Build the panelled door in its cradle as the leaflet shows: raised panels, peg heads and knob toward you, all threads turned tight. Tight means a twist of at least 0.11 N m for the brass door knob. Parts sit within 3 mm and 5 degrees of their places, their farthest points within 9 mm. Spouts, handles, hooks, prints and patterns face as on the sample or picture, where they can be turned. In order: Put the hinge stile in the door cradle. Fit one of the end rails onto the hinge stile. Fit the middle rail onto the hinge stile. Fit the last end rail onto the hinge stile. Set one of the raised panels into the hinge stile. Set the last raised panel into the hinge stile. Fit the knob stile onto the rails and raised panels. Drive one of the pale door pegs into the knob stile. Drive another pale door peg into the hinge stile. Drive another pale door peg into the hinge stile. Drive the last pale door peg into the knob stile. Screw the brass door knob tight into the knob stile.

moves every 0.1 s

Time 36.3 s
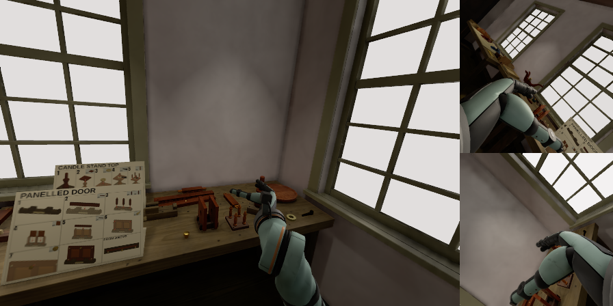C515 R515552360434493574575501567080t513490603i518589604m503590605e561620308 L355581226504490599600503496081t513510603i518411604m503411605e429626148 E468507

R501499499 L501498499
E510505
E535517
E568532
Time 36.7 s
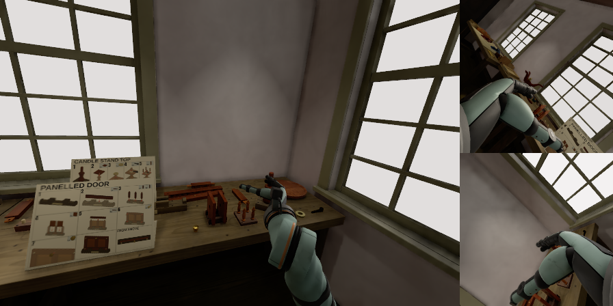C518 R526551358440493580580501560080t513490603i518589604m503590605e568619302 L355580238512490599599503488081t513510603i518411604m503411605e423625154 E473510

E596545
E607551
E599547
R501498499 E573535
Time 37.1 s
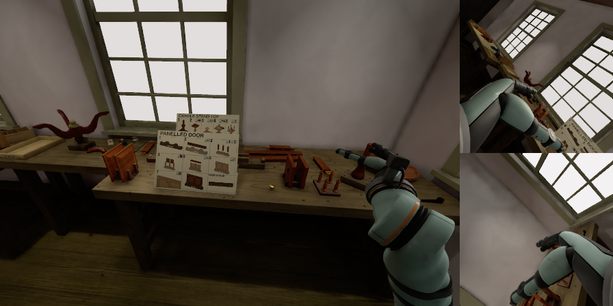C530 R579546335479493598598501521080t513490603i518589604m503590605e594614267 L374575298553490584585503448081t513510603i518411604m503411605e400619193 E497521

hold
hold
hold
hold
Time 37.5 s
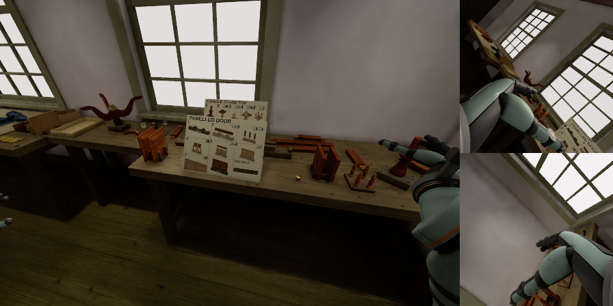C533 R589545327489493599599501511080t513490603i518589604m503590605e597613258 L382573310561490579580503439081t513510603i518411604m503411605e398618204 E503524

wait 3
R501496500500501500500 L501493499
R502492502500502501500 L501486499
R502486503500502501500 L500478499
R502480502501502501500 L500474499
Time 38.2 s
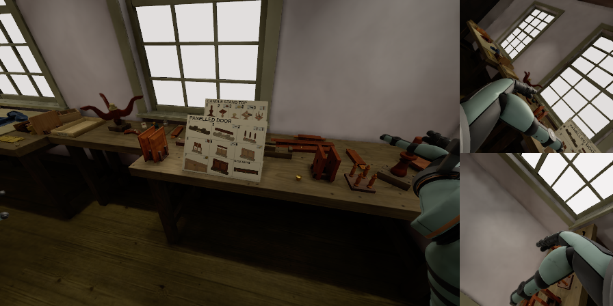C533 R590542329491494599600502509080t513490603i518589604m503590605e598610262 L382568310561490579579503439081t513510603i518411604m503411605e394616205 E503524

R501477499 L501477499
R500477497500499500500 L501482499
R499483495500497499500 L500489499
R499490494
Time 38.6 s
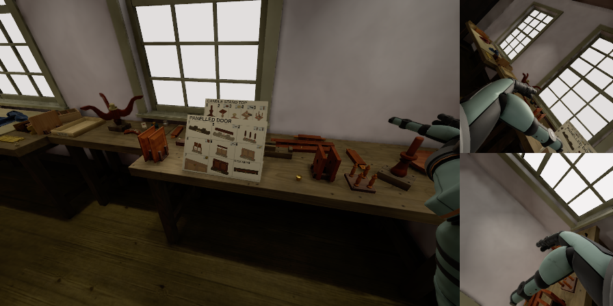C533 R590533328490493599599502510080t513490603i518589604m503590605e599603268 L382561310561490579579503439081t513510603i518411604m503411605e390613206 E503524

R500495496500499499500 L501498498
hold
hold
hold
R500499498
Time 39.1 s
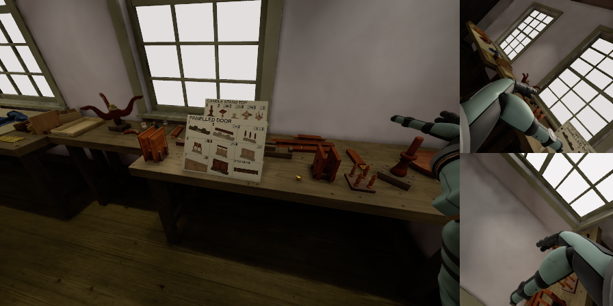C533 R590532327489493599599501511080t513490603i518589604m503590605e600602268 L382561310561490579580503439081t513510603i518411604m503411605e390613206 E503524

hold
L501498498
L501497498
hold
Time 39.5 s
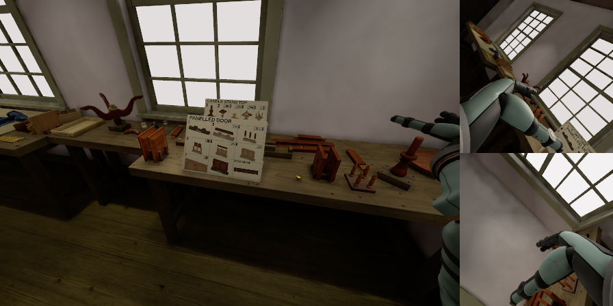C533 R589532327489493599599501511080t513490603i518589604m503590605e600602268 L382561310561490579580503439081t513510603i518411604m503411605e390613206 E503524

hold
hold
B502500500
B506498499
B513496497
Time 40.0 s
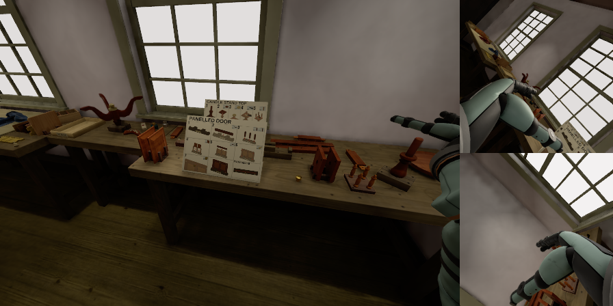C533 R589532327489493599599501511080t513490603i518589604m503590605e600602269 L382561311561489579580503439081t513510603i518411604m503411605e390613206 E503524

B520495496
B527493495
B533491494
B540490493
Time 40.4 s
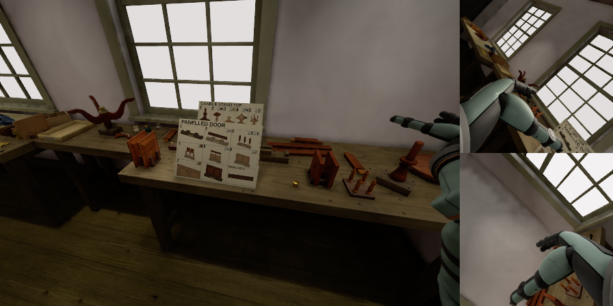C533 R589532327489493599599501511080t513490603i518589604m503590605e599602267 L382561310561490579580503439081t513510603i518411604m503411605e389613204 E503524

B545489492
B550487491
B554485490
B558485489
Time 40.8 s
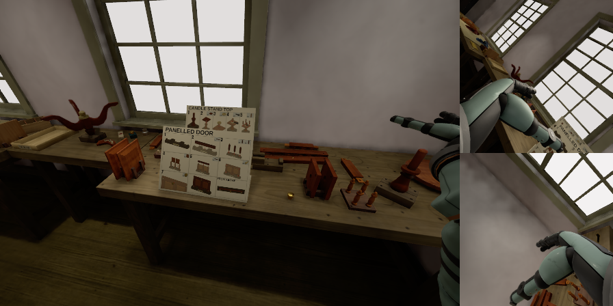C533 R589532327489493599599501511080t513490603i518589604m503590605e599602266 L382561310561490579579503439081t513510603i518411604m503411605e389613203 E503524

B562484489
B565483488
B567482487
B568482487
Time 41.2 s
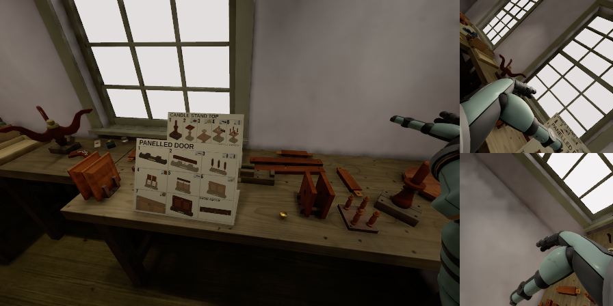C533 R589532327489493599599501511080t513490603i518589604m503590605e599602265 L382561310561490579580503439081t513510603i518411604m503411605e389613202 E503524

B569482488
L501498498 B568482488
B567482487
B566482487
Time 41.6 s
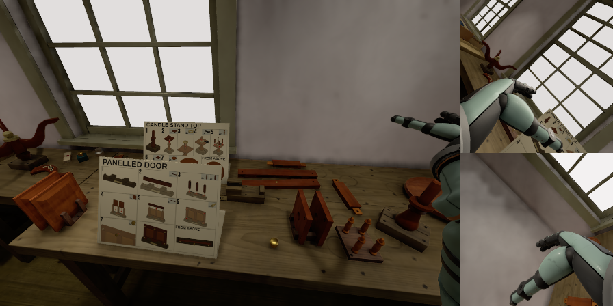C533 R589532327489493599599501511080t513490603i518589604m503590605e599602265 L382561310561490579579503439081t513510603i518411604m503411605e389613201 E503524

B564483488
B562483489
B558484490
B554486490
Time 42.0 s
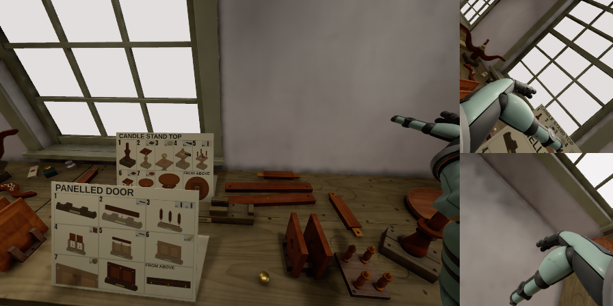C533 R589532327489493599599501511080t513490603i518589604m503590605e599602265 L382561310561490579579503439081t513510603i518411604m503411605e389612201 E503524

B549488491
B544489492
B538490493
B532491494
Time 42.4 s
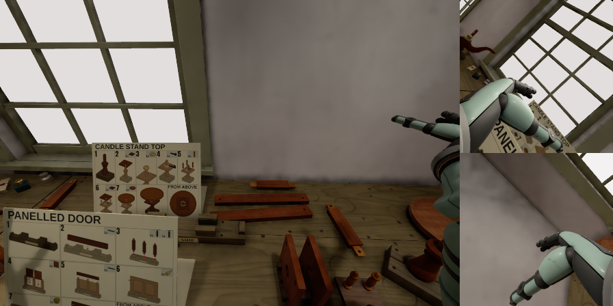C533 R589532327489493599599501511080t513490603i518589604m503590605e599602266 L382561310561490579580503439081t513510603i518411604m503411605e389612203 E503524

B526493495
B519495496
B513497498
hold
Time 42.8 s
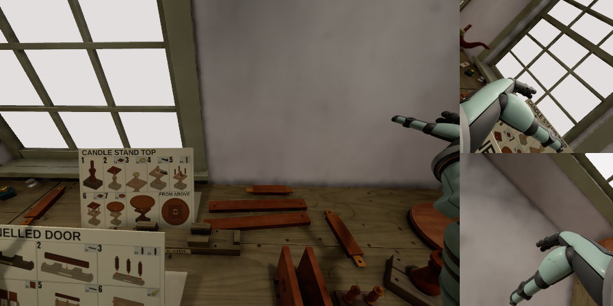C533 R589532327489493599599501511080t513490603i518589604m503590605e600602267 L382560309561490579580503439081t513510603i518411604m503411605e389612204 E503524

hold
hold
hold
hold
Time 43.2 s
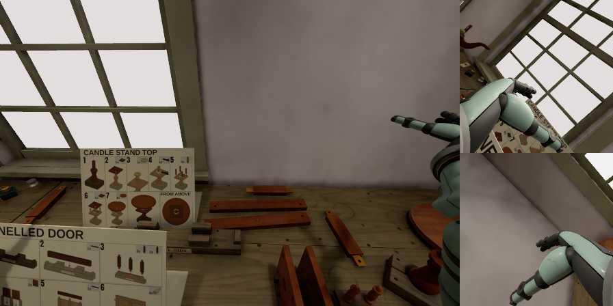C533 R589532327489493599599501511080t513490603i518589604m503590605e600602269 L382561310561490579580503439081t513510603i518411604m503411605e390613206 E503524

hold
hold
hold
hold
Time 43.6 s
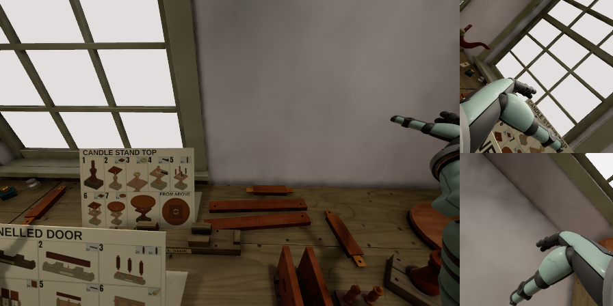C533 R589532327489493599599501511080t513490603i518589604m503590605e600602268 L382561310561490579580503439081t513510603i518411604m503411605e390613206 E503524

E502505
E510523
E520547
E527562
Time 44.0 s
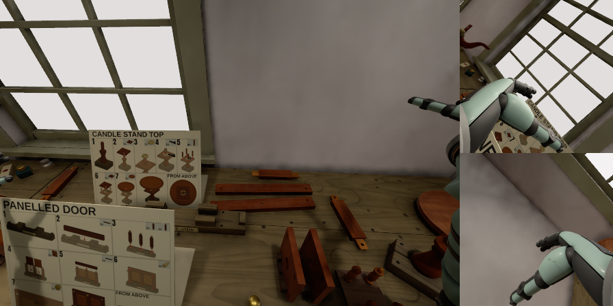C540 R595529323494493600600501506080t513490603i518589604m503590605e602599264 L386558317565490576576503435081t513510603i518411604m503411605e389610212 E506531

E524556
hold
hold
hold
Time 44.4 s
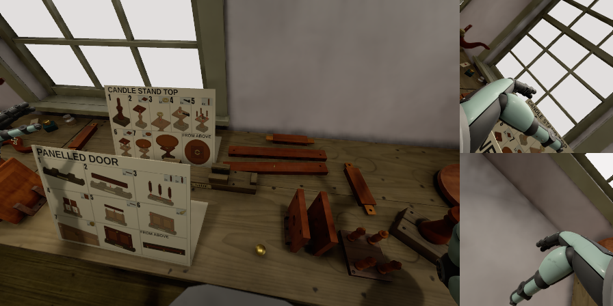C549 R601526318501493600600501499080t513490603i518589604m503590605e605596258 L393554326570490571572503430081t513510603i518411604m503411605e388606222 E510540

hold
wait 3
L504499501499501501500t500495501i500505501m500505500
L508500504497501503500t500490501i500510501m500511500
L514502508494503505500t500489501i500512501m500512500
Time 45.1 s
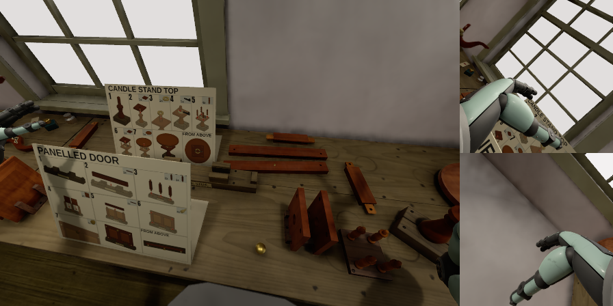C549 R601526318501493600600501499080t513490603i518589604m503590605e605596258 L395555328571493571571503429077t513506604i518417605m503416605e387605223 E510540

L520503513491505506500t500488500i500512500m500512500
L523504516489506508500t500489500i500511500m500512500
L524505517488508509500t500499500i500499500m500501500
L522505516488509508500t500493500i500504500m500503500
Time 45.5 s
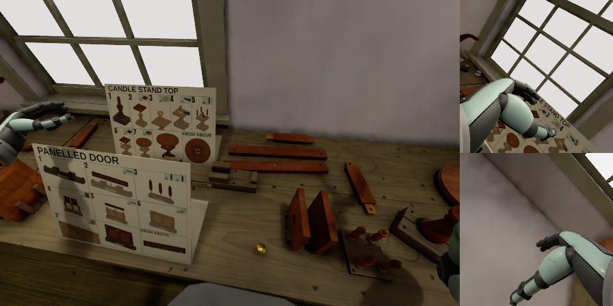C549 R601526318501493600600501499080t513490603i518589604m503590605e605596258 L405558334577511563564499423052t513494605i518429606m503429605e379597229 E510540

L519504515488510508500t500496500m500504500
L517504512488511507500t500495500i500503500m500503500
L516504509488511507500t500500499m500502500
L515503506489512507500t500498500i500502500m500501500e488472518
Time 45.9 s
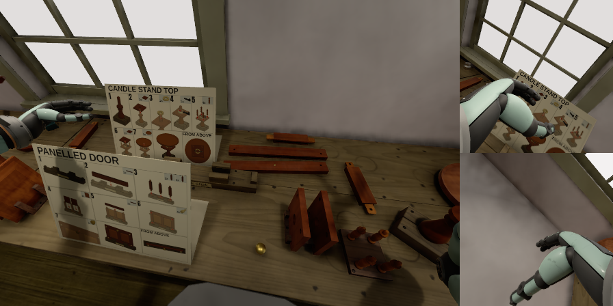C549 R601526318501493600600501499080t513490603i518589604m503590605e605596258 L413561340583530546551490414046t513490605i518431606m504431605e371583237 E510540

L513503503489513507500t500492499i500506499m500503499
L512503499490513507500t500498500i500500499m500501500
L511503496491513507500t500501500i500499500
L510503492491513506500i500498500
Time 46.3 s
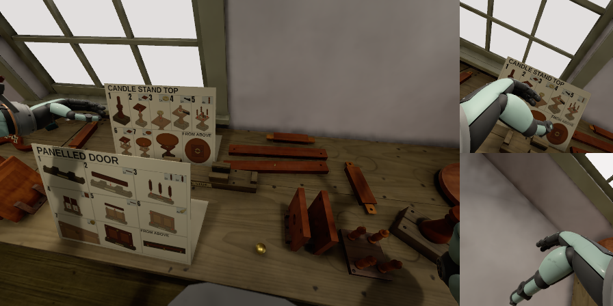C549 R601526318501493600600501499080t513490603i518589604m503590605e605595258 L418564339586545523535481408042t513487604i518432605m504432605e368572243 E510540

L510503488491513506500
L510503484492514507500
L509503481492514507500
L509504478493514507500
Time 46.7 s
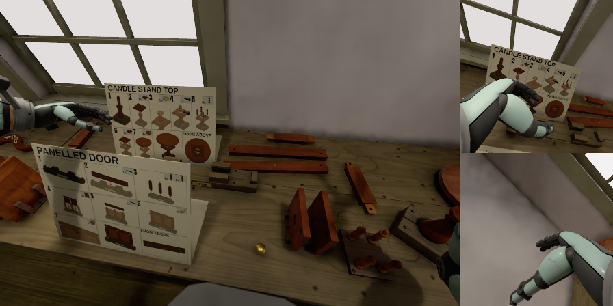C549 R601526318501493600600501499080t513490603i518589604m503590605e605595258 L422567332584555499518472406044t513488604i518432605m504432605e366564245 E510540

L508505476494513507500
L506507477495510505500
L504511480496507504500
L501515483498504502500
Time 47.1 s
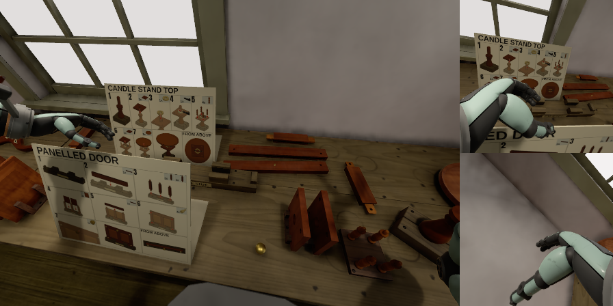C549 R601526318501493600600501499080t513490603i518589604m503590605e605595258 L424571323577561482506465406044t513489604i518432605m504432605e366562243 E510540

L499517486499502501500
L498516488
L499514490
L500509493
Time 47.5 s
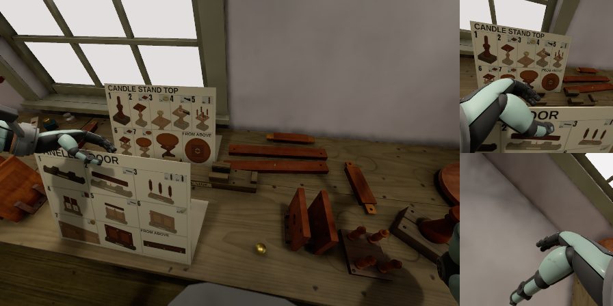C549 R601526318501493600600501499080t513490603i518589604m503590605e605595258 L424579318577561480504465407044t513489604i518432605m504432605e366568238 E510540

L500505495
Le501505499
hold
hold
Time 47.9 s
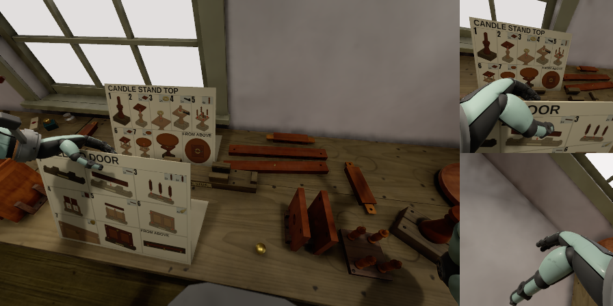C549 R601526318501493600600501499080t513490603i518589604m503590605e605595258 L423581317576561480504465407044t513489604i518432605m504432605e367570237 E510540

Lt500497500i500503500m500503500
Lt500495500i500505500m500505500
Lt500495500m500505500
Lt500496500i500505500m500505500
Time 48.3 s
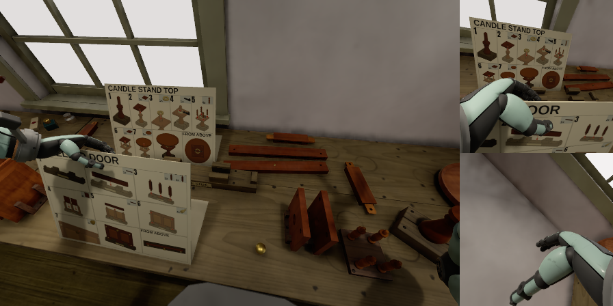C549 R601526318501493600600501499080t513490603i518589604m503590605e605595258 L423580317576561480504465407035t513484604i518437605m504437605e367570237 E510540

Lt500496500i500504500m500505500
Lt500496500i500504500m500505500
Lt500496500i500504500m500505500
Lt500496500i500504500m500505500
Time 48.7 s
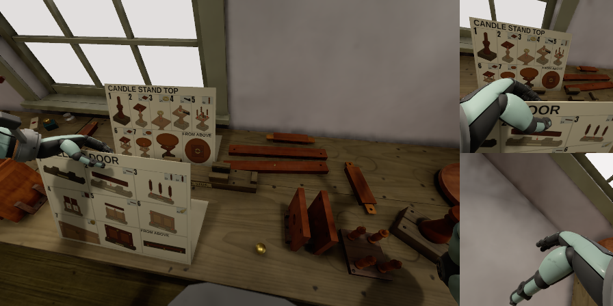C549 R601526318501493600600501499080t513490603i518589604m503590605e605595258 L423580317577561480504465407025t513480604i518442605m504443605e367570237 E510540

Lt500496500i500504500m500505500
Lt500496500i500504500m500505500
Lt500496500i500504500m500505500
Lt500496500i500504500m500505500
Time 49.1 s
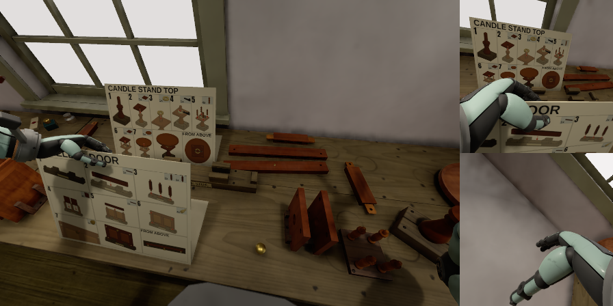C549 R601526318501493600600501499080t513490603i518589604m503590605e605595258 L423580317577561480504465407015t513476605i518447605m504449605e367570237 E510540

Lt500496500i500504500m500505500
Lt500496500i500504500m500506500
Lt499495500i500504500m500506500
Lt499495500i500505500m500505500
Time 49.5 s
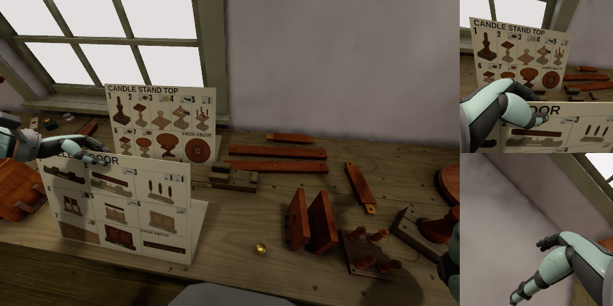C549 R601526318501493600600501499080t513490603i518589604m503590605e605595258 L423580317577561480504465407005t513471605i518451605m504455606e367570237 E510540

Lt500495500i500505500m500501499
Lt500495500i500505500m500499499
Lt500498499m500502499
Lt501493497i500503498m500505498
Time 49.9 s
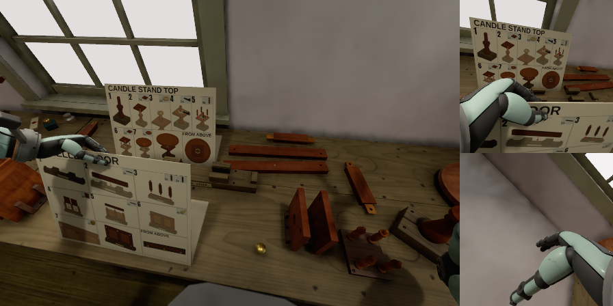C549 R601526318501493600600501499080t513490603i518589604m503590605e605595258 L423580317577561480504465407001t513468605i518455606m503455606e367570237 E510540

Lt501488495i499507496m500508497
Lt502484493i499509495
Lm501507497
hold
Lt502486495
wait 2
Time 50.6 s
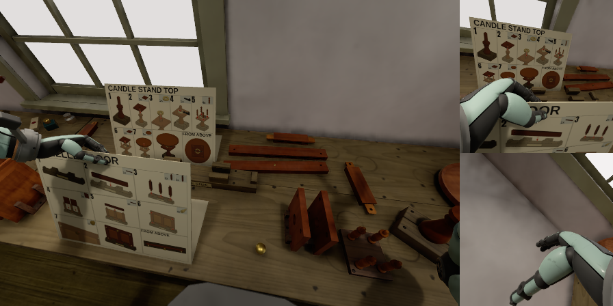C549 R601526318501493600600501499080t513490603i518589604m503590605e605595258 L423580317576561480504465407000t513467604i517456604m504456606e367570237 E510540

L501498497
L500498496
L500498494
L500498491
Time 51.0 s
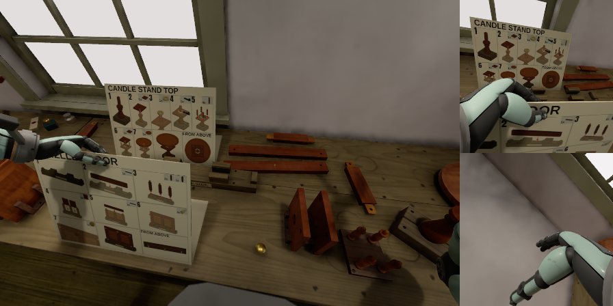C549 R601526318501493600600501499080t513490603i518589604m503590605e605595258 L423580316577561480504465407000t513467604i517456604m504456606e367570236 E510540

L499498489
L499498489
L499498488
L499498488
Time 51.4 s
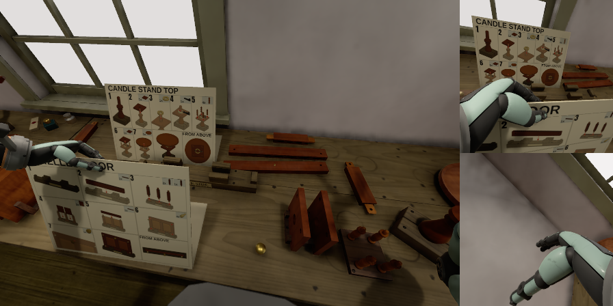C549 R601526318501493600600501499080t513490603i518589604m503590605e605595258 L423580311576561480504465407000t513467604i517456604m504456606e367571232 E510540

L499497490
L499498491
L499498493
L500498495
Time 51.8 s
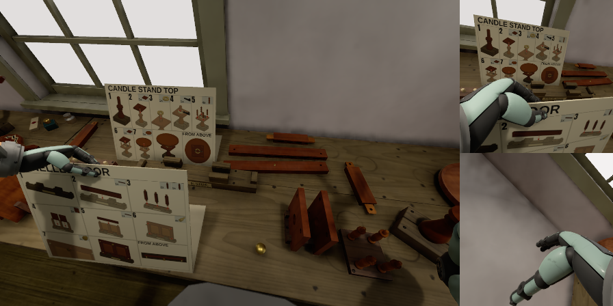C549 R601526318501493600600501499080t513490603i518589604m503590605e605595258 L422580308576561480505465407000t513467604i517456604m504456606e367572228 E510540

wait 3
Lt500493497i500504498m500504498
Lt499500500i500501500m500501500
Lt500501500i500499500m500499500
Lt500501500i500498500m500498500
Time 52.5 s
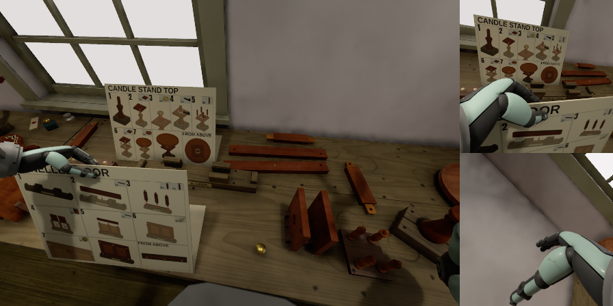C549 R601526318501493600600501499080t513490603i518589604m503590605e605595258 L422580307577561480504465407001t513469604i517455605m504456606e367572228 E510540

Lt500502500i500498500m500497500
Lt500503500i500497500m500497500
Lt500508500i500490500m500489499
Lt500513500i500483500m500485499
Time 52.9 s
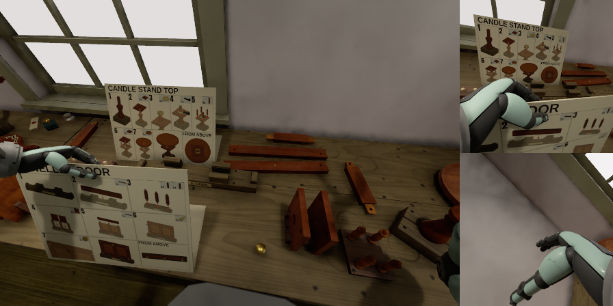C549 R601526318501493600600501499080t513490603i518589604m503590605e605595258 L422580307576561480504465407009t513472604i518450605m504450606e367572228 E510540

Lt500513500i500481499m500486499
Li500491500
Li500498500
Li500502501m499499500
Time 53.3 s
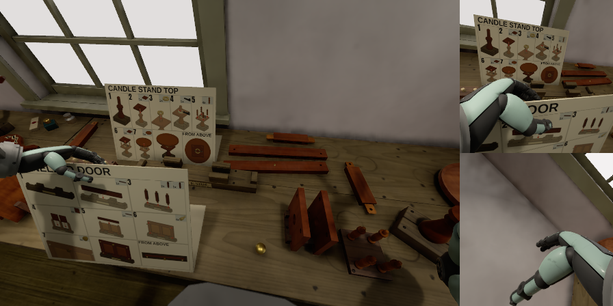C549 R601526318501493600600501499080t513490603i518589604m503590605e605595258 L422580307577561480504465407036t513484604i518435605m504437605e367572228 E510540

L501497500
L501494501
L502489504
L502484507
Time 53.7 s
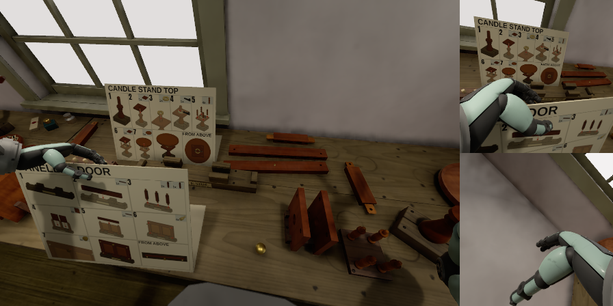C549 R601526318501493600600501499080t513490603i518589604m503590605e605595258 L422578309576561480504464407036t512485604i518436605m503437605e367570230 E510540

L503477509
L503470510
L502466509e497480517
L502464505
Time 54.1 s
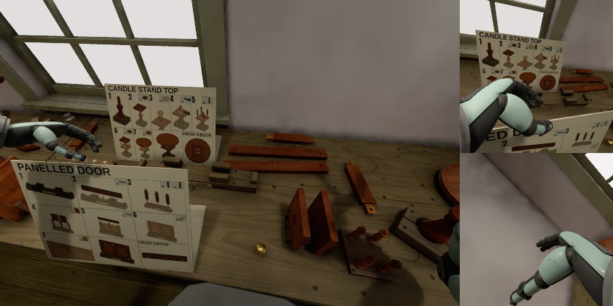C549 R601526318501493600600501499080t513490603i518589604m503590605e605596258 L423566313576561480504464407036t512485604i518436605m503437605e365562237 E510540

L502469502
L502477500
L501486499
L500493498
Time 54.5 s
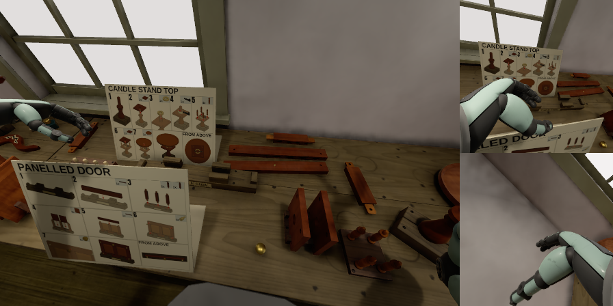C549 R601526318501493600600501499080t513490603i518589604m503590605e605596258 L423556314576561480505464407036t512485604i518436605m503437605e365556240 E510540

hold
hold
L501499499
R501496498e502496498 L501496498
R500488497e506486494 L500488498501500500500e499485496
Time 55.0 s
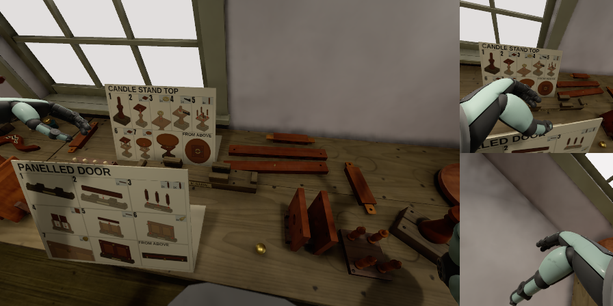C549 R601526318501493600600501499080t513490603i518589604m503590605e605595258 L423556314577561480504465407036t512485604i518436605m503437605e365556240 E510540

R500479496501500500500e507476490 L500480497e499472494
R501476497e506473488 L501477497e499468495
R501480498e504476488 L501479498e499471497
R501487500e504482491 L501486500e499478499
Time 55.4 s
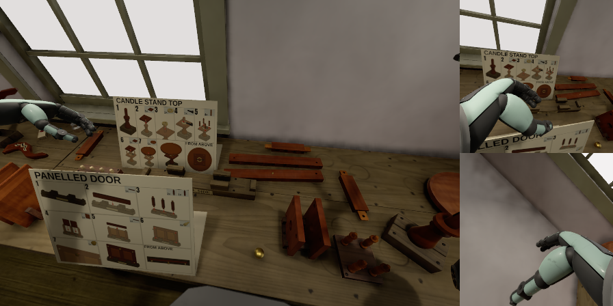C547 R602526322501492600600501499080t513490603i518589604m503590605e609594258 L424557319577561481504465406036t512485604i518436605m503437605e365553242 E510540

R501496502499500500500e504491494 Le500489500
R501501502e503497498 L500499501
hold
L501498499500500500500
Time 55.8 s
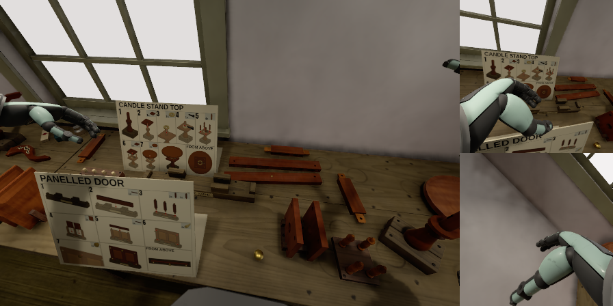C546 R602528324501493600600501499080t513490603i518589604m503590605e610593257 L424558320577561481504465406036t512485604i518436605m503437605e365553243 E510540

hold
hold
B500494500
B501483501
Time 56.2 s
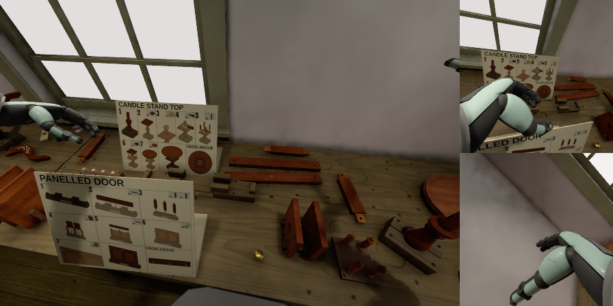C546 R602527324501493600600500499080t513490603i518589604m503590605e611593257 L424558320577561481504465406036t512485604i518436605m503437605e366553243 E510540

B501471501
B502460501
B502451501
B502444502
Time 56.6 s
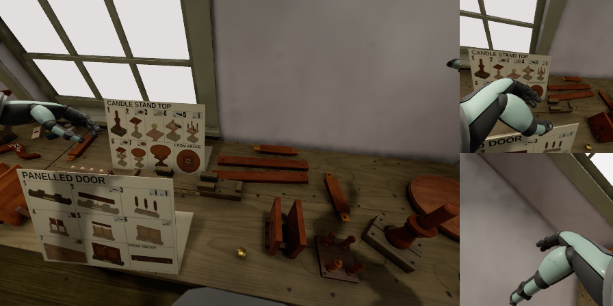C546 R603528323501493600600501499080t513490603i518589604m503590605e612594257 L426558320577561480504465406036t512485604i518436605m503437605e366552243 E510540

B502439502
B503437502
B503436502
B503438502
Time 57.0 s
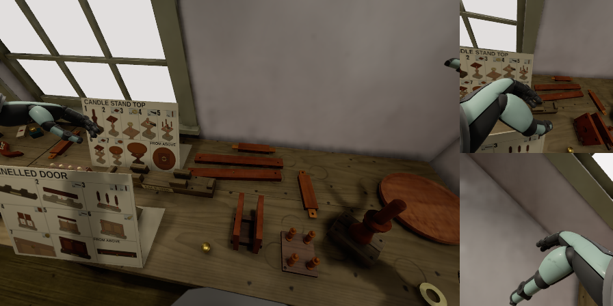C546 R602528324501493600600501499080t513490603i518589604m503590605e610593258 L424558320577561481504465406036t512485604i518436605m503437605e365553243 E510540

B502443502
B502450502
B502459501
B501469501
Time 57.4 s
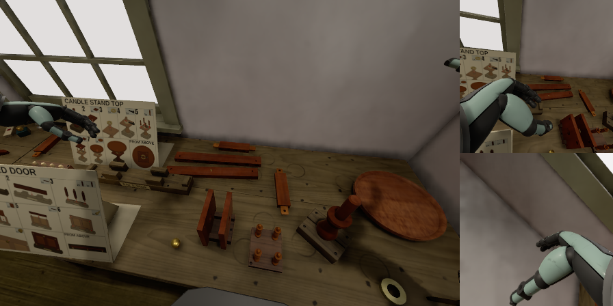C546 R602528324501493600600501499080t513490603i518589604m503590605e608593258 L424557320576562481505465406036t512485604i518436605m503437605e363553243 E510540

B501481501
B501492500
hold
hold
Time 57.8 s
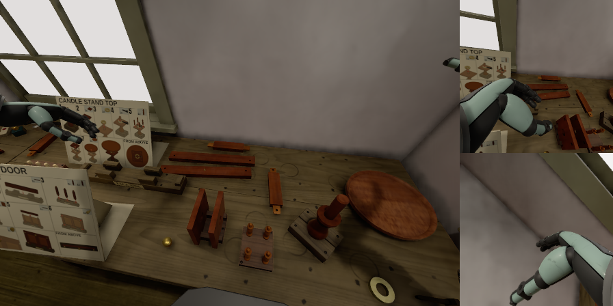C546 R602528324501493600600501499080t513490603i518589604m503590605e609593258 L424558320577561481504465406036t512485604i518436605m503437605e364553243 E510540

hold
L502497498
hold
hold
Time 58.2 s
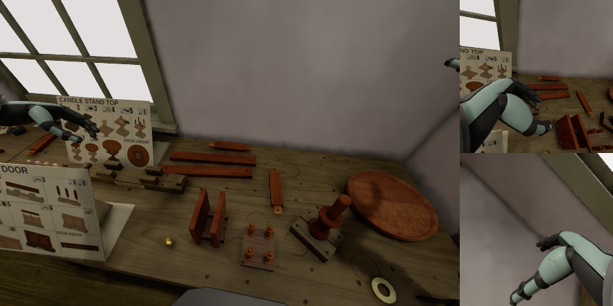C546 R602528324501493600600501499080t513490603i518589604m503590605e610593257 L424558320577561481504465406036t512485604i518436605m503437605e365552243 E510540

hold
hold
hold
L500497500501500499500
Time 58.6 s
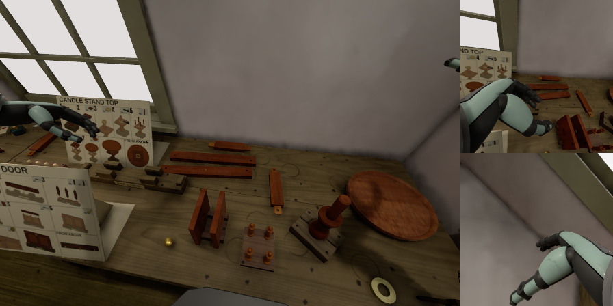C546 R602528324501493600600501499080t513490603i518589604m503590605e610593257 L424558320577561481504465406036t512485604i518436605m503437605e365552243 E510540

L501495503503500498500
L501492508505500495500
Re500500500 L501489513507500492500e501512508
L501486518510500490500e502517512
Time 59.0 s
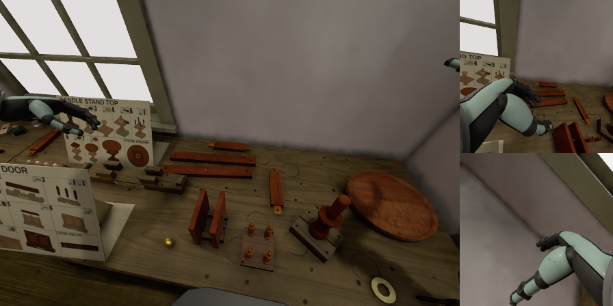C546 R602528324501493600600501499080t513490603i518589604m503590605e610593258 L424555324581557484502471404036t512485604i518436605m503437605e365555245 E510540

L501483523512500488500e503518515
L502480527515500486500e505520520
L504477531517500484500e507522524
L506475535518500484500
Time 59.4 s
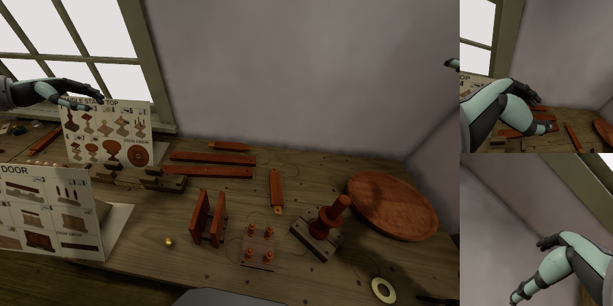C546 R602528324501493600600501499080t513490603i518589604m503590605e610593257 L426546337591541494497492400036t512485604i518436605m503437605e368563253 E510540

L510472540519499484500
L515470542520499484500e517517541
L520466543521499486500e521512544
L523461540522499490500e525506547
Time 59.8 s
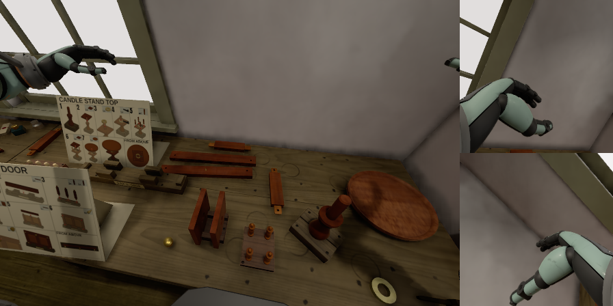C546 R602528324501493600600501499080t513490603i518589604m503590605e611593257 L432533356598520503498522402036t512485604i518436605m503437605e375570271 E510540

L524454533525499496500e529499550
L527449526527500501500e532492549
L531445520527501504500
L535443514527501506500
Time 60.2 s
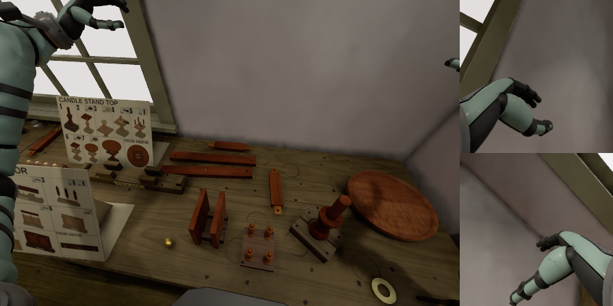C546 R602528323501493600600501499080t513490603i518589604m503590605e610593257 L443512369598517508496557418036t512485604i518436605m503437605e389567292 E510540

L539442508526500507500e537471539
L541442503524500507500e536466532
L542445497523501506500e536465527
L540448493522501506500e534465520
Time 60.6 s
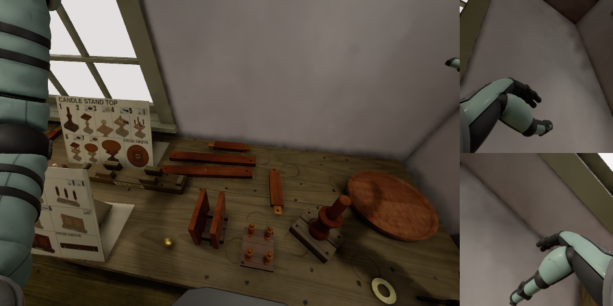C547 R602528323501493600600501499080t513490603i518589604m503590605e610593257 L460488371596523513488582444036t512485604i518436605m503437605e405552306 E510540

L537453490519500506500
L533459487516500505500
L527466487514500504500
L520474489511500503500
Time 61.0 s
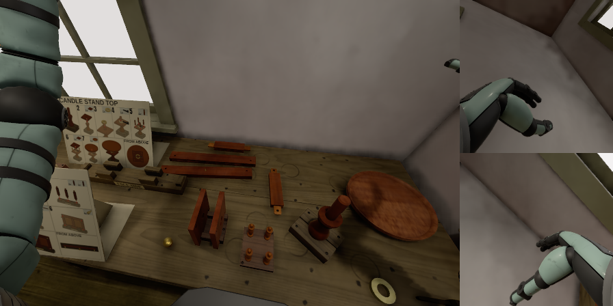C546 R602528323501493600600501499080t513490603i518589604m503590605e610593257 L475471367595527518480592467036t512485604i518436605m503437605e417539312 E510540

L513482492507499502500
L506490495504499501500
L501496497
hold
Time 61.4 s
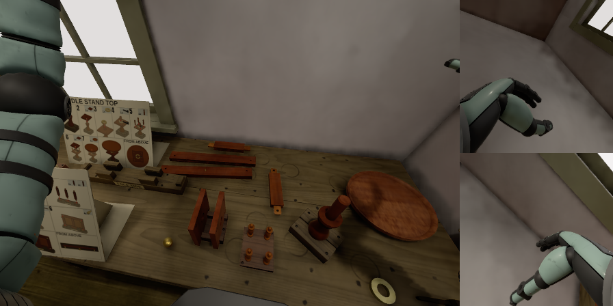C546 R602528323501493600600501499080t513490603i518589604m503590605e610593257 L479466365594528521478594474036t512485604i518436605m503437605e420536312 E510540

hold
hold
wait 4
L500500499
L502513509496499501500
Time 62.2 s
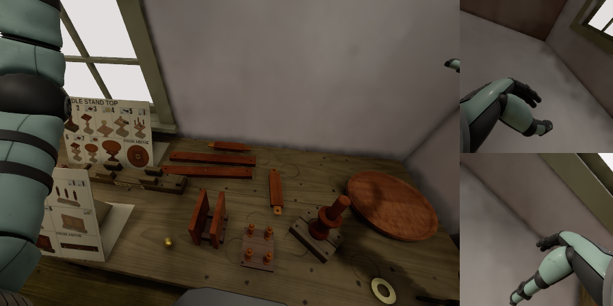C546 R602528323501493600600501499080t513490603i518589604m503590605e610593257 L479466366594528521478594473036t512485604i518436605m503437605e420536312 E510540

L506542531489497503500
L510581554481494504500e509537507
L512622568473491506500e514557506
L512660568467489508500e516570501
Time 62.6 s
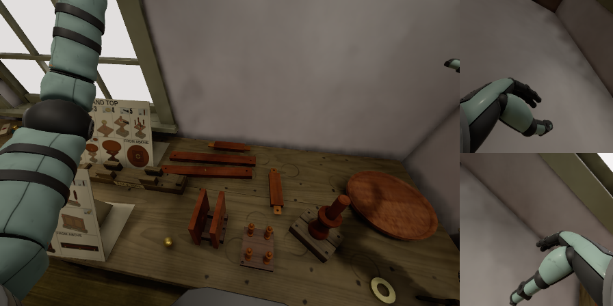C546 R602528323501493600600501499080t513490603i518589604m503590605e610593257 L483501387590539520476581447036t512485604i518436605m503437605e423551315 E510540

L508688553463487510500e516579492
L501702528462487511500e515581482
L493703500462487513500e513575473
L487686477465488514500e510563468
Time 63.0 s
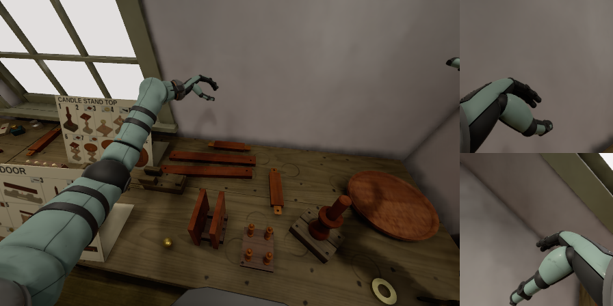C547 R602528323501493600600501499080t513490603i518589604m503590605e610593256 L483589400579561507481535408036t512485604i518436605m503437605e429586306 E510540

L486650465471491512500e508548470
L488606466479494510500e506531478
L491558478488496507500e503515488
L495519491495498504500
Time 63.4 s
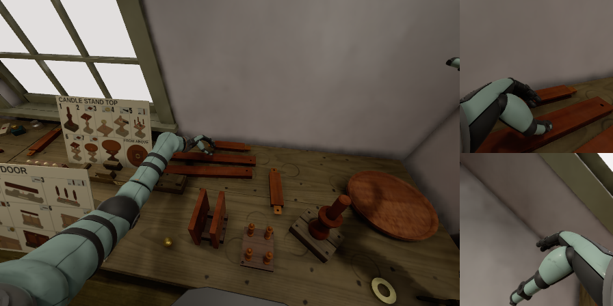C547 R602527323501493600600501499080t513490603i518589604m503590605e610593257 L478639388570571493488502401036t512485604i518436605m503437605e431602296 E510540

hold
hold
hold
hold
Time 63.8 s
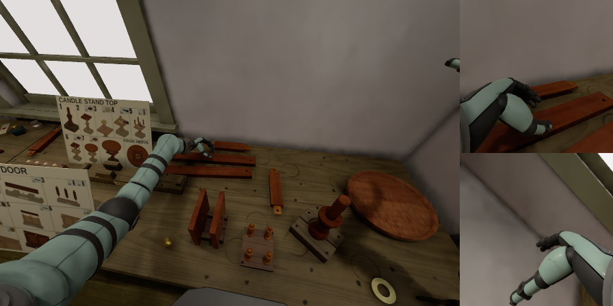C546 R602528323501493600600501499080t513490603i518589604m503590605e610593257 L477640387569572492489500401036t512485604i518436605m503437605e430602296 E510540

hold
L500497500
hold
hold
L499498499t500501500i500499500m500499500
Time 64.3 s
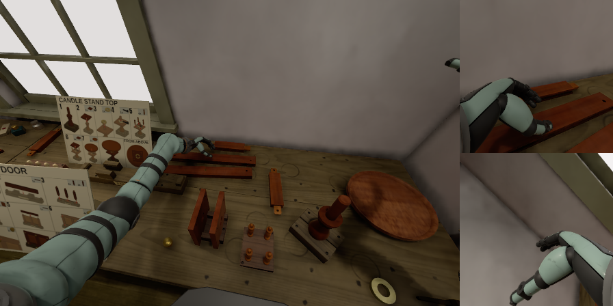C546 R602528323501493600600501499080t513490603i518589604m503590605e610593257 L477639388569572492489500401036t512485604i518436605m503437605e431602296 E510540

Lt500507500i500494500m500493500
Lt500512500i500488500m500488500
L500498499t500514500i500487500m500487500
hold
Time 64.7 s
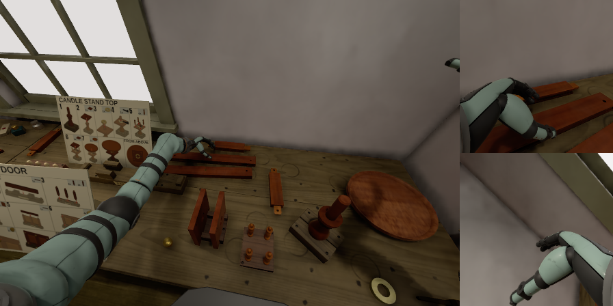C546 R602528323501493600600501499080t513490603i518589604m503590605e610593257 L477639388569572492489500401060t512497605i518424606m503424605e431602296 E510540

hold
hold
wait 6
L500499498
hold
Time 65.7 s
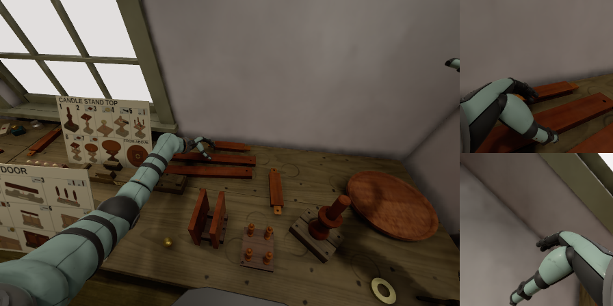C546 R602528323501493600600501499080t513490603i518589604m503590605e610593257 L477640388569572492489500401066t512501604i518422606m503422605e431602296 E510540

hold
L499500499
L499503499
L499508499
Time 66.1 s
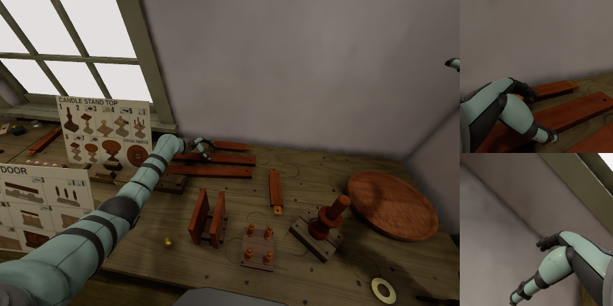C546 R602528323501493600600501499080t513490603i518589604m503590605e610593257 L477641388569572492489500401066t512501604i518422606m503422605e431602296 E510540

L499512499
L499514499
L499514499
L499511499
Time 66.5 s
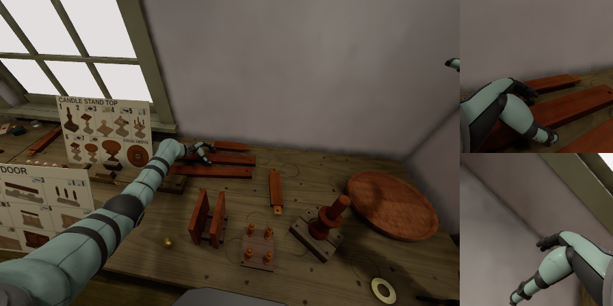C546 R602528323501493600600501499080t513490603i518589604m503590605e610593257 L477647388569572492489500401066t512501604i518422606m503422605e434601297 E510540

L499509499
L500506498
L500502498
L500500499
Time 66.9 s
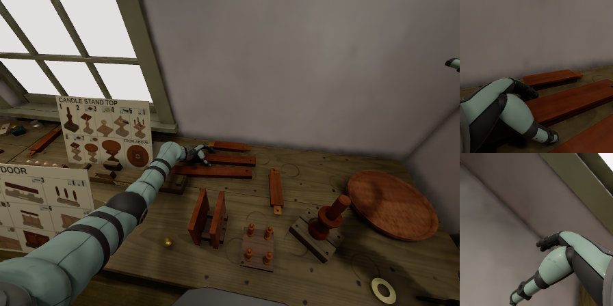C547 R602528323501493600600501499080t513490603i518589604m503590605e610593257 L477651388569572492489500401066t512501604i518422606m503422605e435600298 E510540

hold
Lm500499500
Lt500497500i500502500m500503501
Lt500494500i500504500m500505500
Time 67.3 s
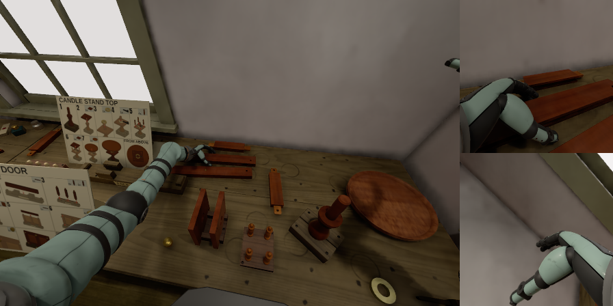C546 R602528323501493600600501499080t513490603i518589604m503590605e610593257 L477651388569572492489500401064t512499604i518423606m504423605e436600299 E510540

L500498498i500504500
Lt500495500i500504500m500505500
Lt500495500i500504500m500505500
Lt500495500i500504500m500505500
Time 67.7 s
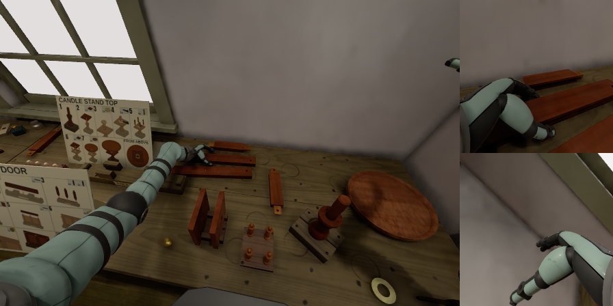C546 R602528323501493600600501499080t513490603i518589604m503590605e610593257 L477651388569572492489500401052t513493604i518428605m504429605e436600298 E510540

Lt500495500i500504500m500505500
Lt500495500i500504500m500505500
Lt500495500i500505500m499500500
Lt500496500i500505500
Lt500501500i501500500m499500500
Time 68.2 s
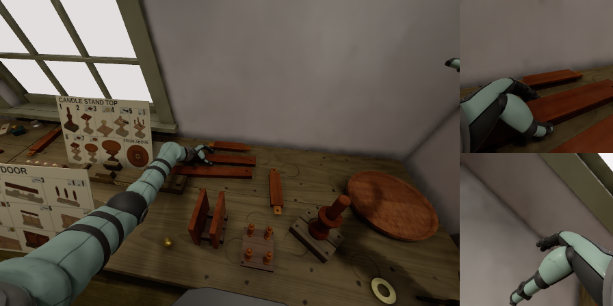C546 R602528323501493600600501499080t513490603i518589604m503590605e610593257 L477651388569572492489500401044t512488605i518433606m503431605e436600298 E510540

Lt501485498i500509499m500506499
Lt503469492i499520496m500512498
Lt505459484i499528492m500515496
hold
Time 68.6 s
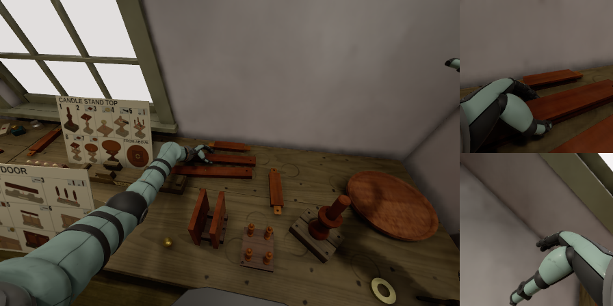C546 R602528323501493600600501499080t513490603i518589604m503590605e610593257 L477651388569572492489500401037t513484604i517434605m503434605e436600298 E510540

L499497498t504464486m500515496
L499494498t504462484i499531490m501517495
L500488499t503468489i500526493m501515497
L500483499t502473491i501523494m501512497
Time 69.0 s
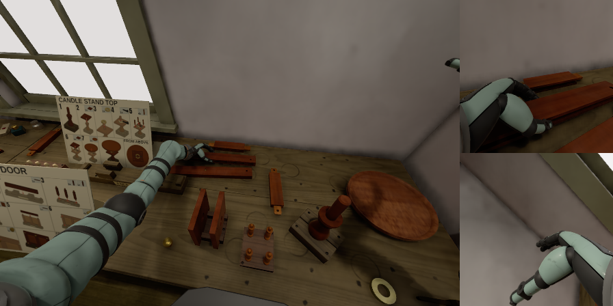C547 R602528323501493600600501499080t513490603i518589604m503590605e610593257 L477648388569572492489500401037t513484604i517434605m503434605e434601297 E510540

L499479498t502470490i501524494m501513497
L499478498t502466487i499526492m500514496
L500483498t503462485i499528491m500516496
L500489498t504461483i500529490m500516495
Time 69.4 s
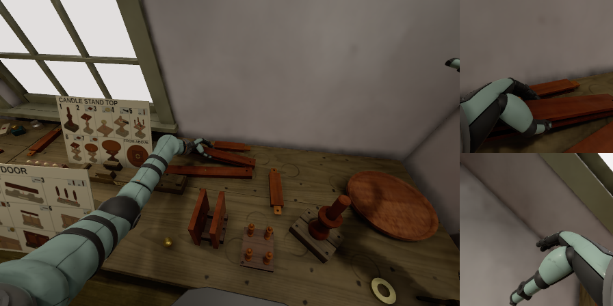C546 R602528323501493600600501499080t513490603i518589604m503590605e610593257 L477641388569572492489500401036t513483604i517434605m503435605e431602296 E510540

L500494499t504462484
hold
L500497499
hold
hold
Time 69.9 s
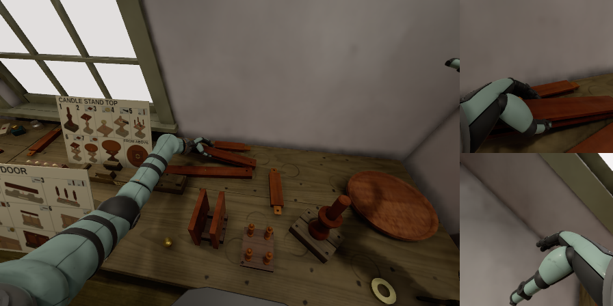C547 R602528323501493600600501499080t513490603i518589604m503590605e610593257 L477640388569572492489500401036t513483604i519435605m504434605e431602296 E510540

L499493499
L499486500500501500500
L500474502499501500500
L500463503498501500500
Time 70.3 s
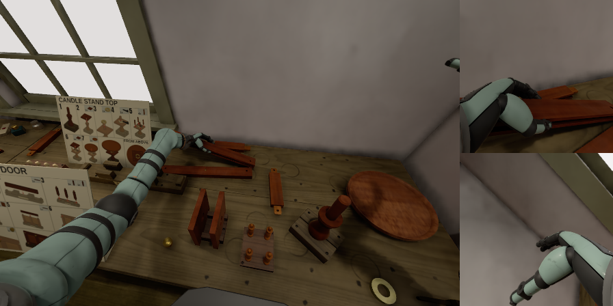C547 R602528323501493600600501499080t513490603i518589604m503590605e610593257 L477633389569572491488499401036t513483604i519435605m504435605e430600297 E510540

L500455504498502499500
L500450504498502499500
L500448504498502499500
L500447504498502500500
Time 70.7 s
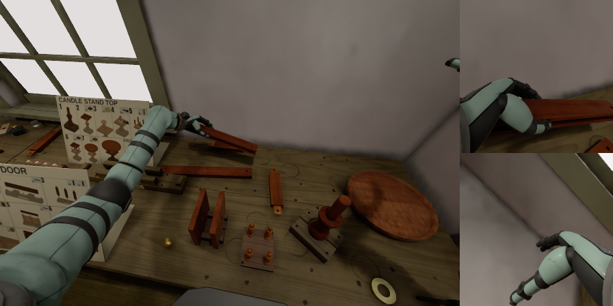C547 R602528323501493600600501499080t513490603i518589604m503590605e610593257 L477612391569571486485496401036t513483604i519435605m504435605e427593302 E510540

L500447504498501500500
L501448503498501500500
L500447501
L500447500499501501500
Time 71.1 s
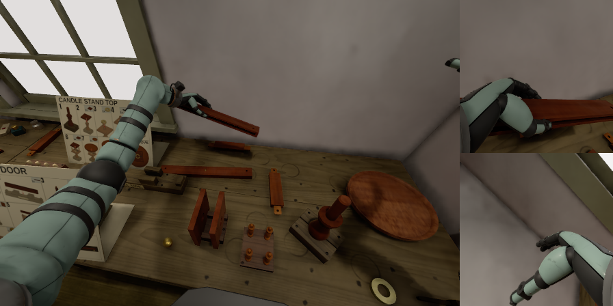C547 R602528323501493600600501499080t513490603i518589604m503590605e610593257 L477589392569571484484493402036t513483604i519435605m504435605e426582308 E510540

L500448498499501502500
L500447497500500502500
L500447494501499502500
L499448492502498501500
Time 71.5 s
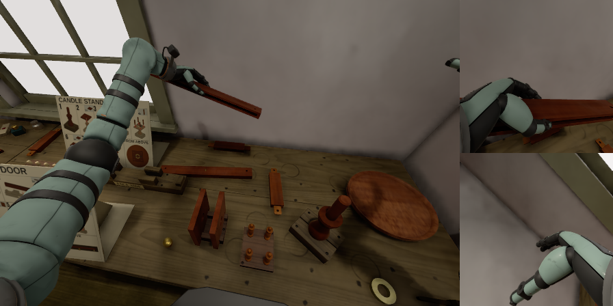C547 R602528323501493600600501499080t513490603i518589604m503590605e610593257 L477567391566573484485493401036t513483604i519435605m504435605e425570312 E510540

L499448491503498500500
L499449491503498499500
L498454492504498499500
L499460493504499498500
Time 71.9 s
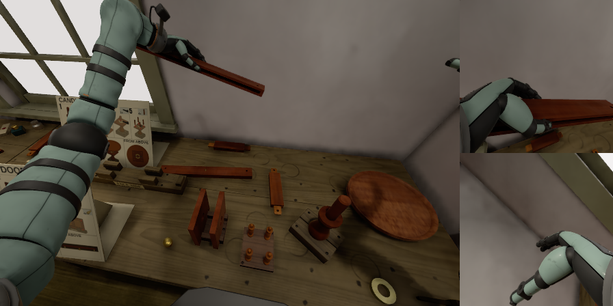C547 R602528323501493600600501499080t513490603i518589604m503590605e610593257 L477547388568573490488498401036t513483604i519435605m504435605e423560314 E510540

L499471495502499498500
L499482497501499499500
L500491498
hold
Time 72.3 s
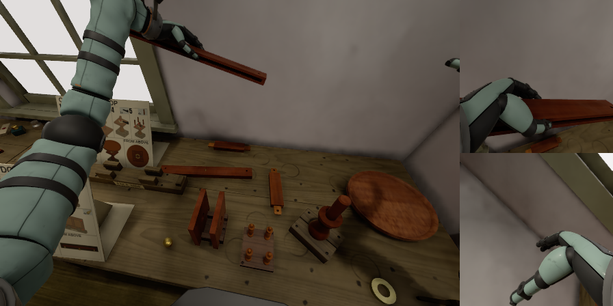C547 R602528323501493600600501499080t513490603i518589604m503590605e610593257 L477540388569572492489500401036t513483604i519435605m504435605e423556314 E510540

hold
hold
B500501500
B500505500
B500511500
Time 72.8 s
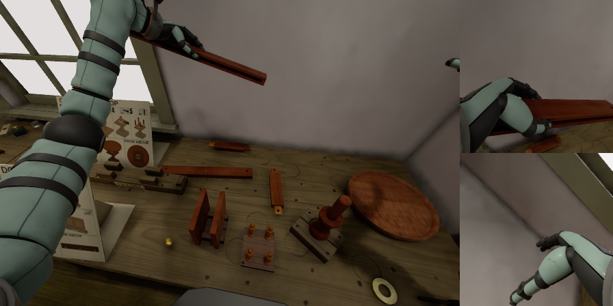C546 R602528323501493600600501499080t513490603i518589604m503590605e610593257 L477540388568572492489500401036t513483604i519435605m504435605e423556314 E510540

B500517500
B500523499
B500528499
B500533500
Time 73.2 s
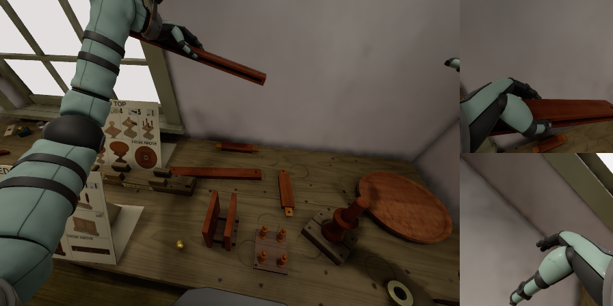C547 R602528323501493600600501499080t513490603i518589604m503590605e611593257 L476540388569572492489500401036t513483604i519435605m504435605e425556314 E510540

B499538500
B499543499
B500548499
B500552499
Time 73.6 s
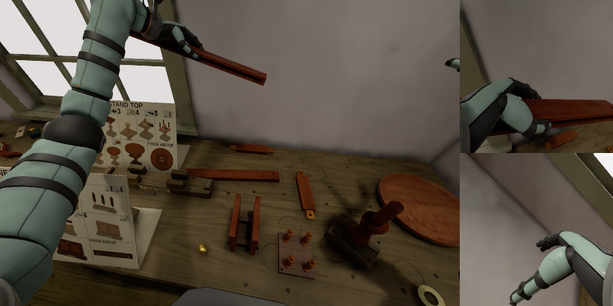C546 R602528323501493600600501499080t513490603i518589604m503590605e612593257 L477540388569572492489500401036t513483604i519435605m504435605e425556314 E510540

B500556499
B500560499
B499563499
B499565499
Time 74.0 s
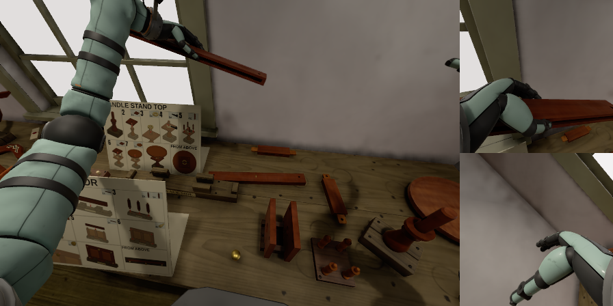C547 R602528323501493600600501499080t513490603i518589604m503590605e613593256 L477541388569572492489500401036t513483604i519435605m504435605e427556313 E510540

B500568499
B500570499
B499571499
B499572499
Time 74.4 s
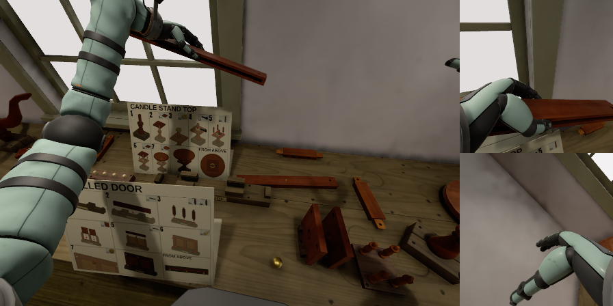C547 R602528323501493600600501499080t513490603i518589604m503590605e614593256 L477541388569572492489500401036t513483604i519435605m504435605e427556313 E510540

B500573499
B500573499
B499572499
B499572499
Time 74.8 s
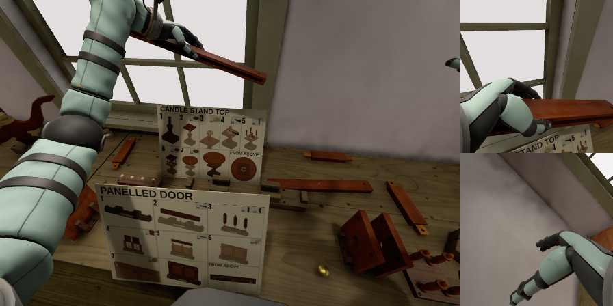C547 R602528323501493600600501499080t513490603i518589604m503590605e614593256 L477541388569572492489500401036t513483604i519435605m504435605e427556313 E510540

Lt505462484i498530490m501516495 B500571499
B500568499
B499566499
B499564499
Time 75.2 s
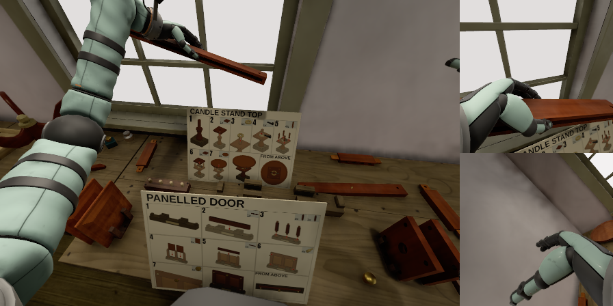C547 R602528323501493600600501499080t513490603i518589604m503590605e614593256 L477541388569572492489500401036t513483604i519435605m505435605e427556313 E510540

B500561499
B500557500
B499553500
B499549499
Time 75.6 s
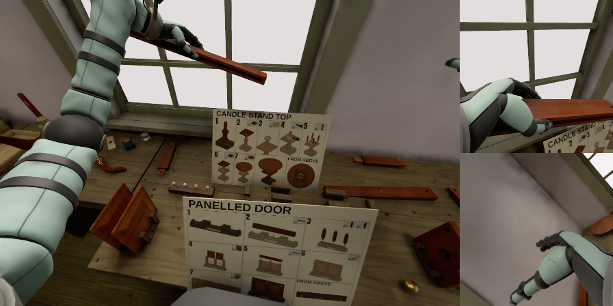C547 R602528323501493600600501499080t513490603i518589604m503590605e614593256 L477541388569572492489500401036t513483604i519435605m505435605e427556313 E510540

B500545499
B500540499
B500535499
B500530500
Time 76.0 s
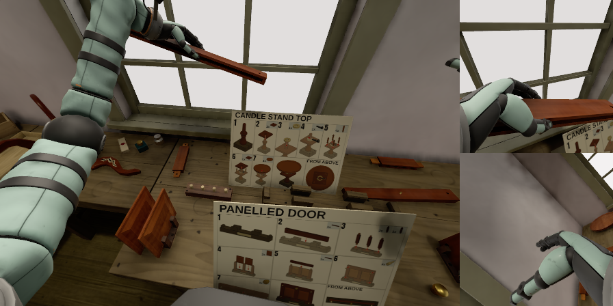C547 R602528323501493600600501499080t513490603i518589604m503590605e613593256 L477541388569572492489500401036t513483604i519435605m505435605e426556314 E510540

B500525500
B500519500
B500513500
B500507500
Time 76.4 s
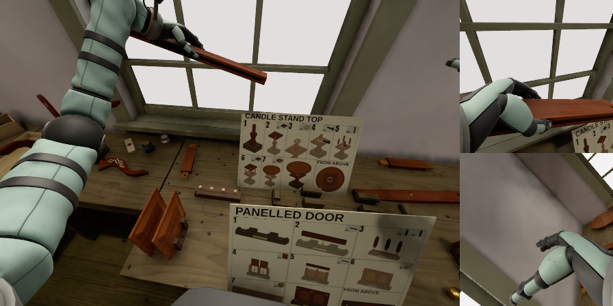C547 R602527323501493600600501499080t513490603i518589604m503590605e612593256 L477541388569572492489500401036t513483604i519435605m505435605e425556314 E510540

hold
hold
hold
hold
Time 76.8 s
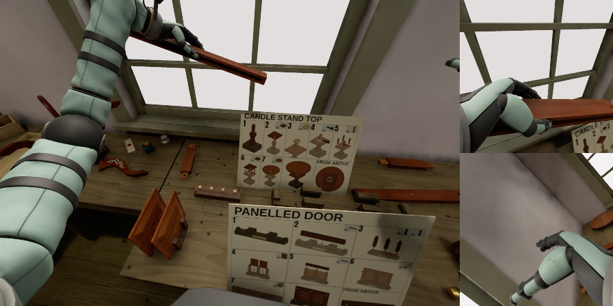C547 R602528323501493600600501499080t513490603i518589604m503590605e610593257 L477540388569572492489500401036t513483604i519435605m505435605e423556314 E510540

hold
R495494497500501498500t500501501i500499501m500498500 L501497496501499500500
R493488496501502496500t500507501i500493501m500493500 L506494492503497500500
R488480494501503492500t500511501i500488501m500488500 L512491486506494499500
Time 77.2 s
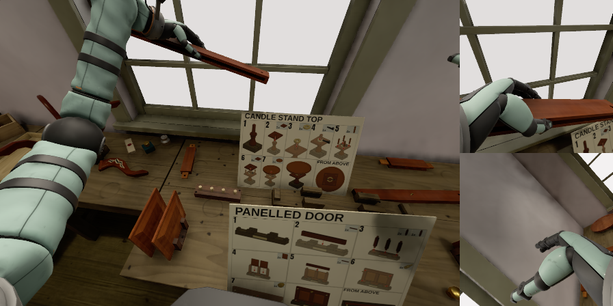C547 R600525322503492600600496497078t513494604i518583606m503585605e611591258 L479539386569572497492503400036t513483604i519435605m505435605e423557314 E510540

R483472491501505489500t500514501i500490500m500488500 L517489480508492499500
R478465491503506486500t500512500i500494499m500488500 L521486476509490499500
R474460492504506484500t500511500i500493499m500489500 L524485473510488498500
R473460494505505484500t500505500i500496500m500495500 L526485472511488498500
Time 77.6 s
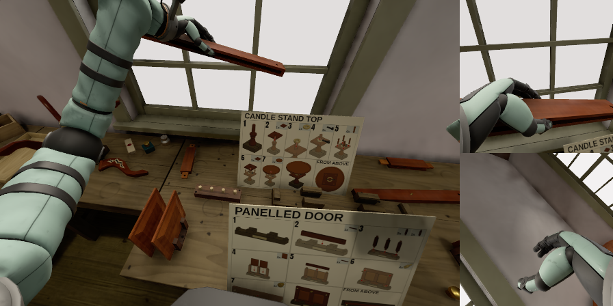C547 R590509320510487599596475487050t513508605i518572606m503570605e612578267 L489534376569570519509518402036t513483604i519435605m505435605e420562312 E510540

R473461497506504484500t500504500i500496500m500496500 L527485473511489499500
R473464501508502484500t500501500i500501500m500499500 L527485473511489499500e516502504
R474467504510500484500t500509499i500495499m500497499 L526486473511488499500
R476472507511497485500t500501500i500499500m500499500 L524486475510489498500
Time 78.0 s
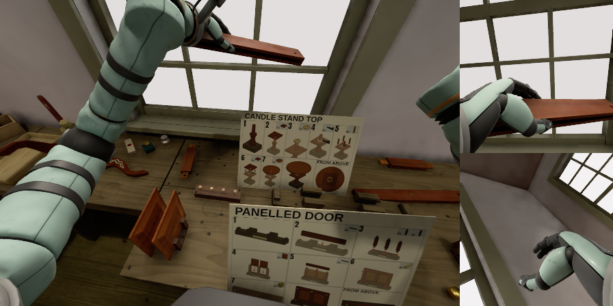C547 R579494321508473596587455480042t513514604i518569605m504568605e609568274 L500528366564563543527534410036t514483604i519435605m505435605e426562314 E510540

R477477511511495486500t500505500i500497500m500497500 L521487479509491498500
R478482514512493487500t500497500m500500501 L515491485506494499500
R479487516512492488500 L508494490504497500500
R480493518512490489500m500501500 L503497495
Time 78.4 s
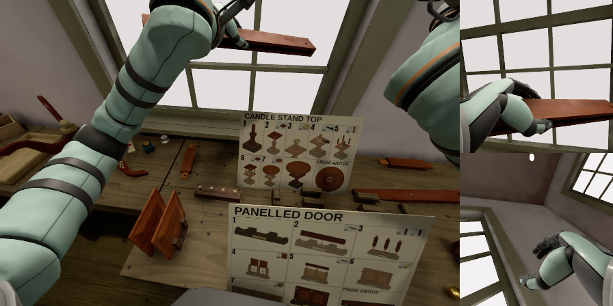C546 R569487328493456590579443479043t513512604i518568605m504567606e608565275 L506525361561559553534541415036t514483604i519435605m505435605e433561315 E510540

R480498519512489489500
R481502519511489489500 L499498498
R482506519510488490500
R482509519510488490500 L499498498500499500500
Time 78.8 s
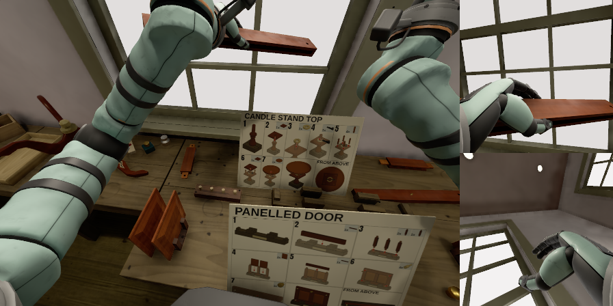C547 R560488337471445578573434481044t513511604i518568605m504568605e609566274 L506525361561559553534541415036t514483604i519435605m505435605e433561315 E510540

R481512518510488489500
R481515518509488489500
R480518517508488489500
R478520515508488488500e495496506
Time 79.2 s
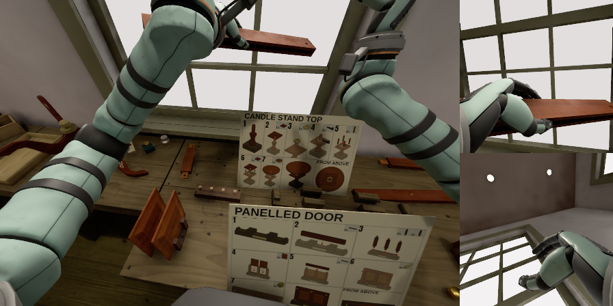C547 R551496345448442563564425484044t513511604i518568605m504568605e607567275 L506525361561559554535541416036t514483604i519435605m505435605e433561315 E510540

R476522514508488488500e493493508
R475524512508489487500
R474526510508490486500
R472529508507491486500
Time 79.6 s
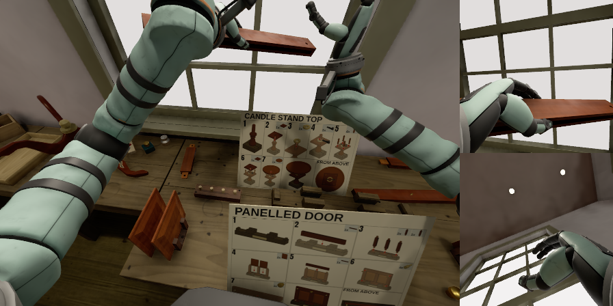C547 R539508350429448547551415483044t513511604i518568605m504568605e603565279 L506525361561559554535541416036t514483604i519435605m505435605e434561315 E510540

R470530506507492485500
R469532504507493484500
R468532502506493484500
R469530500505495485500
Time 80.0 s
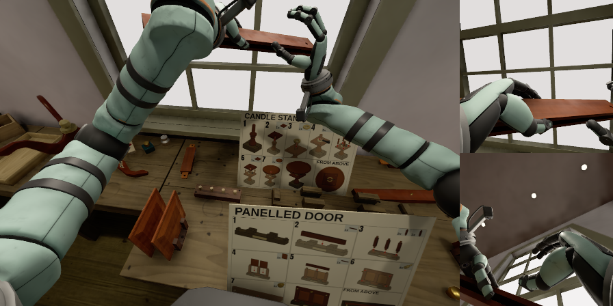C547 R525523352414462534532408479044t513511604i518568605m504568605e597564284 L506525361561559554535541416036t514483604i519435605m505435605e434561315 E510540

R473525498505496487500
R481517498504497491500
R489510498502499494500
R495504498501500497500
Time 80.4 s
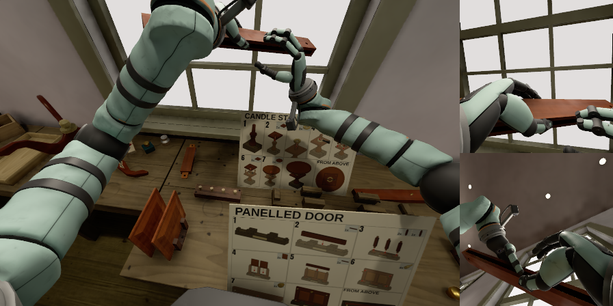C547 R518531352409472529521405475044t513511604i518568605m504568605e592564286 L506525361561559553535541416036t514483604i519435605m505435605e434561315 E510540

hold
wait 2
R500498498
R498498498500500501500
R496498499499499502500
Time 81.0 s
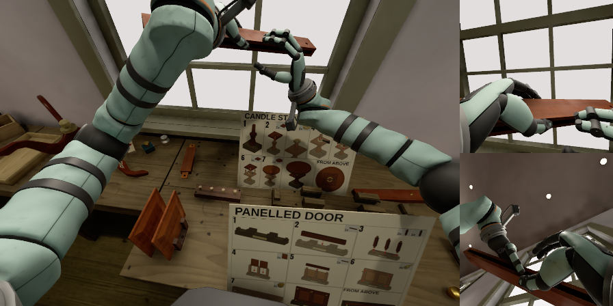C547 R517531352409471529522406475044t513511604i518568605m504568605e592564287 L506525361561559553535541416036t514483604i519435605m505435605e434561315 E510540

R492497501499498503500
R488496503499498504500
R486495506499498504500e480498509
R486494508499498503500
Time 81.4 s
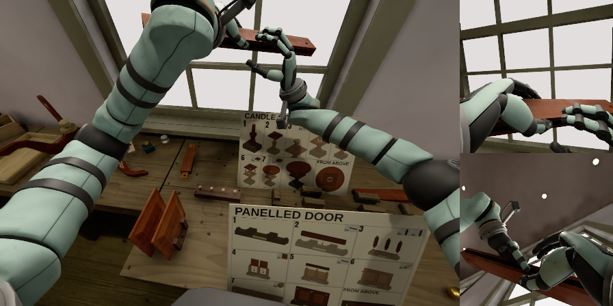C547 R513530354410467527528407478044t513511604i518568605m504568605e586564289 L506525361561559554535541416036t514483604i519435605m505435605e434561315 E510540

R489493509
R492494509 L500497498
R495495507
R497495503
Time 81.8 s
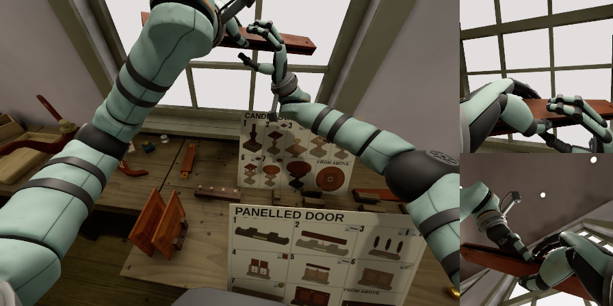C547 R509528358410466526529407478044t513511604i518568605m504568605e579562292 L506525360561559554535541416036t514483604i519435605m505435605e434561315 E510540

R498497500
R500498499
hold
Rt500503500i500497500m500497500
Rt500505500i500495500m500495500
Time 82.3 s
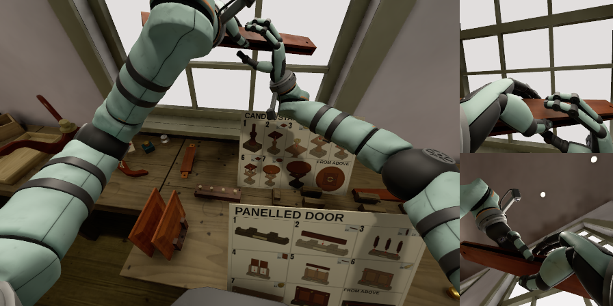C547 R508528359410466526529407478043t513512604i518567605m504567605e578561292 L506525361561559553535541416036t514483604i519435605m505435605e434561315 E510540

Ri500495500m500495500
Rt500504500i500495500m500495500
Rt500504500i500495500m500495500
Rt500504500i500495500m500495500
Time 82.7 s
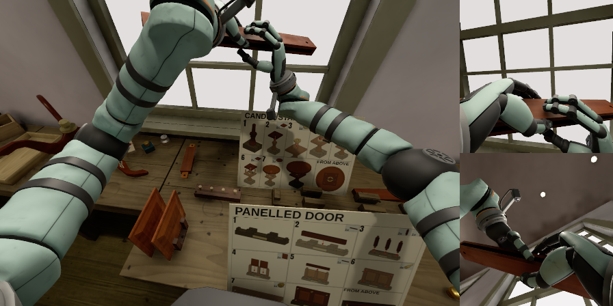C547 R508528359410466526529407478031t513517604i518561605m504561605e578561292 L506525361561559553535541416036t514483604i519435605m505435605e434561315 E510540

Rt500504500i500495500m500495500
Rt500504500i500494500m500495500
Rt500504500i500494500m500497500
Rt500504500i500500499m500500499
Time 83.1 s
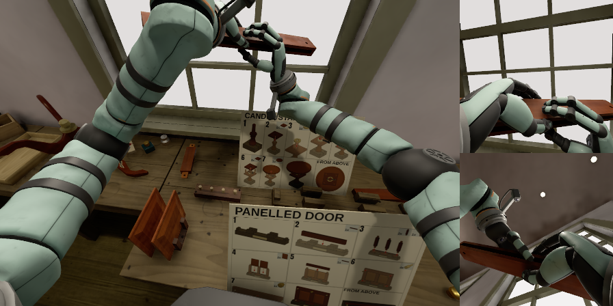C547 R509527359410466526529407478022t513521604i518556606m504556606e578561292 L506525361561559553535541416036t513483604i519435605m505435605e434561315 E510540

Rt500504500i500501499
Rt500504500m500501500
Rt500504500
Rt500506498i500495499m500498499
Rt502521492i499485496m500492497
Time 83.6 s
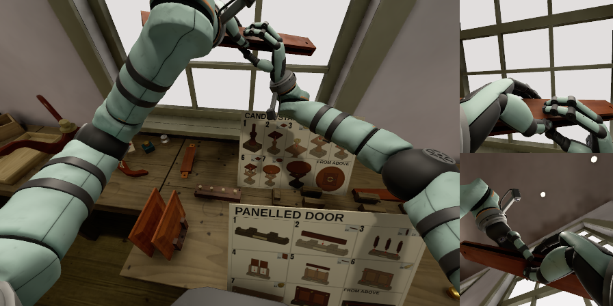C547 R508528359410466526529407478019t513525605i518557605m504558605e578561292 L506525360561559553535541416036t513483604i519435605m505435605e434561315 E510540

Rt504533482i499476490m500487494
Rt505536479i499474488m500486494
Ri500474488m501486494
Rt505535480
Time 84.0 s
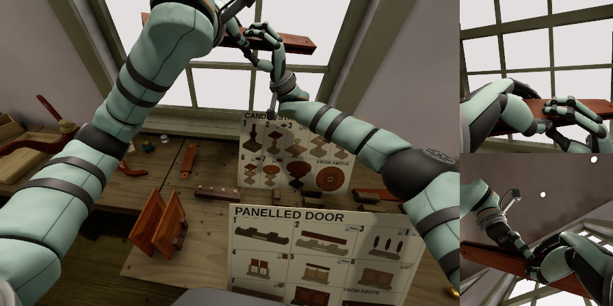C547 R508528359410466526529407478015t513528604i518556605m503556604e578561292 L506525360561559553535541416036t514483604i519435605m505435605e434561315 E510540

hold
hold
Lt503470490i498523493m500512496
Lt501489498i499508499m500504499
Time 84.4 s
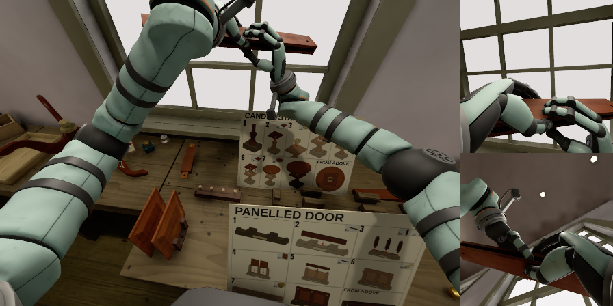C547 R508528359410466526529407479015t514528604i520555605m504556604e578561292 L506525360561559554535541416036t514483604i518435605m505435605e434561315 E510540

Lt500501500i500499500m500499500
Lt500501500i501499500
Lt500501500i501498500m500498500
Lt500502500i500498500m500497500
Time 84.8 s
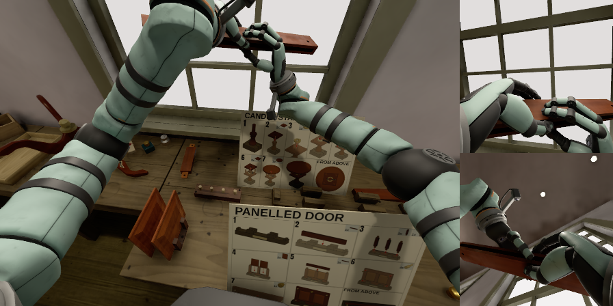C547 R508528359410466526529407479015t514528604i520555605m504556604e578561292 L506525360561559554535541416040t513486604i519433605m505433605e434561315 E510540

Lt500506500i500495500m500494500
Lt500513500i499490500m500489500
Lt500513500i499492500m499492500
Lt500508500i499496500m499497500
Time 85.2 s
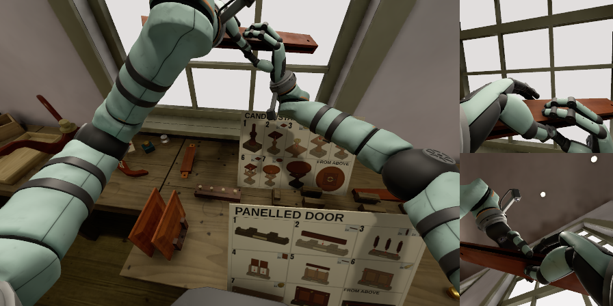C547 R508528359410466526529407478015t514527604i520555605m505556604e578562292 L506525360561559554535541416060t513497604i518424606m505424605e434561315 E510540

Lt500501500
L500497497t500498500
L500493496
L500488493
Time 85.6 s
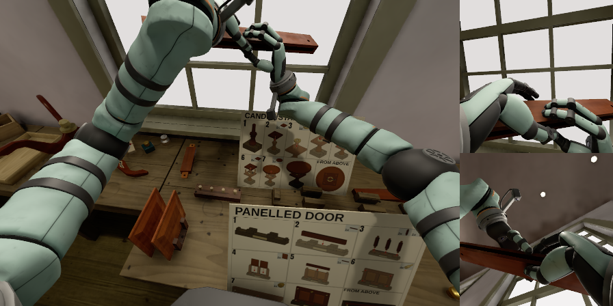C547 R508528359410466526529407478015t514527604i520555605m505556604e578562292 L506524360561559554535541416061t513498604i518424605m504424605e434560315 E510540

L500484491
L501482490
L501482490
L500486492
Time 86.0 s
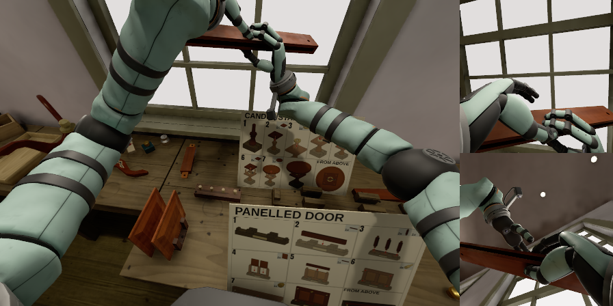C547 R508528359410466526529407478015t514527604i520555605m505556604e578562292 L506517357561559553535541416061t513498604i518424605m504424605e437556316 E510540

L499491495
Rt505536479
hold
hold
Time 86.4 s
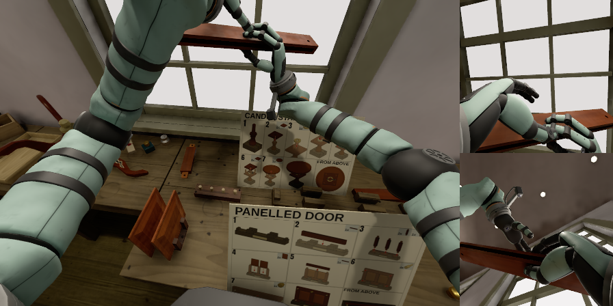C547 R508528359410466526529407478015t514527604i520555605m505556604e578562292 L506515356561559553535541416061t513498604i518424605m504424605e437554316 E510540

R504496498498501501500 L496496500499500500500
R510494498496501502500 L490493503
R520493498493502502500 L481489509497499500500
R528493497489503503500 L472486514495498500500
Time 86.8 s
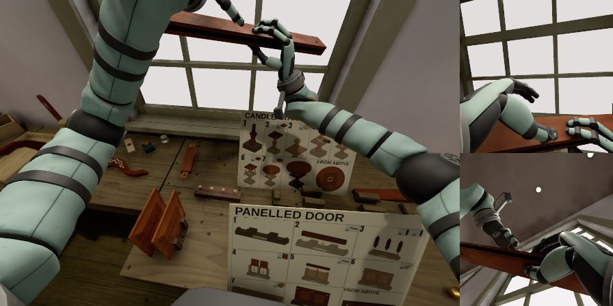C547 R515526359411466532531406486015t514527604i520555605m505556604e584562290 L499512359560561552536537414061t513498604i518424605m504424605e435553316 E510540

R536497494485502504500 L464487517492499500500
R541502492483501503500e541502478 L458491518490501499500
R542507491483499502500e541499474 L455499516489502498500t499499500
R541511490482498502500t507536479i497474488m499485494e538498473 L455508514488503497500
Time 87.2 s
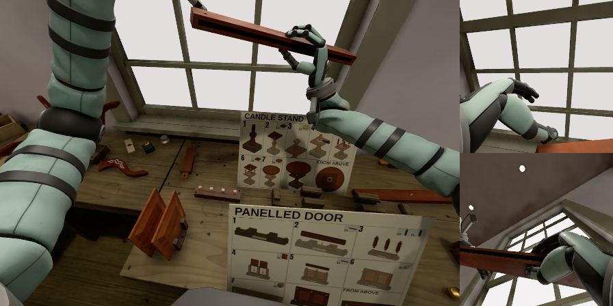C547 R533529357413472541534407511015t512527604i520555605m505557605e602564281 L481511367563567540534523409061t513498604i518424605m504424605e425550315 E510540

R540515489482498502500e536497471 L457519510487504497500
R539518489482498501500e533494470 L460527505488504496500
R538521488482498500500e529491470 L466534500490504496500
R537522487483497500500i501474488m501489495 L470539497492503496500
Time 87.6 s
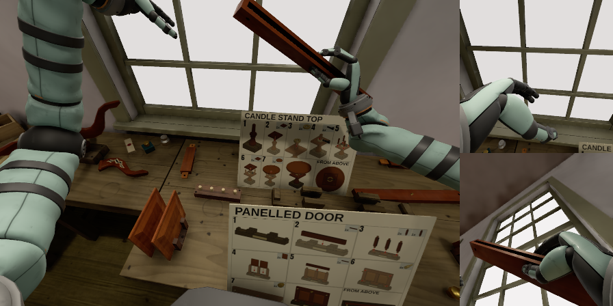C547 R550539352412484545535414537014t518527604i515555605m503553604e617561266 L465525369569568524529505404060t513497604i518424605m504424605e414558310 E510540

R536524487483497500500 L474542494494502496500
R535526487482497499500 L477544492496501496500
R534528487482497498500 L479545490498500496500e486543478
R532530486482497498500t500536479 L481545489499499496500e491546476
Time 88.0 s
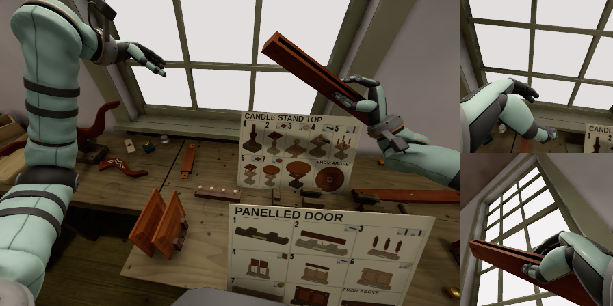C546 R566552347410497543531427561014t518527604i517555605m503553604e627555253 L455545366574564521528498404060t513497604i518424605m504424605e405576302 E510540

R531532486482498497500 L483546488500497496500e494547473
R530533486482498497500 L485546487501496496500e498548469
R528534486482498496500 L487541487502496496500e502543469
R527536486482498496500 L489535489503496497500e505537471
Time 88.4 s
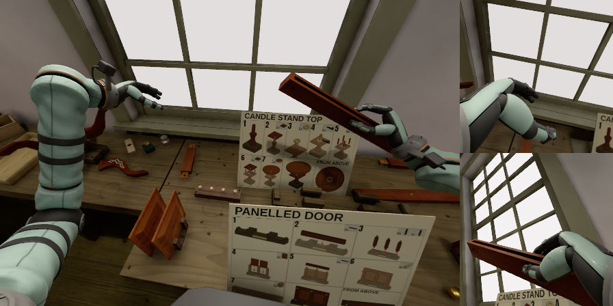C546 R579568341409513539526446580015t517527604i517555605m503553604e631549243 L449564361576559527534499406060t513497604i518424605m504424605e403596288 E510540

R525538486482498495500t499536479 L492525492502497498500e506526479
R523539487483499494500 L495514495501499499500
R520540487483499494500 L498506497
R517542486482499493500
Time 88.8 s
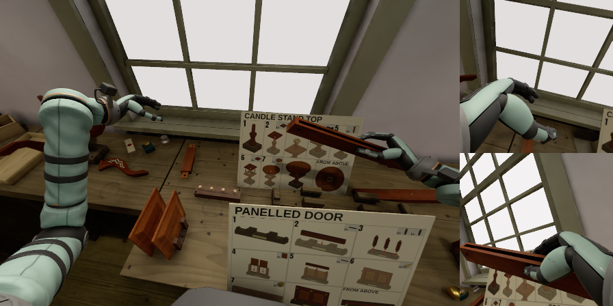C546 R589588335410530531521467592015t512527604i517555605m503556605e632547239 L447570360577557529535500406060t513497604i518424605m504424605e404604282 E510540

R514544486483499492500
R512545486484500491500
R508545487484500491500t505535480m501485494
R504545487484500490500
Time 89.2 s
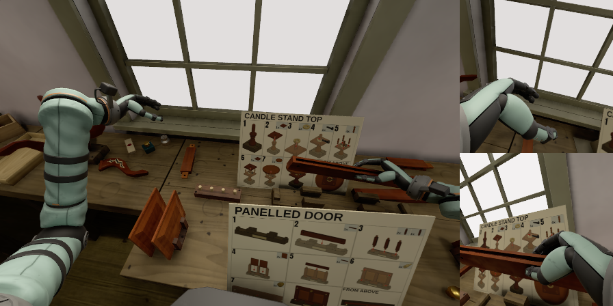C546 R593609329415548521518489598015t511528604i517555605m503556605e631547240 L447570360577557529535500406060t513497604i518424605m504424605e404604282 E510540

R501542488486500490500
R499536490489501491500e496502513
R498525493493501493500e497502510
R498513496496500495500e498502506
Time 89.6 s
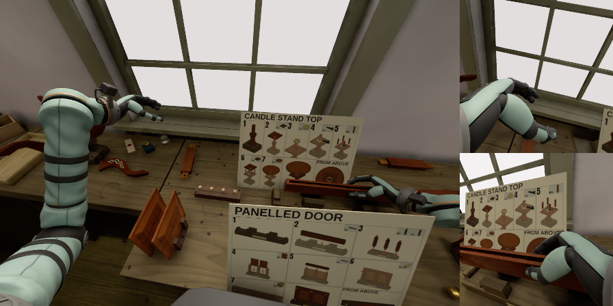C546 R594624326421560514518501598015t511528604i517555605m503557605e630548244 L447570360577557529535500406060t513497604i518424605m504424605e404603281 E510540

R499506497
R500499498499500499500
hold
R499498499
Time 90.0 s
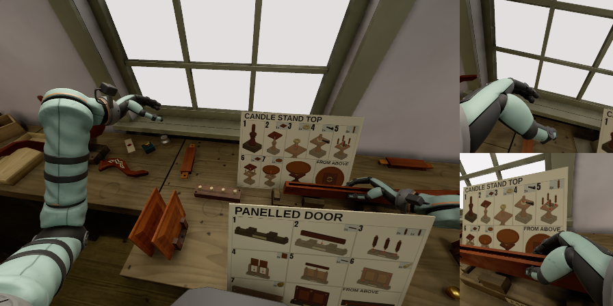C546 R594625325422561513518503598015t511528604i517555605m503557605e630549244 L447570360577557529535500406060t513497604i518424605m504424605e404604282 E510540

hold
hold
R499497499 L499499499
R499496499t507535480
L499499499
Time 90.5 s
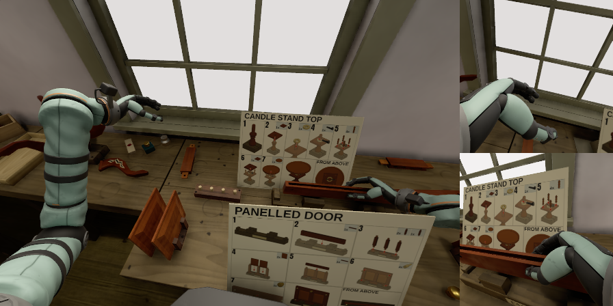C546 R593625325422561513518502598015t511528604i517555605m503556605e630549244 L447570360577557529535500406060t513497604i518424605m504424605e404604282 E510540

hold
hold
R499498499
R499500499
R499501499500501500500
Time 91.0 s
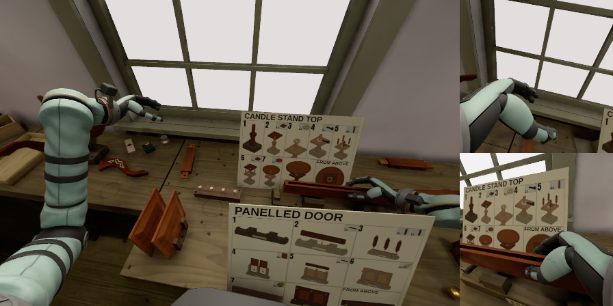C546 R593625325422561513518502598015t512528604i517555605m503556605e630549244 L447570360577557529535500406060t513497604i518424605m504424605e404604282 E510540

R499502500
R499503500500501500500
R499504500
R499504499500501500500
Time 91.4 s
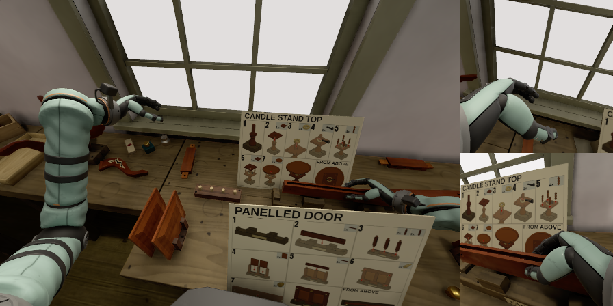C546 R593628326422561514519503598015t512528604i517555605m503556605e630551245 L447570360577557529535500406060t513497604i518424605m504424605e404604282 E510540

R499503499
R499503499
R499504499
R499504499
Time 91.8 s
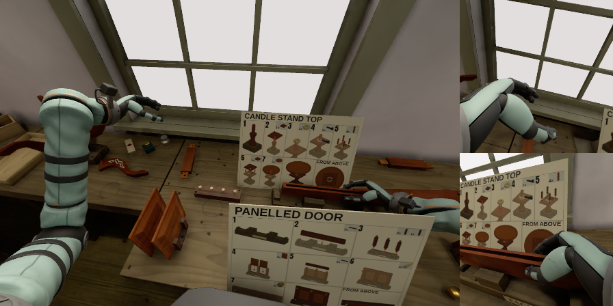C546 R593630326422561514520503598015t512528604i517555605m503556605e630553245 L447570360577557529535500406060t513497604i518424605m504424605e404604282 E510540

R500503499
R500503499
R499504499
R499504499
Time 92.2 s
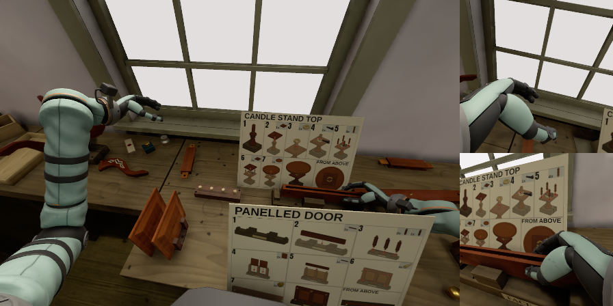C546 R593633326422561514520503598015t512528604i517555605m503556605e630554246 L447570360577557529535500406060t513497604i518424605m504424605e404604282 E510540

R499503499
R500503498
R500504498
R499504499
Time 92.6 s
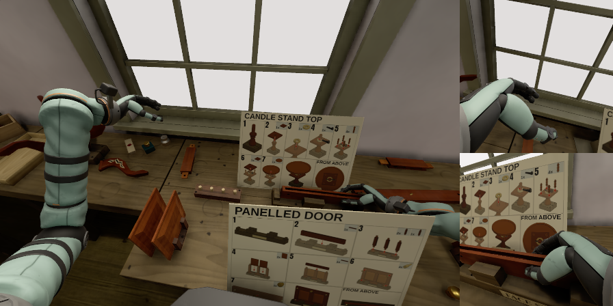C546 R593635326422561514520503598015t512528604i517555605m503556605e629556246 L447570360577557529535500406060t513497604i518424605m504424605e404604281 E510540

R499504499t507535481m501484493
R499503499
R500501499
R500501499
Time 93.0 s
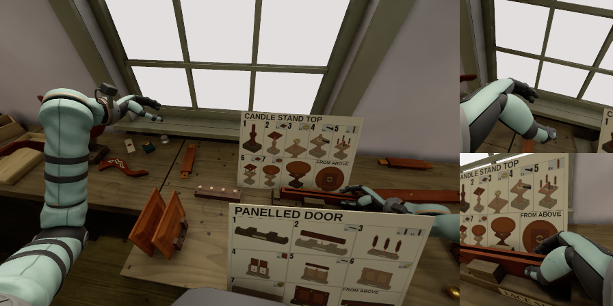C546 R593637326422561514520503598015t512527604i517555605m503556605e629558247 L447570360577557529535500406060t513497604i518424605m504424605e404604282 E510540

hold
hold
hold
Le489494497
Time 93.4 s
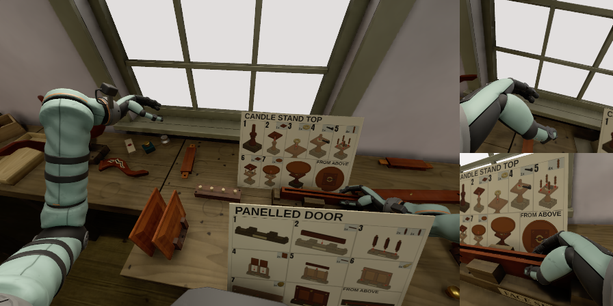C546 R593637326422561514520502598015t513527604i518555605m503556605e629558247 L447570360577557529535500406060t513497604i518424605m504424605e405604282 E510540

Le468481491
Le455468487
R499500499 Le454459486
Le459454487
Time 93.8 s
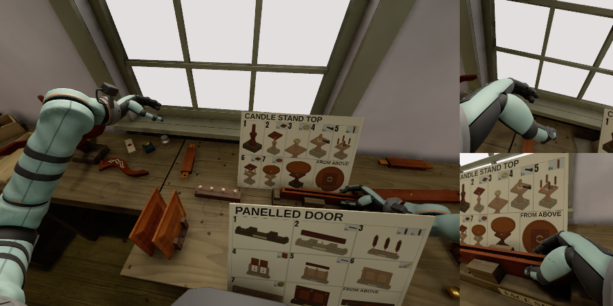C546 R593637326422561514520502598015t513527604i518555605m503556605e629558247 L447570360576558529536500407060t513497604i518424605m504424605e388591277 E510540

L500498499e465450488
Le472448490
Le478445491
Le484446492
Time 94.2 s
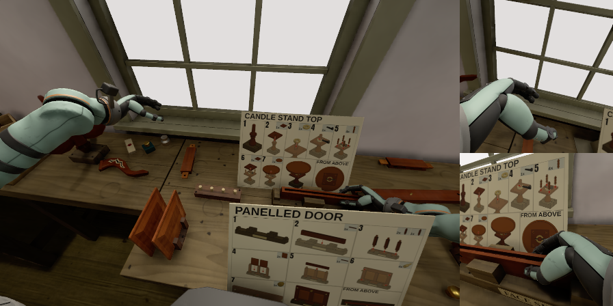C546 R593637326422561514520502598015t513527604i518555605m503556605e629558247 L447570360577557529536500407060t513497604i518424605m504424605e375568272 E510540

Le491448495
L500498499e496454497
Le500458498
Le501469498
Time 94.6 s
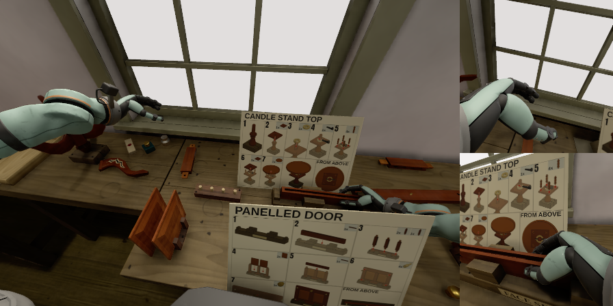C546 R593637326422561514520502598015t513527604i518555605m503556605e629558247 L447570360577557529536500407060t513497604i518424605m504424605e372548270 E510540

hold
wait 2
L500499499
R500498499
L500499499
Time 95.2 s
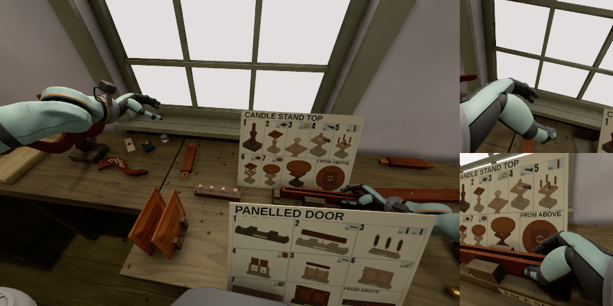C547 R593636326422561514520503598015t513527604i518555605m503556605e629557247 L447569360577557529535500406060t513497604i518424605m504424605e372543269 E510540

hold
hold
R500498499
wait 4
Rt504521492i499485495m501491497 L500499499501501501500t500503500i500498500m500497500
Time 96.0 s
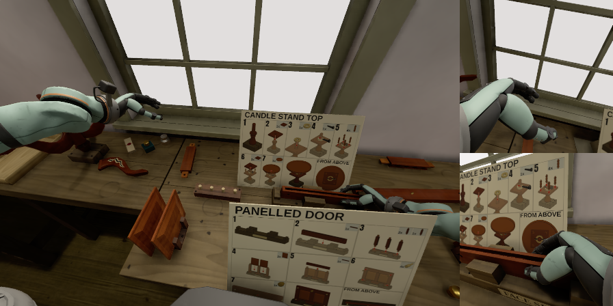C547 R593636325422561514520503598016t512527604i517555605m503556605e629557246 L447569360577557529535500406061t513497604i518424605m504424605e372543269 E510540

Rt500502500i500498500m500499500 L500499500502502503500
Rt500499500i500501500m500501500 L499500501504505505500i500498500
Rt500499500i500502500m500502500 L500501502505508508500
Rt501499499m500502499 L500503503507510510500
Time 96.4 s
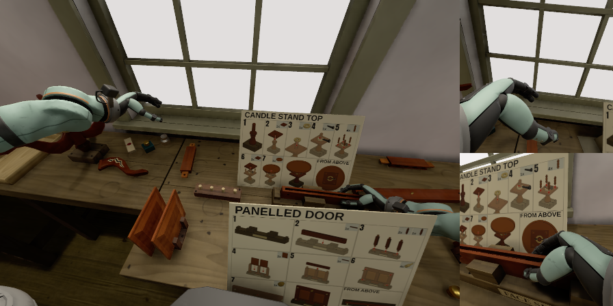C547 R593636325422561514520503598021t512524604i517557605m503558605e629557246 L447570361573563526526509404065t513500604i518422606m504422605e373543270 E510540

Rt501498500i500502500m500502500 L500504504508511511500
Rt501490500i500508500m500507500 L500505504508511511500
Rt500488500i501510500m500509500 L501506504508511512500
Rt500491500i501507500m500506500 L501508505508511512500
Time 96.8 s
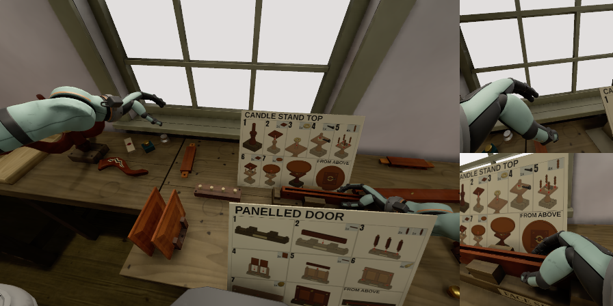C547 R593636325422561514520503598038t513515604i518565605m503565605e629557246 L447574363565572522506524403066t513500604i518422606m504421605e373545272 E510540

Rt500496500i500502500m500502500 L502510505508511512500
L501511504508511512500
Ri500499500 L501512504508511512500
R501498498 L501514505508511512500
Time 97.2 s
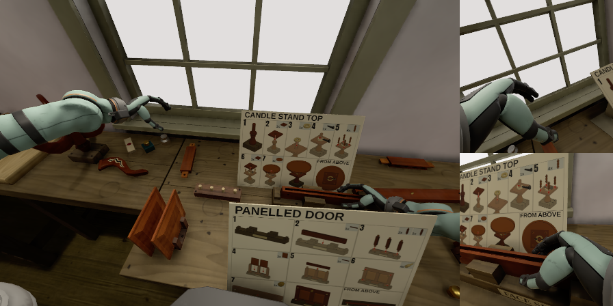C547 R593636325422561514520503598040t513513604i518566605m503566605e629557246 L447580365555581521485534407066t513500604i518422606m504421605e375548275 E510540

R502495498 L502515505508511511500
R505489498 L502515505509511511500
R509482498 L502516505509511512500
R511475499501501500500 L502518505508511512500
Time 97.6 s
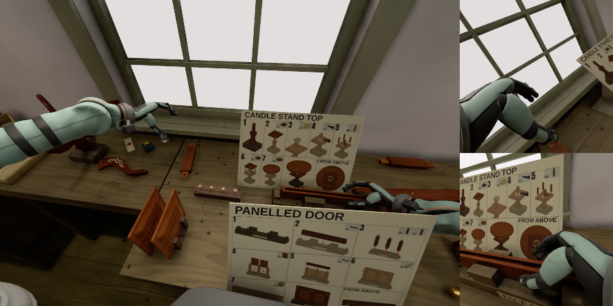C547 R596630325422561515520503598040t513513604i518566605m503566605e630553245 L448588368544587523463541417066t513500604i518422606m504421605e377553279 E510540

R510469501502503499500 L502519505508511512500
R508463504503506498500 L502519505509511512500
R505457508504509498500 L501519505509511512500
R501452510505511498500 L501520506508511512500
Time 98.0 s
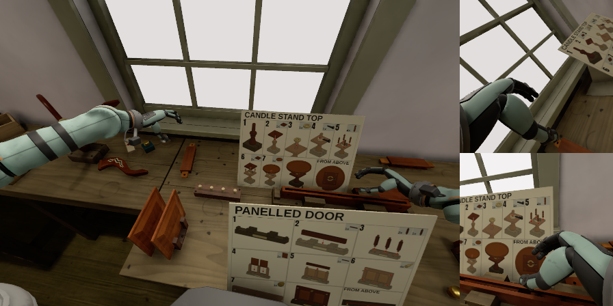C547 R600613328427563526531497595040t513513604i518566605m503566605e632545238 L448597371533590528442543430066t513500604i518422606m504421605e379561282 E510540

R498450510504512499500 L502522506508511512500
R495449508502512502500 L502522506509511512500
R493448506500512504500 L501522506509511512500
R493447503500513504500 L501522506508511512500
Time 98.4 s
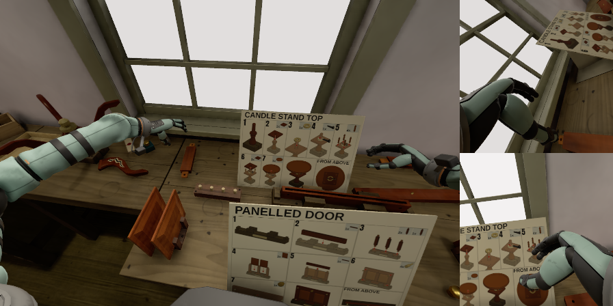C547 R598591332431560541549497587040t513513604i518566605m503566605e633539229 L449608375522591535424538447066t513500604i518422606m504421605e384569285 E510540

R492448501500513504500 L502523506508511511500
R493453500500512504500 L502523506509511511500
R494459500500510503500 L501524506509511512500
R496470499500507502500 L500524506508511512500
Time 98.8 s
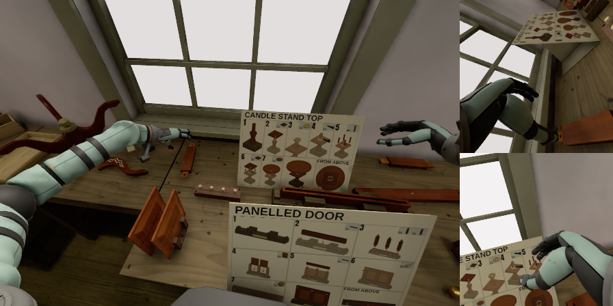C547 R595572333437557552563500578040t513513604i518566605m503566605e632535224 L450619378513589543411530466066t513500604i518422606m504421605e389578288 E510540

R498481499500505501500 L501523506508511512500
R499491499 L501523507508511512500
L501523507508511512500
L501522506508511511500
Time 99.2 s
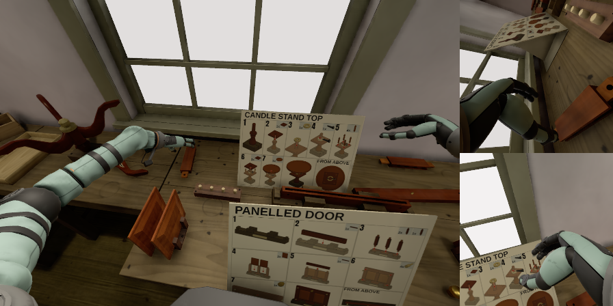C547 R595569333438557554566500576040t513513604i518566605m503566605e632533223 L450630382506585552402516485066t513500604i518422606m504421605e396584291 E510540

L500521506508511511500
L500520506508510511500
L500516505507508509500
L500510503504506506500
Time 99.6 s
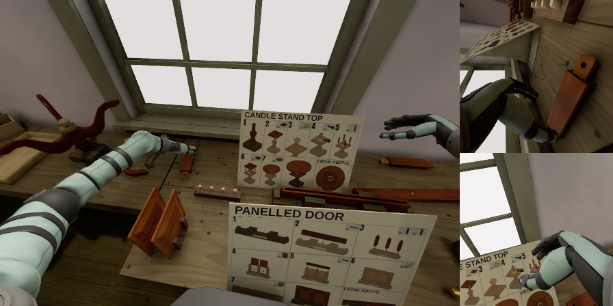C547 R595569333438557554565500576040t513513604i518566605m503566605e632533223 L450639385502580560400503500066t513500604i518422606m504421605e402589293 E510540

L500505501502504504500
L500502500
L499499499501500501500
L499498499
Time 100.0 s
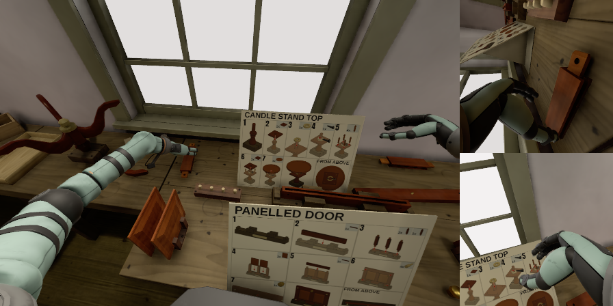C547 R595569333438557554565500576040t513513604i518566605m503566605e632533223 L450640385502579562400500503066t513500604i518422606m504421605e403590293 E510540

hold
hold
L500500499
L500503499
L499508500
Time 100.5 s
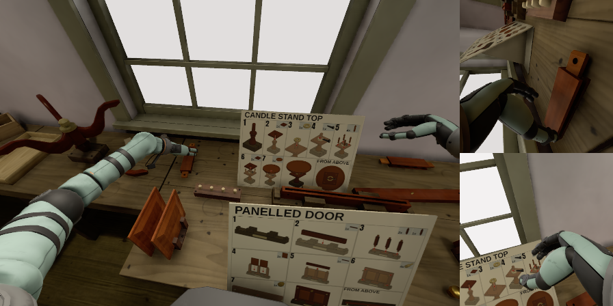C547 R595569333438557554565500576040t513513604i518566605m503566605e632533223 L450641385501579562400500503066t513500604i518422606m504421605e404590293 E510540

L499511500
L499512499
L499513499
L500511499
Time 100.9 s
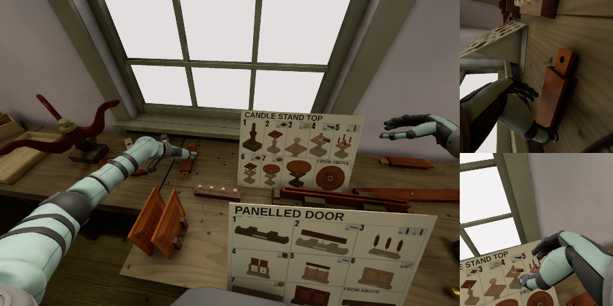C547 R595569333438557554565500576040t513513604i518566605m503566605e632533223 L449647386502579562400500503066t513500604i518422606m504421605e407593293 E510540

L500509499
L499506499
L500502499
hold
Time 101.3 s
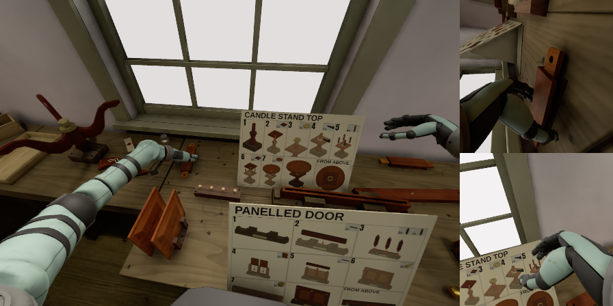C547 R595569333438557554565500576040t513513604i518566605m503566605e632533223 L449650386502579562400500503066t513500604i518422606m504421605e409594293 E510540

hold
Lt500496500i500502500m500503500
L499499499t500493500i500504500m500505500
Li500504500m500505500
Lt500494500i500504500m500505500
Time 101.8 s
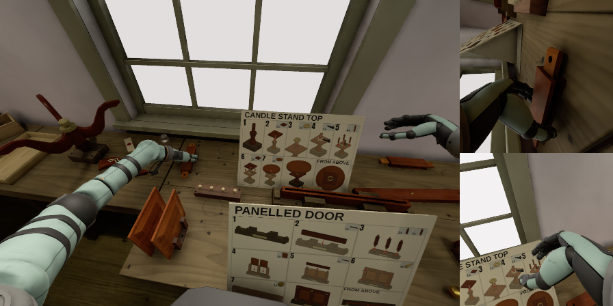C547 R595569333438557554565500576040t513513604i518566605m503566605e632533223 L449650386501579562400500503057t513495604i518425606m504426605e409595294 E510540

Lt500494500i500504500m500505500
Lt500495500i500504500m500505500
Lt500495500i500504500m500505500
Lt500496500i500504500m500505500
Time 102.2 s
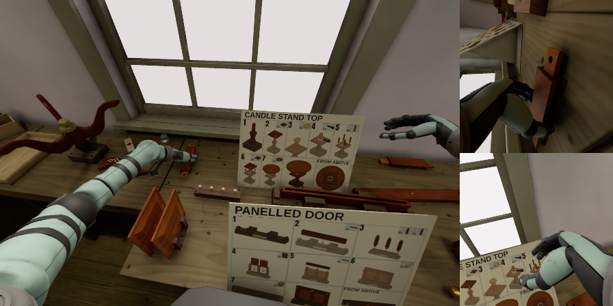C547 R595569333438557554565500576040t513513604i518566605m503566605e632533223 L449650386501579562400500503046t513489604i518430606m504431605e409595294 E510540

Lt500496500i500505500m500505500
Lt500501500i500505500m500499500
Li500502500
Lt500485498i500509499m500505499
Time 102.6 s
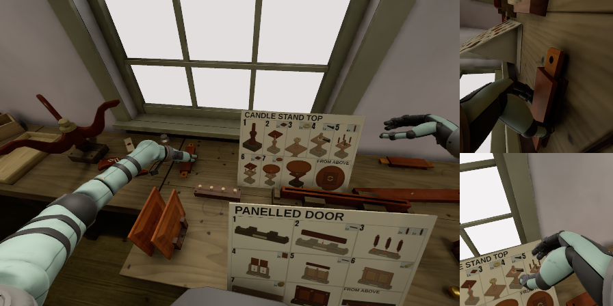C547 R595569333438557554565500576040t513513604i518566605m503566605e632533223 L449650386501579562400500503044t513489604i518433606m504432605e409595293 E510540

Lt502468491i500518496m500512497
Lt504458484i499526492m500516496
L500498499i499527492
L500496499t504461484i499529491m500517495
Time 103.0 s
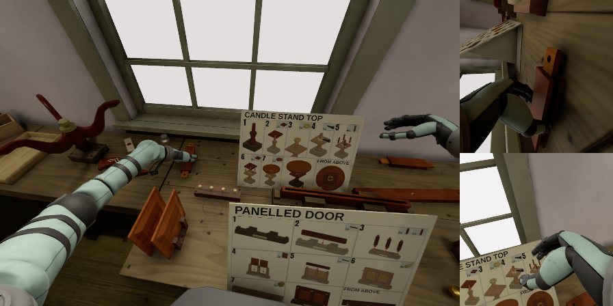C547 R595569333438557554565500576040t513513604i518566605m503566605e632533223 L449650386502579562400500503037t513484604i517434605m503434605e409595293 E510540

L500494499
L500489499e495493502
L500483499
L500480498
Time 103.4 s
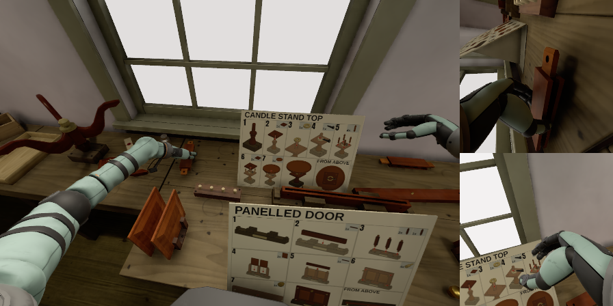C547 R595569333438557554565500576040t513513604i518566605m503566605e632533223 L449645386501579562400500502037t513484604i516434605m503434605e406592294 E510540

L500479498
L499484499
L500489499
hold
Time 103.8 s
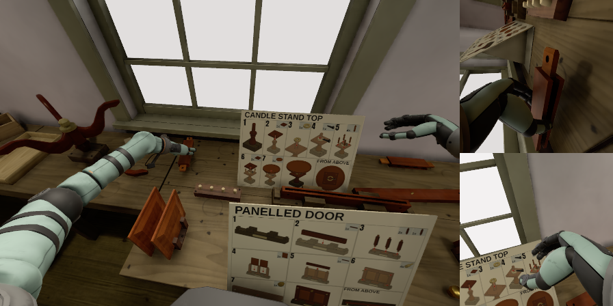C547 R595569333438557554565500576040t513513604i518566605m503566605e632533223 L449640386501579562400500503037t513484604i516434605m503434605e403589294 E510540

L500497499
hold
hold
R496496501498500500500t500498500i500502500m500502500 L502493499500500499500
R490493504496501501500 L505486498500498498500
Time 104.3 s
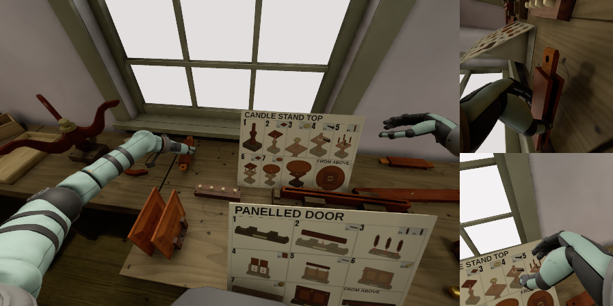C547 R594569334438558553566502575042t513512604i518566605m503567605e632534224 L450638386502579562400501502037t513484604i516434605m503434605e403589294 E510540

R480488508492501501500 L509475497500496497500
R471484512488501501500 L513464497501495497500
R463480515485500502500 L518456497501493495500
R459478517483500503500 L521451496501492494500
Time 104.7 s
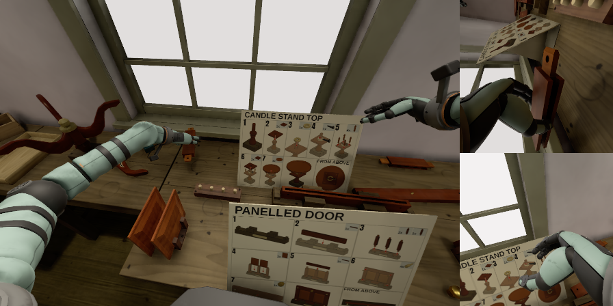C547 R580562340436565541566518573044t513511604i518567605m503568605e631534237 L457622385501578563400507493037t513484604i516434605m503434605e398582294 E510540

R457478518482501502500 L523450495501491493500
R457478518482501502500 L524450495501490492500
R458477517483501502500 L525450494501490491500
R458477517483501502500 L526451493501489490500
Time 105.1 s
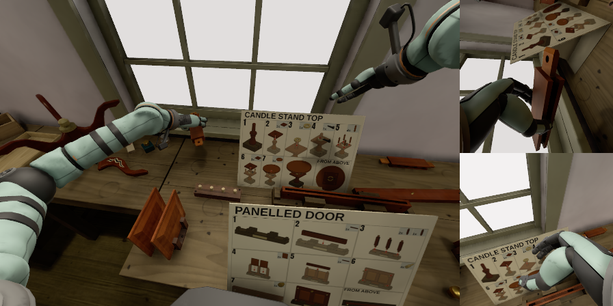C547 R562553347434572523566540564044t513511604i518567605m503568605e620530260 L468601383500577564404518478037t513484604i516434605m503434605e396574296 E510540

R458478517483501502500 L528452492501488489500
R459478517483501502500 L529453492501488489500
R463480516485501502500 L529455491501487488500
R468483513487501502500 L530458490501486487500t503461484m501517495
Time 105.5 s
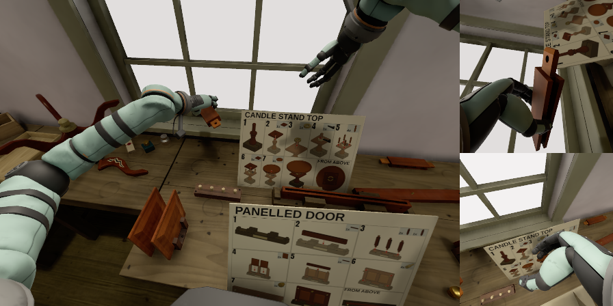C547 R544545355432573505565557551044t513511604i518567605m503568605e600521277 L480581379500576565415534460037t513484604i516434605m503434605e402574300 E510540

R478488508491501502500 L531462489502486487500
R488492504495501501500 L531466488502487487500
R496495501 L531470487502487487500
L530473487501486487500
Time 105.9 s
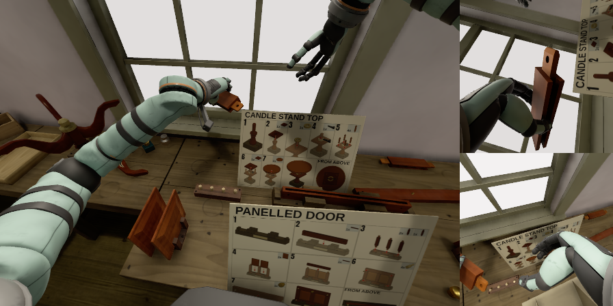C547 R539542357431573500565561546044t513511604i518567605m503568605e589518283 L493568375501574567433550445037t512484604i516434605m503434605e414577305 E510540

L530477486501486487500
L529481485501487487500
L528484484502487487500
L528487483501486487500
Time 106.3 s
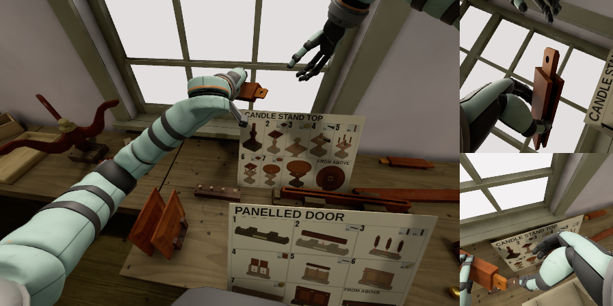C547 R539542357431573500565561546044t513511604i518567605m503568605e589518283 L506560369502573568457562435037t512484604i516434605m503434605e432582308 E510540

L528491482501486487500
L528493481501487488500
L526496481501488489500e540507493
L522498483500490490500e530502495
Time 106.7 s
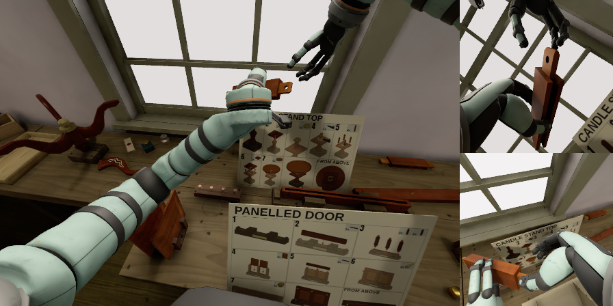C547 R539542357431573500565561546044t513511604i518567605m503568605e589518283 L517558361502572569483568429037t512484604i516434605m503434605e452587306 E510540

L514499488500493493500e519498497
L508500492500496496500e510497499
L503499496
hold
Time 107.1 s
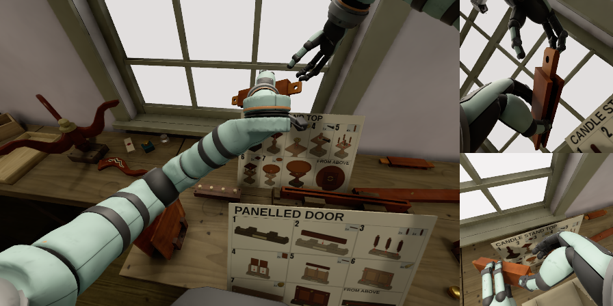C547 R539542357431573500565561546044t513511604i518567605m503568605e589518283 L521558359502572569490569428037t512484604i516434605m503434605e458587305 E510540

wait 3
L499498498
hold
R499499497
hold
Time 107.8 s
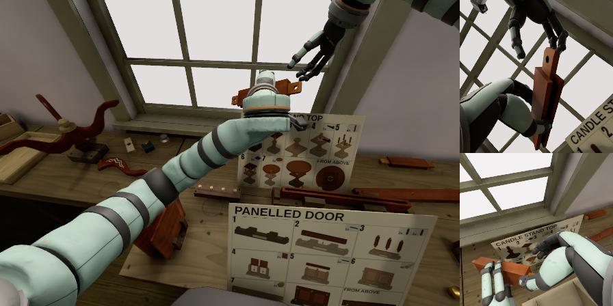C547 R539542356431573500565561546044t513511604i518567605m503568605e589518282 L521558359502572569490569428037t512484604i516434605m503434605e458587305 E510540

hold
R499498499
hold
R498499498
R497501497500501501500
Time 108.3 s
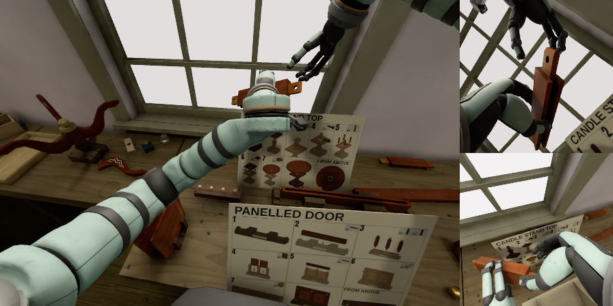C547 R539542356431573500565561546044t513511604i518567605m503568605e589518282 L521558359502572569490569428037t512484604i516434605m503434605e458587305 E510540

R494504496
R492507494
R490510493499501500500
R489512493
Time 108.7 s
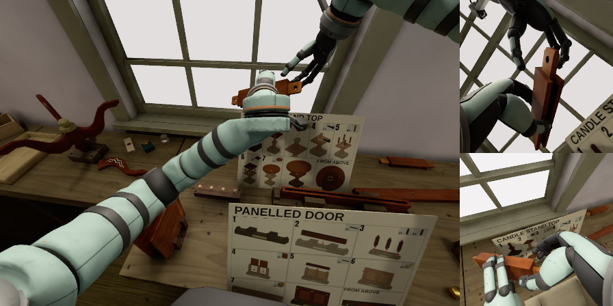C547 R535547355431572501565562544044t513511604i518567605m503568605e590519282 L521558359502572569490569428037t512484604i516434605m503434605e458587305 E510540

R489512494
R491510494
R493508495
R495505496
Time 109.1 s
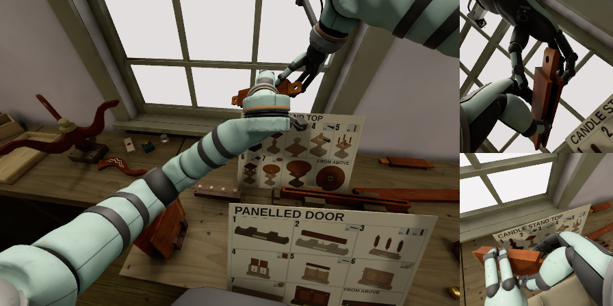C547 R532551353431572501565562544044t513511604i518567605m503568605e591521283 L521558359502572569490569428037t512484604i516434605m503434605e458587305 E510540

R497502497
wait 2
Rt500503500i500497500m500497500
Rt500505500i500495500m500495500
Rt500505500i500495500
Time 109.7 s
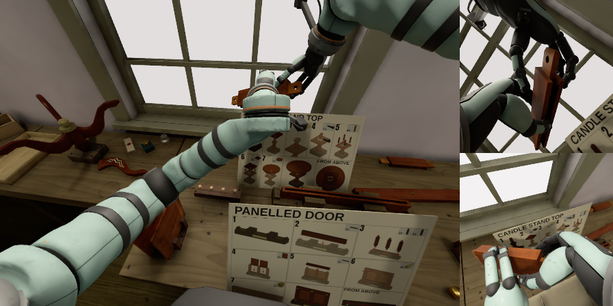C547 R532552352431572501565562544037t513514604i518564605m503564605e591521283 L521558359502572569490569428037t512484604i516434605m503434605e458587305 E510540

Rt500505500i500495500m500495500
Rt500504500i500495500m500495500
Rt500504500i500495500m500495500
Rt500504500i500495500m500495500
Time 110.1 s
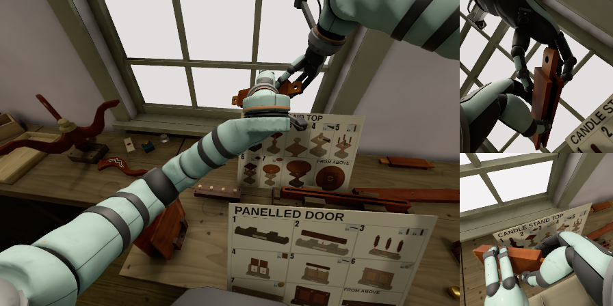C547 R532552352431572501565562544027t513519604i518558605m503559605e591521283 L521558359502572569490569428037t512484604i516434605m503434605e458587305 E510540

Rt500504500i500495500m500495500
Rt500504500i500495500m500495500
Rt500504500i500499500m500495500 L499498499500499500500
Rt500505500i500501500m500495500
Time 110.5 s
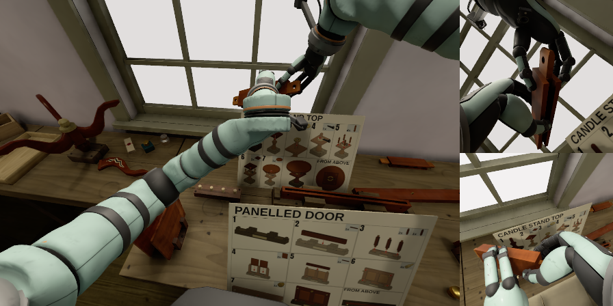C547 R532552352431572501565562544020t513522605i518555606m503554606e591521283 L521558359502572569491569428037t511484604i516434605m504434605e458587305 E510540

Rt500507498i500494498m500498499
Rt502523491i499483494m501493496
Rt504535482i499475489m501487493
Rt505537480i499474488m501486493
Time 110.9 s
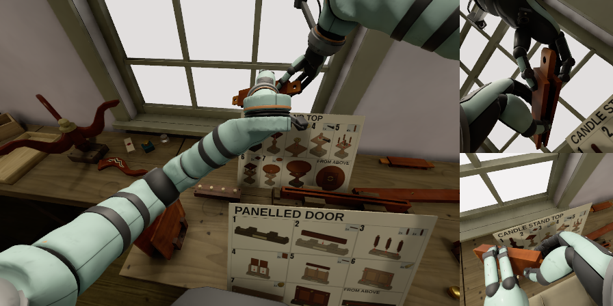C547 R532552352431572501565562544016t513525604i517554605m504554605e591521283 L521558359502572569491569428037t511484604i516434605m504434605e458587305 E510540

Rt505537480i499473487m500485493
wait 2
Lt506461484m500518494
Lt504469490i501522494m500514496
Lt501489498i501508499m500505499
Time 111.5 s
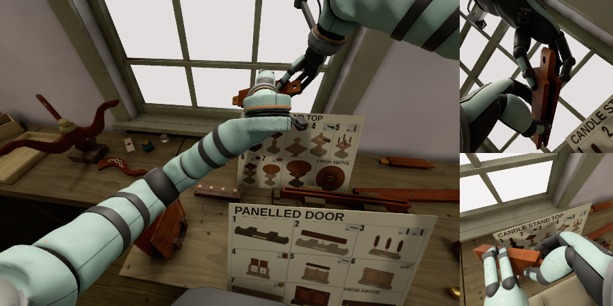C547 R532552353431572501565562544015t513525604i518553605m503553605e591521283 L521558359502572569491569428037t512484604i517434605m503434605e458587305 E510540

Lt499500500i500499500m501500500
Lt499501500i499499500m500499500
Lt500501500i499498500m500498500
Lt500501500i499498500m500498500
Lt500505500i500495500m500495500
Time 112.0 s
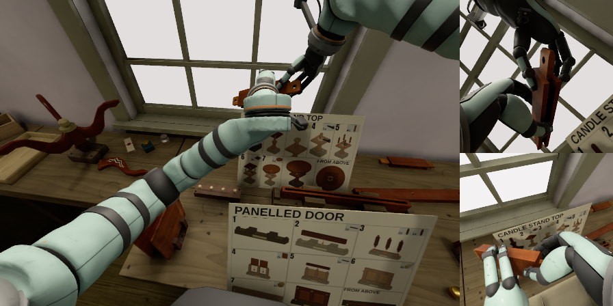C547 R532552352431572501565562544015t513525604i518553605m503553605e591521283 L521558359502572569491569428044t511488604i516431605m503431606e458587305 E510540

Lt501513500i500490500m500490500
Lt502513500i501493500m500493500
Lt502507500i501497500m500497500
Lt501501500m500501500
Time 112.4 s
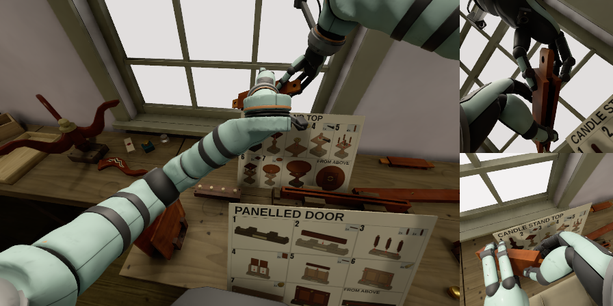C547 R532552352431572501565562544015t513525604i518553605m503553605e591521283 L521558359502572569491569428063t513499604i517424606m503423606e458587305 E510540

L499497497t500498500
L497495495e495495504
L495491492e493492506
L493487489t500499500e497494504
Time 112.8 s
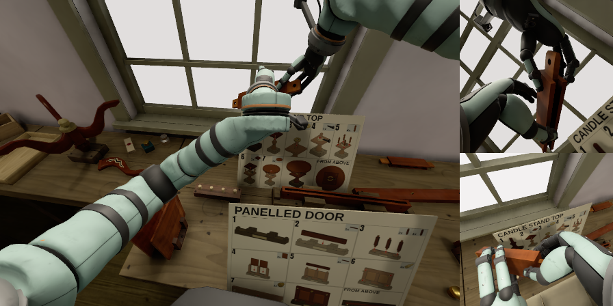C547 R532552352431572501565562544015t513525604i518553605m503553605e591521283 L520556356502572569491569428061t513498604i517424606m503424606e457585306 E510540

L492485487e499494503
L493486487e498493504
L495489490e498494503
L497493494e500498501
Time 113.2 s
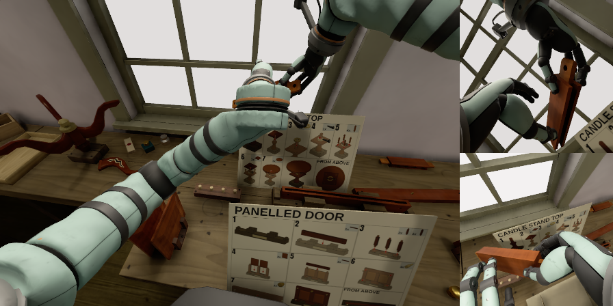C547 R532552353431572501565562544015t513525604i518553605m503553605e591522283 L517551352502572569491569428061t513497604i517424606m503424606e457583307 E510540

L498496497
hold
hold
R500499498500499499500 L495498501500501498500
R501501498500497497500 L488498504499502496500
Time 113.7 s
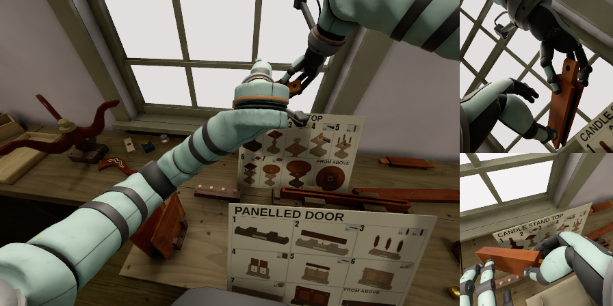C547 R532552352431572500565562544015t513525604i518553605m503553605e591521283 L516551352503572569491569428061t513497604i517424606m503424606e456583307 E510540

R501504498499494494500 L478498508497503493500
R502507497498491491500 L468498513496503490500
R503509496498489489500 L461499515494504487500e462507499
R503510496499488488500 L456500516493504485500e460508497
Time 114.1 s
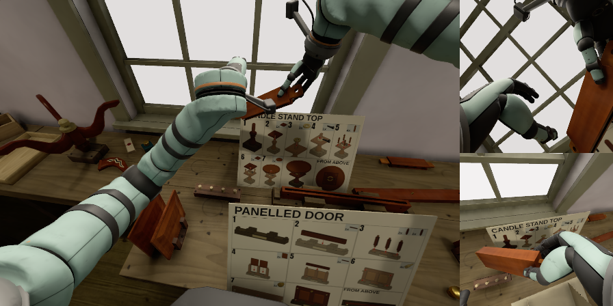C547 R534556351441580490566555551015t513525604i518553605m503553605e589522284 L504551358517575563497565424061t513497604i517424606m503424606e444586307 E510540

R504510495499488487500 L455501514492503485500e463510494
R506510495499488486500 L457503512491502485500e469510492
R506510494500487487500 L459504510491501485500e473510490
R506511494500487487500 L461505507491500486500e476510489
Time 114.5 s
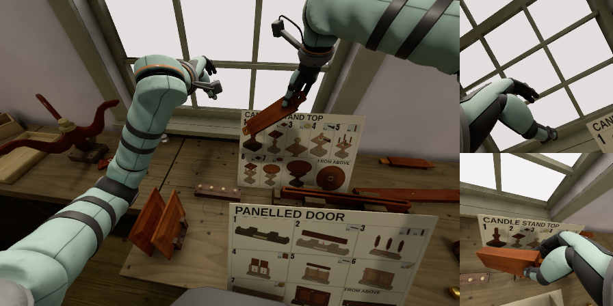C547 R537561349461590480565542563015t513525604i518553605m503553605e587522285 L486553364538577552508553416061t513497604i517424606m503424606e430591304 E510540

R507511494501487487500 L462507505490499486500
R507511493501487487500 L463508503490499486500
R507511492501487487500 L465510501490498486500
R507511492502487488500 L466511499490497486500
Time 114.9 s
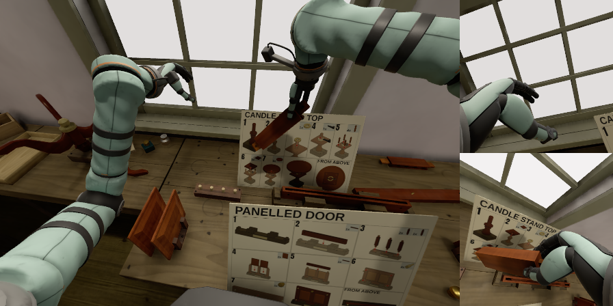C547 R540567347485596476558529576015t513525604i518553605m503553605e587524286 L470557365554574541519537409061t513497604i517424606m503424606e421595298 E510540

R507512491502487488500 L467512496490497486500
R507512491501487487500 L469513494490497486500
R506513490501487487500 L471514492491496486500
R505514488502487488500 L472514490491496487500
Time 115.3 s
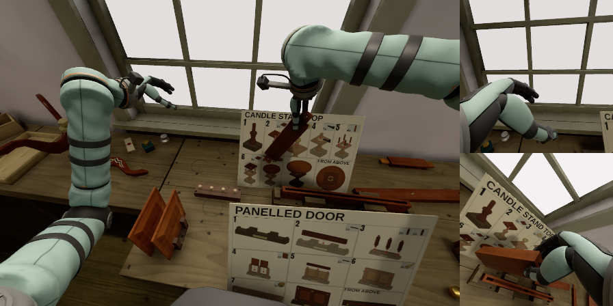C547 R544574343509597477546517587015t513525604i518553605m503553605e589526286 L456563363567566533529518406061t513497604i517424606m503424606e415601291 E510540

R505514487501487488500 L475514489491496488500
R505515487501487487500 L480512489493496490500
R505516486501487487500 L487508492495497493500
R505516485500487488500 L493504495497499496500
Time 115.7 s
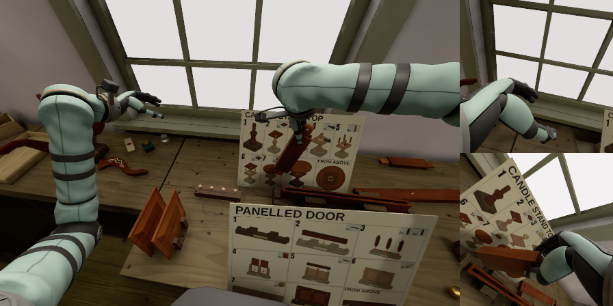C547 R547581338532593483529507595015t513525604i518553605m503553605e591528286 L448568359576558531536502407061t513497604i517424606m503424606e411605284 E510540

R504515485500489489500 L498501497498500498500
R503513487500491490500e501509502 L500499498
R502509490499493493500
R501505493499496496500
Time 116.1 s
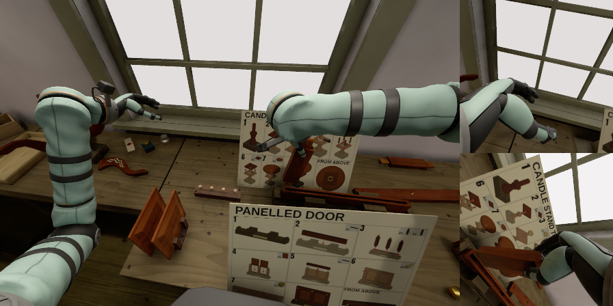C547 R548587333547588489516504599015t513525604i518553605m503553605e592531286 L446569359577557529536500407061t513497604i517424606m503424606e410606283 E510540

R501502496t504537479
R501499498500499500500
hold
hold
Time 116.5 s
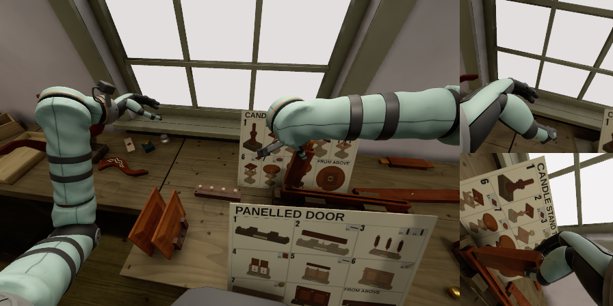C547 R549588333548587489514504599015t513525604i518553605m503553605e592531286 L447569359577557529536500407061t513497604i517424606m503424606e410606283 E510540

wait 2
L501498498
R501498499 L502498498
hold
R501499499
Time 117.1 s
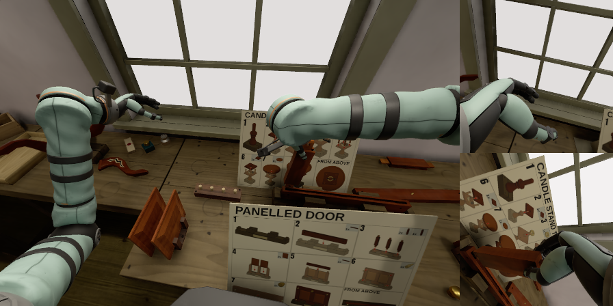C547 R549588333548587489514504599015t513525604i518553605m503553605e592531286 L447569359577557529536500407061t513497604i517424606m503424606e410606283 E510540

hold
hold
R501499498500500499500
R501501498
R500503498501501498500
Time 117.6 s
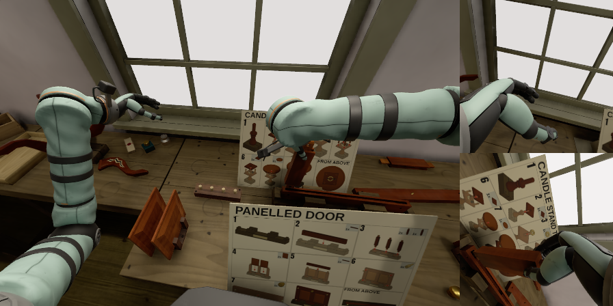C547 R549589333549586489514504599015t513525604i518553605m503553605e592532286 L447569359577557529536500407061t513497604i517424606m503424606e410606283 E510540

R500504499501501497500
R500503499501500498500
R500502498501500499500
hold
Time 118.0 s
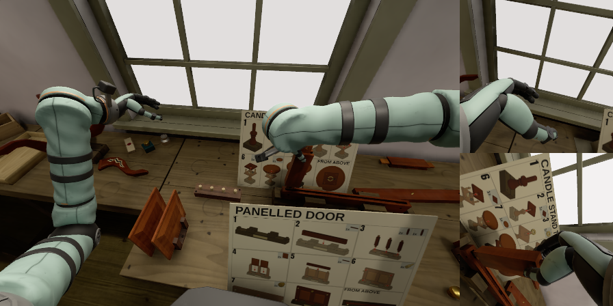C547 R549591333552585490515503599015t513525604i518553605m503553605e590532287 L447569359577557529536500407061t513497604i517424606m503424606e410606283 E510540

R501499499
hold
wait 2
R500499498
R500501498
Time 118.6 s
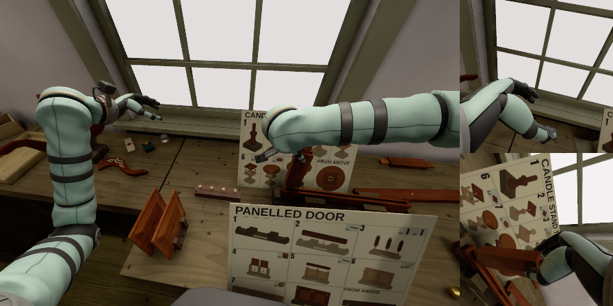C547 R549591333552585490515502599015t513525604i518553605m503553605e590532287 L447569359577557529536500407061t513497604i517424606m503424606e410606283 E510540

R500502498
R500503499
R501503499
R501504498
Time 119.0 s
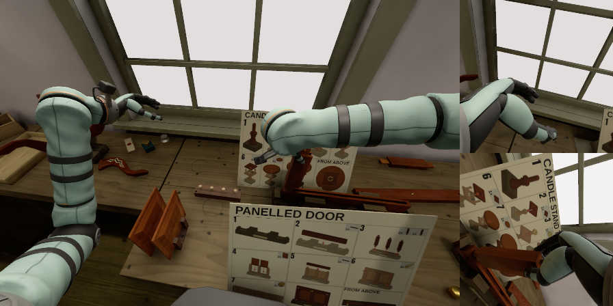C547 R549593333552585490515502599015t512525604i518553605m503553605e590533288 L447569359577557529536500407061t513497604i517424606m503424606e410606283 E510540

R501504498
R501503499
R501502499
hold
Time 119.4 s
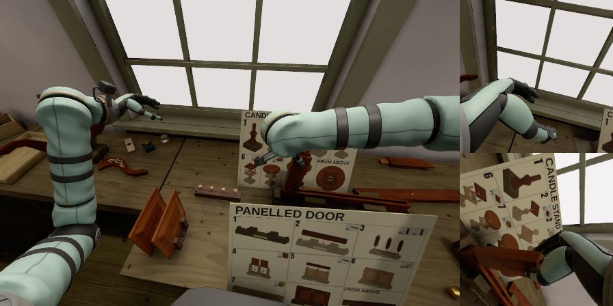C547 R549594333552585490515502599015t512525604i518553605m503553605e590534288 L447569359577557529536500407061t513497604i517424606m503424606e410606283 E510540

hold
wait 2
R501502499
R501503499
R501505498
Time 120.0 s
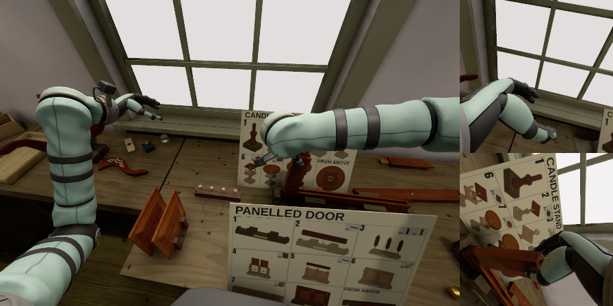C547 R549595333552585490515502599015t512525604i518553605m503553605e590535288 L447569359577557529536500407061t513497604i517424606m503424606e410606283 E510540

R501506498
R501506498
R501506498
R501506499
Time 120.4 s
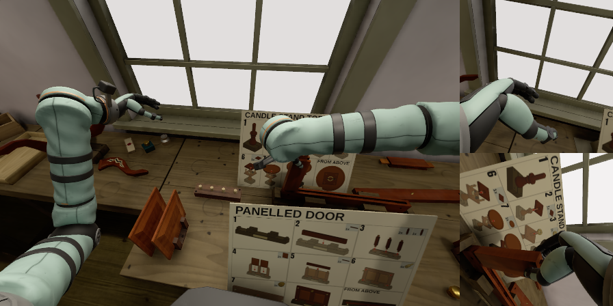C547 R549597333552585490515502599015t512525604i518553605m503553605e590536289 L447569359577557529536500407061t513497604i517424606m503424606e410606283 E510540

R501505499
R501505498
R501506498
R501506499
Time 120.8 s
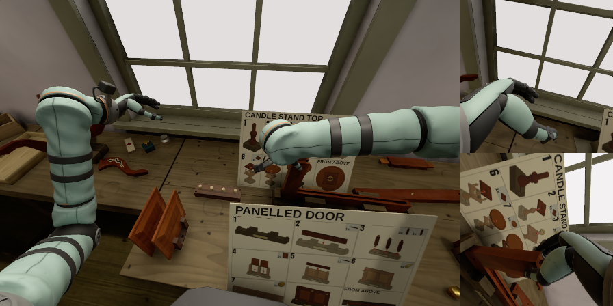C547 R549599333552585490515502599015t512525604i518553605m503553605e589538289 L447569359577557529536500407061t513497604i517424606m503424606e410606283 E510540

R501505499t507537479m501485493
R502506498
hold
hold
hold
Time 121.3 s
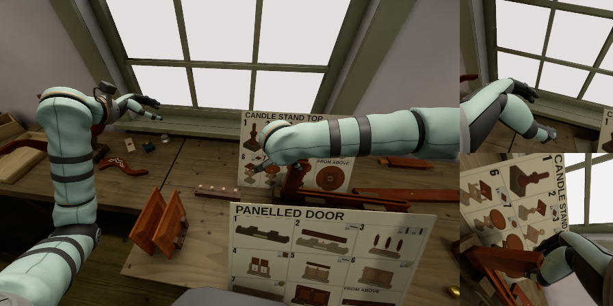C547 R549600334552585491515502599015t511525604i518552605m502553605e589538290 L447569359577557529536500407061t513497604i517424606m503424606e410606284 E510540

R502504498
R501502498t507537479m502487494
R501500498
R501498498
hold
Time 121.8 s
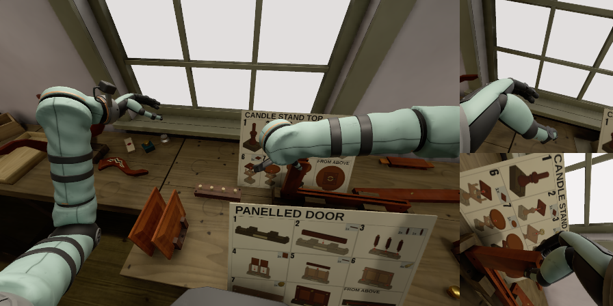C547 R549599333552585490515502599015t512525604i518552605m504553605e589538289 L447569359577557529536500407061t513497604i517424606m503424606e410606283 E510540

hold
Rt504529487i498480491m500490495 L499498492e502503498
Rt501511497i499493498m500496499 L498498484
Rt500499500i501500500m500501500 L497499473
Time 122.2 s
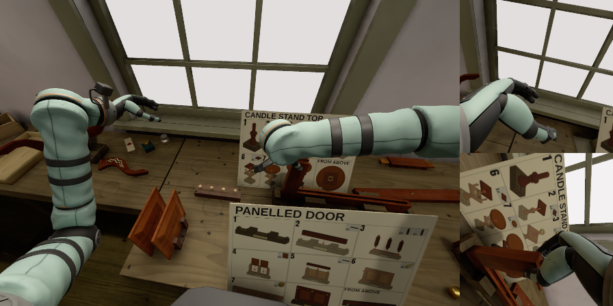C547 R548599333552585490515502599016t511524604i514553605m503553605e589537289 L446569356577557530536500407061t513497604i517424606m503424606e409607281 E510540

Rt501499500i503501500 L495498463
Rt501499500i501502500m500502500 L493498457e483506475
Rt501499500i501502500m500502500 L493498458500500500500e485505475
Rt500495500i501506500m500506500 L496499469
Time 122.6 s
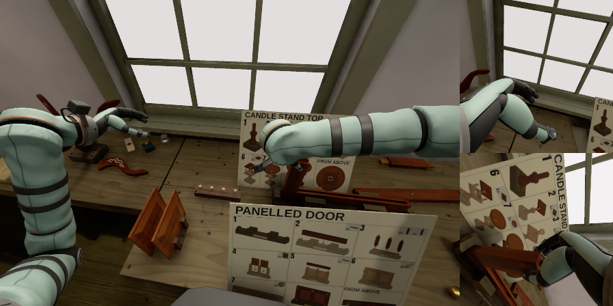C547 R549599333552585490515502599021t512522604i517555605m504556605e589537289 L443569339576557530537500407061t513497604i517424606m503424606e402609271 E510540

Rt500492500i501509500m500509500 L498499481
Rt500494500m500507500 L500499491
Ri500504500
R498497499
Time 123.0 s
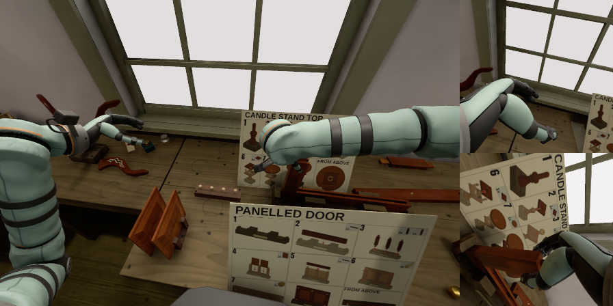C547 R549599333552585490515502599036t512515604i518564605m504564605e589538289 L443569334576557530537500407061t513497604i517424606m503424606e400609267 E510540

R495494500
R490489501 L500498498
R485484502
R483478502
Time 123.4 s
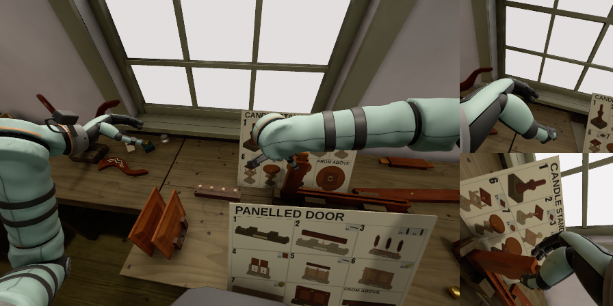C547 R544595334552585490515502599036t512515604i518564605m504564605e585535290 L443569334576557530536500407061t513497604i517424606m503424606e399609267 E510540

R484471502501499500500e487487502
R488463501e491483499
R494456500500499501500
R498454499
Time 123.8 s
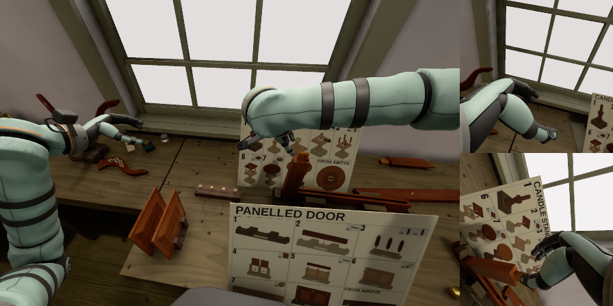C547 R539580335551585491514502599037t512515604i518564605m504564605e582526289 L443569334576557530536500407061t513497604i517424606m503424606e399609267 E510540

R501458498500501500500
R502469498500501499500
R501481498500501499500
R501491499
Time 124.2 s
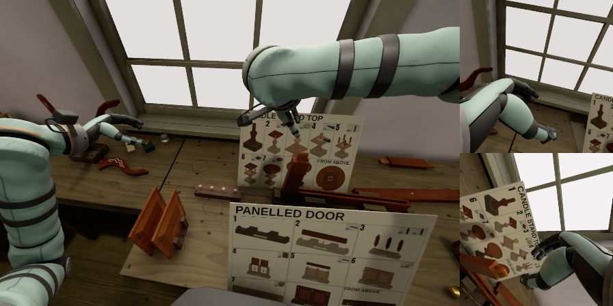C547 R538567335552585490515502599037t512515604i518564605m504564605e581517286 L443569334576557530536500407061t513497604i517424606m503424606e399609267 E510540

hold
hold
hold
R501498498
hold
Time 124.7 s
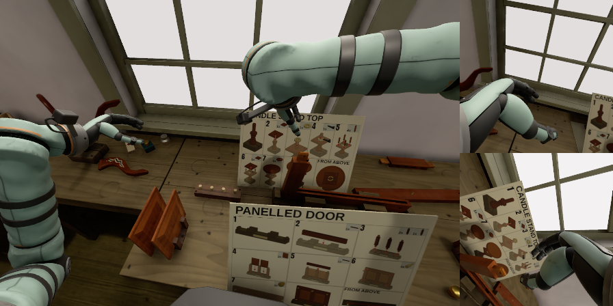C547 R539566335552585490515502599037t512515604i518564605m504564605e581517286 L443569334576557530536500407061t513497604i517424606m503424606e399609267 E510540

B500498500
B500491500
B500482501
B500472501
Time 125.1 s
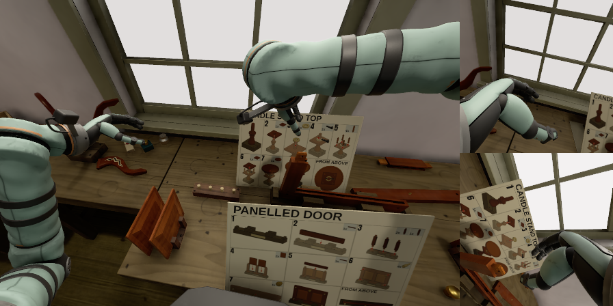C547 R539566335552585490515502599037t512515604i518564605m504564605e583517285 L444570334577557530536500407061t513497604i517424606m503424606e402609267 E510540

B499463501
B499455501
B499448501
B499442501
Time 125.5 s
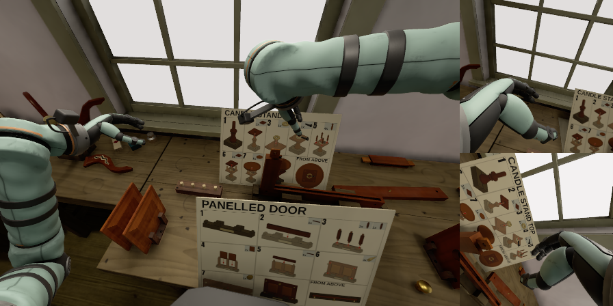C547 R539566335552585490515502599037t512515604i518564605m504564605e582517286 L443569334576557530536500407061t513497604i517424606m503424606e400609267 E510540

B500438502
B500435502
B499433502
B499432502
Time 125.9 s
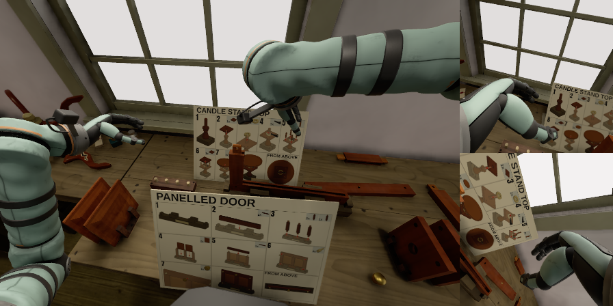C547 R539566335552585490515502599037t512515604i518564605m504564605e581517286 L443569334576557530536500407061t513497604i517424606m503424606e400609267 E510540

B499433502
B499436501
B499439501
B500445501
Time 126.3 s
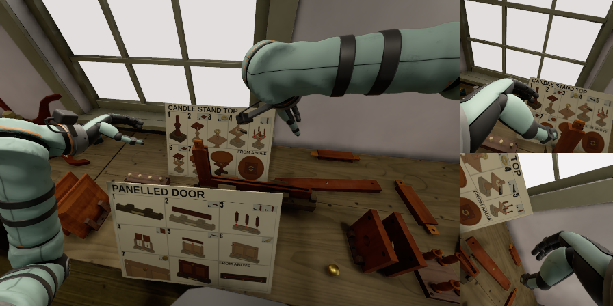C547 R538566335552585490515502599037t512515604i518564605m504564605e580517286 L442569334576557530536500407061t513497604i517424606m503424606e399609267 E510540

B500451501
B499458501
B499466501
B500475501
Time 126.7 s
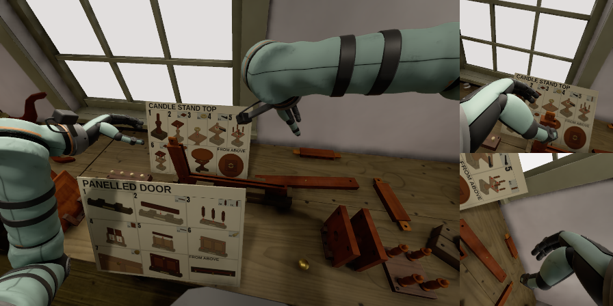C547 R538566335552585490515502599037t512515604i518564605m504564605e579517286 L442569334576557530536500407061t513497604i517424606m503424606e398609267 E510540

B500484501
hold
hold
hold
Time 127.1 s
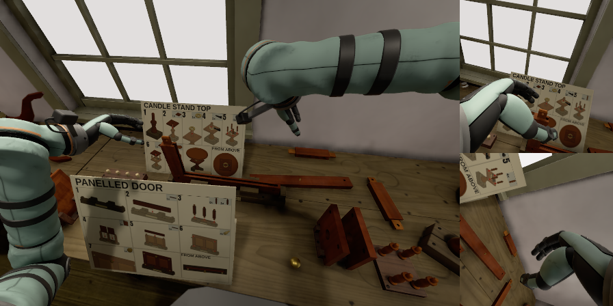C547 R538566335552585490515502599037t512515604i518564605m504564605e579517286 L442569334576557530536500407061t513497604i517424606m503424606e399609267 E510540

hold
hold
hold
hold
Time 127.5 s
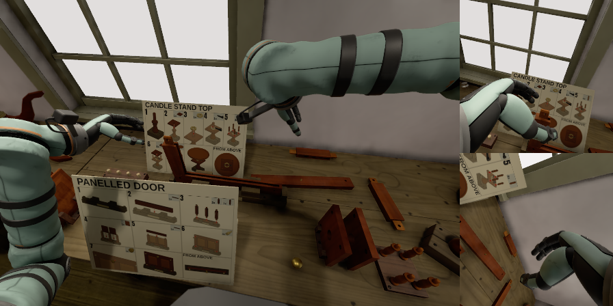C547 R539566335552585490515502599037t512515604i518564605m504564605e581517286 L443569334576557530536500407061t513497604i517424606m503424606e399609267 E510540

hold
hold
hold
hold
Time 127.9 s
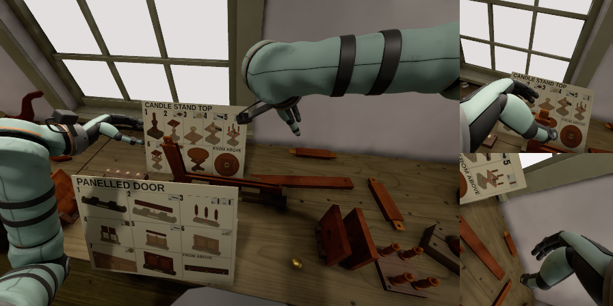C547 R539566335552585490515502599037t512515604i518564605m504564605e581517286 L443569334577557530536500407061t513497604i517424606m503424606e400609267 E510540

R502501499e499498499 L502497498
R502504499e497495498
R501506499e496497498 Le494500506
R500508499e496500499 Le491500508
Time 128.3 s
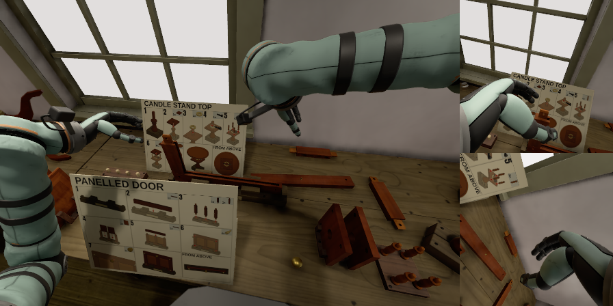C547 R539566334552585490515502599037t512515604i518564605m504564605e579513285 L443567333576557530536500407061t513497604i517424606m503424606e397607268 E510540

R500512499e497503500 L500498499e489501511
R501513499e497505500 Le487499512
R501515499e497507501 Le485499513
R501516499e497510501 L501496498e485498513
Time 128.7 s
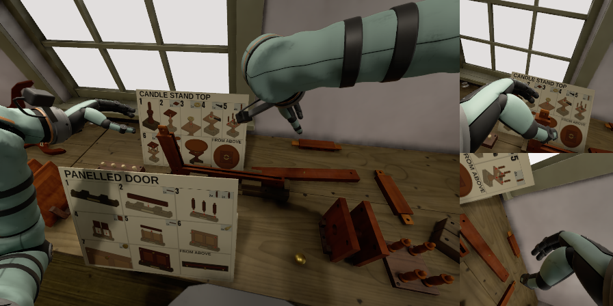C549 R538566331552585490515502599037t512515604i518564605m504564605e577507281 L442560330576557530536500407061t513497604i517424606m503424606e391599269 E510540

R501518499499500500500e497511502 Le485498513
R501519498e497512502 Le486498512
R501519498e498513503 Le487498512
R501518499e497513503 Le488497511
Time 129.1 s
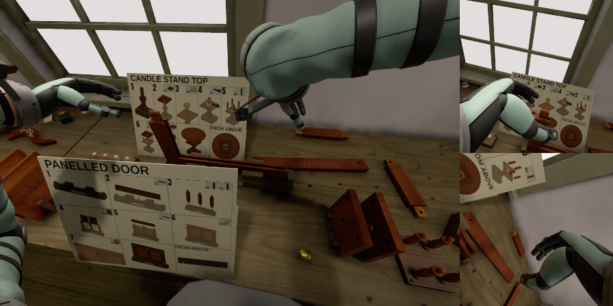C551 R537564325552585490515503599037t512515604i518564605m504564605e576502276 L441549324576557530537500407061t513497604i517424606m503424606e384587268 E510540

R501518499e497513502 Le488498510
R501517498e497513502 Le489498510
R500516498e498513502 Le491498510
R500514499e498512501 L501498499e492499509
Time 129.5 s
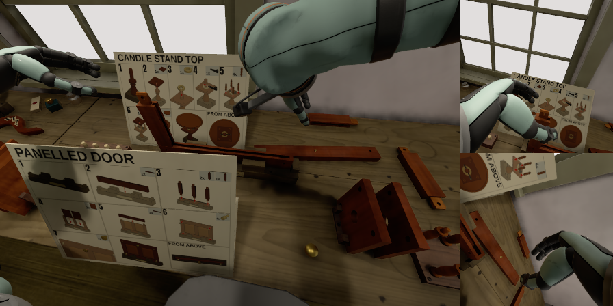C554 R536561319552585490515503599037t512515604i518564605m504564605e573496271 L440537318576557530537500407061t513497604i517424606m503424606e377574266 E510540

R501513498e497511501 Le494500507
R501510498e497508500 L501499498e496501506
R501507498501500500500e497505499 Le498501504
R500505497e496503499
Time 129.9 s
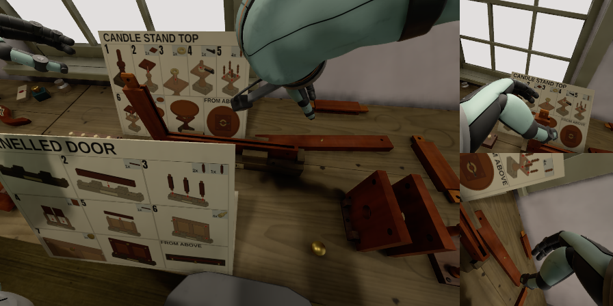C556 R535558314552585490515502599037t512515604i518564605m504564605e571490265 L439528313576557530537500407061t513497604i517424606m503424606e374564263 E510540

Re495500498 L501499499
hold
R501499499
hold
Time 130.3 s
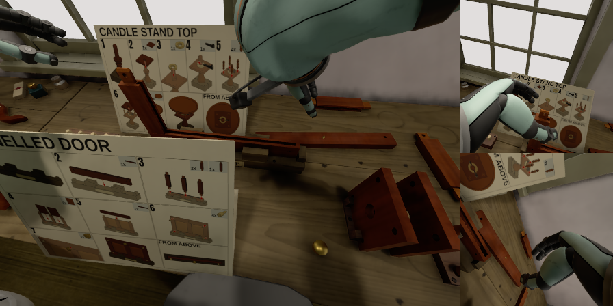C557 R535556313552585490515502599037t512515604i518564605m504564605e570487263 L439526312576557530537500407061t513497604i517424606m503424606e374562263 E510540

hold
hold
R504501503499499500500t500496500i500504500m500504500
R508503508499496501500t500491500i500509500m500509500
R514506516497493502500t500490500i500510500m500510500
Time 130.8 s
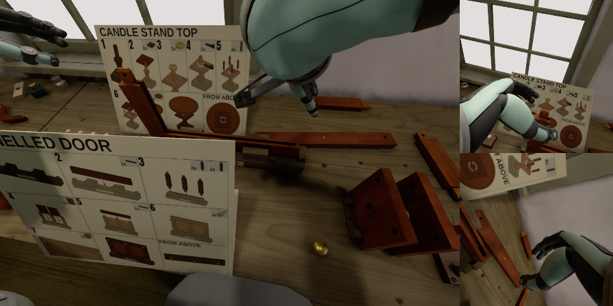C557 R536557315552585491512503599044t512511604i518568605m504568605e573489264 L439527312576557530537500407061t513497604i517424606m503424606e374563263 E510540

R520510524496490503500
R527514529496488505500
R531518531497487507500
R534521530499489508500
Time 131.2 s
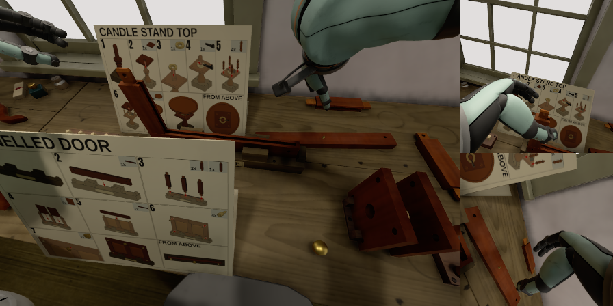C557 R546564327547588494495510599057t512504604i518574605m504574605e588501267 L439527312576557530537500407061t513497604i517424606m503424606e374563263 E510540

R535523528501491509500
R535525526503494510500
R536527524504497510500
R536527524506500510500
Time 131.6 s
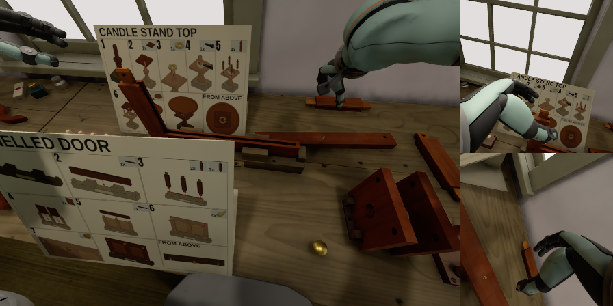C557 R561575340534594500484506599058t512504604i518574605m504575605e603515266 L439527312576557530537500407061t513497604i517424606m503424606e373563263 E510540

R535527525508502510500
R534526526509505510500e512525499
R534526527510508509500
R532524528510511508500
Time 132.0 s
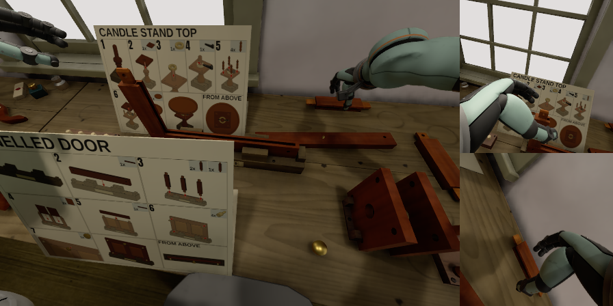C557 R576587352522597510492492599058t512504604i518575605m504575605e609526264 L439527312576557530537500407061t513497604i517424606m503424606e373563263 E510540

R530522528510512507500
R525518526510512505500
R520514523509511504500
R514509516506508503500
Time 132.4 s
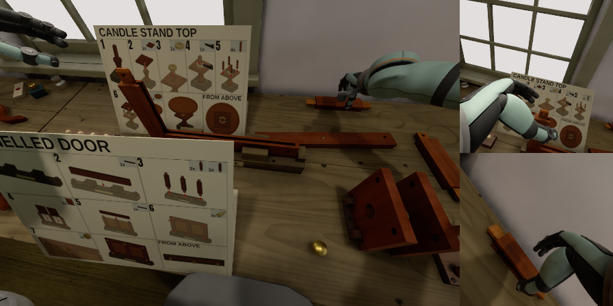C557 R588596364516597519510479597058t512504604i518575605m504575605e608536267 L439527312576557530537500407061t513497604i517424606m503424606e373563263 E510540

R507504509504505502500
R503500504
hold
hold
hold
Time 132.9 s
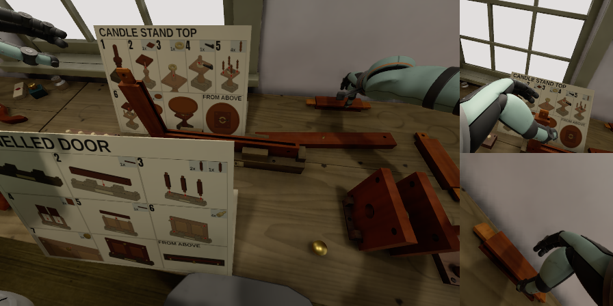C557 R590598367516596522515476596058t512504604i518575605m504575605e607538268 L439527312576557530537500407061t513497604i517424606m503424606e373563263 E510540

hold
R500500500
R500502500
R500505501
R500508502
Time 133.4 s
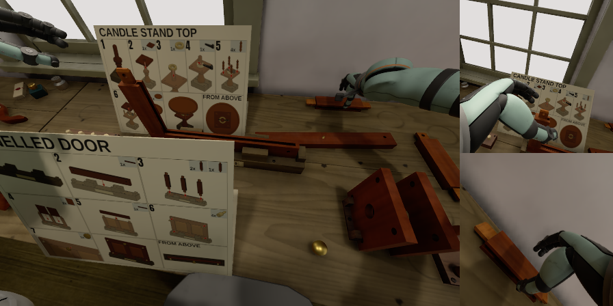C557 R590599367516596522515476596058t512504604i518575605m504575605e606539269 L439527312576557530537500407061t513497604i517424606m503424606e373563263 E510540

R500510503
R500510503
R500509501
R500507500
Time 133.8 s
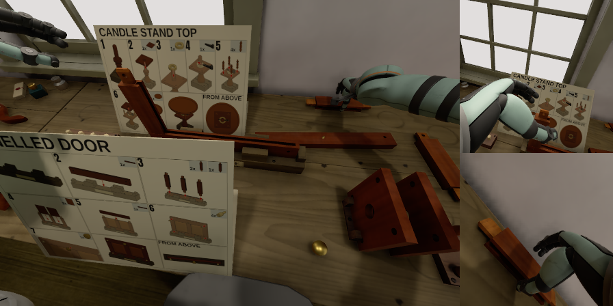C557 R590604369516596522515476596058t512504604i518575605m504575605e605543271 L439527312576557530537500407061t513497604i517424606m503424606e373563263 E510540

R500506499e495503504
R500505498
R500502497498500500500
R500501496496500501500
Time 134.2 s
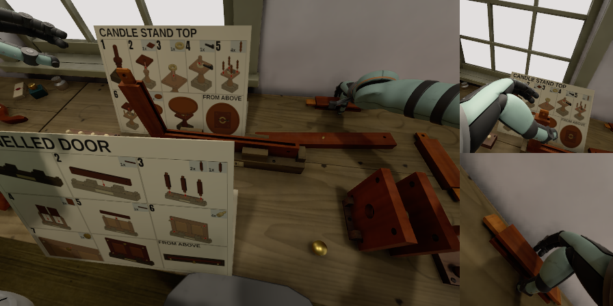C557 R590607369516597521514477596058t512504604i518575605m504575605e604543271 L439527312576557530537500407061t513497604i517424606m503424606e373563263 E510540

R500501496494500501500
R500500496493500501500
R499499496492500501500
R500499497491500501500
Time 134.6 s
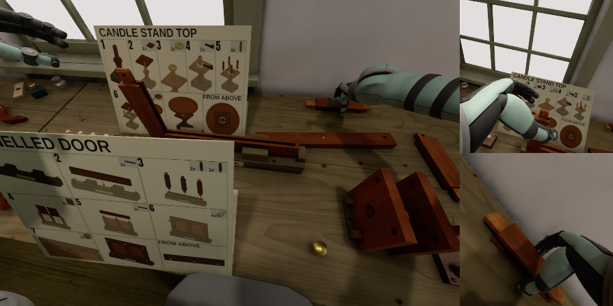C557 R589608367514598510515487598058t512504604i518575605m504575605e602542273 L439527312576557530537500407061t513497604i517424606m503424606e373563263 E510540

R500500497491500501500
R500499497493500501500
R500499498495500501500
R500498498497500501500
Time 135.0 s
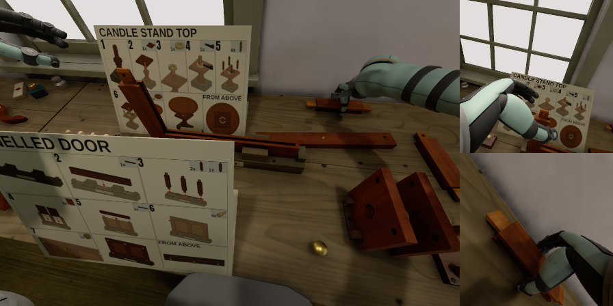C557 R589608367512599499515499599058t512504604i518575605m504575605e600542275 L439527312576557530537500407061t513497604i517424606m503424606e373563263 E510540

R500498498
hold
Rt501504500i500496500m500497500
Rt501507500i500494500m500495500
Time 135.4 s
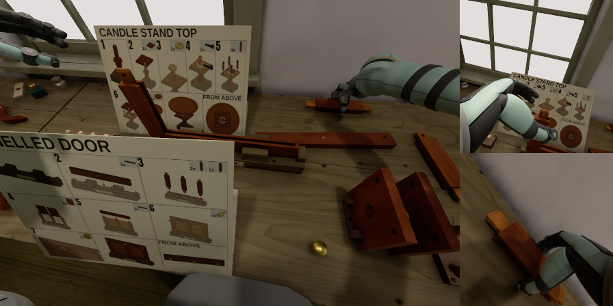C557 R589608366512599498515500599055t513506604i518573605m504574605e599542275 L439527312576557530537500407061t513497604i517424606m503424606e373563263 E510540

Rm500495500
Rt500506500i500495500m500495500
Rt500504500i500495500m500495500
Rt500504500i500495500m500495500
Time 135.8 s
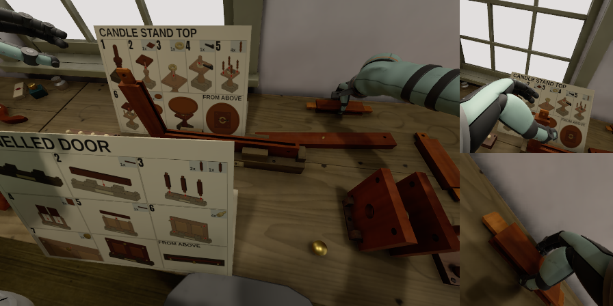C557 R589608366512599498515500599042t513512604i518567605m504568605e599542275 L439527312576557530537500407061t513497604i517424606m503424606e373563263 E510540

Rt500504500i500495500m500495500
Rt500506500m500498500
Rt501523495i499486497m500494498
Rt503537487i499477494m500489497
Rt504540484i499474492m500486496
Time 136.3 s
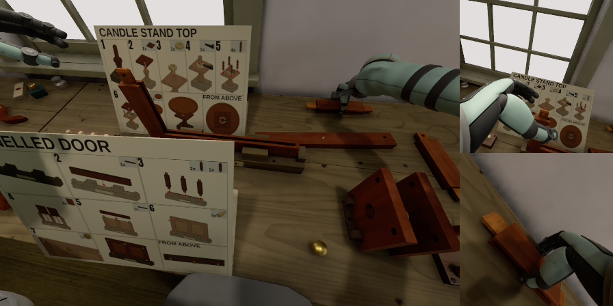C557 R589608366512599498515500599037t513516604i518564605m504566605e599542275 L439527312576557530537500407061t513497604i517424606m503424606e373563263 E510540

Rt505540483i499472491m500484495
Ri499471490m500483495
R500495497i499471491
R500492495
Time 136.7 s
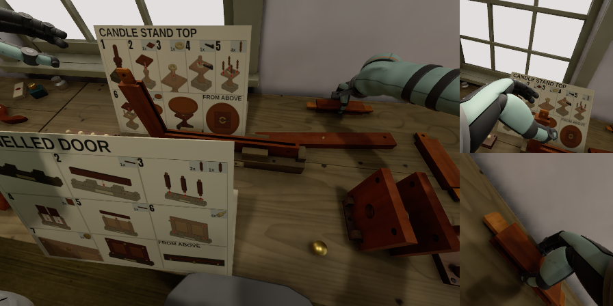C557 R589608366512599498515500599036t513516604i517564605m503565605e600542274 L439527312576557530537500407061t513497604i517424606m503424606e373563263 E510540

R500487493 L500498498
R498482491
R498480490
R499482491e503488496
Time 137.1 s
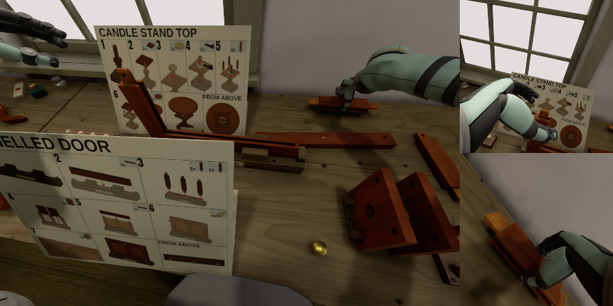C557 R589601363512599499515499599036t514516604i517564605m503565605e603537272 L439527312576557530537500407061t513497604i517424606m503424606e373563263 E510540

R500486493
R499490495
hold
hold
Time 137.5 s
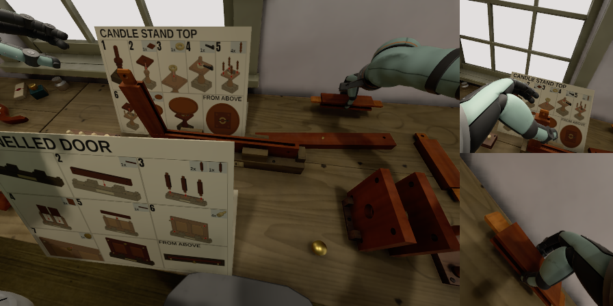C557 R588598362512599499515500599036t514516604i517564605m503565605e604534271 L439527312576557530537500407061t513497604i517424606m503424606e373563263 E510540

Rt503540483
hold
R500497498
R500493498 L500495497
R500487498e495492500 L500489497e501492499
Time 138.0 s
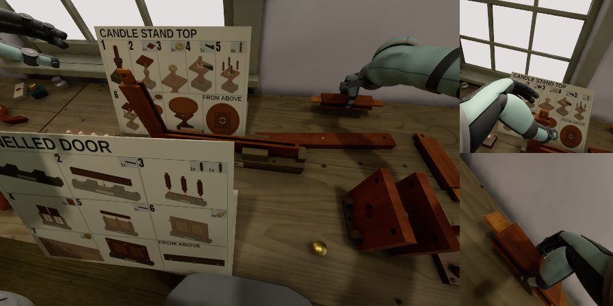C557 R588597361512599498515500599036t513516604i517564605m503565605e604534270 L439527312576557530537500407061t513497604i517424606m503424606e373563263 E510540

R500481498501500500500e492486499 L500482497501500500500e502487498
R500476498e489482498 L500478496e503483497
R500475497e488482499 L500476496e503480497
R500471498e488479498 L500472498e502474497
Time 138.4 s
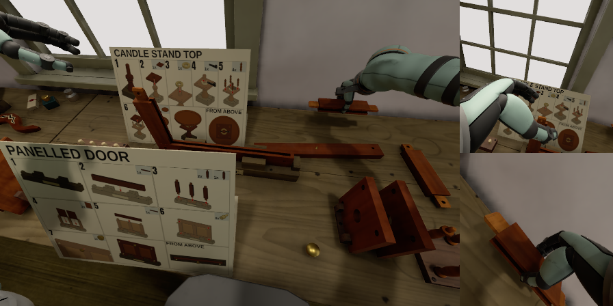C554 R589598367512599499515499599036t513516604i517564605m503565605e602536275 L440528317576557530536501407061t513497604i517424606m503424606e375565267 E510540

R501473499t502540483e488481499 L500472499e501474497
R501476499e489483499 L500476499e502479498
R500479499e489485499 L501478499e503482498
R500478499e488485499 L501478499e503482498
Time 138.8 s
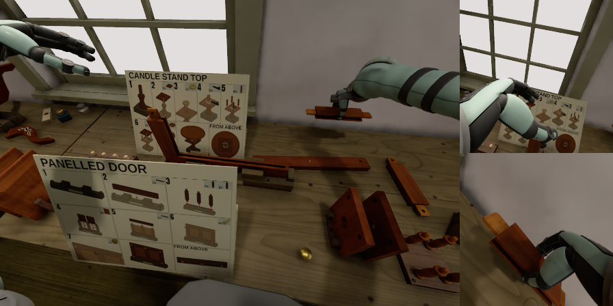C551 R591599374512599499515499599036t511516604i517564605m503565605e599539280 L441530324577557530536501407061t513497604i517424606m503424606e377566272 E510540

R500478498e488484499 L500478499e503481498
R500480498e488485500 L500480498e503483498
R500480499e488487500 L501480499e503483499
R500480499e488488500 L501480500e503483499
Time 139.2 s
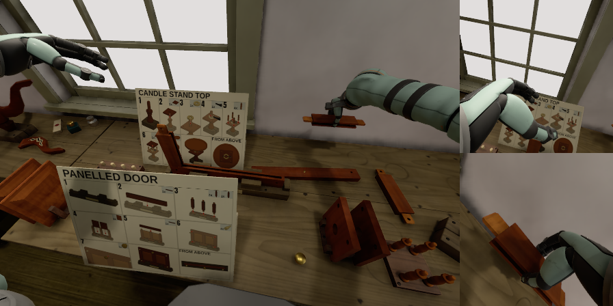C548 R592601379512599499515499599036t511516604i517564605m503565605e596543285 L442532330577557530536501407061t513497604i517424606m503424606e379569277 E510540

R501481498e488487500 L500480499e504483498
R501479498e487486500 L500478499e503482498
R500478498e486486500 L501477499e503480499
R500478498e486486501 L501478499e504481500
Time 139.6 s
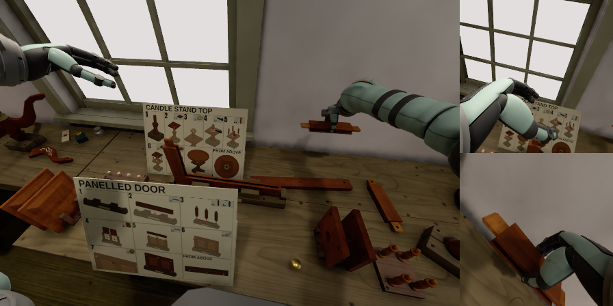C546 R593604384512599499515499599036t511516604i517564605m503565605e592547289 L443534335577557530536501407061t513497604i517424606m503424606e380571280 E510540

R500479498e485487501 L500479499e504482500
R500479499e484487501 L501479500e503481499
R500480498e483488501 L501479500e503481499
R500484498e481491502 L501483499e505486499
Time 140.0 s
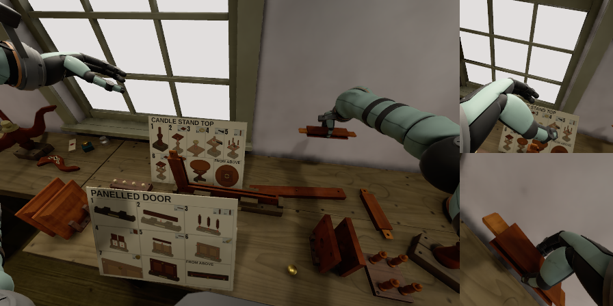C544 R594606389512599499515499599036t511516604i517564605m503565605e587551293 L444536340576557530536501407061t513497604i517424606m503424606e382573284 E510540

R500489498500500500500e482495502 L501489499e505492500
Le503496501
R501499498 L501498499499500500500
hold
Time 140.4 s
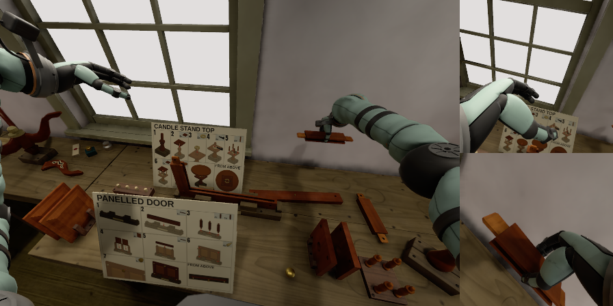C543 R594609390512599499515500599036t511516604i517564605m503565605e584555295 L444538341576557530536500407061t513497604i517424606m503424606e384575285 E510540

hold
Rt505540483 L500497498
hold
B500494500
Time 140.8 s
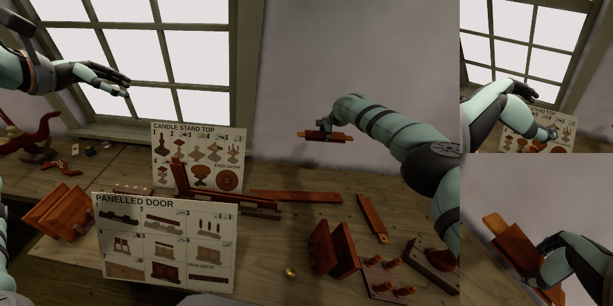C544 R594609390512599499515500599036t511516604i517564605m503565605e584554295 L444538341576557530536500407061t513497604i517424606m503424606e383575285 E510540

B501480500
B501465500
B501456500
B502455500
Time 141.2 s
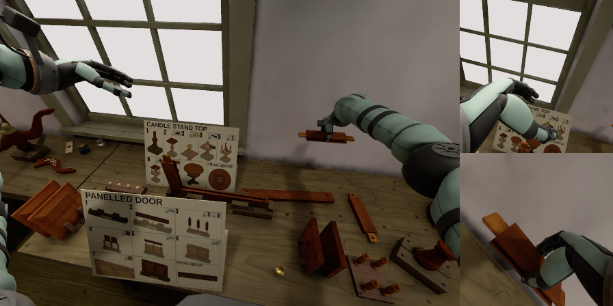C544 R596609390512599499515500599036t511516604i517564605m503565605e587554294 L445538341577557529536499407061t513497604i517424606m503424606e386574285 E510540

B502461500
B501475500
hold
hold
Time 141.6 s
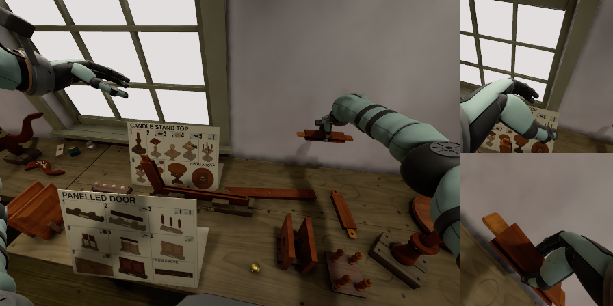C543 R592610391511599499515500599036t511516604i517564605m503565605e579554295 L442537341576558530536500407061t513497604i517424606m503424606e378575285 E510540

hold
hold
hold
hold
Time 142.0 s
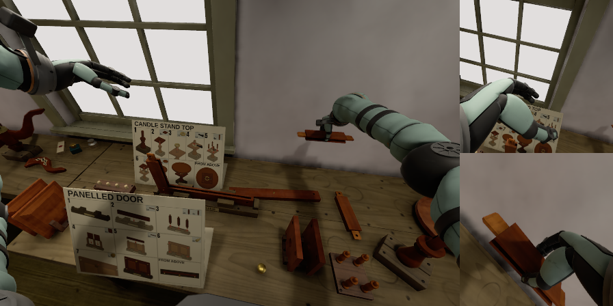C544 R595608390512599499515499599036t511516604i517564605m503565605e586554294 L444538341577557530536499407061t513497604i517424606m503424606e385575285 E510540

hold
Rt506540483
R495496498
hold
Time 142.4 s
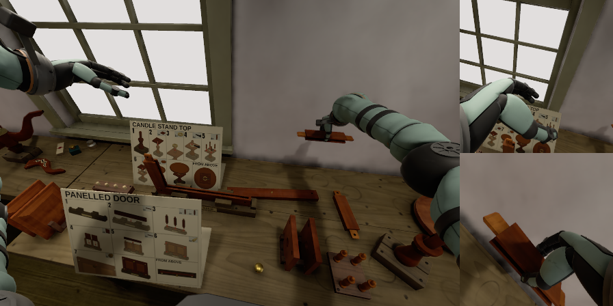C544 R594609390512599499515499599036t512516604i517564605m503565605e583554295 L444538341576557530536500407061t513497604i517424606m503424606e383575285 E510540

R499496497 L499497498e489487489
R501490497e496503499 L502490497e467453462
R502482497501500500500e489503499 L502483496e462423444
R502481495e481497501 L501480496e475420449
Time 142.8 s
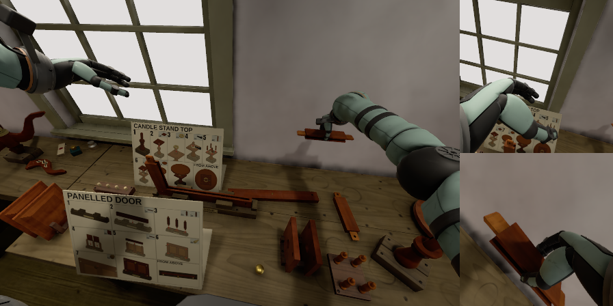C543 R594607391512599499515499599036t513516604i517564605m503565605e583557294 L444537342576557530537500407061t513497604i517424606m503424606e372559271 E510540

R501487494e476492503 L500486497e489438465
R500498496499500500500e480494503 L500495500e496463480
R499504498e489499503 Le500484492
Re496501501
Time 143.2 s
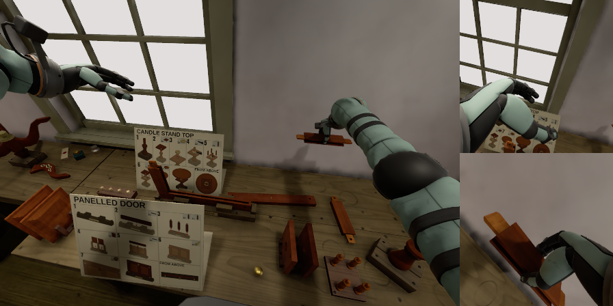C543 R594609393511599499515500599036t513516604i517564605m503565605e576559298 L444539344577557530536500407061t513497604i517424606m503424606e370545263 E510540

hold
hold
R498498494500499502500e509507497 L504501496501502500500t500496500i500502500m500503500
R494498491500498504500e520516493 L507506497501504500500t500494500i500504500m500505500
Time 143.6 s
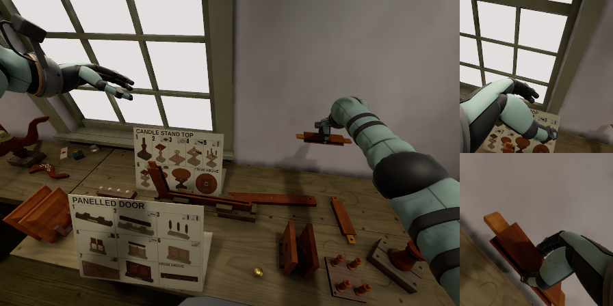C543 R594610392511599498514500599036t513516604i517564605m503565605e577560297 L445539343577557529535500406060t513497604i517424606m503425606e370546262 E510540

R490500488499497507500e525519490 L513513500502507501500
R486502484497495511500 L518520502503511501500t500495500i500504500m500505500
R481504480496493514500 L522527503504514501500t500496500i500504500m500504500
R476503478496492516500 L525530503504516501500i500504500e505530519
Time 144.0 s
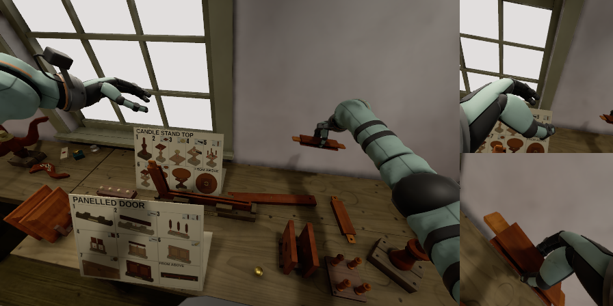C543 R587611386496600495507505600036t513516604i517564605m503565605e588569292 L452548345580557519520504402048t513490604i517429606m503431606e370550265 E510540

R473502476496492516500 L526531503504517500500t500496500i500502500m500502499e508536522
R471502475495492516500 L526531503505517500500t500488499i500507500m500504499e511537522
R469502474494492516500 L526530502505517501500t499500500i500501500m500500499e514538521
R466503474494492517500 L526531502504517501500m500499500
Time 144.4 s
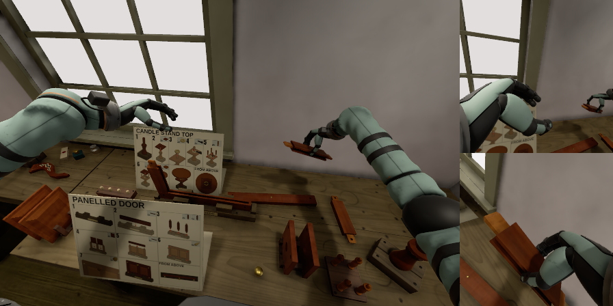C543 R573613376475596487493512599036t513516604i517564605m503565605e594578286 L463563346582557502494511401036t513483604i517434606m503434605e375566274 E510540

R463501473493491517500 L526531503504516501500
R461503472492491516500 L526532503505516501500
R459501473492492515500 L527530503505517501500t500501500
R457500473491492515500 L527531503504517501500
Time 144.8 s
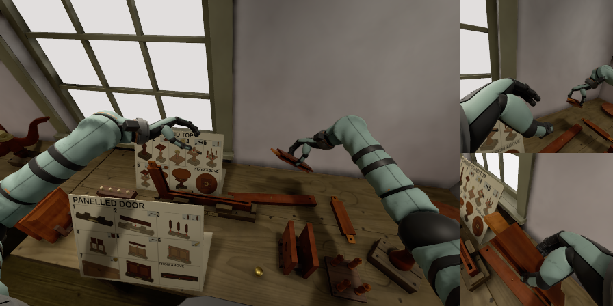C543 R556614364456586473478519596036t513516604i517564605m503565605e593586283 L475577347580558484469517406043t512488604i517432606m503432605e384581283 E510540

R456500474491491515500t503540483 L526531503505516501500
R456500476491490514500 L526530503505516501500
R456499478490490513500 L524527502504515501500
R457499480490491513500 L521523501504512501500
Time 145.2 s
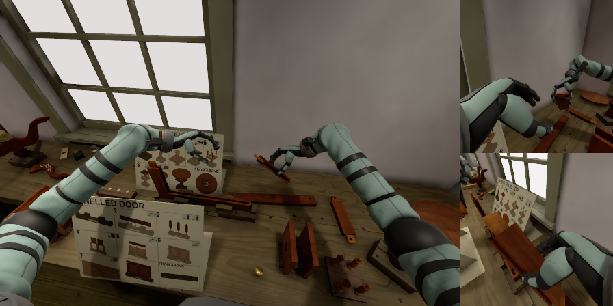C543 R536614353446571455460525588036t511516604i517564605m503565605e588590282 L486591348573560469447522418043t512488604i517432606m503432605e396592289 E510540

R458499482490491514500 L514516501503508501500
R460499483490490514500 L508508500502505501500
R463499485491490513500 L504503499
R465500487492490512500
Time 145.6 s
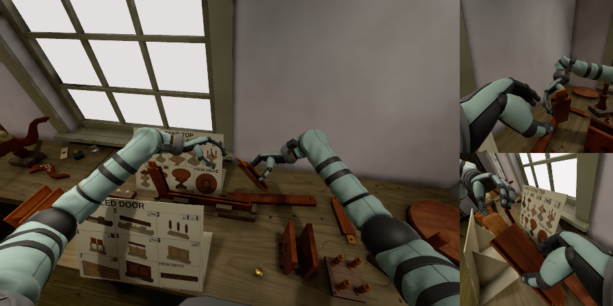C543 R519614346441551438443528577036t511516604i517564605m503565605e578593285 L490597349570562464440524424043t512488604i517432606m503432605e402595292 E510540

R470500490493491511500 L500498499500500500500
R475499492494493510500
R483499494496495507500
R491499496497497504500 L501498498
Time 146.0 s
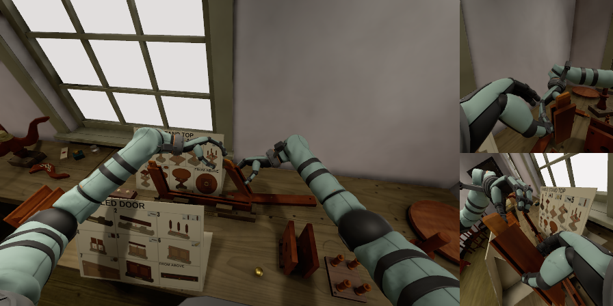C543 R508614343442537427431525567036t511516604i517564605m503565605e568591288 L490597349570562464440524424043t512488604i517432606m503432605e402595292 E510540

R496499497
hold
hold
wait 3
R502498499
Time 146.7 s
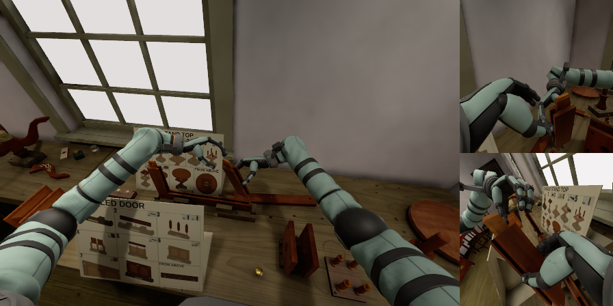C543 R506614342443535426430525566036t511516604i517564605m503565605e566590288 L490597349570562464440524424043t512488604i517432606m503432605e402595292 E510540

hold
hold
hold
Rt506540483 L502499497501500501500
L504500495501499502500
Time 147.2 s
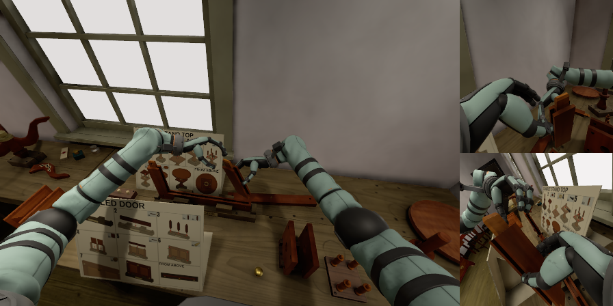C543 R506614343443535426430525566036t511516604i517564605m503565605e566590289 L491597349570563465440524424043t512488604i517432606m503432605e402595292 E510540

L508502493501499502500
L511503491501499502500
R501498498500500501500 L513504490501499502500
L515505489
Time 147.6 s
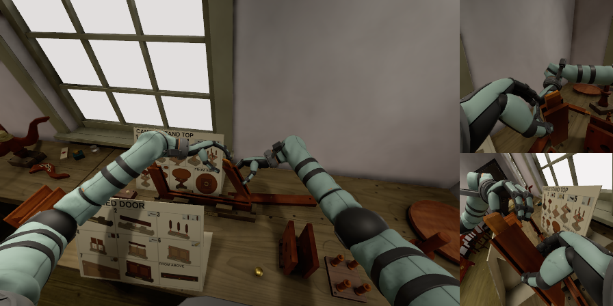C543 R507614343442535426430525566036t512516604i517564605m503565605e566590289 L495599346568565467440523423043t512488604i517432606m503432605e402596291 E510540

R501498498 L514504490e508508500
L512503491
L509503493
L505501495
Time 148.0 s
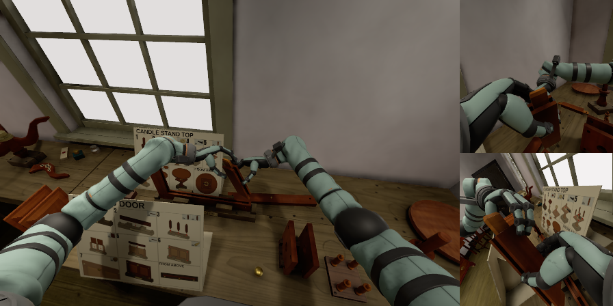C543 R506614342442534426429525566036t512516604i517564605m503565605e566590289 L500601342568565467440523423043t512488604i517432606m503432605e404598291 E510540

L503499497
hold
hold
Lt501497500i500503500m500502500
Lt501495500i500505500m500505500
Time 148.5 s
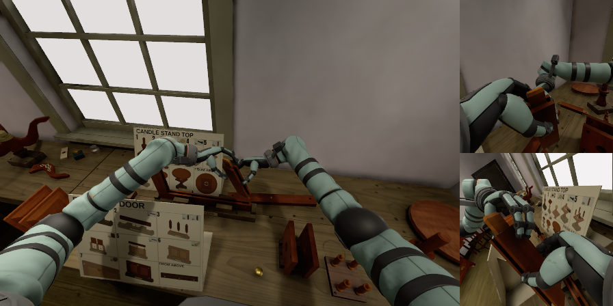C543 R507614342442534426429525566036t512516604i517564605m503565605e566590289 L500601342568565467440523423041t512487604i517434606m503433605e404599291 E510540

Li500505500
Lt500496500i500506500m500505500
Lt500496500i500506500m500504500
Lt500496500i500506500m500504500
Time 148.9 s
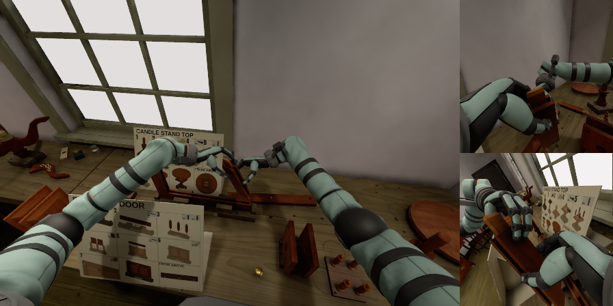C543 R507614342442534426429525566036t512516604i517564605m503565605e566590289 L500601342568565467440523423029t513482604i517441606m504439605e404599291 E510540

Lt500496500i500506500m500504500
Lt500496500i500506500m500504500
Lt500496500m500504500
Lt500496500i500500499m500504500
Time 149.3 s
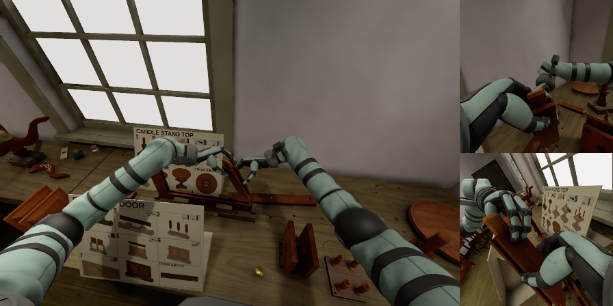C543 R506614342442534426429525566036t512516604i517564605m503565605e566590289 L500601342568565467440523423021t513478604i517445606m504444605e404598291 E510540

Lt500496500m500504500
Lt499500500i500503499m500499500
Lt501485495i500514496m500504498
Lt503471488i499523492m500510496
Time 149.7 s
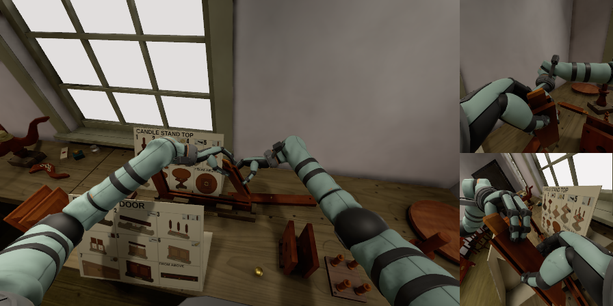C543 R506614342442534426429525566036t512516604i517564605m503565605e566590289 L500601342568565467440523423017t513476604i517446605m503445605e404598291 E510540

Lt505462479i499528487m500514494
Rt503540483
L500499499i502528486m501513494
hold
hold
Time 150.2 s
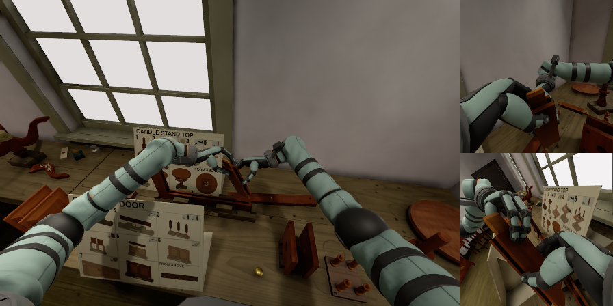C543 R506614342442534426430525566036t512516604i517564605m502565605e566590289 L500601342568565467440523423015t513474604i517447605m503446605e404599291 E510540

Rt502531489i500478494m501488496
Rt500511498i501492499m500496499
Rt500499500i500501500m500501500
Rt500499500i500501500m500501500
Rt500499500i500501500m500502500
Rt500499500i500501500m500502500
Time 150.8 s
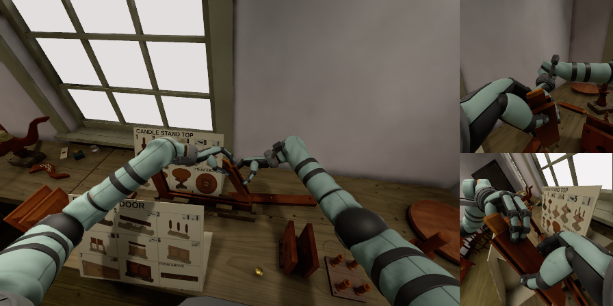C543 R506614342442534426429525566041t512514604i517567605m502567605e566590289 L500601342568565467440523423015t513475604i517447605m503446605e404599291 E510540

Rt500494500i500505500m500505500
Rt500487500i500512500m501511500
Rt501489500i501513500m501511500
Rt501494500i501506500m501506500
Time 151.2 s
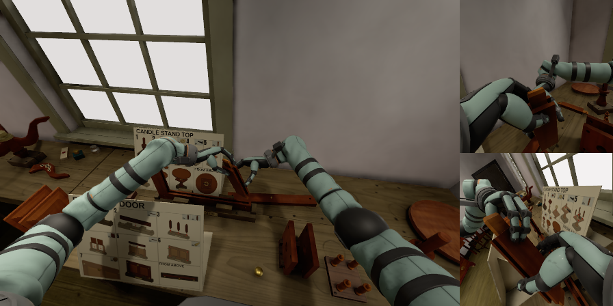C543 R507614342442534426429525566061t512504605i517578605m503577605e566590289 L500601342568565467440523423015t513475604i517447605m503446605e404599291 E510540

Ri501499500m501500500
R503497501i500496500m500497500
R506495505t500501500i500497500
R509493509
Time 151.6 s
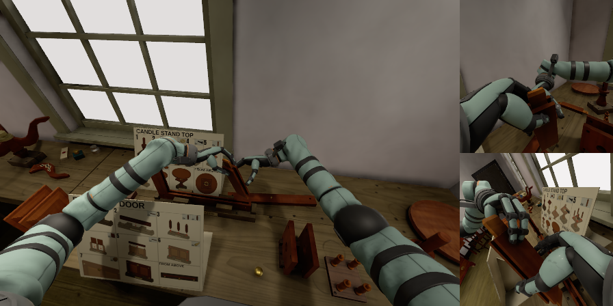C543 R508613344442534426429525566061t513502604i518576605m503577605e565588290 L500601342568565467440523423015t513475604i517447605m503446605e404599291 E510540

R511492512
R510493510
R507494506
hold
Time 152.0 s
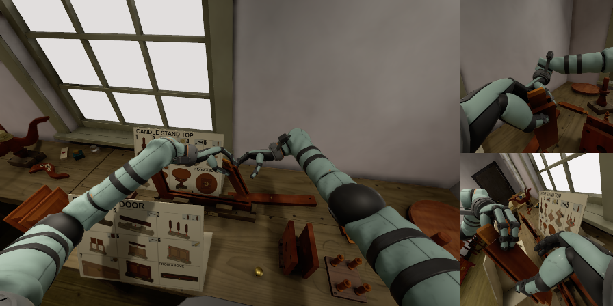C543 R512611349442534426429525566061t513503604i518576605m503576605e560576295 L500601342568565467440523423015t513475604i517447605m503446605e404598291 E510540

R501497497
hold
hold
hold
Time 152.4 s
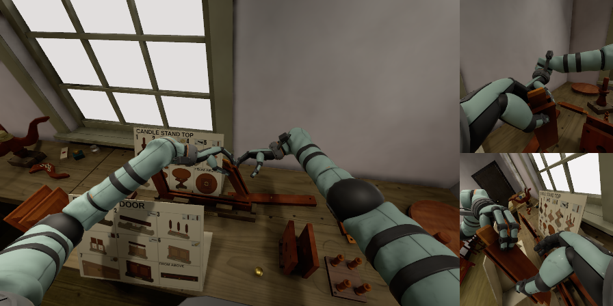C543 R512611349442534426429525566061t513503604i518576605m503576605e559575296 L500601342568565467440523423015t513475604i517447605m503446605e404599291 E510540

hold
L498499500500499501500
L494501502500497502500
L488503505500493504500
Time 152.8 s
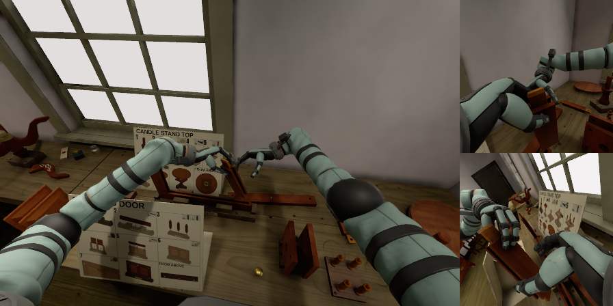C543 R512611349442534426429525566061t513503604i518576605m503576605e559575295 L498602343568567469442522421015t513475604i517447605m503446605e403598290 E510540

L483504508499490506500
L478504511498488507500
L475504513498487508500
L474504514497486509500
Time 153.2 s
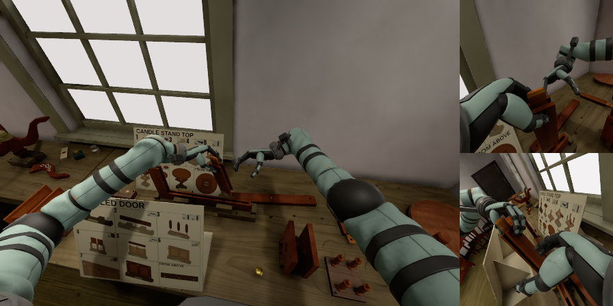C543 R512611349442534426429525566061t513503604i518576605m503576605e560575296 L488605349565573479456514411015t513475604i517447605m503446605e397594289 E510540

L475505514497486508500
L476507513497486508500
L477509510497486509500
L479511506497488508500
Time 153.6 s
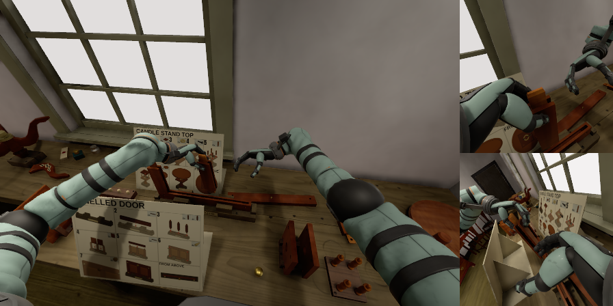C543 R512611349442534426429525566061t513503604i518576605m503576605e560575295 L477610355559580488475505403015t513475604i517447605m503446605e392589287 E510540

L482511504497490507500
L488508502498493505500
L494505500500495503500
L498502499
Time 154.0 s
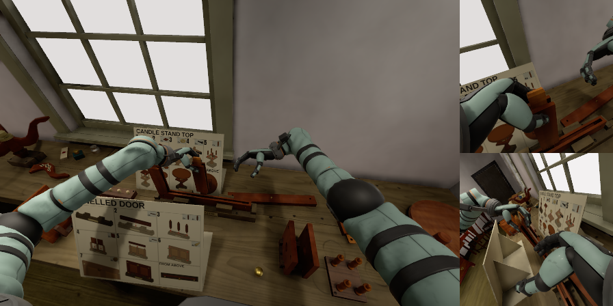C543 R512611349442534426429525566061t513503604i518576605m503576605e560575296 L472614357555583492484501401015t513475604i517447605m503446605e391589286 E510540

hold
hold
L501498498
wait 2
L501500499500500501500e503504501
L501502499
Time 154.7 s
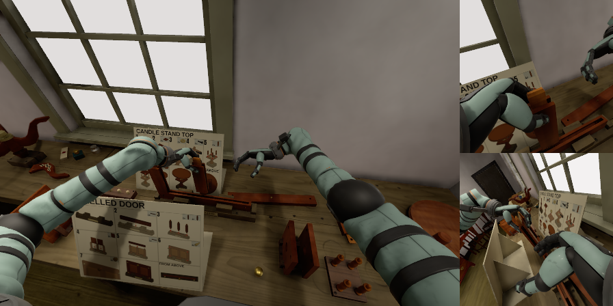C543 R512611349442534426429525566061t513503604i518576605m503576605e560576295 L471614357554584492484501401015t513475604i517447605m503446605e391589286 E510540

L501503499499500501500
L501502499
L501501499500500501500
L501500498
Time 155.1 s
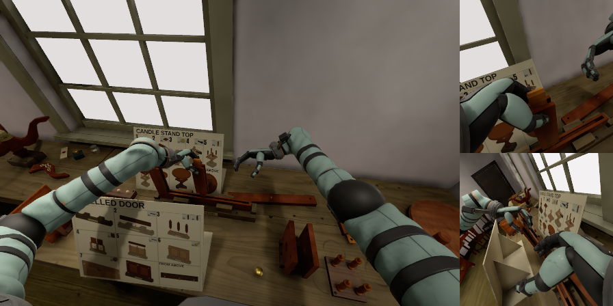C543 R512611349442534426429525566061t513503604i518576605m503576605e560576295 L471616357553584491484500401015t513475604i517447605m503446605e391590286 E510540

hold
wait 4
L502498499
hold
hold
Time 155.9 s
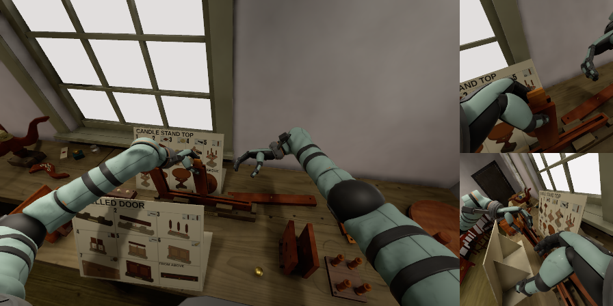C543 R512611349442534426429525566061t513503604i518576605m503576605e560576295 L472616357553584492484500401015t513475604i517447605m503446605e392590286 E510540

hold
hold
L500499499
L500501500
L500503500
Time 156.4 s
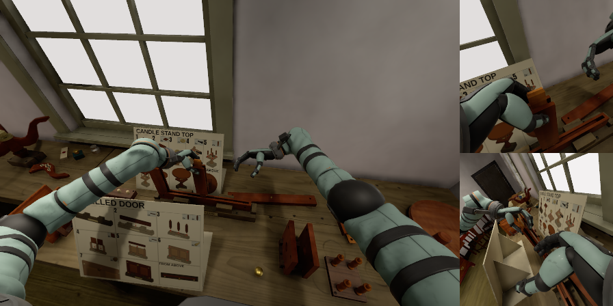C543 R512611349442534426429525566061t513503604i518576605m503576605e560576295 L472617357553584492484500401015t513475604i517447605m503446605e392590286 E510540

L500503499
L501503498
L501504498
L501504499
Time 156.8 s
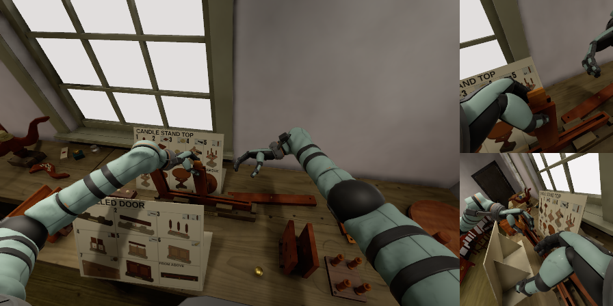C543 R512611349442534426429525566061t513503604i518576605m503576605e560576296 L471618357553584492484500401015t513475604i517447605m503446605e392591286 E510540

hold
hold
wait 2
L500501499
L500503499
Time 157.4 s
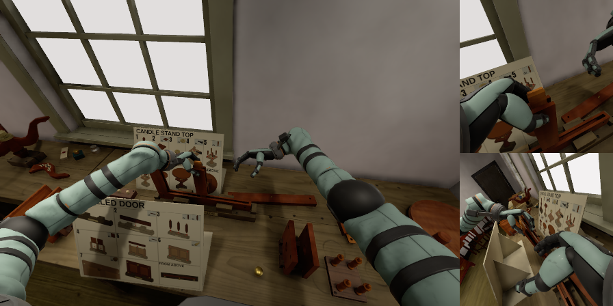C543 R512611349442534426429525566061t513503604i518576605m503576605e560576296 L471619357553584492484500401015t513474604i517447605m503446605e392592285 E510540

L501504498
L501505498
L501506499
L501506499
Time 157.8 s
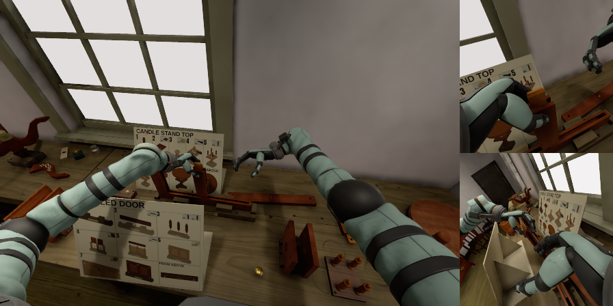C543 R512611349442534426429525566061t513503604i518576605m503576605e560576296 L471621357553584492484500401015t513474604i517447605m503446605e393593285 E510540

L501506498
L501506498
L501506498
L501506498
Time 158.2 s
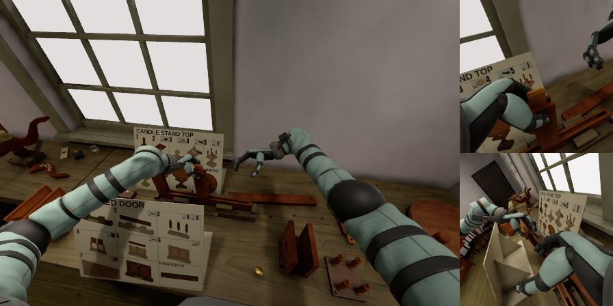C543 R512611349442534426429525566061t513503604i518576605m503576605e560576296 L471623357553584492484500401015t513474604i517447605m503446604e393594284 E510540

L501506498
L501506498
L501505499
L501504499
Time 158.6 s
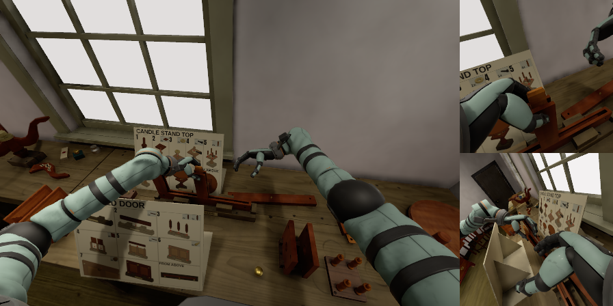C543 R512611349442534426429525566061t513503604i518576605m503576605e560576296 L471625357553584492484501401015t513474604i517447605m503446604e393595284 E510540

L501504498
hold
hold
L502503499
L502501499
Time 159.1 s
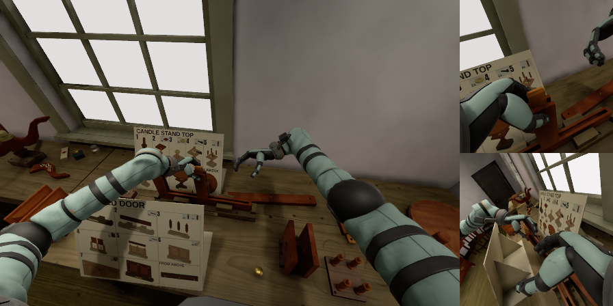C543 R512611349442534426429525566061t513503604i518576605m503576605e560576296 L471625357553584492484501401015t513475604i517447605m503446604e393595284 E510540

L501500498
L501499498
hold
hold
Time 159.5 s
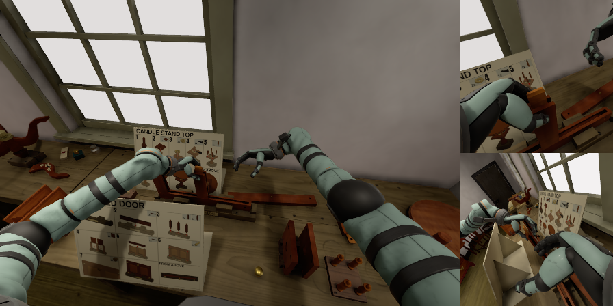C543 R512611349442534426429525566061t513503604i518576605m503576605e560576295 L471625357553584492484500401015t513475604i517447605m503446604e393594284 E510540

hold
R504499498500501499500t500497500i500503500m500503500 Lt502480493i500515495m500507498
R507501500500503497500 Lt501500500i500501500m500501500
R513503502499507495500i500502500m500502500 Lt500501500i500499500m500499500
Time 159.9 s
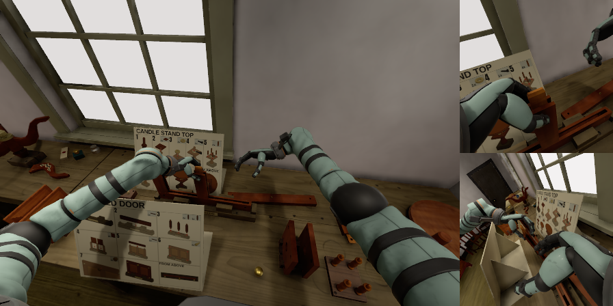C543 R514612350441536428433527569065t513501604i518578605m503578605e562578295 L472625357553584492484500401018t513477604i517446606m503446605e393594284 E510540

R519505503497510493500 Lt500501500i500498500m500498500
R523508504497512492500 Lt500501500i500498500m500498500
R524509505497514491500 Lt500502500i500498500m500497500
R525509505497515491500 Lt500509500i500492500m500492500
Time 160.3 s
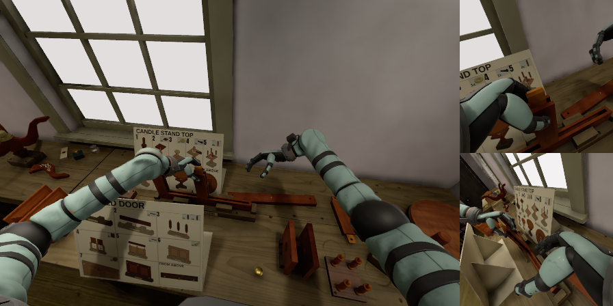C543 R523616353433541438451539578066t513500604i518578605m503579605e573586290 L471625357553584492484500401023t513479604i517443606m503442605e393595284 E510540

R526509505497515491500 Lt500508500m500492500
R526509505497514491500 L501498499t499505500m500495500
R526509504497514490500 Lm500499500
R526509503497515490500 L498497499
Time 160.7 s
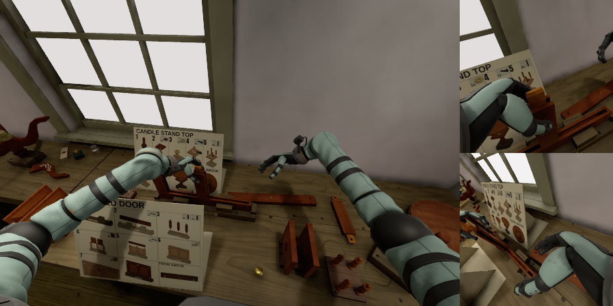C543 R534621356427549452476548584066t513500604i518578605m503579605e583589285 L471625357553584492484500401036t513485604i517436606m503436605e393595284 E510540

R526509503498515490500 L495494499
R526509503498514491500 L491490500
R526509502497515491500 L486486501
R526510501498515490500 L482483503500499500500
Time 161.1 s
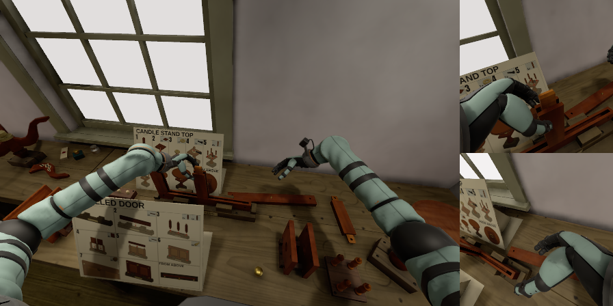C543 R545626359426558467503553585066t513500604i518578605m503579605e591591281 L466621358553584492484500401036t512485604i517436606m503436605e390591283 E510540

R525509500498514490500 L481481503500498499500
R525509499498515491500 L482480504501496496500
R526509499498515491500 L484479505501492494500
R527510498498515490500 L486479505501489492500
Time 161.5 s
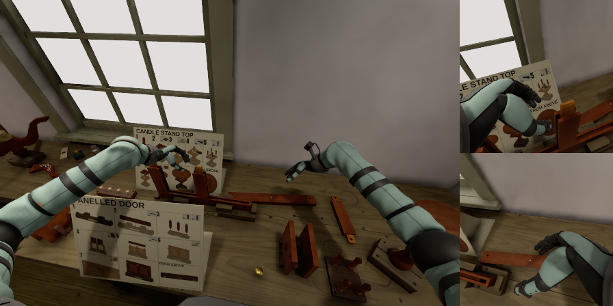C543 R557631359429568481530553579066t513500604i518578605m503579605e598591276 L459612360559581498494502400036t512485604i517436606m503436605e385586281 E510540

R526510497499515490500 L488479505501487490500
R526510497499514491500 L489479506501486489500
R526511496498514491500 L489479506501486489500
R526511495498515490500 L489480506501486489500
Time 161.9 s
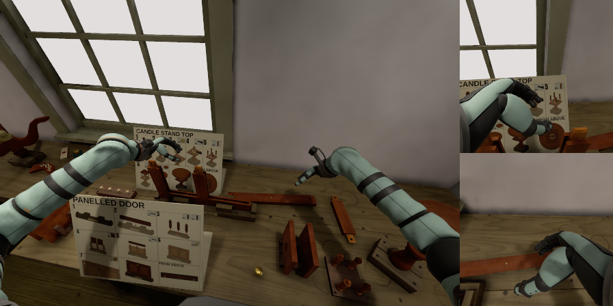C543 R569637359436577495554549569066t513500604i518578605m503579605e603591272 L454603364570570512515502401036t512485604i517436606m503436605e383586277 E510540

R527511494499515490500 L489480506501486489500
R526511493499515490500 L491481506502487490500
R526512492499515490500 L492484505501489492500
R527512492499515491500 L495488503501492495500
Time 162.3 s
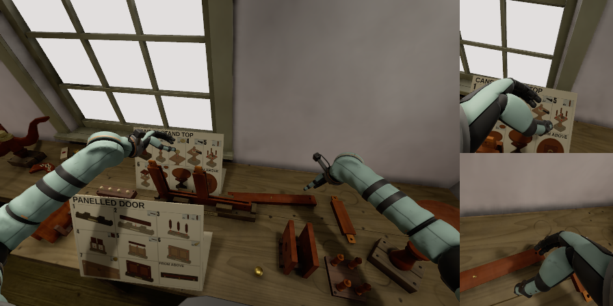C543 R581643356449586507575540553066t513500604i518578605m503579605e606591269 L450596367576560526533500406036t512485604i517436606m503436605e383589275 E510540

R527513491499514490500 L497492501501495497500
R527513490499514490500
R527513489498515490500 L500498499
R527514489498515490500
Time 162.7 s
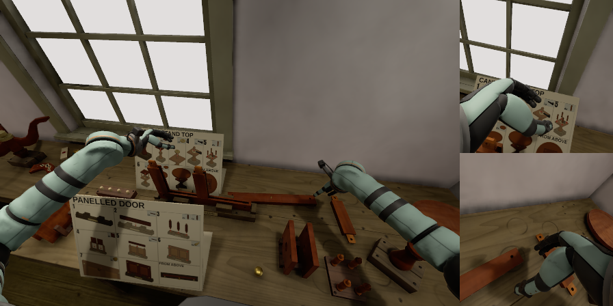C543 R593649353464592514590529533066t513500604i518578605m503579605e608593266 L449594368576558529536500407036t512485604i517436606m503436605e383590274 E510540

R527515488499515490500
R527515488499514490500
R526515488498514489500
R527515487498515489500
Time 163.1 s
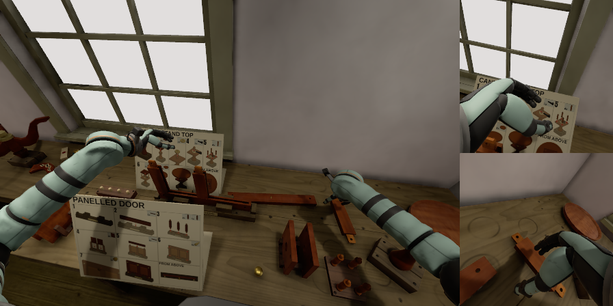C543 R606657348483597518598515512066t513500604i518578605m503579605e607595265 L449594368576558529535500407036t512485604i517436606m503436605e383590274 E510540

R527515486499514490500
R524515487499513491500e494503503
R520513489498511492500
R515508493499508494500
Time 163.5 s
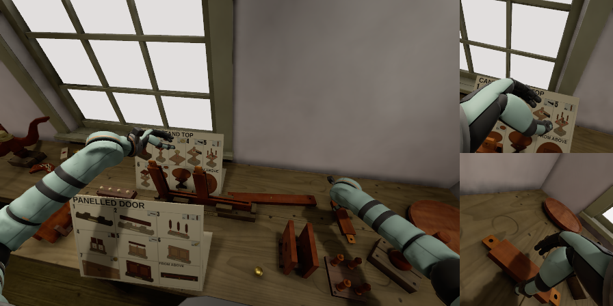C543 R616664343499598518600503493066t513500604i518578605m503579605e604597266 L449595368576558529535500406036t512485604i517436606m503436605e383590274 E510540

R509504495499505497500
R504501497
R501499498500500499500
hold
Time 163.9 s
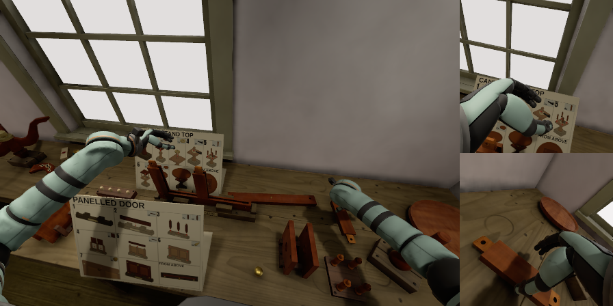C543 R618665342501599517600500491066t513500604i518578605m503579605e603597266 L449595368576558529535500406036t512485604i517436606m503436605e383590274 E510540

hold
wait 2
R499499500
hold
hold
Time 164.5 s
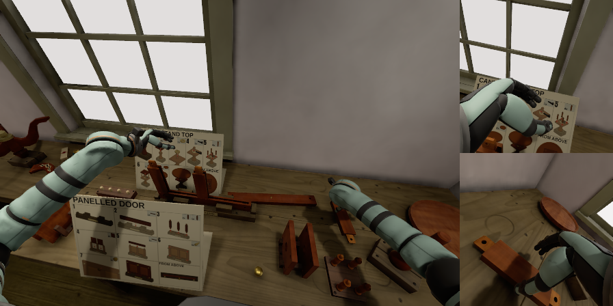C543 R618665342501599517600500491066t513500604i518578605m503579605e603598266 L449595368576558529535500406036t512485604i517436606m503436605e383590274 E510540

hold
R500501499
R500504499
R500508499500501500500
R499511500
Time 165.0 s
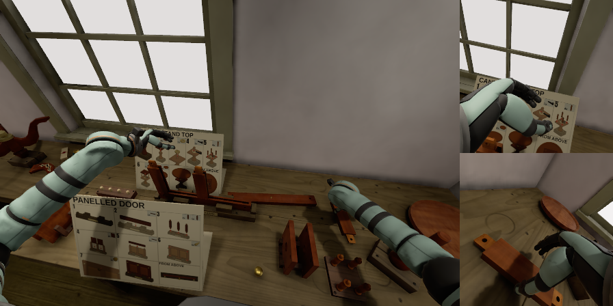C543 R618667342502599517600500490066t513500604i518578605m503579605e602598267 L449595368576558529535500406036t512485604i517436606m503436605e383590274 E510540

R499513500
R500513499
R500512499
R500509499
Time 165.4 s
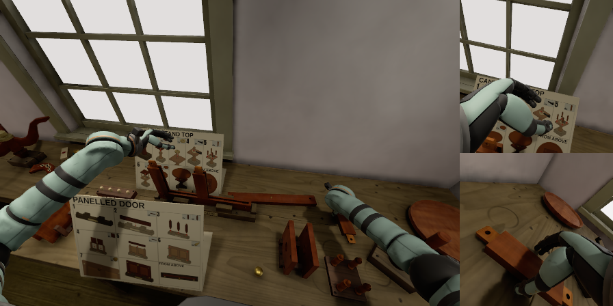C543 R618674343502599517599500490066t513500604i518578605m503579605e598600269 L449595368576558529535500406036t512485604i517436606m503436605e383590274 E510540

R500506499
R500503499
hold
hold
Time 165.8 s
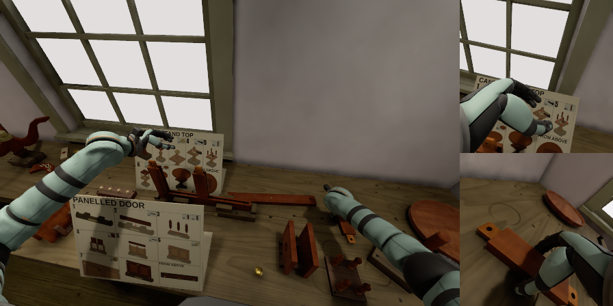C543 R617676343502599517599500490066t513500604i518578605m503579605e596600270 L449595368576558529535500406036t512485604i517436606m503436605e383590274 E510540

Rt500503500i500497500m500497500
Rt500505500i500495500m500495500
Rt500505500i500495500
Rt500505500i500495500m500495500
Rt500505500i500495500m500495500
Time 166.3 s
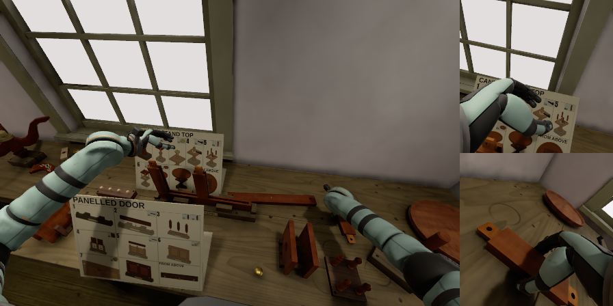C543 R618676343502599517599500490055t513505604i518573605m503573605e596600270 L449595368576558529535500406036t512485604i517436606m503436605e383590274 E510540

Rt500505500i500495500m500495500
Rt500505500i500495500m500495500
Rt500504500i500495500m500495500
Rt500504500i500495500m500495500
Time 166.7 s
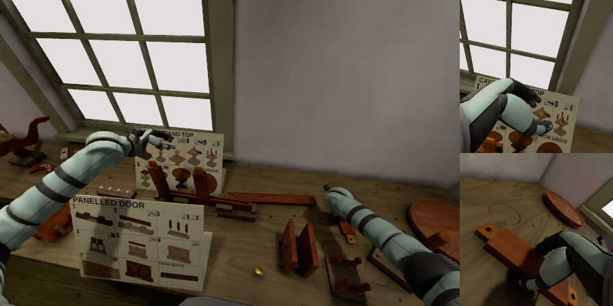C543 R618676343502599517599500490044t513511604i517567605m503567606e596600270 L449595368576558529535500406036t512485604i517436606m503436605e383590274 E510540

Rt499500500i500495500m500494500
Rt500508499m500498499
Rt502525495i500486497m500493498
Rt504540487i500478493m500489496
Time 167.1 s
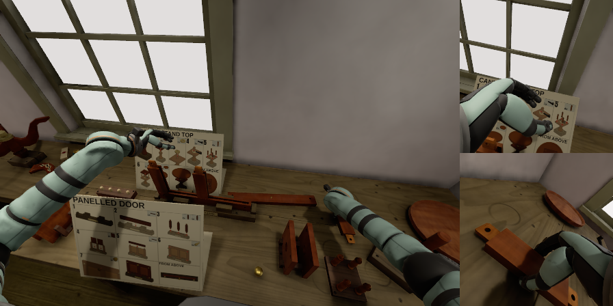C543 R618676343502599517599500490040t513512604i518564605m503565605e596600270 L449595368576558529535500406036t512485604i517436606m503436605e383590274 E510540

Rt504541485i499474492m501486496
Rt504542483i499472491m501484496
R500497499t504542483
R500495499m500485496
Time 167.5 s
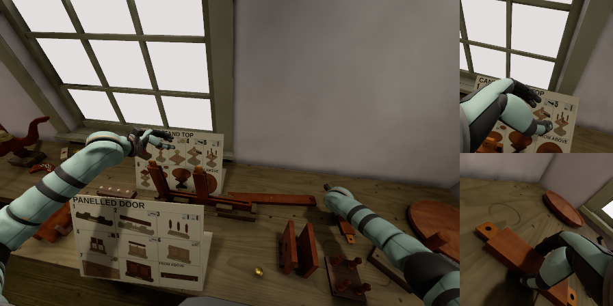C543 R617675343502599517599500490038t513513604i518563605m504564605e596600270 L449595368576558529535500406036t512485604i517436606m503436605e383590274 E510540

R500490499
R500485499
R500481499
R501479498
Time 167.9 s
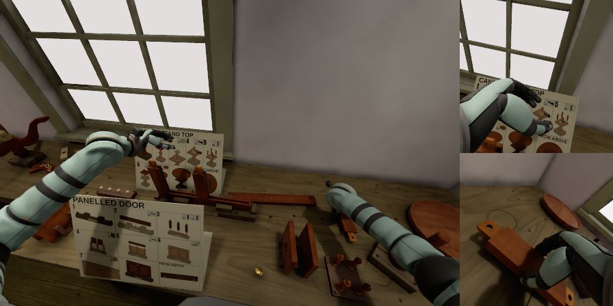C543 R617669343502599517599500490037t513513604i518563605m504564605e599599268 L449595368576558529535500406036t512485604i517436606m503436605e383590274 E510540

R500483499
R500489499
hold
hold
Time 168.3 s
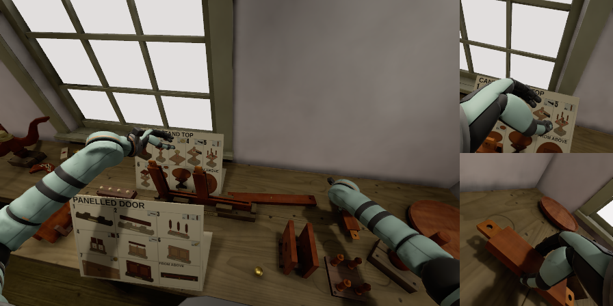C543 R618665343502599517599500490037t513513604i518563605m504564605e602598267 L449595368576558529535500406036t512485604i517436606m503436605e383590274 E510540

hold
R500496499500498499500e503496501
R500493498500496499500
R500489498499493498500
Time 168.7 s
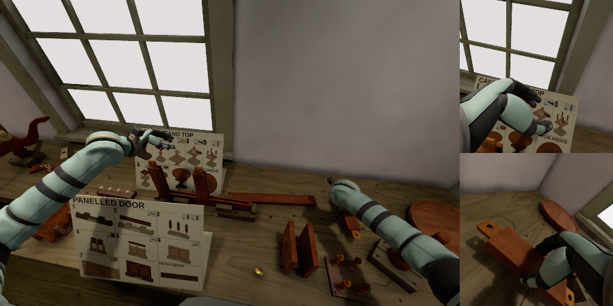C543 R617664342502599517600499494037t513513604i518563605m504564605e603597266 L449595368576558529535500406036t512485604i517436606m503436605e383590274 E510540

R500485498499489496500
R500482498499485495500
R499480498498484494500
R499479498498483493500
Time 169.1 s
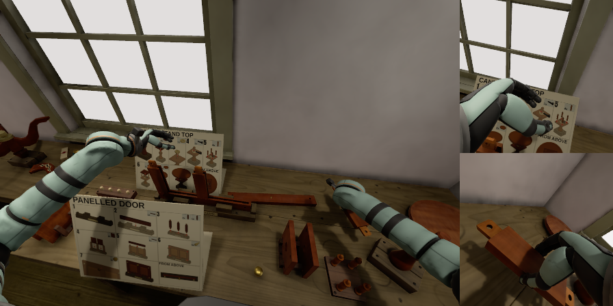C543 R617656342507599515598490517037t513513604i518563605m504564605e609595262 L449595368576558529535500406036t512485604i517436606m503436605e383590274 E510540

R498480498498483493500
R497480498498484493500
R497479498499484493500
R497479499499483493500e514485494
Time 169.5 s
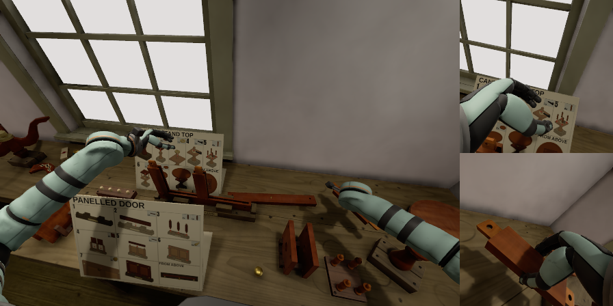C543 R616648342514598516589480541037t513513604i518563605m504564605e616590258 L449595368576558529535500406036t512485604i517436606m503436605e383590274 E510540

R496480498499484493500e513484495
R495480499499484493500
R494480499499484492500
R493480499499484492500
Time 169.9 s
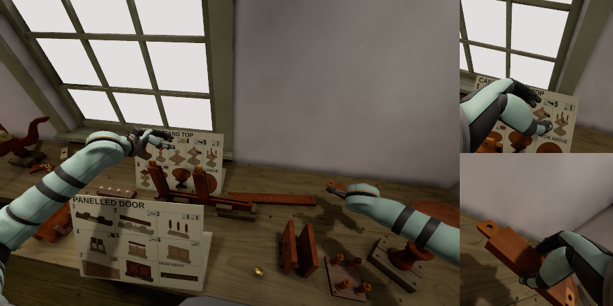C543 R614639342522596519573471562037t513513604i518563605m504564605e621584255 L449594368576558529535500406036t512485604i517436606m503436605e383590274 E510540

R492480499500484492500
R492480499500484492500
R491481499500485491500
R490481499501485491500
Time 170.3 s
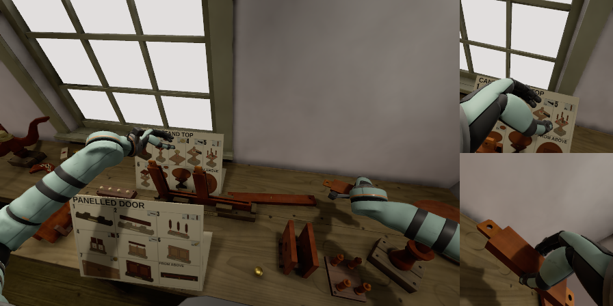C543 R610631342529592525552463577037t513513604i518563605m504564605e624579253 L449594368576558529535500406036t512485604i517436606m503436605e383590274 E510540

R489481500501485491500
R488482500501485490500e505486499
R487482499502485490500
R486483499502485490500
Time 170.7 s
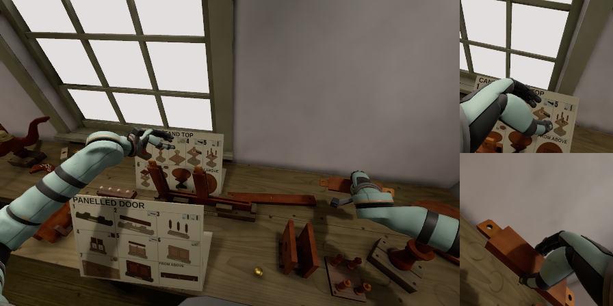C543 R605624343536587534526455585037t513513604i518563605m504564605e627573251 L449595368576558529535500406036t512485604i517436606m503436605e383590274 E510540

R484484500502485490500
R483484501502485490500
R482484500503486490500
R481485500503486489500
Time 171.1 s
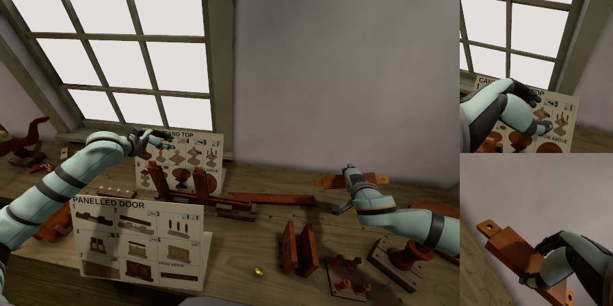C543 R597617344541579546499450587037t513513604i518563605m504564605e628570251 L449595368576558529535500406036t512485604i517436606m503436605e383590274 E510540

R480486501503486489500t505542482m500486496
R478488501504487489500
R476489501504487489500e498496507
R475490501504487489500
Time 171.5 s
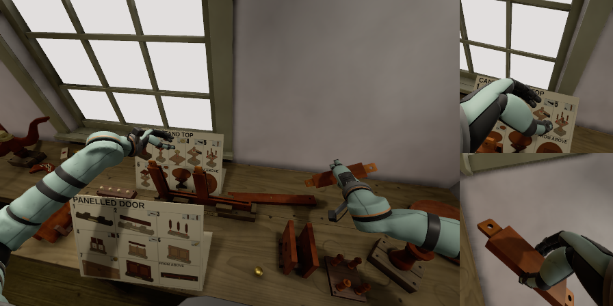C543 R587612345543569558473448581037t514514604i518563605m504564605e628568253 L449595368576558529535500406036t512485604i517436606m503436605e383590274 E510540

R474490501505487488500
R472492501506487488500
R471494501505487488500
R470496502505488488500e492503514
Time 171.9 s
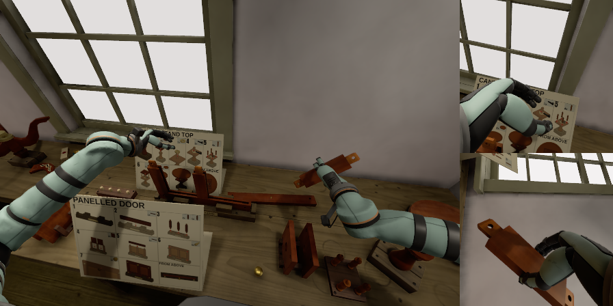C543 R575609346542556572448450569037t514514604i518563605m504564605e626570256 L449595368576558529535500406036t512485604i517436606m503436605e383590274 E510540

R468497502506488488500e491503516
R466499501506488488500e489506516
R465501501506488487500e487508517
R464503501506489487500e485508518
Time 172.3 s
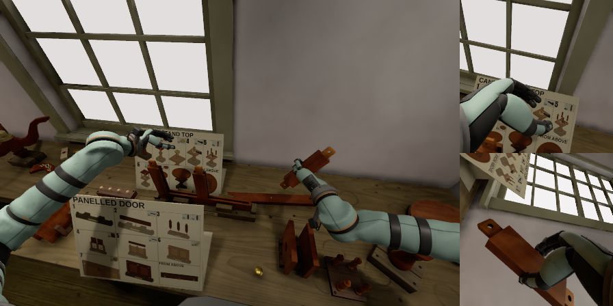C543 R560609348538541583428456554037t514514604i518563605m504564605e621572264 L449595368576558529535500406036t512485604i517436606m503436605e383590274 E510540

R463506501506489487500e483509520 Le503504500
R461508500506489487500e480509521
R460512499505490486500e478510521
R460514500505491486500e475510521
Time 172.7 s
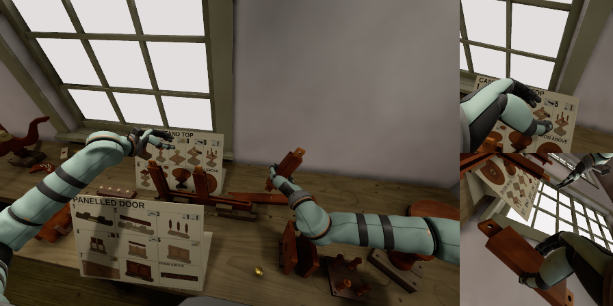C543 R542614349531526591413469538037t514514604i518563605m504564605e612576272 L449595368576558529535500407036t512485604i517436606m503436605e384591274 E510540

R460517499505491486500e474510520
R459519497504491485500e471510520
R460521497503491485500e469510519
R464521497502493486500e471509516
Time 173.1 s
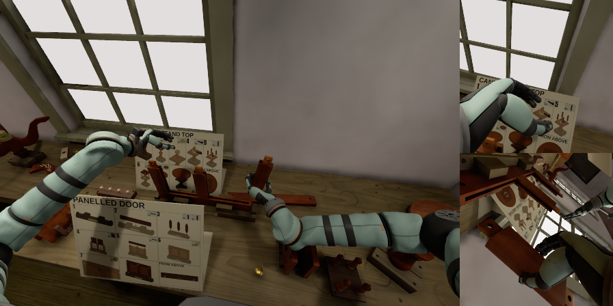C543 R524623349523513596404488525037t514514604i518563605m504564605e600581281 L449595368576558529535500407036t512485604i517436606m503436605e384591274 E510540

R470519496502494488500e473508512
R479514496501496491500
R488508497501497495500
R496504498500498498500
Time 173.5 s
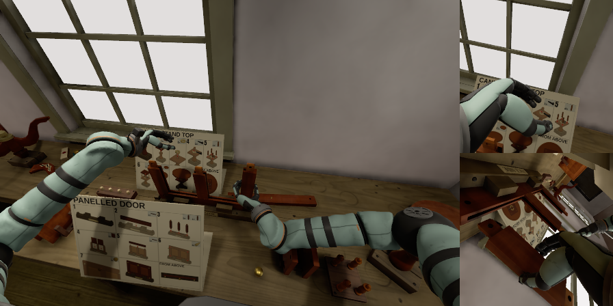C543 R515629348519509598402499519037t514514604i518563605m504564605e591584285 L449595368576558529535500406036t512485604i517436606m503436605e384591274 E510540

hold
R501498499
hold
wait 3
R502498499
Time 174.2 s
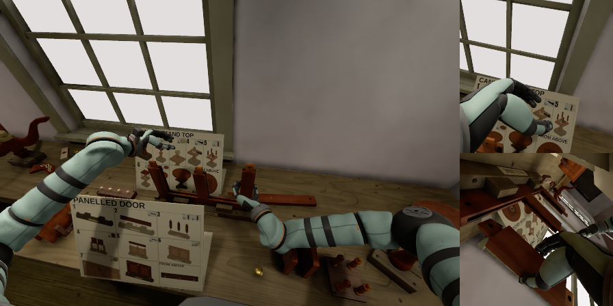C543 R515629348519509598402500519037t514514604i518563605m504564605e591584285 L449595368576558529535500406036t512485604i517436606m503436605e384591274 E510540

hold
hold
R501498498
hold
R500499499
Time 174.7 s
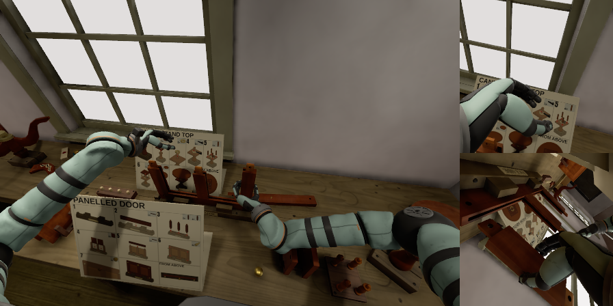C543 R515629348519509598402500519037t514514604i518563605m504564605e591584285 L449595368576558529535500406036t512485604i517436606m503436605e384591274 E510540

R500502499500500499500
R500504499500500498500t503542482i499472490m500486497
R500504499
R500504498500500499500
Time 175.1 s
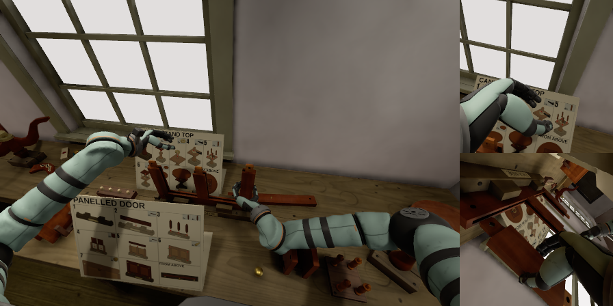C543 R515631348519509598402501519037t514514604i516564605m503564605e590585285 L449595368576558529535500406036t512485604i517436606m503436605e384591274 E510540

R500504498
R501504499
R501504499
R501505498
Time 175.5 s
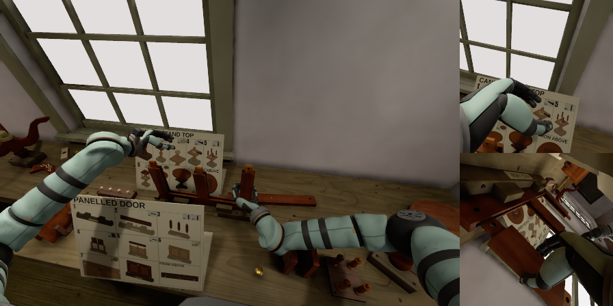C543 R515633348519508598402502519037t512514604i515564605m502564605e589587285 L449595368576558529535500406036t512485604i517436606m503436605e384591274 E510540

R501507498
R502509499
R503510499
R501499500500500500500t507541483i503472491m502484495
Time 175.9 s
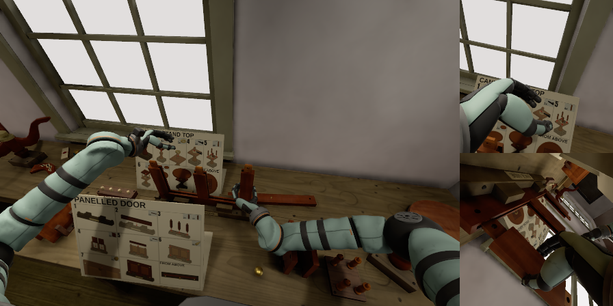C542 R515633349519507598402501519037t509514604i514564605m502564605e589588285 L450595368576558529535500406036t512485604i517436606m503436605e384591275 E510540

R502498499499500500500
hold
hold
R502501497499500499500
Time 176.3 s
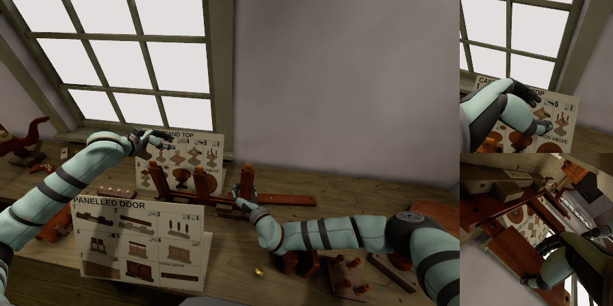C543 R515633348519508598402501519037t511514604i518564605m504564605e589587284 L449595368576558529535500406036t512485604i517436606m503436605e384591274 E510540

hold
hold
R503500498
hold
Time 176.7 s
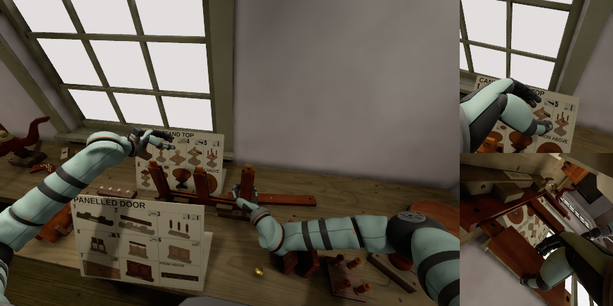C543 R515633348519508598402501519037t511514604i518564605m504564605e590587284 L449595368576558529535500406036t512485604i517436606m503436605e384591274 E510540

R502499499499500499500
R501498499
R501497498
R501496498
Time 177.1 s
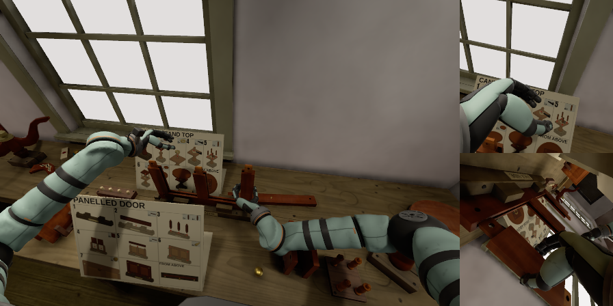C543 R515632348519509598402502519037t511514604i518563605m505564605e590587284 L449595368576558529535500406036t512485604i517436606m503436605e384591274 E510540

hold
hold
hold
R500498499501500501500
R500498499502500501500
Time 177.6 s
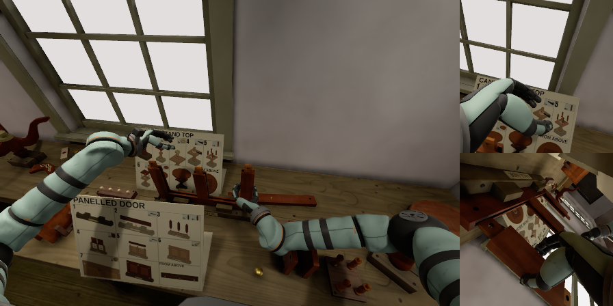C543 R515632348519508598402501519037t511514604i518563605m505564605e590587284 L449595368576558529535500406036t512485604i517436606m503436605e384591274 E510540

R500499499503499501500
R500499499504499501500
R500498499504499501500
R501498499503500500500
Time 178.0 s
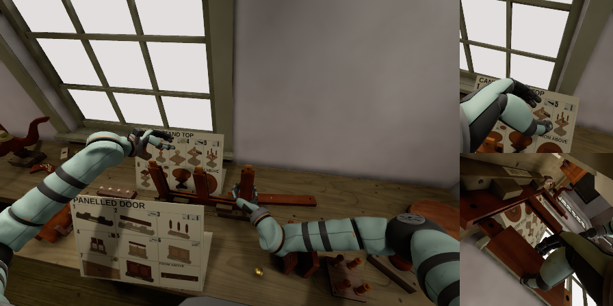C543 R515632348518503598402499518037t511514604i518563605m505564605e589588283 L449595368576558529535500406036t512485604i517436606m503436605e384591274 E510540

hold
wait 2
R500499499
R500501499
R501502498t506542482m499485495
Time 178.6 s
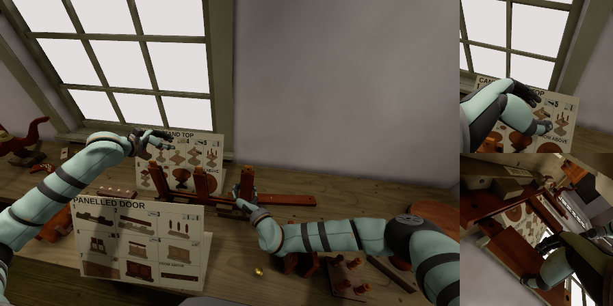C543 R515632348518502598402500518037t511514604i518563605m505564605e589589283 L449595368576558529535500406036t512485604i517436606m503436605e384591274 E510540

R501503498
R501504499
R501504499
R501506499
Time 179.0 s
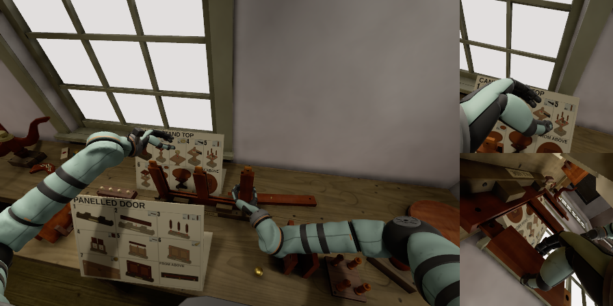C543 R515634348518502598402499518037t511514604i518563605m505564605e588590283 L449595368576558529535500406036t512485604i517436606m503436605e384591274 E510540

R501506499
R502506499
R502506499
R501505499
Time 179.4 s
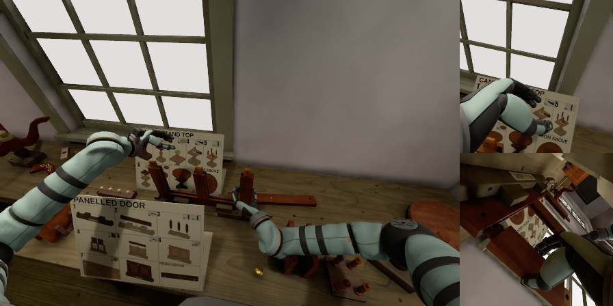C543 R515636348518502598402499518037t510514604i518563605m505564605e588592282 L449595368576558529535500406036t512485604i517436606m503436605e384591274 E510540

R501505499t508542482i498472490
R501506499
R501506499e497501501
R501505498t509542482i502473491m500485496e497501501
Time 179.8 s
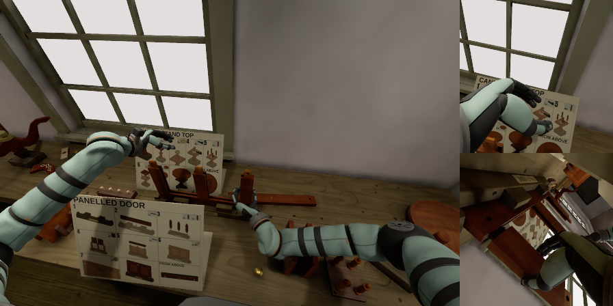C543 R515638348518502598402500518037t510513604i514563605m503564605e586592282 L449595368576558529535500406036t512485604i517436606m503436605e384591275 E510540

R501505498e497503499
R500505499
R500506499
R500505498
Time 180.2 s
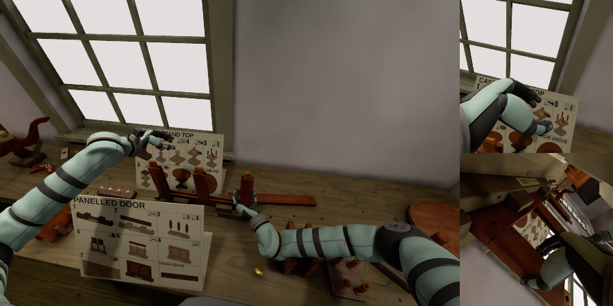C543 R515641349518502598402500518037t510513604i515563605m504564605e586594282 L449595368576558529535500406036t512485604i517436606m503436605e384591274 E510540

R501504498
hold
hold
R500502499
R500501499
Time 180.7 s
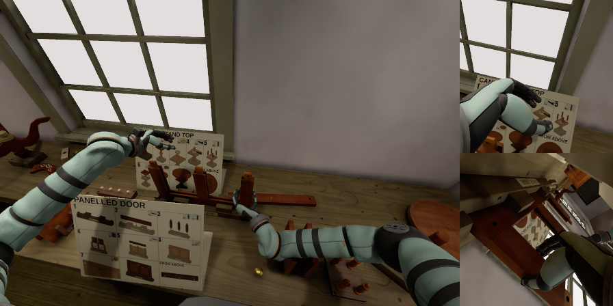C542 R515641349518501598402500518037t510513604i515563605m503564605e585594282 L449595368576558529535500406036t512485604i517436606m503436605e384591275 E510540

hold
R500500499
hold
hold
R500499499500500500500
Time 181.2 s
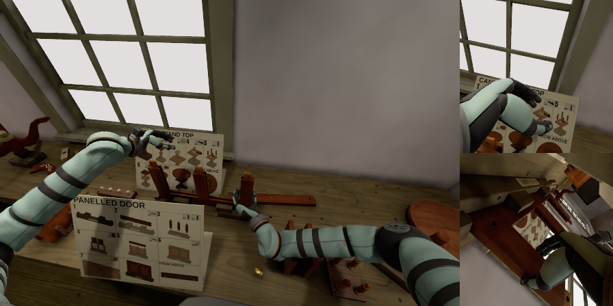C543 R515641348518502598402500518037t511513604i515563605m504564605e586594282 L449595368576558529535500406036t512485604i517436606m503436605e384591275 E510540

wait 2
R500499499
R501498499500500500500
hold
R500499499
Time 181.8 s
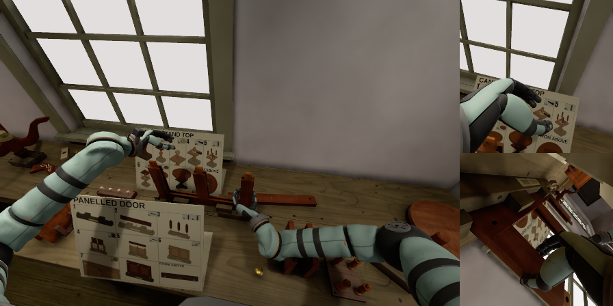C543 R515641348518501598402501518037t511513604i515563605m504564605e586593282 L449595368576558529535500406036t512485604i517436606m503436605e384591274 E510540

hold
Rt507541484i501474492m500487497 Lt500499500i500502499
Rt503521496i501487498m500493499 L498500498500499500500t500497500i500503499
Rt500499500i500500501m500499500 L492502497500497500500t501492499i500506499m500502500
Ri500501500m500501500 L483504495501493499500t500497500i500501500m500501500
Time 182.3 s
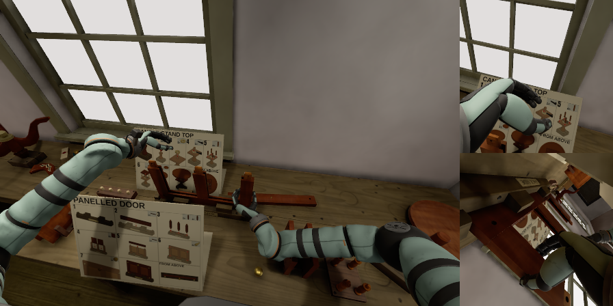C543 R515641348518502598402500518040t511511604i516565606m504564605e586594282 L446596367575558532539500408029t513481604i517440605m503437605e383591273 E510540

Rt500499500i500501500m500502500 L472507492501490499500t500501500i500499500
Rt501499500i500502500m500503500 L463509488501487500500i500497501
Rt501498500i500503500m500504500 L457511486500484501500
Rt501492499i500509499m500510500 L455511484499482502500
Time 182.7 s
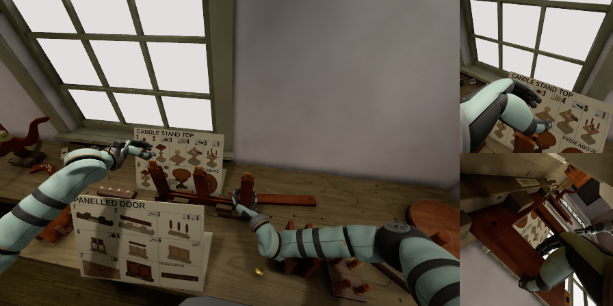C543 R515641348518502598402500518046t511509604i516567606m504568605e586594282 L429601363567558547557500418032t513483604i517438606m503438605e380594261 E510540

Rt501490500i501511500m500511500 L454510483498482504500
Rt501494500i502507500m500507500 L454509482497483505500
Ri502502500m500502500 L454508481496484506500
Rt501501500 L455508480495485507500
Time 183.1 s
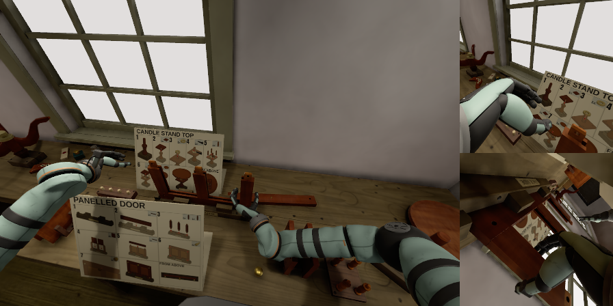C543 R515641348518502598402500518061t512502604i517576605m504576605e586594282 L408606356549564558576502434033t513483604i517438606m503438605e378596248 E510540

L455508480494485508500
R501499498t500501500 L455508480492485508500
R501500496500500501500 L455508481491486508500
R500500492 L454509482490487508500e493488489
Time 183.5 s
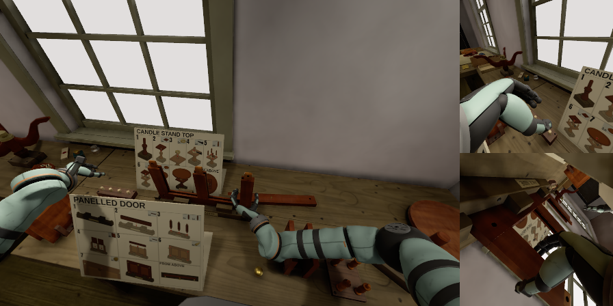C543 R515641347518502598402500518060t513502604i518575605m504576605e586594282 L387610348529576558587504451033t513483604i517438606m503438605e376593240 E510540

R499498488 L454510482490488508500e493487492
R498497486 L455512483489489507500e494488494
R498498486 L455513485489489506500e495490499
R499498489 L454514487489490505500e495490501
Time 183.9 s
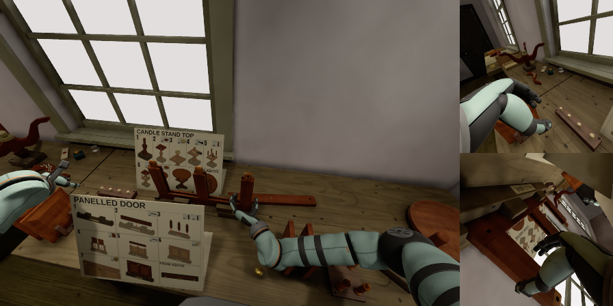C543 R514641342518502598402500518060t513502604i518575605m504576605e587595280 L366617341512587549594506465033t513483604i517438606m503438605e374588238 E510540

R499499492 L454516488488491504500
R500498496 L455517489488491502500
R501498498 L455518491489492501500
L458518493490493501500
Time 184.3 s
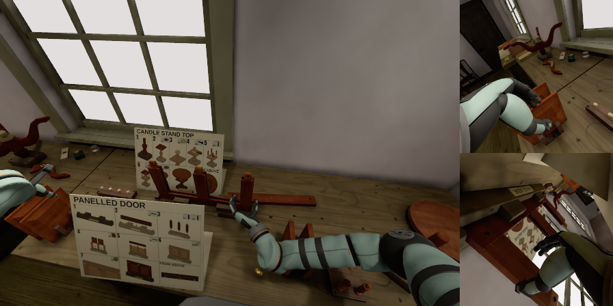C543 R514641341518502598402500518060t513502604i518575605m504576605e588596279 L345626337505594534597503476033t513483604i517438606m503438605e372584240 E510540

L463516494491494500500
L472513496493495500500
L482507497496497500500
L492502498
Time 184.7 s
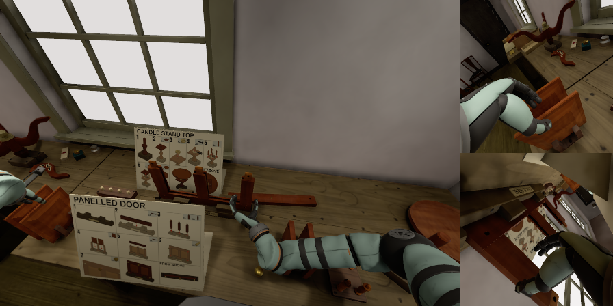C543 R514641340518502598402500518060t513502604i518575605m504576605e588596279 L334631335504597526598500482033t513483604i517438606m503438605e372584246 E510540

L498499499500499500500
hold
L501498499
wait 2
R500499499
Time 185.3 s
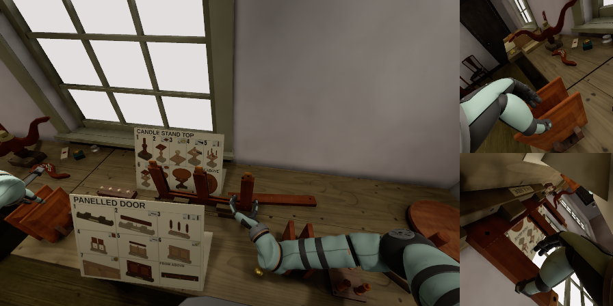C543 R514641341518502598402500518060t513502604i518575605m504576605e588596279 L334631335504597526598500482033t513483604i517438606m503438605e372584246 E510540

hold
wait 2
L502500499
L502503500
L502507500
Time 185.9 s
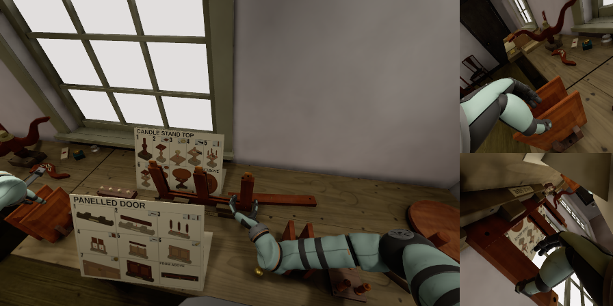C543 R514641341518502598402500518060t513502604i518575605m504576605e588596279 L334632335504597526598501482033t513483604i517438606m503438605e372585247 E510540

L503510500
L502512499
L501513499
L501514499500500501500
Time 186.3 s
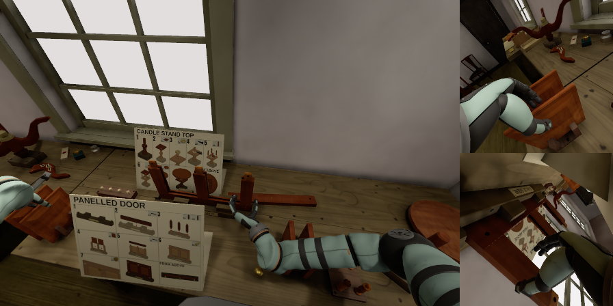C543 R514641341518502598402500518060t513502604i518575605m504576605e588596279 L334638336504597526598500482033t513483604i517438606m503438605e374587248 E510540

L501514499
L501513498
L501510498
L501506499
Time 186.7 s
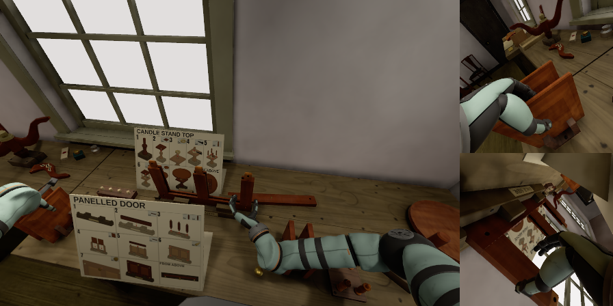C543 R514641341518502598402500518060t513502604i518575605m504576605e588596279 L334645335503597526598501482033t513483604i517438606m503438605e376591248 E510540

L501503499
hold
hold
Lt500498500i500504499m500502500
Lt500495500i500506499m500504500
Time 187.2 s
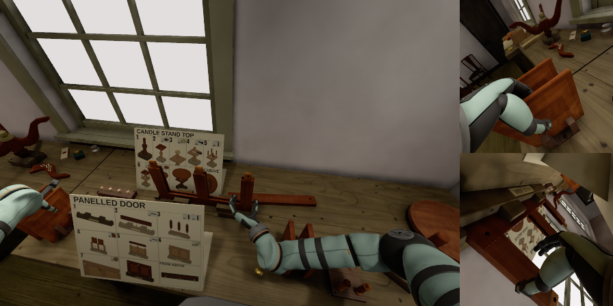C543 R514641341518502598402500518060t513502604i518575605m504576605e588596279 L334646336503597526598501482032t513483604i517438605m503438605e376591249 E510540

L501498499i500505500m500504500
Lt500496500i500504500m500504500e498497501
Lt500497500i500504500m500504500
Lt500497500i500505500m500504500
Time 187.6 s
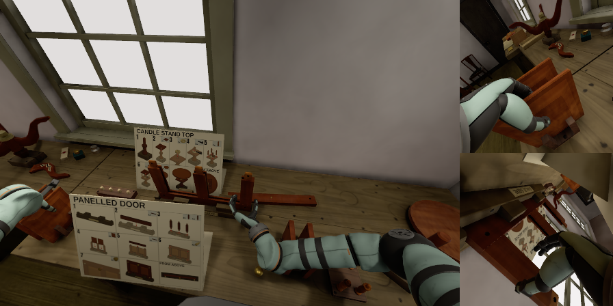C543 R514641340518502598402500518060t513502604i518575605m504576605e588596279 L334646336503597526598501483021t513478604i517445605m503443605e375590249 E510540

Lt500497500m500504500
Lt500497500i500504500m500504500
Lt500497500i500505500m500504500
Lt500496500i500501500m500504500
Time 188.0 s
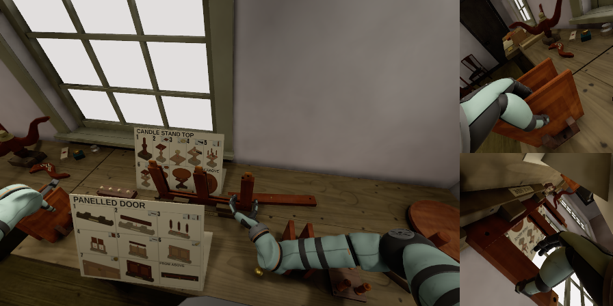C543 R514640340518502598402500518060t513502604i518575605m504576605e588596279 L334646336503597526598501483014t513474604i517449606m503448605e375590249 E510540

Lt500496500i500499500m500505500
Lt500496500m500499500
Lt500498499i500504499m500501499
Lt501491497i500509498m500504498
Lt501484494i500513496m500508497
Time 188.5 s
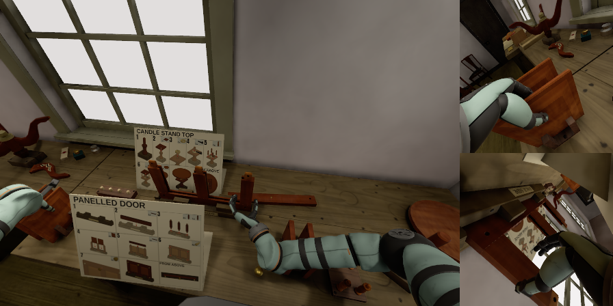C543 R514641340518502598402500518060t513502604i518575605m504576605e588596279 L334646336503597526598501482009t513471604i518450606m503449605e375590249 E510540

Lt502482493i499514495m501508497
Lm501508497
L501496499t502482493
L501494499
L502489499
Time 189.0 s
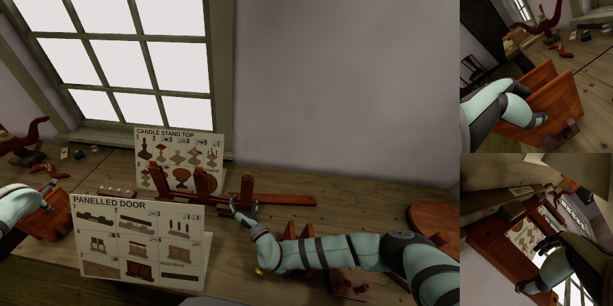C543 R514641340518502598402500518060t513502604i518575605m504576605e588596279 L334645335503597526598501483008t513471604i517450605m504450605e375590248 E510540

L502484498
L501478498
L501473498
L501474499
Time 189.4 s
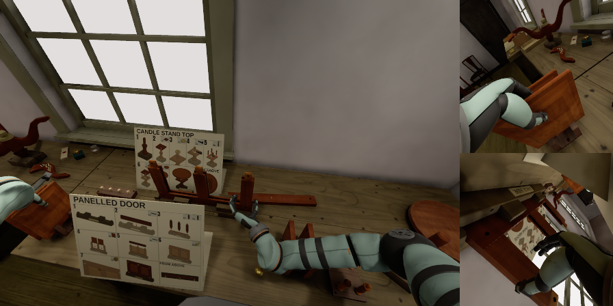C543 R514640340518502598402499518060t513502604i518575605m504576605e588596279 L335636336503597526598501482008t513471604i517450605m504450605e373587247 E510540

L501478499
L501485499
L500490499
L501494499
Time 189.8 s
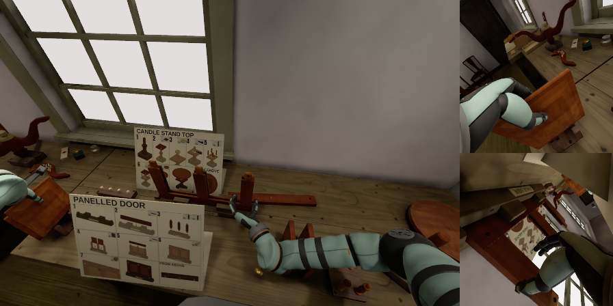C543 R514641340518502598402500518060t513502604i518575605m504576605e588596279 L335631335503597526598501482008t513471604i517450605m504450605e372584246 E510540

L501496499
hold
hold
R502496497500501502500 L505494500500501500500
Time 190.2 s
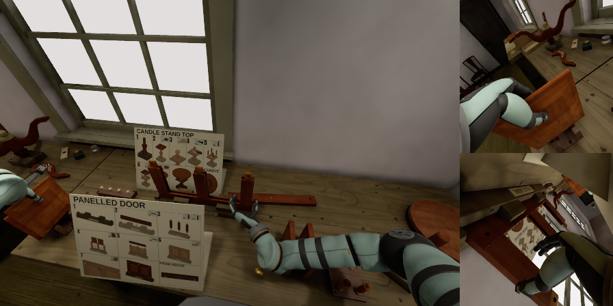C543 R514640340518502598402499518060t513502604i518575605m504576605e588596279 L335631336504597526598501482008t513471604i517450605m504450605e372584247 E510540

R503492495499502504500 L511489501501502500500
R506486492498504508500 L520482503503504501500
R509481489497505511500 L528476506504507501500
R513478488496506514500 L536470508505509502500
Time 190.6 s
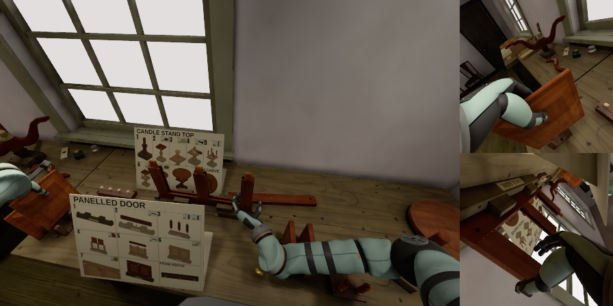C543 R517634337524509597404487525060t513502604i518575605m504576605e592597276 L344623338504595530597504474008t513471604i517450605m504450605e371582244 E510540

R514476488496507516500e514502488 L540466509506509502500e497491496
R514476488496508516500e513503488 L541466510505510501500
R514477489496508516500e512505486 L542466510505511501500
R515479491496508516500e512506485 L543467510505511502500
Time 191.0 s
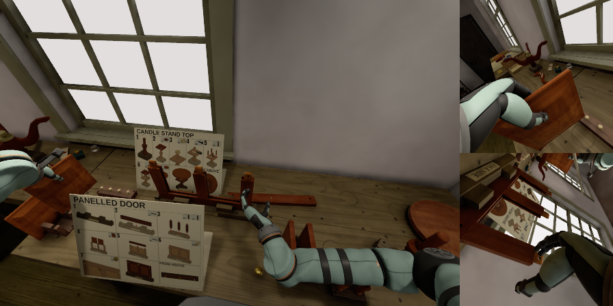C543 R523625332531523592413467537060t513502604i518575605m504576605e598598271 L362609343506593536592509461008t513471604i517450605m504450605e370579244 E510540

R516479492496508516500e511506485 L543467509505511502500
R517481492496507517500e511505485 L544468509505512502500
R517482493496507517500 L544469509505513502500
R517483495496507517500 L545470508504513502500
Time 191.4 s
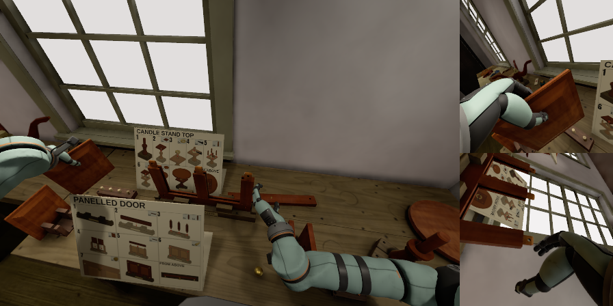C543 R530618330533538587429449549060t513502604i518575605m504576605e604600264 L381596348510590541582516446008t513471604i517450605m504450605e369575248 E510540

R518485496496507516500 L546471508504514502500
R518486496496507516500 L547472508503515502500
R518487497496507517500 L548474507503515502500
R519487498497507517500e508501488 L549476506502515502500
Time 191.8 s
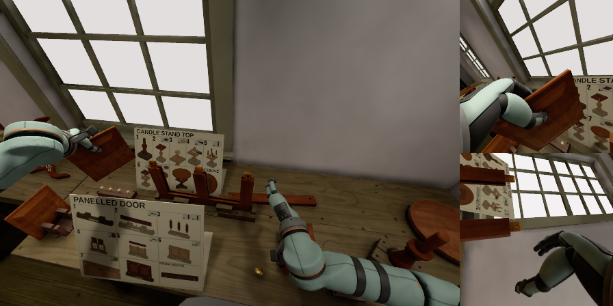C543 R537613328530552580450437559060t513502604i518575605m504576605e607602257 L402585352516589542568521430008t513471604i517450605m504450605e369569256 E510540

R520488499497506517500 L549478505501516502500
R520489500496506517500 L550481505500517502500
R520490500496506517500 L552483504500517503500
R521491501496506517500 L553485503499517503500
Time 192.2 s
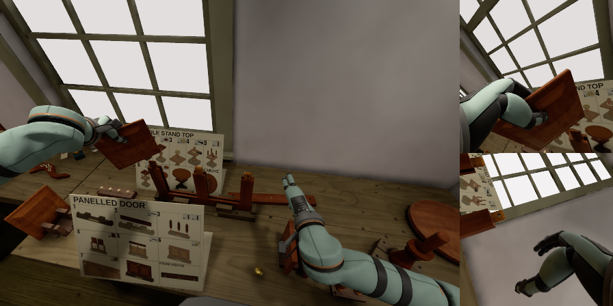C543 R546609329522564574473431567060t513502604i518575605m504576605e611602251 L424578354521590538548524416008t513471604i517450605m504450605e371562267 E510540

R521491501496506517500e510496489 L553488502498517502500
R522492502496506517500 L553491501497517502500
R522492503496505517500 L555493501496517502500
R522493503496505517500 L555495500495516501500e528512541
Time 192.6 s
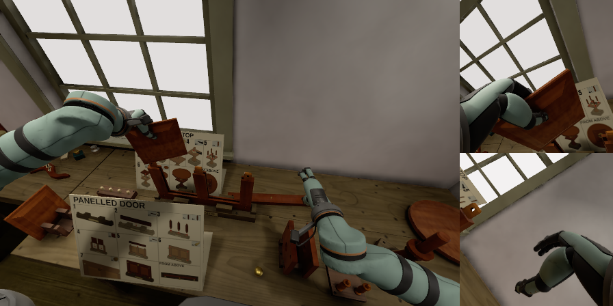C543 R555606330509573568497432573060t513502604i518575605m504576605e615600246 L447575354526593527525520405008t513471604i517450605m504450605e379563283 E510540

R522493503496505517500 L555497500495516501500
R523494504496505517500 L555499499494516502500
R523494505497505517500 L554499498494515502500
R523494505497505517500e510489490 L554501497494515502500
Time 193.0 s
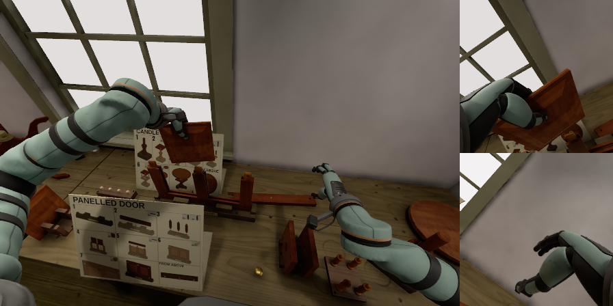C543 R564604332494577563520439576060t513502604i518575605m504576605e619597241 L471576353527596512502512401008t513471604i517450605m504450605e393566299 E510540

R523494505496505517500e511487491 L553502497494514501500
R523495505496505517500e510488491 L548502498494513501500
R523495505496504517500 L541502498494511501500
R523494506496504518500 L529501498496507501500
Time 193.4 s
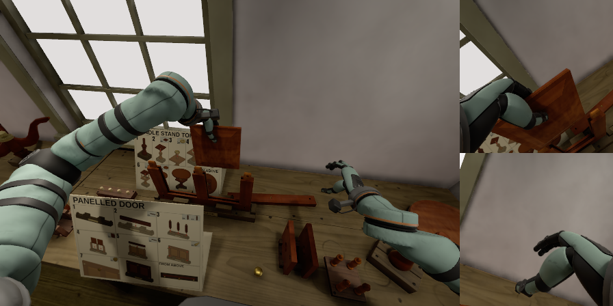C543 R574603335477577559540452578060t513502604i518575605m504576605e624591236 L491578352525597498484502401008t513471604i517450605m504450605e408567310 E510540

R522494506496504517500 L517499498498504500500
R520494504497503515500 L507498498
R516494504497503513500
R511495503498502509500
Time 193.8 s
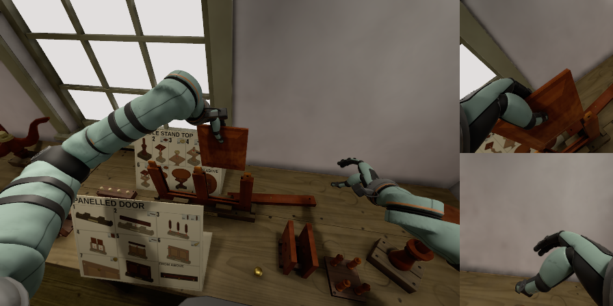C543 R581601337463574557553467578060t513502604i518575605m504576605e627586233 L494578352525597496481501402008t513471604i517450605m504450605e412567312 E510540

R507497501499501506500
hold
hold
hold
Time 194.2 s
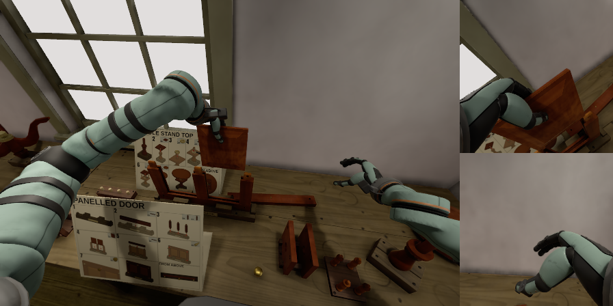C543 R583601338461573556555469578060t513502604i518575605m504576605e628585232 L494578352525597496482501402008t513471604i517450605m504450605e412567312 E510540

R499498499
hold
R498498499 L497499499
hold
hold
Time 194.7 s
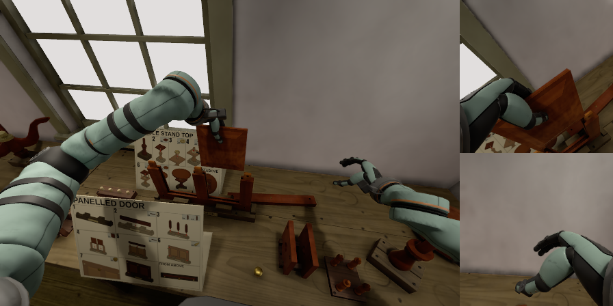C543 R583601338461573556554469578060t513502604i518575605m504576605e628585233 L493578352526597496482501402008t513471604i517450605m504450605e412567312 E510540

hold
L498499499500501500500
L498501499501501499500
L498502500
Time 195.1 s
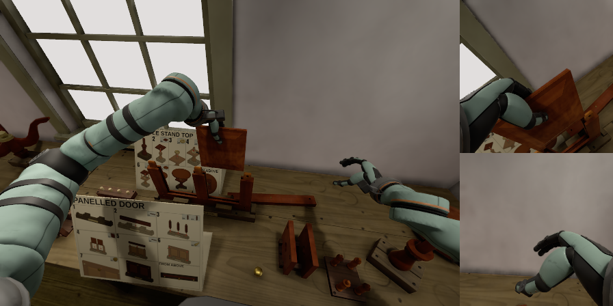C543 R583601338461573556554469578060t513502604i518575605m504576605e628585233 L493579352526596497481502402008t513471604i517450605m504450605e411568312 E510540

L497504500501501499500
L498506499e500511497
L499506499
R499499499 L499507499
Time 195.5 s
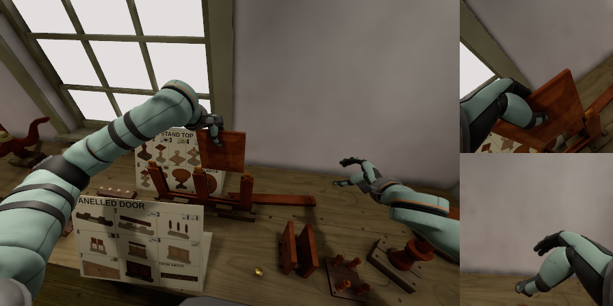C543 R583601338461573556554469578060t513502604i518575605m504576605e628585233 L492582353527596497480503402008t513471604i517450605m504450605e411572310 E510540

L499509499t501482493m500507497
L499510499
L499509499
L499506499
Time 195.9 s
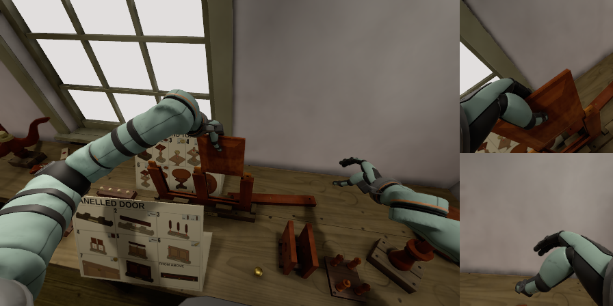C543 R582601338461573556554469578060t513502604i518575605m504576605e628585233 L492587353527596497480503402008t513471604i517450605m504450605e410575309 E510540

L499503498
L499501498
hold
hold
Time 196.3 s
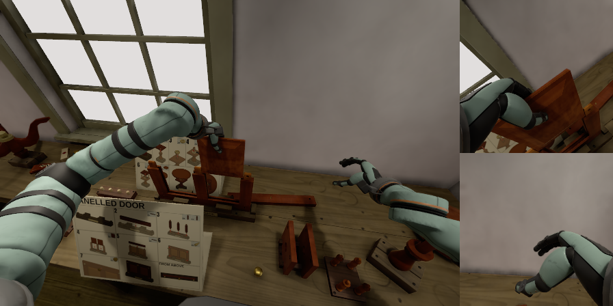C543 R582601338461573556554469578060t513502604i518575605m504576605e628585233 L492588353527596497480503402008t513471604i517450605m504450605e410576309 E510540

hold
L500499500
hold
L500500499
L500501499
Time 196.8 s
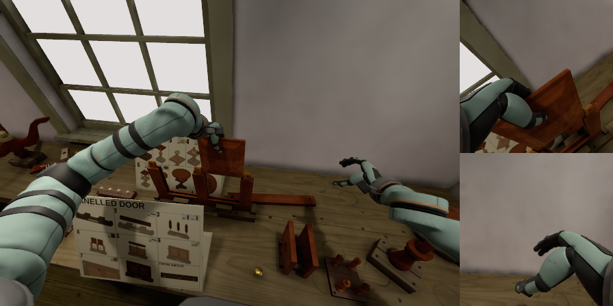C543 R582601338461573556554469578060t513502604i518575605m504576605e628585233 L493589353527596497480503402008t513471604i517450605m504450605e410576309 E510540

L499502499
L499501499
L499500499
L499500499
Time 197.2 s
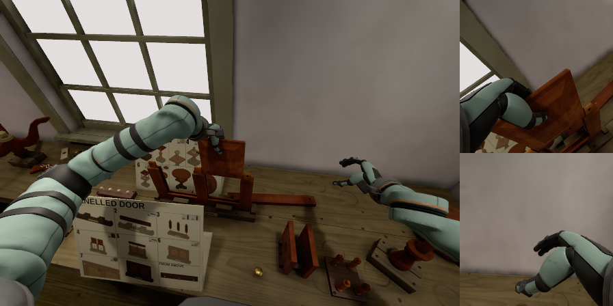C543 R582601338461573556554469578060t513502604i518575605m504576605e628585233 L493590353527596497480503402008t513471604i517450605m504450605e410577308 E510540

hold
hold
hold
L500500498501500500500
L500502498
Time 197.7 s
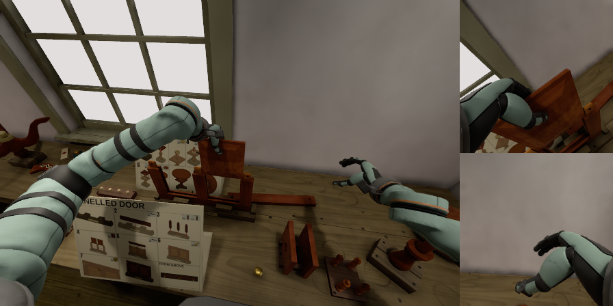C543 R582601338461573556554469578060t513502604i518575605m504576605e628585233 L493591353527596498480503402008t513471604i517450605m504450605e410577308 E510540

L499505498
L499508498
L499512499
L499515499
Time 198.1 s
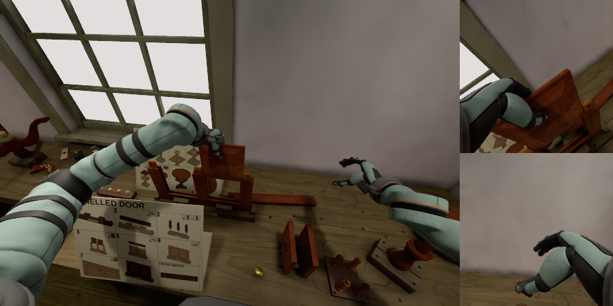C543 R582601338461573556554469578060t513502604i518575605m504576605e628585233 L493595353527596498480503402008t513471604i517450605m504450605e410580307 E510540

L499518498
L499521498501500500500
L499523499
L499524499
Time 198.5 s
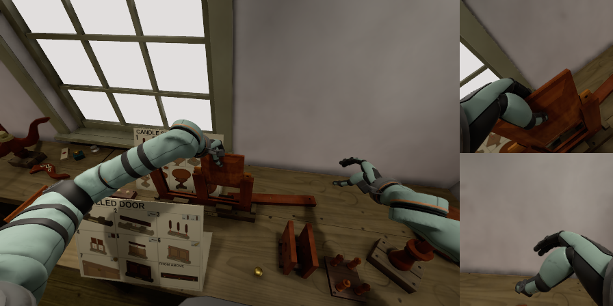C543 R582601338461573556554469578060t513502604i518575605m504576605e628585233 L493605353527596498480504402008t513471604i517450605m504450605e410586304 E510540

L499525499
L499525499
L499525499
L500524498t500483493
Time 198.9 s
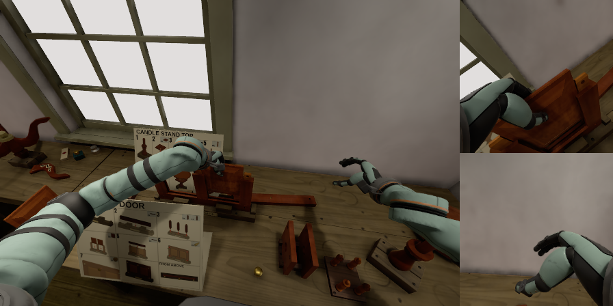C543 R583601338461573556554469578060t513502604i518575605m504576605e628585233 L492617353527596498480504402008t513471604i517450605m504450605e410592300 E510540

L500522498
L499519499
L499514499
L499511499
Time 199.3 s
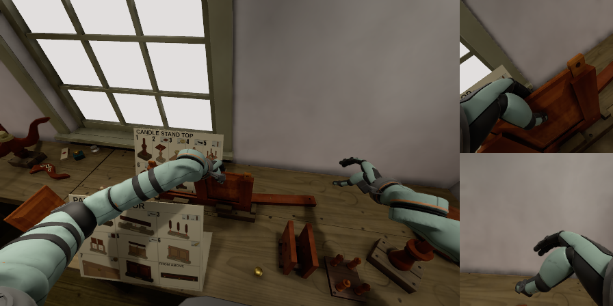C543 R583601338461573556554469578060t513502604i518575605m504576605e628585233 L493626353527596498480504402008t513471604i517450605m504450605e410597297 E510540

L499507499
L500505499
L500503499
hold
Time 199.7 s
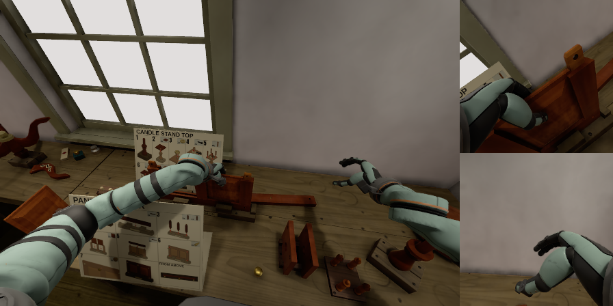C543 R583601338461573556554469578060t513502604i518575605m504576605e628585233 L493629353527596499480504402008t513471604i517450605m504450605e410598296 E510540

L499500499
hold
hold
E509500
E532499
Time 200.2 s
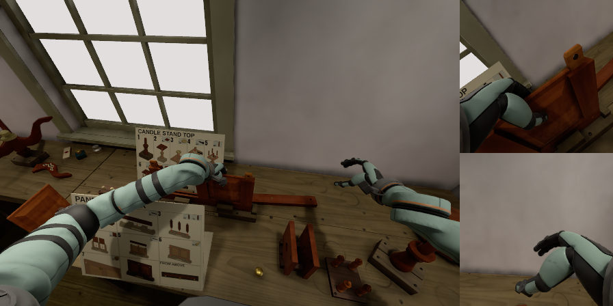C543 R585601336462573557556469577060t513502604i518575605m504576605e628586231 L495629353527596498478504403008t513471604i517450605m504450605e412598298 E511540

E564497
E595496
E615495
E620495
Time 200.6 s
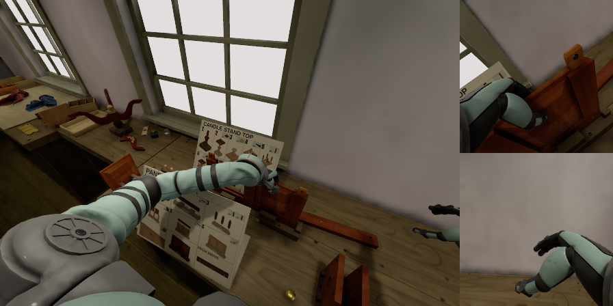C541 R621601294487573568582469549060t513502604i518575605m504576605e619586180 L545630345524596488441504419008t513471604i517450605m504450605e447599327 E534539

E606496
E577497
hold
hold
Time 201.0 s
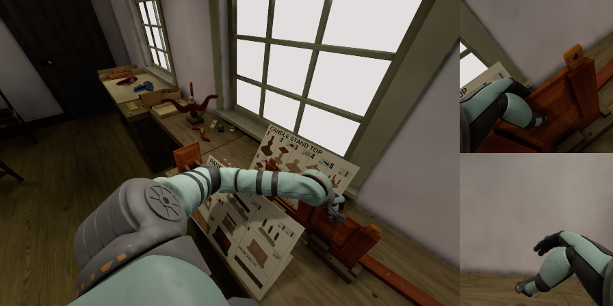C540 R636602252510573568593469520060t513502604i518575605m504576605e598586144 L580630324519596481419504442008t513471604i517450605m504450605e481599338 E553538

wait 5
L499498500
hold
hold
hold
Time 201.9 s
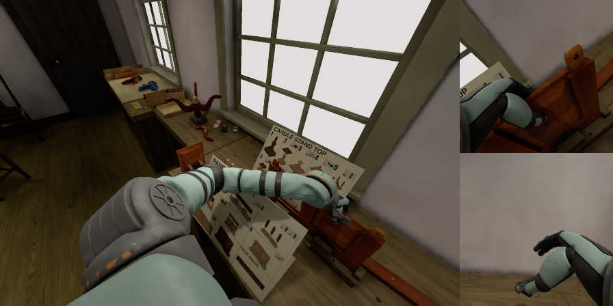C540 R636602250510573568593469519060t513502604i518575605m504576605e597586143 L581630323518596481418504443008t513471604i517450605m504450605e482599338 E553538

R501497498501501502500 Lt500489496i500509497m500504498
R504496497502501504500 Lt500497499i500502499m500501499
R508495495504501507500 L499499500t500501500i500499500m500499500
R513493492506502510500 Lt500501500i500498500m500498500
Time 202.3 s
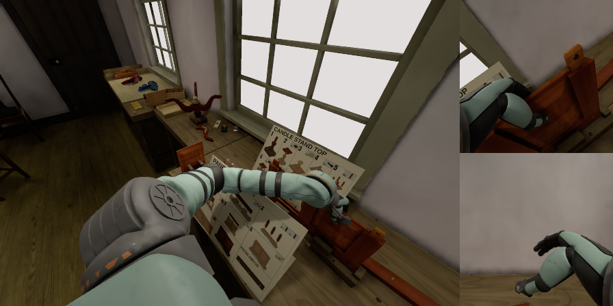C540 R639600249505570571596476516060t513502604i518575605m504576605e597585142 L581630323518596481418504443011t513472604i517449606m503449605e482599338 E553538

R516492489508503512500 Lt500502500i500498500m500498500
R518492488509503514500 Lt500502500i500498500m500497500
R517492490508502513500 Lt500507500i500493500m500493500
R514492491507502511500
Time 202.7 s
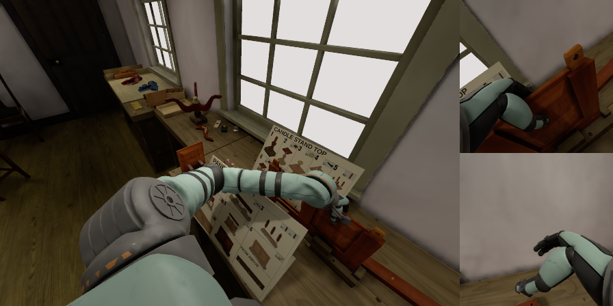C540 R646597245495561579599494511060t513502604i518575605m504576605e597578139 L581630323518596481418504443020t513477604i517444606m503444605e482599338 E553538

R510494493505502508500 L498496500
R505495496503501505500 L498492499m500498500
L499486499i501499500
R499498500 L499480498
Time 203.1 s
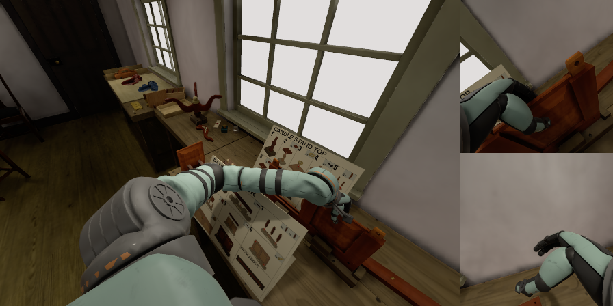C540 R649596243492557582600500509060t513502604i518575605m504576605e598575138 L581626323518596481418504443026t513480604i518441606m503441605e483598339 E553538

L498474498
L496471499
L489472504500497500500
L481473509501494500500t500504501i500497500m500497500
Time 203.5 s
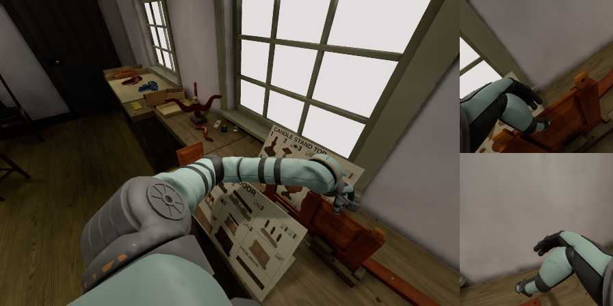C540 R649596243492557582600500509060t513502604i518575605m504576605e597575138 L578614324519596482420504440026t513480604i518441606m503441605e483593342 E553538

L471476516501491500500
L463479523500489500500t500503500
L458483527500488501500
R499498500 L457486529500487501500
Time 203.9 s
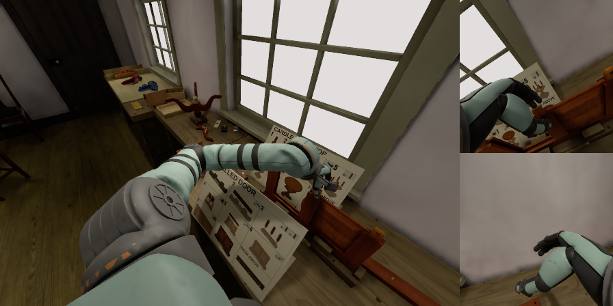C540 R649596243492557582600500510060t513502604i518575605m504576605e598575138 L562606334522597486431505428033t512483604i518438606m503438605e471587347 E553538

L458488531500487501500
L458491533500487502500
L458494534500487502500
L458496534500488502500
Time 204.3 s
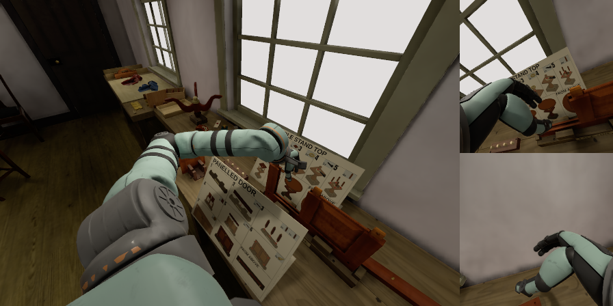C540 R649596243492557582600500510060t513502604i518575605m504576605e598575138 L545603349522597490446504416033t512483604i518438606m503438605e452577349 E553538

L458498535499488503500
L459500535499488503500
L460501535500487502500e468479490
L460503535499487503500e471482489
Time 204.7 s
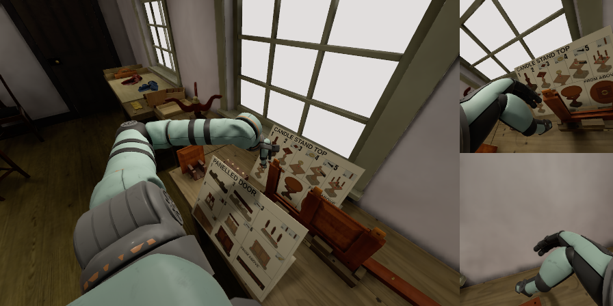C540 R649596243492557582600500510060t513502604i518575605m504576605e598575138 L527604364521597492463501407033t512483604i518438606m503438605e436566345 E553538

L460505535499488503500
L461506535499488503500
L461508535499487503500
L461509535500487503500
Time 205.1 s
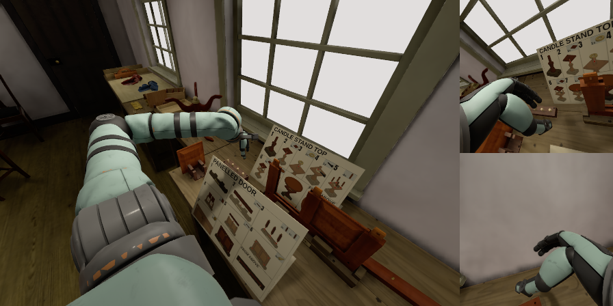C540 R649596243492557582600500510060t513502604i518575605m504576605e598575138 L510607380518598493481497402033t512483604i518438606m503438605e426558341 E553538

L461510534500488504500
L461511534499487504500e491501494
L460511534500487503500e492506494
L460512533500487503500
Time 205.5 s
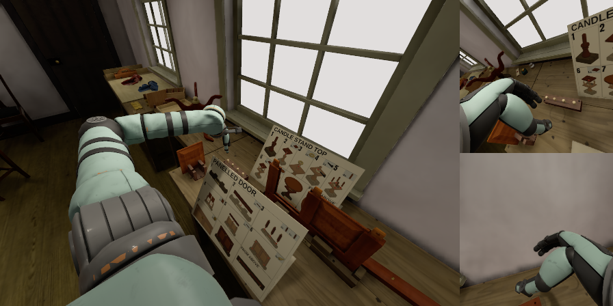C540 R649596243492557582600500510060t513502604i518575605m504576605e598576138 L493613396515599495500495400033t512483604i518438606m503438605e422559338 E553538

L461513532500486504500
L461515532500486504500
L461515532500486504500
L461516531500485504500
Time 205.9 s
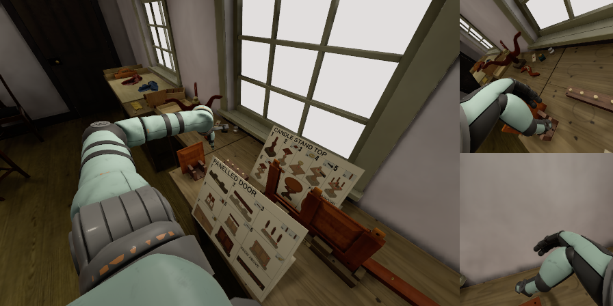C540 R649597243492557582600500509060t513502604i518575605m504576605e598576138 L476620410510599497521495402033t512483604i518438606m503438605e422562338 E553538

L461516530500485504500
L461517529501485505500
L460517528501484505500
L461517528501484504500
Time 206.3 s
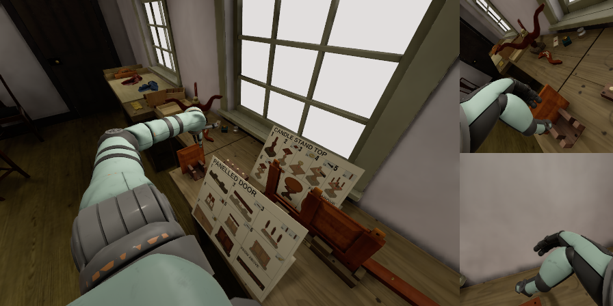C540 R649597243492557582600500509060t513502604i518575605m504576605e598575138 L458627424505600499544497410033t512483604i518438606m503438605e427568340 E553538

L465516525501486504500
L470513520501488504500
L479509514501491503500
L488505508501494503500
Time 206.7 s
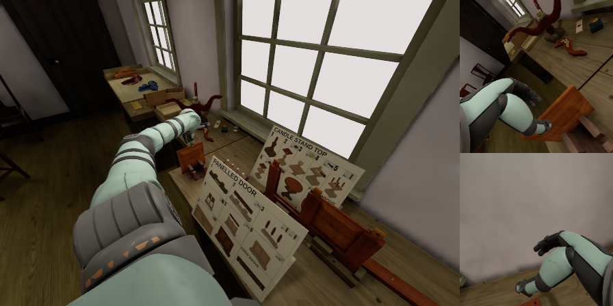C540 R649596243492557582600500509060t513502604i518575605m504576605e598575138 L446633432501600500558499418033t512483604i518438606m503438605e435575343 E553538

L496502502
hold
L500498498501500500500
hold
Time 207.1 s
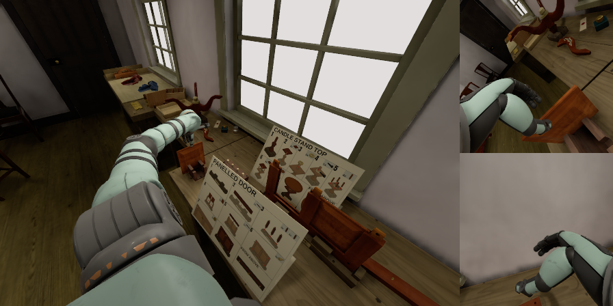C540 R649596243492557582600500509060t513502604i518575605m504576605e598575138 L445633433500600500559500419033t512483604i518438606m503438605e436575343 E553538

hold
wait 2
R500500498 L501498499
L502498498
R500499498
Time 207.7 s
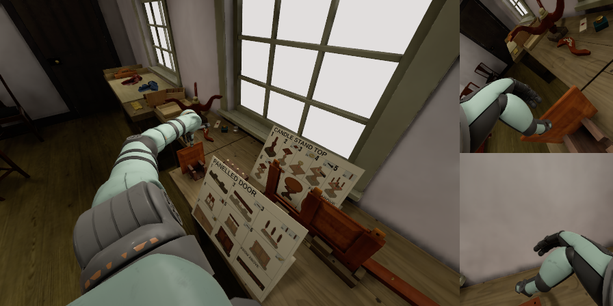C540 R649597243492557582600500509060t513502604i518575605m504576605e598575138 L446633433500600501559501419033t512483604i518438606m503438605e436575343 E553538

hold
hold
L499500499
L499503498
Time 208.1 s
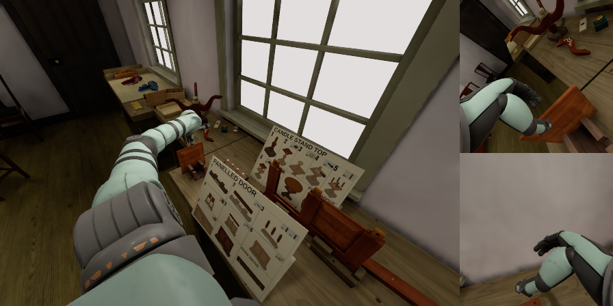C540 R650597243492557582600500509060t513502604i518575605m504576605e598575138 L446634433500600501559501419033t512483604i518438606m503438605e436576343 E553538

L500507497
L500510497
L500512498
L500513499
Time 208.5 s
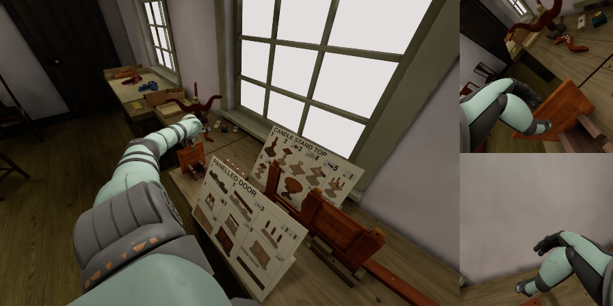C540 R650597243492557582600500509060t513502604i518575605m504576605e598575138 L446639432500600500559501419033t512483604i518438606m503438605e437578343 E553538

L499514499
L500514499
L500511499
L499510498
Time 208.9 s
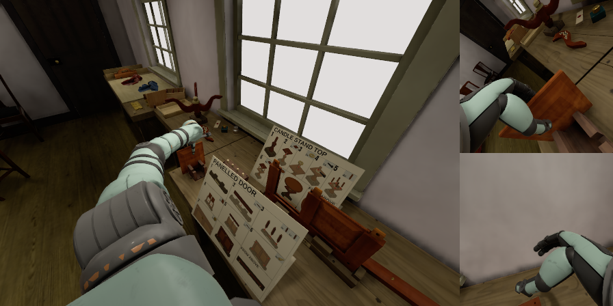C540 R650597243492557582600500509060t513502604i518575605m504576605e598575138 L446646432500600500559500419033t512483604i518438606m503438605e440581343 E553538

L499506499
L500503499
hold
hold
Lt500497500i500504500m500503500
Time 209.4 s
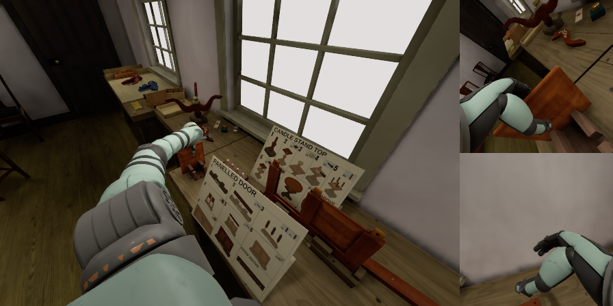C540 R650597243492557582600500509060t513502604i518575605m504576605e598575138 L446647432500600501559501419033t512483604i518438606m503438605e441583343 E553538

Lt500495500i500506500m500505500
Lt500495500i500506500m500505500
Lt500496500i500506500m500505500
Lt500496500i500506500m500505500
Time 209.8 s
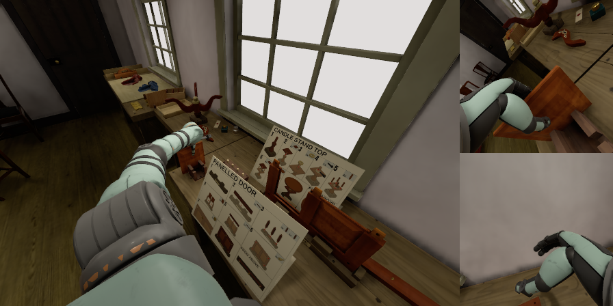C540 R650597243492557582600500509060t513502604i518575605m504576605e598575138 L446647432500600501559501419021t513478604i518445606m503444605e441583343 E553538

Li500506500m500505500
Lt500496500i500507500m500505500
Lt500496500m500505500
Lt500496500i500501499m500506500
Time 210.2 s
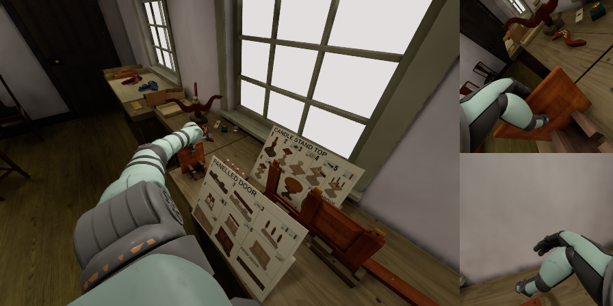C540 R650597243492557582600500509060t513502604i518575605m504576605e598575138 L446647432500600501559501419012t513474604i518450607m503449606e442583343 E553538

Lt500496500m500500499
Lt500498500
Lt501494498i499509498m500504498
Lt501487496i499514496m501508498
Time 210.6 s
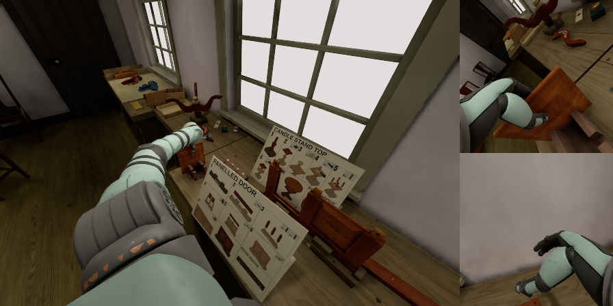C540 R650597243492557582600500509060t513502604i518575605m504576605e598575138 L446647432500600501559501419009t513471604i518450606m503449605e441583343 E553538

Lt502482493i499518494m501510497
hold
L500497498
L501495498
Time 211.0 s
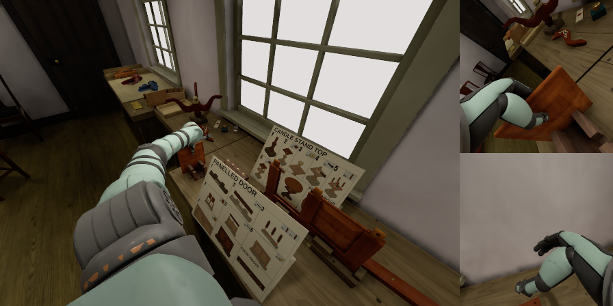C540 R650597243492557582600500509060t513502604i518575605m504576605e598575137 L446647432500600501559501419008t514472604i521452606m504451606e442583343 E553538

L501490498
L501483498
L501476498
L500473497
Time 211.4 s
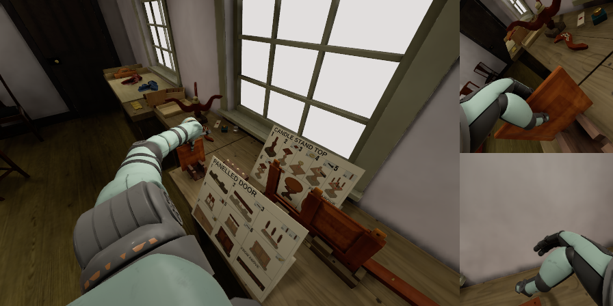C540 R650597243492557582600500509060t513502604i518575605m504576605e598575137 L446641432500600501559501419008t514473604i521453606m504452605e439580342 E553538

L500475497t501480492i496514494m500506497
L499478498
L499483500
L500489499
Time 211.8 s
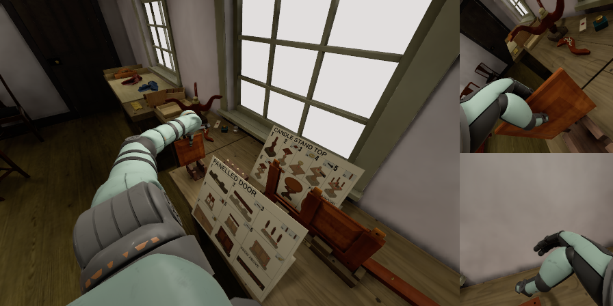C540 R650597243492557582600500509060t513502604i518575605m504576605e598575138 L446633432500600501559501419008t513472604i520453606m504451606e436576343 E553538

L500494499
hold
hold
hold
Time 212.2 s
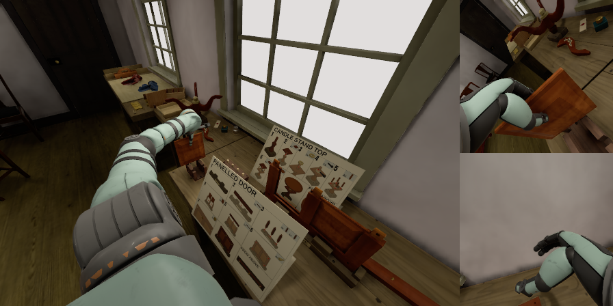C540 R650597243492557582600500509060t513502604i518575605m504576605e598575138 L446633432500600501559501419008t512472604i520453606m504451606e435575343 E553538

Lt504480492
L500497498
L504495496500501500500
L509492492499503500500
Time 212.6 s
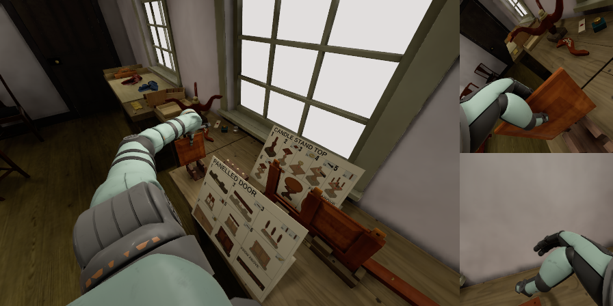C540 R650597243492557582600500509060t513502604i518575605m504576605e598575137 L447632431500600500558500419008t513472604i520453606m504451606e435575342 E553538

L518487486498507500500
L527481479498510500500
L534476474498513500500
L538474471497515500500
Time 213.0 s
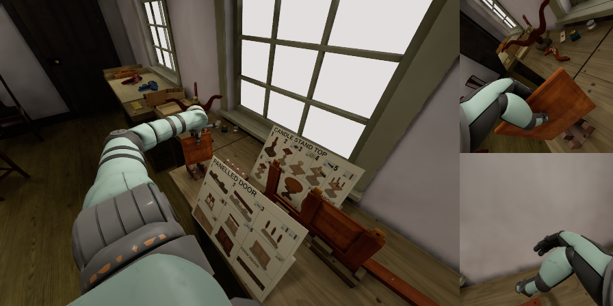C540 R650597243492557582600500509060t513502604i518575605m504576605e598575138 L460624422499600498544498410008t513472604i520453606m504451606e429570341 E553538

L539473471497515500500
L540473472497515500500e497480501
L540473472497516500500e498480501
L541472472497516500500
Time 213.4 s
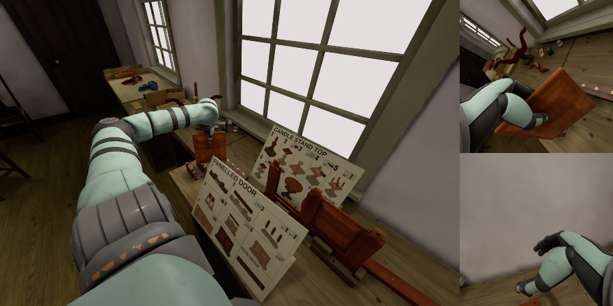C540 R649596243492557582600500509060t513502604i518575605m504576605e598575138 L477613410497600495522495402008t513472604i520453606m504451606e426560340 E553538

L541472472497516500500
L540470472498516500500
L540472472498516500500
L541473472498517499500t505480492
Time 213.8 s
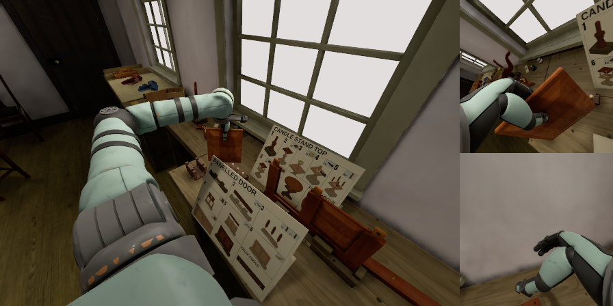C540 R649596243492557582600500509060t513502604i518575605m504576605e598575137 L495601398494600493498493400008t513472604i520453606m504451606e429555342 E553538

L542473472499517499500
L542474472499517500500
L542475472499517500500
L543476472500517499500
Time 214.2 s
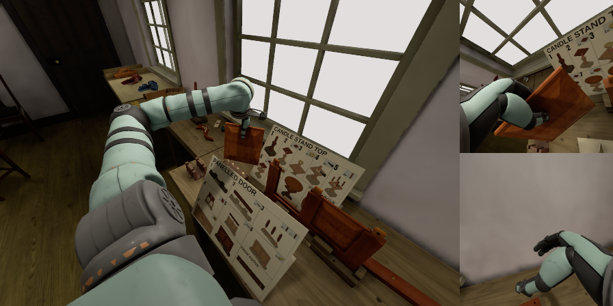C540 R649596243492557582600500509060t513502604i518575605m504576605e598575137 L513591386492600494473492404008t514472604i520453606m504451605e436555346 E553538

L543477471501517498500e527512511
L542479471501517498500
L542481471501517498500
L543483470501517497500
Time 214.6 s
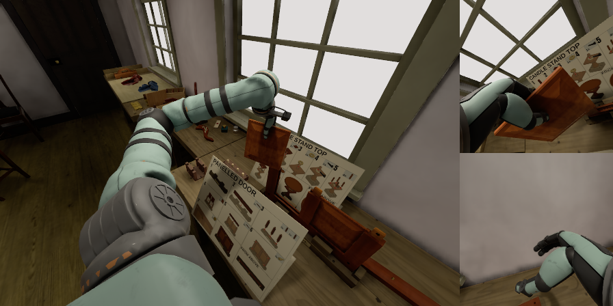C540 R649597243492557582600500509060t513502604i518575605m504576605e598575138 L532584374494600498449495414008t514472604i520453606m504451605e449560351 E553538

L543485469501516497500
L542487470501516497500e539513505
L539489473501514497500
L533492476501512497500
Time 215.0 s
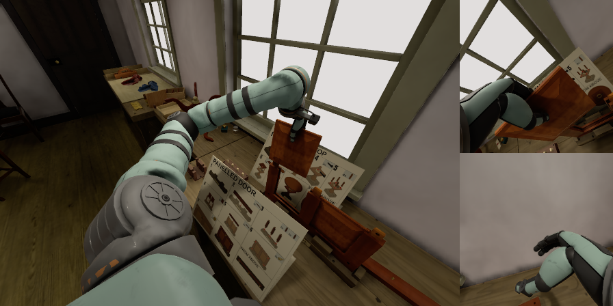C540 R649597243492557582600500509060t513502604i518575605m504576605e598575138 L550579362497600501431498428008t514472604i520453606m504451605e465564353 E553538

L522495483501509497500
L512496490501505498500
L504497495500502499500
L500498498500501499500
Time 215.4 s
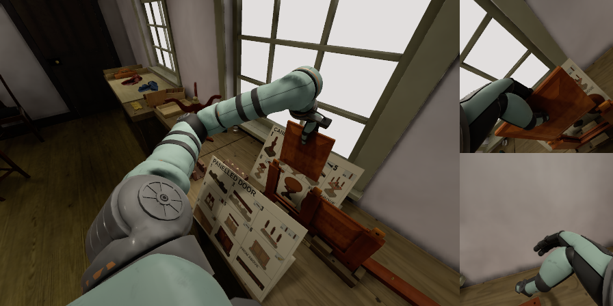C540 R649597243492557582600500509060t513502604i518575605m504576605e598575138 L556578358499600502426501433008t514472604i520453606m504451605e471565353 E553538

hold
hold
hold
hold
L498499500
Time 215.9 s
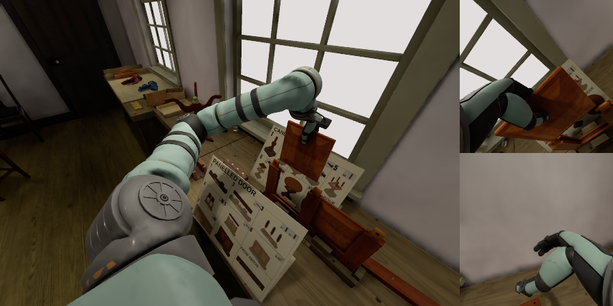C540 R649597243492557582600500509060t513502604i518575605m504576605e598575138 L556579358500600502426501433008t514472604i520453606m504451605e471565353 E553538

L497499500
hold
hold
hold
L499499500500501500500
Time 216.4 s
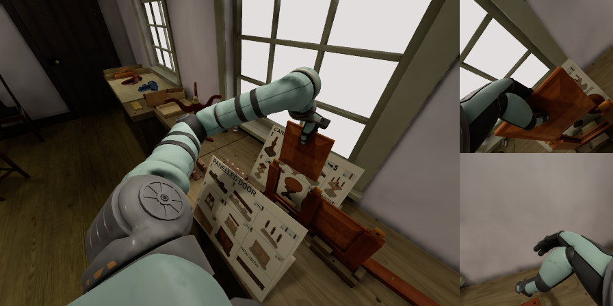C540 R649597243492557582600500509060t513502604i518575605m504576605e598575138 L555579358500600502426501433008t514472604i520453606m504451605e471566353 E553538

L499500500500502500500i496515493
L498502500499503499500
L498504500499503499500
L498506500500503499500t502480492i502514495m500503499
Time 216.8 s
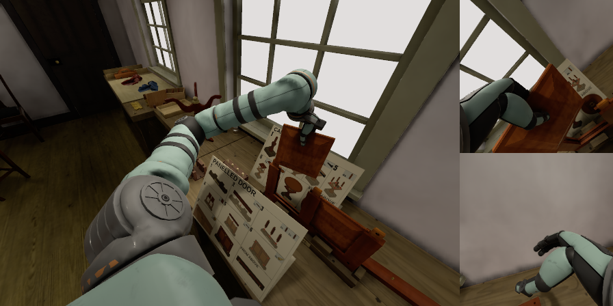C540 R649597243492557582600500510060t513502604i518575605m504576605e598575138 L555581359500600501423501436006t516472604i514452606m504454604e470567353 E553538

L499507500
L499508500500501500500
L499509499t499481492i499517493
L499510499
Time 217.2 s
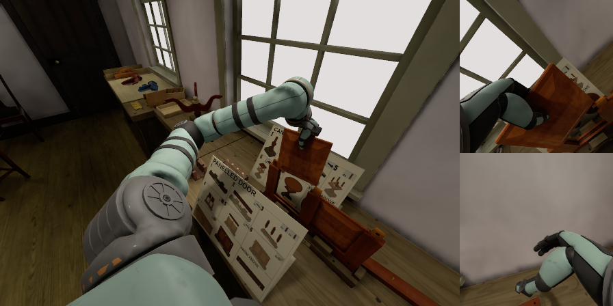C540 R649597243492557582600500509060t513502604i518575605m504576605e598575138 L555585359501600501422501438007t515471604i518451606m504452605e468571352 E553538

L499509499
L498507499i501516493m500505497
L498504500
hold
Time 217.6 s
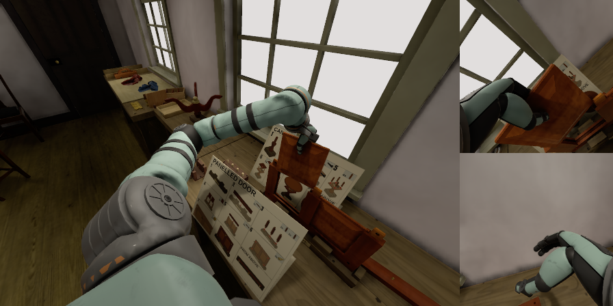C540 R649597243492557582600500509060t513502604i518575605m504576605e598575138 L555589359501600501422501438007t514472604i519452606m504452605e467573352 E553538

hold
L499498499
hold
hold
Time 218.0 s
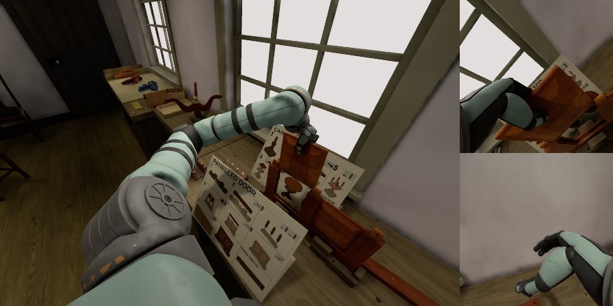C540 R649597243492557582600500509060t513502604i518575605m504576605e598575138 L555589359501600501422501438007t514472604i520452606m504452605e467573352 E553538

L499498499
L499498499501500501500
hold
L500499499501501501500
L500499499501501501500
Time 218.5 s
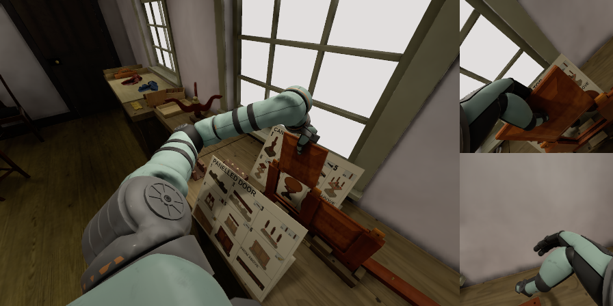C540 R649597243492557582600500509060t513502604i518575605m504576605e598575138 L555589359499600502421501438007t514472604i520452606m504452605e468573352 E553538

L499498499501500501500
hold
hold
hold
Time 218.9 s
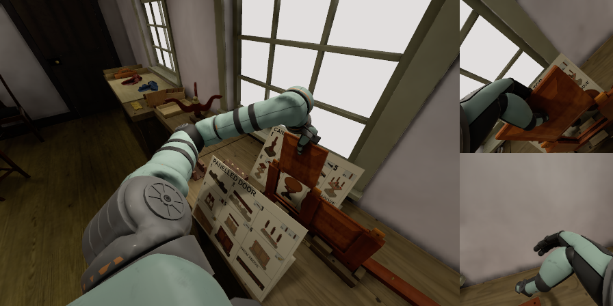C540 R649597243492557582600500509060t513502604i518575605m504576605e598575138 L555589359499600503421501438007t514472604i520452606m504452605e469572352 E553538

L499499499501500500500
hold
L499498499501500501500
hold
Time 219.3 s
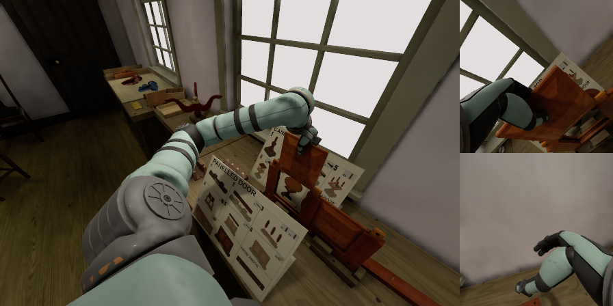C540 R649597243492557582600500509060t513502604i518575605m504576605e598575137 L555589358498600505422501438008t513472604i520452606m504451605e469572352 E553538

L498498500
hold
hold
L499498499
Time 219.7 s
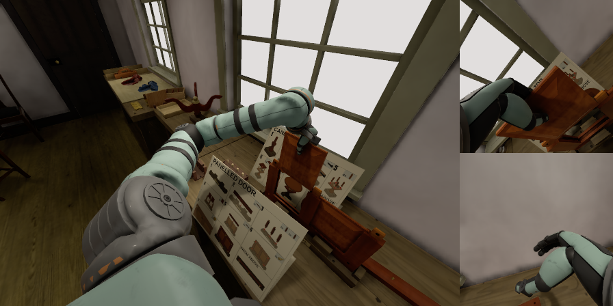C540 R649597243492557582600500509060t513502604i518575605m504576605e598575138 L555589359498600505421501438008t513472604i520452606m504451605e469572352 E553538

hold
hold
L499498500501500500500
L500498500e504504499
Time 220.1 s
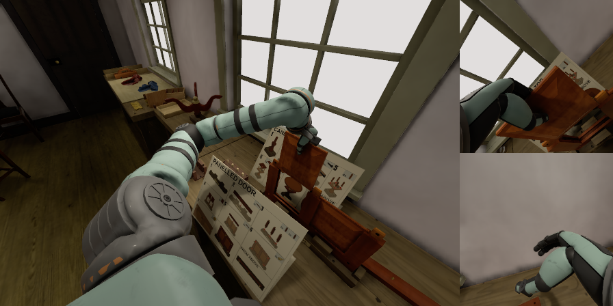C540 R649597243492557582600500509060t513502604i518575605m504576605e598575138 L555589359497600506422502438008t513472604i520452606m504451605e469572352 E553538

hold
L500499500
L500499501
L500498500500501501500
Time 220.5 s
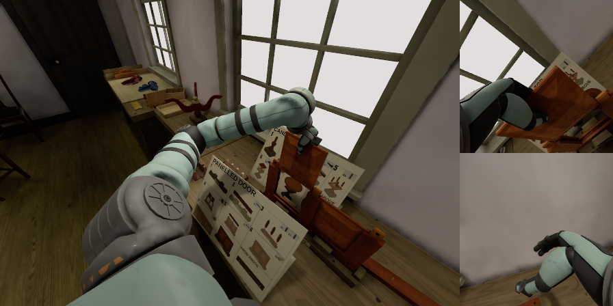C540 R649597243492557582600500509060t513502604i518575605m504576605e598575138 L556590359497600506421501438008t513472604i520452606m504451605e470573352 E553538

L500498500
hold
L499498499
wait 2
Lm500505499
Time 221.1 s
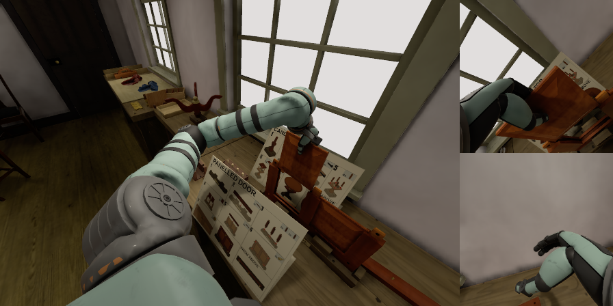C540 R649597243492557582600500509060t513502604i518575605m504576605e598575138 L556590359496600506421501439008t513472604i520452606m504451605e470573352 E553538

L499498499500499499500
L499499499
L499501500
L499502500
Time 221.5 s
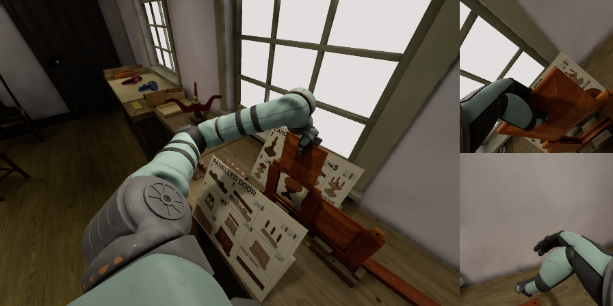C540 R649597243492557582600500509060t513502604i518575605m504576605e598575138 L556590359497600506421501438008t513472604i520452606m504451606e470574352 E553538

L498502500t504480492m500507497
L498501499
L499500499
hold
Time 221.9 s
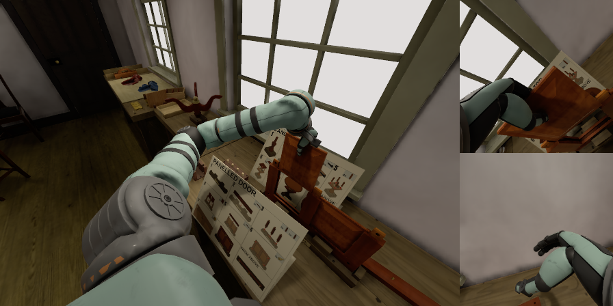C540 R649596243492557582600500509060t513502604i518575605m504576605e598575138 L556591359497600506422501438008t513472604i520453606m504451606e470574352 E553538

hold
L500498499
L499497499
L498495499
L498493499
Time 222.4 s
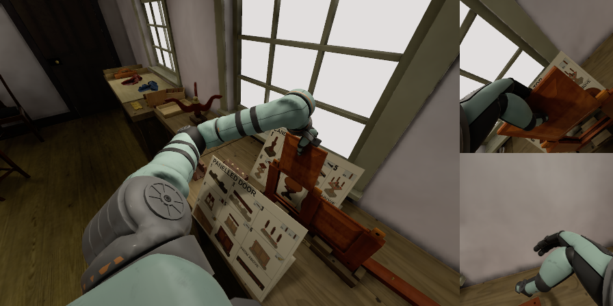C540 R649597243492557582600500509060t513502604i518575605m504576605e598575138 L556590359497600505421501438008t513472604i520453606m504451606e470574352 E553538

L498492500
L498494500
L499496500
hold
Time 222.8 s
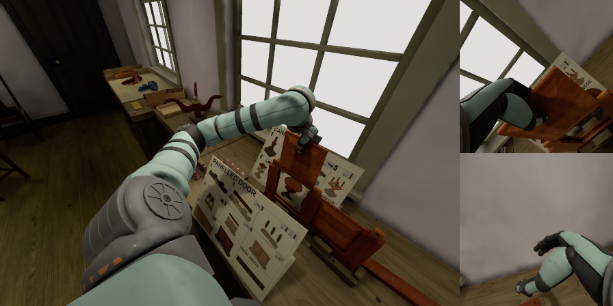C540 R649597243492557582600500509060t513502604i518575605m504576605e598575138 L556589359497600506421501438008t513472604i520453606m504451606e470573352 E553538

hold
hold
L499499499
L500500499501499501500
L501501499
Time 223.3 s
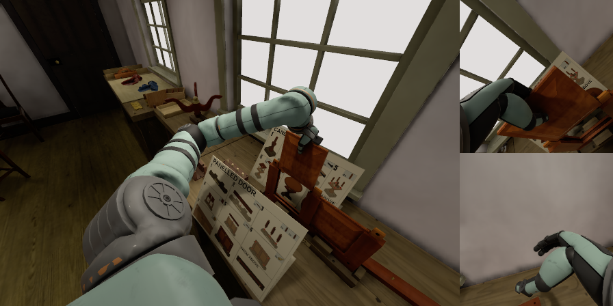C540 R649597243492557582600500509060t513502604i518575605m504576605e598575138 L556589359496600506422501437008t513472604i520453606m504451606e470573352 E553538

L501501499502499501500
L500502499
L499502499
L499502499
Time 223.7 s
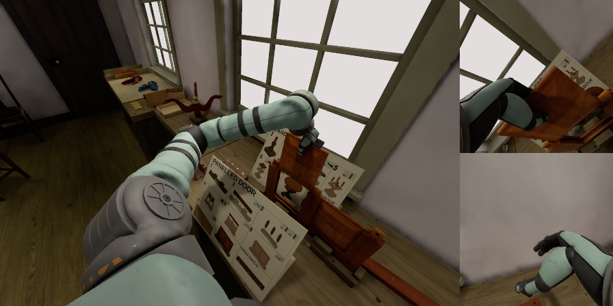C540 R649597243492557582600500509060t513502604i518575605m504576605e598575138 L556591359495600508422501437008t513472604i520453606m504451606e471573352 E553538

L499501499t505480492i497515494
hold
hold
hold
L498499499
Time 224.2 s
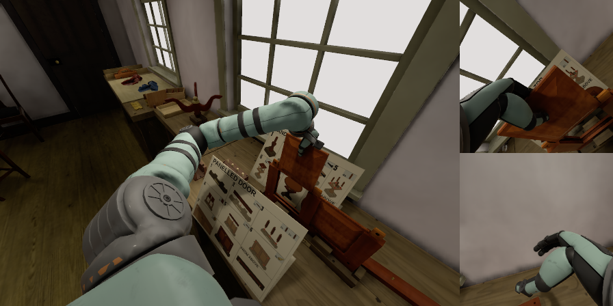C540 R649597243492557582600500509060t513502604i518575605m504576605e598575138 L557591359495600508422501437008t514472604i520453606m504451606e471574352 E553538

L498501499
L497504498501500499500
L497508497502500498500
L496512497502500498500
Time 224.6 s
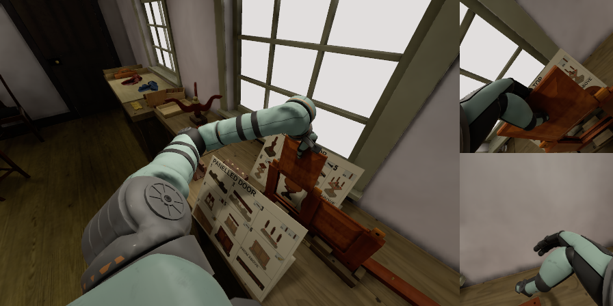C540 R649597243492557582600500509060t513502604i518575605m504576605e598575138 L556594359497600509422503437008t514472604i520453606m504451606e469576351 E553538

L496515497502500498500
L497518498
L498521499501500499500
L498523499
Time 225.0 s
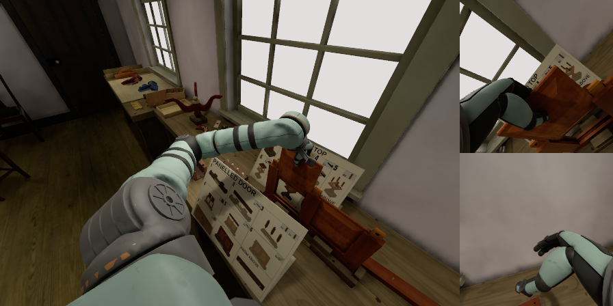C540 R649597243492557582600500509060t513502604i518575605m504576605e598575138 L555603358499599511422506437008t514472604i520452606m504451606e466581349 E553538

L499524499
L499525499e497518493
L498525499
L499525499
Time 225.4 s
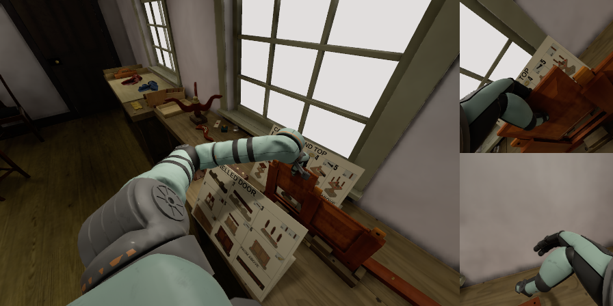C540 R649596243492557582600500509060t513502604i518575605m504576605e598575137 L555614358499599511422507437008t514472604i520452606m504451606e464588346 E553538

L499524500
L499522500
L498519499
L499515499
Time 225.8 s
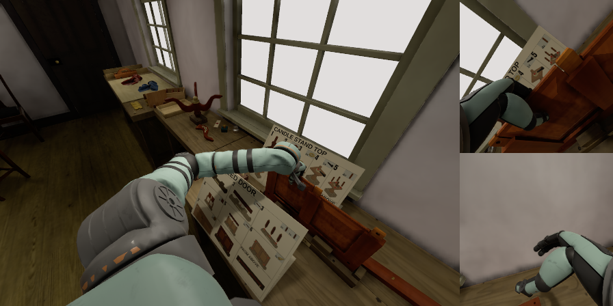C540 R649596243492557582600500509060t513502604i518575605m504576605e598575137 L555625358499599512422507437008t514472604i520452606m504451606e463593344 E553538

L499511499
L499507500
L499505500
L499503499
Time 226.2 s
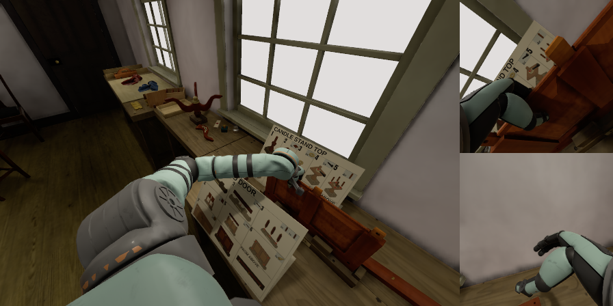C540 R649596243492557582600500509060t513502604i518575605m504576605e598575138 L555629358499599512422507437008t514472604i520453606m504451606e463595342 E553538

hold
hold
L499500500 E492502
E468507
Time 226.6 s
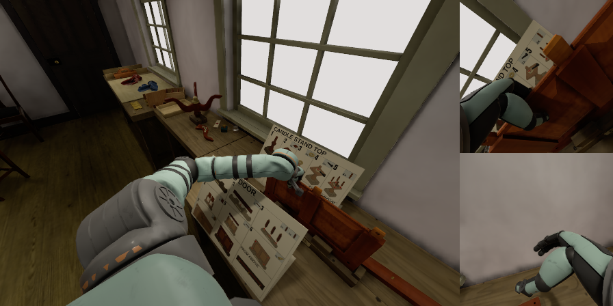C540 R649596244492557582599500510060t513502604i518575605m504576605e598575138 L554630359499599512423507437008t514472604i520453606m504451606e462595342 E553538

E436513
E405519
E387522
E388522
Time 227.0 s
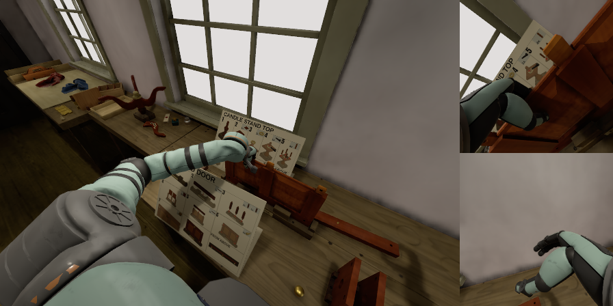C545 R635594294465557574590500543060t513502604i518575605m504576605e622573178 L507628370495599511449507414008t514472604i520453606m504451606e425593324 E533542

E407518
E440511
hold
hold
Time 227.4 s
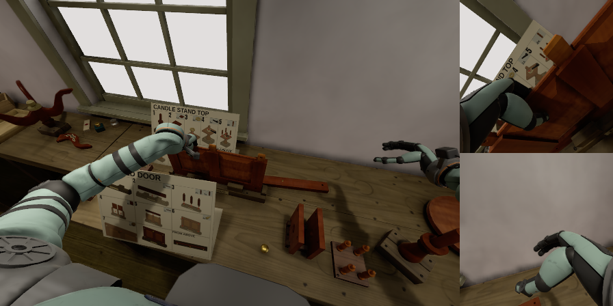C548 R607593334443557559572500569060t513502604i518575605m504576605e632572220 L461626366492599509479507403008t514472604i520453606m504451606e399592296 E515546

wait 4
L499498499
hold
hold
hold
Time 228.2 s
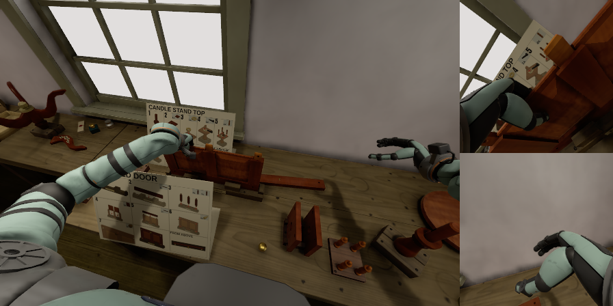C548 R605593335442557558571500570060t513502604i518575605m504576605e632572221 L459626365492599508480507402008t514472604i520453606m504451606e398591294 E514546

R496503500499499498500t500499500i500501500m500501500 Lt502481493
R492508503498498496500t500498500i500503500m500503500 L500499499t501491498i498506498m500503499
R487516507497496494500 Lt500501500i500499500m500499500
R481524511496493491500t500498500
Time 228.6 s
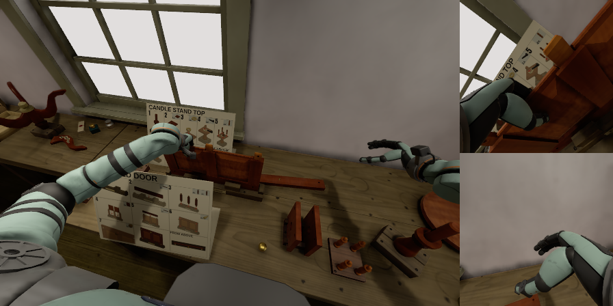C548 R601599338444563553567498574064t513501604i518578605m504578605e631574225 L459626365492599509480507402010t514474604i520451606m504450606e398592295 E514546

R475530514494492488500 Lt501501500i501498500m500498500
R472534515493491486500 Lt501502500i500498500m500498500
R471536516493490485500 Lt501504500i500496500m500496500
R471536515493490485500 Lt500509499i499490499m500491499
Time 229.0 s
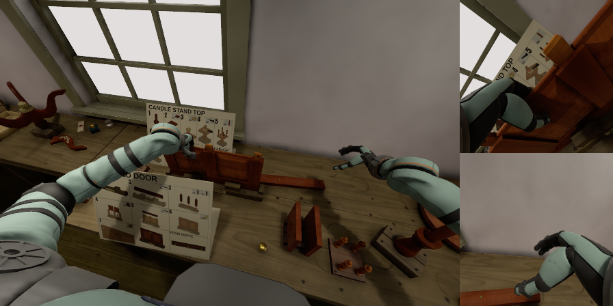C548 R589616344452579538555493583066t512500604i518578605m504579605e626582237 L459626365492599508480507402017t514477604i520448606m504447606e398592294 E514546

R471536515493490486500 Lt499506500i499491499
R471536515493490486500 Lt499502500i498494499m500495499
R471536516493490486500 L500496499
R471536516493490485500 L500493498t499499500i499500500m499500500
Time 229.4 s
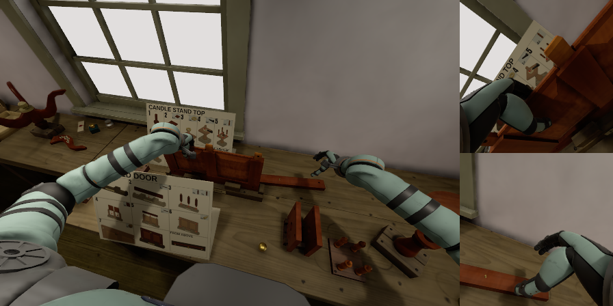C548 R577633351466591522540493592066t512500604i518578605m504579605e617588251 L459626365492599508480507402027t514481604i518441605m504441605e398591294 E514546

R471536515493491485500 L500488498
R471536515494491486500 L501483498
R471536515494490486500 L502478497
R471535515493490486500e461503533 L502475496
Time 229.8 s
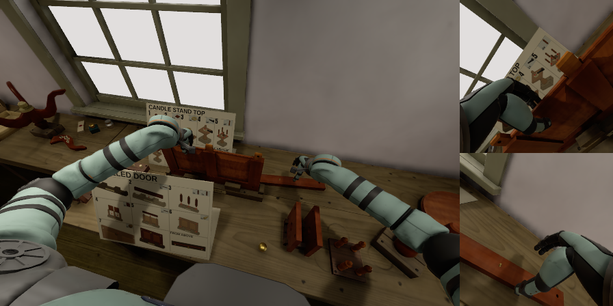C549 R565650358485598508524496597066t512500604i518578605m504579605e603593265 L460618364492599509480507402027t513480604i518441605m503441605e398589296 E514546

R474532514494492487500e460501530 L501476497
R478527512495493489500 L501480497
R484519507497495492500 L501486497
R490511503498497495500 L502490498
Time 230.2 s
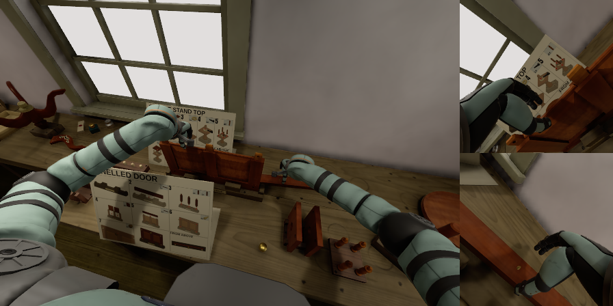C549 R557662362499600500514500599066t512500604i518578605m504579605e588593276 L461611363492599508480507402027t513480604i518441605m503441605e397585297 E514546

R496504501 L502494498
hold
hold
hold
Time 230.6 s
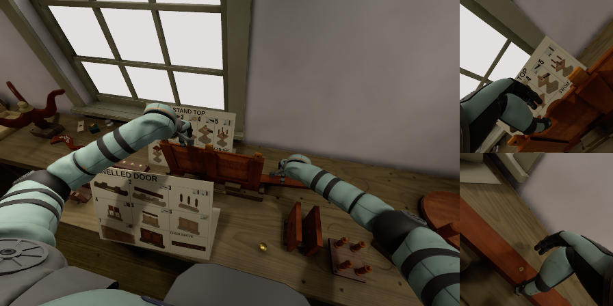C549 R556663363500600500513500599066t512500604i518578605m504579605e585593277 L461610363492599508480507402027t513480604i518441605m503441605e397585298 E514546

hold
hold
L501498499
R501498498
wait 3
R500500499
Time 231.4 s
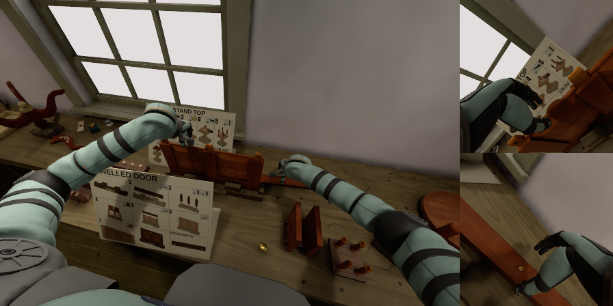C549 R556662363500600500513500599066t512500604i518578605m504579605e585594277 L461610363492599508480507402027t513480604i518441605m503441605e397585298 E514546

R500503499
R500508498
R500512497501499500500
R501513498
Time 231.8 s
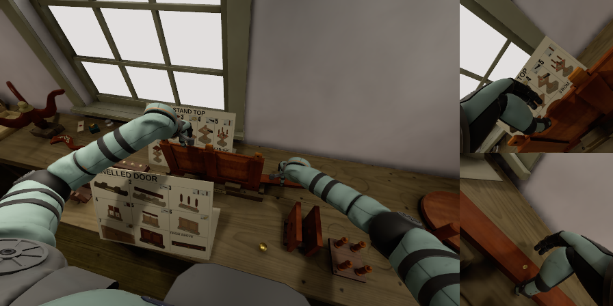C549 R556666363500600500513500599066t512500604i518578605m504579605e583595277 L461610363492599508480507402027t513480604i518441605m503441605e398585298 E514546

R501513498
R500512498
R500509499
R501506499
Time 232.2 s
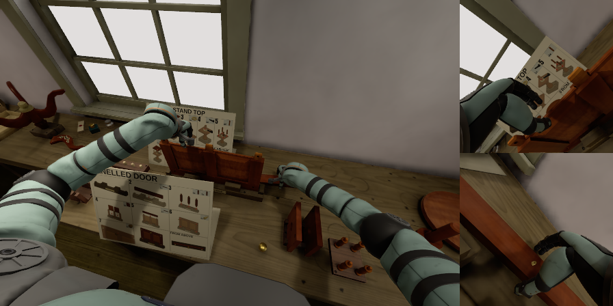C549 R556672363500600500513500599066t512500604i518578605m504579605e579596277 L461610363492599508480507402027t513480604i518441605m503441605e398585298 E514546

R500503499
hold
hold
Rt500503500i500497500m500497500
Rt500506500i500495500m500495500
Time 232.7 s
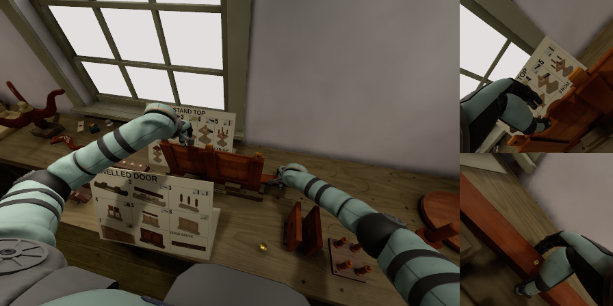C549 R556673363500600500513500599065t513500604i518578605m504578605e578597277 L461610363492599508480507402027t513480604i518441605m503441605e398585298 E514546

Ri500495500
Rt500506500i500495500m500495500
Rt500505500i500495500m500495500
Rt500505500i500495500m500495500
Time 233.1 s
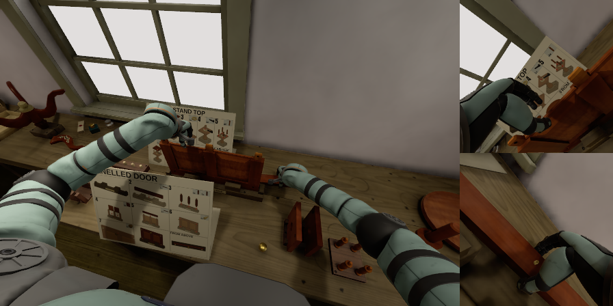C549 R556673363500600500513500599051t513507604i518571605m504572605e578597277 L461610363492599508480507402027t513480604i518441605m503441605e398585298 E514546

Rt500505500i500495500m500495500
Rt500505500i500495500m500495500
Rt500504500i500495500m500495500
Rt500499500i500501500m500498500
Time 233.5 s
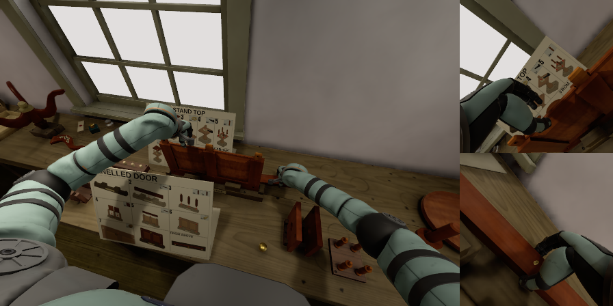C549 R556673363500600500513500599042t513511604i518566605m504566606e578597277 L461610363492599508480507402027t513480604i518441605m503441605e398585298 E514546

R500498498t501515498i500491499m500496499
Rt503531492i499481496m500491498 L501498498
Rt504542484i499472492m500486496
R501497498m500486496
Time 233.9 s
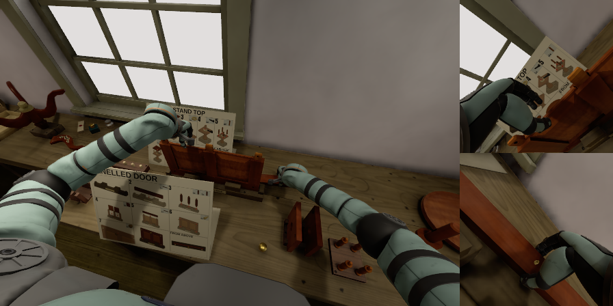C549 R556673363500600500513500599038t513515604i517565605m504566605e578597277 L461610363492599508480507402027t513480604i518441605m503441605e398585298 E514546

R501494499t504541483i500471490m500483495
R500488499
R500483498
R500479498
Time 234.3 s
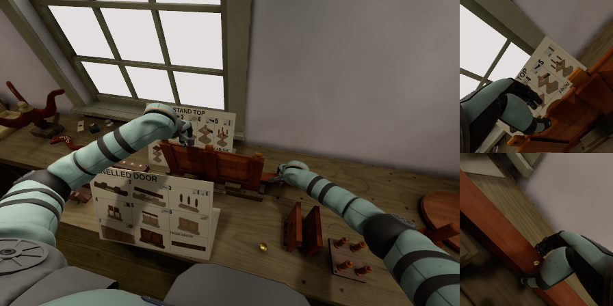C549 R556669362500600500513499599037t512514605i519563605m504565605e581596276 L461610363492599508480507402027t513480604i518441605m503441605e398585298 E514546

R501478499
R500483499
R500489499t505542482i498473492m500485496
Re502495503
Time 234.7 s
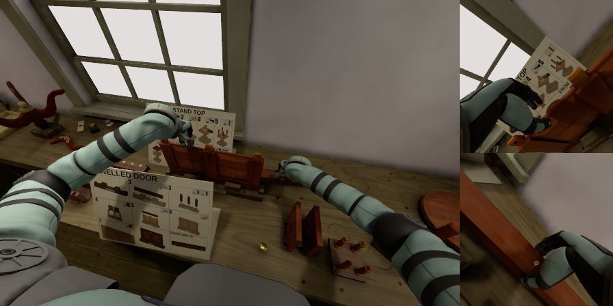C549 R556663363500600500513500599037t512514605i518564605m504565605e585595276 L461610363492599508480507402027t513480604i518441605m503441605e397585298 E514546

hold
R500497499
R500497498
hold
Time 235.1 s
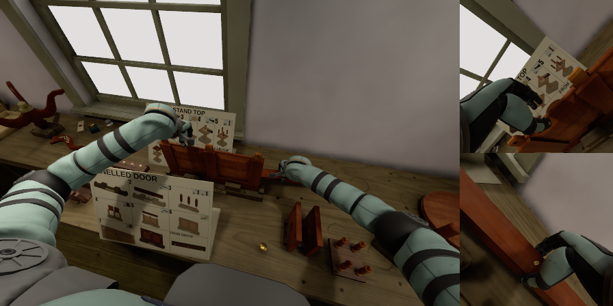C549 R556663362500600500513500599037t512514605i518564605m504565605e585594276 L461610363492599508480507402027t513480604i518441605m503441605e397585298 E514546

R501497499 L501498498t500504500i500497500m500497500
R501492501500499501500 L504496498499501499500t500509500i500492500m500492500
R501485503 L509492496498503498500
R501475506501498500500 L518486493497506496500t500505500
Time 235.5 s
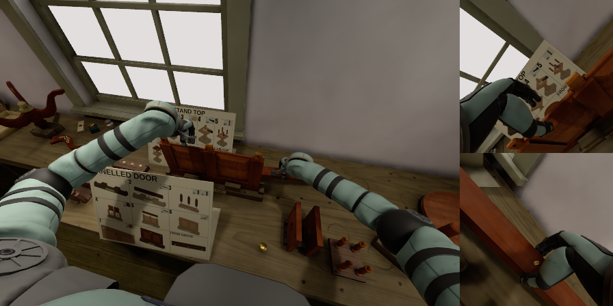C549 R556659364499600501511500599037t512514605i518564605m504565605e586592277 L464608362494600506477505403041t513488604i518434605m503434605e398584299 E514546

R502465510502496500500 L526481491496508494500
R504457513503494498500 L532478489494510493500
R505453514504493494500 L536475488493511492500
R505455513504492490500 L537474488493511492500
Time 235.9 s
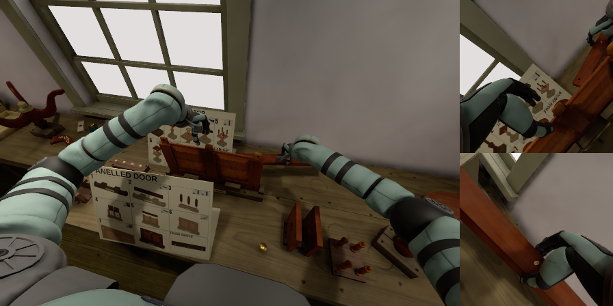C549 R558641370506600506502494600037t512514605i518564605m504565605e590585280 L478599357506600497462500407043t513489604i518433605m503433605e403581305 E514546

R505459511504491488500 L537474488494512492500
R504466509504491486500e502480509 L537474488494512491500
R504471507504492485500e500482508 L537474488493512491500
R504476504504492485500e500486506 L537474488493512491500
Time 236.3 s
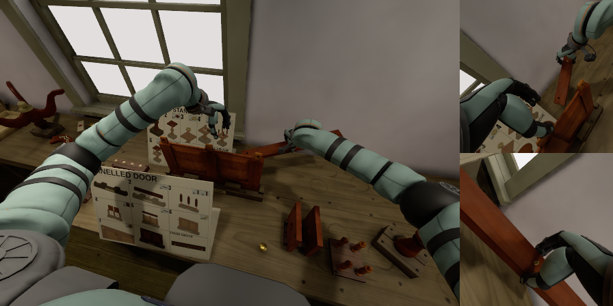C549 R561627375526596513487490599037t512514605i518564605m504565605e592577283 L495588352516597485446496416043t513489604i518433605m503433605e412578312 E514546

R503480503504492484500 L537475488493511491500
R502482502504492484500 L533477488494510492500
R501484500503493484500 L528480490495509494500e524498509
R500486500503493484500 L520486493497506495500
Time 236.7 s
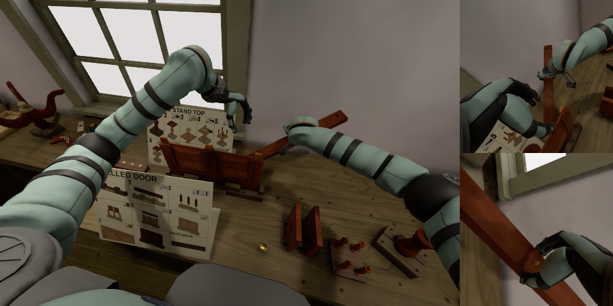C549 R562620376546586522473490596037t512514605i518564605m504565605e592573284 L509579348523594474434495425043t513489604i518433605m503433605e423575317 E514546

R499488499502492484500 L512491495498504497500
R498488498502492484500 L505495497
R499489498502493484500 L501497498500500499500
R498490497502493484500
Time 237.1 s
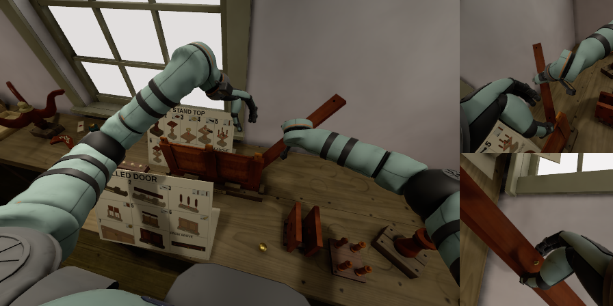C549 R562616376563571531460495591037t513514605i518564605m504565605e591570286 L511578347525593472432496427043t513489604i518433605m503433605e426575318 E514546

R497490496502493484500
R497491496502492484500
R497492496501492484500
R495492495501493483500e497493503
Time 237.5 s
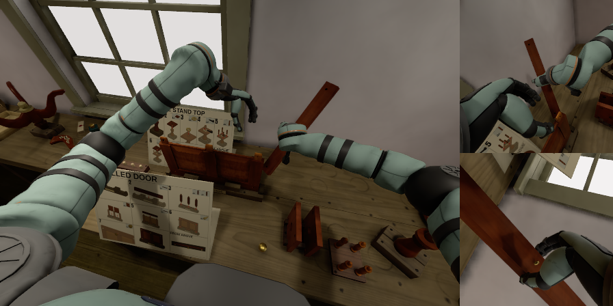C549 R561612376574553541449505586037t513514605i518564605m504565605e591569286 L511578347525593472432496427043t513489604i518433605m503433605e425575318 E514546

R494492494501493483500
R493492493500492484500
R492493493500492484500
R491493492499493484500
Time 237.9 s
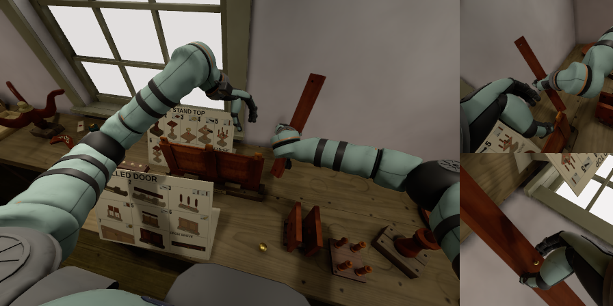C549 R558609374580534550442518580037t513514605i518564605m504565605e590566287 L511578347525593472432496427043t513489604i518433605m503433605e425575318 E514546

R490493491499493484500
R488492490499493484500
R487492490498493484500
R484492489497492484500e492491505
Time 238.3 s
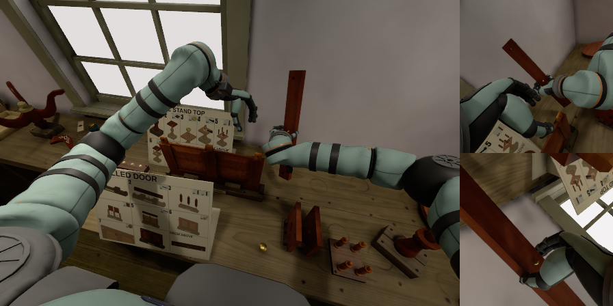C549 R553606370580515559440535572037t513514605i518564605m504565605e588565288 L511578347525593472432496427043t513489604i518433605m503433605e425575318 E514546

R482492488497492484500e491490506
R480491486496493484500
R477490485495494484500
R472488484494494485500
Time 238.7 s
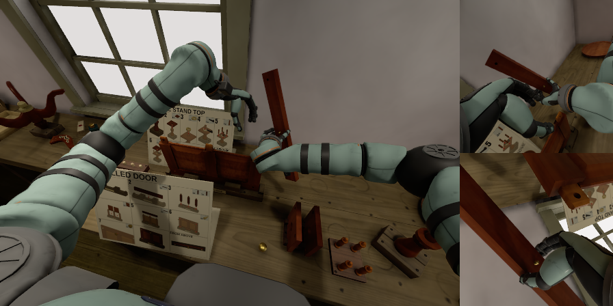C549 R543602365575500567444554562037t513514605i518564605m504565605e584561291 L511578347525593472432496427043t513489604i518433605m503433605e425575318 E514546

R469488482493494486500
R464487480491494486500
R460486479490496486500e470491508
R457484478490497488500e464491508
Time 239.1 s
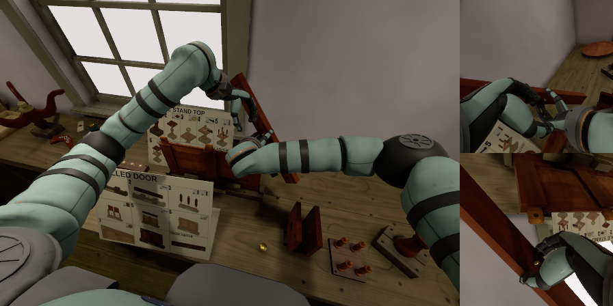C549 R526597357568495573453573549037t513514605i518564605m504565605e574558294 L511578347525593472432496427043t513489604i518433605m503433605e426575318 E514546

R456483478489498490500e462492506
R460485480490499492500
R466487483492499493500
R476490488494500496500
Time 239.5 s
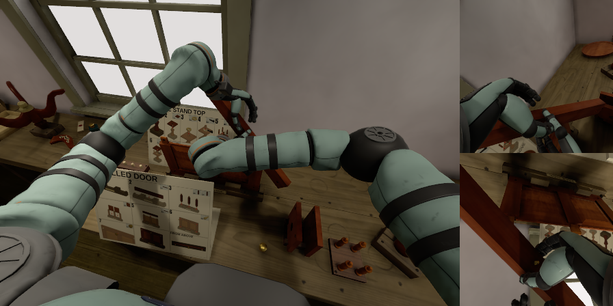C549 R509591349566498575462585537037t513514605i518564605m504565605e559555296 L511578347525593472432496427043t513489604i518433605m503433605e426575318 E514546

R487493492496500498500
R495496495
hold
hold
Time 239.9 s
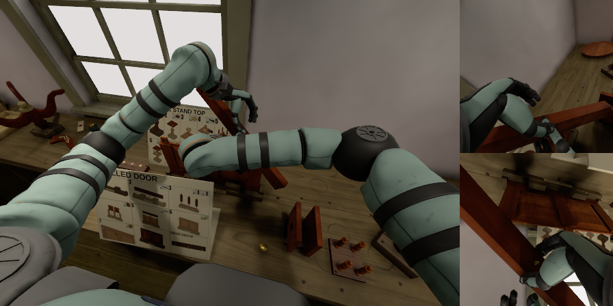C549 R507591348566499575463586535037t513515605i518564605m504565605e554555296 L511578347525593472432496427043t513489604i518433605m503433605e426575318 E514546

hold
L498500499
L496501500
L496504501501501501500
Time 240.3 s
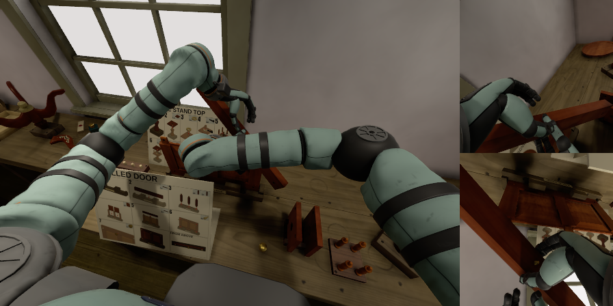C549 R507591348566499575462586535037t513515605i518564605m504565605e554555296 L510579348525593472432496427043t513489604i518433605m503433605e425575318 E514546

L496507501
L497509500
L499512499501500500500
L500512498
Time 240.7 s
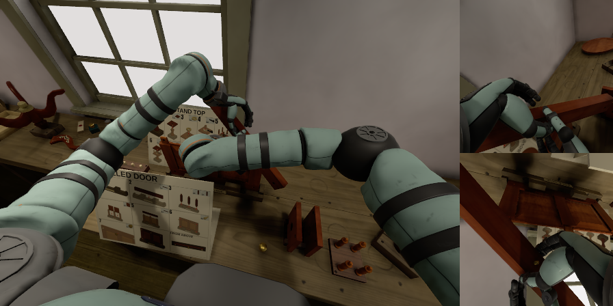C549 R507591348566499575462586535037t513515605i518564605m504565605e555555296 L509584348524593473431497427043t512489604i518433605m503433605e424578316 E514546

L501510498
L501507498
L501503498
hold
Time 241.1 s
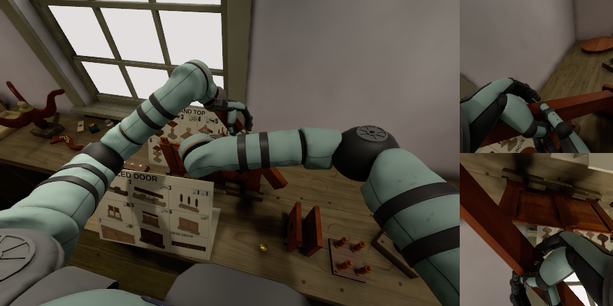C549 R507591348566499575462586535037t513515605i518564605m504565605e555555296 L509587348524593473431497427043t513489604i518433605m503433605e424581315 E514546

hold
Lt500497500i500503500m500503500
Lt500495500i500505500m500505500
Lt500495500
Lt500495500i500505500m500505500
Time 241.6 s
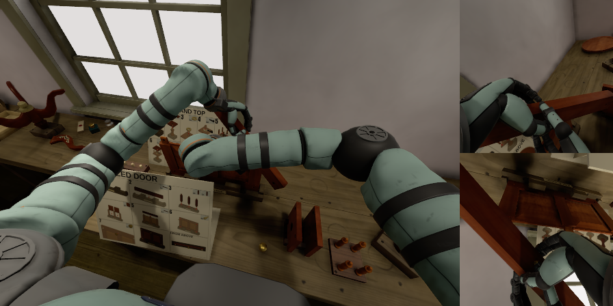C549 R507591348566499575462586535037t513515605i518564605m504565605e555555296 L509587348524593473431497427034t513484604i518437605m503437605e424581315 E514546

Lt500496500i500505500m500505500
Lt500496500i500505500m500505500
Lt500497500i500505500m500505500
Lt500496500i500505500m500505500
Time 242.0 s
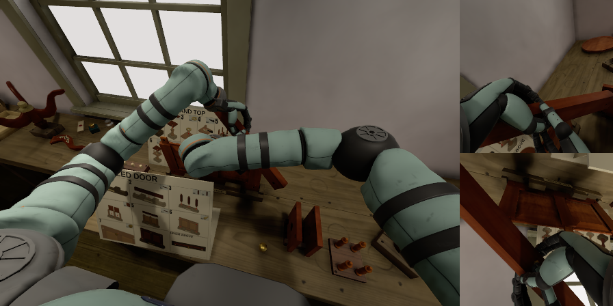C549 R507591348566499575462586535037t513515605i518564605m504565605e555555296 L509587348524593473431497427025t513480604i518443605m503443605e423581315 E514546

Li499500500m500502500
Lt500496500i500499500m500499500
Lt500496500i500499500
Lt500496500
Lt500496500
Lt499500500i500502500m500501500
Lt501485495i499511497m501506498
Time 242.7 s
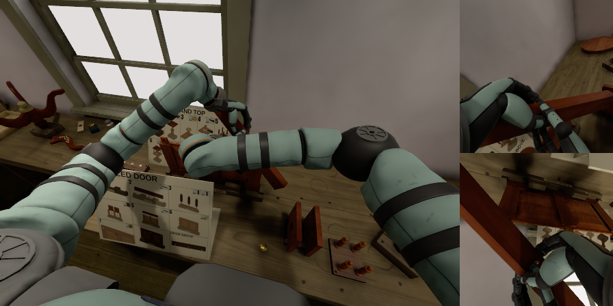C549 R507591348566499575462586535037t513515605i518564605m504565605e555555296 L509587348524593473431497427018t513475604i518444605m503443605e423581315 E514546

Lt503471487i499521492m501511496
Lt505463479i499527488m501515494
hold
Lt505464479i499526488
Lm500514494
hold
Rt502532489i500478494m500488497
Rt500512498i500492499m500496499
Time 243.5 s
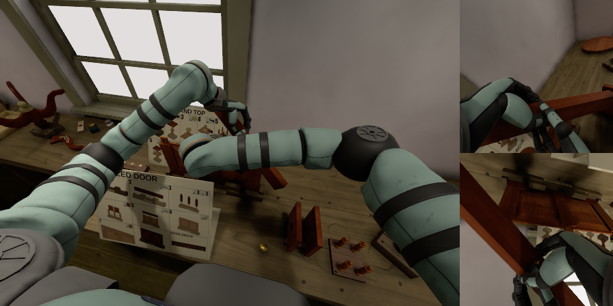C549 R507591348566499575462586535037t513515605i518564605m504565605e555555296 L509587348524593473431497427015t513473604i518445605m504444605e423581315 E514546

Rt500499500i500501500m500501500
Rt500499500
Rt500499500i500502500m500502500
Rt500499500i500502500m500502500
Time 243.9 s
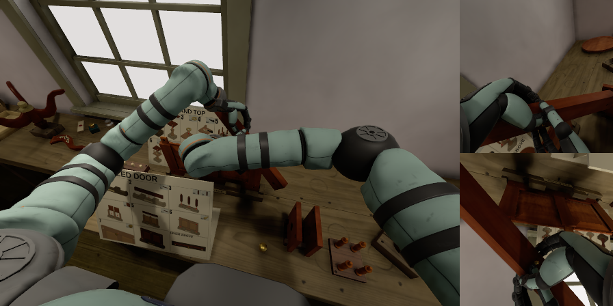C549 R507590348566499575462586535043t513512605i518567605m504567605e555555296 L509587348524593473431497427015t513473604i518445605m504444605e424581315 E514546

Rt500495499i500505500m500506500
Rt500490500i499511500m500512500
Ri500511500m499512500
Ri500505500m499506500
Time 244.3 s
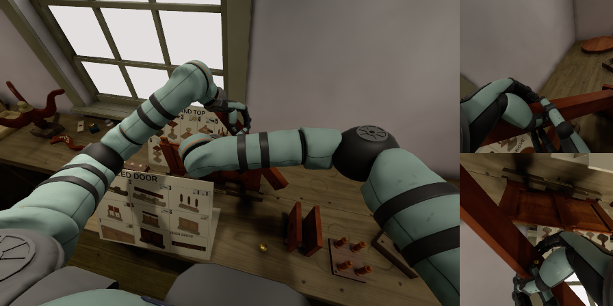C549 R507590348566499575462586535063t513503605i518578605m504579606e555555296 L509587348524593473431497427015t513473604i518445605m504444605e424581315 E514546

Rt500499500i500499500m499499500
R499498497i500497500m500496500
R497498494
R493499490
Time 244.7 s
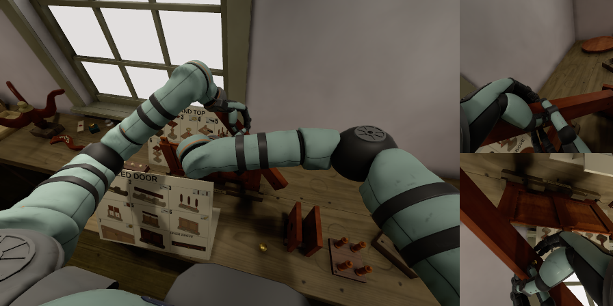C549 R506590347566499575462586535060t513503605i518576605m503576606e554555296 L509587348524593473431497427015t513473604i518445605m504444605e423581315 E514546

R490499486
R488498484
R489498485
R492499488
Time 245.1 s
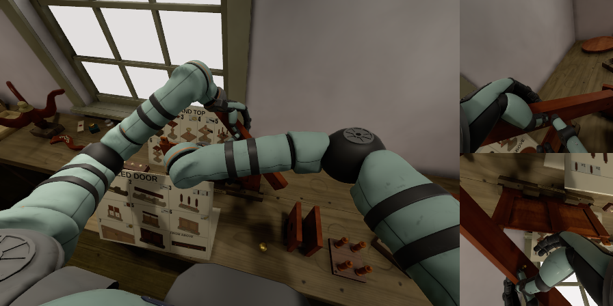C549 R500590341566499575462586535060t513503605i518576605m503576606e550555296 L509587348524593473431497427015t513473604i518445605m504444605e424581315 E514546

R496499492 L501498499
R499499496
hold
R501498498
hold
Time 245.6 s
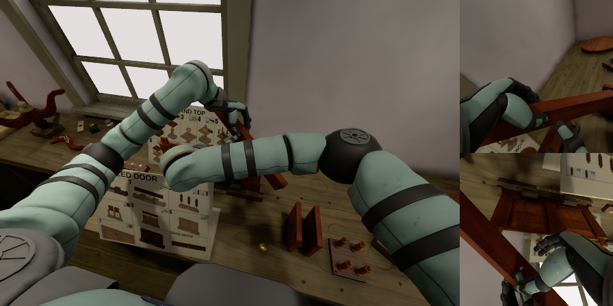C549 R500591340566499575462586535060t513503605i518576605m503576606e548555295 L509587348524593473431497427015t513473604i518445605m504444605e424581315 E514546

L500498498
R502498496501501501500 L497499499500499499500
R503497494501502503500 L494499501499497498500t506464479
R506496491501504507500 L489500503498495495500
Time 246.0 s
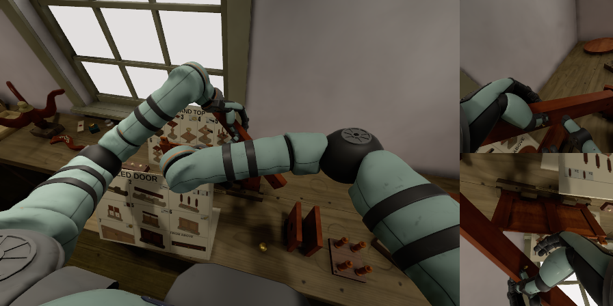C549 R500590339568500573460584536060t513503605i518576605m503576606e549555296 L507587349528592473434498425015t513473604i518445605m504444605e422582314 E514546

R509495488502506510500 L484500504498493492500
R511493486503507512500 L480500505497491491500e483516485
R513492485503508513500 L477499505496489490500e483515483
R514493486503508514500e513485502 L478498505495489490500e483513483
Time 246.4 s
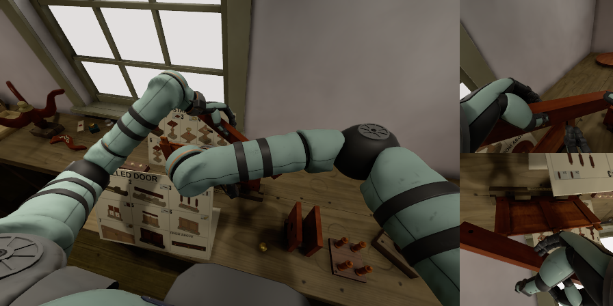C549 R505588333574511566449574544060t513503605i518576605m503576606e554554296 L498588352545585473445502416015t513473604i518445605m504444605e415588308 E514546

R514493486503508514500e511477501 L479497505495489490500
R515494487503509514500e514482501 L479500504494489490500
R515493488503509514500 L479502505494488490500
R515494489502508514500 L480508506494488490500
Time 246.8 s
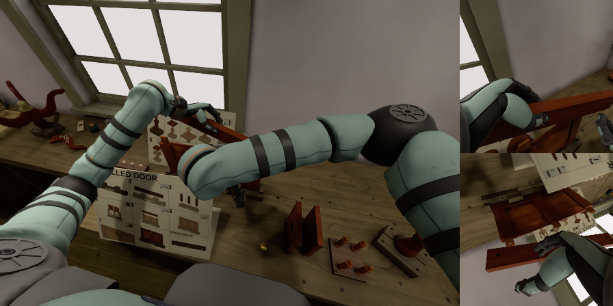C549 R512586328578525558441560554060t513503605i518576605m503576606e561545297 L489588355562574475461502408015t513473604i518445605m504444605e408593300 E514546

R515493490502508514500 L481512506495489490500
R516494491503508514500 L482518506496490491500
R516494492503508513500 L485519505497491493500
R515494493502508512500 L490515503498494495500
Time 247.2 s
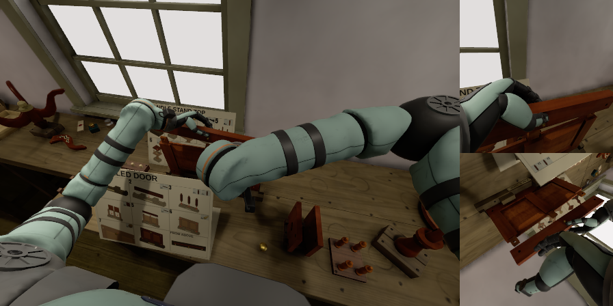C549 R518585324578539550437545563060t513503605i518576605m503576606e569541296 L482596358574564481475500403015t513473604i518445605m504444605e405601291 E514546

R513495494501507511500 L494509502499496497500
R510497495501504508500 L497503501499498499500
R506498497501502504500 L500500499
R503498498 L501498498500500500500
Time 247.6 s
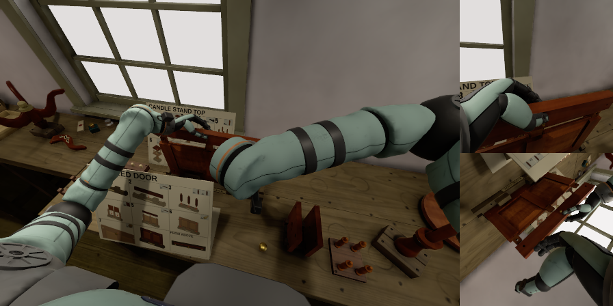C549 R521584323576546546436537568060t513503605i518576605m503576606e574540295 L480598359576563482477499403015t513473604i518445605m504444605e404603288 E514546

R501498498500501501500
hold
hold
hold
hold
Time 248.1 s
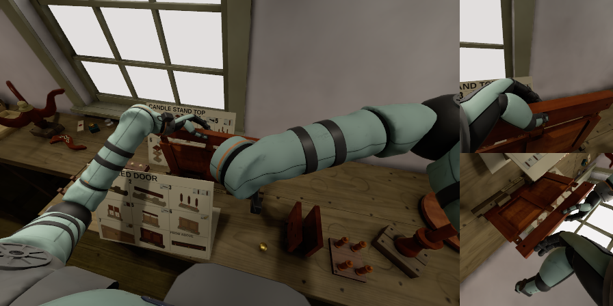C549 R521584323576547545437537568060t513503605i518576605m503576606e575540295 L480598359576563482477499403015t513473604i518445605m504444605e405603288 E514546

L502497499
hold
hold
hold
L501499498
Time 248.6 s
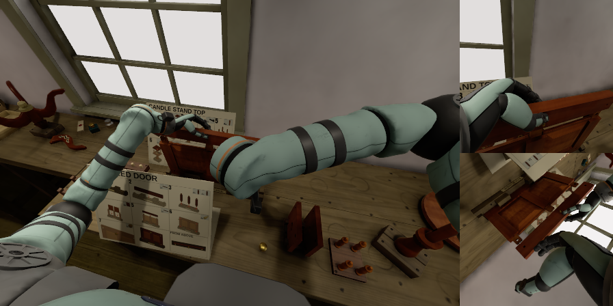C549 R521584323576547545437537568060t513503605i518576605m503576606e575540295 L481598359576563482477499403015t513473604i518445605m504444605e405603289 E514546

L501501498500500499500
L500503499
L500504499500500499500
L500504499
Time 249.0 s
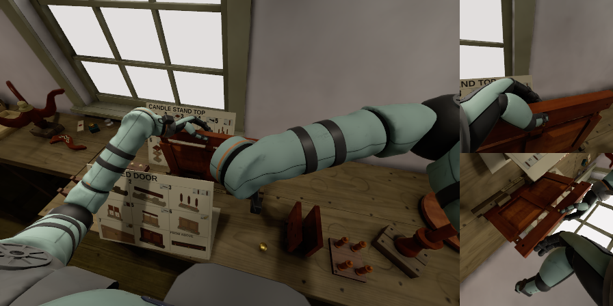C549 R521584323576547545437537568060t513503605i518576605m503576606e575540295 L481600359577561482477499403015t513473604i518445605m504444605e405604287 E514546

L501502498
L501501498e505503498
Re500504500
hold
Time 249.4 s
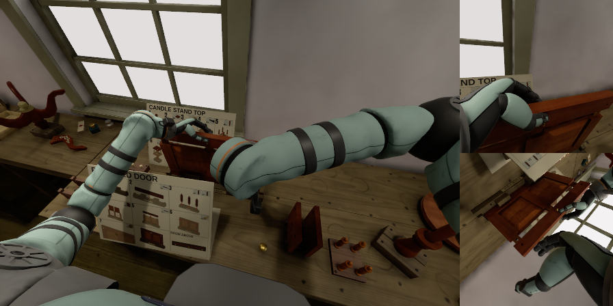C548 R521585323576547545437537568060t513503605i518576605m503576606e575541295 L481602359577561482477499403015t513473604i518445605m504444605e406606287 E514546

hold
L501499499
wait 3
L501499498
L502500498
L502502498
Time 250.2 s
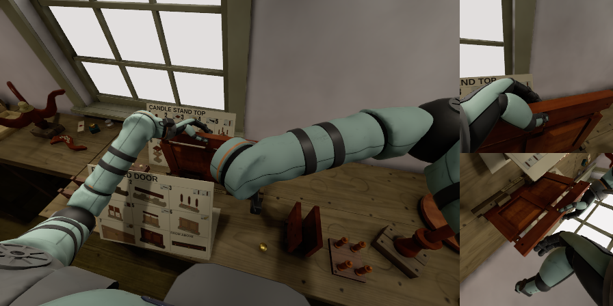C548 R522585323576547545437537568060t513503605i518576605m503576606e575541295 L480602359577561482477500403015t513473604i518445605m504444605e407606287 E514546

L502504498
L501505499
L499506499500500500500
L499507500
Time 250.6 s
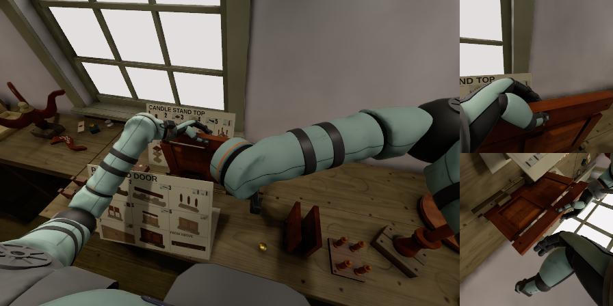C548 R521585323576547545437537568060t513503605i518576605m503576606e574541295 L480604360577561482477500403015t514472604i518445605m504444605e406606286 E514546

L500507500
L502507499
L504509498
L504510498
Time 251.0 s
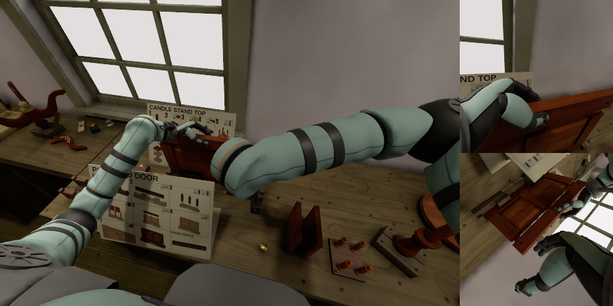C548 R522585323576547545437537568060t513503605i518576605m503576606e575542296 L480606360578561482477500403015t515472604i518445605m504444605e408607286 E514546

L503511499
L502513499
L502514499
L502514499
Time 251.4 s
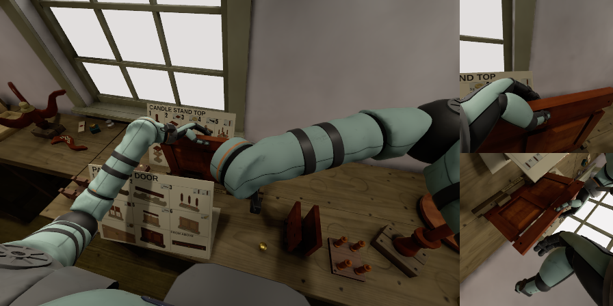C548 R521585324576547545437537568060t513503605i518576605m503576606e575542296 L480607361578560482477501403015t518472603i519444605m504444605e408608286 E514546

L503514499
L503513499
hold
hold
hold
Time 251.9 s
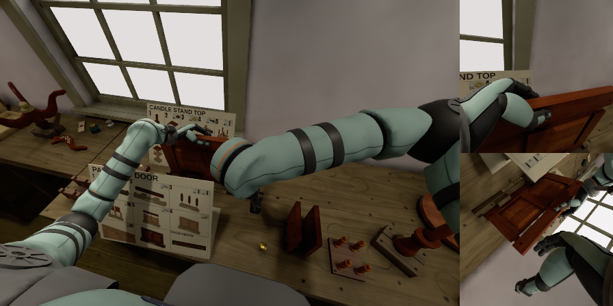C548 R521585324576547546437537568060t513503605i518576605m503576606e575542296 L480608360578560482477501403015t521472603i519444605m504444605e408608285 E514546

L502511499
L501512499
L500513499
R501499501 L500514499
L501516500
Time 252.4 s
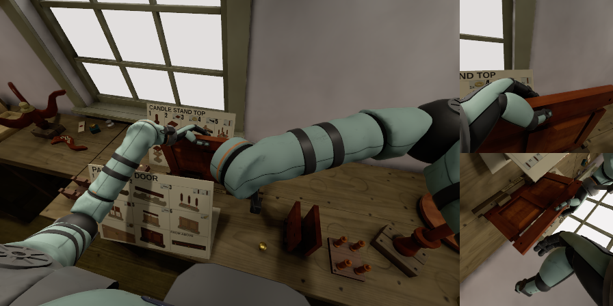C548 R521585324576547546437537568060t513503605i518576605m503576606e575542296 L480609361578560482477501403015t523472603i519444605m504444605e407609285 E514546

L501517500
L501517499
L501499501499500500500
L501498501499500501500
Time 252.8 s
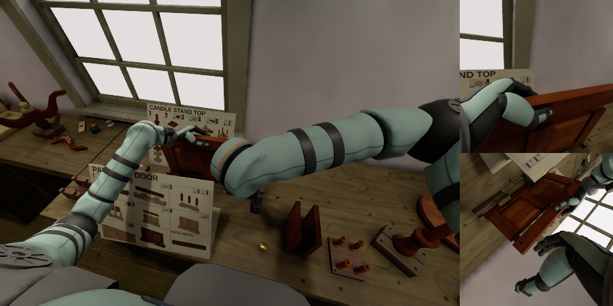C548 R521585324576547546437537568060t513503605i518576605m503576606e575542296 L479609361578559482476502403015t523471603i518444605m504444605e407609285 E514546

L501501501499499502500
hold
hold
hold
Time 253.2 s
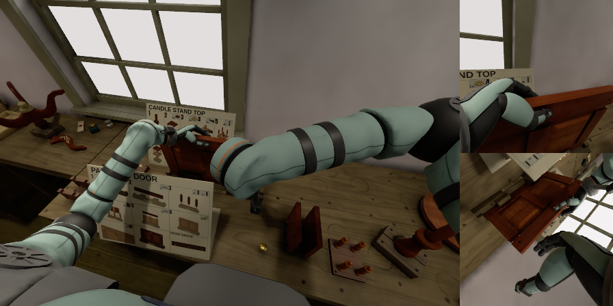C548 R521585323576547545437537568060t513503605i518576605m503576606e575541295 L480609360577560482476501403015t522471603i518444605m504444605e407608283 E514546

hold
hold
L501499499499500501500
L501500497t498465480
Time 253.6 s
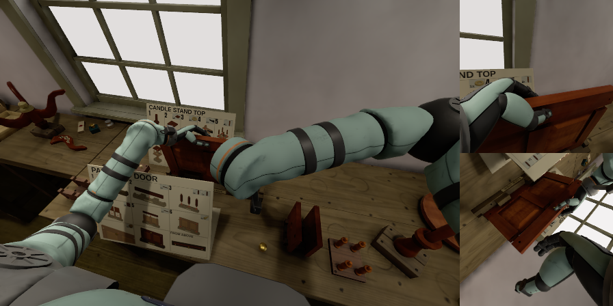C548 R521585323576547545437537568060t513503605i518576605m503576606e575541295 L480609360577561481476500403015t522471603i518444605m504444605e407608284 E514546

L501502496
L501504497
L501506498
L501508498
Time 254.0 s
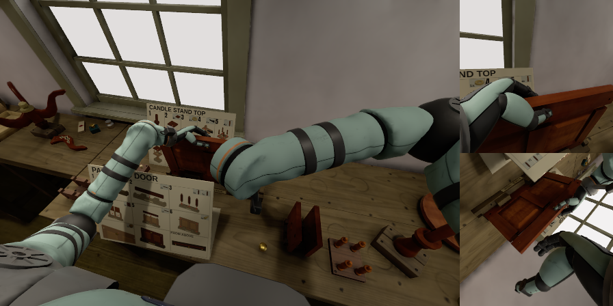C548 R521585323576547546437537568060t513503605i518576605m503576606e575541295 L480610360577561481476501403015t523471603i518444605m504444605e407608284 E514546

L502509499
L502510499
L501512499
L502513498
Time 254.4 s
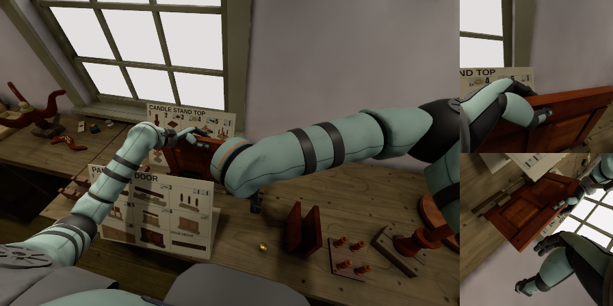C548 R522585324576547545437537568060t513503605i518576605m503576606e575542296 L480611360578560482476501403015t524471603i518444605m504444605e408609284 E514546

L502513498
L501512498
L501511498
hold
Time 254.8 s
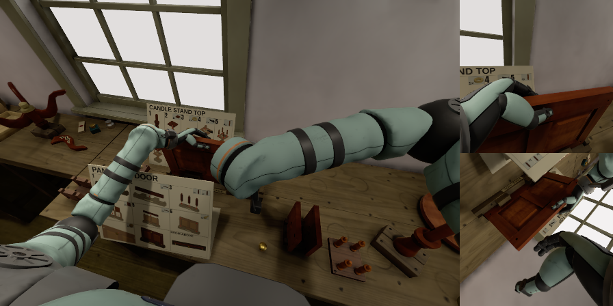C548 R521585324576547545437537568060t513503605i518576605m503576606e575542296 L479612360578560482476502403015t524471603i518444605m504444605e408609283 E514546

hold
hold
R500499501500501502500t500505500i500496500m500495500 L502508498
R500500502499502504500 L501506498
R500500504499503507500i500496500m500495500 L501504498
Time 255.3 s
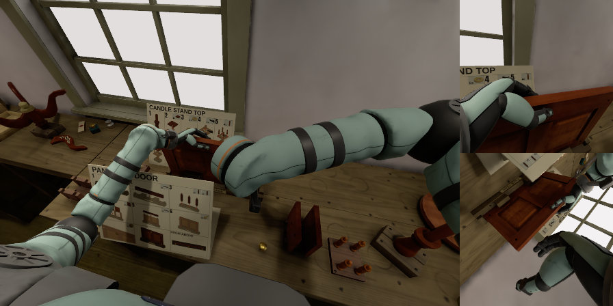C548 R521585324575549544437535569054t513506605i518573605m504572606e575542296 L479612360578560482476501403015t524471603i518444605m504444605e408609283 E514546

R500500506499505511500t500504500i500496500m500495500 L501502498
R500501507498507514500t500504500i500496500m500496500 L501501497499499501500
R500502506498507515500t500504500i500496500 L501500497t498473487i499521492m500511496
R500501506498507516500t500509499i500494499m500496499 Lt499490497i500507498m500504499
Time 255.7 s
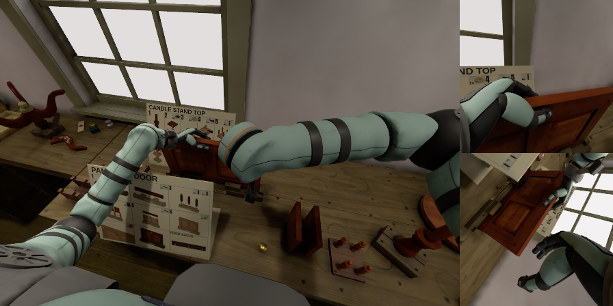C548 R521586326568564536437525574045t513510605i518568605m504568606e579546294 L479612359577561482477501403015t523472603i518444605m504444605e407609282 E514546

R501501506498507516500t500501500i500498500m500499500 Lt501500500i500499500m500499500
R501501507498508516500 Lt500501500m500499500
R501502507498508516500t500498500m500501500e510517496 Lt500501500i499498500m500499500
R501502506498507516500e511519495 Lt499502500i500498500m500498500
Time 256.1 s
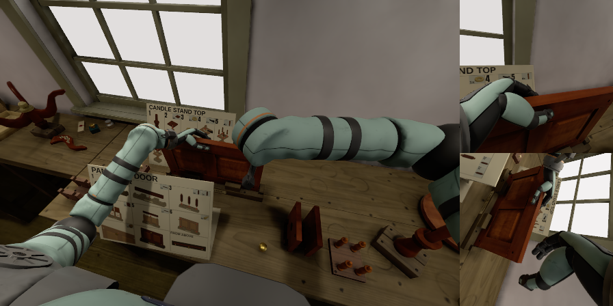C548 R520588329554580526442513580041t513512604i518566605m504566606e584552292 L479612359577561482477500403020t524474603i518441605m504442605e407609282 E514546

R501502506498507516500 Lt497507500i500495500m500495500
R501502507498508516500 Lt492514501i500492500m500490500
R501502507498508516500 Lt490516501i499495500m500493500
R501502506498507515500 Lt488514501i499499500m500498500
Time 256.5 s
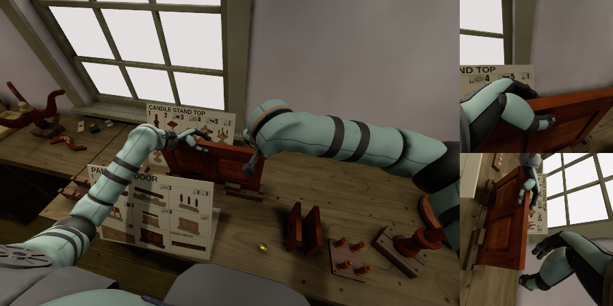C548 R520590333535592517450503587041t513512604i518566605m504567605e588558290 L480612359577561482477500403037t521484604i518434606m504433606e407609282 E514546

R501502506498507515500 L500499499t487510500m500502500
R501502507498508516500 L499497499t486507499
R501503507498508516500 L498493499t490501499
R501503506498507516500 L498486499t501495500
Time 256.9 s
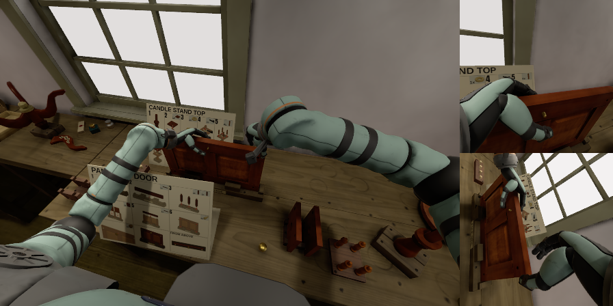C548 R519591336514598511461495592041t513512604i518566605m504567605e592565287 L479611359577561482477500403045t507492604i517436606m504435606e406609282 E514546

R501503505498507516500 L497480500t505494501
R501503506498508516500 L494476501501501500500
R501503506498508516500 L489474502501502500500t503499501i500498500m500498500e493489508
R501503506498508516500 L480476505501503500500t501501500
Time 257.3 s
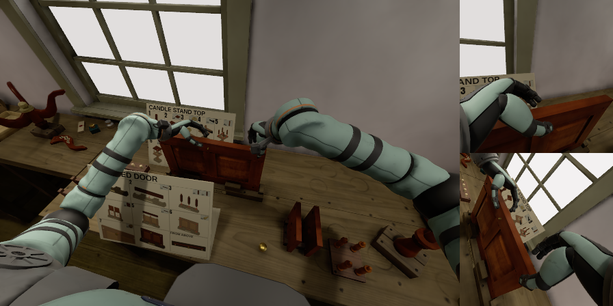C548 R518593339490599507474490596041t513512604i518566605m504567605e595572284 L476602360577561481476501403039t512487605i517435606m504435606e403604285 E514546

R501503506498508516500 L471480508502503500500
R501504506498508516500 L463486511501502500500
R501504506499507516500 L458492512
R501504505499507516500 L458500510498499499500e491492499
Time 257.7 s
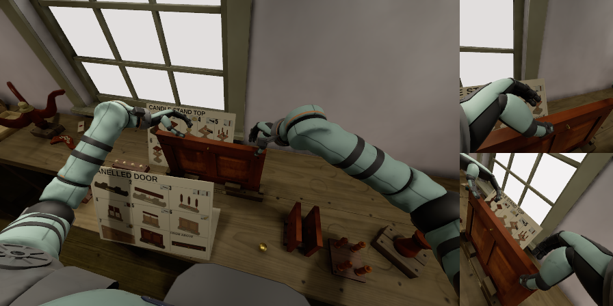C548 R518595342467594507488489599041t513512604i518566605m504567605e597579279 L460596365576561480473502404042t512488604i518434606m504433606e397598287 E514546

R501504505498508516500 L464508507496498499500e495497497
R501504505497508516500 L475515504496497500500
R501504506498508516500 L486519501497497500500
R501504506498508516500 L496518499
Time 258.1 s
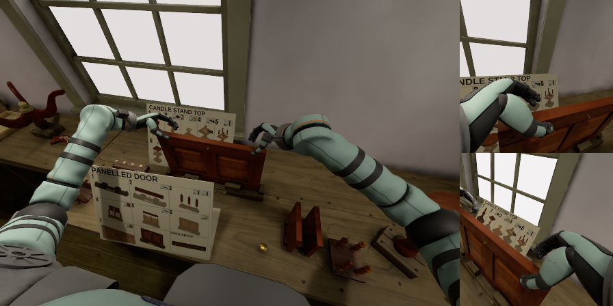C548 R517597346446584509503491600041t513512604i518566605m504567605e597587275 L448603367578559479476497403042t512488604i518434606m504433606e396598284 E514546

R501504505498507516500 L502515498
R501504505498508516500 L504510498
R501505505498508515500 L503506498t500497500i500503500m500503500
R500506505498507515500 L502502498t500494500i500505500m500505500
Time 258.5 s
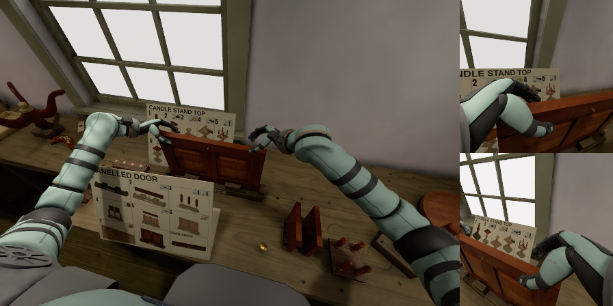C548 R517599349429569513516497599041t513512604i518566605m504567605e595595270 L449608367578559479477497403041t512488604i518434606m504434606e397600283 E514546

R499507504499506514500 Li500506500m500505500
R498510503499505510500 Lt500495500i500506500m500505500
R496513502499504507500 Lt500496500i500506500m500506500
R496515501 Lt500496500i500506500m500506500
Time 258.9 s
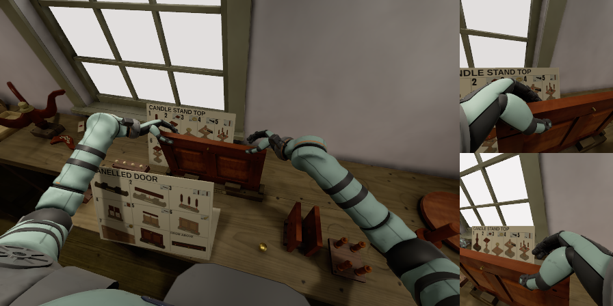C548 R515604351420557518523502597041t513512604i518566605m504567605e591602266 L449608367578559479477497403028t512482605i517441606m504440606e397600283 E514546

R496515500 Lt500496500i500506500m499506500
R497511499 Lt500496500i500506500m499506500
R499506499 Lt500495500i500507500m500506500
Lt500499499i500502499m500501499
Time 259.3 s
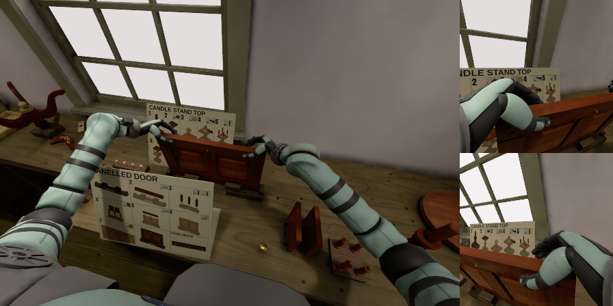C548 R514609351420557518524503597041t513512604i518566605m504567605e589605265 L449608367578559479477497403019t512479605i518447606m503446606e397600283 E514546

R500499498 Lt502483495i500510496m500505497
Rt500503500i500497500m500497500 Lt504468487i499519491m500510495
Rt500505500i500495500m500495500 Lt505460479i499526486m501514493
Ri500495500m500495500
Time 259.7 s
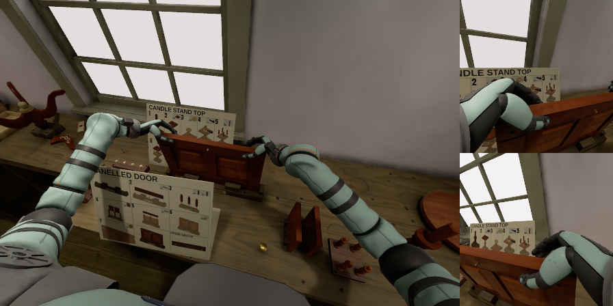C548 R514610351420557518524503597037t513514604i518564605m504564605e588605265 L449608367578559479477497403016t512476604i517449605m503447605e397600283 E514546

Rt500504500i500494500m500495500 Li499527486m501515493
Rt500504500i500495500m500495500
Ri500494500m500495500 Lt506462479
Rt499504500i500494500m500495500
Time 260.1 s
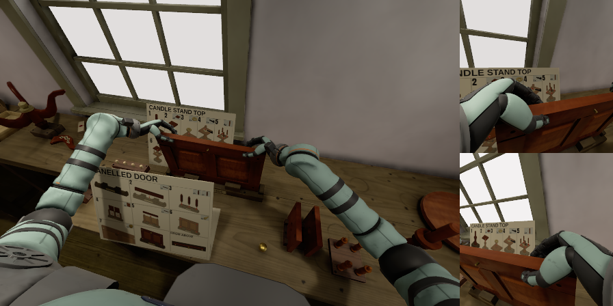C548 R514610351420557518524503597026t513519604i518557606m504558605e589605265 L449609367578559479477497403016t512476604i518449605m503447605e397600283 E514546

Rt499504500i500494500m500495500
Rt500504500i500494500m500495500
Rt500499500m500495500
Rt501507498i500494498m500498499
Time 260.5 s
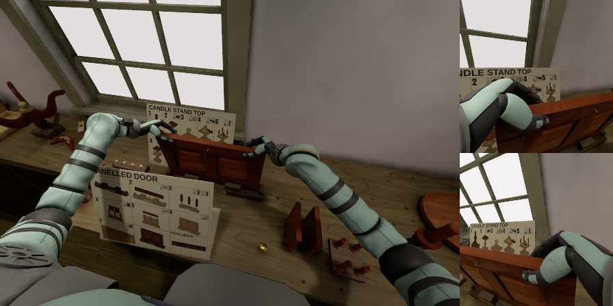C548 R514609351420557518524503597020t513520605i518552606m504553606e589605265 L449609367578559479477497403016t512476604i518449605m503447605e397600283 E514546

Rt502524492i499485494m500494497
Rt504538483i499478489m500490495
Rt505540479i499475487m500488494
Rt506540479i499473486m501486494
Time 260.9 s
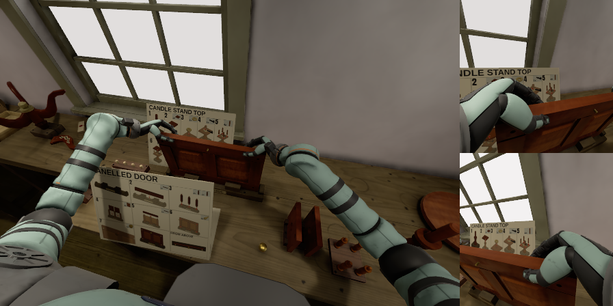C548 R514609351420557518524502597016t512523604i517551605m503552605e589605265 L449609367578559479477497403016t513476604i518449605m503447605e397600283 E514546

hold
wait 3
R501499499 L500499498
R501501499 L501501499
R501503500 L501502499
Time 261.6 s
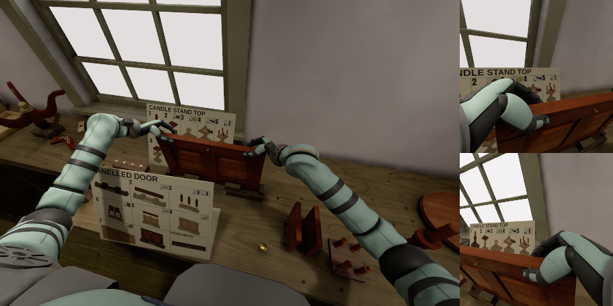C548 R514610352420557518524502597016t513523604i518551605m505552605e589605265 L449609367578559479477497403016t513476604i518449605m504447605e397601283 E514546

R501504500 L501504500
R501505501500500500500 L502506500
R501506501 L502507501
L502506501
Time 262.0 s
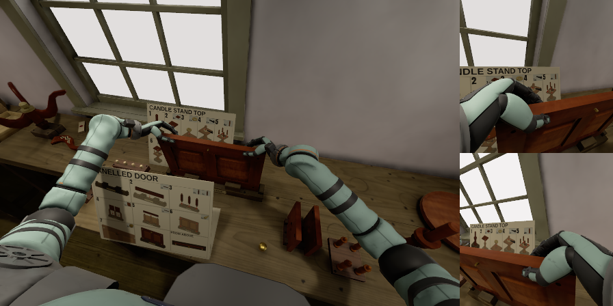C548 R514611353419556518523502597015t515523604i518551606m505552605e588605265 L449610368578559479477497403015t514476604i518448605m504447605e398601285 E514546

L502505500
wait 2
L502504499
R501503500 L502503499
R501501499 L501502498
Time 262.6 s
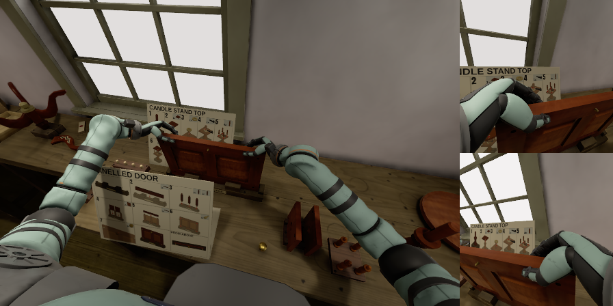C548 R514610352419556518523502597015t515523604i518551606m505552605e589605265 L449610368578559479477497403015t514476604i519448605m504447605e398601285 E514546

R501500499500500500500 L501500497
R501500499 L501499497
R501499498t501531487i498479490m499490495 L501499497t502470487i498521490m500511495
Rt500511497i499492498m500496499 Lt501489497i499508498m500504499
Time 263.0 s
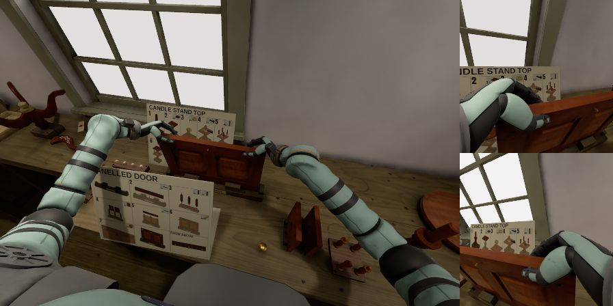C548 R514610352419556518523502597016t514523604i519551606m505552605e589605264 L449610367578559479477497403016t514476604i518448605m504447605e397601283 E514546

Rt500499500i500501500m500501500 Lt500501500i500499500m500499500
Li500499500
Rt500499500i500502500m500502500 Lt500501500i500498500m500498500
Rt500499500i500502500m500502500 Lt500502500i500498500m500498500
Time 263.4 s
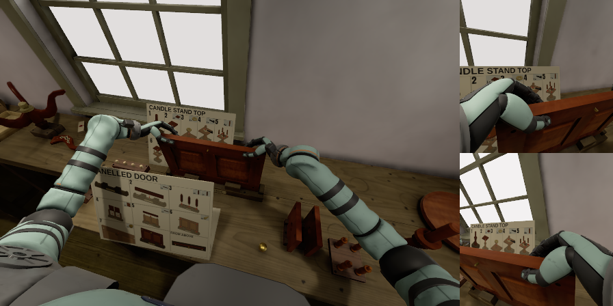C548 R514610351419556518523502597020t515520605i519553606m505554605e589605264 L449610367578559479477497403020t514478604i519446606m504445605e397601283 E514546

Rt500496500i499507500m500506500 Lt500505500i500495500m500495500
Rt499491500i499512500m500511500 Lt500509500i500489499m500489499
Rt499494500i499510500m499509500 Lt499507500i499491499m500491499
Ri500505499 Lt499504500m500496500
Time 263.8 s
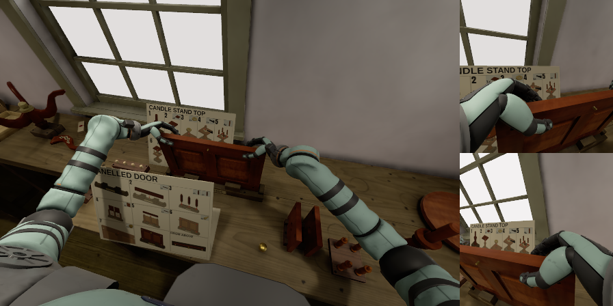C548 R514610351419556518523502597037t514514605i518563606m505563606e589605264 L449610367578559479477497403036t513485604i518437605m503436605e397601283 E514546

Rt499500500 Li499499500
hold
hold
hold
Rm499500500
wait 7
L501497499
R501496498 L500495499
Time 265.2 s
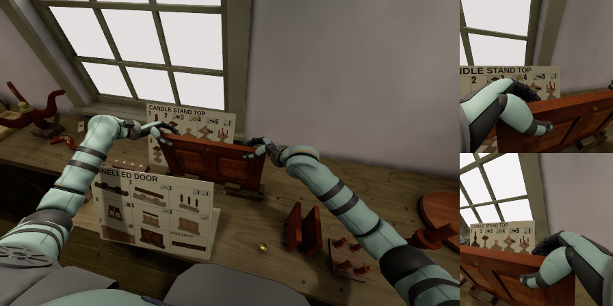C548 R514610351419556518523502597038t513514605i518564605m503565605e589605264 L449610367578559479477497403038t513487604i517435605m503436605e397601283 E514546

R502493498501500500500 L499493498
R503487497501500499500 L497487498501500500500
R504481496502500499500 L496481499502500499500
R504474496502500499500 L496474499502500499500
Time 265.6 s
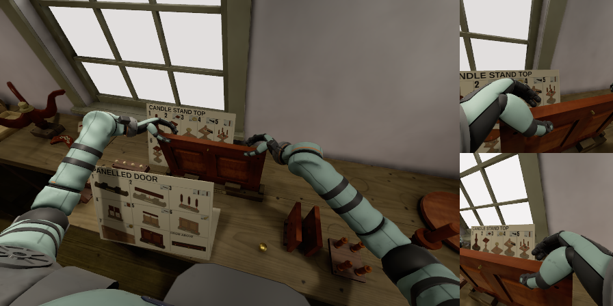C548 R515605351420557519524500597038t513514605i518564605m503565605e590604264 L448605367578559480477498403038t513487604i517435605m503436605e396599283 E514546

R503469496502501499500 L496469499502499499500
R502467497 L497467499e494489506
R502469498501500500500 L499468498
R502475498 L501476498500501499500
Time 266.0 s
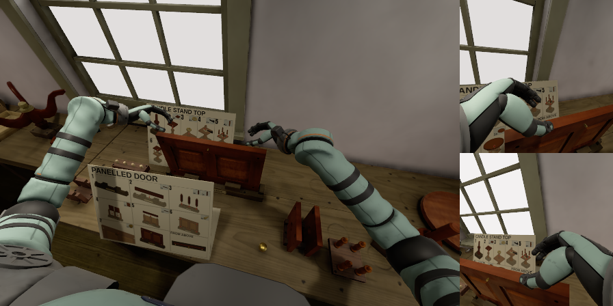C548 R516592350421557521524498597038t513514605i518564605m503565605e592599268 L446592367579559482478500403038t513487604i517435605m503436605e392594285 E514546

R501483498499499500500 L502484499
R501492498 L501491499
L501496498501501500500
L501498498
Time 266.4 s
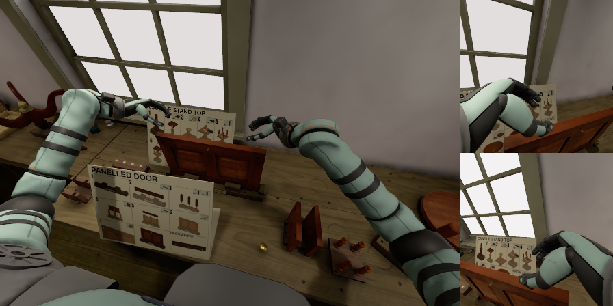C548 R516588350421557520524499597038t513514605i518564605m503565605e592597270 L446588367579558481476500403038t513487604i517435605m503436605e391592286 E514546

L501498498500500500500
hold
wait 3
L500499499
hold
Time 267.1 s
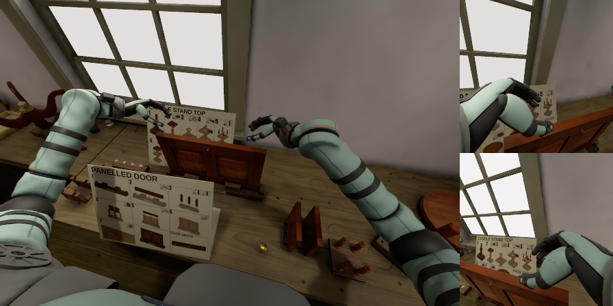C548 R516588350421557520524499597038t513514605i518564605m503565605e592597270 L446588367579558481476500403038t513487604i517435605m503436605e391592286 E514546

hold
hold
B500503500
B500513500
B500527500
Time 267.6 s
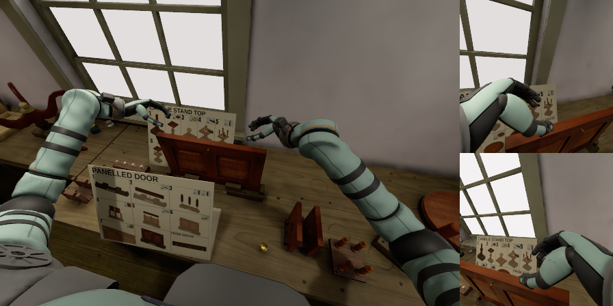C548 R515588350420557520524499597038t513514605i518564605m503565605e590597271 L445588367579559481476500403038t513487604i517435605m503436605e389592287 E514546

B500540500
B501550500
B501556499
B501559499
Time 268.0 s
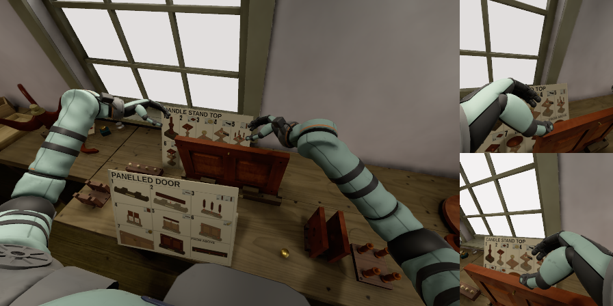C548 R515588350421557520523499597038t513514605i518564605m503565605e592597271 L445588367579558481476500403038t513487604i517435605m503436605e391592286 E514546

B500558500
B500552500
B501543500
B501532500
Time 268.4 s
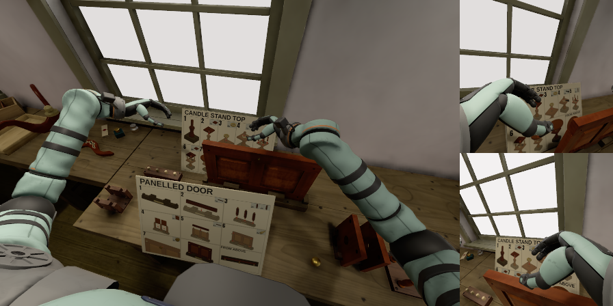C549 R517588349421558520524499597038t513514605i518564605m503565605e595597270 L447588367579558481476500403038t513487604i517435605m503436605e393592286 E514546

B500519500
hold
hold
hold
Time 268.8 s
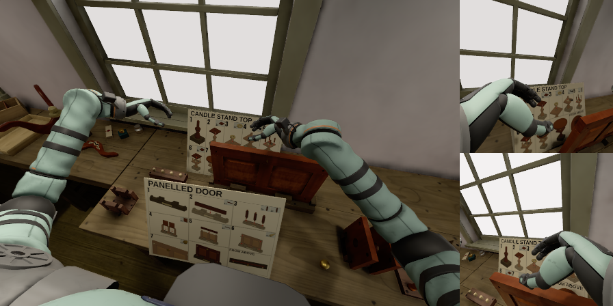C549 R517588349421557520524499597038t513514605i518564605m503565605e594597269 L447588366579558481476500403038t513487604i517435605m503436605e393592286 E514546

hold
hold
hold
hold
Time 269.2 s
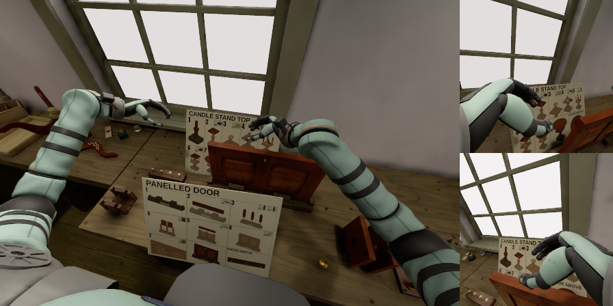C548 R516588350421557520524499597038t513514605i518564605m503565605e592597270 L446588367579558481476500403038t513487604i517435605m503436605e391592286 E514546

hold
hold
R503498498
Li500499500
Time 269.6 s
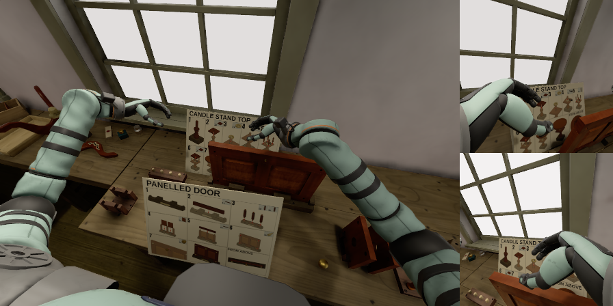C548 R516588350420557520524499597038t513514605i518564605m503565605e592597270 L446588367579558481476500403038t513487604i517435605m503436605e391592286 E514546

Lt500504501i500494501m500507497
R499499499 Lt500512501i498486501m501521485
Lt500519500i496480500m501524471
Lt500519498i496482498m501519463
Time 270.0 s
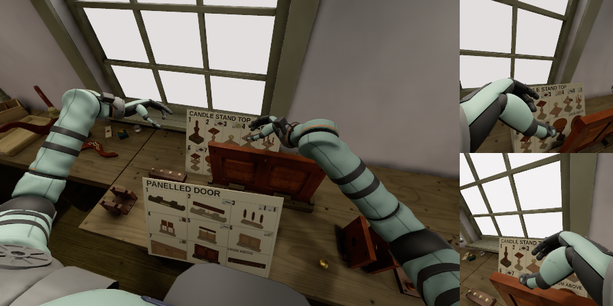C548 R516588350421557520524499597038t513514605i518564605m503565605e592597270 L446588367579558481476500403046t513497606i516422606m504455590e392592286 E514546

Lt500513498m501509475
Lm501503487
Lm500501495
Lm500500497
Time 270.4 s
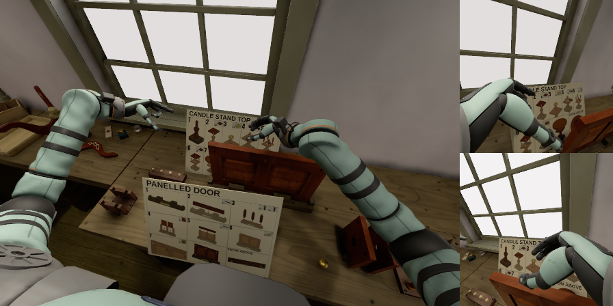C548 R516588350421557520524499597038t513514605i518564605m503565605e592597270 L446588367579558481476500403059t513510603i513412604m505464564e391592286 E514546

R502498498 L500500499500500501500t500496501i499505501
R508499497500501500500 L498504499501500503500t500491501i499510501
R516499496500503500500 L495509500502500505500t500486501i500512501
R527500494500505500500 L491518501502500509500t500487500i500509499
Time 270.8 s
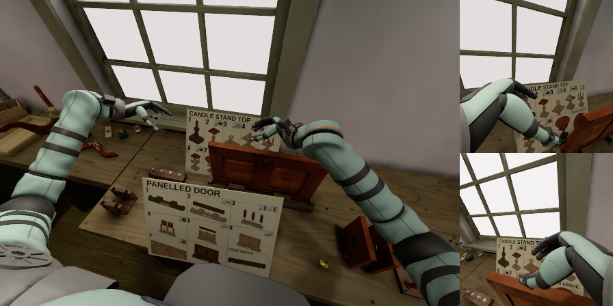C548 R519588349421557522526499597038t513514605i518564605m503565605e594597268 L445591367577562482476501403046t513502605i513423606m505464563e391592286 E514546

R538501492500507500500 L487526502503500514500t500489500i500508499
R546501491500508500500 L483532502504500517500t500489500i500510500
R550501491500508500500 L482535503505500518500t500496500i500502500
R551501490500509500500 L482536503505500519500t500485498i501514498m500500498
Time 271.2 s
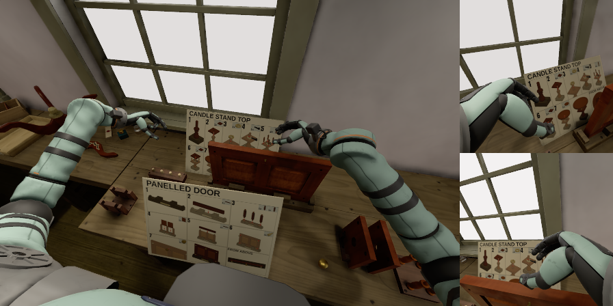C548 R538589346424557530537499593038t513514605i518564605m503565605e604598258 L437606369560578486476501403028t513489605i513433606m505464563e391593284 E514546

R550501491500509500500 L481537503504500519500t500499500i500503500m500499500e504508497
R550501491500509501500 L481536503504500519500t500497500i500504500
R550502491500509500500 L482536504505500519500t501491499i501510499m500499500
R550501491500509500500 L482537503505500519500t500501500i500501500m500500501
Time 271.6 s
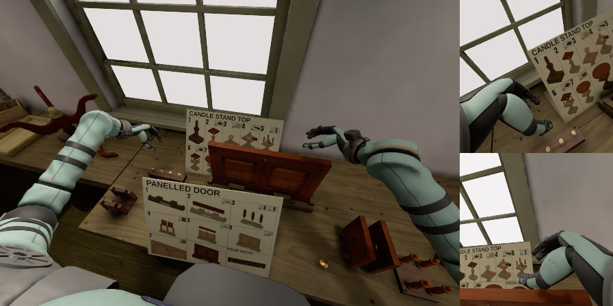C548 R560590343429557541549499587038t513514605i518564605m503565605e614597245 L427623371536593491475500403019t513483604i513440605m505463562e392596282 E514546

R550501491500509500500 L481537503505499519500t500501500
R550502490500509500500 L482537503505499519500
R550502490500509500500 L482537503505500519500
R550502491500509500500 L482538504504500519500
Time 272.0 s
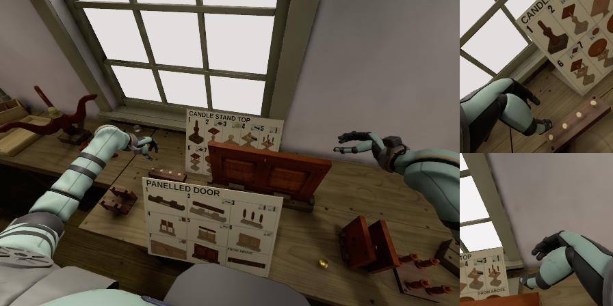C548 R583592339435557550560500580038t513514605i518564605m503565605e621594233 L418641374508600498476500403020t513483604i513439605m505463563e394600280 E514546

R548502492500509500500 L482536504504500518500i500499500
R543501492500508500500 L484532503504500516500
R534500493500507500500 L487526502504500513500
R523500495 L492517501503500509500
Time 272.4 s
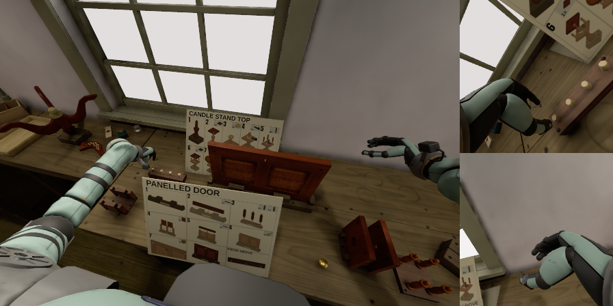C548 R602593336441557557569500572038t513514605i518564605m503565605e624591224 L410655376484599504475500403020t513483604i513438605m505463563e398604280 E514546

R513500497500502499500 L495509500502500506500
R505499498500502500500 L498503500
hold
hold
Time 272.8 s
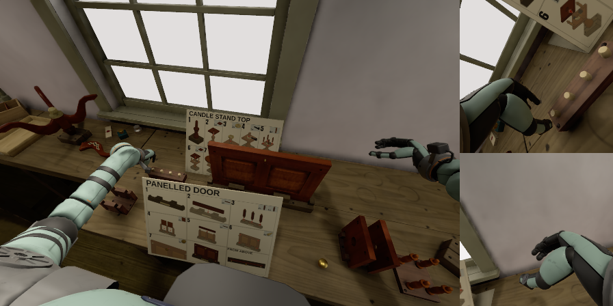C548 R605593336442557559571500570038t513514605i518564605m503565605e625590223 L409658376479598505475500403020t513483604i513438605m505463563e399605280 E514546

hold
hold
L499499499
R499499500
L499498499
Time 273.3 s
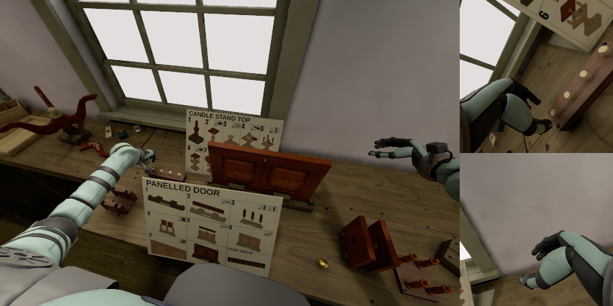C548 R605593336442557559571500570038t513514605i518564605m503565605e624590223 L408658376479598505475500403020t513483604i513438605m505463563e399605280 E514546

hold
hold
L500502499
L500505499
L500509500500499500500
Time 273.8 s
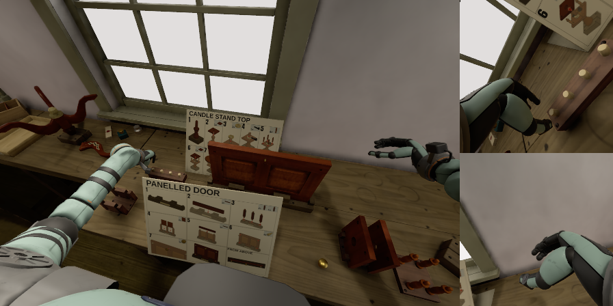C548 R605593336442557559571500570038t513514605i518564605m503565605e624590224 L408660376479598505475500403020t513483604i513438605m505463563e399605280 E514546

L499513500
L499514499
L500512499
L500508499
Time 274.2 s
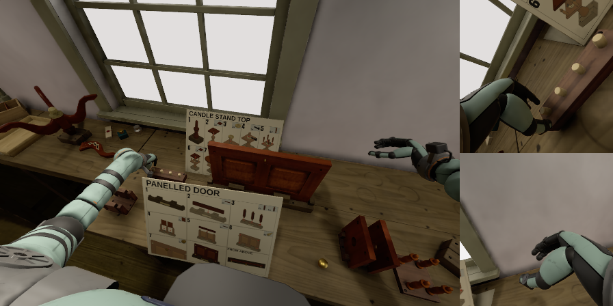C548 R605593336442557559571500570038t513514605i518564605m503565605e624590223 L408666376479598505476500403020t513483604i513438605m505463563e402606281 E514546

L500504499
hold
L500499499
Lt500497500i500502500
Lt500495500i500504500
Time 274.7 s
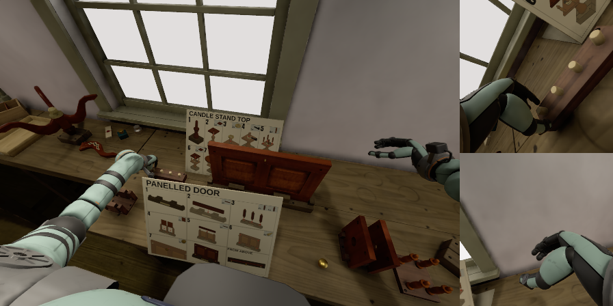C548 R605593336442557559571500570038t513514605i518564605m503565605e624590223 L408667376479598505476500403020t513483604i513438605m505463563e402607281 E514546

Li500504500
Lt500496500i500504500
Lt500496500i500504500
Li500504500
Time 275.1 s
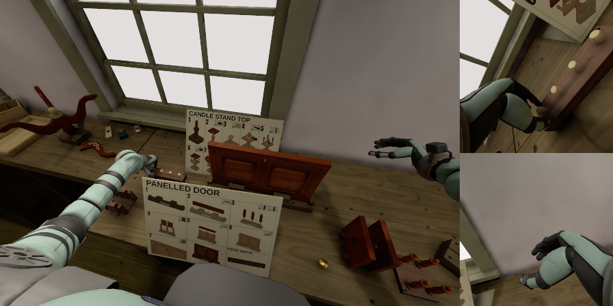C548 R605593336442557559571500570038t513514605i518564605m503565605e624590223 L408667376479598505476500403012t513478604i513443605m505463563e402607281 E514546

Lt500496500i500504500
Li500505500
Lt500497500i500505500
Lt499496500i500505500
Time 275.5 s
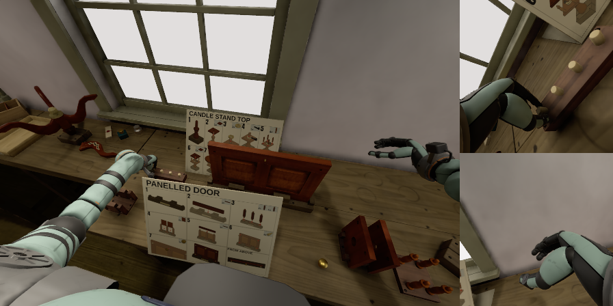C548 R605593336442557559571500570038t513514605i518564605m503565605e624590223 L408667376479598505476500403005t513474604i513448605m505463563e402607281 E514546

Li500505500
Lt500499500i500501500
Lt501495498i501507497m500500499
Lt501489496i502513495m500500497
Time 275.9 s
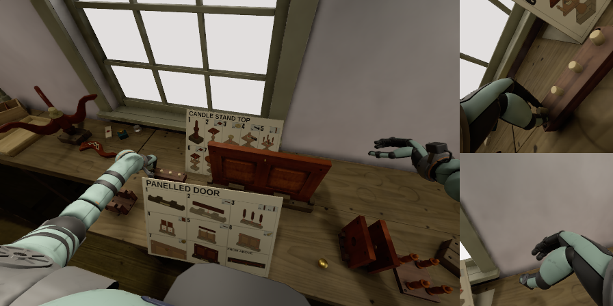C548 R605593336442557559571500570038t513514605i518564605m503565605e624590223 L408667376479598505476500403003t513473604i513450606m505463563e402607281 E514546

Lt502484494i503516493
L500497499i503515494m500500497
L500495499m500500497
L499489499
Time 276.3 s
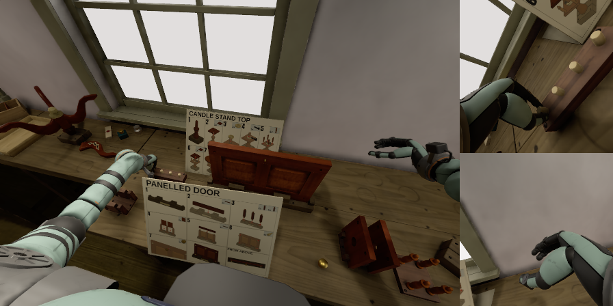C548 R605593336442557559571500570038t513514605i518564605m503565605e624590223 L408667376479598505476500403001t513471604i515451605m505463559e402607281 E514546

L500484499m500500497
L500481498500500499500i501515494
L499479498
L500483499m500500498
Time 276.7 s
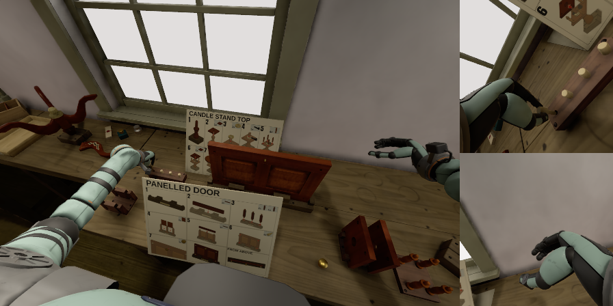C548 R605593336442557559571500570038t513514605i518564605m503565605e624590223 L408659376480598505476500403001t513471604i513451605m505463556e399605280 E514546

L500490500
L500495500
Lm500500498
L500498499
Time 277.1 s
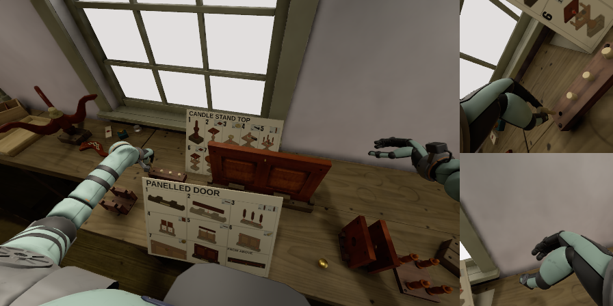C548 R605593336442557559571500570038t513514605i518564605m503565605e624590223 L408657376480598505476500403001t513471604i513451605m505463554e399604280 E514546

hold
R499499498t500498500i500502500m500502500
R495499499499498500500 L501496499500502501500
R488500500499495500500 L504493499500504503500
R478502501499492500500 L508488500501507505500
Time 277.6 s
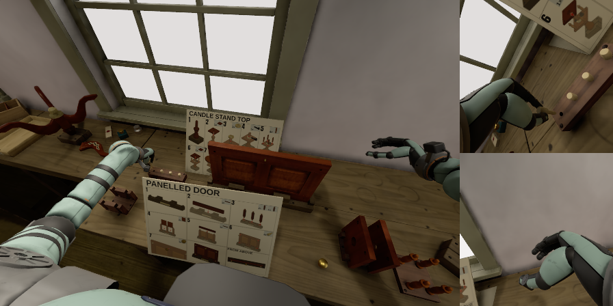C548 R602593336440557556569500573041t513512605i518566605m503566605e625590224 L409656376478597506473499404001t513471604i513451605m505463553e398604280 E514546

R468504502499488500500 L512483500501510507500
R460504503500485499500 L516479499501513508500
R455504503501484499500 L518476499501515509500
R452505502501483500500 L518475499501516510500e497494505
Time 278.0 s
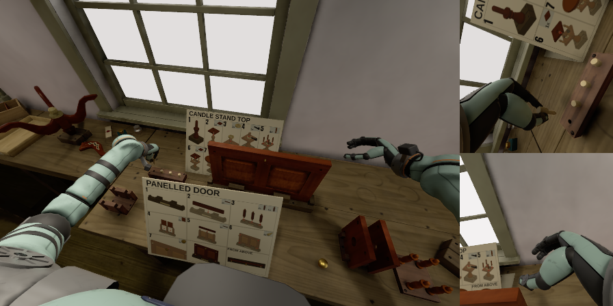C548 R585596338431558543552500585042t513512605i518566605m503567605e623591230 L415647376468594513456497410001t513471604i513451605m505463553e396601281 E514546

R451506502501482501500 L519475498501516510500
R455508501501484500500 L520474497501515510500
R459510501501486500500e487510518 L521474496502515510500
R467513501500489500500e487512514 L521474496502515510500
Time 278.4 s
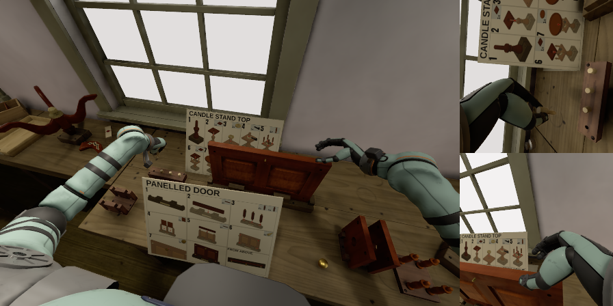C548 R565600338422558525530499595042t513512605i518566605m503567606e619595238 L424637376458587524437490423001t513471604i513451605m505463553e395598283 E514546

R476516501500493500500 L522474495501515510500
R487518501500497500500 L523474494501515510500
R494516501t500503500i500498500m500497500 L524473494502515510500
R497512500499500501500t500506500i500495500m500495500 L525474492502515510500
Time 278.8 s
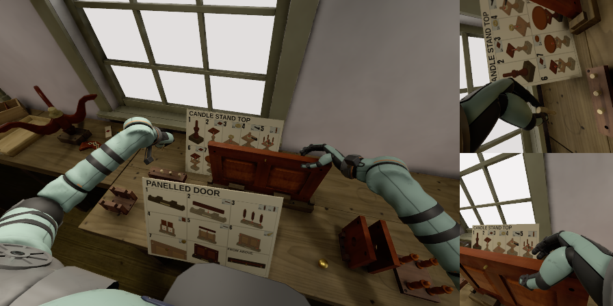C548 R558608339421558520524499597041t513512605i518566605m503566606e615599240 L434625374451579537423481439001t513471604i513451605m505463553e394594287 E514546

R498507500m500494500 L526474491502515510500
R500503500t500505500i500496500m500494500 L527474491503515510500
Rt500504500i500496500m500494500 L528474490503515510500
R500499499t500504500i500496500m500494500 L530474488503515510500
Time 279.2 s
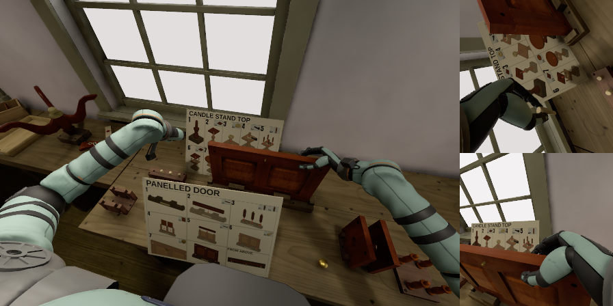C548 R557610339420557520524500597028t513519605i518560605m503559606e614600240 L445614371449569551415470457001t513471604i513451605m505463553e395590292 E514546

Rt500504500i500496500m500494500 L531474487503515510500
Rt500505500i500496501m500494500 L533475486504514510500
Rt500505500i500496501m500499500 L535476484504514510500e517497517
Rt499500500i500495500 L536477483504514510500
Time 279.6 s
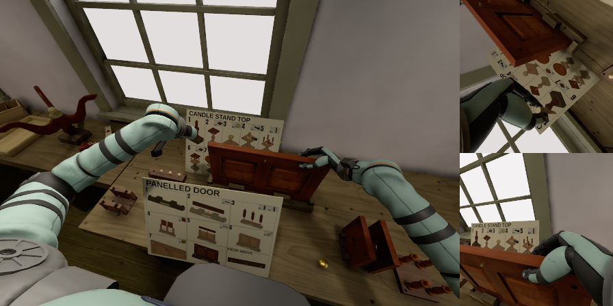C548 R557610339420557520524500597020t513522605i518556606m503554606e613600240 L460603365452558566413458474001t513471604i513451605m505463553e400587299 E514546

Ri500493499 L538478482505515511500
Rt500509498i499493498m501495498 L540480480506514510500
Rt503527490i499485494m501490496 L542482479506514510500
Rt505539480i499477489m501486494 L544484478506514510500
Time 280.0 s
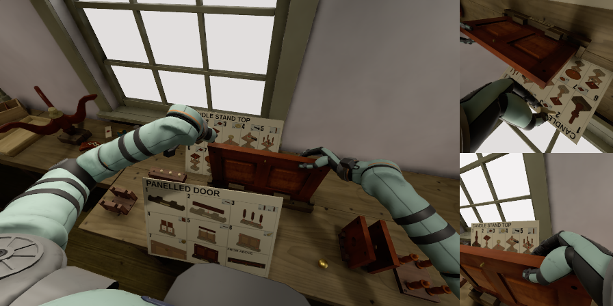C548 R557611339420557520524500597017t513523605i518553605m504553605e613600240 L478594358460544580417446488001t513471604i513451605m505463553e411585308 E514546

Rt506541477i499474487m500485493 L545487476506514510500
L546490476507514509500e539502514
Rt506539478 L547493476507514509500e542504511
L547496476507513509500
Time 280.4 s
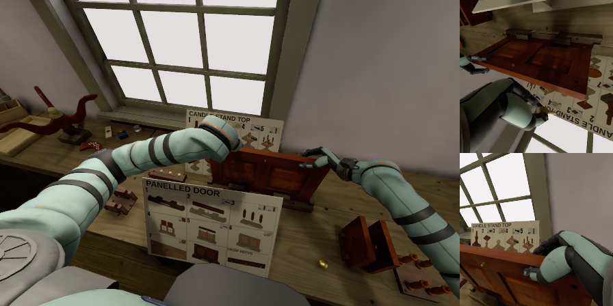C548 R557611339420557520524500597015t513525604i517553605m502553605e613600240 L499590348473530591424435499001t513471604i513451605m505463553e428585315 E514546

L547499476507513509500
L546503476508514509500
L546506477508514509500
L546509479508514509500
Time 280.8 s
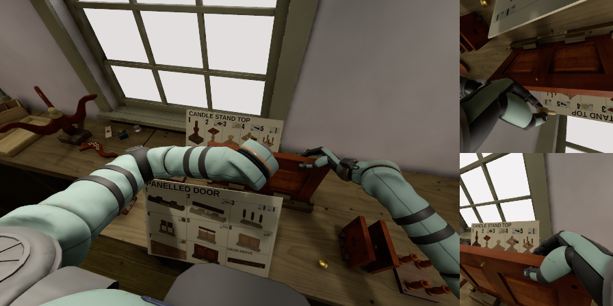C548 R557611340420557520524500597015t513525604i517553605m502553605e613600240 L520591338489516598435424505001t513471604i513451605m505463553e446585317 E514546

L545512480507514509500
L544516481507514509500
L543518482507514509500
L541519484507515510500
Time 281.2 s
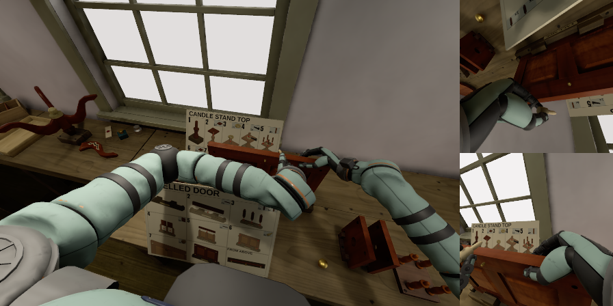C548 R557611340420557520524500597015t513525604i517553605m502553605e613600240 L541598330507503600448415507001t513471604i513451605m505463553e462583315 E514546

L540521486506515510500
L539522488506514510500
L537523489506514510500
L532521491505513509500
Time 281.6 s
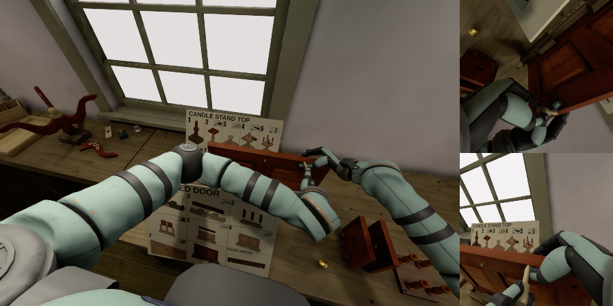C548 R557611340420557520524500597015t513525604i517553605m502553605e613600240 L559608325528496596464407506000t514467603i514457603m505463553e475579312 E514546

L527518493504511508500
L518513495502508505500m500499499
L510508497501505503500t499505502i499495502m500501509
Lt499502502i499498502
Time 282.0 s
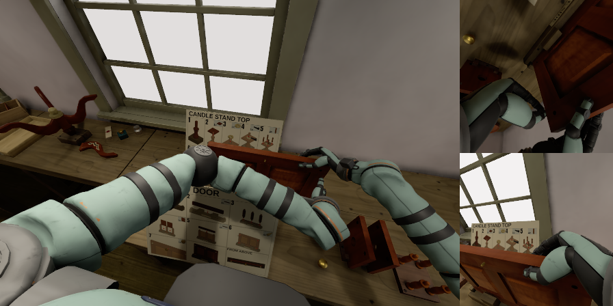C548 R557611340420557520524500597015t513525604i517553605m502553605e613600241 L569614322540494591473404505000t513466602i514457603m505463554e482578309 E514546

Lt499500502
R499498499 L499498499500500500500i500502501
Lt500500501i500501500
L496497500500499499500t500508500i499491500
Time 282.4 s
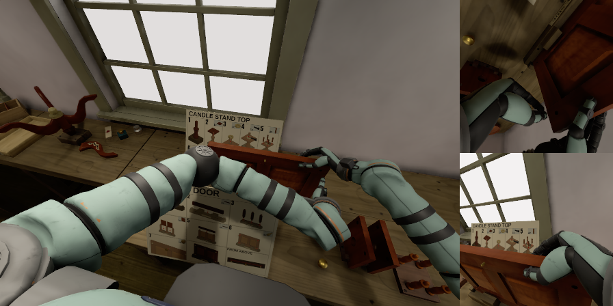C548 R557611340420557520524500597015t513525604i517553605m502553605e613600241 L569614322541494591474404505000t513467605i514455606m505464562e482578309 E514546

L491493501499498497500t500514500i499484500
L482488504497497494500t500515500i499483500
L472483507496495491500i499489499
Rt505539478 L465478511495493489500i500495499
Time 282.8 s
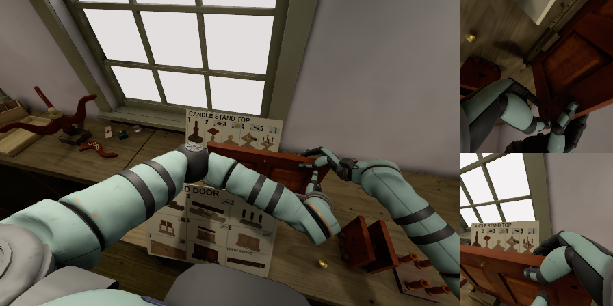C548 R557611340420557520524500597015t513525604i517553605m502553605e613600241 L561610324536494593465406508017t512481605i513439606m505464562e475578313 E514546

L460475514494491488500
L458475516493490487500
L457477517493490487500
L457479519492490487500
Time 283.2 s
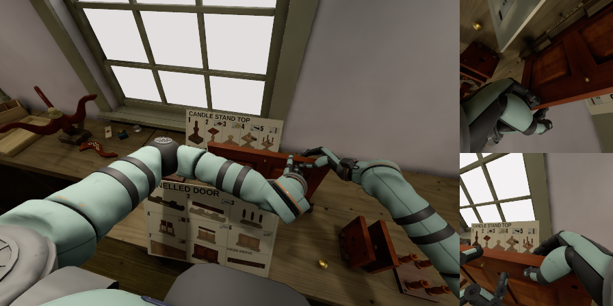C548 R557611339420557520524500597015t512525604i517553605m502553605e613600240 L544600331522499597447416512020t512483605i513438605m505464562e457580318 E514546

L458481521491490488500e458495507
L459483523491490488500e458493505
L460486523491490488500e458494501
L460488524490490489500
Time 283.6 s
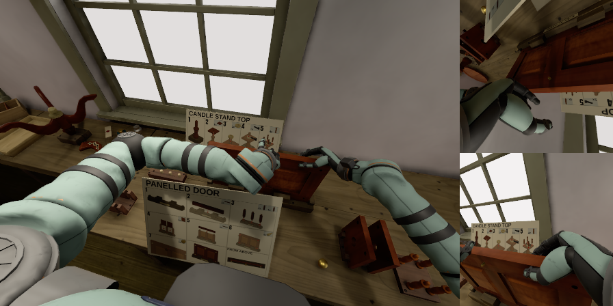C548 R557610339420557520524500597015t512525604i517553605m502553605e613600240 L525594341509511599431429514020t512484605i513438605m505464562e438577320 E514546

L460490525490490489500
L461494525490490489500
L462497525489490490500
L463499526489490490500
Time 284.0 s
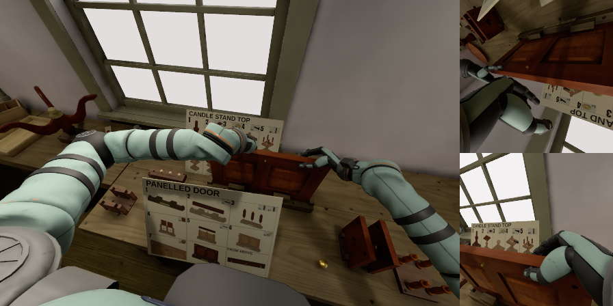C548 R557610339420557520524500597015t512525604i517553605m502553605e613600240 L508592353497527596419444514020t512484605i513438605m505464562e420574317 E514546

L464502526490490490500
L464505525490490491500
L464508524489489491500
L465511523490489490500
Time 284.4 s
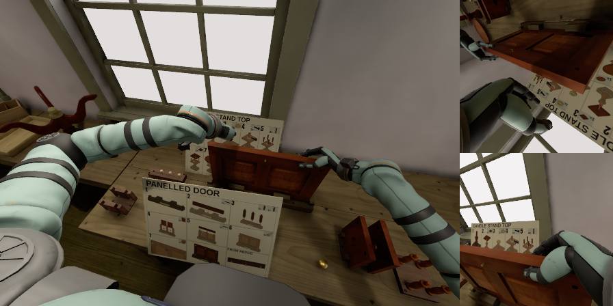C548 R557610339420557520524500597015t512525604i517553605m502553605e613600240 L492595364488544589409458508020t512484605i513438605m505464562e407571312 E514546

L466513522490489490500
L466516520490489491500
L467519518490488492500
L468521516491487491500
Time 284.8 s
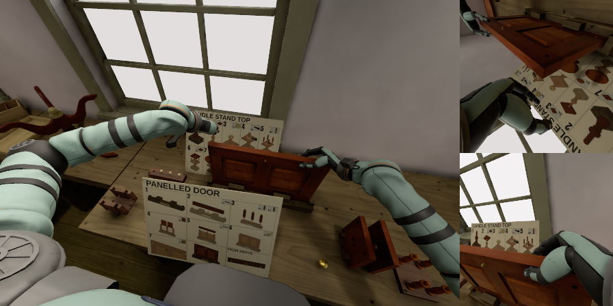C548 R557610339420557520524500597015t512525604i517553605m502553605e613600240 L477603374481559578404472497020t512484605i513438605m505464562e399571307 E514546

L468524513492487491500
L468526511492487492500
L469527508492487492500
L470530505493486492500
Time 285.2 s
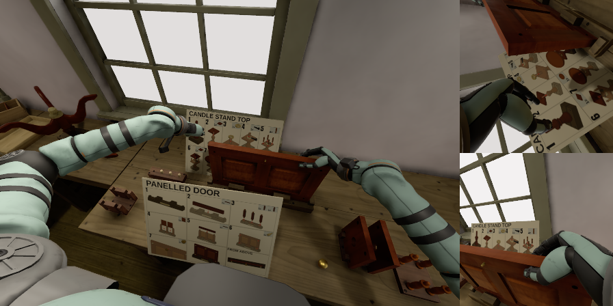C548 R557610339420557520524500597015t512525604i517553605m502553605e613600240 L463616379475572565403484481020t512484605i513438605m505464562e395574302 E514546

L470532503493486492500
L471532500494486492500
L472533497495485493500
L472534495495484493500
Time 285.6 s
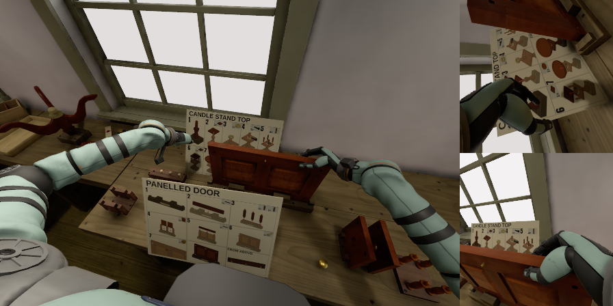C548 R557610339420557520524500597015t512525604i517553605m502553605e613600240 L450631379471581552408492461020t512484605i513438605m505464562e392580296 E514546

L472535492495484493500
L473536489495485493500
L474535487496485494500
L477533487496485495500
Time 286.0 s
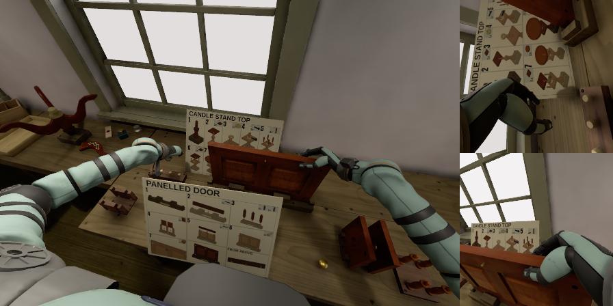C548 R557610340420557520524500597015t512525604i517553605m502553605e613600240 L438648375470587538420498441020t512484605i513438605m505464562e390588289 E514546

L479529487497486495500
L485521489498490496500
L490513492499494498500
L495506496
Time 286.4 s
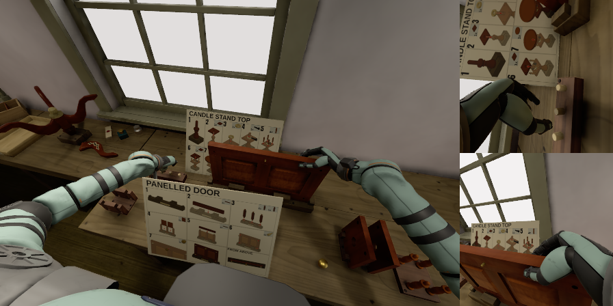C548 R557610340420557520524500597015t512525604i517553605m502553605e613600241 L431658370470591530430500429020t512484605i513438605m505464562e390593283 E514546

L498501498500499500500
hold
hold
L501500499
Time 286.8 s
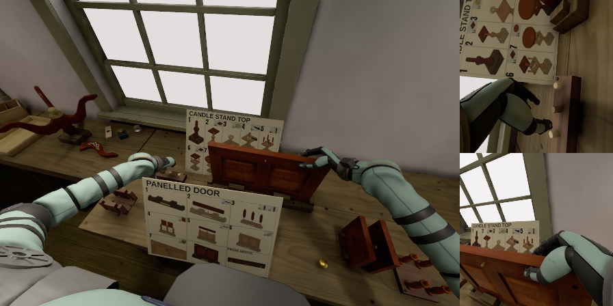C548 R557610340420557520524500597015t512525604i517553605m502553605e613600241 L430659370470591529431500428020t512484605i513438605m505464562e390594283 E514546

L501504499
Rt505539478m502484492 L501508500
L501512500
L501513499
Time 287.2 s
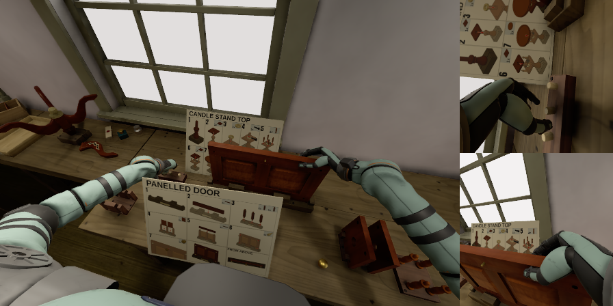C548 R557610340420557520524500597015t512525604i517553605m503553605e613600241 L430664370470591529430500428020t512484605i513438605m505464562e392596283 E514546

L500511499
L500507499
L500503499
hold
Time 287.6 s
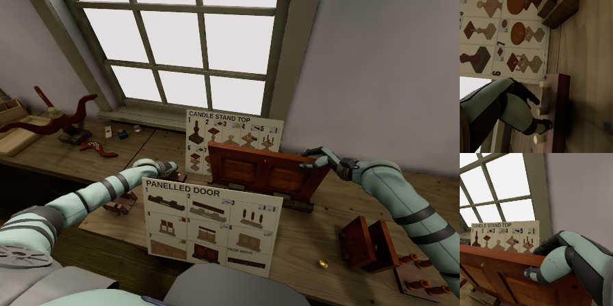C548 R557610340420557520524500597015t512525604i517553605m503553605e613600241 L430667370470591529430500428020t512484605i513438605m505464562e394598283 E514546

L500499499
Lt500496500i500502500
Lt500493500i500504500
Li500504500
Lt500494499i500504500
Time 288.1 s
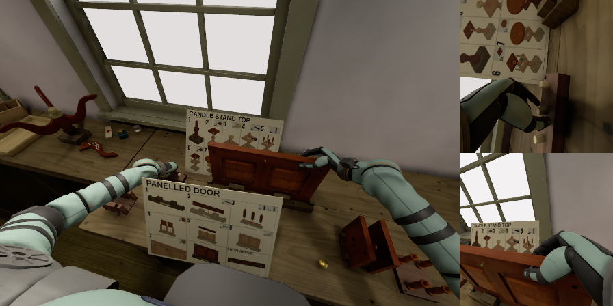C548 R557610340420557520524500597015t512525604i517553605m503553605e613600241 L430668370470591529430500428012t513478605i513441605m505464562e394598283 E514546

Lt500495500i500504500
Lt500496500i500504500
Lt500496500i500504500
Lt500495500i500504500
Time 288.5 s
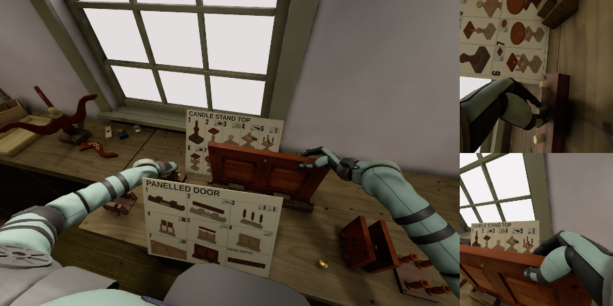C548 R557610340420557520524500597015t512525604i517553605m503553605e613600241 L430667370470591529430500428005t513473605i513446605m505464562e394598283 E514546

Lt500495500i500504500
Lt500495500i500504500
Lt500499500i500501500
Lt501493497i501506498m500500499
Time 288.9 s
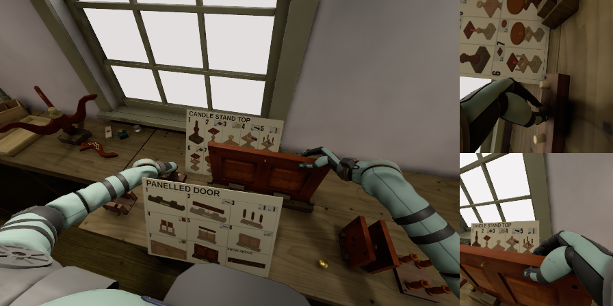C548 R557610340420557520524500597015t512525604i517553605m503553605e613600241 L430667370470591529430500428002t513470605i513447606m505464562e394598283 E514546

Lt501487495i502512496m500500497
Lt502484493i503516494
Lm500500497
L500497499m500500497
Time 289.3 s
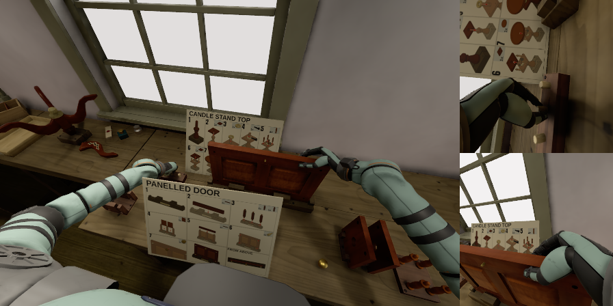C548 R557610340420557520524500597015t512525604i517553605m503553605e613600241 L430667370470591529430500428000t513468604i514448605m505464559e394598283 E514546

L500494499t502485495
L501489499m500500497
L500484499
L500480499
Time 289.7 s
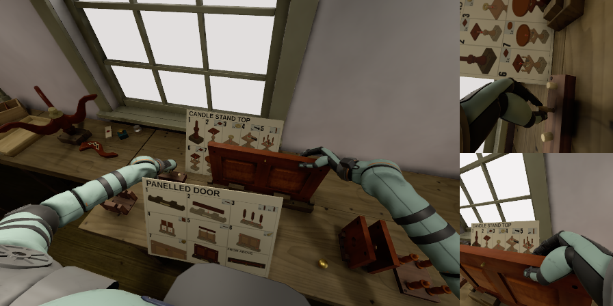C548 R557610340420557520524500597015t512525604i517553605m503553605e613600240 L430663370470591529430500428000t513468604i514448605m505464556e392596283 E514546

L500479499m500500498
L500484499
L500490499
L500494499m500499499
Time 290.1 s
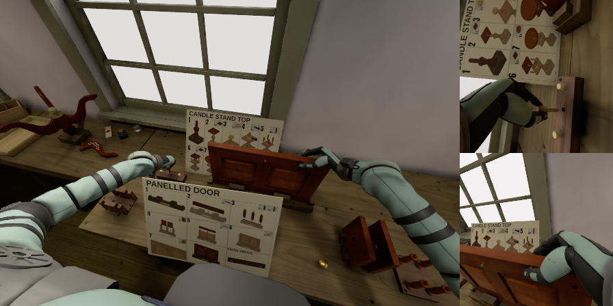C548 R557610340420557520524500597015t512525604i517553605m503553605e613600241 L430657371470591529431500428000t513468604i514448605m505464554e390593283 E514546

hold
hold
hold
L502494499499501501500
L504488499498503502500
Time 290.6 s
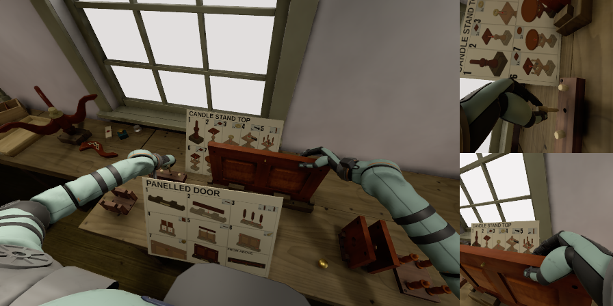C548 R557610340420557520524500597015t512525604i517553605m503553605e613600241 L431656370469591529430499429000t513468604i514448605m505463553e390592284 E514546

L508480499496506504500
L511471500494509505500
L515464499492512506500
L518459498491514507500
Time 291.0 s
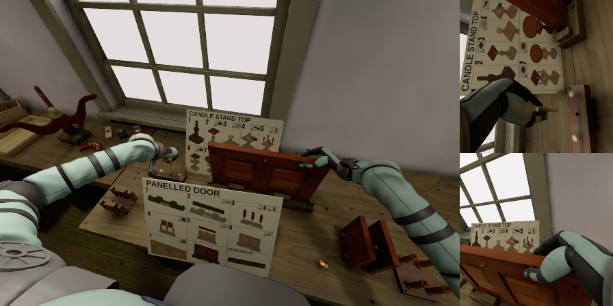C548 R557610340420557520524500597015t512525604i517553605m503553605e613600241 L436643370466590525420486441000t513468604i514448605m505463553e388583290 E514546

L520458497491515508500
L522457496492515507500t503485494
L523457495494516507500
L524458493495516507500
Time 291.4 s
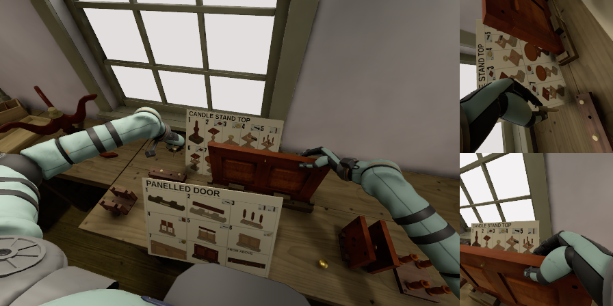C548 R557610339420557520524500597015t512525604i517553605m503553605e613600240 L446625369461589525412471463000t513468604i514448605m505463553e390572299 E514546

L524460492496516506500
L526460491497517506500
L527462489498518506500
L528464487499517505500
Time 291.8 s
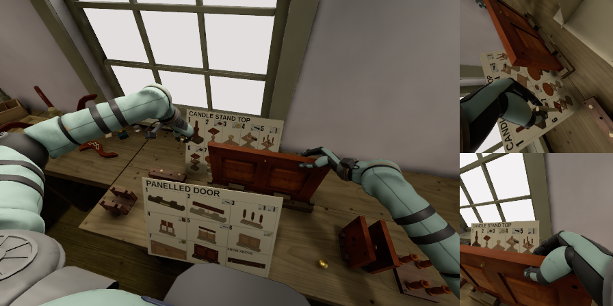C548 R557610339420557520524500597015t512525604i517553605m503553605e613600240 L457608365460586532408462488000t514468604i514448605m505463553e395564305 E514546

L529466486501517504500
L529469485502518504500e515492513
L530472484503517503500
L530474483505517503500
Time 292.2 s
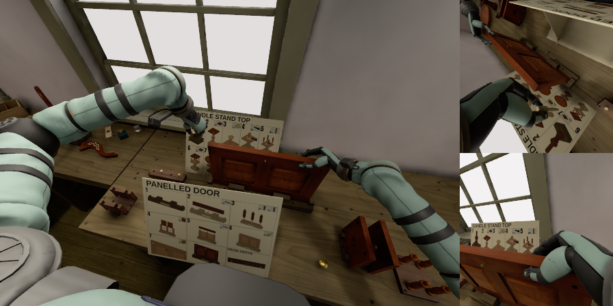C548 R557611339420557520524500597015t512525604i517553605m503553605e613600240 L470596359466582546411457511000t514468604i514448605m505463553e401560311 E514546

Rt506539478 L531477482506517502500
L531480482506517502500
L530482482507517502500
L530484481507516501500
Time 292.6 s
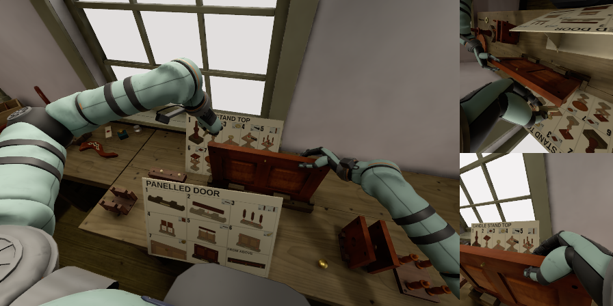C548 R557611339420557520524500597015t512525604i517553605m503553605e613600240 L484587352477575562417451529000t514468604i514448605m505463553e407557315 E514546

L531488481508516500500
L531490481509516501500
L531493481509516501500
L531495481510515500500e522510508
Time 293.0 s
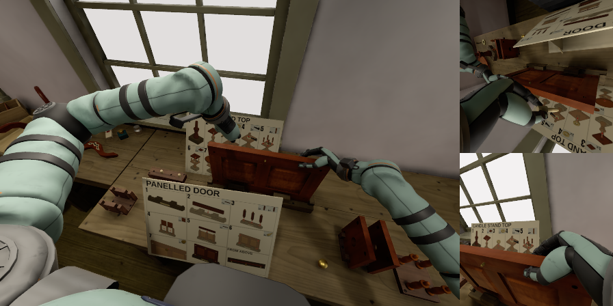C548 R557611339420557520524500597015t512525604i517553605m503553605e613600240 L499584344493566575427446541000t514468604i514448605m505463553e415557319 E514546

L531497481511515500500
L530499481511515500500
L531502481511515501500
L531504482511514501500
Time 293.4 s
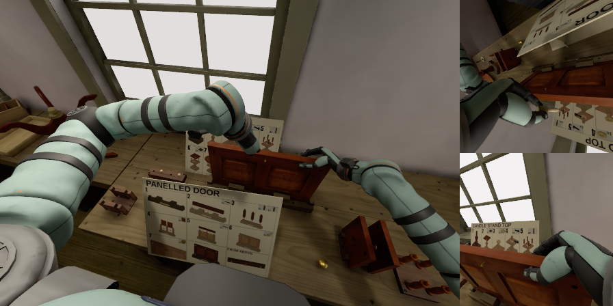C548 R557610339420557520524500597015t512525604i517553605m503553605e613600240 L513584337510552585437437546000t514468604i514448605m505463553e426561322 E514546

L531506482511514501500t503486495i501516494
L531508482512514501500e527518501
L531510483513513501500e528520499
L532512483513513502500e529520497
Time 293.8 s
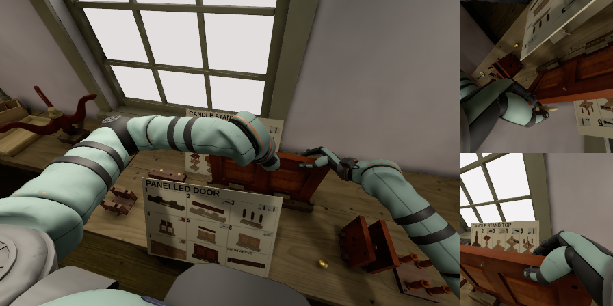C548 R557610339420557520524500597015t512525604i517553605m503553605e613600240 L528588330527536589448427545000t515469604i513449605m505463553e438568323 E514546

L532514484513513502500e527517496
L532517485513512502500e526516495
L532519485514512503500e526516494
L532520486514512503500t500485494
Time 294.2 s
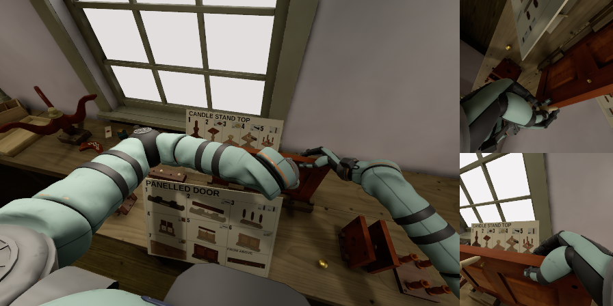C548 R557610339420557520524500597015t512525604i517553605m503553605e613600240 L543595323542519589459417537000t516469604i513449605m505463553e451575321 E514546

L532522487514511504500
L532524488514510504500
L532526489514510504500
L531527490514510505500
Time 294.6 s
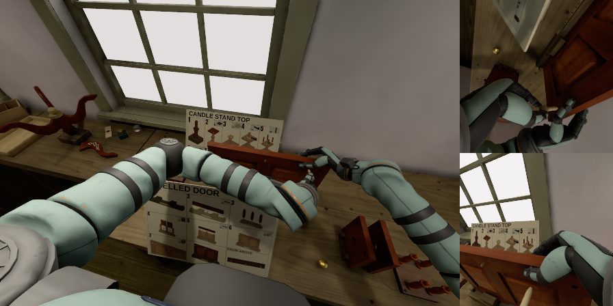C548 R557610339420557520524500597015t512525604i517553605m503553605e613600240 L559606318555503584470408524000t515468604i513449605m505463553e463580317 E514546

L527524495513508505500t499486494
L521519501510506504500
L514512506506504502500
L508506509503502501500
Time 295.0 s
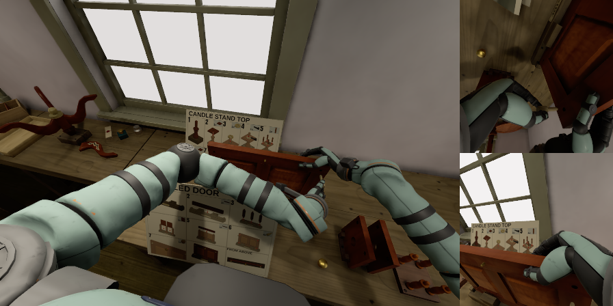C548 R557610340420557520524500597015t512525604i517553605m503553605e613600241 L568614319561495579476404513000t514469604i513449605m505463553e471580313 E514546

L503502509
L500499506
hold
hold
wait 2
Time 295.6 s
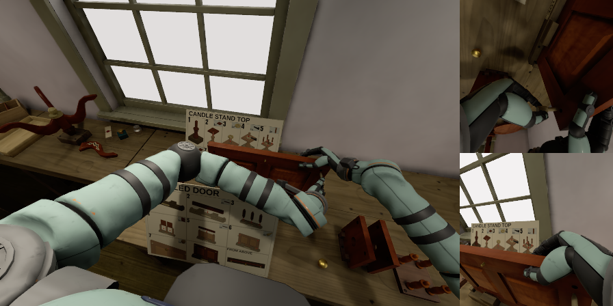C548 R557610339420557520524500597015t512525604i517553605m503553605e613600241 L569614321562495579476404513000t514469604i513449605m505463553e472579314 E514546

hold
hold
L498498499t499486495
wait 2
L499498501
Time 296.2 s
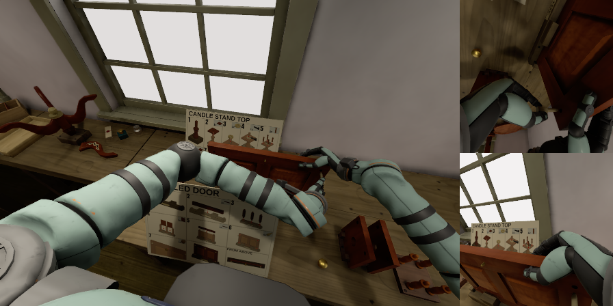C548 R557610339420557520524500597015t512525604i517553605m503553605e613600241 L568614321562495579476404513000t513469604i513449605m505463553e472579314 E514546

L500498503
L500498504
L500498504
L500498504
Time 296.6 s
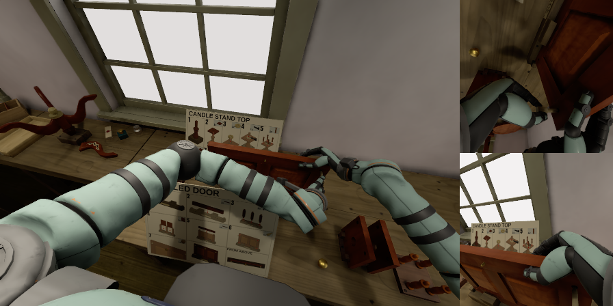C548 R557610339420557520524500597015t512525604i517553605m503553605e613600241 L569614323561495579476404513000t512469604i513449605m505463553e472579314 E514546

L500498504
L500498503
L499498503
L499498502
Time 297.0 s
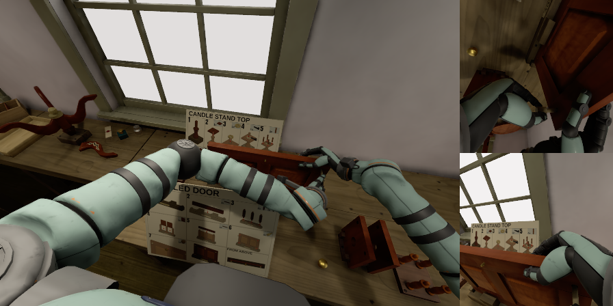C548 R557610340420557520524500597015t512525604i517553605m503554605e613600241 L569614324562495579476404513000t511469604i513449605m505463553e472578314 E514546

hold
hold
L499498502
L499498503
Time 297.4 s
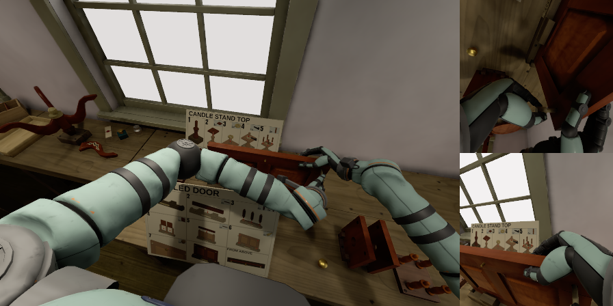C548 R557610340420557520524500597015t512525604i517553605m503554605e613600241 L569614325562495579476404513000t511469604i513449605m505463553e472578314 E514546

L499498503t503485495
Rt507538479i499474487 L499498504
hold
L499498503
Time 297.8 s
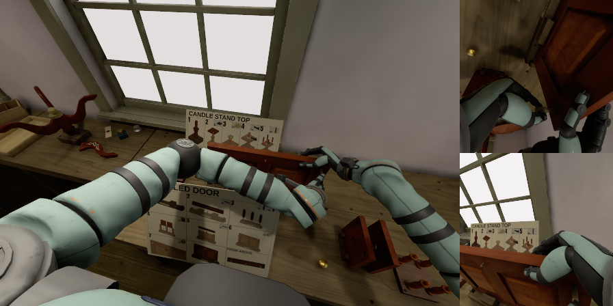C548 R557610340420557520524500597015t513526604i519553606m503554605e613600241 L569614325562495579476404513000t511468604i513449605m505463553e472578314 E514546

L499499504
hold
L499498504
Lt505486495
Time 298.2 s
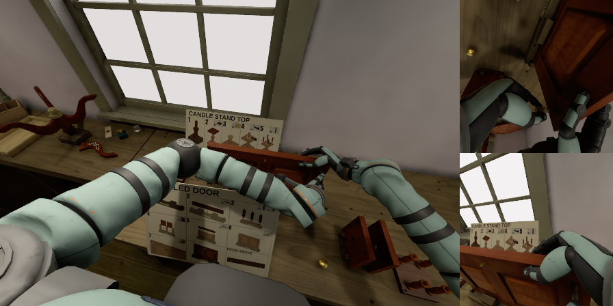C548 R557611340421557520524500597015t513526604i519554606m504555605e613600241 L569614326562495578476404513000t511468604i513449605m505463553e471578314 E514546

hold
L499499504
Rt506537479m501482491
L499498504
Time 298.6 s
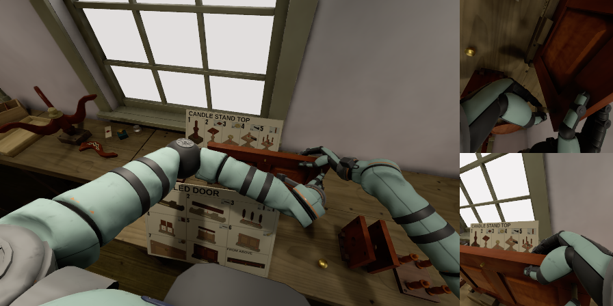C548 R557611340421557520524500597015t513526604i519554606m505555605e613600241 L569614326562495578476404513000t511468604i513449605m505463553e471578314 E514546

Rm500481490
Rm498480489 L499498504
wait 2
L498498500
hold
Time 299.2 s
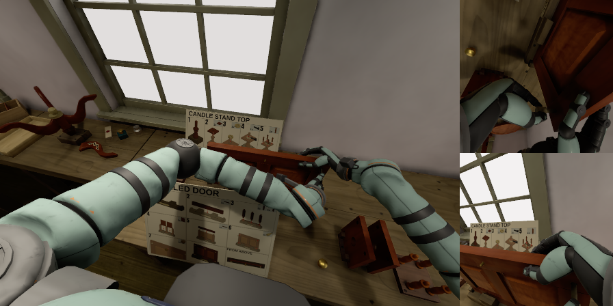C548 R557611340421557520524500597015t514526604i519554606m507555605e612600241 L569614326562495579476404513000t511469604i513449605m505463553e471578314 E514546

L498498500
L498498499t504489496i502512496
L498499499t501496499i500504499
Lt500501500i500499500
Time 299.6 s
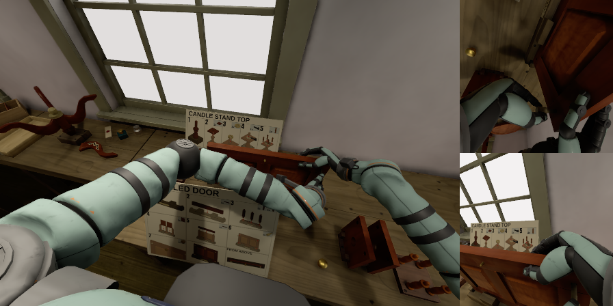C548 R557611340421557520524500597015t514526604i519554606m507554605e613600240 L569614325562495579476404513002t511470604i513448605m505463553e471578314 E514546

Lt500501500i500499500
Lt500502500i500498500
Lt500502500i500498500
Rt507537479i497475488m498480490 Lt501507500i500494500m500500501
Lt501508500i500494500m500501504
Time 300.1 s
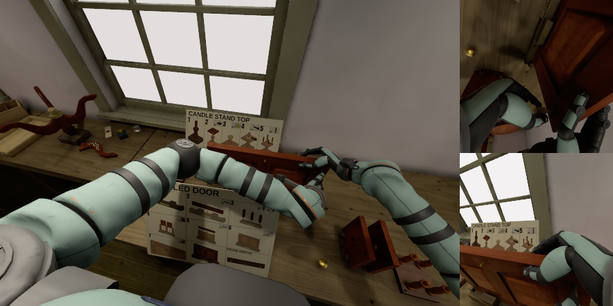C548 R557611339420557520524500597015t514526604i519553605m504554605e613600240 L569614326561495579476404513007t511473605i513445605m505463553e471578314 E514546

Rm500482491 Lt501507500i500497500m500500505
Ri498474487m503487494 Lm500500505
L499498498m500500505
Rt505538479m500483492 L498498496m500500502
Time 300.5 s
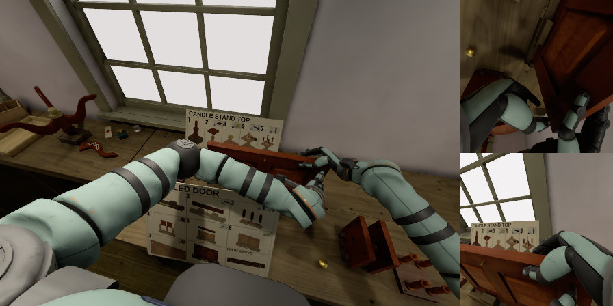C548 R557611339420557520524500597015t515525604i519553605m502553605e613600240 L569614325561495579476404513015t512480604i513441605m505463559e471578314 E514546

Ri497475488m502485494 L497498494m500500502
L496497490m500500502
L494496487
L493494488
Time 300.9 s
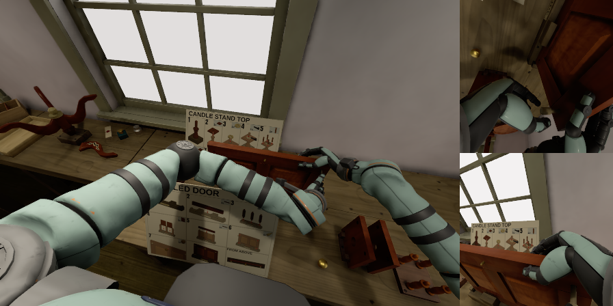C548 R557611339420557520524500597015t515525604i520553605m502553605e613600240 L568614322562495579476404513015t512480604i513441605m506463562e471579314 E514546

Rm502485492 L494494490
L496496493
hold
Rm500484492
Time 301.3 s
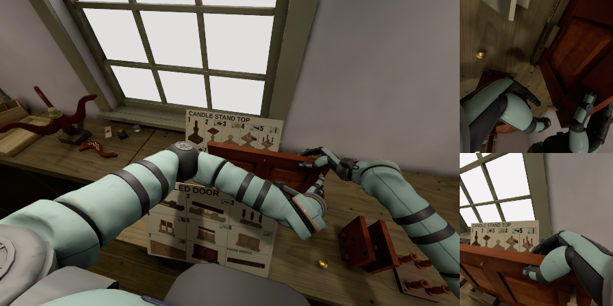C548 R557611339420557520524500597015t515525604i520553605m504553605e613600240 L566612319561495579476404513015t512480604i513441605m506463562e470580314 E514546

hold
Lt501497500i500502500
Rm502485493 Lt501495500i500505500
hold
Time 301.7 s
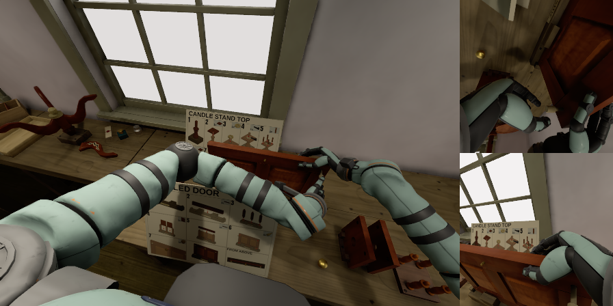C548 R557611339420557520524500597015t515525604i520553605m501553605e613600240 L566612319561495579476404513012t513478604i513443605m506463562e470580314 E514546

Lt500496500i500505500
Lt500496500i500505500
Lt499496500i500505500
Lt500496500i501505500
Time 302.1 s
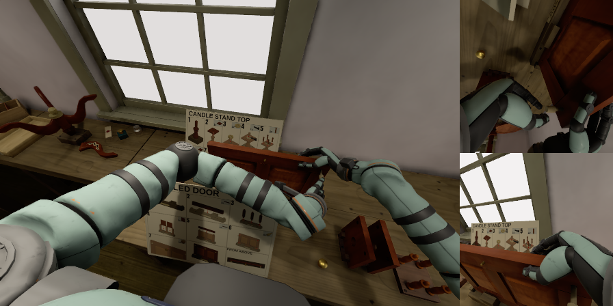C548 R557611339420557520524500597015t515525604i520553605m501553605e613600240 L566612319561495579476404513004t513473605i513449605m506463562e470580314 E514546

Lt500496500i501505500
Rt504538479 Lt500495500i501505500
Lt500495500i500505500
Lt500495500i500505500
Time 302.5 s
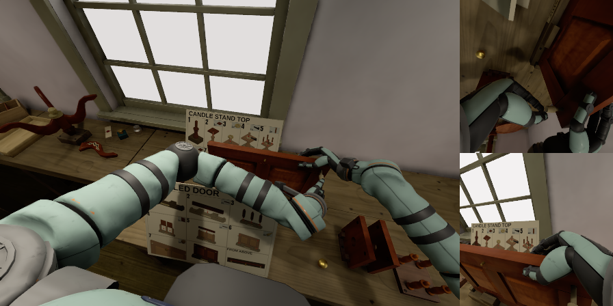C548 R557610339420557520524500597015t514525604i520553605m501553605e613600240 L566612319561495579476404513000t513468605i514455606m506463562e470580314 E514546

Lt500497500i500503500
Lt500494498i501507498m500500499
Lm500500497
hold
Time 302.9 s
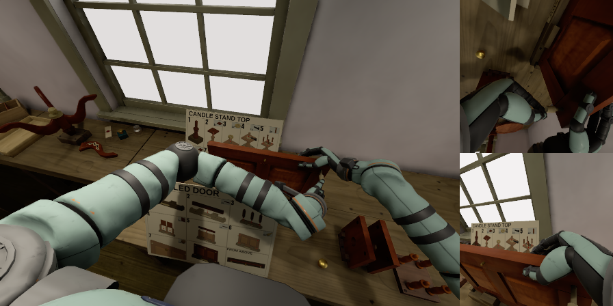C548 R557610339420557520524500597015t514525604i520553605m501553605e613600240 L566612319561495579476404513000t512466605i514458605m506463560e471580314 E514546

Lm500500497
Lm500500498
Lt501495498i501504498m500500498
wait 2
R498498498 L499499500t500496499i500501500m500500501
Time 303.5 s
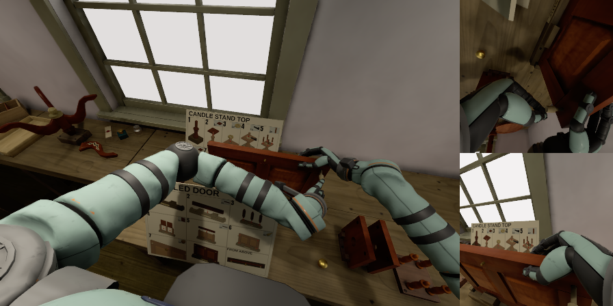C548 R557610339420557520524500597015t514525604i520553605m501553605e613600240 L566612319561495579476404513000t512467605i515459605m506463557e471580314 E514546

Rt503538479i496474487m503484492 L501501502t500496499i500499500m500500502
R498499497 L502502503i501500500
R498499497 L501501504t501494498i501503499
R498499497 L500499505t500495498i500501499m500500499
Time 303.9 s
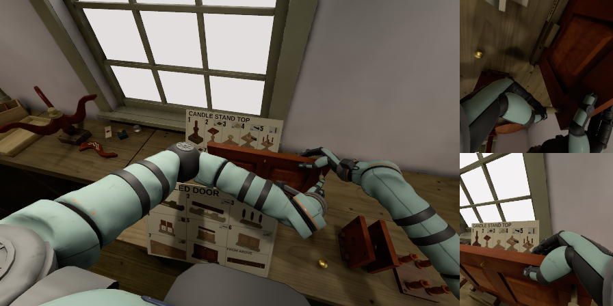C548 R556610339420557520524500597015t513525604i519553605m501554605e613600240 L568614320562495579476404513000t512467605i515458605m506463559e471580314 E514546

R498499496 L500499506t500496499m500500499
R498500496 L500498507t500496499m499500500
R498500495 L500497508t500496499i501500500m500500501
Rt504536480i497472486m503481491 L501497509t500497499i500499500
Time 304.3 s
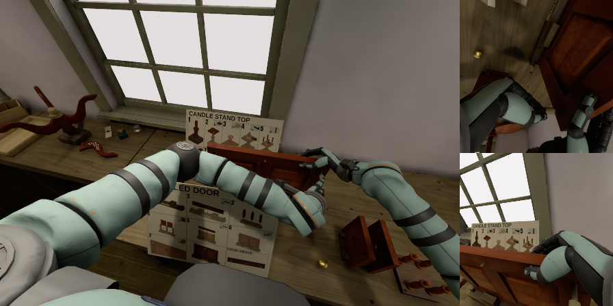C548 R557610339421557520524499597015t513527604i519555606m501556605e613600240 L568614321562496578476404514000t512467605i514459605m505463559e471579314 E514546

L501497510m500500502
Rt505535479m502481493 L501497511i500499500
L501497512
L501496512t501496499i501501500
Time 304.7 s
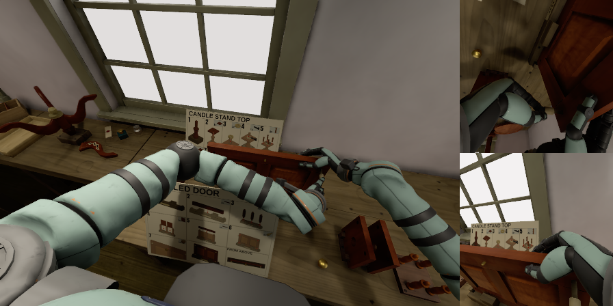C548 R557610339421557521525499597015t513530603i519558606m501558607e613600240 L568615322562496578477404514000t512467604i514457605m505463561e471579314 E514546

L501496512t501495498i501503499m500500499
Lt501493497i502507497m500500498
Lt501488496i503516494m500500497
Lt501486495i504522491
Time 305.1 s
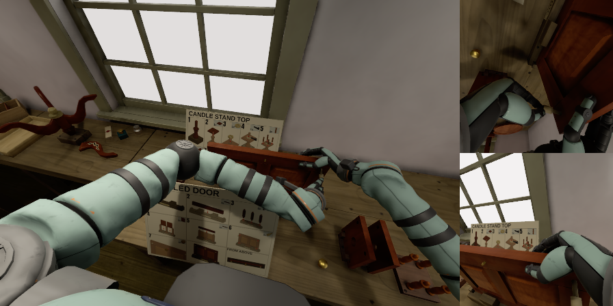C549 R557610339421557521525499597015t513530603i519558606m501558607e613601239 L569615323562497578477404515000t513461602i514452607m505463559e471579314 E514546

Lm500500497
L500494509t501498499i501514495
Lt501503501i502508498m500500497
L501494508
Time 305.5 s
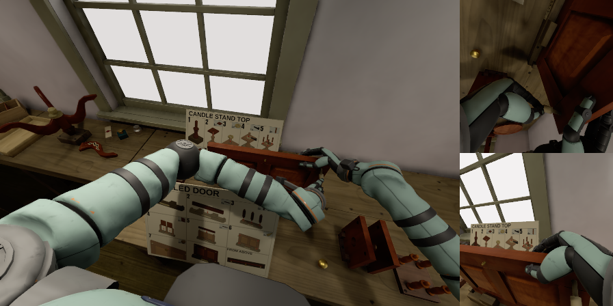C549 R557610339421557521525499597015t513530603i519558606m501558607e613601239 L569615323562497578477404515000t512460602i514451607m505463556e471579314 E514546

L501493509m500499500
L501493510t501498499i502512496m500500502
L501493510t501492496i503519493m500500501
Lt502488494i504523490m500500499
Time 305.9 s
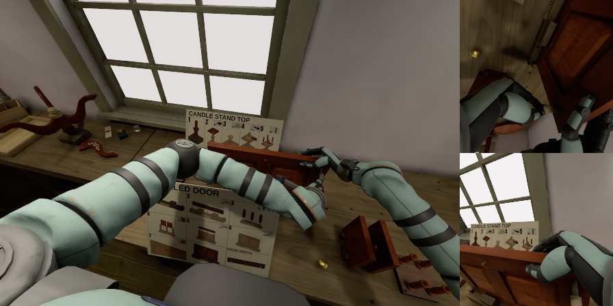C549 R557610339421557521525499597015t513531603i519559606m501559607e613601239 L569614323563497578477404515000t513460602i516450607m505463556e471578314 E514546

Lm500500498
Lt500499500i498514495m500500498
Lt501504502i502508498m500500498
Lt502504502m500499500
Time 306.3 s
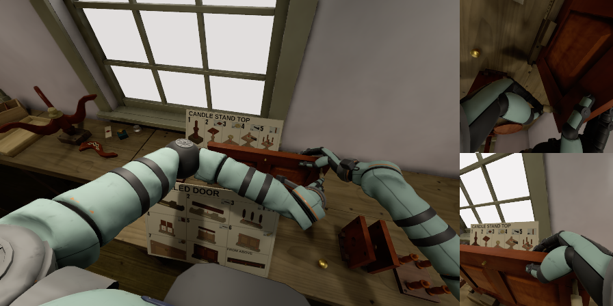C548 R557610339421557521525499597015t513531603i519559606m501560607e613601239 L569614324562497578477404515000t511459602i513451607m505463554e471578314 E514546

L501494510t502503501m500500502
L501494511t502499499i503513496
L501494512t502492496i504520493
L502494514t502488495i505524491m500500499
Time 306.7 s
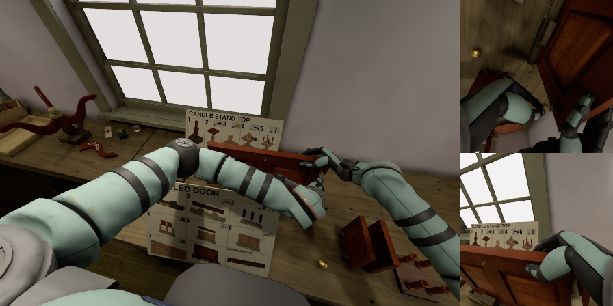C548 R557610339421557521525499597015t513532603i519560607m501561607e613601240 L569614324563497578477404516000t513459602i517450607m505463556e471578315 E514546

L501494516t501490496i501524490
L501493517t501495499i497518493m500500498
L502493516t502503501i502510497m500500498
L502493516t502504501i502509497m500500499
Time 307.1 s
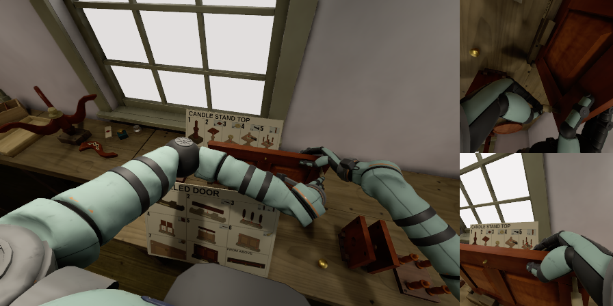C548 R557610339421557521525499597015t514535602i519562607m501563608e613601240 L569614325563498578477404516000t510458602i513451607m505463554e471577315 E514546

Rt504528482i497463484m503475490 L502493517t502504501m500500501
Li503511497m500500502
Lt502495498i504517495m500500503
Lt502489496i505523492m500500501
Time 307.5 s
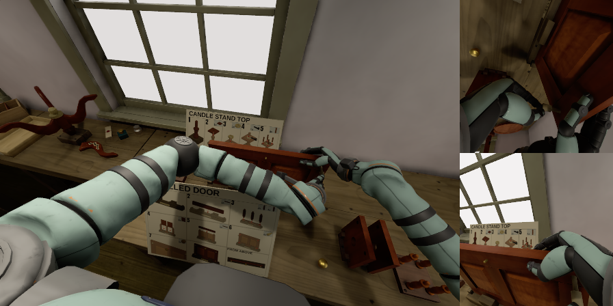C548 R557610340421557522525499597015t514536601i519564607m500564608e613601240 L569613326563498578477404516000t512461602i513449607m505463555e471577315 E514546

Lt502488495i504525490m500500499
L502494516t501494498i504521493m500500498
Lt500503501i502511497m500500498
Lt500504501i502510497
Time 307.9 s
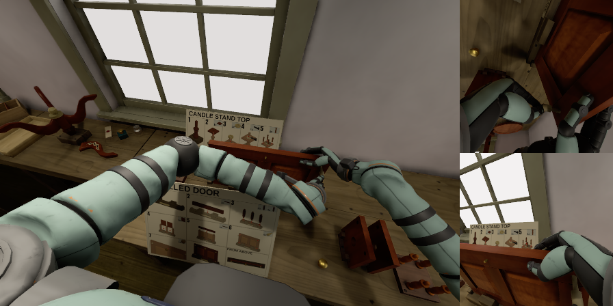C548 R557610340421557522525498597015t514537601i519564607m500564608e613601240 L569613326563498578477404516000t513459602i513450607m505463554e471577315 E514546

L502494517m500500501
L502493519m500500502
L502492520t501495498i503515495m500500503
L502492521t501488495i504521492m500500501
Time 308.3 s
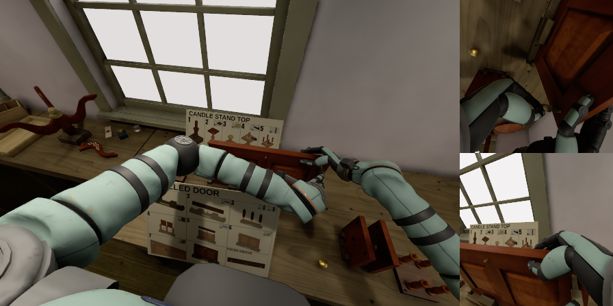C548 R557610340421557522525498597015t514538601i519566607m500566608e613601240 L570613326563498577477404517000t513461602i513451607m505463556e471576315 E514546

L502492522t502488495i505523491m500500499
R499498499500500500500 L499498499500500500500t500497499i503515495m500500498
Rt503523484 L499499499t500504501i502511497m500500498
Rt504528482i498463485m504476491 Li502508498m500500499
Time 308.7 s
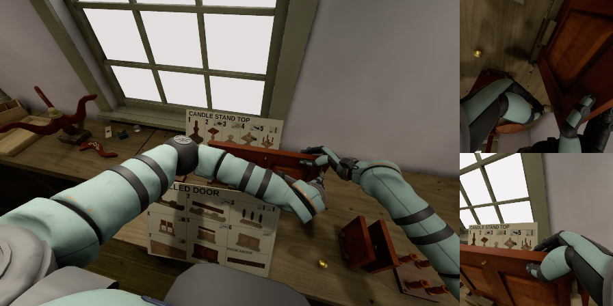C548 R557610340421557522526498597015t514533602i519561607m500561607e612601240 L569614325564500577478404519000t512461602i514453606m505463554e471576315 E514546

Rt505532479i498467486m504479492 L499496505m500500501
Lm500500502
Lm500500502
Lm500500502
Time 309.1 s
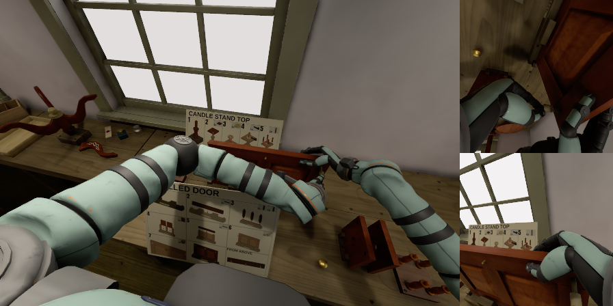C548 R557610340421557522526498597015t514533602i518561607m503561608e612601240 L569614325564500577478404518000t513462602i514453607m505463557e471576315 E514546

L499497505
L500497506
L500496508
L500496509i501507498
L500496510
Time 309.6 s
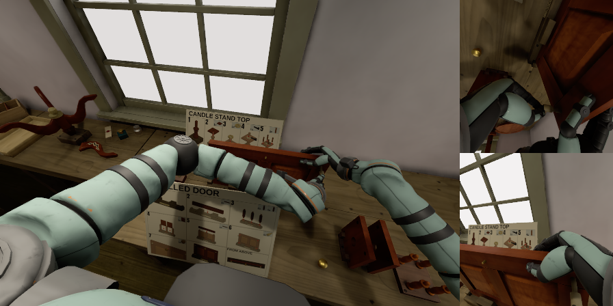C548 R558610341421557522526498597015t514534602i518562607m503562608e612601240 L570614326564500577478404518000t513462602i513453606m505463557e471576315 E514546

R497498496t504529482i498464484m501476490 L501495511
L501495512
L501495513t500496499i502512496
L501495514t501490497i503519494
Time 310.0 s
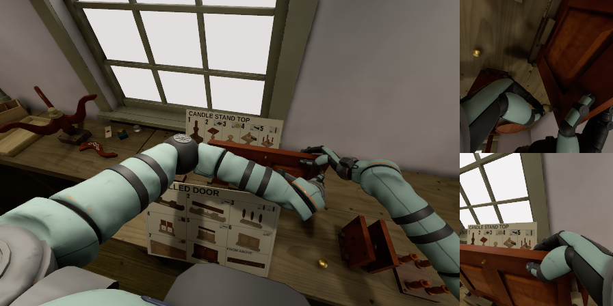C548 R558610341421557522526498596015t515534602i519562607m504562608e612601241 L570613326565500576478404519000t513461602i513451607m505463557e471575316 E514546

L501495514t502487495i505523491m500500498
Lt501493498i503519494
Lt500502501i501509498m500500498
Lt500503501m500500498
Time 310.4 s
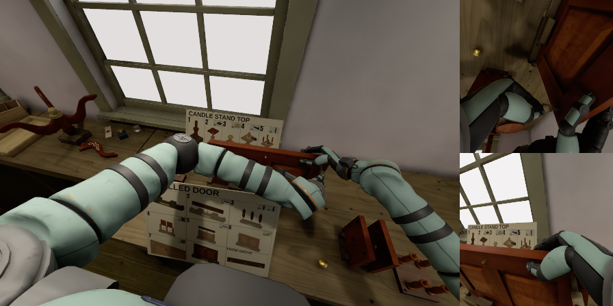C548 R558610341421557522526498596015t515535602i519562607m504562608e612601241 L570613327565501576478404519000t512460603i513451607m505463555e470575316 E514546

L500496513m501500500
Lm500500501
L501496513t501494497i503517495m500500502
L502496513t502488495i504523492m500500501
L501494513t502488494m500500499
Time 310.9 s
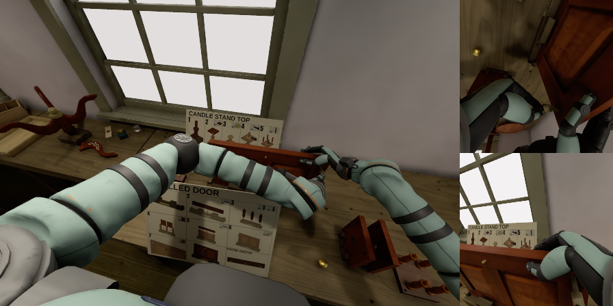C548 R558610341421557522526498596015t515535602i519562607m504562608e612601241 L570614327565501576478404520000t512460602i513452606m506463556e471575316 E514546

L500493513t501497499i503513496m500500498
L498494514t500502500i502508498m500500498
L496495514m500500499
L497498514m500500501
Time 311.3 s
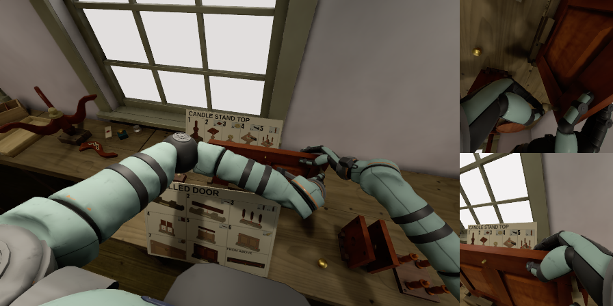C548 R557610341421557522526498596015t515535602i519562607m504562608e612601241 L570613327565500576478404520000t512461602i513449607m506463554e470575316 E514546

L499500514t501494498i503518494m500500502
L501499514t502488495i505524491m500500501
L501498515i505524491m500500499
L500495515t501498500i503515496m500500498
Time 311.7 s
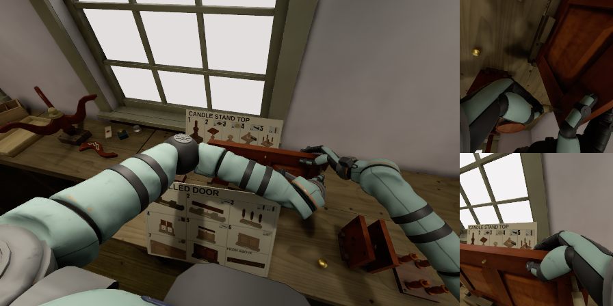C548 R557610341421557522526498597015t515535602i519563607m504562608e612601241 L570614327565501576478405520000t513458601i513451607m506463555e470575316 E514546

Lt500503501i502510497
L498494514t500503501m500500501
hold
Lt501495498i504519494m500500502
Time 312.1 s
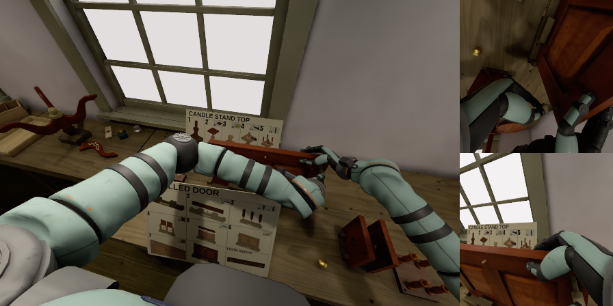C548 R557610341421557522526498596015t515535602i519563607m504562608e612601241 L570613327565501576478405520000t513461602i512448607m506463555e470575316 E514546

Lt502488495i505525491
Li505526490m500500499
L500496514m500500498
L501495514t500501500i503517495
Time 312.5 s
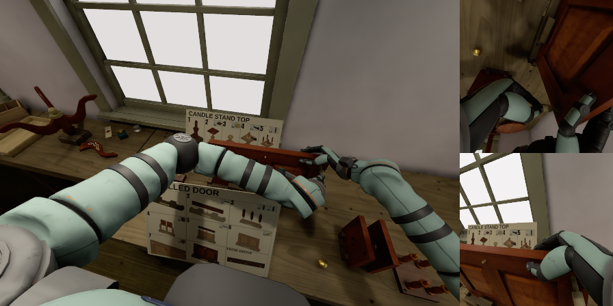C548 R557610341421557522526498596015t515535602i519563607m504562608e612601241 L570614327565501576478405520000t514456601i513449607m506463554e470575316 E514546

L500494514t499505502i502512497m500499498
L499493514m500500501
L498495515t500503501
L497497515t501495498i504521494m500501503
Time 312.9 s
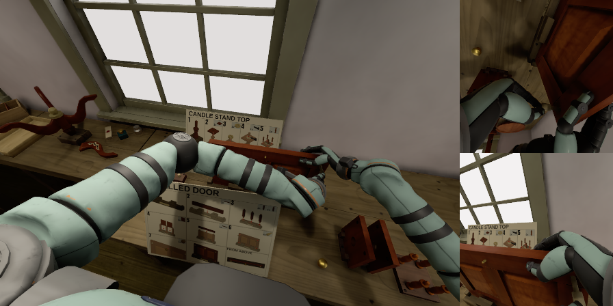C548 R557610341421557522526498596015t515535602i519563607m504562608e612601241 L570613327565501576478405520000t513460602i512447608m506463555e470575316 E514546

L498499515t502489495i505527490m500500501
L499500515t501489495i505527490m500500499
L500498515t501495498i504521493m500500498
L500496516t499504501i502511497m500500498
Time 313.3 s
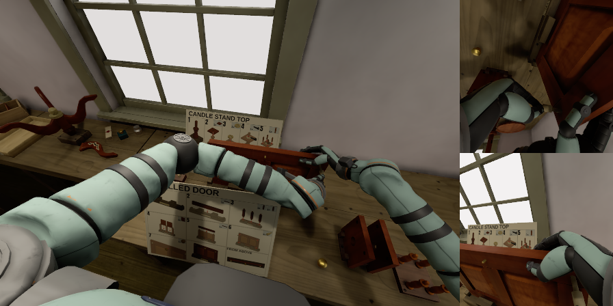C548 R557610341421557522526498596015t515535602i519563607m504563608e612601242 L570614327565501576478405520000t513458602i513450607m506463554e470575316 E514546

hold
L499495516t500503501m500500501
L499495516t501498499i503514496m500500503
Lt501491497i504522493m500500502
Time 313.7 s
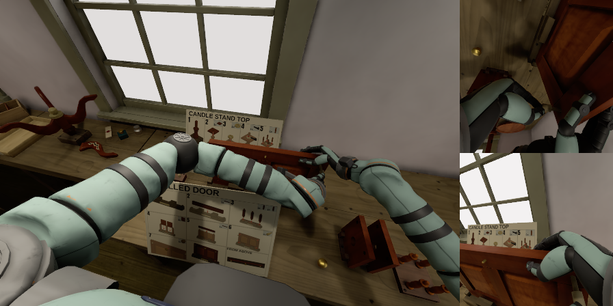C548 R557610341421557522526498596015t515535602i519563607m504563608e612601242 L570613327565501576478405520000t513460602i513449607m506463555e470575317 E514546

Lt501488495i505526490m500499500
Lm500500498
Lt500499499i503516495m500500498
L500495516t500504501i502511497m500500498
L501495516m500500501
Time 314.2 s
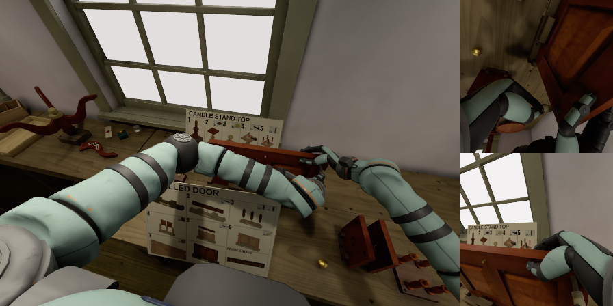C548 R557610341421558522526498596015t515536602i519563607m504563608e612601242 L570613327565501576478405520000t513459602i513449607m506463554e470575316 E514546

L501494516
L500494516t500495498i503519494m500500502
L498495517t501488496i505526491
L497496517t501489495i505527490m500500499
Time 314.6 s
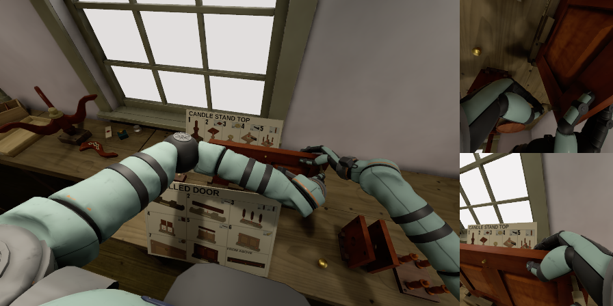C548 R557610341421557522526498596015t515536602i519563607m504563608e612601241 L570613327565501576478405520000t513457601i512448607m506463555e470575317 E514546

L498498517m500500498
L499499517t500501500i503518495
L500498517t499505502i502512497m500500498
Lt500504501m500500501
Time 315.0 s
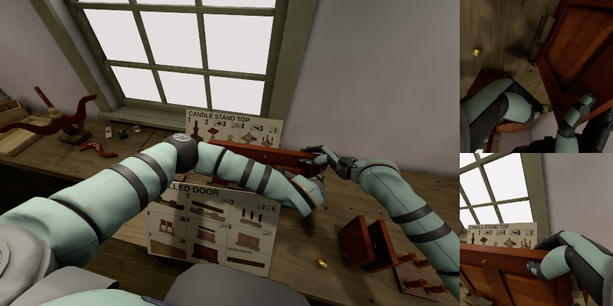C548 R557610342421558522526498596015t515536601i519564607m504563608e612601242 L570614328565501576478405520000t513459602i513450607m506463553e470575317 E514546

L500496518m500500502
L499495518m500500503
Lt500494498i503517495
Lt501488495i504524491m499500500
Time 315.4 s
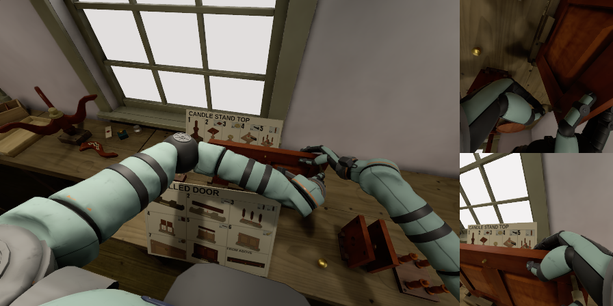C548 R557610342421557522526498596015t515536601i519564607m504563608e612601242 L570614328565501576478405520000t513461602i513450607m506463556e470575317 E514546

Lt501488495m500500498
Lt501494498i504520494
L499495517t500503501i502511497m500500498
R497497496 L499496514503498500500
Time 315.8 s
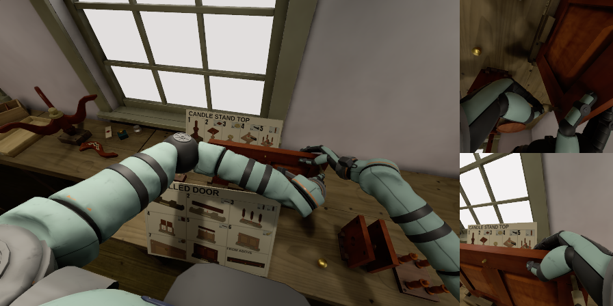C548 R557610342421557522526498596015t515536601i519564607m504563608e612601242 L570613328565501576478405520000t513458602i513450607m506463554e470575317 E514546

R498497498 L498497510t500503500m500500501
R498496499 L498497503502499500500t500498499i503515496m500500503
R499496500 L497497496t501492497i504522493m500500502
L495496490501499499500t501488495i504524491m500500499
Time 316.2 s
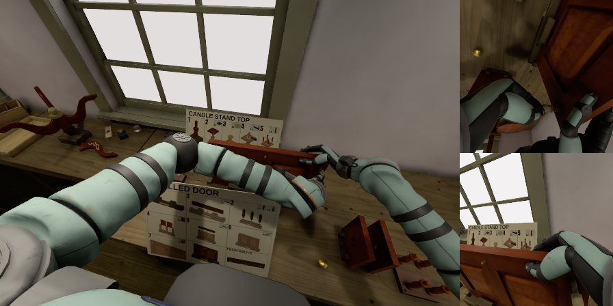C548 R557610342421557522526499597015t515532603i519560607m504559608e612600242 L570613326565501576478404520000t513461602i513454606m505463556e470575316 E514546

Ri497467486m500480492 L494494486t501492497i503516494
Rt504533480i498470487m500482492 L493493485t500499499i501505498m500500498
L494493488t500500499i500504499
L496495494m500500501
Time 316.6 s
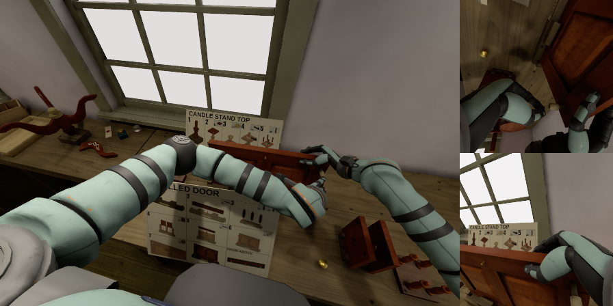C548 R557610341421557521525499597015t514530603i517558606m503558607e612600241 L568611321565500576477405519000t513463603i514455606m505463554e470576316 E514546

Lm500500502
Rt505534479 L498498499m500500503
Li501504499
hold
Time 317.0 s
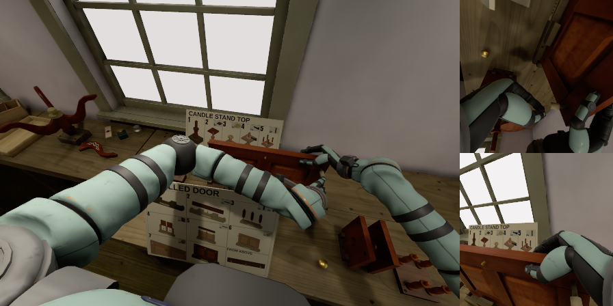C548 R557610341421557521525499597015t514530603i517558606m503558607e612600241 L568611321565500576477405519000t512464603i514456606m505463556e469576316 E514546

hold
L499498498t500499499
R499496499
hold
L499499499
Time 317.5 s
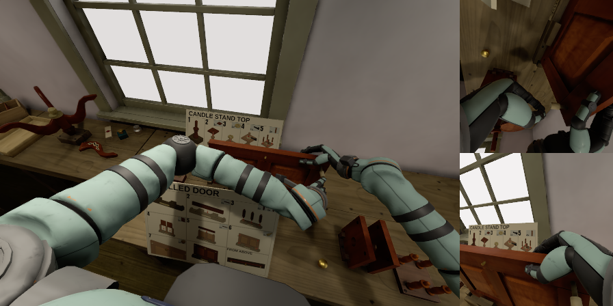C549 R557610341421557521525499597015t514530603i517558606m503558607e612600241 L568611320565500576477405519000t512465602i515456606m505463557e470576316 E514546

hold
hold
R498497498 L500499500
L501501501
R499497497t505534478m501483493 L502504504
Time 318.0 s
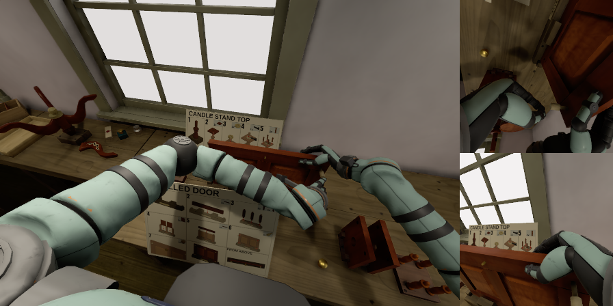C548 R557610341421557521525499597015t514530603i517558606m503558607e612600241 L569612321565500576477405519000t512465602i515456606m505463557e470577315 E514546

L504507506
R498497497 L504506506
R498498497 L503503505
R499498497 L501500504
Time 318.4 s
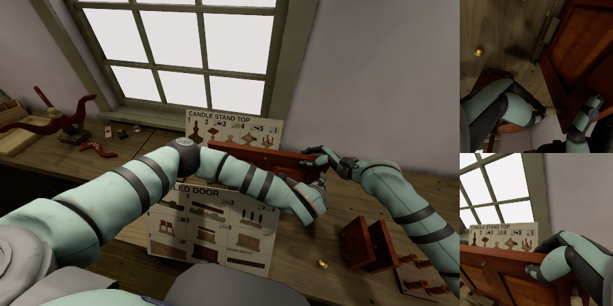C548 R557610340421557522525499597015t513530603i517558606m503558607e612600241 L571615324565500576477405519000t512465602i515456606m505463557e471577315 E514546

R498498497 L499499504
R498498497t505535477 L499498505t501495499i501507498m500501501
R498498497 L499497506t502488497i502513495m500501500
L499497507t502485495i502517492m500500498
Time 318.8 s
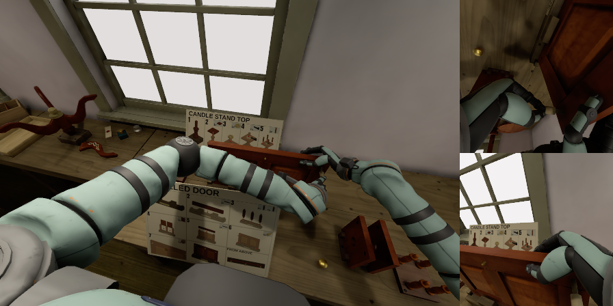C548 R557610340421557522526498597015t513532602i517560607m503560608e612600241 L571615325565500576477405520000t512462602i519458606m505463557e471577315 E514546

L499497509t502486495i501518492
Ri499467486m500479492 L499496510m500500498
L499495509501500500500t505488496i501514493m500500498
R498498495 L499495510t507489496i503513494m500499498
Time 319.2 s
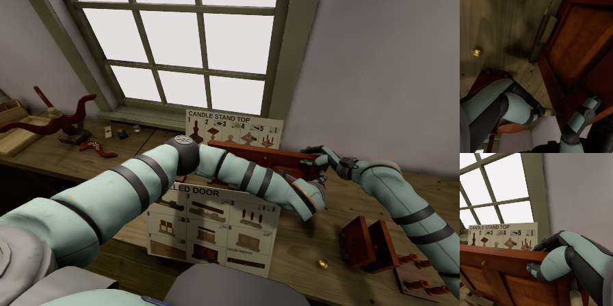C548 R557610341421557522526498597015t514533602i519561607m501561608e612601240 L571615326566501575478405520000t507460602i515460605m505463554e471576315 E514546

Rt504529482i497465484m503477490 L499495511t506491497i502511495
L499495512t507488496i503515493
L499496512i503515493
Lt506493498i502511496m500500498
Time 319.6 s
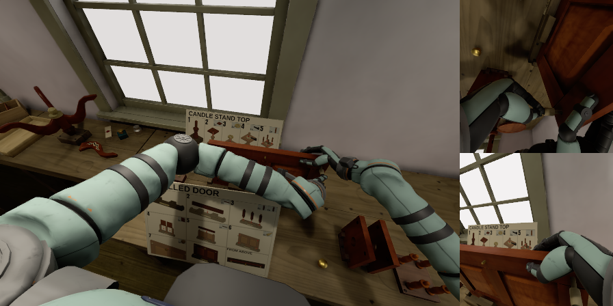C548 R557610341421557522526498596015t515534601i519561607m505561608e612601241 L571614327566501575478405520000t507459602i514460605m505462553e471575316 E514546

Lt506503501i501500500
Lt505503501m500501502
Lt505500500i502502500m500501505
Li501504499
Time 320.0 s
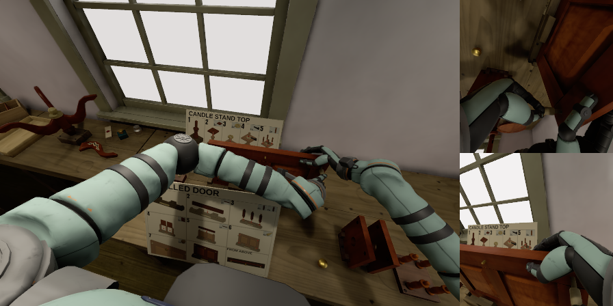C548 R557610341421557522526498596015t515534601i519561607m505561608e612601241 L571614327566501575478405520000t508462603i515458605m505463555e471575316 E514546

L499497511t505491497i502511496
L499497513t506486494i503516492m500500499
L499496514t505487495i501514493m500500498
L500496515t506488496i501514493m500500498
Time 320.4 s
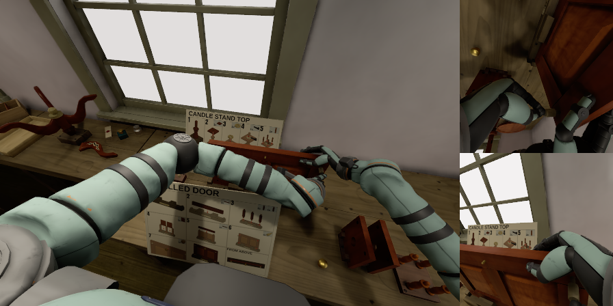C548 R557610341421557522526498596015t515534601i519562607m505562608e612601241 L571614328566501575478405520000t507459602i515463603m505463555e470575316 E514546

L500496514t507488496i502512494m500500498
L500496515m500499498
L500497515t507492498i501508496m500500498
L499497516t505501501i501500500m500500498
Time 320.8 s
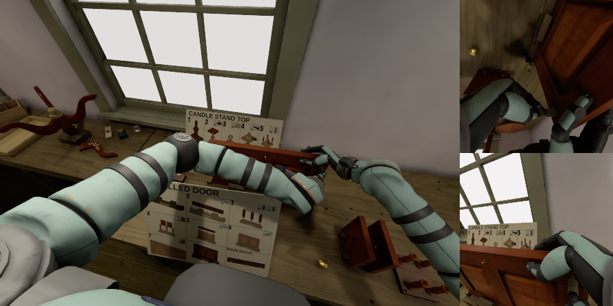C548 R557610341421557523526498596015t515535601i519563607m505562608e612601241 L571614329566501575478405521000t508459602i516463604m505462553e471575316 E514546

L499496517m500501500
L499496517t504501500m500500502
L499496517m500500503
L500496517t504500500m500500503
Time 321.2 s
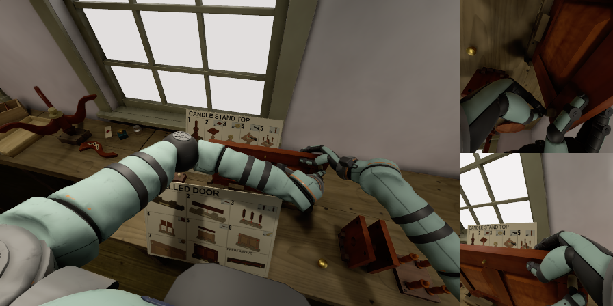C548 R557610341421557523526498596015t515536601i519563607m505563608e612601241 L571614331566501575478405521000t508460602i516462604m505463555e470574316 E514546

Li501500500
Li501500500
Lt503500500m500500501
hold
hold
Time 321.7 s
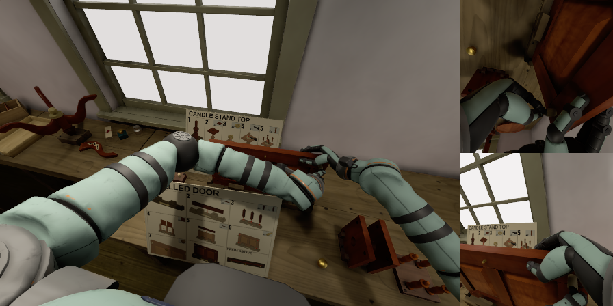C548 R557610341421557523526498596015t515536601i519563607m505563608e612601241 L571614331566501575478405521000t508461602i517462604m505463557e470574317 E514546

R498497495 L499496513i501500500
R498497496 L498496509t503501500
R498496498 L498497504501500500500
R499496499 L498498497
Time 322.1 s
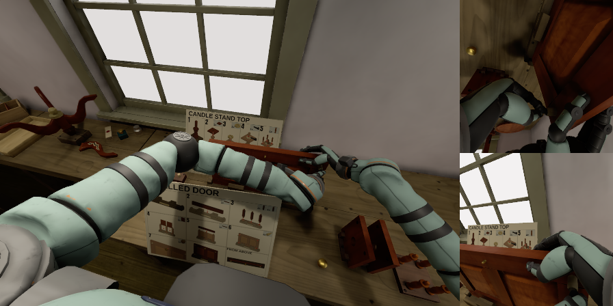C548 R557610342421557522526499597015t515534602i519562607m505562608e612600242 L571614331566501575478405521000t508461602i517462604m505463557e470574316 E514546

R499496499 L496497491500500500500t502501500
Rt503531481i497467486m499480491 L494495486
Rt504533480i498470487m499483492 L493494484
L493493486i500498501
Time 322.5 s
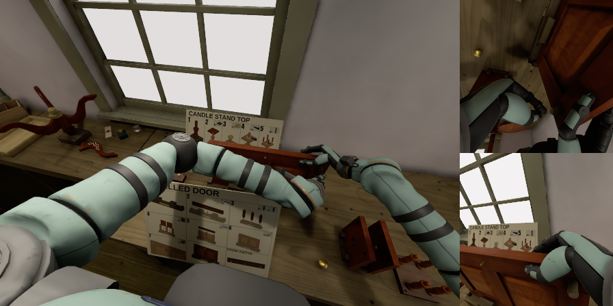C549 R557610341421557521525499597015t514529603i518557606m504557607e612600241 L570613326566501575478405521000t508461602i517462604m505463557e470575316 E514546

L494493490
hold
hold
Rt505535479
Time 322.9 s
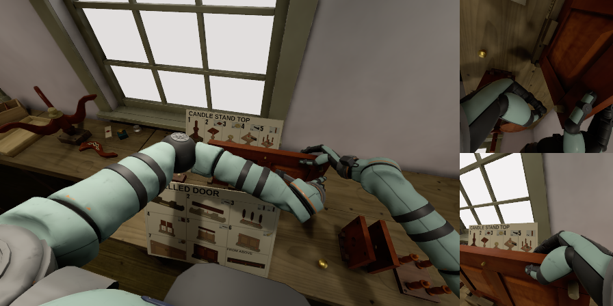C549 R557610341421557521525499597015t513530603i516557606m503557607e612600241 L569612323566501575478405521000t508461601i517461604m505463557e469575316 E514546

hold
Lt502501501i501498501
L496498498498499501500t501508502i500494502m500501502
L493499496496498502500t501518502i500483504m500501504
L489498495494496503500t501523501i499476502m500500505
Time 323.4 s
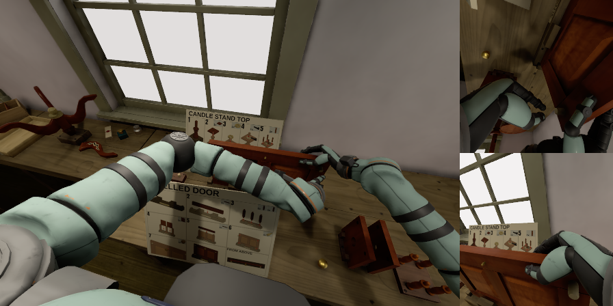C548 R557610341421557521525499597015t513530603i516557606m503557607e612600241 L567612323564506576480405524001t509471603i518451607m505464560e469575317 E514546

L485497494491493504500t501518501i498480501
L483497494488490504500t501510500i498489498
L482496495487489505500t502503500
L483495497487488504500i498500499
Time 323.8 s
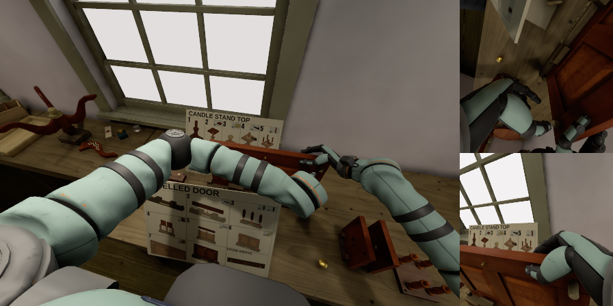C548 R557610341421557521525499597015t513530603i516557606m503557607e612600241 L559612321552524582481409538022t511484604i516437606m505463562e467574317 E514546

R499498498 L485494499487487503500
R499498497 L487493501488486503500t501500501
R498499496i500471487m500484493 L488493502488486503500i499500500
R498500496 L488492503489486503500
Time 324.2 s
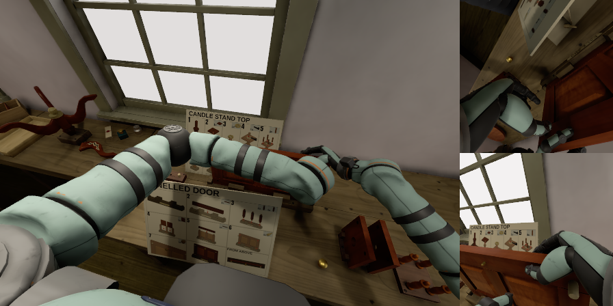C548 R557610340421557522525499597015t513530603i518557606m502557607e613600241 L553610322533542585476417550022t512484604i514437606m505463562e468571318 E514546

R498501496 L489491505489485502500t501499500i498501499
R498502497 L490491506489484502500t501499500i499501499
R498503498 L490491507490484502500
R498503498 L491491508490485502500
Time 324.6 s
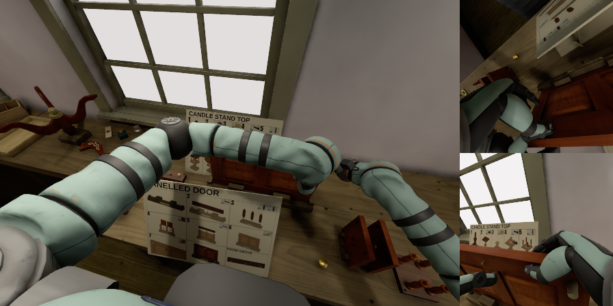C548 R557611340421557522525498597015t514529603i519557606m502557607e613601240 L549608325511556582466425556020t512484604i513438605m505463562e468567320 E514546

L491491508490485501500
R499501499 L491491508491484501500
L492491509491484502500
R499500500 L492490510491484502500
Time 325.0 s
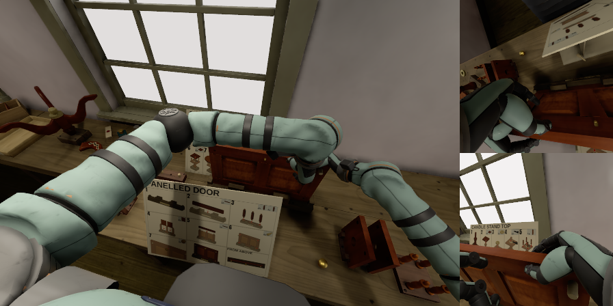C548 R557611340421557522525498597015t514529603i519557606m502557607e613601240 L545605329491567573454432557020t512484604i513438605m505463562e469562321 E514546

L492490510491484501500
Rt504535478i497471488m502484494 L492490511491484501500
R498500499 L491490511491484501500
L491490511491484501500
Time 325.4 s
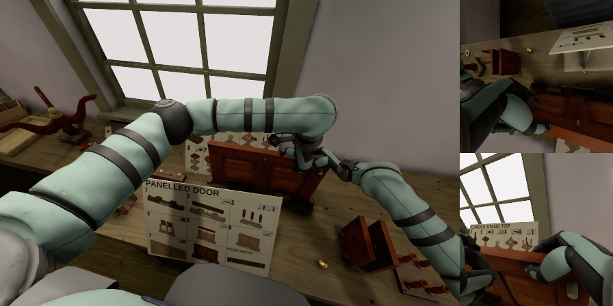C548 R557611339421557522525498597015t514529603i520557607m504558607e613601240 L541601333473576558441439553020t512484604i513438605m505463562e469557321 E514546

Rt504536477m500484494 L491490511492484501500
L491490512492484502500
L490491512492484502500
L490491512491484501500
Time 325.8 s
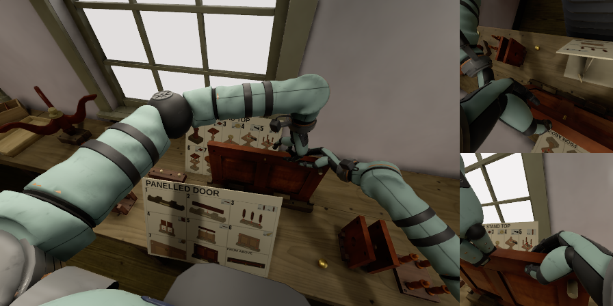C548 R557611339421557522525498597015t514530603i520557607m503558607e613601240 L537598338458582539431443545020t512484604i513438605m505463562e469553321 E514546

L490491512492484501500
L489491513492484502500
L488491513492484502500
L488491513492484502500
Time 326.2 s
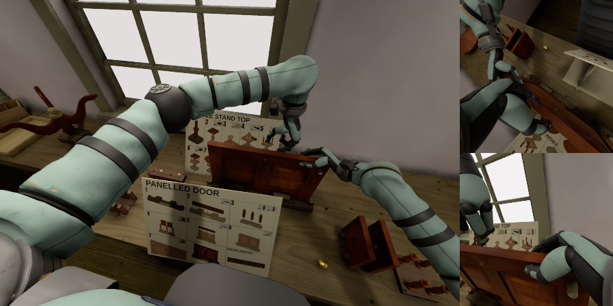C548 R557611339421557522525498597015t514530603i520557607m503558607e613601240 L532594343449584517422447533020t512484604i513438605m505463562e469549322 E514546

L488492512491484502500
L487492512491484502500
L486492513492484502500
L486493512493486502500
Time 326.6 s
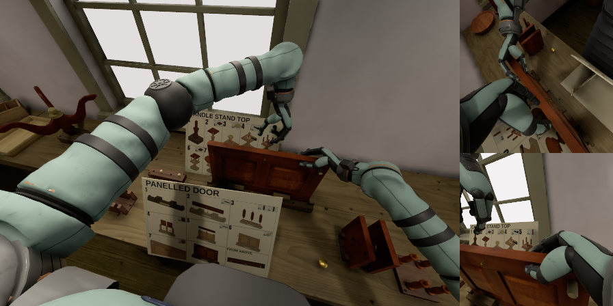C548 R557611339421557522525498597015t514530603i520557607m503558607e613601240 L527591348445583492417448521020t512484604i513438605m505463562e470547321 E514546

L488494509494488502500
L491496505496492501500
L494497503498495501500
L496498501
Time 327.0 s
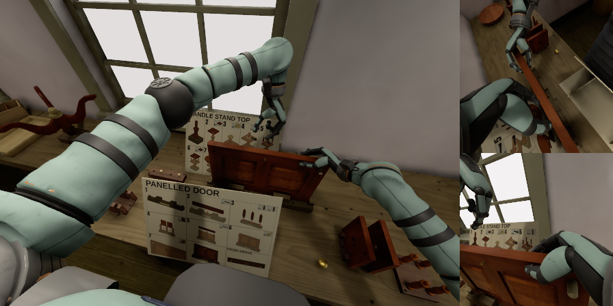C548 R557611339421557522525498597015t514530603i520557607m503558607e613601240 L524590351445581481416447514020t512484604i513438605m505463562e471546321 E514546

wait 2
Rt503527485i497479492m501489496
Rt500509497i499494499m500497499
Rt500499500i501500500m500501500
Rt500499500i501501500
Rt500498500i500501500m500501500
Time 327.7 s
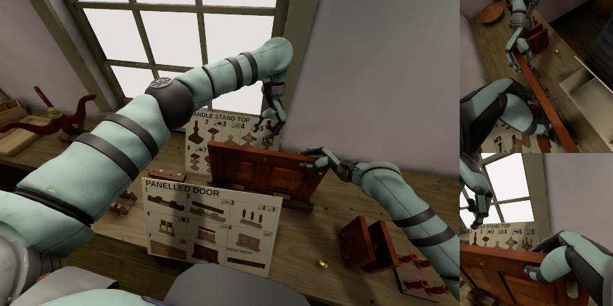C548 R557611339421557522525498597019t514527603i520559607m503560608e613601240 L524590351445581482417447514020t512484604i513438605m505463562e471546321 E514546

R499499499t500498500i500502500m500502500
Rt499494500i500505499m500505499
Rt499487501i499507498m500507498
Rt499489501i498505499m500504498
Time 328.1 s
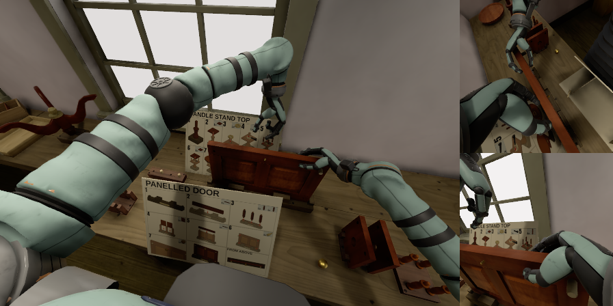C548 R557611339421557522525499597030t514521603i520564606m503564607e613601239 L524590351445581482417447514020t512484604i513438605m505463562e471546321 E514546

Ri498502499
Ri499499500m500499500
Rm500499500
hold
R499495499
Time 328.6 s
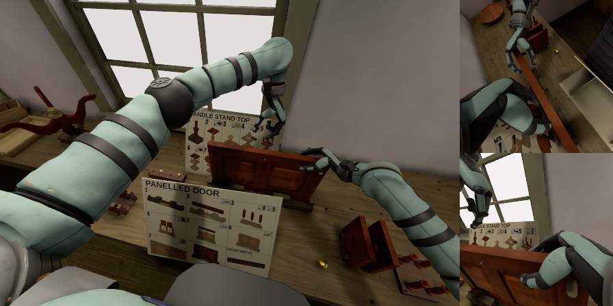C548 R557611339421557522525499597038t513514604i518565605m503565606e613601239 L524590351445581482417447514020t512484604i513438605m505463562e471546321 E514546

R500491499
R502485500500499500500
R505479500499499500500
R510473499499501500500
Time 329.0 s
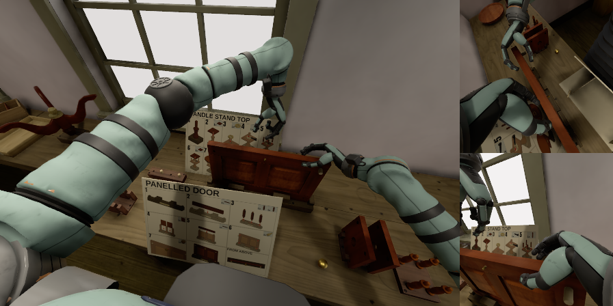C548 R559605339421557521525499597038t513514604i518565605m503565605e615597241 L524590351445581482417447514020t512484604i513438605m505463562e471546321 E514546

R517469498500504500500t500499501i500501500m500501500
R524467497500508500500
R530466496500511500500t500499500
R534464495500512500500
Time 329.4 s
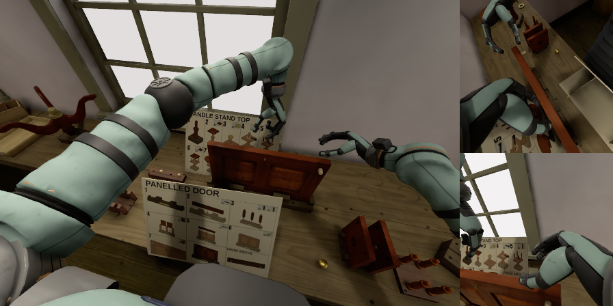C549 R569592339423557529535500594040t513513605i518565605m503566606e622589238 L524590351445581482417447514020t512484604i513438605m505463562e471546321 E514546

R536464495500513500500
R536464496500514500500e512480491
R536464496500514500500e511480491
R535464496500513500500e510478493
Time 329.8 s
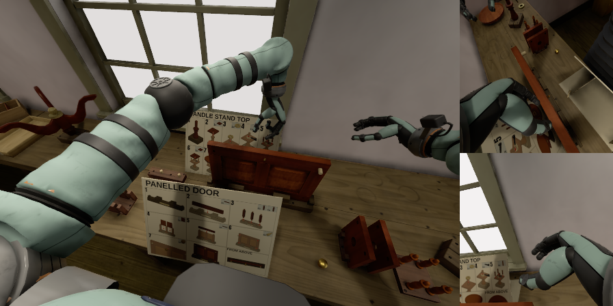C548 R586576337431557544554500584040t513513604i518566605m503566606e628579233 L524590351445581482417447514020t512484604i513438605m505463562e471546321 E514546

R534465496500513500500
R530468496500512500500
R526473496500510499500
R518481497500507499500
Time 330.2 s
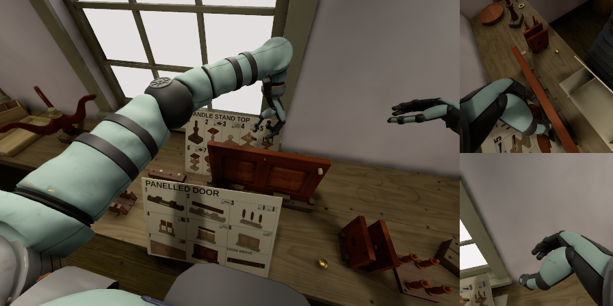C548 R601563336440558555568500574040t513513604i518566605m503566606e631569230 L524590351445581482417447514020t512484604i513438605m505463562e471546321 E514546

R509488498500505500500
R503494499
hold
R498498499
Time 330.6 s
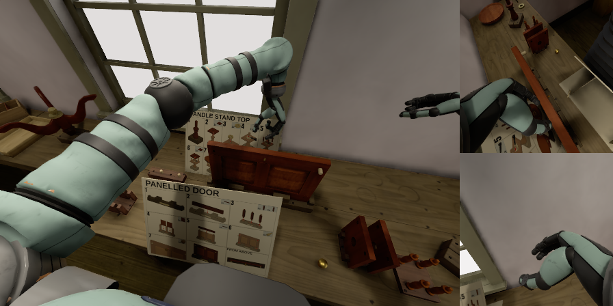C548 R604560336442558558571500571040t513513604i518566605m503566606e632567229 L524590351445581482417447514020t512484604i513438605m505463562e471546321 E514546

R498498499
hold
hold
R498499499
hold
R498499500
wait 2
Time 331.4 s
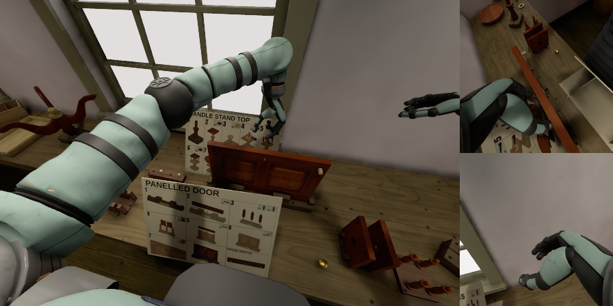C548 R604561337442558558571500571040t513513604i518566605m503566606e632567230 L524590351445581482417447514020t512484604i513438605m505463562e471546321 E514546

hold
B500504500
B500515500
B500530500
B499543500
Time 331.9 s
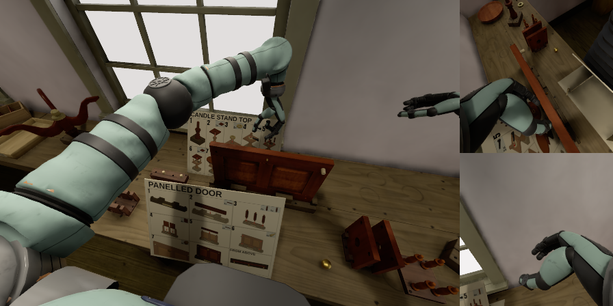C548 R603561337442557558571501571040t513513604i518566605m503566606e628567231 L522590351444581482417446514020t512484604i513438605m505463562e466546322 E514546

B499552500
B499557500
B499558500
L503499497500500500500 B499555500
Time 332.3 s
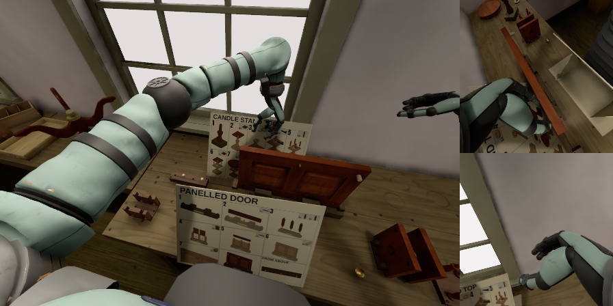C549 R604560337443558558571500571040t513513604i518566605m503566606e633567230 L524590351445582481416447515020t512484604i513438605m505463562e471546321 E514546

B499547500
B499536500
B500523500
hold
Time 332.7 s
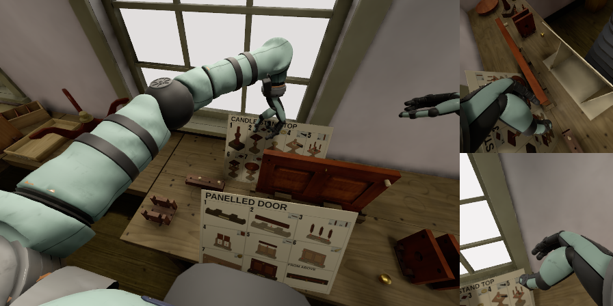C549 R605560336443558558571500571040t513513604i518566605m503566606e634567229 L525590351446582481416448515020t512484604i513438605m505463562e473546320 E514546

hold
hold
R502499497
L496498499
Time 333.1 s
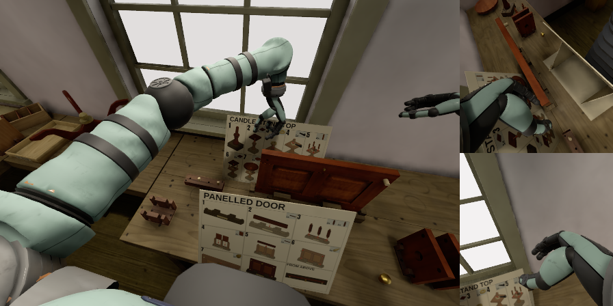C548 R604561336442557558571500571040t513513604i518566605m503566606e630567230 L524590351445581482417447514020t512484604i513438605m505463562e469546321 E514546

hold
hold
hold
hold
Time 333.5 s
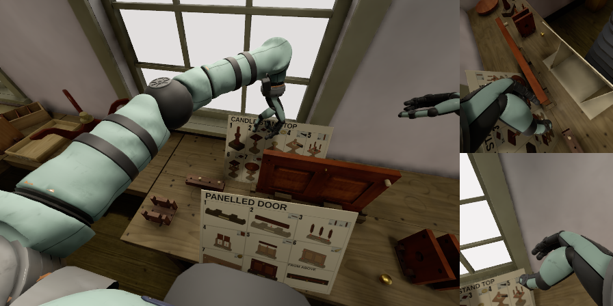C549 R604560336442558558571500571040t513513604i518566605m503566606e633567229 L524590351445582481416447515020t512484604i513438605m505463562e471546321 E514546

hold
hold
R497500499 L497498499
R496502500e501499500 Le501502500
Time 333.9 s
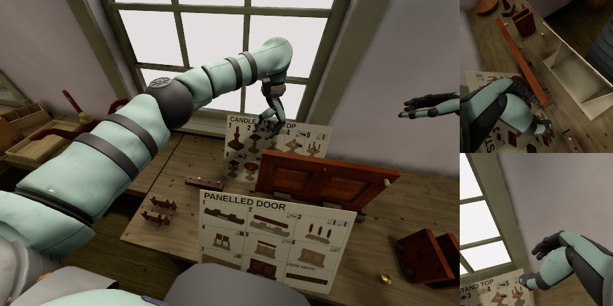C548 R604561336442557558571500571040t513513604i518566605m503566606e631567230 L524590351445582482416447514020t512484604i513438605m505463562e470546321 E514546

R497505500e502499499 L497498499e502504501
R499508499e503503499 Le502505501
R500510499e502506499 Le501505502
R500512499e502509500 L499497498e501507502
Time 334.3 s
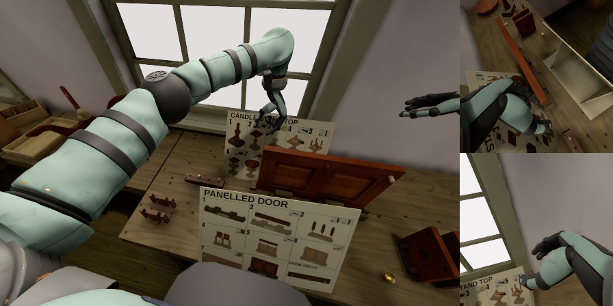C549 R604561335442558558571500571040t513513604i518566605m503566606e633564227 L524586349445582482416447515020t512484604i513438605m505463562e470543321 E514546

R499514499e502510500 Le500507503
R498516499e503512500 Le501508503
R498517499e503513500 Le501509503
R498517499e502514500 Le501508503
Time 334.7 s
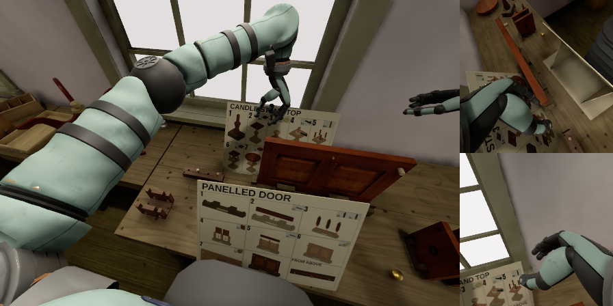C550 R603560333442558558571500571040t513513604i518566605m503566606e633560224 L523577347445582482416447515020t512484604i513438605m505463562e468538320 E514546

R498518499e502514500 Le502508503
R499519499e502513500 Le502508503
R499520499e502514500 Le502509503
R499519499e502514500 Le502508503
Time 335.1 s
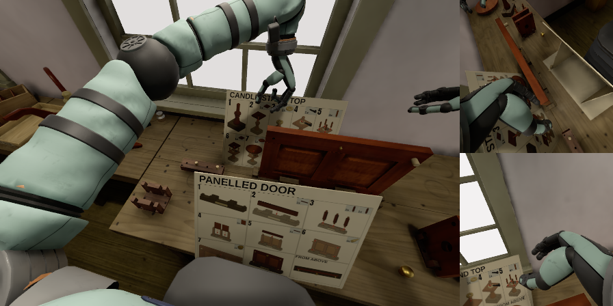C552 R602561329442558558571500571040t513513604i518566605m503566606e633557219 L522568343445582482416447514020t512484604i513438605m505463562e466533318 E514546

R499518499e502513500 Le502508503
R498517499e502512500 Le503509503
R498514499e502510500 Le503508503
R498513498e502509500 Le503508503
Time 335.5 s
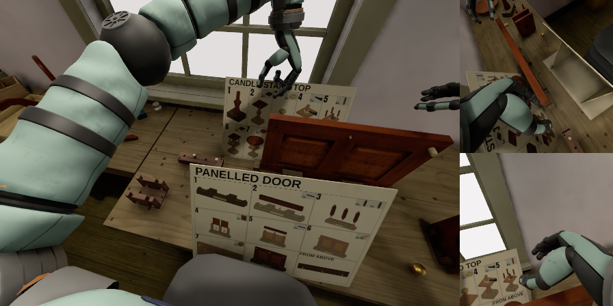C554 R601560325442558558571500571040t513513604i518566605m503566606e633552215 L521558339445582482416447514020t512484604i513438605m505463562e465527315 E514546

R499512498e502509501 L498500499e504513504
R499509499e501506501 Le504516504
R498507498e501504500 L499499499e506518504
R498504497e500502500 Le508517503
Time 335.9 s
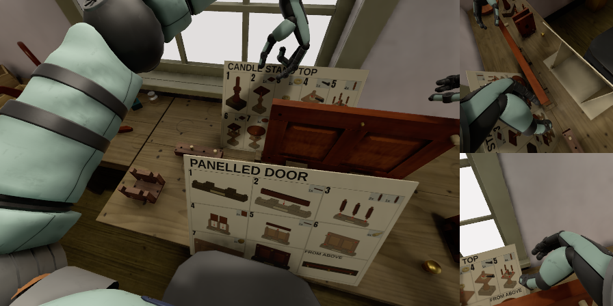C556 R600556321442558558571500571040t513513604i518566605m503566606e632545209 L520549335445582482416447514020t512484604i513438605m505463562e465524313 E514546

R499502498 L498501499
R499499498
Re500499500
hold
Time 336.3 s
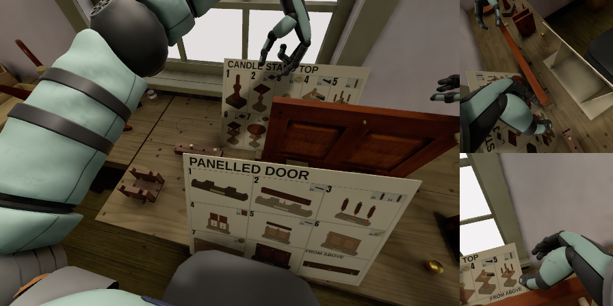C556 R599556320442558558571500571040t513513604i518566605m503566606e632543209 L520549335445582482416447514020t512484604i513438605m505463562e465526314 E514546

hold
hold
L497499497501498500500t500498500i500502500
L494498494502496500500t500497500
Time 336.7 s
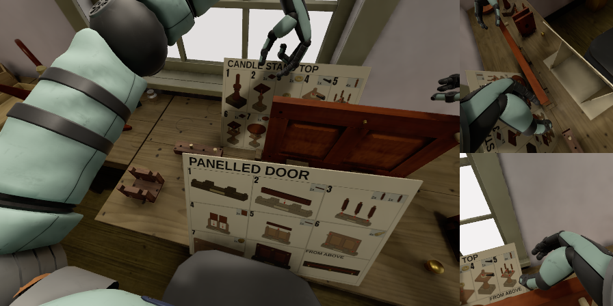C556 R599556320442558558571500571040t513513604i518566605m503566606e632543209 L520549334445582481416447513020t512483604i513439605m505463562e465526314 E514546

L490498491504492501500t501492499i501507499m500500498
L487498488505488501500t500499500i500501500m500501500
L484497485506485501500t501494499i501506499m500500499
L483498483507484502500t500502501i500498501m500500501
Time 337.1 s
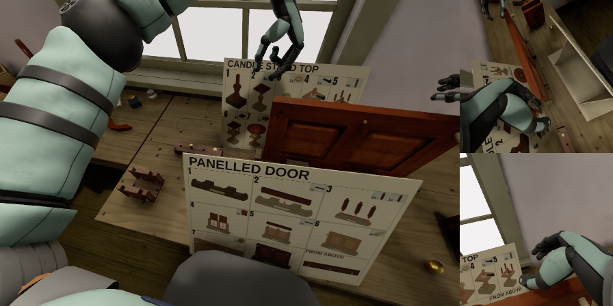C556 R599556320442558558571500571040t513513604i518566605m503566606e632543209 L515548330447582479416445495013t513479604i513443605m505464562e454525316 E514546

L482499482506483502500
L482500482506482501500i499497501
L482502484506482501500t500502500
L482504485506483500500
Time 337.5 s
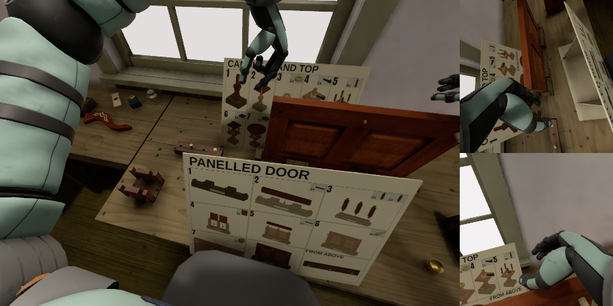C556 R600556320442558558571500571040t513513604i518566605m503566606e632543209 L508549322452584474423446467016t513480605i513441606m505463562e441521316 E514546

L481508485505483499500
L481513486504482498500
L482521489503483496500
L482529492501485494500
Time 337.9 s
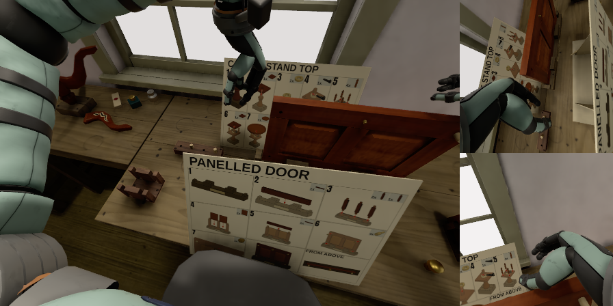C556 R600556320442558558571500571040t513513604i518566605m503566606e632543209 L500556316462587469433451444016t513481605i513441606m505463562e428522315 E514546

L484537497499489491500
L488545501498493488500
L492549504496498486500e473555498
L496551507495502485500
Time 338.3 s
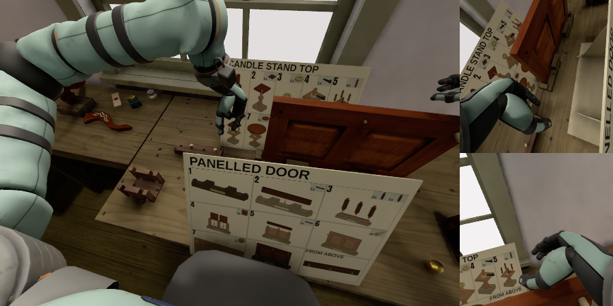C556 R600556320442558558571500571040t513513604i518566605m503566606e632543209 L496575316481591462432461438017t513481605i513441606m505463562e415540314 E514546

L498551508495505484500
L500550506496507484500
L501549503496508484500
L501547501497509484500
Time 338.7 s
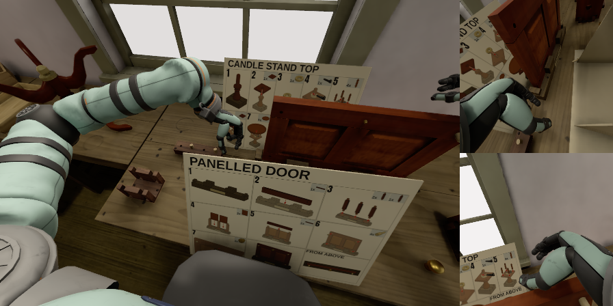C556 R600556320442558558571500571040t513513604i518566605m503566606e632543209 L497598319499590456418474448017t513481605i513441606m505463562e407564308 E514546

L500546496498509484500e492553477
L501545490499509484500
L507539485500507486500
L514530482501506489500
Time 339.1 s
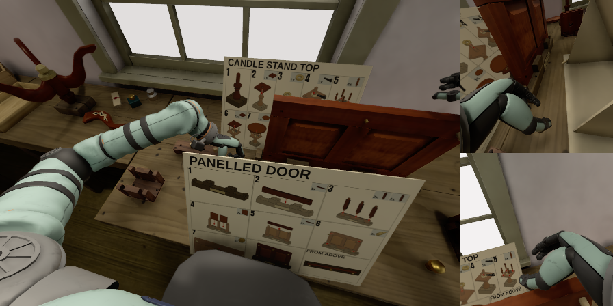C556 R600555320442558558571500571040t513513604i518566605m503566606e633542208 L499617315514587453409493460017t513481605i513441606m505463562e405585297 E514546

L527519481501504493500
L539510482501501497500
L547503485501500499500
L551499486e544512509
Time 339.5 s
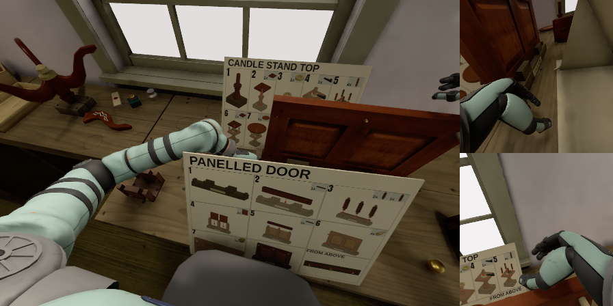C556 R600555320442558558571500571040t513513604i518566605m503566606e632543209 L515623308518587454407500463017t513481605i513441606m505463562e416594298 E514546

L552498486
L552498486
L552498487
L551498487
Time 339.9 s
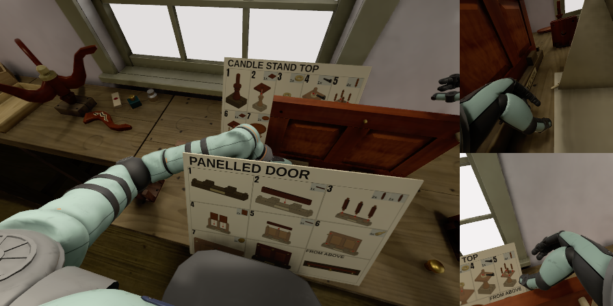C556 R600556320442558558571500571040t513513604i518566605m503566606e632543209 L538623302518587454407500463017t513481605i513441606m505463562e437597301 E514546

L546497488
L539497490
L527497492
L515498495
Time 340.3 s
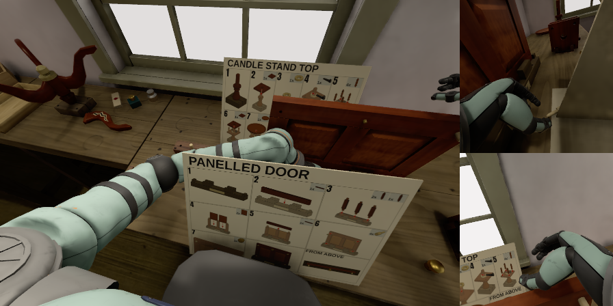C556 R599556320442558558571500571040t513513604i518566605m503566606e632543209 L556623298518587454407500463017t513481605i513441606m505463562e453596301 E514546

L506498498
hold
L499499500
hold
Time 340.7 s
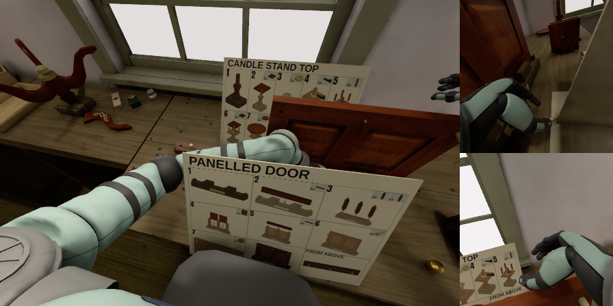C556 R599556320442558558571500571040t513513604i518566605m503566606e632543209 L558623298518587454407500463017t513481605i513441606m505463562e455596300 E514546

Lt500496500i500504500
L499500499t500496499i500505499
L499502499t500492498i501509498m500500498
L499504498t500499500i500502500m499500500
L500507497t500497500i500503500m500500499
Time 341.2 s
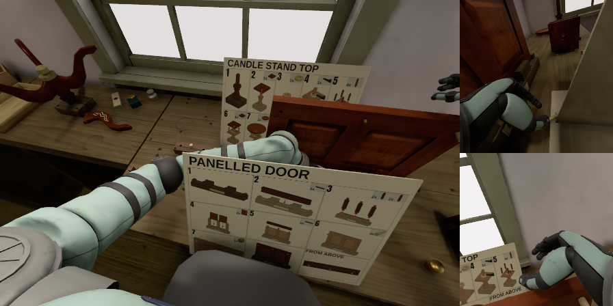C556 R599556320442558558571500571040t513513604i518566605m503566606e632543209 L558624297518587454407500463007t513475603i513448605m505463561e455596300 E514546

L500509497t500502501i500497501m500500501
L500510497500500499500i500498500
L500509497
L500508497
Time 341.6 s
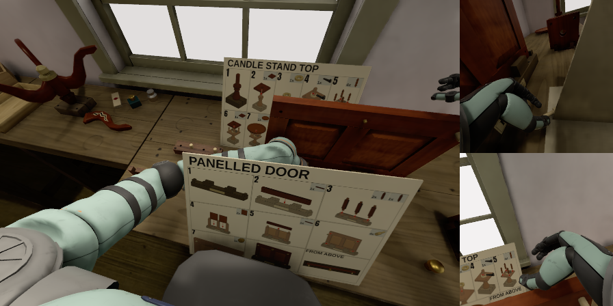C556 R599556320442558558571500571040t513513604i518566605m503566606e632543209 L558629296519587454407501463010t513477604i513445605m505463562e455599298 E514546

L500506497
L500505497
L500504497
L499504498
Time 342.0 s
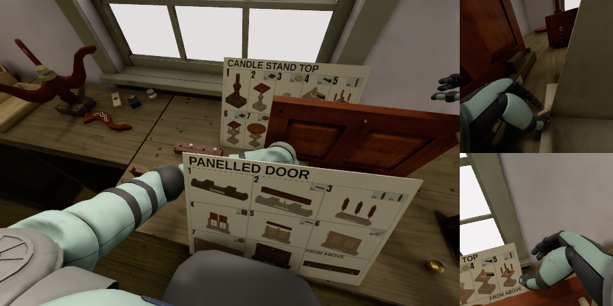C556 R599556320442558558571500571040t513513604i518566605m503566606e632543209 L559632295519587454407501463010t513477604i513445605m505463562e456600296 E514546

L499502499e502504496
L499502499
Lt499500500
Lt498498500i499502500
Lt499496500i500504500
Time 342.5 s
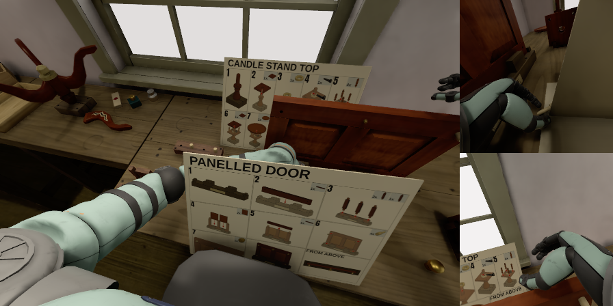C556 R600556320442558558571500571040t513513604i518566605m503566606e632543209 L559633295519587454407501463010t514477604i513445605m505463562e457601296 E514546

hold
L499501498500500500500t498496500i500504500
Lt498496500i500504500
L500501499t498496500i500504500
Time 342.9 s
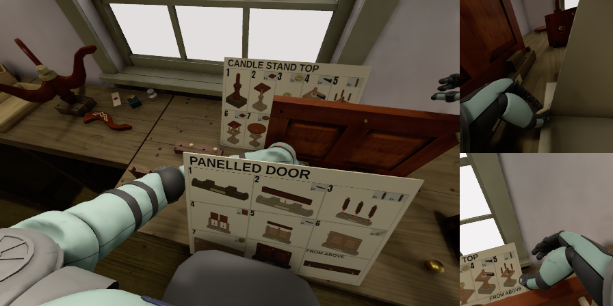C556 R600556320442558558571500571040t513513604i518566605m503566606e632543209 L559633295519587453407500463004t514474605i513450605m505463562e456601296 E514546

Lt498495500i500505500
Lt498494500i501505500
Lt498494500i501505500
Lt498498499i501503499
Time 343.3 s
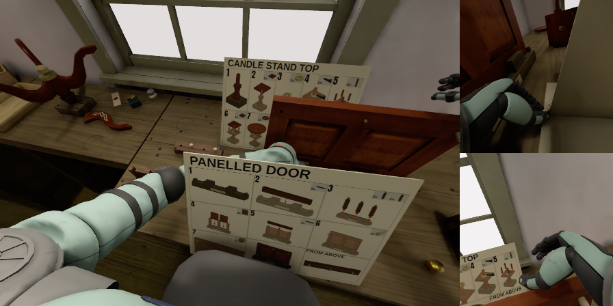C556 R600556320442558558571500571040t513513604i518566605m503566606e632543209 L559633295519587453407500463000t515470605i514454606m505463562e457601296 E514546

Lt498495498i501506498
Lt498491497i501510496m500500497
Lt498488496i501510496
Lt498490497i501506497
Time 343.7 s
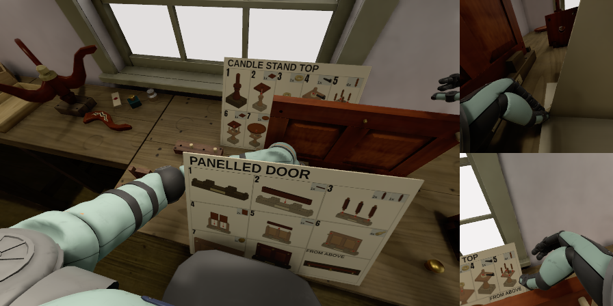C556 R600556320442558558571500571040t513513604i518566605m503566606e632543209 L559633295519586453407500463000t515470605i514459605m505463560e457601296 E514546

Lt498493498i500501499m500500497
L498500499i500501499
L498497500i500501499m500500497
L498494501t499491497i500502499
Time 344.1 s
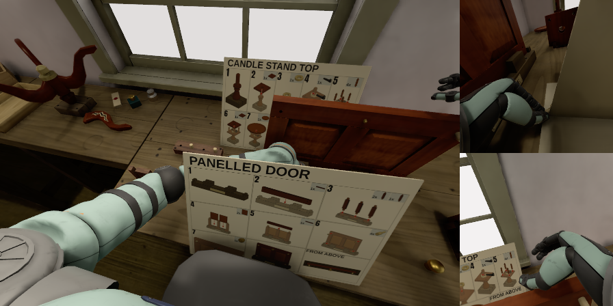C556 R600556320442558558571500571040t513513604i518566605m503566606e632543209 L559632295519587454407500463000t514470605i514459605m505463557e456600296 E514546

L498491501t500489497i501503499
L497487502t500491498i501504498
L497484503t500491498i501506498
L497483503t500492498i500504498
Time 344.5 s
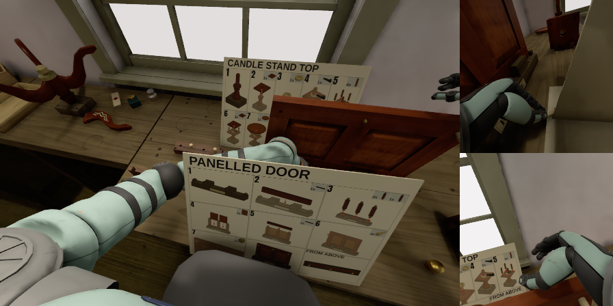C556 R599555320442558558571500571040t513513604i518566605m503566606e632543209 L558628297519587454407500463000t513467605i515460604m505463556e456598298 E514546

L498484502t500493498i500502499m500500502
L498488501t501494499i500501500m500500503
L498493500m500500504
L498496500t501495499i500499500
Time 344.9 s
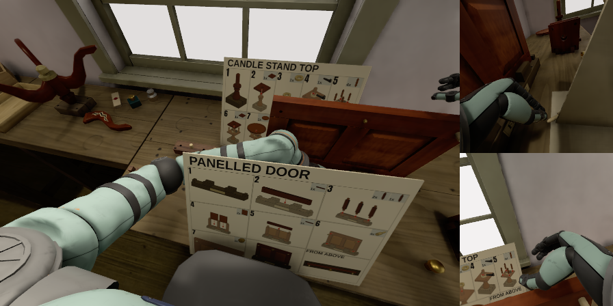C556 R599556320442558558571500571040t513513604i518566605m503566606e632543209 L558623297519587454407500463000t512467605i514459605m505463559e455596300 E514546

Lt501494498i501502499m500500502
hold
Lt500497499i500499500m500500501
Lm500500501
Lm500500501
Lm500500501
L499499500
hold
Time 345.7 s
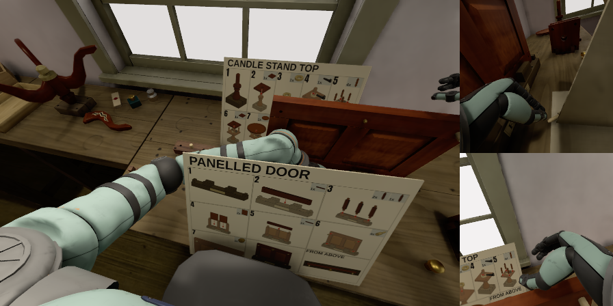C556 R599556320442558558571500571040t513513604i518566605m503566606e632543209 L558623298519587454407500463000t512467605i515458605m505463562e455596300 E514546

hold
hold
hold
hold
hold
hold
hold
hold
hold
hold
hold
hold
hold
hold
hold
Li500500499
hold
hold
Lt500497499i500499500
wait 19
Lm500500499
hold
hold
hold
hold
hold
hold
hold
Lt501495498i501501499
Lm500500499
Lt500496499i500500499
Lt500497499i500499500
Li500499500
hold
Lm500500501
hold
hold
hold
hold
hold
hold
hold
hold
hold
hold
hold
hold
hold
hold
hold
hold
hold
hold
Lt500497499
Li500498500
hold
Li500499500m500500499
hold
hold
hold
hold
hold
hold
hold
hold
hold
hold
hold
hold
hold
hold
hold
hold
hold
hold
L499499499
L499501498t500500499i500495501m500500501
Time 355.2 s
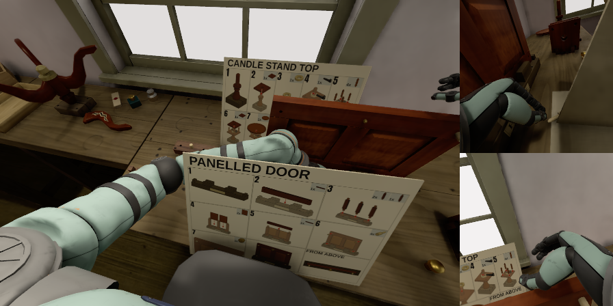C556 R599556320442558558571500571040t513513604i518566605m503566606e632543209 L558623298519587454407500463000t512468605i515459605m505463560e455596300 E514546

L499503497500501500500t500507500i499488502
L500505497t501512499i499483501m500500502
L500506496t501511500i498483501
L500507496500501500500t500506500i498492499
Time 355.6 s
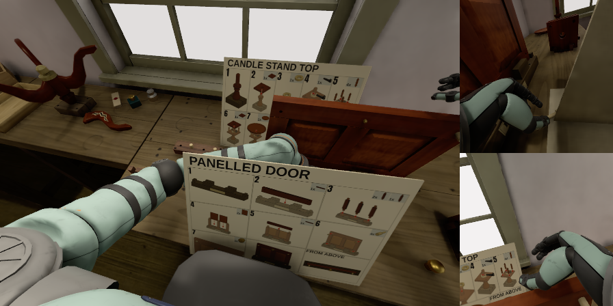C556 R599556320442558558571500571040t513513604i518566605m503566606e632543209 L558626296518587453407500464012t512478604i514443607m505463562e455597299 E514546

L500508496t500502500
L500507496i499501499
L500507496
L500506496t500499500
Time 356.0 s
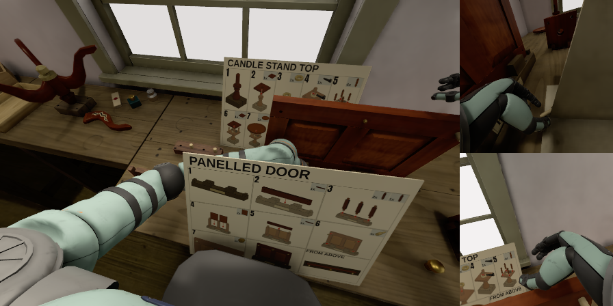C556 R599556320442558558571500571040t513513604i518566605m503566606e632543209 L558630295518587453406500465013t512479604i513443606m505463562e456599297 E514546

L500505497
L500504498
L499503498
hold
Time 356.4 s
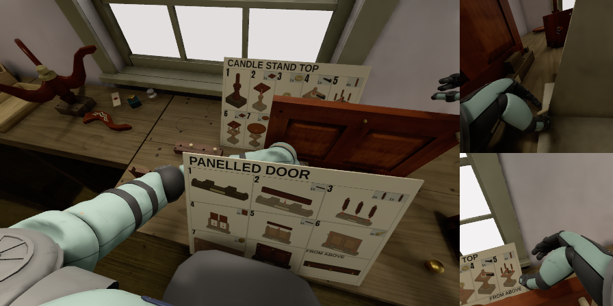C556 R599556320442558558571500571040t513513604i518566605m503566606e632543209 L559632294518587453406500465012t512478604i513443606m505463562e456600296 E514546

L499500499
hold
L499499499500501500500t500499501
hold
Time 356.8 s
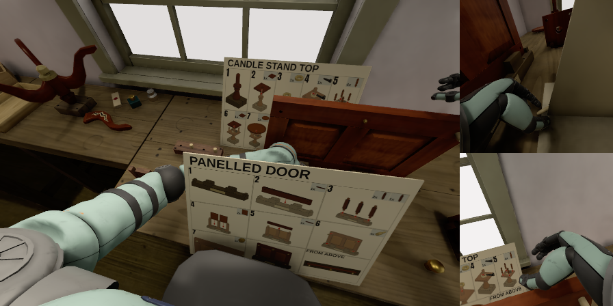C556 R599556320442558558571500571040t513513604i518566605m503566606e632543209 L559632294517587453406500465011t513477604i513443606m505463562e457600296 E514546

hold
hold
L499499499
hold
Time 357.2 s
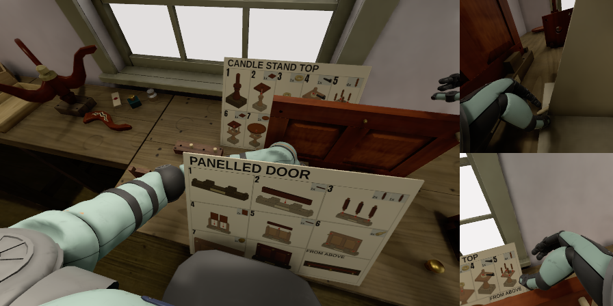C556 R600556320442558558571500571040t513513604i518566605m503566606e632543209 L559632294517587453406500466011t513477605i513443606m505463562e457600296 E514546

hold
L499498498
Lt500496499i500502500
Lt500494500i500505500
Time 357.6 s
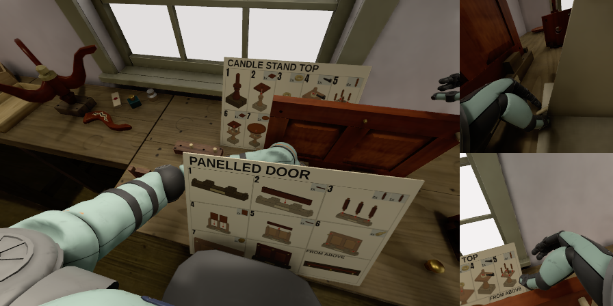C556 R599556320442558558571500571040t513513604i518566605m503566606e632543209 L559632294517587453406500466009t513475605i513444606m505463562e456600296 E514546

hold
Lt500495500i501505500
Lt500495500i501505500
Lt500494500i501505500
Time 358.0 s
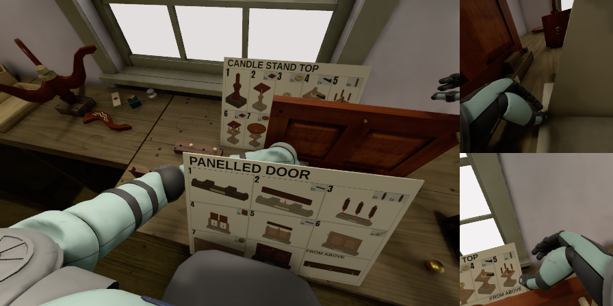C556 R599556320442558558571500571040t513513604i518566605m503566606e632543209 L559632294517587453406500465000t513469605i514450606m505463562e456600296 E514546

Lt500495500i500505500
Li500505500
Lt500494498i500506498
Lt501489495i502511495m500500498
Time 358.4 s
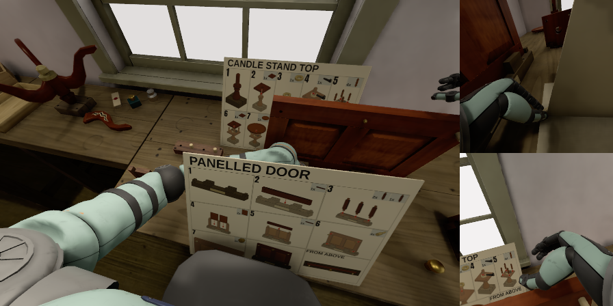C556 R599556320442558558571500571040t513513604i518566605m503566606e632543209 L559632294517587453406500465000t513467605i513453606m505463562e456600296 E514546

Lt502485493i503514493m500500497
hold
Lt501493498i501506498m500500497
Lt500493498i500508497
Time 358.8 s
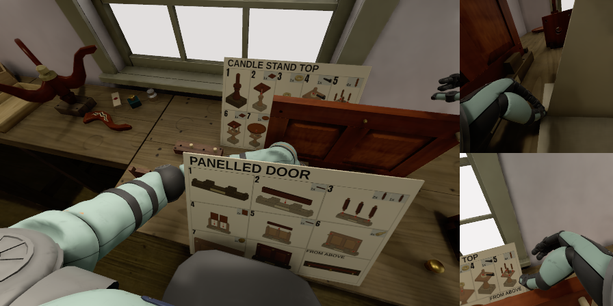C556 R600556320442558558571500571040t513513604i518566605m503566606e632543209 L559632294517587453406500465000t513463603i515456605m505463558e456600296 E514546

Lt499503501i498498501m500500504
Lt500500501i500502501
L499499500t500501500
L499498500t500496499i501504498m500499500
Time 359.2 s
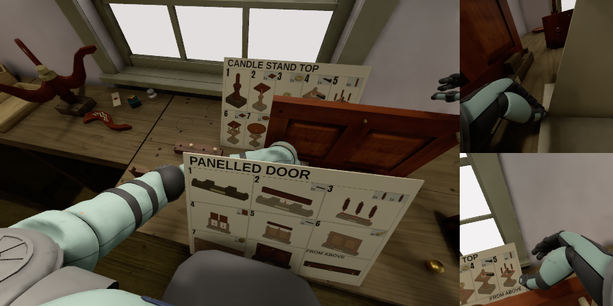C556 R600556320442558558571500571040t513513604i518566605m503566606e632543209 L559632294517586453406500465000t513465604i514456606m505463563e456600296 E514546

L499496500t500495498i500505497m500500497
L500493500t501493498i501506497
L501491500t501492498i501507498m500500497
L502490500t501491497i501508497m500500497
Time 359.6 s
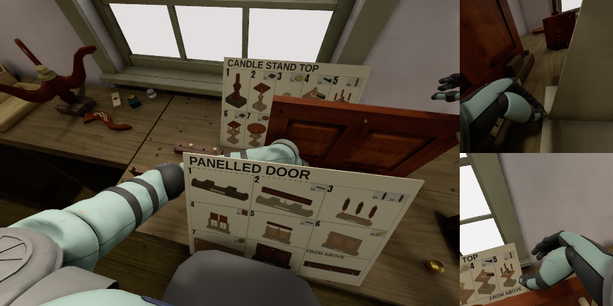C556 R599556320442558558571500571040t513513604i518566605m503566606e632543209 L559629295517587453406500465000t513464604i514455605m505463559e457599297 E514546

L504490501t501490497i502510497
L503493501t501490496i502511496m500500497
Lt501489495i502512495
Lt502488495i502513494m500500498
Li502512495m500500498
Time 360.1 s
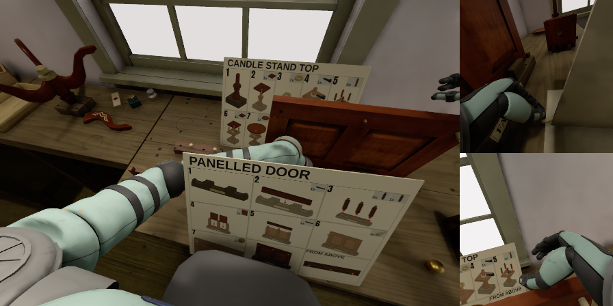C556 R599556320442558558571500571040t513513604i518566605m503566606e632543209 L561627295517587453406500465000t512463604i515456605m505463555e458597298 E514546

Lt501497499i500501500m500500499
Lt500516503i498482503m500500502
Lt498534502i498463500m500500505
Lt501541500i499459497m500500505
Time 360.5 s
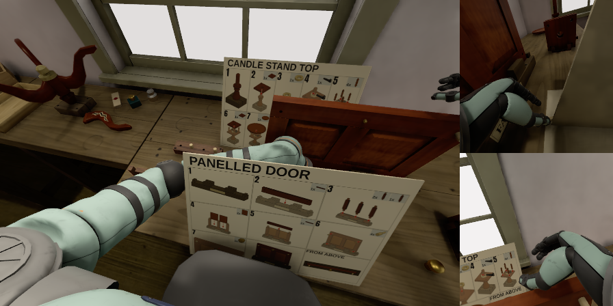C556 R599556320442558558571500571040t513513604i518566605m503566606e632543209 L561627295517587453406500465024t511483607i513431608m505463558e458598298 E514546

Lt501531498
Lt501520497i500486497m500500504
Lt500511497
hold
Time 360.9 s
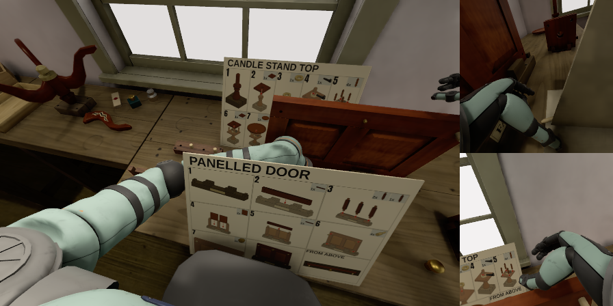C556 R599556320442558558571500571040t513513604i518566605m503566606e632543209 L561627295517587453406500465059t512509604i513411604m505463562e458598298 E514546

Lt500495500i500504501
Lt500490498i500508500
Lt500486493i500512493
Lt500486487i500511490
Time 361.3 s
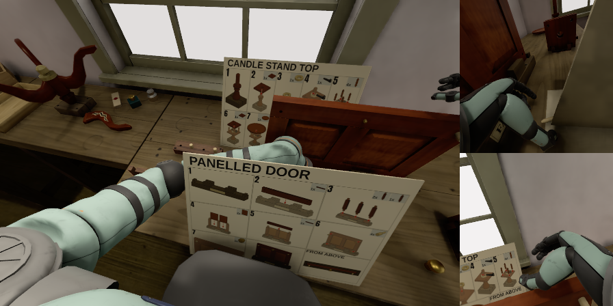C556 R599556320442558558571500571040t513513604i518566605m503566606e632543209 L561627295517587453406500465041t513497600i513424602m505463563e458598298 E514546

Lt500489489i500510487
Lt501489493i501510492
Lt501490497i501510496
Lt501494499i501509499
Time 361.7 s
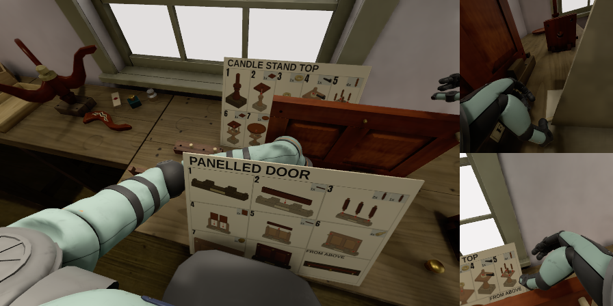C556 R599556320442558558571500571040t513513604i518566605m503566606e632543209 L561627295517587453406500465022t514484591i514436592m505463563e458598298 E514546

Li500505500
Li500505500
hold
Lt500498500i500503500
Lt500496500
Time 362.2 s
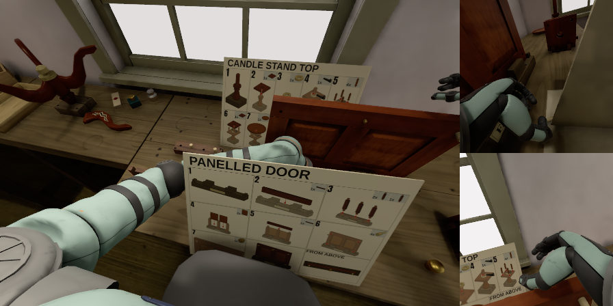C556 R599556320442558558571500571040t513513604i518566605m503566606e632543209 L561627295517587453406500465016t514482591i514443592m505463563e458598298 E514546

hold
Lt500499499i500503499m500500499
Lt500501500i500500499m499500500
Lt500501500i500501500m499500500
Lt501498500i500499500m500500501
hold
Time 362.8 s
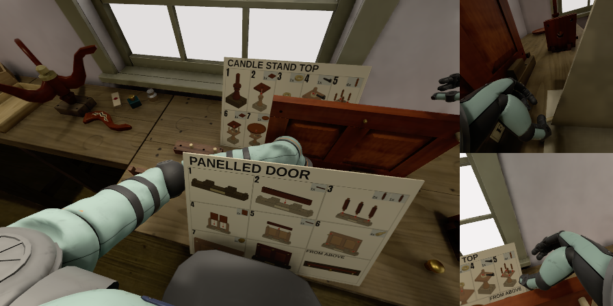C556 R599556320442558558571500571040t513513604i518566605m503566606e632543209 L561627295517587453406500465013t514479590i514444591m505463563e458598298 E514546

Li500499500
hold
Lm500500499
L499499499501501500500
L499499499502502501500
L498500498504503501500
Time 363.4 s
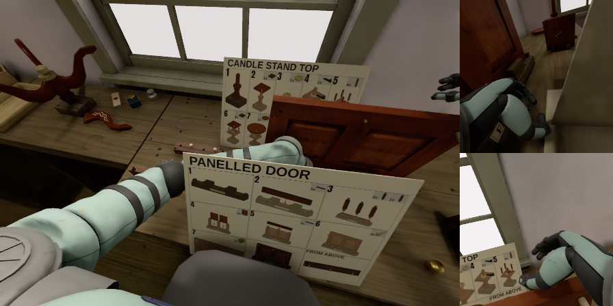C556 R599556320442558558571500571040t513513604i518566605m503566606e632543209 L561628295516587454406500467012t515477590i514443591m505463562e459597298 E514546

L498501498506504501500
L498501498507505502500
L499501497508505502500
L499501497508506502500
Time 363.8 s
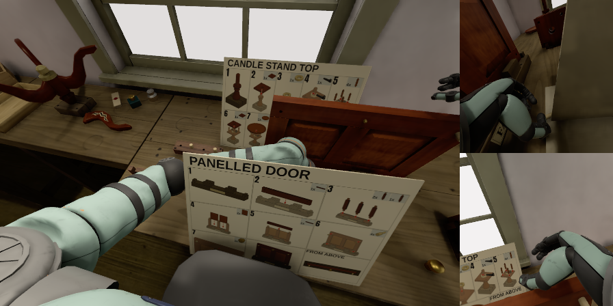C556 R599556320442558558571500571040t513513604i518566605m503566606e632543209 L560629295511592462404501473012t515477590i514443591m505463562e460596299 E514546

L498501497508506502500
L498501498508506502500
L498502498508505502500
L498503497507504501500
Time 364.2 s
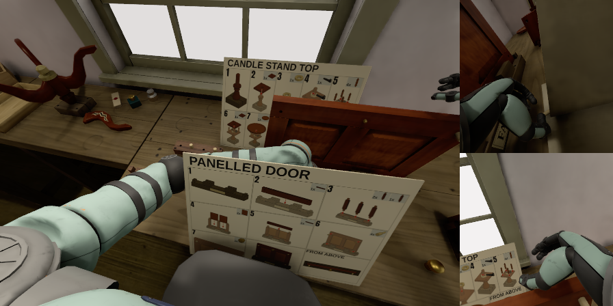C556 R599556320442558558571500571040t513513604i518566605m503566606e632543209 L560631294505596473402500482012t515477590i514443591m505463562e461594300 E514546

L498503498505504501500
L499504499
L499505499501501500500
L499505499501500500500
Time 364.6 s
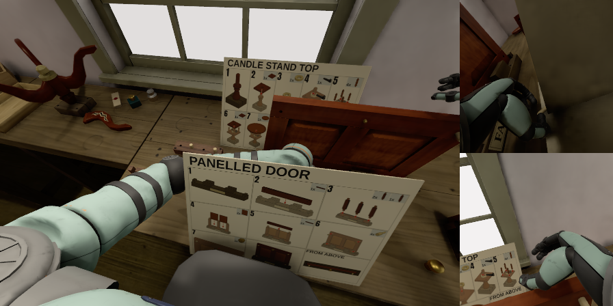C556 R599556320442558558571500571040t513513604i518566605m503566606e632543209 L559633294503597477401500486012t515477590i514443591m505463562e461595299 E514546

L499505499
L499503499
hold
L499499499
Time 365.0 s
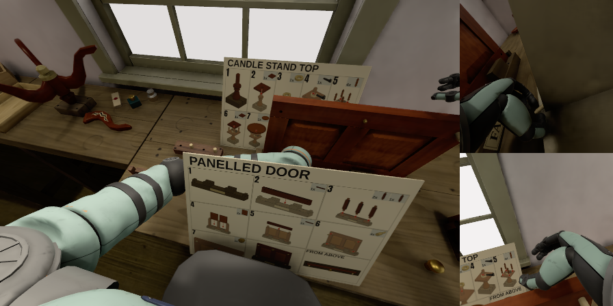C556 R599556320442558558571500571040t513513604i518566605m503566606e632543209 L559635294503598478401500486012t515477590i514443591m505463562e461596299 E514546

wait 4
L498499499
hold
L499499500
hold
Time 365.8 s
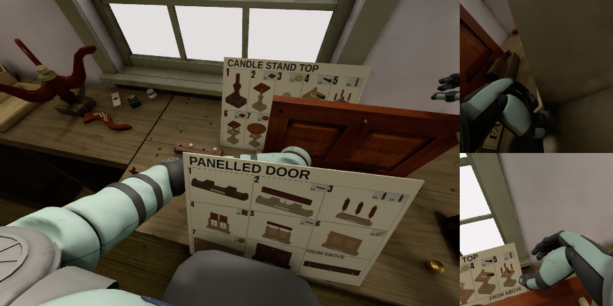C556 R599556320442558558571500571040t513513604i518566605m503566606e632543209 L559635294503598478401500486012t515477590i514443591m505463562e461596299 E514546

L499499499
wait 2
Lt500499500i500501500
Lt500496500i500505500
hold
Lt500496500i501505500
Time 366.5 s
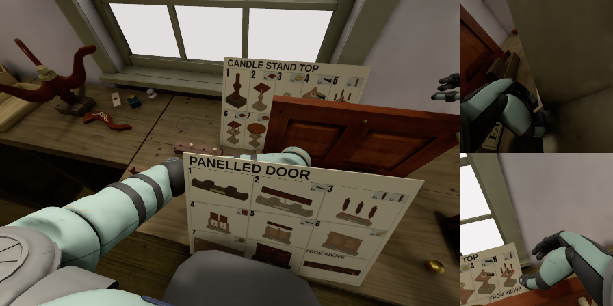C556 R599556320442558558571500571040t513513604i518566605m503566606e632543209 L559636294503597478401500486007t515475590i515447591m505463562e461596298 E514546

Li501505500
Li501505500
Lt500498500i500505500
Lt500498500i500505500
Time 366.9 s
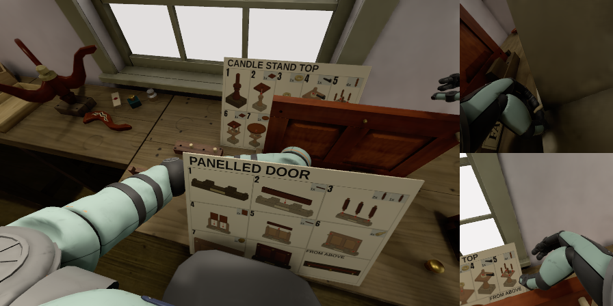C556 R599556320442558558571500571040t513513604i518566605m503566606e632543209 L559636294503598478401500486002t515472590i516452592m505463562e461596298 E514546

Lt500497500i501505500
Lt500496500i501505500
Lt500500499i500501500
L499499499t500498499i500502498m500500499
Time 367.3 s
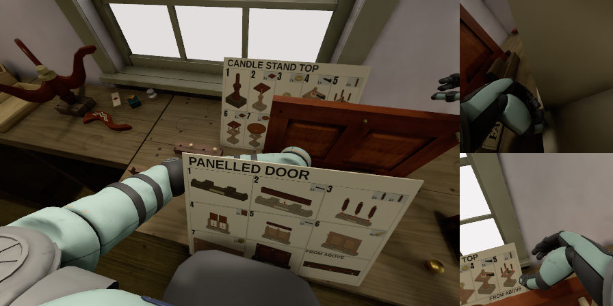C556 R599556320442558558571500571040t513513604i518566605m503566606e632543209 L559636294503597478401500486000t515471591i516455593m505463562e461596298 E514546

Lt500497498i500503497m500500497
Lt501496498i501505497
Li501504498m500500497
L499499500m500500497
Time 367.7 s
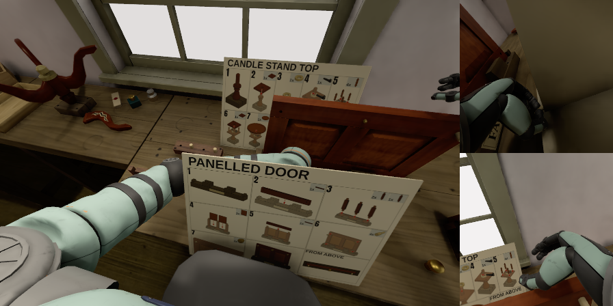C556 R599556320442558558571500571040t513513604i518566605m503566606e632543209 L559636294503598478401500486000t515470590i516456591m505463559e461596298 E514546

hold
Lm500500497
L499499499
hold
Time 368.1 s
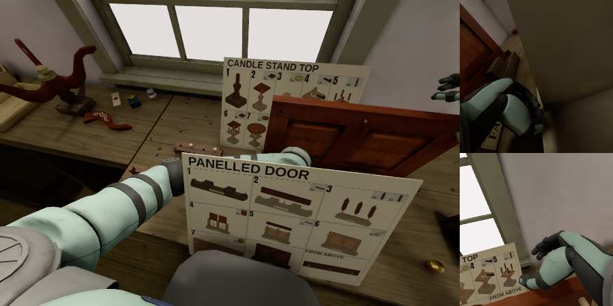C556 R599556320442558558571500571040t513513604i518566605m503566606e632543209 L559636294503598478401500486000t515470590i516456592m505463556e461596298 E514546

hold
hold
L499499499
hold
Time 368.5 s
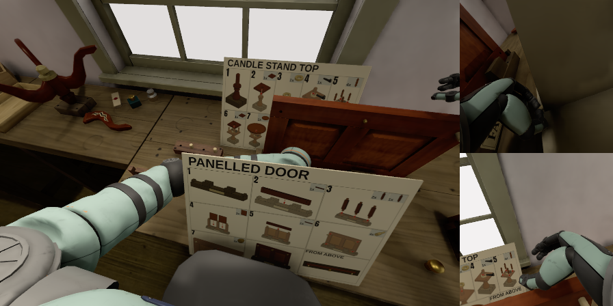C556 R599556320442558558571500571040t513513604i518566605m503566606e632543209 L559636294503597478401500486000t515470590i516456591m505463555e461596298 E514546

hold
hold
hold
L499499499
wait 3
L499500499
hold
L499499499
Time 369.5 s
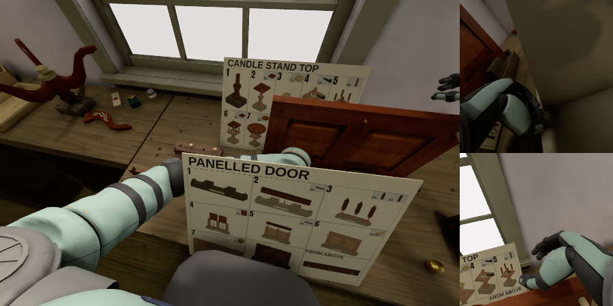C556 R599556320442558558571500571040t513513604i518566605m503566606e632543209 L559636294503597478401500486000t515470590i516456591m505463555e462596298 E514546

hold
hold
L499498499
L499497500
L499496500
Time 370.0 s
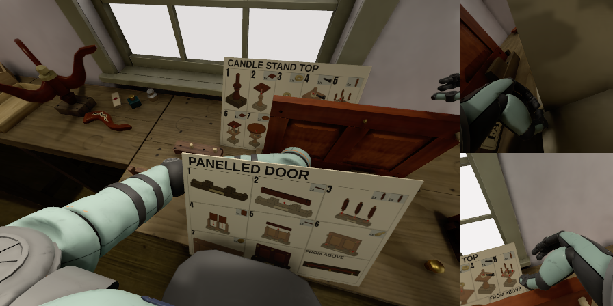C556 R599556320442558558571500571040t513513604i518566605m503566606e632543209 L559636294503597478401500486000t515470590i516456592m505463555e462596298 E514546

L499495500
L499493500
L499492500499500500500
L499492500498499499500
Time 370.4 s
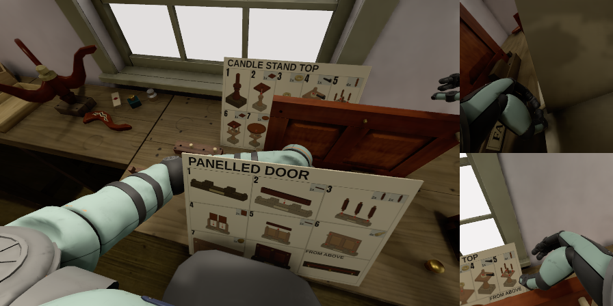C556 R599556320442558558571500571040t513513604i518566605m503566606e632543209 L560633294503597477401500485000t515470590i516456592m505463555e462595299 E514546

L499493501497499499500
L498492502496498499500
L498492502496498499500
L498492502495498499500
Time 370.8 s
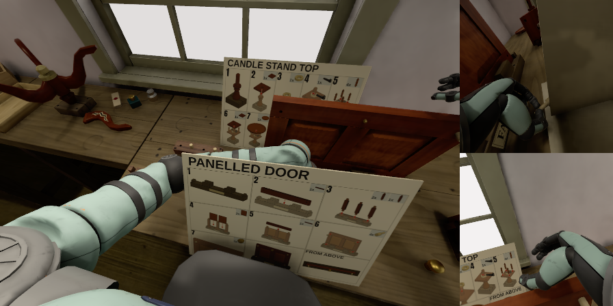C556 R599556320442558558571500571040t513513604i518566605m503566606e632543209 L559631295505596471401500483000t515470590i516456592m505463555e461594300 E514546

L497492502494497499500
L498493502495497499500
L498494501496498499500
L498495500
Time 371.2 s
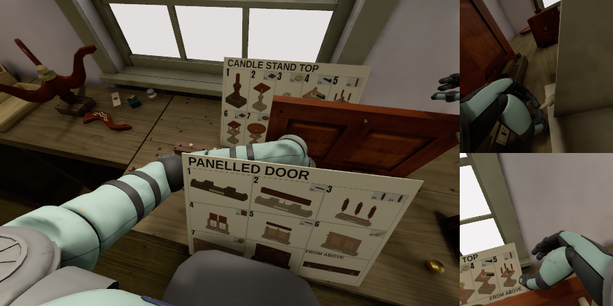C556 R599556320442558558571500571040t513513604i518566605m503566606e632543209 L559628296507593465402500479000t515470590i516456592m505463555e460594300 E514546

L499496500499500500500
L499497500499500500500
hold
hold
Rt500499500i500501500m500499499
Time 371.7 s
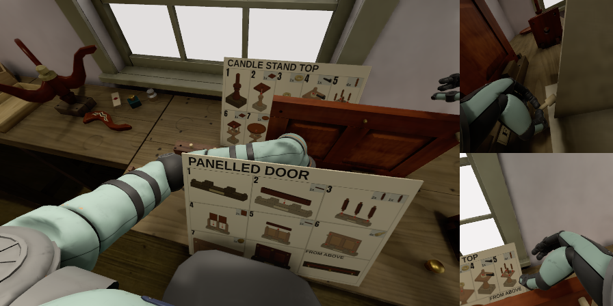C556 R599556320442558558571500571040t513513604i518566605m503566605e632543209 L559628296507593464402500479000t515470590i516456592m505463555e460594301 E514546

Rt500494501i499507501m500491496
Rt500486501i497515501m501478483
Rt500481500i496519499m502473467
Rt500483498i496516497m501482467
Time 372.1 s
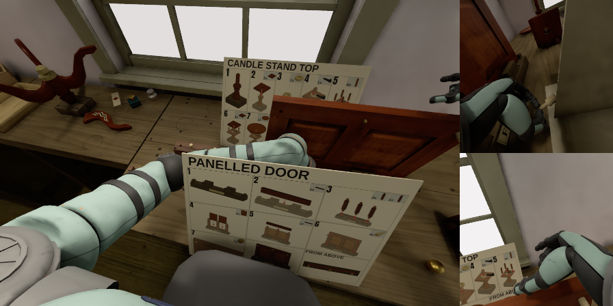C556 R599556320442558558571500571052t513497605i515583606m504540581e632543209 L559628296507593464402500479000t515470590i516456592m505463555e460594301 E514546

Rt500489498m501492478
Rm500499489
Rm500500494
hold
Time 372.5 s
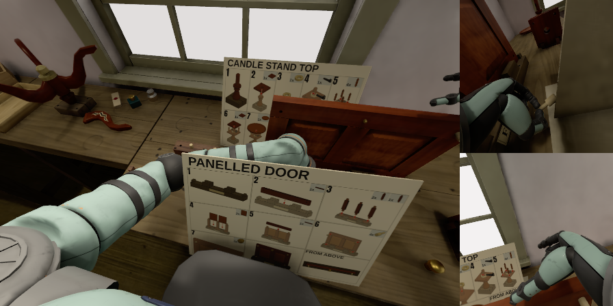C556 R599556320442558558571500571061t513490603i513589604m505537563e632543209 L559628296507593464402500479000t515470590i516456592m505463555e460594301 E514546

hold
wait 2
R497498498501499499500t500506501i500493501 L498497501501498499500
R496497498502497497500t500512501i500487501 L497496502501497497500
R493496497504494495500t500515501i500484501 L495494505501494495500
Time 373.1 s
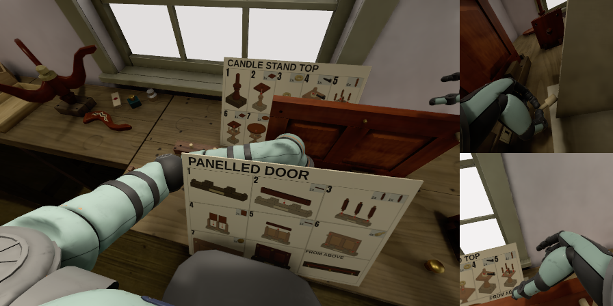C556 R598555320442558557568496573047t513498605i513579605m505537563e632543209 L558627297511593465403503476000t515470590i516456592m505463555e458594300 E514546

R491495496505491494500t500513500i500486500 L491491507500492494500
R489495495507489492500t500512500i500486500 L485488509498492492500
R487495495508487490500t500507500i500494500 L480486509496492490500
R486494495508487490500t500506500i500495500 L476484508493494489500
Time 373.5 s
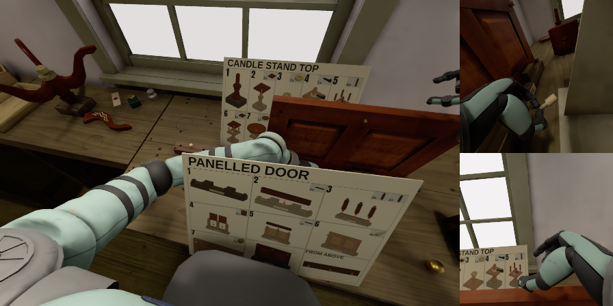C556 R594554318440560553553480582028t513511605i513565605m505537563e632544207 L552622301528589463408514464000t515470590i516456592m505463555e448598299 E514546

R487493495508487491500 L474483505490497490500
R487494494508486491500t500503500 L475482502488499492500
R487494494508487490500t500499500i499500500 L477482500486501493500
R487494495508487490500t500508499i500491499m500500499 L481480498485502493500
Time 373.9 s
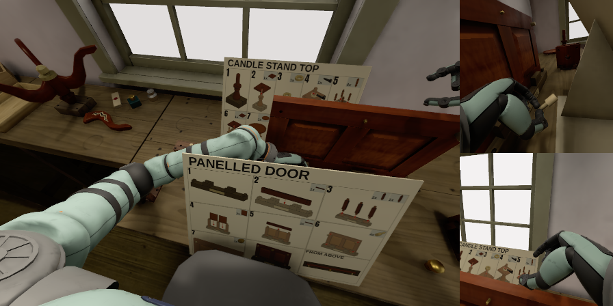C556 R589552316439563548532464588025t513513605i513564605m505537563e632545206 L542614302538576448410517460000t515470590i516456592m505463555e436600298 E514546

R486494495507486490500t500502500i500499500m501500500 L484479497485503494500
R486494495508486490500t500507499i501494499m500500499 L488477496485503495500
R487494495508487490500t500499500i500504500m500500501 L491476495485502495500
R487494494508487490500 L495474494485502496500
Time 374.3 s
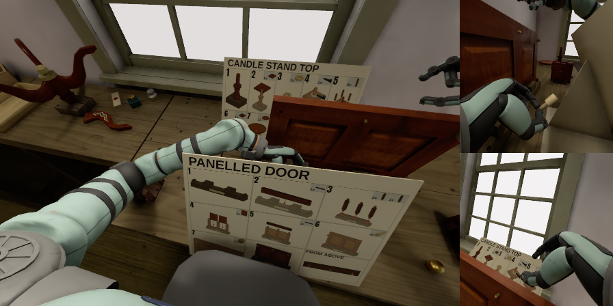C556 R583550314440567543507451587018t513518604i513561605m505537562e633551208 L538604299541559431410515459000t515470590i516456592m505463555e431598298 E514546

R486494494508486490500 L498471494486501496500
R486494495508486490500i500501501 L502469495487500497500
R487494495508487490500 L505469495487499498500
R487494495508487490500 L507468496489498498500
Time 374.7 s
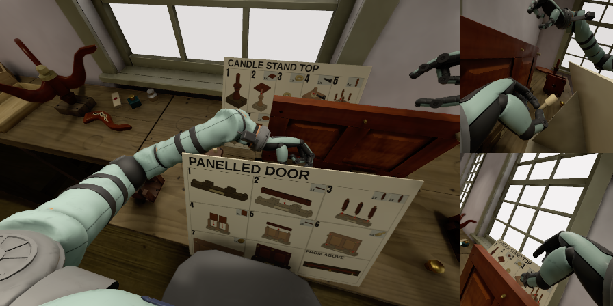C556 R578548312442571540482441579021t513516604i513563606m505537563e632560214 L540590297544543421411510456000t515470590i516456592m505463555e432596301 E514546

R486494494508487490500 L508468497491497498500e509494506
R486494494508487490500 L509467499493496499500
R487494495507487491500 L509468500495496500500
R487494495507486491500 L508467502498495500500
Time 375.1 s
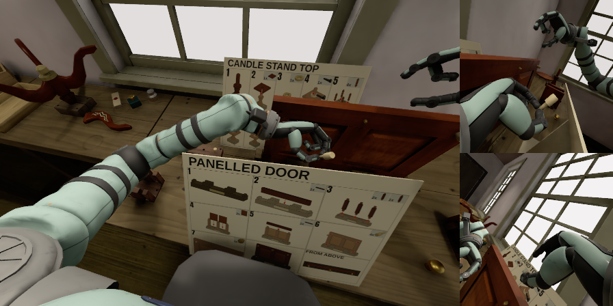C556 R573546310445575537458437566021t513516604i513563606m505537563e631564221 L544576297549536420414506450000t515470590i516456592m505463555e435591305 E514546

R486494495508486490500 L507467504500494500500
R486494495508487490500 L505467507502493501500
R486494494508487490500 L503468510505492501500
R486494494508487490500 L500469512508492501500
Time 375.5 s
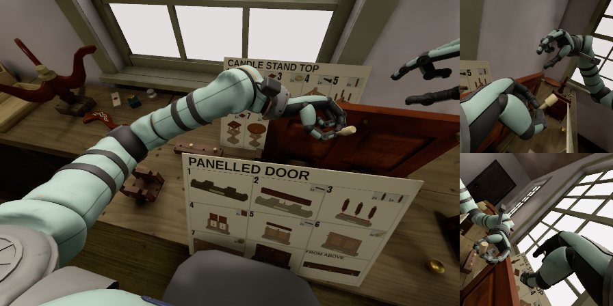C556 R567544308450579535437438547021t513516604i513563606m505537563e629566228 L547562301556540428419507441000t515470590i516456592m505463555e437580311 E514546

R486494495507487491500 L496470513509492502500
R486494495507487490500 L493474513510493502500
R486494495508487490500 L492479512509494501500e496483505
R486493494508487490500 L493486509507495501500e497490503
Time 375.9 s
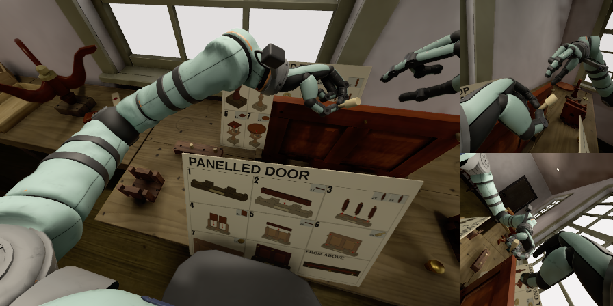C556 R562543306455582535421445526021t513516604i513563606m505537563e628564236 L545553308562551440425514435000t515470590i516456592m505463555e435569315 E514546

R487494494508487490500 L495491505505497501500
R487494494508487491500 L497495502
R486494495507487491500
R486494495507487490500 L499499499
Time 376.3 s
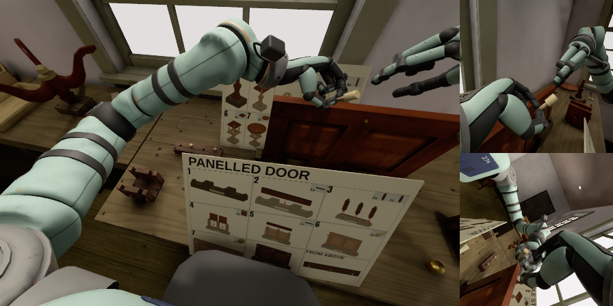C556 R556541304460584536410456503021t513516604i513563606m505537563e625561244 L544552309562553443426515434000t515470590i516456592m505463555e434567316 E514546

R487494494508487490500
R488494494507488491500
R489495495506490493500
R492496496504493495500
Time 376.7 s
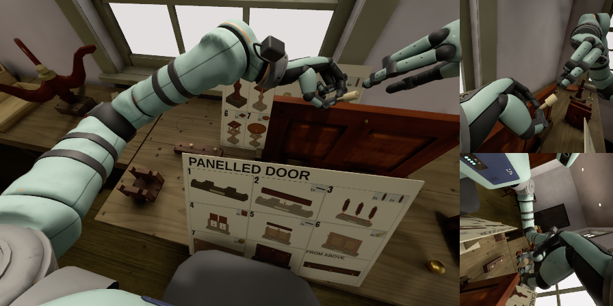C556 R552539302464585538407468484021t513516604i513563606m505537563e623556250 L544552309562553443426515434000t515470590i516456592m505463555e434567316 E514546

R495497498502496497500
R497498498501498499500
hold
hold
hold
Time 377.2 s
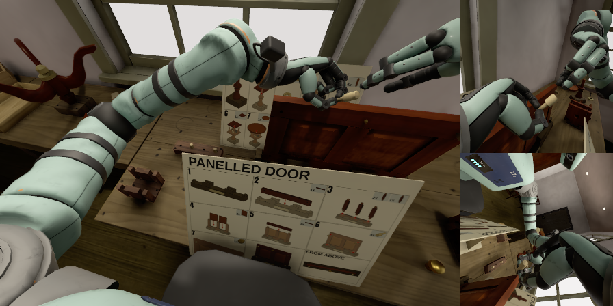C556 R551539302465585538407470481021t513516604i513563606m505537563e622555252 L544552309562553443426515434000t515470590i516456592m505463555e434567316 E514546

hold
R498499500t500502501i500496500
R496501500500500499500t500502500i500497499m500500499
R494503501501499499500t500508499i500492498m500500498
R492505502501498499500t500501500i500499500m500500499
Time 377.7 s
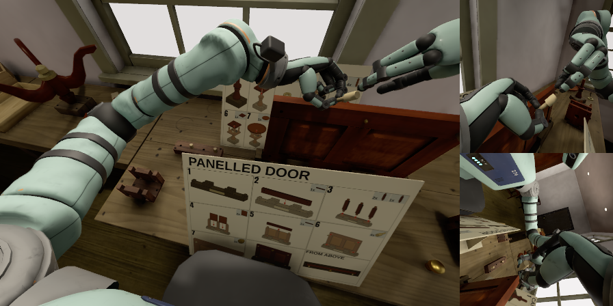C556 R549540303465585539407471479014t513520604i513557604m505537562e622556253 L544552309562553443426515434000t515470590i516456592m505463555e434567316 E514546

R491507502t500505499i500495499
R492507502501499499500t500500501i500501501m500500501
R494506502t500504500i500497500
R496505502t501509498i501492498m500500498
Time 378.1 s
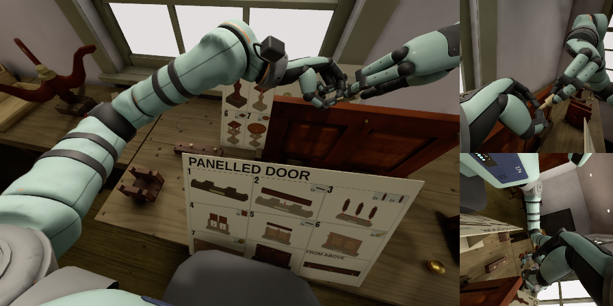C556 R547544304465585539407472478011t513523604i513556605m505537562e620558254 L544552309562553443426515434000t515470590i516456592m505463555e434567316 E514546

R497503501t500499500i500501500m500500501
R498501500i499504501m500500501
hold
hold
Rt500503500i500497500
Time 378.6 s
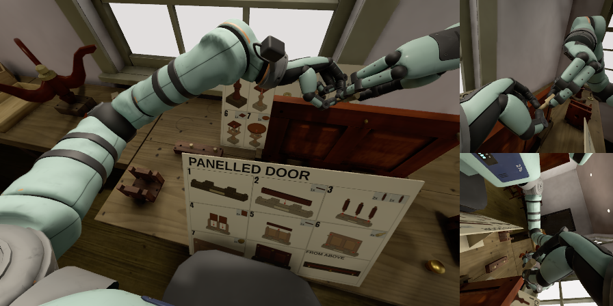C556 R546545305465585539407472478013t513521604i513558606m505537563e620559255 L544552309562553443426515434000t515470590i516456592m505463555e434567316 E514546

Rt500506500i500494500
hold
Rt500504500i501494500
Rt500504500i501494500
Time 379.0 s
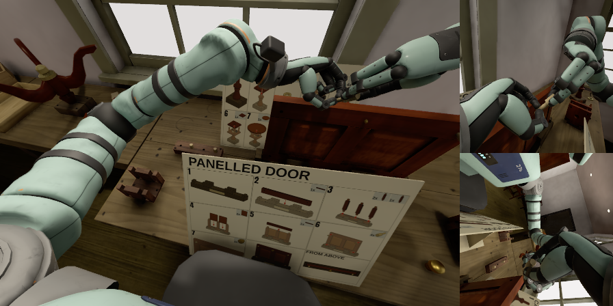C556 R546545305465585539407472478005t513527604i513552606m505537563e620559255 L544552309562553443426515434000t515470590i516456592m505463555e434567316 E514546

Rt500504500i501494500
Rt499500500i500498499
R499499499t500506498i501492497m500500499
Rt501513496i502487495m500500497
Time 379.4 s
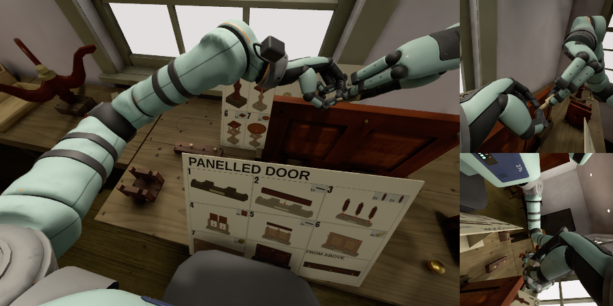C556 R546545305465585539407472478003t513527605i513549606m505537562e620559255 L544552309562553443426515434000t515470590i516456592m505463555e434567316 E514546

Rt502517494i503484494
Rm500500497
Rt502516494i502484493m500500497
Ri501483493
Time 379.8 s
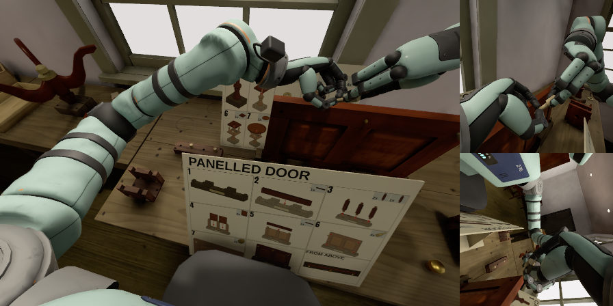C556 R546545305465585539407472478001t513529604i516549606m505537559e620559255 L544552309562553443426515434000t515470590i516456592m505463555e434567316 E514546

Rm500500497
hold
Lt501497499i500503498m500499499
Rt505515495m500500498 Lt500499500i500501500m500500499
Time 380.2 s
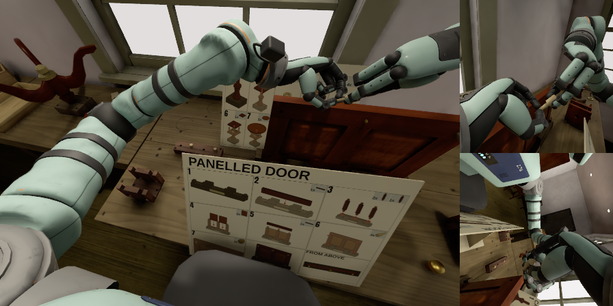C556 R546545305465585539407472478000t510530604i520548606m505537556e620559255 L544552309562553443426515434000t515471590i516456591m505463555e434567316 E514546

Lt500500499i500499500m500501500
Rt508510497i496488495m500500498 Lt500501499i500498500m500501501
Rt507505499i495492497m500501498 Lt500502499i500497500m500500501
Lt500503500i500497500
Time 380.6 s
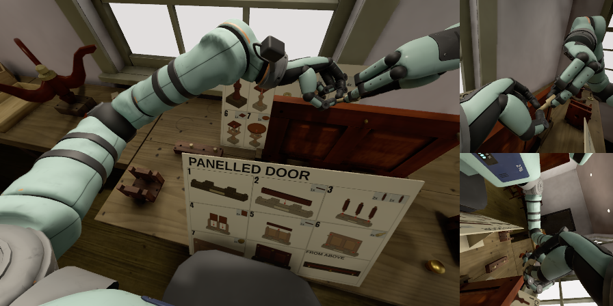C556 R546545305465585539407472478002t513529604i516549606m505537554e620559255 L544552309562553443426515434000t515472590i516454591m505464555e434567316 E514546

Rt504508498i499492497 Lt499506500i499491500m500500502
Rt501508498i500493498 Lt499508501i499489500m500500504
Lt499505501i498491500m500500505
Li499495500m500500505
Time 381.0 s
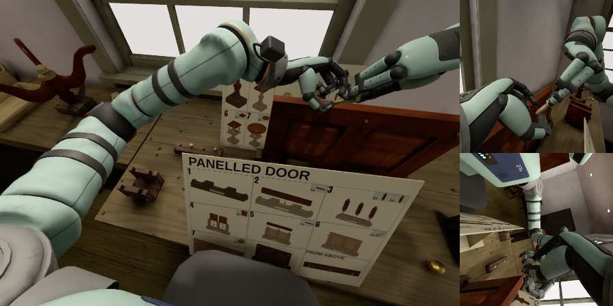C556 R546545305465585539407472478002t516528605i513549606m505538553e620559255 L544552309562553443426515434013t515479590i515444591m505464559e434567316 E514546

Rt499508497i501492497
Ri501491497 L498498500
Rt498508497 L497499502
Rt499509497 L494500505
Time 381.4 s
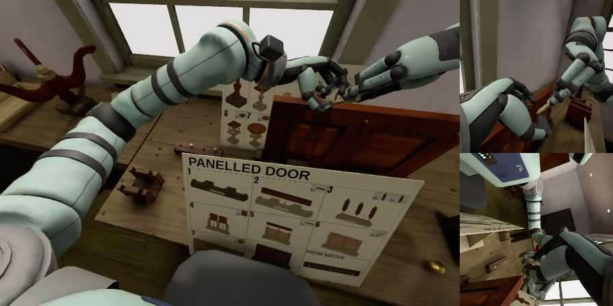C556 R546545305465585539407472478002t515529604i513549606m505538553e620559255 L544552309562553443426515434014t514479591i514442591m505464562e434567316 E514546

Ri502490496 L491501508
L490503510
Rt500510497 L490504510
Ri502489497 L493502507
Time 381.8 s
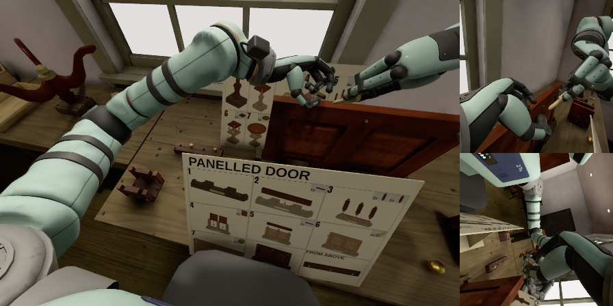C556 R546545305465585539407472478002t515529604i514549605m505538553e620559255 L540553314562553443426515434014t514479591i514442591m505464562e430568315 E514546

Rt499510497 L495501504
Ri501489496
hold
hold
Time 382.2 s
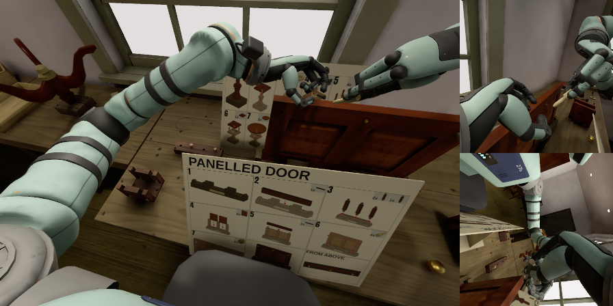C556 R546545305465585539407472478002t514529604i513549606m505538553e620559255 L539554315562553443426515434014t514479591i514442591m505464562e430569315 E514546

hold
hold
L500499499
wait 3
L499498498 E492500
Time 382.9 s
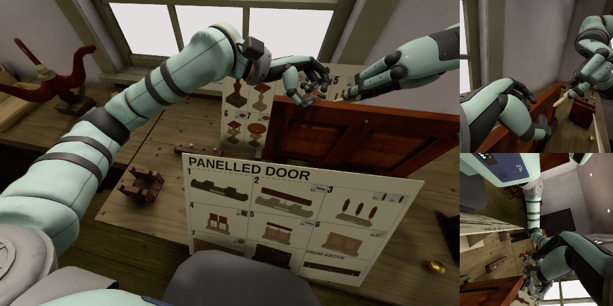C556 R546545305465585539407472478002t514529604i513549605m505538553e620559255 L539554315562553443426515434014t514479591i514442591m505464562e430569315 E514546

E469498
E436495
E403492
E381491
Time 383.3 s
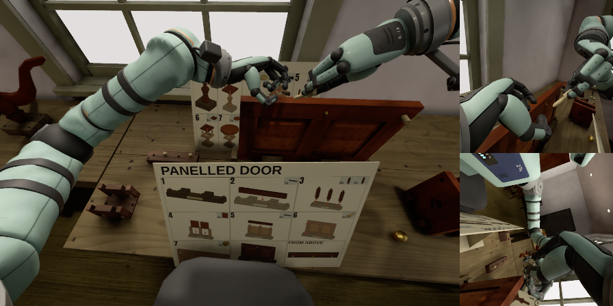C555 R528545313458585530414472458002t514529604i513549605m505538553e611559280 L519554321573553458443515420014t514479591i514442591m505464562e412569297 E501545

E376490
E388491
E415493
E450496
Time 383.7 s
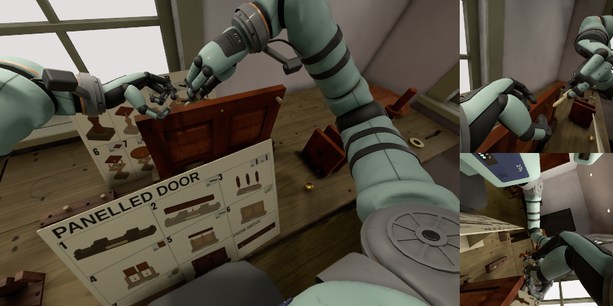C552 R485546316448585507444472422002t514529604i513549605m505538553e573561326 L473556319585553497487515402014t514479591i514442591m505464562e390570247 E473543

hold
hold
hold
hold
hold
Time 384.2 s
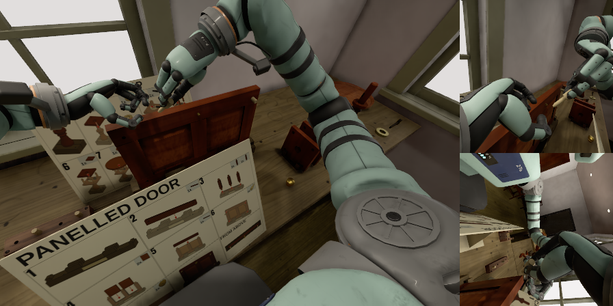C551 R478546314448585503450472418002t514529604i513549605m505538553e565561331 L466556316584553504495515401014t514479591i514442591m505464562e389570238 E468542

hold
R502498500501501501500
R505498502501503503500
R511499506502505506500
R516500510504508508500
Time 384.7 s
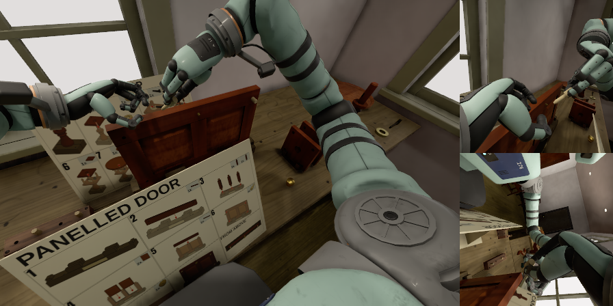C551 R480546316444583506448471420002t514529604i513549605m505538553e569563330 L466556316585553504495515401014t514479591i514442591m505464562e389570238 E468542

R521501513506510509500t500511496i502488496
R524503515507512510500t500513496i503486495
R526505516507513510500t500515495i503485494e527527481
R527508517508513509500t501516494i503483493
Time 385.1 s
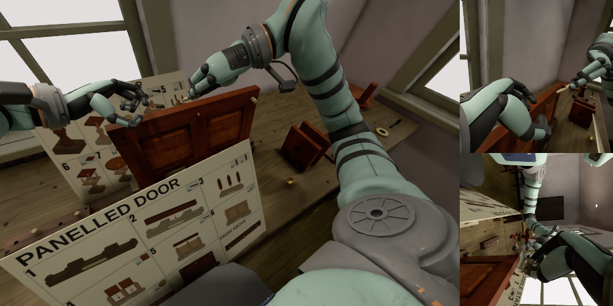C551 R490548324435572525439470427001t513529604i515549606m505538553e582572323 L466556316584553504495515401014t514479591i514442591m505464562e389570238 E468542

R529513517509513507500
R531517518509513504500
R532521518510514502500t504515495
R532526517511513500500
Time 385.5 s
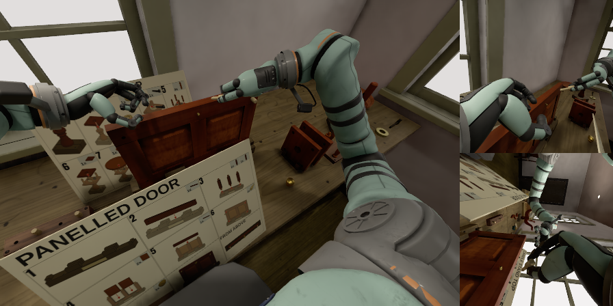C551 R504555333437561548427474437000t509531603i519548606m505538553e593585310 L466556317584553504495515401014t514479591i514442591m505464562e389570238 E468542

R531532516512512498500t507514495e511534465
R529536515512510496500t508514495e505534464
R527539514512508494500e502532463
R524542512512507493500t509515495i497483493e498531463
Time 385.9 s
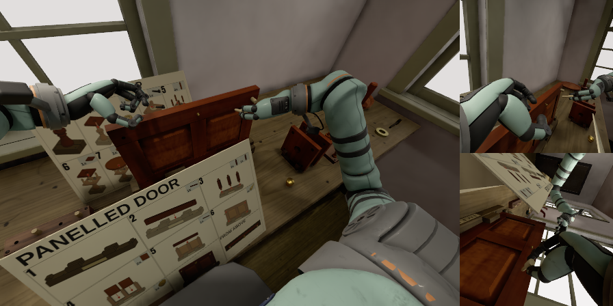C551 R517571341448553567417489445000t510530604i519548606m505538553e596600294 L465556317584553504495515401014t514479591i514442591m505464562e389571238 E468542

R521545510512505492500e493531462
R519546509513503492500e487530461
R516547508513501492500t509515494i498482491e483528461
R514549507514500492500e479526462
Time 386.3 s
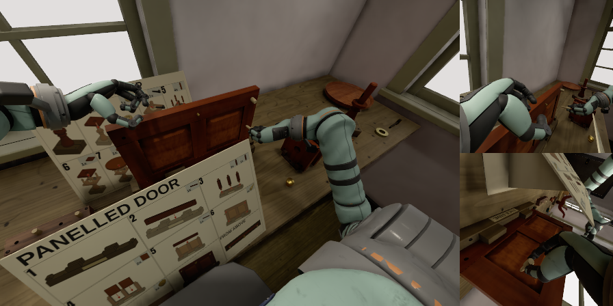C551 R526591346457544579415508449001t514529604i518548606m505538553e591613276 L465556317584553504495515401014t514479591i514442591m505464562e389571238 E468542

R511549506514498493500e475524463
R509548505514497494500t503516494i500484493e474519467
R505544505513496494500e475514475
R502537506512496495500e478510485
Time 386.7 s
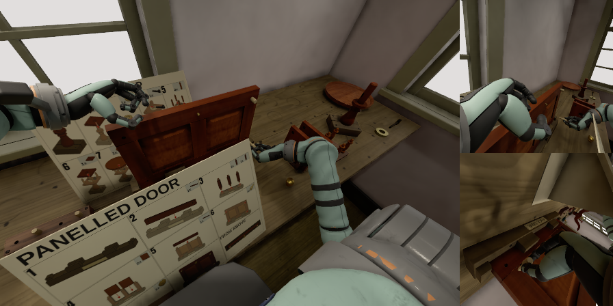C551 R530613349457531585418527449002t519528604i518548606m505538553e580622262 L465556317584553504495515401014t514479591i514442591m505464562e389571238 E468542

R499525508509497497500t499516494e483506495
R497514508505498498500e488504503
R497505506
R497500504
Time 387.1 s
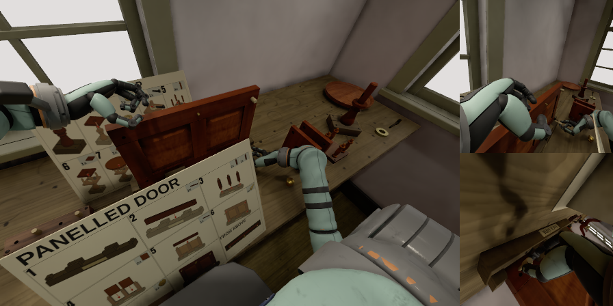C551 R530620353455525586421534448002t518528604i519548606m505538553e575624261 L465556317584553504495515401014t514479591i514442591m505464562e389570238 E468542

R498497502500500499500
hold
hold
hold
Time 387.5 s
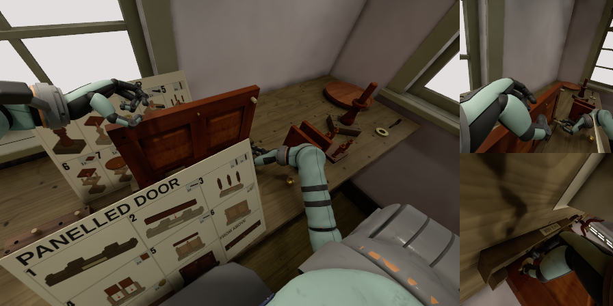C551 R529620354455525586421534448002t517528604i519548606m505538553e575624262 L465556317584553504495515401014t514479591i514442591m505464562e389570238 E468542

hold
hold
R501499499
Rt502517494
hold
R500498499
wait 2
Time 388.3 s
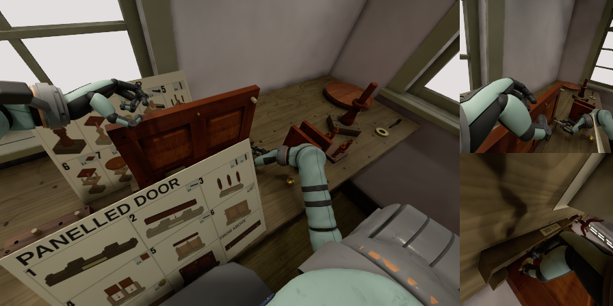C551 R529620354455525586421534448002t517528604i519548606m505538553e575624262 L465556317584553504495515401014t514479591i514442591m505464562e389570238 E468542

R500498499502500501500
R499497499503499502500
R499497499504499503500
R499497499506499504500
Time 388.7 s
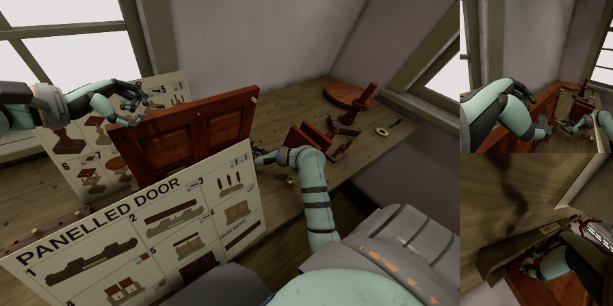C551 R529620354453519586421534449002t517528604i519548606m505538553e574624261 L465556317584553504495515401014t514479591i514442591m505464562e389570238 E468542

R499497500505499503500
R498497501503499501500e502499502
R498498502t503517494e507497504
R498499502e507497504
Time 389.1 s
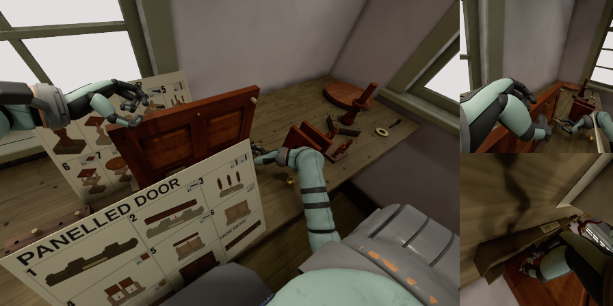C551 R528619355452515586421535450002t518528604i519548606m505538553e574624261 L465556317584553504495515401014t514479591i514442591m505464562e389571238 E468542

R498498502
hold
hold
hold
R498499502
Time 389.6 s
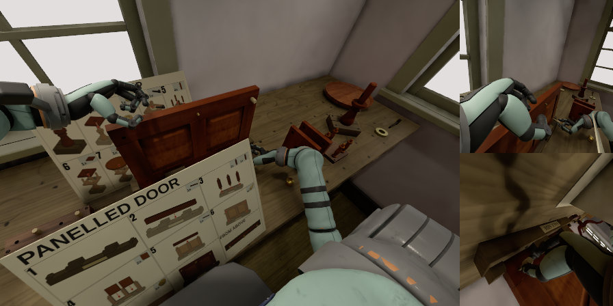C551 R528619355452515586421535450002t518528604i519548606m505538553e575624261 L465556317584553504495515401014t514479591i514442591m505464562e389571239 E468542

hold
R498498502
R498498503
R497498503
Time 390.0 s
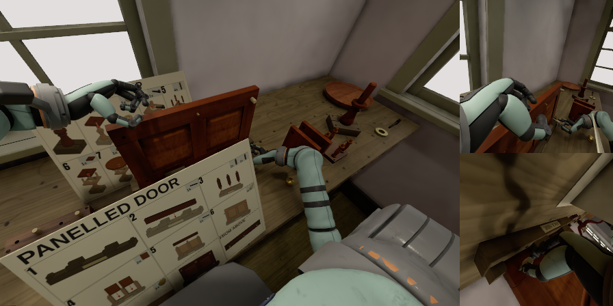C551 R527619356452515586421535450002t518528604i519548606m505538553e575624262 L465556317584553504495515401014t514479591i514442591m505464562e389571239 E468542

hold
hold
R498499503
hold
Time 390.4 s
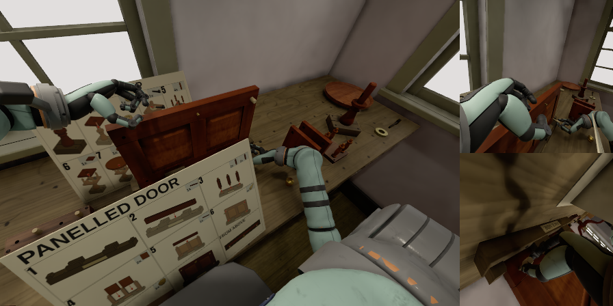C551 R527620356452515586421535450002t518528604i519548606m505538553e575624262 L465556317584553504495515401014t514479591i514442591m505464562e388571239 E468542

R497498504
hold
hold
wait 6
R497499504
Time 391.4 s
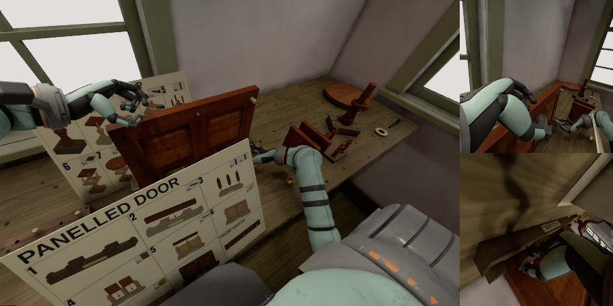C551 R527619356452515586421535450001t519529604i519548606m505538553e575624263 L465556317584553504495515401014t514479591i514442591m505464562e388571239 E468542

hold
hold
R497498505
hold
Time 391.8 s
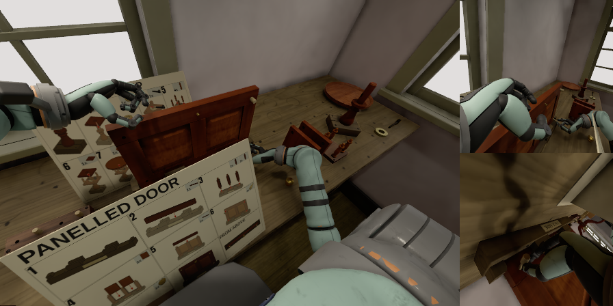C551 R527619357452515586421535450000t519534603i518542604m505538553e575624263 L465556317584553504495515401014t514479591i514442591m505464562e388571239 E468542

Rt496515494
R498499501t495506498i498495498
R499498500t494497502i496504502m500499510
R499497500t496500502i496501502
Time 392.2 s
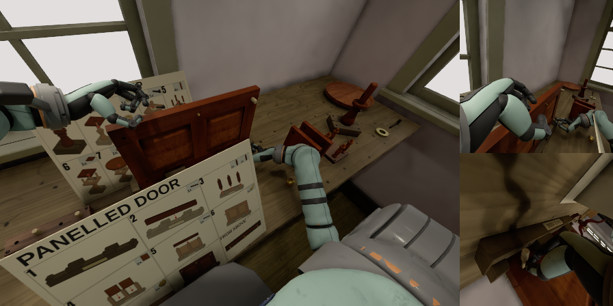C551 R526619358452515586421535450000t514533604i515544605m505536558e574624264 L465556317584553504495515401014t514479591i514442591m505464562e389571238 E468542

R499498501t497501501i498499501
R500499499t499504500i500497500
Rt500505498i501495498m499500500
Rt501509497i502491497m500500497
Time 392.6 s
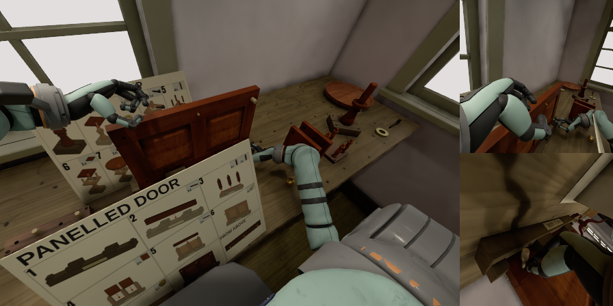C551 R526619358452515586421535450000t513534604i514543605m505537562e574624264 L465556317584553504495515401014t514479591i514442591m505464562e389571238 E468542

hold
hold
R503497496t500504499i500495498m500500497
R505496494t500503499i500496499
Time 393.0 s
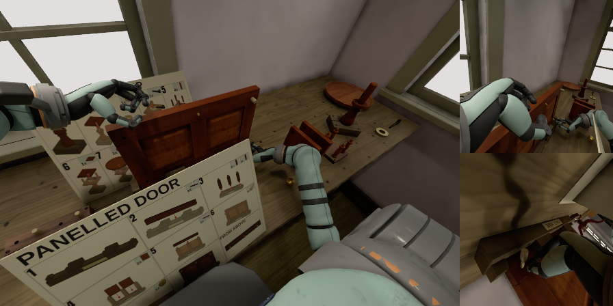C551 R527619357452515586421534450000t512534605i515543605m505537558e575624263 L465556317584553504495515401014t514479591i514442591m505464562e389571238 E468542

R507496492
R509497490m500500499
R509499489
R508503489
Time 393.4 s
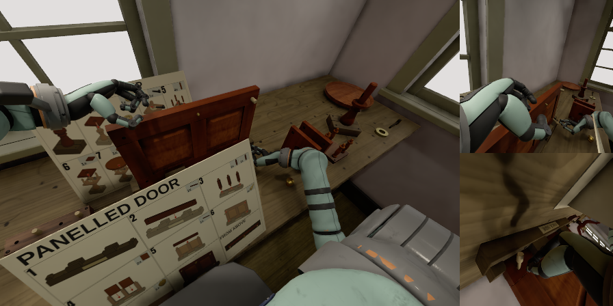C551 R530619353452515586421535450000t512534604i515543606m505537557e577623260 L465556317584553504495515401014t514479591i514442591m505464562e389571238 E468542

R506506491
R504507494
R502508498
R500508501
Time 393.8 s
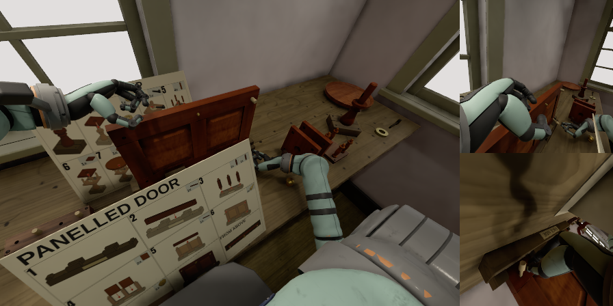C551 R532623352452515586421534450000t512534604i515543606m505537557e578623256 L465556317584553504495515401014t514479591i514442591m505464562e389571238 E468542

R500507502
R500504502t500503498i500497498
R500501500
hold
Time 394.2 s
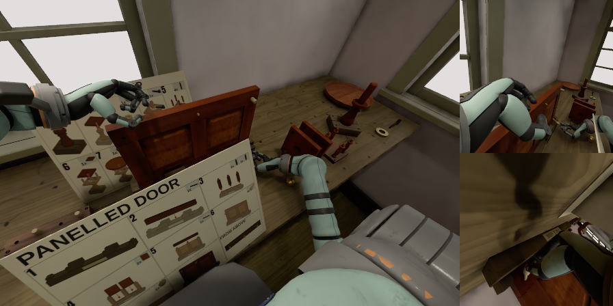C551 R532625352452515586421534450000t512534604i514543605m505537557e577623256 L465556317584553504495515401014t514479591i514442591m505464562e389571238 E468542

Ri501497499
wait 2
R500498500
R500497501
R499497502e496501504
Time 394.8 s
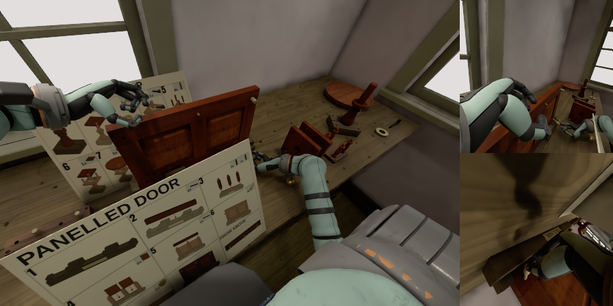C551 R532625353452515586421534450000t512534603i515543605m505537557e577623257 L465556317584553504495515401014t514479591i514442591m505464562e389571238 E468542

R499496502
R499495502
R499495502
R499494500
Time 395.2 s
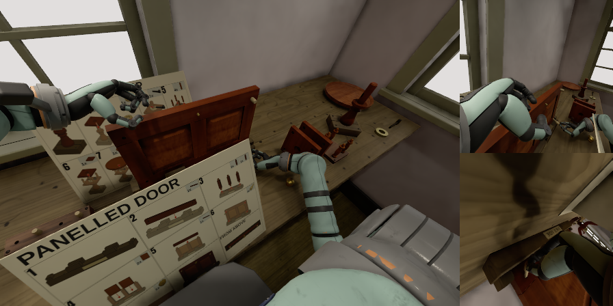C551 R532624354452515586421535450000t512534604i515543605m505537557e576624258 L465556317584553504495515401014t514479591i514442591m505464562e389571238 E468542

R499493500
R498493500
R498493499
R498493500
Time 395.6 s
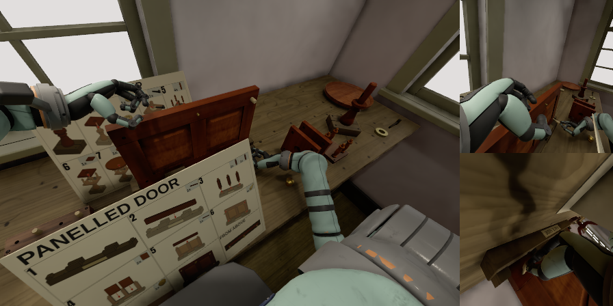C551 R531622354452515586421535450000t512534604i515542605m505537557e577623259 L465556317584553504495515401014t514479591i514442591m505464562e389571239 E468542

R498493500
R498493500i500498500
R498495500t500503499
hold
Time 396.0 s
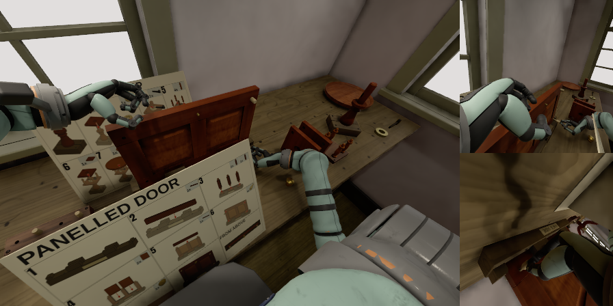C551 R531620353452515586421535450000t512534604i515542605m505537557e578623259 L465556317584553504495515401014t514479591i514442591m505464562e389571239 E468542

hold
Ri500499499
hold
hold
R499498501
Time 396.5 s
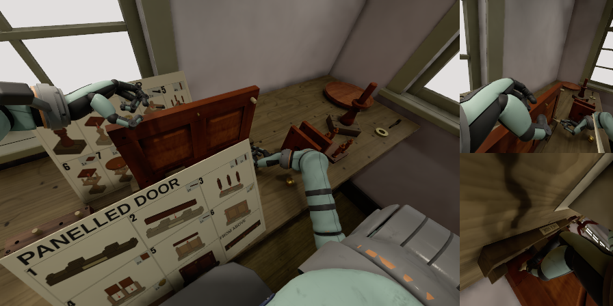C551 R531620353452515586421535450000t512533604i515541605m505537557e578623259 L465556317584553504495515401014t514479591i514442591m505464562e389571238 E468542

hold
R498498502
R497498503
Rt501504499
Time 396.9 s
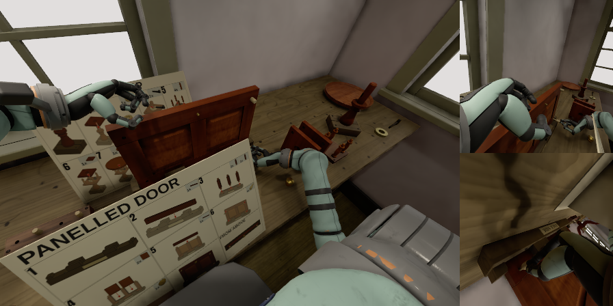C551 R531620354452515586421535450000t512532604i515540604m505537557e577623260 L465556317584553504495515401014t514479591i514442591m505464562e388571239 E468542

R497499503t501504498
Ri501502500
hold
hold
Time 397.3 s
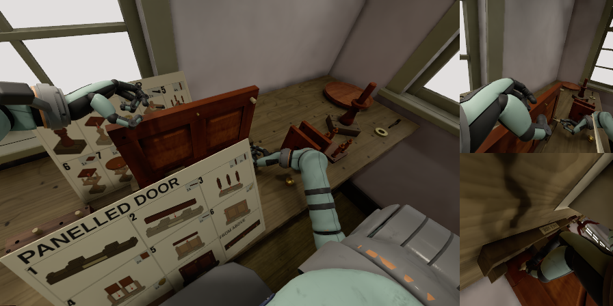C551 R530620354452515586421535450000t512531604i516538604m505537557e577623260 L465556317584553504495515401014t514479591i514442591m505464562e388571239 E468542

Rt500504499i500504501
Ri500504501
Ri500504501
Ri500504501
R496499503i500504501
R495499503i500504501
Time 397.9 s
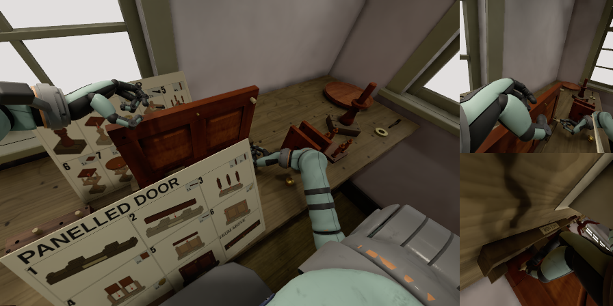C551 R530620354452515586421535450000t511530604i516538604m505537557e577623260 L465556317584553504495515401014t514479591i514442591m505464562e388571239 E468542

R494499503i500505501
Rt501504498
R495500503i500506501
Ri500506501
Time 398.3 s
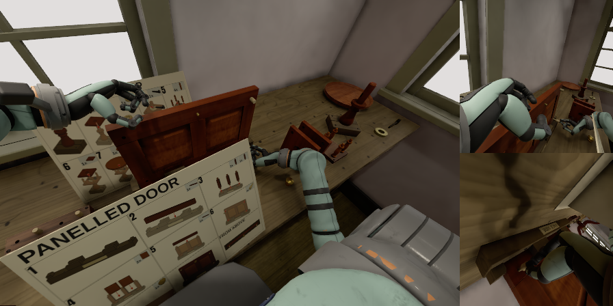C551 R529620354452515586421535450000t511529604i516537603m505537557e576623260 L465556317584553504495515401014t514479591i514442591m505464562e388571239 E468542

Ri500507501
R496499504i500507502
Rt500504499i500507502
Ri500507502
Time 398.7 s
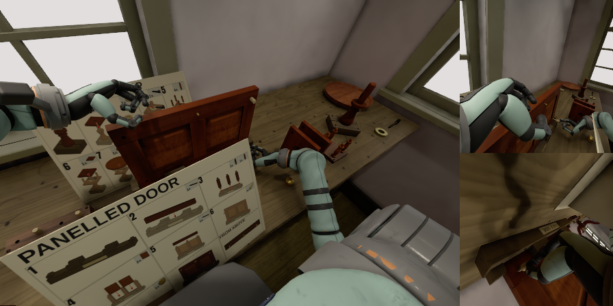C551 R529620354452515586421535450000t511529603i516537603m505537557e576623260 L465556317584553504495515401014t514479591i514442591m505464562e388571239 E468542

Ri500507502
Ri500507501
R496499505i501507501
R495500505i501507501
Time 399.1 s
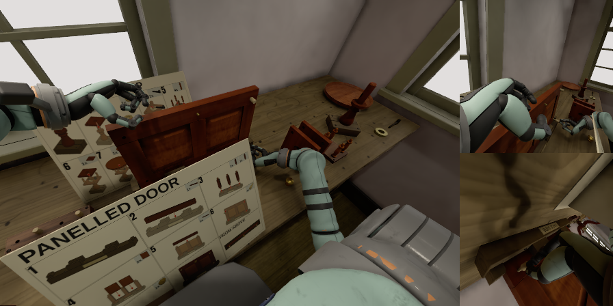C551 R529620354452515586421535450000t511529603i516537603m505537557e576623261 L465556317584553504495515401014t514479591i514442591m505464562e388571239 E468542

R495500505i500507501
Ri500508502
Ri500508502
Ri500508502
Ri501508502
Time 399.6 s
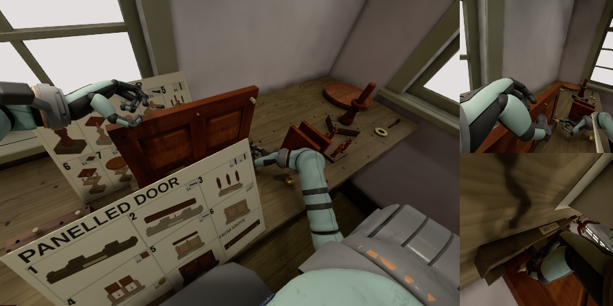C551 R529620354452515586421535450000t510529603i516536603m505537557e576623261 L465556317584553504495515401014t514479591i514442591m505464562e388571239 E468542

Ri501508502
Ri501508502
R496500506i500508501
R495500507
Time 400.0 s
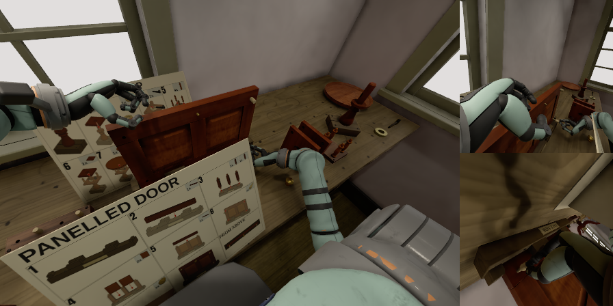C551 R528620354452515586421535450000t511530603i517538604m505537557e576624261 L465556317584553504495516401014t514479591i514442591m505464562e388571240 E468542

R495500509i500507501
R495500510
R495501509t501507498i500502502m500500501
R494501509t503514496i501497500m500500499
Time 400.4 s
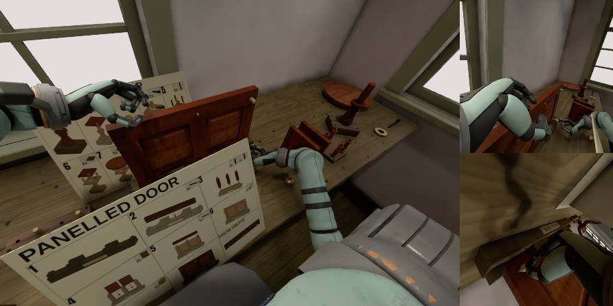C551 R528620356452515586421535450000t510530603i517536601m505537557e575624262 L465556317584553504495516401014t514479591i514442591m505464562e388571240 E468542

Rt504518494i501493498m500500498
Rt504519494
Rt505518494m500500498
Rm500500498
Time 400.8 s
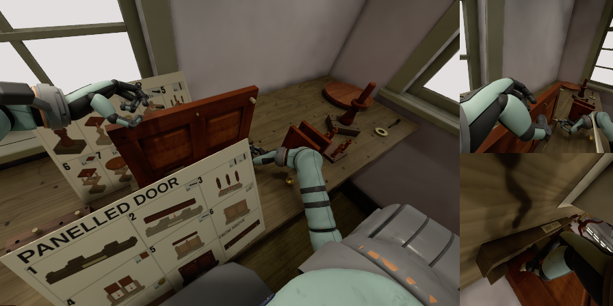C551 R528620356452515586421534450000t508540601i517527597m505537555e575624262 L465556317584553504495515401014t514479591i514442591m505464562e388571239 E468542

Rt507512496m500501498
R497499501
R496499501
R494500501
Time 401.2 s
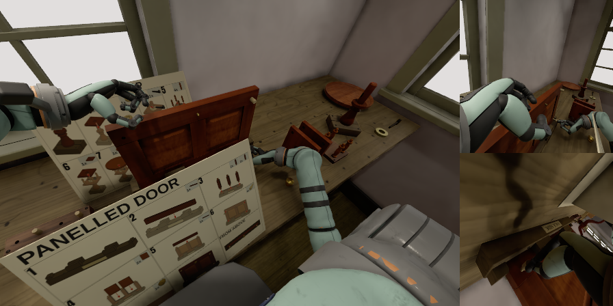C551 R527621356452515587421535450000t509542600i518526596m505538553e575624262 L465556317584553504495515401014t514479591i514442591m505464562e388571239 E468542

R493500501t505508498
R493500501t505509498i499503503
R494500501
hold
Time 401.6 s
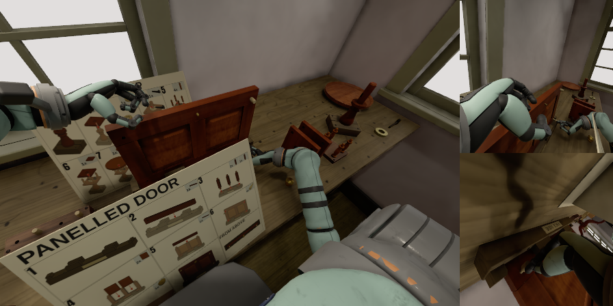C551 R526621356452515587421535450000t508542602i517524596m505538553e574624262 L465556317584553504495515401014t514479591i514442591m505464562e388571239 E468542

hold
hold
R498499501t506510496
R500499499e497501500
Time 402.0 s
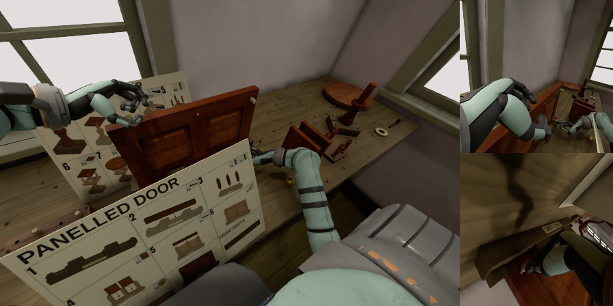C551 R527621356452515587421535450000t507542602i517526597m505538553e574624262 L465556317584553504495515401014t514479591i514442591m505464562e388571239 E468542

R502499497500500500500i500503502
R505498494
R507498491t506502499i499505503m500500502
R509498489t505491502i497515505m500500504
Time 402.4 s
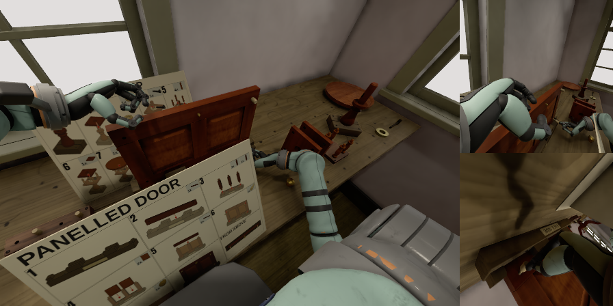C551 R530621353452515587421535450000t508542601i516531601m505538554e576624258 L465556317585553504495515401014t514479591i514442591m505464562e389571238 E468542

R508498491t505484503i497521505m500499505
R506498494t505484504i497521505m500499507
Rm500499506
Ri498513503
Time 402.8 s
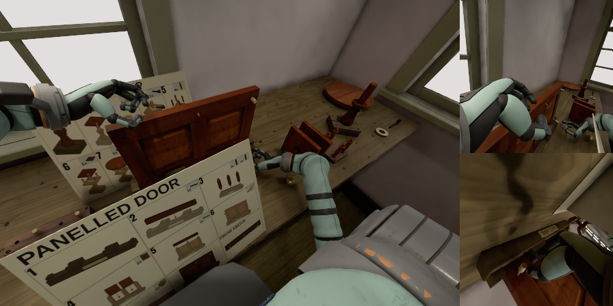C551 R531621351452515587421535450002t512528605i513550605m505537562e577623256 L465556317584553504495515401014t514479591i514442591m505464562e389571238 E468542

Rt502503500i500499500
Rt500507500i500495500
Ri500496500
Rt500506500i500496500
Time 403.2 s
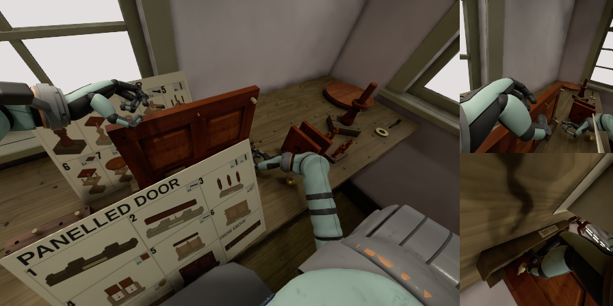C551 R531621351452515587421535450000t512533605i513547605m505537562e577623256 L465556317584553504495515401014t514479591i514442591m505464562e389571238 E468542

Ri501495500
hold
Rt501505499i501496499
Rt501509497i501492497m500500498
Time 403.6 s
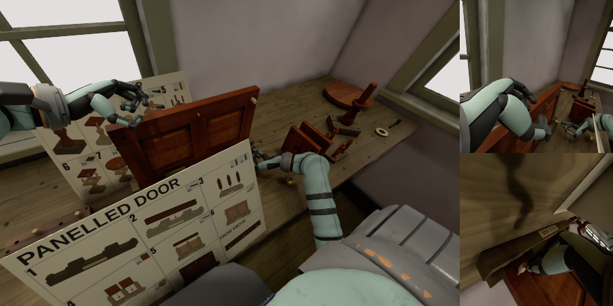C551 R531621351452515587421535450000t513535605i514544606m505537562e577623256 L465556317584553504495515401014t514479591i514442591m505464562e389571238 E468542

Rt500505498i500496498m500500497
Rt501506498i501495498
Rm500500498
R499500501m500500498
R498501503t501505498m500500498
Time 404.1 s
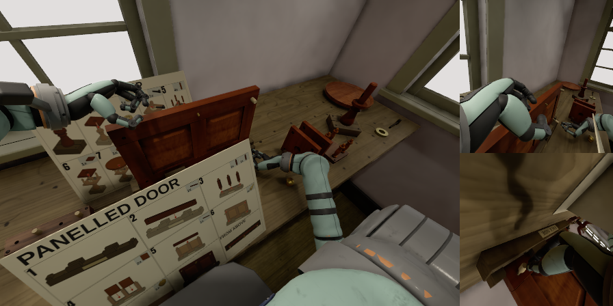C551 R531621351452515587421535450000t512536605i514545606m505537559e577623256 L465556317584553504495515401014t514479591i514442591m505464562e389571238 E468542

R497500504i500496499
R496500505t500504498
R497499505
R497498504
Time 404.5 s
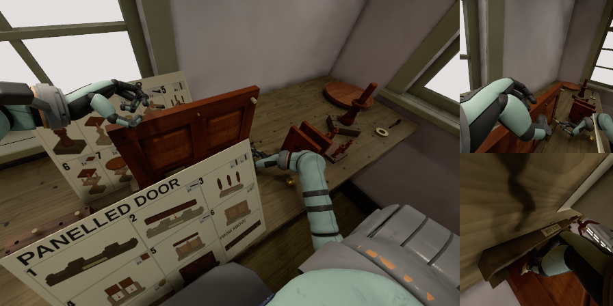C551 R530622354452515587421535450000t512536604i514545606m505537558e576623259 L465556317584553504495515401014t514479591i514442591m505464562e389571238 E468542

R497497503
R497496505
R497496506t501508498i501493497
R496496506t501508498i502492497
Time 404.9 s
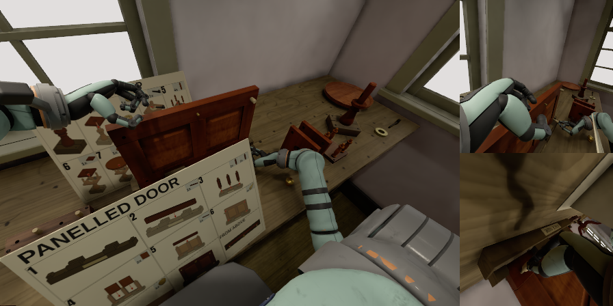C551 R529621355452515586421535450000t512537604i514546606m505537558e576623261 L465556317584553504495515401014t514479591i514442591m505464562e388571239 E468542

R495497507t501509498i502491497
R495498508t501510497i502490496
Rt501512497i501488496m500500499
Rt501513496i502487495m500500498
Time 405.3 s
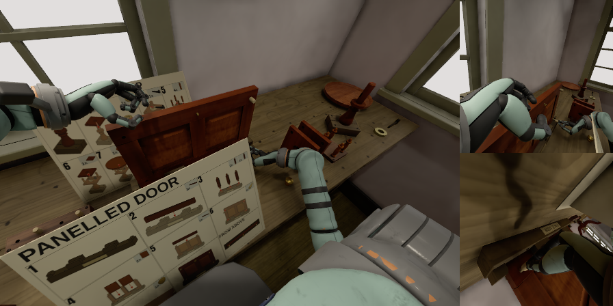C551 R529621356452515586421535450000t513537605i514545606m505537557e576623262 L465556317584553504495516401014t514479591i514442591m505464562e388571240 E468542

Rt501514495i502486495
Rt501515494i502485494m500501498
Rt500516493i500484493
Rt501517493i501483492m500501498
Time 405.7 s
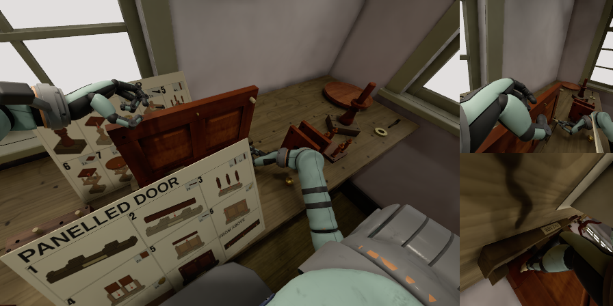C551 R529621356452515586421535450000t512538605i515545606m505537555e576623262 L465556317584553504495515401014t514479591i514442591m505464562e388571240 E468542

R494498508t502518493i502482492
R493498510
R492498511m500500499
R492499512
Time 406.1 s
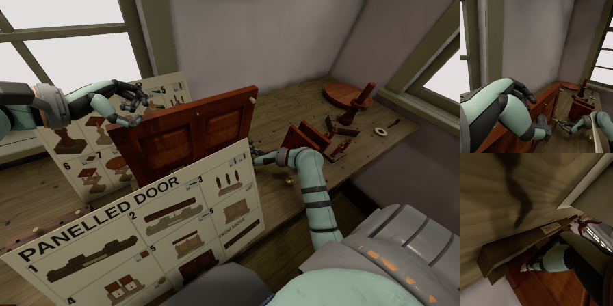C551 R528620356452515586421535450000t512537605i515544606m505538554e575624263 L465556317584554505495516401014t514479591i514442591m505464562e388571240 E468542

R492499513
R491499514
R491499514
Re490502510
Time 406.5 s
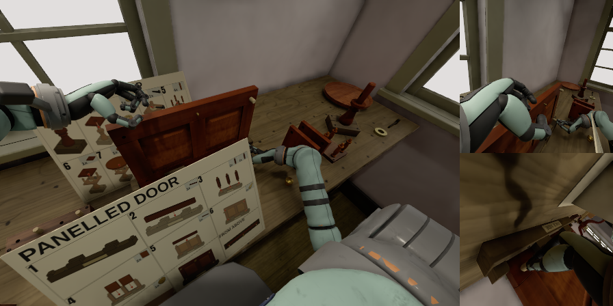C551 R527620358452515586421535450000t512537605i515544606m505538553e575624265 L465556317584553504495516401014t514479591i514442591m505464562e388571240 E468542

R493500511
hold
R494499510
R494499510
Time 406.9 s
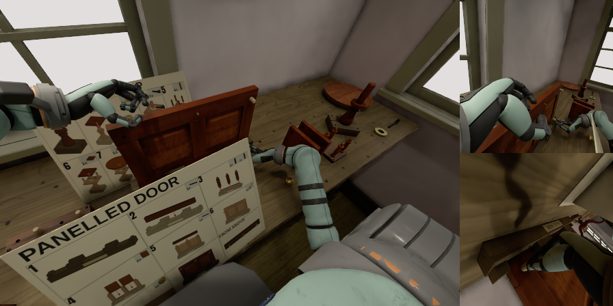C551 R527620358452515586421535450000t512537605i515544606m505538553e573624265 L465556317584553504495516401014t514479591i514442591m505464562e388571240 E468542

hold
hold
hold
R494500511
R494500513
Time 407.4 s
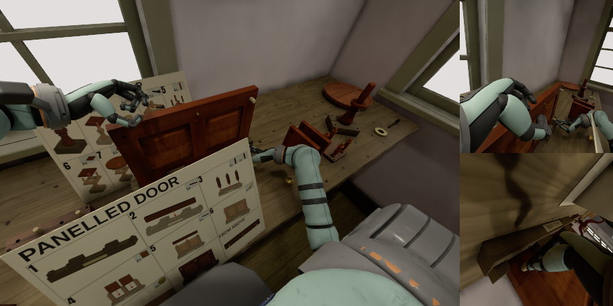C551 R527620359452515586421535450000t512537605i515544606m505538553e573624265 L465556317584553505495516401014t514479591i514442591m505464562e388571240 E468542

R493500513
R494500512
R494500512
hold
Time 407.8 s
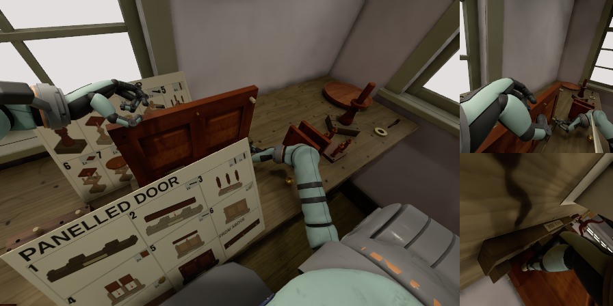C551 R526620360452515586421535450000t512538605i515545606m505538553e573624266 L465556317584553505495516401014t514479591i514442591m505464562e388571240 E468542

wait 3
R494500513
hold
R493500514
hold
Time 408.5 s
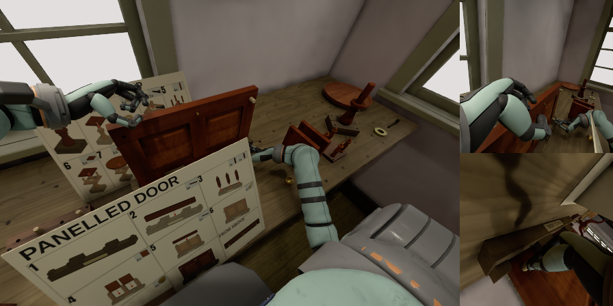C551 R526620360452515586421535450000t512538605i515545606m505538553e573624267 L465556317584554505495516401014t514479591i514442591m505464562e388571240 E468542

hold
hold
R495500511
R496499508
R498499503
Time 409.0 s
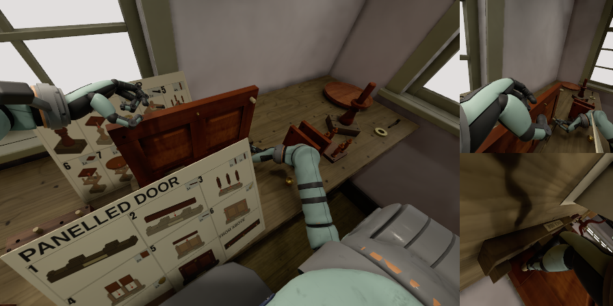C551 R527620359452515586421535450000t512538605i515545606m505538553e574624265 L465556317584553504495516401014t514479591i514442591m505464562e388571240 E468542

R501499498
R505499492
R507498487t503514494i502486494
R508497485t502501499i500496499m500499503
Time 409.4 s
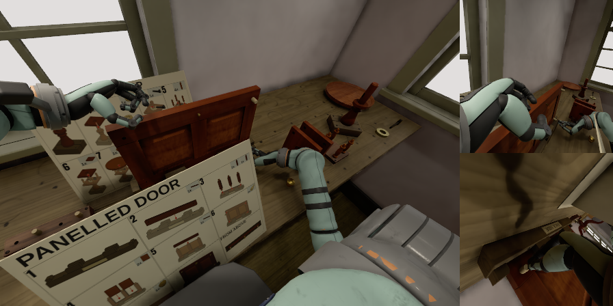C551 R530620354452515587421535450000t511539605i516544606m505538553e576623260 L465556317585553504495515401014t514479591i514442591m505464562e389571238 E468542

R506497488t502501499m500499505
R503498494t502511495i500486494m500499503
Rt502510496i501488495
Rt502511496i502488496m500500499
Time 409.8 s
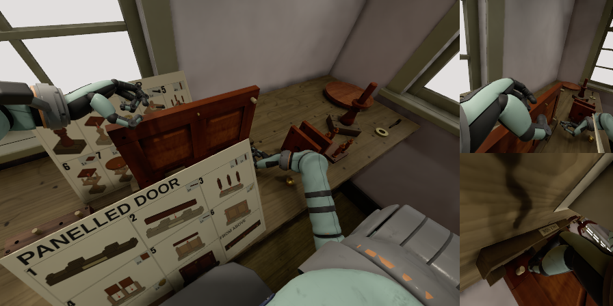C551 R531620352452515587420535450000t510536604i514543605m505537557e577623258 L465556317584553504495515401014t514479591i514442591m505464562e389571238 E468542

Rt504516493i503484493m500500498
Rt504514495i502489496m500500498
Rt503507497i501496498m500499501
Rt502488502i500512502m500499517
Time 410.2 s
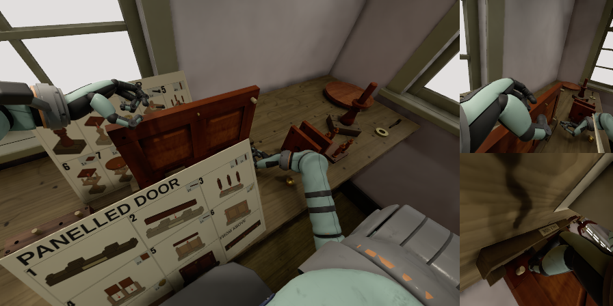C551 R531620352452515587421535450000t510537604i515544606m505536556e577623258 L465556317584553504495515401014t514479591i514442591m505464562e389571238 E468542

Rt501473503i501532502m498516541
Rt499460501i501538500m498543546
Rt501465498i504534496m499552531
Rt501474496
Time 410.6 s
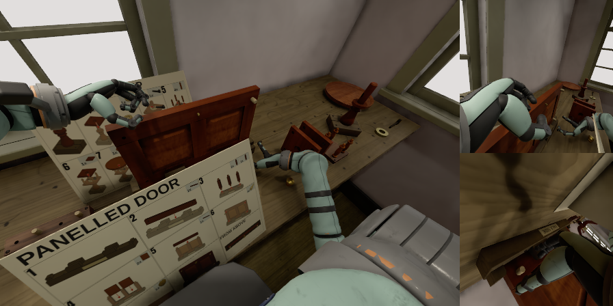C551 R531620352452515587421535450069t512498606i517583606m503578606e577623258 L465556317584553504495515401014t514479591i514442591m505464562e389571238 E468542

hold
Rm500507499
Rt501498500i500504499
hold
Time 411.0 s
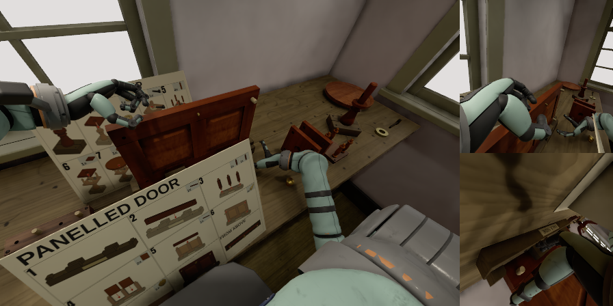C551 R531620352452515587421535450080t512489603i518587605m504589605e577623258 L465556317584553504495515401014t514479591i514442591m505464562e389571238 E468542

Rm500501500
Rt500504501i500496500m500495500
R500497498498501501500t500509501i500489501m500489500
R498495497496503502500t500513501i500486500m500487500
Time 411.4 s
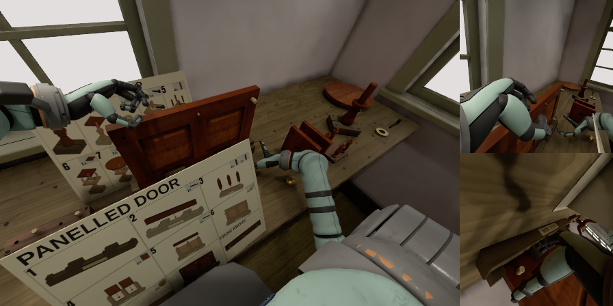C551 R531620352453516587420533450074t513494604i518581605m504582605e578623257 L465556317584553504495515401014t514479591i514442591m505464562e389571238 E468542

R497493497493505502500t500512500i500487500m500487500
R496490496489506503500t500508500i500488500m500488500
R495487495487508505500i500494500m500488500e498500503
R494486495486509506500i500495500m500495500
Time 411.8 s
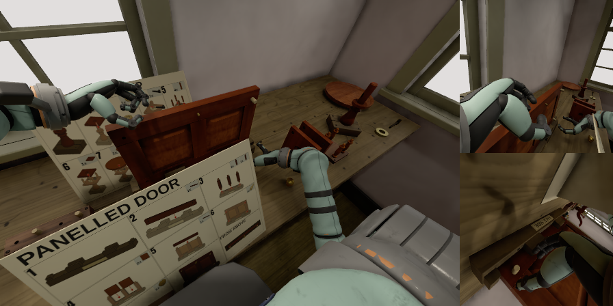C551 R529616351461529588413520455049t513506606i518568605m504567605e578623258 L465556317584553504495515401014t514479591i514442591m505464562e389571238 E468542

R493485495485509505500t500502498i500495500m500495500
R493485495485509505500t500508499
R493485495485509506500t500503500i500498500m500499500
R493484495485509506500
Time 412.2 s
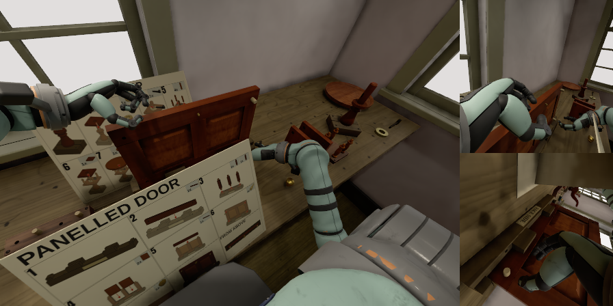C551 R526611349470546584406503465041t513510604i518564605m504564605e579622261 L465556317584553504495515401014t514479591i514442591m505464562e389571238 E468542

R493483495486509505500t500504500m499500500e499499514
R493483495485509505500t500507500i500497500m500498500e498499516
R492482495485509505500t500501500i500499500m500500501
R492482495485509505500t500501500m500499500
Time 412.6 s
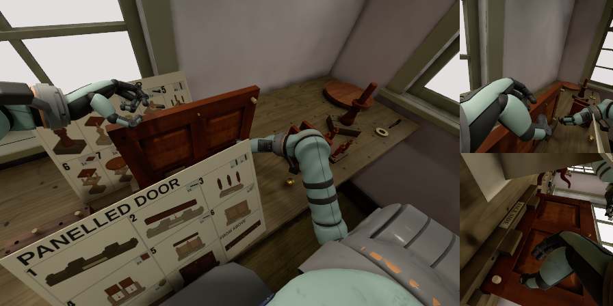C551 R523604347478562575403489480037t513514604i518562605m504564605e579621268 L465556317584553504495515401014t514479591i514442591m505464562e389571238 E468542

R493482495485509506500t500501500i500501500m500501500
R493482495485509506500m500500499
R492482495485509505500
R492481494485509505500e502490526
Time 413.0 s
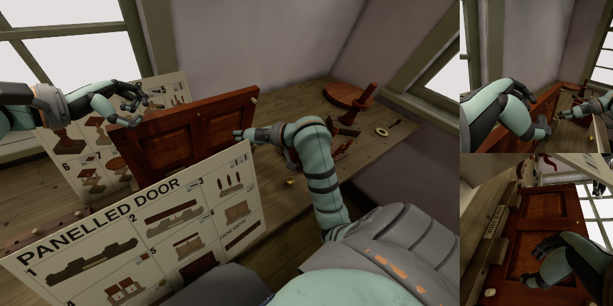C551 R520597345482576562402479497036t513515604i518563605m503564605e582618278 L465556317584553504495515401014t514479591i514442591m505464562e389571238 E468542

R492481494484509505500
R492481494484509505500m500500501
R492481494485510505500
R492481494485509505500
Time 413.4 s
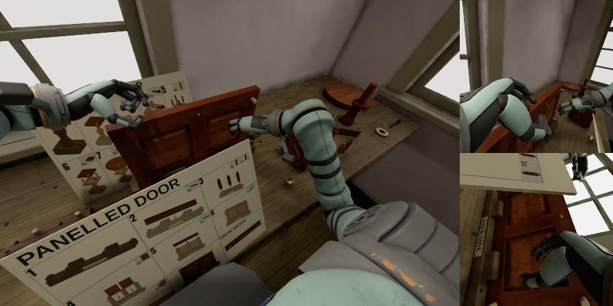C551 R516590342484588545405474517036t513515604i518563605m503564605e585611290 L465556317584553504495515401014t514479591i514442591m505464562e389571238 E468542

R492481494485509505500
R492481493484509505500e504478526
R492481493484509504500e503477526
R492481493484509504500
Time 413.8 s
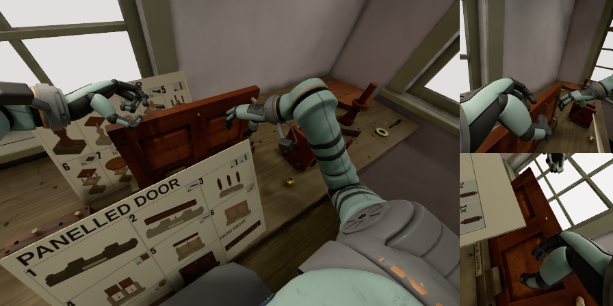C551 R513583339483595525410474536036t513515604i518563605m503564606e587601301 L465556317584553504495515401014t514479591i514442591m505464562e389571238 E468542

R492481493484509504500
R492482492485509504500
R492482492485509504500
R492483491484508503500
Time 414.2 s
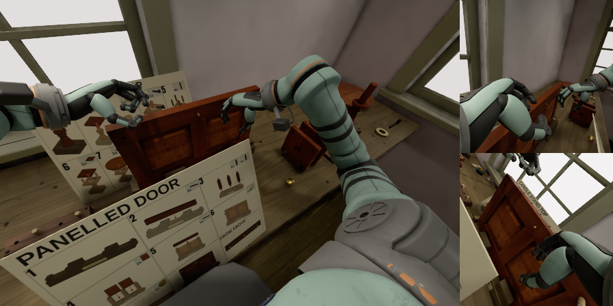C551 R509575335480598505418481554036t513515604i518563605m503564606e590588310 L465556317584553504495515401014t514479591i514442591m505464562e389571238 E468542

R492483491483508503500
R492484491484509503500e500477513
R493485490484509503500e500479510
R493486489484508502500e500478509
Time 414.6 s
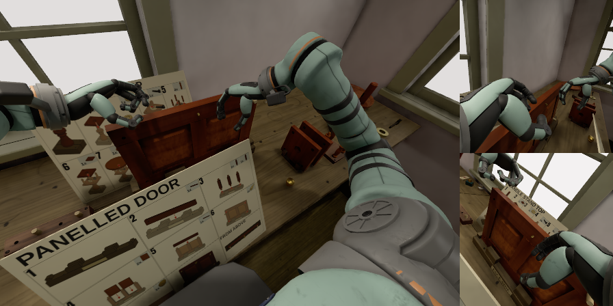C551 R506569331475595483427493568036t513515604i518563605m503564606e592576316 L466556317584553504495515401014t514479591i514442591m505464562e389571238 E468542

R493486489484508502500e499479508
R493488488483508502500
R493490487483507501500
R494491487484507501500
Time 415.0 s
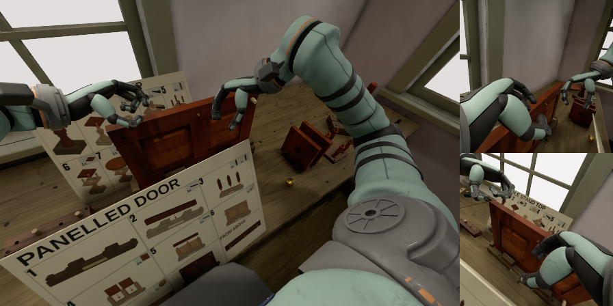C551 R502565325470588463435510575036t513515604i518563605m503564606e592567319 L465556317584553504495515401014t514479591i514442591m505464562e389571238 E468542

R494492486483507500500
R494494485483507500500
R495496485483506500500e497496503
R496498484483506499500
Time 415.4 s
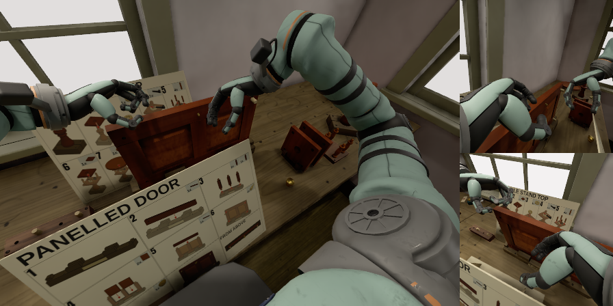C551 R500563319466576444443531576036t513515604i518563605m503564606e592561320 L466556317584553504495515401014t514479591i514442591m505464562e389570238 E468542

R496501483483505499500
R497505482485504499500
R499509482489503499500
R500512484492502499500
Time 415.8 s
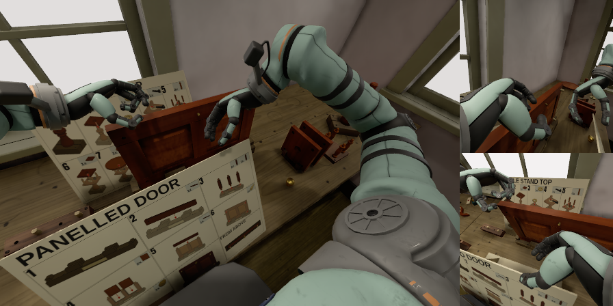C551 R499566311463564432448546572036t513515604i518563605m503564606e593561319 L466556317584553504495515401014t514479591i514442591m505464562e389570238 E468542

R500516485496501500500
R501518486e501517495
R502516487
R501513489500500500500
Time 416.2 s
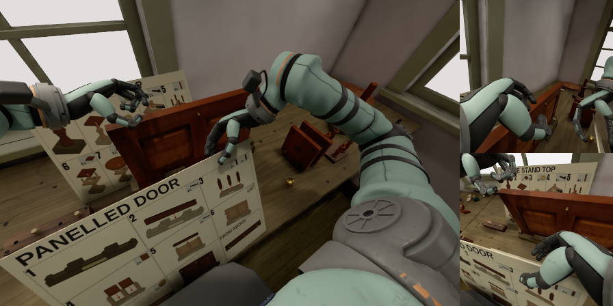C551 R499573305463562431449548571036t513515604i518563605m503564606e595567317 L466556317584553504495515401014t514479591i514442591m505464562e389570238 E468542

R501509492
R501505495
hold
hold
Rt500501500i500499500m500498500
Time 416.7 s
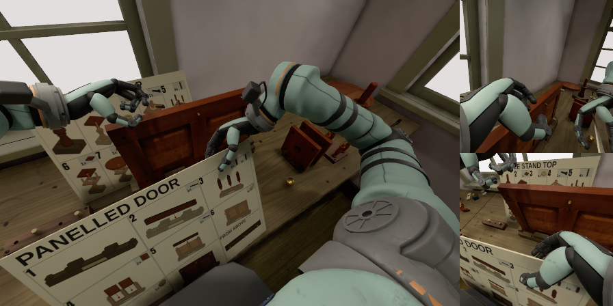C551 R499576304463562431449548571036t513515604i518563605m503564606e596569316 L466556317584553504495515401014t514479591i514442591m505464562e389570238 E468542

Rt500505500i500495500m500494500
hold
Rt500505500i500495500m500494500
Rt500504500i500495500m500494500
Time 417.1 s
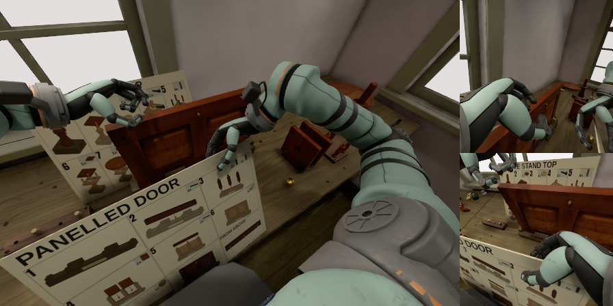C551 R499576304463562431449548571025t513520604i518558605m504557606e596569316 L466556317584553504495515401014t514479591i514442591m505464562e389570238 E468542

Rt499504500i500495500m500494500
Rt499504500i500495500m500494500
Rt500504500i500495500m500494500
Rt500504500i500495500m500494500
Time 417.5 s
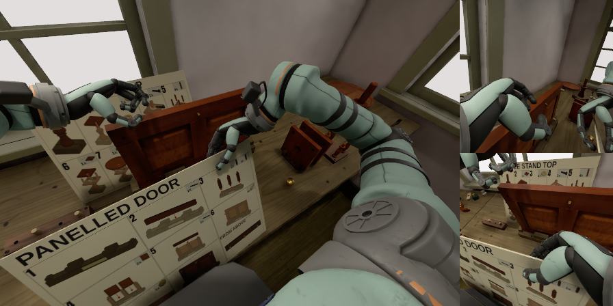C551 R499576304463562431449548571014t513524605i518552605m504550606e596569316 L466556317584553504495515401014t514479591i514442591m505464562e389570238 E468542

Rt500505500i500495500m500494500
Rt500505500i500495500m500494499
Rt500505500i500495500m500495499
Rt500505500i500494500
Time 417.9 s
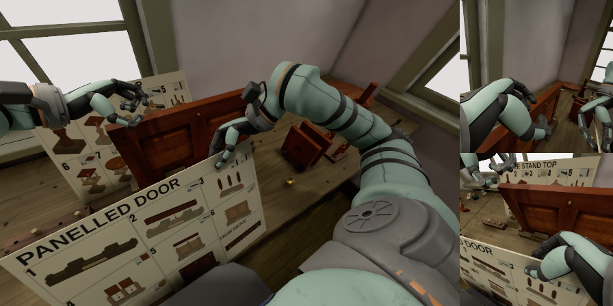C551 R499576304463562431449548571002t513530605i518546606m503544605e596569316 L466556317584553504495515401014t514479591i514442591m505464562e389570238 E468542

Rt500505500i500495500m500500499
Rt500502499i500498499m500499499
Rt501509496i499495497m500496498
Rt501515493i499491495m500493497
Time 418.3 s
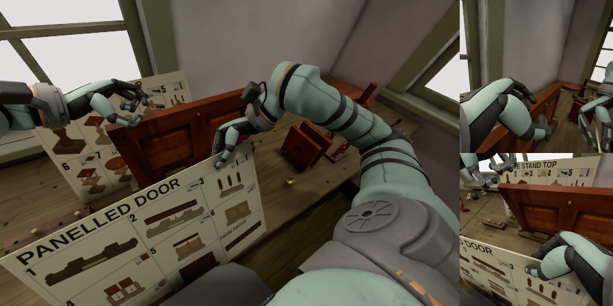C551 R499576304463562431449548571000t513531604i518542605m503543605e596569316 L466556317584553504495515401014t514479591i514442591m505464562e389570238 E468542

Rt502519492i499490494
hold
Rt502518493i499489495m501493497
hold
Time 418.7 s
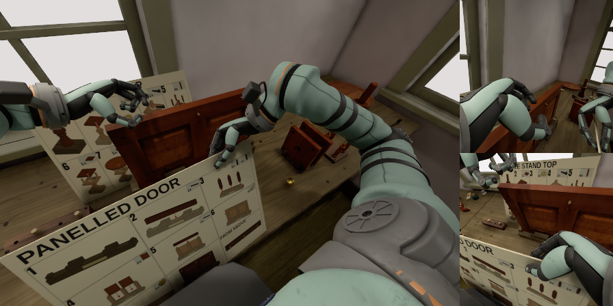C551 R499576304463562431449548571000t513532604i520542605m503542605e596569316 L466556317584553504495515401014t514479591i514442591m505464562e389570238 E468542

hold
R501498499
R503498500
R506498503
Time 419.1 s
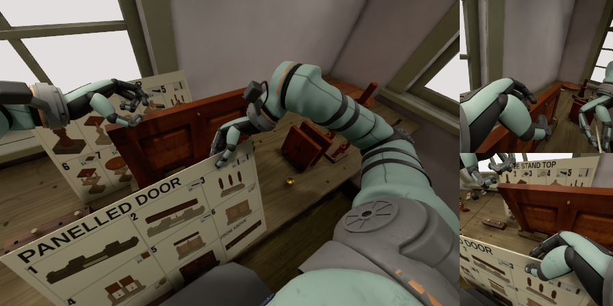C551 R500575305463562431449548571000t513531604i521542605m503542605e596569315 L466556317584553504495515401014t514479591i514442591m505464562e389570238 E468542

R509499505
R512498506
R513498506e508503492
R513498507e507504492
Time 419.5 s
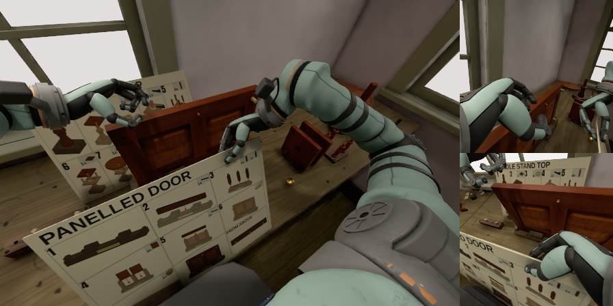C551 R505575308463562431449548571000t514531604i521542605m503541605e600569312 L466556317584553504495515401014t514479591i514442591m505464562e389570238 E468542

R513499507e509502491
R513499507e508501492
R513498507t501520492i495489494e506502493
R513498507e506502493
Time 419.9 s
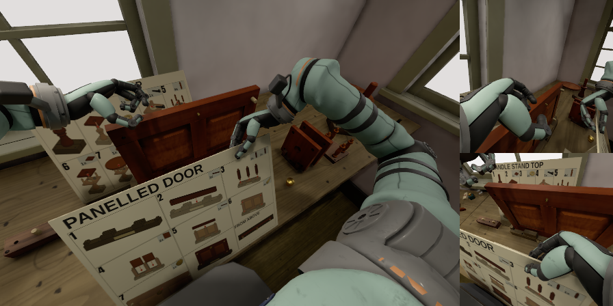C551 R511576312463562431449548571000t514531604i521542605m503541605e604570308 L466556317584553504495515401014t514479591i514442591m505464562e389571238 E468542

R514498507e506502492
R514498506e506502493
R513498506e505501494
R513499507e504501494
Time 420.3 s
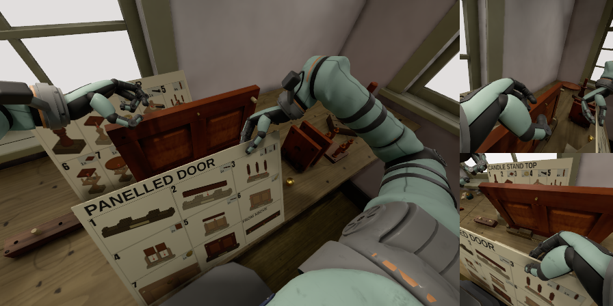C551 R517576315463562431449548571000t514531604i521542605m503541605e607571304 L465556317584553504495515401014t514479591i514442591m505464562e389571238 E468542

R513498507e504501494
R513498507e504501495
R513498507e504501495
R513498507e503501496
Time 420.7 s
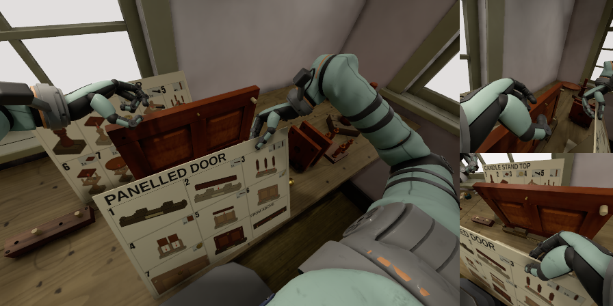C551 R523576319463562431449548571000t514531604i521542605m503541605e610572301 L465556317584553504495515401014t514479591i514442591m505464562e389571238 E468542

R513499506
R512499506
R510497505i495487494
R507498503
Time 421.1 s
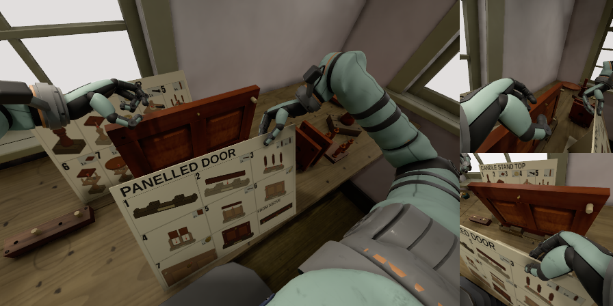C551 R528575322462562431449548571000t514531604i521542605m503541605e611572298 L465556317584553504495515401014t514479591i514442591m505464562e389570238 E468542

R504498501
hold
hold
hold
R500498499500499500500m501493496
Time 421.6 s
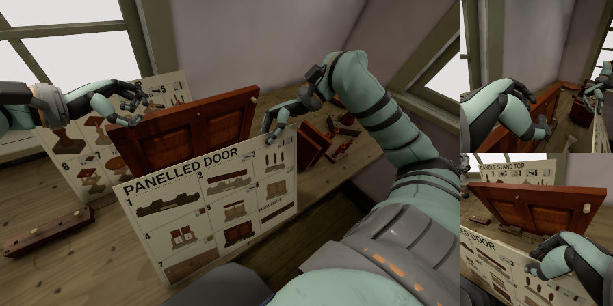C551 R529575322463562431449548571000t514531604i521542605m503541605e612571298 L465556317584553504495515401014t514479591i514442591m505464562e389570238 E468542

R500498499500498500500
R500498499500497500500
R501498499501495500500
R501499500501493500500
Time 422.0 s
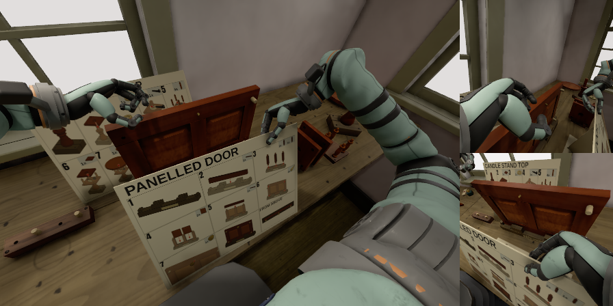C551 R529575323467562429445548568000t514531605i521542605m502540604e611571299 L465556317584553504495515401014t514479591i514442591m505464562e389570238 E468542

R501499500500492500500
R501498500500492500500
R501498500500492500500
R502498500500492500500e494499507
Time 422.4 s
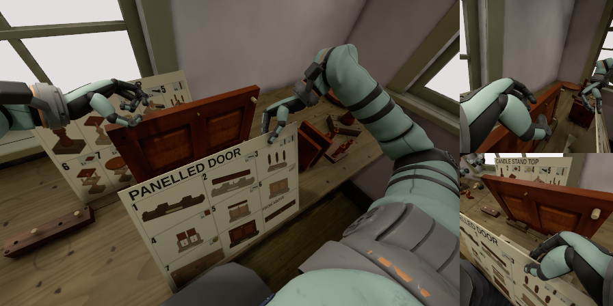C551 R530576323476562425437548561000t514531605i521542605m502540604e610569301 L465556317584553504495515401014t514479591i514442591m505464562e389570238 E468542

R502498500500492500500
R501498500500493500500
R501498499501494500500
R500498499501496500500
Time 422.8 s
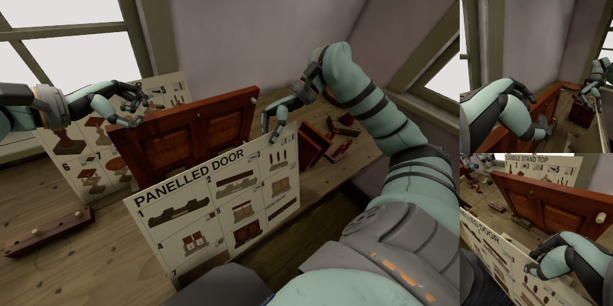C551 R531576324483562424431548554000t515530605i521542605m502539604e608568304 L465556317584553504495515401014t514479591i514442591m505464562e389571238 E468542

R500498499500497500500
hold
hold
Rm502496498 E502501
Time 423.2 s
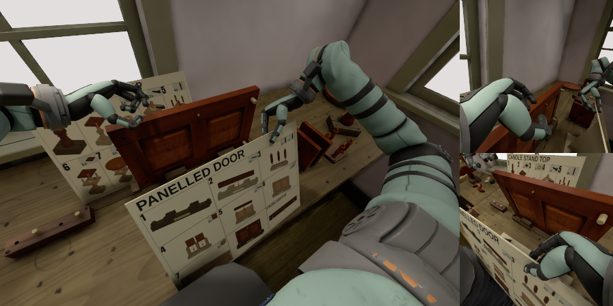C551 R531576324484562423430548553000t515530605i521542605m503539604e608568304 L465556317584553504495515401014t514479591i514442591m505464562e389571238 E468542

E519502
E548505
Rt499521491m500499499 E576508
E589509
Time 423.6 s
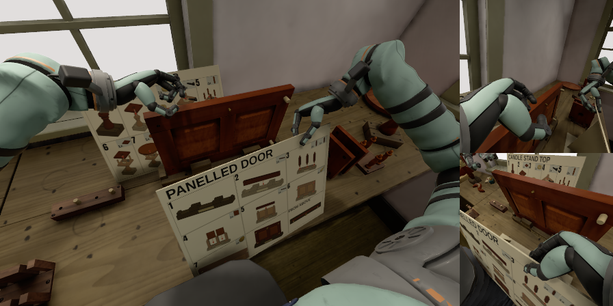C553 R551575316468562428443548567000t515531605i521542605m504540604e622567280 L485555322583553486475515405014t514479591i514442591m505464562e393570262 E480544

E581508
E553505
hold
hold
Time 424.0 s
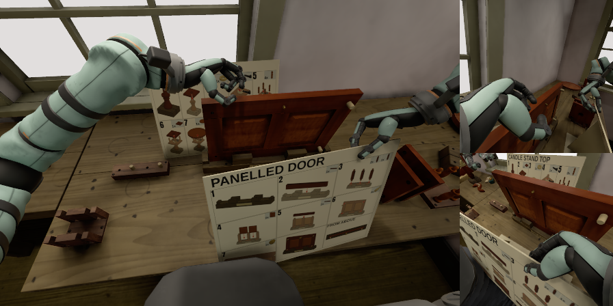C555 R569574302453562437460548578000t515531605i521542605m504540604e630566251 L507555323578553468454515413014t514479591i514442591m505464562e404569285 E494545

hold
hold
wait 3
Lt500502503i499497505
Lt500510510i498487511
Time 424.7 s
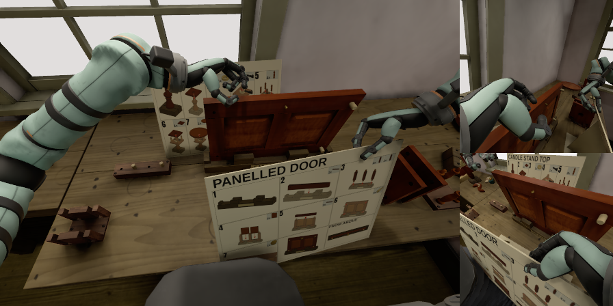C555 R570574302453562437460548578000t515531605i521542605m504540604e630566251 L507555323578553467453515413016t514481593i514440595m505464562e404569286 E494545

Lt501522513i498476512
Lt500526509i500476507
Lt500520503i501483501
Lt498511499i501492499
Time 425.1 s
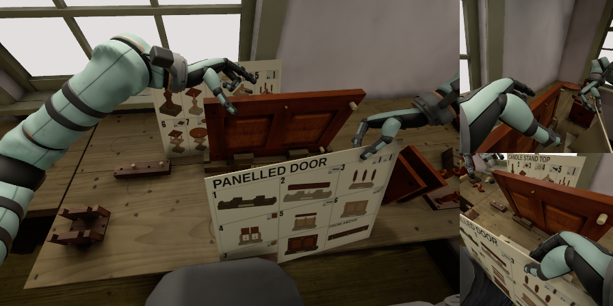C555 R570574302453562437460548578000t515531605i521542605m504540604e630566251 L507555323578553467453515413056t514507604i513413604m505464562e404569286 E494545

Lt498505499
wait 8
Rt499522490
hold
hold
hold
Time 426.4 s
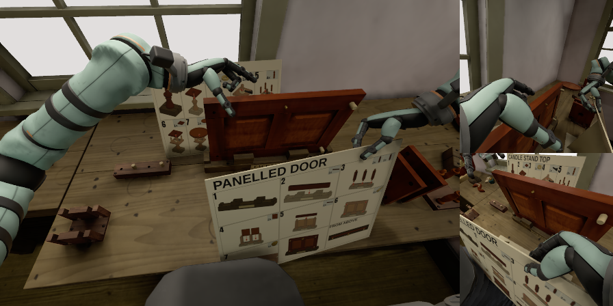C555 R570574302453562437460548578000t515531604i521542605m504541604e630566251 L507555323578553467453515413061t512510603i513411604m505464562e404569286 E494545

L494499501500499501500t501493501i500508501
L487500503500497503500t501487501i500513501
L477503507501495506500t500485501i500516501
L468507511503494508500t500487500i500514500
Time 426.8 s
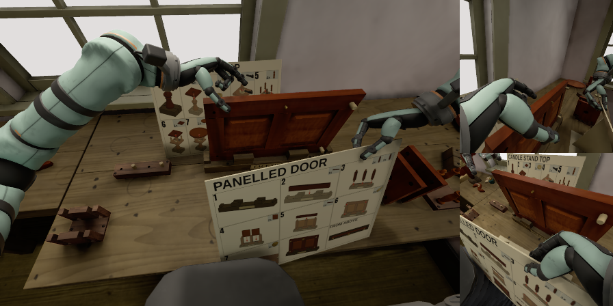C555 R570574302453562437460548578000t514531604i521542605m504541604e630566250 L502556326577557471456513411043t513499605i513423605m505464562e400567284 E494545

L462513514504494510500t500488500i500514500
L458518515505494513500t500496500i500502500
L458524513506496514500t500494500i500505500m500500499
L460528510506499513500t500499500i500502500m500500501
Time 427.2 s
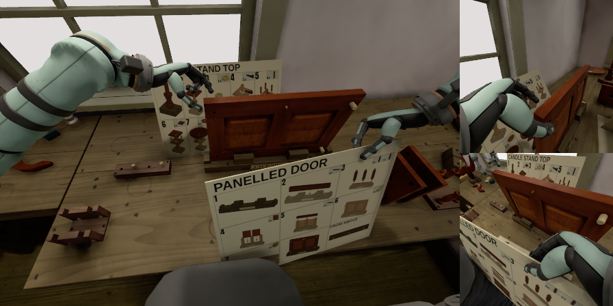C555 R570574302453562437460548578000t514531604i521542605m504541604e631566251 L485565333567572482461513409029t513490605i513433605m505464562e391565278 E494545

L462531507506501513500t500497500i500505500
L463534505507501514500t500496500m500500501
L466536502506502514500t500496500
L468538499505502513500t500496500i500503500m500500499
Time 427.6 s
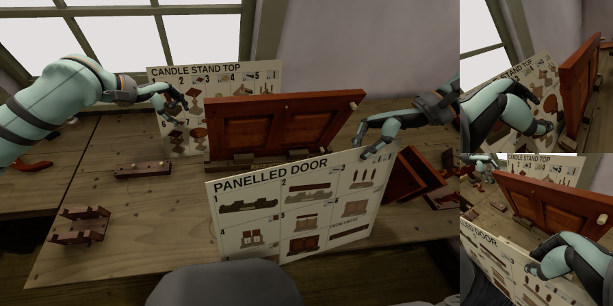C555 R570574302453562437460548578000t514531604i521542605m504541604e631566251 L468581336551585488457513411022t513485605i513438605m505464563e385568270 E494545

L469539496505502513500t500499500i499500500m500499500e491513483
L470540493503501513500t500497500i500503500
L471540490501499513500t500499500i500499500
L472540488500498513500
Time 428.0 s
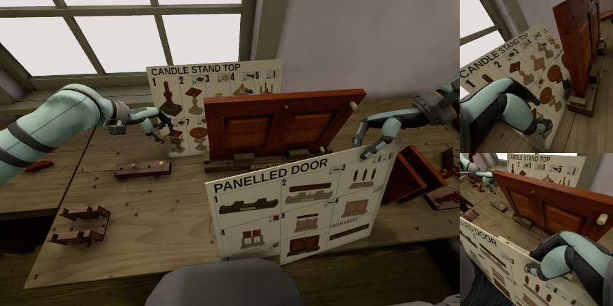C555 R570574302453562437460548578000t514531604i521542605m504541604e631566251 L454599334534594492453509412019t513483605i513439605m505463562e380572262 E494545

L475536487499496511500
L480530487499496509500
L486521490499496507500
L492512493499497505500m500501500
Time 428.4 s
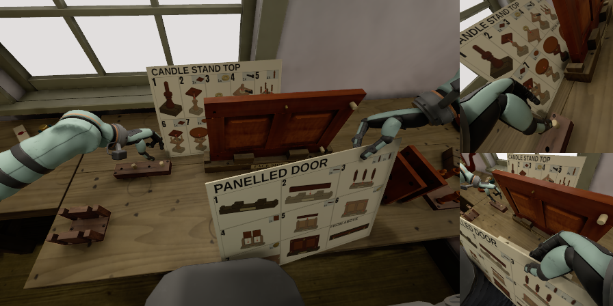C555 R570574302453562437460548578000t514531604i521542605m504541604e631566251 L445613329521598492458502409020t513483605i513438605m505463563e377574256 E494545

L496504496
hold
hold
R500499498500501500500t499517493i496489494m500498499 L500501499
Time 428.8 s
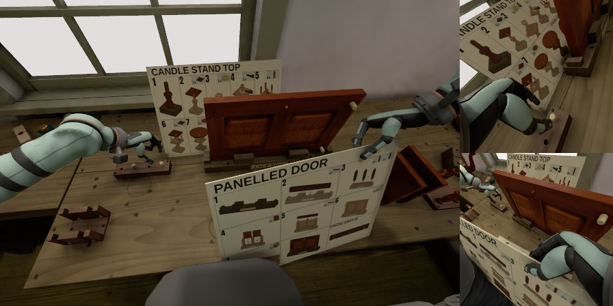C555 R570574302453562438460548578000t514531604i521542605m504541604e631566251 L444615328519598492459500409019t513483605i513438605m505464563e377574255 E494545

Rt500506498i498497499m500499500 L500504499
R500499498500503500500t500499500i500501500m500501500 L501509499
R500498498501505500500t500499500i500501500 L502512499
R500498498501506500500t500498500i501502500m500502500 L502514499
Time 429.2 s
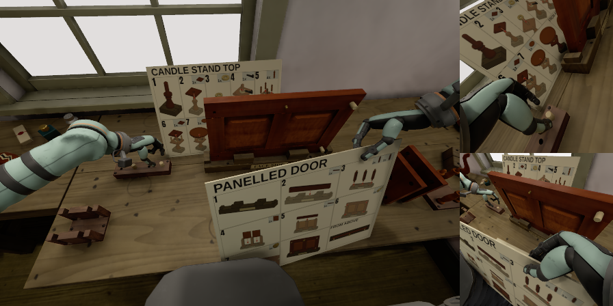C555 R570574302449562441465548581001t515529605i521544605m504542605e631567249 L444620328519598492459500409019t513483605i513438605m505464563e378576255 E494545

R500498498500506500500t500498500i500502500m500503500 L501515499
R500498497500507500500t499495500i501507500m500508500 L501513498
R500498497500507500500t499490499i500513499m500514500 L501509498
R501499498500506500500t499492500i499513500m500513501 L501506499
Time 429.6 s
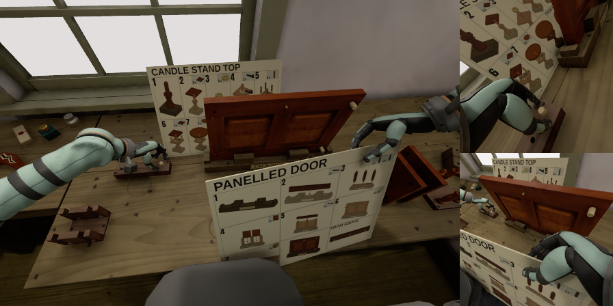C555 R570574301443562446474548584017t514523604i522553605m504553605e632568246 L445625328519598492459500409019t513483605i513438605m505464563e379580254 E494545

R501499498500505500500t499496500i497508500 L500503499t500497500i500502500
R500499498500504500500t499499500 L500501499t500495500i500504500
Ri498501500m499501500 Li500504500
R500498499500501500500 L499497499t500495500i500504500
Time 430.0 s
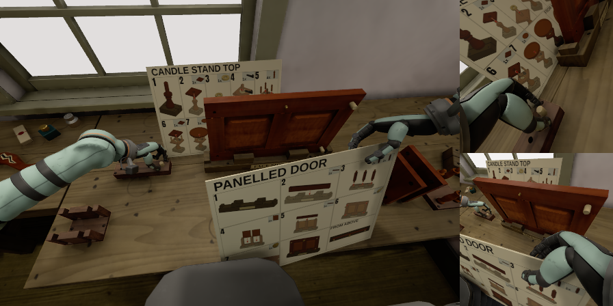C555 R570574301441562449478548585025t513520604i519558605m504558605e632569244 L445626328519598492459500409013t513479605i513441605m505464563e379581254 E494545

Ri499500500 L499494499t500496500i500504500
L500489499t500496500i500504500
L500484499t499496500i500504500
L500481499t499496500i500505500
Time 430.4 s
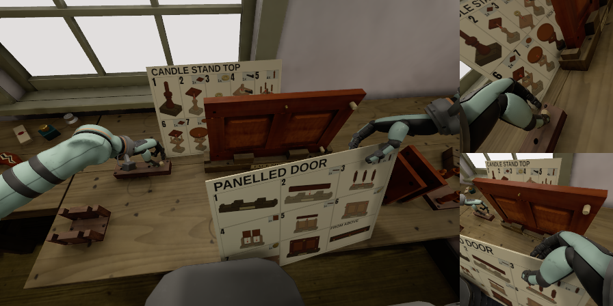C555 R570574301441562449478548585025t513520604i518558605m503558605e632569244 L445621328519598492459500409006t513474605i513446605m505464563e379578254 E494545

L500480499t499495500i500505500
R499499499 L499484499t500495500i500505500
L500489499t500495500i500505500
Lt500495500i501505500
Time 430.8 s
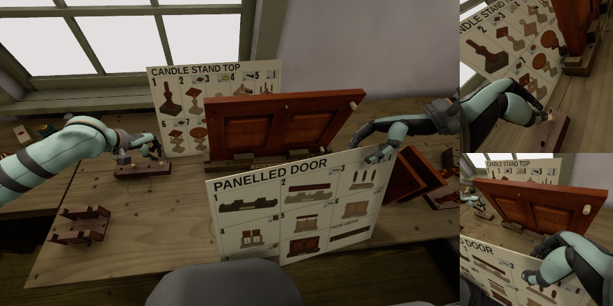C555 R570574301441562449478548585025t513520604i518558605m503558605e632569244 L445616328519598492459500409000t513468605i513452606m505464563e377575255 E494545

Lt500495500i501505500
Lt500495500i501505500
Lt500496499i500504499
Lt501494498i501506498m500500499
L499498499t500499499i500501499
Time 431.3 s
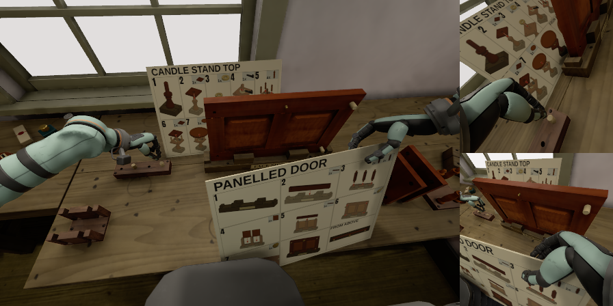C555 R570574301441562449478548585025t513520604i518558605m503558605e632569244 L445616328519598492459500409000t513465605i514456606m505464562e378575255 E494545

Lt500508500i499492500
Lt500514500i499487500m500500501
L500499499t500514500i499487500
hold
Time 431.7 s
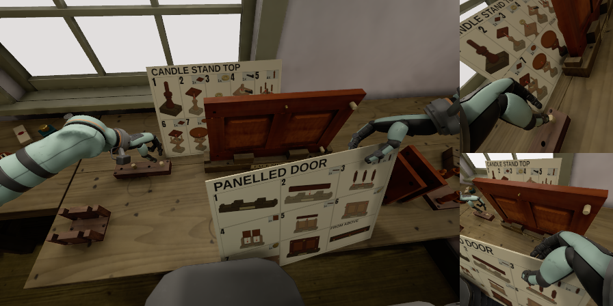C555 R570574301441562449478548585025t513520604i518558605m503558605e632569244 L445616328519598492459500409008t513476605i513445605m505464563e377575255 E494545

hold
hold
hold
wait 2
L500501499
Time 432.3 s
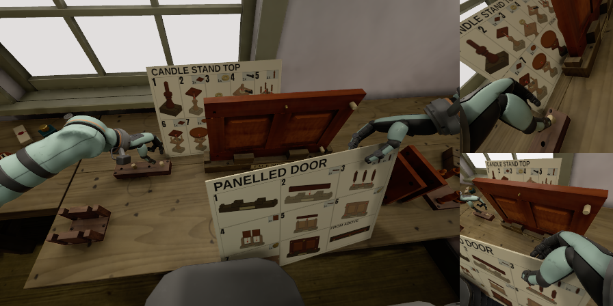C555 R570574301441562449478548585025t513520604i518558605m503558605e632569244 L445616328519598492459500409015t513480605i513441605m505464563e377575255 E494545

L500503499
L499507499
L499511499
L500513499
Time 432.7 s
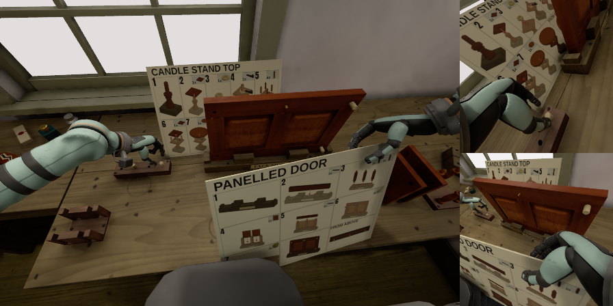C555 R570574301441562449478548585025t513520604i518558605m503558605e632569244 L445619328519598492459500409015t513480605i513441605m505464563e378577255 E494545

L500514499
L500512499
L500509499
L499505499
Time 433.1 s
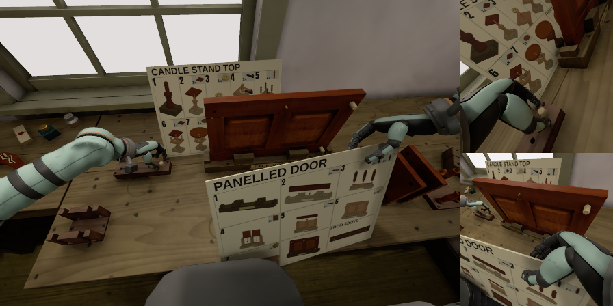C555 R570574301441562449478548585025t513520604i518558605m503558605e632569244 L445625328519598492459500409015t513480605i513441605m505464563e379580254 E494545

L499502499
hold
L500499499
L500499499t500496500i500503500
Lt500494500i500505500
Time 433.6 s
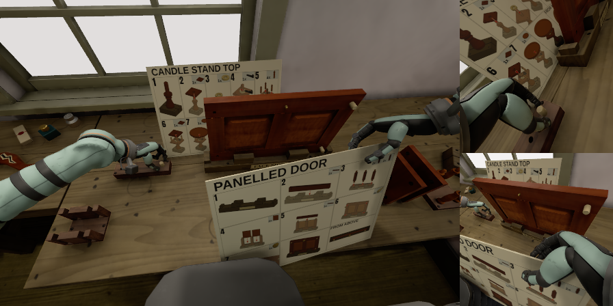C555 R570574301441562449478548585025t513520604i518558605m503558605e632569244 L445626328519598492459500409014t513479605i513442605m505464563e379580254 E494545

Li500505500
Lt500495500i500506500
Lt500495500i500506500
Lt500495500i501506500
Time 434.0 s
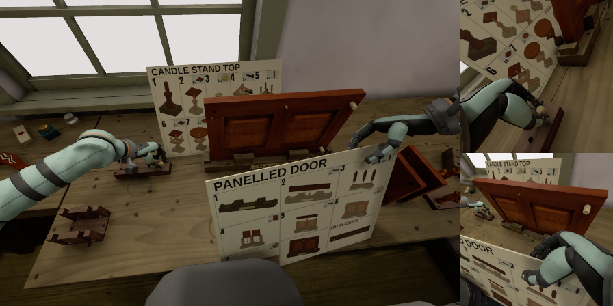C555 R570574301441562449478548585025t513520604i518558605m503558605e632569244 L445626328519598492459500409004t513473605i513448606m505464563e379580254 E494545

Lt500495500i501506500
Lt500495498i501506498m500500499
Lt501489496i502512495m500500497
Lt502484493i503517492
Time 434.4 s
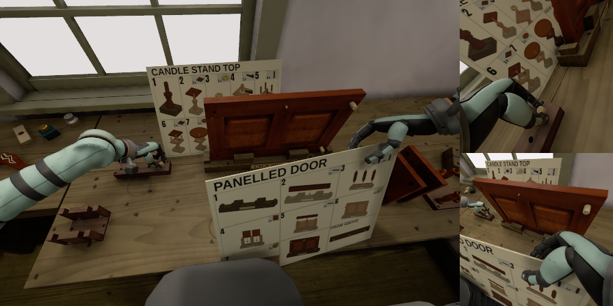C555 R570574301441562449478548585025t513520604i518558605m503558605e632569244 L445626328519598492459500409002t513472605i513451606m505464562e379580254 E494545

Li503515494m500500497
L500497499t502483494i503516494m500500497
L500495499
L499489499m500500497
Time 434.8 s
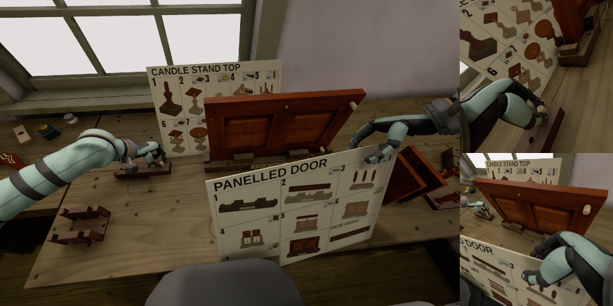C555 R570574301441562449478548585025t513520604i518558605m503558605e632569244 L445626328519598492459500409000t512470604i517451606m505464558e379580254 E494545

L499484499
L500480499t505485495i499517493m500500497
L501479499
L500484499
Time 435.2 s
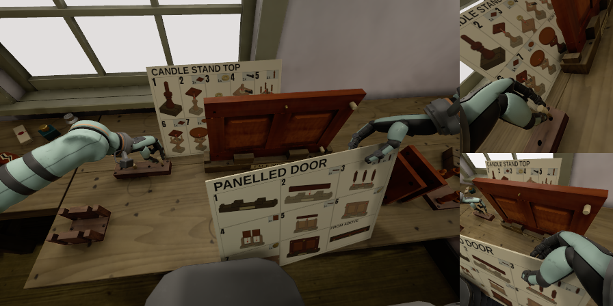C555 R570574301441562449478548585025t513520604i518558605m503558605e632569244 L445618328519598492459500409000t511469604i521452606m505464555e378576255 E494545

L500490499t507485495i496517492m500499498e500499501
L499495499
Lt509490497i495512495
Lt506493498i496508497
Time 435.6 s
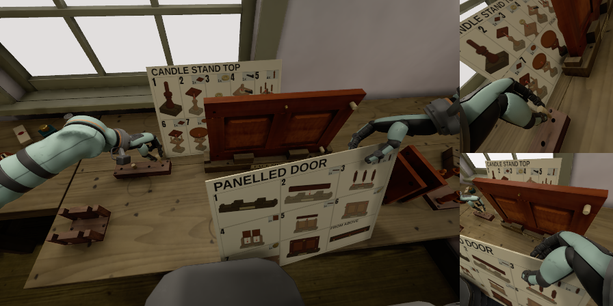C555 R570574301441562449478548585025t513520604i518558605m503558605e632569244 L445616328519598492459500409001t512471605i517452606m505463553e378575255 E494545

Li498508497
hold
L502497499501500501500
L505496498503501502500t500490497
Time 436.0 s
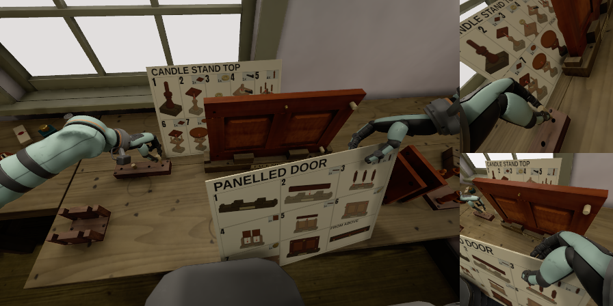C555 R570574301441562449478548585025t513520604i518558605m503558605e632569244 L445616328518598492459501409002t516471605i514451606m505463553e378575256 E494545

L508494496507503505500
L511492494510504507500i501509497
L513491493511505509500i501510497
L515491492513506511500
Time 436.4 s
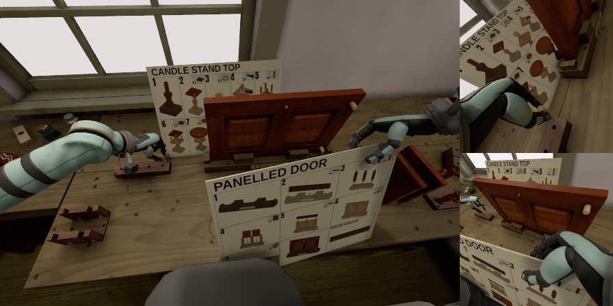C555 R570574301441562449478548585025t513520604i518558605m503558605e632569244 L449613327508600505453508412002t515471605i513451606m505463553e379576256 E494545

L515491492514506511500t500489496i502510496
L514491492513507511500i502511496
L513491491513507511500
L512492490513507511500t499489496
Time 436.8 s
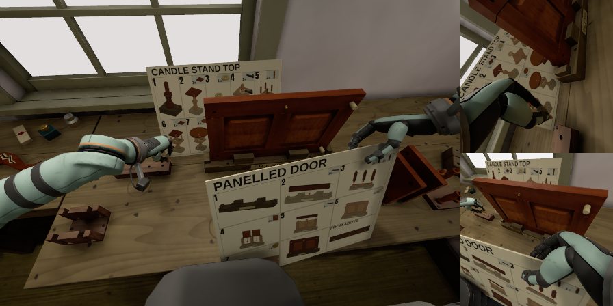C555 R570574301441562449478548585025t513520604i518558605m503558605e632569244 L455609324493596525442517420002t515471604i513451606m505463553e381579258 E494545

L511494490513508511500i502512496
L511495490512508511500t499488496
L511496490512508511500i502513495
L511497491513509510500
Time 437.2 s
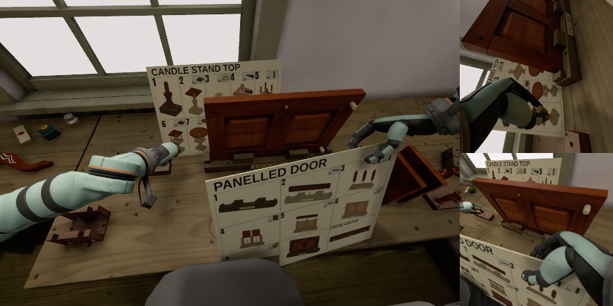C555 R570574301441562449478548585025t513520604i518558605m503558605e632569244 L460607321481587545430520431001t514471604i514451606m505463553e383583259 E494545

L512498491513509510500t501488496
L512500491512509511500t501487496
L513502491512509511500i502514495
L514503492513509510500
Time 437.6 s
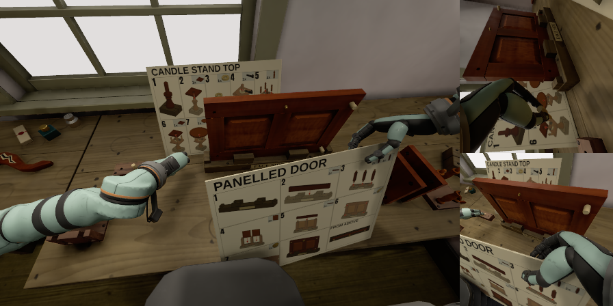C555 R570574301441562449478548585025t513520604i518558605m503558605e632569244 L466607318476573564418520446001t514471604i513451605m505463553e386587259 E494545

L516504492513509510500t501486495
L517505493512509510500i503515494
L519507494512509510500t501485495
L520508495513509510500
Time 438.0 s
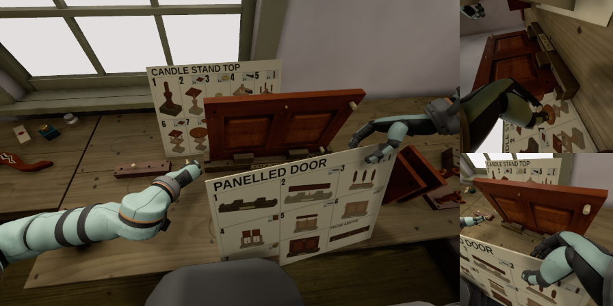C555 R570574302441562449478548585025t513520604i518558605m503558605e632569244 L473610316475555580409515461001t514471604i514451606m505463553e391593259 E494545

L521509496513509510500i502516494e512507507
L523510496513509509500i502516493e513506509
L524512497513509509500t501484494
L525512498513509509500
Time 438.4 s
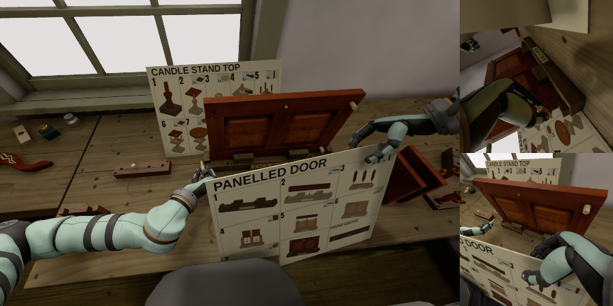C555 R570574302441562449478548585025t513520604i518558605m503558605e632569244 L484614315480534592403508476001t514471604i515451606m505463553e397597262 E494545

L523511500511509508500
L520510503510507507500
L514507506507505505500
L507503508504503503500
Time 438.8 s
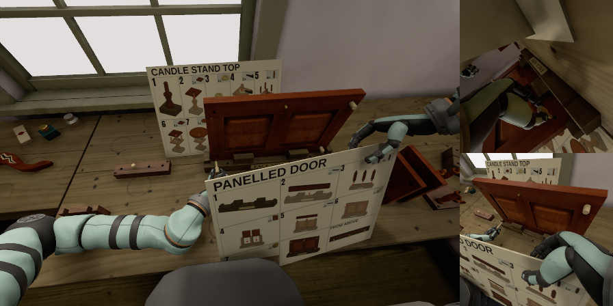C555 R570574301441562449478548585025t513520604i518558605m503558605e631569244 L493618317487518598401500487001t513471604i516451605m505463553e403599266 E494545

L502501507
L500499505
L499498502
L499498500500501500500t504484494
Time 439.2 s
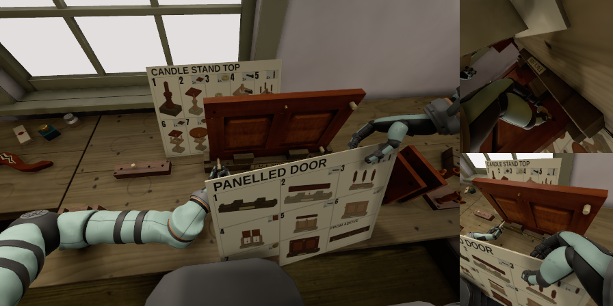C555 R570574301441562449478548585025t513520604i518558605m503558605e631569244 L494619319488517598401499488001t513471604i516451605m505463553e404598267 E494545

hold
hold
hold
hold
L498499499
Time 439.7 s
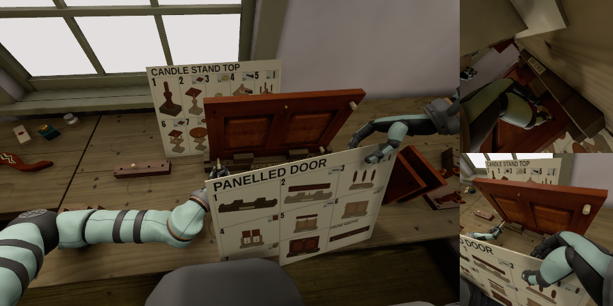C555 R570574301440562449478548585025t513520604i518558605m503558605e631569244 L494619319489517598401499489001t514471604i516451606m505463553e404597267 E494545

hold
hold
hold
L499498501
L499498503e500496505
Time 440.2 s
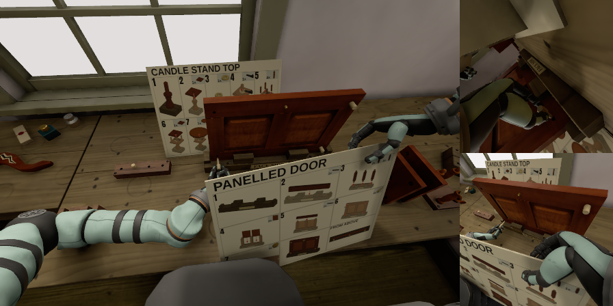C555 R570574301440562449478548585025t513520604i518558605m503558605e631569244 L494619320489517598401499489001t514471604i516451606m505463553e403597267 E494545

L498499504
L498499505
L498498505
L499498504
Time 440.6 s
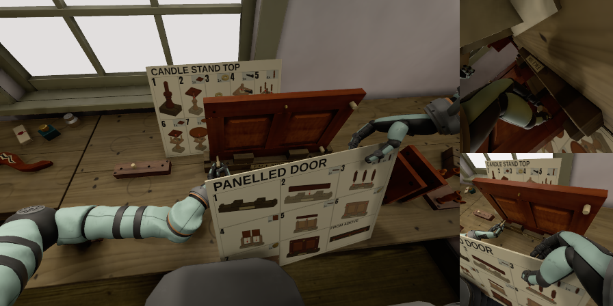C555 R570574301440562449478548585025t513520604i518558605m503558605e631568244 L493619322489517598401499489001t514471604i516451606m505463553e403596269 E494545

L499498503t504484494
hold
L499499503
hold
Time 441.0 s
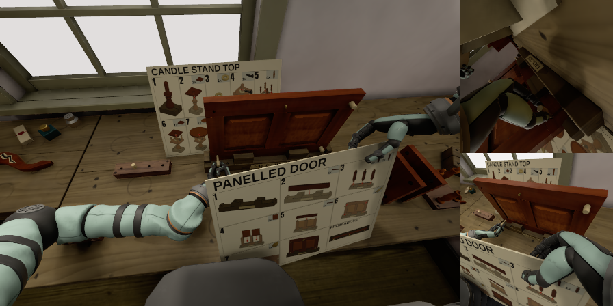C555 R570574302440562449478548585025t513520604i518558605m503558605e631569245 L493619323489517598401499489001t515471604i516451605m505463553e403596269 E494545

hold
hold
L498499503
L498499504
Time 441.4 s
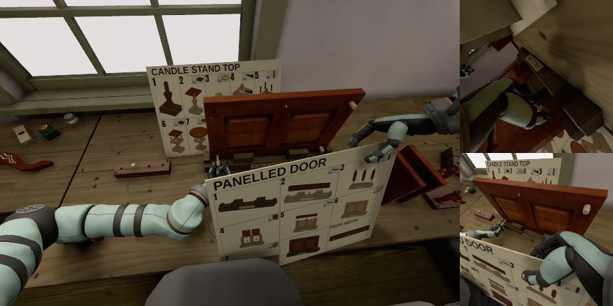C555 R570574302440562449478548585025t513520604i518558605m503558605e631569245 L493619323489517598401499489001t516471604i516451605m505463553e403595270 E494545

hold
L498499505
hold
hold
hold
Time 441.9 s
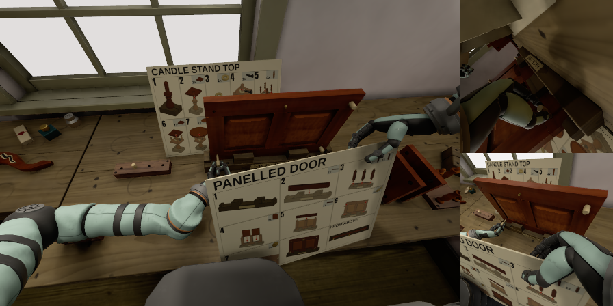C555 R570574302440562449478548585025t513520604i518558605m503558605e631569245 L493618324489517598401499489001t516471604i516451605m505463553e403595270 E494545

L499499505
hold
L498499505
hold
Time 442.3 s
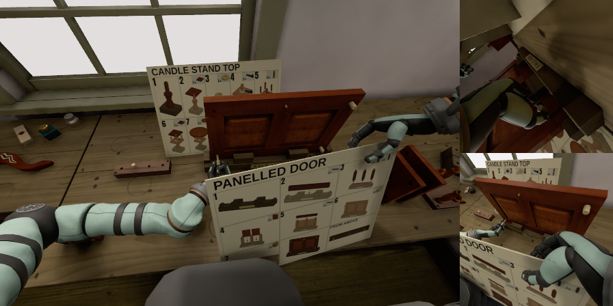C555 R570574302440562449478548585025t513520604i518558605m503558605e631569245 L493618324489517598401499489001t516471604i516452605m505463553e403595270 E494545

hold
hold
L499499501
L498499501
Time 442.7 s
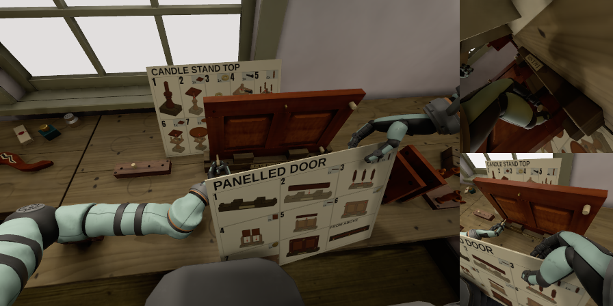C555 R570574302440562449478548585025t513520604i518558605m503558605e631569245 L493618324489517598401499489001t516471604i516452605m505463553e403595270 E494545

L498499501
L499499500t501487496i500513495
Lt500496499i499504499
Lt500501500i501500500
L498498500t500501500i501499500
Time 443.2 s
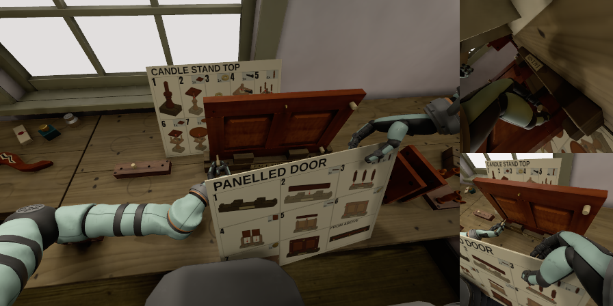C555 R570574302440562449478548585025t513520604i518558605m503558605e631568244 L493618323489517598401499489004t516473605i515450606m505463553e403595269 E494545

Lt500502500i501499500
Lt500502500i500498500
Lt500504500i500497500
Li500497500
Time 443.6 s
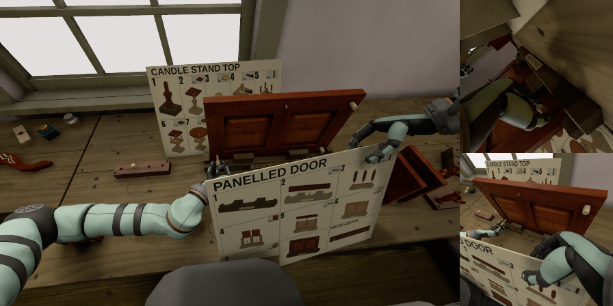C555 R570574301440562449478548585025t513520604i518558605m503558605e631568244 L493618323489517598401499489008t516475605i516447606m505463553e403595269 E494545

Lm500500501
Lt499501500i499498500m500501505
L500499498t498500500i498499500m500500505
L500499496t497500500m500500505
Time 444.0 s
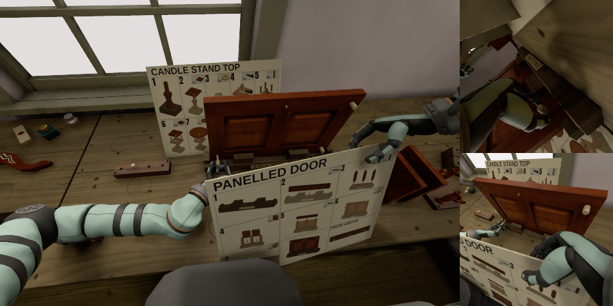C555 R570574301440562449478548585025t513520604i518558605m503558605e631568244 L493618323489517598401499489010t515477605i514445606m505463557e403595269 E494545

L500498494i498500500m500500505
L500498491
L501499488i499500500
L501499489m500500501
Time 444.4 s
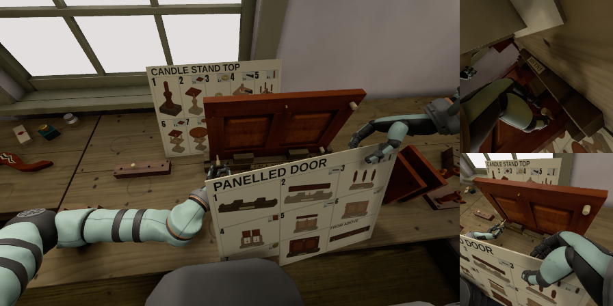C555 R570574301440562449478548585025t513520604i518558605m503558605e632568244 L494618319489517598401499489010t513477605i513445606m506463562e403597267 E494545

L500498491
hold
L499499498
L499499499t499497500i500504500
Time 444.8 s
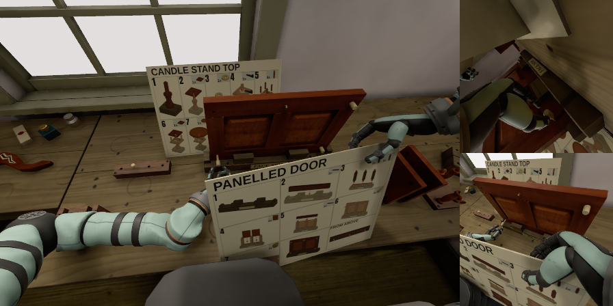C555 R570574301440562449478548585025t513520604i518558605m503558605e631568244 L494618318489517598401499489010t513477605i513445606m506464562e403598266 E494545

Lt500494500i501506500
Li501507500
Lt500495500i501507500
Lt500495500i501507500
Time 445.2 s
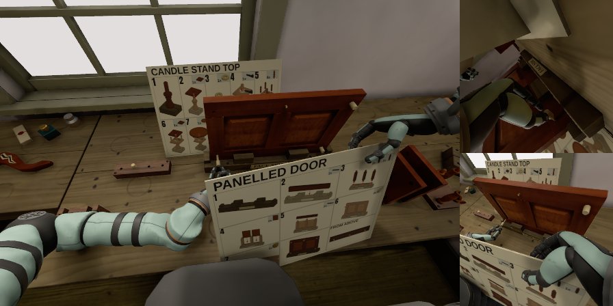C555 R570574301440562449478548585025t513520604i518558605m503558605e631568244 L494618318489517598401499489000t513471605i514452606m506463562e403598266 E494545

Lt500495500i501507499
Lt500495500i500505499
Lt500496499i500502499
Lt500494498i501506498
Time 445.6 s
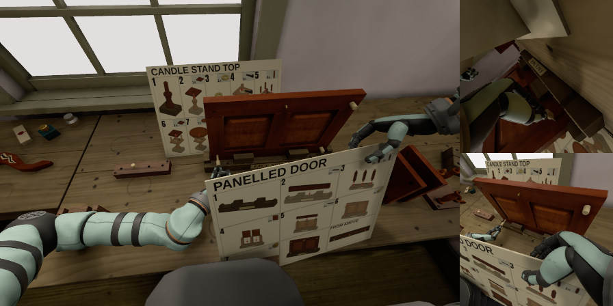C555 R570574301440562449478548585025t513520604i518558605m503558605e631568244 L494618318489517598401499489000t513467605i514457605m506463562e403598266 E494545

Lm500500498
Lm500500497
Lt500495499i500502499
Lt500496499m500500499
Li500501500
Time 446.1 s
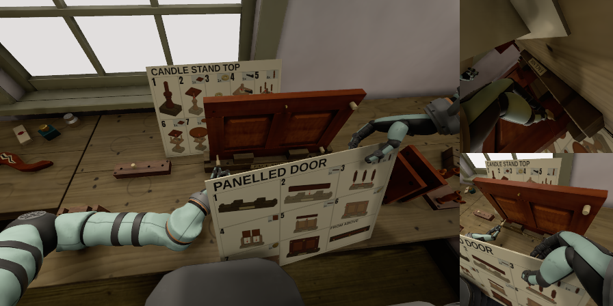C555 R570574301440562449478548585025t513520604i518558605m503558605e631568244 L494618318489517598401499489000t512468605i514459605m506463559e403598266 E494545

Lt500497499i500499500m500500501
Lt500496499m500500502
Lt500494498i500503499m500500501
Lt500496499i500501500
hold
Lt501494498i501503499
Lm500500498
L500499500
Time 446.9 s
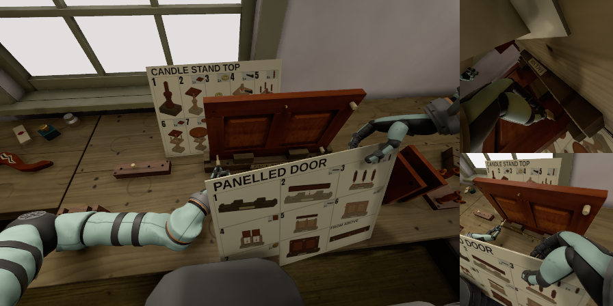C555 R570574301440562449478548585025t513520604i518558605m503558605e631568244 L494618318489517598401499489000t512466604i515457605m506463560e403598266 E494545

L501499502m500500498
L501499503
L500499503m500500499
L499499503
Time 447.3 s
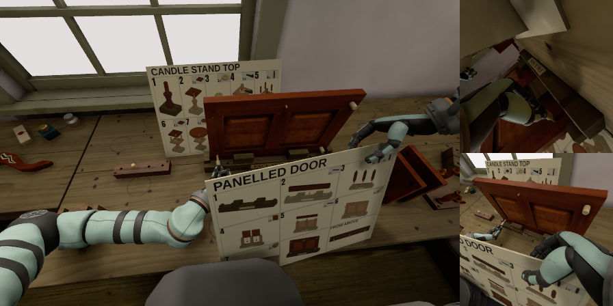C555 R570574301440562449478548585025t513520604i518558605m503558605e631568244 L494619319489517598401499489000t512466604i515457605m506463558e404598267 E494545

L499498504i501506497
L498499505t501492497i502509496
L497500507
L497500507i500509497
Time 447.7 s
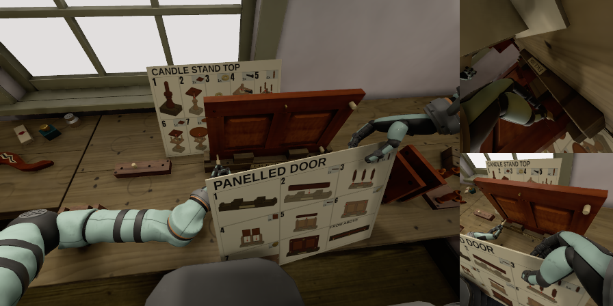C555 R570574302441562449478548585025t513520604i518558605m503558605e631569245 L494619320489517598401499489000t513466604i517458605m506463558e404598268 E494545

L497500508t500492498
hold
Lt501492498i501510496
hold
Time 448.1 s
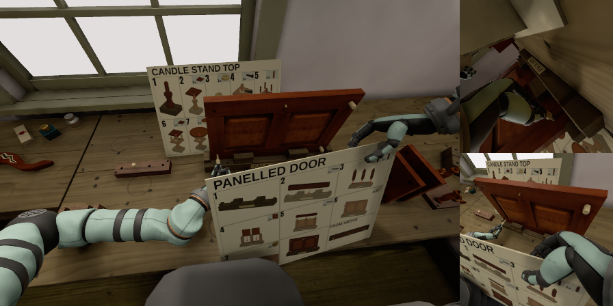C555 R570574302441562449478548585025t513520604i518558605m503558605e631569245 L494619321489517598401499489000t512466604i514458605m506463558e404598268 E494545

hold
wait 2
L497500508
L497500510
L497501511
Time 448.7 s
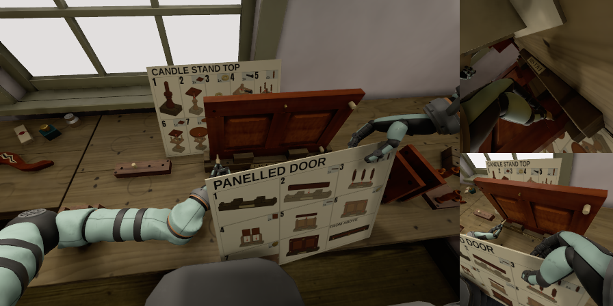C555 R570574302440562449478548585025t513520604i518558605m503558605e631569245 L494619321489517598401499489000t512466604i514458605m506463558e403597269 E494545

L496501511e500494506
L496501510
L497500509
hold
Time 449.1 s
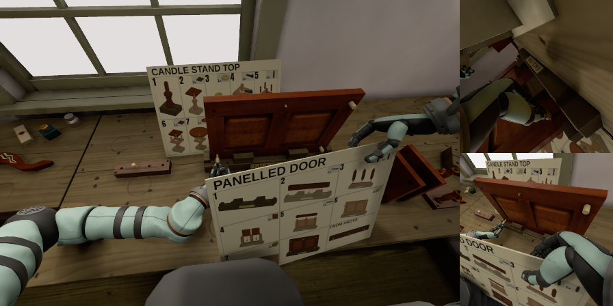C555 R570574302440562449478548585025t513520604i518558605m503558605e631569245 L493619322489517598401499489000t512466605i514458605m506463558e403596269 E494545

hold
hold
L498499508
hold
L497499509
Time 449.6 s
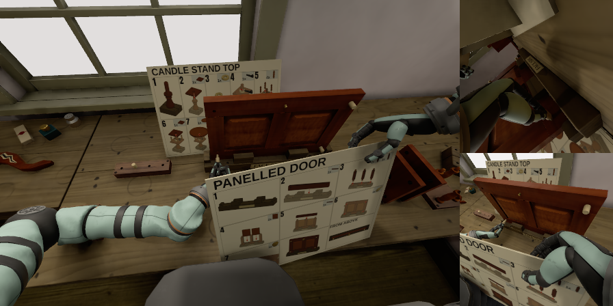C555 R570574302440562449478548585025t513520604i518558605m503558605e631569245 L493619323489517598401499489000t512466605i514458605m506463558e404596270 E494545

L497499511
L497499512
L497499512
L497499511
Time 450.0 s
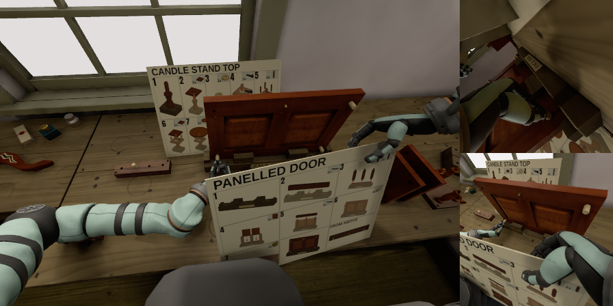C555 R570574302440562449478548585025t513520604i518558605m503558605e631569245 L493619325489517598401499489000t512466605i514458605m506463558e403596270 E494545

L497499511
L498499511
L498499510
Lt502490497
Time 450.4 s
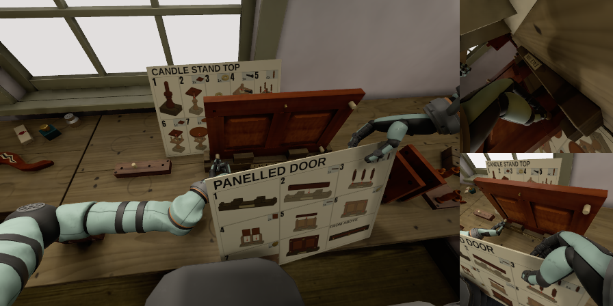C555 R570574302440562449478548585025t513520604i518558605m503558605e631569245 L493619326489517598401499489000t512466605i514458605m506463558e404595271 E494545

Lt502489497i502511496
Lt502488496i502512495m500500499
Lt502487496i502513495m500500498
Lt502486495i502514494
L497500509t502485494i500515493m500499498
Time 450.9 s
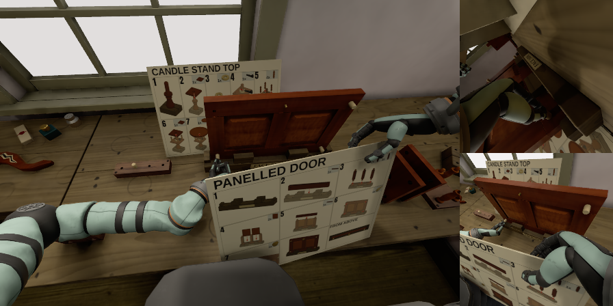C555 R570574302441562449478548585025t513520604i518558605m503558605e631569245 L493619326489517598401499489000t511466605i515459605m506463556e404595271 E494545

L497500510t502484494i501515493
L497499511t503483493i503516492m500499498
L497499512t503482493i503517492
hold
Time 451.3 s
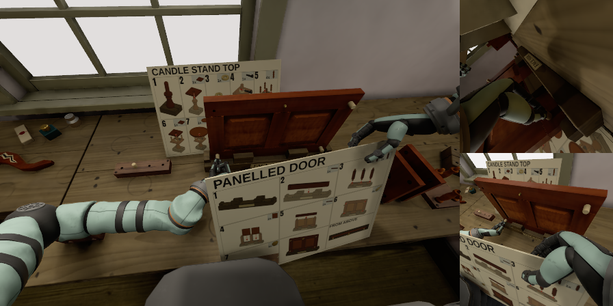C555 R570574302440562449478548585025t513520604i518558605m503558605e631569246 L493619326489517598401499489000t512466605i515459605m506462554e404595271 E494545

Li503518491m500500499
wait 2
L497500508
L498499504
L499499495
L500498487
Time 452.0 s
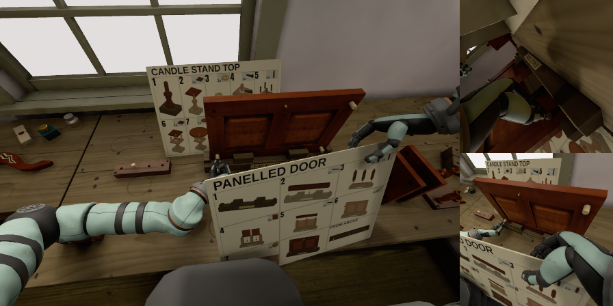C555 R570574302440562449478548585025t513520604i518558605m503558605e631568245 L493619324489517598401499489000t510465605i515460605m506462553e404596269 E494545

L501498483t503492498i500505498m500500501e500504495
L501497484t504493498i500504498m500501502e500503497
L501498490t505492498i501505498m500501503e500502498
Lt505484494i503514494m500500502
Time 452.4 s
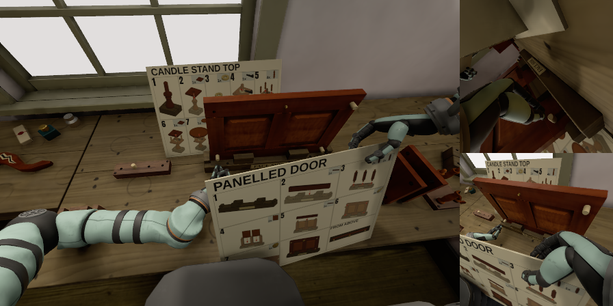C555 R570574301440562449478548585025t513520604i518558605m503558605e631569244 L494619319489517598401499489000t510465605i514458605m506463555e404597267 E494545

L499499499t504482493i503516493m500500499
Lt504484494i503514494
Lt504498500i500501500m500500498
Lt504501500i500497501m500500502
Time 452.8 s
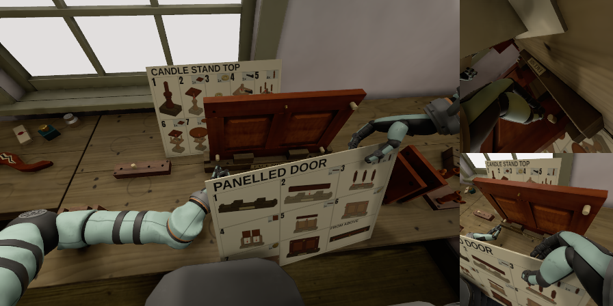C555 R570574301440562449478548585025t513520604i518558605m503558605e631568244 L494619319489517598401499489000t508464604i514460605m506463554e404597267 E494545

Lm500500505
Lt503497499i501501500m500501506
Lt502494498i501504498m500500503
L498497499499500499500t502496499i501502499
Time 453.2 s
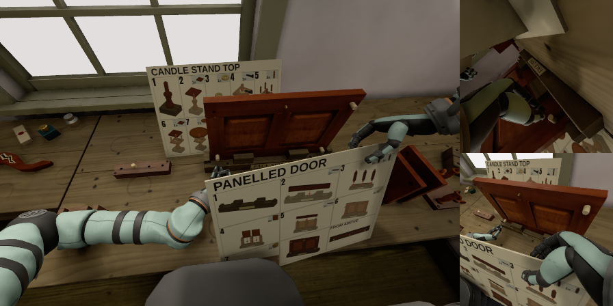C555 R570574301440562449478548585025t513520604i518558605m503558605e631569244 L494619319489517598401499489000t510466604i515458605m506464559e403598267 E494545

L496495499497499499500t502506500i500492501m500500501
L492492499494498498500t502516500i499483501m500500503
L487488499491496497500t501519500i498481500
L483485500488495497500t500514500
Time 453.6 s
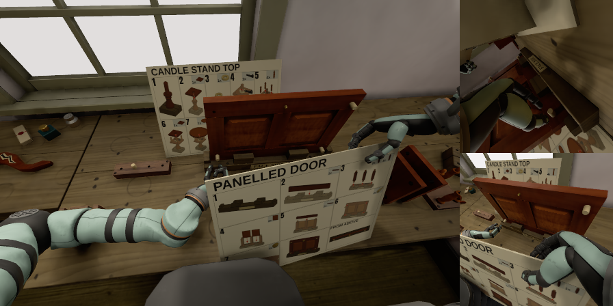C555 R570574301440562449478548585025t513520604i518558605m503558605e631569244 L490616319486526596401501486011t512477605i514444606m506463562e401596267 E494545

L479483501485494497500t500507500
L477482501483494496500e485480505
L477483502483494496500t501500500i499500500e484476506
L476485503483494496500e484475504
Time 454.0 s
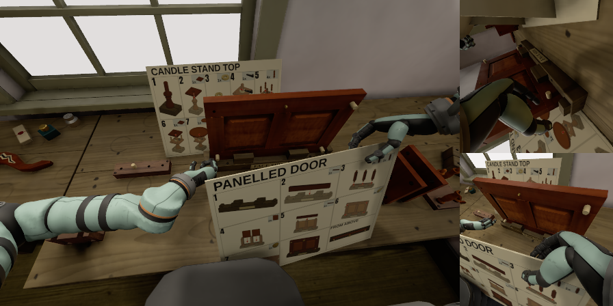C555 R570574301440562449478548585025t513520604i518558605m503558605e632568244 L481610319480549585403501477021t512484604i513437605m506463562e394587268 E494545

L476486504483494495500e483473503
L475488505483494495500e483470502
L474490506483494496500
L474492507483494496500
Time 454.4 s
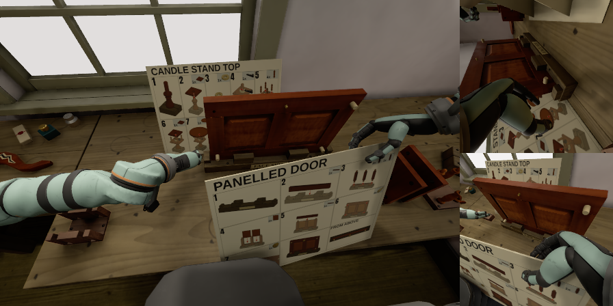C555 R570574301440562449478548585025t513520604i518558605m503558605e632568244 L470606321478570567405500468020t513484604i513438605m506463562e386574269 E494545

L473493507483494495500
L473495508483495494500
L472497508484495494500
L471499508484494494500
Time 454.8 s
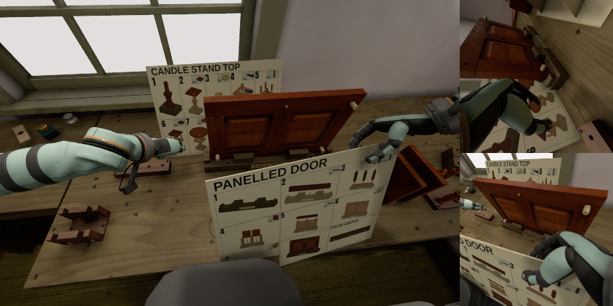C555 R570574301440562449478548585025t513520604i518558605m503558605e632568244 L458605324479587546408499461020t513484604i513438605m506463562e379562265 E494545

L470501508483494493500
L470503507483495492500
L469505506484495492500
L468506506485495492500
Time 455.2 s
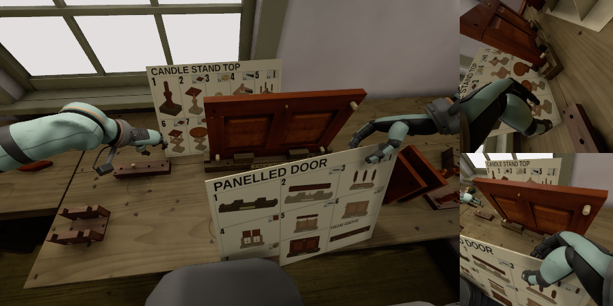C555 R570574301440562449478548585025t513520604i518558605m503558605e632568244 L445607327487597521411498454020t513484604i513438605m506463562e375555261 E494545

L468508504485495491500
L468509502485494490500
L468510500486494490500
L469510498487495491500
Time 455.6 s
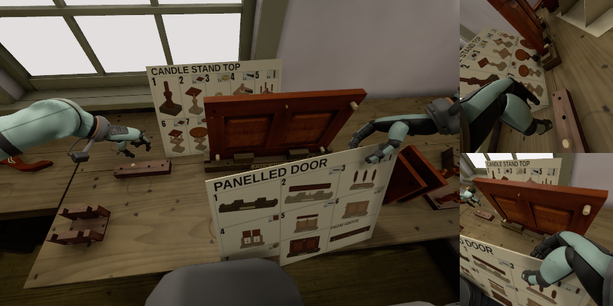C555 R570574301440562449478548585025t513520604i518558605m503558605e632568244 L432611328501600498415500447020t513484604i513438605m506463562e373555257 E494545

L472510497488495491500
L479508497491496493500
L486505497494498496500
L492502497497499498500
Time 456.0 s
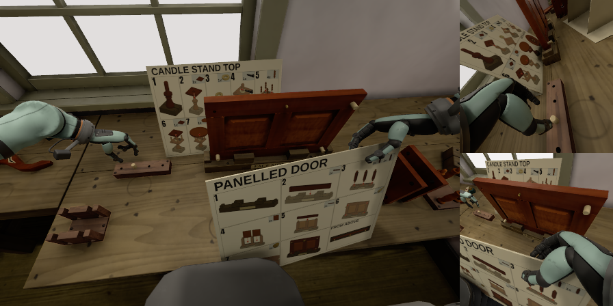C555 R570574301441562449478548585025t513520604i518558605m503558605e632568244 L423615327512598484418500442020t513484604i513438605m506463562e373557255 E494545

L497499498499499499500
L500498499
hold
hold
hold
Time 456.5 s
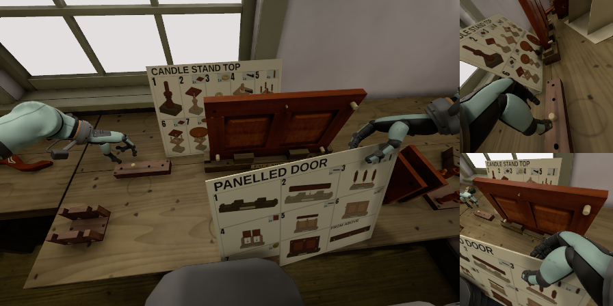C555 R570574301441562449478548585025t513520604i518558605m503558605e632568244 L422615327513598483419501441020t513484604i513438605m506463562e373558255 E494545

hold
L501499499
hold
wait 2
L500502499
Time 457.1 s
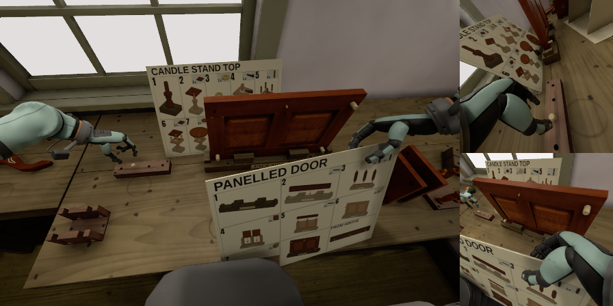C555 R570574301441562449478548585025t513520604i518558605m503558605e632568244 L422616327513598483419501441020t513484604i513438605m506463562e373558255 E494545

L501506498
L501511498
L501515497
L501516497
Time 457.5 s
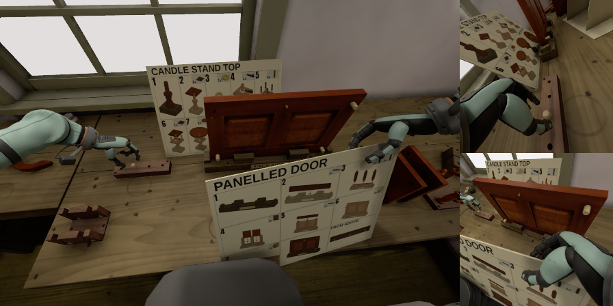C555 R570574301441562449478548585025t513520604i518558605m503558605e632568244 L423622326513598483419501441020t513484604i513438605m506463562e373561255 E494545

L501514498
L501510498
L501505499
L500501499
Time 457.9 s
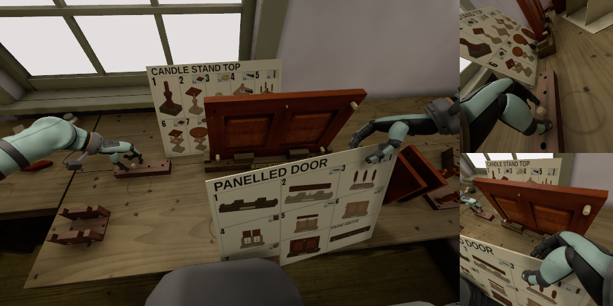C555 R570574301441562449478548585025t513520604i518558605m503558605e632568244 L423626326513598483419501441020t513484604i513438605m506463562e374563255 E494545

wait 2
Lt500497500i500503500
Lt500495500i500505500
Lt500495500i500505500
Lt500496500i500506500
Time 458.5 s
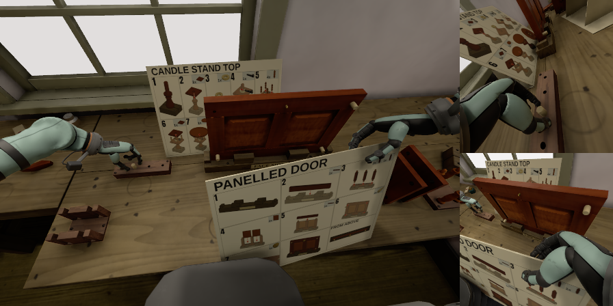C555 R570574301441562449478548585025t513520604i518558605m503558605e632568244 L423626326513598483419501441014t513480604i513442605m506463562e374563255 E494545

Lt500496500i500506500
Lt500496500i501506500
Lt500496500i501506500
Lt500496500i501506500
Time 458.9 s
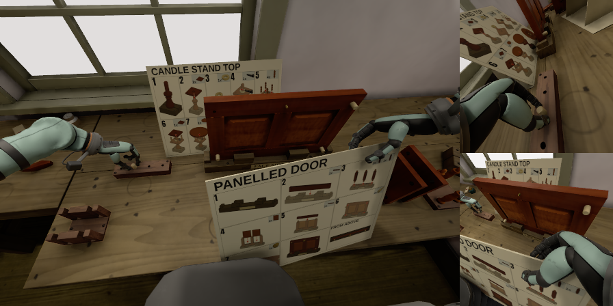C555 R570574301441562449478548585025t513520604i518558605m503558605e632568244 L423626326513598483419501441007t513475605i513449606m506463562e374563255 E494545

Lt500496500i501506500
Lt500495500i500501500
Lt500497499i500505498
Lt500491497i501511496m500500498
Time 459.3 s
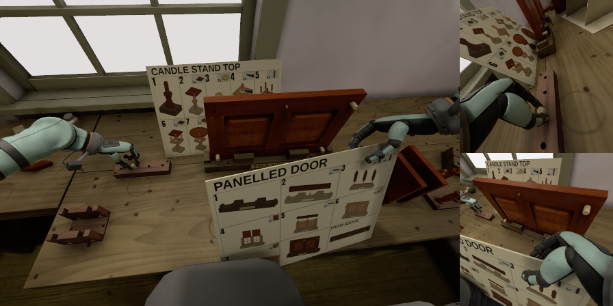C555 R570574301441562449478548585025t513520604i518558605m503558605e632568244 L423626326513598483419501441003t513473605i513450606m506463562e374563255 E494545

Lt501486495i503517493m500500497
Lt501485494i503517493
Lt502484495i503518493m500500497
L500497499m500500497
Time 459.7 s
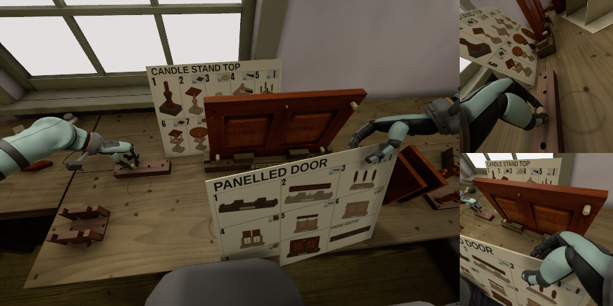C555 R570574301441562449478548585025t513520604i518558605m503558605e632568244 L423626326513598483419501441002t513472604i514452606m506463559e374563255 E494545

L499495499t502485495
L499489499m500500497
L500484499
L500480499
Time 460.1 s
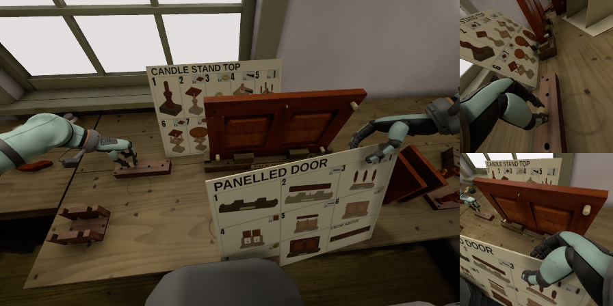C555 R570574301441562449478548585025t513520604i518558605m503558605e632568244 L423622326513598484419501441001t512472604i516453606m506463556e373561255 E494545

L500479498t504484494m500500498
L500484499
L500490499
L500495499t504484494m500499499
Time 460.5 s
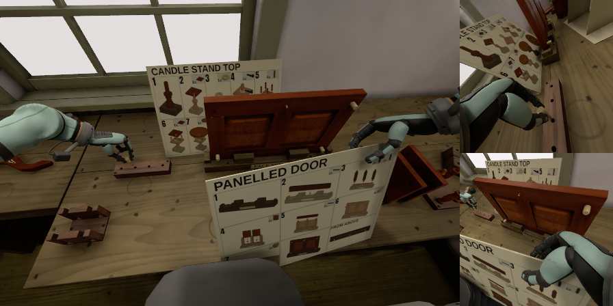C555 R570574301441562449478548585025t513520604i518558605m503558605e632568244 L423616326513598484419501441001t512472604i516453606m506463554e373558255 E494545

hold
hold
R500496500t500497500i500503500m500503500 L501497498501501502500
R499492502 L503495497503503503500
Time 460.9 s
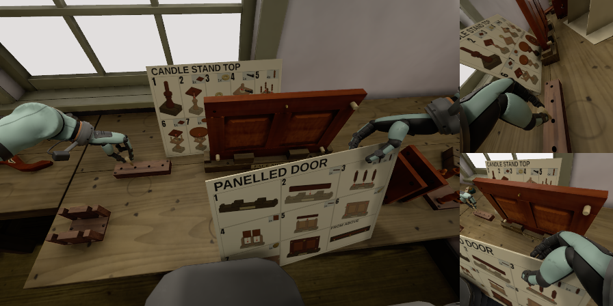C555 R570574301441562449478548585026t513520604i518559605m503559605e632568244 L423615326511598484419500442002t512472604i516452606m506462553e373558254 E494545

R498486505 L505491495505505505500t505484494
R497482508 L507488494507507507500e499490500
R493477510502500499500 L509487494509509509500e499487500
R487475512504500498500t500497500i500503500m500503500 L511486494510510510500
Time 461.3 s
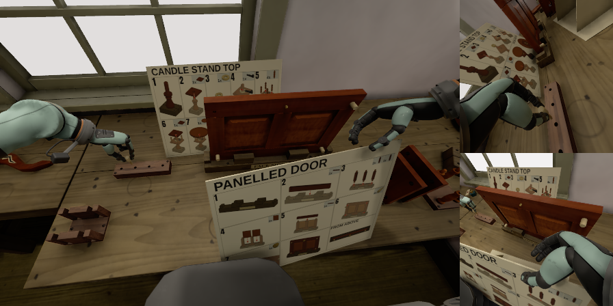C555 R568567305441563450478548585031t513518604i518561605m503561605e632561249 L426611324500600494413497450002t514472604i516452606m506462553e372553254 E494545

R477475514508500495500t500494500i500505500m500506500 L511487494510510510500
R468476514511500493500t500495500e492478530 L510488495509510510500
R461479514514499492500e487481536 L510489496509510511500
R457481516516499491500e483482540 L510490497510509511500
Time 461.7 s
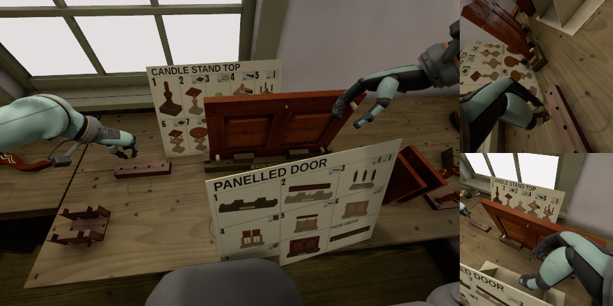C555 R556557313449576459481537591041t512513604i518566605m503567605e629551262 L430606323484598510408488463002t515472604i516452606m506462553e372550254 E494545

R455484516516500491500e477487545 L510491498510510511500
R453488516516500491500e471491548 L511491499510510511500
R452491516516500490500e466493549 L512491499510510511500
R452494516515500489500e458492549 L513491498510510511500
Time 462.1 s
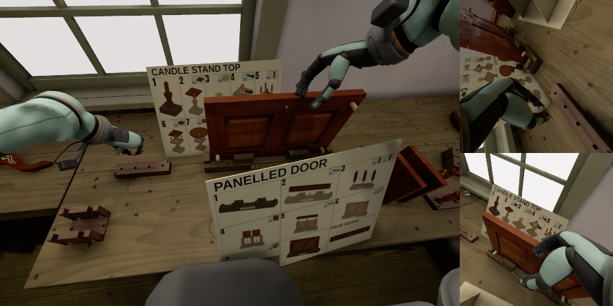C555 R536553321462590478485518597042t512512604i518566605m503567605e617545282 L434603323470591528406477475002t515472604i516452606m506462553e373548257 E494545

R450498516514500488500e452491547 L515491497510509511500
R450502516513500487500e447488542 L517489496509509511500
R450506515510501485500e445488537 L520487494509510512500
R452510514508501485500e442490531 L523485493510511511500
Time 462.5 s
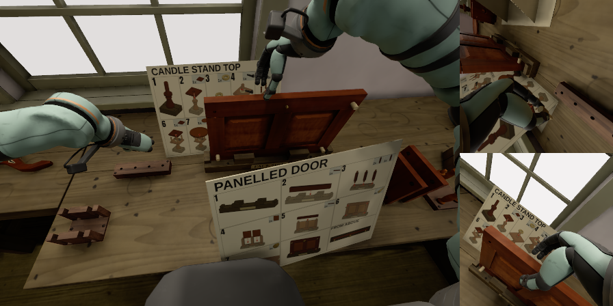C555 R516554329482598494488504599042t512512604i518566605m503567605e596539300 L442598322461580546408464484002t515472604i516452606m506462553e376548262 E494545

R460515511507501487500 L526483491510510511500
R470518508505501489500 L529482489509510511500
R482520504502501493500 L532480488509511511500
R492520501t500503500i500497500m500497500 L534479489510511511500
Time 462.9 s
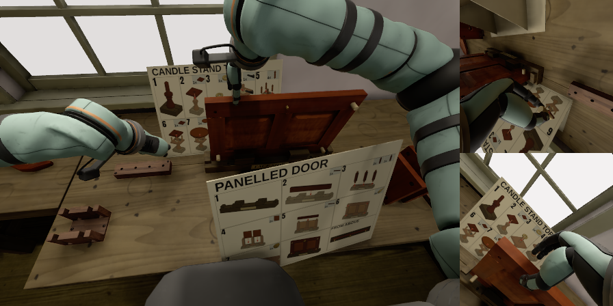C555 R503563334499600500490500599042t512512604i518566605m503567605e579537307 L454591319457565563413451492002t515472604i516452606m506462553e384546272 E494545

R498517500t500506500i500495500m500495500 L536479489510510511500
R500512499500500500500m500495500 L536480490509510511500
R501506499t500504500i500495500m500495500 L535482492509510510500
R500501499t500504500i500496500m500495500 L533483494510509510500
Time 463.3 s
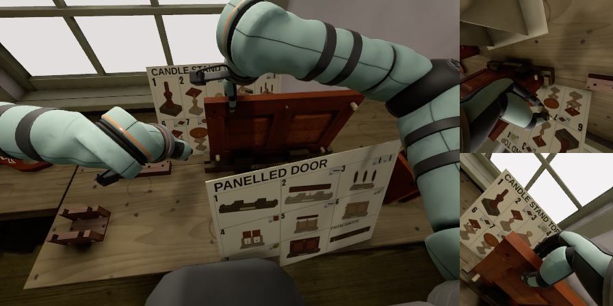C555 R502569334500600500490500599031t513518604i518561605m503562605e578541308 L469582316459547578422438497002t515472604i516452606m506462553e398541285 E494545

Ri500496500m500495500 L530485496509508510500
Rt500504500i500496500m500495500 L528488497508508509500
Rt500504500i500496500m500495500 L526490499508508508500
Rt500504500i500496500m500495500 L523492500508507508500
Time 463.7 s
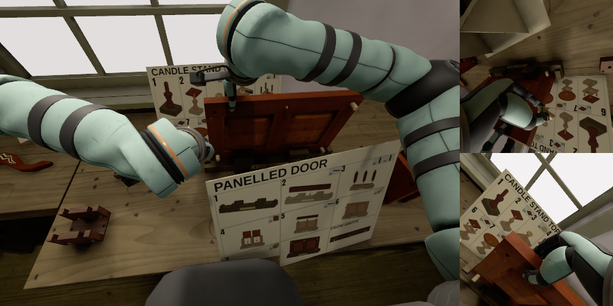C555 R502569334500600500490500599022t513522604i518556605m503556606e578541308 L481576315464530588431428497002t515472604i516452606m506462553e413535293 E494545

Rt500504500i500496500m500494500 L522493501508506508500
Rt500499500i500499500m500499499 L521493503508506508500t504485495
R500499498t500506498i500497499m500498498 L519494503507506507500
Rt501513496i499494498m501496498 L516496503506505506500
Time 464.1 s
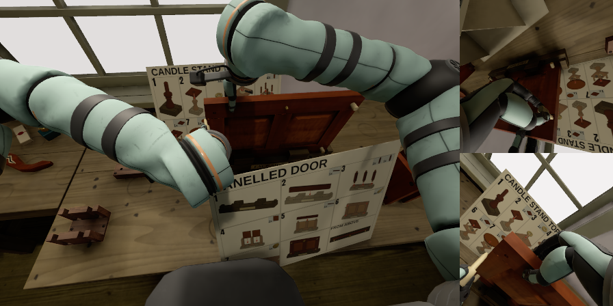C555 R502569334500600500490500599019t513522604i518554605m503554605e578541308 L491573317470516594440421494002t516472604i516452606m506462553e425533296 E494545

Rt502517495i499491497m501494498 L511497502504504504500
L507497500502502502500
Rt501515496i500490497m500493498 L503498499501501501500t500484494
hold
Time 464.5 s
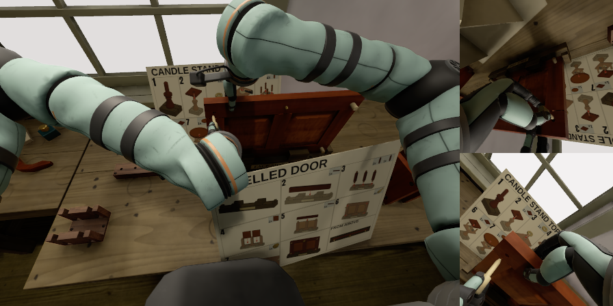C555 R502569334500600500490500599017t513524604i517554605m504554605e578541308 L495573318472510596443418492002t517472604i516453606m506462553e429533297 E494545

hold
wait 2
Rt503525490i499485494m500490496
Rt505537481i499476489m501486494
Rt505538479i499476488m501485493
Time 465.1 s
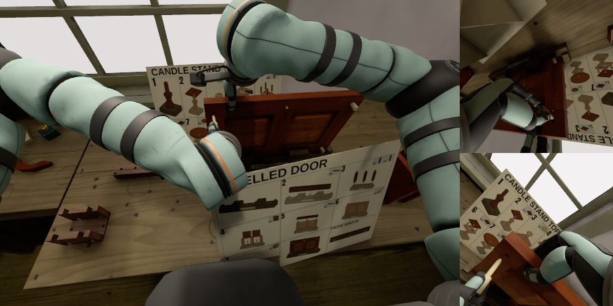C555 R502569334500600500490500599016t513525604i517553605m504553605e578541308 L495573318473510596443418493002t517472604i516453606m506462553e428533297 E494545

R500499499t505538479i499475488m501484493
R500500500
R500502500
R500503499
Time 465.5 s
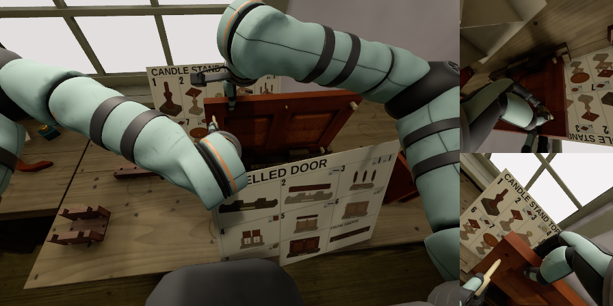C555 R502569335500600500490500599015t513525604i519553605m505553605e578542308 L495573318473510596443418492002t517472604i516453606m506462553e428533297 E494545

R500505499
R499506499 Lt500485495
R499508499e498511501
R500509499
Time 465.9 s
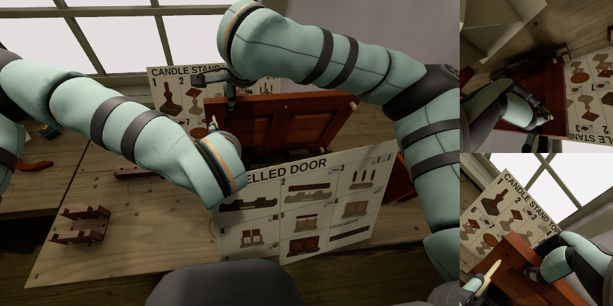C555 R502570335499600501490499599015t513525604i519553605m505553605e577543308 L494573318473510596443418492002t516472604i516453606m506462553e428533298 E494545

R500510499
hold
hold
R499510500 L500499502500501500500
L499499504499503500500
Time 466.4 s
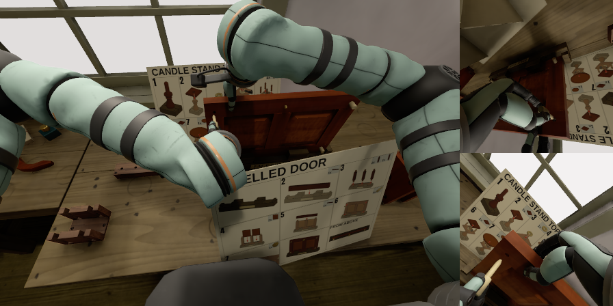C555 R502570336499600501490499599015t513525604i519553605m505553605e577544309 L494573319474511596443418493002t516472604i516453606m506462553e428534298 E494545

L498500506499505500500
L498500507499505500500
L498499506499503500500e491509499
R500510499 L499499505
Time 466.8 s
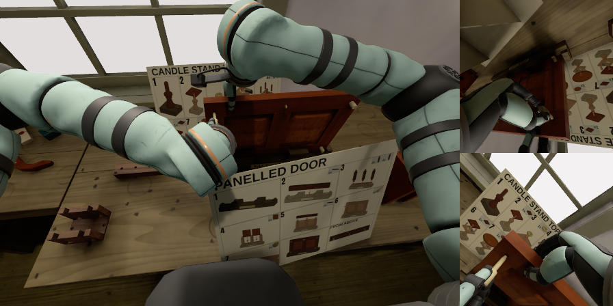C555 R502569336499600501490499599015t513525604i519553605m505553605e577544309 L494573321479512597443418498002t516472604i516453606m506462553e423537297 E494545

L499499505t499484494
L499498505
L500498504
L500499504
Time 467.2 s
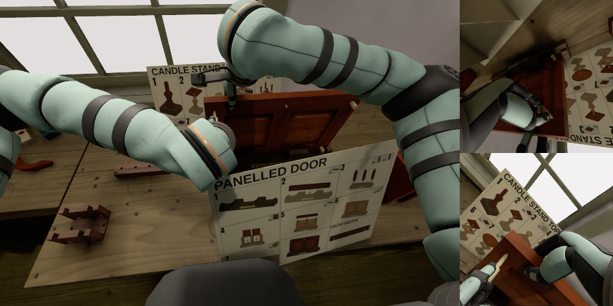C555 R502569336499600501490499600015t514526604i519553605m505554605e577544309 L494573323479512597443418498002t515472604i516453606m506462553e423538297 E494545

hold
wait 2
L499499504
L499499505
L499499505
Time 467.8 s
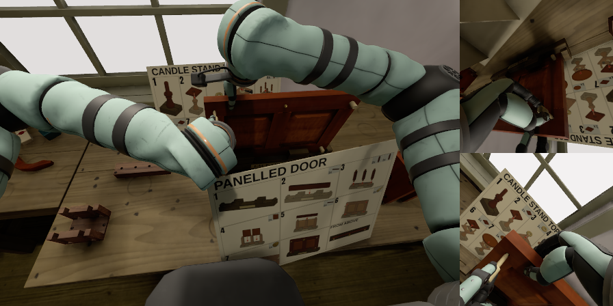C555 R502569336499600501490499600015t514526603i519554605m505554605e577544309 L494573323479512597443418498002t515472604i516453606m506462553e422538297 E494545

L499499505
L499499505
L499499506
hold
hold
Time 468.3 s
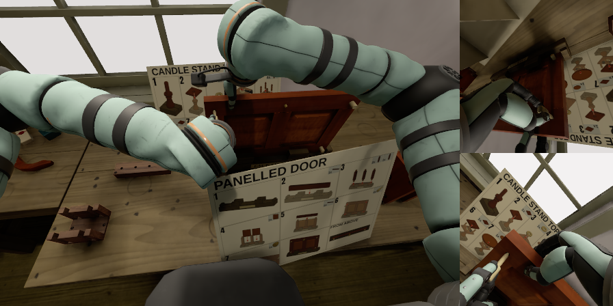C555 R502569336499600501490499600015t514527603i519554605m505555606e577544309 L494573324479512597443418498002t515472604i516453606m506462553e422538297 E494545

hold
L499499505
L499499506
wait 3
L500499501
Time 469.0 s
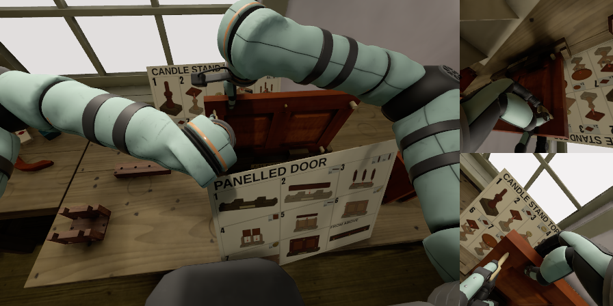C555 R502569336499600501490498600015t514527603i519555605m505555606e577544309 L494573324479512597443418498002t515472604i516453606m506462553e422538297 E494545

hold
L500499502
L500499501t500489497i500514494
Lt500496499i500505498
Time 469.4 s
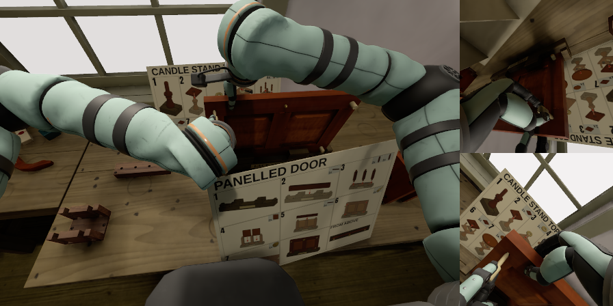C555 R502569336499600501490499600015t514527603i519554605m505555606e578544309 L494573323479512597443418498002t515472604i515453606m506462553e422538297 E494545

L500499501t500501500i501500500
Lt500501500i501498500
Lt500502500i501498500
Lt500502500i500498500
R499510499499500499500 Lt500505500i500494500m500500501
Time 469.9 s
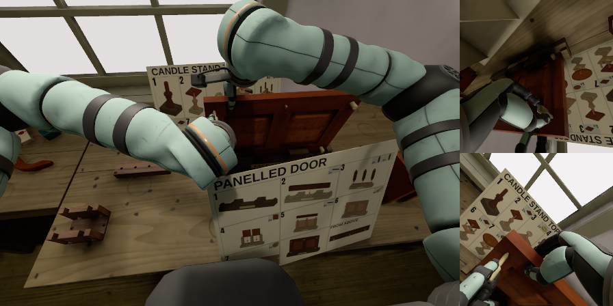C555 R502569336499600501490499599015t514527603i519554605m505555605e577544309 L494573323479512597443418498007t515475604i516450606m506462553e422538297 E494545

Lt499504500i499494500m500501505
Lt498501500i498496500m500500505
Lt498499500m500500505
Li498500499m500500505
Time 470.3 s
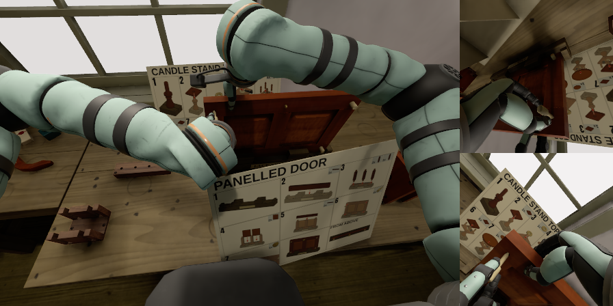C555 R502569336500600501490499600015t514527603i519554605m505555605e577543309 L494573323479512597443418498012t513478604i514445606m506463558e422538297 E494545

L499499498
L500499495
L501499492
L501499489
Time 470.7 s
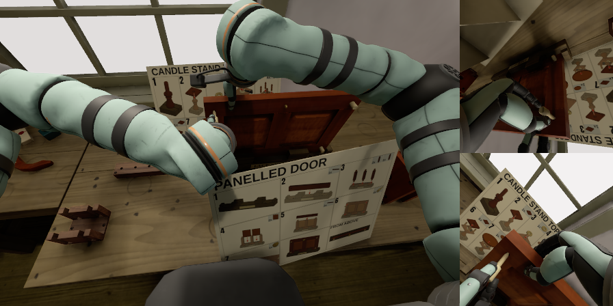C555 R502569336500600501490499600015t514527603i519554605m505555605e577543309 L494573321479512597443418498011t513477604i513445605m506463562e423537297 E494545

L500499490
L500500492
hold
L500499499
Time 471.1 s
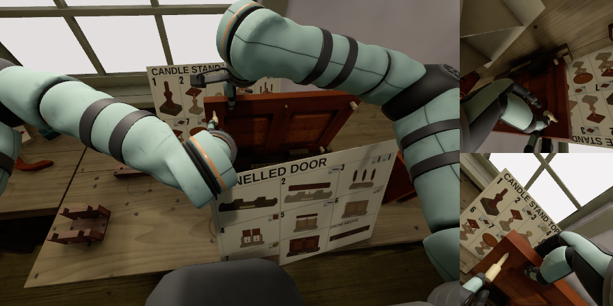C555 R502569336500600501490499600015t514527603i519554605m505555605e577543309 L494573318479512597443418498011t513477604i513445605m506463562e425536297 E494545

hold
Lt500495500i500503500
hold
Lt500495500i500504500
Lt499496500i500504500
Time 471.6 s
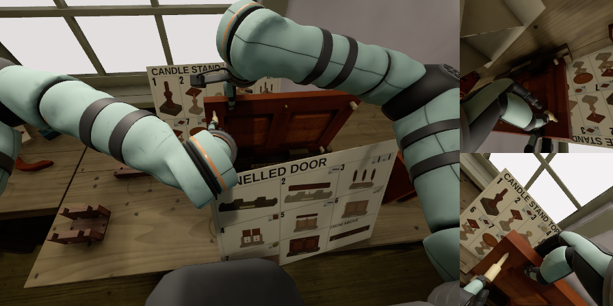C555 R502569336500600501490499600015t514527603i519554605m505555605e577543309 L495573318479512597443418498005t513473604i513448605m506463562e425536297 E494545

Lt500496500
Lt500496500i501504500
Lt500495500i500504500
Lt500495500i501504500
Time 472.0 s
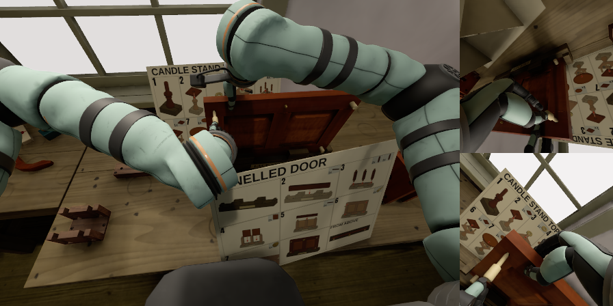C555 R502569336500600501490499600015t514527603i519554605m505555605e577543309 L495573318479512597443418498000t513468605i513452605m506463562e425536297 E494545

Lt500495500i500504500
Li501504500
Lt500499500i500503500
Lt500494498i501506498
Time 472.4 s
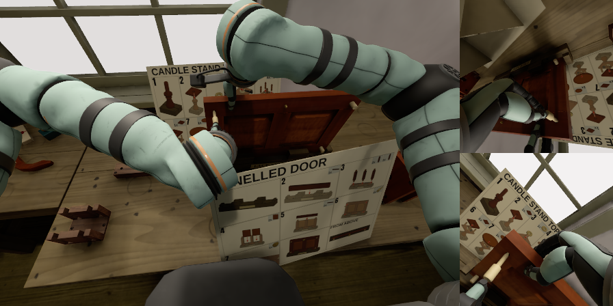C555 R502569336500600501490499600015t514527603i519554605m505555605e577543309 L495573318479512597443418498000t513465605i514455606m506463562e425536297 E494545

Lt501487495i502512495m500500498
Lm500500497
Lt501495499i501504499
Li501503499m500500497
Lt501496498
L500500501
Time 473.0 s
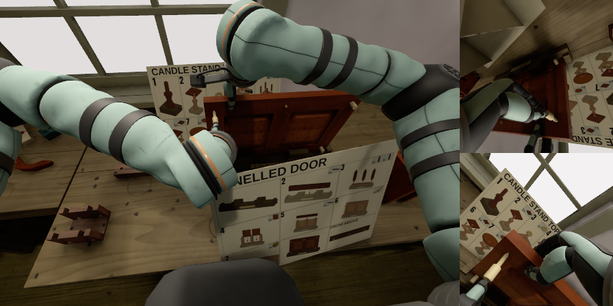C555 R502569336500600501490499600015t514527603i519554605m505555605e577543309 L495573318479512597443418498000t513464605i514455606m506463557e425536297 E494545

hold
hold
Li500503499
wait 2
L499498500
L498498500
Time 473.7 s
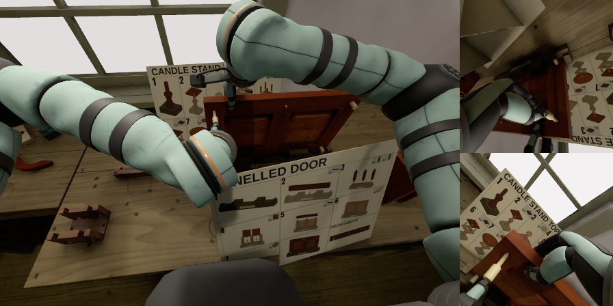C555 R502569336500600501490499600015t514527603i519554605m505555605e577543309 L494573318479512597443418498000t513464604i514455606m506463557e425536297 E494545

L498498501t500496499
L499498502
L499499503
L499499504
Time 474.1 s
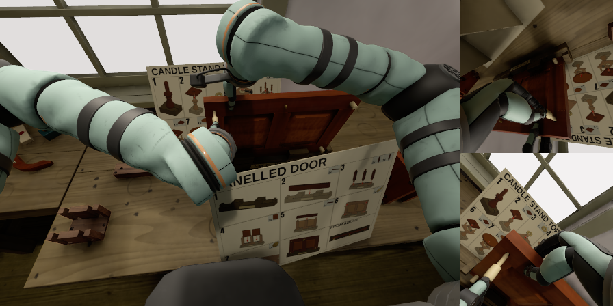C555 R502569336500600501490499600015t514527603i519554605m505555605e577543309 L494572319479512597443418498000t512464604i514455606m506463557e424536297 E494545

L499499504i501503499
L499499504t501497498
L498499505t501493498i501506498
L497499506
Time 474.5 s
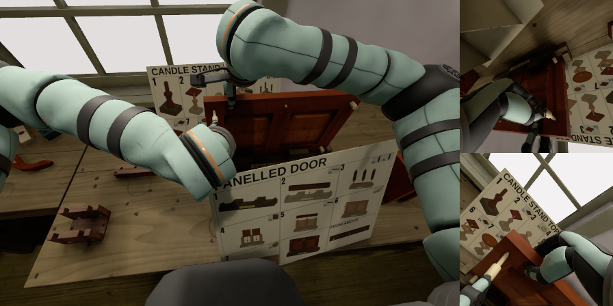C555 R502569336500600502490498600015t514527603i519555605m505555606e577543309 L494572320479512597443418498000t513464604i514455606m506463557e423536297 E494545

L497500506i501507498
L497500506
Lt501493498
hold
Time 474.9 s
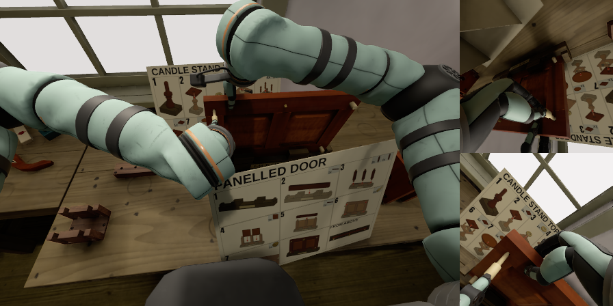C555 R502569336500600502491498600015t514527603i519555605m505555606e577544309 L494572320479512597443418498000t513463604i515455606m506463557e423536297 E494545

Li501508497
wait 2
Li500508497
R500510496
R500511495 L498499506
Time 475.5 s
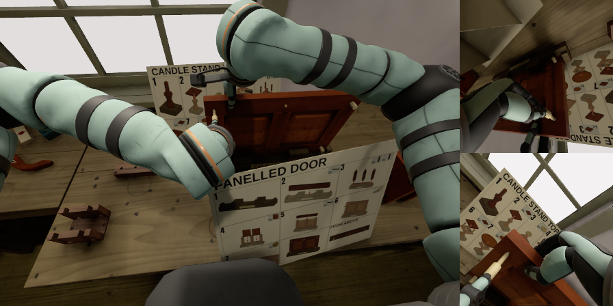C555 R502569336500600502491498600015t514528603i519555605m506556606e577543309 L494572320479512597443418498000t512463604i514455606m506463557e423536297 E494545

hold
R500511494
L498498506
R499511494
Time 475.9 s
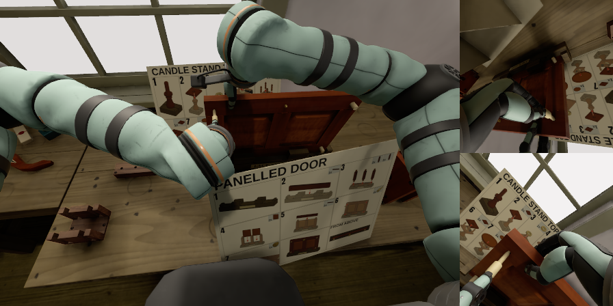C555 R502569336500600502491498600015t514529603i519557606m506557606e578543309 L493572320479512597443418498000t512463604i514454606m506463557e422536297 E494545

R499511493
hold
hold
R499511494
hold
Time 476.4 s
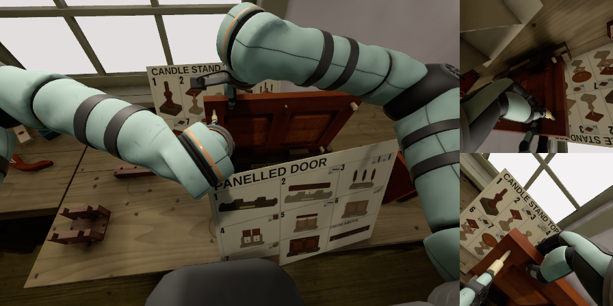C555 R502570335500600503491497600015t514531602i519559606m506559607e578543309 L493572320480513597443418499000t512463604i514455606m506463557e422536297 E494545

hold
Rt504531482i497468486
hold
L498499507
L498499508
L498499509
L497499510
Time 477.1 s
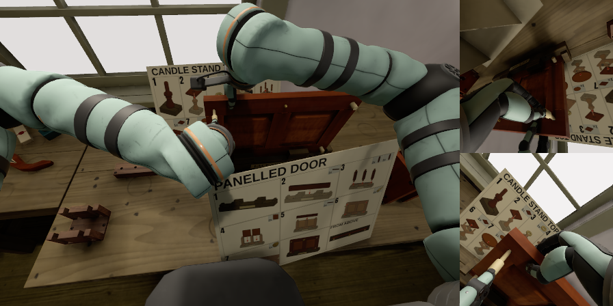C555 R502570335500600503491497600015t514532602i519559606m506560607e578543309 L493572320480513597443418499000t512463604i514455606m506463557e422536297 E494545

L497499510
L497499510
hold
hold
hold
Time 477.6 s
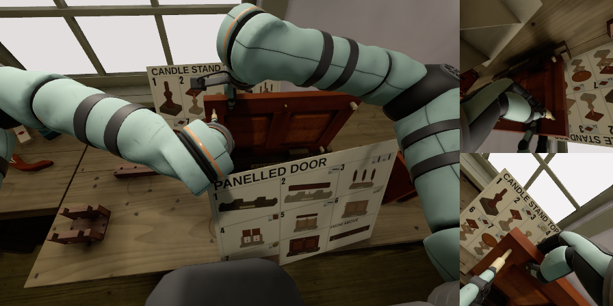C555 R502570335500600503491497600015t515533602i519560606m506560607e577543309 L493572321480513597443418499000t512463604i514455606m506463557e422536297 E494545

L498500509
L498500510
hold
L497500511t501492497i501509497
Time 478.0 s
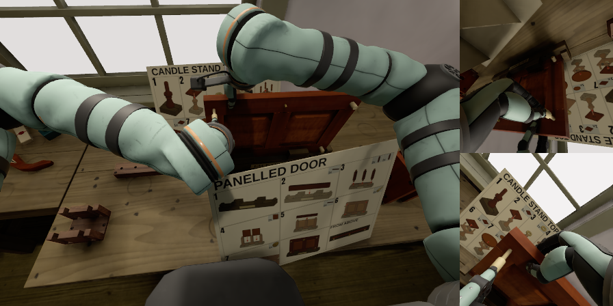C555 R502570335500600503491497600015t515533602i519560606m506561607e577543309 L493572321480513597443418499000t512463604i514455606m506463557e422537297 E494545

L497500511t502491497i502510497
L497499511t502490496i502511496m500500499
Lt502489496i502512495
L498500509t501488495i502514494m500500498
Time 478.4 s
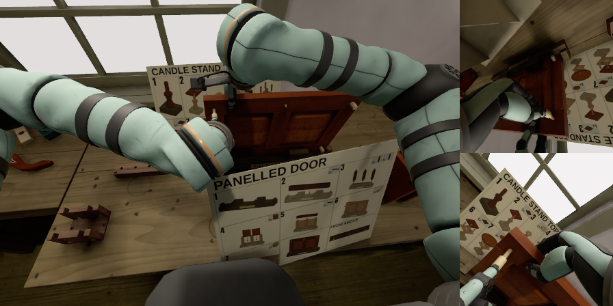C555 R502570335500600503491497600015t515533602i519560606m506561607e578543309 L493572322480512597443418498000t512463604i514454606m506463556e421537297 E494545

hold
Lt502486494i503516493m500500498
Lt502485494i503517493
L497500509t502484493i503518492
L497500510
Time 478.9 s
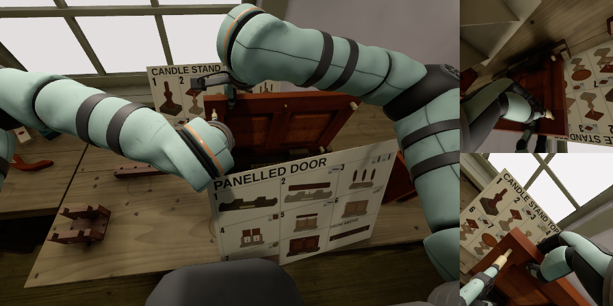C555 R502570335500600503491497600015t515533602i519560606m506561607e577543309 L493572322480512597443418498000t513463604i515454606m506463554e421537297 E494545

L497500512m500499499
L497500513
L497500513
L497500513
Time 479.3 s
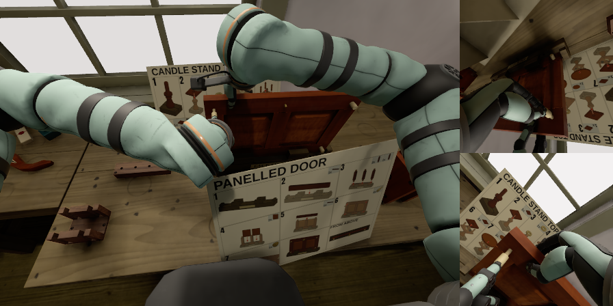C555 R502570335500600503491497600015t515533602i519561606m506561607e577543309 L493572324480512597443418498000t513462604i515454606m506462553e421538297 E494545

L497500513
L497500514
L496500514
L496500514
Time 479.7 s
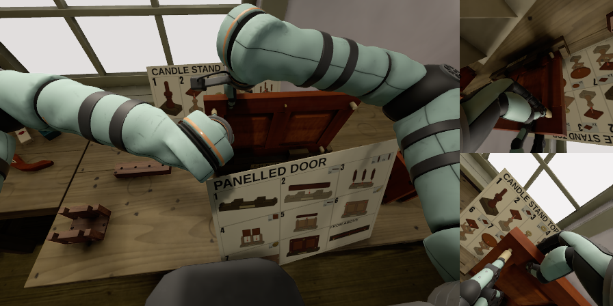C555 R502570335500600503491497600015t515534602i519561606m506561607e577543309 L493572326480512597443418498000t513462604i515454606m506462553e420538297 E494545

L497500514
L497500513
L496501513
hold
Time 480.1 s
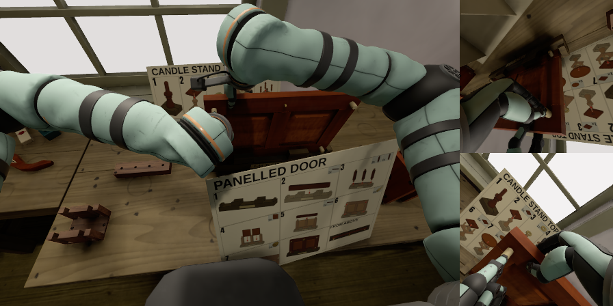C555 R502570335500600503491497600015t515534601i519562606m506562607e577543309 L493572327480512597443418498000t513463604i515454606m506462553e420538297 E494545

L497501512
hold
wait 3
L496500512
L496500513
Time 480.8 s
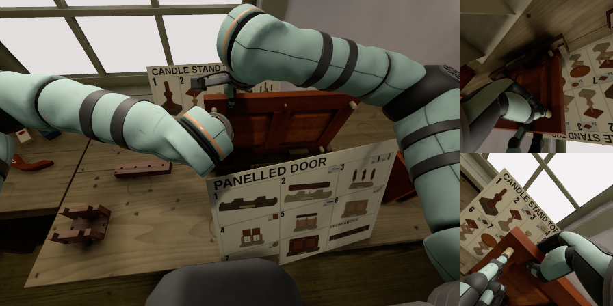C555 R502570336500600504491496600015t515535601i519562606m506562607e578544309 L493572328480512597443418498000t513463604i515455606m506462553e420539297 E494545

L496500514
L496500514
Rt503525484m498474490 L496500514
hold
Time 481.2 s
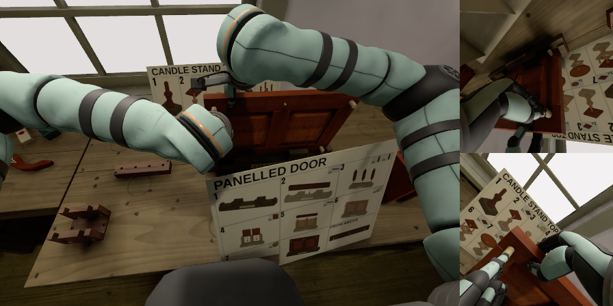C555 R502570336500600504491496600015t515537601i519564607m506564608e577544309 L493572328480512597443418499000t513463604i515455606m506462553e420539297 E494545

hold
hold
R500508494 L497500511
R500507495 L498500508
R499504496 L498500504500500500500
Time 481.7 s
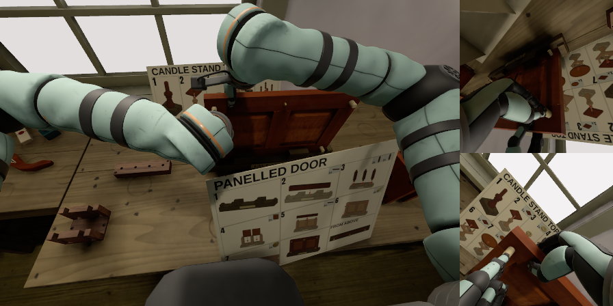C555 R502570335500600503490497599015t514536601i519564607m504564608e578544309 L493572328480512597443418499000t513463604i515455606m506462553e420538296 E494545

R499501497 L499500498
R499500498 L500499492
R500499498t504529482i498467486m501477491 L501499487t502485494i501516493m500500499
R500499498i498471487m501482492 L501499485t502491497i500510496m500501500
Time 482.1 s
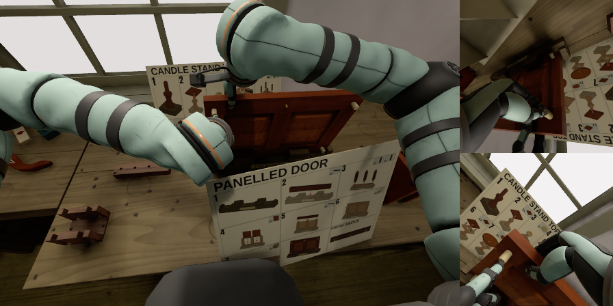C555 R502569335500600501490499600015t513529603i518557606m505557607e577542308 L493572323480512597443418499000t511461604i516456605m506462553e421537295 E494545

L501499487m500501501
L501499492t503490497i501511496
Rt505535479i499473488m499483493 Lt503488495i501512495
Lt503487495i502513494
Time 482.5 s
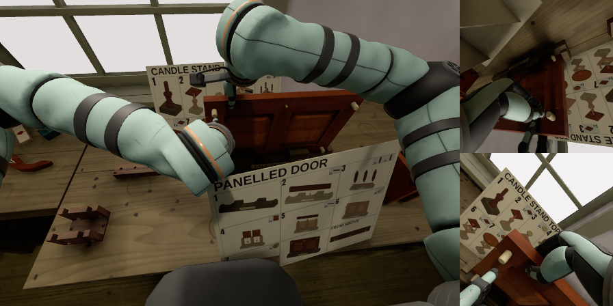C555 R502569335500600500490500600015t513529603i518557606m504557607e577542308 L494572321480512597443418499000t510462604i514456606m506463554e422536296 E494545

Lt503486495i502515494
Lt503489496i501512495m500499499
Lt502498499i497503499m500499498
L500499498t503500499i499502499m500500501
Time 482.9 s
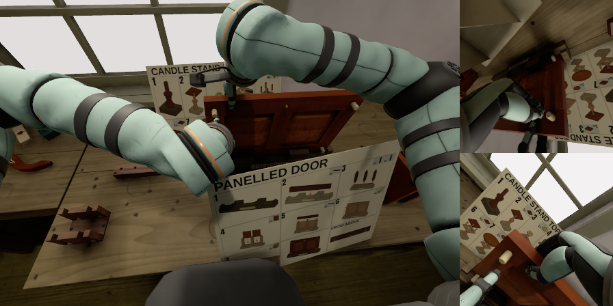C555 R502569335500600500490500599015t513529603i517557606m503557607e577542308 L494572321480513597443418499000t508462604i514457605m506462553e422536296 E494545

L501499497i501502499m500501502
Lm500501503
hold
Lm500500502
hold
L500499499500500499500t503500500i501500500
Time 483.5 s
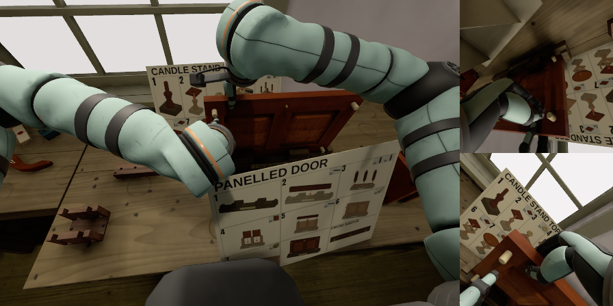C555 R502569335500600500490500599015t513529603i517557606m503557607e577542308 L494572320480513597443418499000t509463603i515456605m506463557e423536296 E494545

L499499498499498498500t502511501i499490502m500500503
L499501498498496496500t502523501i499479501m499500505
L498502497496494493500t501524500i498478500
Rt505535478i499473489m501484494 L497502496495491490500t501517500m500500503
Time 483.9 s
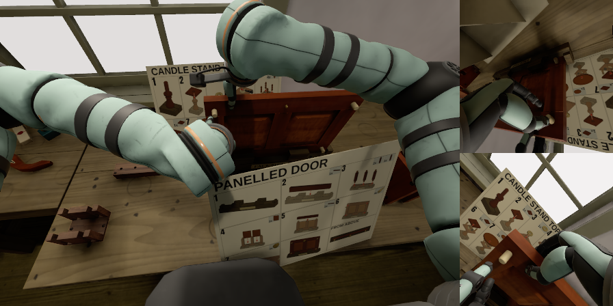C555 R502569335500600500490500599015t513529603i517557606m503557607e577542308 L493573320475517595437422498017t511481605i514439607m505463561e422536296 E494545

L497503496495489489500
L496503496494489488500t501503500
L495502495494489487500
L495502495494488487500
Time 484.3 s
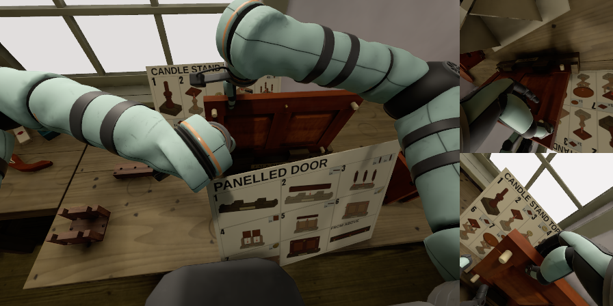C555 R502569335500600500490500600015t513529603i519557606m503558607e577542308 L491575318464531588425434493028t512489604i513432606m505463562e421537296 E494545

L495502495494488488500t501499500i500501499
L494502495494488488500e493506498
L494502495494488487500e491508498
L494501496495488487500
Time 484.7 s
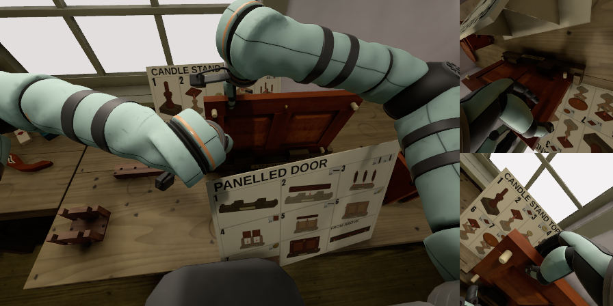C555 R502569335500600500490500600015t513530603i519557606m503558607e577542308 L488577316456547577416449483027t513488604i513433605m505463562e418538295 E494545

L494500496495488488500
L494500496495489488500
L494501496495489487500
L493500496494488487500
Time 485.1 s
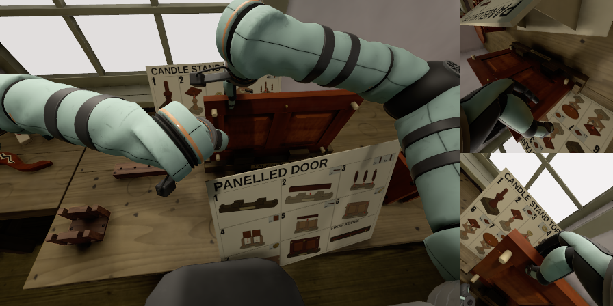C555 R502569335500600500490500600015t513530603i519557606m503558607e577542308 L485578314454561565411464472027t513488604i513433605m505463562e414539293 E494545

Rt505535477 L493500496494488488500
L493500496495488488500
L494499497495488487500
L493499498495488487500
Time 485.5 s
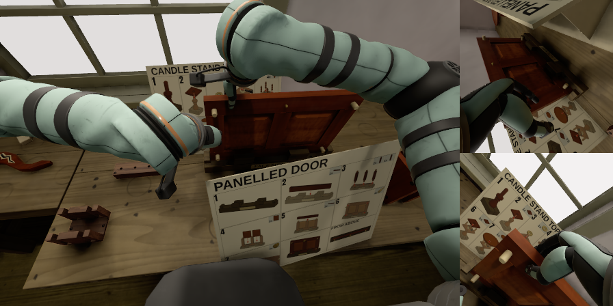C555 R502569335500600500490500600015t513530603i519557606m503558607e577542308 L483579313457575550412478458027t513488604i513433605m505463562e409540291 E494545

L493500498495489487500
Rt502519491i499486496m500491497 L494499498495489487500
Rt500499500i500499500m500499500 L494499499495488488500
Ri500501500m500501500 L494499499495488488500
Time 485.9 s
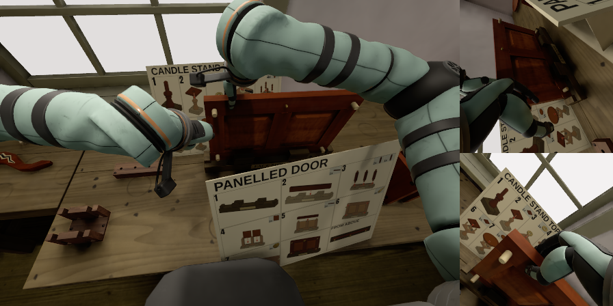C555 R502569335500600500490500600017t513528603i519558606m503558607e578542308 L480579312465586537418491444027t513488604i513433605m505463562e403541288 E494545

Rt500499500i500502500m500502500 L494500500495489487500
Rt500499500i500502500m500502500 L494499501495489487500
Rt500499500i500503500m500503500 L494499501495489487500
Rt500490501i500506499m500506499 L495499501495489487500
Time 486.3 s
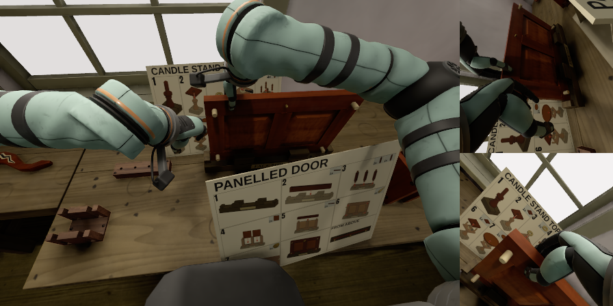C555 R502569334500600500490500600022t513526603i519561606m503561608e578542308 L478580312478594525428501431027t513488604i513433605m505463562e397544284 E494545

Rt500488501i499506499m500506498 L496499502495489487500e490512492
Ri499503499m500503498 L496499503495488487500
L496500504495489487500
R500497499i500499500 L497500505495489486500
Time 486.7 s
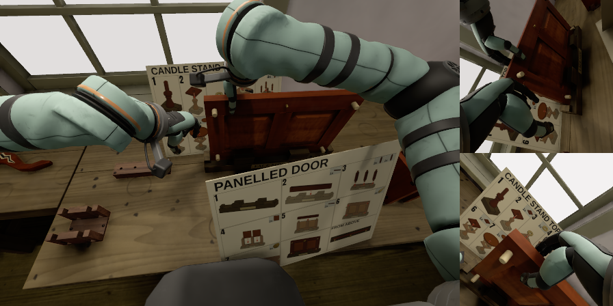C555 R502569334500600500490500600038t513515604i518565605m503565605e578542308 L476580313494599514442508419027t513488604i513433605m505463562e392548281 E494545

R500495499 L497499505495489486500
R500491499 L497500505495489487500
R501485500499501500500m500499500 L498500507495489487500
R502482500 L499500508495490487500
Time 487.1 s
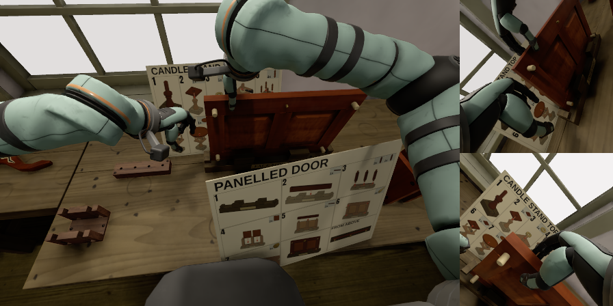C555 R502566335500600499491501600038t513514604i518565605m503565605e577539308 L476581316513599506459511409027t513488604i513433605m505463562e388552277 E494545

R505481501 L499500508495490486500
R512482501499500500500t500504501i500495500m500495500 L499500509495489486500
R520486501m500495500e515498495 L500500510495489486500
R528490502500500501500t500504500i500495500m500495500e522505493 L502501511495490487500
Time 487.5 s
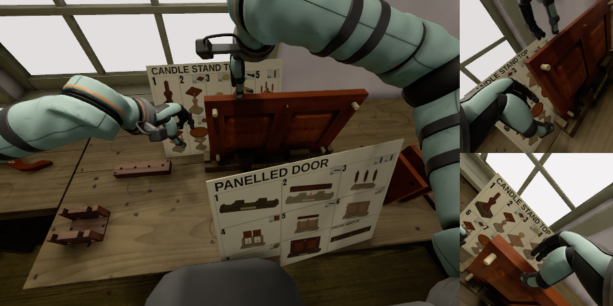C555 R507559336500600498491502600032t513517605i518561605m503561605e581535306 L476581321533594502476510403027t513488604i513433605m505463562e386557274 E494545

R533493502t500505500i500495500m500495500e529506490 L502501512495490487500
R536495502500500501500t500505500i500495500m500495500e531508488 L503502512495489486500
R536495502500500502500i500494500m500495500e529510487 L503501513495489486500
R535496502t500504500i500494500m500495500 L503501514496490486500
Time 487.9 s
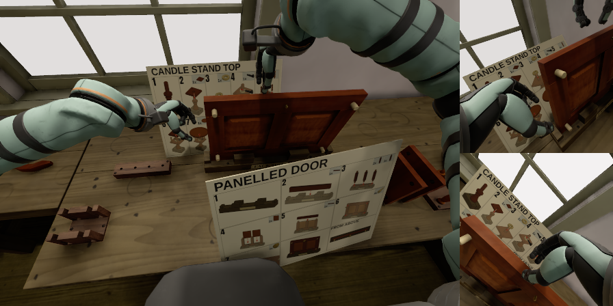C555 R522557337497600499491501600021t513522605i518555606m503555605e594538301 L477582327552586501494505400027t513488604i513433605m505463562e386562273 E494545

R535498502500500501500t500505500i500494500m500495500 L504502513496491487500
R535499502i500494500m500495500 L507502512496492489500
R535500502501500501500t499505500i500494500m500495500 L512502509498493491500
R535501502501500501500t499505500i500494500m500494500 L516503505499495495500
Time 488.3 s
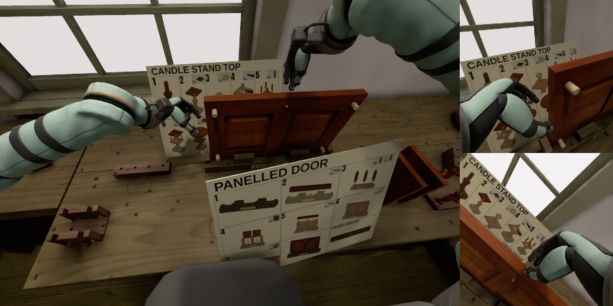C555 R537557338496600499490500600009t513527605i518548606m503549606e607541292 L481583332565575503506499400027t513488604i513433605m505463562e389569274 E494545

R535502502500500501500t500505500i500494500m500494500e523513480 L519503502500497498500
R531503501500500501500t500505500m500494500 L518502500t500495500i500504500
R525504501500500501500t500506500 L514501499502499500500
R517504501t500506500 L508500498i500504500
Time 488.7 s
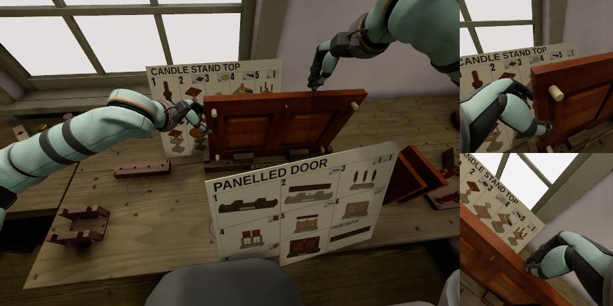C555 R551559339493600499490500600000t513533605i518543606m503542606e616545283 L488585333567574506510499400023t513485604i513436605m505463562e395572278 E494545

R509504500t500506498i499495498m500497499 Lt500496500i500504500
R503504499t501512496i499491497m500496498 Li500504500
R501503499500500500500t501512495 L499499499t500497500
Ri499492497m501497498 Lt499497500i499503500
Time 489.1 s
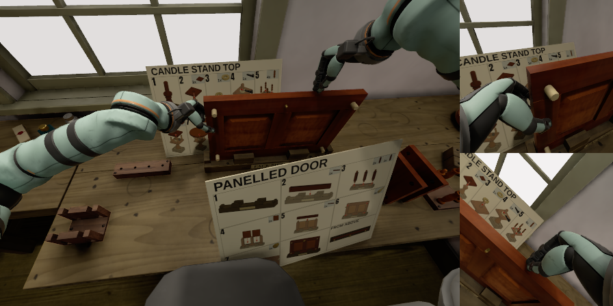C555 R554561340493600499490500600000t512536604i518542605m503540605e618547281 L489585333567574507510500400017t513481604i513440605m505463562e396572278 E494545

Rt501503499i499497499m501500500 Lt499497500i499503500
R499499498t501500500i499498499 Lt500496500i500503500
Rt501501499 Lt500496500i500504500
Lt500496500i500504500
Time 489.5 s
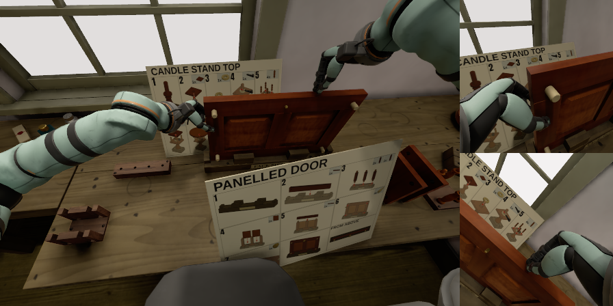C555 R554562340493600499490500600000t512534605i518541605m504541605e618547281 L489585333567574507510500400012t513477604i513443605m506463562e396573278 E494545

Lt500496500i500499500
Rt501505499 Lt500501500i500501500
Lt501486496i502515496m500500499
Rt501505498i501500500 Lt503472488i505530487m500500497
Rt501504498 Lt505462479i507537478
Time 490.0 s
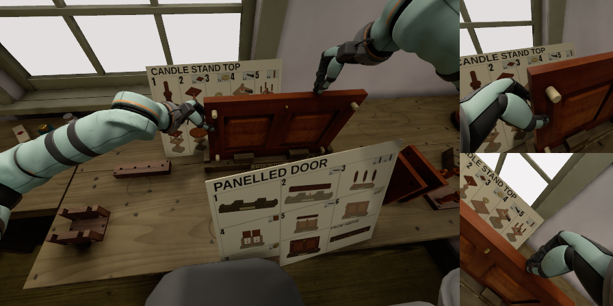C555 R554562340493600499490500600000t512534605i518540605m504541605e618547281 L489585333567574507510500400007t513475604i513446605m506463561e396573278 E494545

Lt505463479m500500497
Lt505463479i507536478m500500497
hold
Rt500504499 L499497499m500500497
Ri500501500
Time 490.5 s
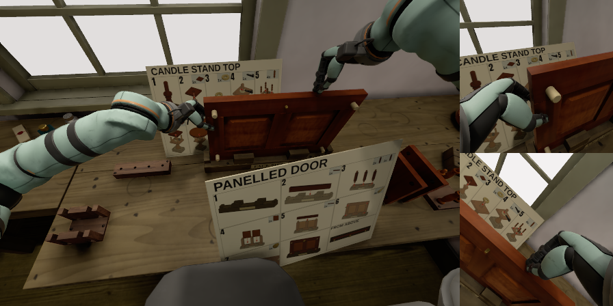C555 R554562339493600499490500600000t512534604i519540605m504541605e618547281 L489585333567574506510500400006t513473604i513446605m506463556e396572278 E494545

hold
Lm500500498
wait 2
R500499499t500503499 Lm500499498
R500501499
R499502499
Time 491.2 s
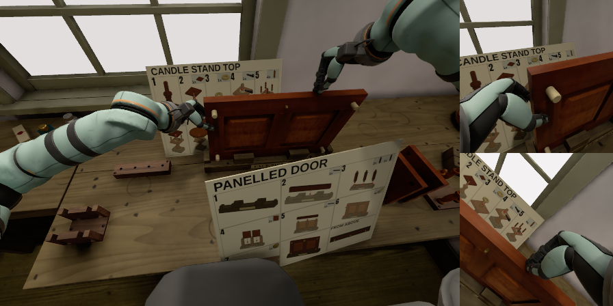C555 R554562340493600499490500600000t512534604i518540605m504541605e618547280 L489585333567574506510500400007t512473604i513446605m506462553e396572278 E494545

R499503498
R499503498
R499505498t501510496i499496498m500498499
R499507499t504525488i498486493m500493496
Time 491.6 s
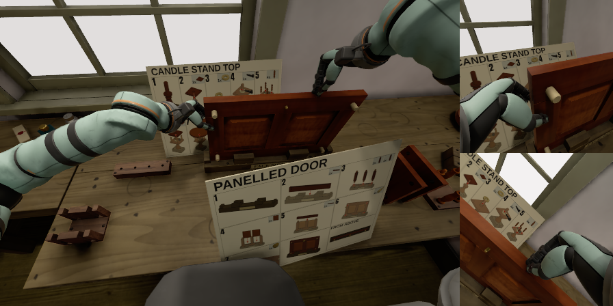C555 R554563340493600500490500600000t512534604i518539605m504540604e618548281 L489585333567574507510500400007t512473604i513446605m506462552e396573279 E494545

R500509500t506537476i497478486m501489493
R500510500t507537476i497477485m501489493
R501512500t508533477
R501513500i498480486
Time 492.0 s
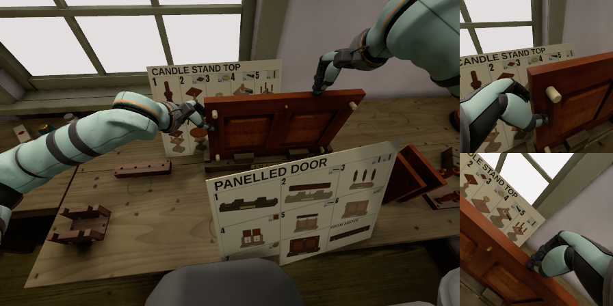C555 R554564340493600500490499600000t511540602i517536603m503539603e618548281 L489585334567574507510500400007t512473604i513446605m506462552e396573279 E494545

hold
R500514501t507532478
hold
hold
R500510501
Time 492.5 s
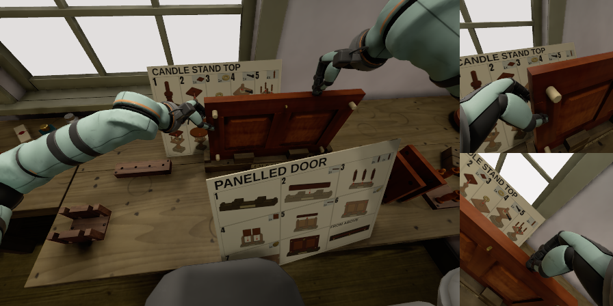C555 R554564341494600500490499600000t511541602i517536603m504539603e618549282 L489585334567574507510500400007t512473604i513446605m506462552e396573280 E494545

R500506501
R500500501
R499493499
R492489497
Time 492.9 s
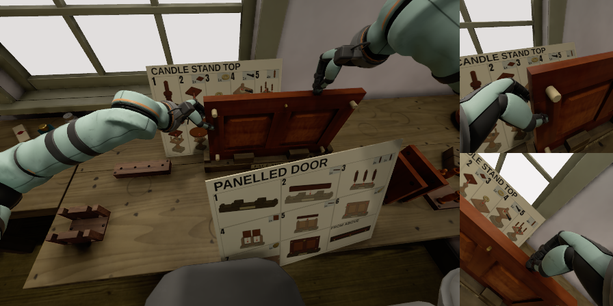C555 R553563340493600499490500600000t511541602i517537603m504540604e618547281 L489585333567574506510500400007t513473604i513446605m506462552e396572278 E494545

R482488496 L499497497
R473491495
R468495495e479500522 Lt507463479
R467499495
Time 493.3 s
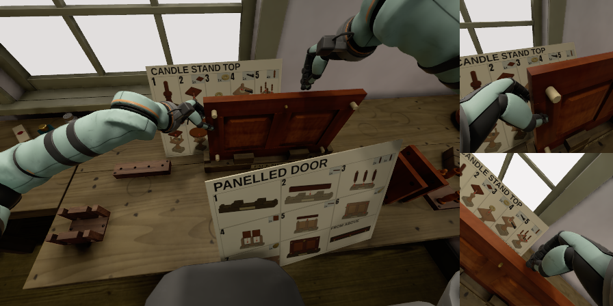C555 R543560339493600499490500600000t511541602i517537603m504540604e611545288 L489585333567574507510500400007t512473604i513446605m506462552e396572278 E494545

R471503496
R481504497t506529480i498481488m501490494
R491503497t505523486i499486492m500492496
R497501498t503516491i500491496m500495498
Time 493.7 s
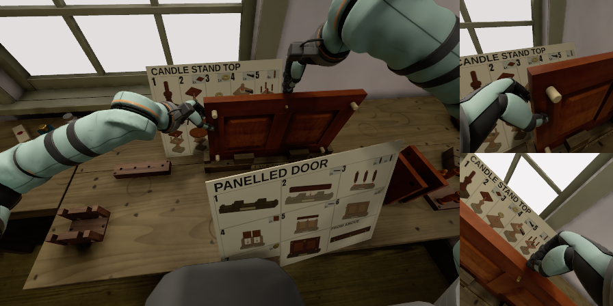C555 R534562338493600499490500600000t511541602i517537604m504540604e606545293 L489585333567574506510500400007t513473604i513446605m506462552e396572278 E494545

Rt501509495i501495498m499498500
Rt500501498i503500500m497500501
Rt500497499i504503501m499502501
Rt499497500m499502501
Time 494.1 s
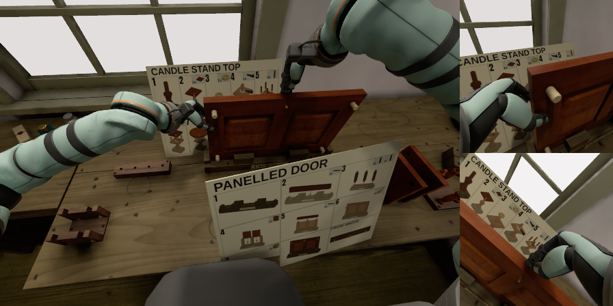C555 R534562338493600499490500600000t511539601i520539604m502541605e606545293 L489585333567574507510500400007t513473604i513446605m506462552e396572278 E494545

R500499498i501503501
R500500498m500501501
R500501498
R499502498
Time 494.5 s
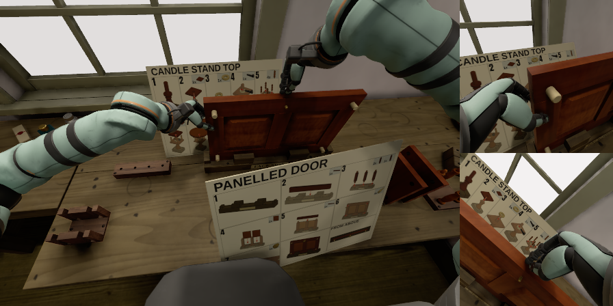C555 R534562338493600499490500600000t510538601i521541605m502543606e606545293 L489585333567574506510500400007t513473604i513446605m506462552e396572278 E494545

R499503499
R499505499i499500500m500499500
R499507498t499500500i499499500
R499508498m500502501
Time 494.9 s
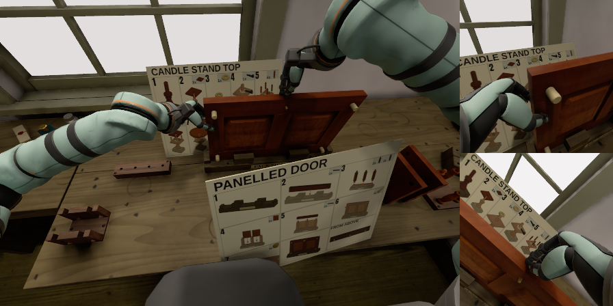C555 R534563338493600500490499600000t511537602i520541605m502540604e606546293 L489585333567574507510500400007t513474604i513446605m506462552e396573279 E494545

R499510499
R499513499
R499515499
R500516499t499500499m499503502
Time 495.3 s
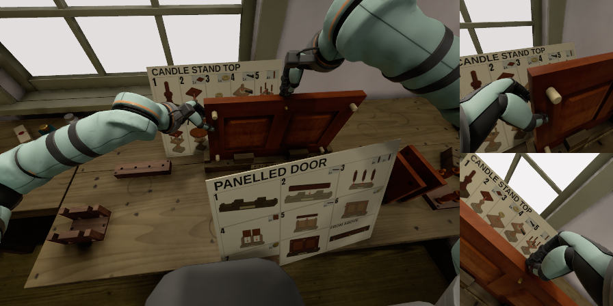C555 R534564339493600501490498600000t511537602i520539605m503540603e606547294 L489586334567574507510500400007t513474604i513446605m506462552e396573279 E494545

R500517499t500500499
R500500501500500500500m499504503 L500500501
R500500500499500500500
hold
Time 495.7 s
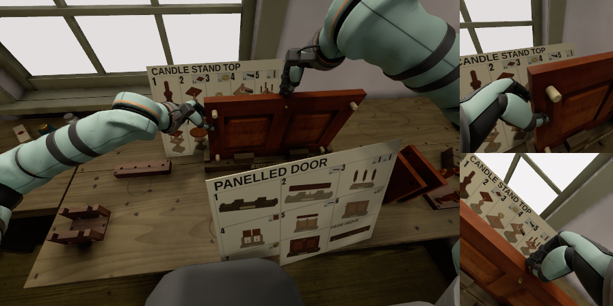C555 R534563339493600501490499600000t511536601i520540605m503540604e606546293 L489585334567574507510500400007t514474604i513446605m506462552e396573278 E494545

hold
hold
Ri499499500
hold
Rm499502502
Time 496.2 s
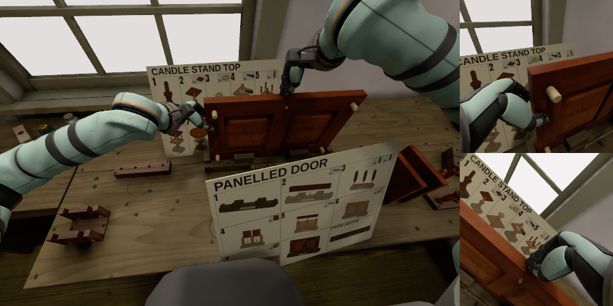C555 R534563338493600500490499600000t511536601i519540605m502541604e606546293 L489586333567574507510500400007t514474604i513446605m506462552e396573278 E494545

R499499498499499500500
R500496497
R503491494499500502500
R507486490499500505500
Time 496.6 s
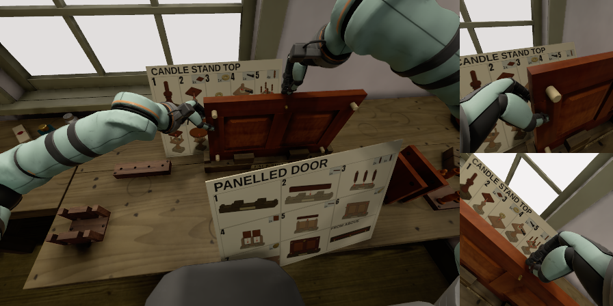C555 R535561336491600499490500599000t510536601i519540605m502542606e607545292 L489585333567574506510500400007t514474604i513446605m506462552e396573278 E494545

R514483483498499508500t500497501i500502500m500503500
R521484476495499511500t500488502i501510502m500511500
R526487473492498513500t500480502i501519502m500516500e529499466
R527490472490497513500t501481501i501519501m500515499e529501462
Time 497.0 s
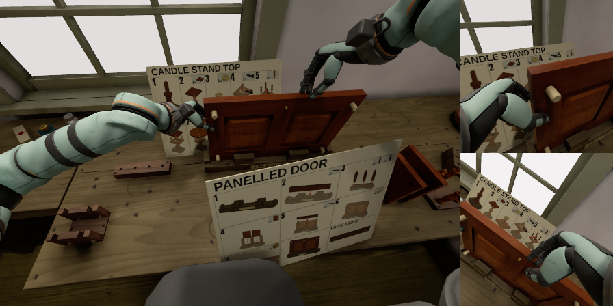C555 R544555327474596490487506599018t510523603i520553607m501554606e618543280 L489586333567574507510500400007t514474604i513446605m506462552e396573278 E494545

R527495474489497513500i499514500m501513500
R526499476488497512500t501494501i498507499
R525503479486498510500t501498501m501504500
R524507481485499509500e512501471
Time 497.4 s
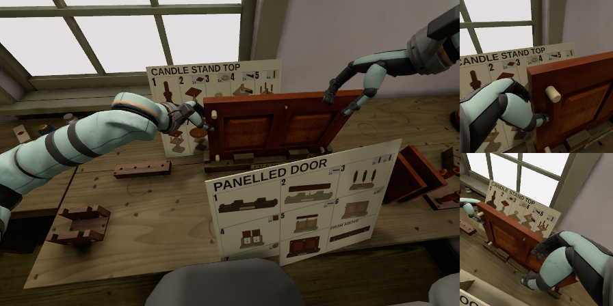C555 R554556316458587472481522596037t511514604i518563606m503564606e628541262 L489586333567574507510500400007t514474604i513446605m506462552e396573278 E494545

R523510483485500508500e509507476
R523512484484501508500t501501501i500501500m501500500
R522514485484501507500
R521515486485502506500
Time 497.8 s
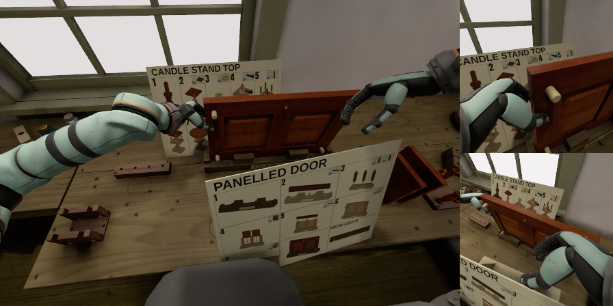C555 R564561309448573455479540589036t512515605i518563606m503564606e632546252 L489586333567574507510500400007t514474604i513446605m506462552e396573278 E494545

R517516487488502504500
R512516488492502502500
R508516489495501501500
R505517488
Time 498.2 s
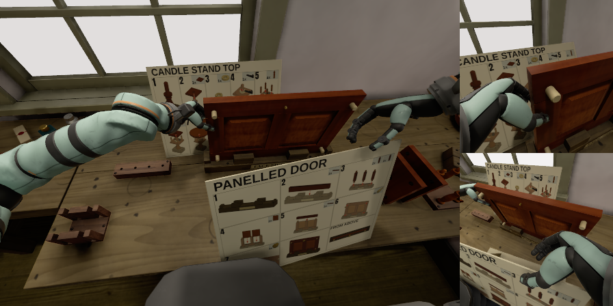C555 R569569305444565449479549585036t512515605i518563606m504564606e633552247 L489586333567574507510500400007t514474604i513446605m506462552e396573278 E494545

R502515489
R501513491
R501510493
R501506495e499509499
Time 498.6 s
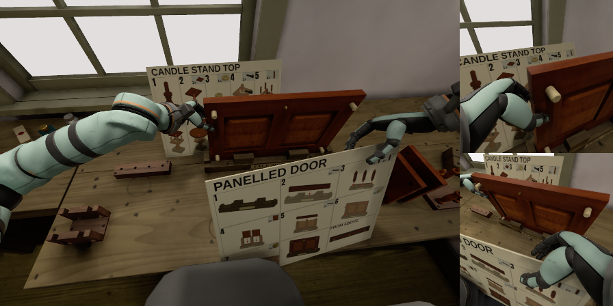C555 R569574301444565448479549584036t512515605i518563606m504564606e634558243 L489586333567574507510500400007t514474604i513446605m506462552e396573278 E494545

R500502497500500500500
hold
hold
Rt500505500i500494500m500495500
Rt500506500m500494500
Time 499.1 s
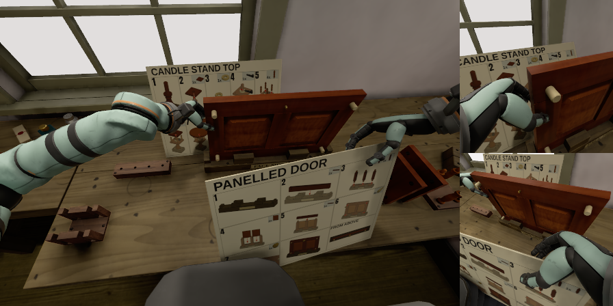C555 R570575301444565448479549584034t512516605i518562606m504563606e634559242 L489586333567574507510500400007t514474604i513446605m506462552e396573278 E494545

Rt500506500i500493500m500494500
Rt500505500i500493500m500494500
Rt500505500i500493500m500494500
Rt500505499i500493499m500494499
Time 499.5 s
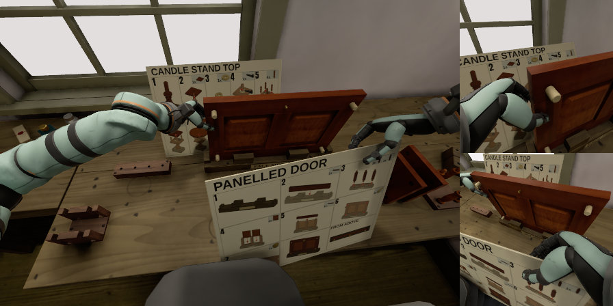C555 R570575301444565448479549584019t512523605i518553606m504555606e634559242 L489586333567574507510500400007t514474604i513446605m506462552e396573278 E494545

Rt500506499i500493499m500494499
Rt500505500i500493500m500494500
hold
Rt500504500i500494500m500495500
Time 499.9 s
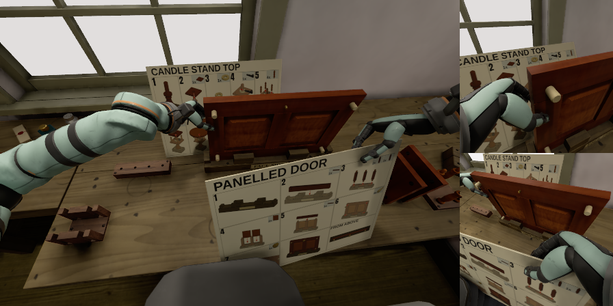C555 R570575301444565448479549584006t513528605i518546606m504548606e634559242 L489586333567574507510500400007t514474604i513446605m506462552e396573278 E494545

Rt500505500m500494500
Rt500505500
Rt500502499i499497499m500500499
R499498498t501511496i498491497m500498498
Rt502520491i498485493m500495496
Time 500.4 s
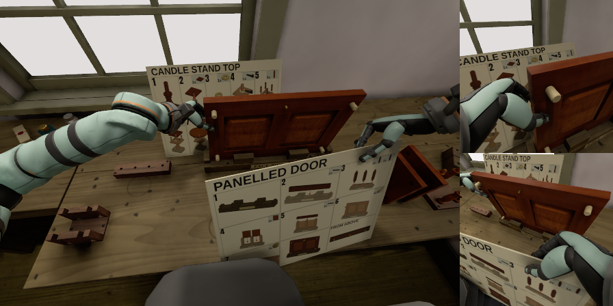C555 R570575301444565448479549584000t512531604i518543606m504544605e634559242 L489586333567574507510500400007t514474604i513446605m506462552e396573278 E494545

Rt503523489i498483491m500493496
hold
Ri499482492
R497498499500501500500
R495498498500502500500
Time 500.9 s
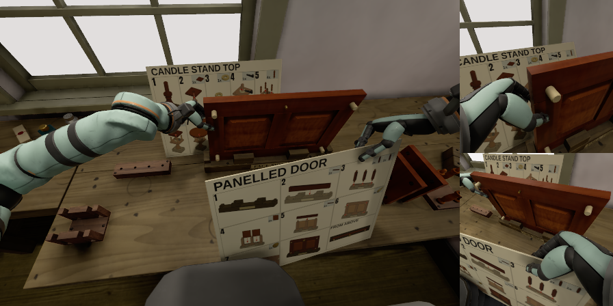C555 R569575301444565449480549585000t512533604i517542605m503543604e634559242 L489586333567574507510500400007t514474604i513446605m506462552e396573278 E494545

R492498497500503500500
R489498497500505500500
R486498497500506500500
R485498497500507500500
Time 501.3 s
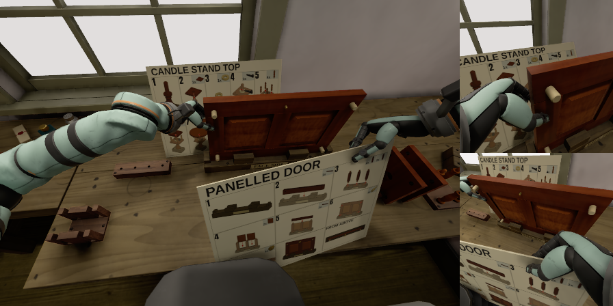C555 R565575300441565453486550586000t512532604i517542605m503543604e634559242 L489586333567574507510500400007t514474604i513446605m506462552e396573278 E494545

R484498496500506500500
R483498496500505500500
R482498496500504500500
R482498496500503500500e499497508
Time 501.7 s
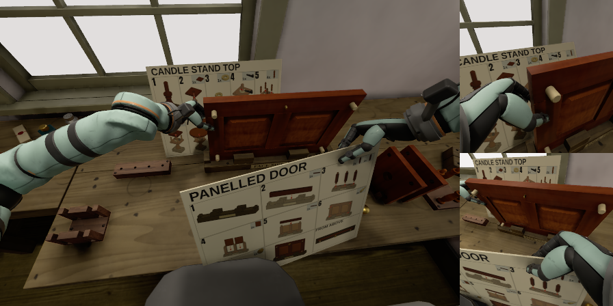C555 R557574300437565457493550586000t511533604i517541605m503544604e634556244 L489586333567574507510500400007t514474604i513446605m506462552e396573278 E494545

R482498497e499497510
R482499497501502501500e499493508
R482499496500503501500e498492509
R483498496500502500500
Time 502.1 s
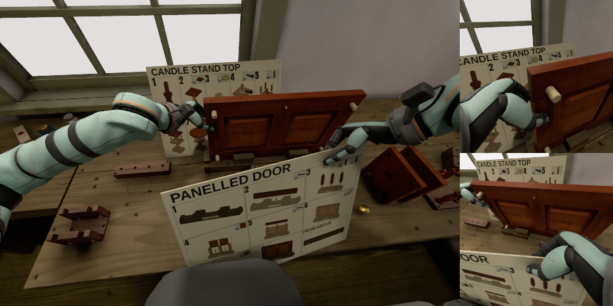C555 R549575299436565459495550587000t511533604i517541605m502544604e633553248 L489586333567574507510500400007t514474604i513446605m506462552e396573278 E494545

R485498497500502500500
R487498498
R491498498
R495498498501501500500
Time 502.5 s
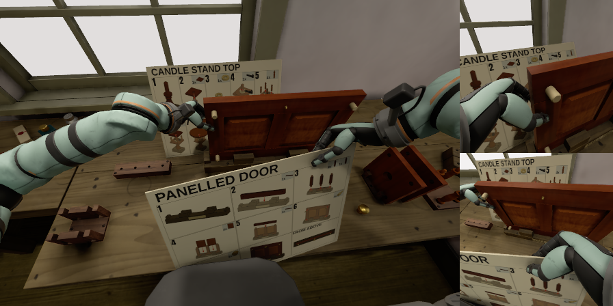C555 R544575298435565460497550587000t511533604i517541605m502544604e632550251 L489586333567574507510500400007t514474604i513446605m506462552e396573278 E494545

hold
hold
R498498499
R496498499
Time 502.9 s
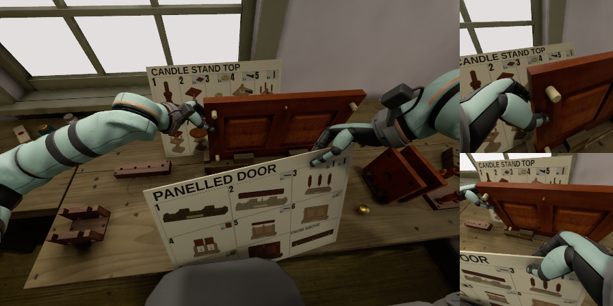C555 R543575298435565461497549587000t511533604i517541605m502544604e632549252 L489586333567574507510500400007t514474604i513446605m506462552e396573278 E494545

R493498499500501499500
R490499499500501497500
R488499500500501497500
R487498500500501497500
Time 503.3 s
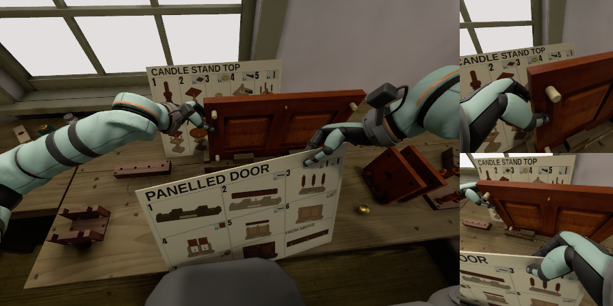C555 R539575298437567461500550587000t511532604i517541605m502544604e631546257 L489586333567574507510500400007t514474604i513446605m506462552e396573278 E494545

R486498500500501497500
R486498500500501497500
R486498500500501497500
R486498500500501497500
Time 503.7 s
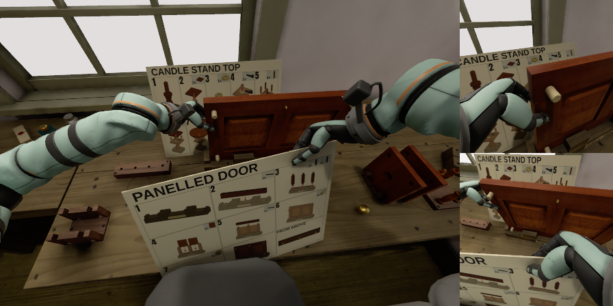C555 R534575299440570462503550587000t511533604i517541605m502545605e627547266 L489586333567574507510500400007t514474604i513446605m506462552e396573278 E494545

R486498500500501497500
R486498500501501497500
R487498499501501497500
R489498499500501497500
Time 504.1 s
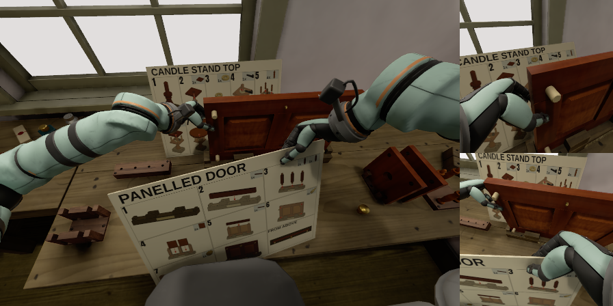C555 R528575299443573463507549587000t510533604i517541605m502545605e622548275 L489586333567574507510500400007t514474604i513446605m506462552e396573278 E494545

R492498499t506522490i499485492m502491496
R495498499500500499500
hold
hold
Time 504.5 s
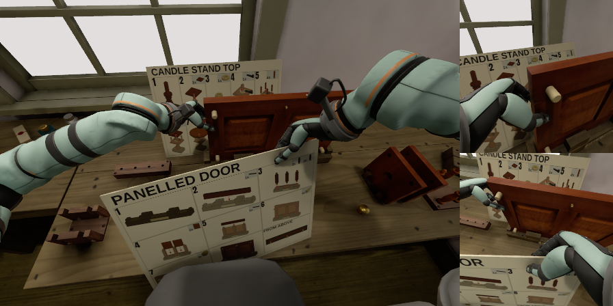C555 R526575299444574463508550586000t511533604i518541605m505545605e619547279 L489586333567574507510500400007t514474604i513446605m506462552e396573278 E494545

Ri498485493m499490495
hold
Rt505519492i498486494m500493496
Rt505515495i499494498
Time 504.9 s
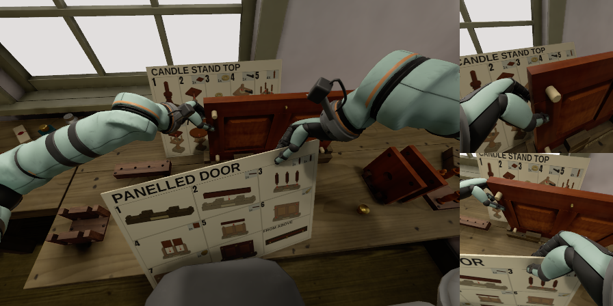C555 R526575299444574463508550587000t511533604i518541605m502545605e619547279 L489586333567574507510500400007t514474604i513446605m506462552e396573278 E494545

Rt504497502i500513503m502488485
Rt500474503i498534503m501487470
Rt500464501i497542500m501490461
Rm501496470
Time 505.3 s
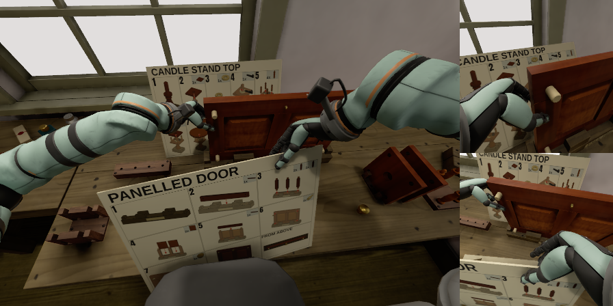C555 R526575299444574463508550586028t510510607i516569609m505534579e619547279 L489586333567574507510500400007t514474604i513446605m506462552e396573278 E494545

Rt503479496i497518496
Rt502488497i498510497m500501496
Rm500501497 Lt504463479
Rm500501497
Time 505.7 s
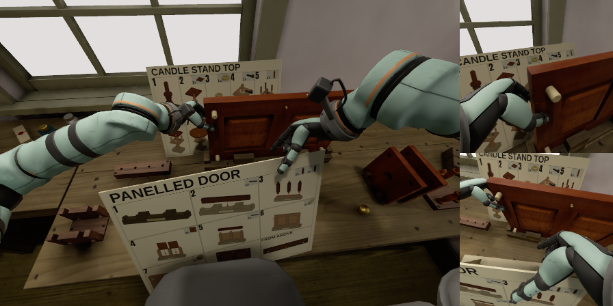C555 R526575299444574463508550587058t513491603i513587604m505536564e619547279 L489586333567574507510500400007t514474604i513446605m506462552e396573278 E494545

hold
hold
R499496500
R499493501
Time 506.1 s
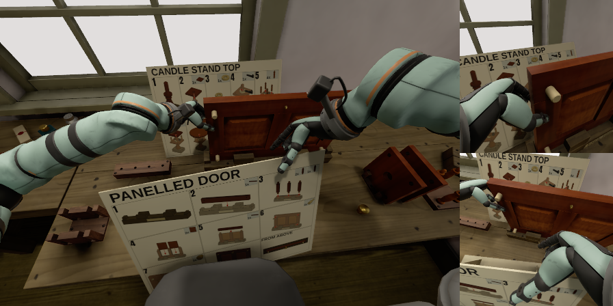C555 R526574300444574463508550587061t513490603i513589604m505537562e619547279 L489586333567574507510500400007t513474604i513446605m506462552e396573278 E494545

R500488503500500501500
R502484506500499502500t500508502i500497501
R509484510498498505500t500513501i500492501
R517486513497498509500t500516501i500489501
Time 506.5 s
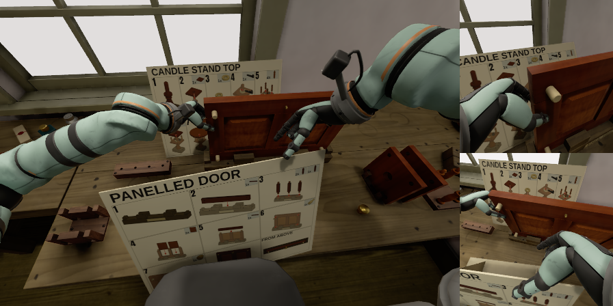C555 R529568303441570460503552586048t513499605i513583605m505537562e621545277 L489586333567574507510500400007t513474604i513446605m506462552e396573278 E494545

R527490516497497512500t500512500i500488500
R535494518497497514500t500504500i500489500e519511466
R541499517498498513500t500504500i500494500e517512465
R545503514499500511500t500505500e514511466
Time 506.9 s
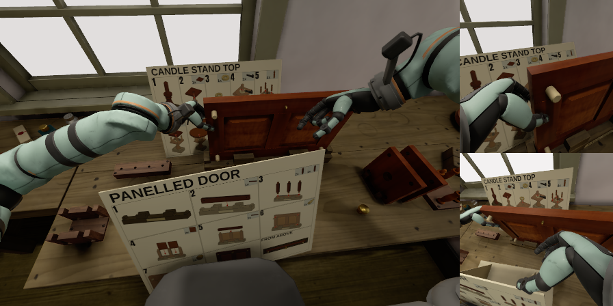C555 R544566311429555456490554584034t513507605i513571605m505537562e629549262 L489586333567574507510500400007t513474604i513446605m506462552e396573278 E494545

R546508507502503507500t500513499i500491500m500500498e513510463 L500499499
R544514501504505502500t499500500i500498500m501500500e512516462
R541520493506507498500t500498500e508526462
R539525487508508496500t500495500m500500501
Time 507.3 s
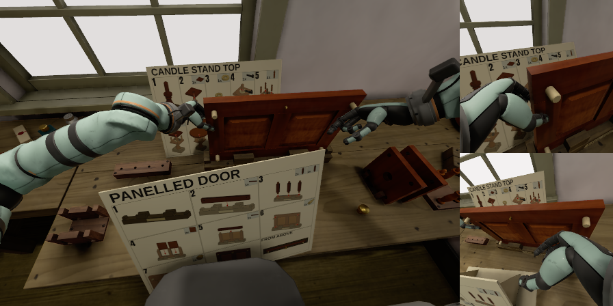C555 R563573311424556466496547588029t513510605i513569605m506536562e633556245 L489586333567574506510500400007t513474604i513446605m506462552e396573278 E494545

R537528482509509494500
R535530479509509493500
R532532477510508493500
R530533476510507494500e482543451
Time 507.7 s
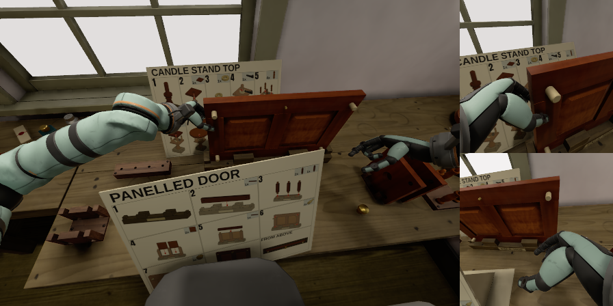C555 R579587303426566486512533594031t513509604i513569605m505537562e631573223 L489586334567574506510500400007t513474604i513446605m506462552e396573279 E494545

R528533476510506495500e475543453
R528533476510506495500e468541455
R528533476510505496500
R527534476509504497500
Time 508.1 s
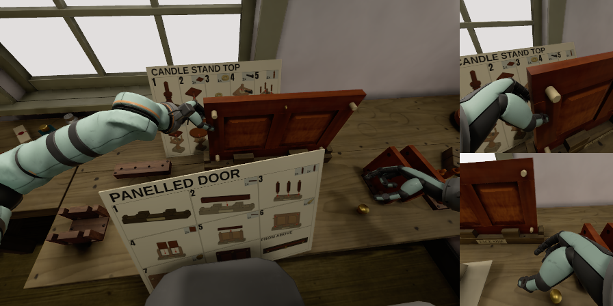C555 R593602294429571503521518596031t513509604i513569605m505537562e618591203 L489586334567574507510500400007t513474604i513446605m506462552e396573279 E494545

R527535476509503497500
R527533477509503498500e459527477
R525530479509502499500
R521526482507501499500
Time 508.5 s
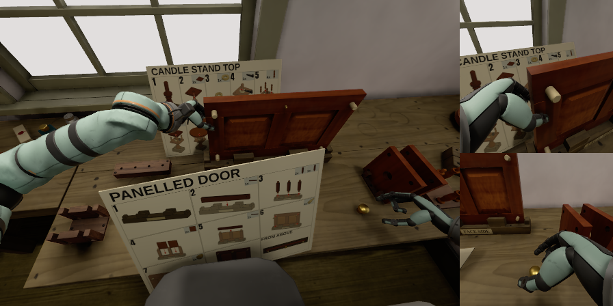C555 R604616285431571515526504597031t513509604i513569605m505537562e600602192 L489585334567574507510500400007t513474604i513446605m506462552e396573279 E494545

R514518488505501499500
R508510492503500499500
R504504496
hold
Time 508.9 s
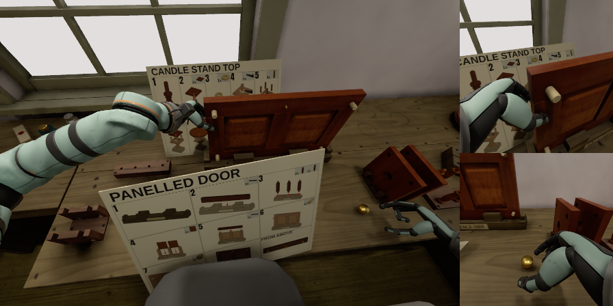C555 R608621282432571518526500597031t513509604i513569605m505537562e595604190 L489586334567574507510500400007t513474604i513446605m506462552e396573279 E494545

hold
hold
R498499501t500503500i500498500
R497500504t500508500i500493500m500500499
R495502507t500503500i500498500m500501500
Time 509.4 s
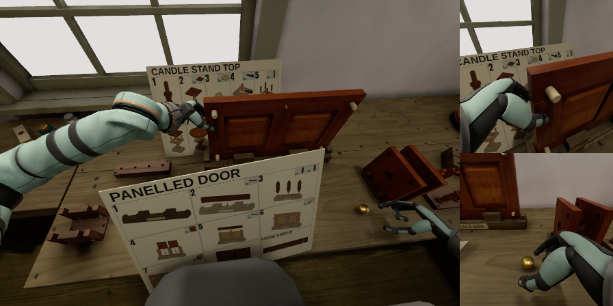C555 R607621283432571518526500597027t513512604i513567605m505537562e596605191 L489586334567574507510500400007t513474604i513446605m506462552e396573279 E494545

R493505510t500499500m500500501
R492507513500501500500t500498500m500500501
R492508513e494511513
R494508510
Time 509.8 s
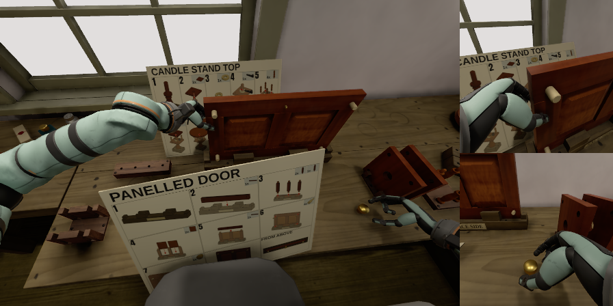C555 R604625288432571518526500596027t513512604i513567605m505537563e594608195 L489586334567574507510500400007t513474604i513446605m506462552e396573279 E494545

R496509507
R499509504
R500508501
R500505500
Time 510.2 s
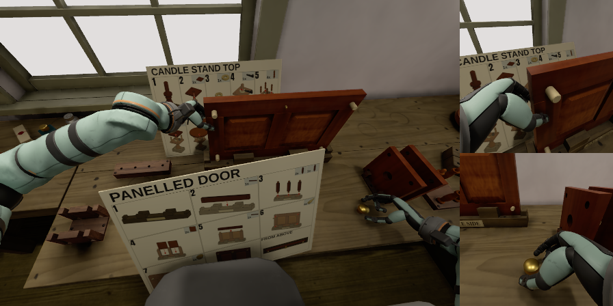C555 R604629291432571518526500596027t513512604i513567605m505537563e592611198 L489586334567574507510500400007t513474604i513446605m506462552e396573279 E494545

R500502500 Lt506463479
hold
hold
Rt500503500i500498500
Rt500505500i500495500
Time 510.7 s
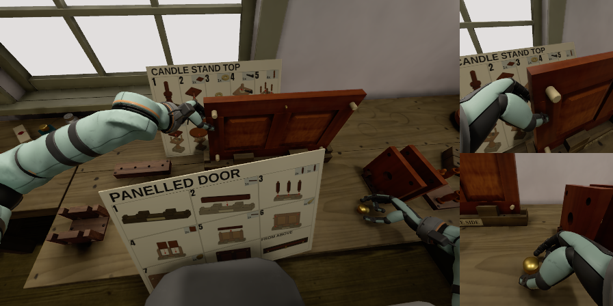C555 R604630291432571519526500596025t513513604i513566605m505537563e592611198 L489586334567574507510500400007t513474604i513446605m506462552e396573279 E494545

Rt500505500
R499499499t500505500i500496500
Rt500504500i500496500
Rt500504500i500496500
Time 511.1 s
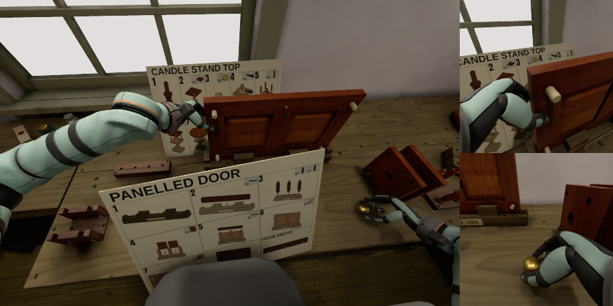C555 R604630291432571518527500596017t513519604i513561605m505537563e592611198 L489586334567574507510500400007t513474604i513446605m506462552e396573279 E494545

Rt500504500i500496500
Rt500504500i500496500
Rt500504500i499500500
Rt500503499i500497499m500500499
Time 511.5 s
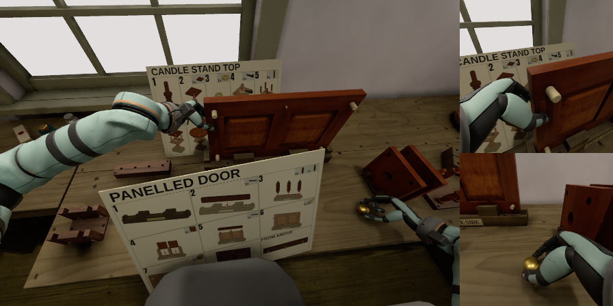C555 R604630291432571519527500596014t513521605i513559605m505537563e592611198 L489586334567574507510500400007t513474604i513446605m506462552e396573279 E494545

Rt500508498i501492498m500500497
Rt501512496i502486496
Rm500500497
R500497499t501512497m500500497
R500495499
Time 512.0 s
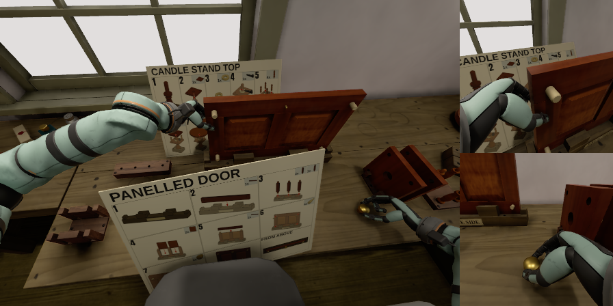C555 R604630291432571518527500596012t513522604i513557605m505537559e592611198 L489586334567574507510500400007t513474604i513446605m506462552e396573279 E494545

R498489499m500500497
R496484499
R495480499
R495479499m500500498e505496498
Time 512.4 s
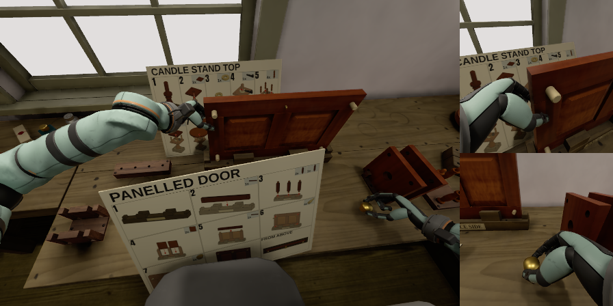C555 R603624291432571518527500596012t513522604i513557605m505537556e595609196 L489586334567574507510500400007t513474604i513446605m506462552e396573279 E494545

R496484498
R497489499
R498494499m500501498
hold
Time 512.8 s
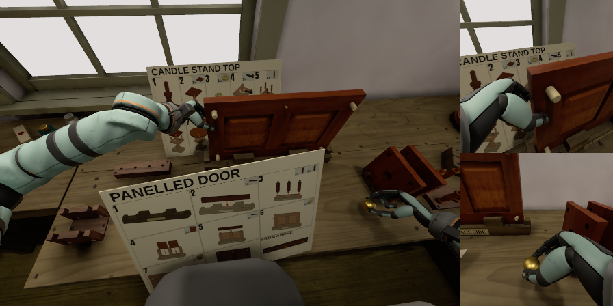C555 R601620291432571518527500596012t513522604i513557605m505537554e596608196 L489586334567574507510500400007t513474604i513446605m506462552e396573279 E494545

hold
R497496501501499499500
R494494503502497497500
R490490507503494494500
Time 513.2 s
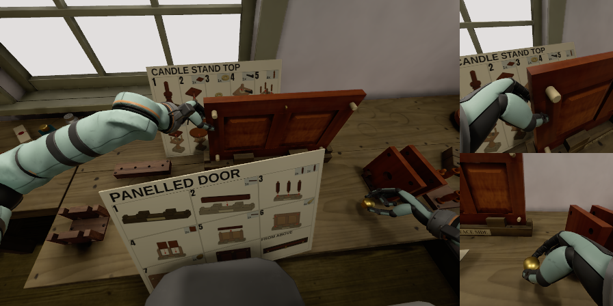C555 R600619292434573518523498597013t513522604i513557605m505538553e596608196 L489586334567574507510500400007t513474604i513446605m506462552e396573279 E494545

R485486510504492492500
R482483512505490490500
R480481514506488488500
R480481514506488488500e512500521
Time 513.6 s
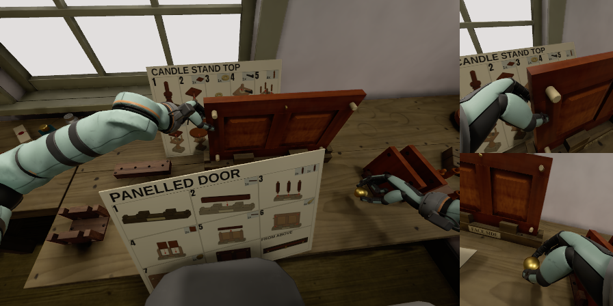C555 R592612298444582514506488599013t513522604i513557605m505538553e601608202 L489586334567574507510500400007t513474604i513446605m506462552e396573279 E494545

R479481514506488488500e512500523
R480481513506488488500e514498523
R481482512505487488500e515496524
R482483512505487488500e516494526
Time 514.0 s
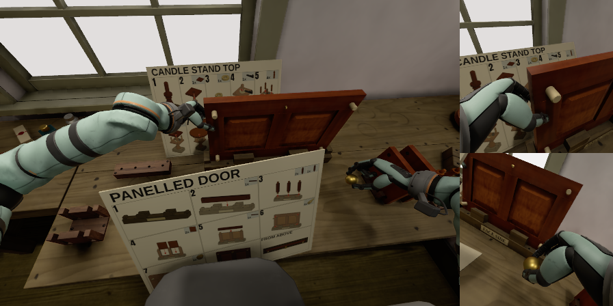C555 R584605304458590511484481597013t513522604i513557605m505538553e607607212 L489586334567574507510500400007t513474604i513446605m506462552e396573279 E494545

R482483511506488488500
R481483511506488489500
R482483511505487489500
R483484510505487488500
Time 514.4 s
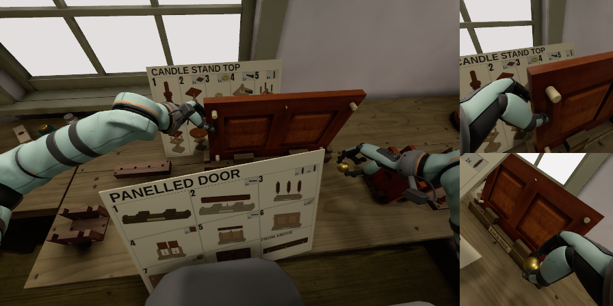C555 R577599309473596511462479590013t513522604i513557605m505538553e614602224 L489586334567574507510500400007t513474604i513446605m506462552e396573279 E494545

R483484509506487488500
R483485509506487488500e508490530
R484486508505488488500e507489530
R484486508505488489500
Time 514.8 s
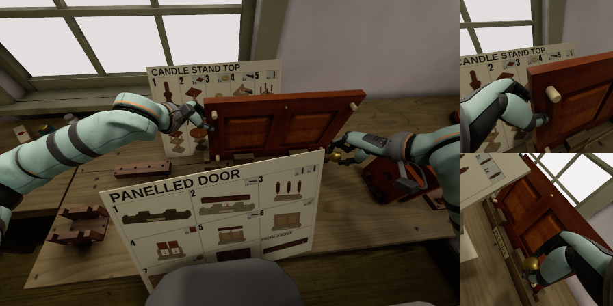C555 R570593314489598516442481579013t513522604i513557605m505538553e619597236 L489586334567574507510500400007t513474604i513446605m506462552e396573279 E494545

R483485507506487489500
R484486507506487488500
R485487506505487488500
R484487505505487489500
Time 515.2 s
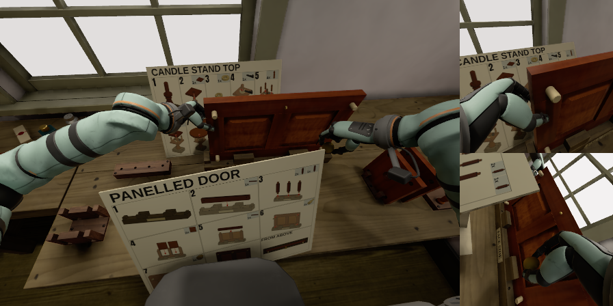C555 R564588317503597523424488564013t513522604i513557605m505538553e622589248 L489586334567574507510500400007t513474604i513446605m506462552e396573279 E494545

R484487505505487489500e499487528
R485488505506488489500e498487526
R485489504506488489500e498485525
R485489503506487488500e496485525
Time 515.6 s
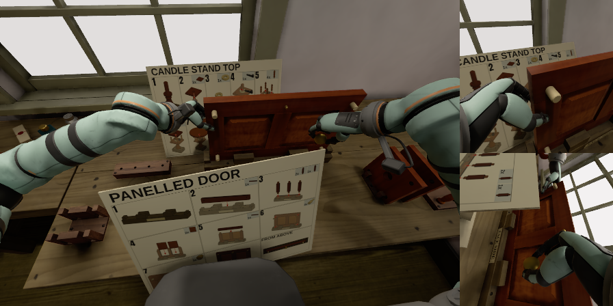C555 R558583320515593532412497548013t513522604i513557605m505538553e622582260 L489585333567574507510500400007t513474604i513446605m506462552e396573278 E494545

R486489503505487489500e495486524
R486489502505487489500e494487522
R485490501506487489500
R485490501506487489500
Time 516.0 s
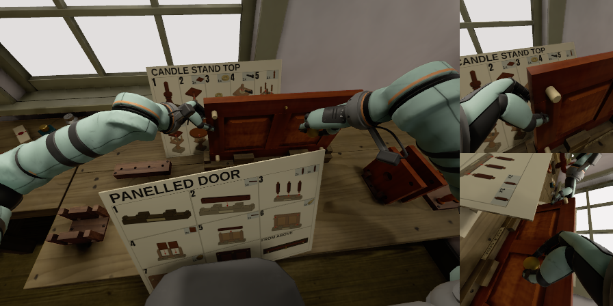C555 R552579322524587544405511530013t513522604i513557605m505538553e619576270 L489586333567574507510500400007t513474604i513446605m506462552e396573278 E494545

R486490500506487489500
R486491499506487489500
R485491499506487489500
R485492498507487489500
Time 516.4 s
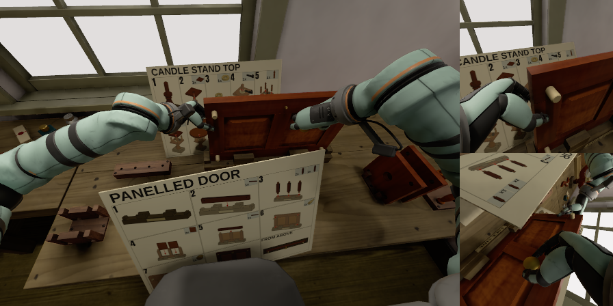C555 R546575322528578557404526513013t513522604i513557605m505538553e616570278 L489586333567574507510500400007t513474604i513446605m506462552e396573278 E494545

R485492498507487489500e487495518
R486492497506488489500e486495518
R486493497506488490500
R487494499506489491500
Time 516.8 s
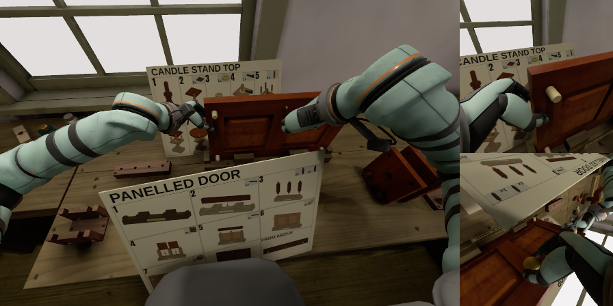C555 R540572322528567569409541498013t513522604i513557605m505538553e611567285 L489586333567574507510500400007t513474604i513446605m506462552e396573278 E494545

R489494501505491493500
R492495504503494495500
R495497507502496497500
R497498506
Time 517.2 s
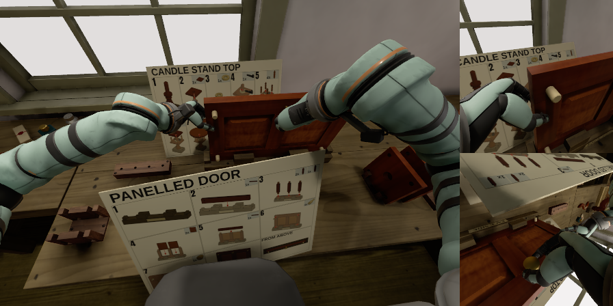C555 R537571325526562574412547492013t513522604i513557605m505538553e607566289 L489586333567574507510500400007t513474604i513446605m506462552e396573278 E494545

R499499504
hold
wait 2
R500498499
R500498500501500500500
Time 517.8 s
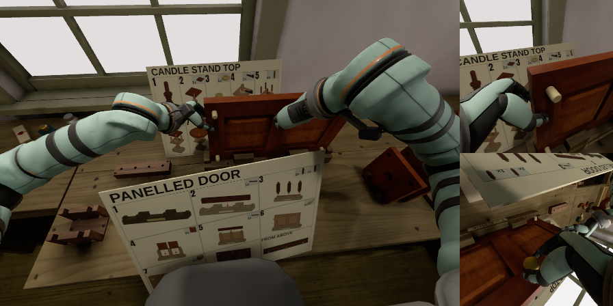C555 R537571326526562574412547493013t513522604i513557605m505538553e607567289 L489586333567574507510500400007t513474604i513446605m506462552e396573278 E494545

R500498501
R500498502501500500500
R500498503
R499498503
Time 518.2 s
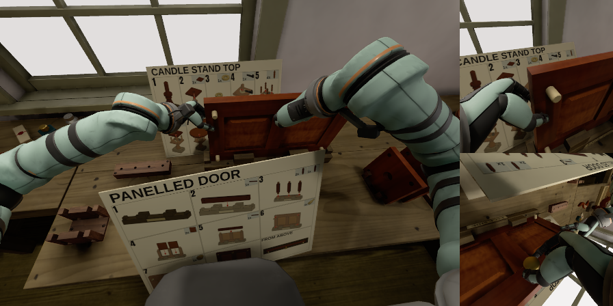C555 R537571328526561575412547493013t513522604i513557605m505538553e606567289 L489586333567574507510500400007t513474604i513446605m506462552e396573278 E494545

R499498502
R500498501
R500498500
hold
hold
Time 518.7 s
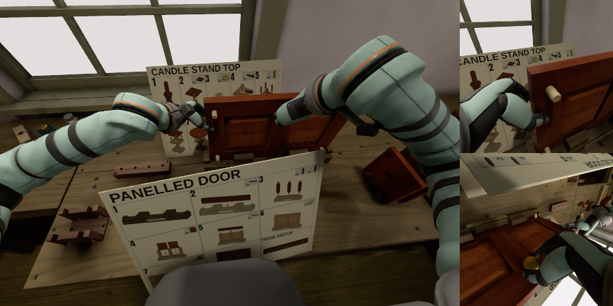C555 R537571328526561575412547493013t513522604i513557605m505538553e606568290 L489586333567574507510500400007t513474604i513446605m506462552e396573278 E494545

Re501497500
R499498499e507485498
Re512475497
Re512474496
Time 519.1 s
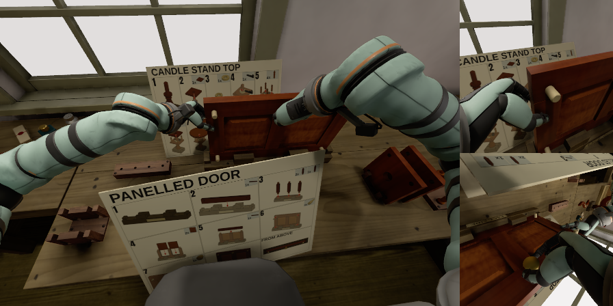C555 R536571328527561575412547493013t513522604i513557605m505538553e609561289 L489586333567574507510500400007t513474604i513446605m506462552e396573278 E494545

hold
Re502495499
hold
hold
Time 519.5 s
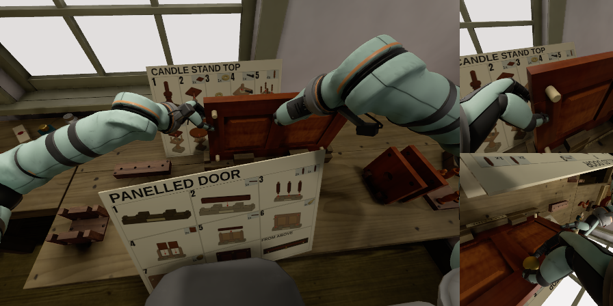C555 R537571328526561575412547493013t513522604i513557605m505538553e611557288 L489586333567574507510500400007t513474604i513446605m506462552e396573278 E494545

R501498499499500510500t501514496i501487497
R502498499498500521500t501515495i501486496
R503498499499500524500t501516495
R502498499499500524500i502486496
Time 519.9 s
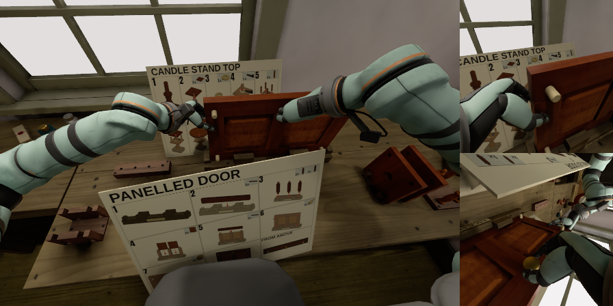C555 R537571328507567573402519492012t513522604i513557605m505538553e616564280 L489586333567574507510500400007t513474604i513446605m506462552e396573278 E494545

R502498499498500524500e506539474
R502498500498500524500
R502499500498500524500
R502499499499500524500
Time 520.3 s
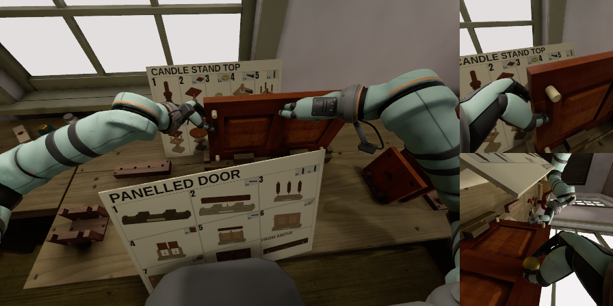C555 R537571329482568571402482492012t513522604i513557605m505538553e618581268 L489586333567574506510500400007t513474604i513446605m506462552e396573278 E494545

R502499499499500524500
R502499499498500524500e483540477
R501500499498500524500
R501500499499500524500
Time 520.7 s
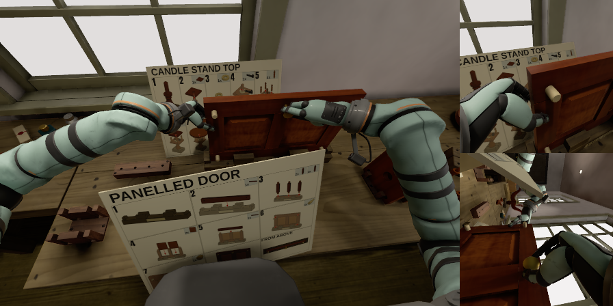C555 R537571329458558569415447493012t513522604i513557605m505538553e611598257 L489586333567574507510500400007t513474604i513446605m506462552e396573278 E494545

R502500499499500524500
R501500499498500524500
R501500499498499524500e468529483
R501501499498499524500
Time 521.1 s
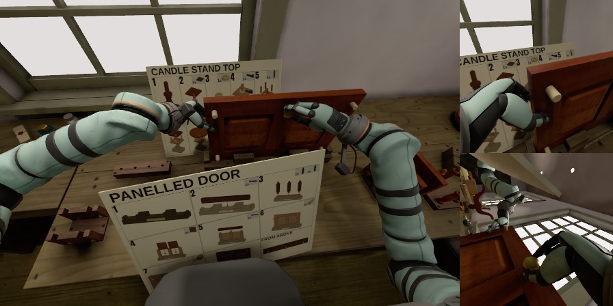C555 R538571329438540568441420494012t513522604i513557605m505538553e600612248 L489586333567574507510500400007t513474604i513446605m506462552e396573278 E494545

R501501499498500524500
R500500499498500522500
R500500499499500513500
hold
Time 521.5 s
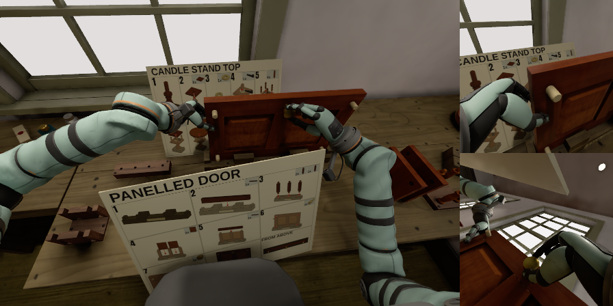C555 R538571329430525567463407496012t513523604i513557605m505538553e587620242 L489586333567574507510500400007t513474604i513446605m506462552e396573278 E494545

hold
R500497500498498500500t500511497i501489497
R500496500497497498500t500504499i500496499
R499496500499498487500t500499500i500501500
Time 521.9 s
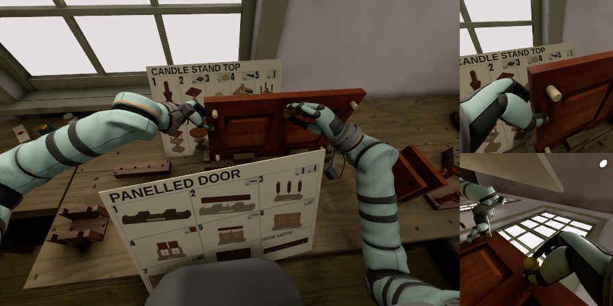C555 R538571329429530564459409497014t513521604i513557605m505538553e589619243 L489586333567574507510500400007t514474604i513446605m506462552e396573278 E494545

R499495499502499476500i500502500
R499495498503500471500t500499500i501503500
R498496498503500470500e537465524
R497496499503499471500t499499500i500501500
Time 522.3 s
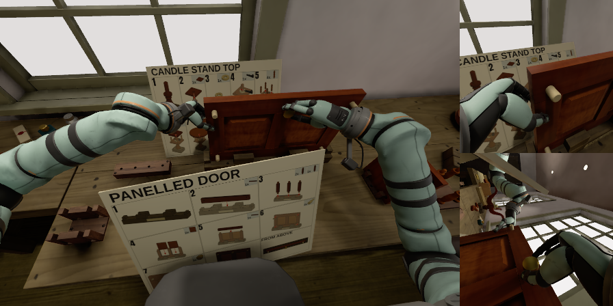C555 R537571329447554566425435494017t514519604i514560605m505538553e606606252 L489586333567574507510500400007t513474604i513446605m506462552e396573278 E494545

R497496499503499471500
R496497498503499471500
R496497498504499470500t500499500m500499502
R497497498503499470500t500499500m500499503e513453530
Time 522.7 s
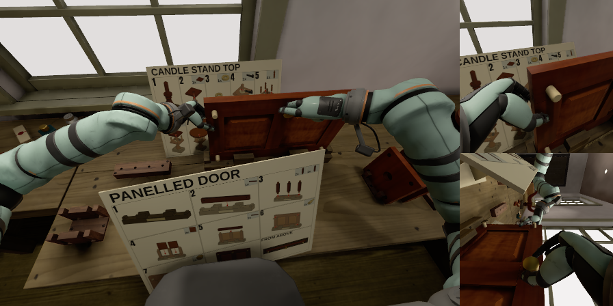C555 R537571329475569568404475490017t513519604i513560605m505537554e617586264 L489586333567574507510500400007t514474604i513446605m506462552e396573278 E494545

R497497498503499471500t500499500
R496498499503499471500t500499500i500501500m500500505
R496498498503500471500m500500505
R496498498503500471500m500500505e488461532
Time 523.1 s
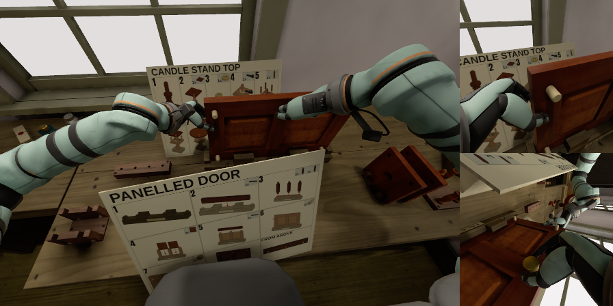C555 R537571329506570571402519490018t513518604i513561605m505537559e619565277 L489586333567574507510500400007t514474604i513446605m506462552e396573278 E494545

R496499498503499471500m500500503e480467533
R496499498503499471500m500500502e476469532
R497499499503499471500e473470530
R497499498503499470500
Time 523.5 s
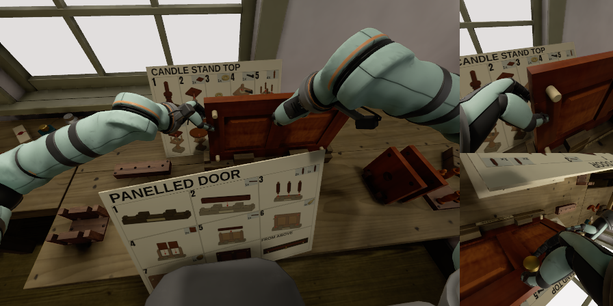C555 R537571329534557575421560491018t513518604i513561605m505537562e609551290 L489586333567574507510500400007t514474604i513446605m506462552e396573278 E494545

R497500498503499470500
R497500499503500471500
R497501498503500471500
R498501498503499471500
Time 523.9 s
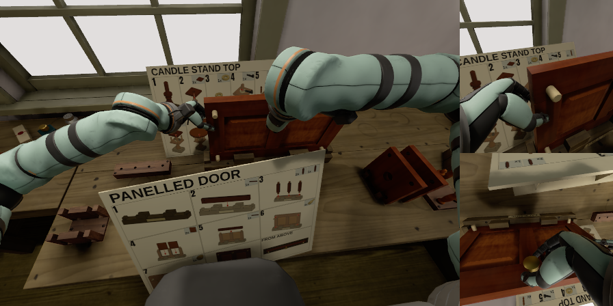C555 R536571329555533577455589494018t513518604i513561605m505537562e595538300 L489586333567574507510500400007t514474604i513446605m506462552e396573278 E494545

R498501498503499471500t500502500i500499500
R498502498503500471500t500505500i500497500
R499502498502500473500
R500500499501500483500t500504500i500496500
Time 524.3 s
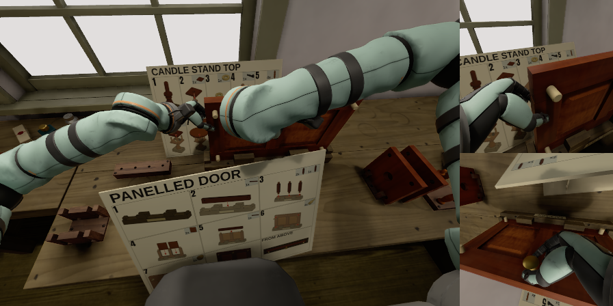C555 R536571329562505578495600498014t513522604i513560605m505537562e578524305 L489586333567574507510500400007t514474604i513446605m506462552e396573278 E494545

R501499499500500496500t500504500i500501500
R501499498499500510500i500501500
R501497498498500519500t499502500i500497500
R502496499497501523500t500508498i501490499m500500499
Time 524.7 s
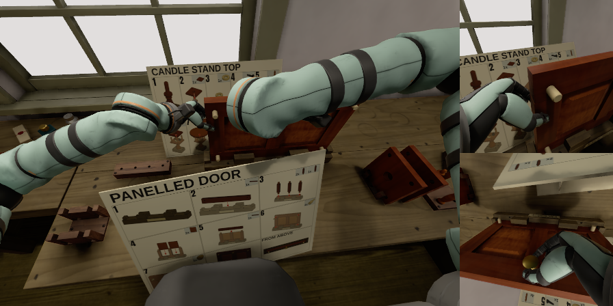C555 R536571328560517578478597496013t512523605i513560605m505537562e581526304 L489586333567574507510500400007t514474604i513446605m506462552e396573278 E494545

R502497500497501524500t501514495i501484496m500500497
R502497500498500524500t502515495i502484496e533529490
R502497500498500524500t502517495i502484495m500500497
R502497499498501524500m500500497
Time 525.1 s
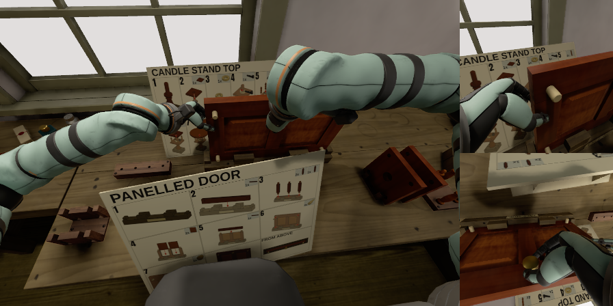C555 R536571329550541576444583493011t512523604i513558605m505537558e596537300 L489586333567574507510500400007t514474604i513446605m506462552e396573278 E494545

R502497499498500523500e527527485
R502497500498500523500i502485496m500500497
R502497500497500523500
R502497500497501524500
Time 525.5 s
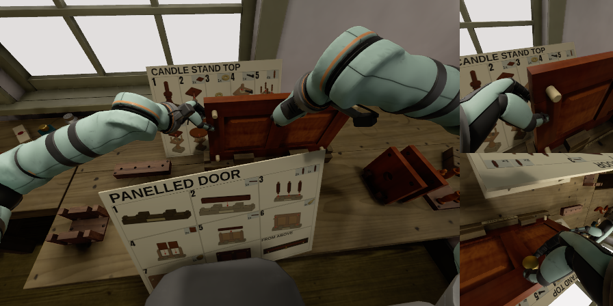C555 R536571329533559574419557490011t512524604i513558605m505537555e607547292 L489586333567574507510500400007t514474604i513446605m506462552e396573278 E494545

R502498499498501524500m500500498
R502498499498500523500
R502498499498500523500e519526475
R502498500498501524500m500501499
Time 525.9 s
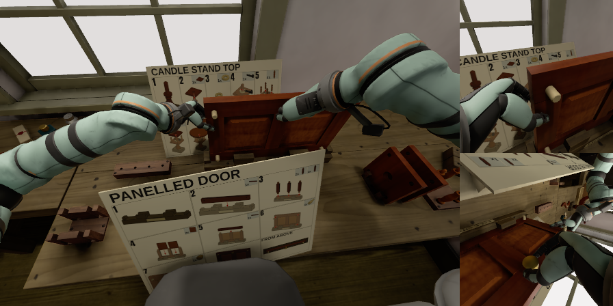C555 R537571329510569572404525489011t512524604i513558605m505537554e617556281 L489586333567574507510500400007t514474604i513446605m506462552e396573278 E494545

R502498500498501523500
R502498499498500523500
R501499499498500524500e505536476
R501499499498501524500
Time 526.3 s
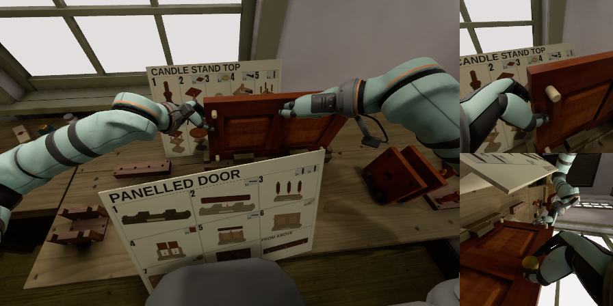C555 R537570329485571569401488490012t512523604i513558605m505538553e622569269 L489586333567574507510500400007t514474604i513446605m506462552e396573278 E494545

R501499499497501523500
R501499499497500523500
R501500499498500523500e488542479
R501500499498501523500
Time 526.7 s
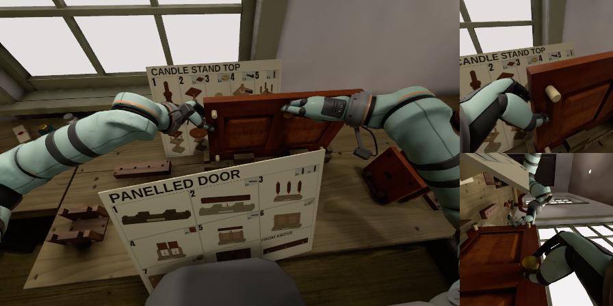C555 R537571329461563567411454492012t513523604i513558605m505538553e620586259 L489586333567574507510500400007t513474604i513446605m506462552e396573278 E494545

R501500499498501524500
R501500499498500524500
R501500499498500523500
R500500499497501523500
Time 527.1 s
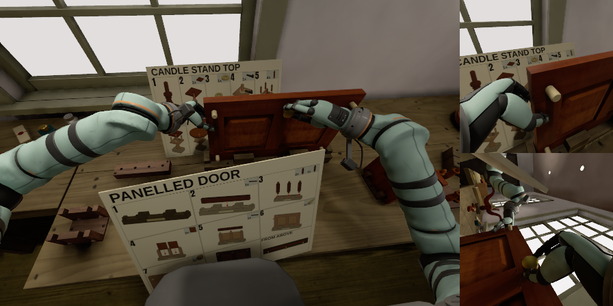C555 R538571329441548565433426495012t513523604i513558605m505538553e611602250 L489586333567574507510500400007t513474604i513446605m506462552e396573278 E494545

R500500498497501523500
R500500498498500523500
R500500499498500522500
R499499499499500514500
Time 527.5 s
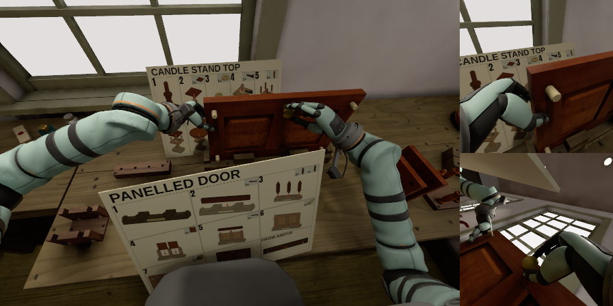C555 R538571329429529564461408498012t513523605i513557605m505538553e596615243 L489586333567574507510500400007t514474604i513446605m506462552e396573278 E494545

hold
R499498498
hold
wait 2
R499497499499501500500t501511497i501491498
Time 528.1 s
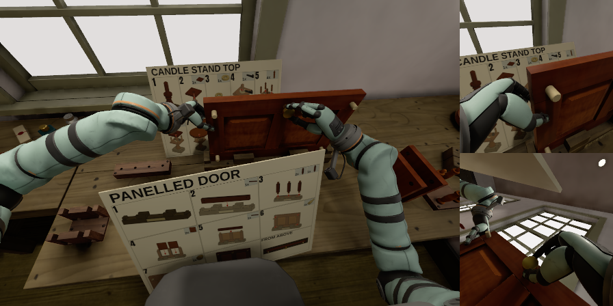C555 R538571329428527564463407498012t513523605i513557605m505538553e594616243 L489586333567574507510500400007t513474604i513446605m506462552e396573278 E494545

R498497499499501498500t500503500i500498500
R498496499501500486500t500499500i500501500
R497495499503499474500i500502500
R497495499503499469500t500499500i500503500e543460525
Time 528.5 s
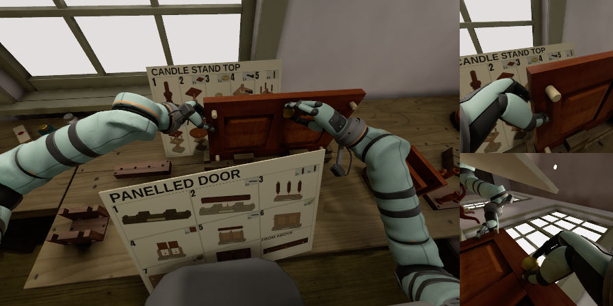C555 R537571329436541565445417497016t513519605i513558605m505538553e604609247 L489586333567574507510500400007t513474604i513446605m506462552e396573278 E494545

R498496499503499469500t500499499i500503500
R497496499503499468500t499499499
R497496498503499468500t499499499
R497496498503499468500
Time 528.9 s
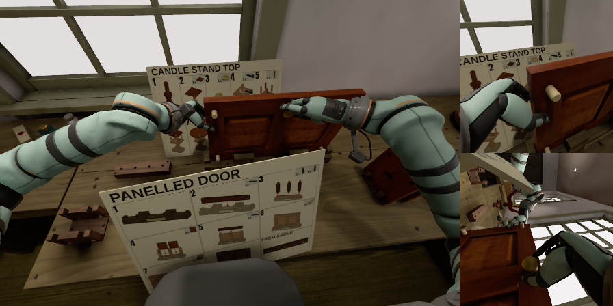C555 R537570329461564566412453493019t512518604i513561605m505538553e619587258 L489586333567574507510500400007t513474604i513446605m506462552e396573278 E494545

R496497499503499469500t500499500
R496498498503498469500m500499504e503451532
R497498498503498468500i500501500m500500505e495455533
R497498498503499468500m500500505
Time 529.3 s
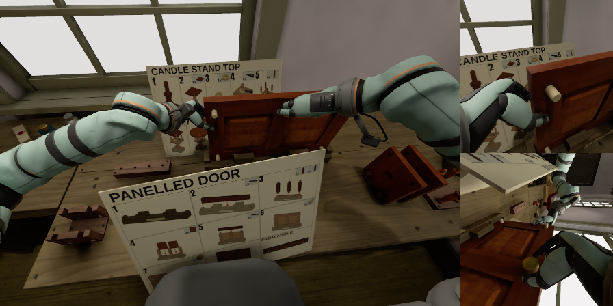C555 R537570329493572569400499490019t512517604i513561605m505537556e622565272 L489586333567574507510500400007t513474604i513446605m506462552e396573278 E494545

R496498498503499469500m500500505
R496499498503499469500m500499504
R496499499503499468500m500499503
R496499499503499468500m500500502
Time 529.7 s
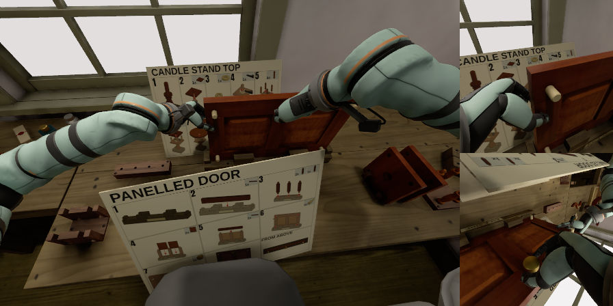C555 R537571329525564572412546490019t512517604i513562605m505536561e613550287 L489586333567574507510500400007t513474604i513446605m506462552e396573278 E494545

R496499498503499468500 Lt504463479
R497500498503499468500
R498500498503499468500
R498501498503499468500
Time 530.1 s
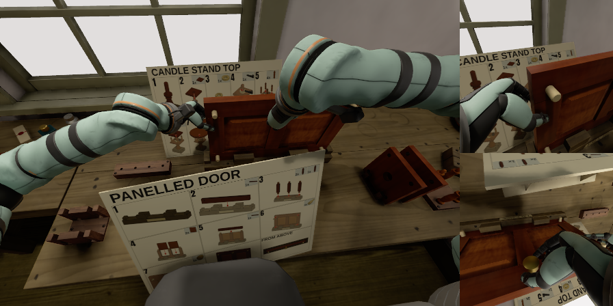C555 R536571329551542575444583492020t512517604i513562605m505537562e597537299 L489586333567574507510500400007t513474604i513446605m506462552e396573278 E494545

R498501498503499469500
R498501499503499469500
R498502498503498468500t500502500i500498500e453470509
R499503498503499468500t500505500i500495500e450468504 Le500502500
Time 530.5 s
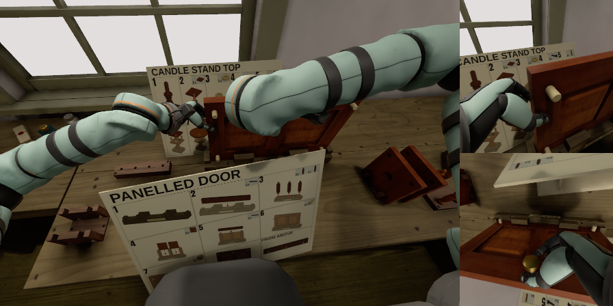C555 R536571329562510578490599496019t512517604i513562605m505537562e578523304 L489586333567574507510500400007t513474604i513446605m506462552e396573278 E494545

R501502499503500471500
R501500499502500482500t500504500i500500501
R501499499500500496500t500504500i501500500
R502497499498500510500
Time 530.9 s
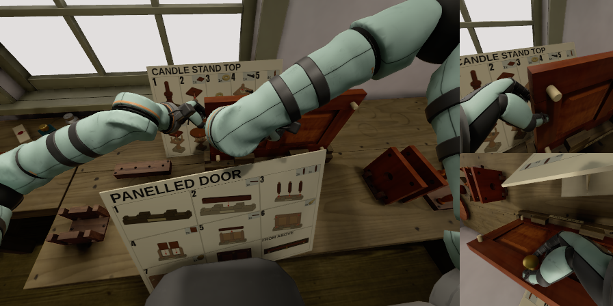C555 R536571329561490578517598499014t513522604i513562606m505537562e565516304 L490586333567574507510500400007t513474604i513446605m506462552e397573278 E494545

R502497499498501520500t500503500i500499499
R501497499498501524500t500501500i500495499
R501496499497501524500t501507498i500489498m500500499
R501496499497500524500t502513496i502484496m500500497e537524495
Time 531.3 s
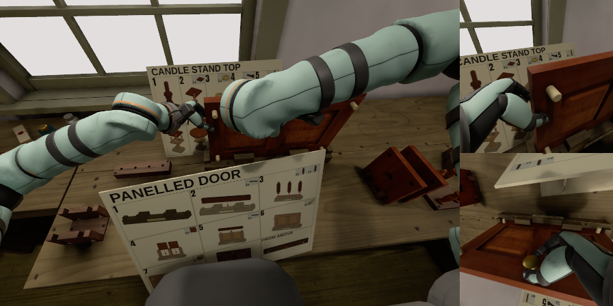C555 R536571329562514577484599495012t512523604i513560605m505537562e579522303 L489586333567574507510500400007t513474604i513446605m506462552e396573278 E494545

R501496500498500524500t502516495i502483496e536524493
R502496499498501523500m500500497e533522491
R502497499498501523500m500500497
R502497499498501524500
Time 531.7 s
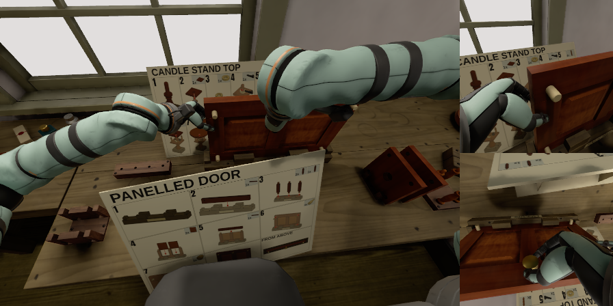C555 R536571329553538576450586492011t512524604i513558605m506537558e595531299 L489586333567574507510500400007t513474604i513446605m506462552e396573278 E494545

R502497500498501524500m500500497
R502497500498501523500
R502497499498500523500
R502497499498500524500m500500498
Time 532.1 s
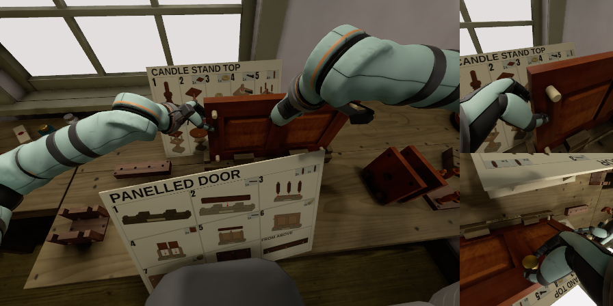C555 R536570329537557574423563490011t512524604i513558605m506537555e608538291 L489586333567574507510500400007t513474604i513446605m506462552e396573278 E494545

R502498499498501524500
R502498500498501523500
R502498499498501524500m500501498e523516473
R501498499498501524500
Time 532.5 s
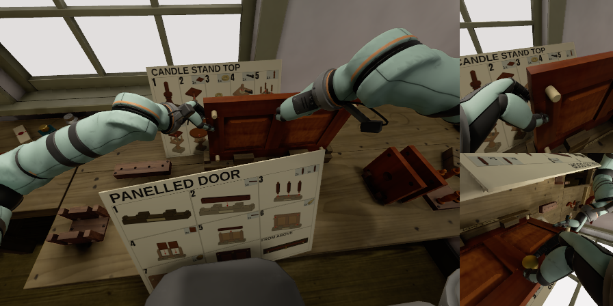C555 R537570329515569571405530490011t512524604i513558605m506537554e619544279 L489586333567574507510500400007t513474604i513446605m506462552e396573278 E494545

R501498499498500524500
R501498499497500524500
R502498499497501524500
R501499499498501524500
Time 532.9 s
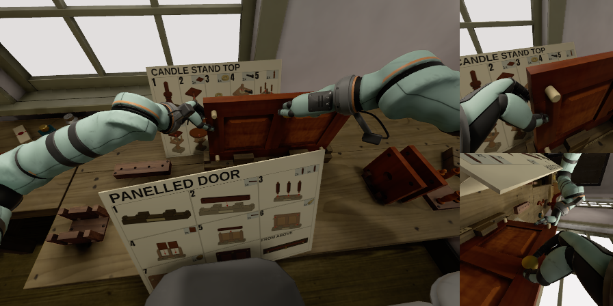C555 R537570329489572568401494491012t512523604i513558605m506538552e626548267 L489586333567574506510500400007t513474604i513446605m506462552e396573278 E494545

R501499499498501524500
R501499499498500524500
R501499499498500524500e504534484
R501499499498501524500
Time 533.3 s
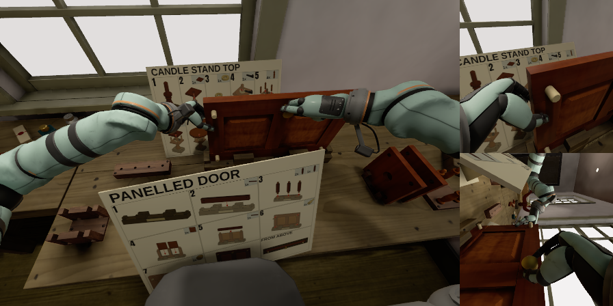C555 R537570329465566566409459492012t513523604i513557605m506538552e630557258 L489586333567574507510500400007t513474604i513446605m506462552e396573278 E494545

R500500499498501524500
R500500499498501524500
R500500499497501524500
R500500498497501524500
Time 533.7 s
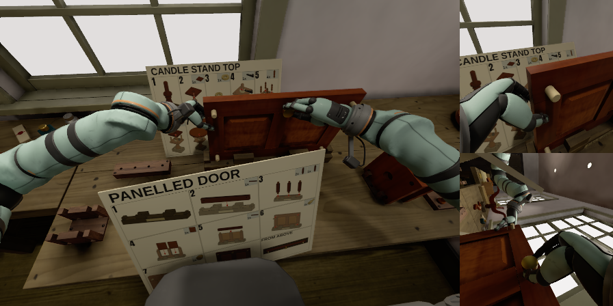C555 R538570329444552565429429496012t513522604i513557605m506538552e625582250 L489585333567574506510500400007t513473604i513446605m506462552e396573278 E494545

R500500498498500524500
R499500499498500524500
R499500499498501522500
R499499498499500514500
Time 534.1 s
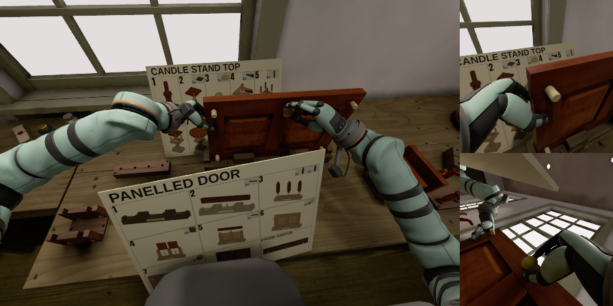C555 R538571329430531565459409499012t513522604i513557605m506538552e609606243 L489585333567574506510500400007t513474604i513446605m506462552e396573278 E494545

R498498498500500505500
Ri502488496
hold
R499498499
hold
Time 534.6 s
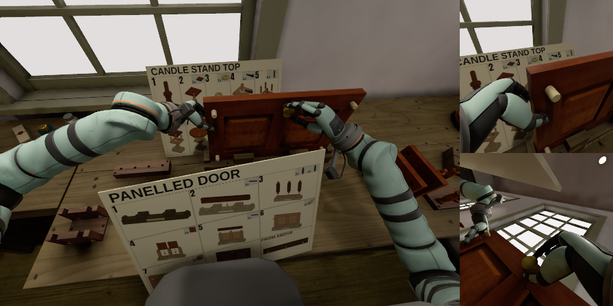C555 R538571329429528565463407500012t513522604i513556605m506538552e606609242 L489585333567574507510500400007t513474604i513446605m506462552e396573278 E494545

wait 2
Rt501515496i501490498
R498497499500500498500t500506499i500496499
R497496499501499488500t500499500i500501500
R497495499502499478500t500499500
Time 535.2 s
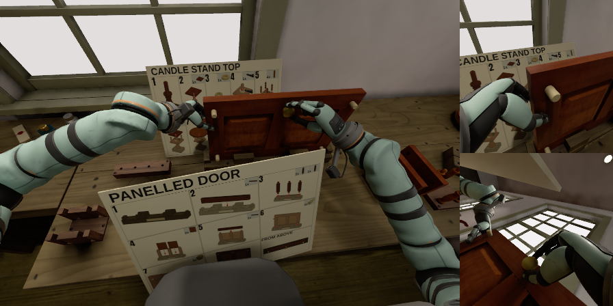C555 R537570329431533564456410499015t512520605i513557605m506538552e610604244 L489585333567574507510500400007t513473604i513446605m506462552e396573278 E494545

R497495499503499474500t500499500i500502500
R497496499503499473500i500503500
R497496499503499472500t499499499e531426522
R497496498503499472500t500502499i500498500m500499510e523423520
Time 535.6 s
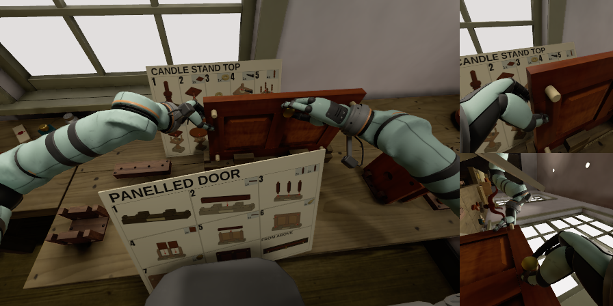C555 R537570329449556565424436495018t513518605i513560605m506538552e627576253 L489585333567574507510500400007t513474604i513446605m506462552e396573278 E494545

R497496498502499473500i500496500e512428519
R498497498502499475500t500501500
R499497499502499484500i500496500
R500498499500500496500i500500501
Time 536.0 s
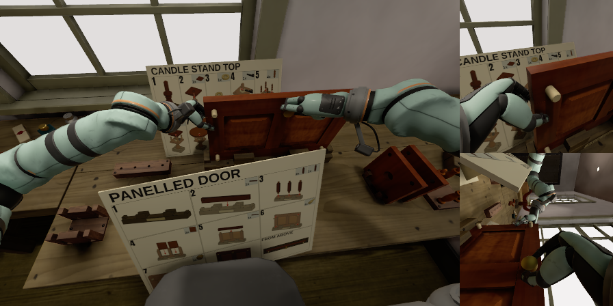C555 R537570329469568567407465492016t513518604i513557605m506537562e630553259 L489585333567574507510500400007t513474604i513446605m506462552e396573278 E494545

R501499499499500508500t500507499i501494499m500500499
R501499499498500517500t501513497i502489496m500500497
R501500499498501522500t501516496i502485495
R502500499498501523500m500500497
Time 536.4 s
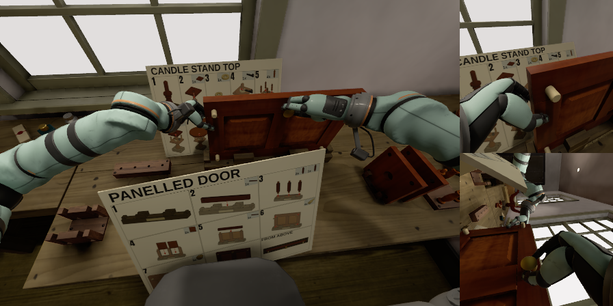C555 R537570329456561565416446494013t513520604i513555605m506537560e630564255 L489585333567574507510500400007t513474604i513446605m506462552e396573278 E494545

R502500499498501522500t502517496i502486496m500500497
R501500499498501521500
R501501499498501522500m500500497
R500501499498501522500
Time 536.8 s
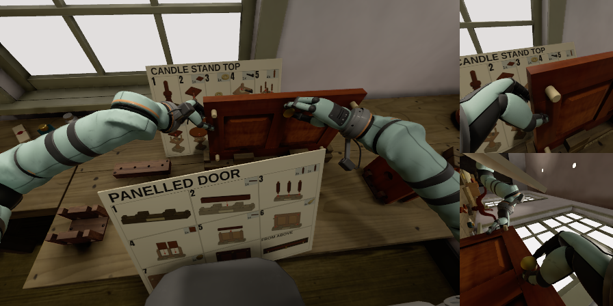C555 R538570329438546564439421497013t512520604i513555605m506537557e621591249 L489585333567574507510500400007t513474604i513446605m506462552e396573278 E494545

R500501499498501522500
R499500499499501520500m500500498
R499499499499501512500
hold
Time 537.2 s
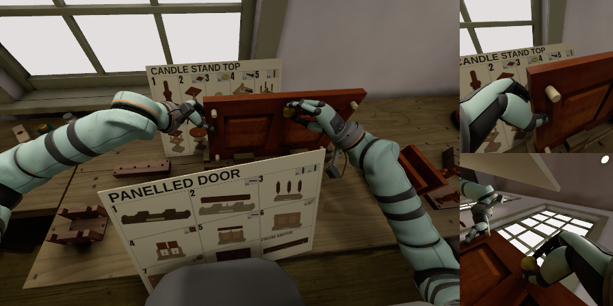C555 R538570329429529565462407500013t512520604i513554605m506537554e607608243 L489585333567574507510500400007t513474604i513446605m506462552e396573278 E494545

R498498499m500501498
hold
Rt502513497i501489497m500500499
R498499498501500500500t500504499i500496499m500499501
R498499498502500498500t500499500i500501500
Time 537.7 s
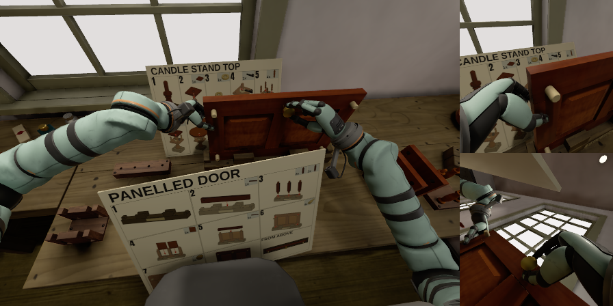C555 R538570329429528565463407500014t512520604i513555605m506537553e607608243 L489585333567574507510500400007t513474604i513446605m506462552e396573278 E494545

R498497499502499489500t500499500
R497496499502499478500t501498500i501502500e541454517
R497496499503500473500t500498500i500502500e547436520
R497496499503499473500t500497500i500503500e540429521
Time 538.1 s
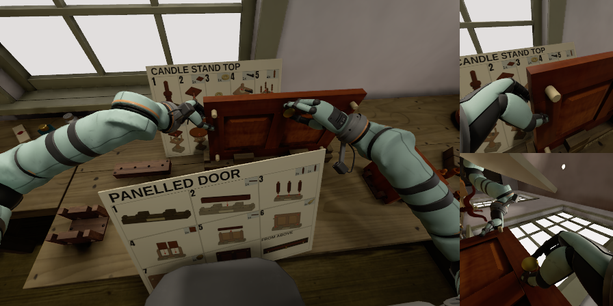C555 R537570329439544566439421497017t513517604i513557605m506537554e620591248 L489585333567574507510500400007t513474604i513446605m506462552e396573278 E494545

R497496498503499473500e530425520
R497496498503499472500t500504500i499498500m499500509
R497497498502499472500t500506500i499496500 Lt506463478
R498497498502499475500t500506500i500495500
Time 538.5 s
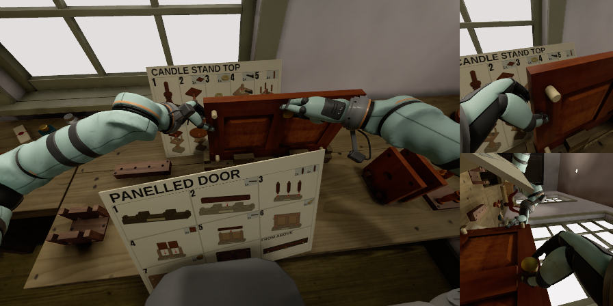C555 R536570329461563567412453493016t513518605i513557605m505536560e630558257 L489586333567574507510500400007t513474604i513446605m506462552e396573279 E494545

R500497499502500485500t500501500i500495500
R500497499500500496500t500503499i500497499
R500498498499500508500t500509498i501491497m500500499
R501499499498500517500t501516496i502486495m500500497
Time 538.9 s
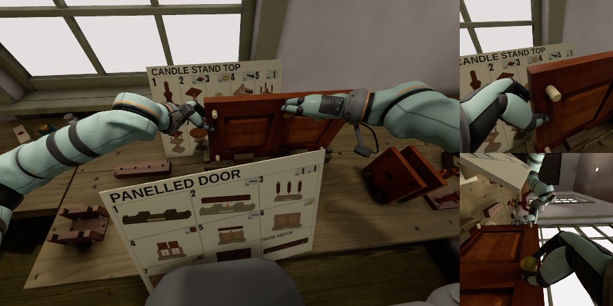C555 R537570329466566567409460493014t513519604i513555605m505537562e630552258 L489586333567574507510500400007t513473604i513446605m506462552e396573278 E494545

R502500499498501521500t502518495i503485495
R502500499498501522500m500500497
R502500499498501522500m500500497
R501500499498501522500
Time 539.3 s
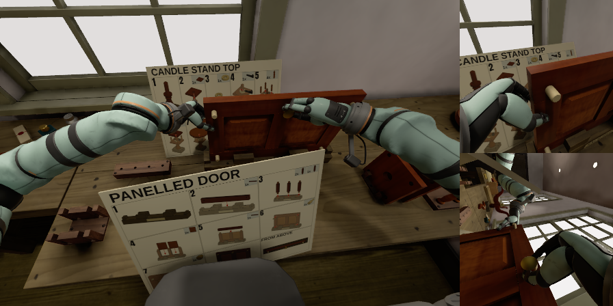C555 R537570329447554565426433495013t513520604i514554605m505537558e627577252 L489586333567574507510500400007t513473604i513446605m506462552e396573278 E494545

R501500499498501522500m500500497
R501500499499501522500
R500501499499501522500
R499500499498500520500i501485495m500500498
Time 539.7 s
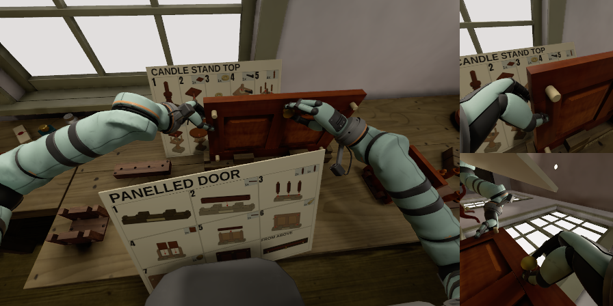C555 R538570329433535565453412498013t513520604i514555605m505537555e613602245 L489586333567574507510500400007t513473604i513446605m506462552e396573278 E494545

R499500498499500512500
R499499498500500504500
R499498499m500501498
hold
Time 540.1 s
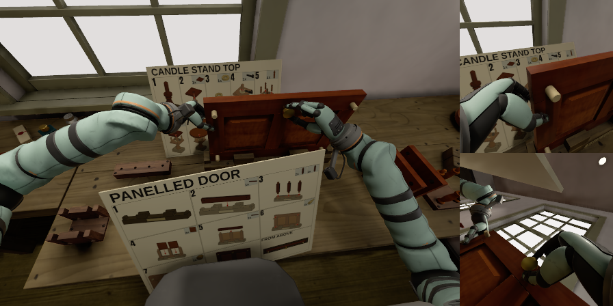C555 R538571329429528565463407499013t512520604i513554605m505537554e606608243 L489586333567574507510500400007t513473604i513446605m506462552e396573278 E494545

hold
R499499498501499500500t502513497i502489497e500500502
R498500498502499498500t501504499i501496499
R498498499502499487500t500499500i500501500m500500501
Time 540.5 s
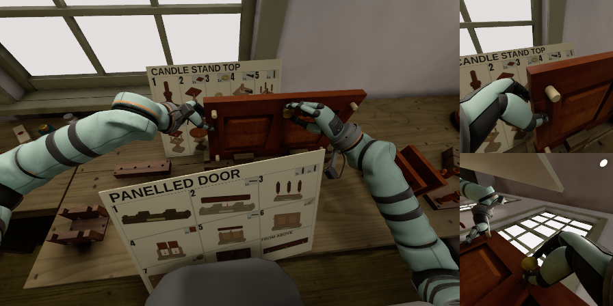C555 R537571329430529565459409497014t512519604i513555605m505538552e607608243 L489586333567574507510500400007t513473604i513446605m506462552e396573278 E494545

R498497499502499475500t500498500i500501500
R497496499502498470500t500498500i500502500
R497495499500496469500t500498500i500502500
R497495499499495468500t500498500e529413528
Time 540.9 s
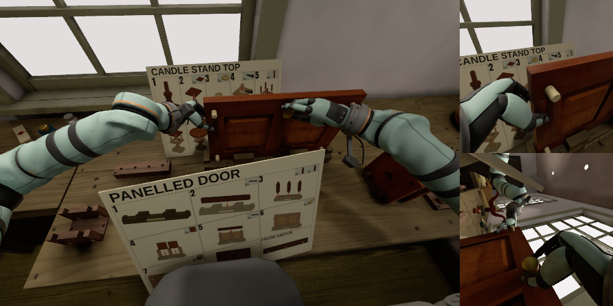C555 R537571329446557562424436493018t512517604i513558605m505538553e625581252 L489586333567574507510500400007t513473604i513446605m506462552e396573278 E494545

R496495499498495468500i500502500
R496496499498496468500t501500500i500503500m500499503
R497496499498498468500t500501500m500499504
R498496499497499469500t500501500
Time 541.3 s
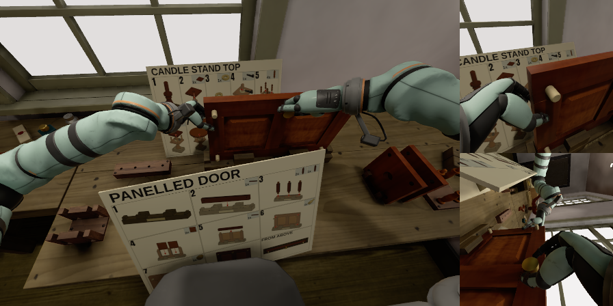C555 R537571329477578558403479491020t513516604i513561605m505537556e628549264 L489586333567574507510500400007t513473604i513446605m506462552e396573278 E494545

R497496499497499469500m500500504
R496497499500499469500m500500504
R495497499502499469500m500500504
R495498498503500468500
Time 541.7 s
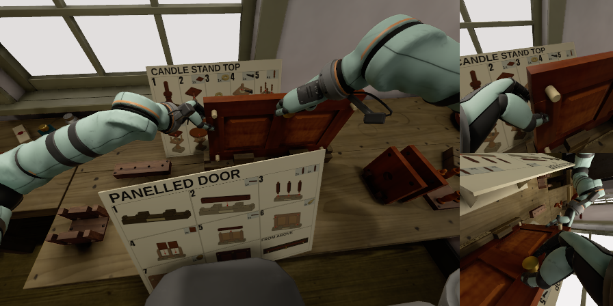C555 R536571329515580558404525490019t513517604i513561605m505537561e619542279 L489586333567574507510500400007t513473604i513446605m506462552e396573278 E494545

R495498498504500468500m500500502
R495499498504500469500
R496500498503500469500
R497500498503499469500
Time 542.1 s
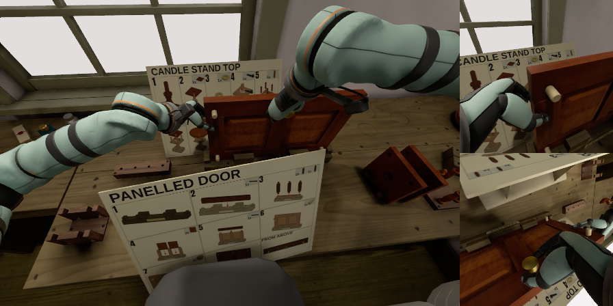C555 R536571329549562561426567492019t513517604i513561605m505536562e604534294 L489586333567574507510500400007t513473604i513446605m506462552e396573278 E494545

R497500499503499469500
R497500499504500469500
R498501498504500469500t500502500i500498500
R498502498503500469500t500505500i500495500
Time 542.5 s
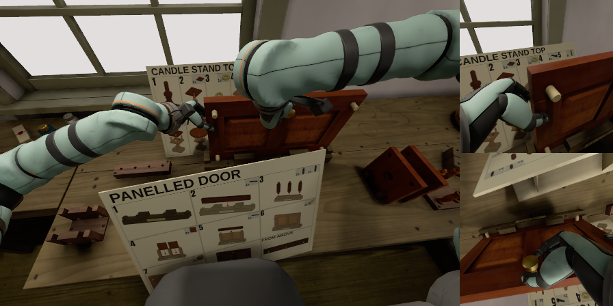C555 R536571329571529564465594496018t513518604i513561605m505536562e585523302 L489586333567574507510500400007t513473604i513446605m506462552e396573278 E494545

R499502499503500471500
R500500499502500482500t500504500i500501500
R501499498500500496500t500503500
R502498498498500510500t500503501
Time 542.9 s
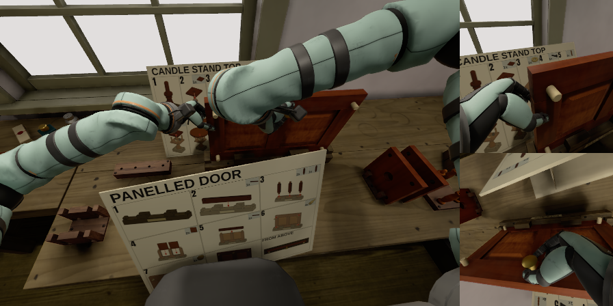C555 R536571329575514565484599497014t513522604i513562605m505537562e572517303 L489586333567574507510500400007t514473604i513446605m506462552e397573278 E494545

R502497499498500520500t500503500e533519499
R502496499498500524500t500504500
R503496499497500525500t500503499i500495499
R503496500497500525500t501509497i501489498m500500498
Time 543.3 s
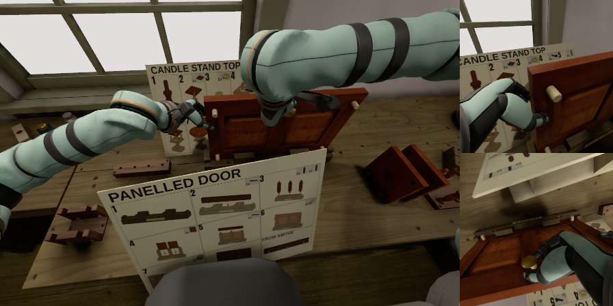C555 R536569328565542563450586494012t512524605i513560605m505537562e587524301 L489585333567574507510500400007t514473604i513446605m506462552e396573278 E494545

R503497500498501524500t502515495i502484496m500500497
R503497499498501524500t502516495
R503497499497500524500i502486496m500500497
R503498500497500525500e532524481
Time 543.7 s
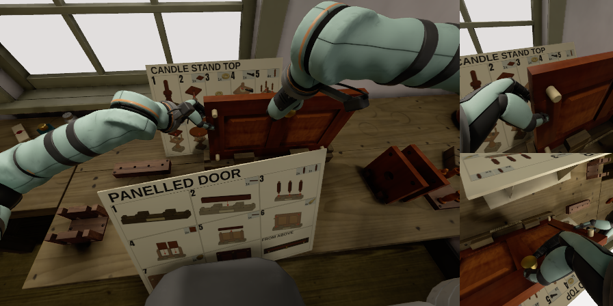C555 R536569328546565561422562492010t512524604i513558605m505537558e602531294 L489585333567574507510500400007t514473604i513446605m506462552e396573278 E494545

R503498500498500525500m500500497
R503498499498500524500t502516495
R503499499497500524500
R502499500497500525500m500500498
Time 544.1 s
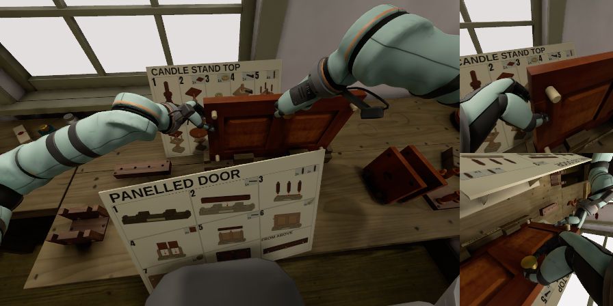C555 R536570329519579558405530490010t512524604i513558605m505537556e614540285 L489586333567574507510500400007t513473604i513446605m506462552e396573278 E494545

R502499500498500525500
R503499500498500525500
R502500500497500524500m500501498
R502500499497500524500
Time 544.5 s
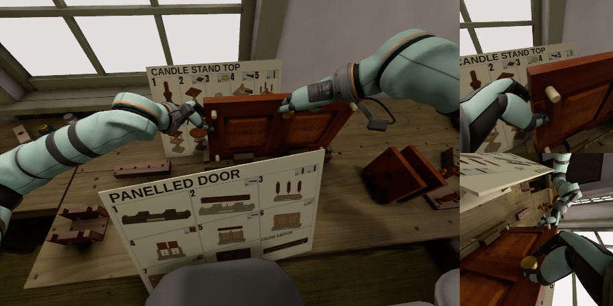C555 R537570329489583555401493490011t512524604i513557605m505537554e624545272 L489586333567574507510500400007t513473604i513446605m506462552e396573278 E494545

R501500499498500525500
R501500500498500525500
R501501500498500525500
R501501499497501525500
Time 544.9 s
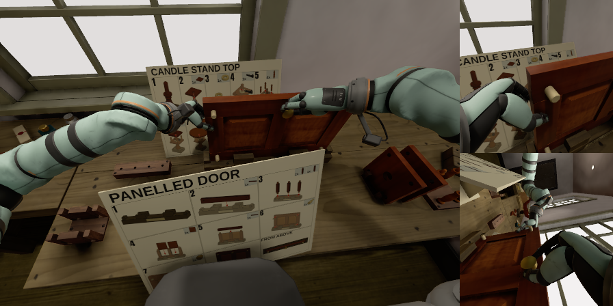C555 R537570329460575552410457491011t512523604i513557604m505538553e628554262 L489586333566574507510500400007t513473604i513446605m506462552e395573278 E494545

R501501499497501525500
R500501499498500525500
R500501499498500525500
R500502499497500525500t503517495i501489497
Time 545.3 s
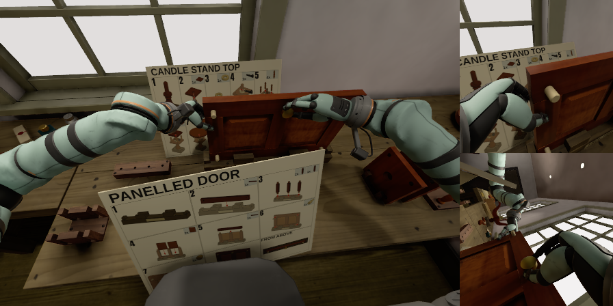C555 R538570329435557550431427494011t512523604i513556604m505538553e625578255 L489586333566574507510500400007t513473604i513446605m506462552e395573278 E494545

R499502499497500525500
R499501499498501525500
R499501499498501525500e460553487
R498501499498500525500e450552488
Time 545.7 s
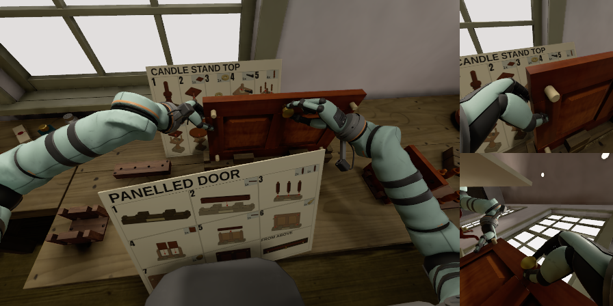C555 R538571329419532549463407498011t512523604i512557604m505538553e612602249 L489585333567574507510500400007t513473604i513446605m506462552e396573278 E494545

R498501498498500523500e446546490
R497500498499500514500
hold
hold
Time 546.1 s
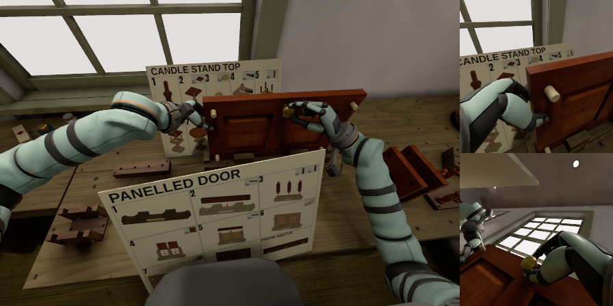C555 R538571329415518549478402499011t512523604i512557604m505538553e598614245 L489585333567574507510500400007t513473604i513446605m506462552e396573278 E494545

R496498499500499501500t503513496i502492498
R495498499500499499500t501504499i501497499
R495496498502499487500t500499500i500501500 Lt506464480
R495495498503499476500t500499500
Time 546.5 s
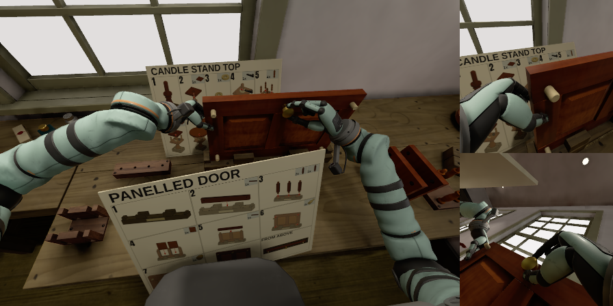C555 R537571329418528549466406498014t511521604i513558604m505538553e601611247 L489585333567574507510500400007t513473604i513446605m506462552e396573278 E494545

R495495499503500471500t500499500i499502500
R496495499503500470500t501499500i500503500
R497495498503499469500t500499500
R497495498503499469500i501500500
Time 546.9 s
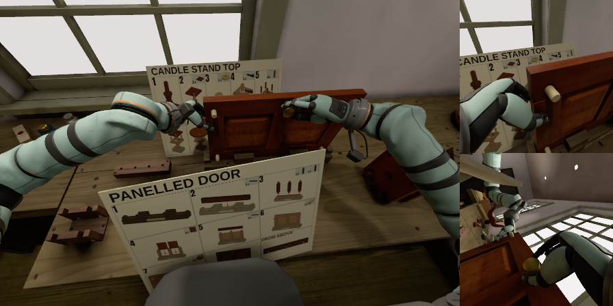C555 R537571329438560550428431494018t512518605i512560604m505538553e620589255 L489585333567574507510500400007t513473604i513446605m506462552e396573278 E494545

R497495498504500470500i500498500
R496496498504500470500
R496496498503499470500t500502499
R496496498503499470500
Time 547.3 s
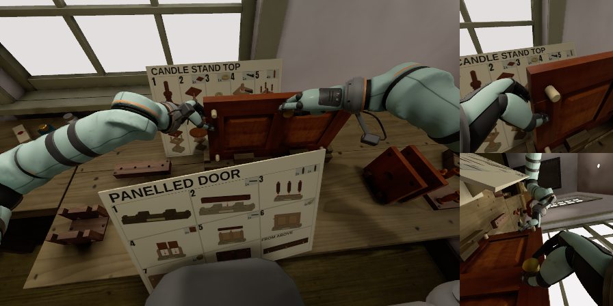C555 R536570329470579553405471491018t512518604i512558604m505538553e626562265 L489585333567574507510500400007t513473604i513446605m506462552e396573278 E494545

R496496498503500470500
R496497498503500470500
R496497498503500470500t499503500
R496497498503500470500
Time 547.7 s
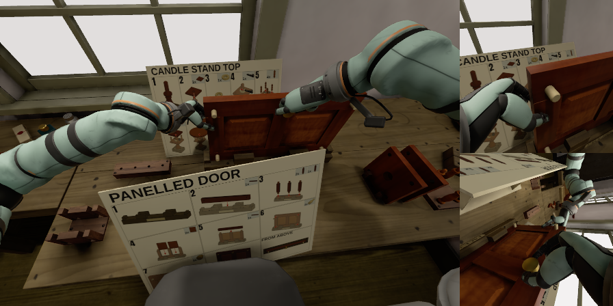C555 R536570329508582557402516491016t512519604i512558604m505538553e620547277 L489585333567574507510500400007t513473604i513446605m506462552e396573278 E494545

R495498498503499470500
R495499498503499470500
R495499498503500470500
R495499498503500470500
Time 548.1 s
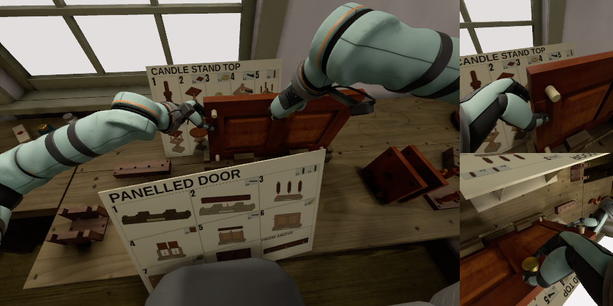C555 R536570329543567561419559492016t511519604i512558604m505538553e607538292 L489585333567574507510500400007t513473604i513446605m506462552e396573278 E494545

R496500498503499469500
R497501498503499469500
R497501498503499470500t501500500
R498502498503500470500t501502500i500503501m500499509
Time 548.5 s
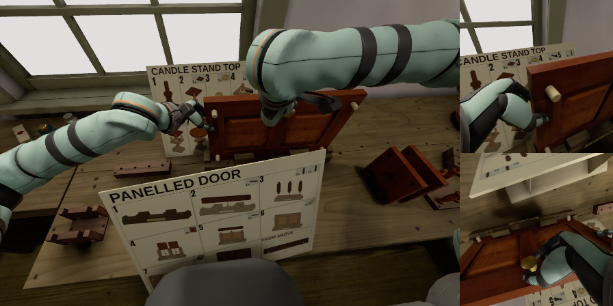C555 R535570329567538564455589495015t512520604i512559604m505538553e589527301 L489585333567574507510500400007t514473604i513446605m506462552e396573278 E494545

R498502498503500470500t501504500
R499502498503500472500t501504500
R500501499502500483500t501504500
R500499499500500496500t501500500i501498500
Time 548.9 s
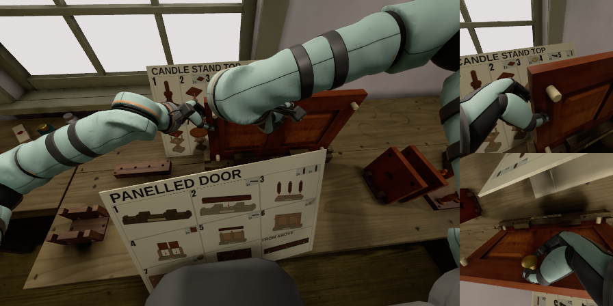C555 R535570329575512565486599498013t513523604i512562605m505536562e572518304 L489585333567574507510500400007t514473604i513446605m506462552e397573278 E494545

R501498498498500510500t501506499i501492499e517513501
R502498498498500520500t501511497i502486497m500500497
R503497499498500524500t502515495i502484496
R503495500497500525500
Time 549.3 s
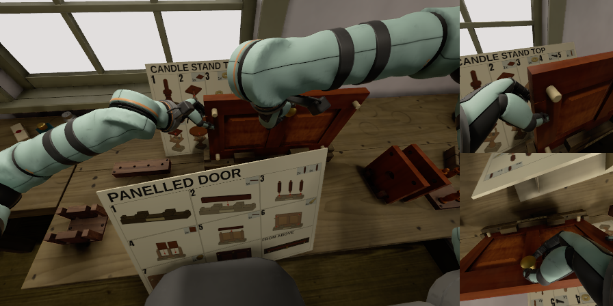C555 R535569328569535564458591495010t513524604i513558605m505537559e583523302 L489584332567574507510500400007t514473604i513446605m506462552e396572278 E494545

R503496500497500525500t502516495m500500497
R503497499498501525500i501486496
R503497499498500524500m500500497
R503497500497500524500
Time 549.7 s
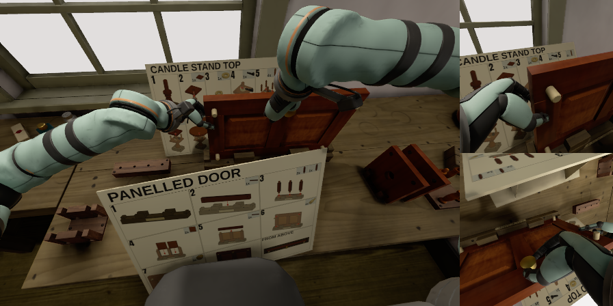C555 R535569328551560562428569492010t513524604i512557605m505537556e598531297 L489584333567574507510500400007t514473604i513446605m506462552e396572278 E494545

R503498500497500525500m500500498e532526481
R503498500498500525500
R503499500498500525500m500500498
R502499499497500525500
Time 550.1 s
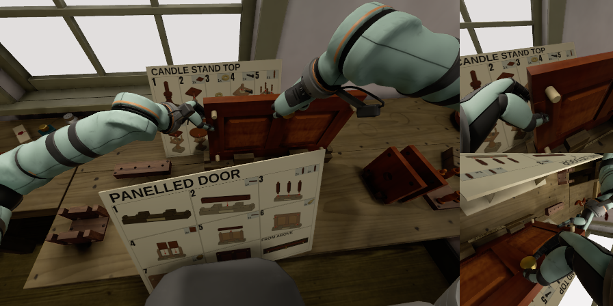C555 R536570329526577559408538491010t513523604i512556605m505537554e611542288 L489586333567574507510500400007t513473604i513446605m506462552e396573278 E494545

R502499500497500524500
R502500500498500524500i502488497m500501499
R502500500498500525500
R502500500497500525500
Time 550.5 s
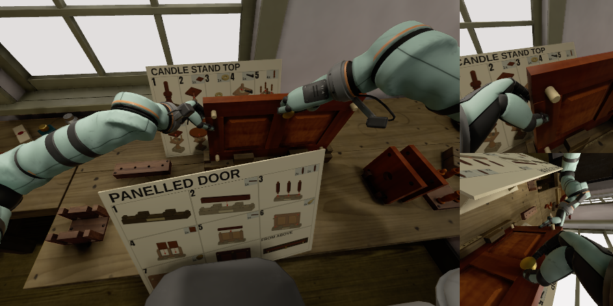C555 R536570329496583556401502490011t512523604i513556605m505537553e621548276 L489585333567574507510500400007t513473604i513446605m506462552e396573278 E494545

R502501500497500525500e514525475
R501501500498500525500
R501501500498500525500
R501502500497500525500
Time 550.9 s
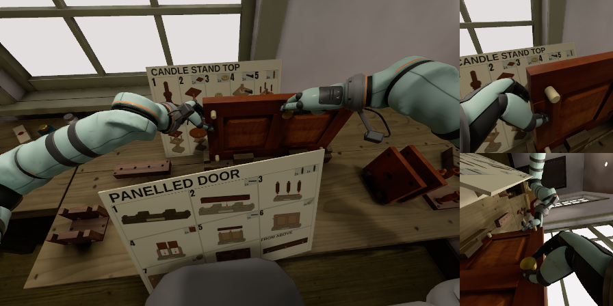C555 R537570329466578553407466491011t512522604i513555605m505538553e626559266 L489586334566574507510500400007t513473604i513446605m506462552e395573278 E494545

R500502500497501525500
R500502500498501525500
R499502500498500525500
R499502500498500524500
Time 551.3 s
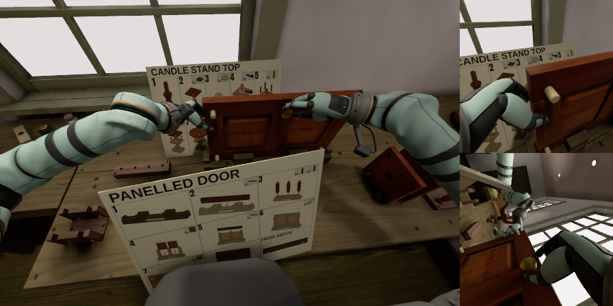C555 R537570329440562550425434493011t511522604i513555605m505538553e623580258 L489586334566574507510500400007t513473604i513446605m506462552e395573278 E494545

R499502499498501524500
R498502499498501525500
R498502499497500525500
R498502499498500525500
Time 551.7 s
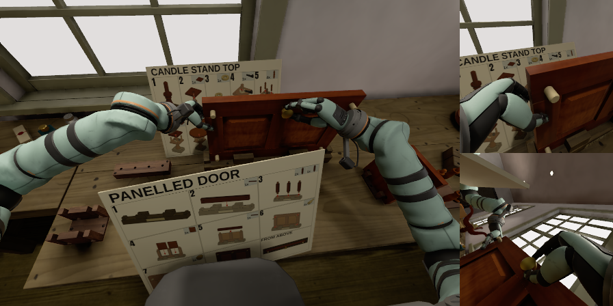C555 R538571329422539549454411497011t511522604i513555605m505538553e612601251 L489586333566574507510500400007t513473604i513446605m506462552e395573278 E494545

R497502499498500525500
R497502499498500523500
R496501499499500514500
R496499499500500505500t505518495i502490497
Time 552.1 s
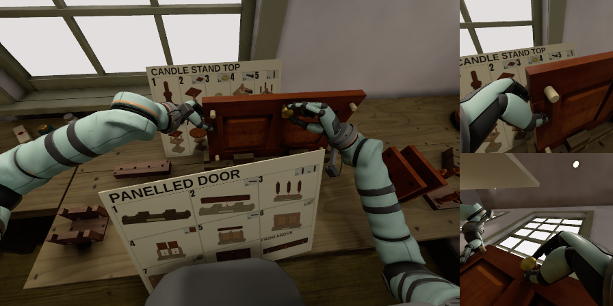C555 R538571329415518549479402499011t511523604i512556605m505538553e597614246 L489586333566574507510500400007t513473604i513446605m506462552e395573278 E494545

hold
hold
R495499499t503509498i501494499
R493499499501500498500t499500500i500499500
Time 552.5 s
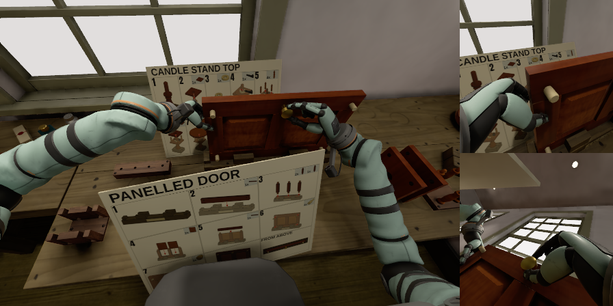C555 R537571329415518549479402499012t511523604i512557605m505538553e596614245 L489586333566574507510500400007t513473604i513446605m506462552e395573278 E494545

R493497499502500487500t500499500i500501500
R494495499503500476500t500498500i500501500e541467517
R497495499504500471500t501499500i500501500e549454520
R499495499504500470500t500499500i500503500
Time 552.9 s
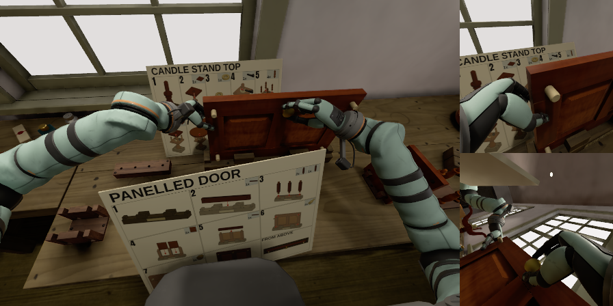C555 R536571329426545550446416495017t511518605i512558605m505538553e611602251 L489585333567574507510500400007t513473604i513446605m506462552e396573278 E494545

R498495499503500470500t500499500i500502500
R497495498503500469500t500499499
R496495498503500469500
R496495498503500470500
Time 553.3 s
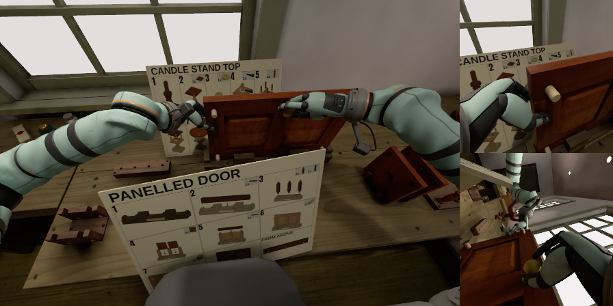C555 R535571329453571553414449492020t511516604i512560605m505538553e625574260 L489585333567574507510500400007t513473604i513446605m506462552e396573278 E494545

R496496498503500470500
R497496498503500470500t499502500
R497496498503500470500t499503500
R496497497503500470500t499504500
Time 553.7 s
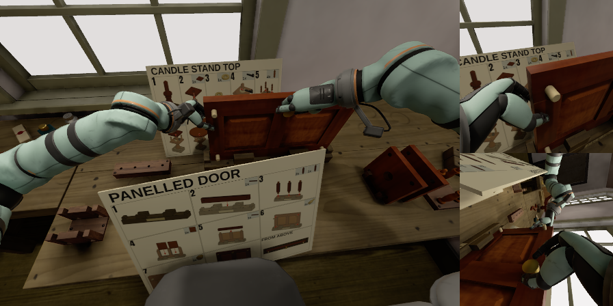C555 R536570329489582556401493491020t511516604i512560605m505538553e625552270 L489585333567574507510500400007t513473604i513446605m506462552e396573278 E494545

R495497498503500470500
R495498498503500470500
R495498498503500470500
R494498498503500469500
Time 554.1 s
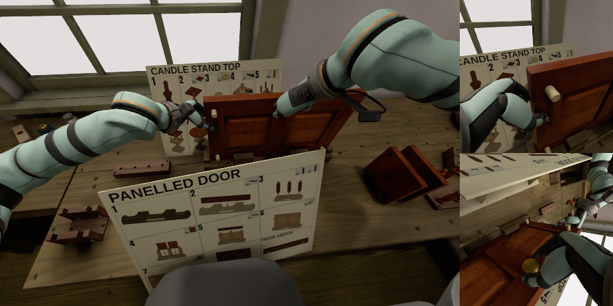C555 R536570329527576560408539492019t511517604i512560605m505538553e614542285 L489585333567574507510500400007t513473604i513446605m506462552e396573278 E494545

R494499498503499469500t499503499
R495500497503499470500
R495501497503500470500
R495501498503500470500t500501500
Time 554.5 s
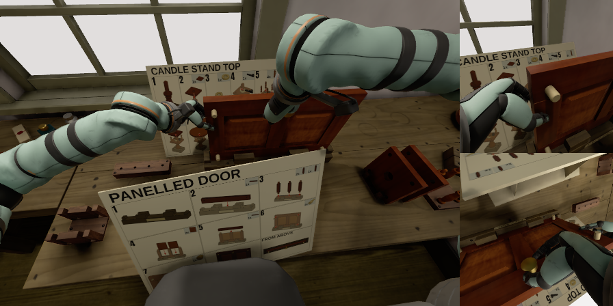C555 R535570329557553563435576495017t510519604i512560605m505538553e598532297 L489585333567574507510500400007t514473604i513446605m506462552e396573278 E494545

R496501498502500470500
R497502497502500469500t502501501i500498500m500499510
R497503498503500469500t502503501i500496500
R498502498503500472500t502504500i500496500
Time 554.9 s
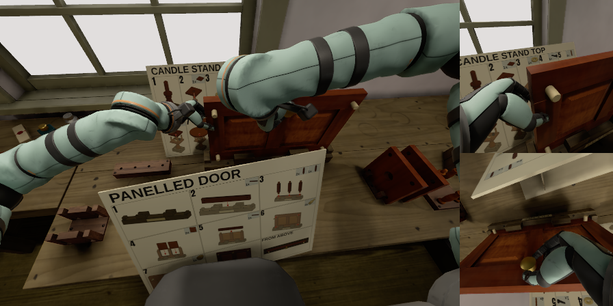C555 R535571329574519565477597499013t512521604i512558605m505536561e578521303 L489585333567574507510500400007t514473604i513446605m506462552e396573278 E494545

R500501498501500483500t501505500i500496500
R501500498500500496500t501504500i501500500
R502498498499500510500t501501500e517513502 Lt504464479i508537477
R502497499497500520500t501504499i501493499m500500499
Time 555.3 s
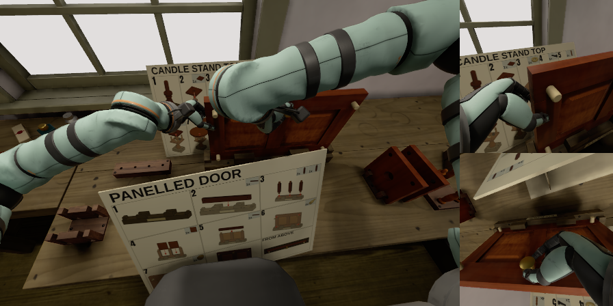C555 R535570328574519564476597498012t512523605i513558605m505537563e574519304 L489585333567574507510500400007t514473604i513446605m506462552e396573278 E494545

R503496500497500524500t501510497i501486497m500500497
R503496500498500525500t502516495i502483495
R503497499498500525500i502485495m500500497
R503497499497500525500t502517495i502485495m500500497
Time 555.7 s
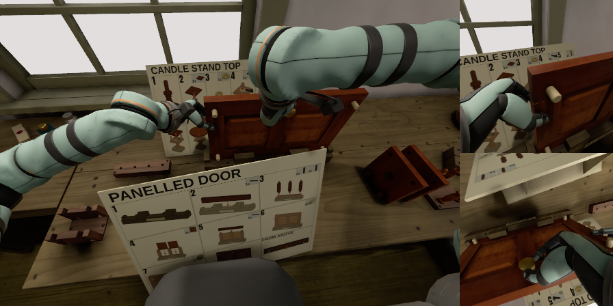C555 R535570328561547563442582495009t512523604i513554605m506537559e590527301 L489585333567574507510500400007t513474604i513446605m506462552e396573278 E494545

R503497500497500525500
R503498500498500525500m500500497
R503498500498500525500e533526481
R503499500497499525500
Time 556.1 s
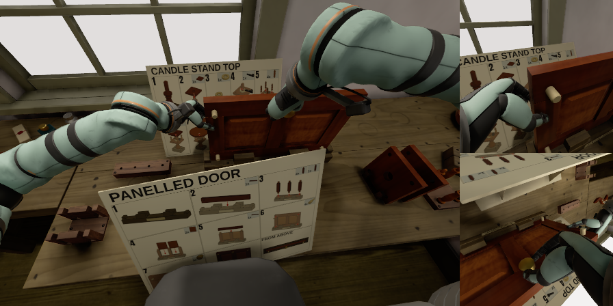C555 R535570328540569561417555493010t512523604i513553605m506537556e604537294 L489585333567574507510500400007t513473604i513446605m506462552e396573279 E494545

R503500501497499524500i502487496m500500498
R503500500497500524500
R502501501497500525500
R502501501498500525500t503518495m500501498
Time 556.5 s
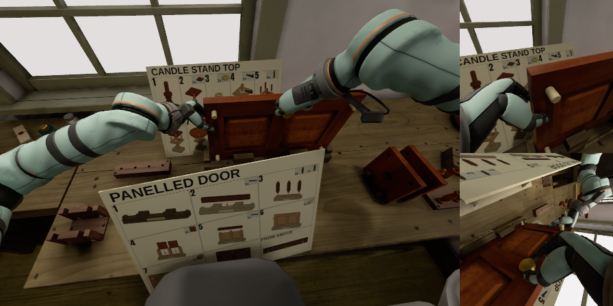C555 R535570329512580558403521491010t511522604i513553605m506537554e616545283 L489586334567574507510500400007t513473604i513446605m506462552e396573279 E494545

R502502501498499525500
R502502500498499525500
R501502500497500525500e514525475
R501503501497499525500
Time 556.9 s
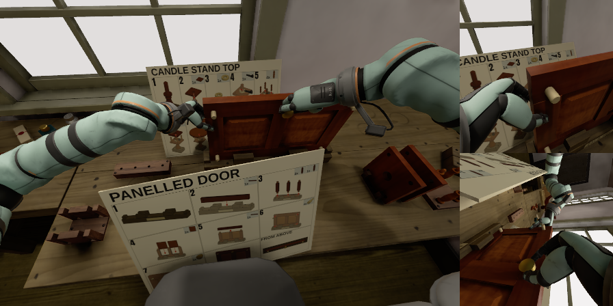C555 R536570329482581555402484491011t510521605i513552605m506538553e624553271 L489586334566574507510500400007t512473604i513446605m506462552e395573279 E494545

R500504501498499525500
R500504501498500525500
R500504501497500525500i502487496
R499504501497500525500
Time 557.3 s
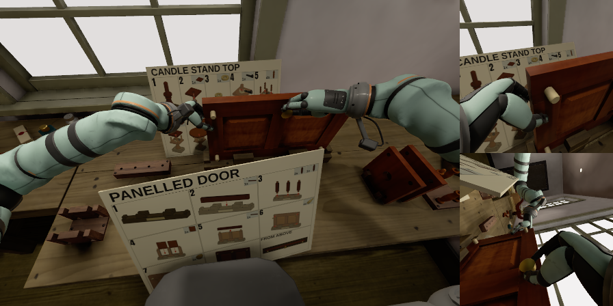C555 R536570329453571553414449492011t510521604i513553605m506538553e626568262 L489586334566574507510500400007t512473604i513446605m506462552e395573279 E494545

R499505500498500525500
R498505500498500525500
R498505501498500525500
R497505501498499525500
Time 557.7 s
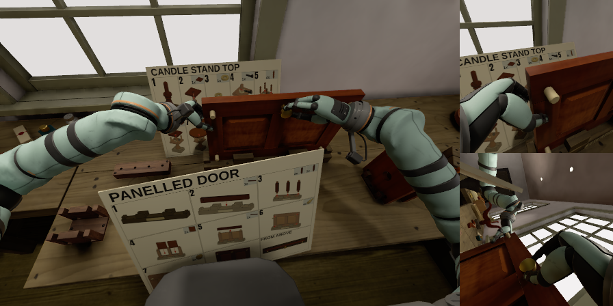C555 R537570329430550551439421494011t509522604i513553605m506538553e618591254 L488586334566575507510500400007t512473604i513446605m506462552e395573279 E494545

R496505500498499525500
R496505500497500524500
R495504500497500524500
R494504500498500523500
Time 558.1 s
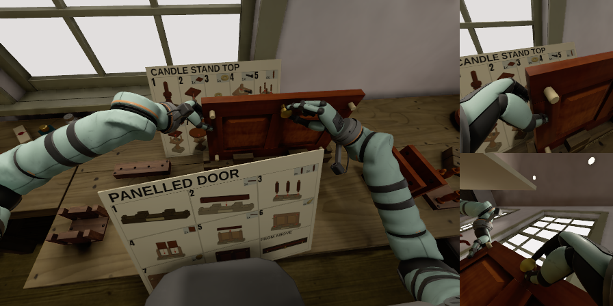C555 R537571329416524549471404498011t509522604i513554605m506538553e603610248 L488586334566575507510500401007t512473604i513446605m506462552e395573278 E494545

R493502500499500515500
R493501500
hold
hold
R496499499
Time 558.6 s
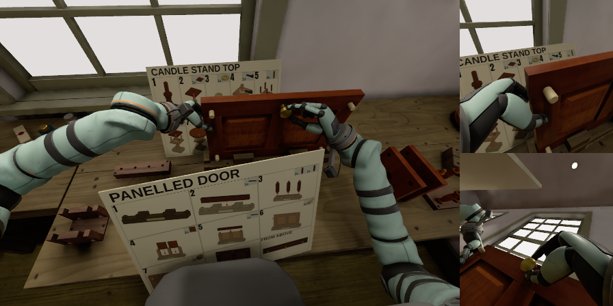C555 R537571329415517549480402499010t509523604i513554605m506538553e596615245 L488586334566575507510500401007t512473604i513446605m506462552e395573278 E494545

R498499498
R500499498e495504501
R501499498e493505501
Re495502501
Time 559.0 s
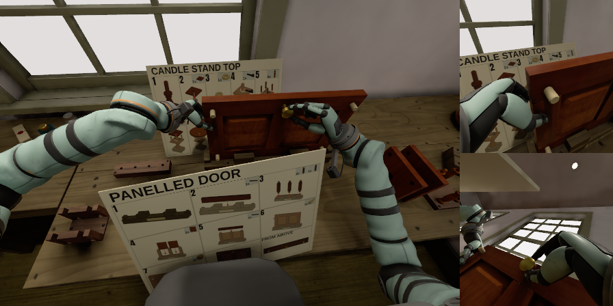C555 R539571328415517549479402498010t510524604i513554605m506538553e595615245 L489585333567574507510500400007t512473604i513446605m506462552e396573278 E494545

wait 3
Rt501508498i501492498
Rt500501500i500499500
Rt500499500i500501500
Rt500499500i500502500
Rt501498500i500502500
Rt501498500i500503500
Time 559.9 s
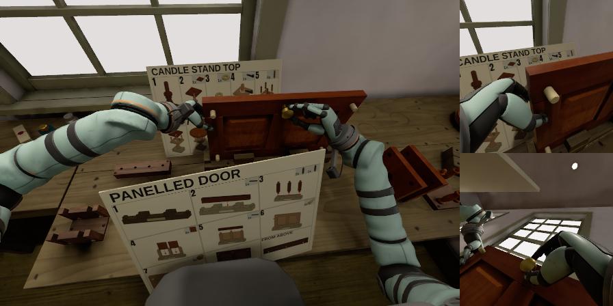C555 R538571328415517549479402498014t509521604i512557606m506538553e595616245 L489585333567574507510500400007t512473604i513446605m506462552e396573278 E494545

Rt502493500i500507500m500499504
Rt503493500i500506500m500500505
Rt503495500m500500505
Rt502499500m500500505
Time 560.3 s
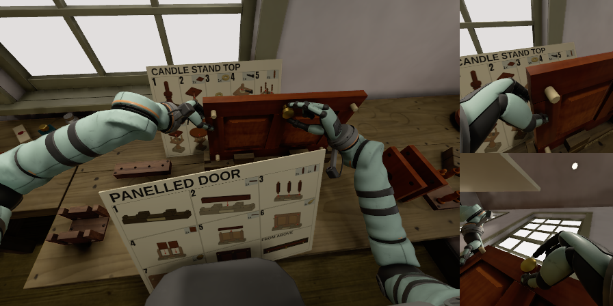C555 R538571328415517549480402498023t512514604i512563606m506537557e595616245 L489585333567574507510500400007t512473604i513446605m506462552e396573278 E494545

Rt501501500m500500504
Rm500499504
R498499500501500500500i500499500
R495500501502500500500
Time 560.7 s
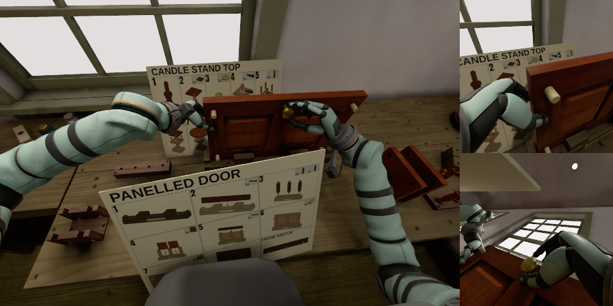C555 R538571328415517549480402498022t513515604i512564606m506536562e594616245 L489585333567574507510500400007t512473604i513446605m506462552e396573279 E494545

R495499501502500493500
R497497500503501481500
R498495499503501472500
R498495499503501470500
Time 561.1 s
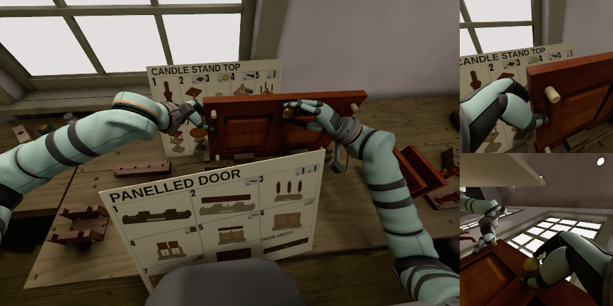C555 R536571329422535551456410494021t513515604i512563606m506536562e605608249 L489585333567574507510500400007t512473604i513446605m506462552e396573278 E494545

R498495499503500470500
R498495498503500469500
R497496498503501469500
R496496498503501470500
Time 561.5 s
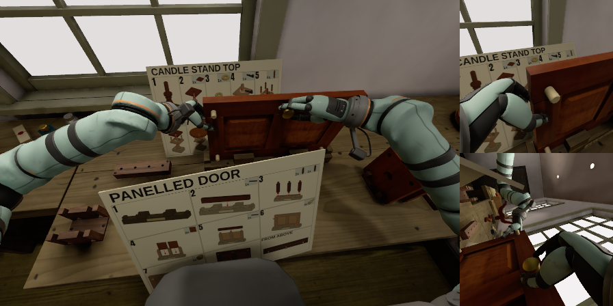C555 R536571329446565554420440492021t513515604i512563606m506536562e622584258 L489585333567574507510500400007t513473604i513446605m506462552e396573278 E494545

R496496498503500470500
R496497498503500470500
R496497499503501470500
R496497499503501470500
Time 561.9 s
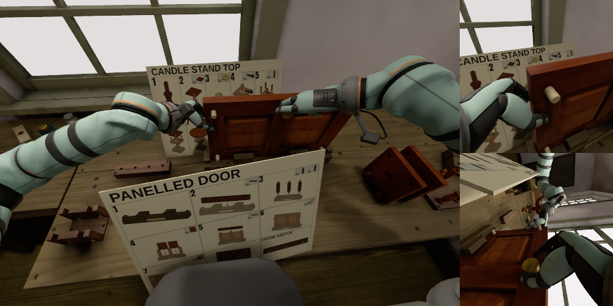C555 R536571329480580557402482491021t513515604i512563606m506536562e625559269 L489585333567574507510500400007t513473604i513446605m506462552e396573278 E494545

R496498498502501470500
R496498498502500470500
R496498498503500470500
R496498498503501470500
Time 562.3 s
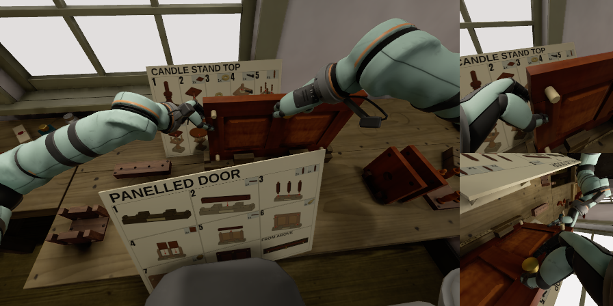C555 R536571329518578560404528492021t513515604i512563606m506536562e616546284 L489585333567574507510500400007t513473604i513446605m506462552e396573278 E494545

R496499498503501470500
R496500499503500469500
R496500499503500469500
R496500498503501470500
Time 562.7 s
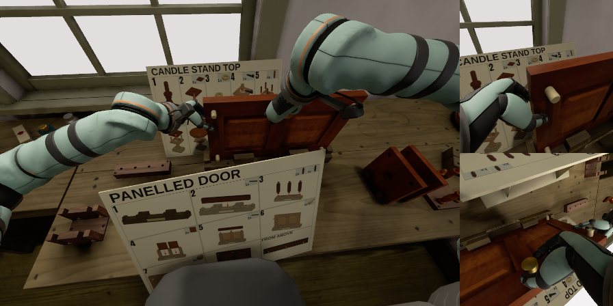C555 R535571329551559563427569495021t513515604i512563606m506536562e600535297 L489585333567574507510500400007t513473604i513446605m506462552e396573278 E494545

R497501498503501470500
R498502499503500470500
R498502499503500470500
R499502498503501470500
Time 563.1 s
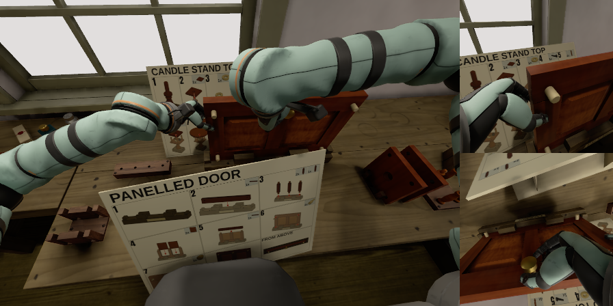C555 R535571329572527565466594499021t513515604i512563606m506536562e581524304 L489585333567574507510500400007t513473604i513446605m506462552e396573278 E494545

R499501498502501477500
R500500499501500489500e483497503
hold
hold
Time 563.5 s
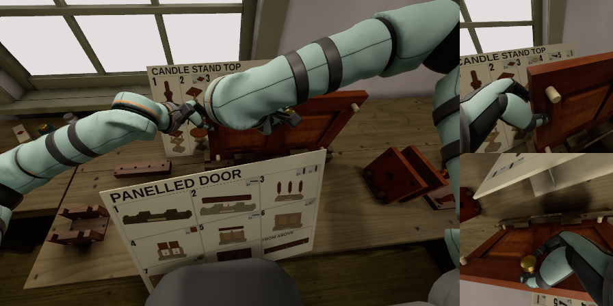C555 R535571328576509565487599501021t513515604i512563606m506536562e571519305 L489585333567574507510500400007t513473604i513446605m506462552e396573278 E494545

hold
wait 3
R501499499
hold
hold
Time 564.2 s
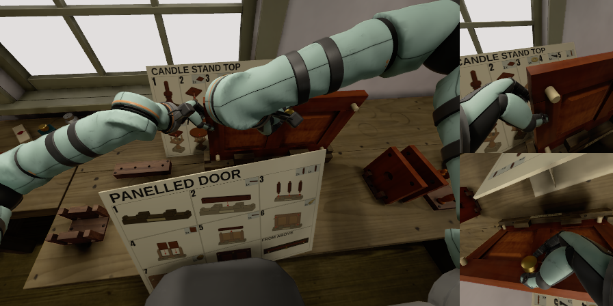C555 R535571328576510565486599501021t513515604i512563606m506536562e571519305 L489585333567574507510500400007t513474604i513446605m506462552e396573278 E494545

R502499498t500503500i500495500
R503499498t500505500i500493500
Ri500493499
R501499499499500502500t500504500i500497499
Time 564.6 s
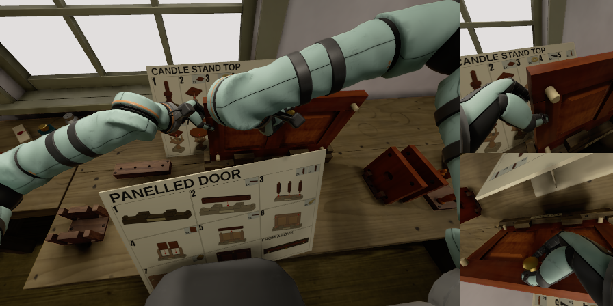C555 R536571328576510565486599501015t513519604i512558606m506536562e572519305 L489585333567574507510500400007t513474604i513446605m506462552e396573278 E494545

R501498499499499510500t500504500
R501496499498499519500t500504500
R502496499498500524500t500503499i501495499
R503496500498500524500t501509498i502489498m500500498e539526493
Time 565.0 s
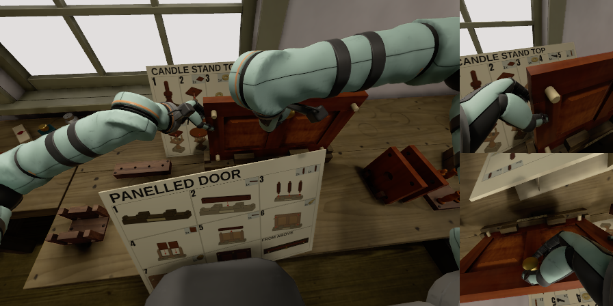C555 R535571328569533564458591498013t513521604i513557605m506536562e583525303 L489585333567574507510500400007t513473604i513446605m506462552e396573278 E494545

R503496500498499524500t501515496i502484496m500500497
R503497500498499524500t501515496i502484495
R503497500498500524500t501516496i502483495m500500497
R504497500497500524500m500500497
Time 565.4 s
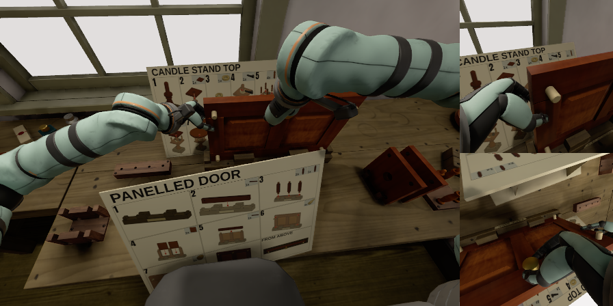C555 R536571329551558563428569495012t512521604i512556605m506536559e599535298 L489586333567574507510500400007t513474604i513446605m506462552e396573278 E494545

R504497500497499524500
R504498500498499524500t502516495m500500497
R503498501498499524500e528523477
R503498500498499524500
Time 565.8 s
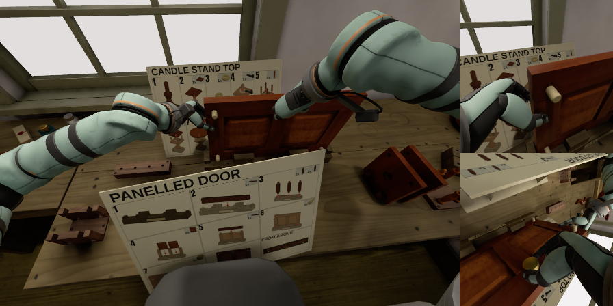C555 R536571329526575561408538492012t512522604i512556605m506536555e612544288 L489585333567574507510500400007t513473604i513446605m506462552e396573278 E494545

R503499500497500524500m500500498
R503499500497500524500
R503499500498499524500e519522473
R503500500498499525500t503515496m500501499
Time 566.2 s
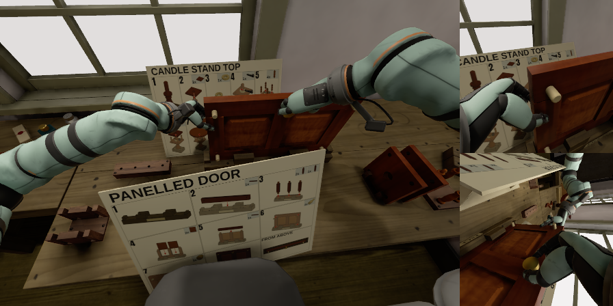C555 R537571329496581559401503490012t512522604i512556605m506536554e621552276 L489585333567574507510500400007t513473604i513446605m506462552e396573278 E494545

R503500500497500525500
R503500500497500524500
R502501500498500524500
R502501500498500524500
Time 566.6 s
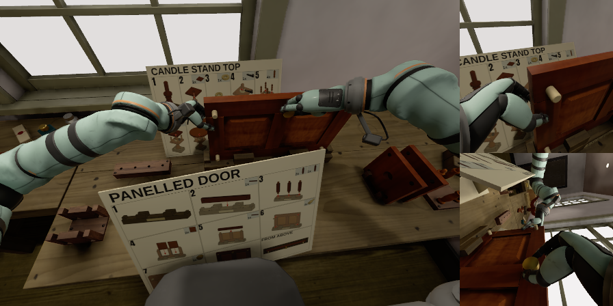C555 R537571329467576556406466490012t513522604i512556605m506537553e626563265 L489585333567574507510500400007t513473604i513446605m506462552e396573278 E494545

R503501500497499525500
R502502500497499525500
R502502499497500524500
R502502499497500524500
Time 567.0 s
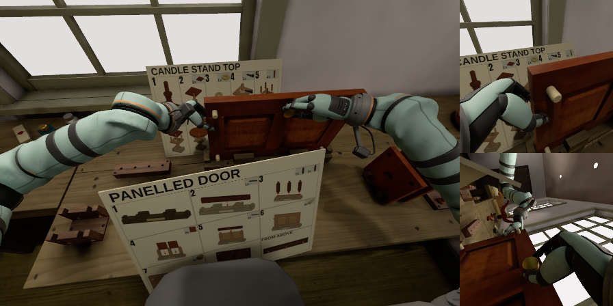C555 R538571329441561553425434492012t513522604i512557605m506537553e622583257 L489585333567574507510500400007t513474604i513446605m506462552e396573279 E494545

R501502500498500525500
R501503500498499525500
R500503499497499524500
R500503499497499524500
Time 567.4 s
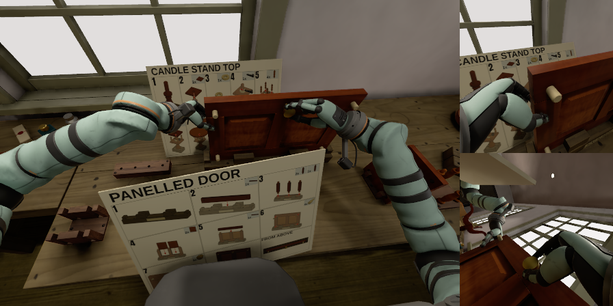C555 R538571330422537551454411494012t513522604i512557606m506537553e609604250 L489585333567574507510500400007t513474604i513446605m506462552e396573279 E494545

R500503499497499525500
R499502499497499523500
R498501499498499514500
R498500499
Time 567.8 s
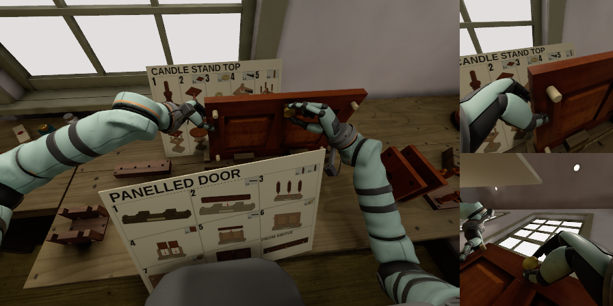C555 R538572330415516550479402496012t513523604i512557606m506537553e595615246 L489585333567574507510500400007t513474604i513446605m506462552e396573279 E494545

hold
hold
R500499499500500500500
hold
hold
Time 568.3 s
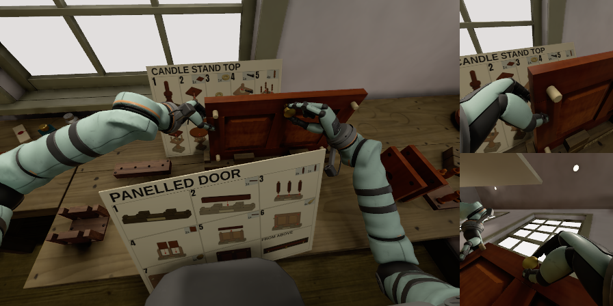C555 R539572330415516551479402496012t513522604i512557606m506537553e595616246 L490585333567574507510500400007t513474604i513446605m506462552e396573279 E494545

hold
Rt501509498i502489497
Rt500501500i500498500
Rt500499500i500501500
Rt500498500i500501500
R498498499t500498500i500501500
Rt500497500i500501500
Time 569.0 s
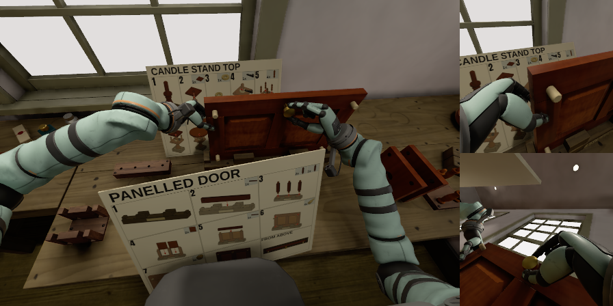C555 R539572330415516550479402496015t513521604i512560606m506537553e594615246 L489585333567574507510500400007t513474604i513446605m506462552e396573279 E494545

Rt500496500i500504499m500499503
Rt500496500i500503499m500500505
Rm500499506
Rm499500505
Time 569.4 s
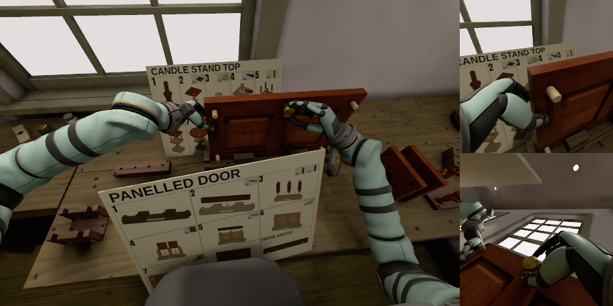C555 R538572330415516550479402496020t513517604i512563605m506537558e594615246 L489585333567574507510500400007t513474604i513446605m506462552e396573278 E494545

Rm499500504
R499498499500499500500i501499500
R499498499500499495500m500500502
R499497499501499483500i500499500
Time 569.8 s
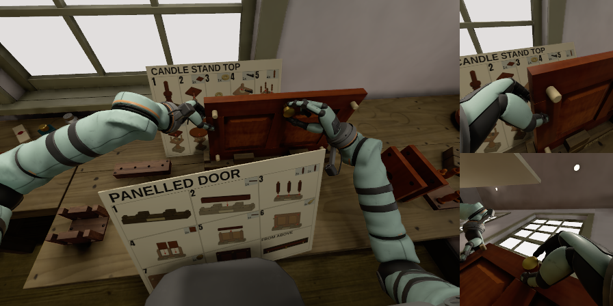C555 R538572330415519549476403496021t513516604i513563605m505536562e596614246 L489585333567574507510500400007t513474604i513446605m506462552e396573278 E494545

R499495498503500474500
R498495498503500470500
R497495498503501470500
R497495498503501470500e538443519
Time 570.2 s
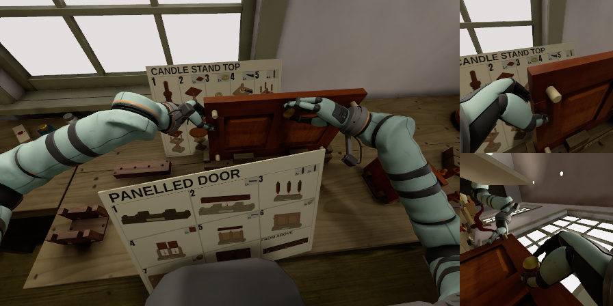C555 R538571329430550551438422493020t513516604i513563605m505536562e614597253 L489585333567574507510500400007t513474604i513446605m506462552e396573278 E494545

R497495499504500470500e532438521
R496496499504500470500e523437522
R496496498503500470500e515440522
R496496498503500470500e506444524
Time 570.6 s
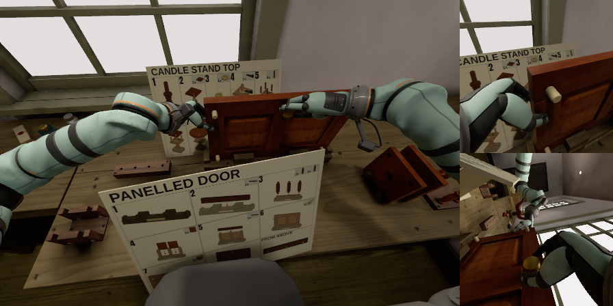C555 R537571329460574554410458490020t513516604i513563605m505536562e626570262 L489586333567574507510500400007t513474604i513446605m506462552e396573278 E494545

R496497498503500470500e498451526
R496497498503501470500e491460528
R496497498503501470500e485469531
R495498498503500470500e478476535
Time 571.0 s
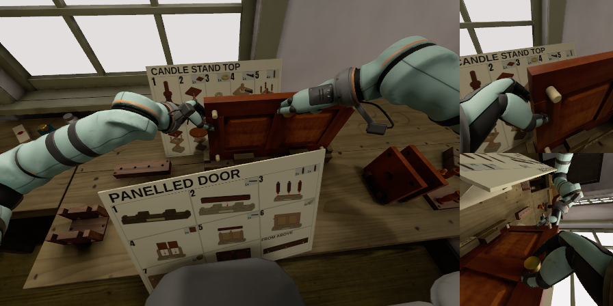C555 R537571329497581558401503490020t513516604i513563605m505536562e623551274 L489585333567574507510500400007t513474604i513446605m506462552e396573278 E494545

R495498498503500470500e473480537
R495498498503500470500
R495499498504500469500
R496499498504501469500
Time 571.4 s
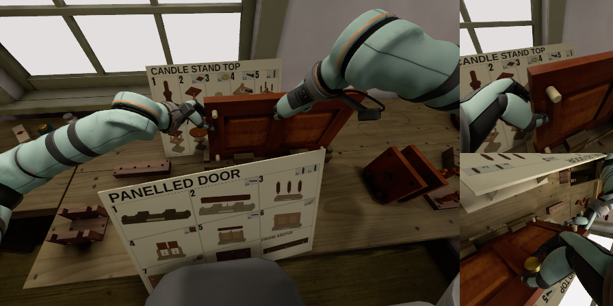C555 R537571329533571562412548491020t513516604i513563605m505536562e610542289 L489585333567574507510500400007t513474604i513446605m506462552e396573278 E494545

R496500499503501470500
R496501499503500470500
R497501498503500469500
R497501498504501470500
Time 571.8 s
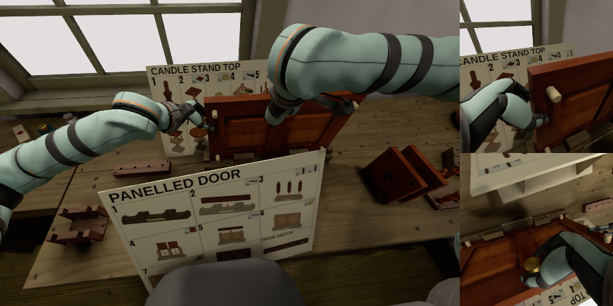C555 R537571329561546564443582495020t513516604i513563605m505536562e593531300 L489585333567574507510500400007t513474604i513446605m506462552e396573278 E494545

R498501499503501470500
R498502499503500470500
R499502498503500475500
R500500498501500487500
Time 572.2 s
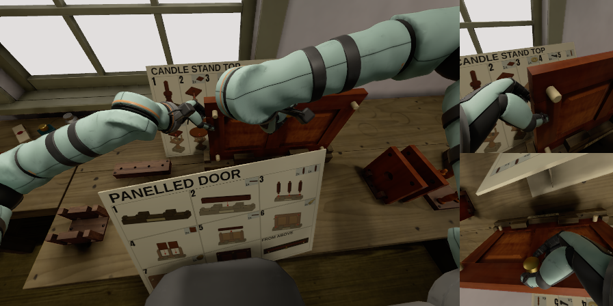C555 R537571329575513565483599500020t513516604i513563605m505536562e575520304 L489585333567574507510500400007t513474604i513446605m506462552e396573278 E494545

R500499499500500496500
hold
hold
Rt500504500i500496500
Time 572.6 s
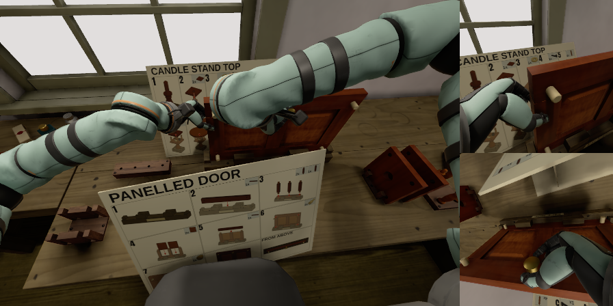C555 R536571329575510565487599500020t513516604i513562605m505536562e573519304 L489585333567574507510500400007t513474604i513446605m506462552e396573278 E494545

R498498499
Rt500504500i500496500
R500498498500500502500t500504500i500496500
R500498498499500510500t500504500i500501500e519512500
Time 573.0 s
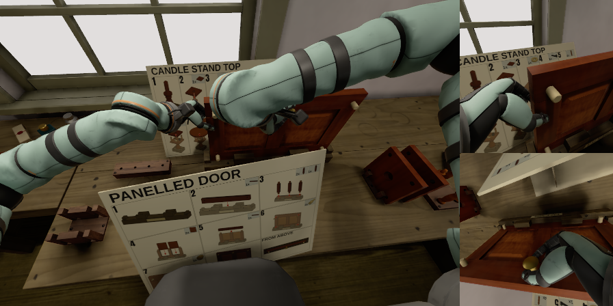C555 R536571329575513565483599500014t513521604i513559605m505536562e573519304 L489585333567574507510500400007t513474604i513446605m506462552e396573278 E494545

R501497499498500519500i500501500
R502496499497500524500t500502500i501497500
R502496499497499525500t501508498i501490498m500500498
R502496500498499524500t501514496i502484496m500500497
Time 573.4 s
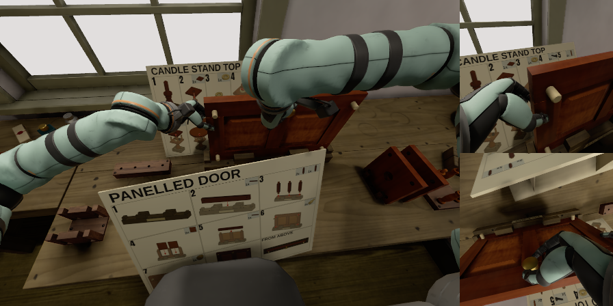C555 R536571329564540565450587496012t513522604i513558605m505536561e588527302 L489585333567574507510500400007t513474604i513446605m506462552e396573278 E494545

R503497500498500524500t502516495i502484495e534527488
R502497499497500524500t502516495m500500497
R503497499497499524500
R503497500498500524500m500500497
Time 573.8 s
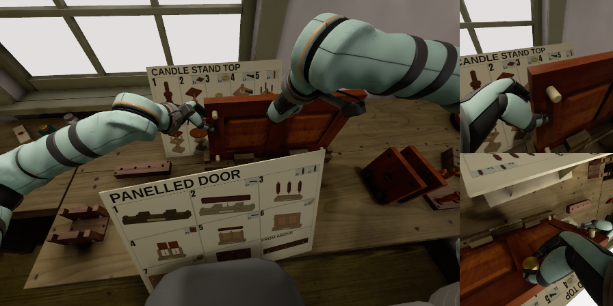C555 R536571329545563563422563493011t513523604i513557605m505536558e602538296 L489586333567574507510500400007t513474604i513446605m506462552e396573278 E494545

R503498500498500524500
R503498500497499524500
R503498499497499524500m500500497
R503499499498500524500
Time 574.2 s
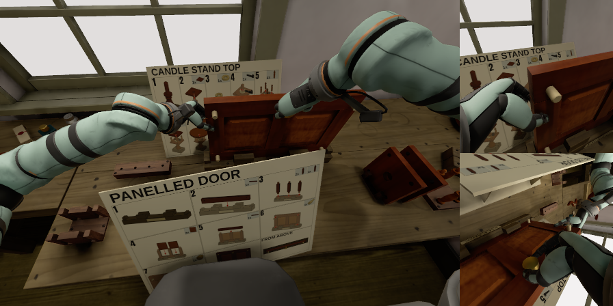C555 R537571329519577560405530490011t513523604i513557605m505536555e614546285 L489586333567574507510500400007t513474604i513446605m506462552e396573278 E494545

R503499499498500525500e520524474
R503499500497499525500
R503499500497499524500m500501499
R502500500498500524500
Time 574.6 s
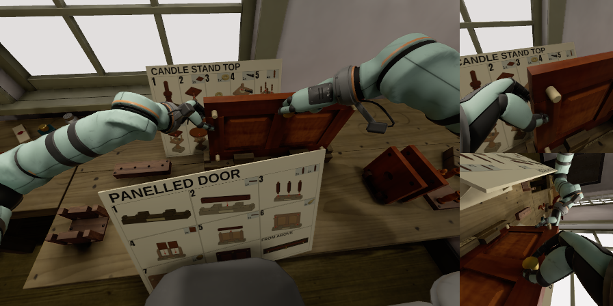C555 R537570329488581557401493489012t513523604i513557605m505537553e623555273 L489585333567574507510500400007t513474604i513446605m506462552e396573278 E494545

R502500499498500524500
R502500499497500524500
R502501500497500525500
R502501500497499525500
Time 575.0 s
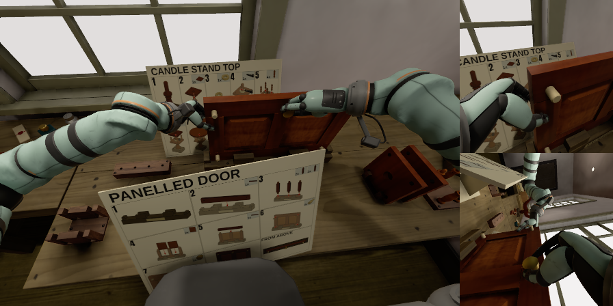C555 R537571329459573554410457490012t513523604i513557605m505537553e625569263 L489585333567574507510500400007t513474604i513446605m506462552e396573278 E494545

R502501499497499524500
R502501499497500524500
R502501500498500524500
R501502500498500524500
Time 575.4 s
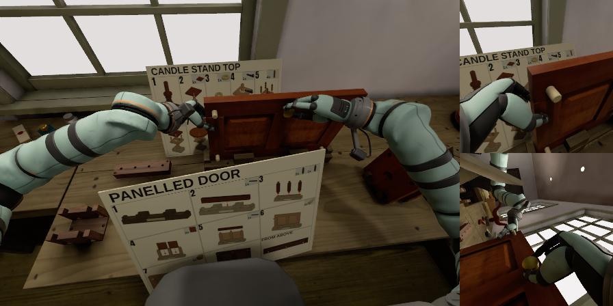C555 R538571330435555552432427492012t513523604i514557605m505537553e619590256 L489585333567574507510500400007t513474604i513446605m506462552e396573278 E494545

R501502499497500524500
R501502499497500524500
R500502499498499524500
R500502499498499524500
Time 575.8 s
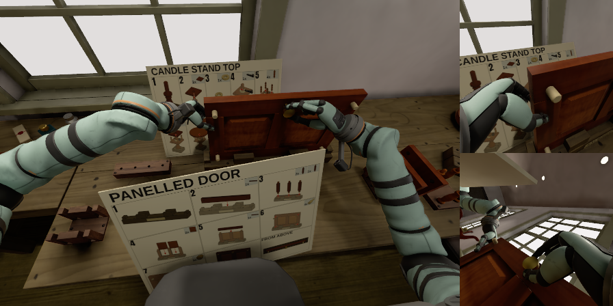C555 R538571329418530550463407494012t513523604i514557605m505537553e605608249 L489585333567574507510500400007t513474604i513446605m506462552e396573279 E494545

R500502500498500522500
R499501499498500513500
R499499499
R500498499500500501500
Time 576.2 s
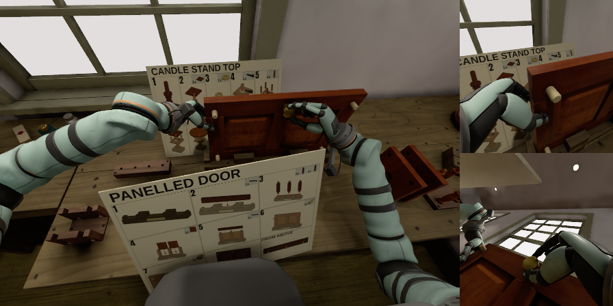C555 R538572330415517549479402496012t513523604i514557605m505537553e594615246 L489585333567574507510500400007t513474604i513446605m506462552e396573279 E494545

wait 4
R499498499
hold
R499498499
hold
hold
Rt501508498i500492498
R499497499500500497500t500501500i500500501
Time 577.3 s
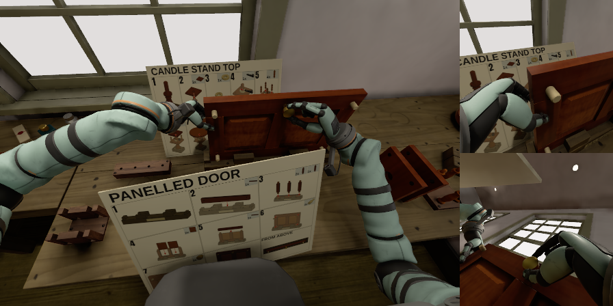C555 R538572330415516549479402496012t513522604i513557605m505537553e594616246 L489585333567574507510500400007t513474604i513446605m506462552e396573278 E494545

R499496499501500487500t500499500i500501500
R498495499503500476500t500499500i500502500
R498495499503500471500t500499500i500502500e548456518
R498494498503501470500t500498500i501503500
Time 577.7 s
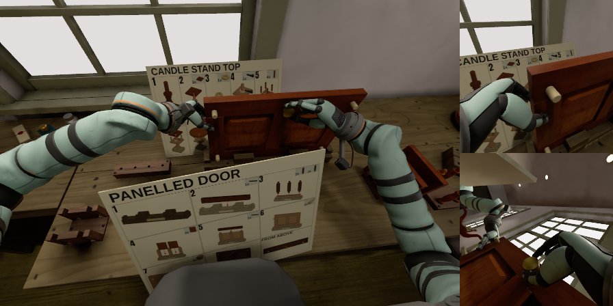C555 R538571330423540550451413494016t513520604i513559605m505537553e609604251 L489585333567574507510500400007t513474604i513446605m506462552e396573278 E494545

R497495498503501469500
R497495498503500469500i500501500
R496495498503500470500t500498500m500500502
R495496498503500470500i499500500m500500505
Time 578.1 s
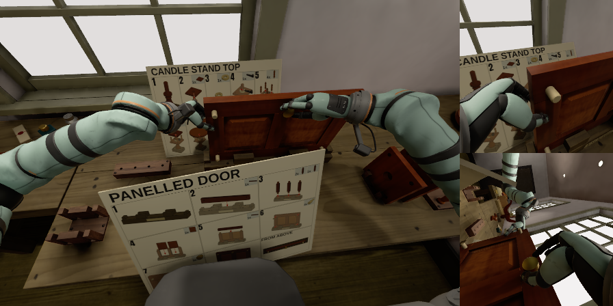C555 R537571330450568553417445491018t513518604i514561605m505537553e624578260 L489585333567574507510500400007t513474604i513446605m506462552e396573278 E494545

R496497498503500470500t500498500i499501500
R496497498503500470500m500500505
R496497498503500470500m500500504
R496497499503500470500m500499504
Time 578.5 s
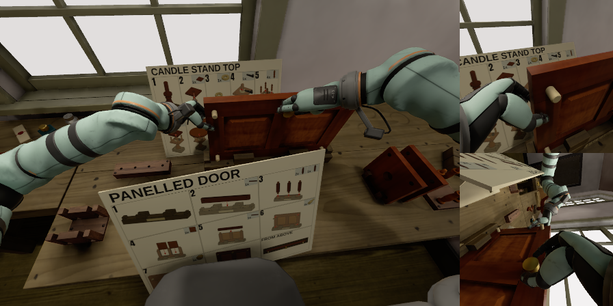C555 R537571329485581557401489490020t513517604i513562605m505537560e625555270 L489585333567574507510500400007t513474604i513446605m506462552e396573278 E494545

R495498499503500470500
R495498498504501470500
R495498498504501470500
R495498498503500470500
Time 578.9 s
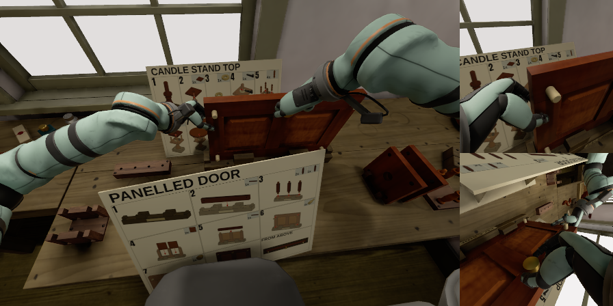C555 R537571329522576561406534492020t513516604i513562605m505536562e615544285 L489585333567574507510500400007t513474604i513446605m506462552e396573278 E494545

R496499498503500470500
R496500498503500470500
R496500498503500470500
R497501499503501469500
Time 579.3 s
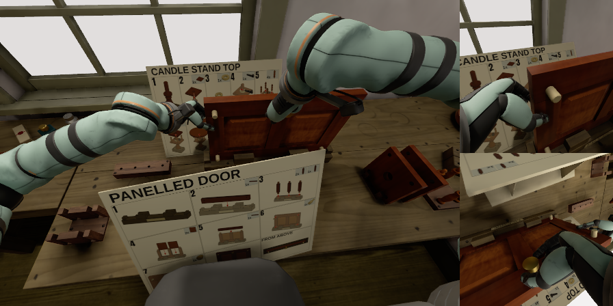C555 R536571329553556564431572494020t513516604i513562605m505536562e599534297 L489585333567574507510500400007t513474604i513446605m506462552e396573278 E494545

R497501499504501469500
R497501498504500470500
R498502498503500470500
R499503499502501472500
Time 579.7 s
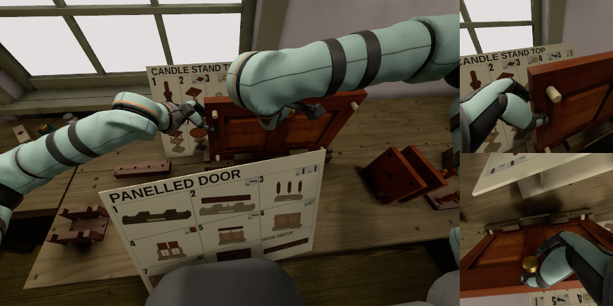C555 R536571329572522565471596499020t513516604i513562605m505536562e579522304 L489585333567574507510500400007t513474604i513446605m506462552e396573278 E494545

R500501499501501483500e472491505
R500499498501500495500
hold
R501499499
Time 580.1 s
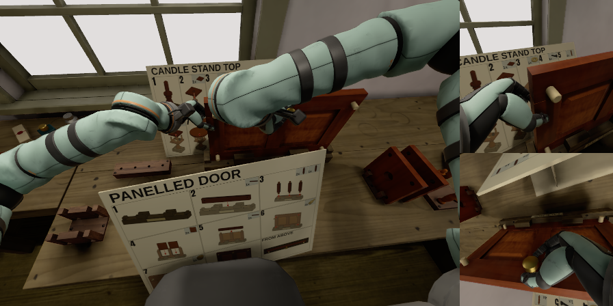C555 R536571329575510565486599501020t513516604i513562605m505536562e572519304 L489585333567574507510500400007t513474604i513446605m506462552e396573278 E494545

hold
hold
hold
R501499499
hold
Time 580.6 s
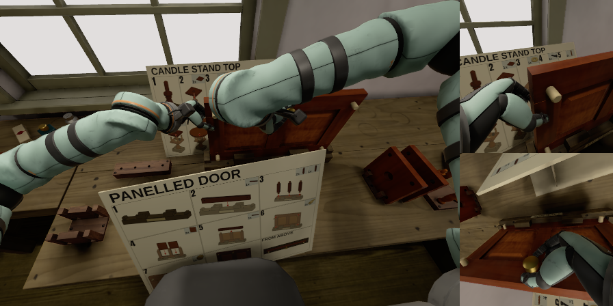C555 R536571329575511565486599500020t513516604i513562605m505536562e573519304 L489585333567574507510500400007t513474604i513446605m506462552e396573278 E494545

R500499499
hold
R500499499
Rt500505500i500495500
hold
Ri500495500
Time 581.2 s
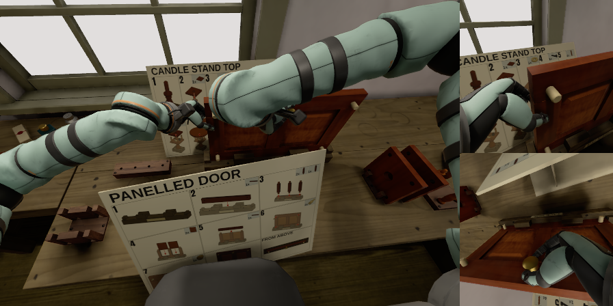C555 R536571329575511565486599500015t513520604i513559605m505536562e573520304 L489585333567574507510500400007t513474604i513446605m506462552e396573278 E494545

Rt500504500
R500498499499499505500t500499500i500499500
R500497499498499515500t501505499i501493498
R501496498498500522500t501511497i502487496m500500498
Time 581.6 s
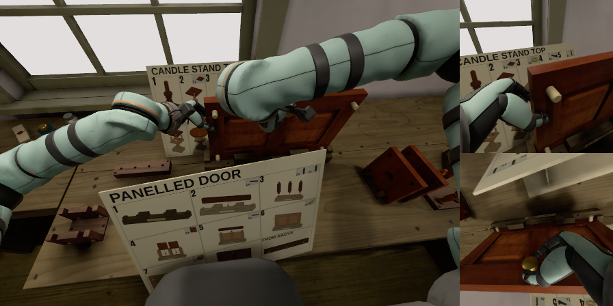C555 R536571329572523565471596498013t513521604i513557605m505536562e578522304 L489585333567574507510500400007t513474604i513446605m506462552e396573278 E494545

R502496499498500524500t501516496i502484495m500500497e537524494
R502496499497499524500e538528492
R503496499497500524500m500500497
R503497500498500524500
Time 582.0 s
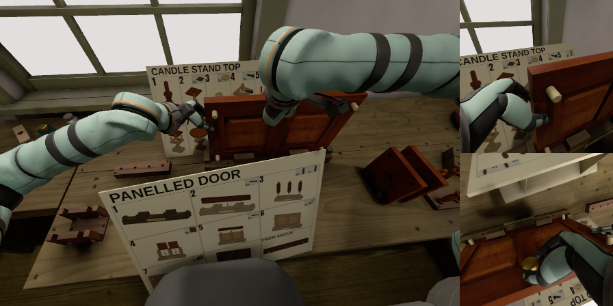C555 R536571329558550564438579495012t512522604i513556605m505536558e593532300 L489585333567574507510500400007t513474604i513446605m506462552e396573278 E494545

R503497500498500524500m500500497
R503497499498499524500t502516496
R503498499497499524500 Lt504464480
R503498500497500524500m500500497
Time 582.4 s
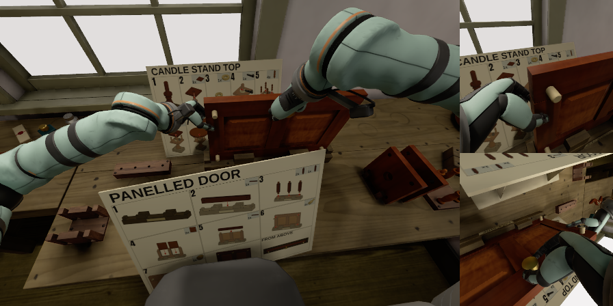C555 R536571329536570562414551492012t512522604i512556605m505536556e607541292 L489585333567574507510500400007t513474604i513446605m506462552e396573278 E494545

R503499500497500524500
R503499500498499524500e524522475
R503499500498499524500
R503500500497500524500m500501499
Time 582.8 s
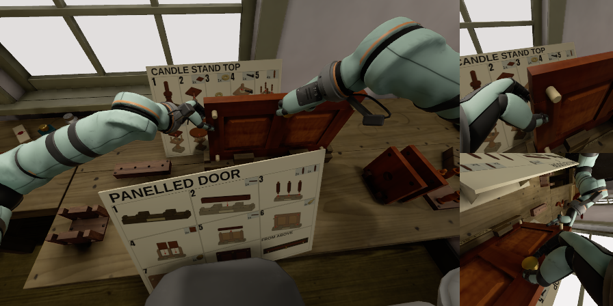C555 R536571330507580560402516490012t512522604i512556605m505536553e618549281 L489585333567574507510500400007t513474604i513446605m506462552e396573278 E494545

R503500499497500524500
R503500499497499525500
R503501500497499525500e511530476
R502501500497500524500
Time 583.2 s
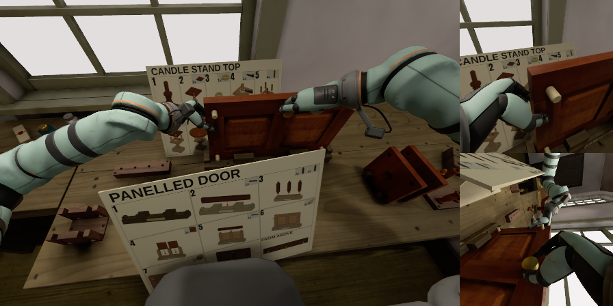C555 R537570329477579556403479489012t512522604i512556605m505537553e625558269 L489585333567574507510500400007t513474604i513446605m506462552e396573278 E494545

R502501500497500524500
R502502500497500525500
R502502500497500525500
R502502500497499525500
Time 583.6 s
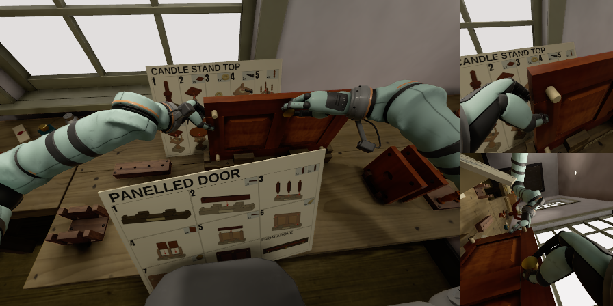C555 R538571330450568554417445491012t512522604i512557605m505537553e625575260 L489585333567574507510500400007t513474604i513446605m506462552e396573278 E494545

R501502500497499524500
R501503499497500524500
R501503499497500525500
R500503499497500525500
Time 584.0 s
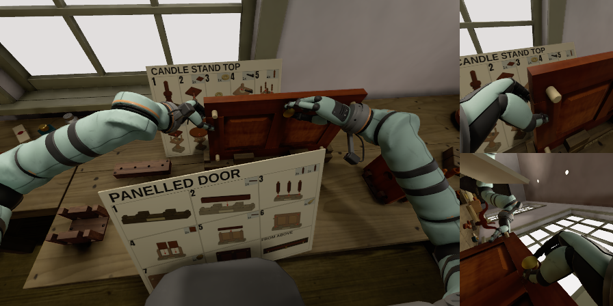C555 R538571330428547551442419493012t512523604i512557605m505537553e615596253 L489585333567574507510500400007t513474604i513446605m506462552e396573279 E494545

R500503499497499525500
R500503500498499525500
R499503500497499525500
R498502499498499519500
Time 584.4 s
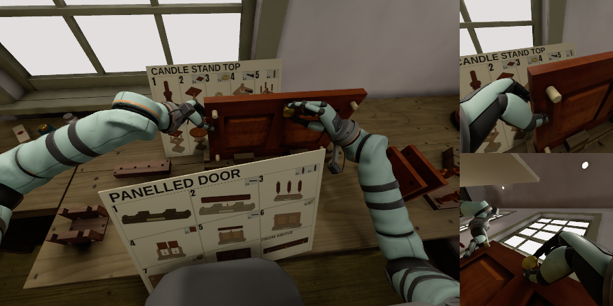C555 R538572330416520550475403496012t512523604i512557605m505537553e599613247 L489585333567574507510500400007t513474604i513446605m506462552e396573279 E494545

R498500499499500509500
hold
Rt502511497i502487497m500501500
R498499499500499500500t501506498i501492498
Rt502505499i501493499
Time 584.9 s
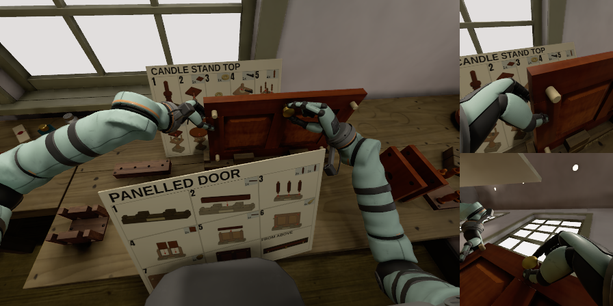C555 R538572330415516549479402496013t512522604i513558605m505538553e594615246 L489585333567574507510500400007t513474604i513446605m506462552e396573279 E494545

R499499499t502506498
Rt501503499i501496499
Rt500501500i500499500
R499497499501500493500t500499500i500501500
R498495499502500481500t500498500i500501500
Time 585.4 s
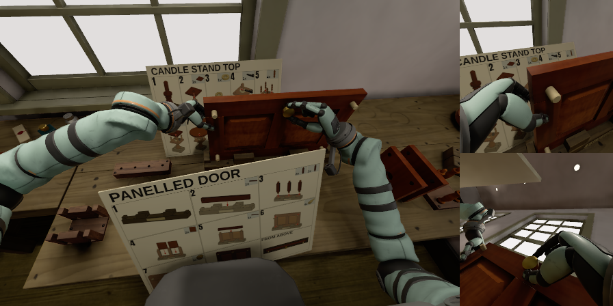C555 R538571330415520549475403496015t512521604i512559605m505538553e596614247 L489585333567574507510500400007t513474604i513446605m506462552e396573279 E494545

R498495499503500472500t500498500i500502500
R498495499503500470500t500498500i500503500e548453518
R498495498503501470500t500497500
R497495498504501470500t500497500m500499503
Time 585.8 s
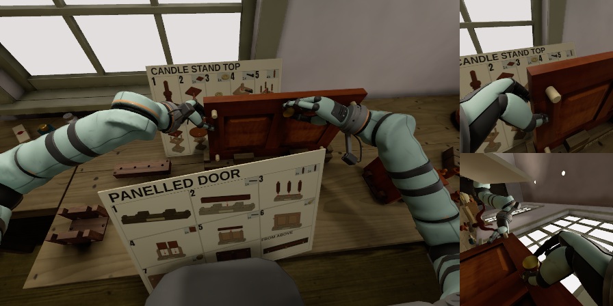C555 R538571330431552551437423492019t512519604i512562605m505538553e616595254 L489585333567574507510500400007t513474604i513446605m506462552e396573278 E494545

R496495498504500470500m500500505
R496495498503500469500m500500505
R496496498503501469500m500500505
R496497498503501470500m500499504
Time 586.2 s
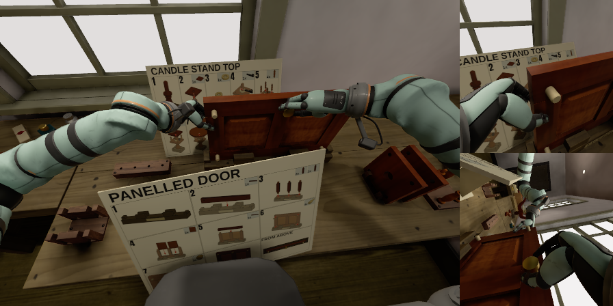C555 R537571330462574555409461490020t512517604i512562605m505538558e626568263 L489585333567574507510500400007t513474604i513446605m506462552e396573278 E494545

R496497498503500470500t501499500m500499504
R496497499503500470500
R496497499503501470500
R496497498503501470500
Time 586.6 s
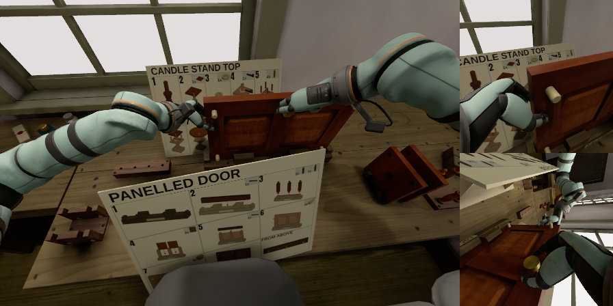C555 R537571330499581559401506490021t513516604i513562605m505537562e622550275 L489585333567574507510500400007t513474604i513446605m506462552e396573278 E494545

R496498498503500470500
R495499498503500470500
R495499498503501470500
R496499499503501470500
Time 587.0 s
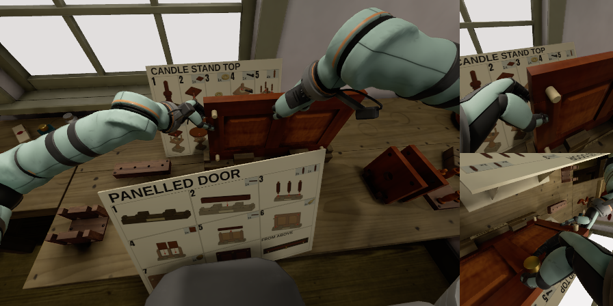C555 R537571329535571562413549492021t513516604i513562605m505537562e610541290 L489585333567574507510500400007t513474604i513446605m506462552e396573278 E494545

R496500499504500469500
R496500498504500469500
R497500498503500470500
R497501499503501470500
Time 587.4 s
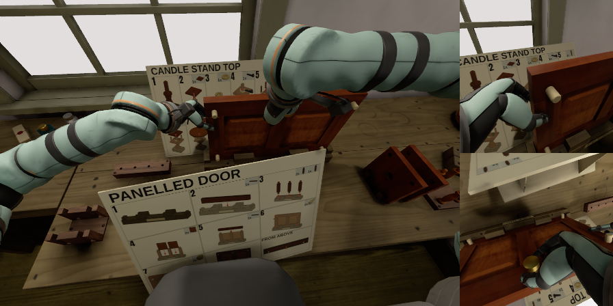C555 R536571330562544565445583496021t513516604i513562605m505537562e592530300 L489585333567574507510500400007t513474604i513446605m506462552e396573278 E494545

R497502498503501470500
R498503498503500470500
R500502499502500477500
R500499499501501489500
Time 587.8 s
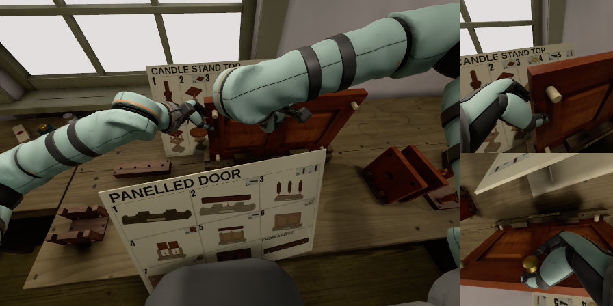C555 R536571330575512565484599500021t513516604i513562605m505537562e574520304 L489585333567574507510500400007t513474604i513446605m506462552e396573278 E494545

hold
R501499499
hold
hold
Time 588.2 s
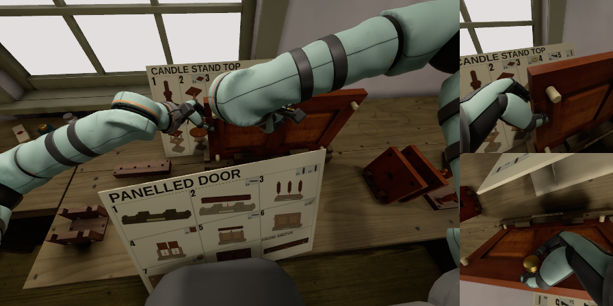C555 R536571330575510565486599500021t513516604i513562605m505537562e572519304 L489585333567574507510500400007t513474604i513446605m506462552e396573278 E494545

R500499499t500502500i500497500
R500499499501499500500t500504500i500495500e502508502
Ri500495500e501507502
R500499499500500502500t500504500i500499500
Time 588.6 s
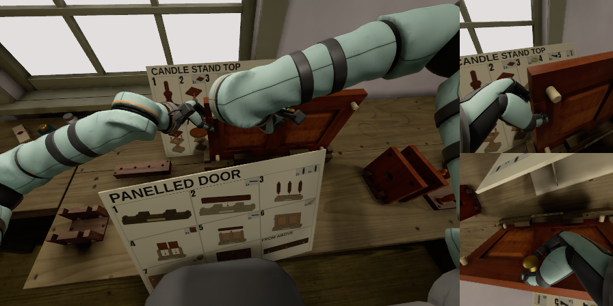C555 R536571330575510565486599501016t513519604i512560606m505537562e573520305 L489585333567574507510500400007t513474604i513446605m506462552e396573278 E494545

R500498498499500510500
R501497498498500520500t500503501
R502496499497499524500t500503501
R503496500497499524500t500503499i500495499
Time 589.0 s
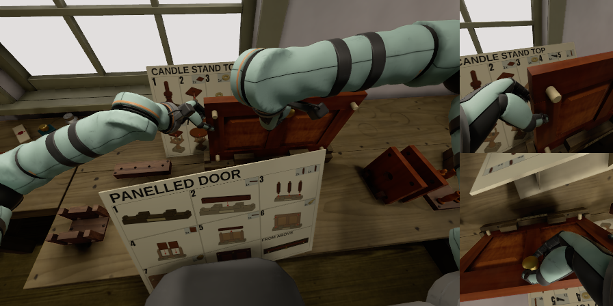C555 R536571330568534565458591497014t513521605i513560606m505537562e584526303 L489585333567574507510500400007t513474604i513446605m506462552e396573278 E494545

R502496500497500524500t501509497i502489497m500500498
R502496499498500524500t501514495i502484495m500500497e534525488
R502497499498499524500t501515496i502484496e533526486
R503497499498499524500m500500497
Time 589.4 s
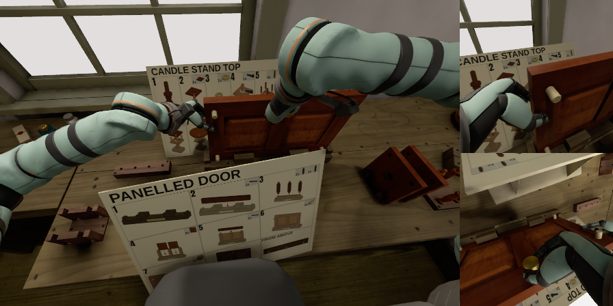C555 R536571329550558564428569494012t512522604i513557605m505537559e599535297 L489585333567574507510500400007t513474604i513446605m506462552e396573278 E494545

R503497499498500524500
R503497500497500524500t502515496m500500497
R503497500497499524500
R503498500498499524500
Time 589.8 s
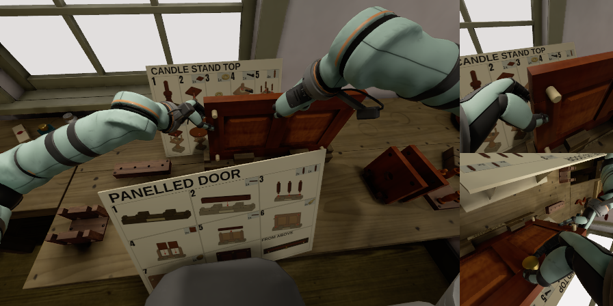C555 R536570330525575561408538491012t512522604i513557605m506537556e612543288 L489585333567574507510500400007t513474604i513446605m506462552e396573278 E494545

R503498499498500524500m500500498e522521475
R503499499497500524500
R503499500497499524500
R503499499498499524500m500501498
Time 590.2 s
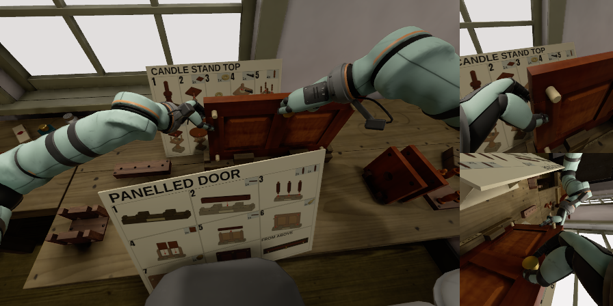C555 R537571330496581558401502490012t512522604i513557605m506537554e621552276 L489585333567574507510500400007t513474604i513446605m506462552e396573278 E494545

R503500499498500524500
R503500500497500524500
R502500500497499524500e504537481
R502500500498499524500
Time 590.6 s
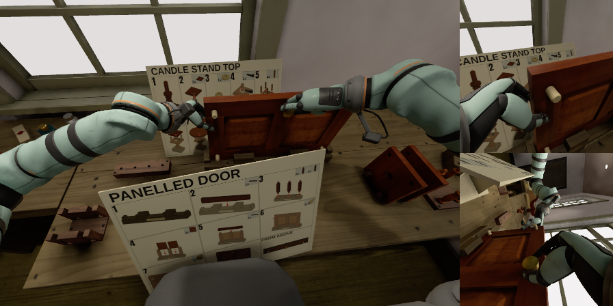C555 R537571330466576555407466489012t512522604i513557605m506538553e626563265 L489585333567574507510500400007t513474604i513446605m506462552e396573278 E494545

R502500499498500524500
R502501499497500524500
R502501499497500524500
R502501500498500524500
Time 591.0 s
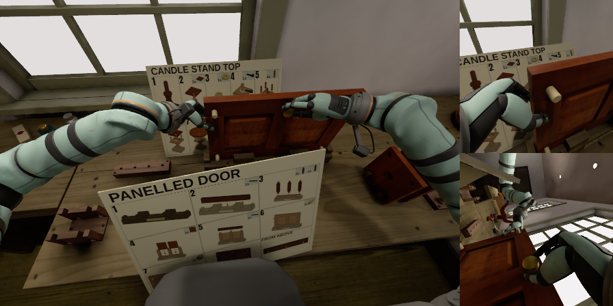C555 R538571330440560553425434491012t512523604i513557605m506538553e622584257 L489585333567574507510500400007t513474604i513446605m506462552e396573278 E494545

R502501500498499524500
R501502499497499524500
R500502499497500524500t504513497i502484495
R500502499498500524500
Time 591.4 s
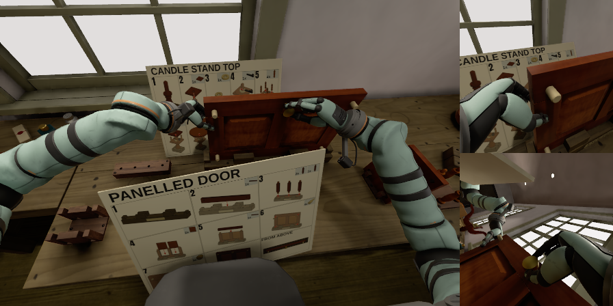C555 R538571330422537551454411494012t510523604i513558606m506538553e609603251 L489585333567574507510500400007t513474604i513446605m506462552e396573278 E494545

R500502500498499525500
R500501500498499523500
R500500499498500514500
R498500499499500505500t507513497
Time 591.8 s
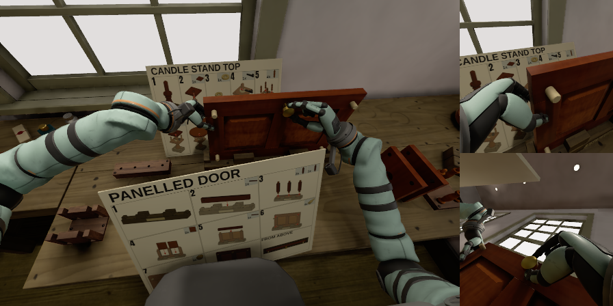C555 R538571330415517550479402496011t510524604i513557606m506538553e595615247 L489585333567574507510500400007t513474604i513446605m506462552e396573279 E494545

hold
hold
Rt504506499i501492498
R498498500500499498500t499500500i500499500
R497496499501499487500t500499500i500501500
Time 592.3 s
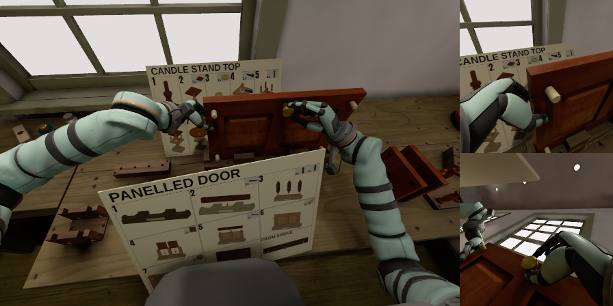C555 R538571330415520549475403496012t509523604i513559606m506538553e595615247 L489585333567574507510500400007t513473604i513446605m506462552e396573279 E494545

R497495499503500476500t500498500i500501500e541468514
R497495499504501471500t501498500i500502500
R497494499503501470500t500498500i500502500
R497495498503500469500t500496500i500504500
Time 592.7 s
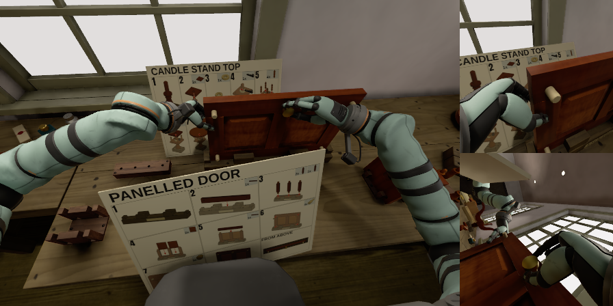C555 R537571330431552551437423492017t510520604i513561606m506538553e614598253 L489585333567574507510500400007t513474604i513446605m506462552e396573278 E494545

R497495498503500469500i500503500
R496495498503500470500i500501500m500500502
R496496498504500470500t502498500m500499505
R496496498504501470500m500498506
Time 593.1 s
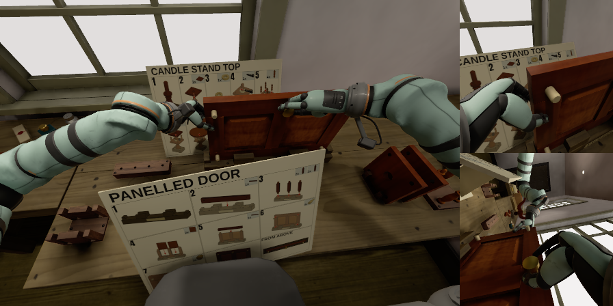C555 R537571330461574555409460489020t511517604i513563606m506537556e625571262 L489585333567574507510500400007t513474604i513446605m506462552e396573278 E494545

R496497498503501470500m500499506
R496497498503500470500t501499501m500500504
R496497498503500470500m500501503
R495498499503501470500
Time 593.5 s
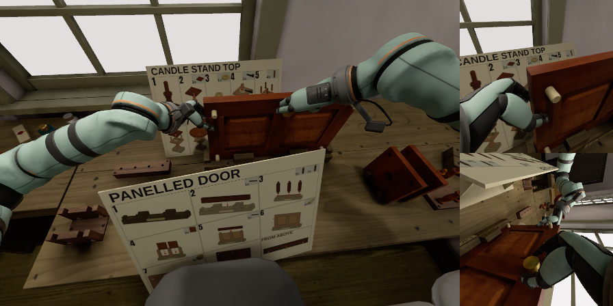C555 R537571330498581559401505490021t512516605i513563606m506537561e623552273 L489585333567574507510500400007t513474604i513446605m506462552e396573278 E494545

R495498498503501470500
R495498498503500470500
R495499498503500470500
R496499499504500470500
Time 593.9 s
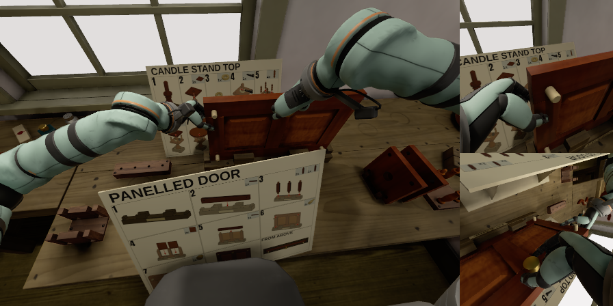C555 R536571330534571562413549492021t512516605i513563606m506537562e611542288 L489585333567574507510500400007t513474604i513446605m506462552e396573278 E494545

R496499499503500472500
R497499499502501482500
R499498498
hold
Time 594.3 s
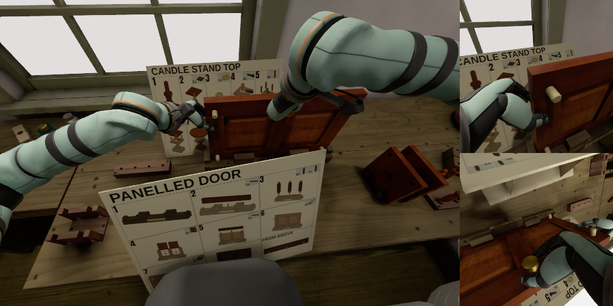C555 R536571330549560563426567494021t512516605i513563606m506537562e602536295 L489585333567574507510500400007t513474604i513446605m506462552e396573278 E494545

hold
R500499499500499500500t501504500i500496500
R500499499t501506500i500493500
Rt501506500
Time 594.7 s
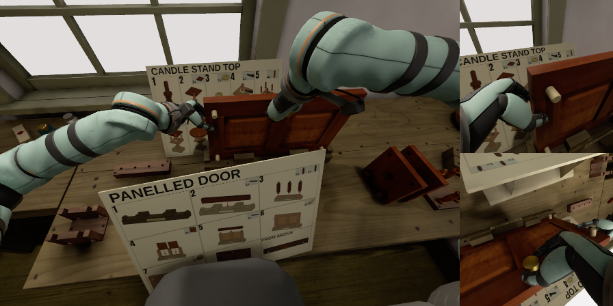C555 R536571330549560564426567493016t513520605i513559606m506537562e602536295 L489585333567574507510500400007t513474604i513446605m506462552e396573278 E494545

R500499499500500502500t500506500i500498500
R501498499499500510500t500505499i500499499
R502497499498500518500t501507498i501490497
R503498499498499522500t501515496i502482495m500500497e526521480
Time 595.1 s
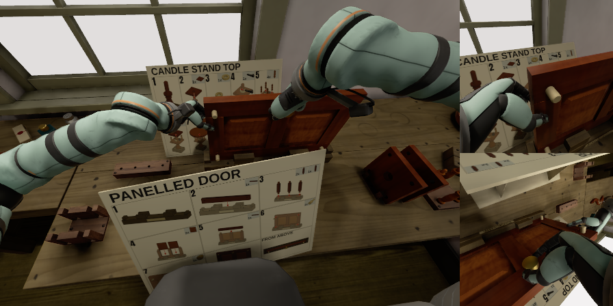C555 R536571330536569562415552492013t512522605i513558605m506537562e607539292 L489585333567574507510500400007t513474604i513446605m506462552e396573278 E494545

R503498499498499523500t502521493i503477492
R503498500497500523500i503478493
R503498500497500523500t505520494m500500497
R503498500498499523500
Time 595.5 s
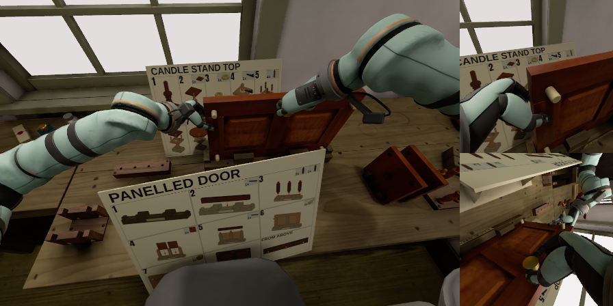C555 R537570330510579560402520490010t509524604i514558606m506537558e618546281 L489585333567574507510500400007t513474604i513446605m506462552e396573278 E494545

R503500500498499523500t507518494i502477491m500500497
R503501500497499523500
R503501500497499523500t509517495i502478492m500500498e511524478
R502501501497499524500
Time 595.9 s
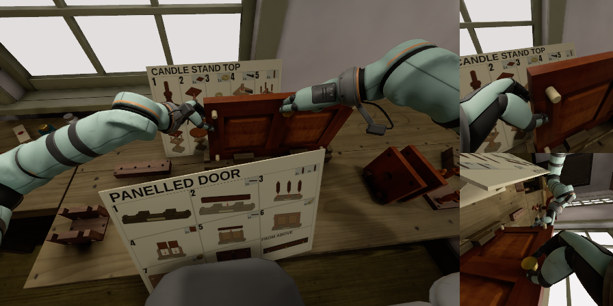C555 R537570330482580557402486489009t508525603i513557606m506537555e625553270 L489586333567574507510500400007t513474604i513446605m506462552e396573279 E494545

R502503501497500524500t511517495i503478492m500500498
R502504501497500523500
R501504500497499523500
R501506501497499524500t511515496m500501499
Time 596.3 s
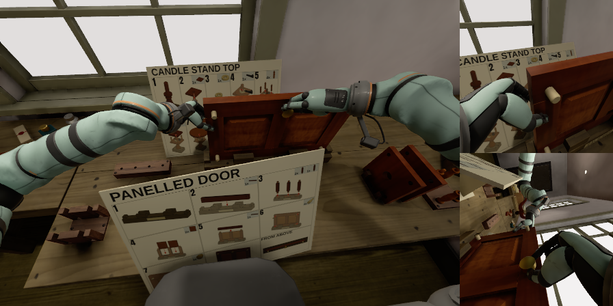C555 R538570330455571555413453490006t508527602i513556606m506537554e626567262 L489586334567574507510500400007t512473604i513446605m506462552e396573279 E494545

R501506501497499524500
R500507501497499523500t505510498i502483494
R498507501497499523500t505504500i501488497
R498507501497499523500t506498502i501492498m500499502
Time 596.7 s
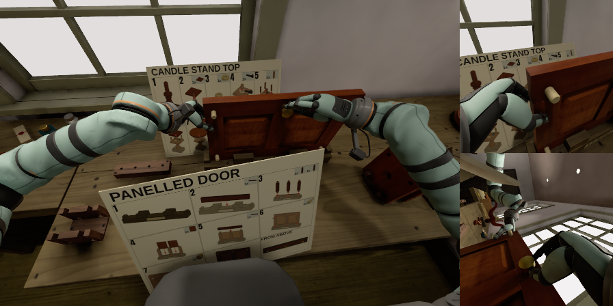C555 R539570330433553552434425491003t507532601i513556605m506538553e620589256 L489586334566574507510500400007t512473604i513446605m506462552e396573279 E494545

R497507501497499523500
R496506500497499523500t506496502m500499504
R495506500497499522500t506496502
R494505500498499513500t507498501i501489497
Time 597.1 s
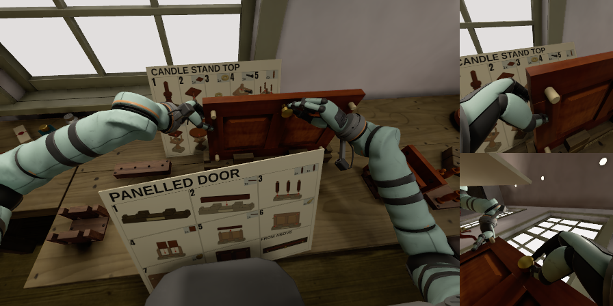C555 R539571330419530551462408494000t507534600i513555605m506537557e606606250 L489586334566574507510500401007t512473604i513446605m506462552e395573279 E494545

Rt506496502i500491498
R494503500499499501500
hold
R494502500500499500500i501492498m500500501
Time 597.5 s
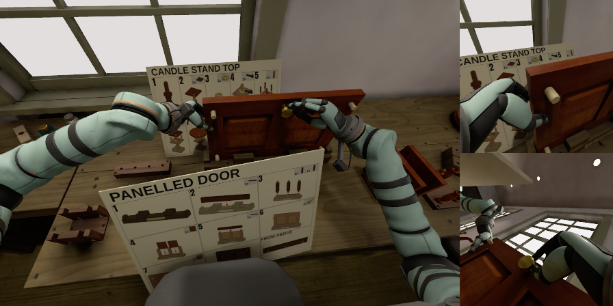C555 R539571330419529551463407495000t507535600i512555605m506537557e604608249 L489586334566574507510500401007t512473604i513446605m506462552e396573279 E494545

R497500500t506492504i501496499m500500502
R500498500500500500500t506486504i500503500m500500504
Rt505482504i500508500m499500504
R498499499t504483503i500509500
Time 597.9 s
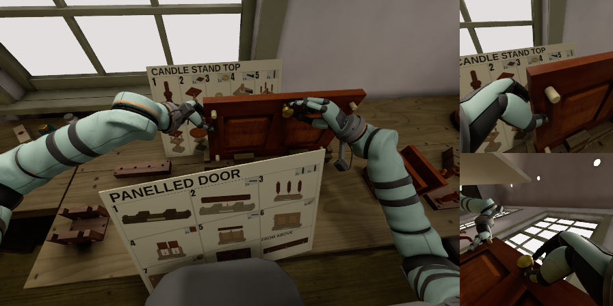C555 R540571330419529551463407495014t512521604i513559605m505536561e605608248 L489586333567574507510500400007t512474604i513446605m506462552e396573278 E494545

Rt502490501m500500502
R499499498t501496500i500502500
R495501498500499500500t500499500
R492502498500499498500
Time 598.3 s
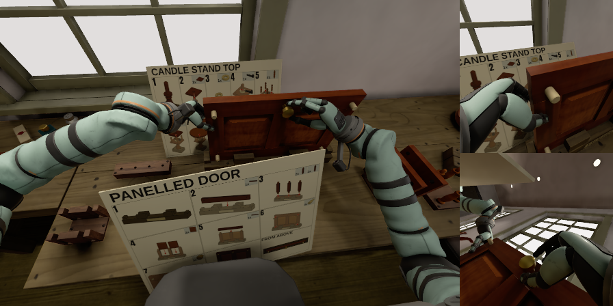C555 R539571330419529550463407494022t513515605i513563605m505536563e604608249 L489586333567574507510500400007t512474604i513446605m506462552e396573279 E494545

R494499498501499489500
R497497498502500480500e532467513
R498496498503500476500
R498496498503500475500
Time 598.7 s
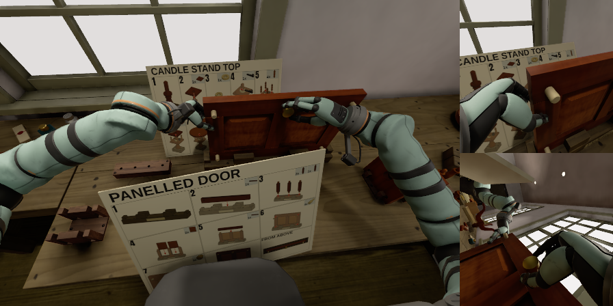C555 R537571330431550551437422492022t513515605i513563605m506536563e615596253 L489585333567574507510500400007t512474604i513446605m506462552e396573278 E494545

R498496499503501477500
R498496499502501482500
R499497499501500490500
hold
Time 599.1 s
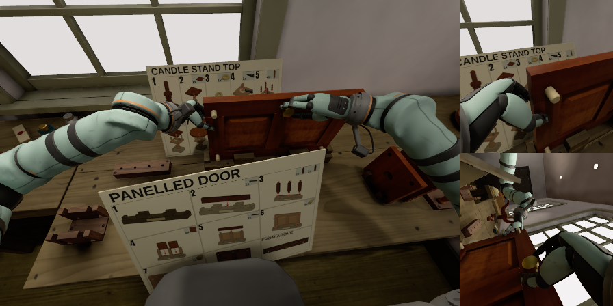C555 R537571330444563553422438491022t513515605i513563605m506536563e623581257 L489585333567574507510500400007t512473604i513446605m506462552e396573278 E494545

L500499499
R499499498500500500500
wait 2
Rt500504500i500497500
Rt500506500i500495500
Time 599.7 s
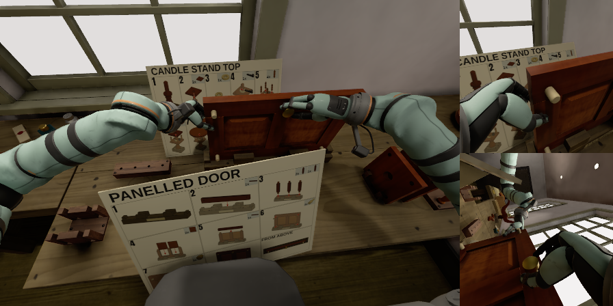C555 R537571330444563553422438491021t513516605i513562605m506536563e623581257 L489585333567574507510500400007t512474604i513446605m506462552e396573278 E494545

Rt500506500i500495500
Rt500505500i500495500
R500498499499500504500t500505500i500499500
R501499499499500509500t500503499i500496499 Lt506464480
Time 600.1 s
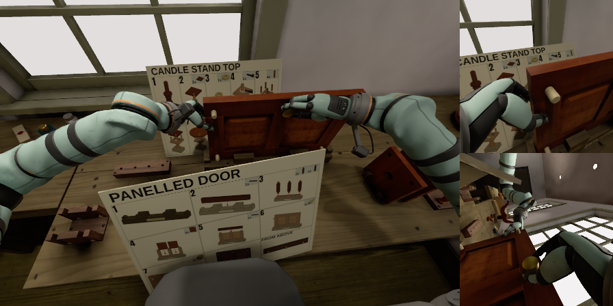C555 R537571330442562553423436491014t513521605i513558606m506536563e623582257 L489585333567574507510500400007t512473604i513446605m506462552e396573278 E494545

R501500499499500511500t500511497i501489497m500500498
R500499499499500511500t502517494i503481494m500500497
R500500499499500512500t502520493i503480493
R501500499499500512500i503480493m500500497
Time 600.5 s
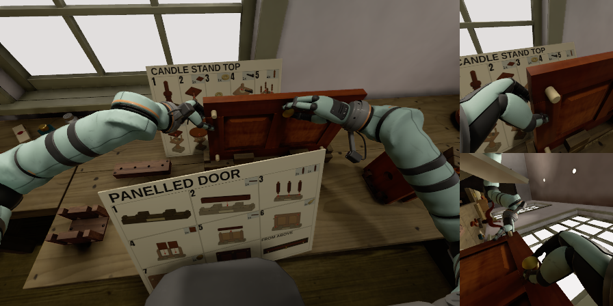C555 R537571330432552552436424492011t512523604i514557605m506536560e618593254 L489585333567574507510500400007t513474604i513446605m506462552e396573278 E494545

R500500499499499511500t503519494m500500497
R500499499499499510500t503513497i501485496
R500499499499500507500t504511498i500488497m500500497
R499498499500500503500t504512497i500486496
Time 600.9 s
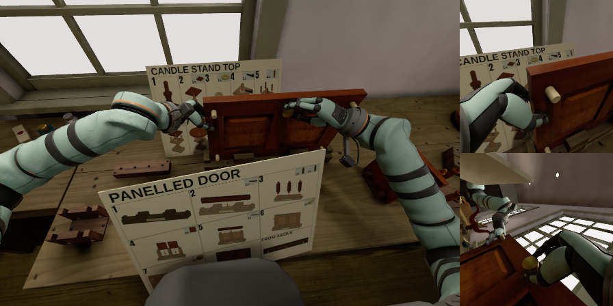C555 R538571330425543551447416493012t511523604i513558606m506536557e612600251 L489585333567574507510500400007t513474604i513446605m506462552e396573278 E494545

Rt505514496i502484495m500500497
Rt505517495i502483494
R499499499500500501500t505520494i503480493m500501498
R499499499500500506500
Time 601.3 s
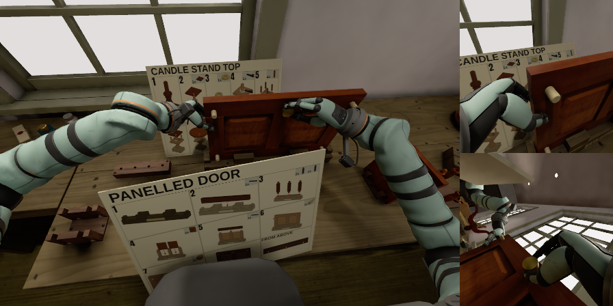C555 R538571330425543551447415493011t511523604i512557605m506537554e612600251 L489585333567574507510500400007t513474604i513446605m506462552e396573278 E494545

R500500499499500512500m500501499
R500500499498500514500t506520494e480520494
R500500499499500513500
R500499499500500509500
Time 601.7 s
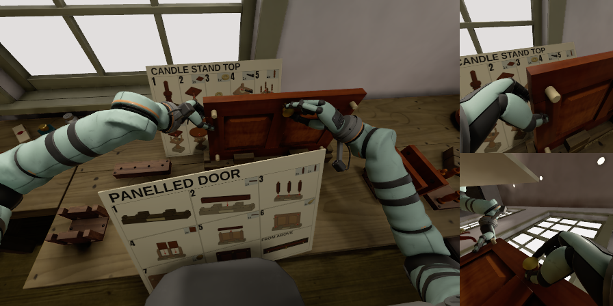C555 R538571330419530550463407495011t510523604i513557605m506538553e605608248 L489585333567574507510500400007t513474604i513446605m506462552e396573278 E494545

hold
R498499499t508519494
hold
Rt506514496i502485495
Rt502505499i501495499
Rt500499500i500501500
Rt500499500i500501500
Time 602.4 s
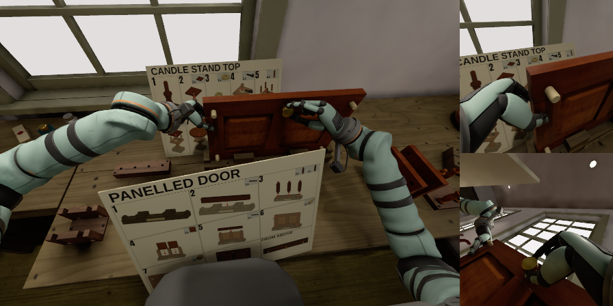C555 R538571330418527550466406495013t509522604i512558606m506538553e603610248 L489585333567574507510500400007t513474604i513446605m506462552e396573278 E494545

Rt500498500i500502500
Rt500498500i500502500
Rt501495500i500505500m500500501
Rt502494501i500504500m500499505
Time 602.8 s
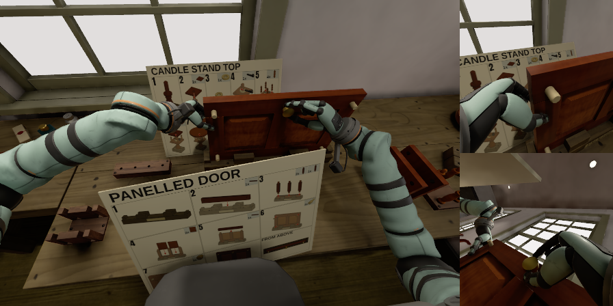C555 R538571330418527550466406495019t510518604i512562606m506538554e603610248 L489585333567574507510500400007t513474604i513446605m506462552e396573278 E494545

Rt502496501i500502500m500500505
Rt502498501m500500505
Rm500500505
Rt501500500
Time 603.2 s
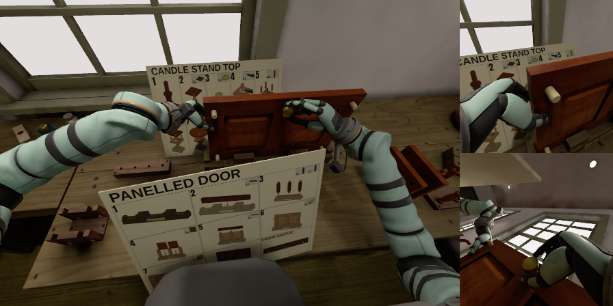C555 R538571330418527550466406494022t512515605i512563606m506537560e603610248 L489585333567574507510500400007t513474604i513446605m506462552e396573278 E494545

hold
hold
R501498497t500499500i500501500m500500501
R502498494
R504496490499499499500
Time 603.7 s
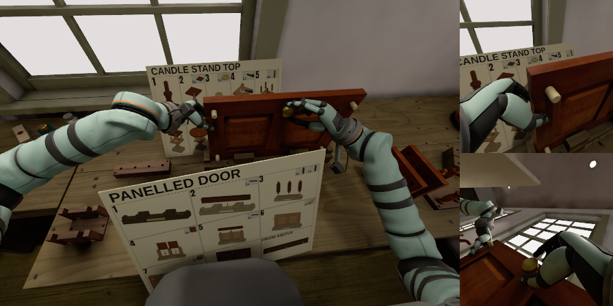C555 R538571329418527550466406495023t512515605i512564606m506537562e603610247 L489585333567574507510500400007t513474604i513446605m506462552e396573278 E494545

R505494486499499498500t500503500i500496500
R503492485498499496500t500506500i500494500
R501489486496498493500i500494500
R498487488494497490500t500505500i500494500e533466506
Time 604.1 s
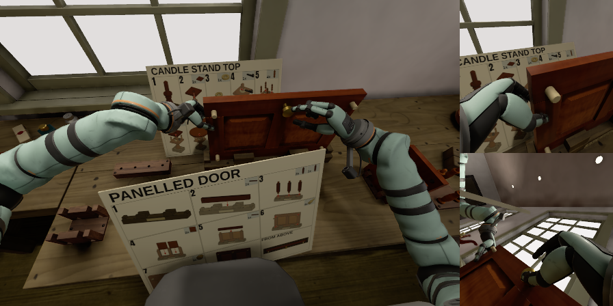C555 R540568323419534547460408498016t512519605i512559606m506537562e611604244 L489585333567574507510500400007t513474604i513446605m506462552e396573278 E494545

R495485491492497487500t500505500i500494500e536455512
R494485495492497485500t501505500i501494500e532449517
R494485497493498485500t501505500i501494500
R494485499493499484500t501505500i501494500
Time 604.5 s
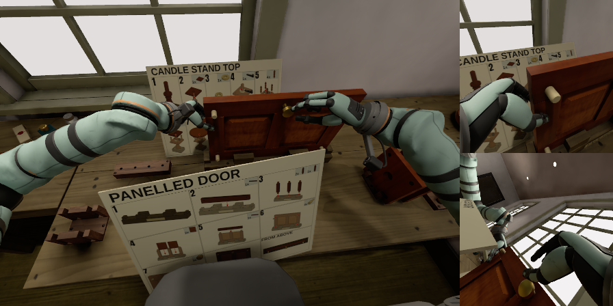C555 R538564320427556539441419506007t513525605i513552606m506537562e625583250 L489585333567574507510500400007t513474604i513446605m506462552e396573278 E494545

R494486501494499484500t500505500i500494500
R495487503494499484500t500505500i501494500
R495488505494500483500t500505500i501494500
R496489507495501483500t500506500i501495499
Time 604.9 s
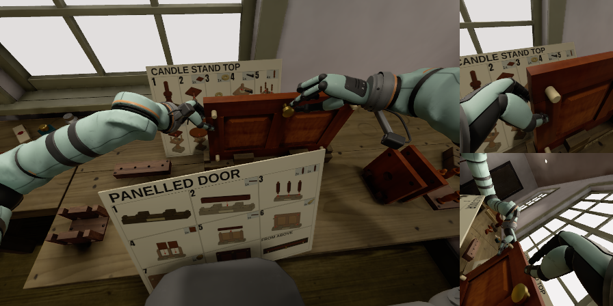C555 R536559322443576531423438513000t513530605i514546606m506537562e630557258 L489585333567574507510500400007t513474604i513446605m506462552e396573278 E494545

R496490508496501484500t500506500
R497491509496500484500t500503499i500497499
R497493510496500483500t500504498i500498499m500500499
R497494512496500483500t500504499i500499500
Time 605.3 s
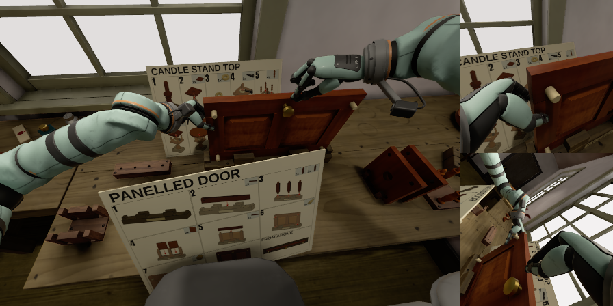C555 R535557326465590526410460517000t513532605i514541605m506537562e626544268 L489585333567574507510500400007t513474604i513446605m506462552e396573278 E494545

R497495514497500483500t500506499i500498500
R497498516497500483500
R497500516497499483500t501507498i501495498m500500498
R497502515498499485500m500500497
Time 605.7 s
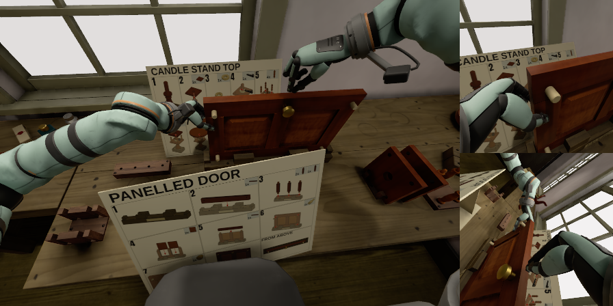C555 R535557333489597520403485518000t513534605i514543605m506537561e618540281 L489585333567574507510500400007t513474604i513446605m506462552e396573278 E494545

R498505513498499487500
R499507509499499491500t501505498i501495498m500500498
R500507505499499495500t500504498
R500505501m500500499
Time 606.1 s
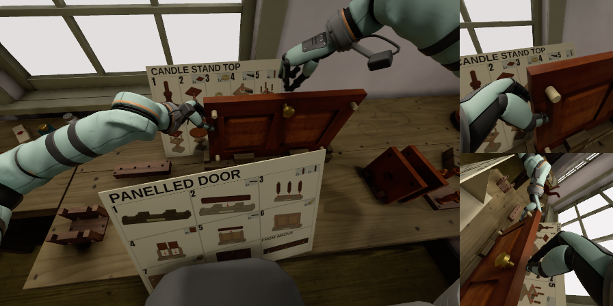C555 R536560338503598517401500516000t513534605i514543605m506537558e612539287 L489585333567574507510500400007t513474604i513446605m506462552e396573278 E494545

R500503499i500496499
Ri501496499
hold
hold
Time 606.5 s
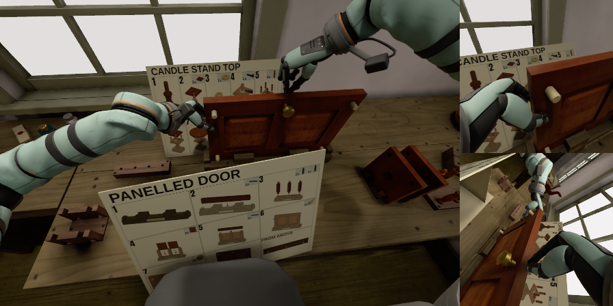C555 R536561338503598517401500516000t512534604i515543605m506537558e612540287 L489585333567574507510500400007t513474604i513446605m506462552e396573278 E494545

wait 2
R499500499
R499501499t500504499i500496499
R500502499
R500503498
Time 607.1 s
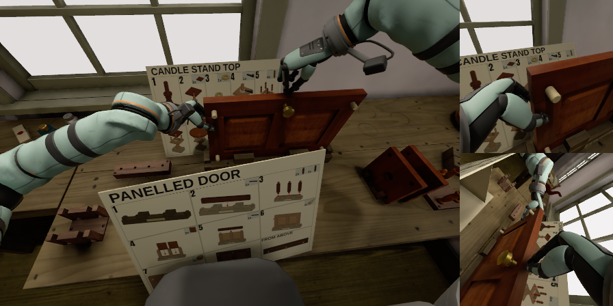C555 R536562338503598517401500516000t512534604i515542605m506537558e612540287 L489585333567574507510500400007t513474604i513446605m506462552e396573278 E494545

R500503498t501504498
R500504499t502511496i502491496
R500506500t504526487i505476486
R500508500t506537476i507465473m500500498
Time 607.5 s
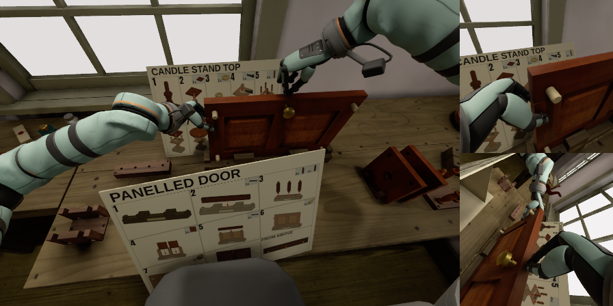C555 R535563338502598517401499516000t511535604i516540605m506537558e613541287 L489586333567574507510500400007t513474604i513446605m506462552e396573279 E494545

R502510501t508537475i507465472
R502509501t510528480i507475478m500500498
R500506499t509518488i502493494m500500498
R499507498t508516490m500499499
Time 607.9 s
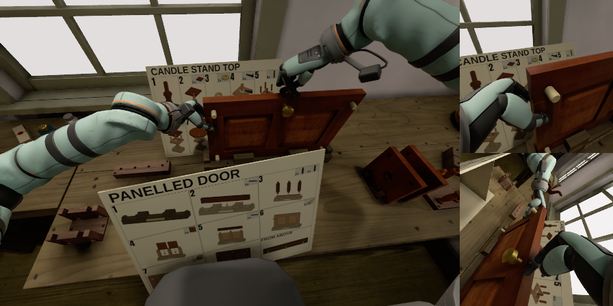C555 R536566339502598518401499516000t509553594i519518591m505540555e613542287 L489585333566574507510500400007t513474604i513446605m506462552e396573278 E494545

R499507499m500499500
R499508500t507514492i502491492
Rm500498500
R499508500
Rm500498500
hold
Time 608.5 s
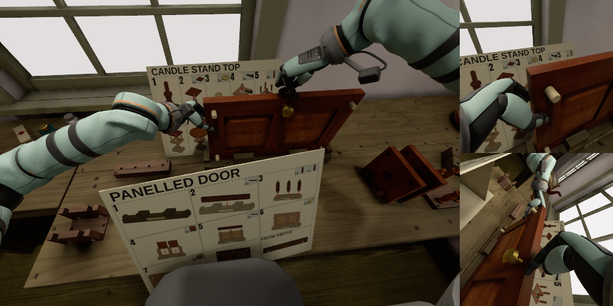C555 R536566339501598518401499516000t510555593i518520593m505542556e613543287 L489586334567574507510500400007t513474604i513446605m506462552e396573279 E494545

R499508500m500499500
R499505500t504506497i500499498m500497502
R499502499t501489506i497516509m500495504
R499497499500500499500t499477509i495528512m500494506
R500492499t502472511i495529512
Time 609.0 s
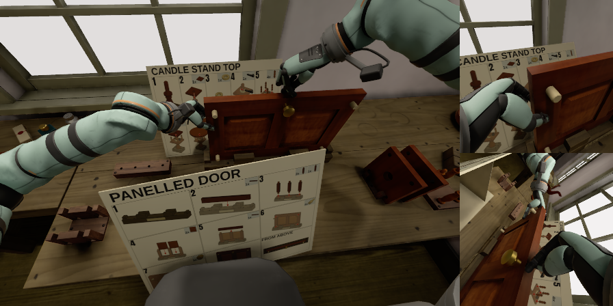C555 R536564338502598518401499516000t508546598i517529598m505538560e613542286 L489585333567574507510500400007t513474604i513446605m506462552e396573278 E494545

R500486498t504471509i495533510
R499483498t505485505
R498484499t504494502i498510503
R498487499500499499500t501501500i500498500
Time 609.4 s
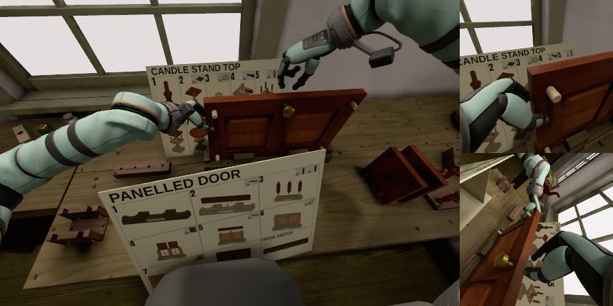C555 R536558338503598518401500516006t512527605i513555606m505537562e612539287 L489585333567574507510500400007t513474604i513446605m506462552e396573278 E494545

Lt504464480i508537476
R500497499
R500498499
hold
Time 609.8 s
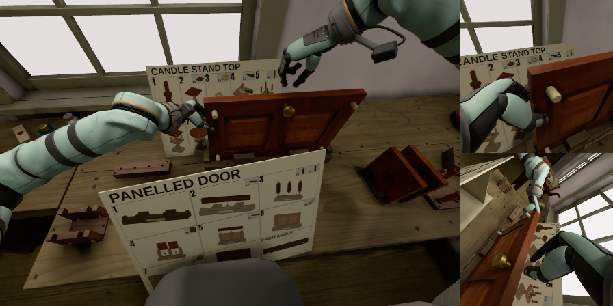C555 R536557338503598518401500515003t513528605i513551605m505537562e612538287 L489585333567574507510500400007t513474604i513446605m506462552e396573278 E494545

hold
Rt512505499i499510501m500499504
Rt532519492i498535498m499508525
Rt540533480i505555487m498543543
Rt530543468i507553480m498581526
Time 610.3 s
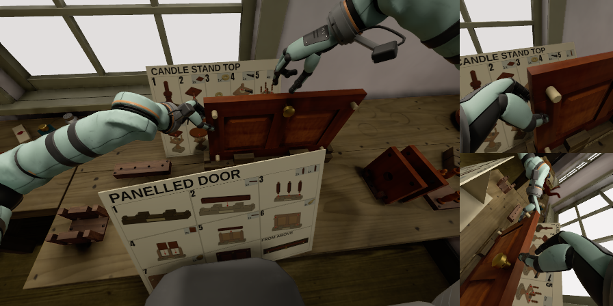C555 R536557338503598518401500515008t542543599i512583604m504545590e612538287 L489585333567574507510500400007t513474604i513446605m506462552e396573278 E494545

Rt505545463i509536479m498580500
Rt493530474i506517486m501550483
Rt492513490i503504496
Rt496500501i499491508m501502498
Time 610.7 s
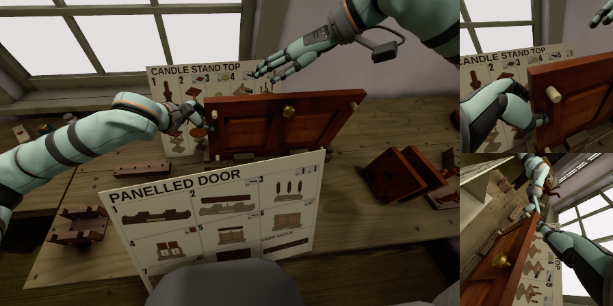C555 R536557338503598518401500515023t550585563i521618584m503624591e612538287 L489585333567574507510500400007t513474604i513446605m506462552e396573278 E494545

Rt497489508i493467521m500465515
Rt490477511i493440522m500426503
Rt481466507i496434511m502421472
Rt474463497i499456502m502449461
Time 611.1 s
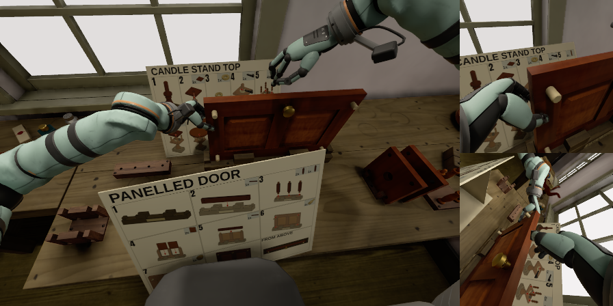C555 R536557338503598518401500515000t539565574i514564608m503553594e612538287 L489585333567574507510500400007t513474604i513446605m506462552e396573278 E494545

Rt480473494m502483472
Rt487485496i500493498
Rt494494497i500496499m500499495
R500499499499500501500t497497498i500496499m500500496
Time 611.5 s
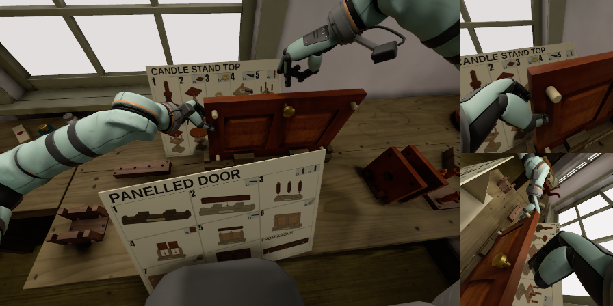C555 R536557338503598518401500515000t519539569i514543605m505536566e612538287 L489585333567574507510500400007t513474604i513446605m506462552e396573278 E494545

R500500499498500504500m500500496
R501501500497500507500m500500498
R502502500494500511500
R502503500492499514500
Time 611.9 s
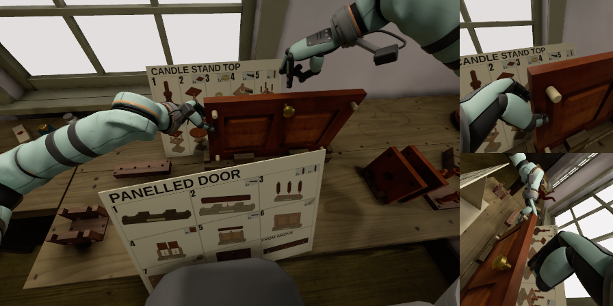C555 R536558338493599512402491516000t518537567i514540605m505536562e613541286 L489585333567574507510500400007t513474604i513446605m506462552e396573278 E494545

R502505501493499514500
R502507501495499511500
R501506500497500506500
R499505498499500502500
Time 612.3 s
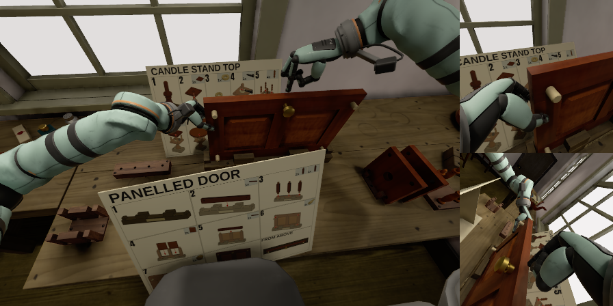C555 R536562339477597504404476516000t518537567i514540605m505536562e615547284 L489585333567574507510500400007t513474604i513446605m506462552e396573278 E494545

R499502498
hold
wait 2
R499499499
R499500499
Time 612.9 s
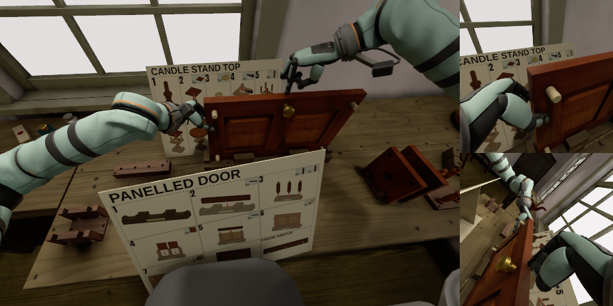C555 R536563339476597504404476516000t518537567i514540605m505536562e615547284 L489585333567574507510500400007t513474604i513446605m506462552e396573278 E494545

R499502499
R500503498
R500503498
R499504499
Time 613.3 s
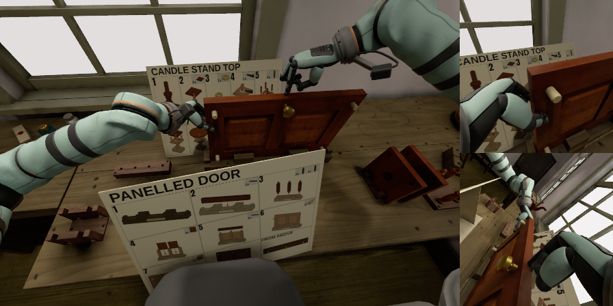C555 R536564339476597504404476516000t518537567i514540605m505536562e615548284 L489585333567574507510500400007t513474604i513446605m506462552e396573279 E494545

R499506500
R500508500
R500510500
R499512500
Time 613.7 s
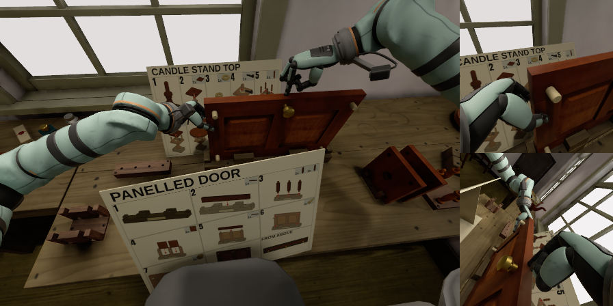C555 R536564339475597504404475516000t518537567i514540605m505536562e615549285 L489586334567574507510500400007t513474604i513446605m506462552e396573279 E494545

R499514501
R500515501
hold
Ri500501500
Ri500501500
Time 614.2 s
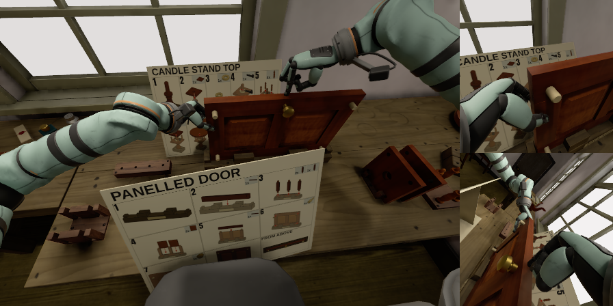C555 R536564340475597504405474516000t518537567i515539604m505536562e615549285 L489586334567574507510500400007t513474604i513446605m506462552e396573279 E494545

hold
Ri500501500
R500515500
R500516500
R500517501
R500518501
hold
R500516501
R500512501
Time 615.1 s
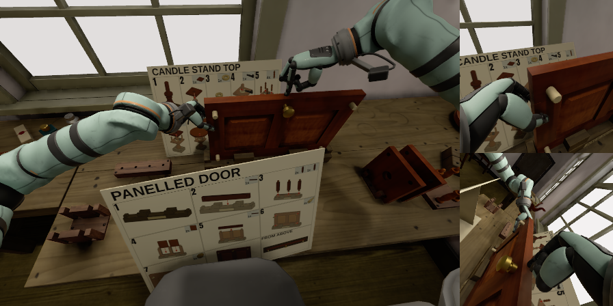C555 R536564340475597504405474516000t518537567i515538604m505536562e615549285 L489586334567574507510500400007t513474604i513446605m506462552e396574280 E494545

R500506501
R500499500
R500490499i500502500
R500483498i500503500
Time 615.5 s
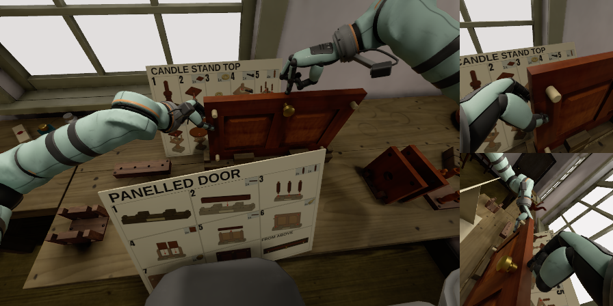C555 R536562339476597503404476516000t518537567i515538604m505536562e615547284 L489585333567574506510500400007t513474604i513446605m506462552e396573278 E494545

R500482498i500501500
R499486498e498492502
hold
Ri499502501
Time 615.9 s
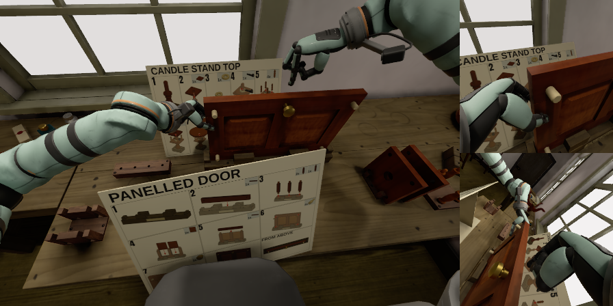C555 R536557339476597504404476516000t518537567i515538604m505536562e615544285 L489585333567574507510500400007t513474604i513446605m506462552e396573278 E494545

R500499499
Ri500501501
R501498498501500501500i500501500 Lt502480493i503521492
R504497497503500501500 Lt501500500i500501500
R510495495506500502500 Lt500501500i500499500
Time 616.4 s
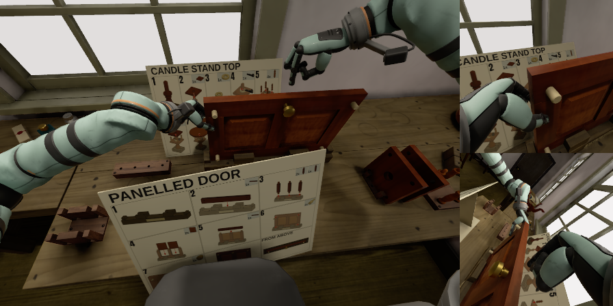C555 R537556338476597506404475515000t518537567i515539604m505536562e616544283 L489585333567574507510500400008t513475604i513446605m506462552e396573278 E494545

R517491493509501503500i500499500 Lt500501500i501498500
R523489491512502504500 Lt500501500i501498500
R527487490514502504500i500499500 Lt500502500i500498500
R529487490515501503500i500501500 Lt500510499i500491500m500501504
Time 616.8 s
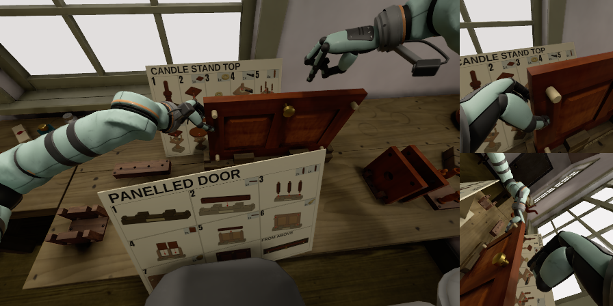C555 R546552336471593523406467513000t518537567i515539604m505536562e624543271 L489585333567574506510500400012t513477604i513443605m506462552e396573278 E494545

R529487491515500502500 Lt500510500i500491500m500502506
R529488493514500499500e513498471 Lt500507500i500494500m500501507
R529490495514500497500e509507479 Li500499500m500500505
R530493496512499495500i500501501e507512484 L498499499m500500504
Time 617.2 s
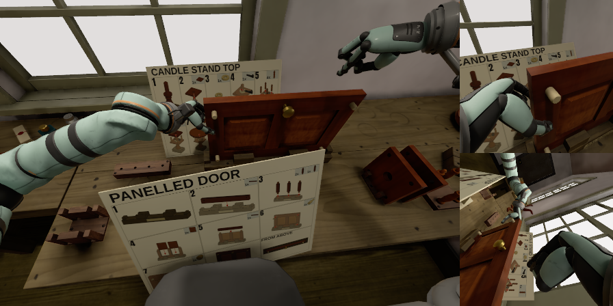C555 R559547334471585544406466505000t518537567i515538604m505536562e630542258 L489585333567574507510500400024t513486604i513435605m506464560e396573278 E494545

R532496498510498493500 L495499499
R532498498508498493500 L491497498
R531501495506499494500i499501501 L486496497
R531503492504499497500 L481495496
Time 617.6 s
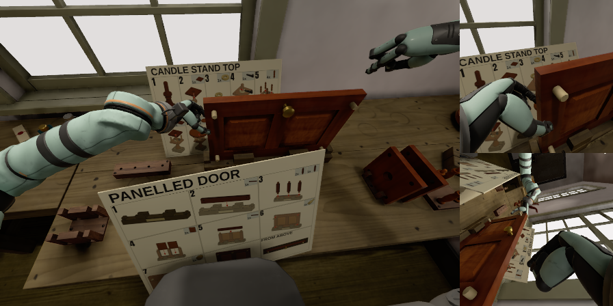C555 R574547333477581554403474498000t518537567i515540604m505536562e632546252 L486585333567574507510500400024t513486604i513435605m506464562e393572276 E494545

R531504489503500501500 L479493493499500500500
R529504488502500504500 L482489488495499501500t500497500i500502500
R525503488501500505500 L487485481491499503500t500492499i500507499m500500499
R520503490501501505500 L493480474488499504500t500497500i500502500m499500500
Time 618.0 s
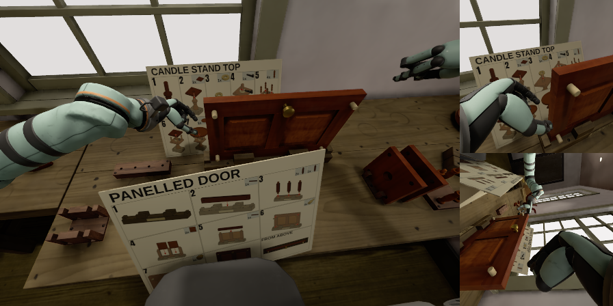C555 R586548329473578557405470497000t518537567i515539604m505536562e633557246 L478581328565576502511493401020t513484604i513438605m506464562e386565273 E494545

R513502492500501504500 L498476467485499505500t500501500i500499500
R506500495500500503500 L502473462484500507500m500500501
R502499497 L505472459483501509500
L509474458483502510500
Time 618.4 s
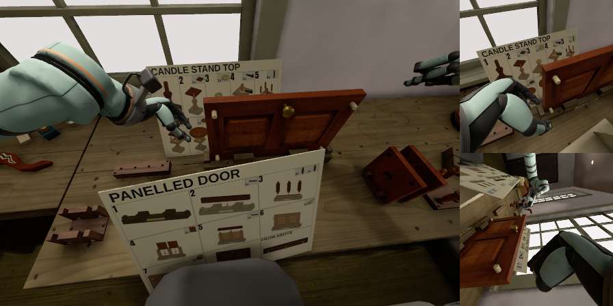C555 R590549327470576558406465497000t518537567i515539604m505536562e633561244 L479570312557580485514472405021t512484604i513437605m505464562e386547276 E494545

L512479458484502510500
L514487460485501509500
L513497464487501507500
L511506471490500505500
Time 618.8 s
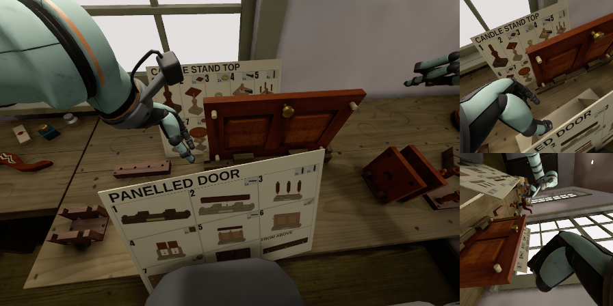C555 R590549327470576558406465497000t518537567i515539604m505536562e633561244 L484565294546582466517455413021t512485604i513437605m505464562e394531281 E494545

L507513478494500503500
L504516484e507509507
L502514489499500501500e504510506
L501510492t500495500i499504500e502507504
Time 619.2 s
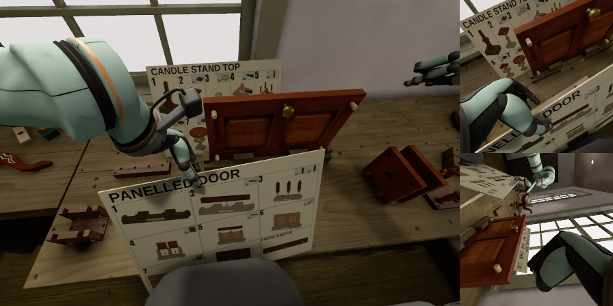C555 R590549327470576558406465497000t518537567i515539604m505536562e633561244 L486572287544581462519450415021t512485604i513437605m505464562e397532284 E494545

L500506494
L500503496i500504500
Lt500496500i500504500
Li500504500
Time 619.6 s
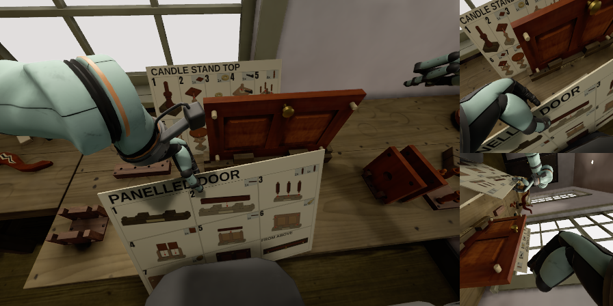C555 R590549327470576558406465497000t518537567i515539604m505536562e633561244 L487574286544582462519450415014t513479604i513441605m506464562e397533284 E494545

Lt500497500i500504500
Lt500497500i500504500
Lt500496500i500504500
Li500504500
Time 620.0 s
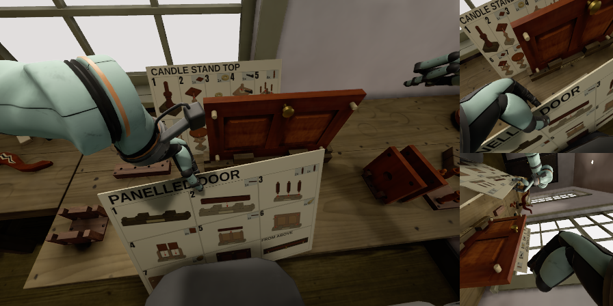C555 R590549327470576558406465497000t518537567i515539604m505536562e633561244 L487574286544582462519450415008t513476604i513446605m506464562e398533284 E494545

Lt500497500i501505500
Lt500496500i501505500
Li501505500
Lt500496500i500505500
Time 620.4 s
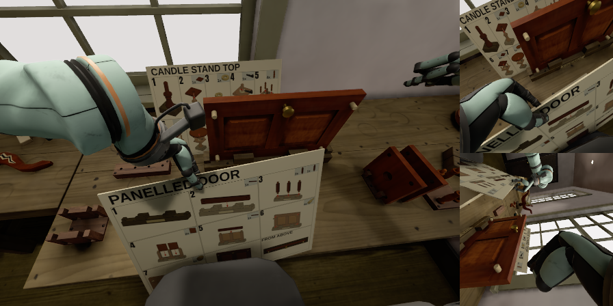C555 R590549327470576558406465497000t518537567i515539604m505536562e633561244 L487574286544582462519450415001t513472604i514452605m506464562e398533284 E494545

Lt500496500i500505500
Lt500501500i501505500
Lt500498499i500503499
Lt500492498i501506497m500500498
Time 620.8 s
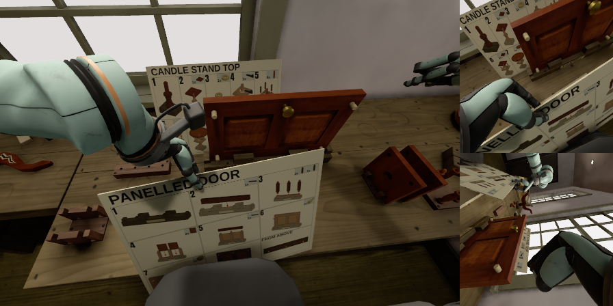C555 R590549327470576558406465497000t518537567i515539604m505536562e633561244 L487574286544582462519450415000t513471604i514456606m505464562e397533284 E494545

Lt501486495i502511494m500500497
Lt501484494i502511493
Lt502483494i503512493m500500497
Li502515493m500500497
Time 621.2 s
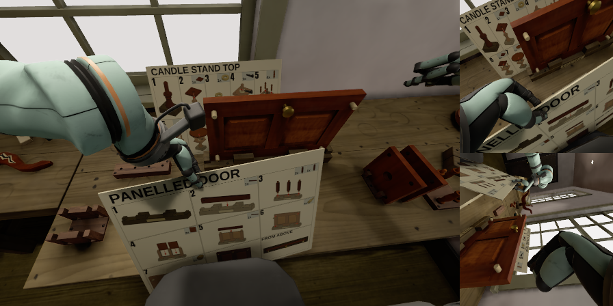C555 R590549327470576558406465497000t518537567i515539604m505536562e633561244 L487574286544582462519450415000t513468604i516458604m506464559e398533284 E494545

R498498498
Lm500500497
L499499499
hold
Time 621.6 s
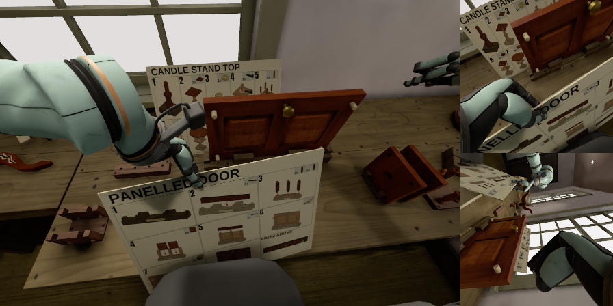C555 R590549327470576558406465497000t518537567i515539604m505536562e633561244 L487574286544582462519450415000t513468604i514458605m506464555e398533284 E494545

Lm500500498
hold
L499498500
L500496502m500499499
L501496505500501499500
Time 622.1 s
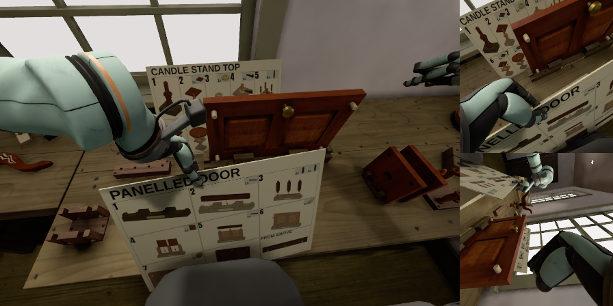C555 R590549327470576558406465497000t518537567i515539604m505536562e633561244 L487573287544581462519450415000t513468604i514458605m506463553e398533284 E494545

L502497508500502499500
L502498510500503500500
L502498511501503500500
L502498512501503500500
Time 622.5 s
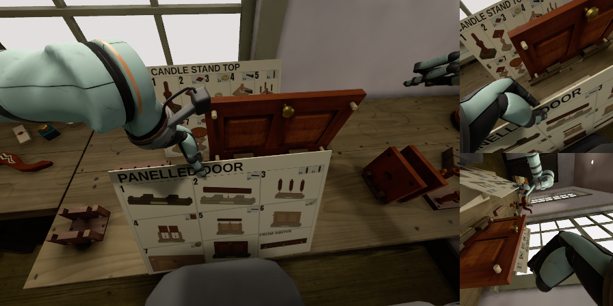C555 R590549327470576558406465497000t518537567i515539604m505536562e633561244 L488573292542582460515450414000t513468604i514458605m506463553e399534285 E494545

L502498512500503500500
L503498511500503500500
L503498511500502500500
L502499510500502500500
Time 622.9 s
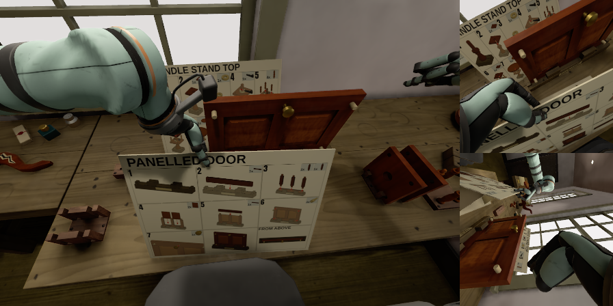C555 R590549327470576558406465497000t518537567i515539604m505536562e633561244 L490573297540581458512450414000t512467604i514458605m506463553e401536287 E494545

L501500508501502499500
L500500504
L500501501
L499500499500500500500
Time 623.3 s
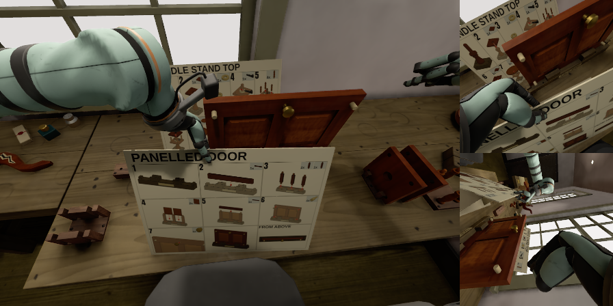C555 R590549327470576558406465497000t518537567i515539604m505536562e633561244 L490574299540581458510450414000t512468604i514458605m506463553e401538287 E494545

L499499498
R499498499
hold
Lt502488496i502512495
L499499499t501496499i501504499
Lt500501500i500499500
Lt500501500i500499500
Lt500501500i500498500
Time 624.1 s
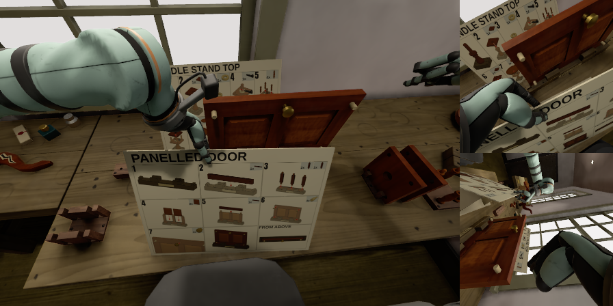C555 R590549327470576558406465497000t518537567i515539604m505536562e633561244 L490574299540581458510450414000t512470604i514456605m506463553e401538288 E494545

Lt500502500i499498500
Lt500505500i499493500m500500501
Lt501513500i499487500m500501504
Lt500511500i499487500
Lt500506500m500501506
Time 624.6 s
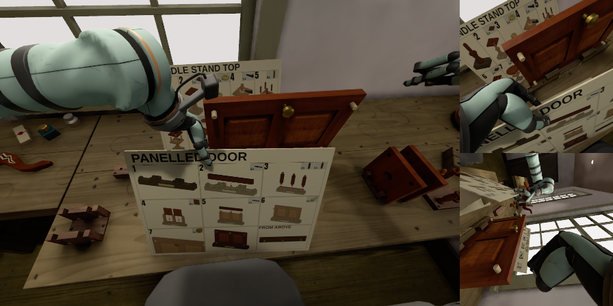C555 R590549327470576558406465497000t518537567i515539604m505536562e633561244 L490574299540581458510450414013t513480605i513445605m506463556e401538287 E494545

hold
Li500498500m500500504
Lt500501500i500498500m499499504
L499497500t500506500i500493500m499500503e503505502
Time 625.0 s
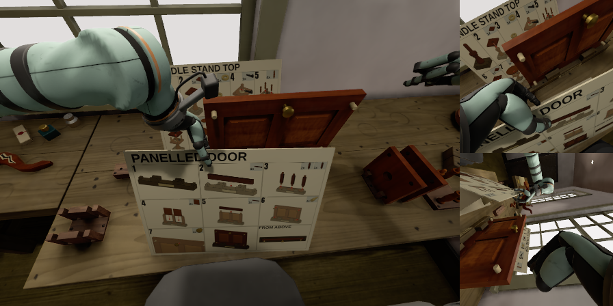C555 R590549327470576558406465497000t518537567i515539604m505536562e633561244 L490574299540581458510450414016t512481604i513440605m506464560e401538288 E494545

L499494501t500508500i500492500m499499504e503503502
L498489504e501495500
L496482506501501500500m500499500e499490498
L490475506505502500500
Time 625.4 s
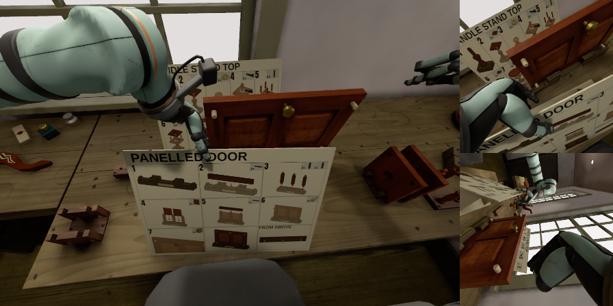C555 R590549327470576558406465497000t518537567i515539604m505536562e633561244 L490569301539582458510451414028t512489604i513433605m505463563e402536287 E494545

L482470504508503499500i500499500
L473469501511505498500
L465469499513506498500
L458473496515504498500e465503468
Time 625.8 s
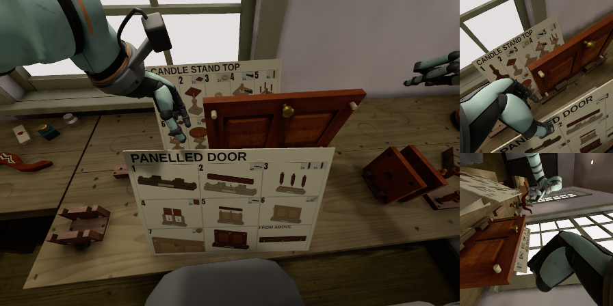C555 R590549327470576558406465497000t518537567i515539604m505536562e633561244 L479557303539587469502465406029t512489604i513432605m505463562e391531279 E494545

L455479494515502498500e462507461
L454486491515499500500
L455491489515496502500
L460494489513495504500
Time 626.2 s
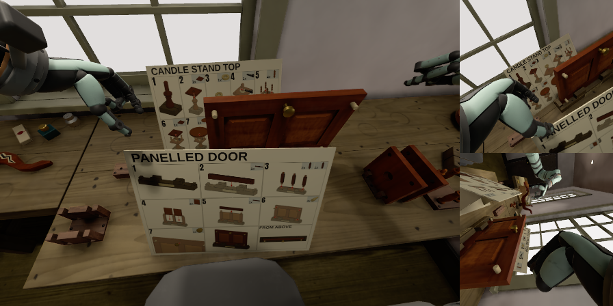C555 R590549327470576558406465497000t518537567i515539604m505536562e633561244 L459550301540591491504488401029t512489604i513432605m505463562e375532258 E494545

L467496490510494505500
L477498494506495504500
L487499496504497502500
L494499498
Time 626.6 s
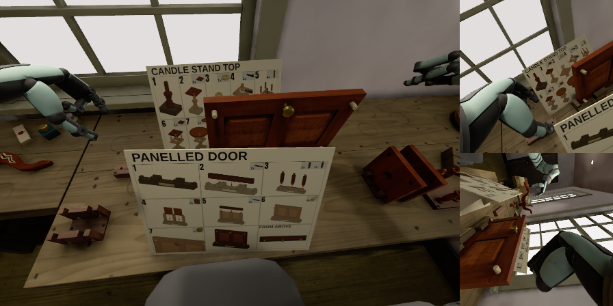C555 R590549327470576558406465497000t518537567i515539604m505536562e633561245 L448550299535593504511500401029t512489604i513432605m505463562e370529243 E494545

hold
hold
R499498498
hold
Rt500501504i499508502m500500503
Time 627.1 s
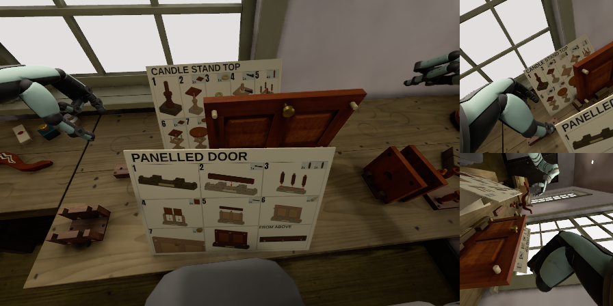C555 R590549327470576558406465497000t518537567i515539604m505536562e633561244 L448549299535594504511500401029t512489604i513432605m505463562e370529242 E494545

Rt498493524i499524504m499504518
Rt496473536i499536503m498523536
Rt496458531i501543499m499544538
Rt497459514m500544524
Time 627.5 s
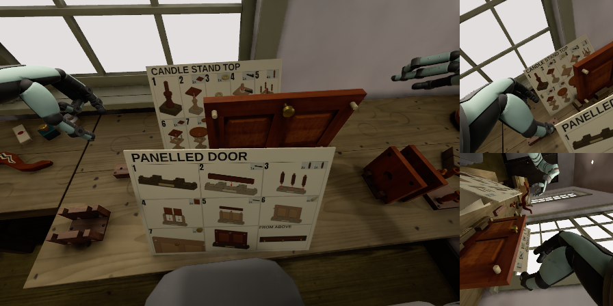C555 R590549327470576558406465497051t514508605i514577607m504565603e633561244 L448549299535594504511500401029t512489604i513432605m505463562e370529242 E494545

Rt499477501i502516496m500529507
Rt499489498i503508498m500515500
Rt499495499m500509500
Rm500506500
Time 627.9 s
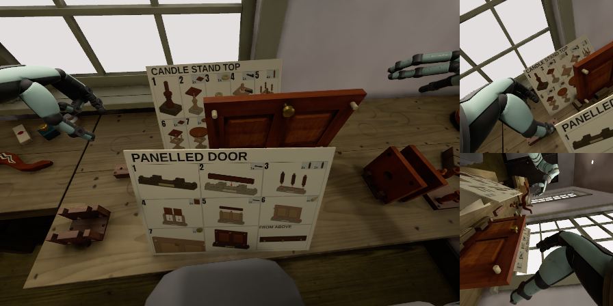C555 R590549327470576558406465497080t513491604i517588605m504588606e633561244 L448549299535594504511500401029t512489604i513432605m505463562e370529242 E494545

hold
Rt500499500
hold
hold
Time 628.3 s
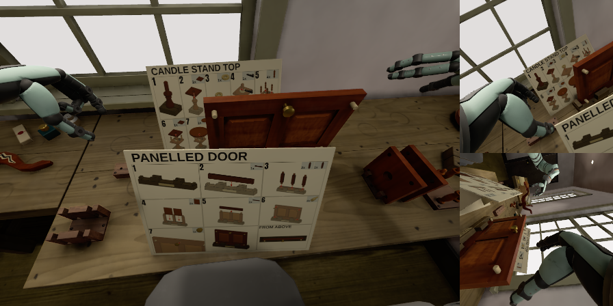C555 R590549327470576558406465497080t512489603i517589604m504590606e633561244 L448549299535594504511500401029t512489604i513432605m505463562e370529242 E494545

hold
hold
hold
hold
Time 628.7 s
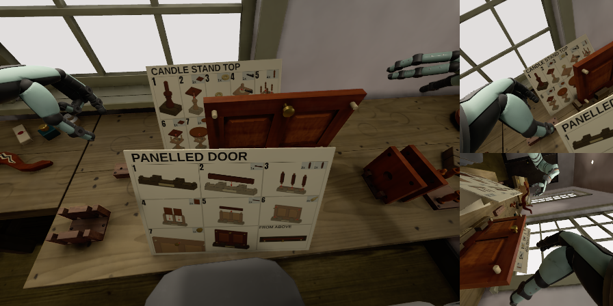C555 R590549327470576558406465497080t513489603i517589604m504590606e633561244 L448549299535594504511500401029t512489604i513432605m505463562e370529242 E494545

done
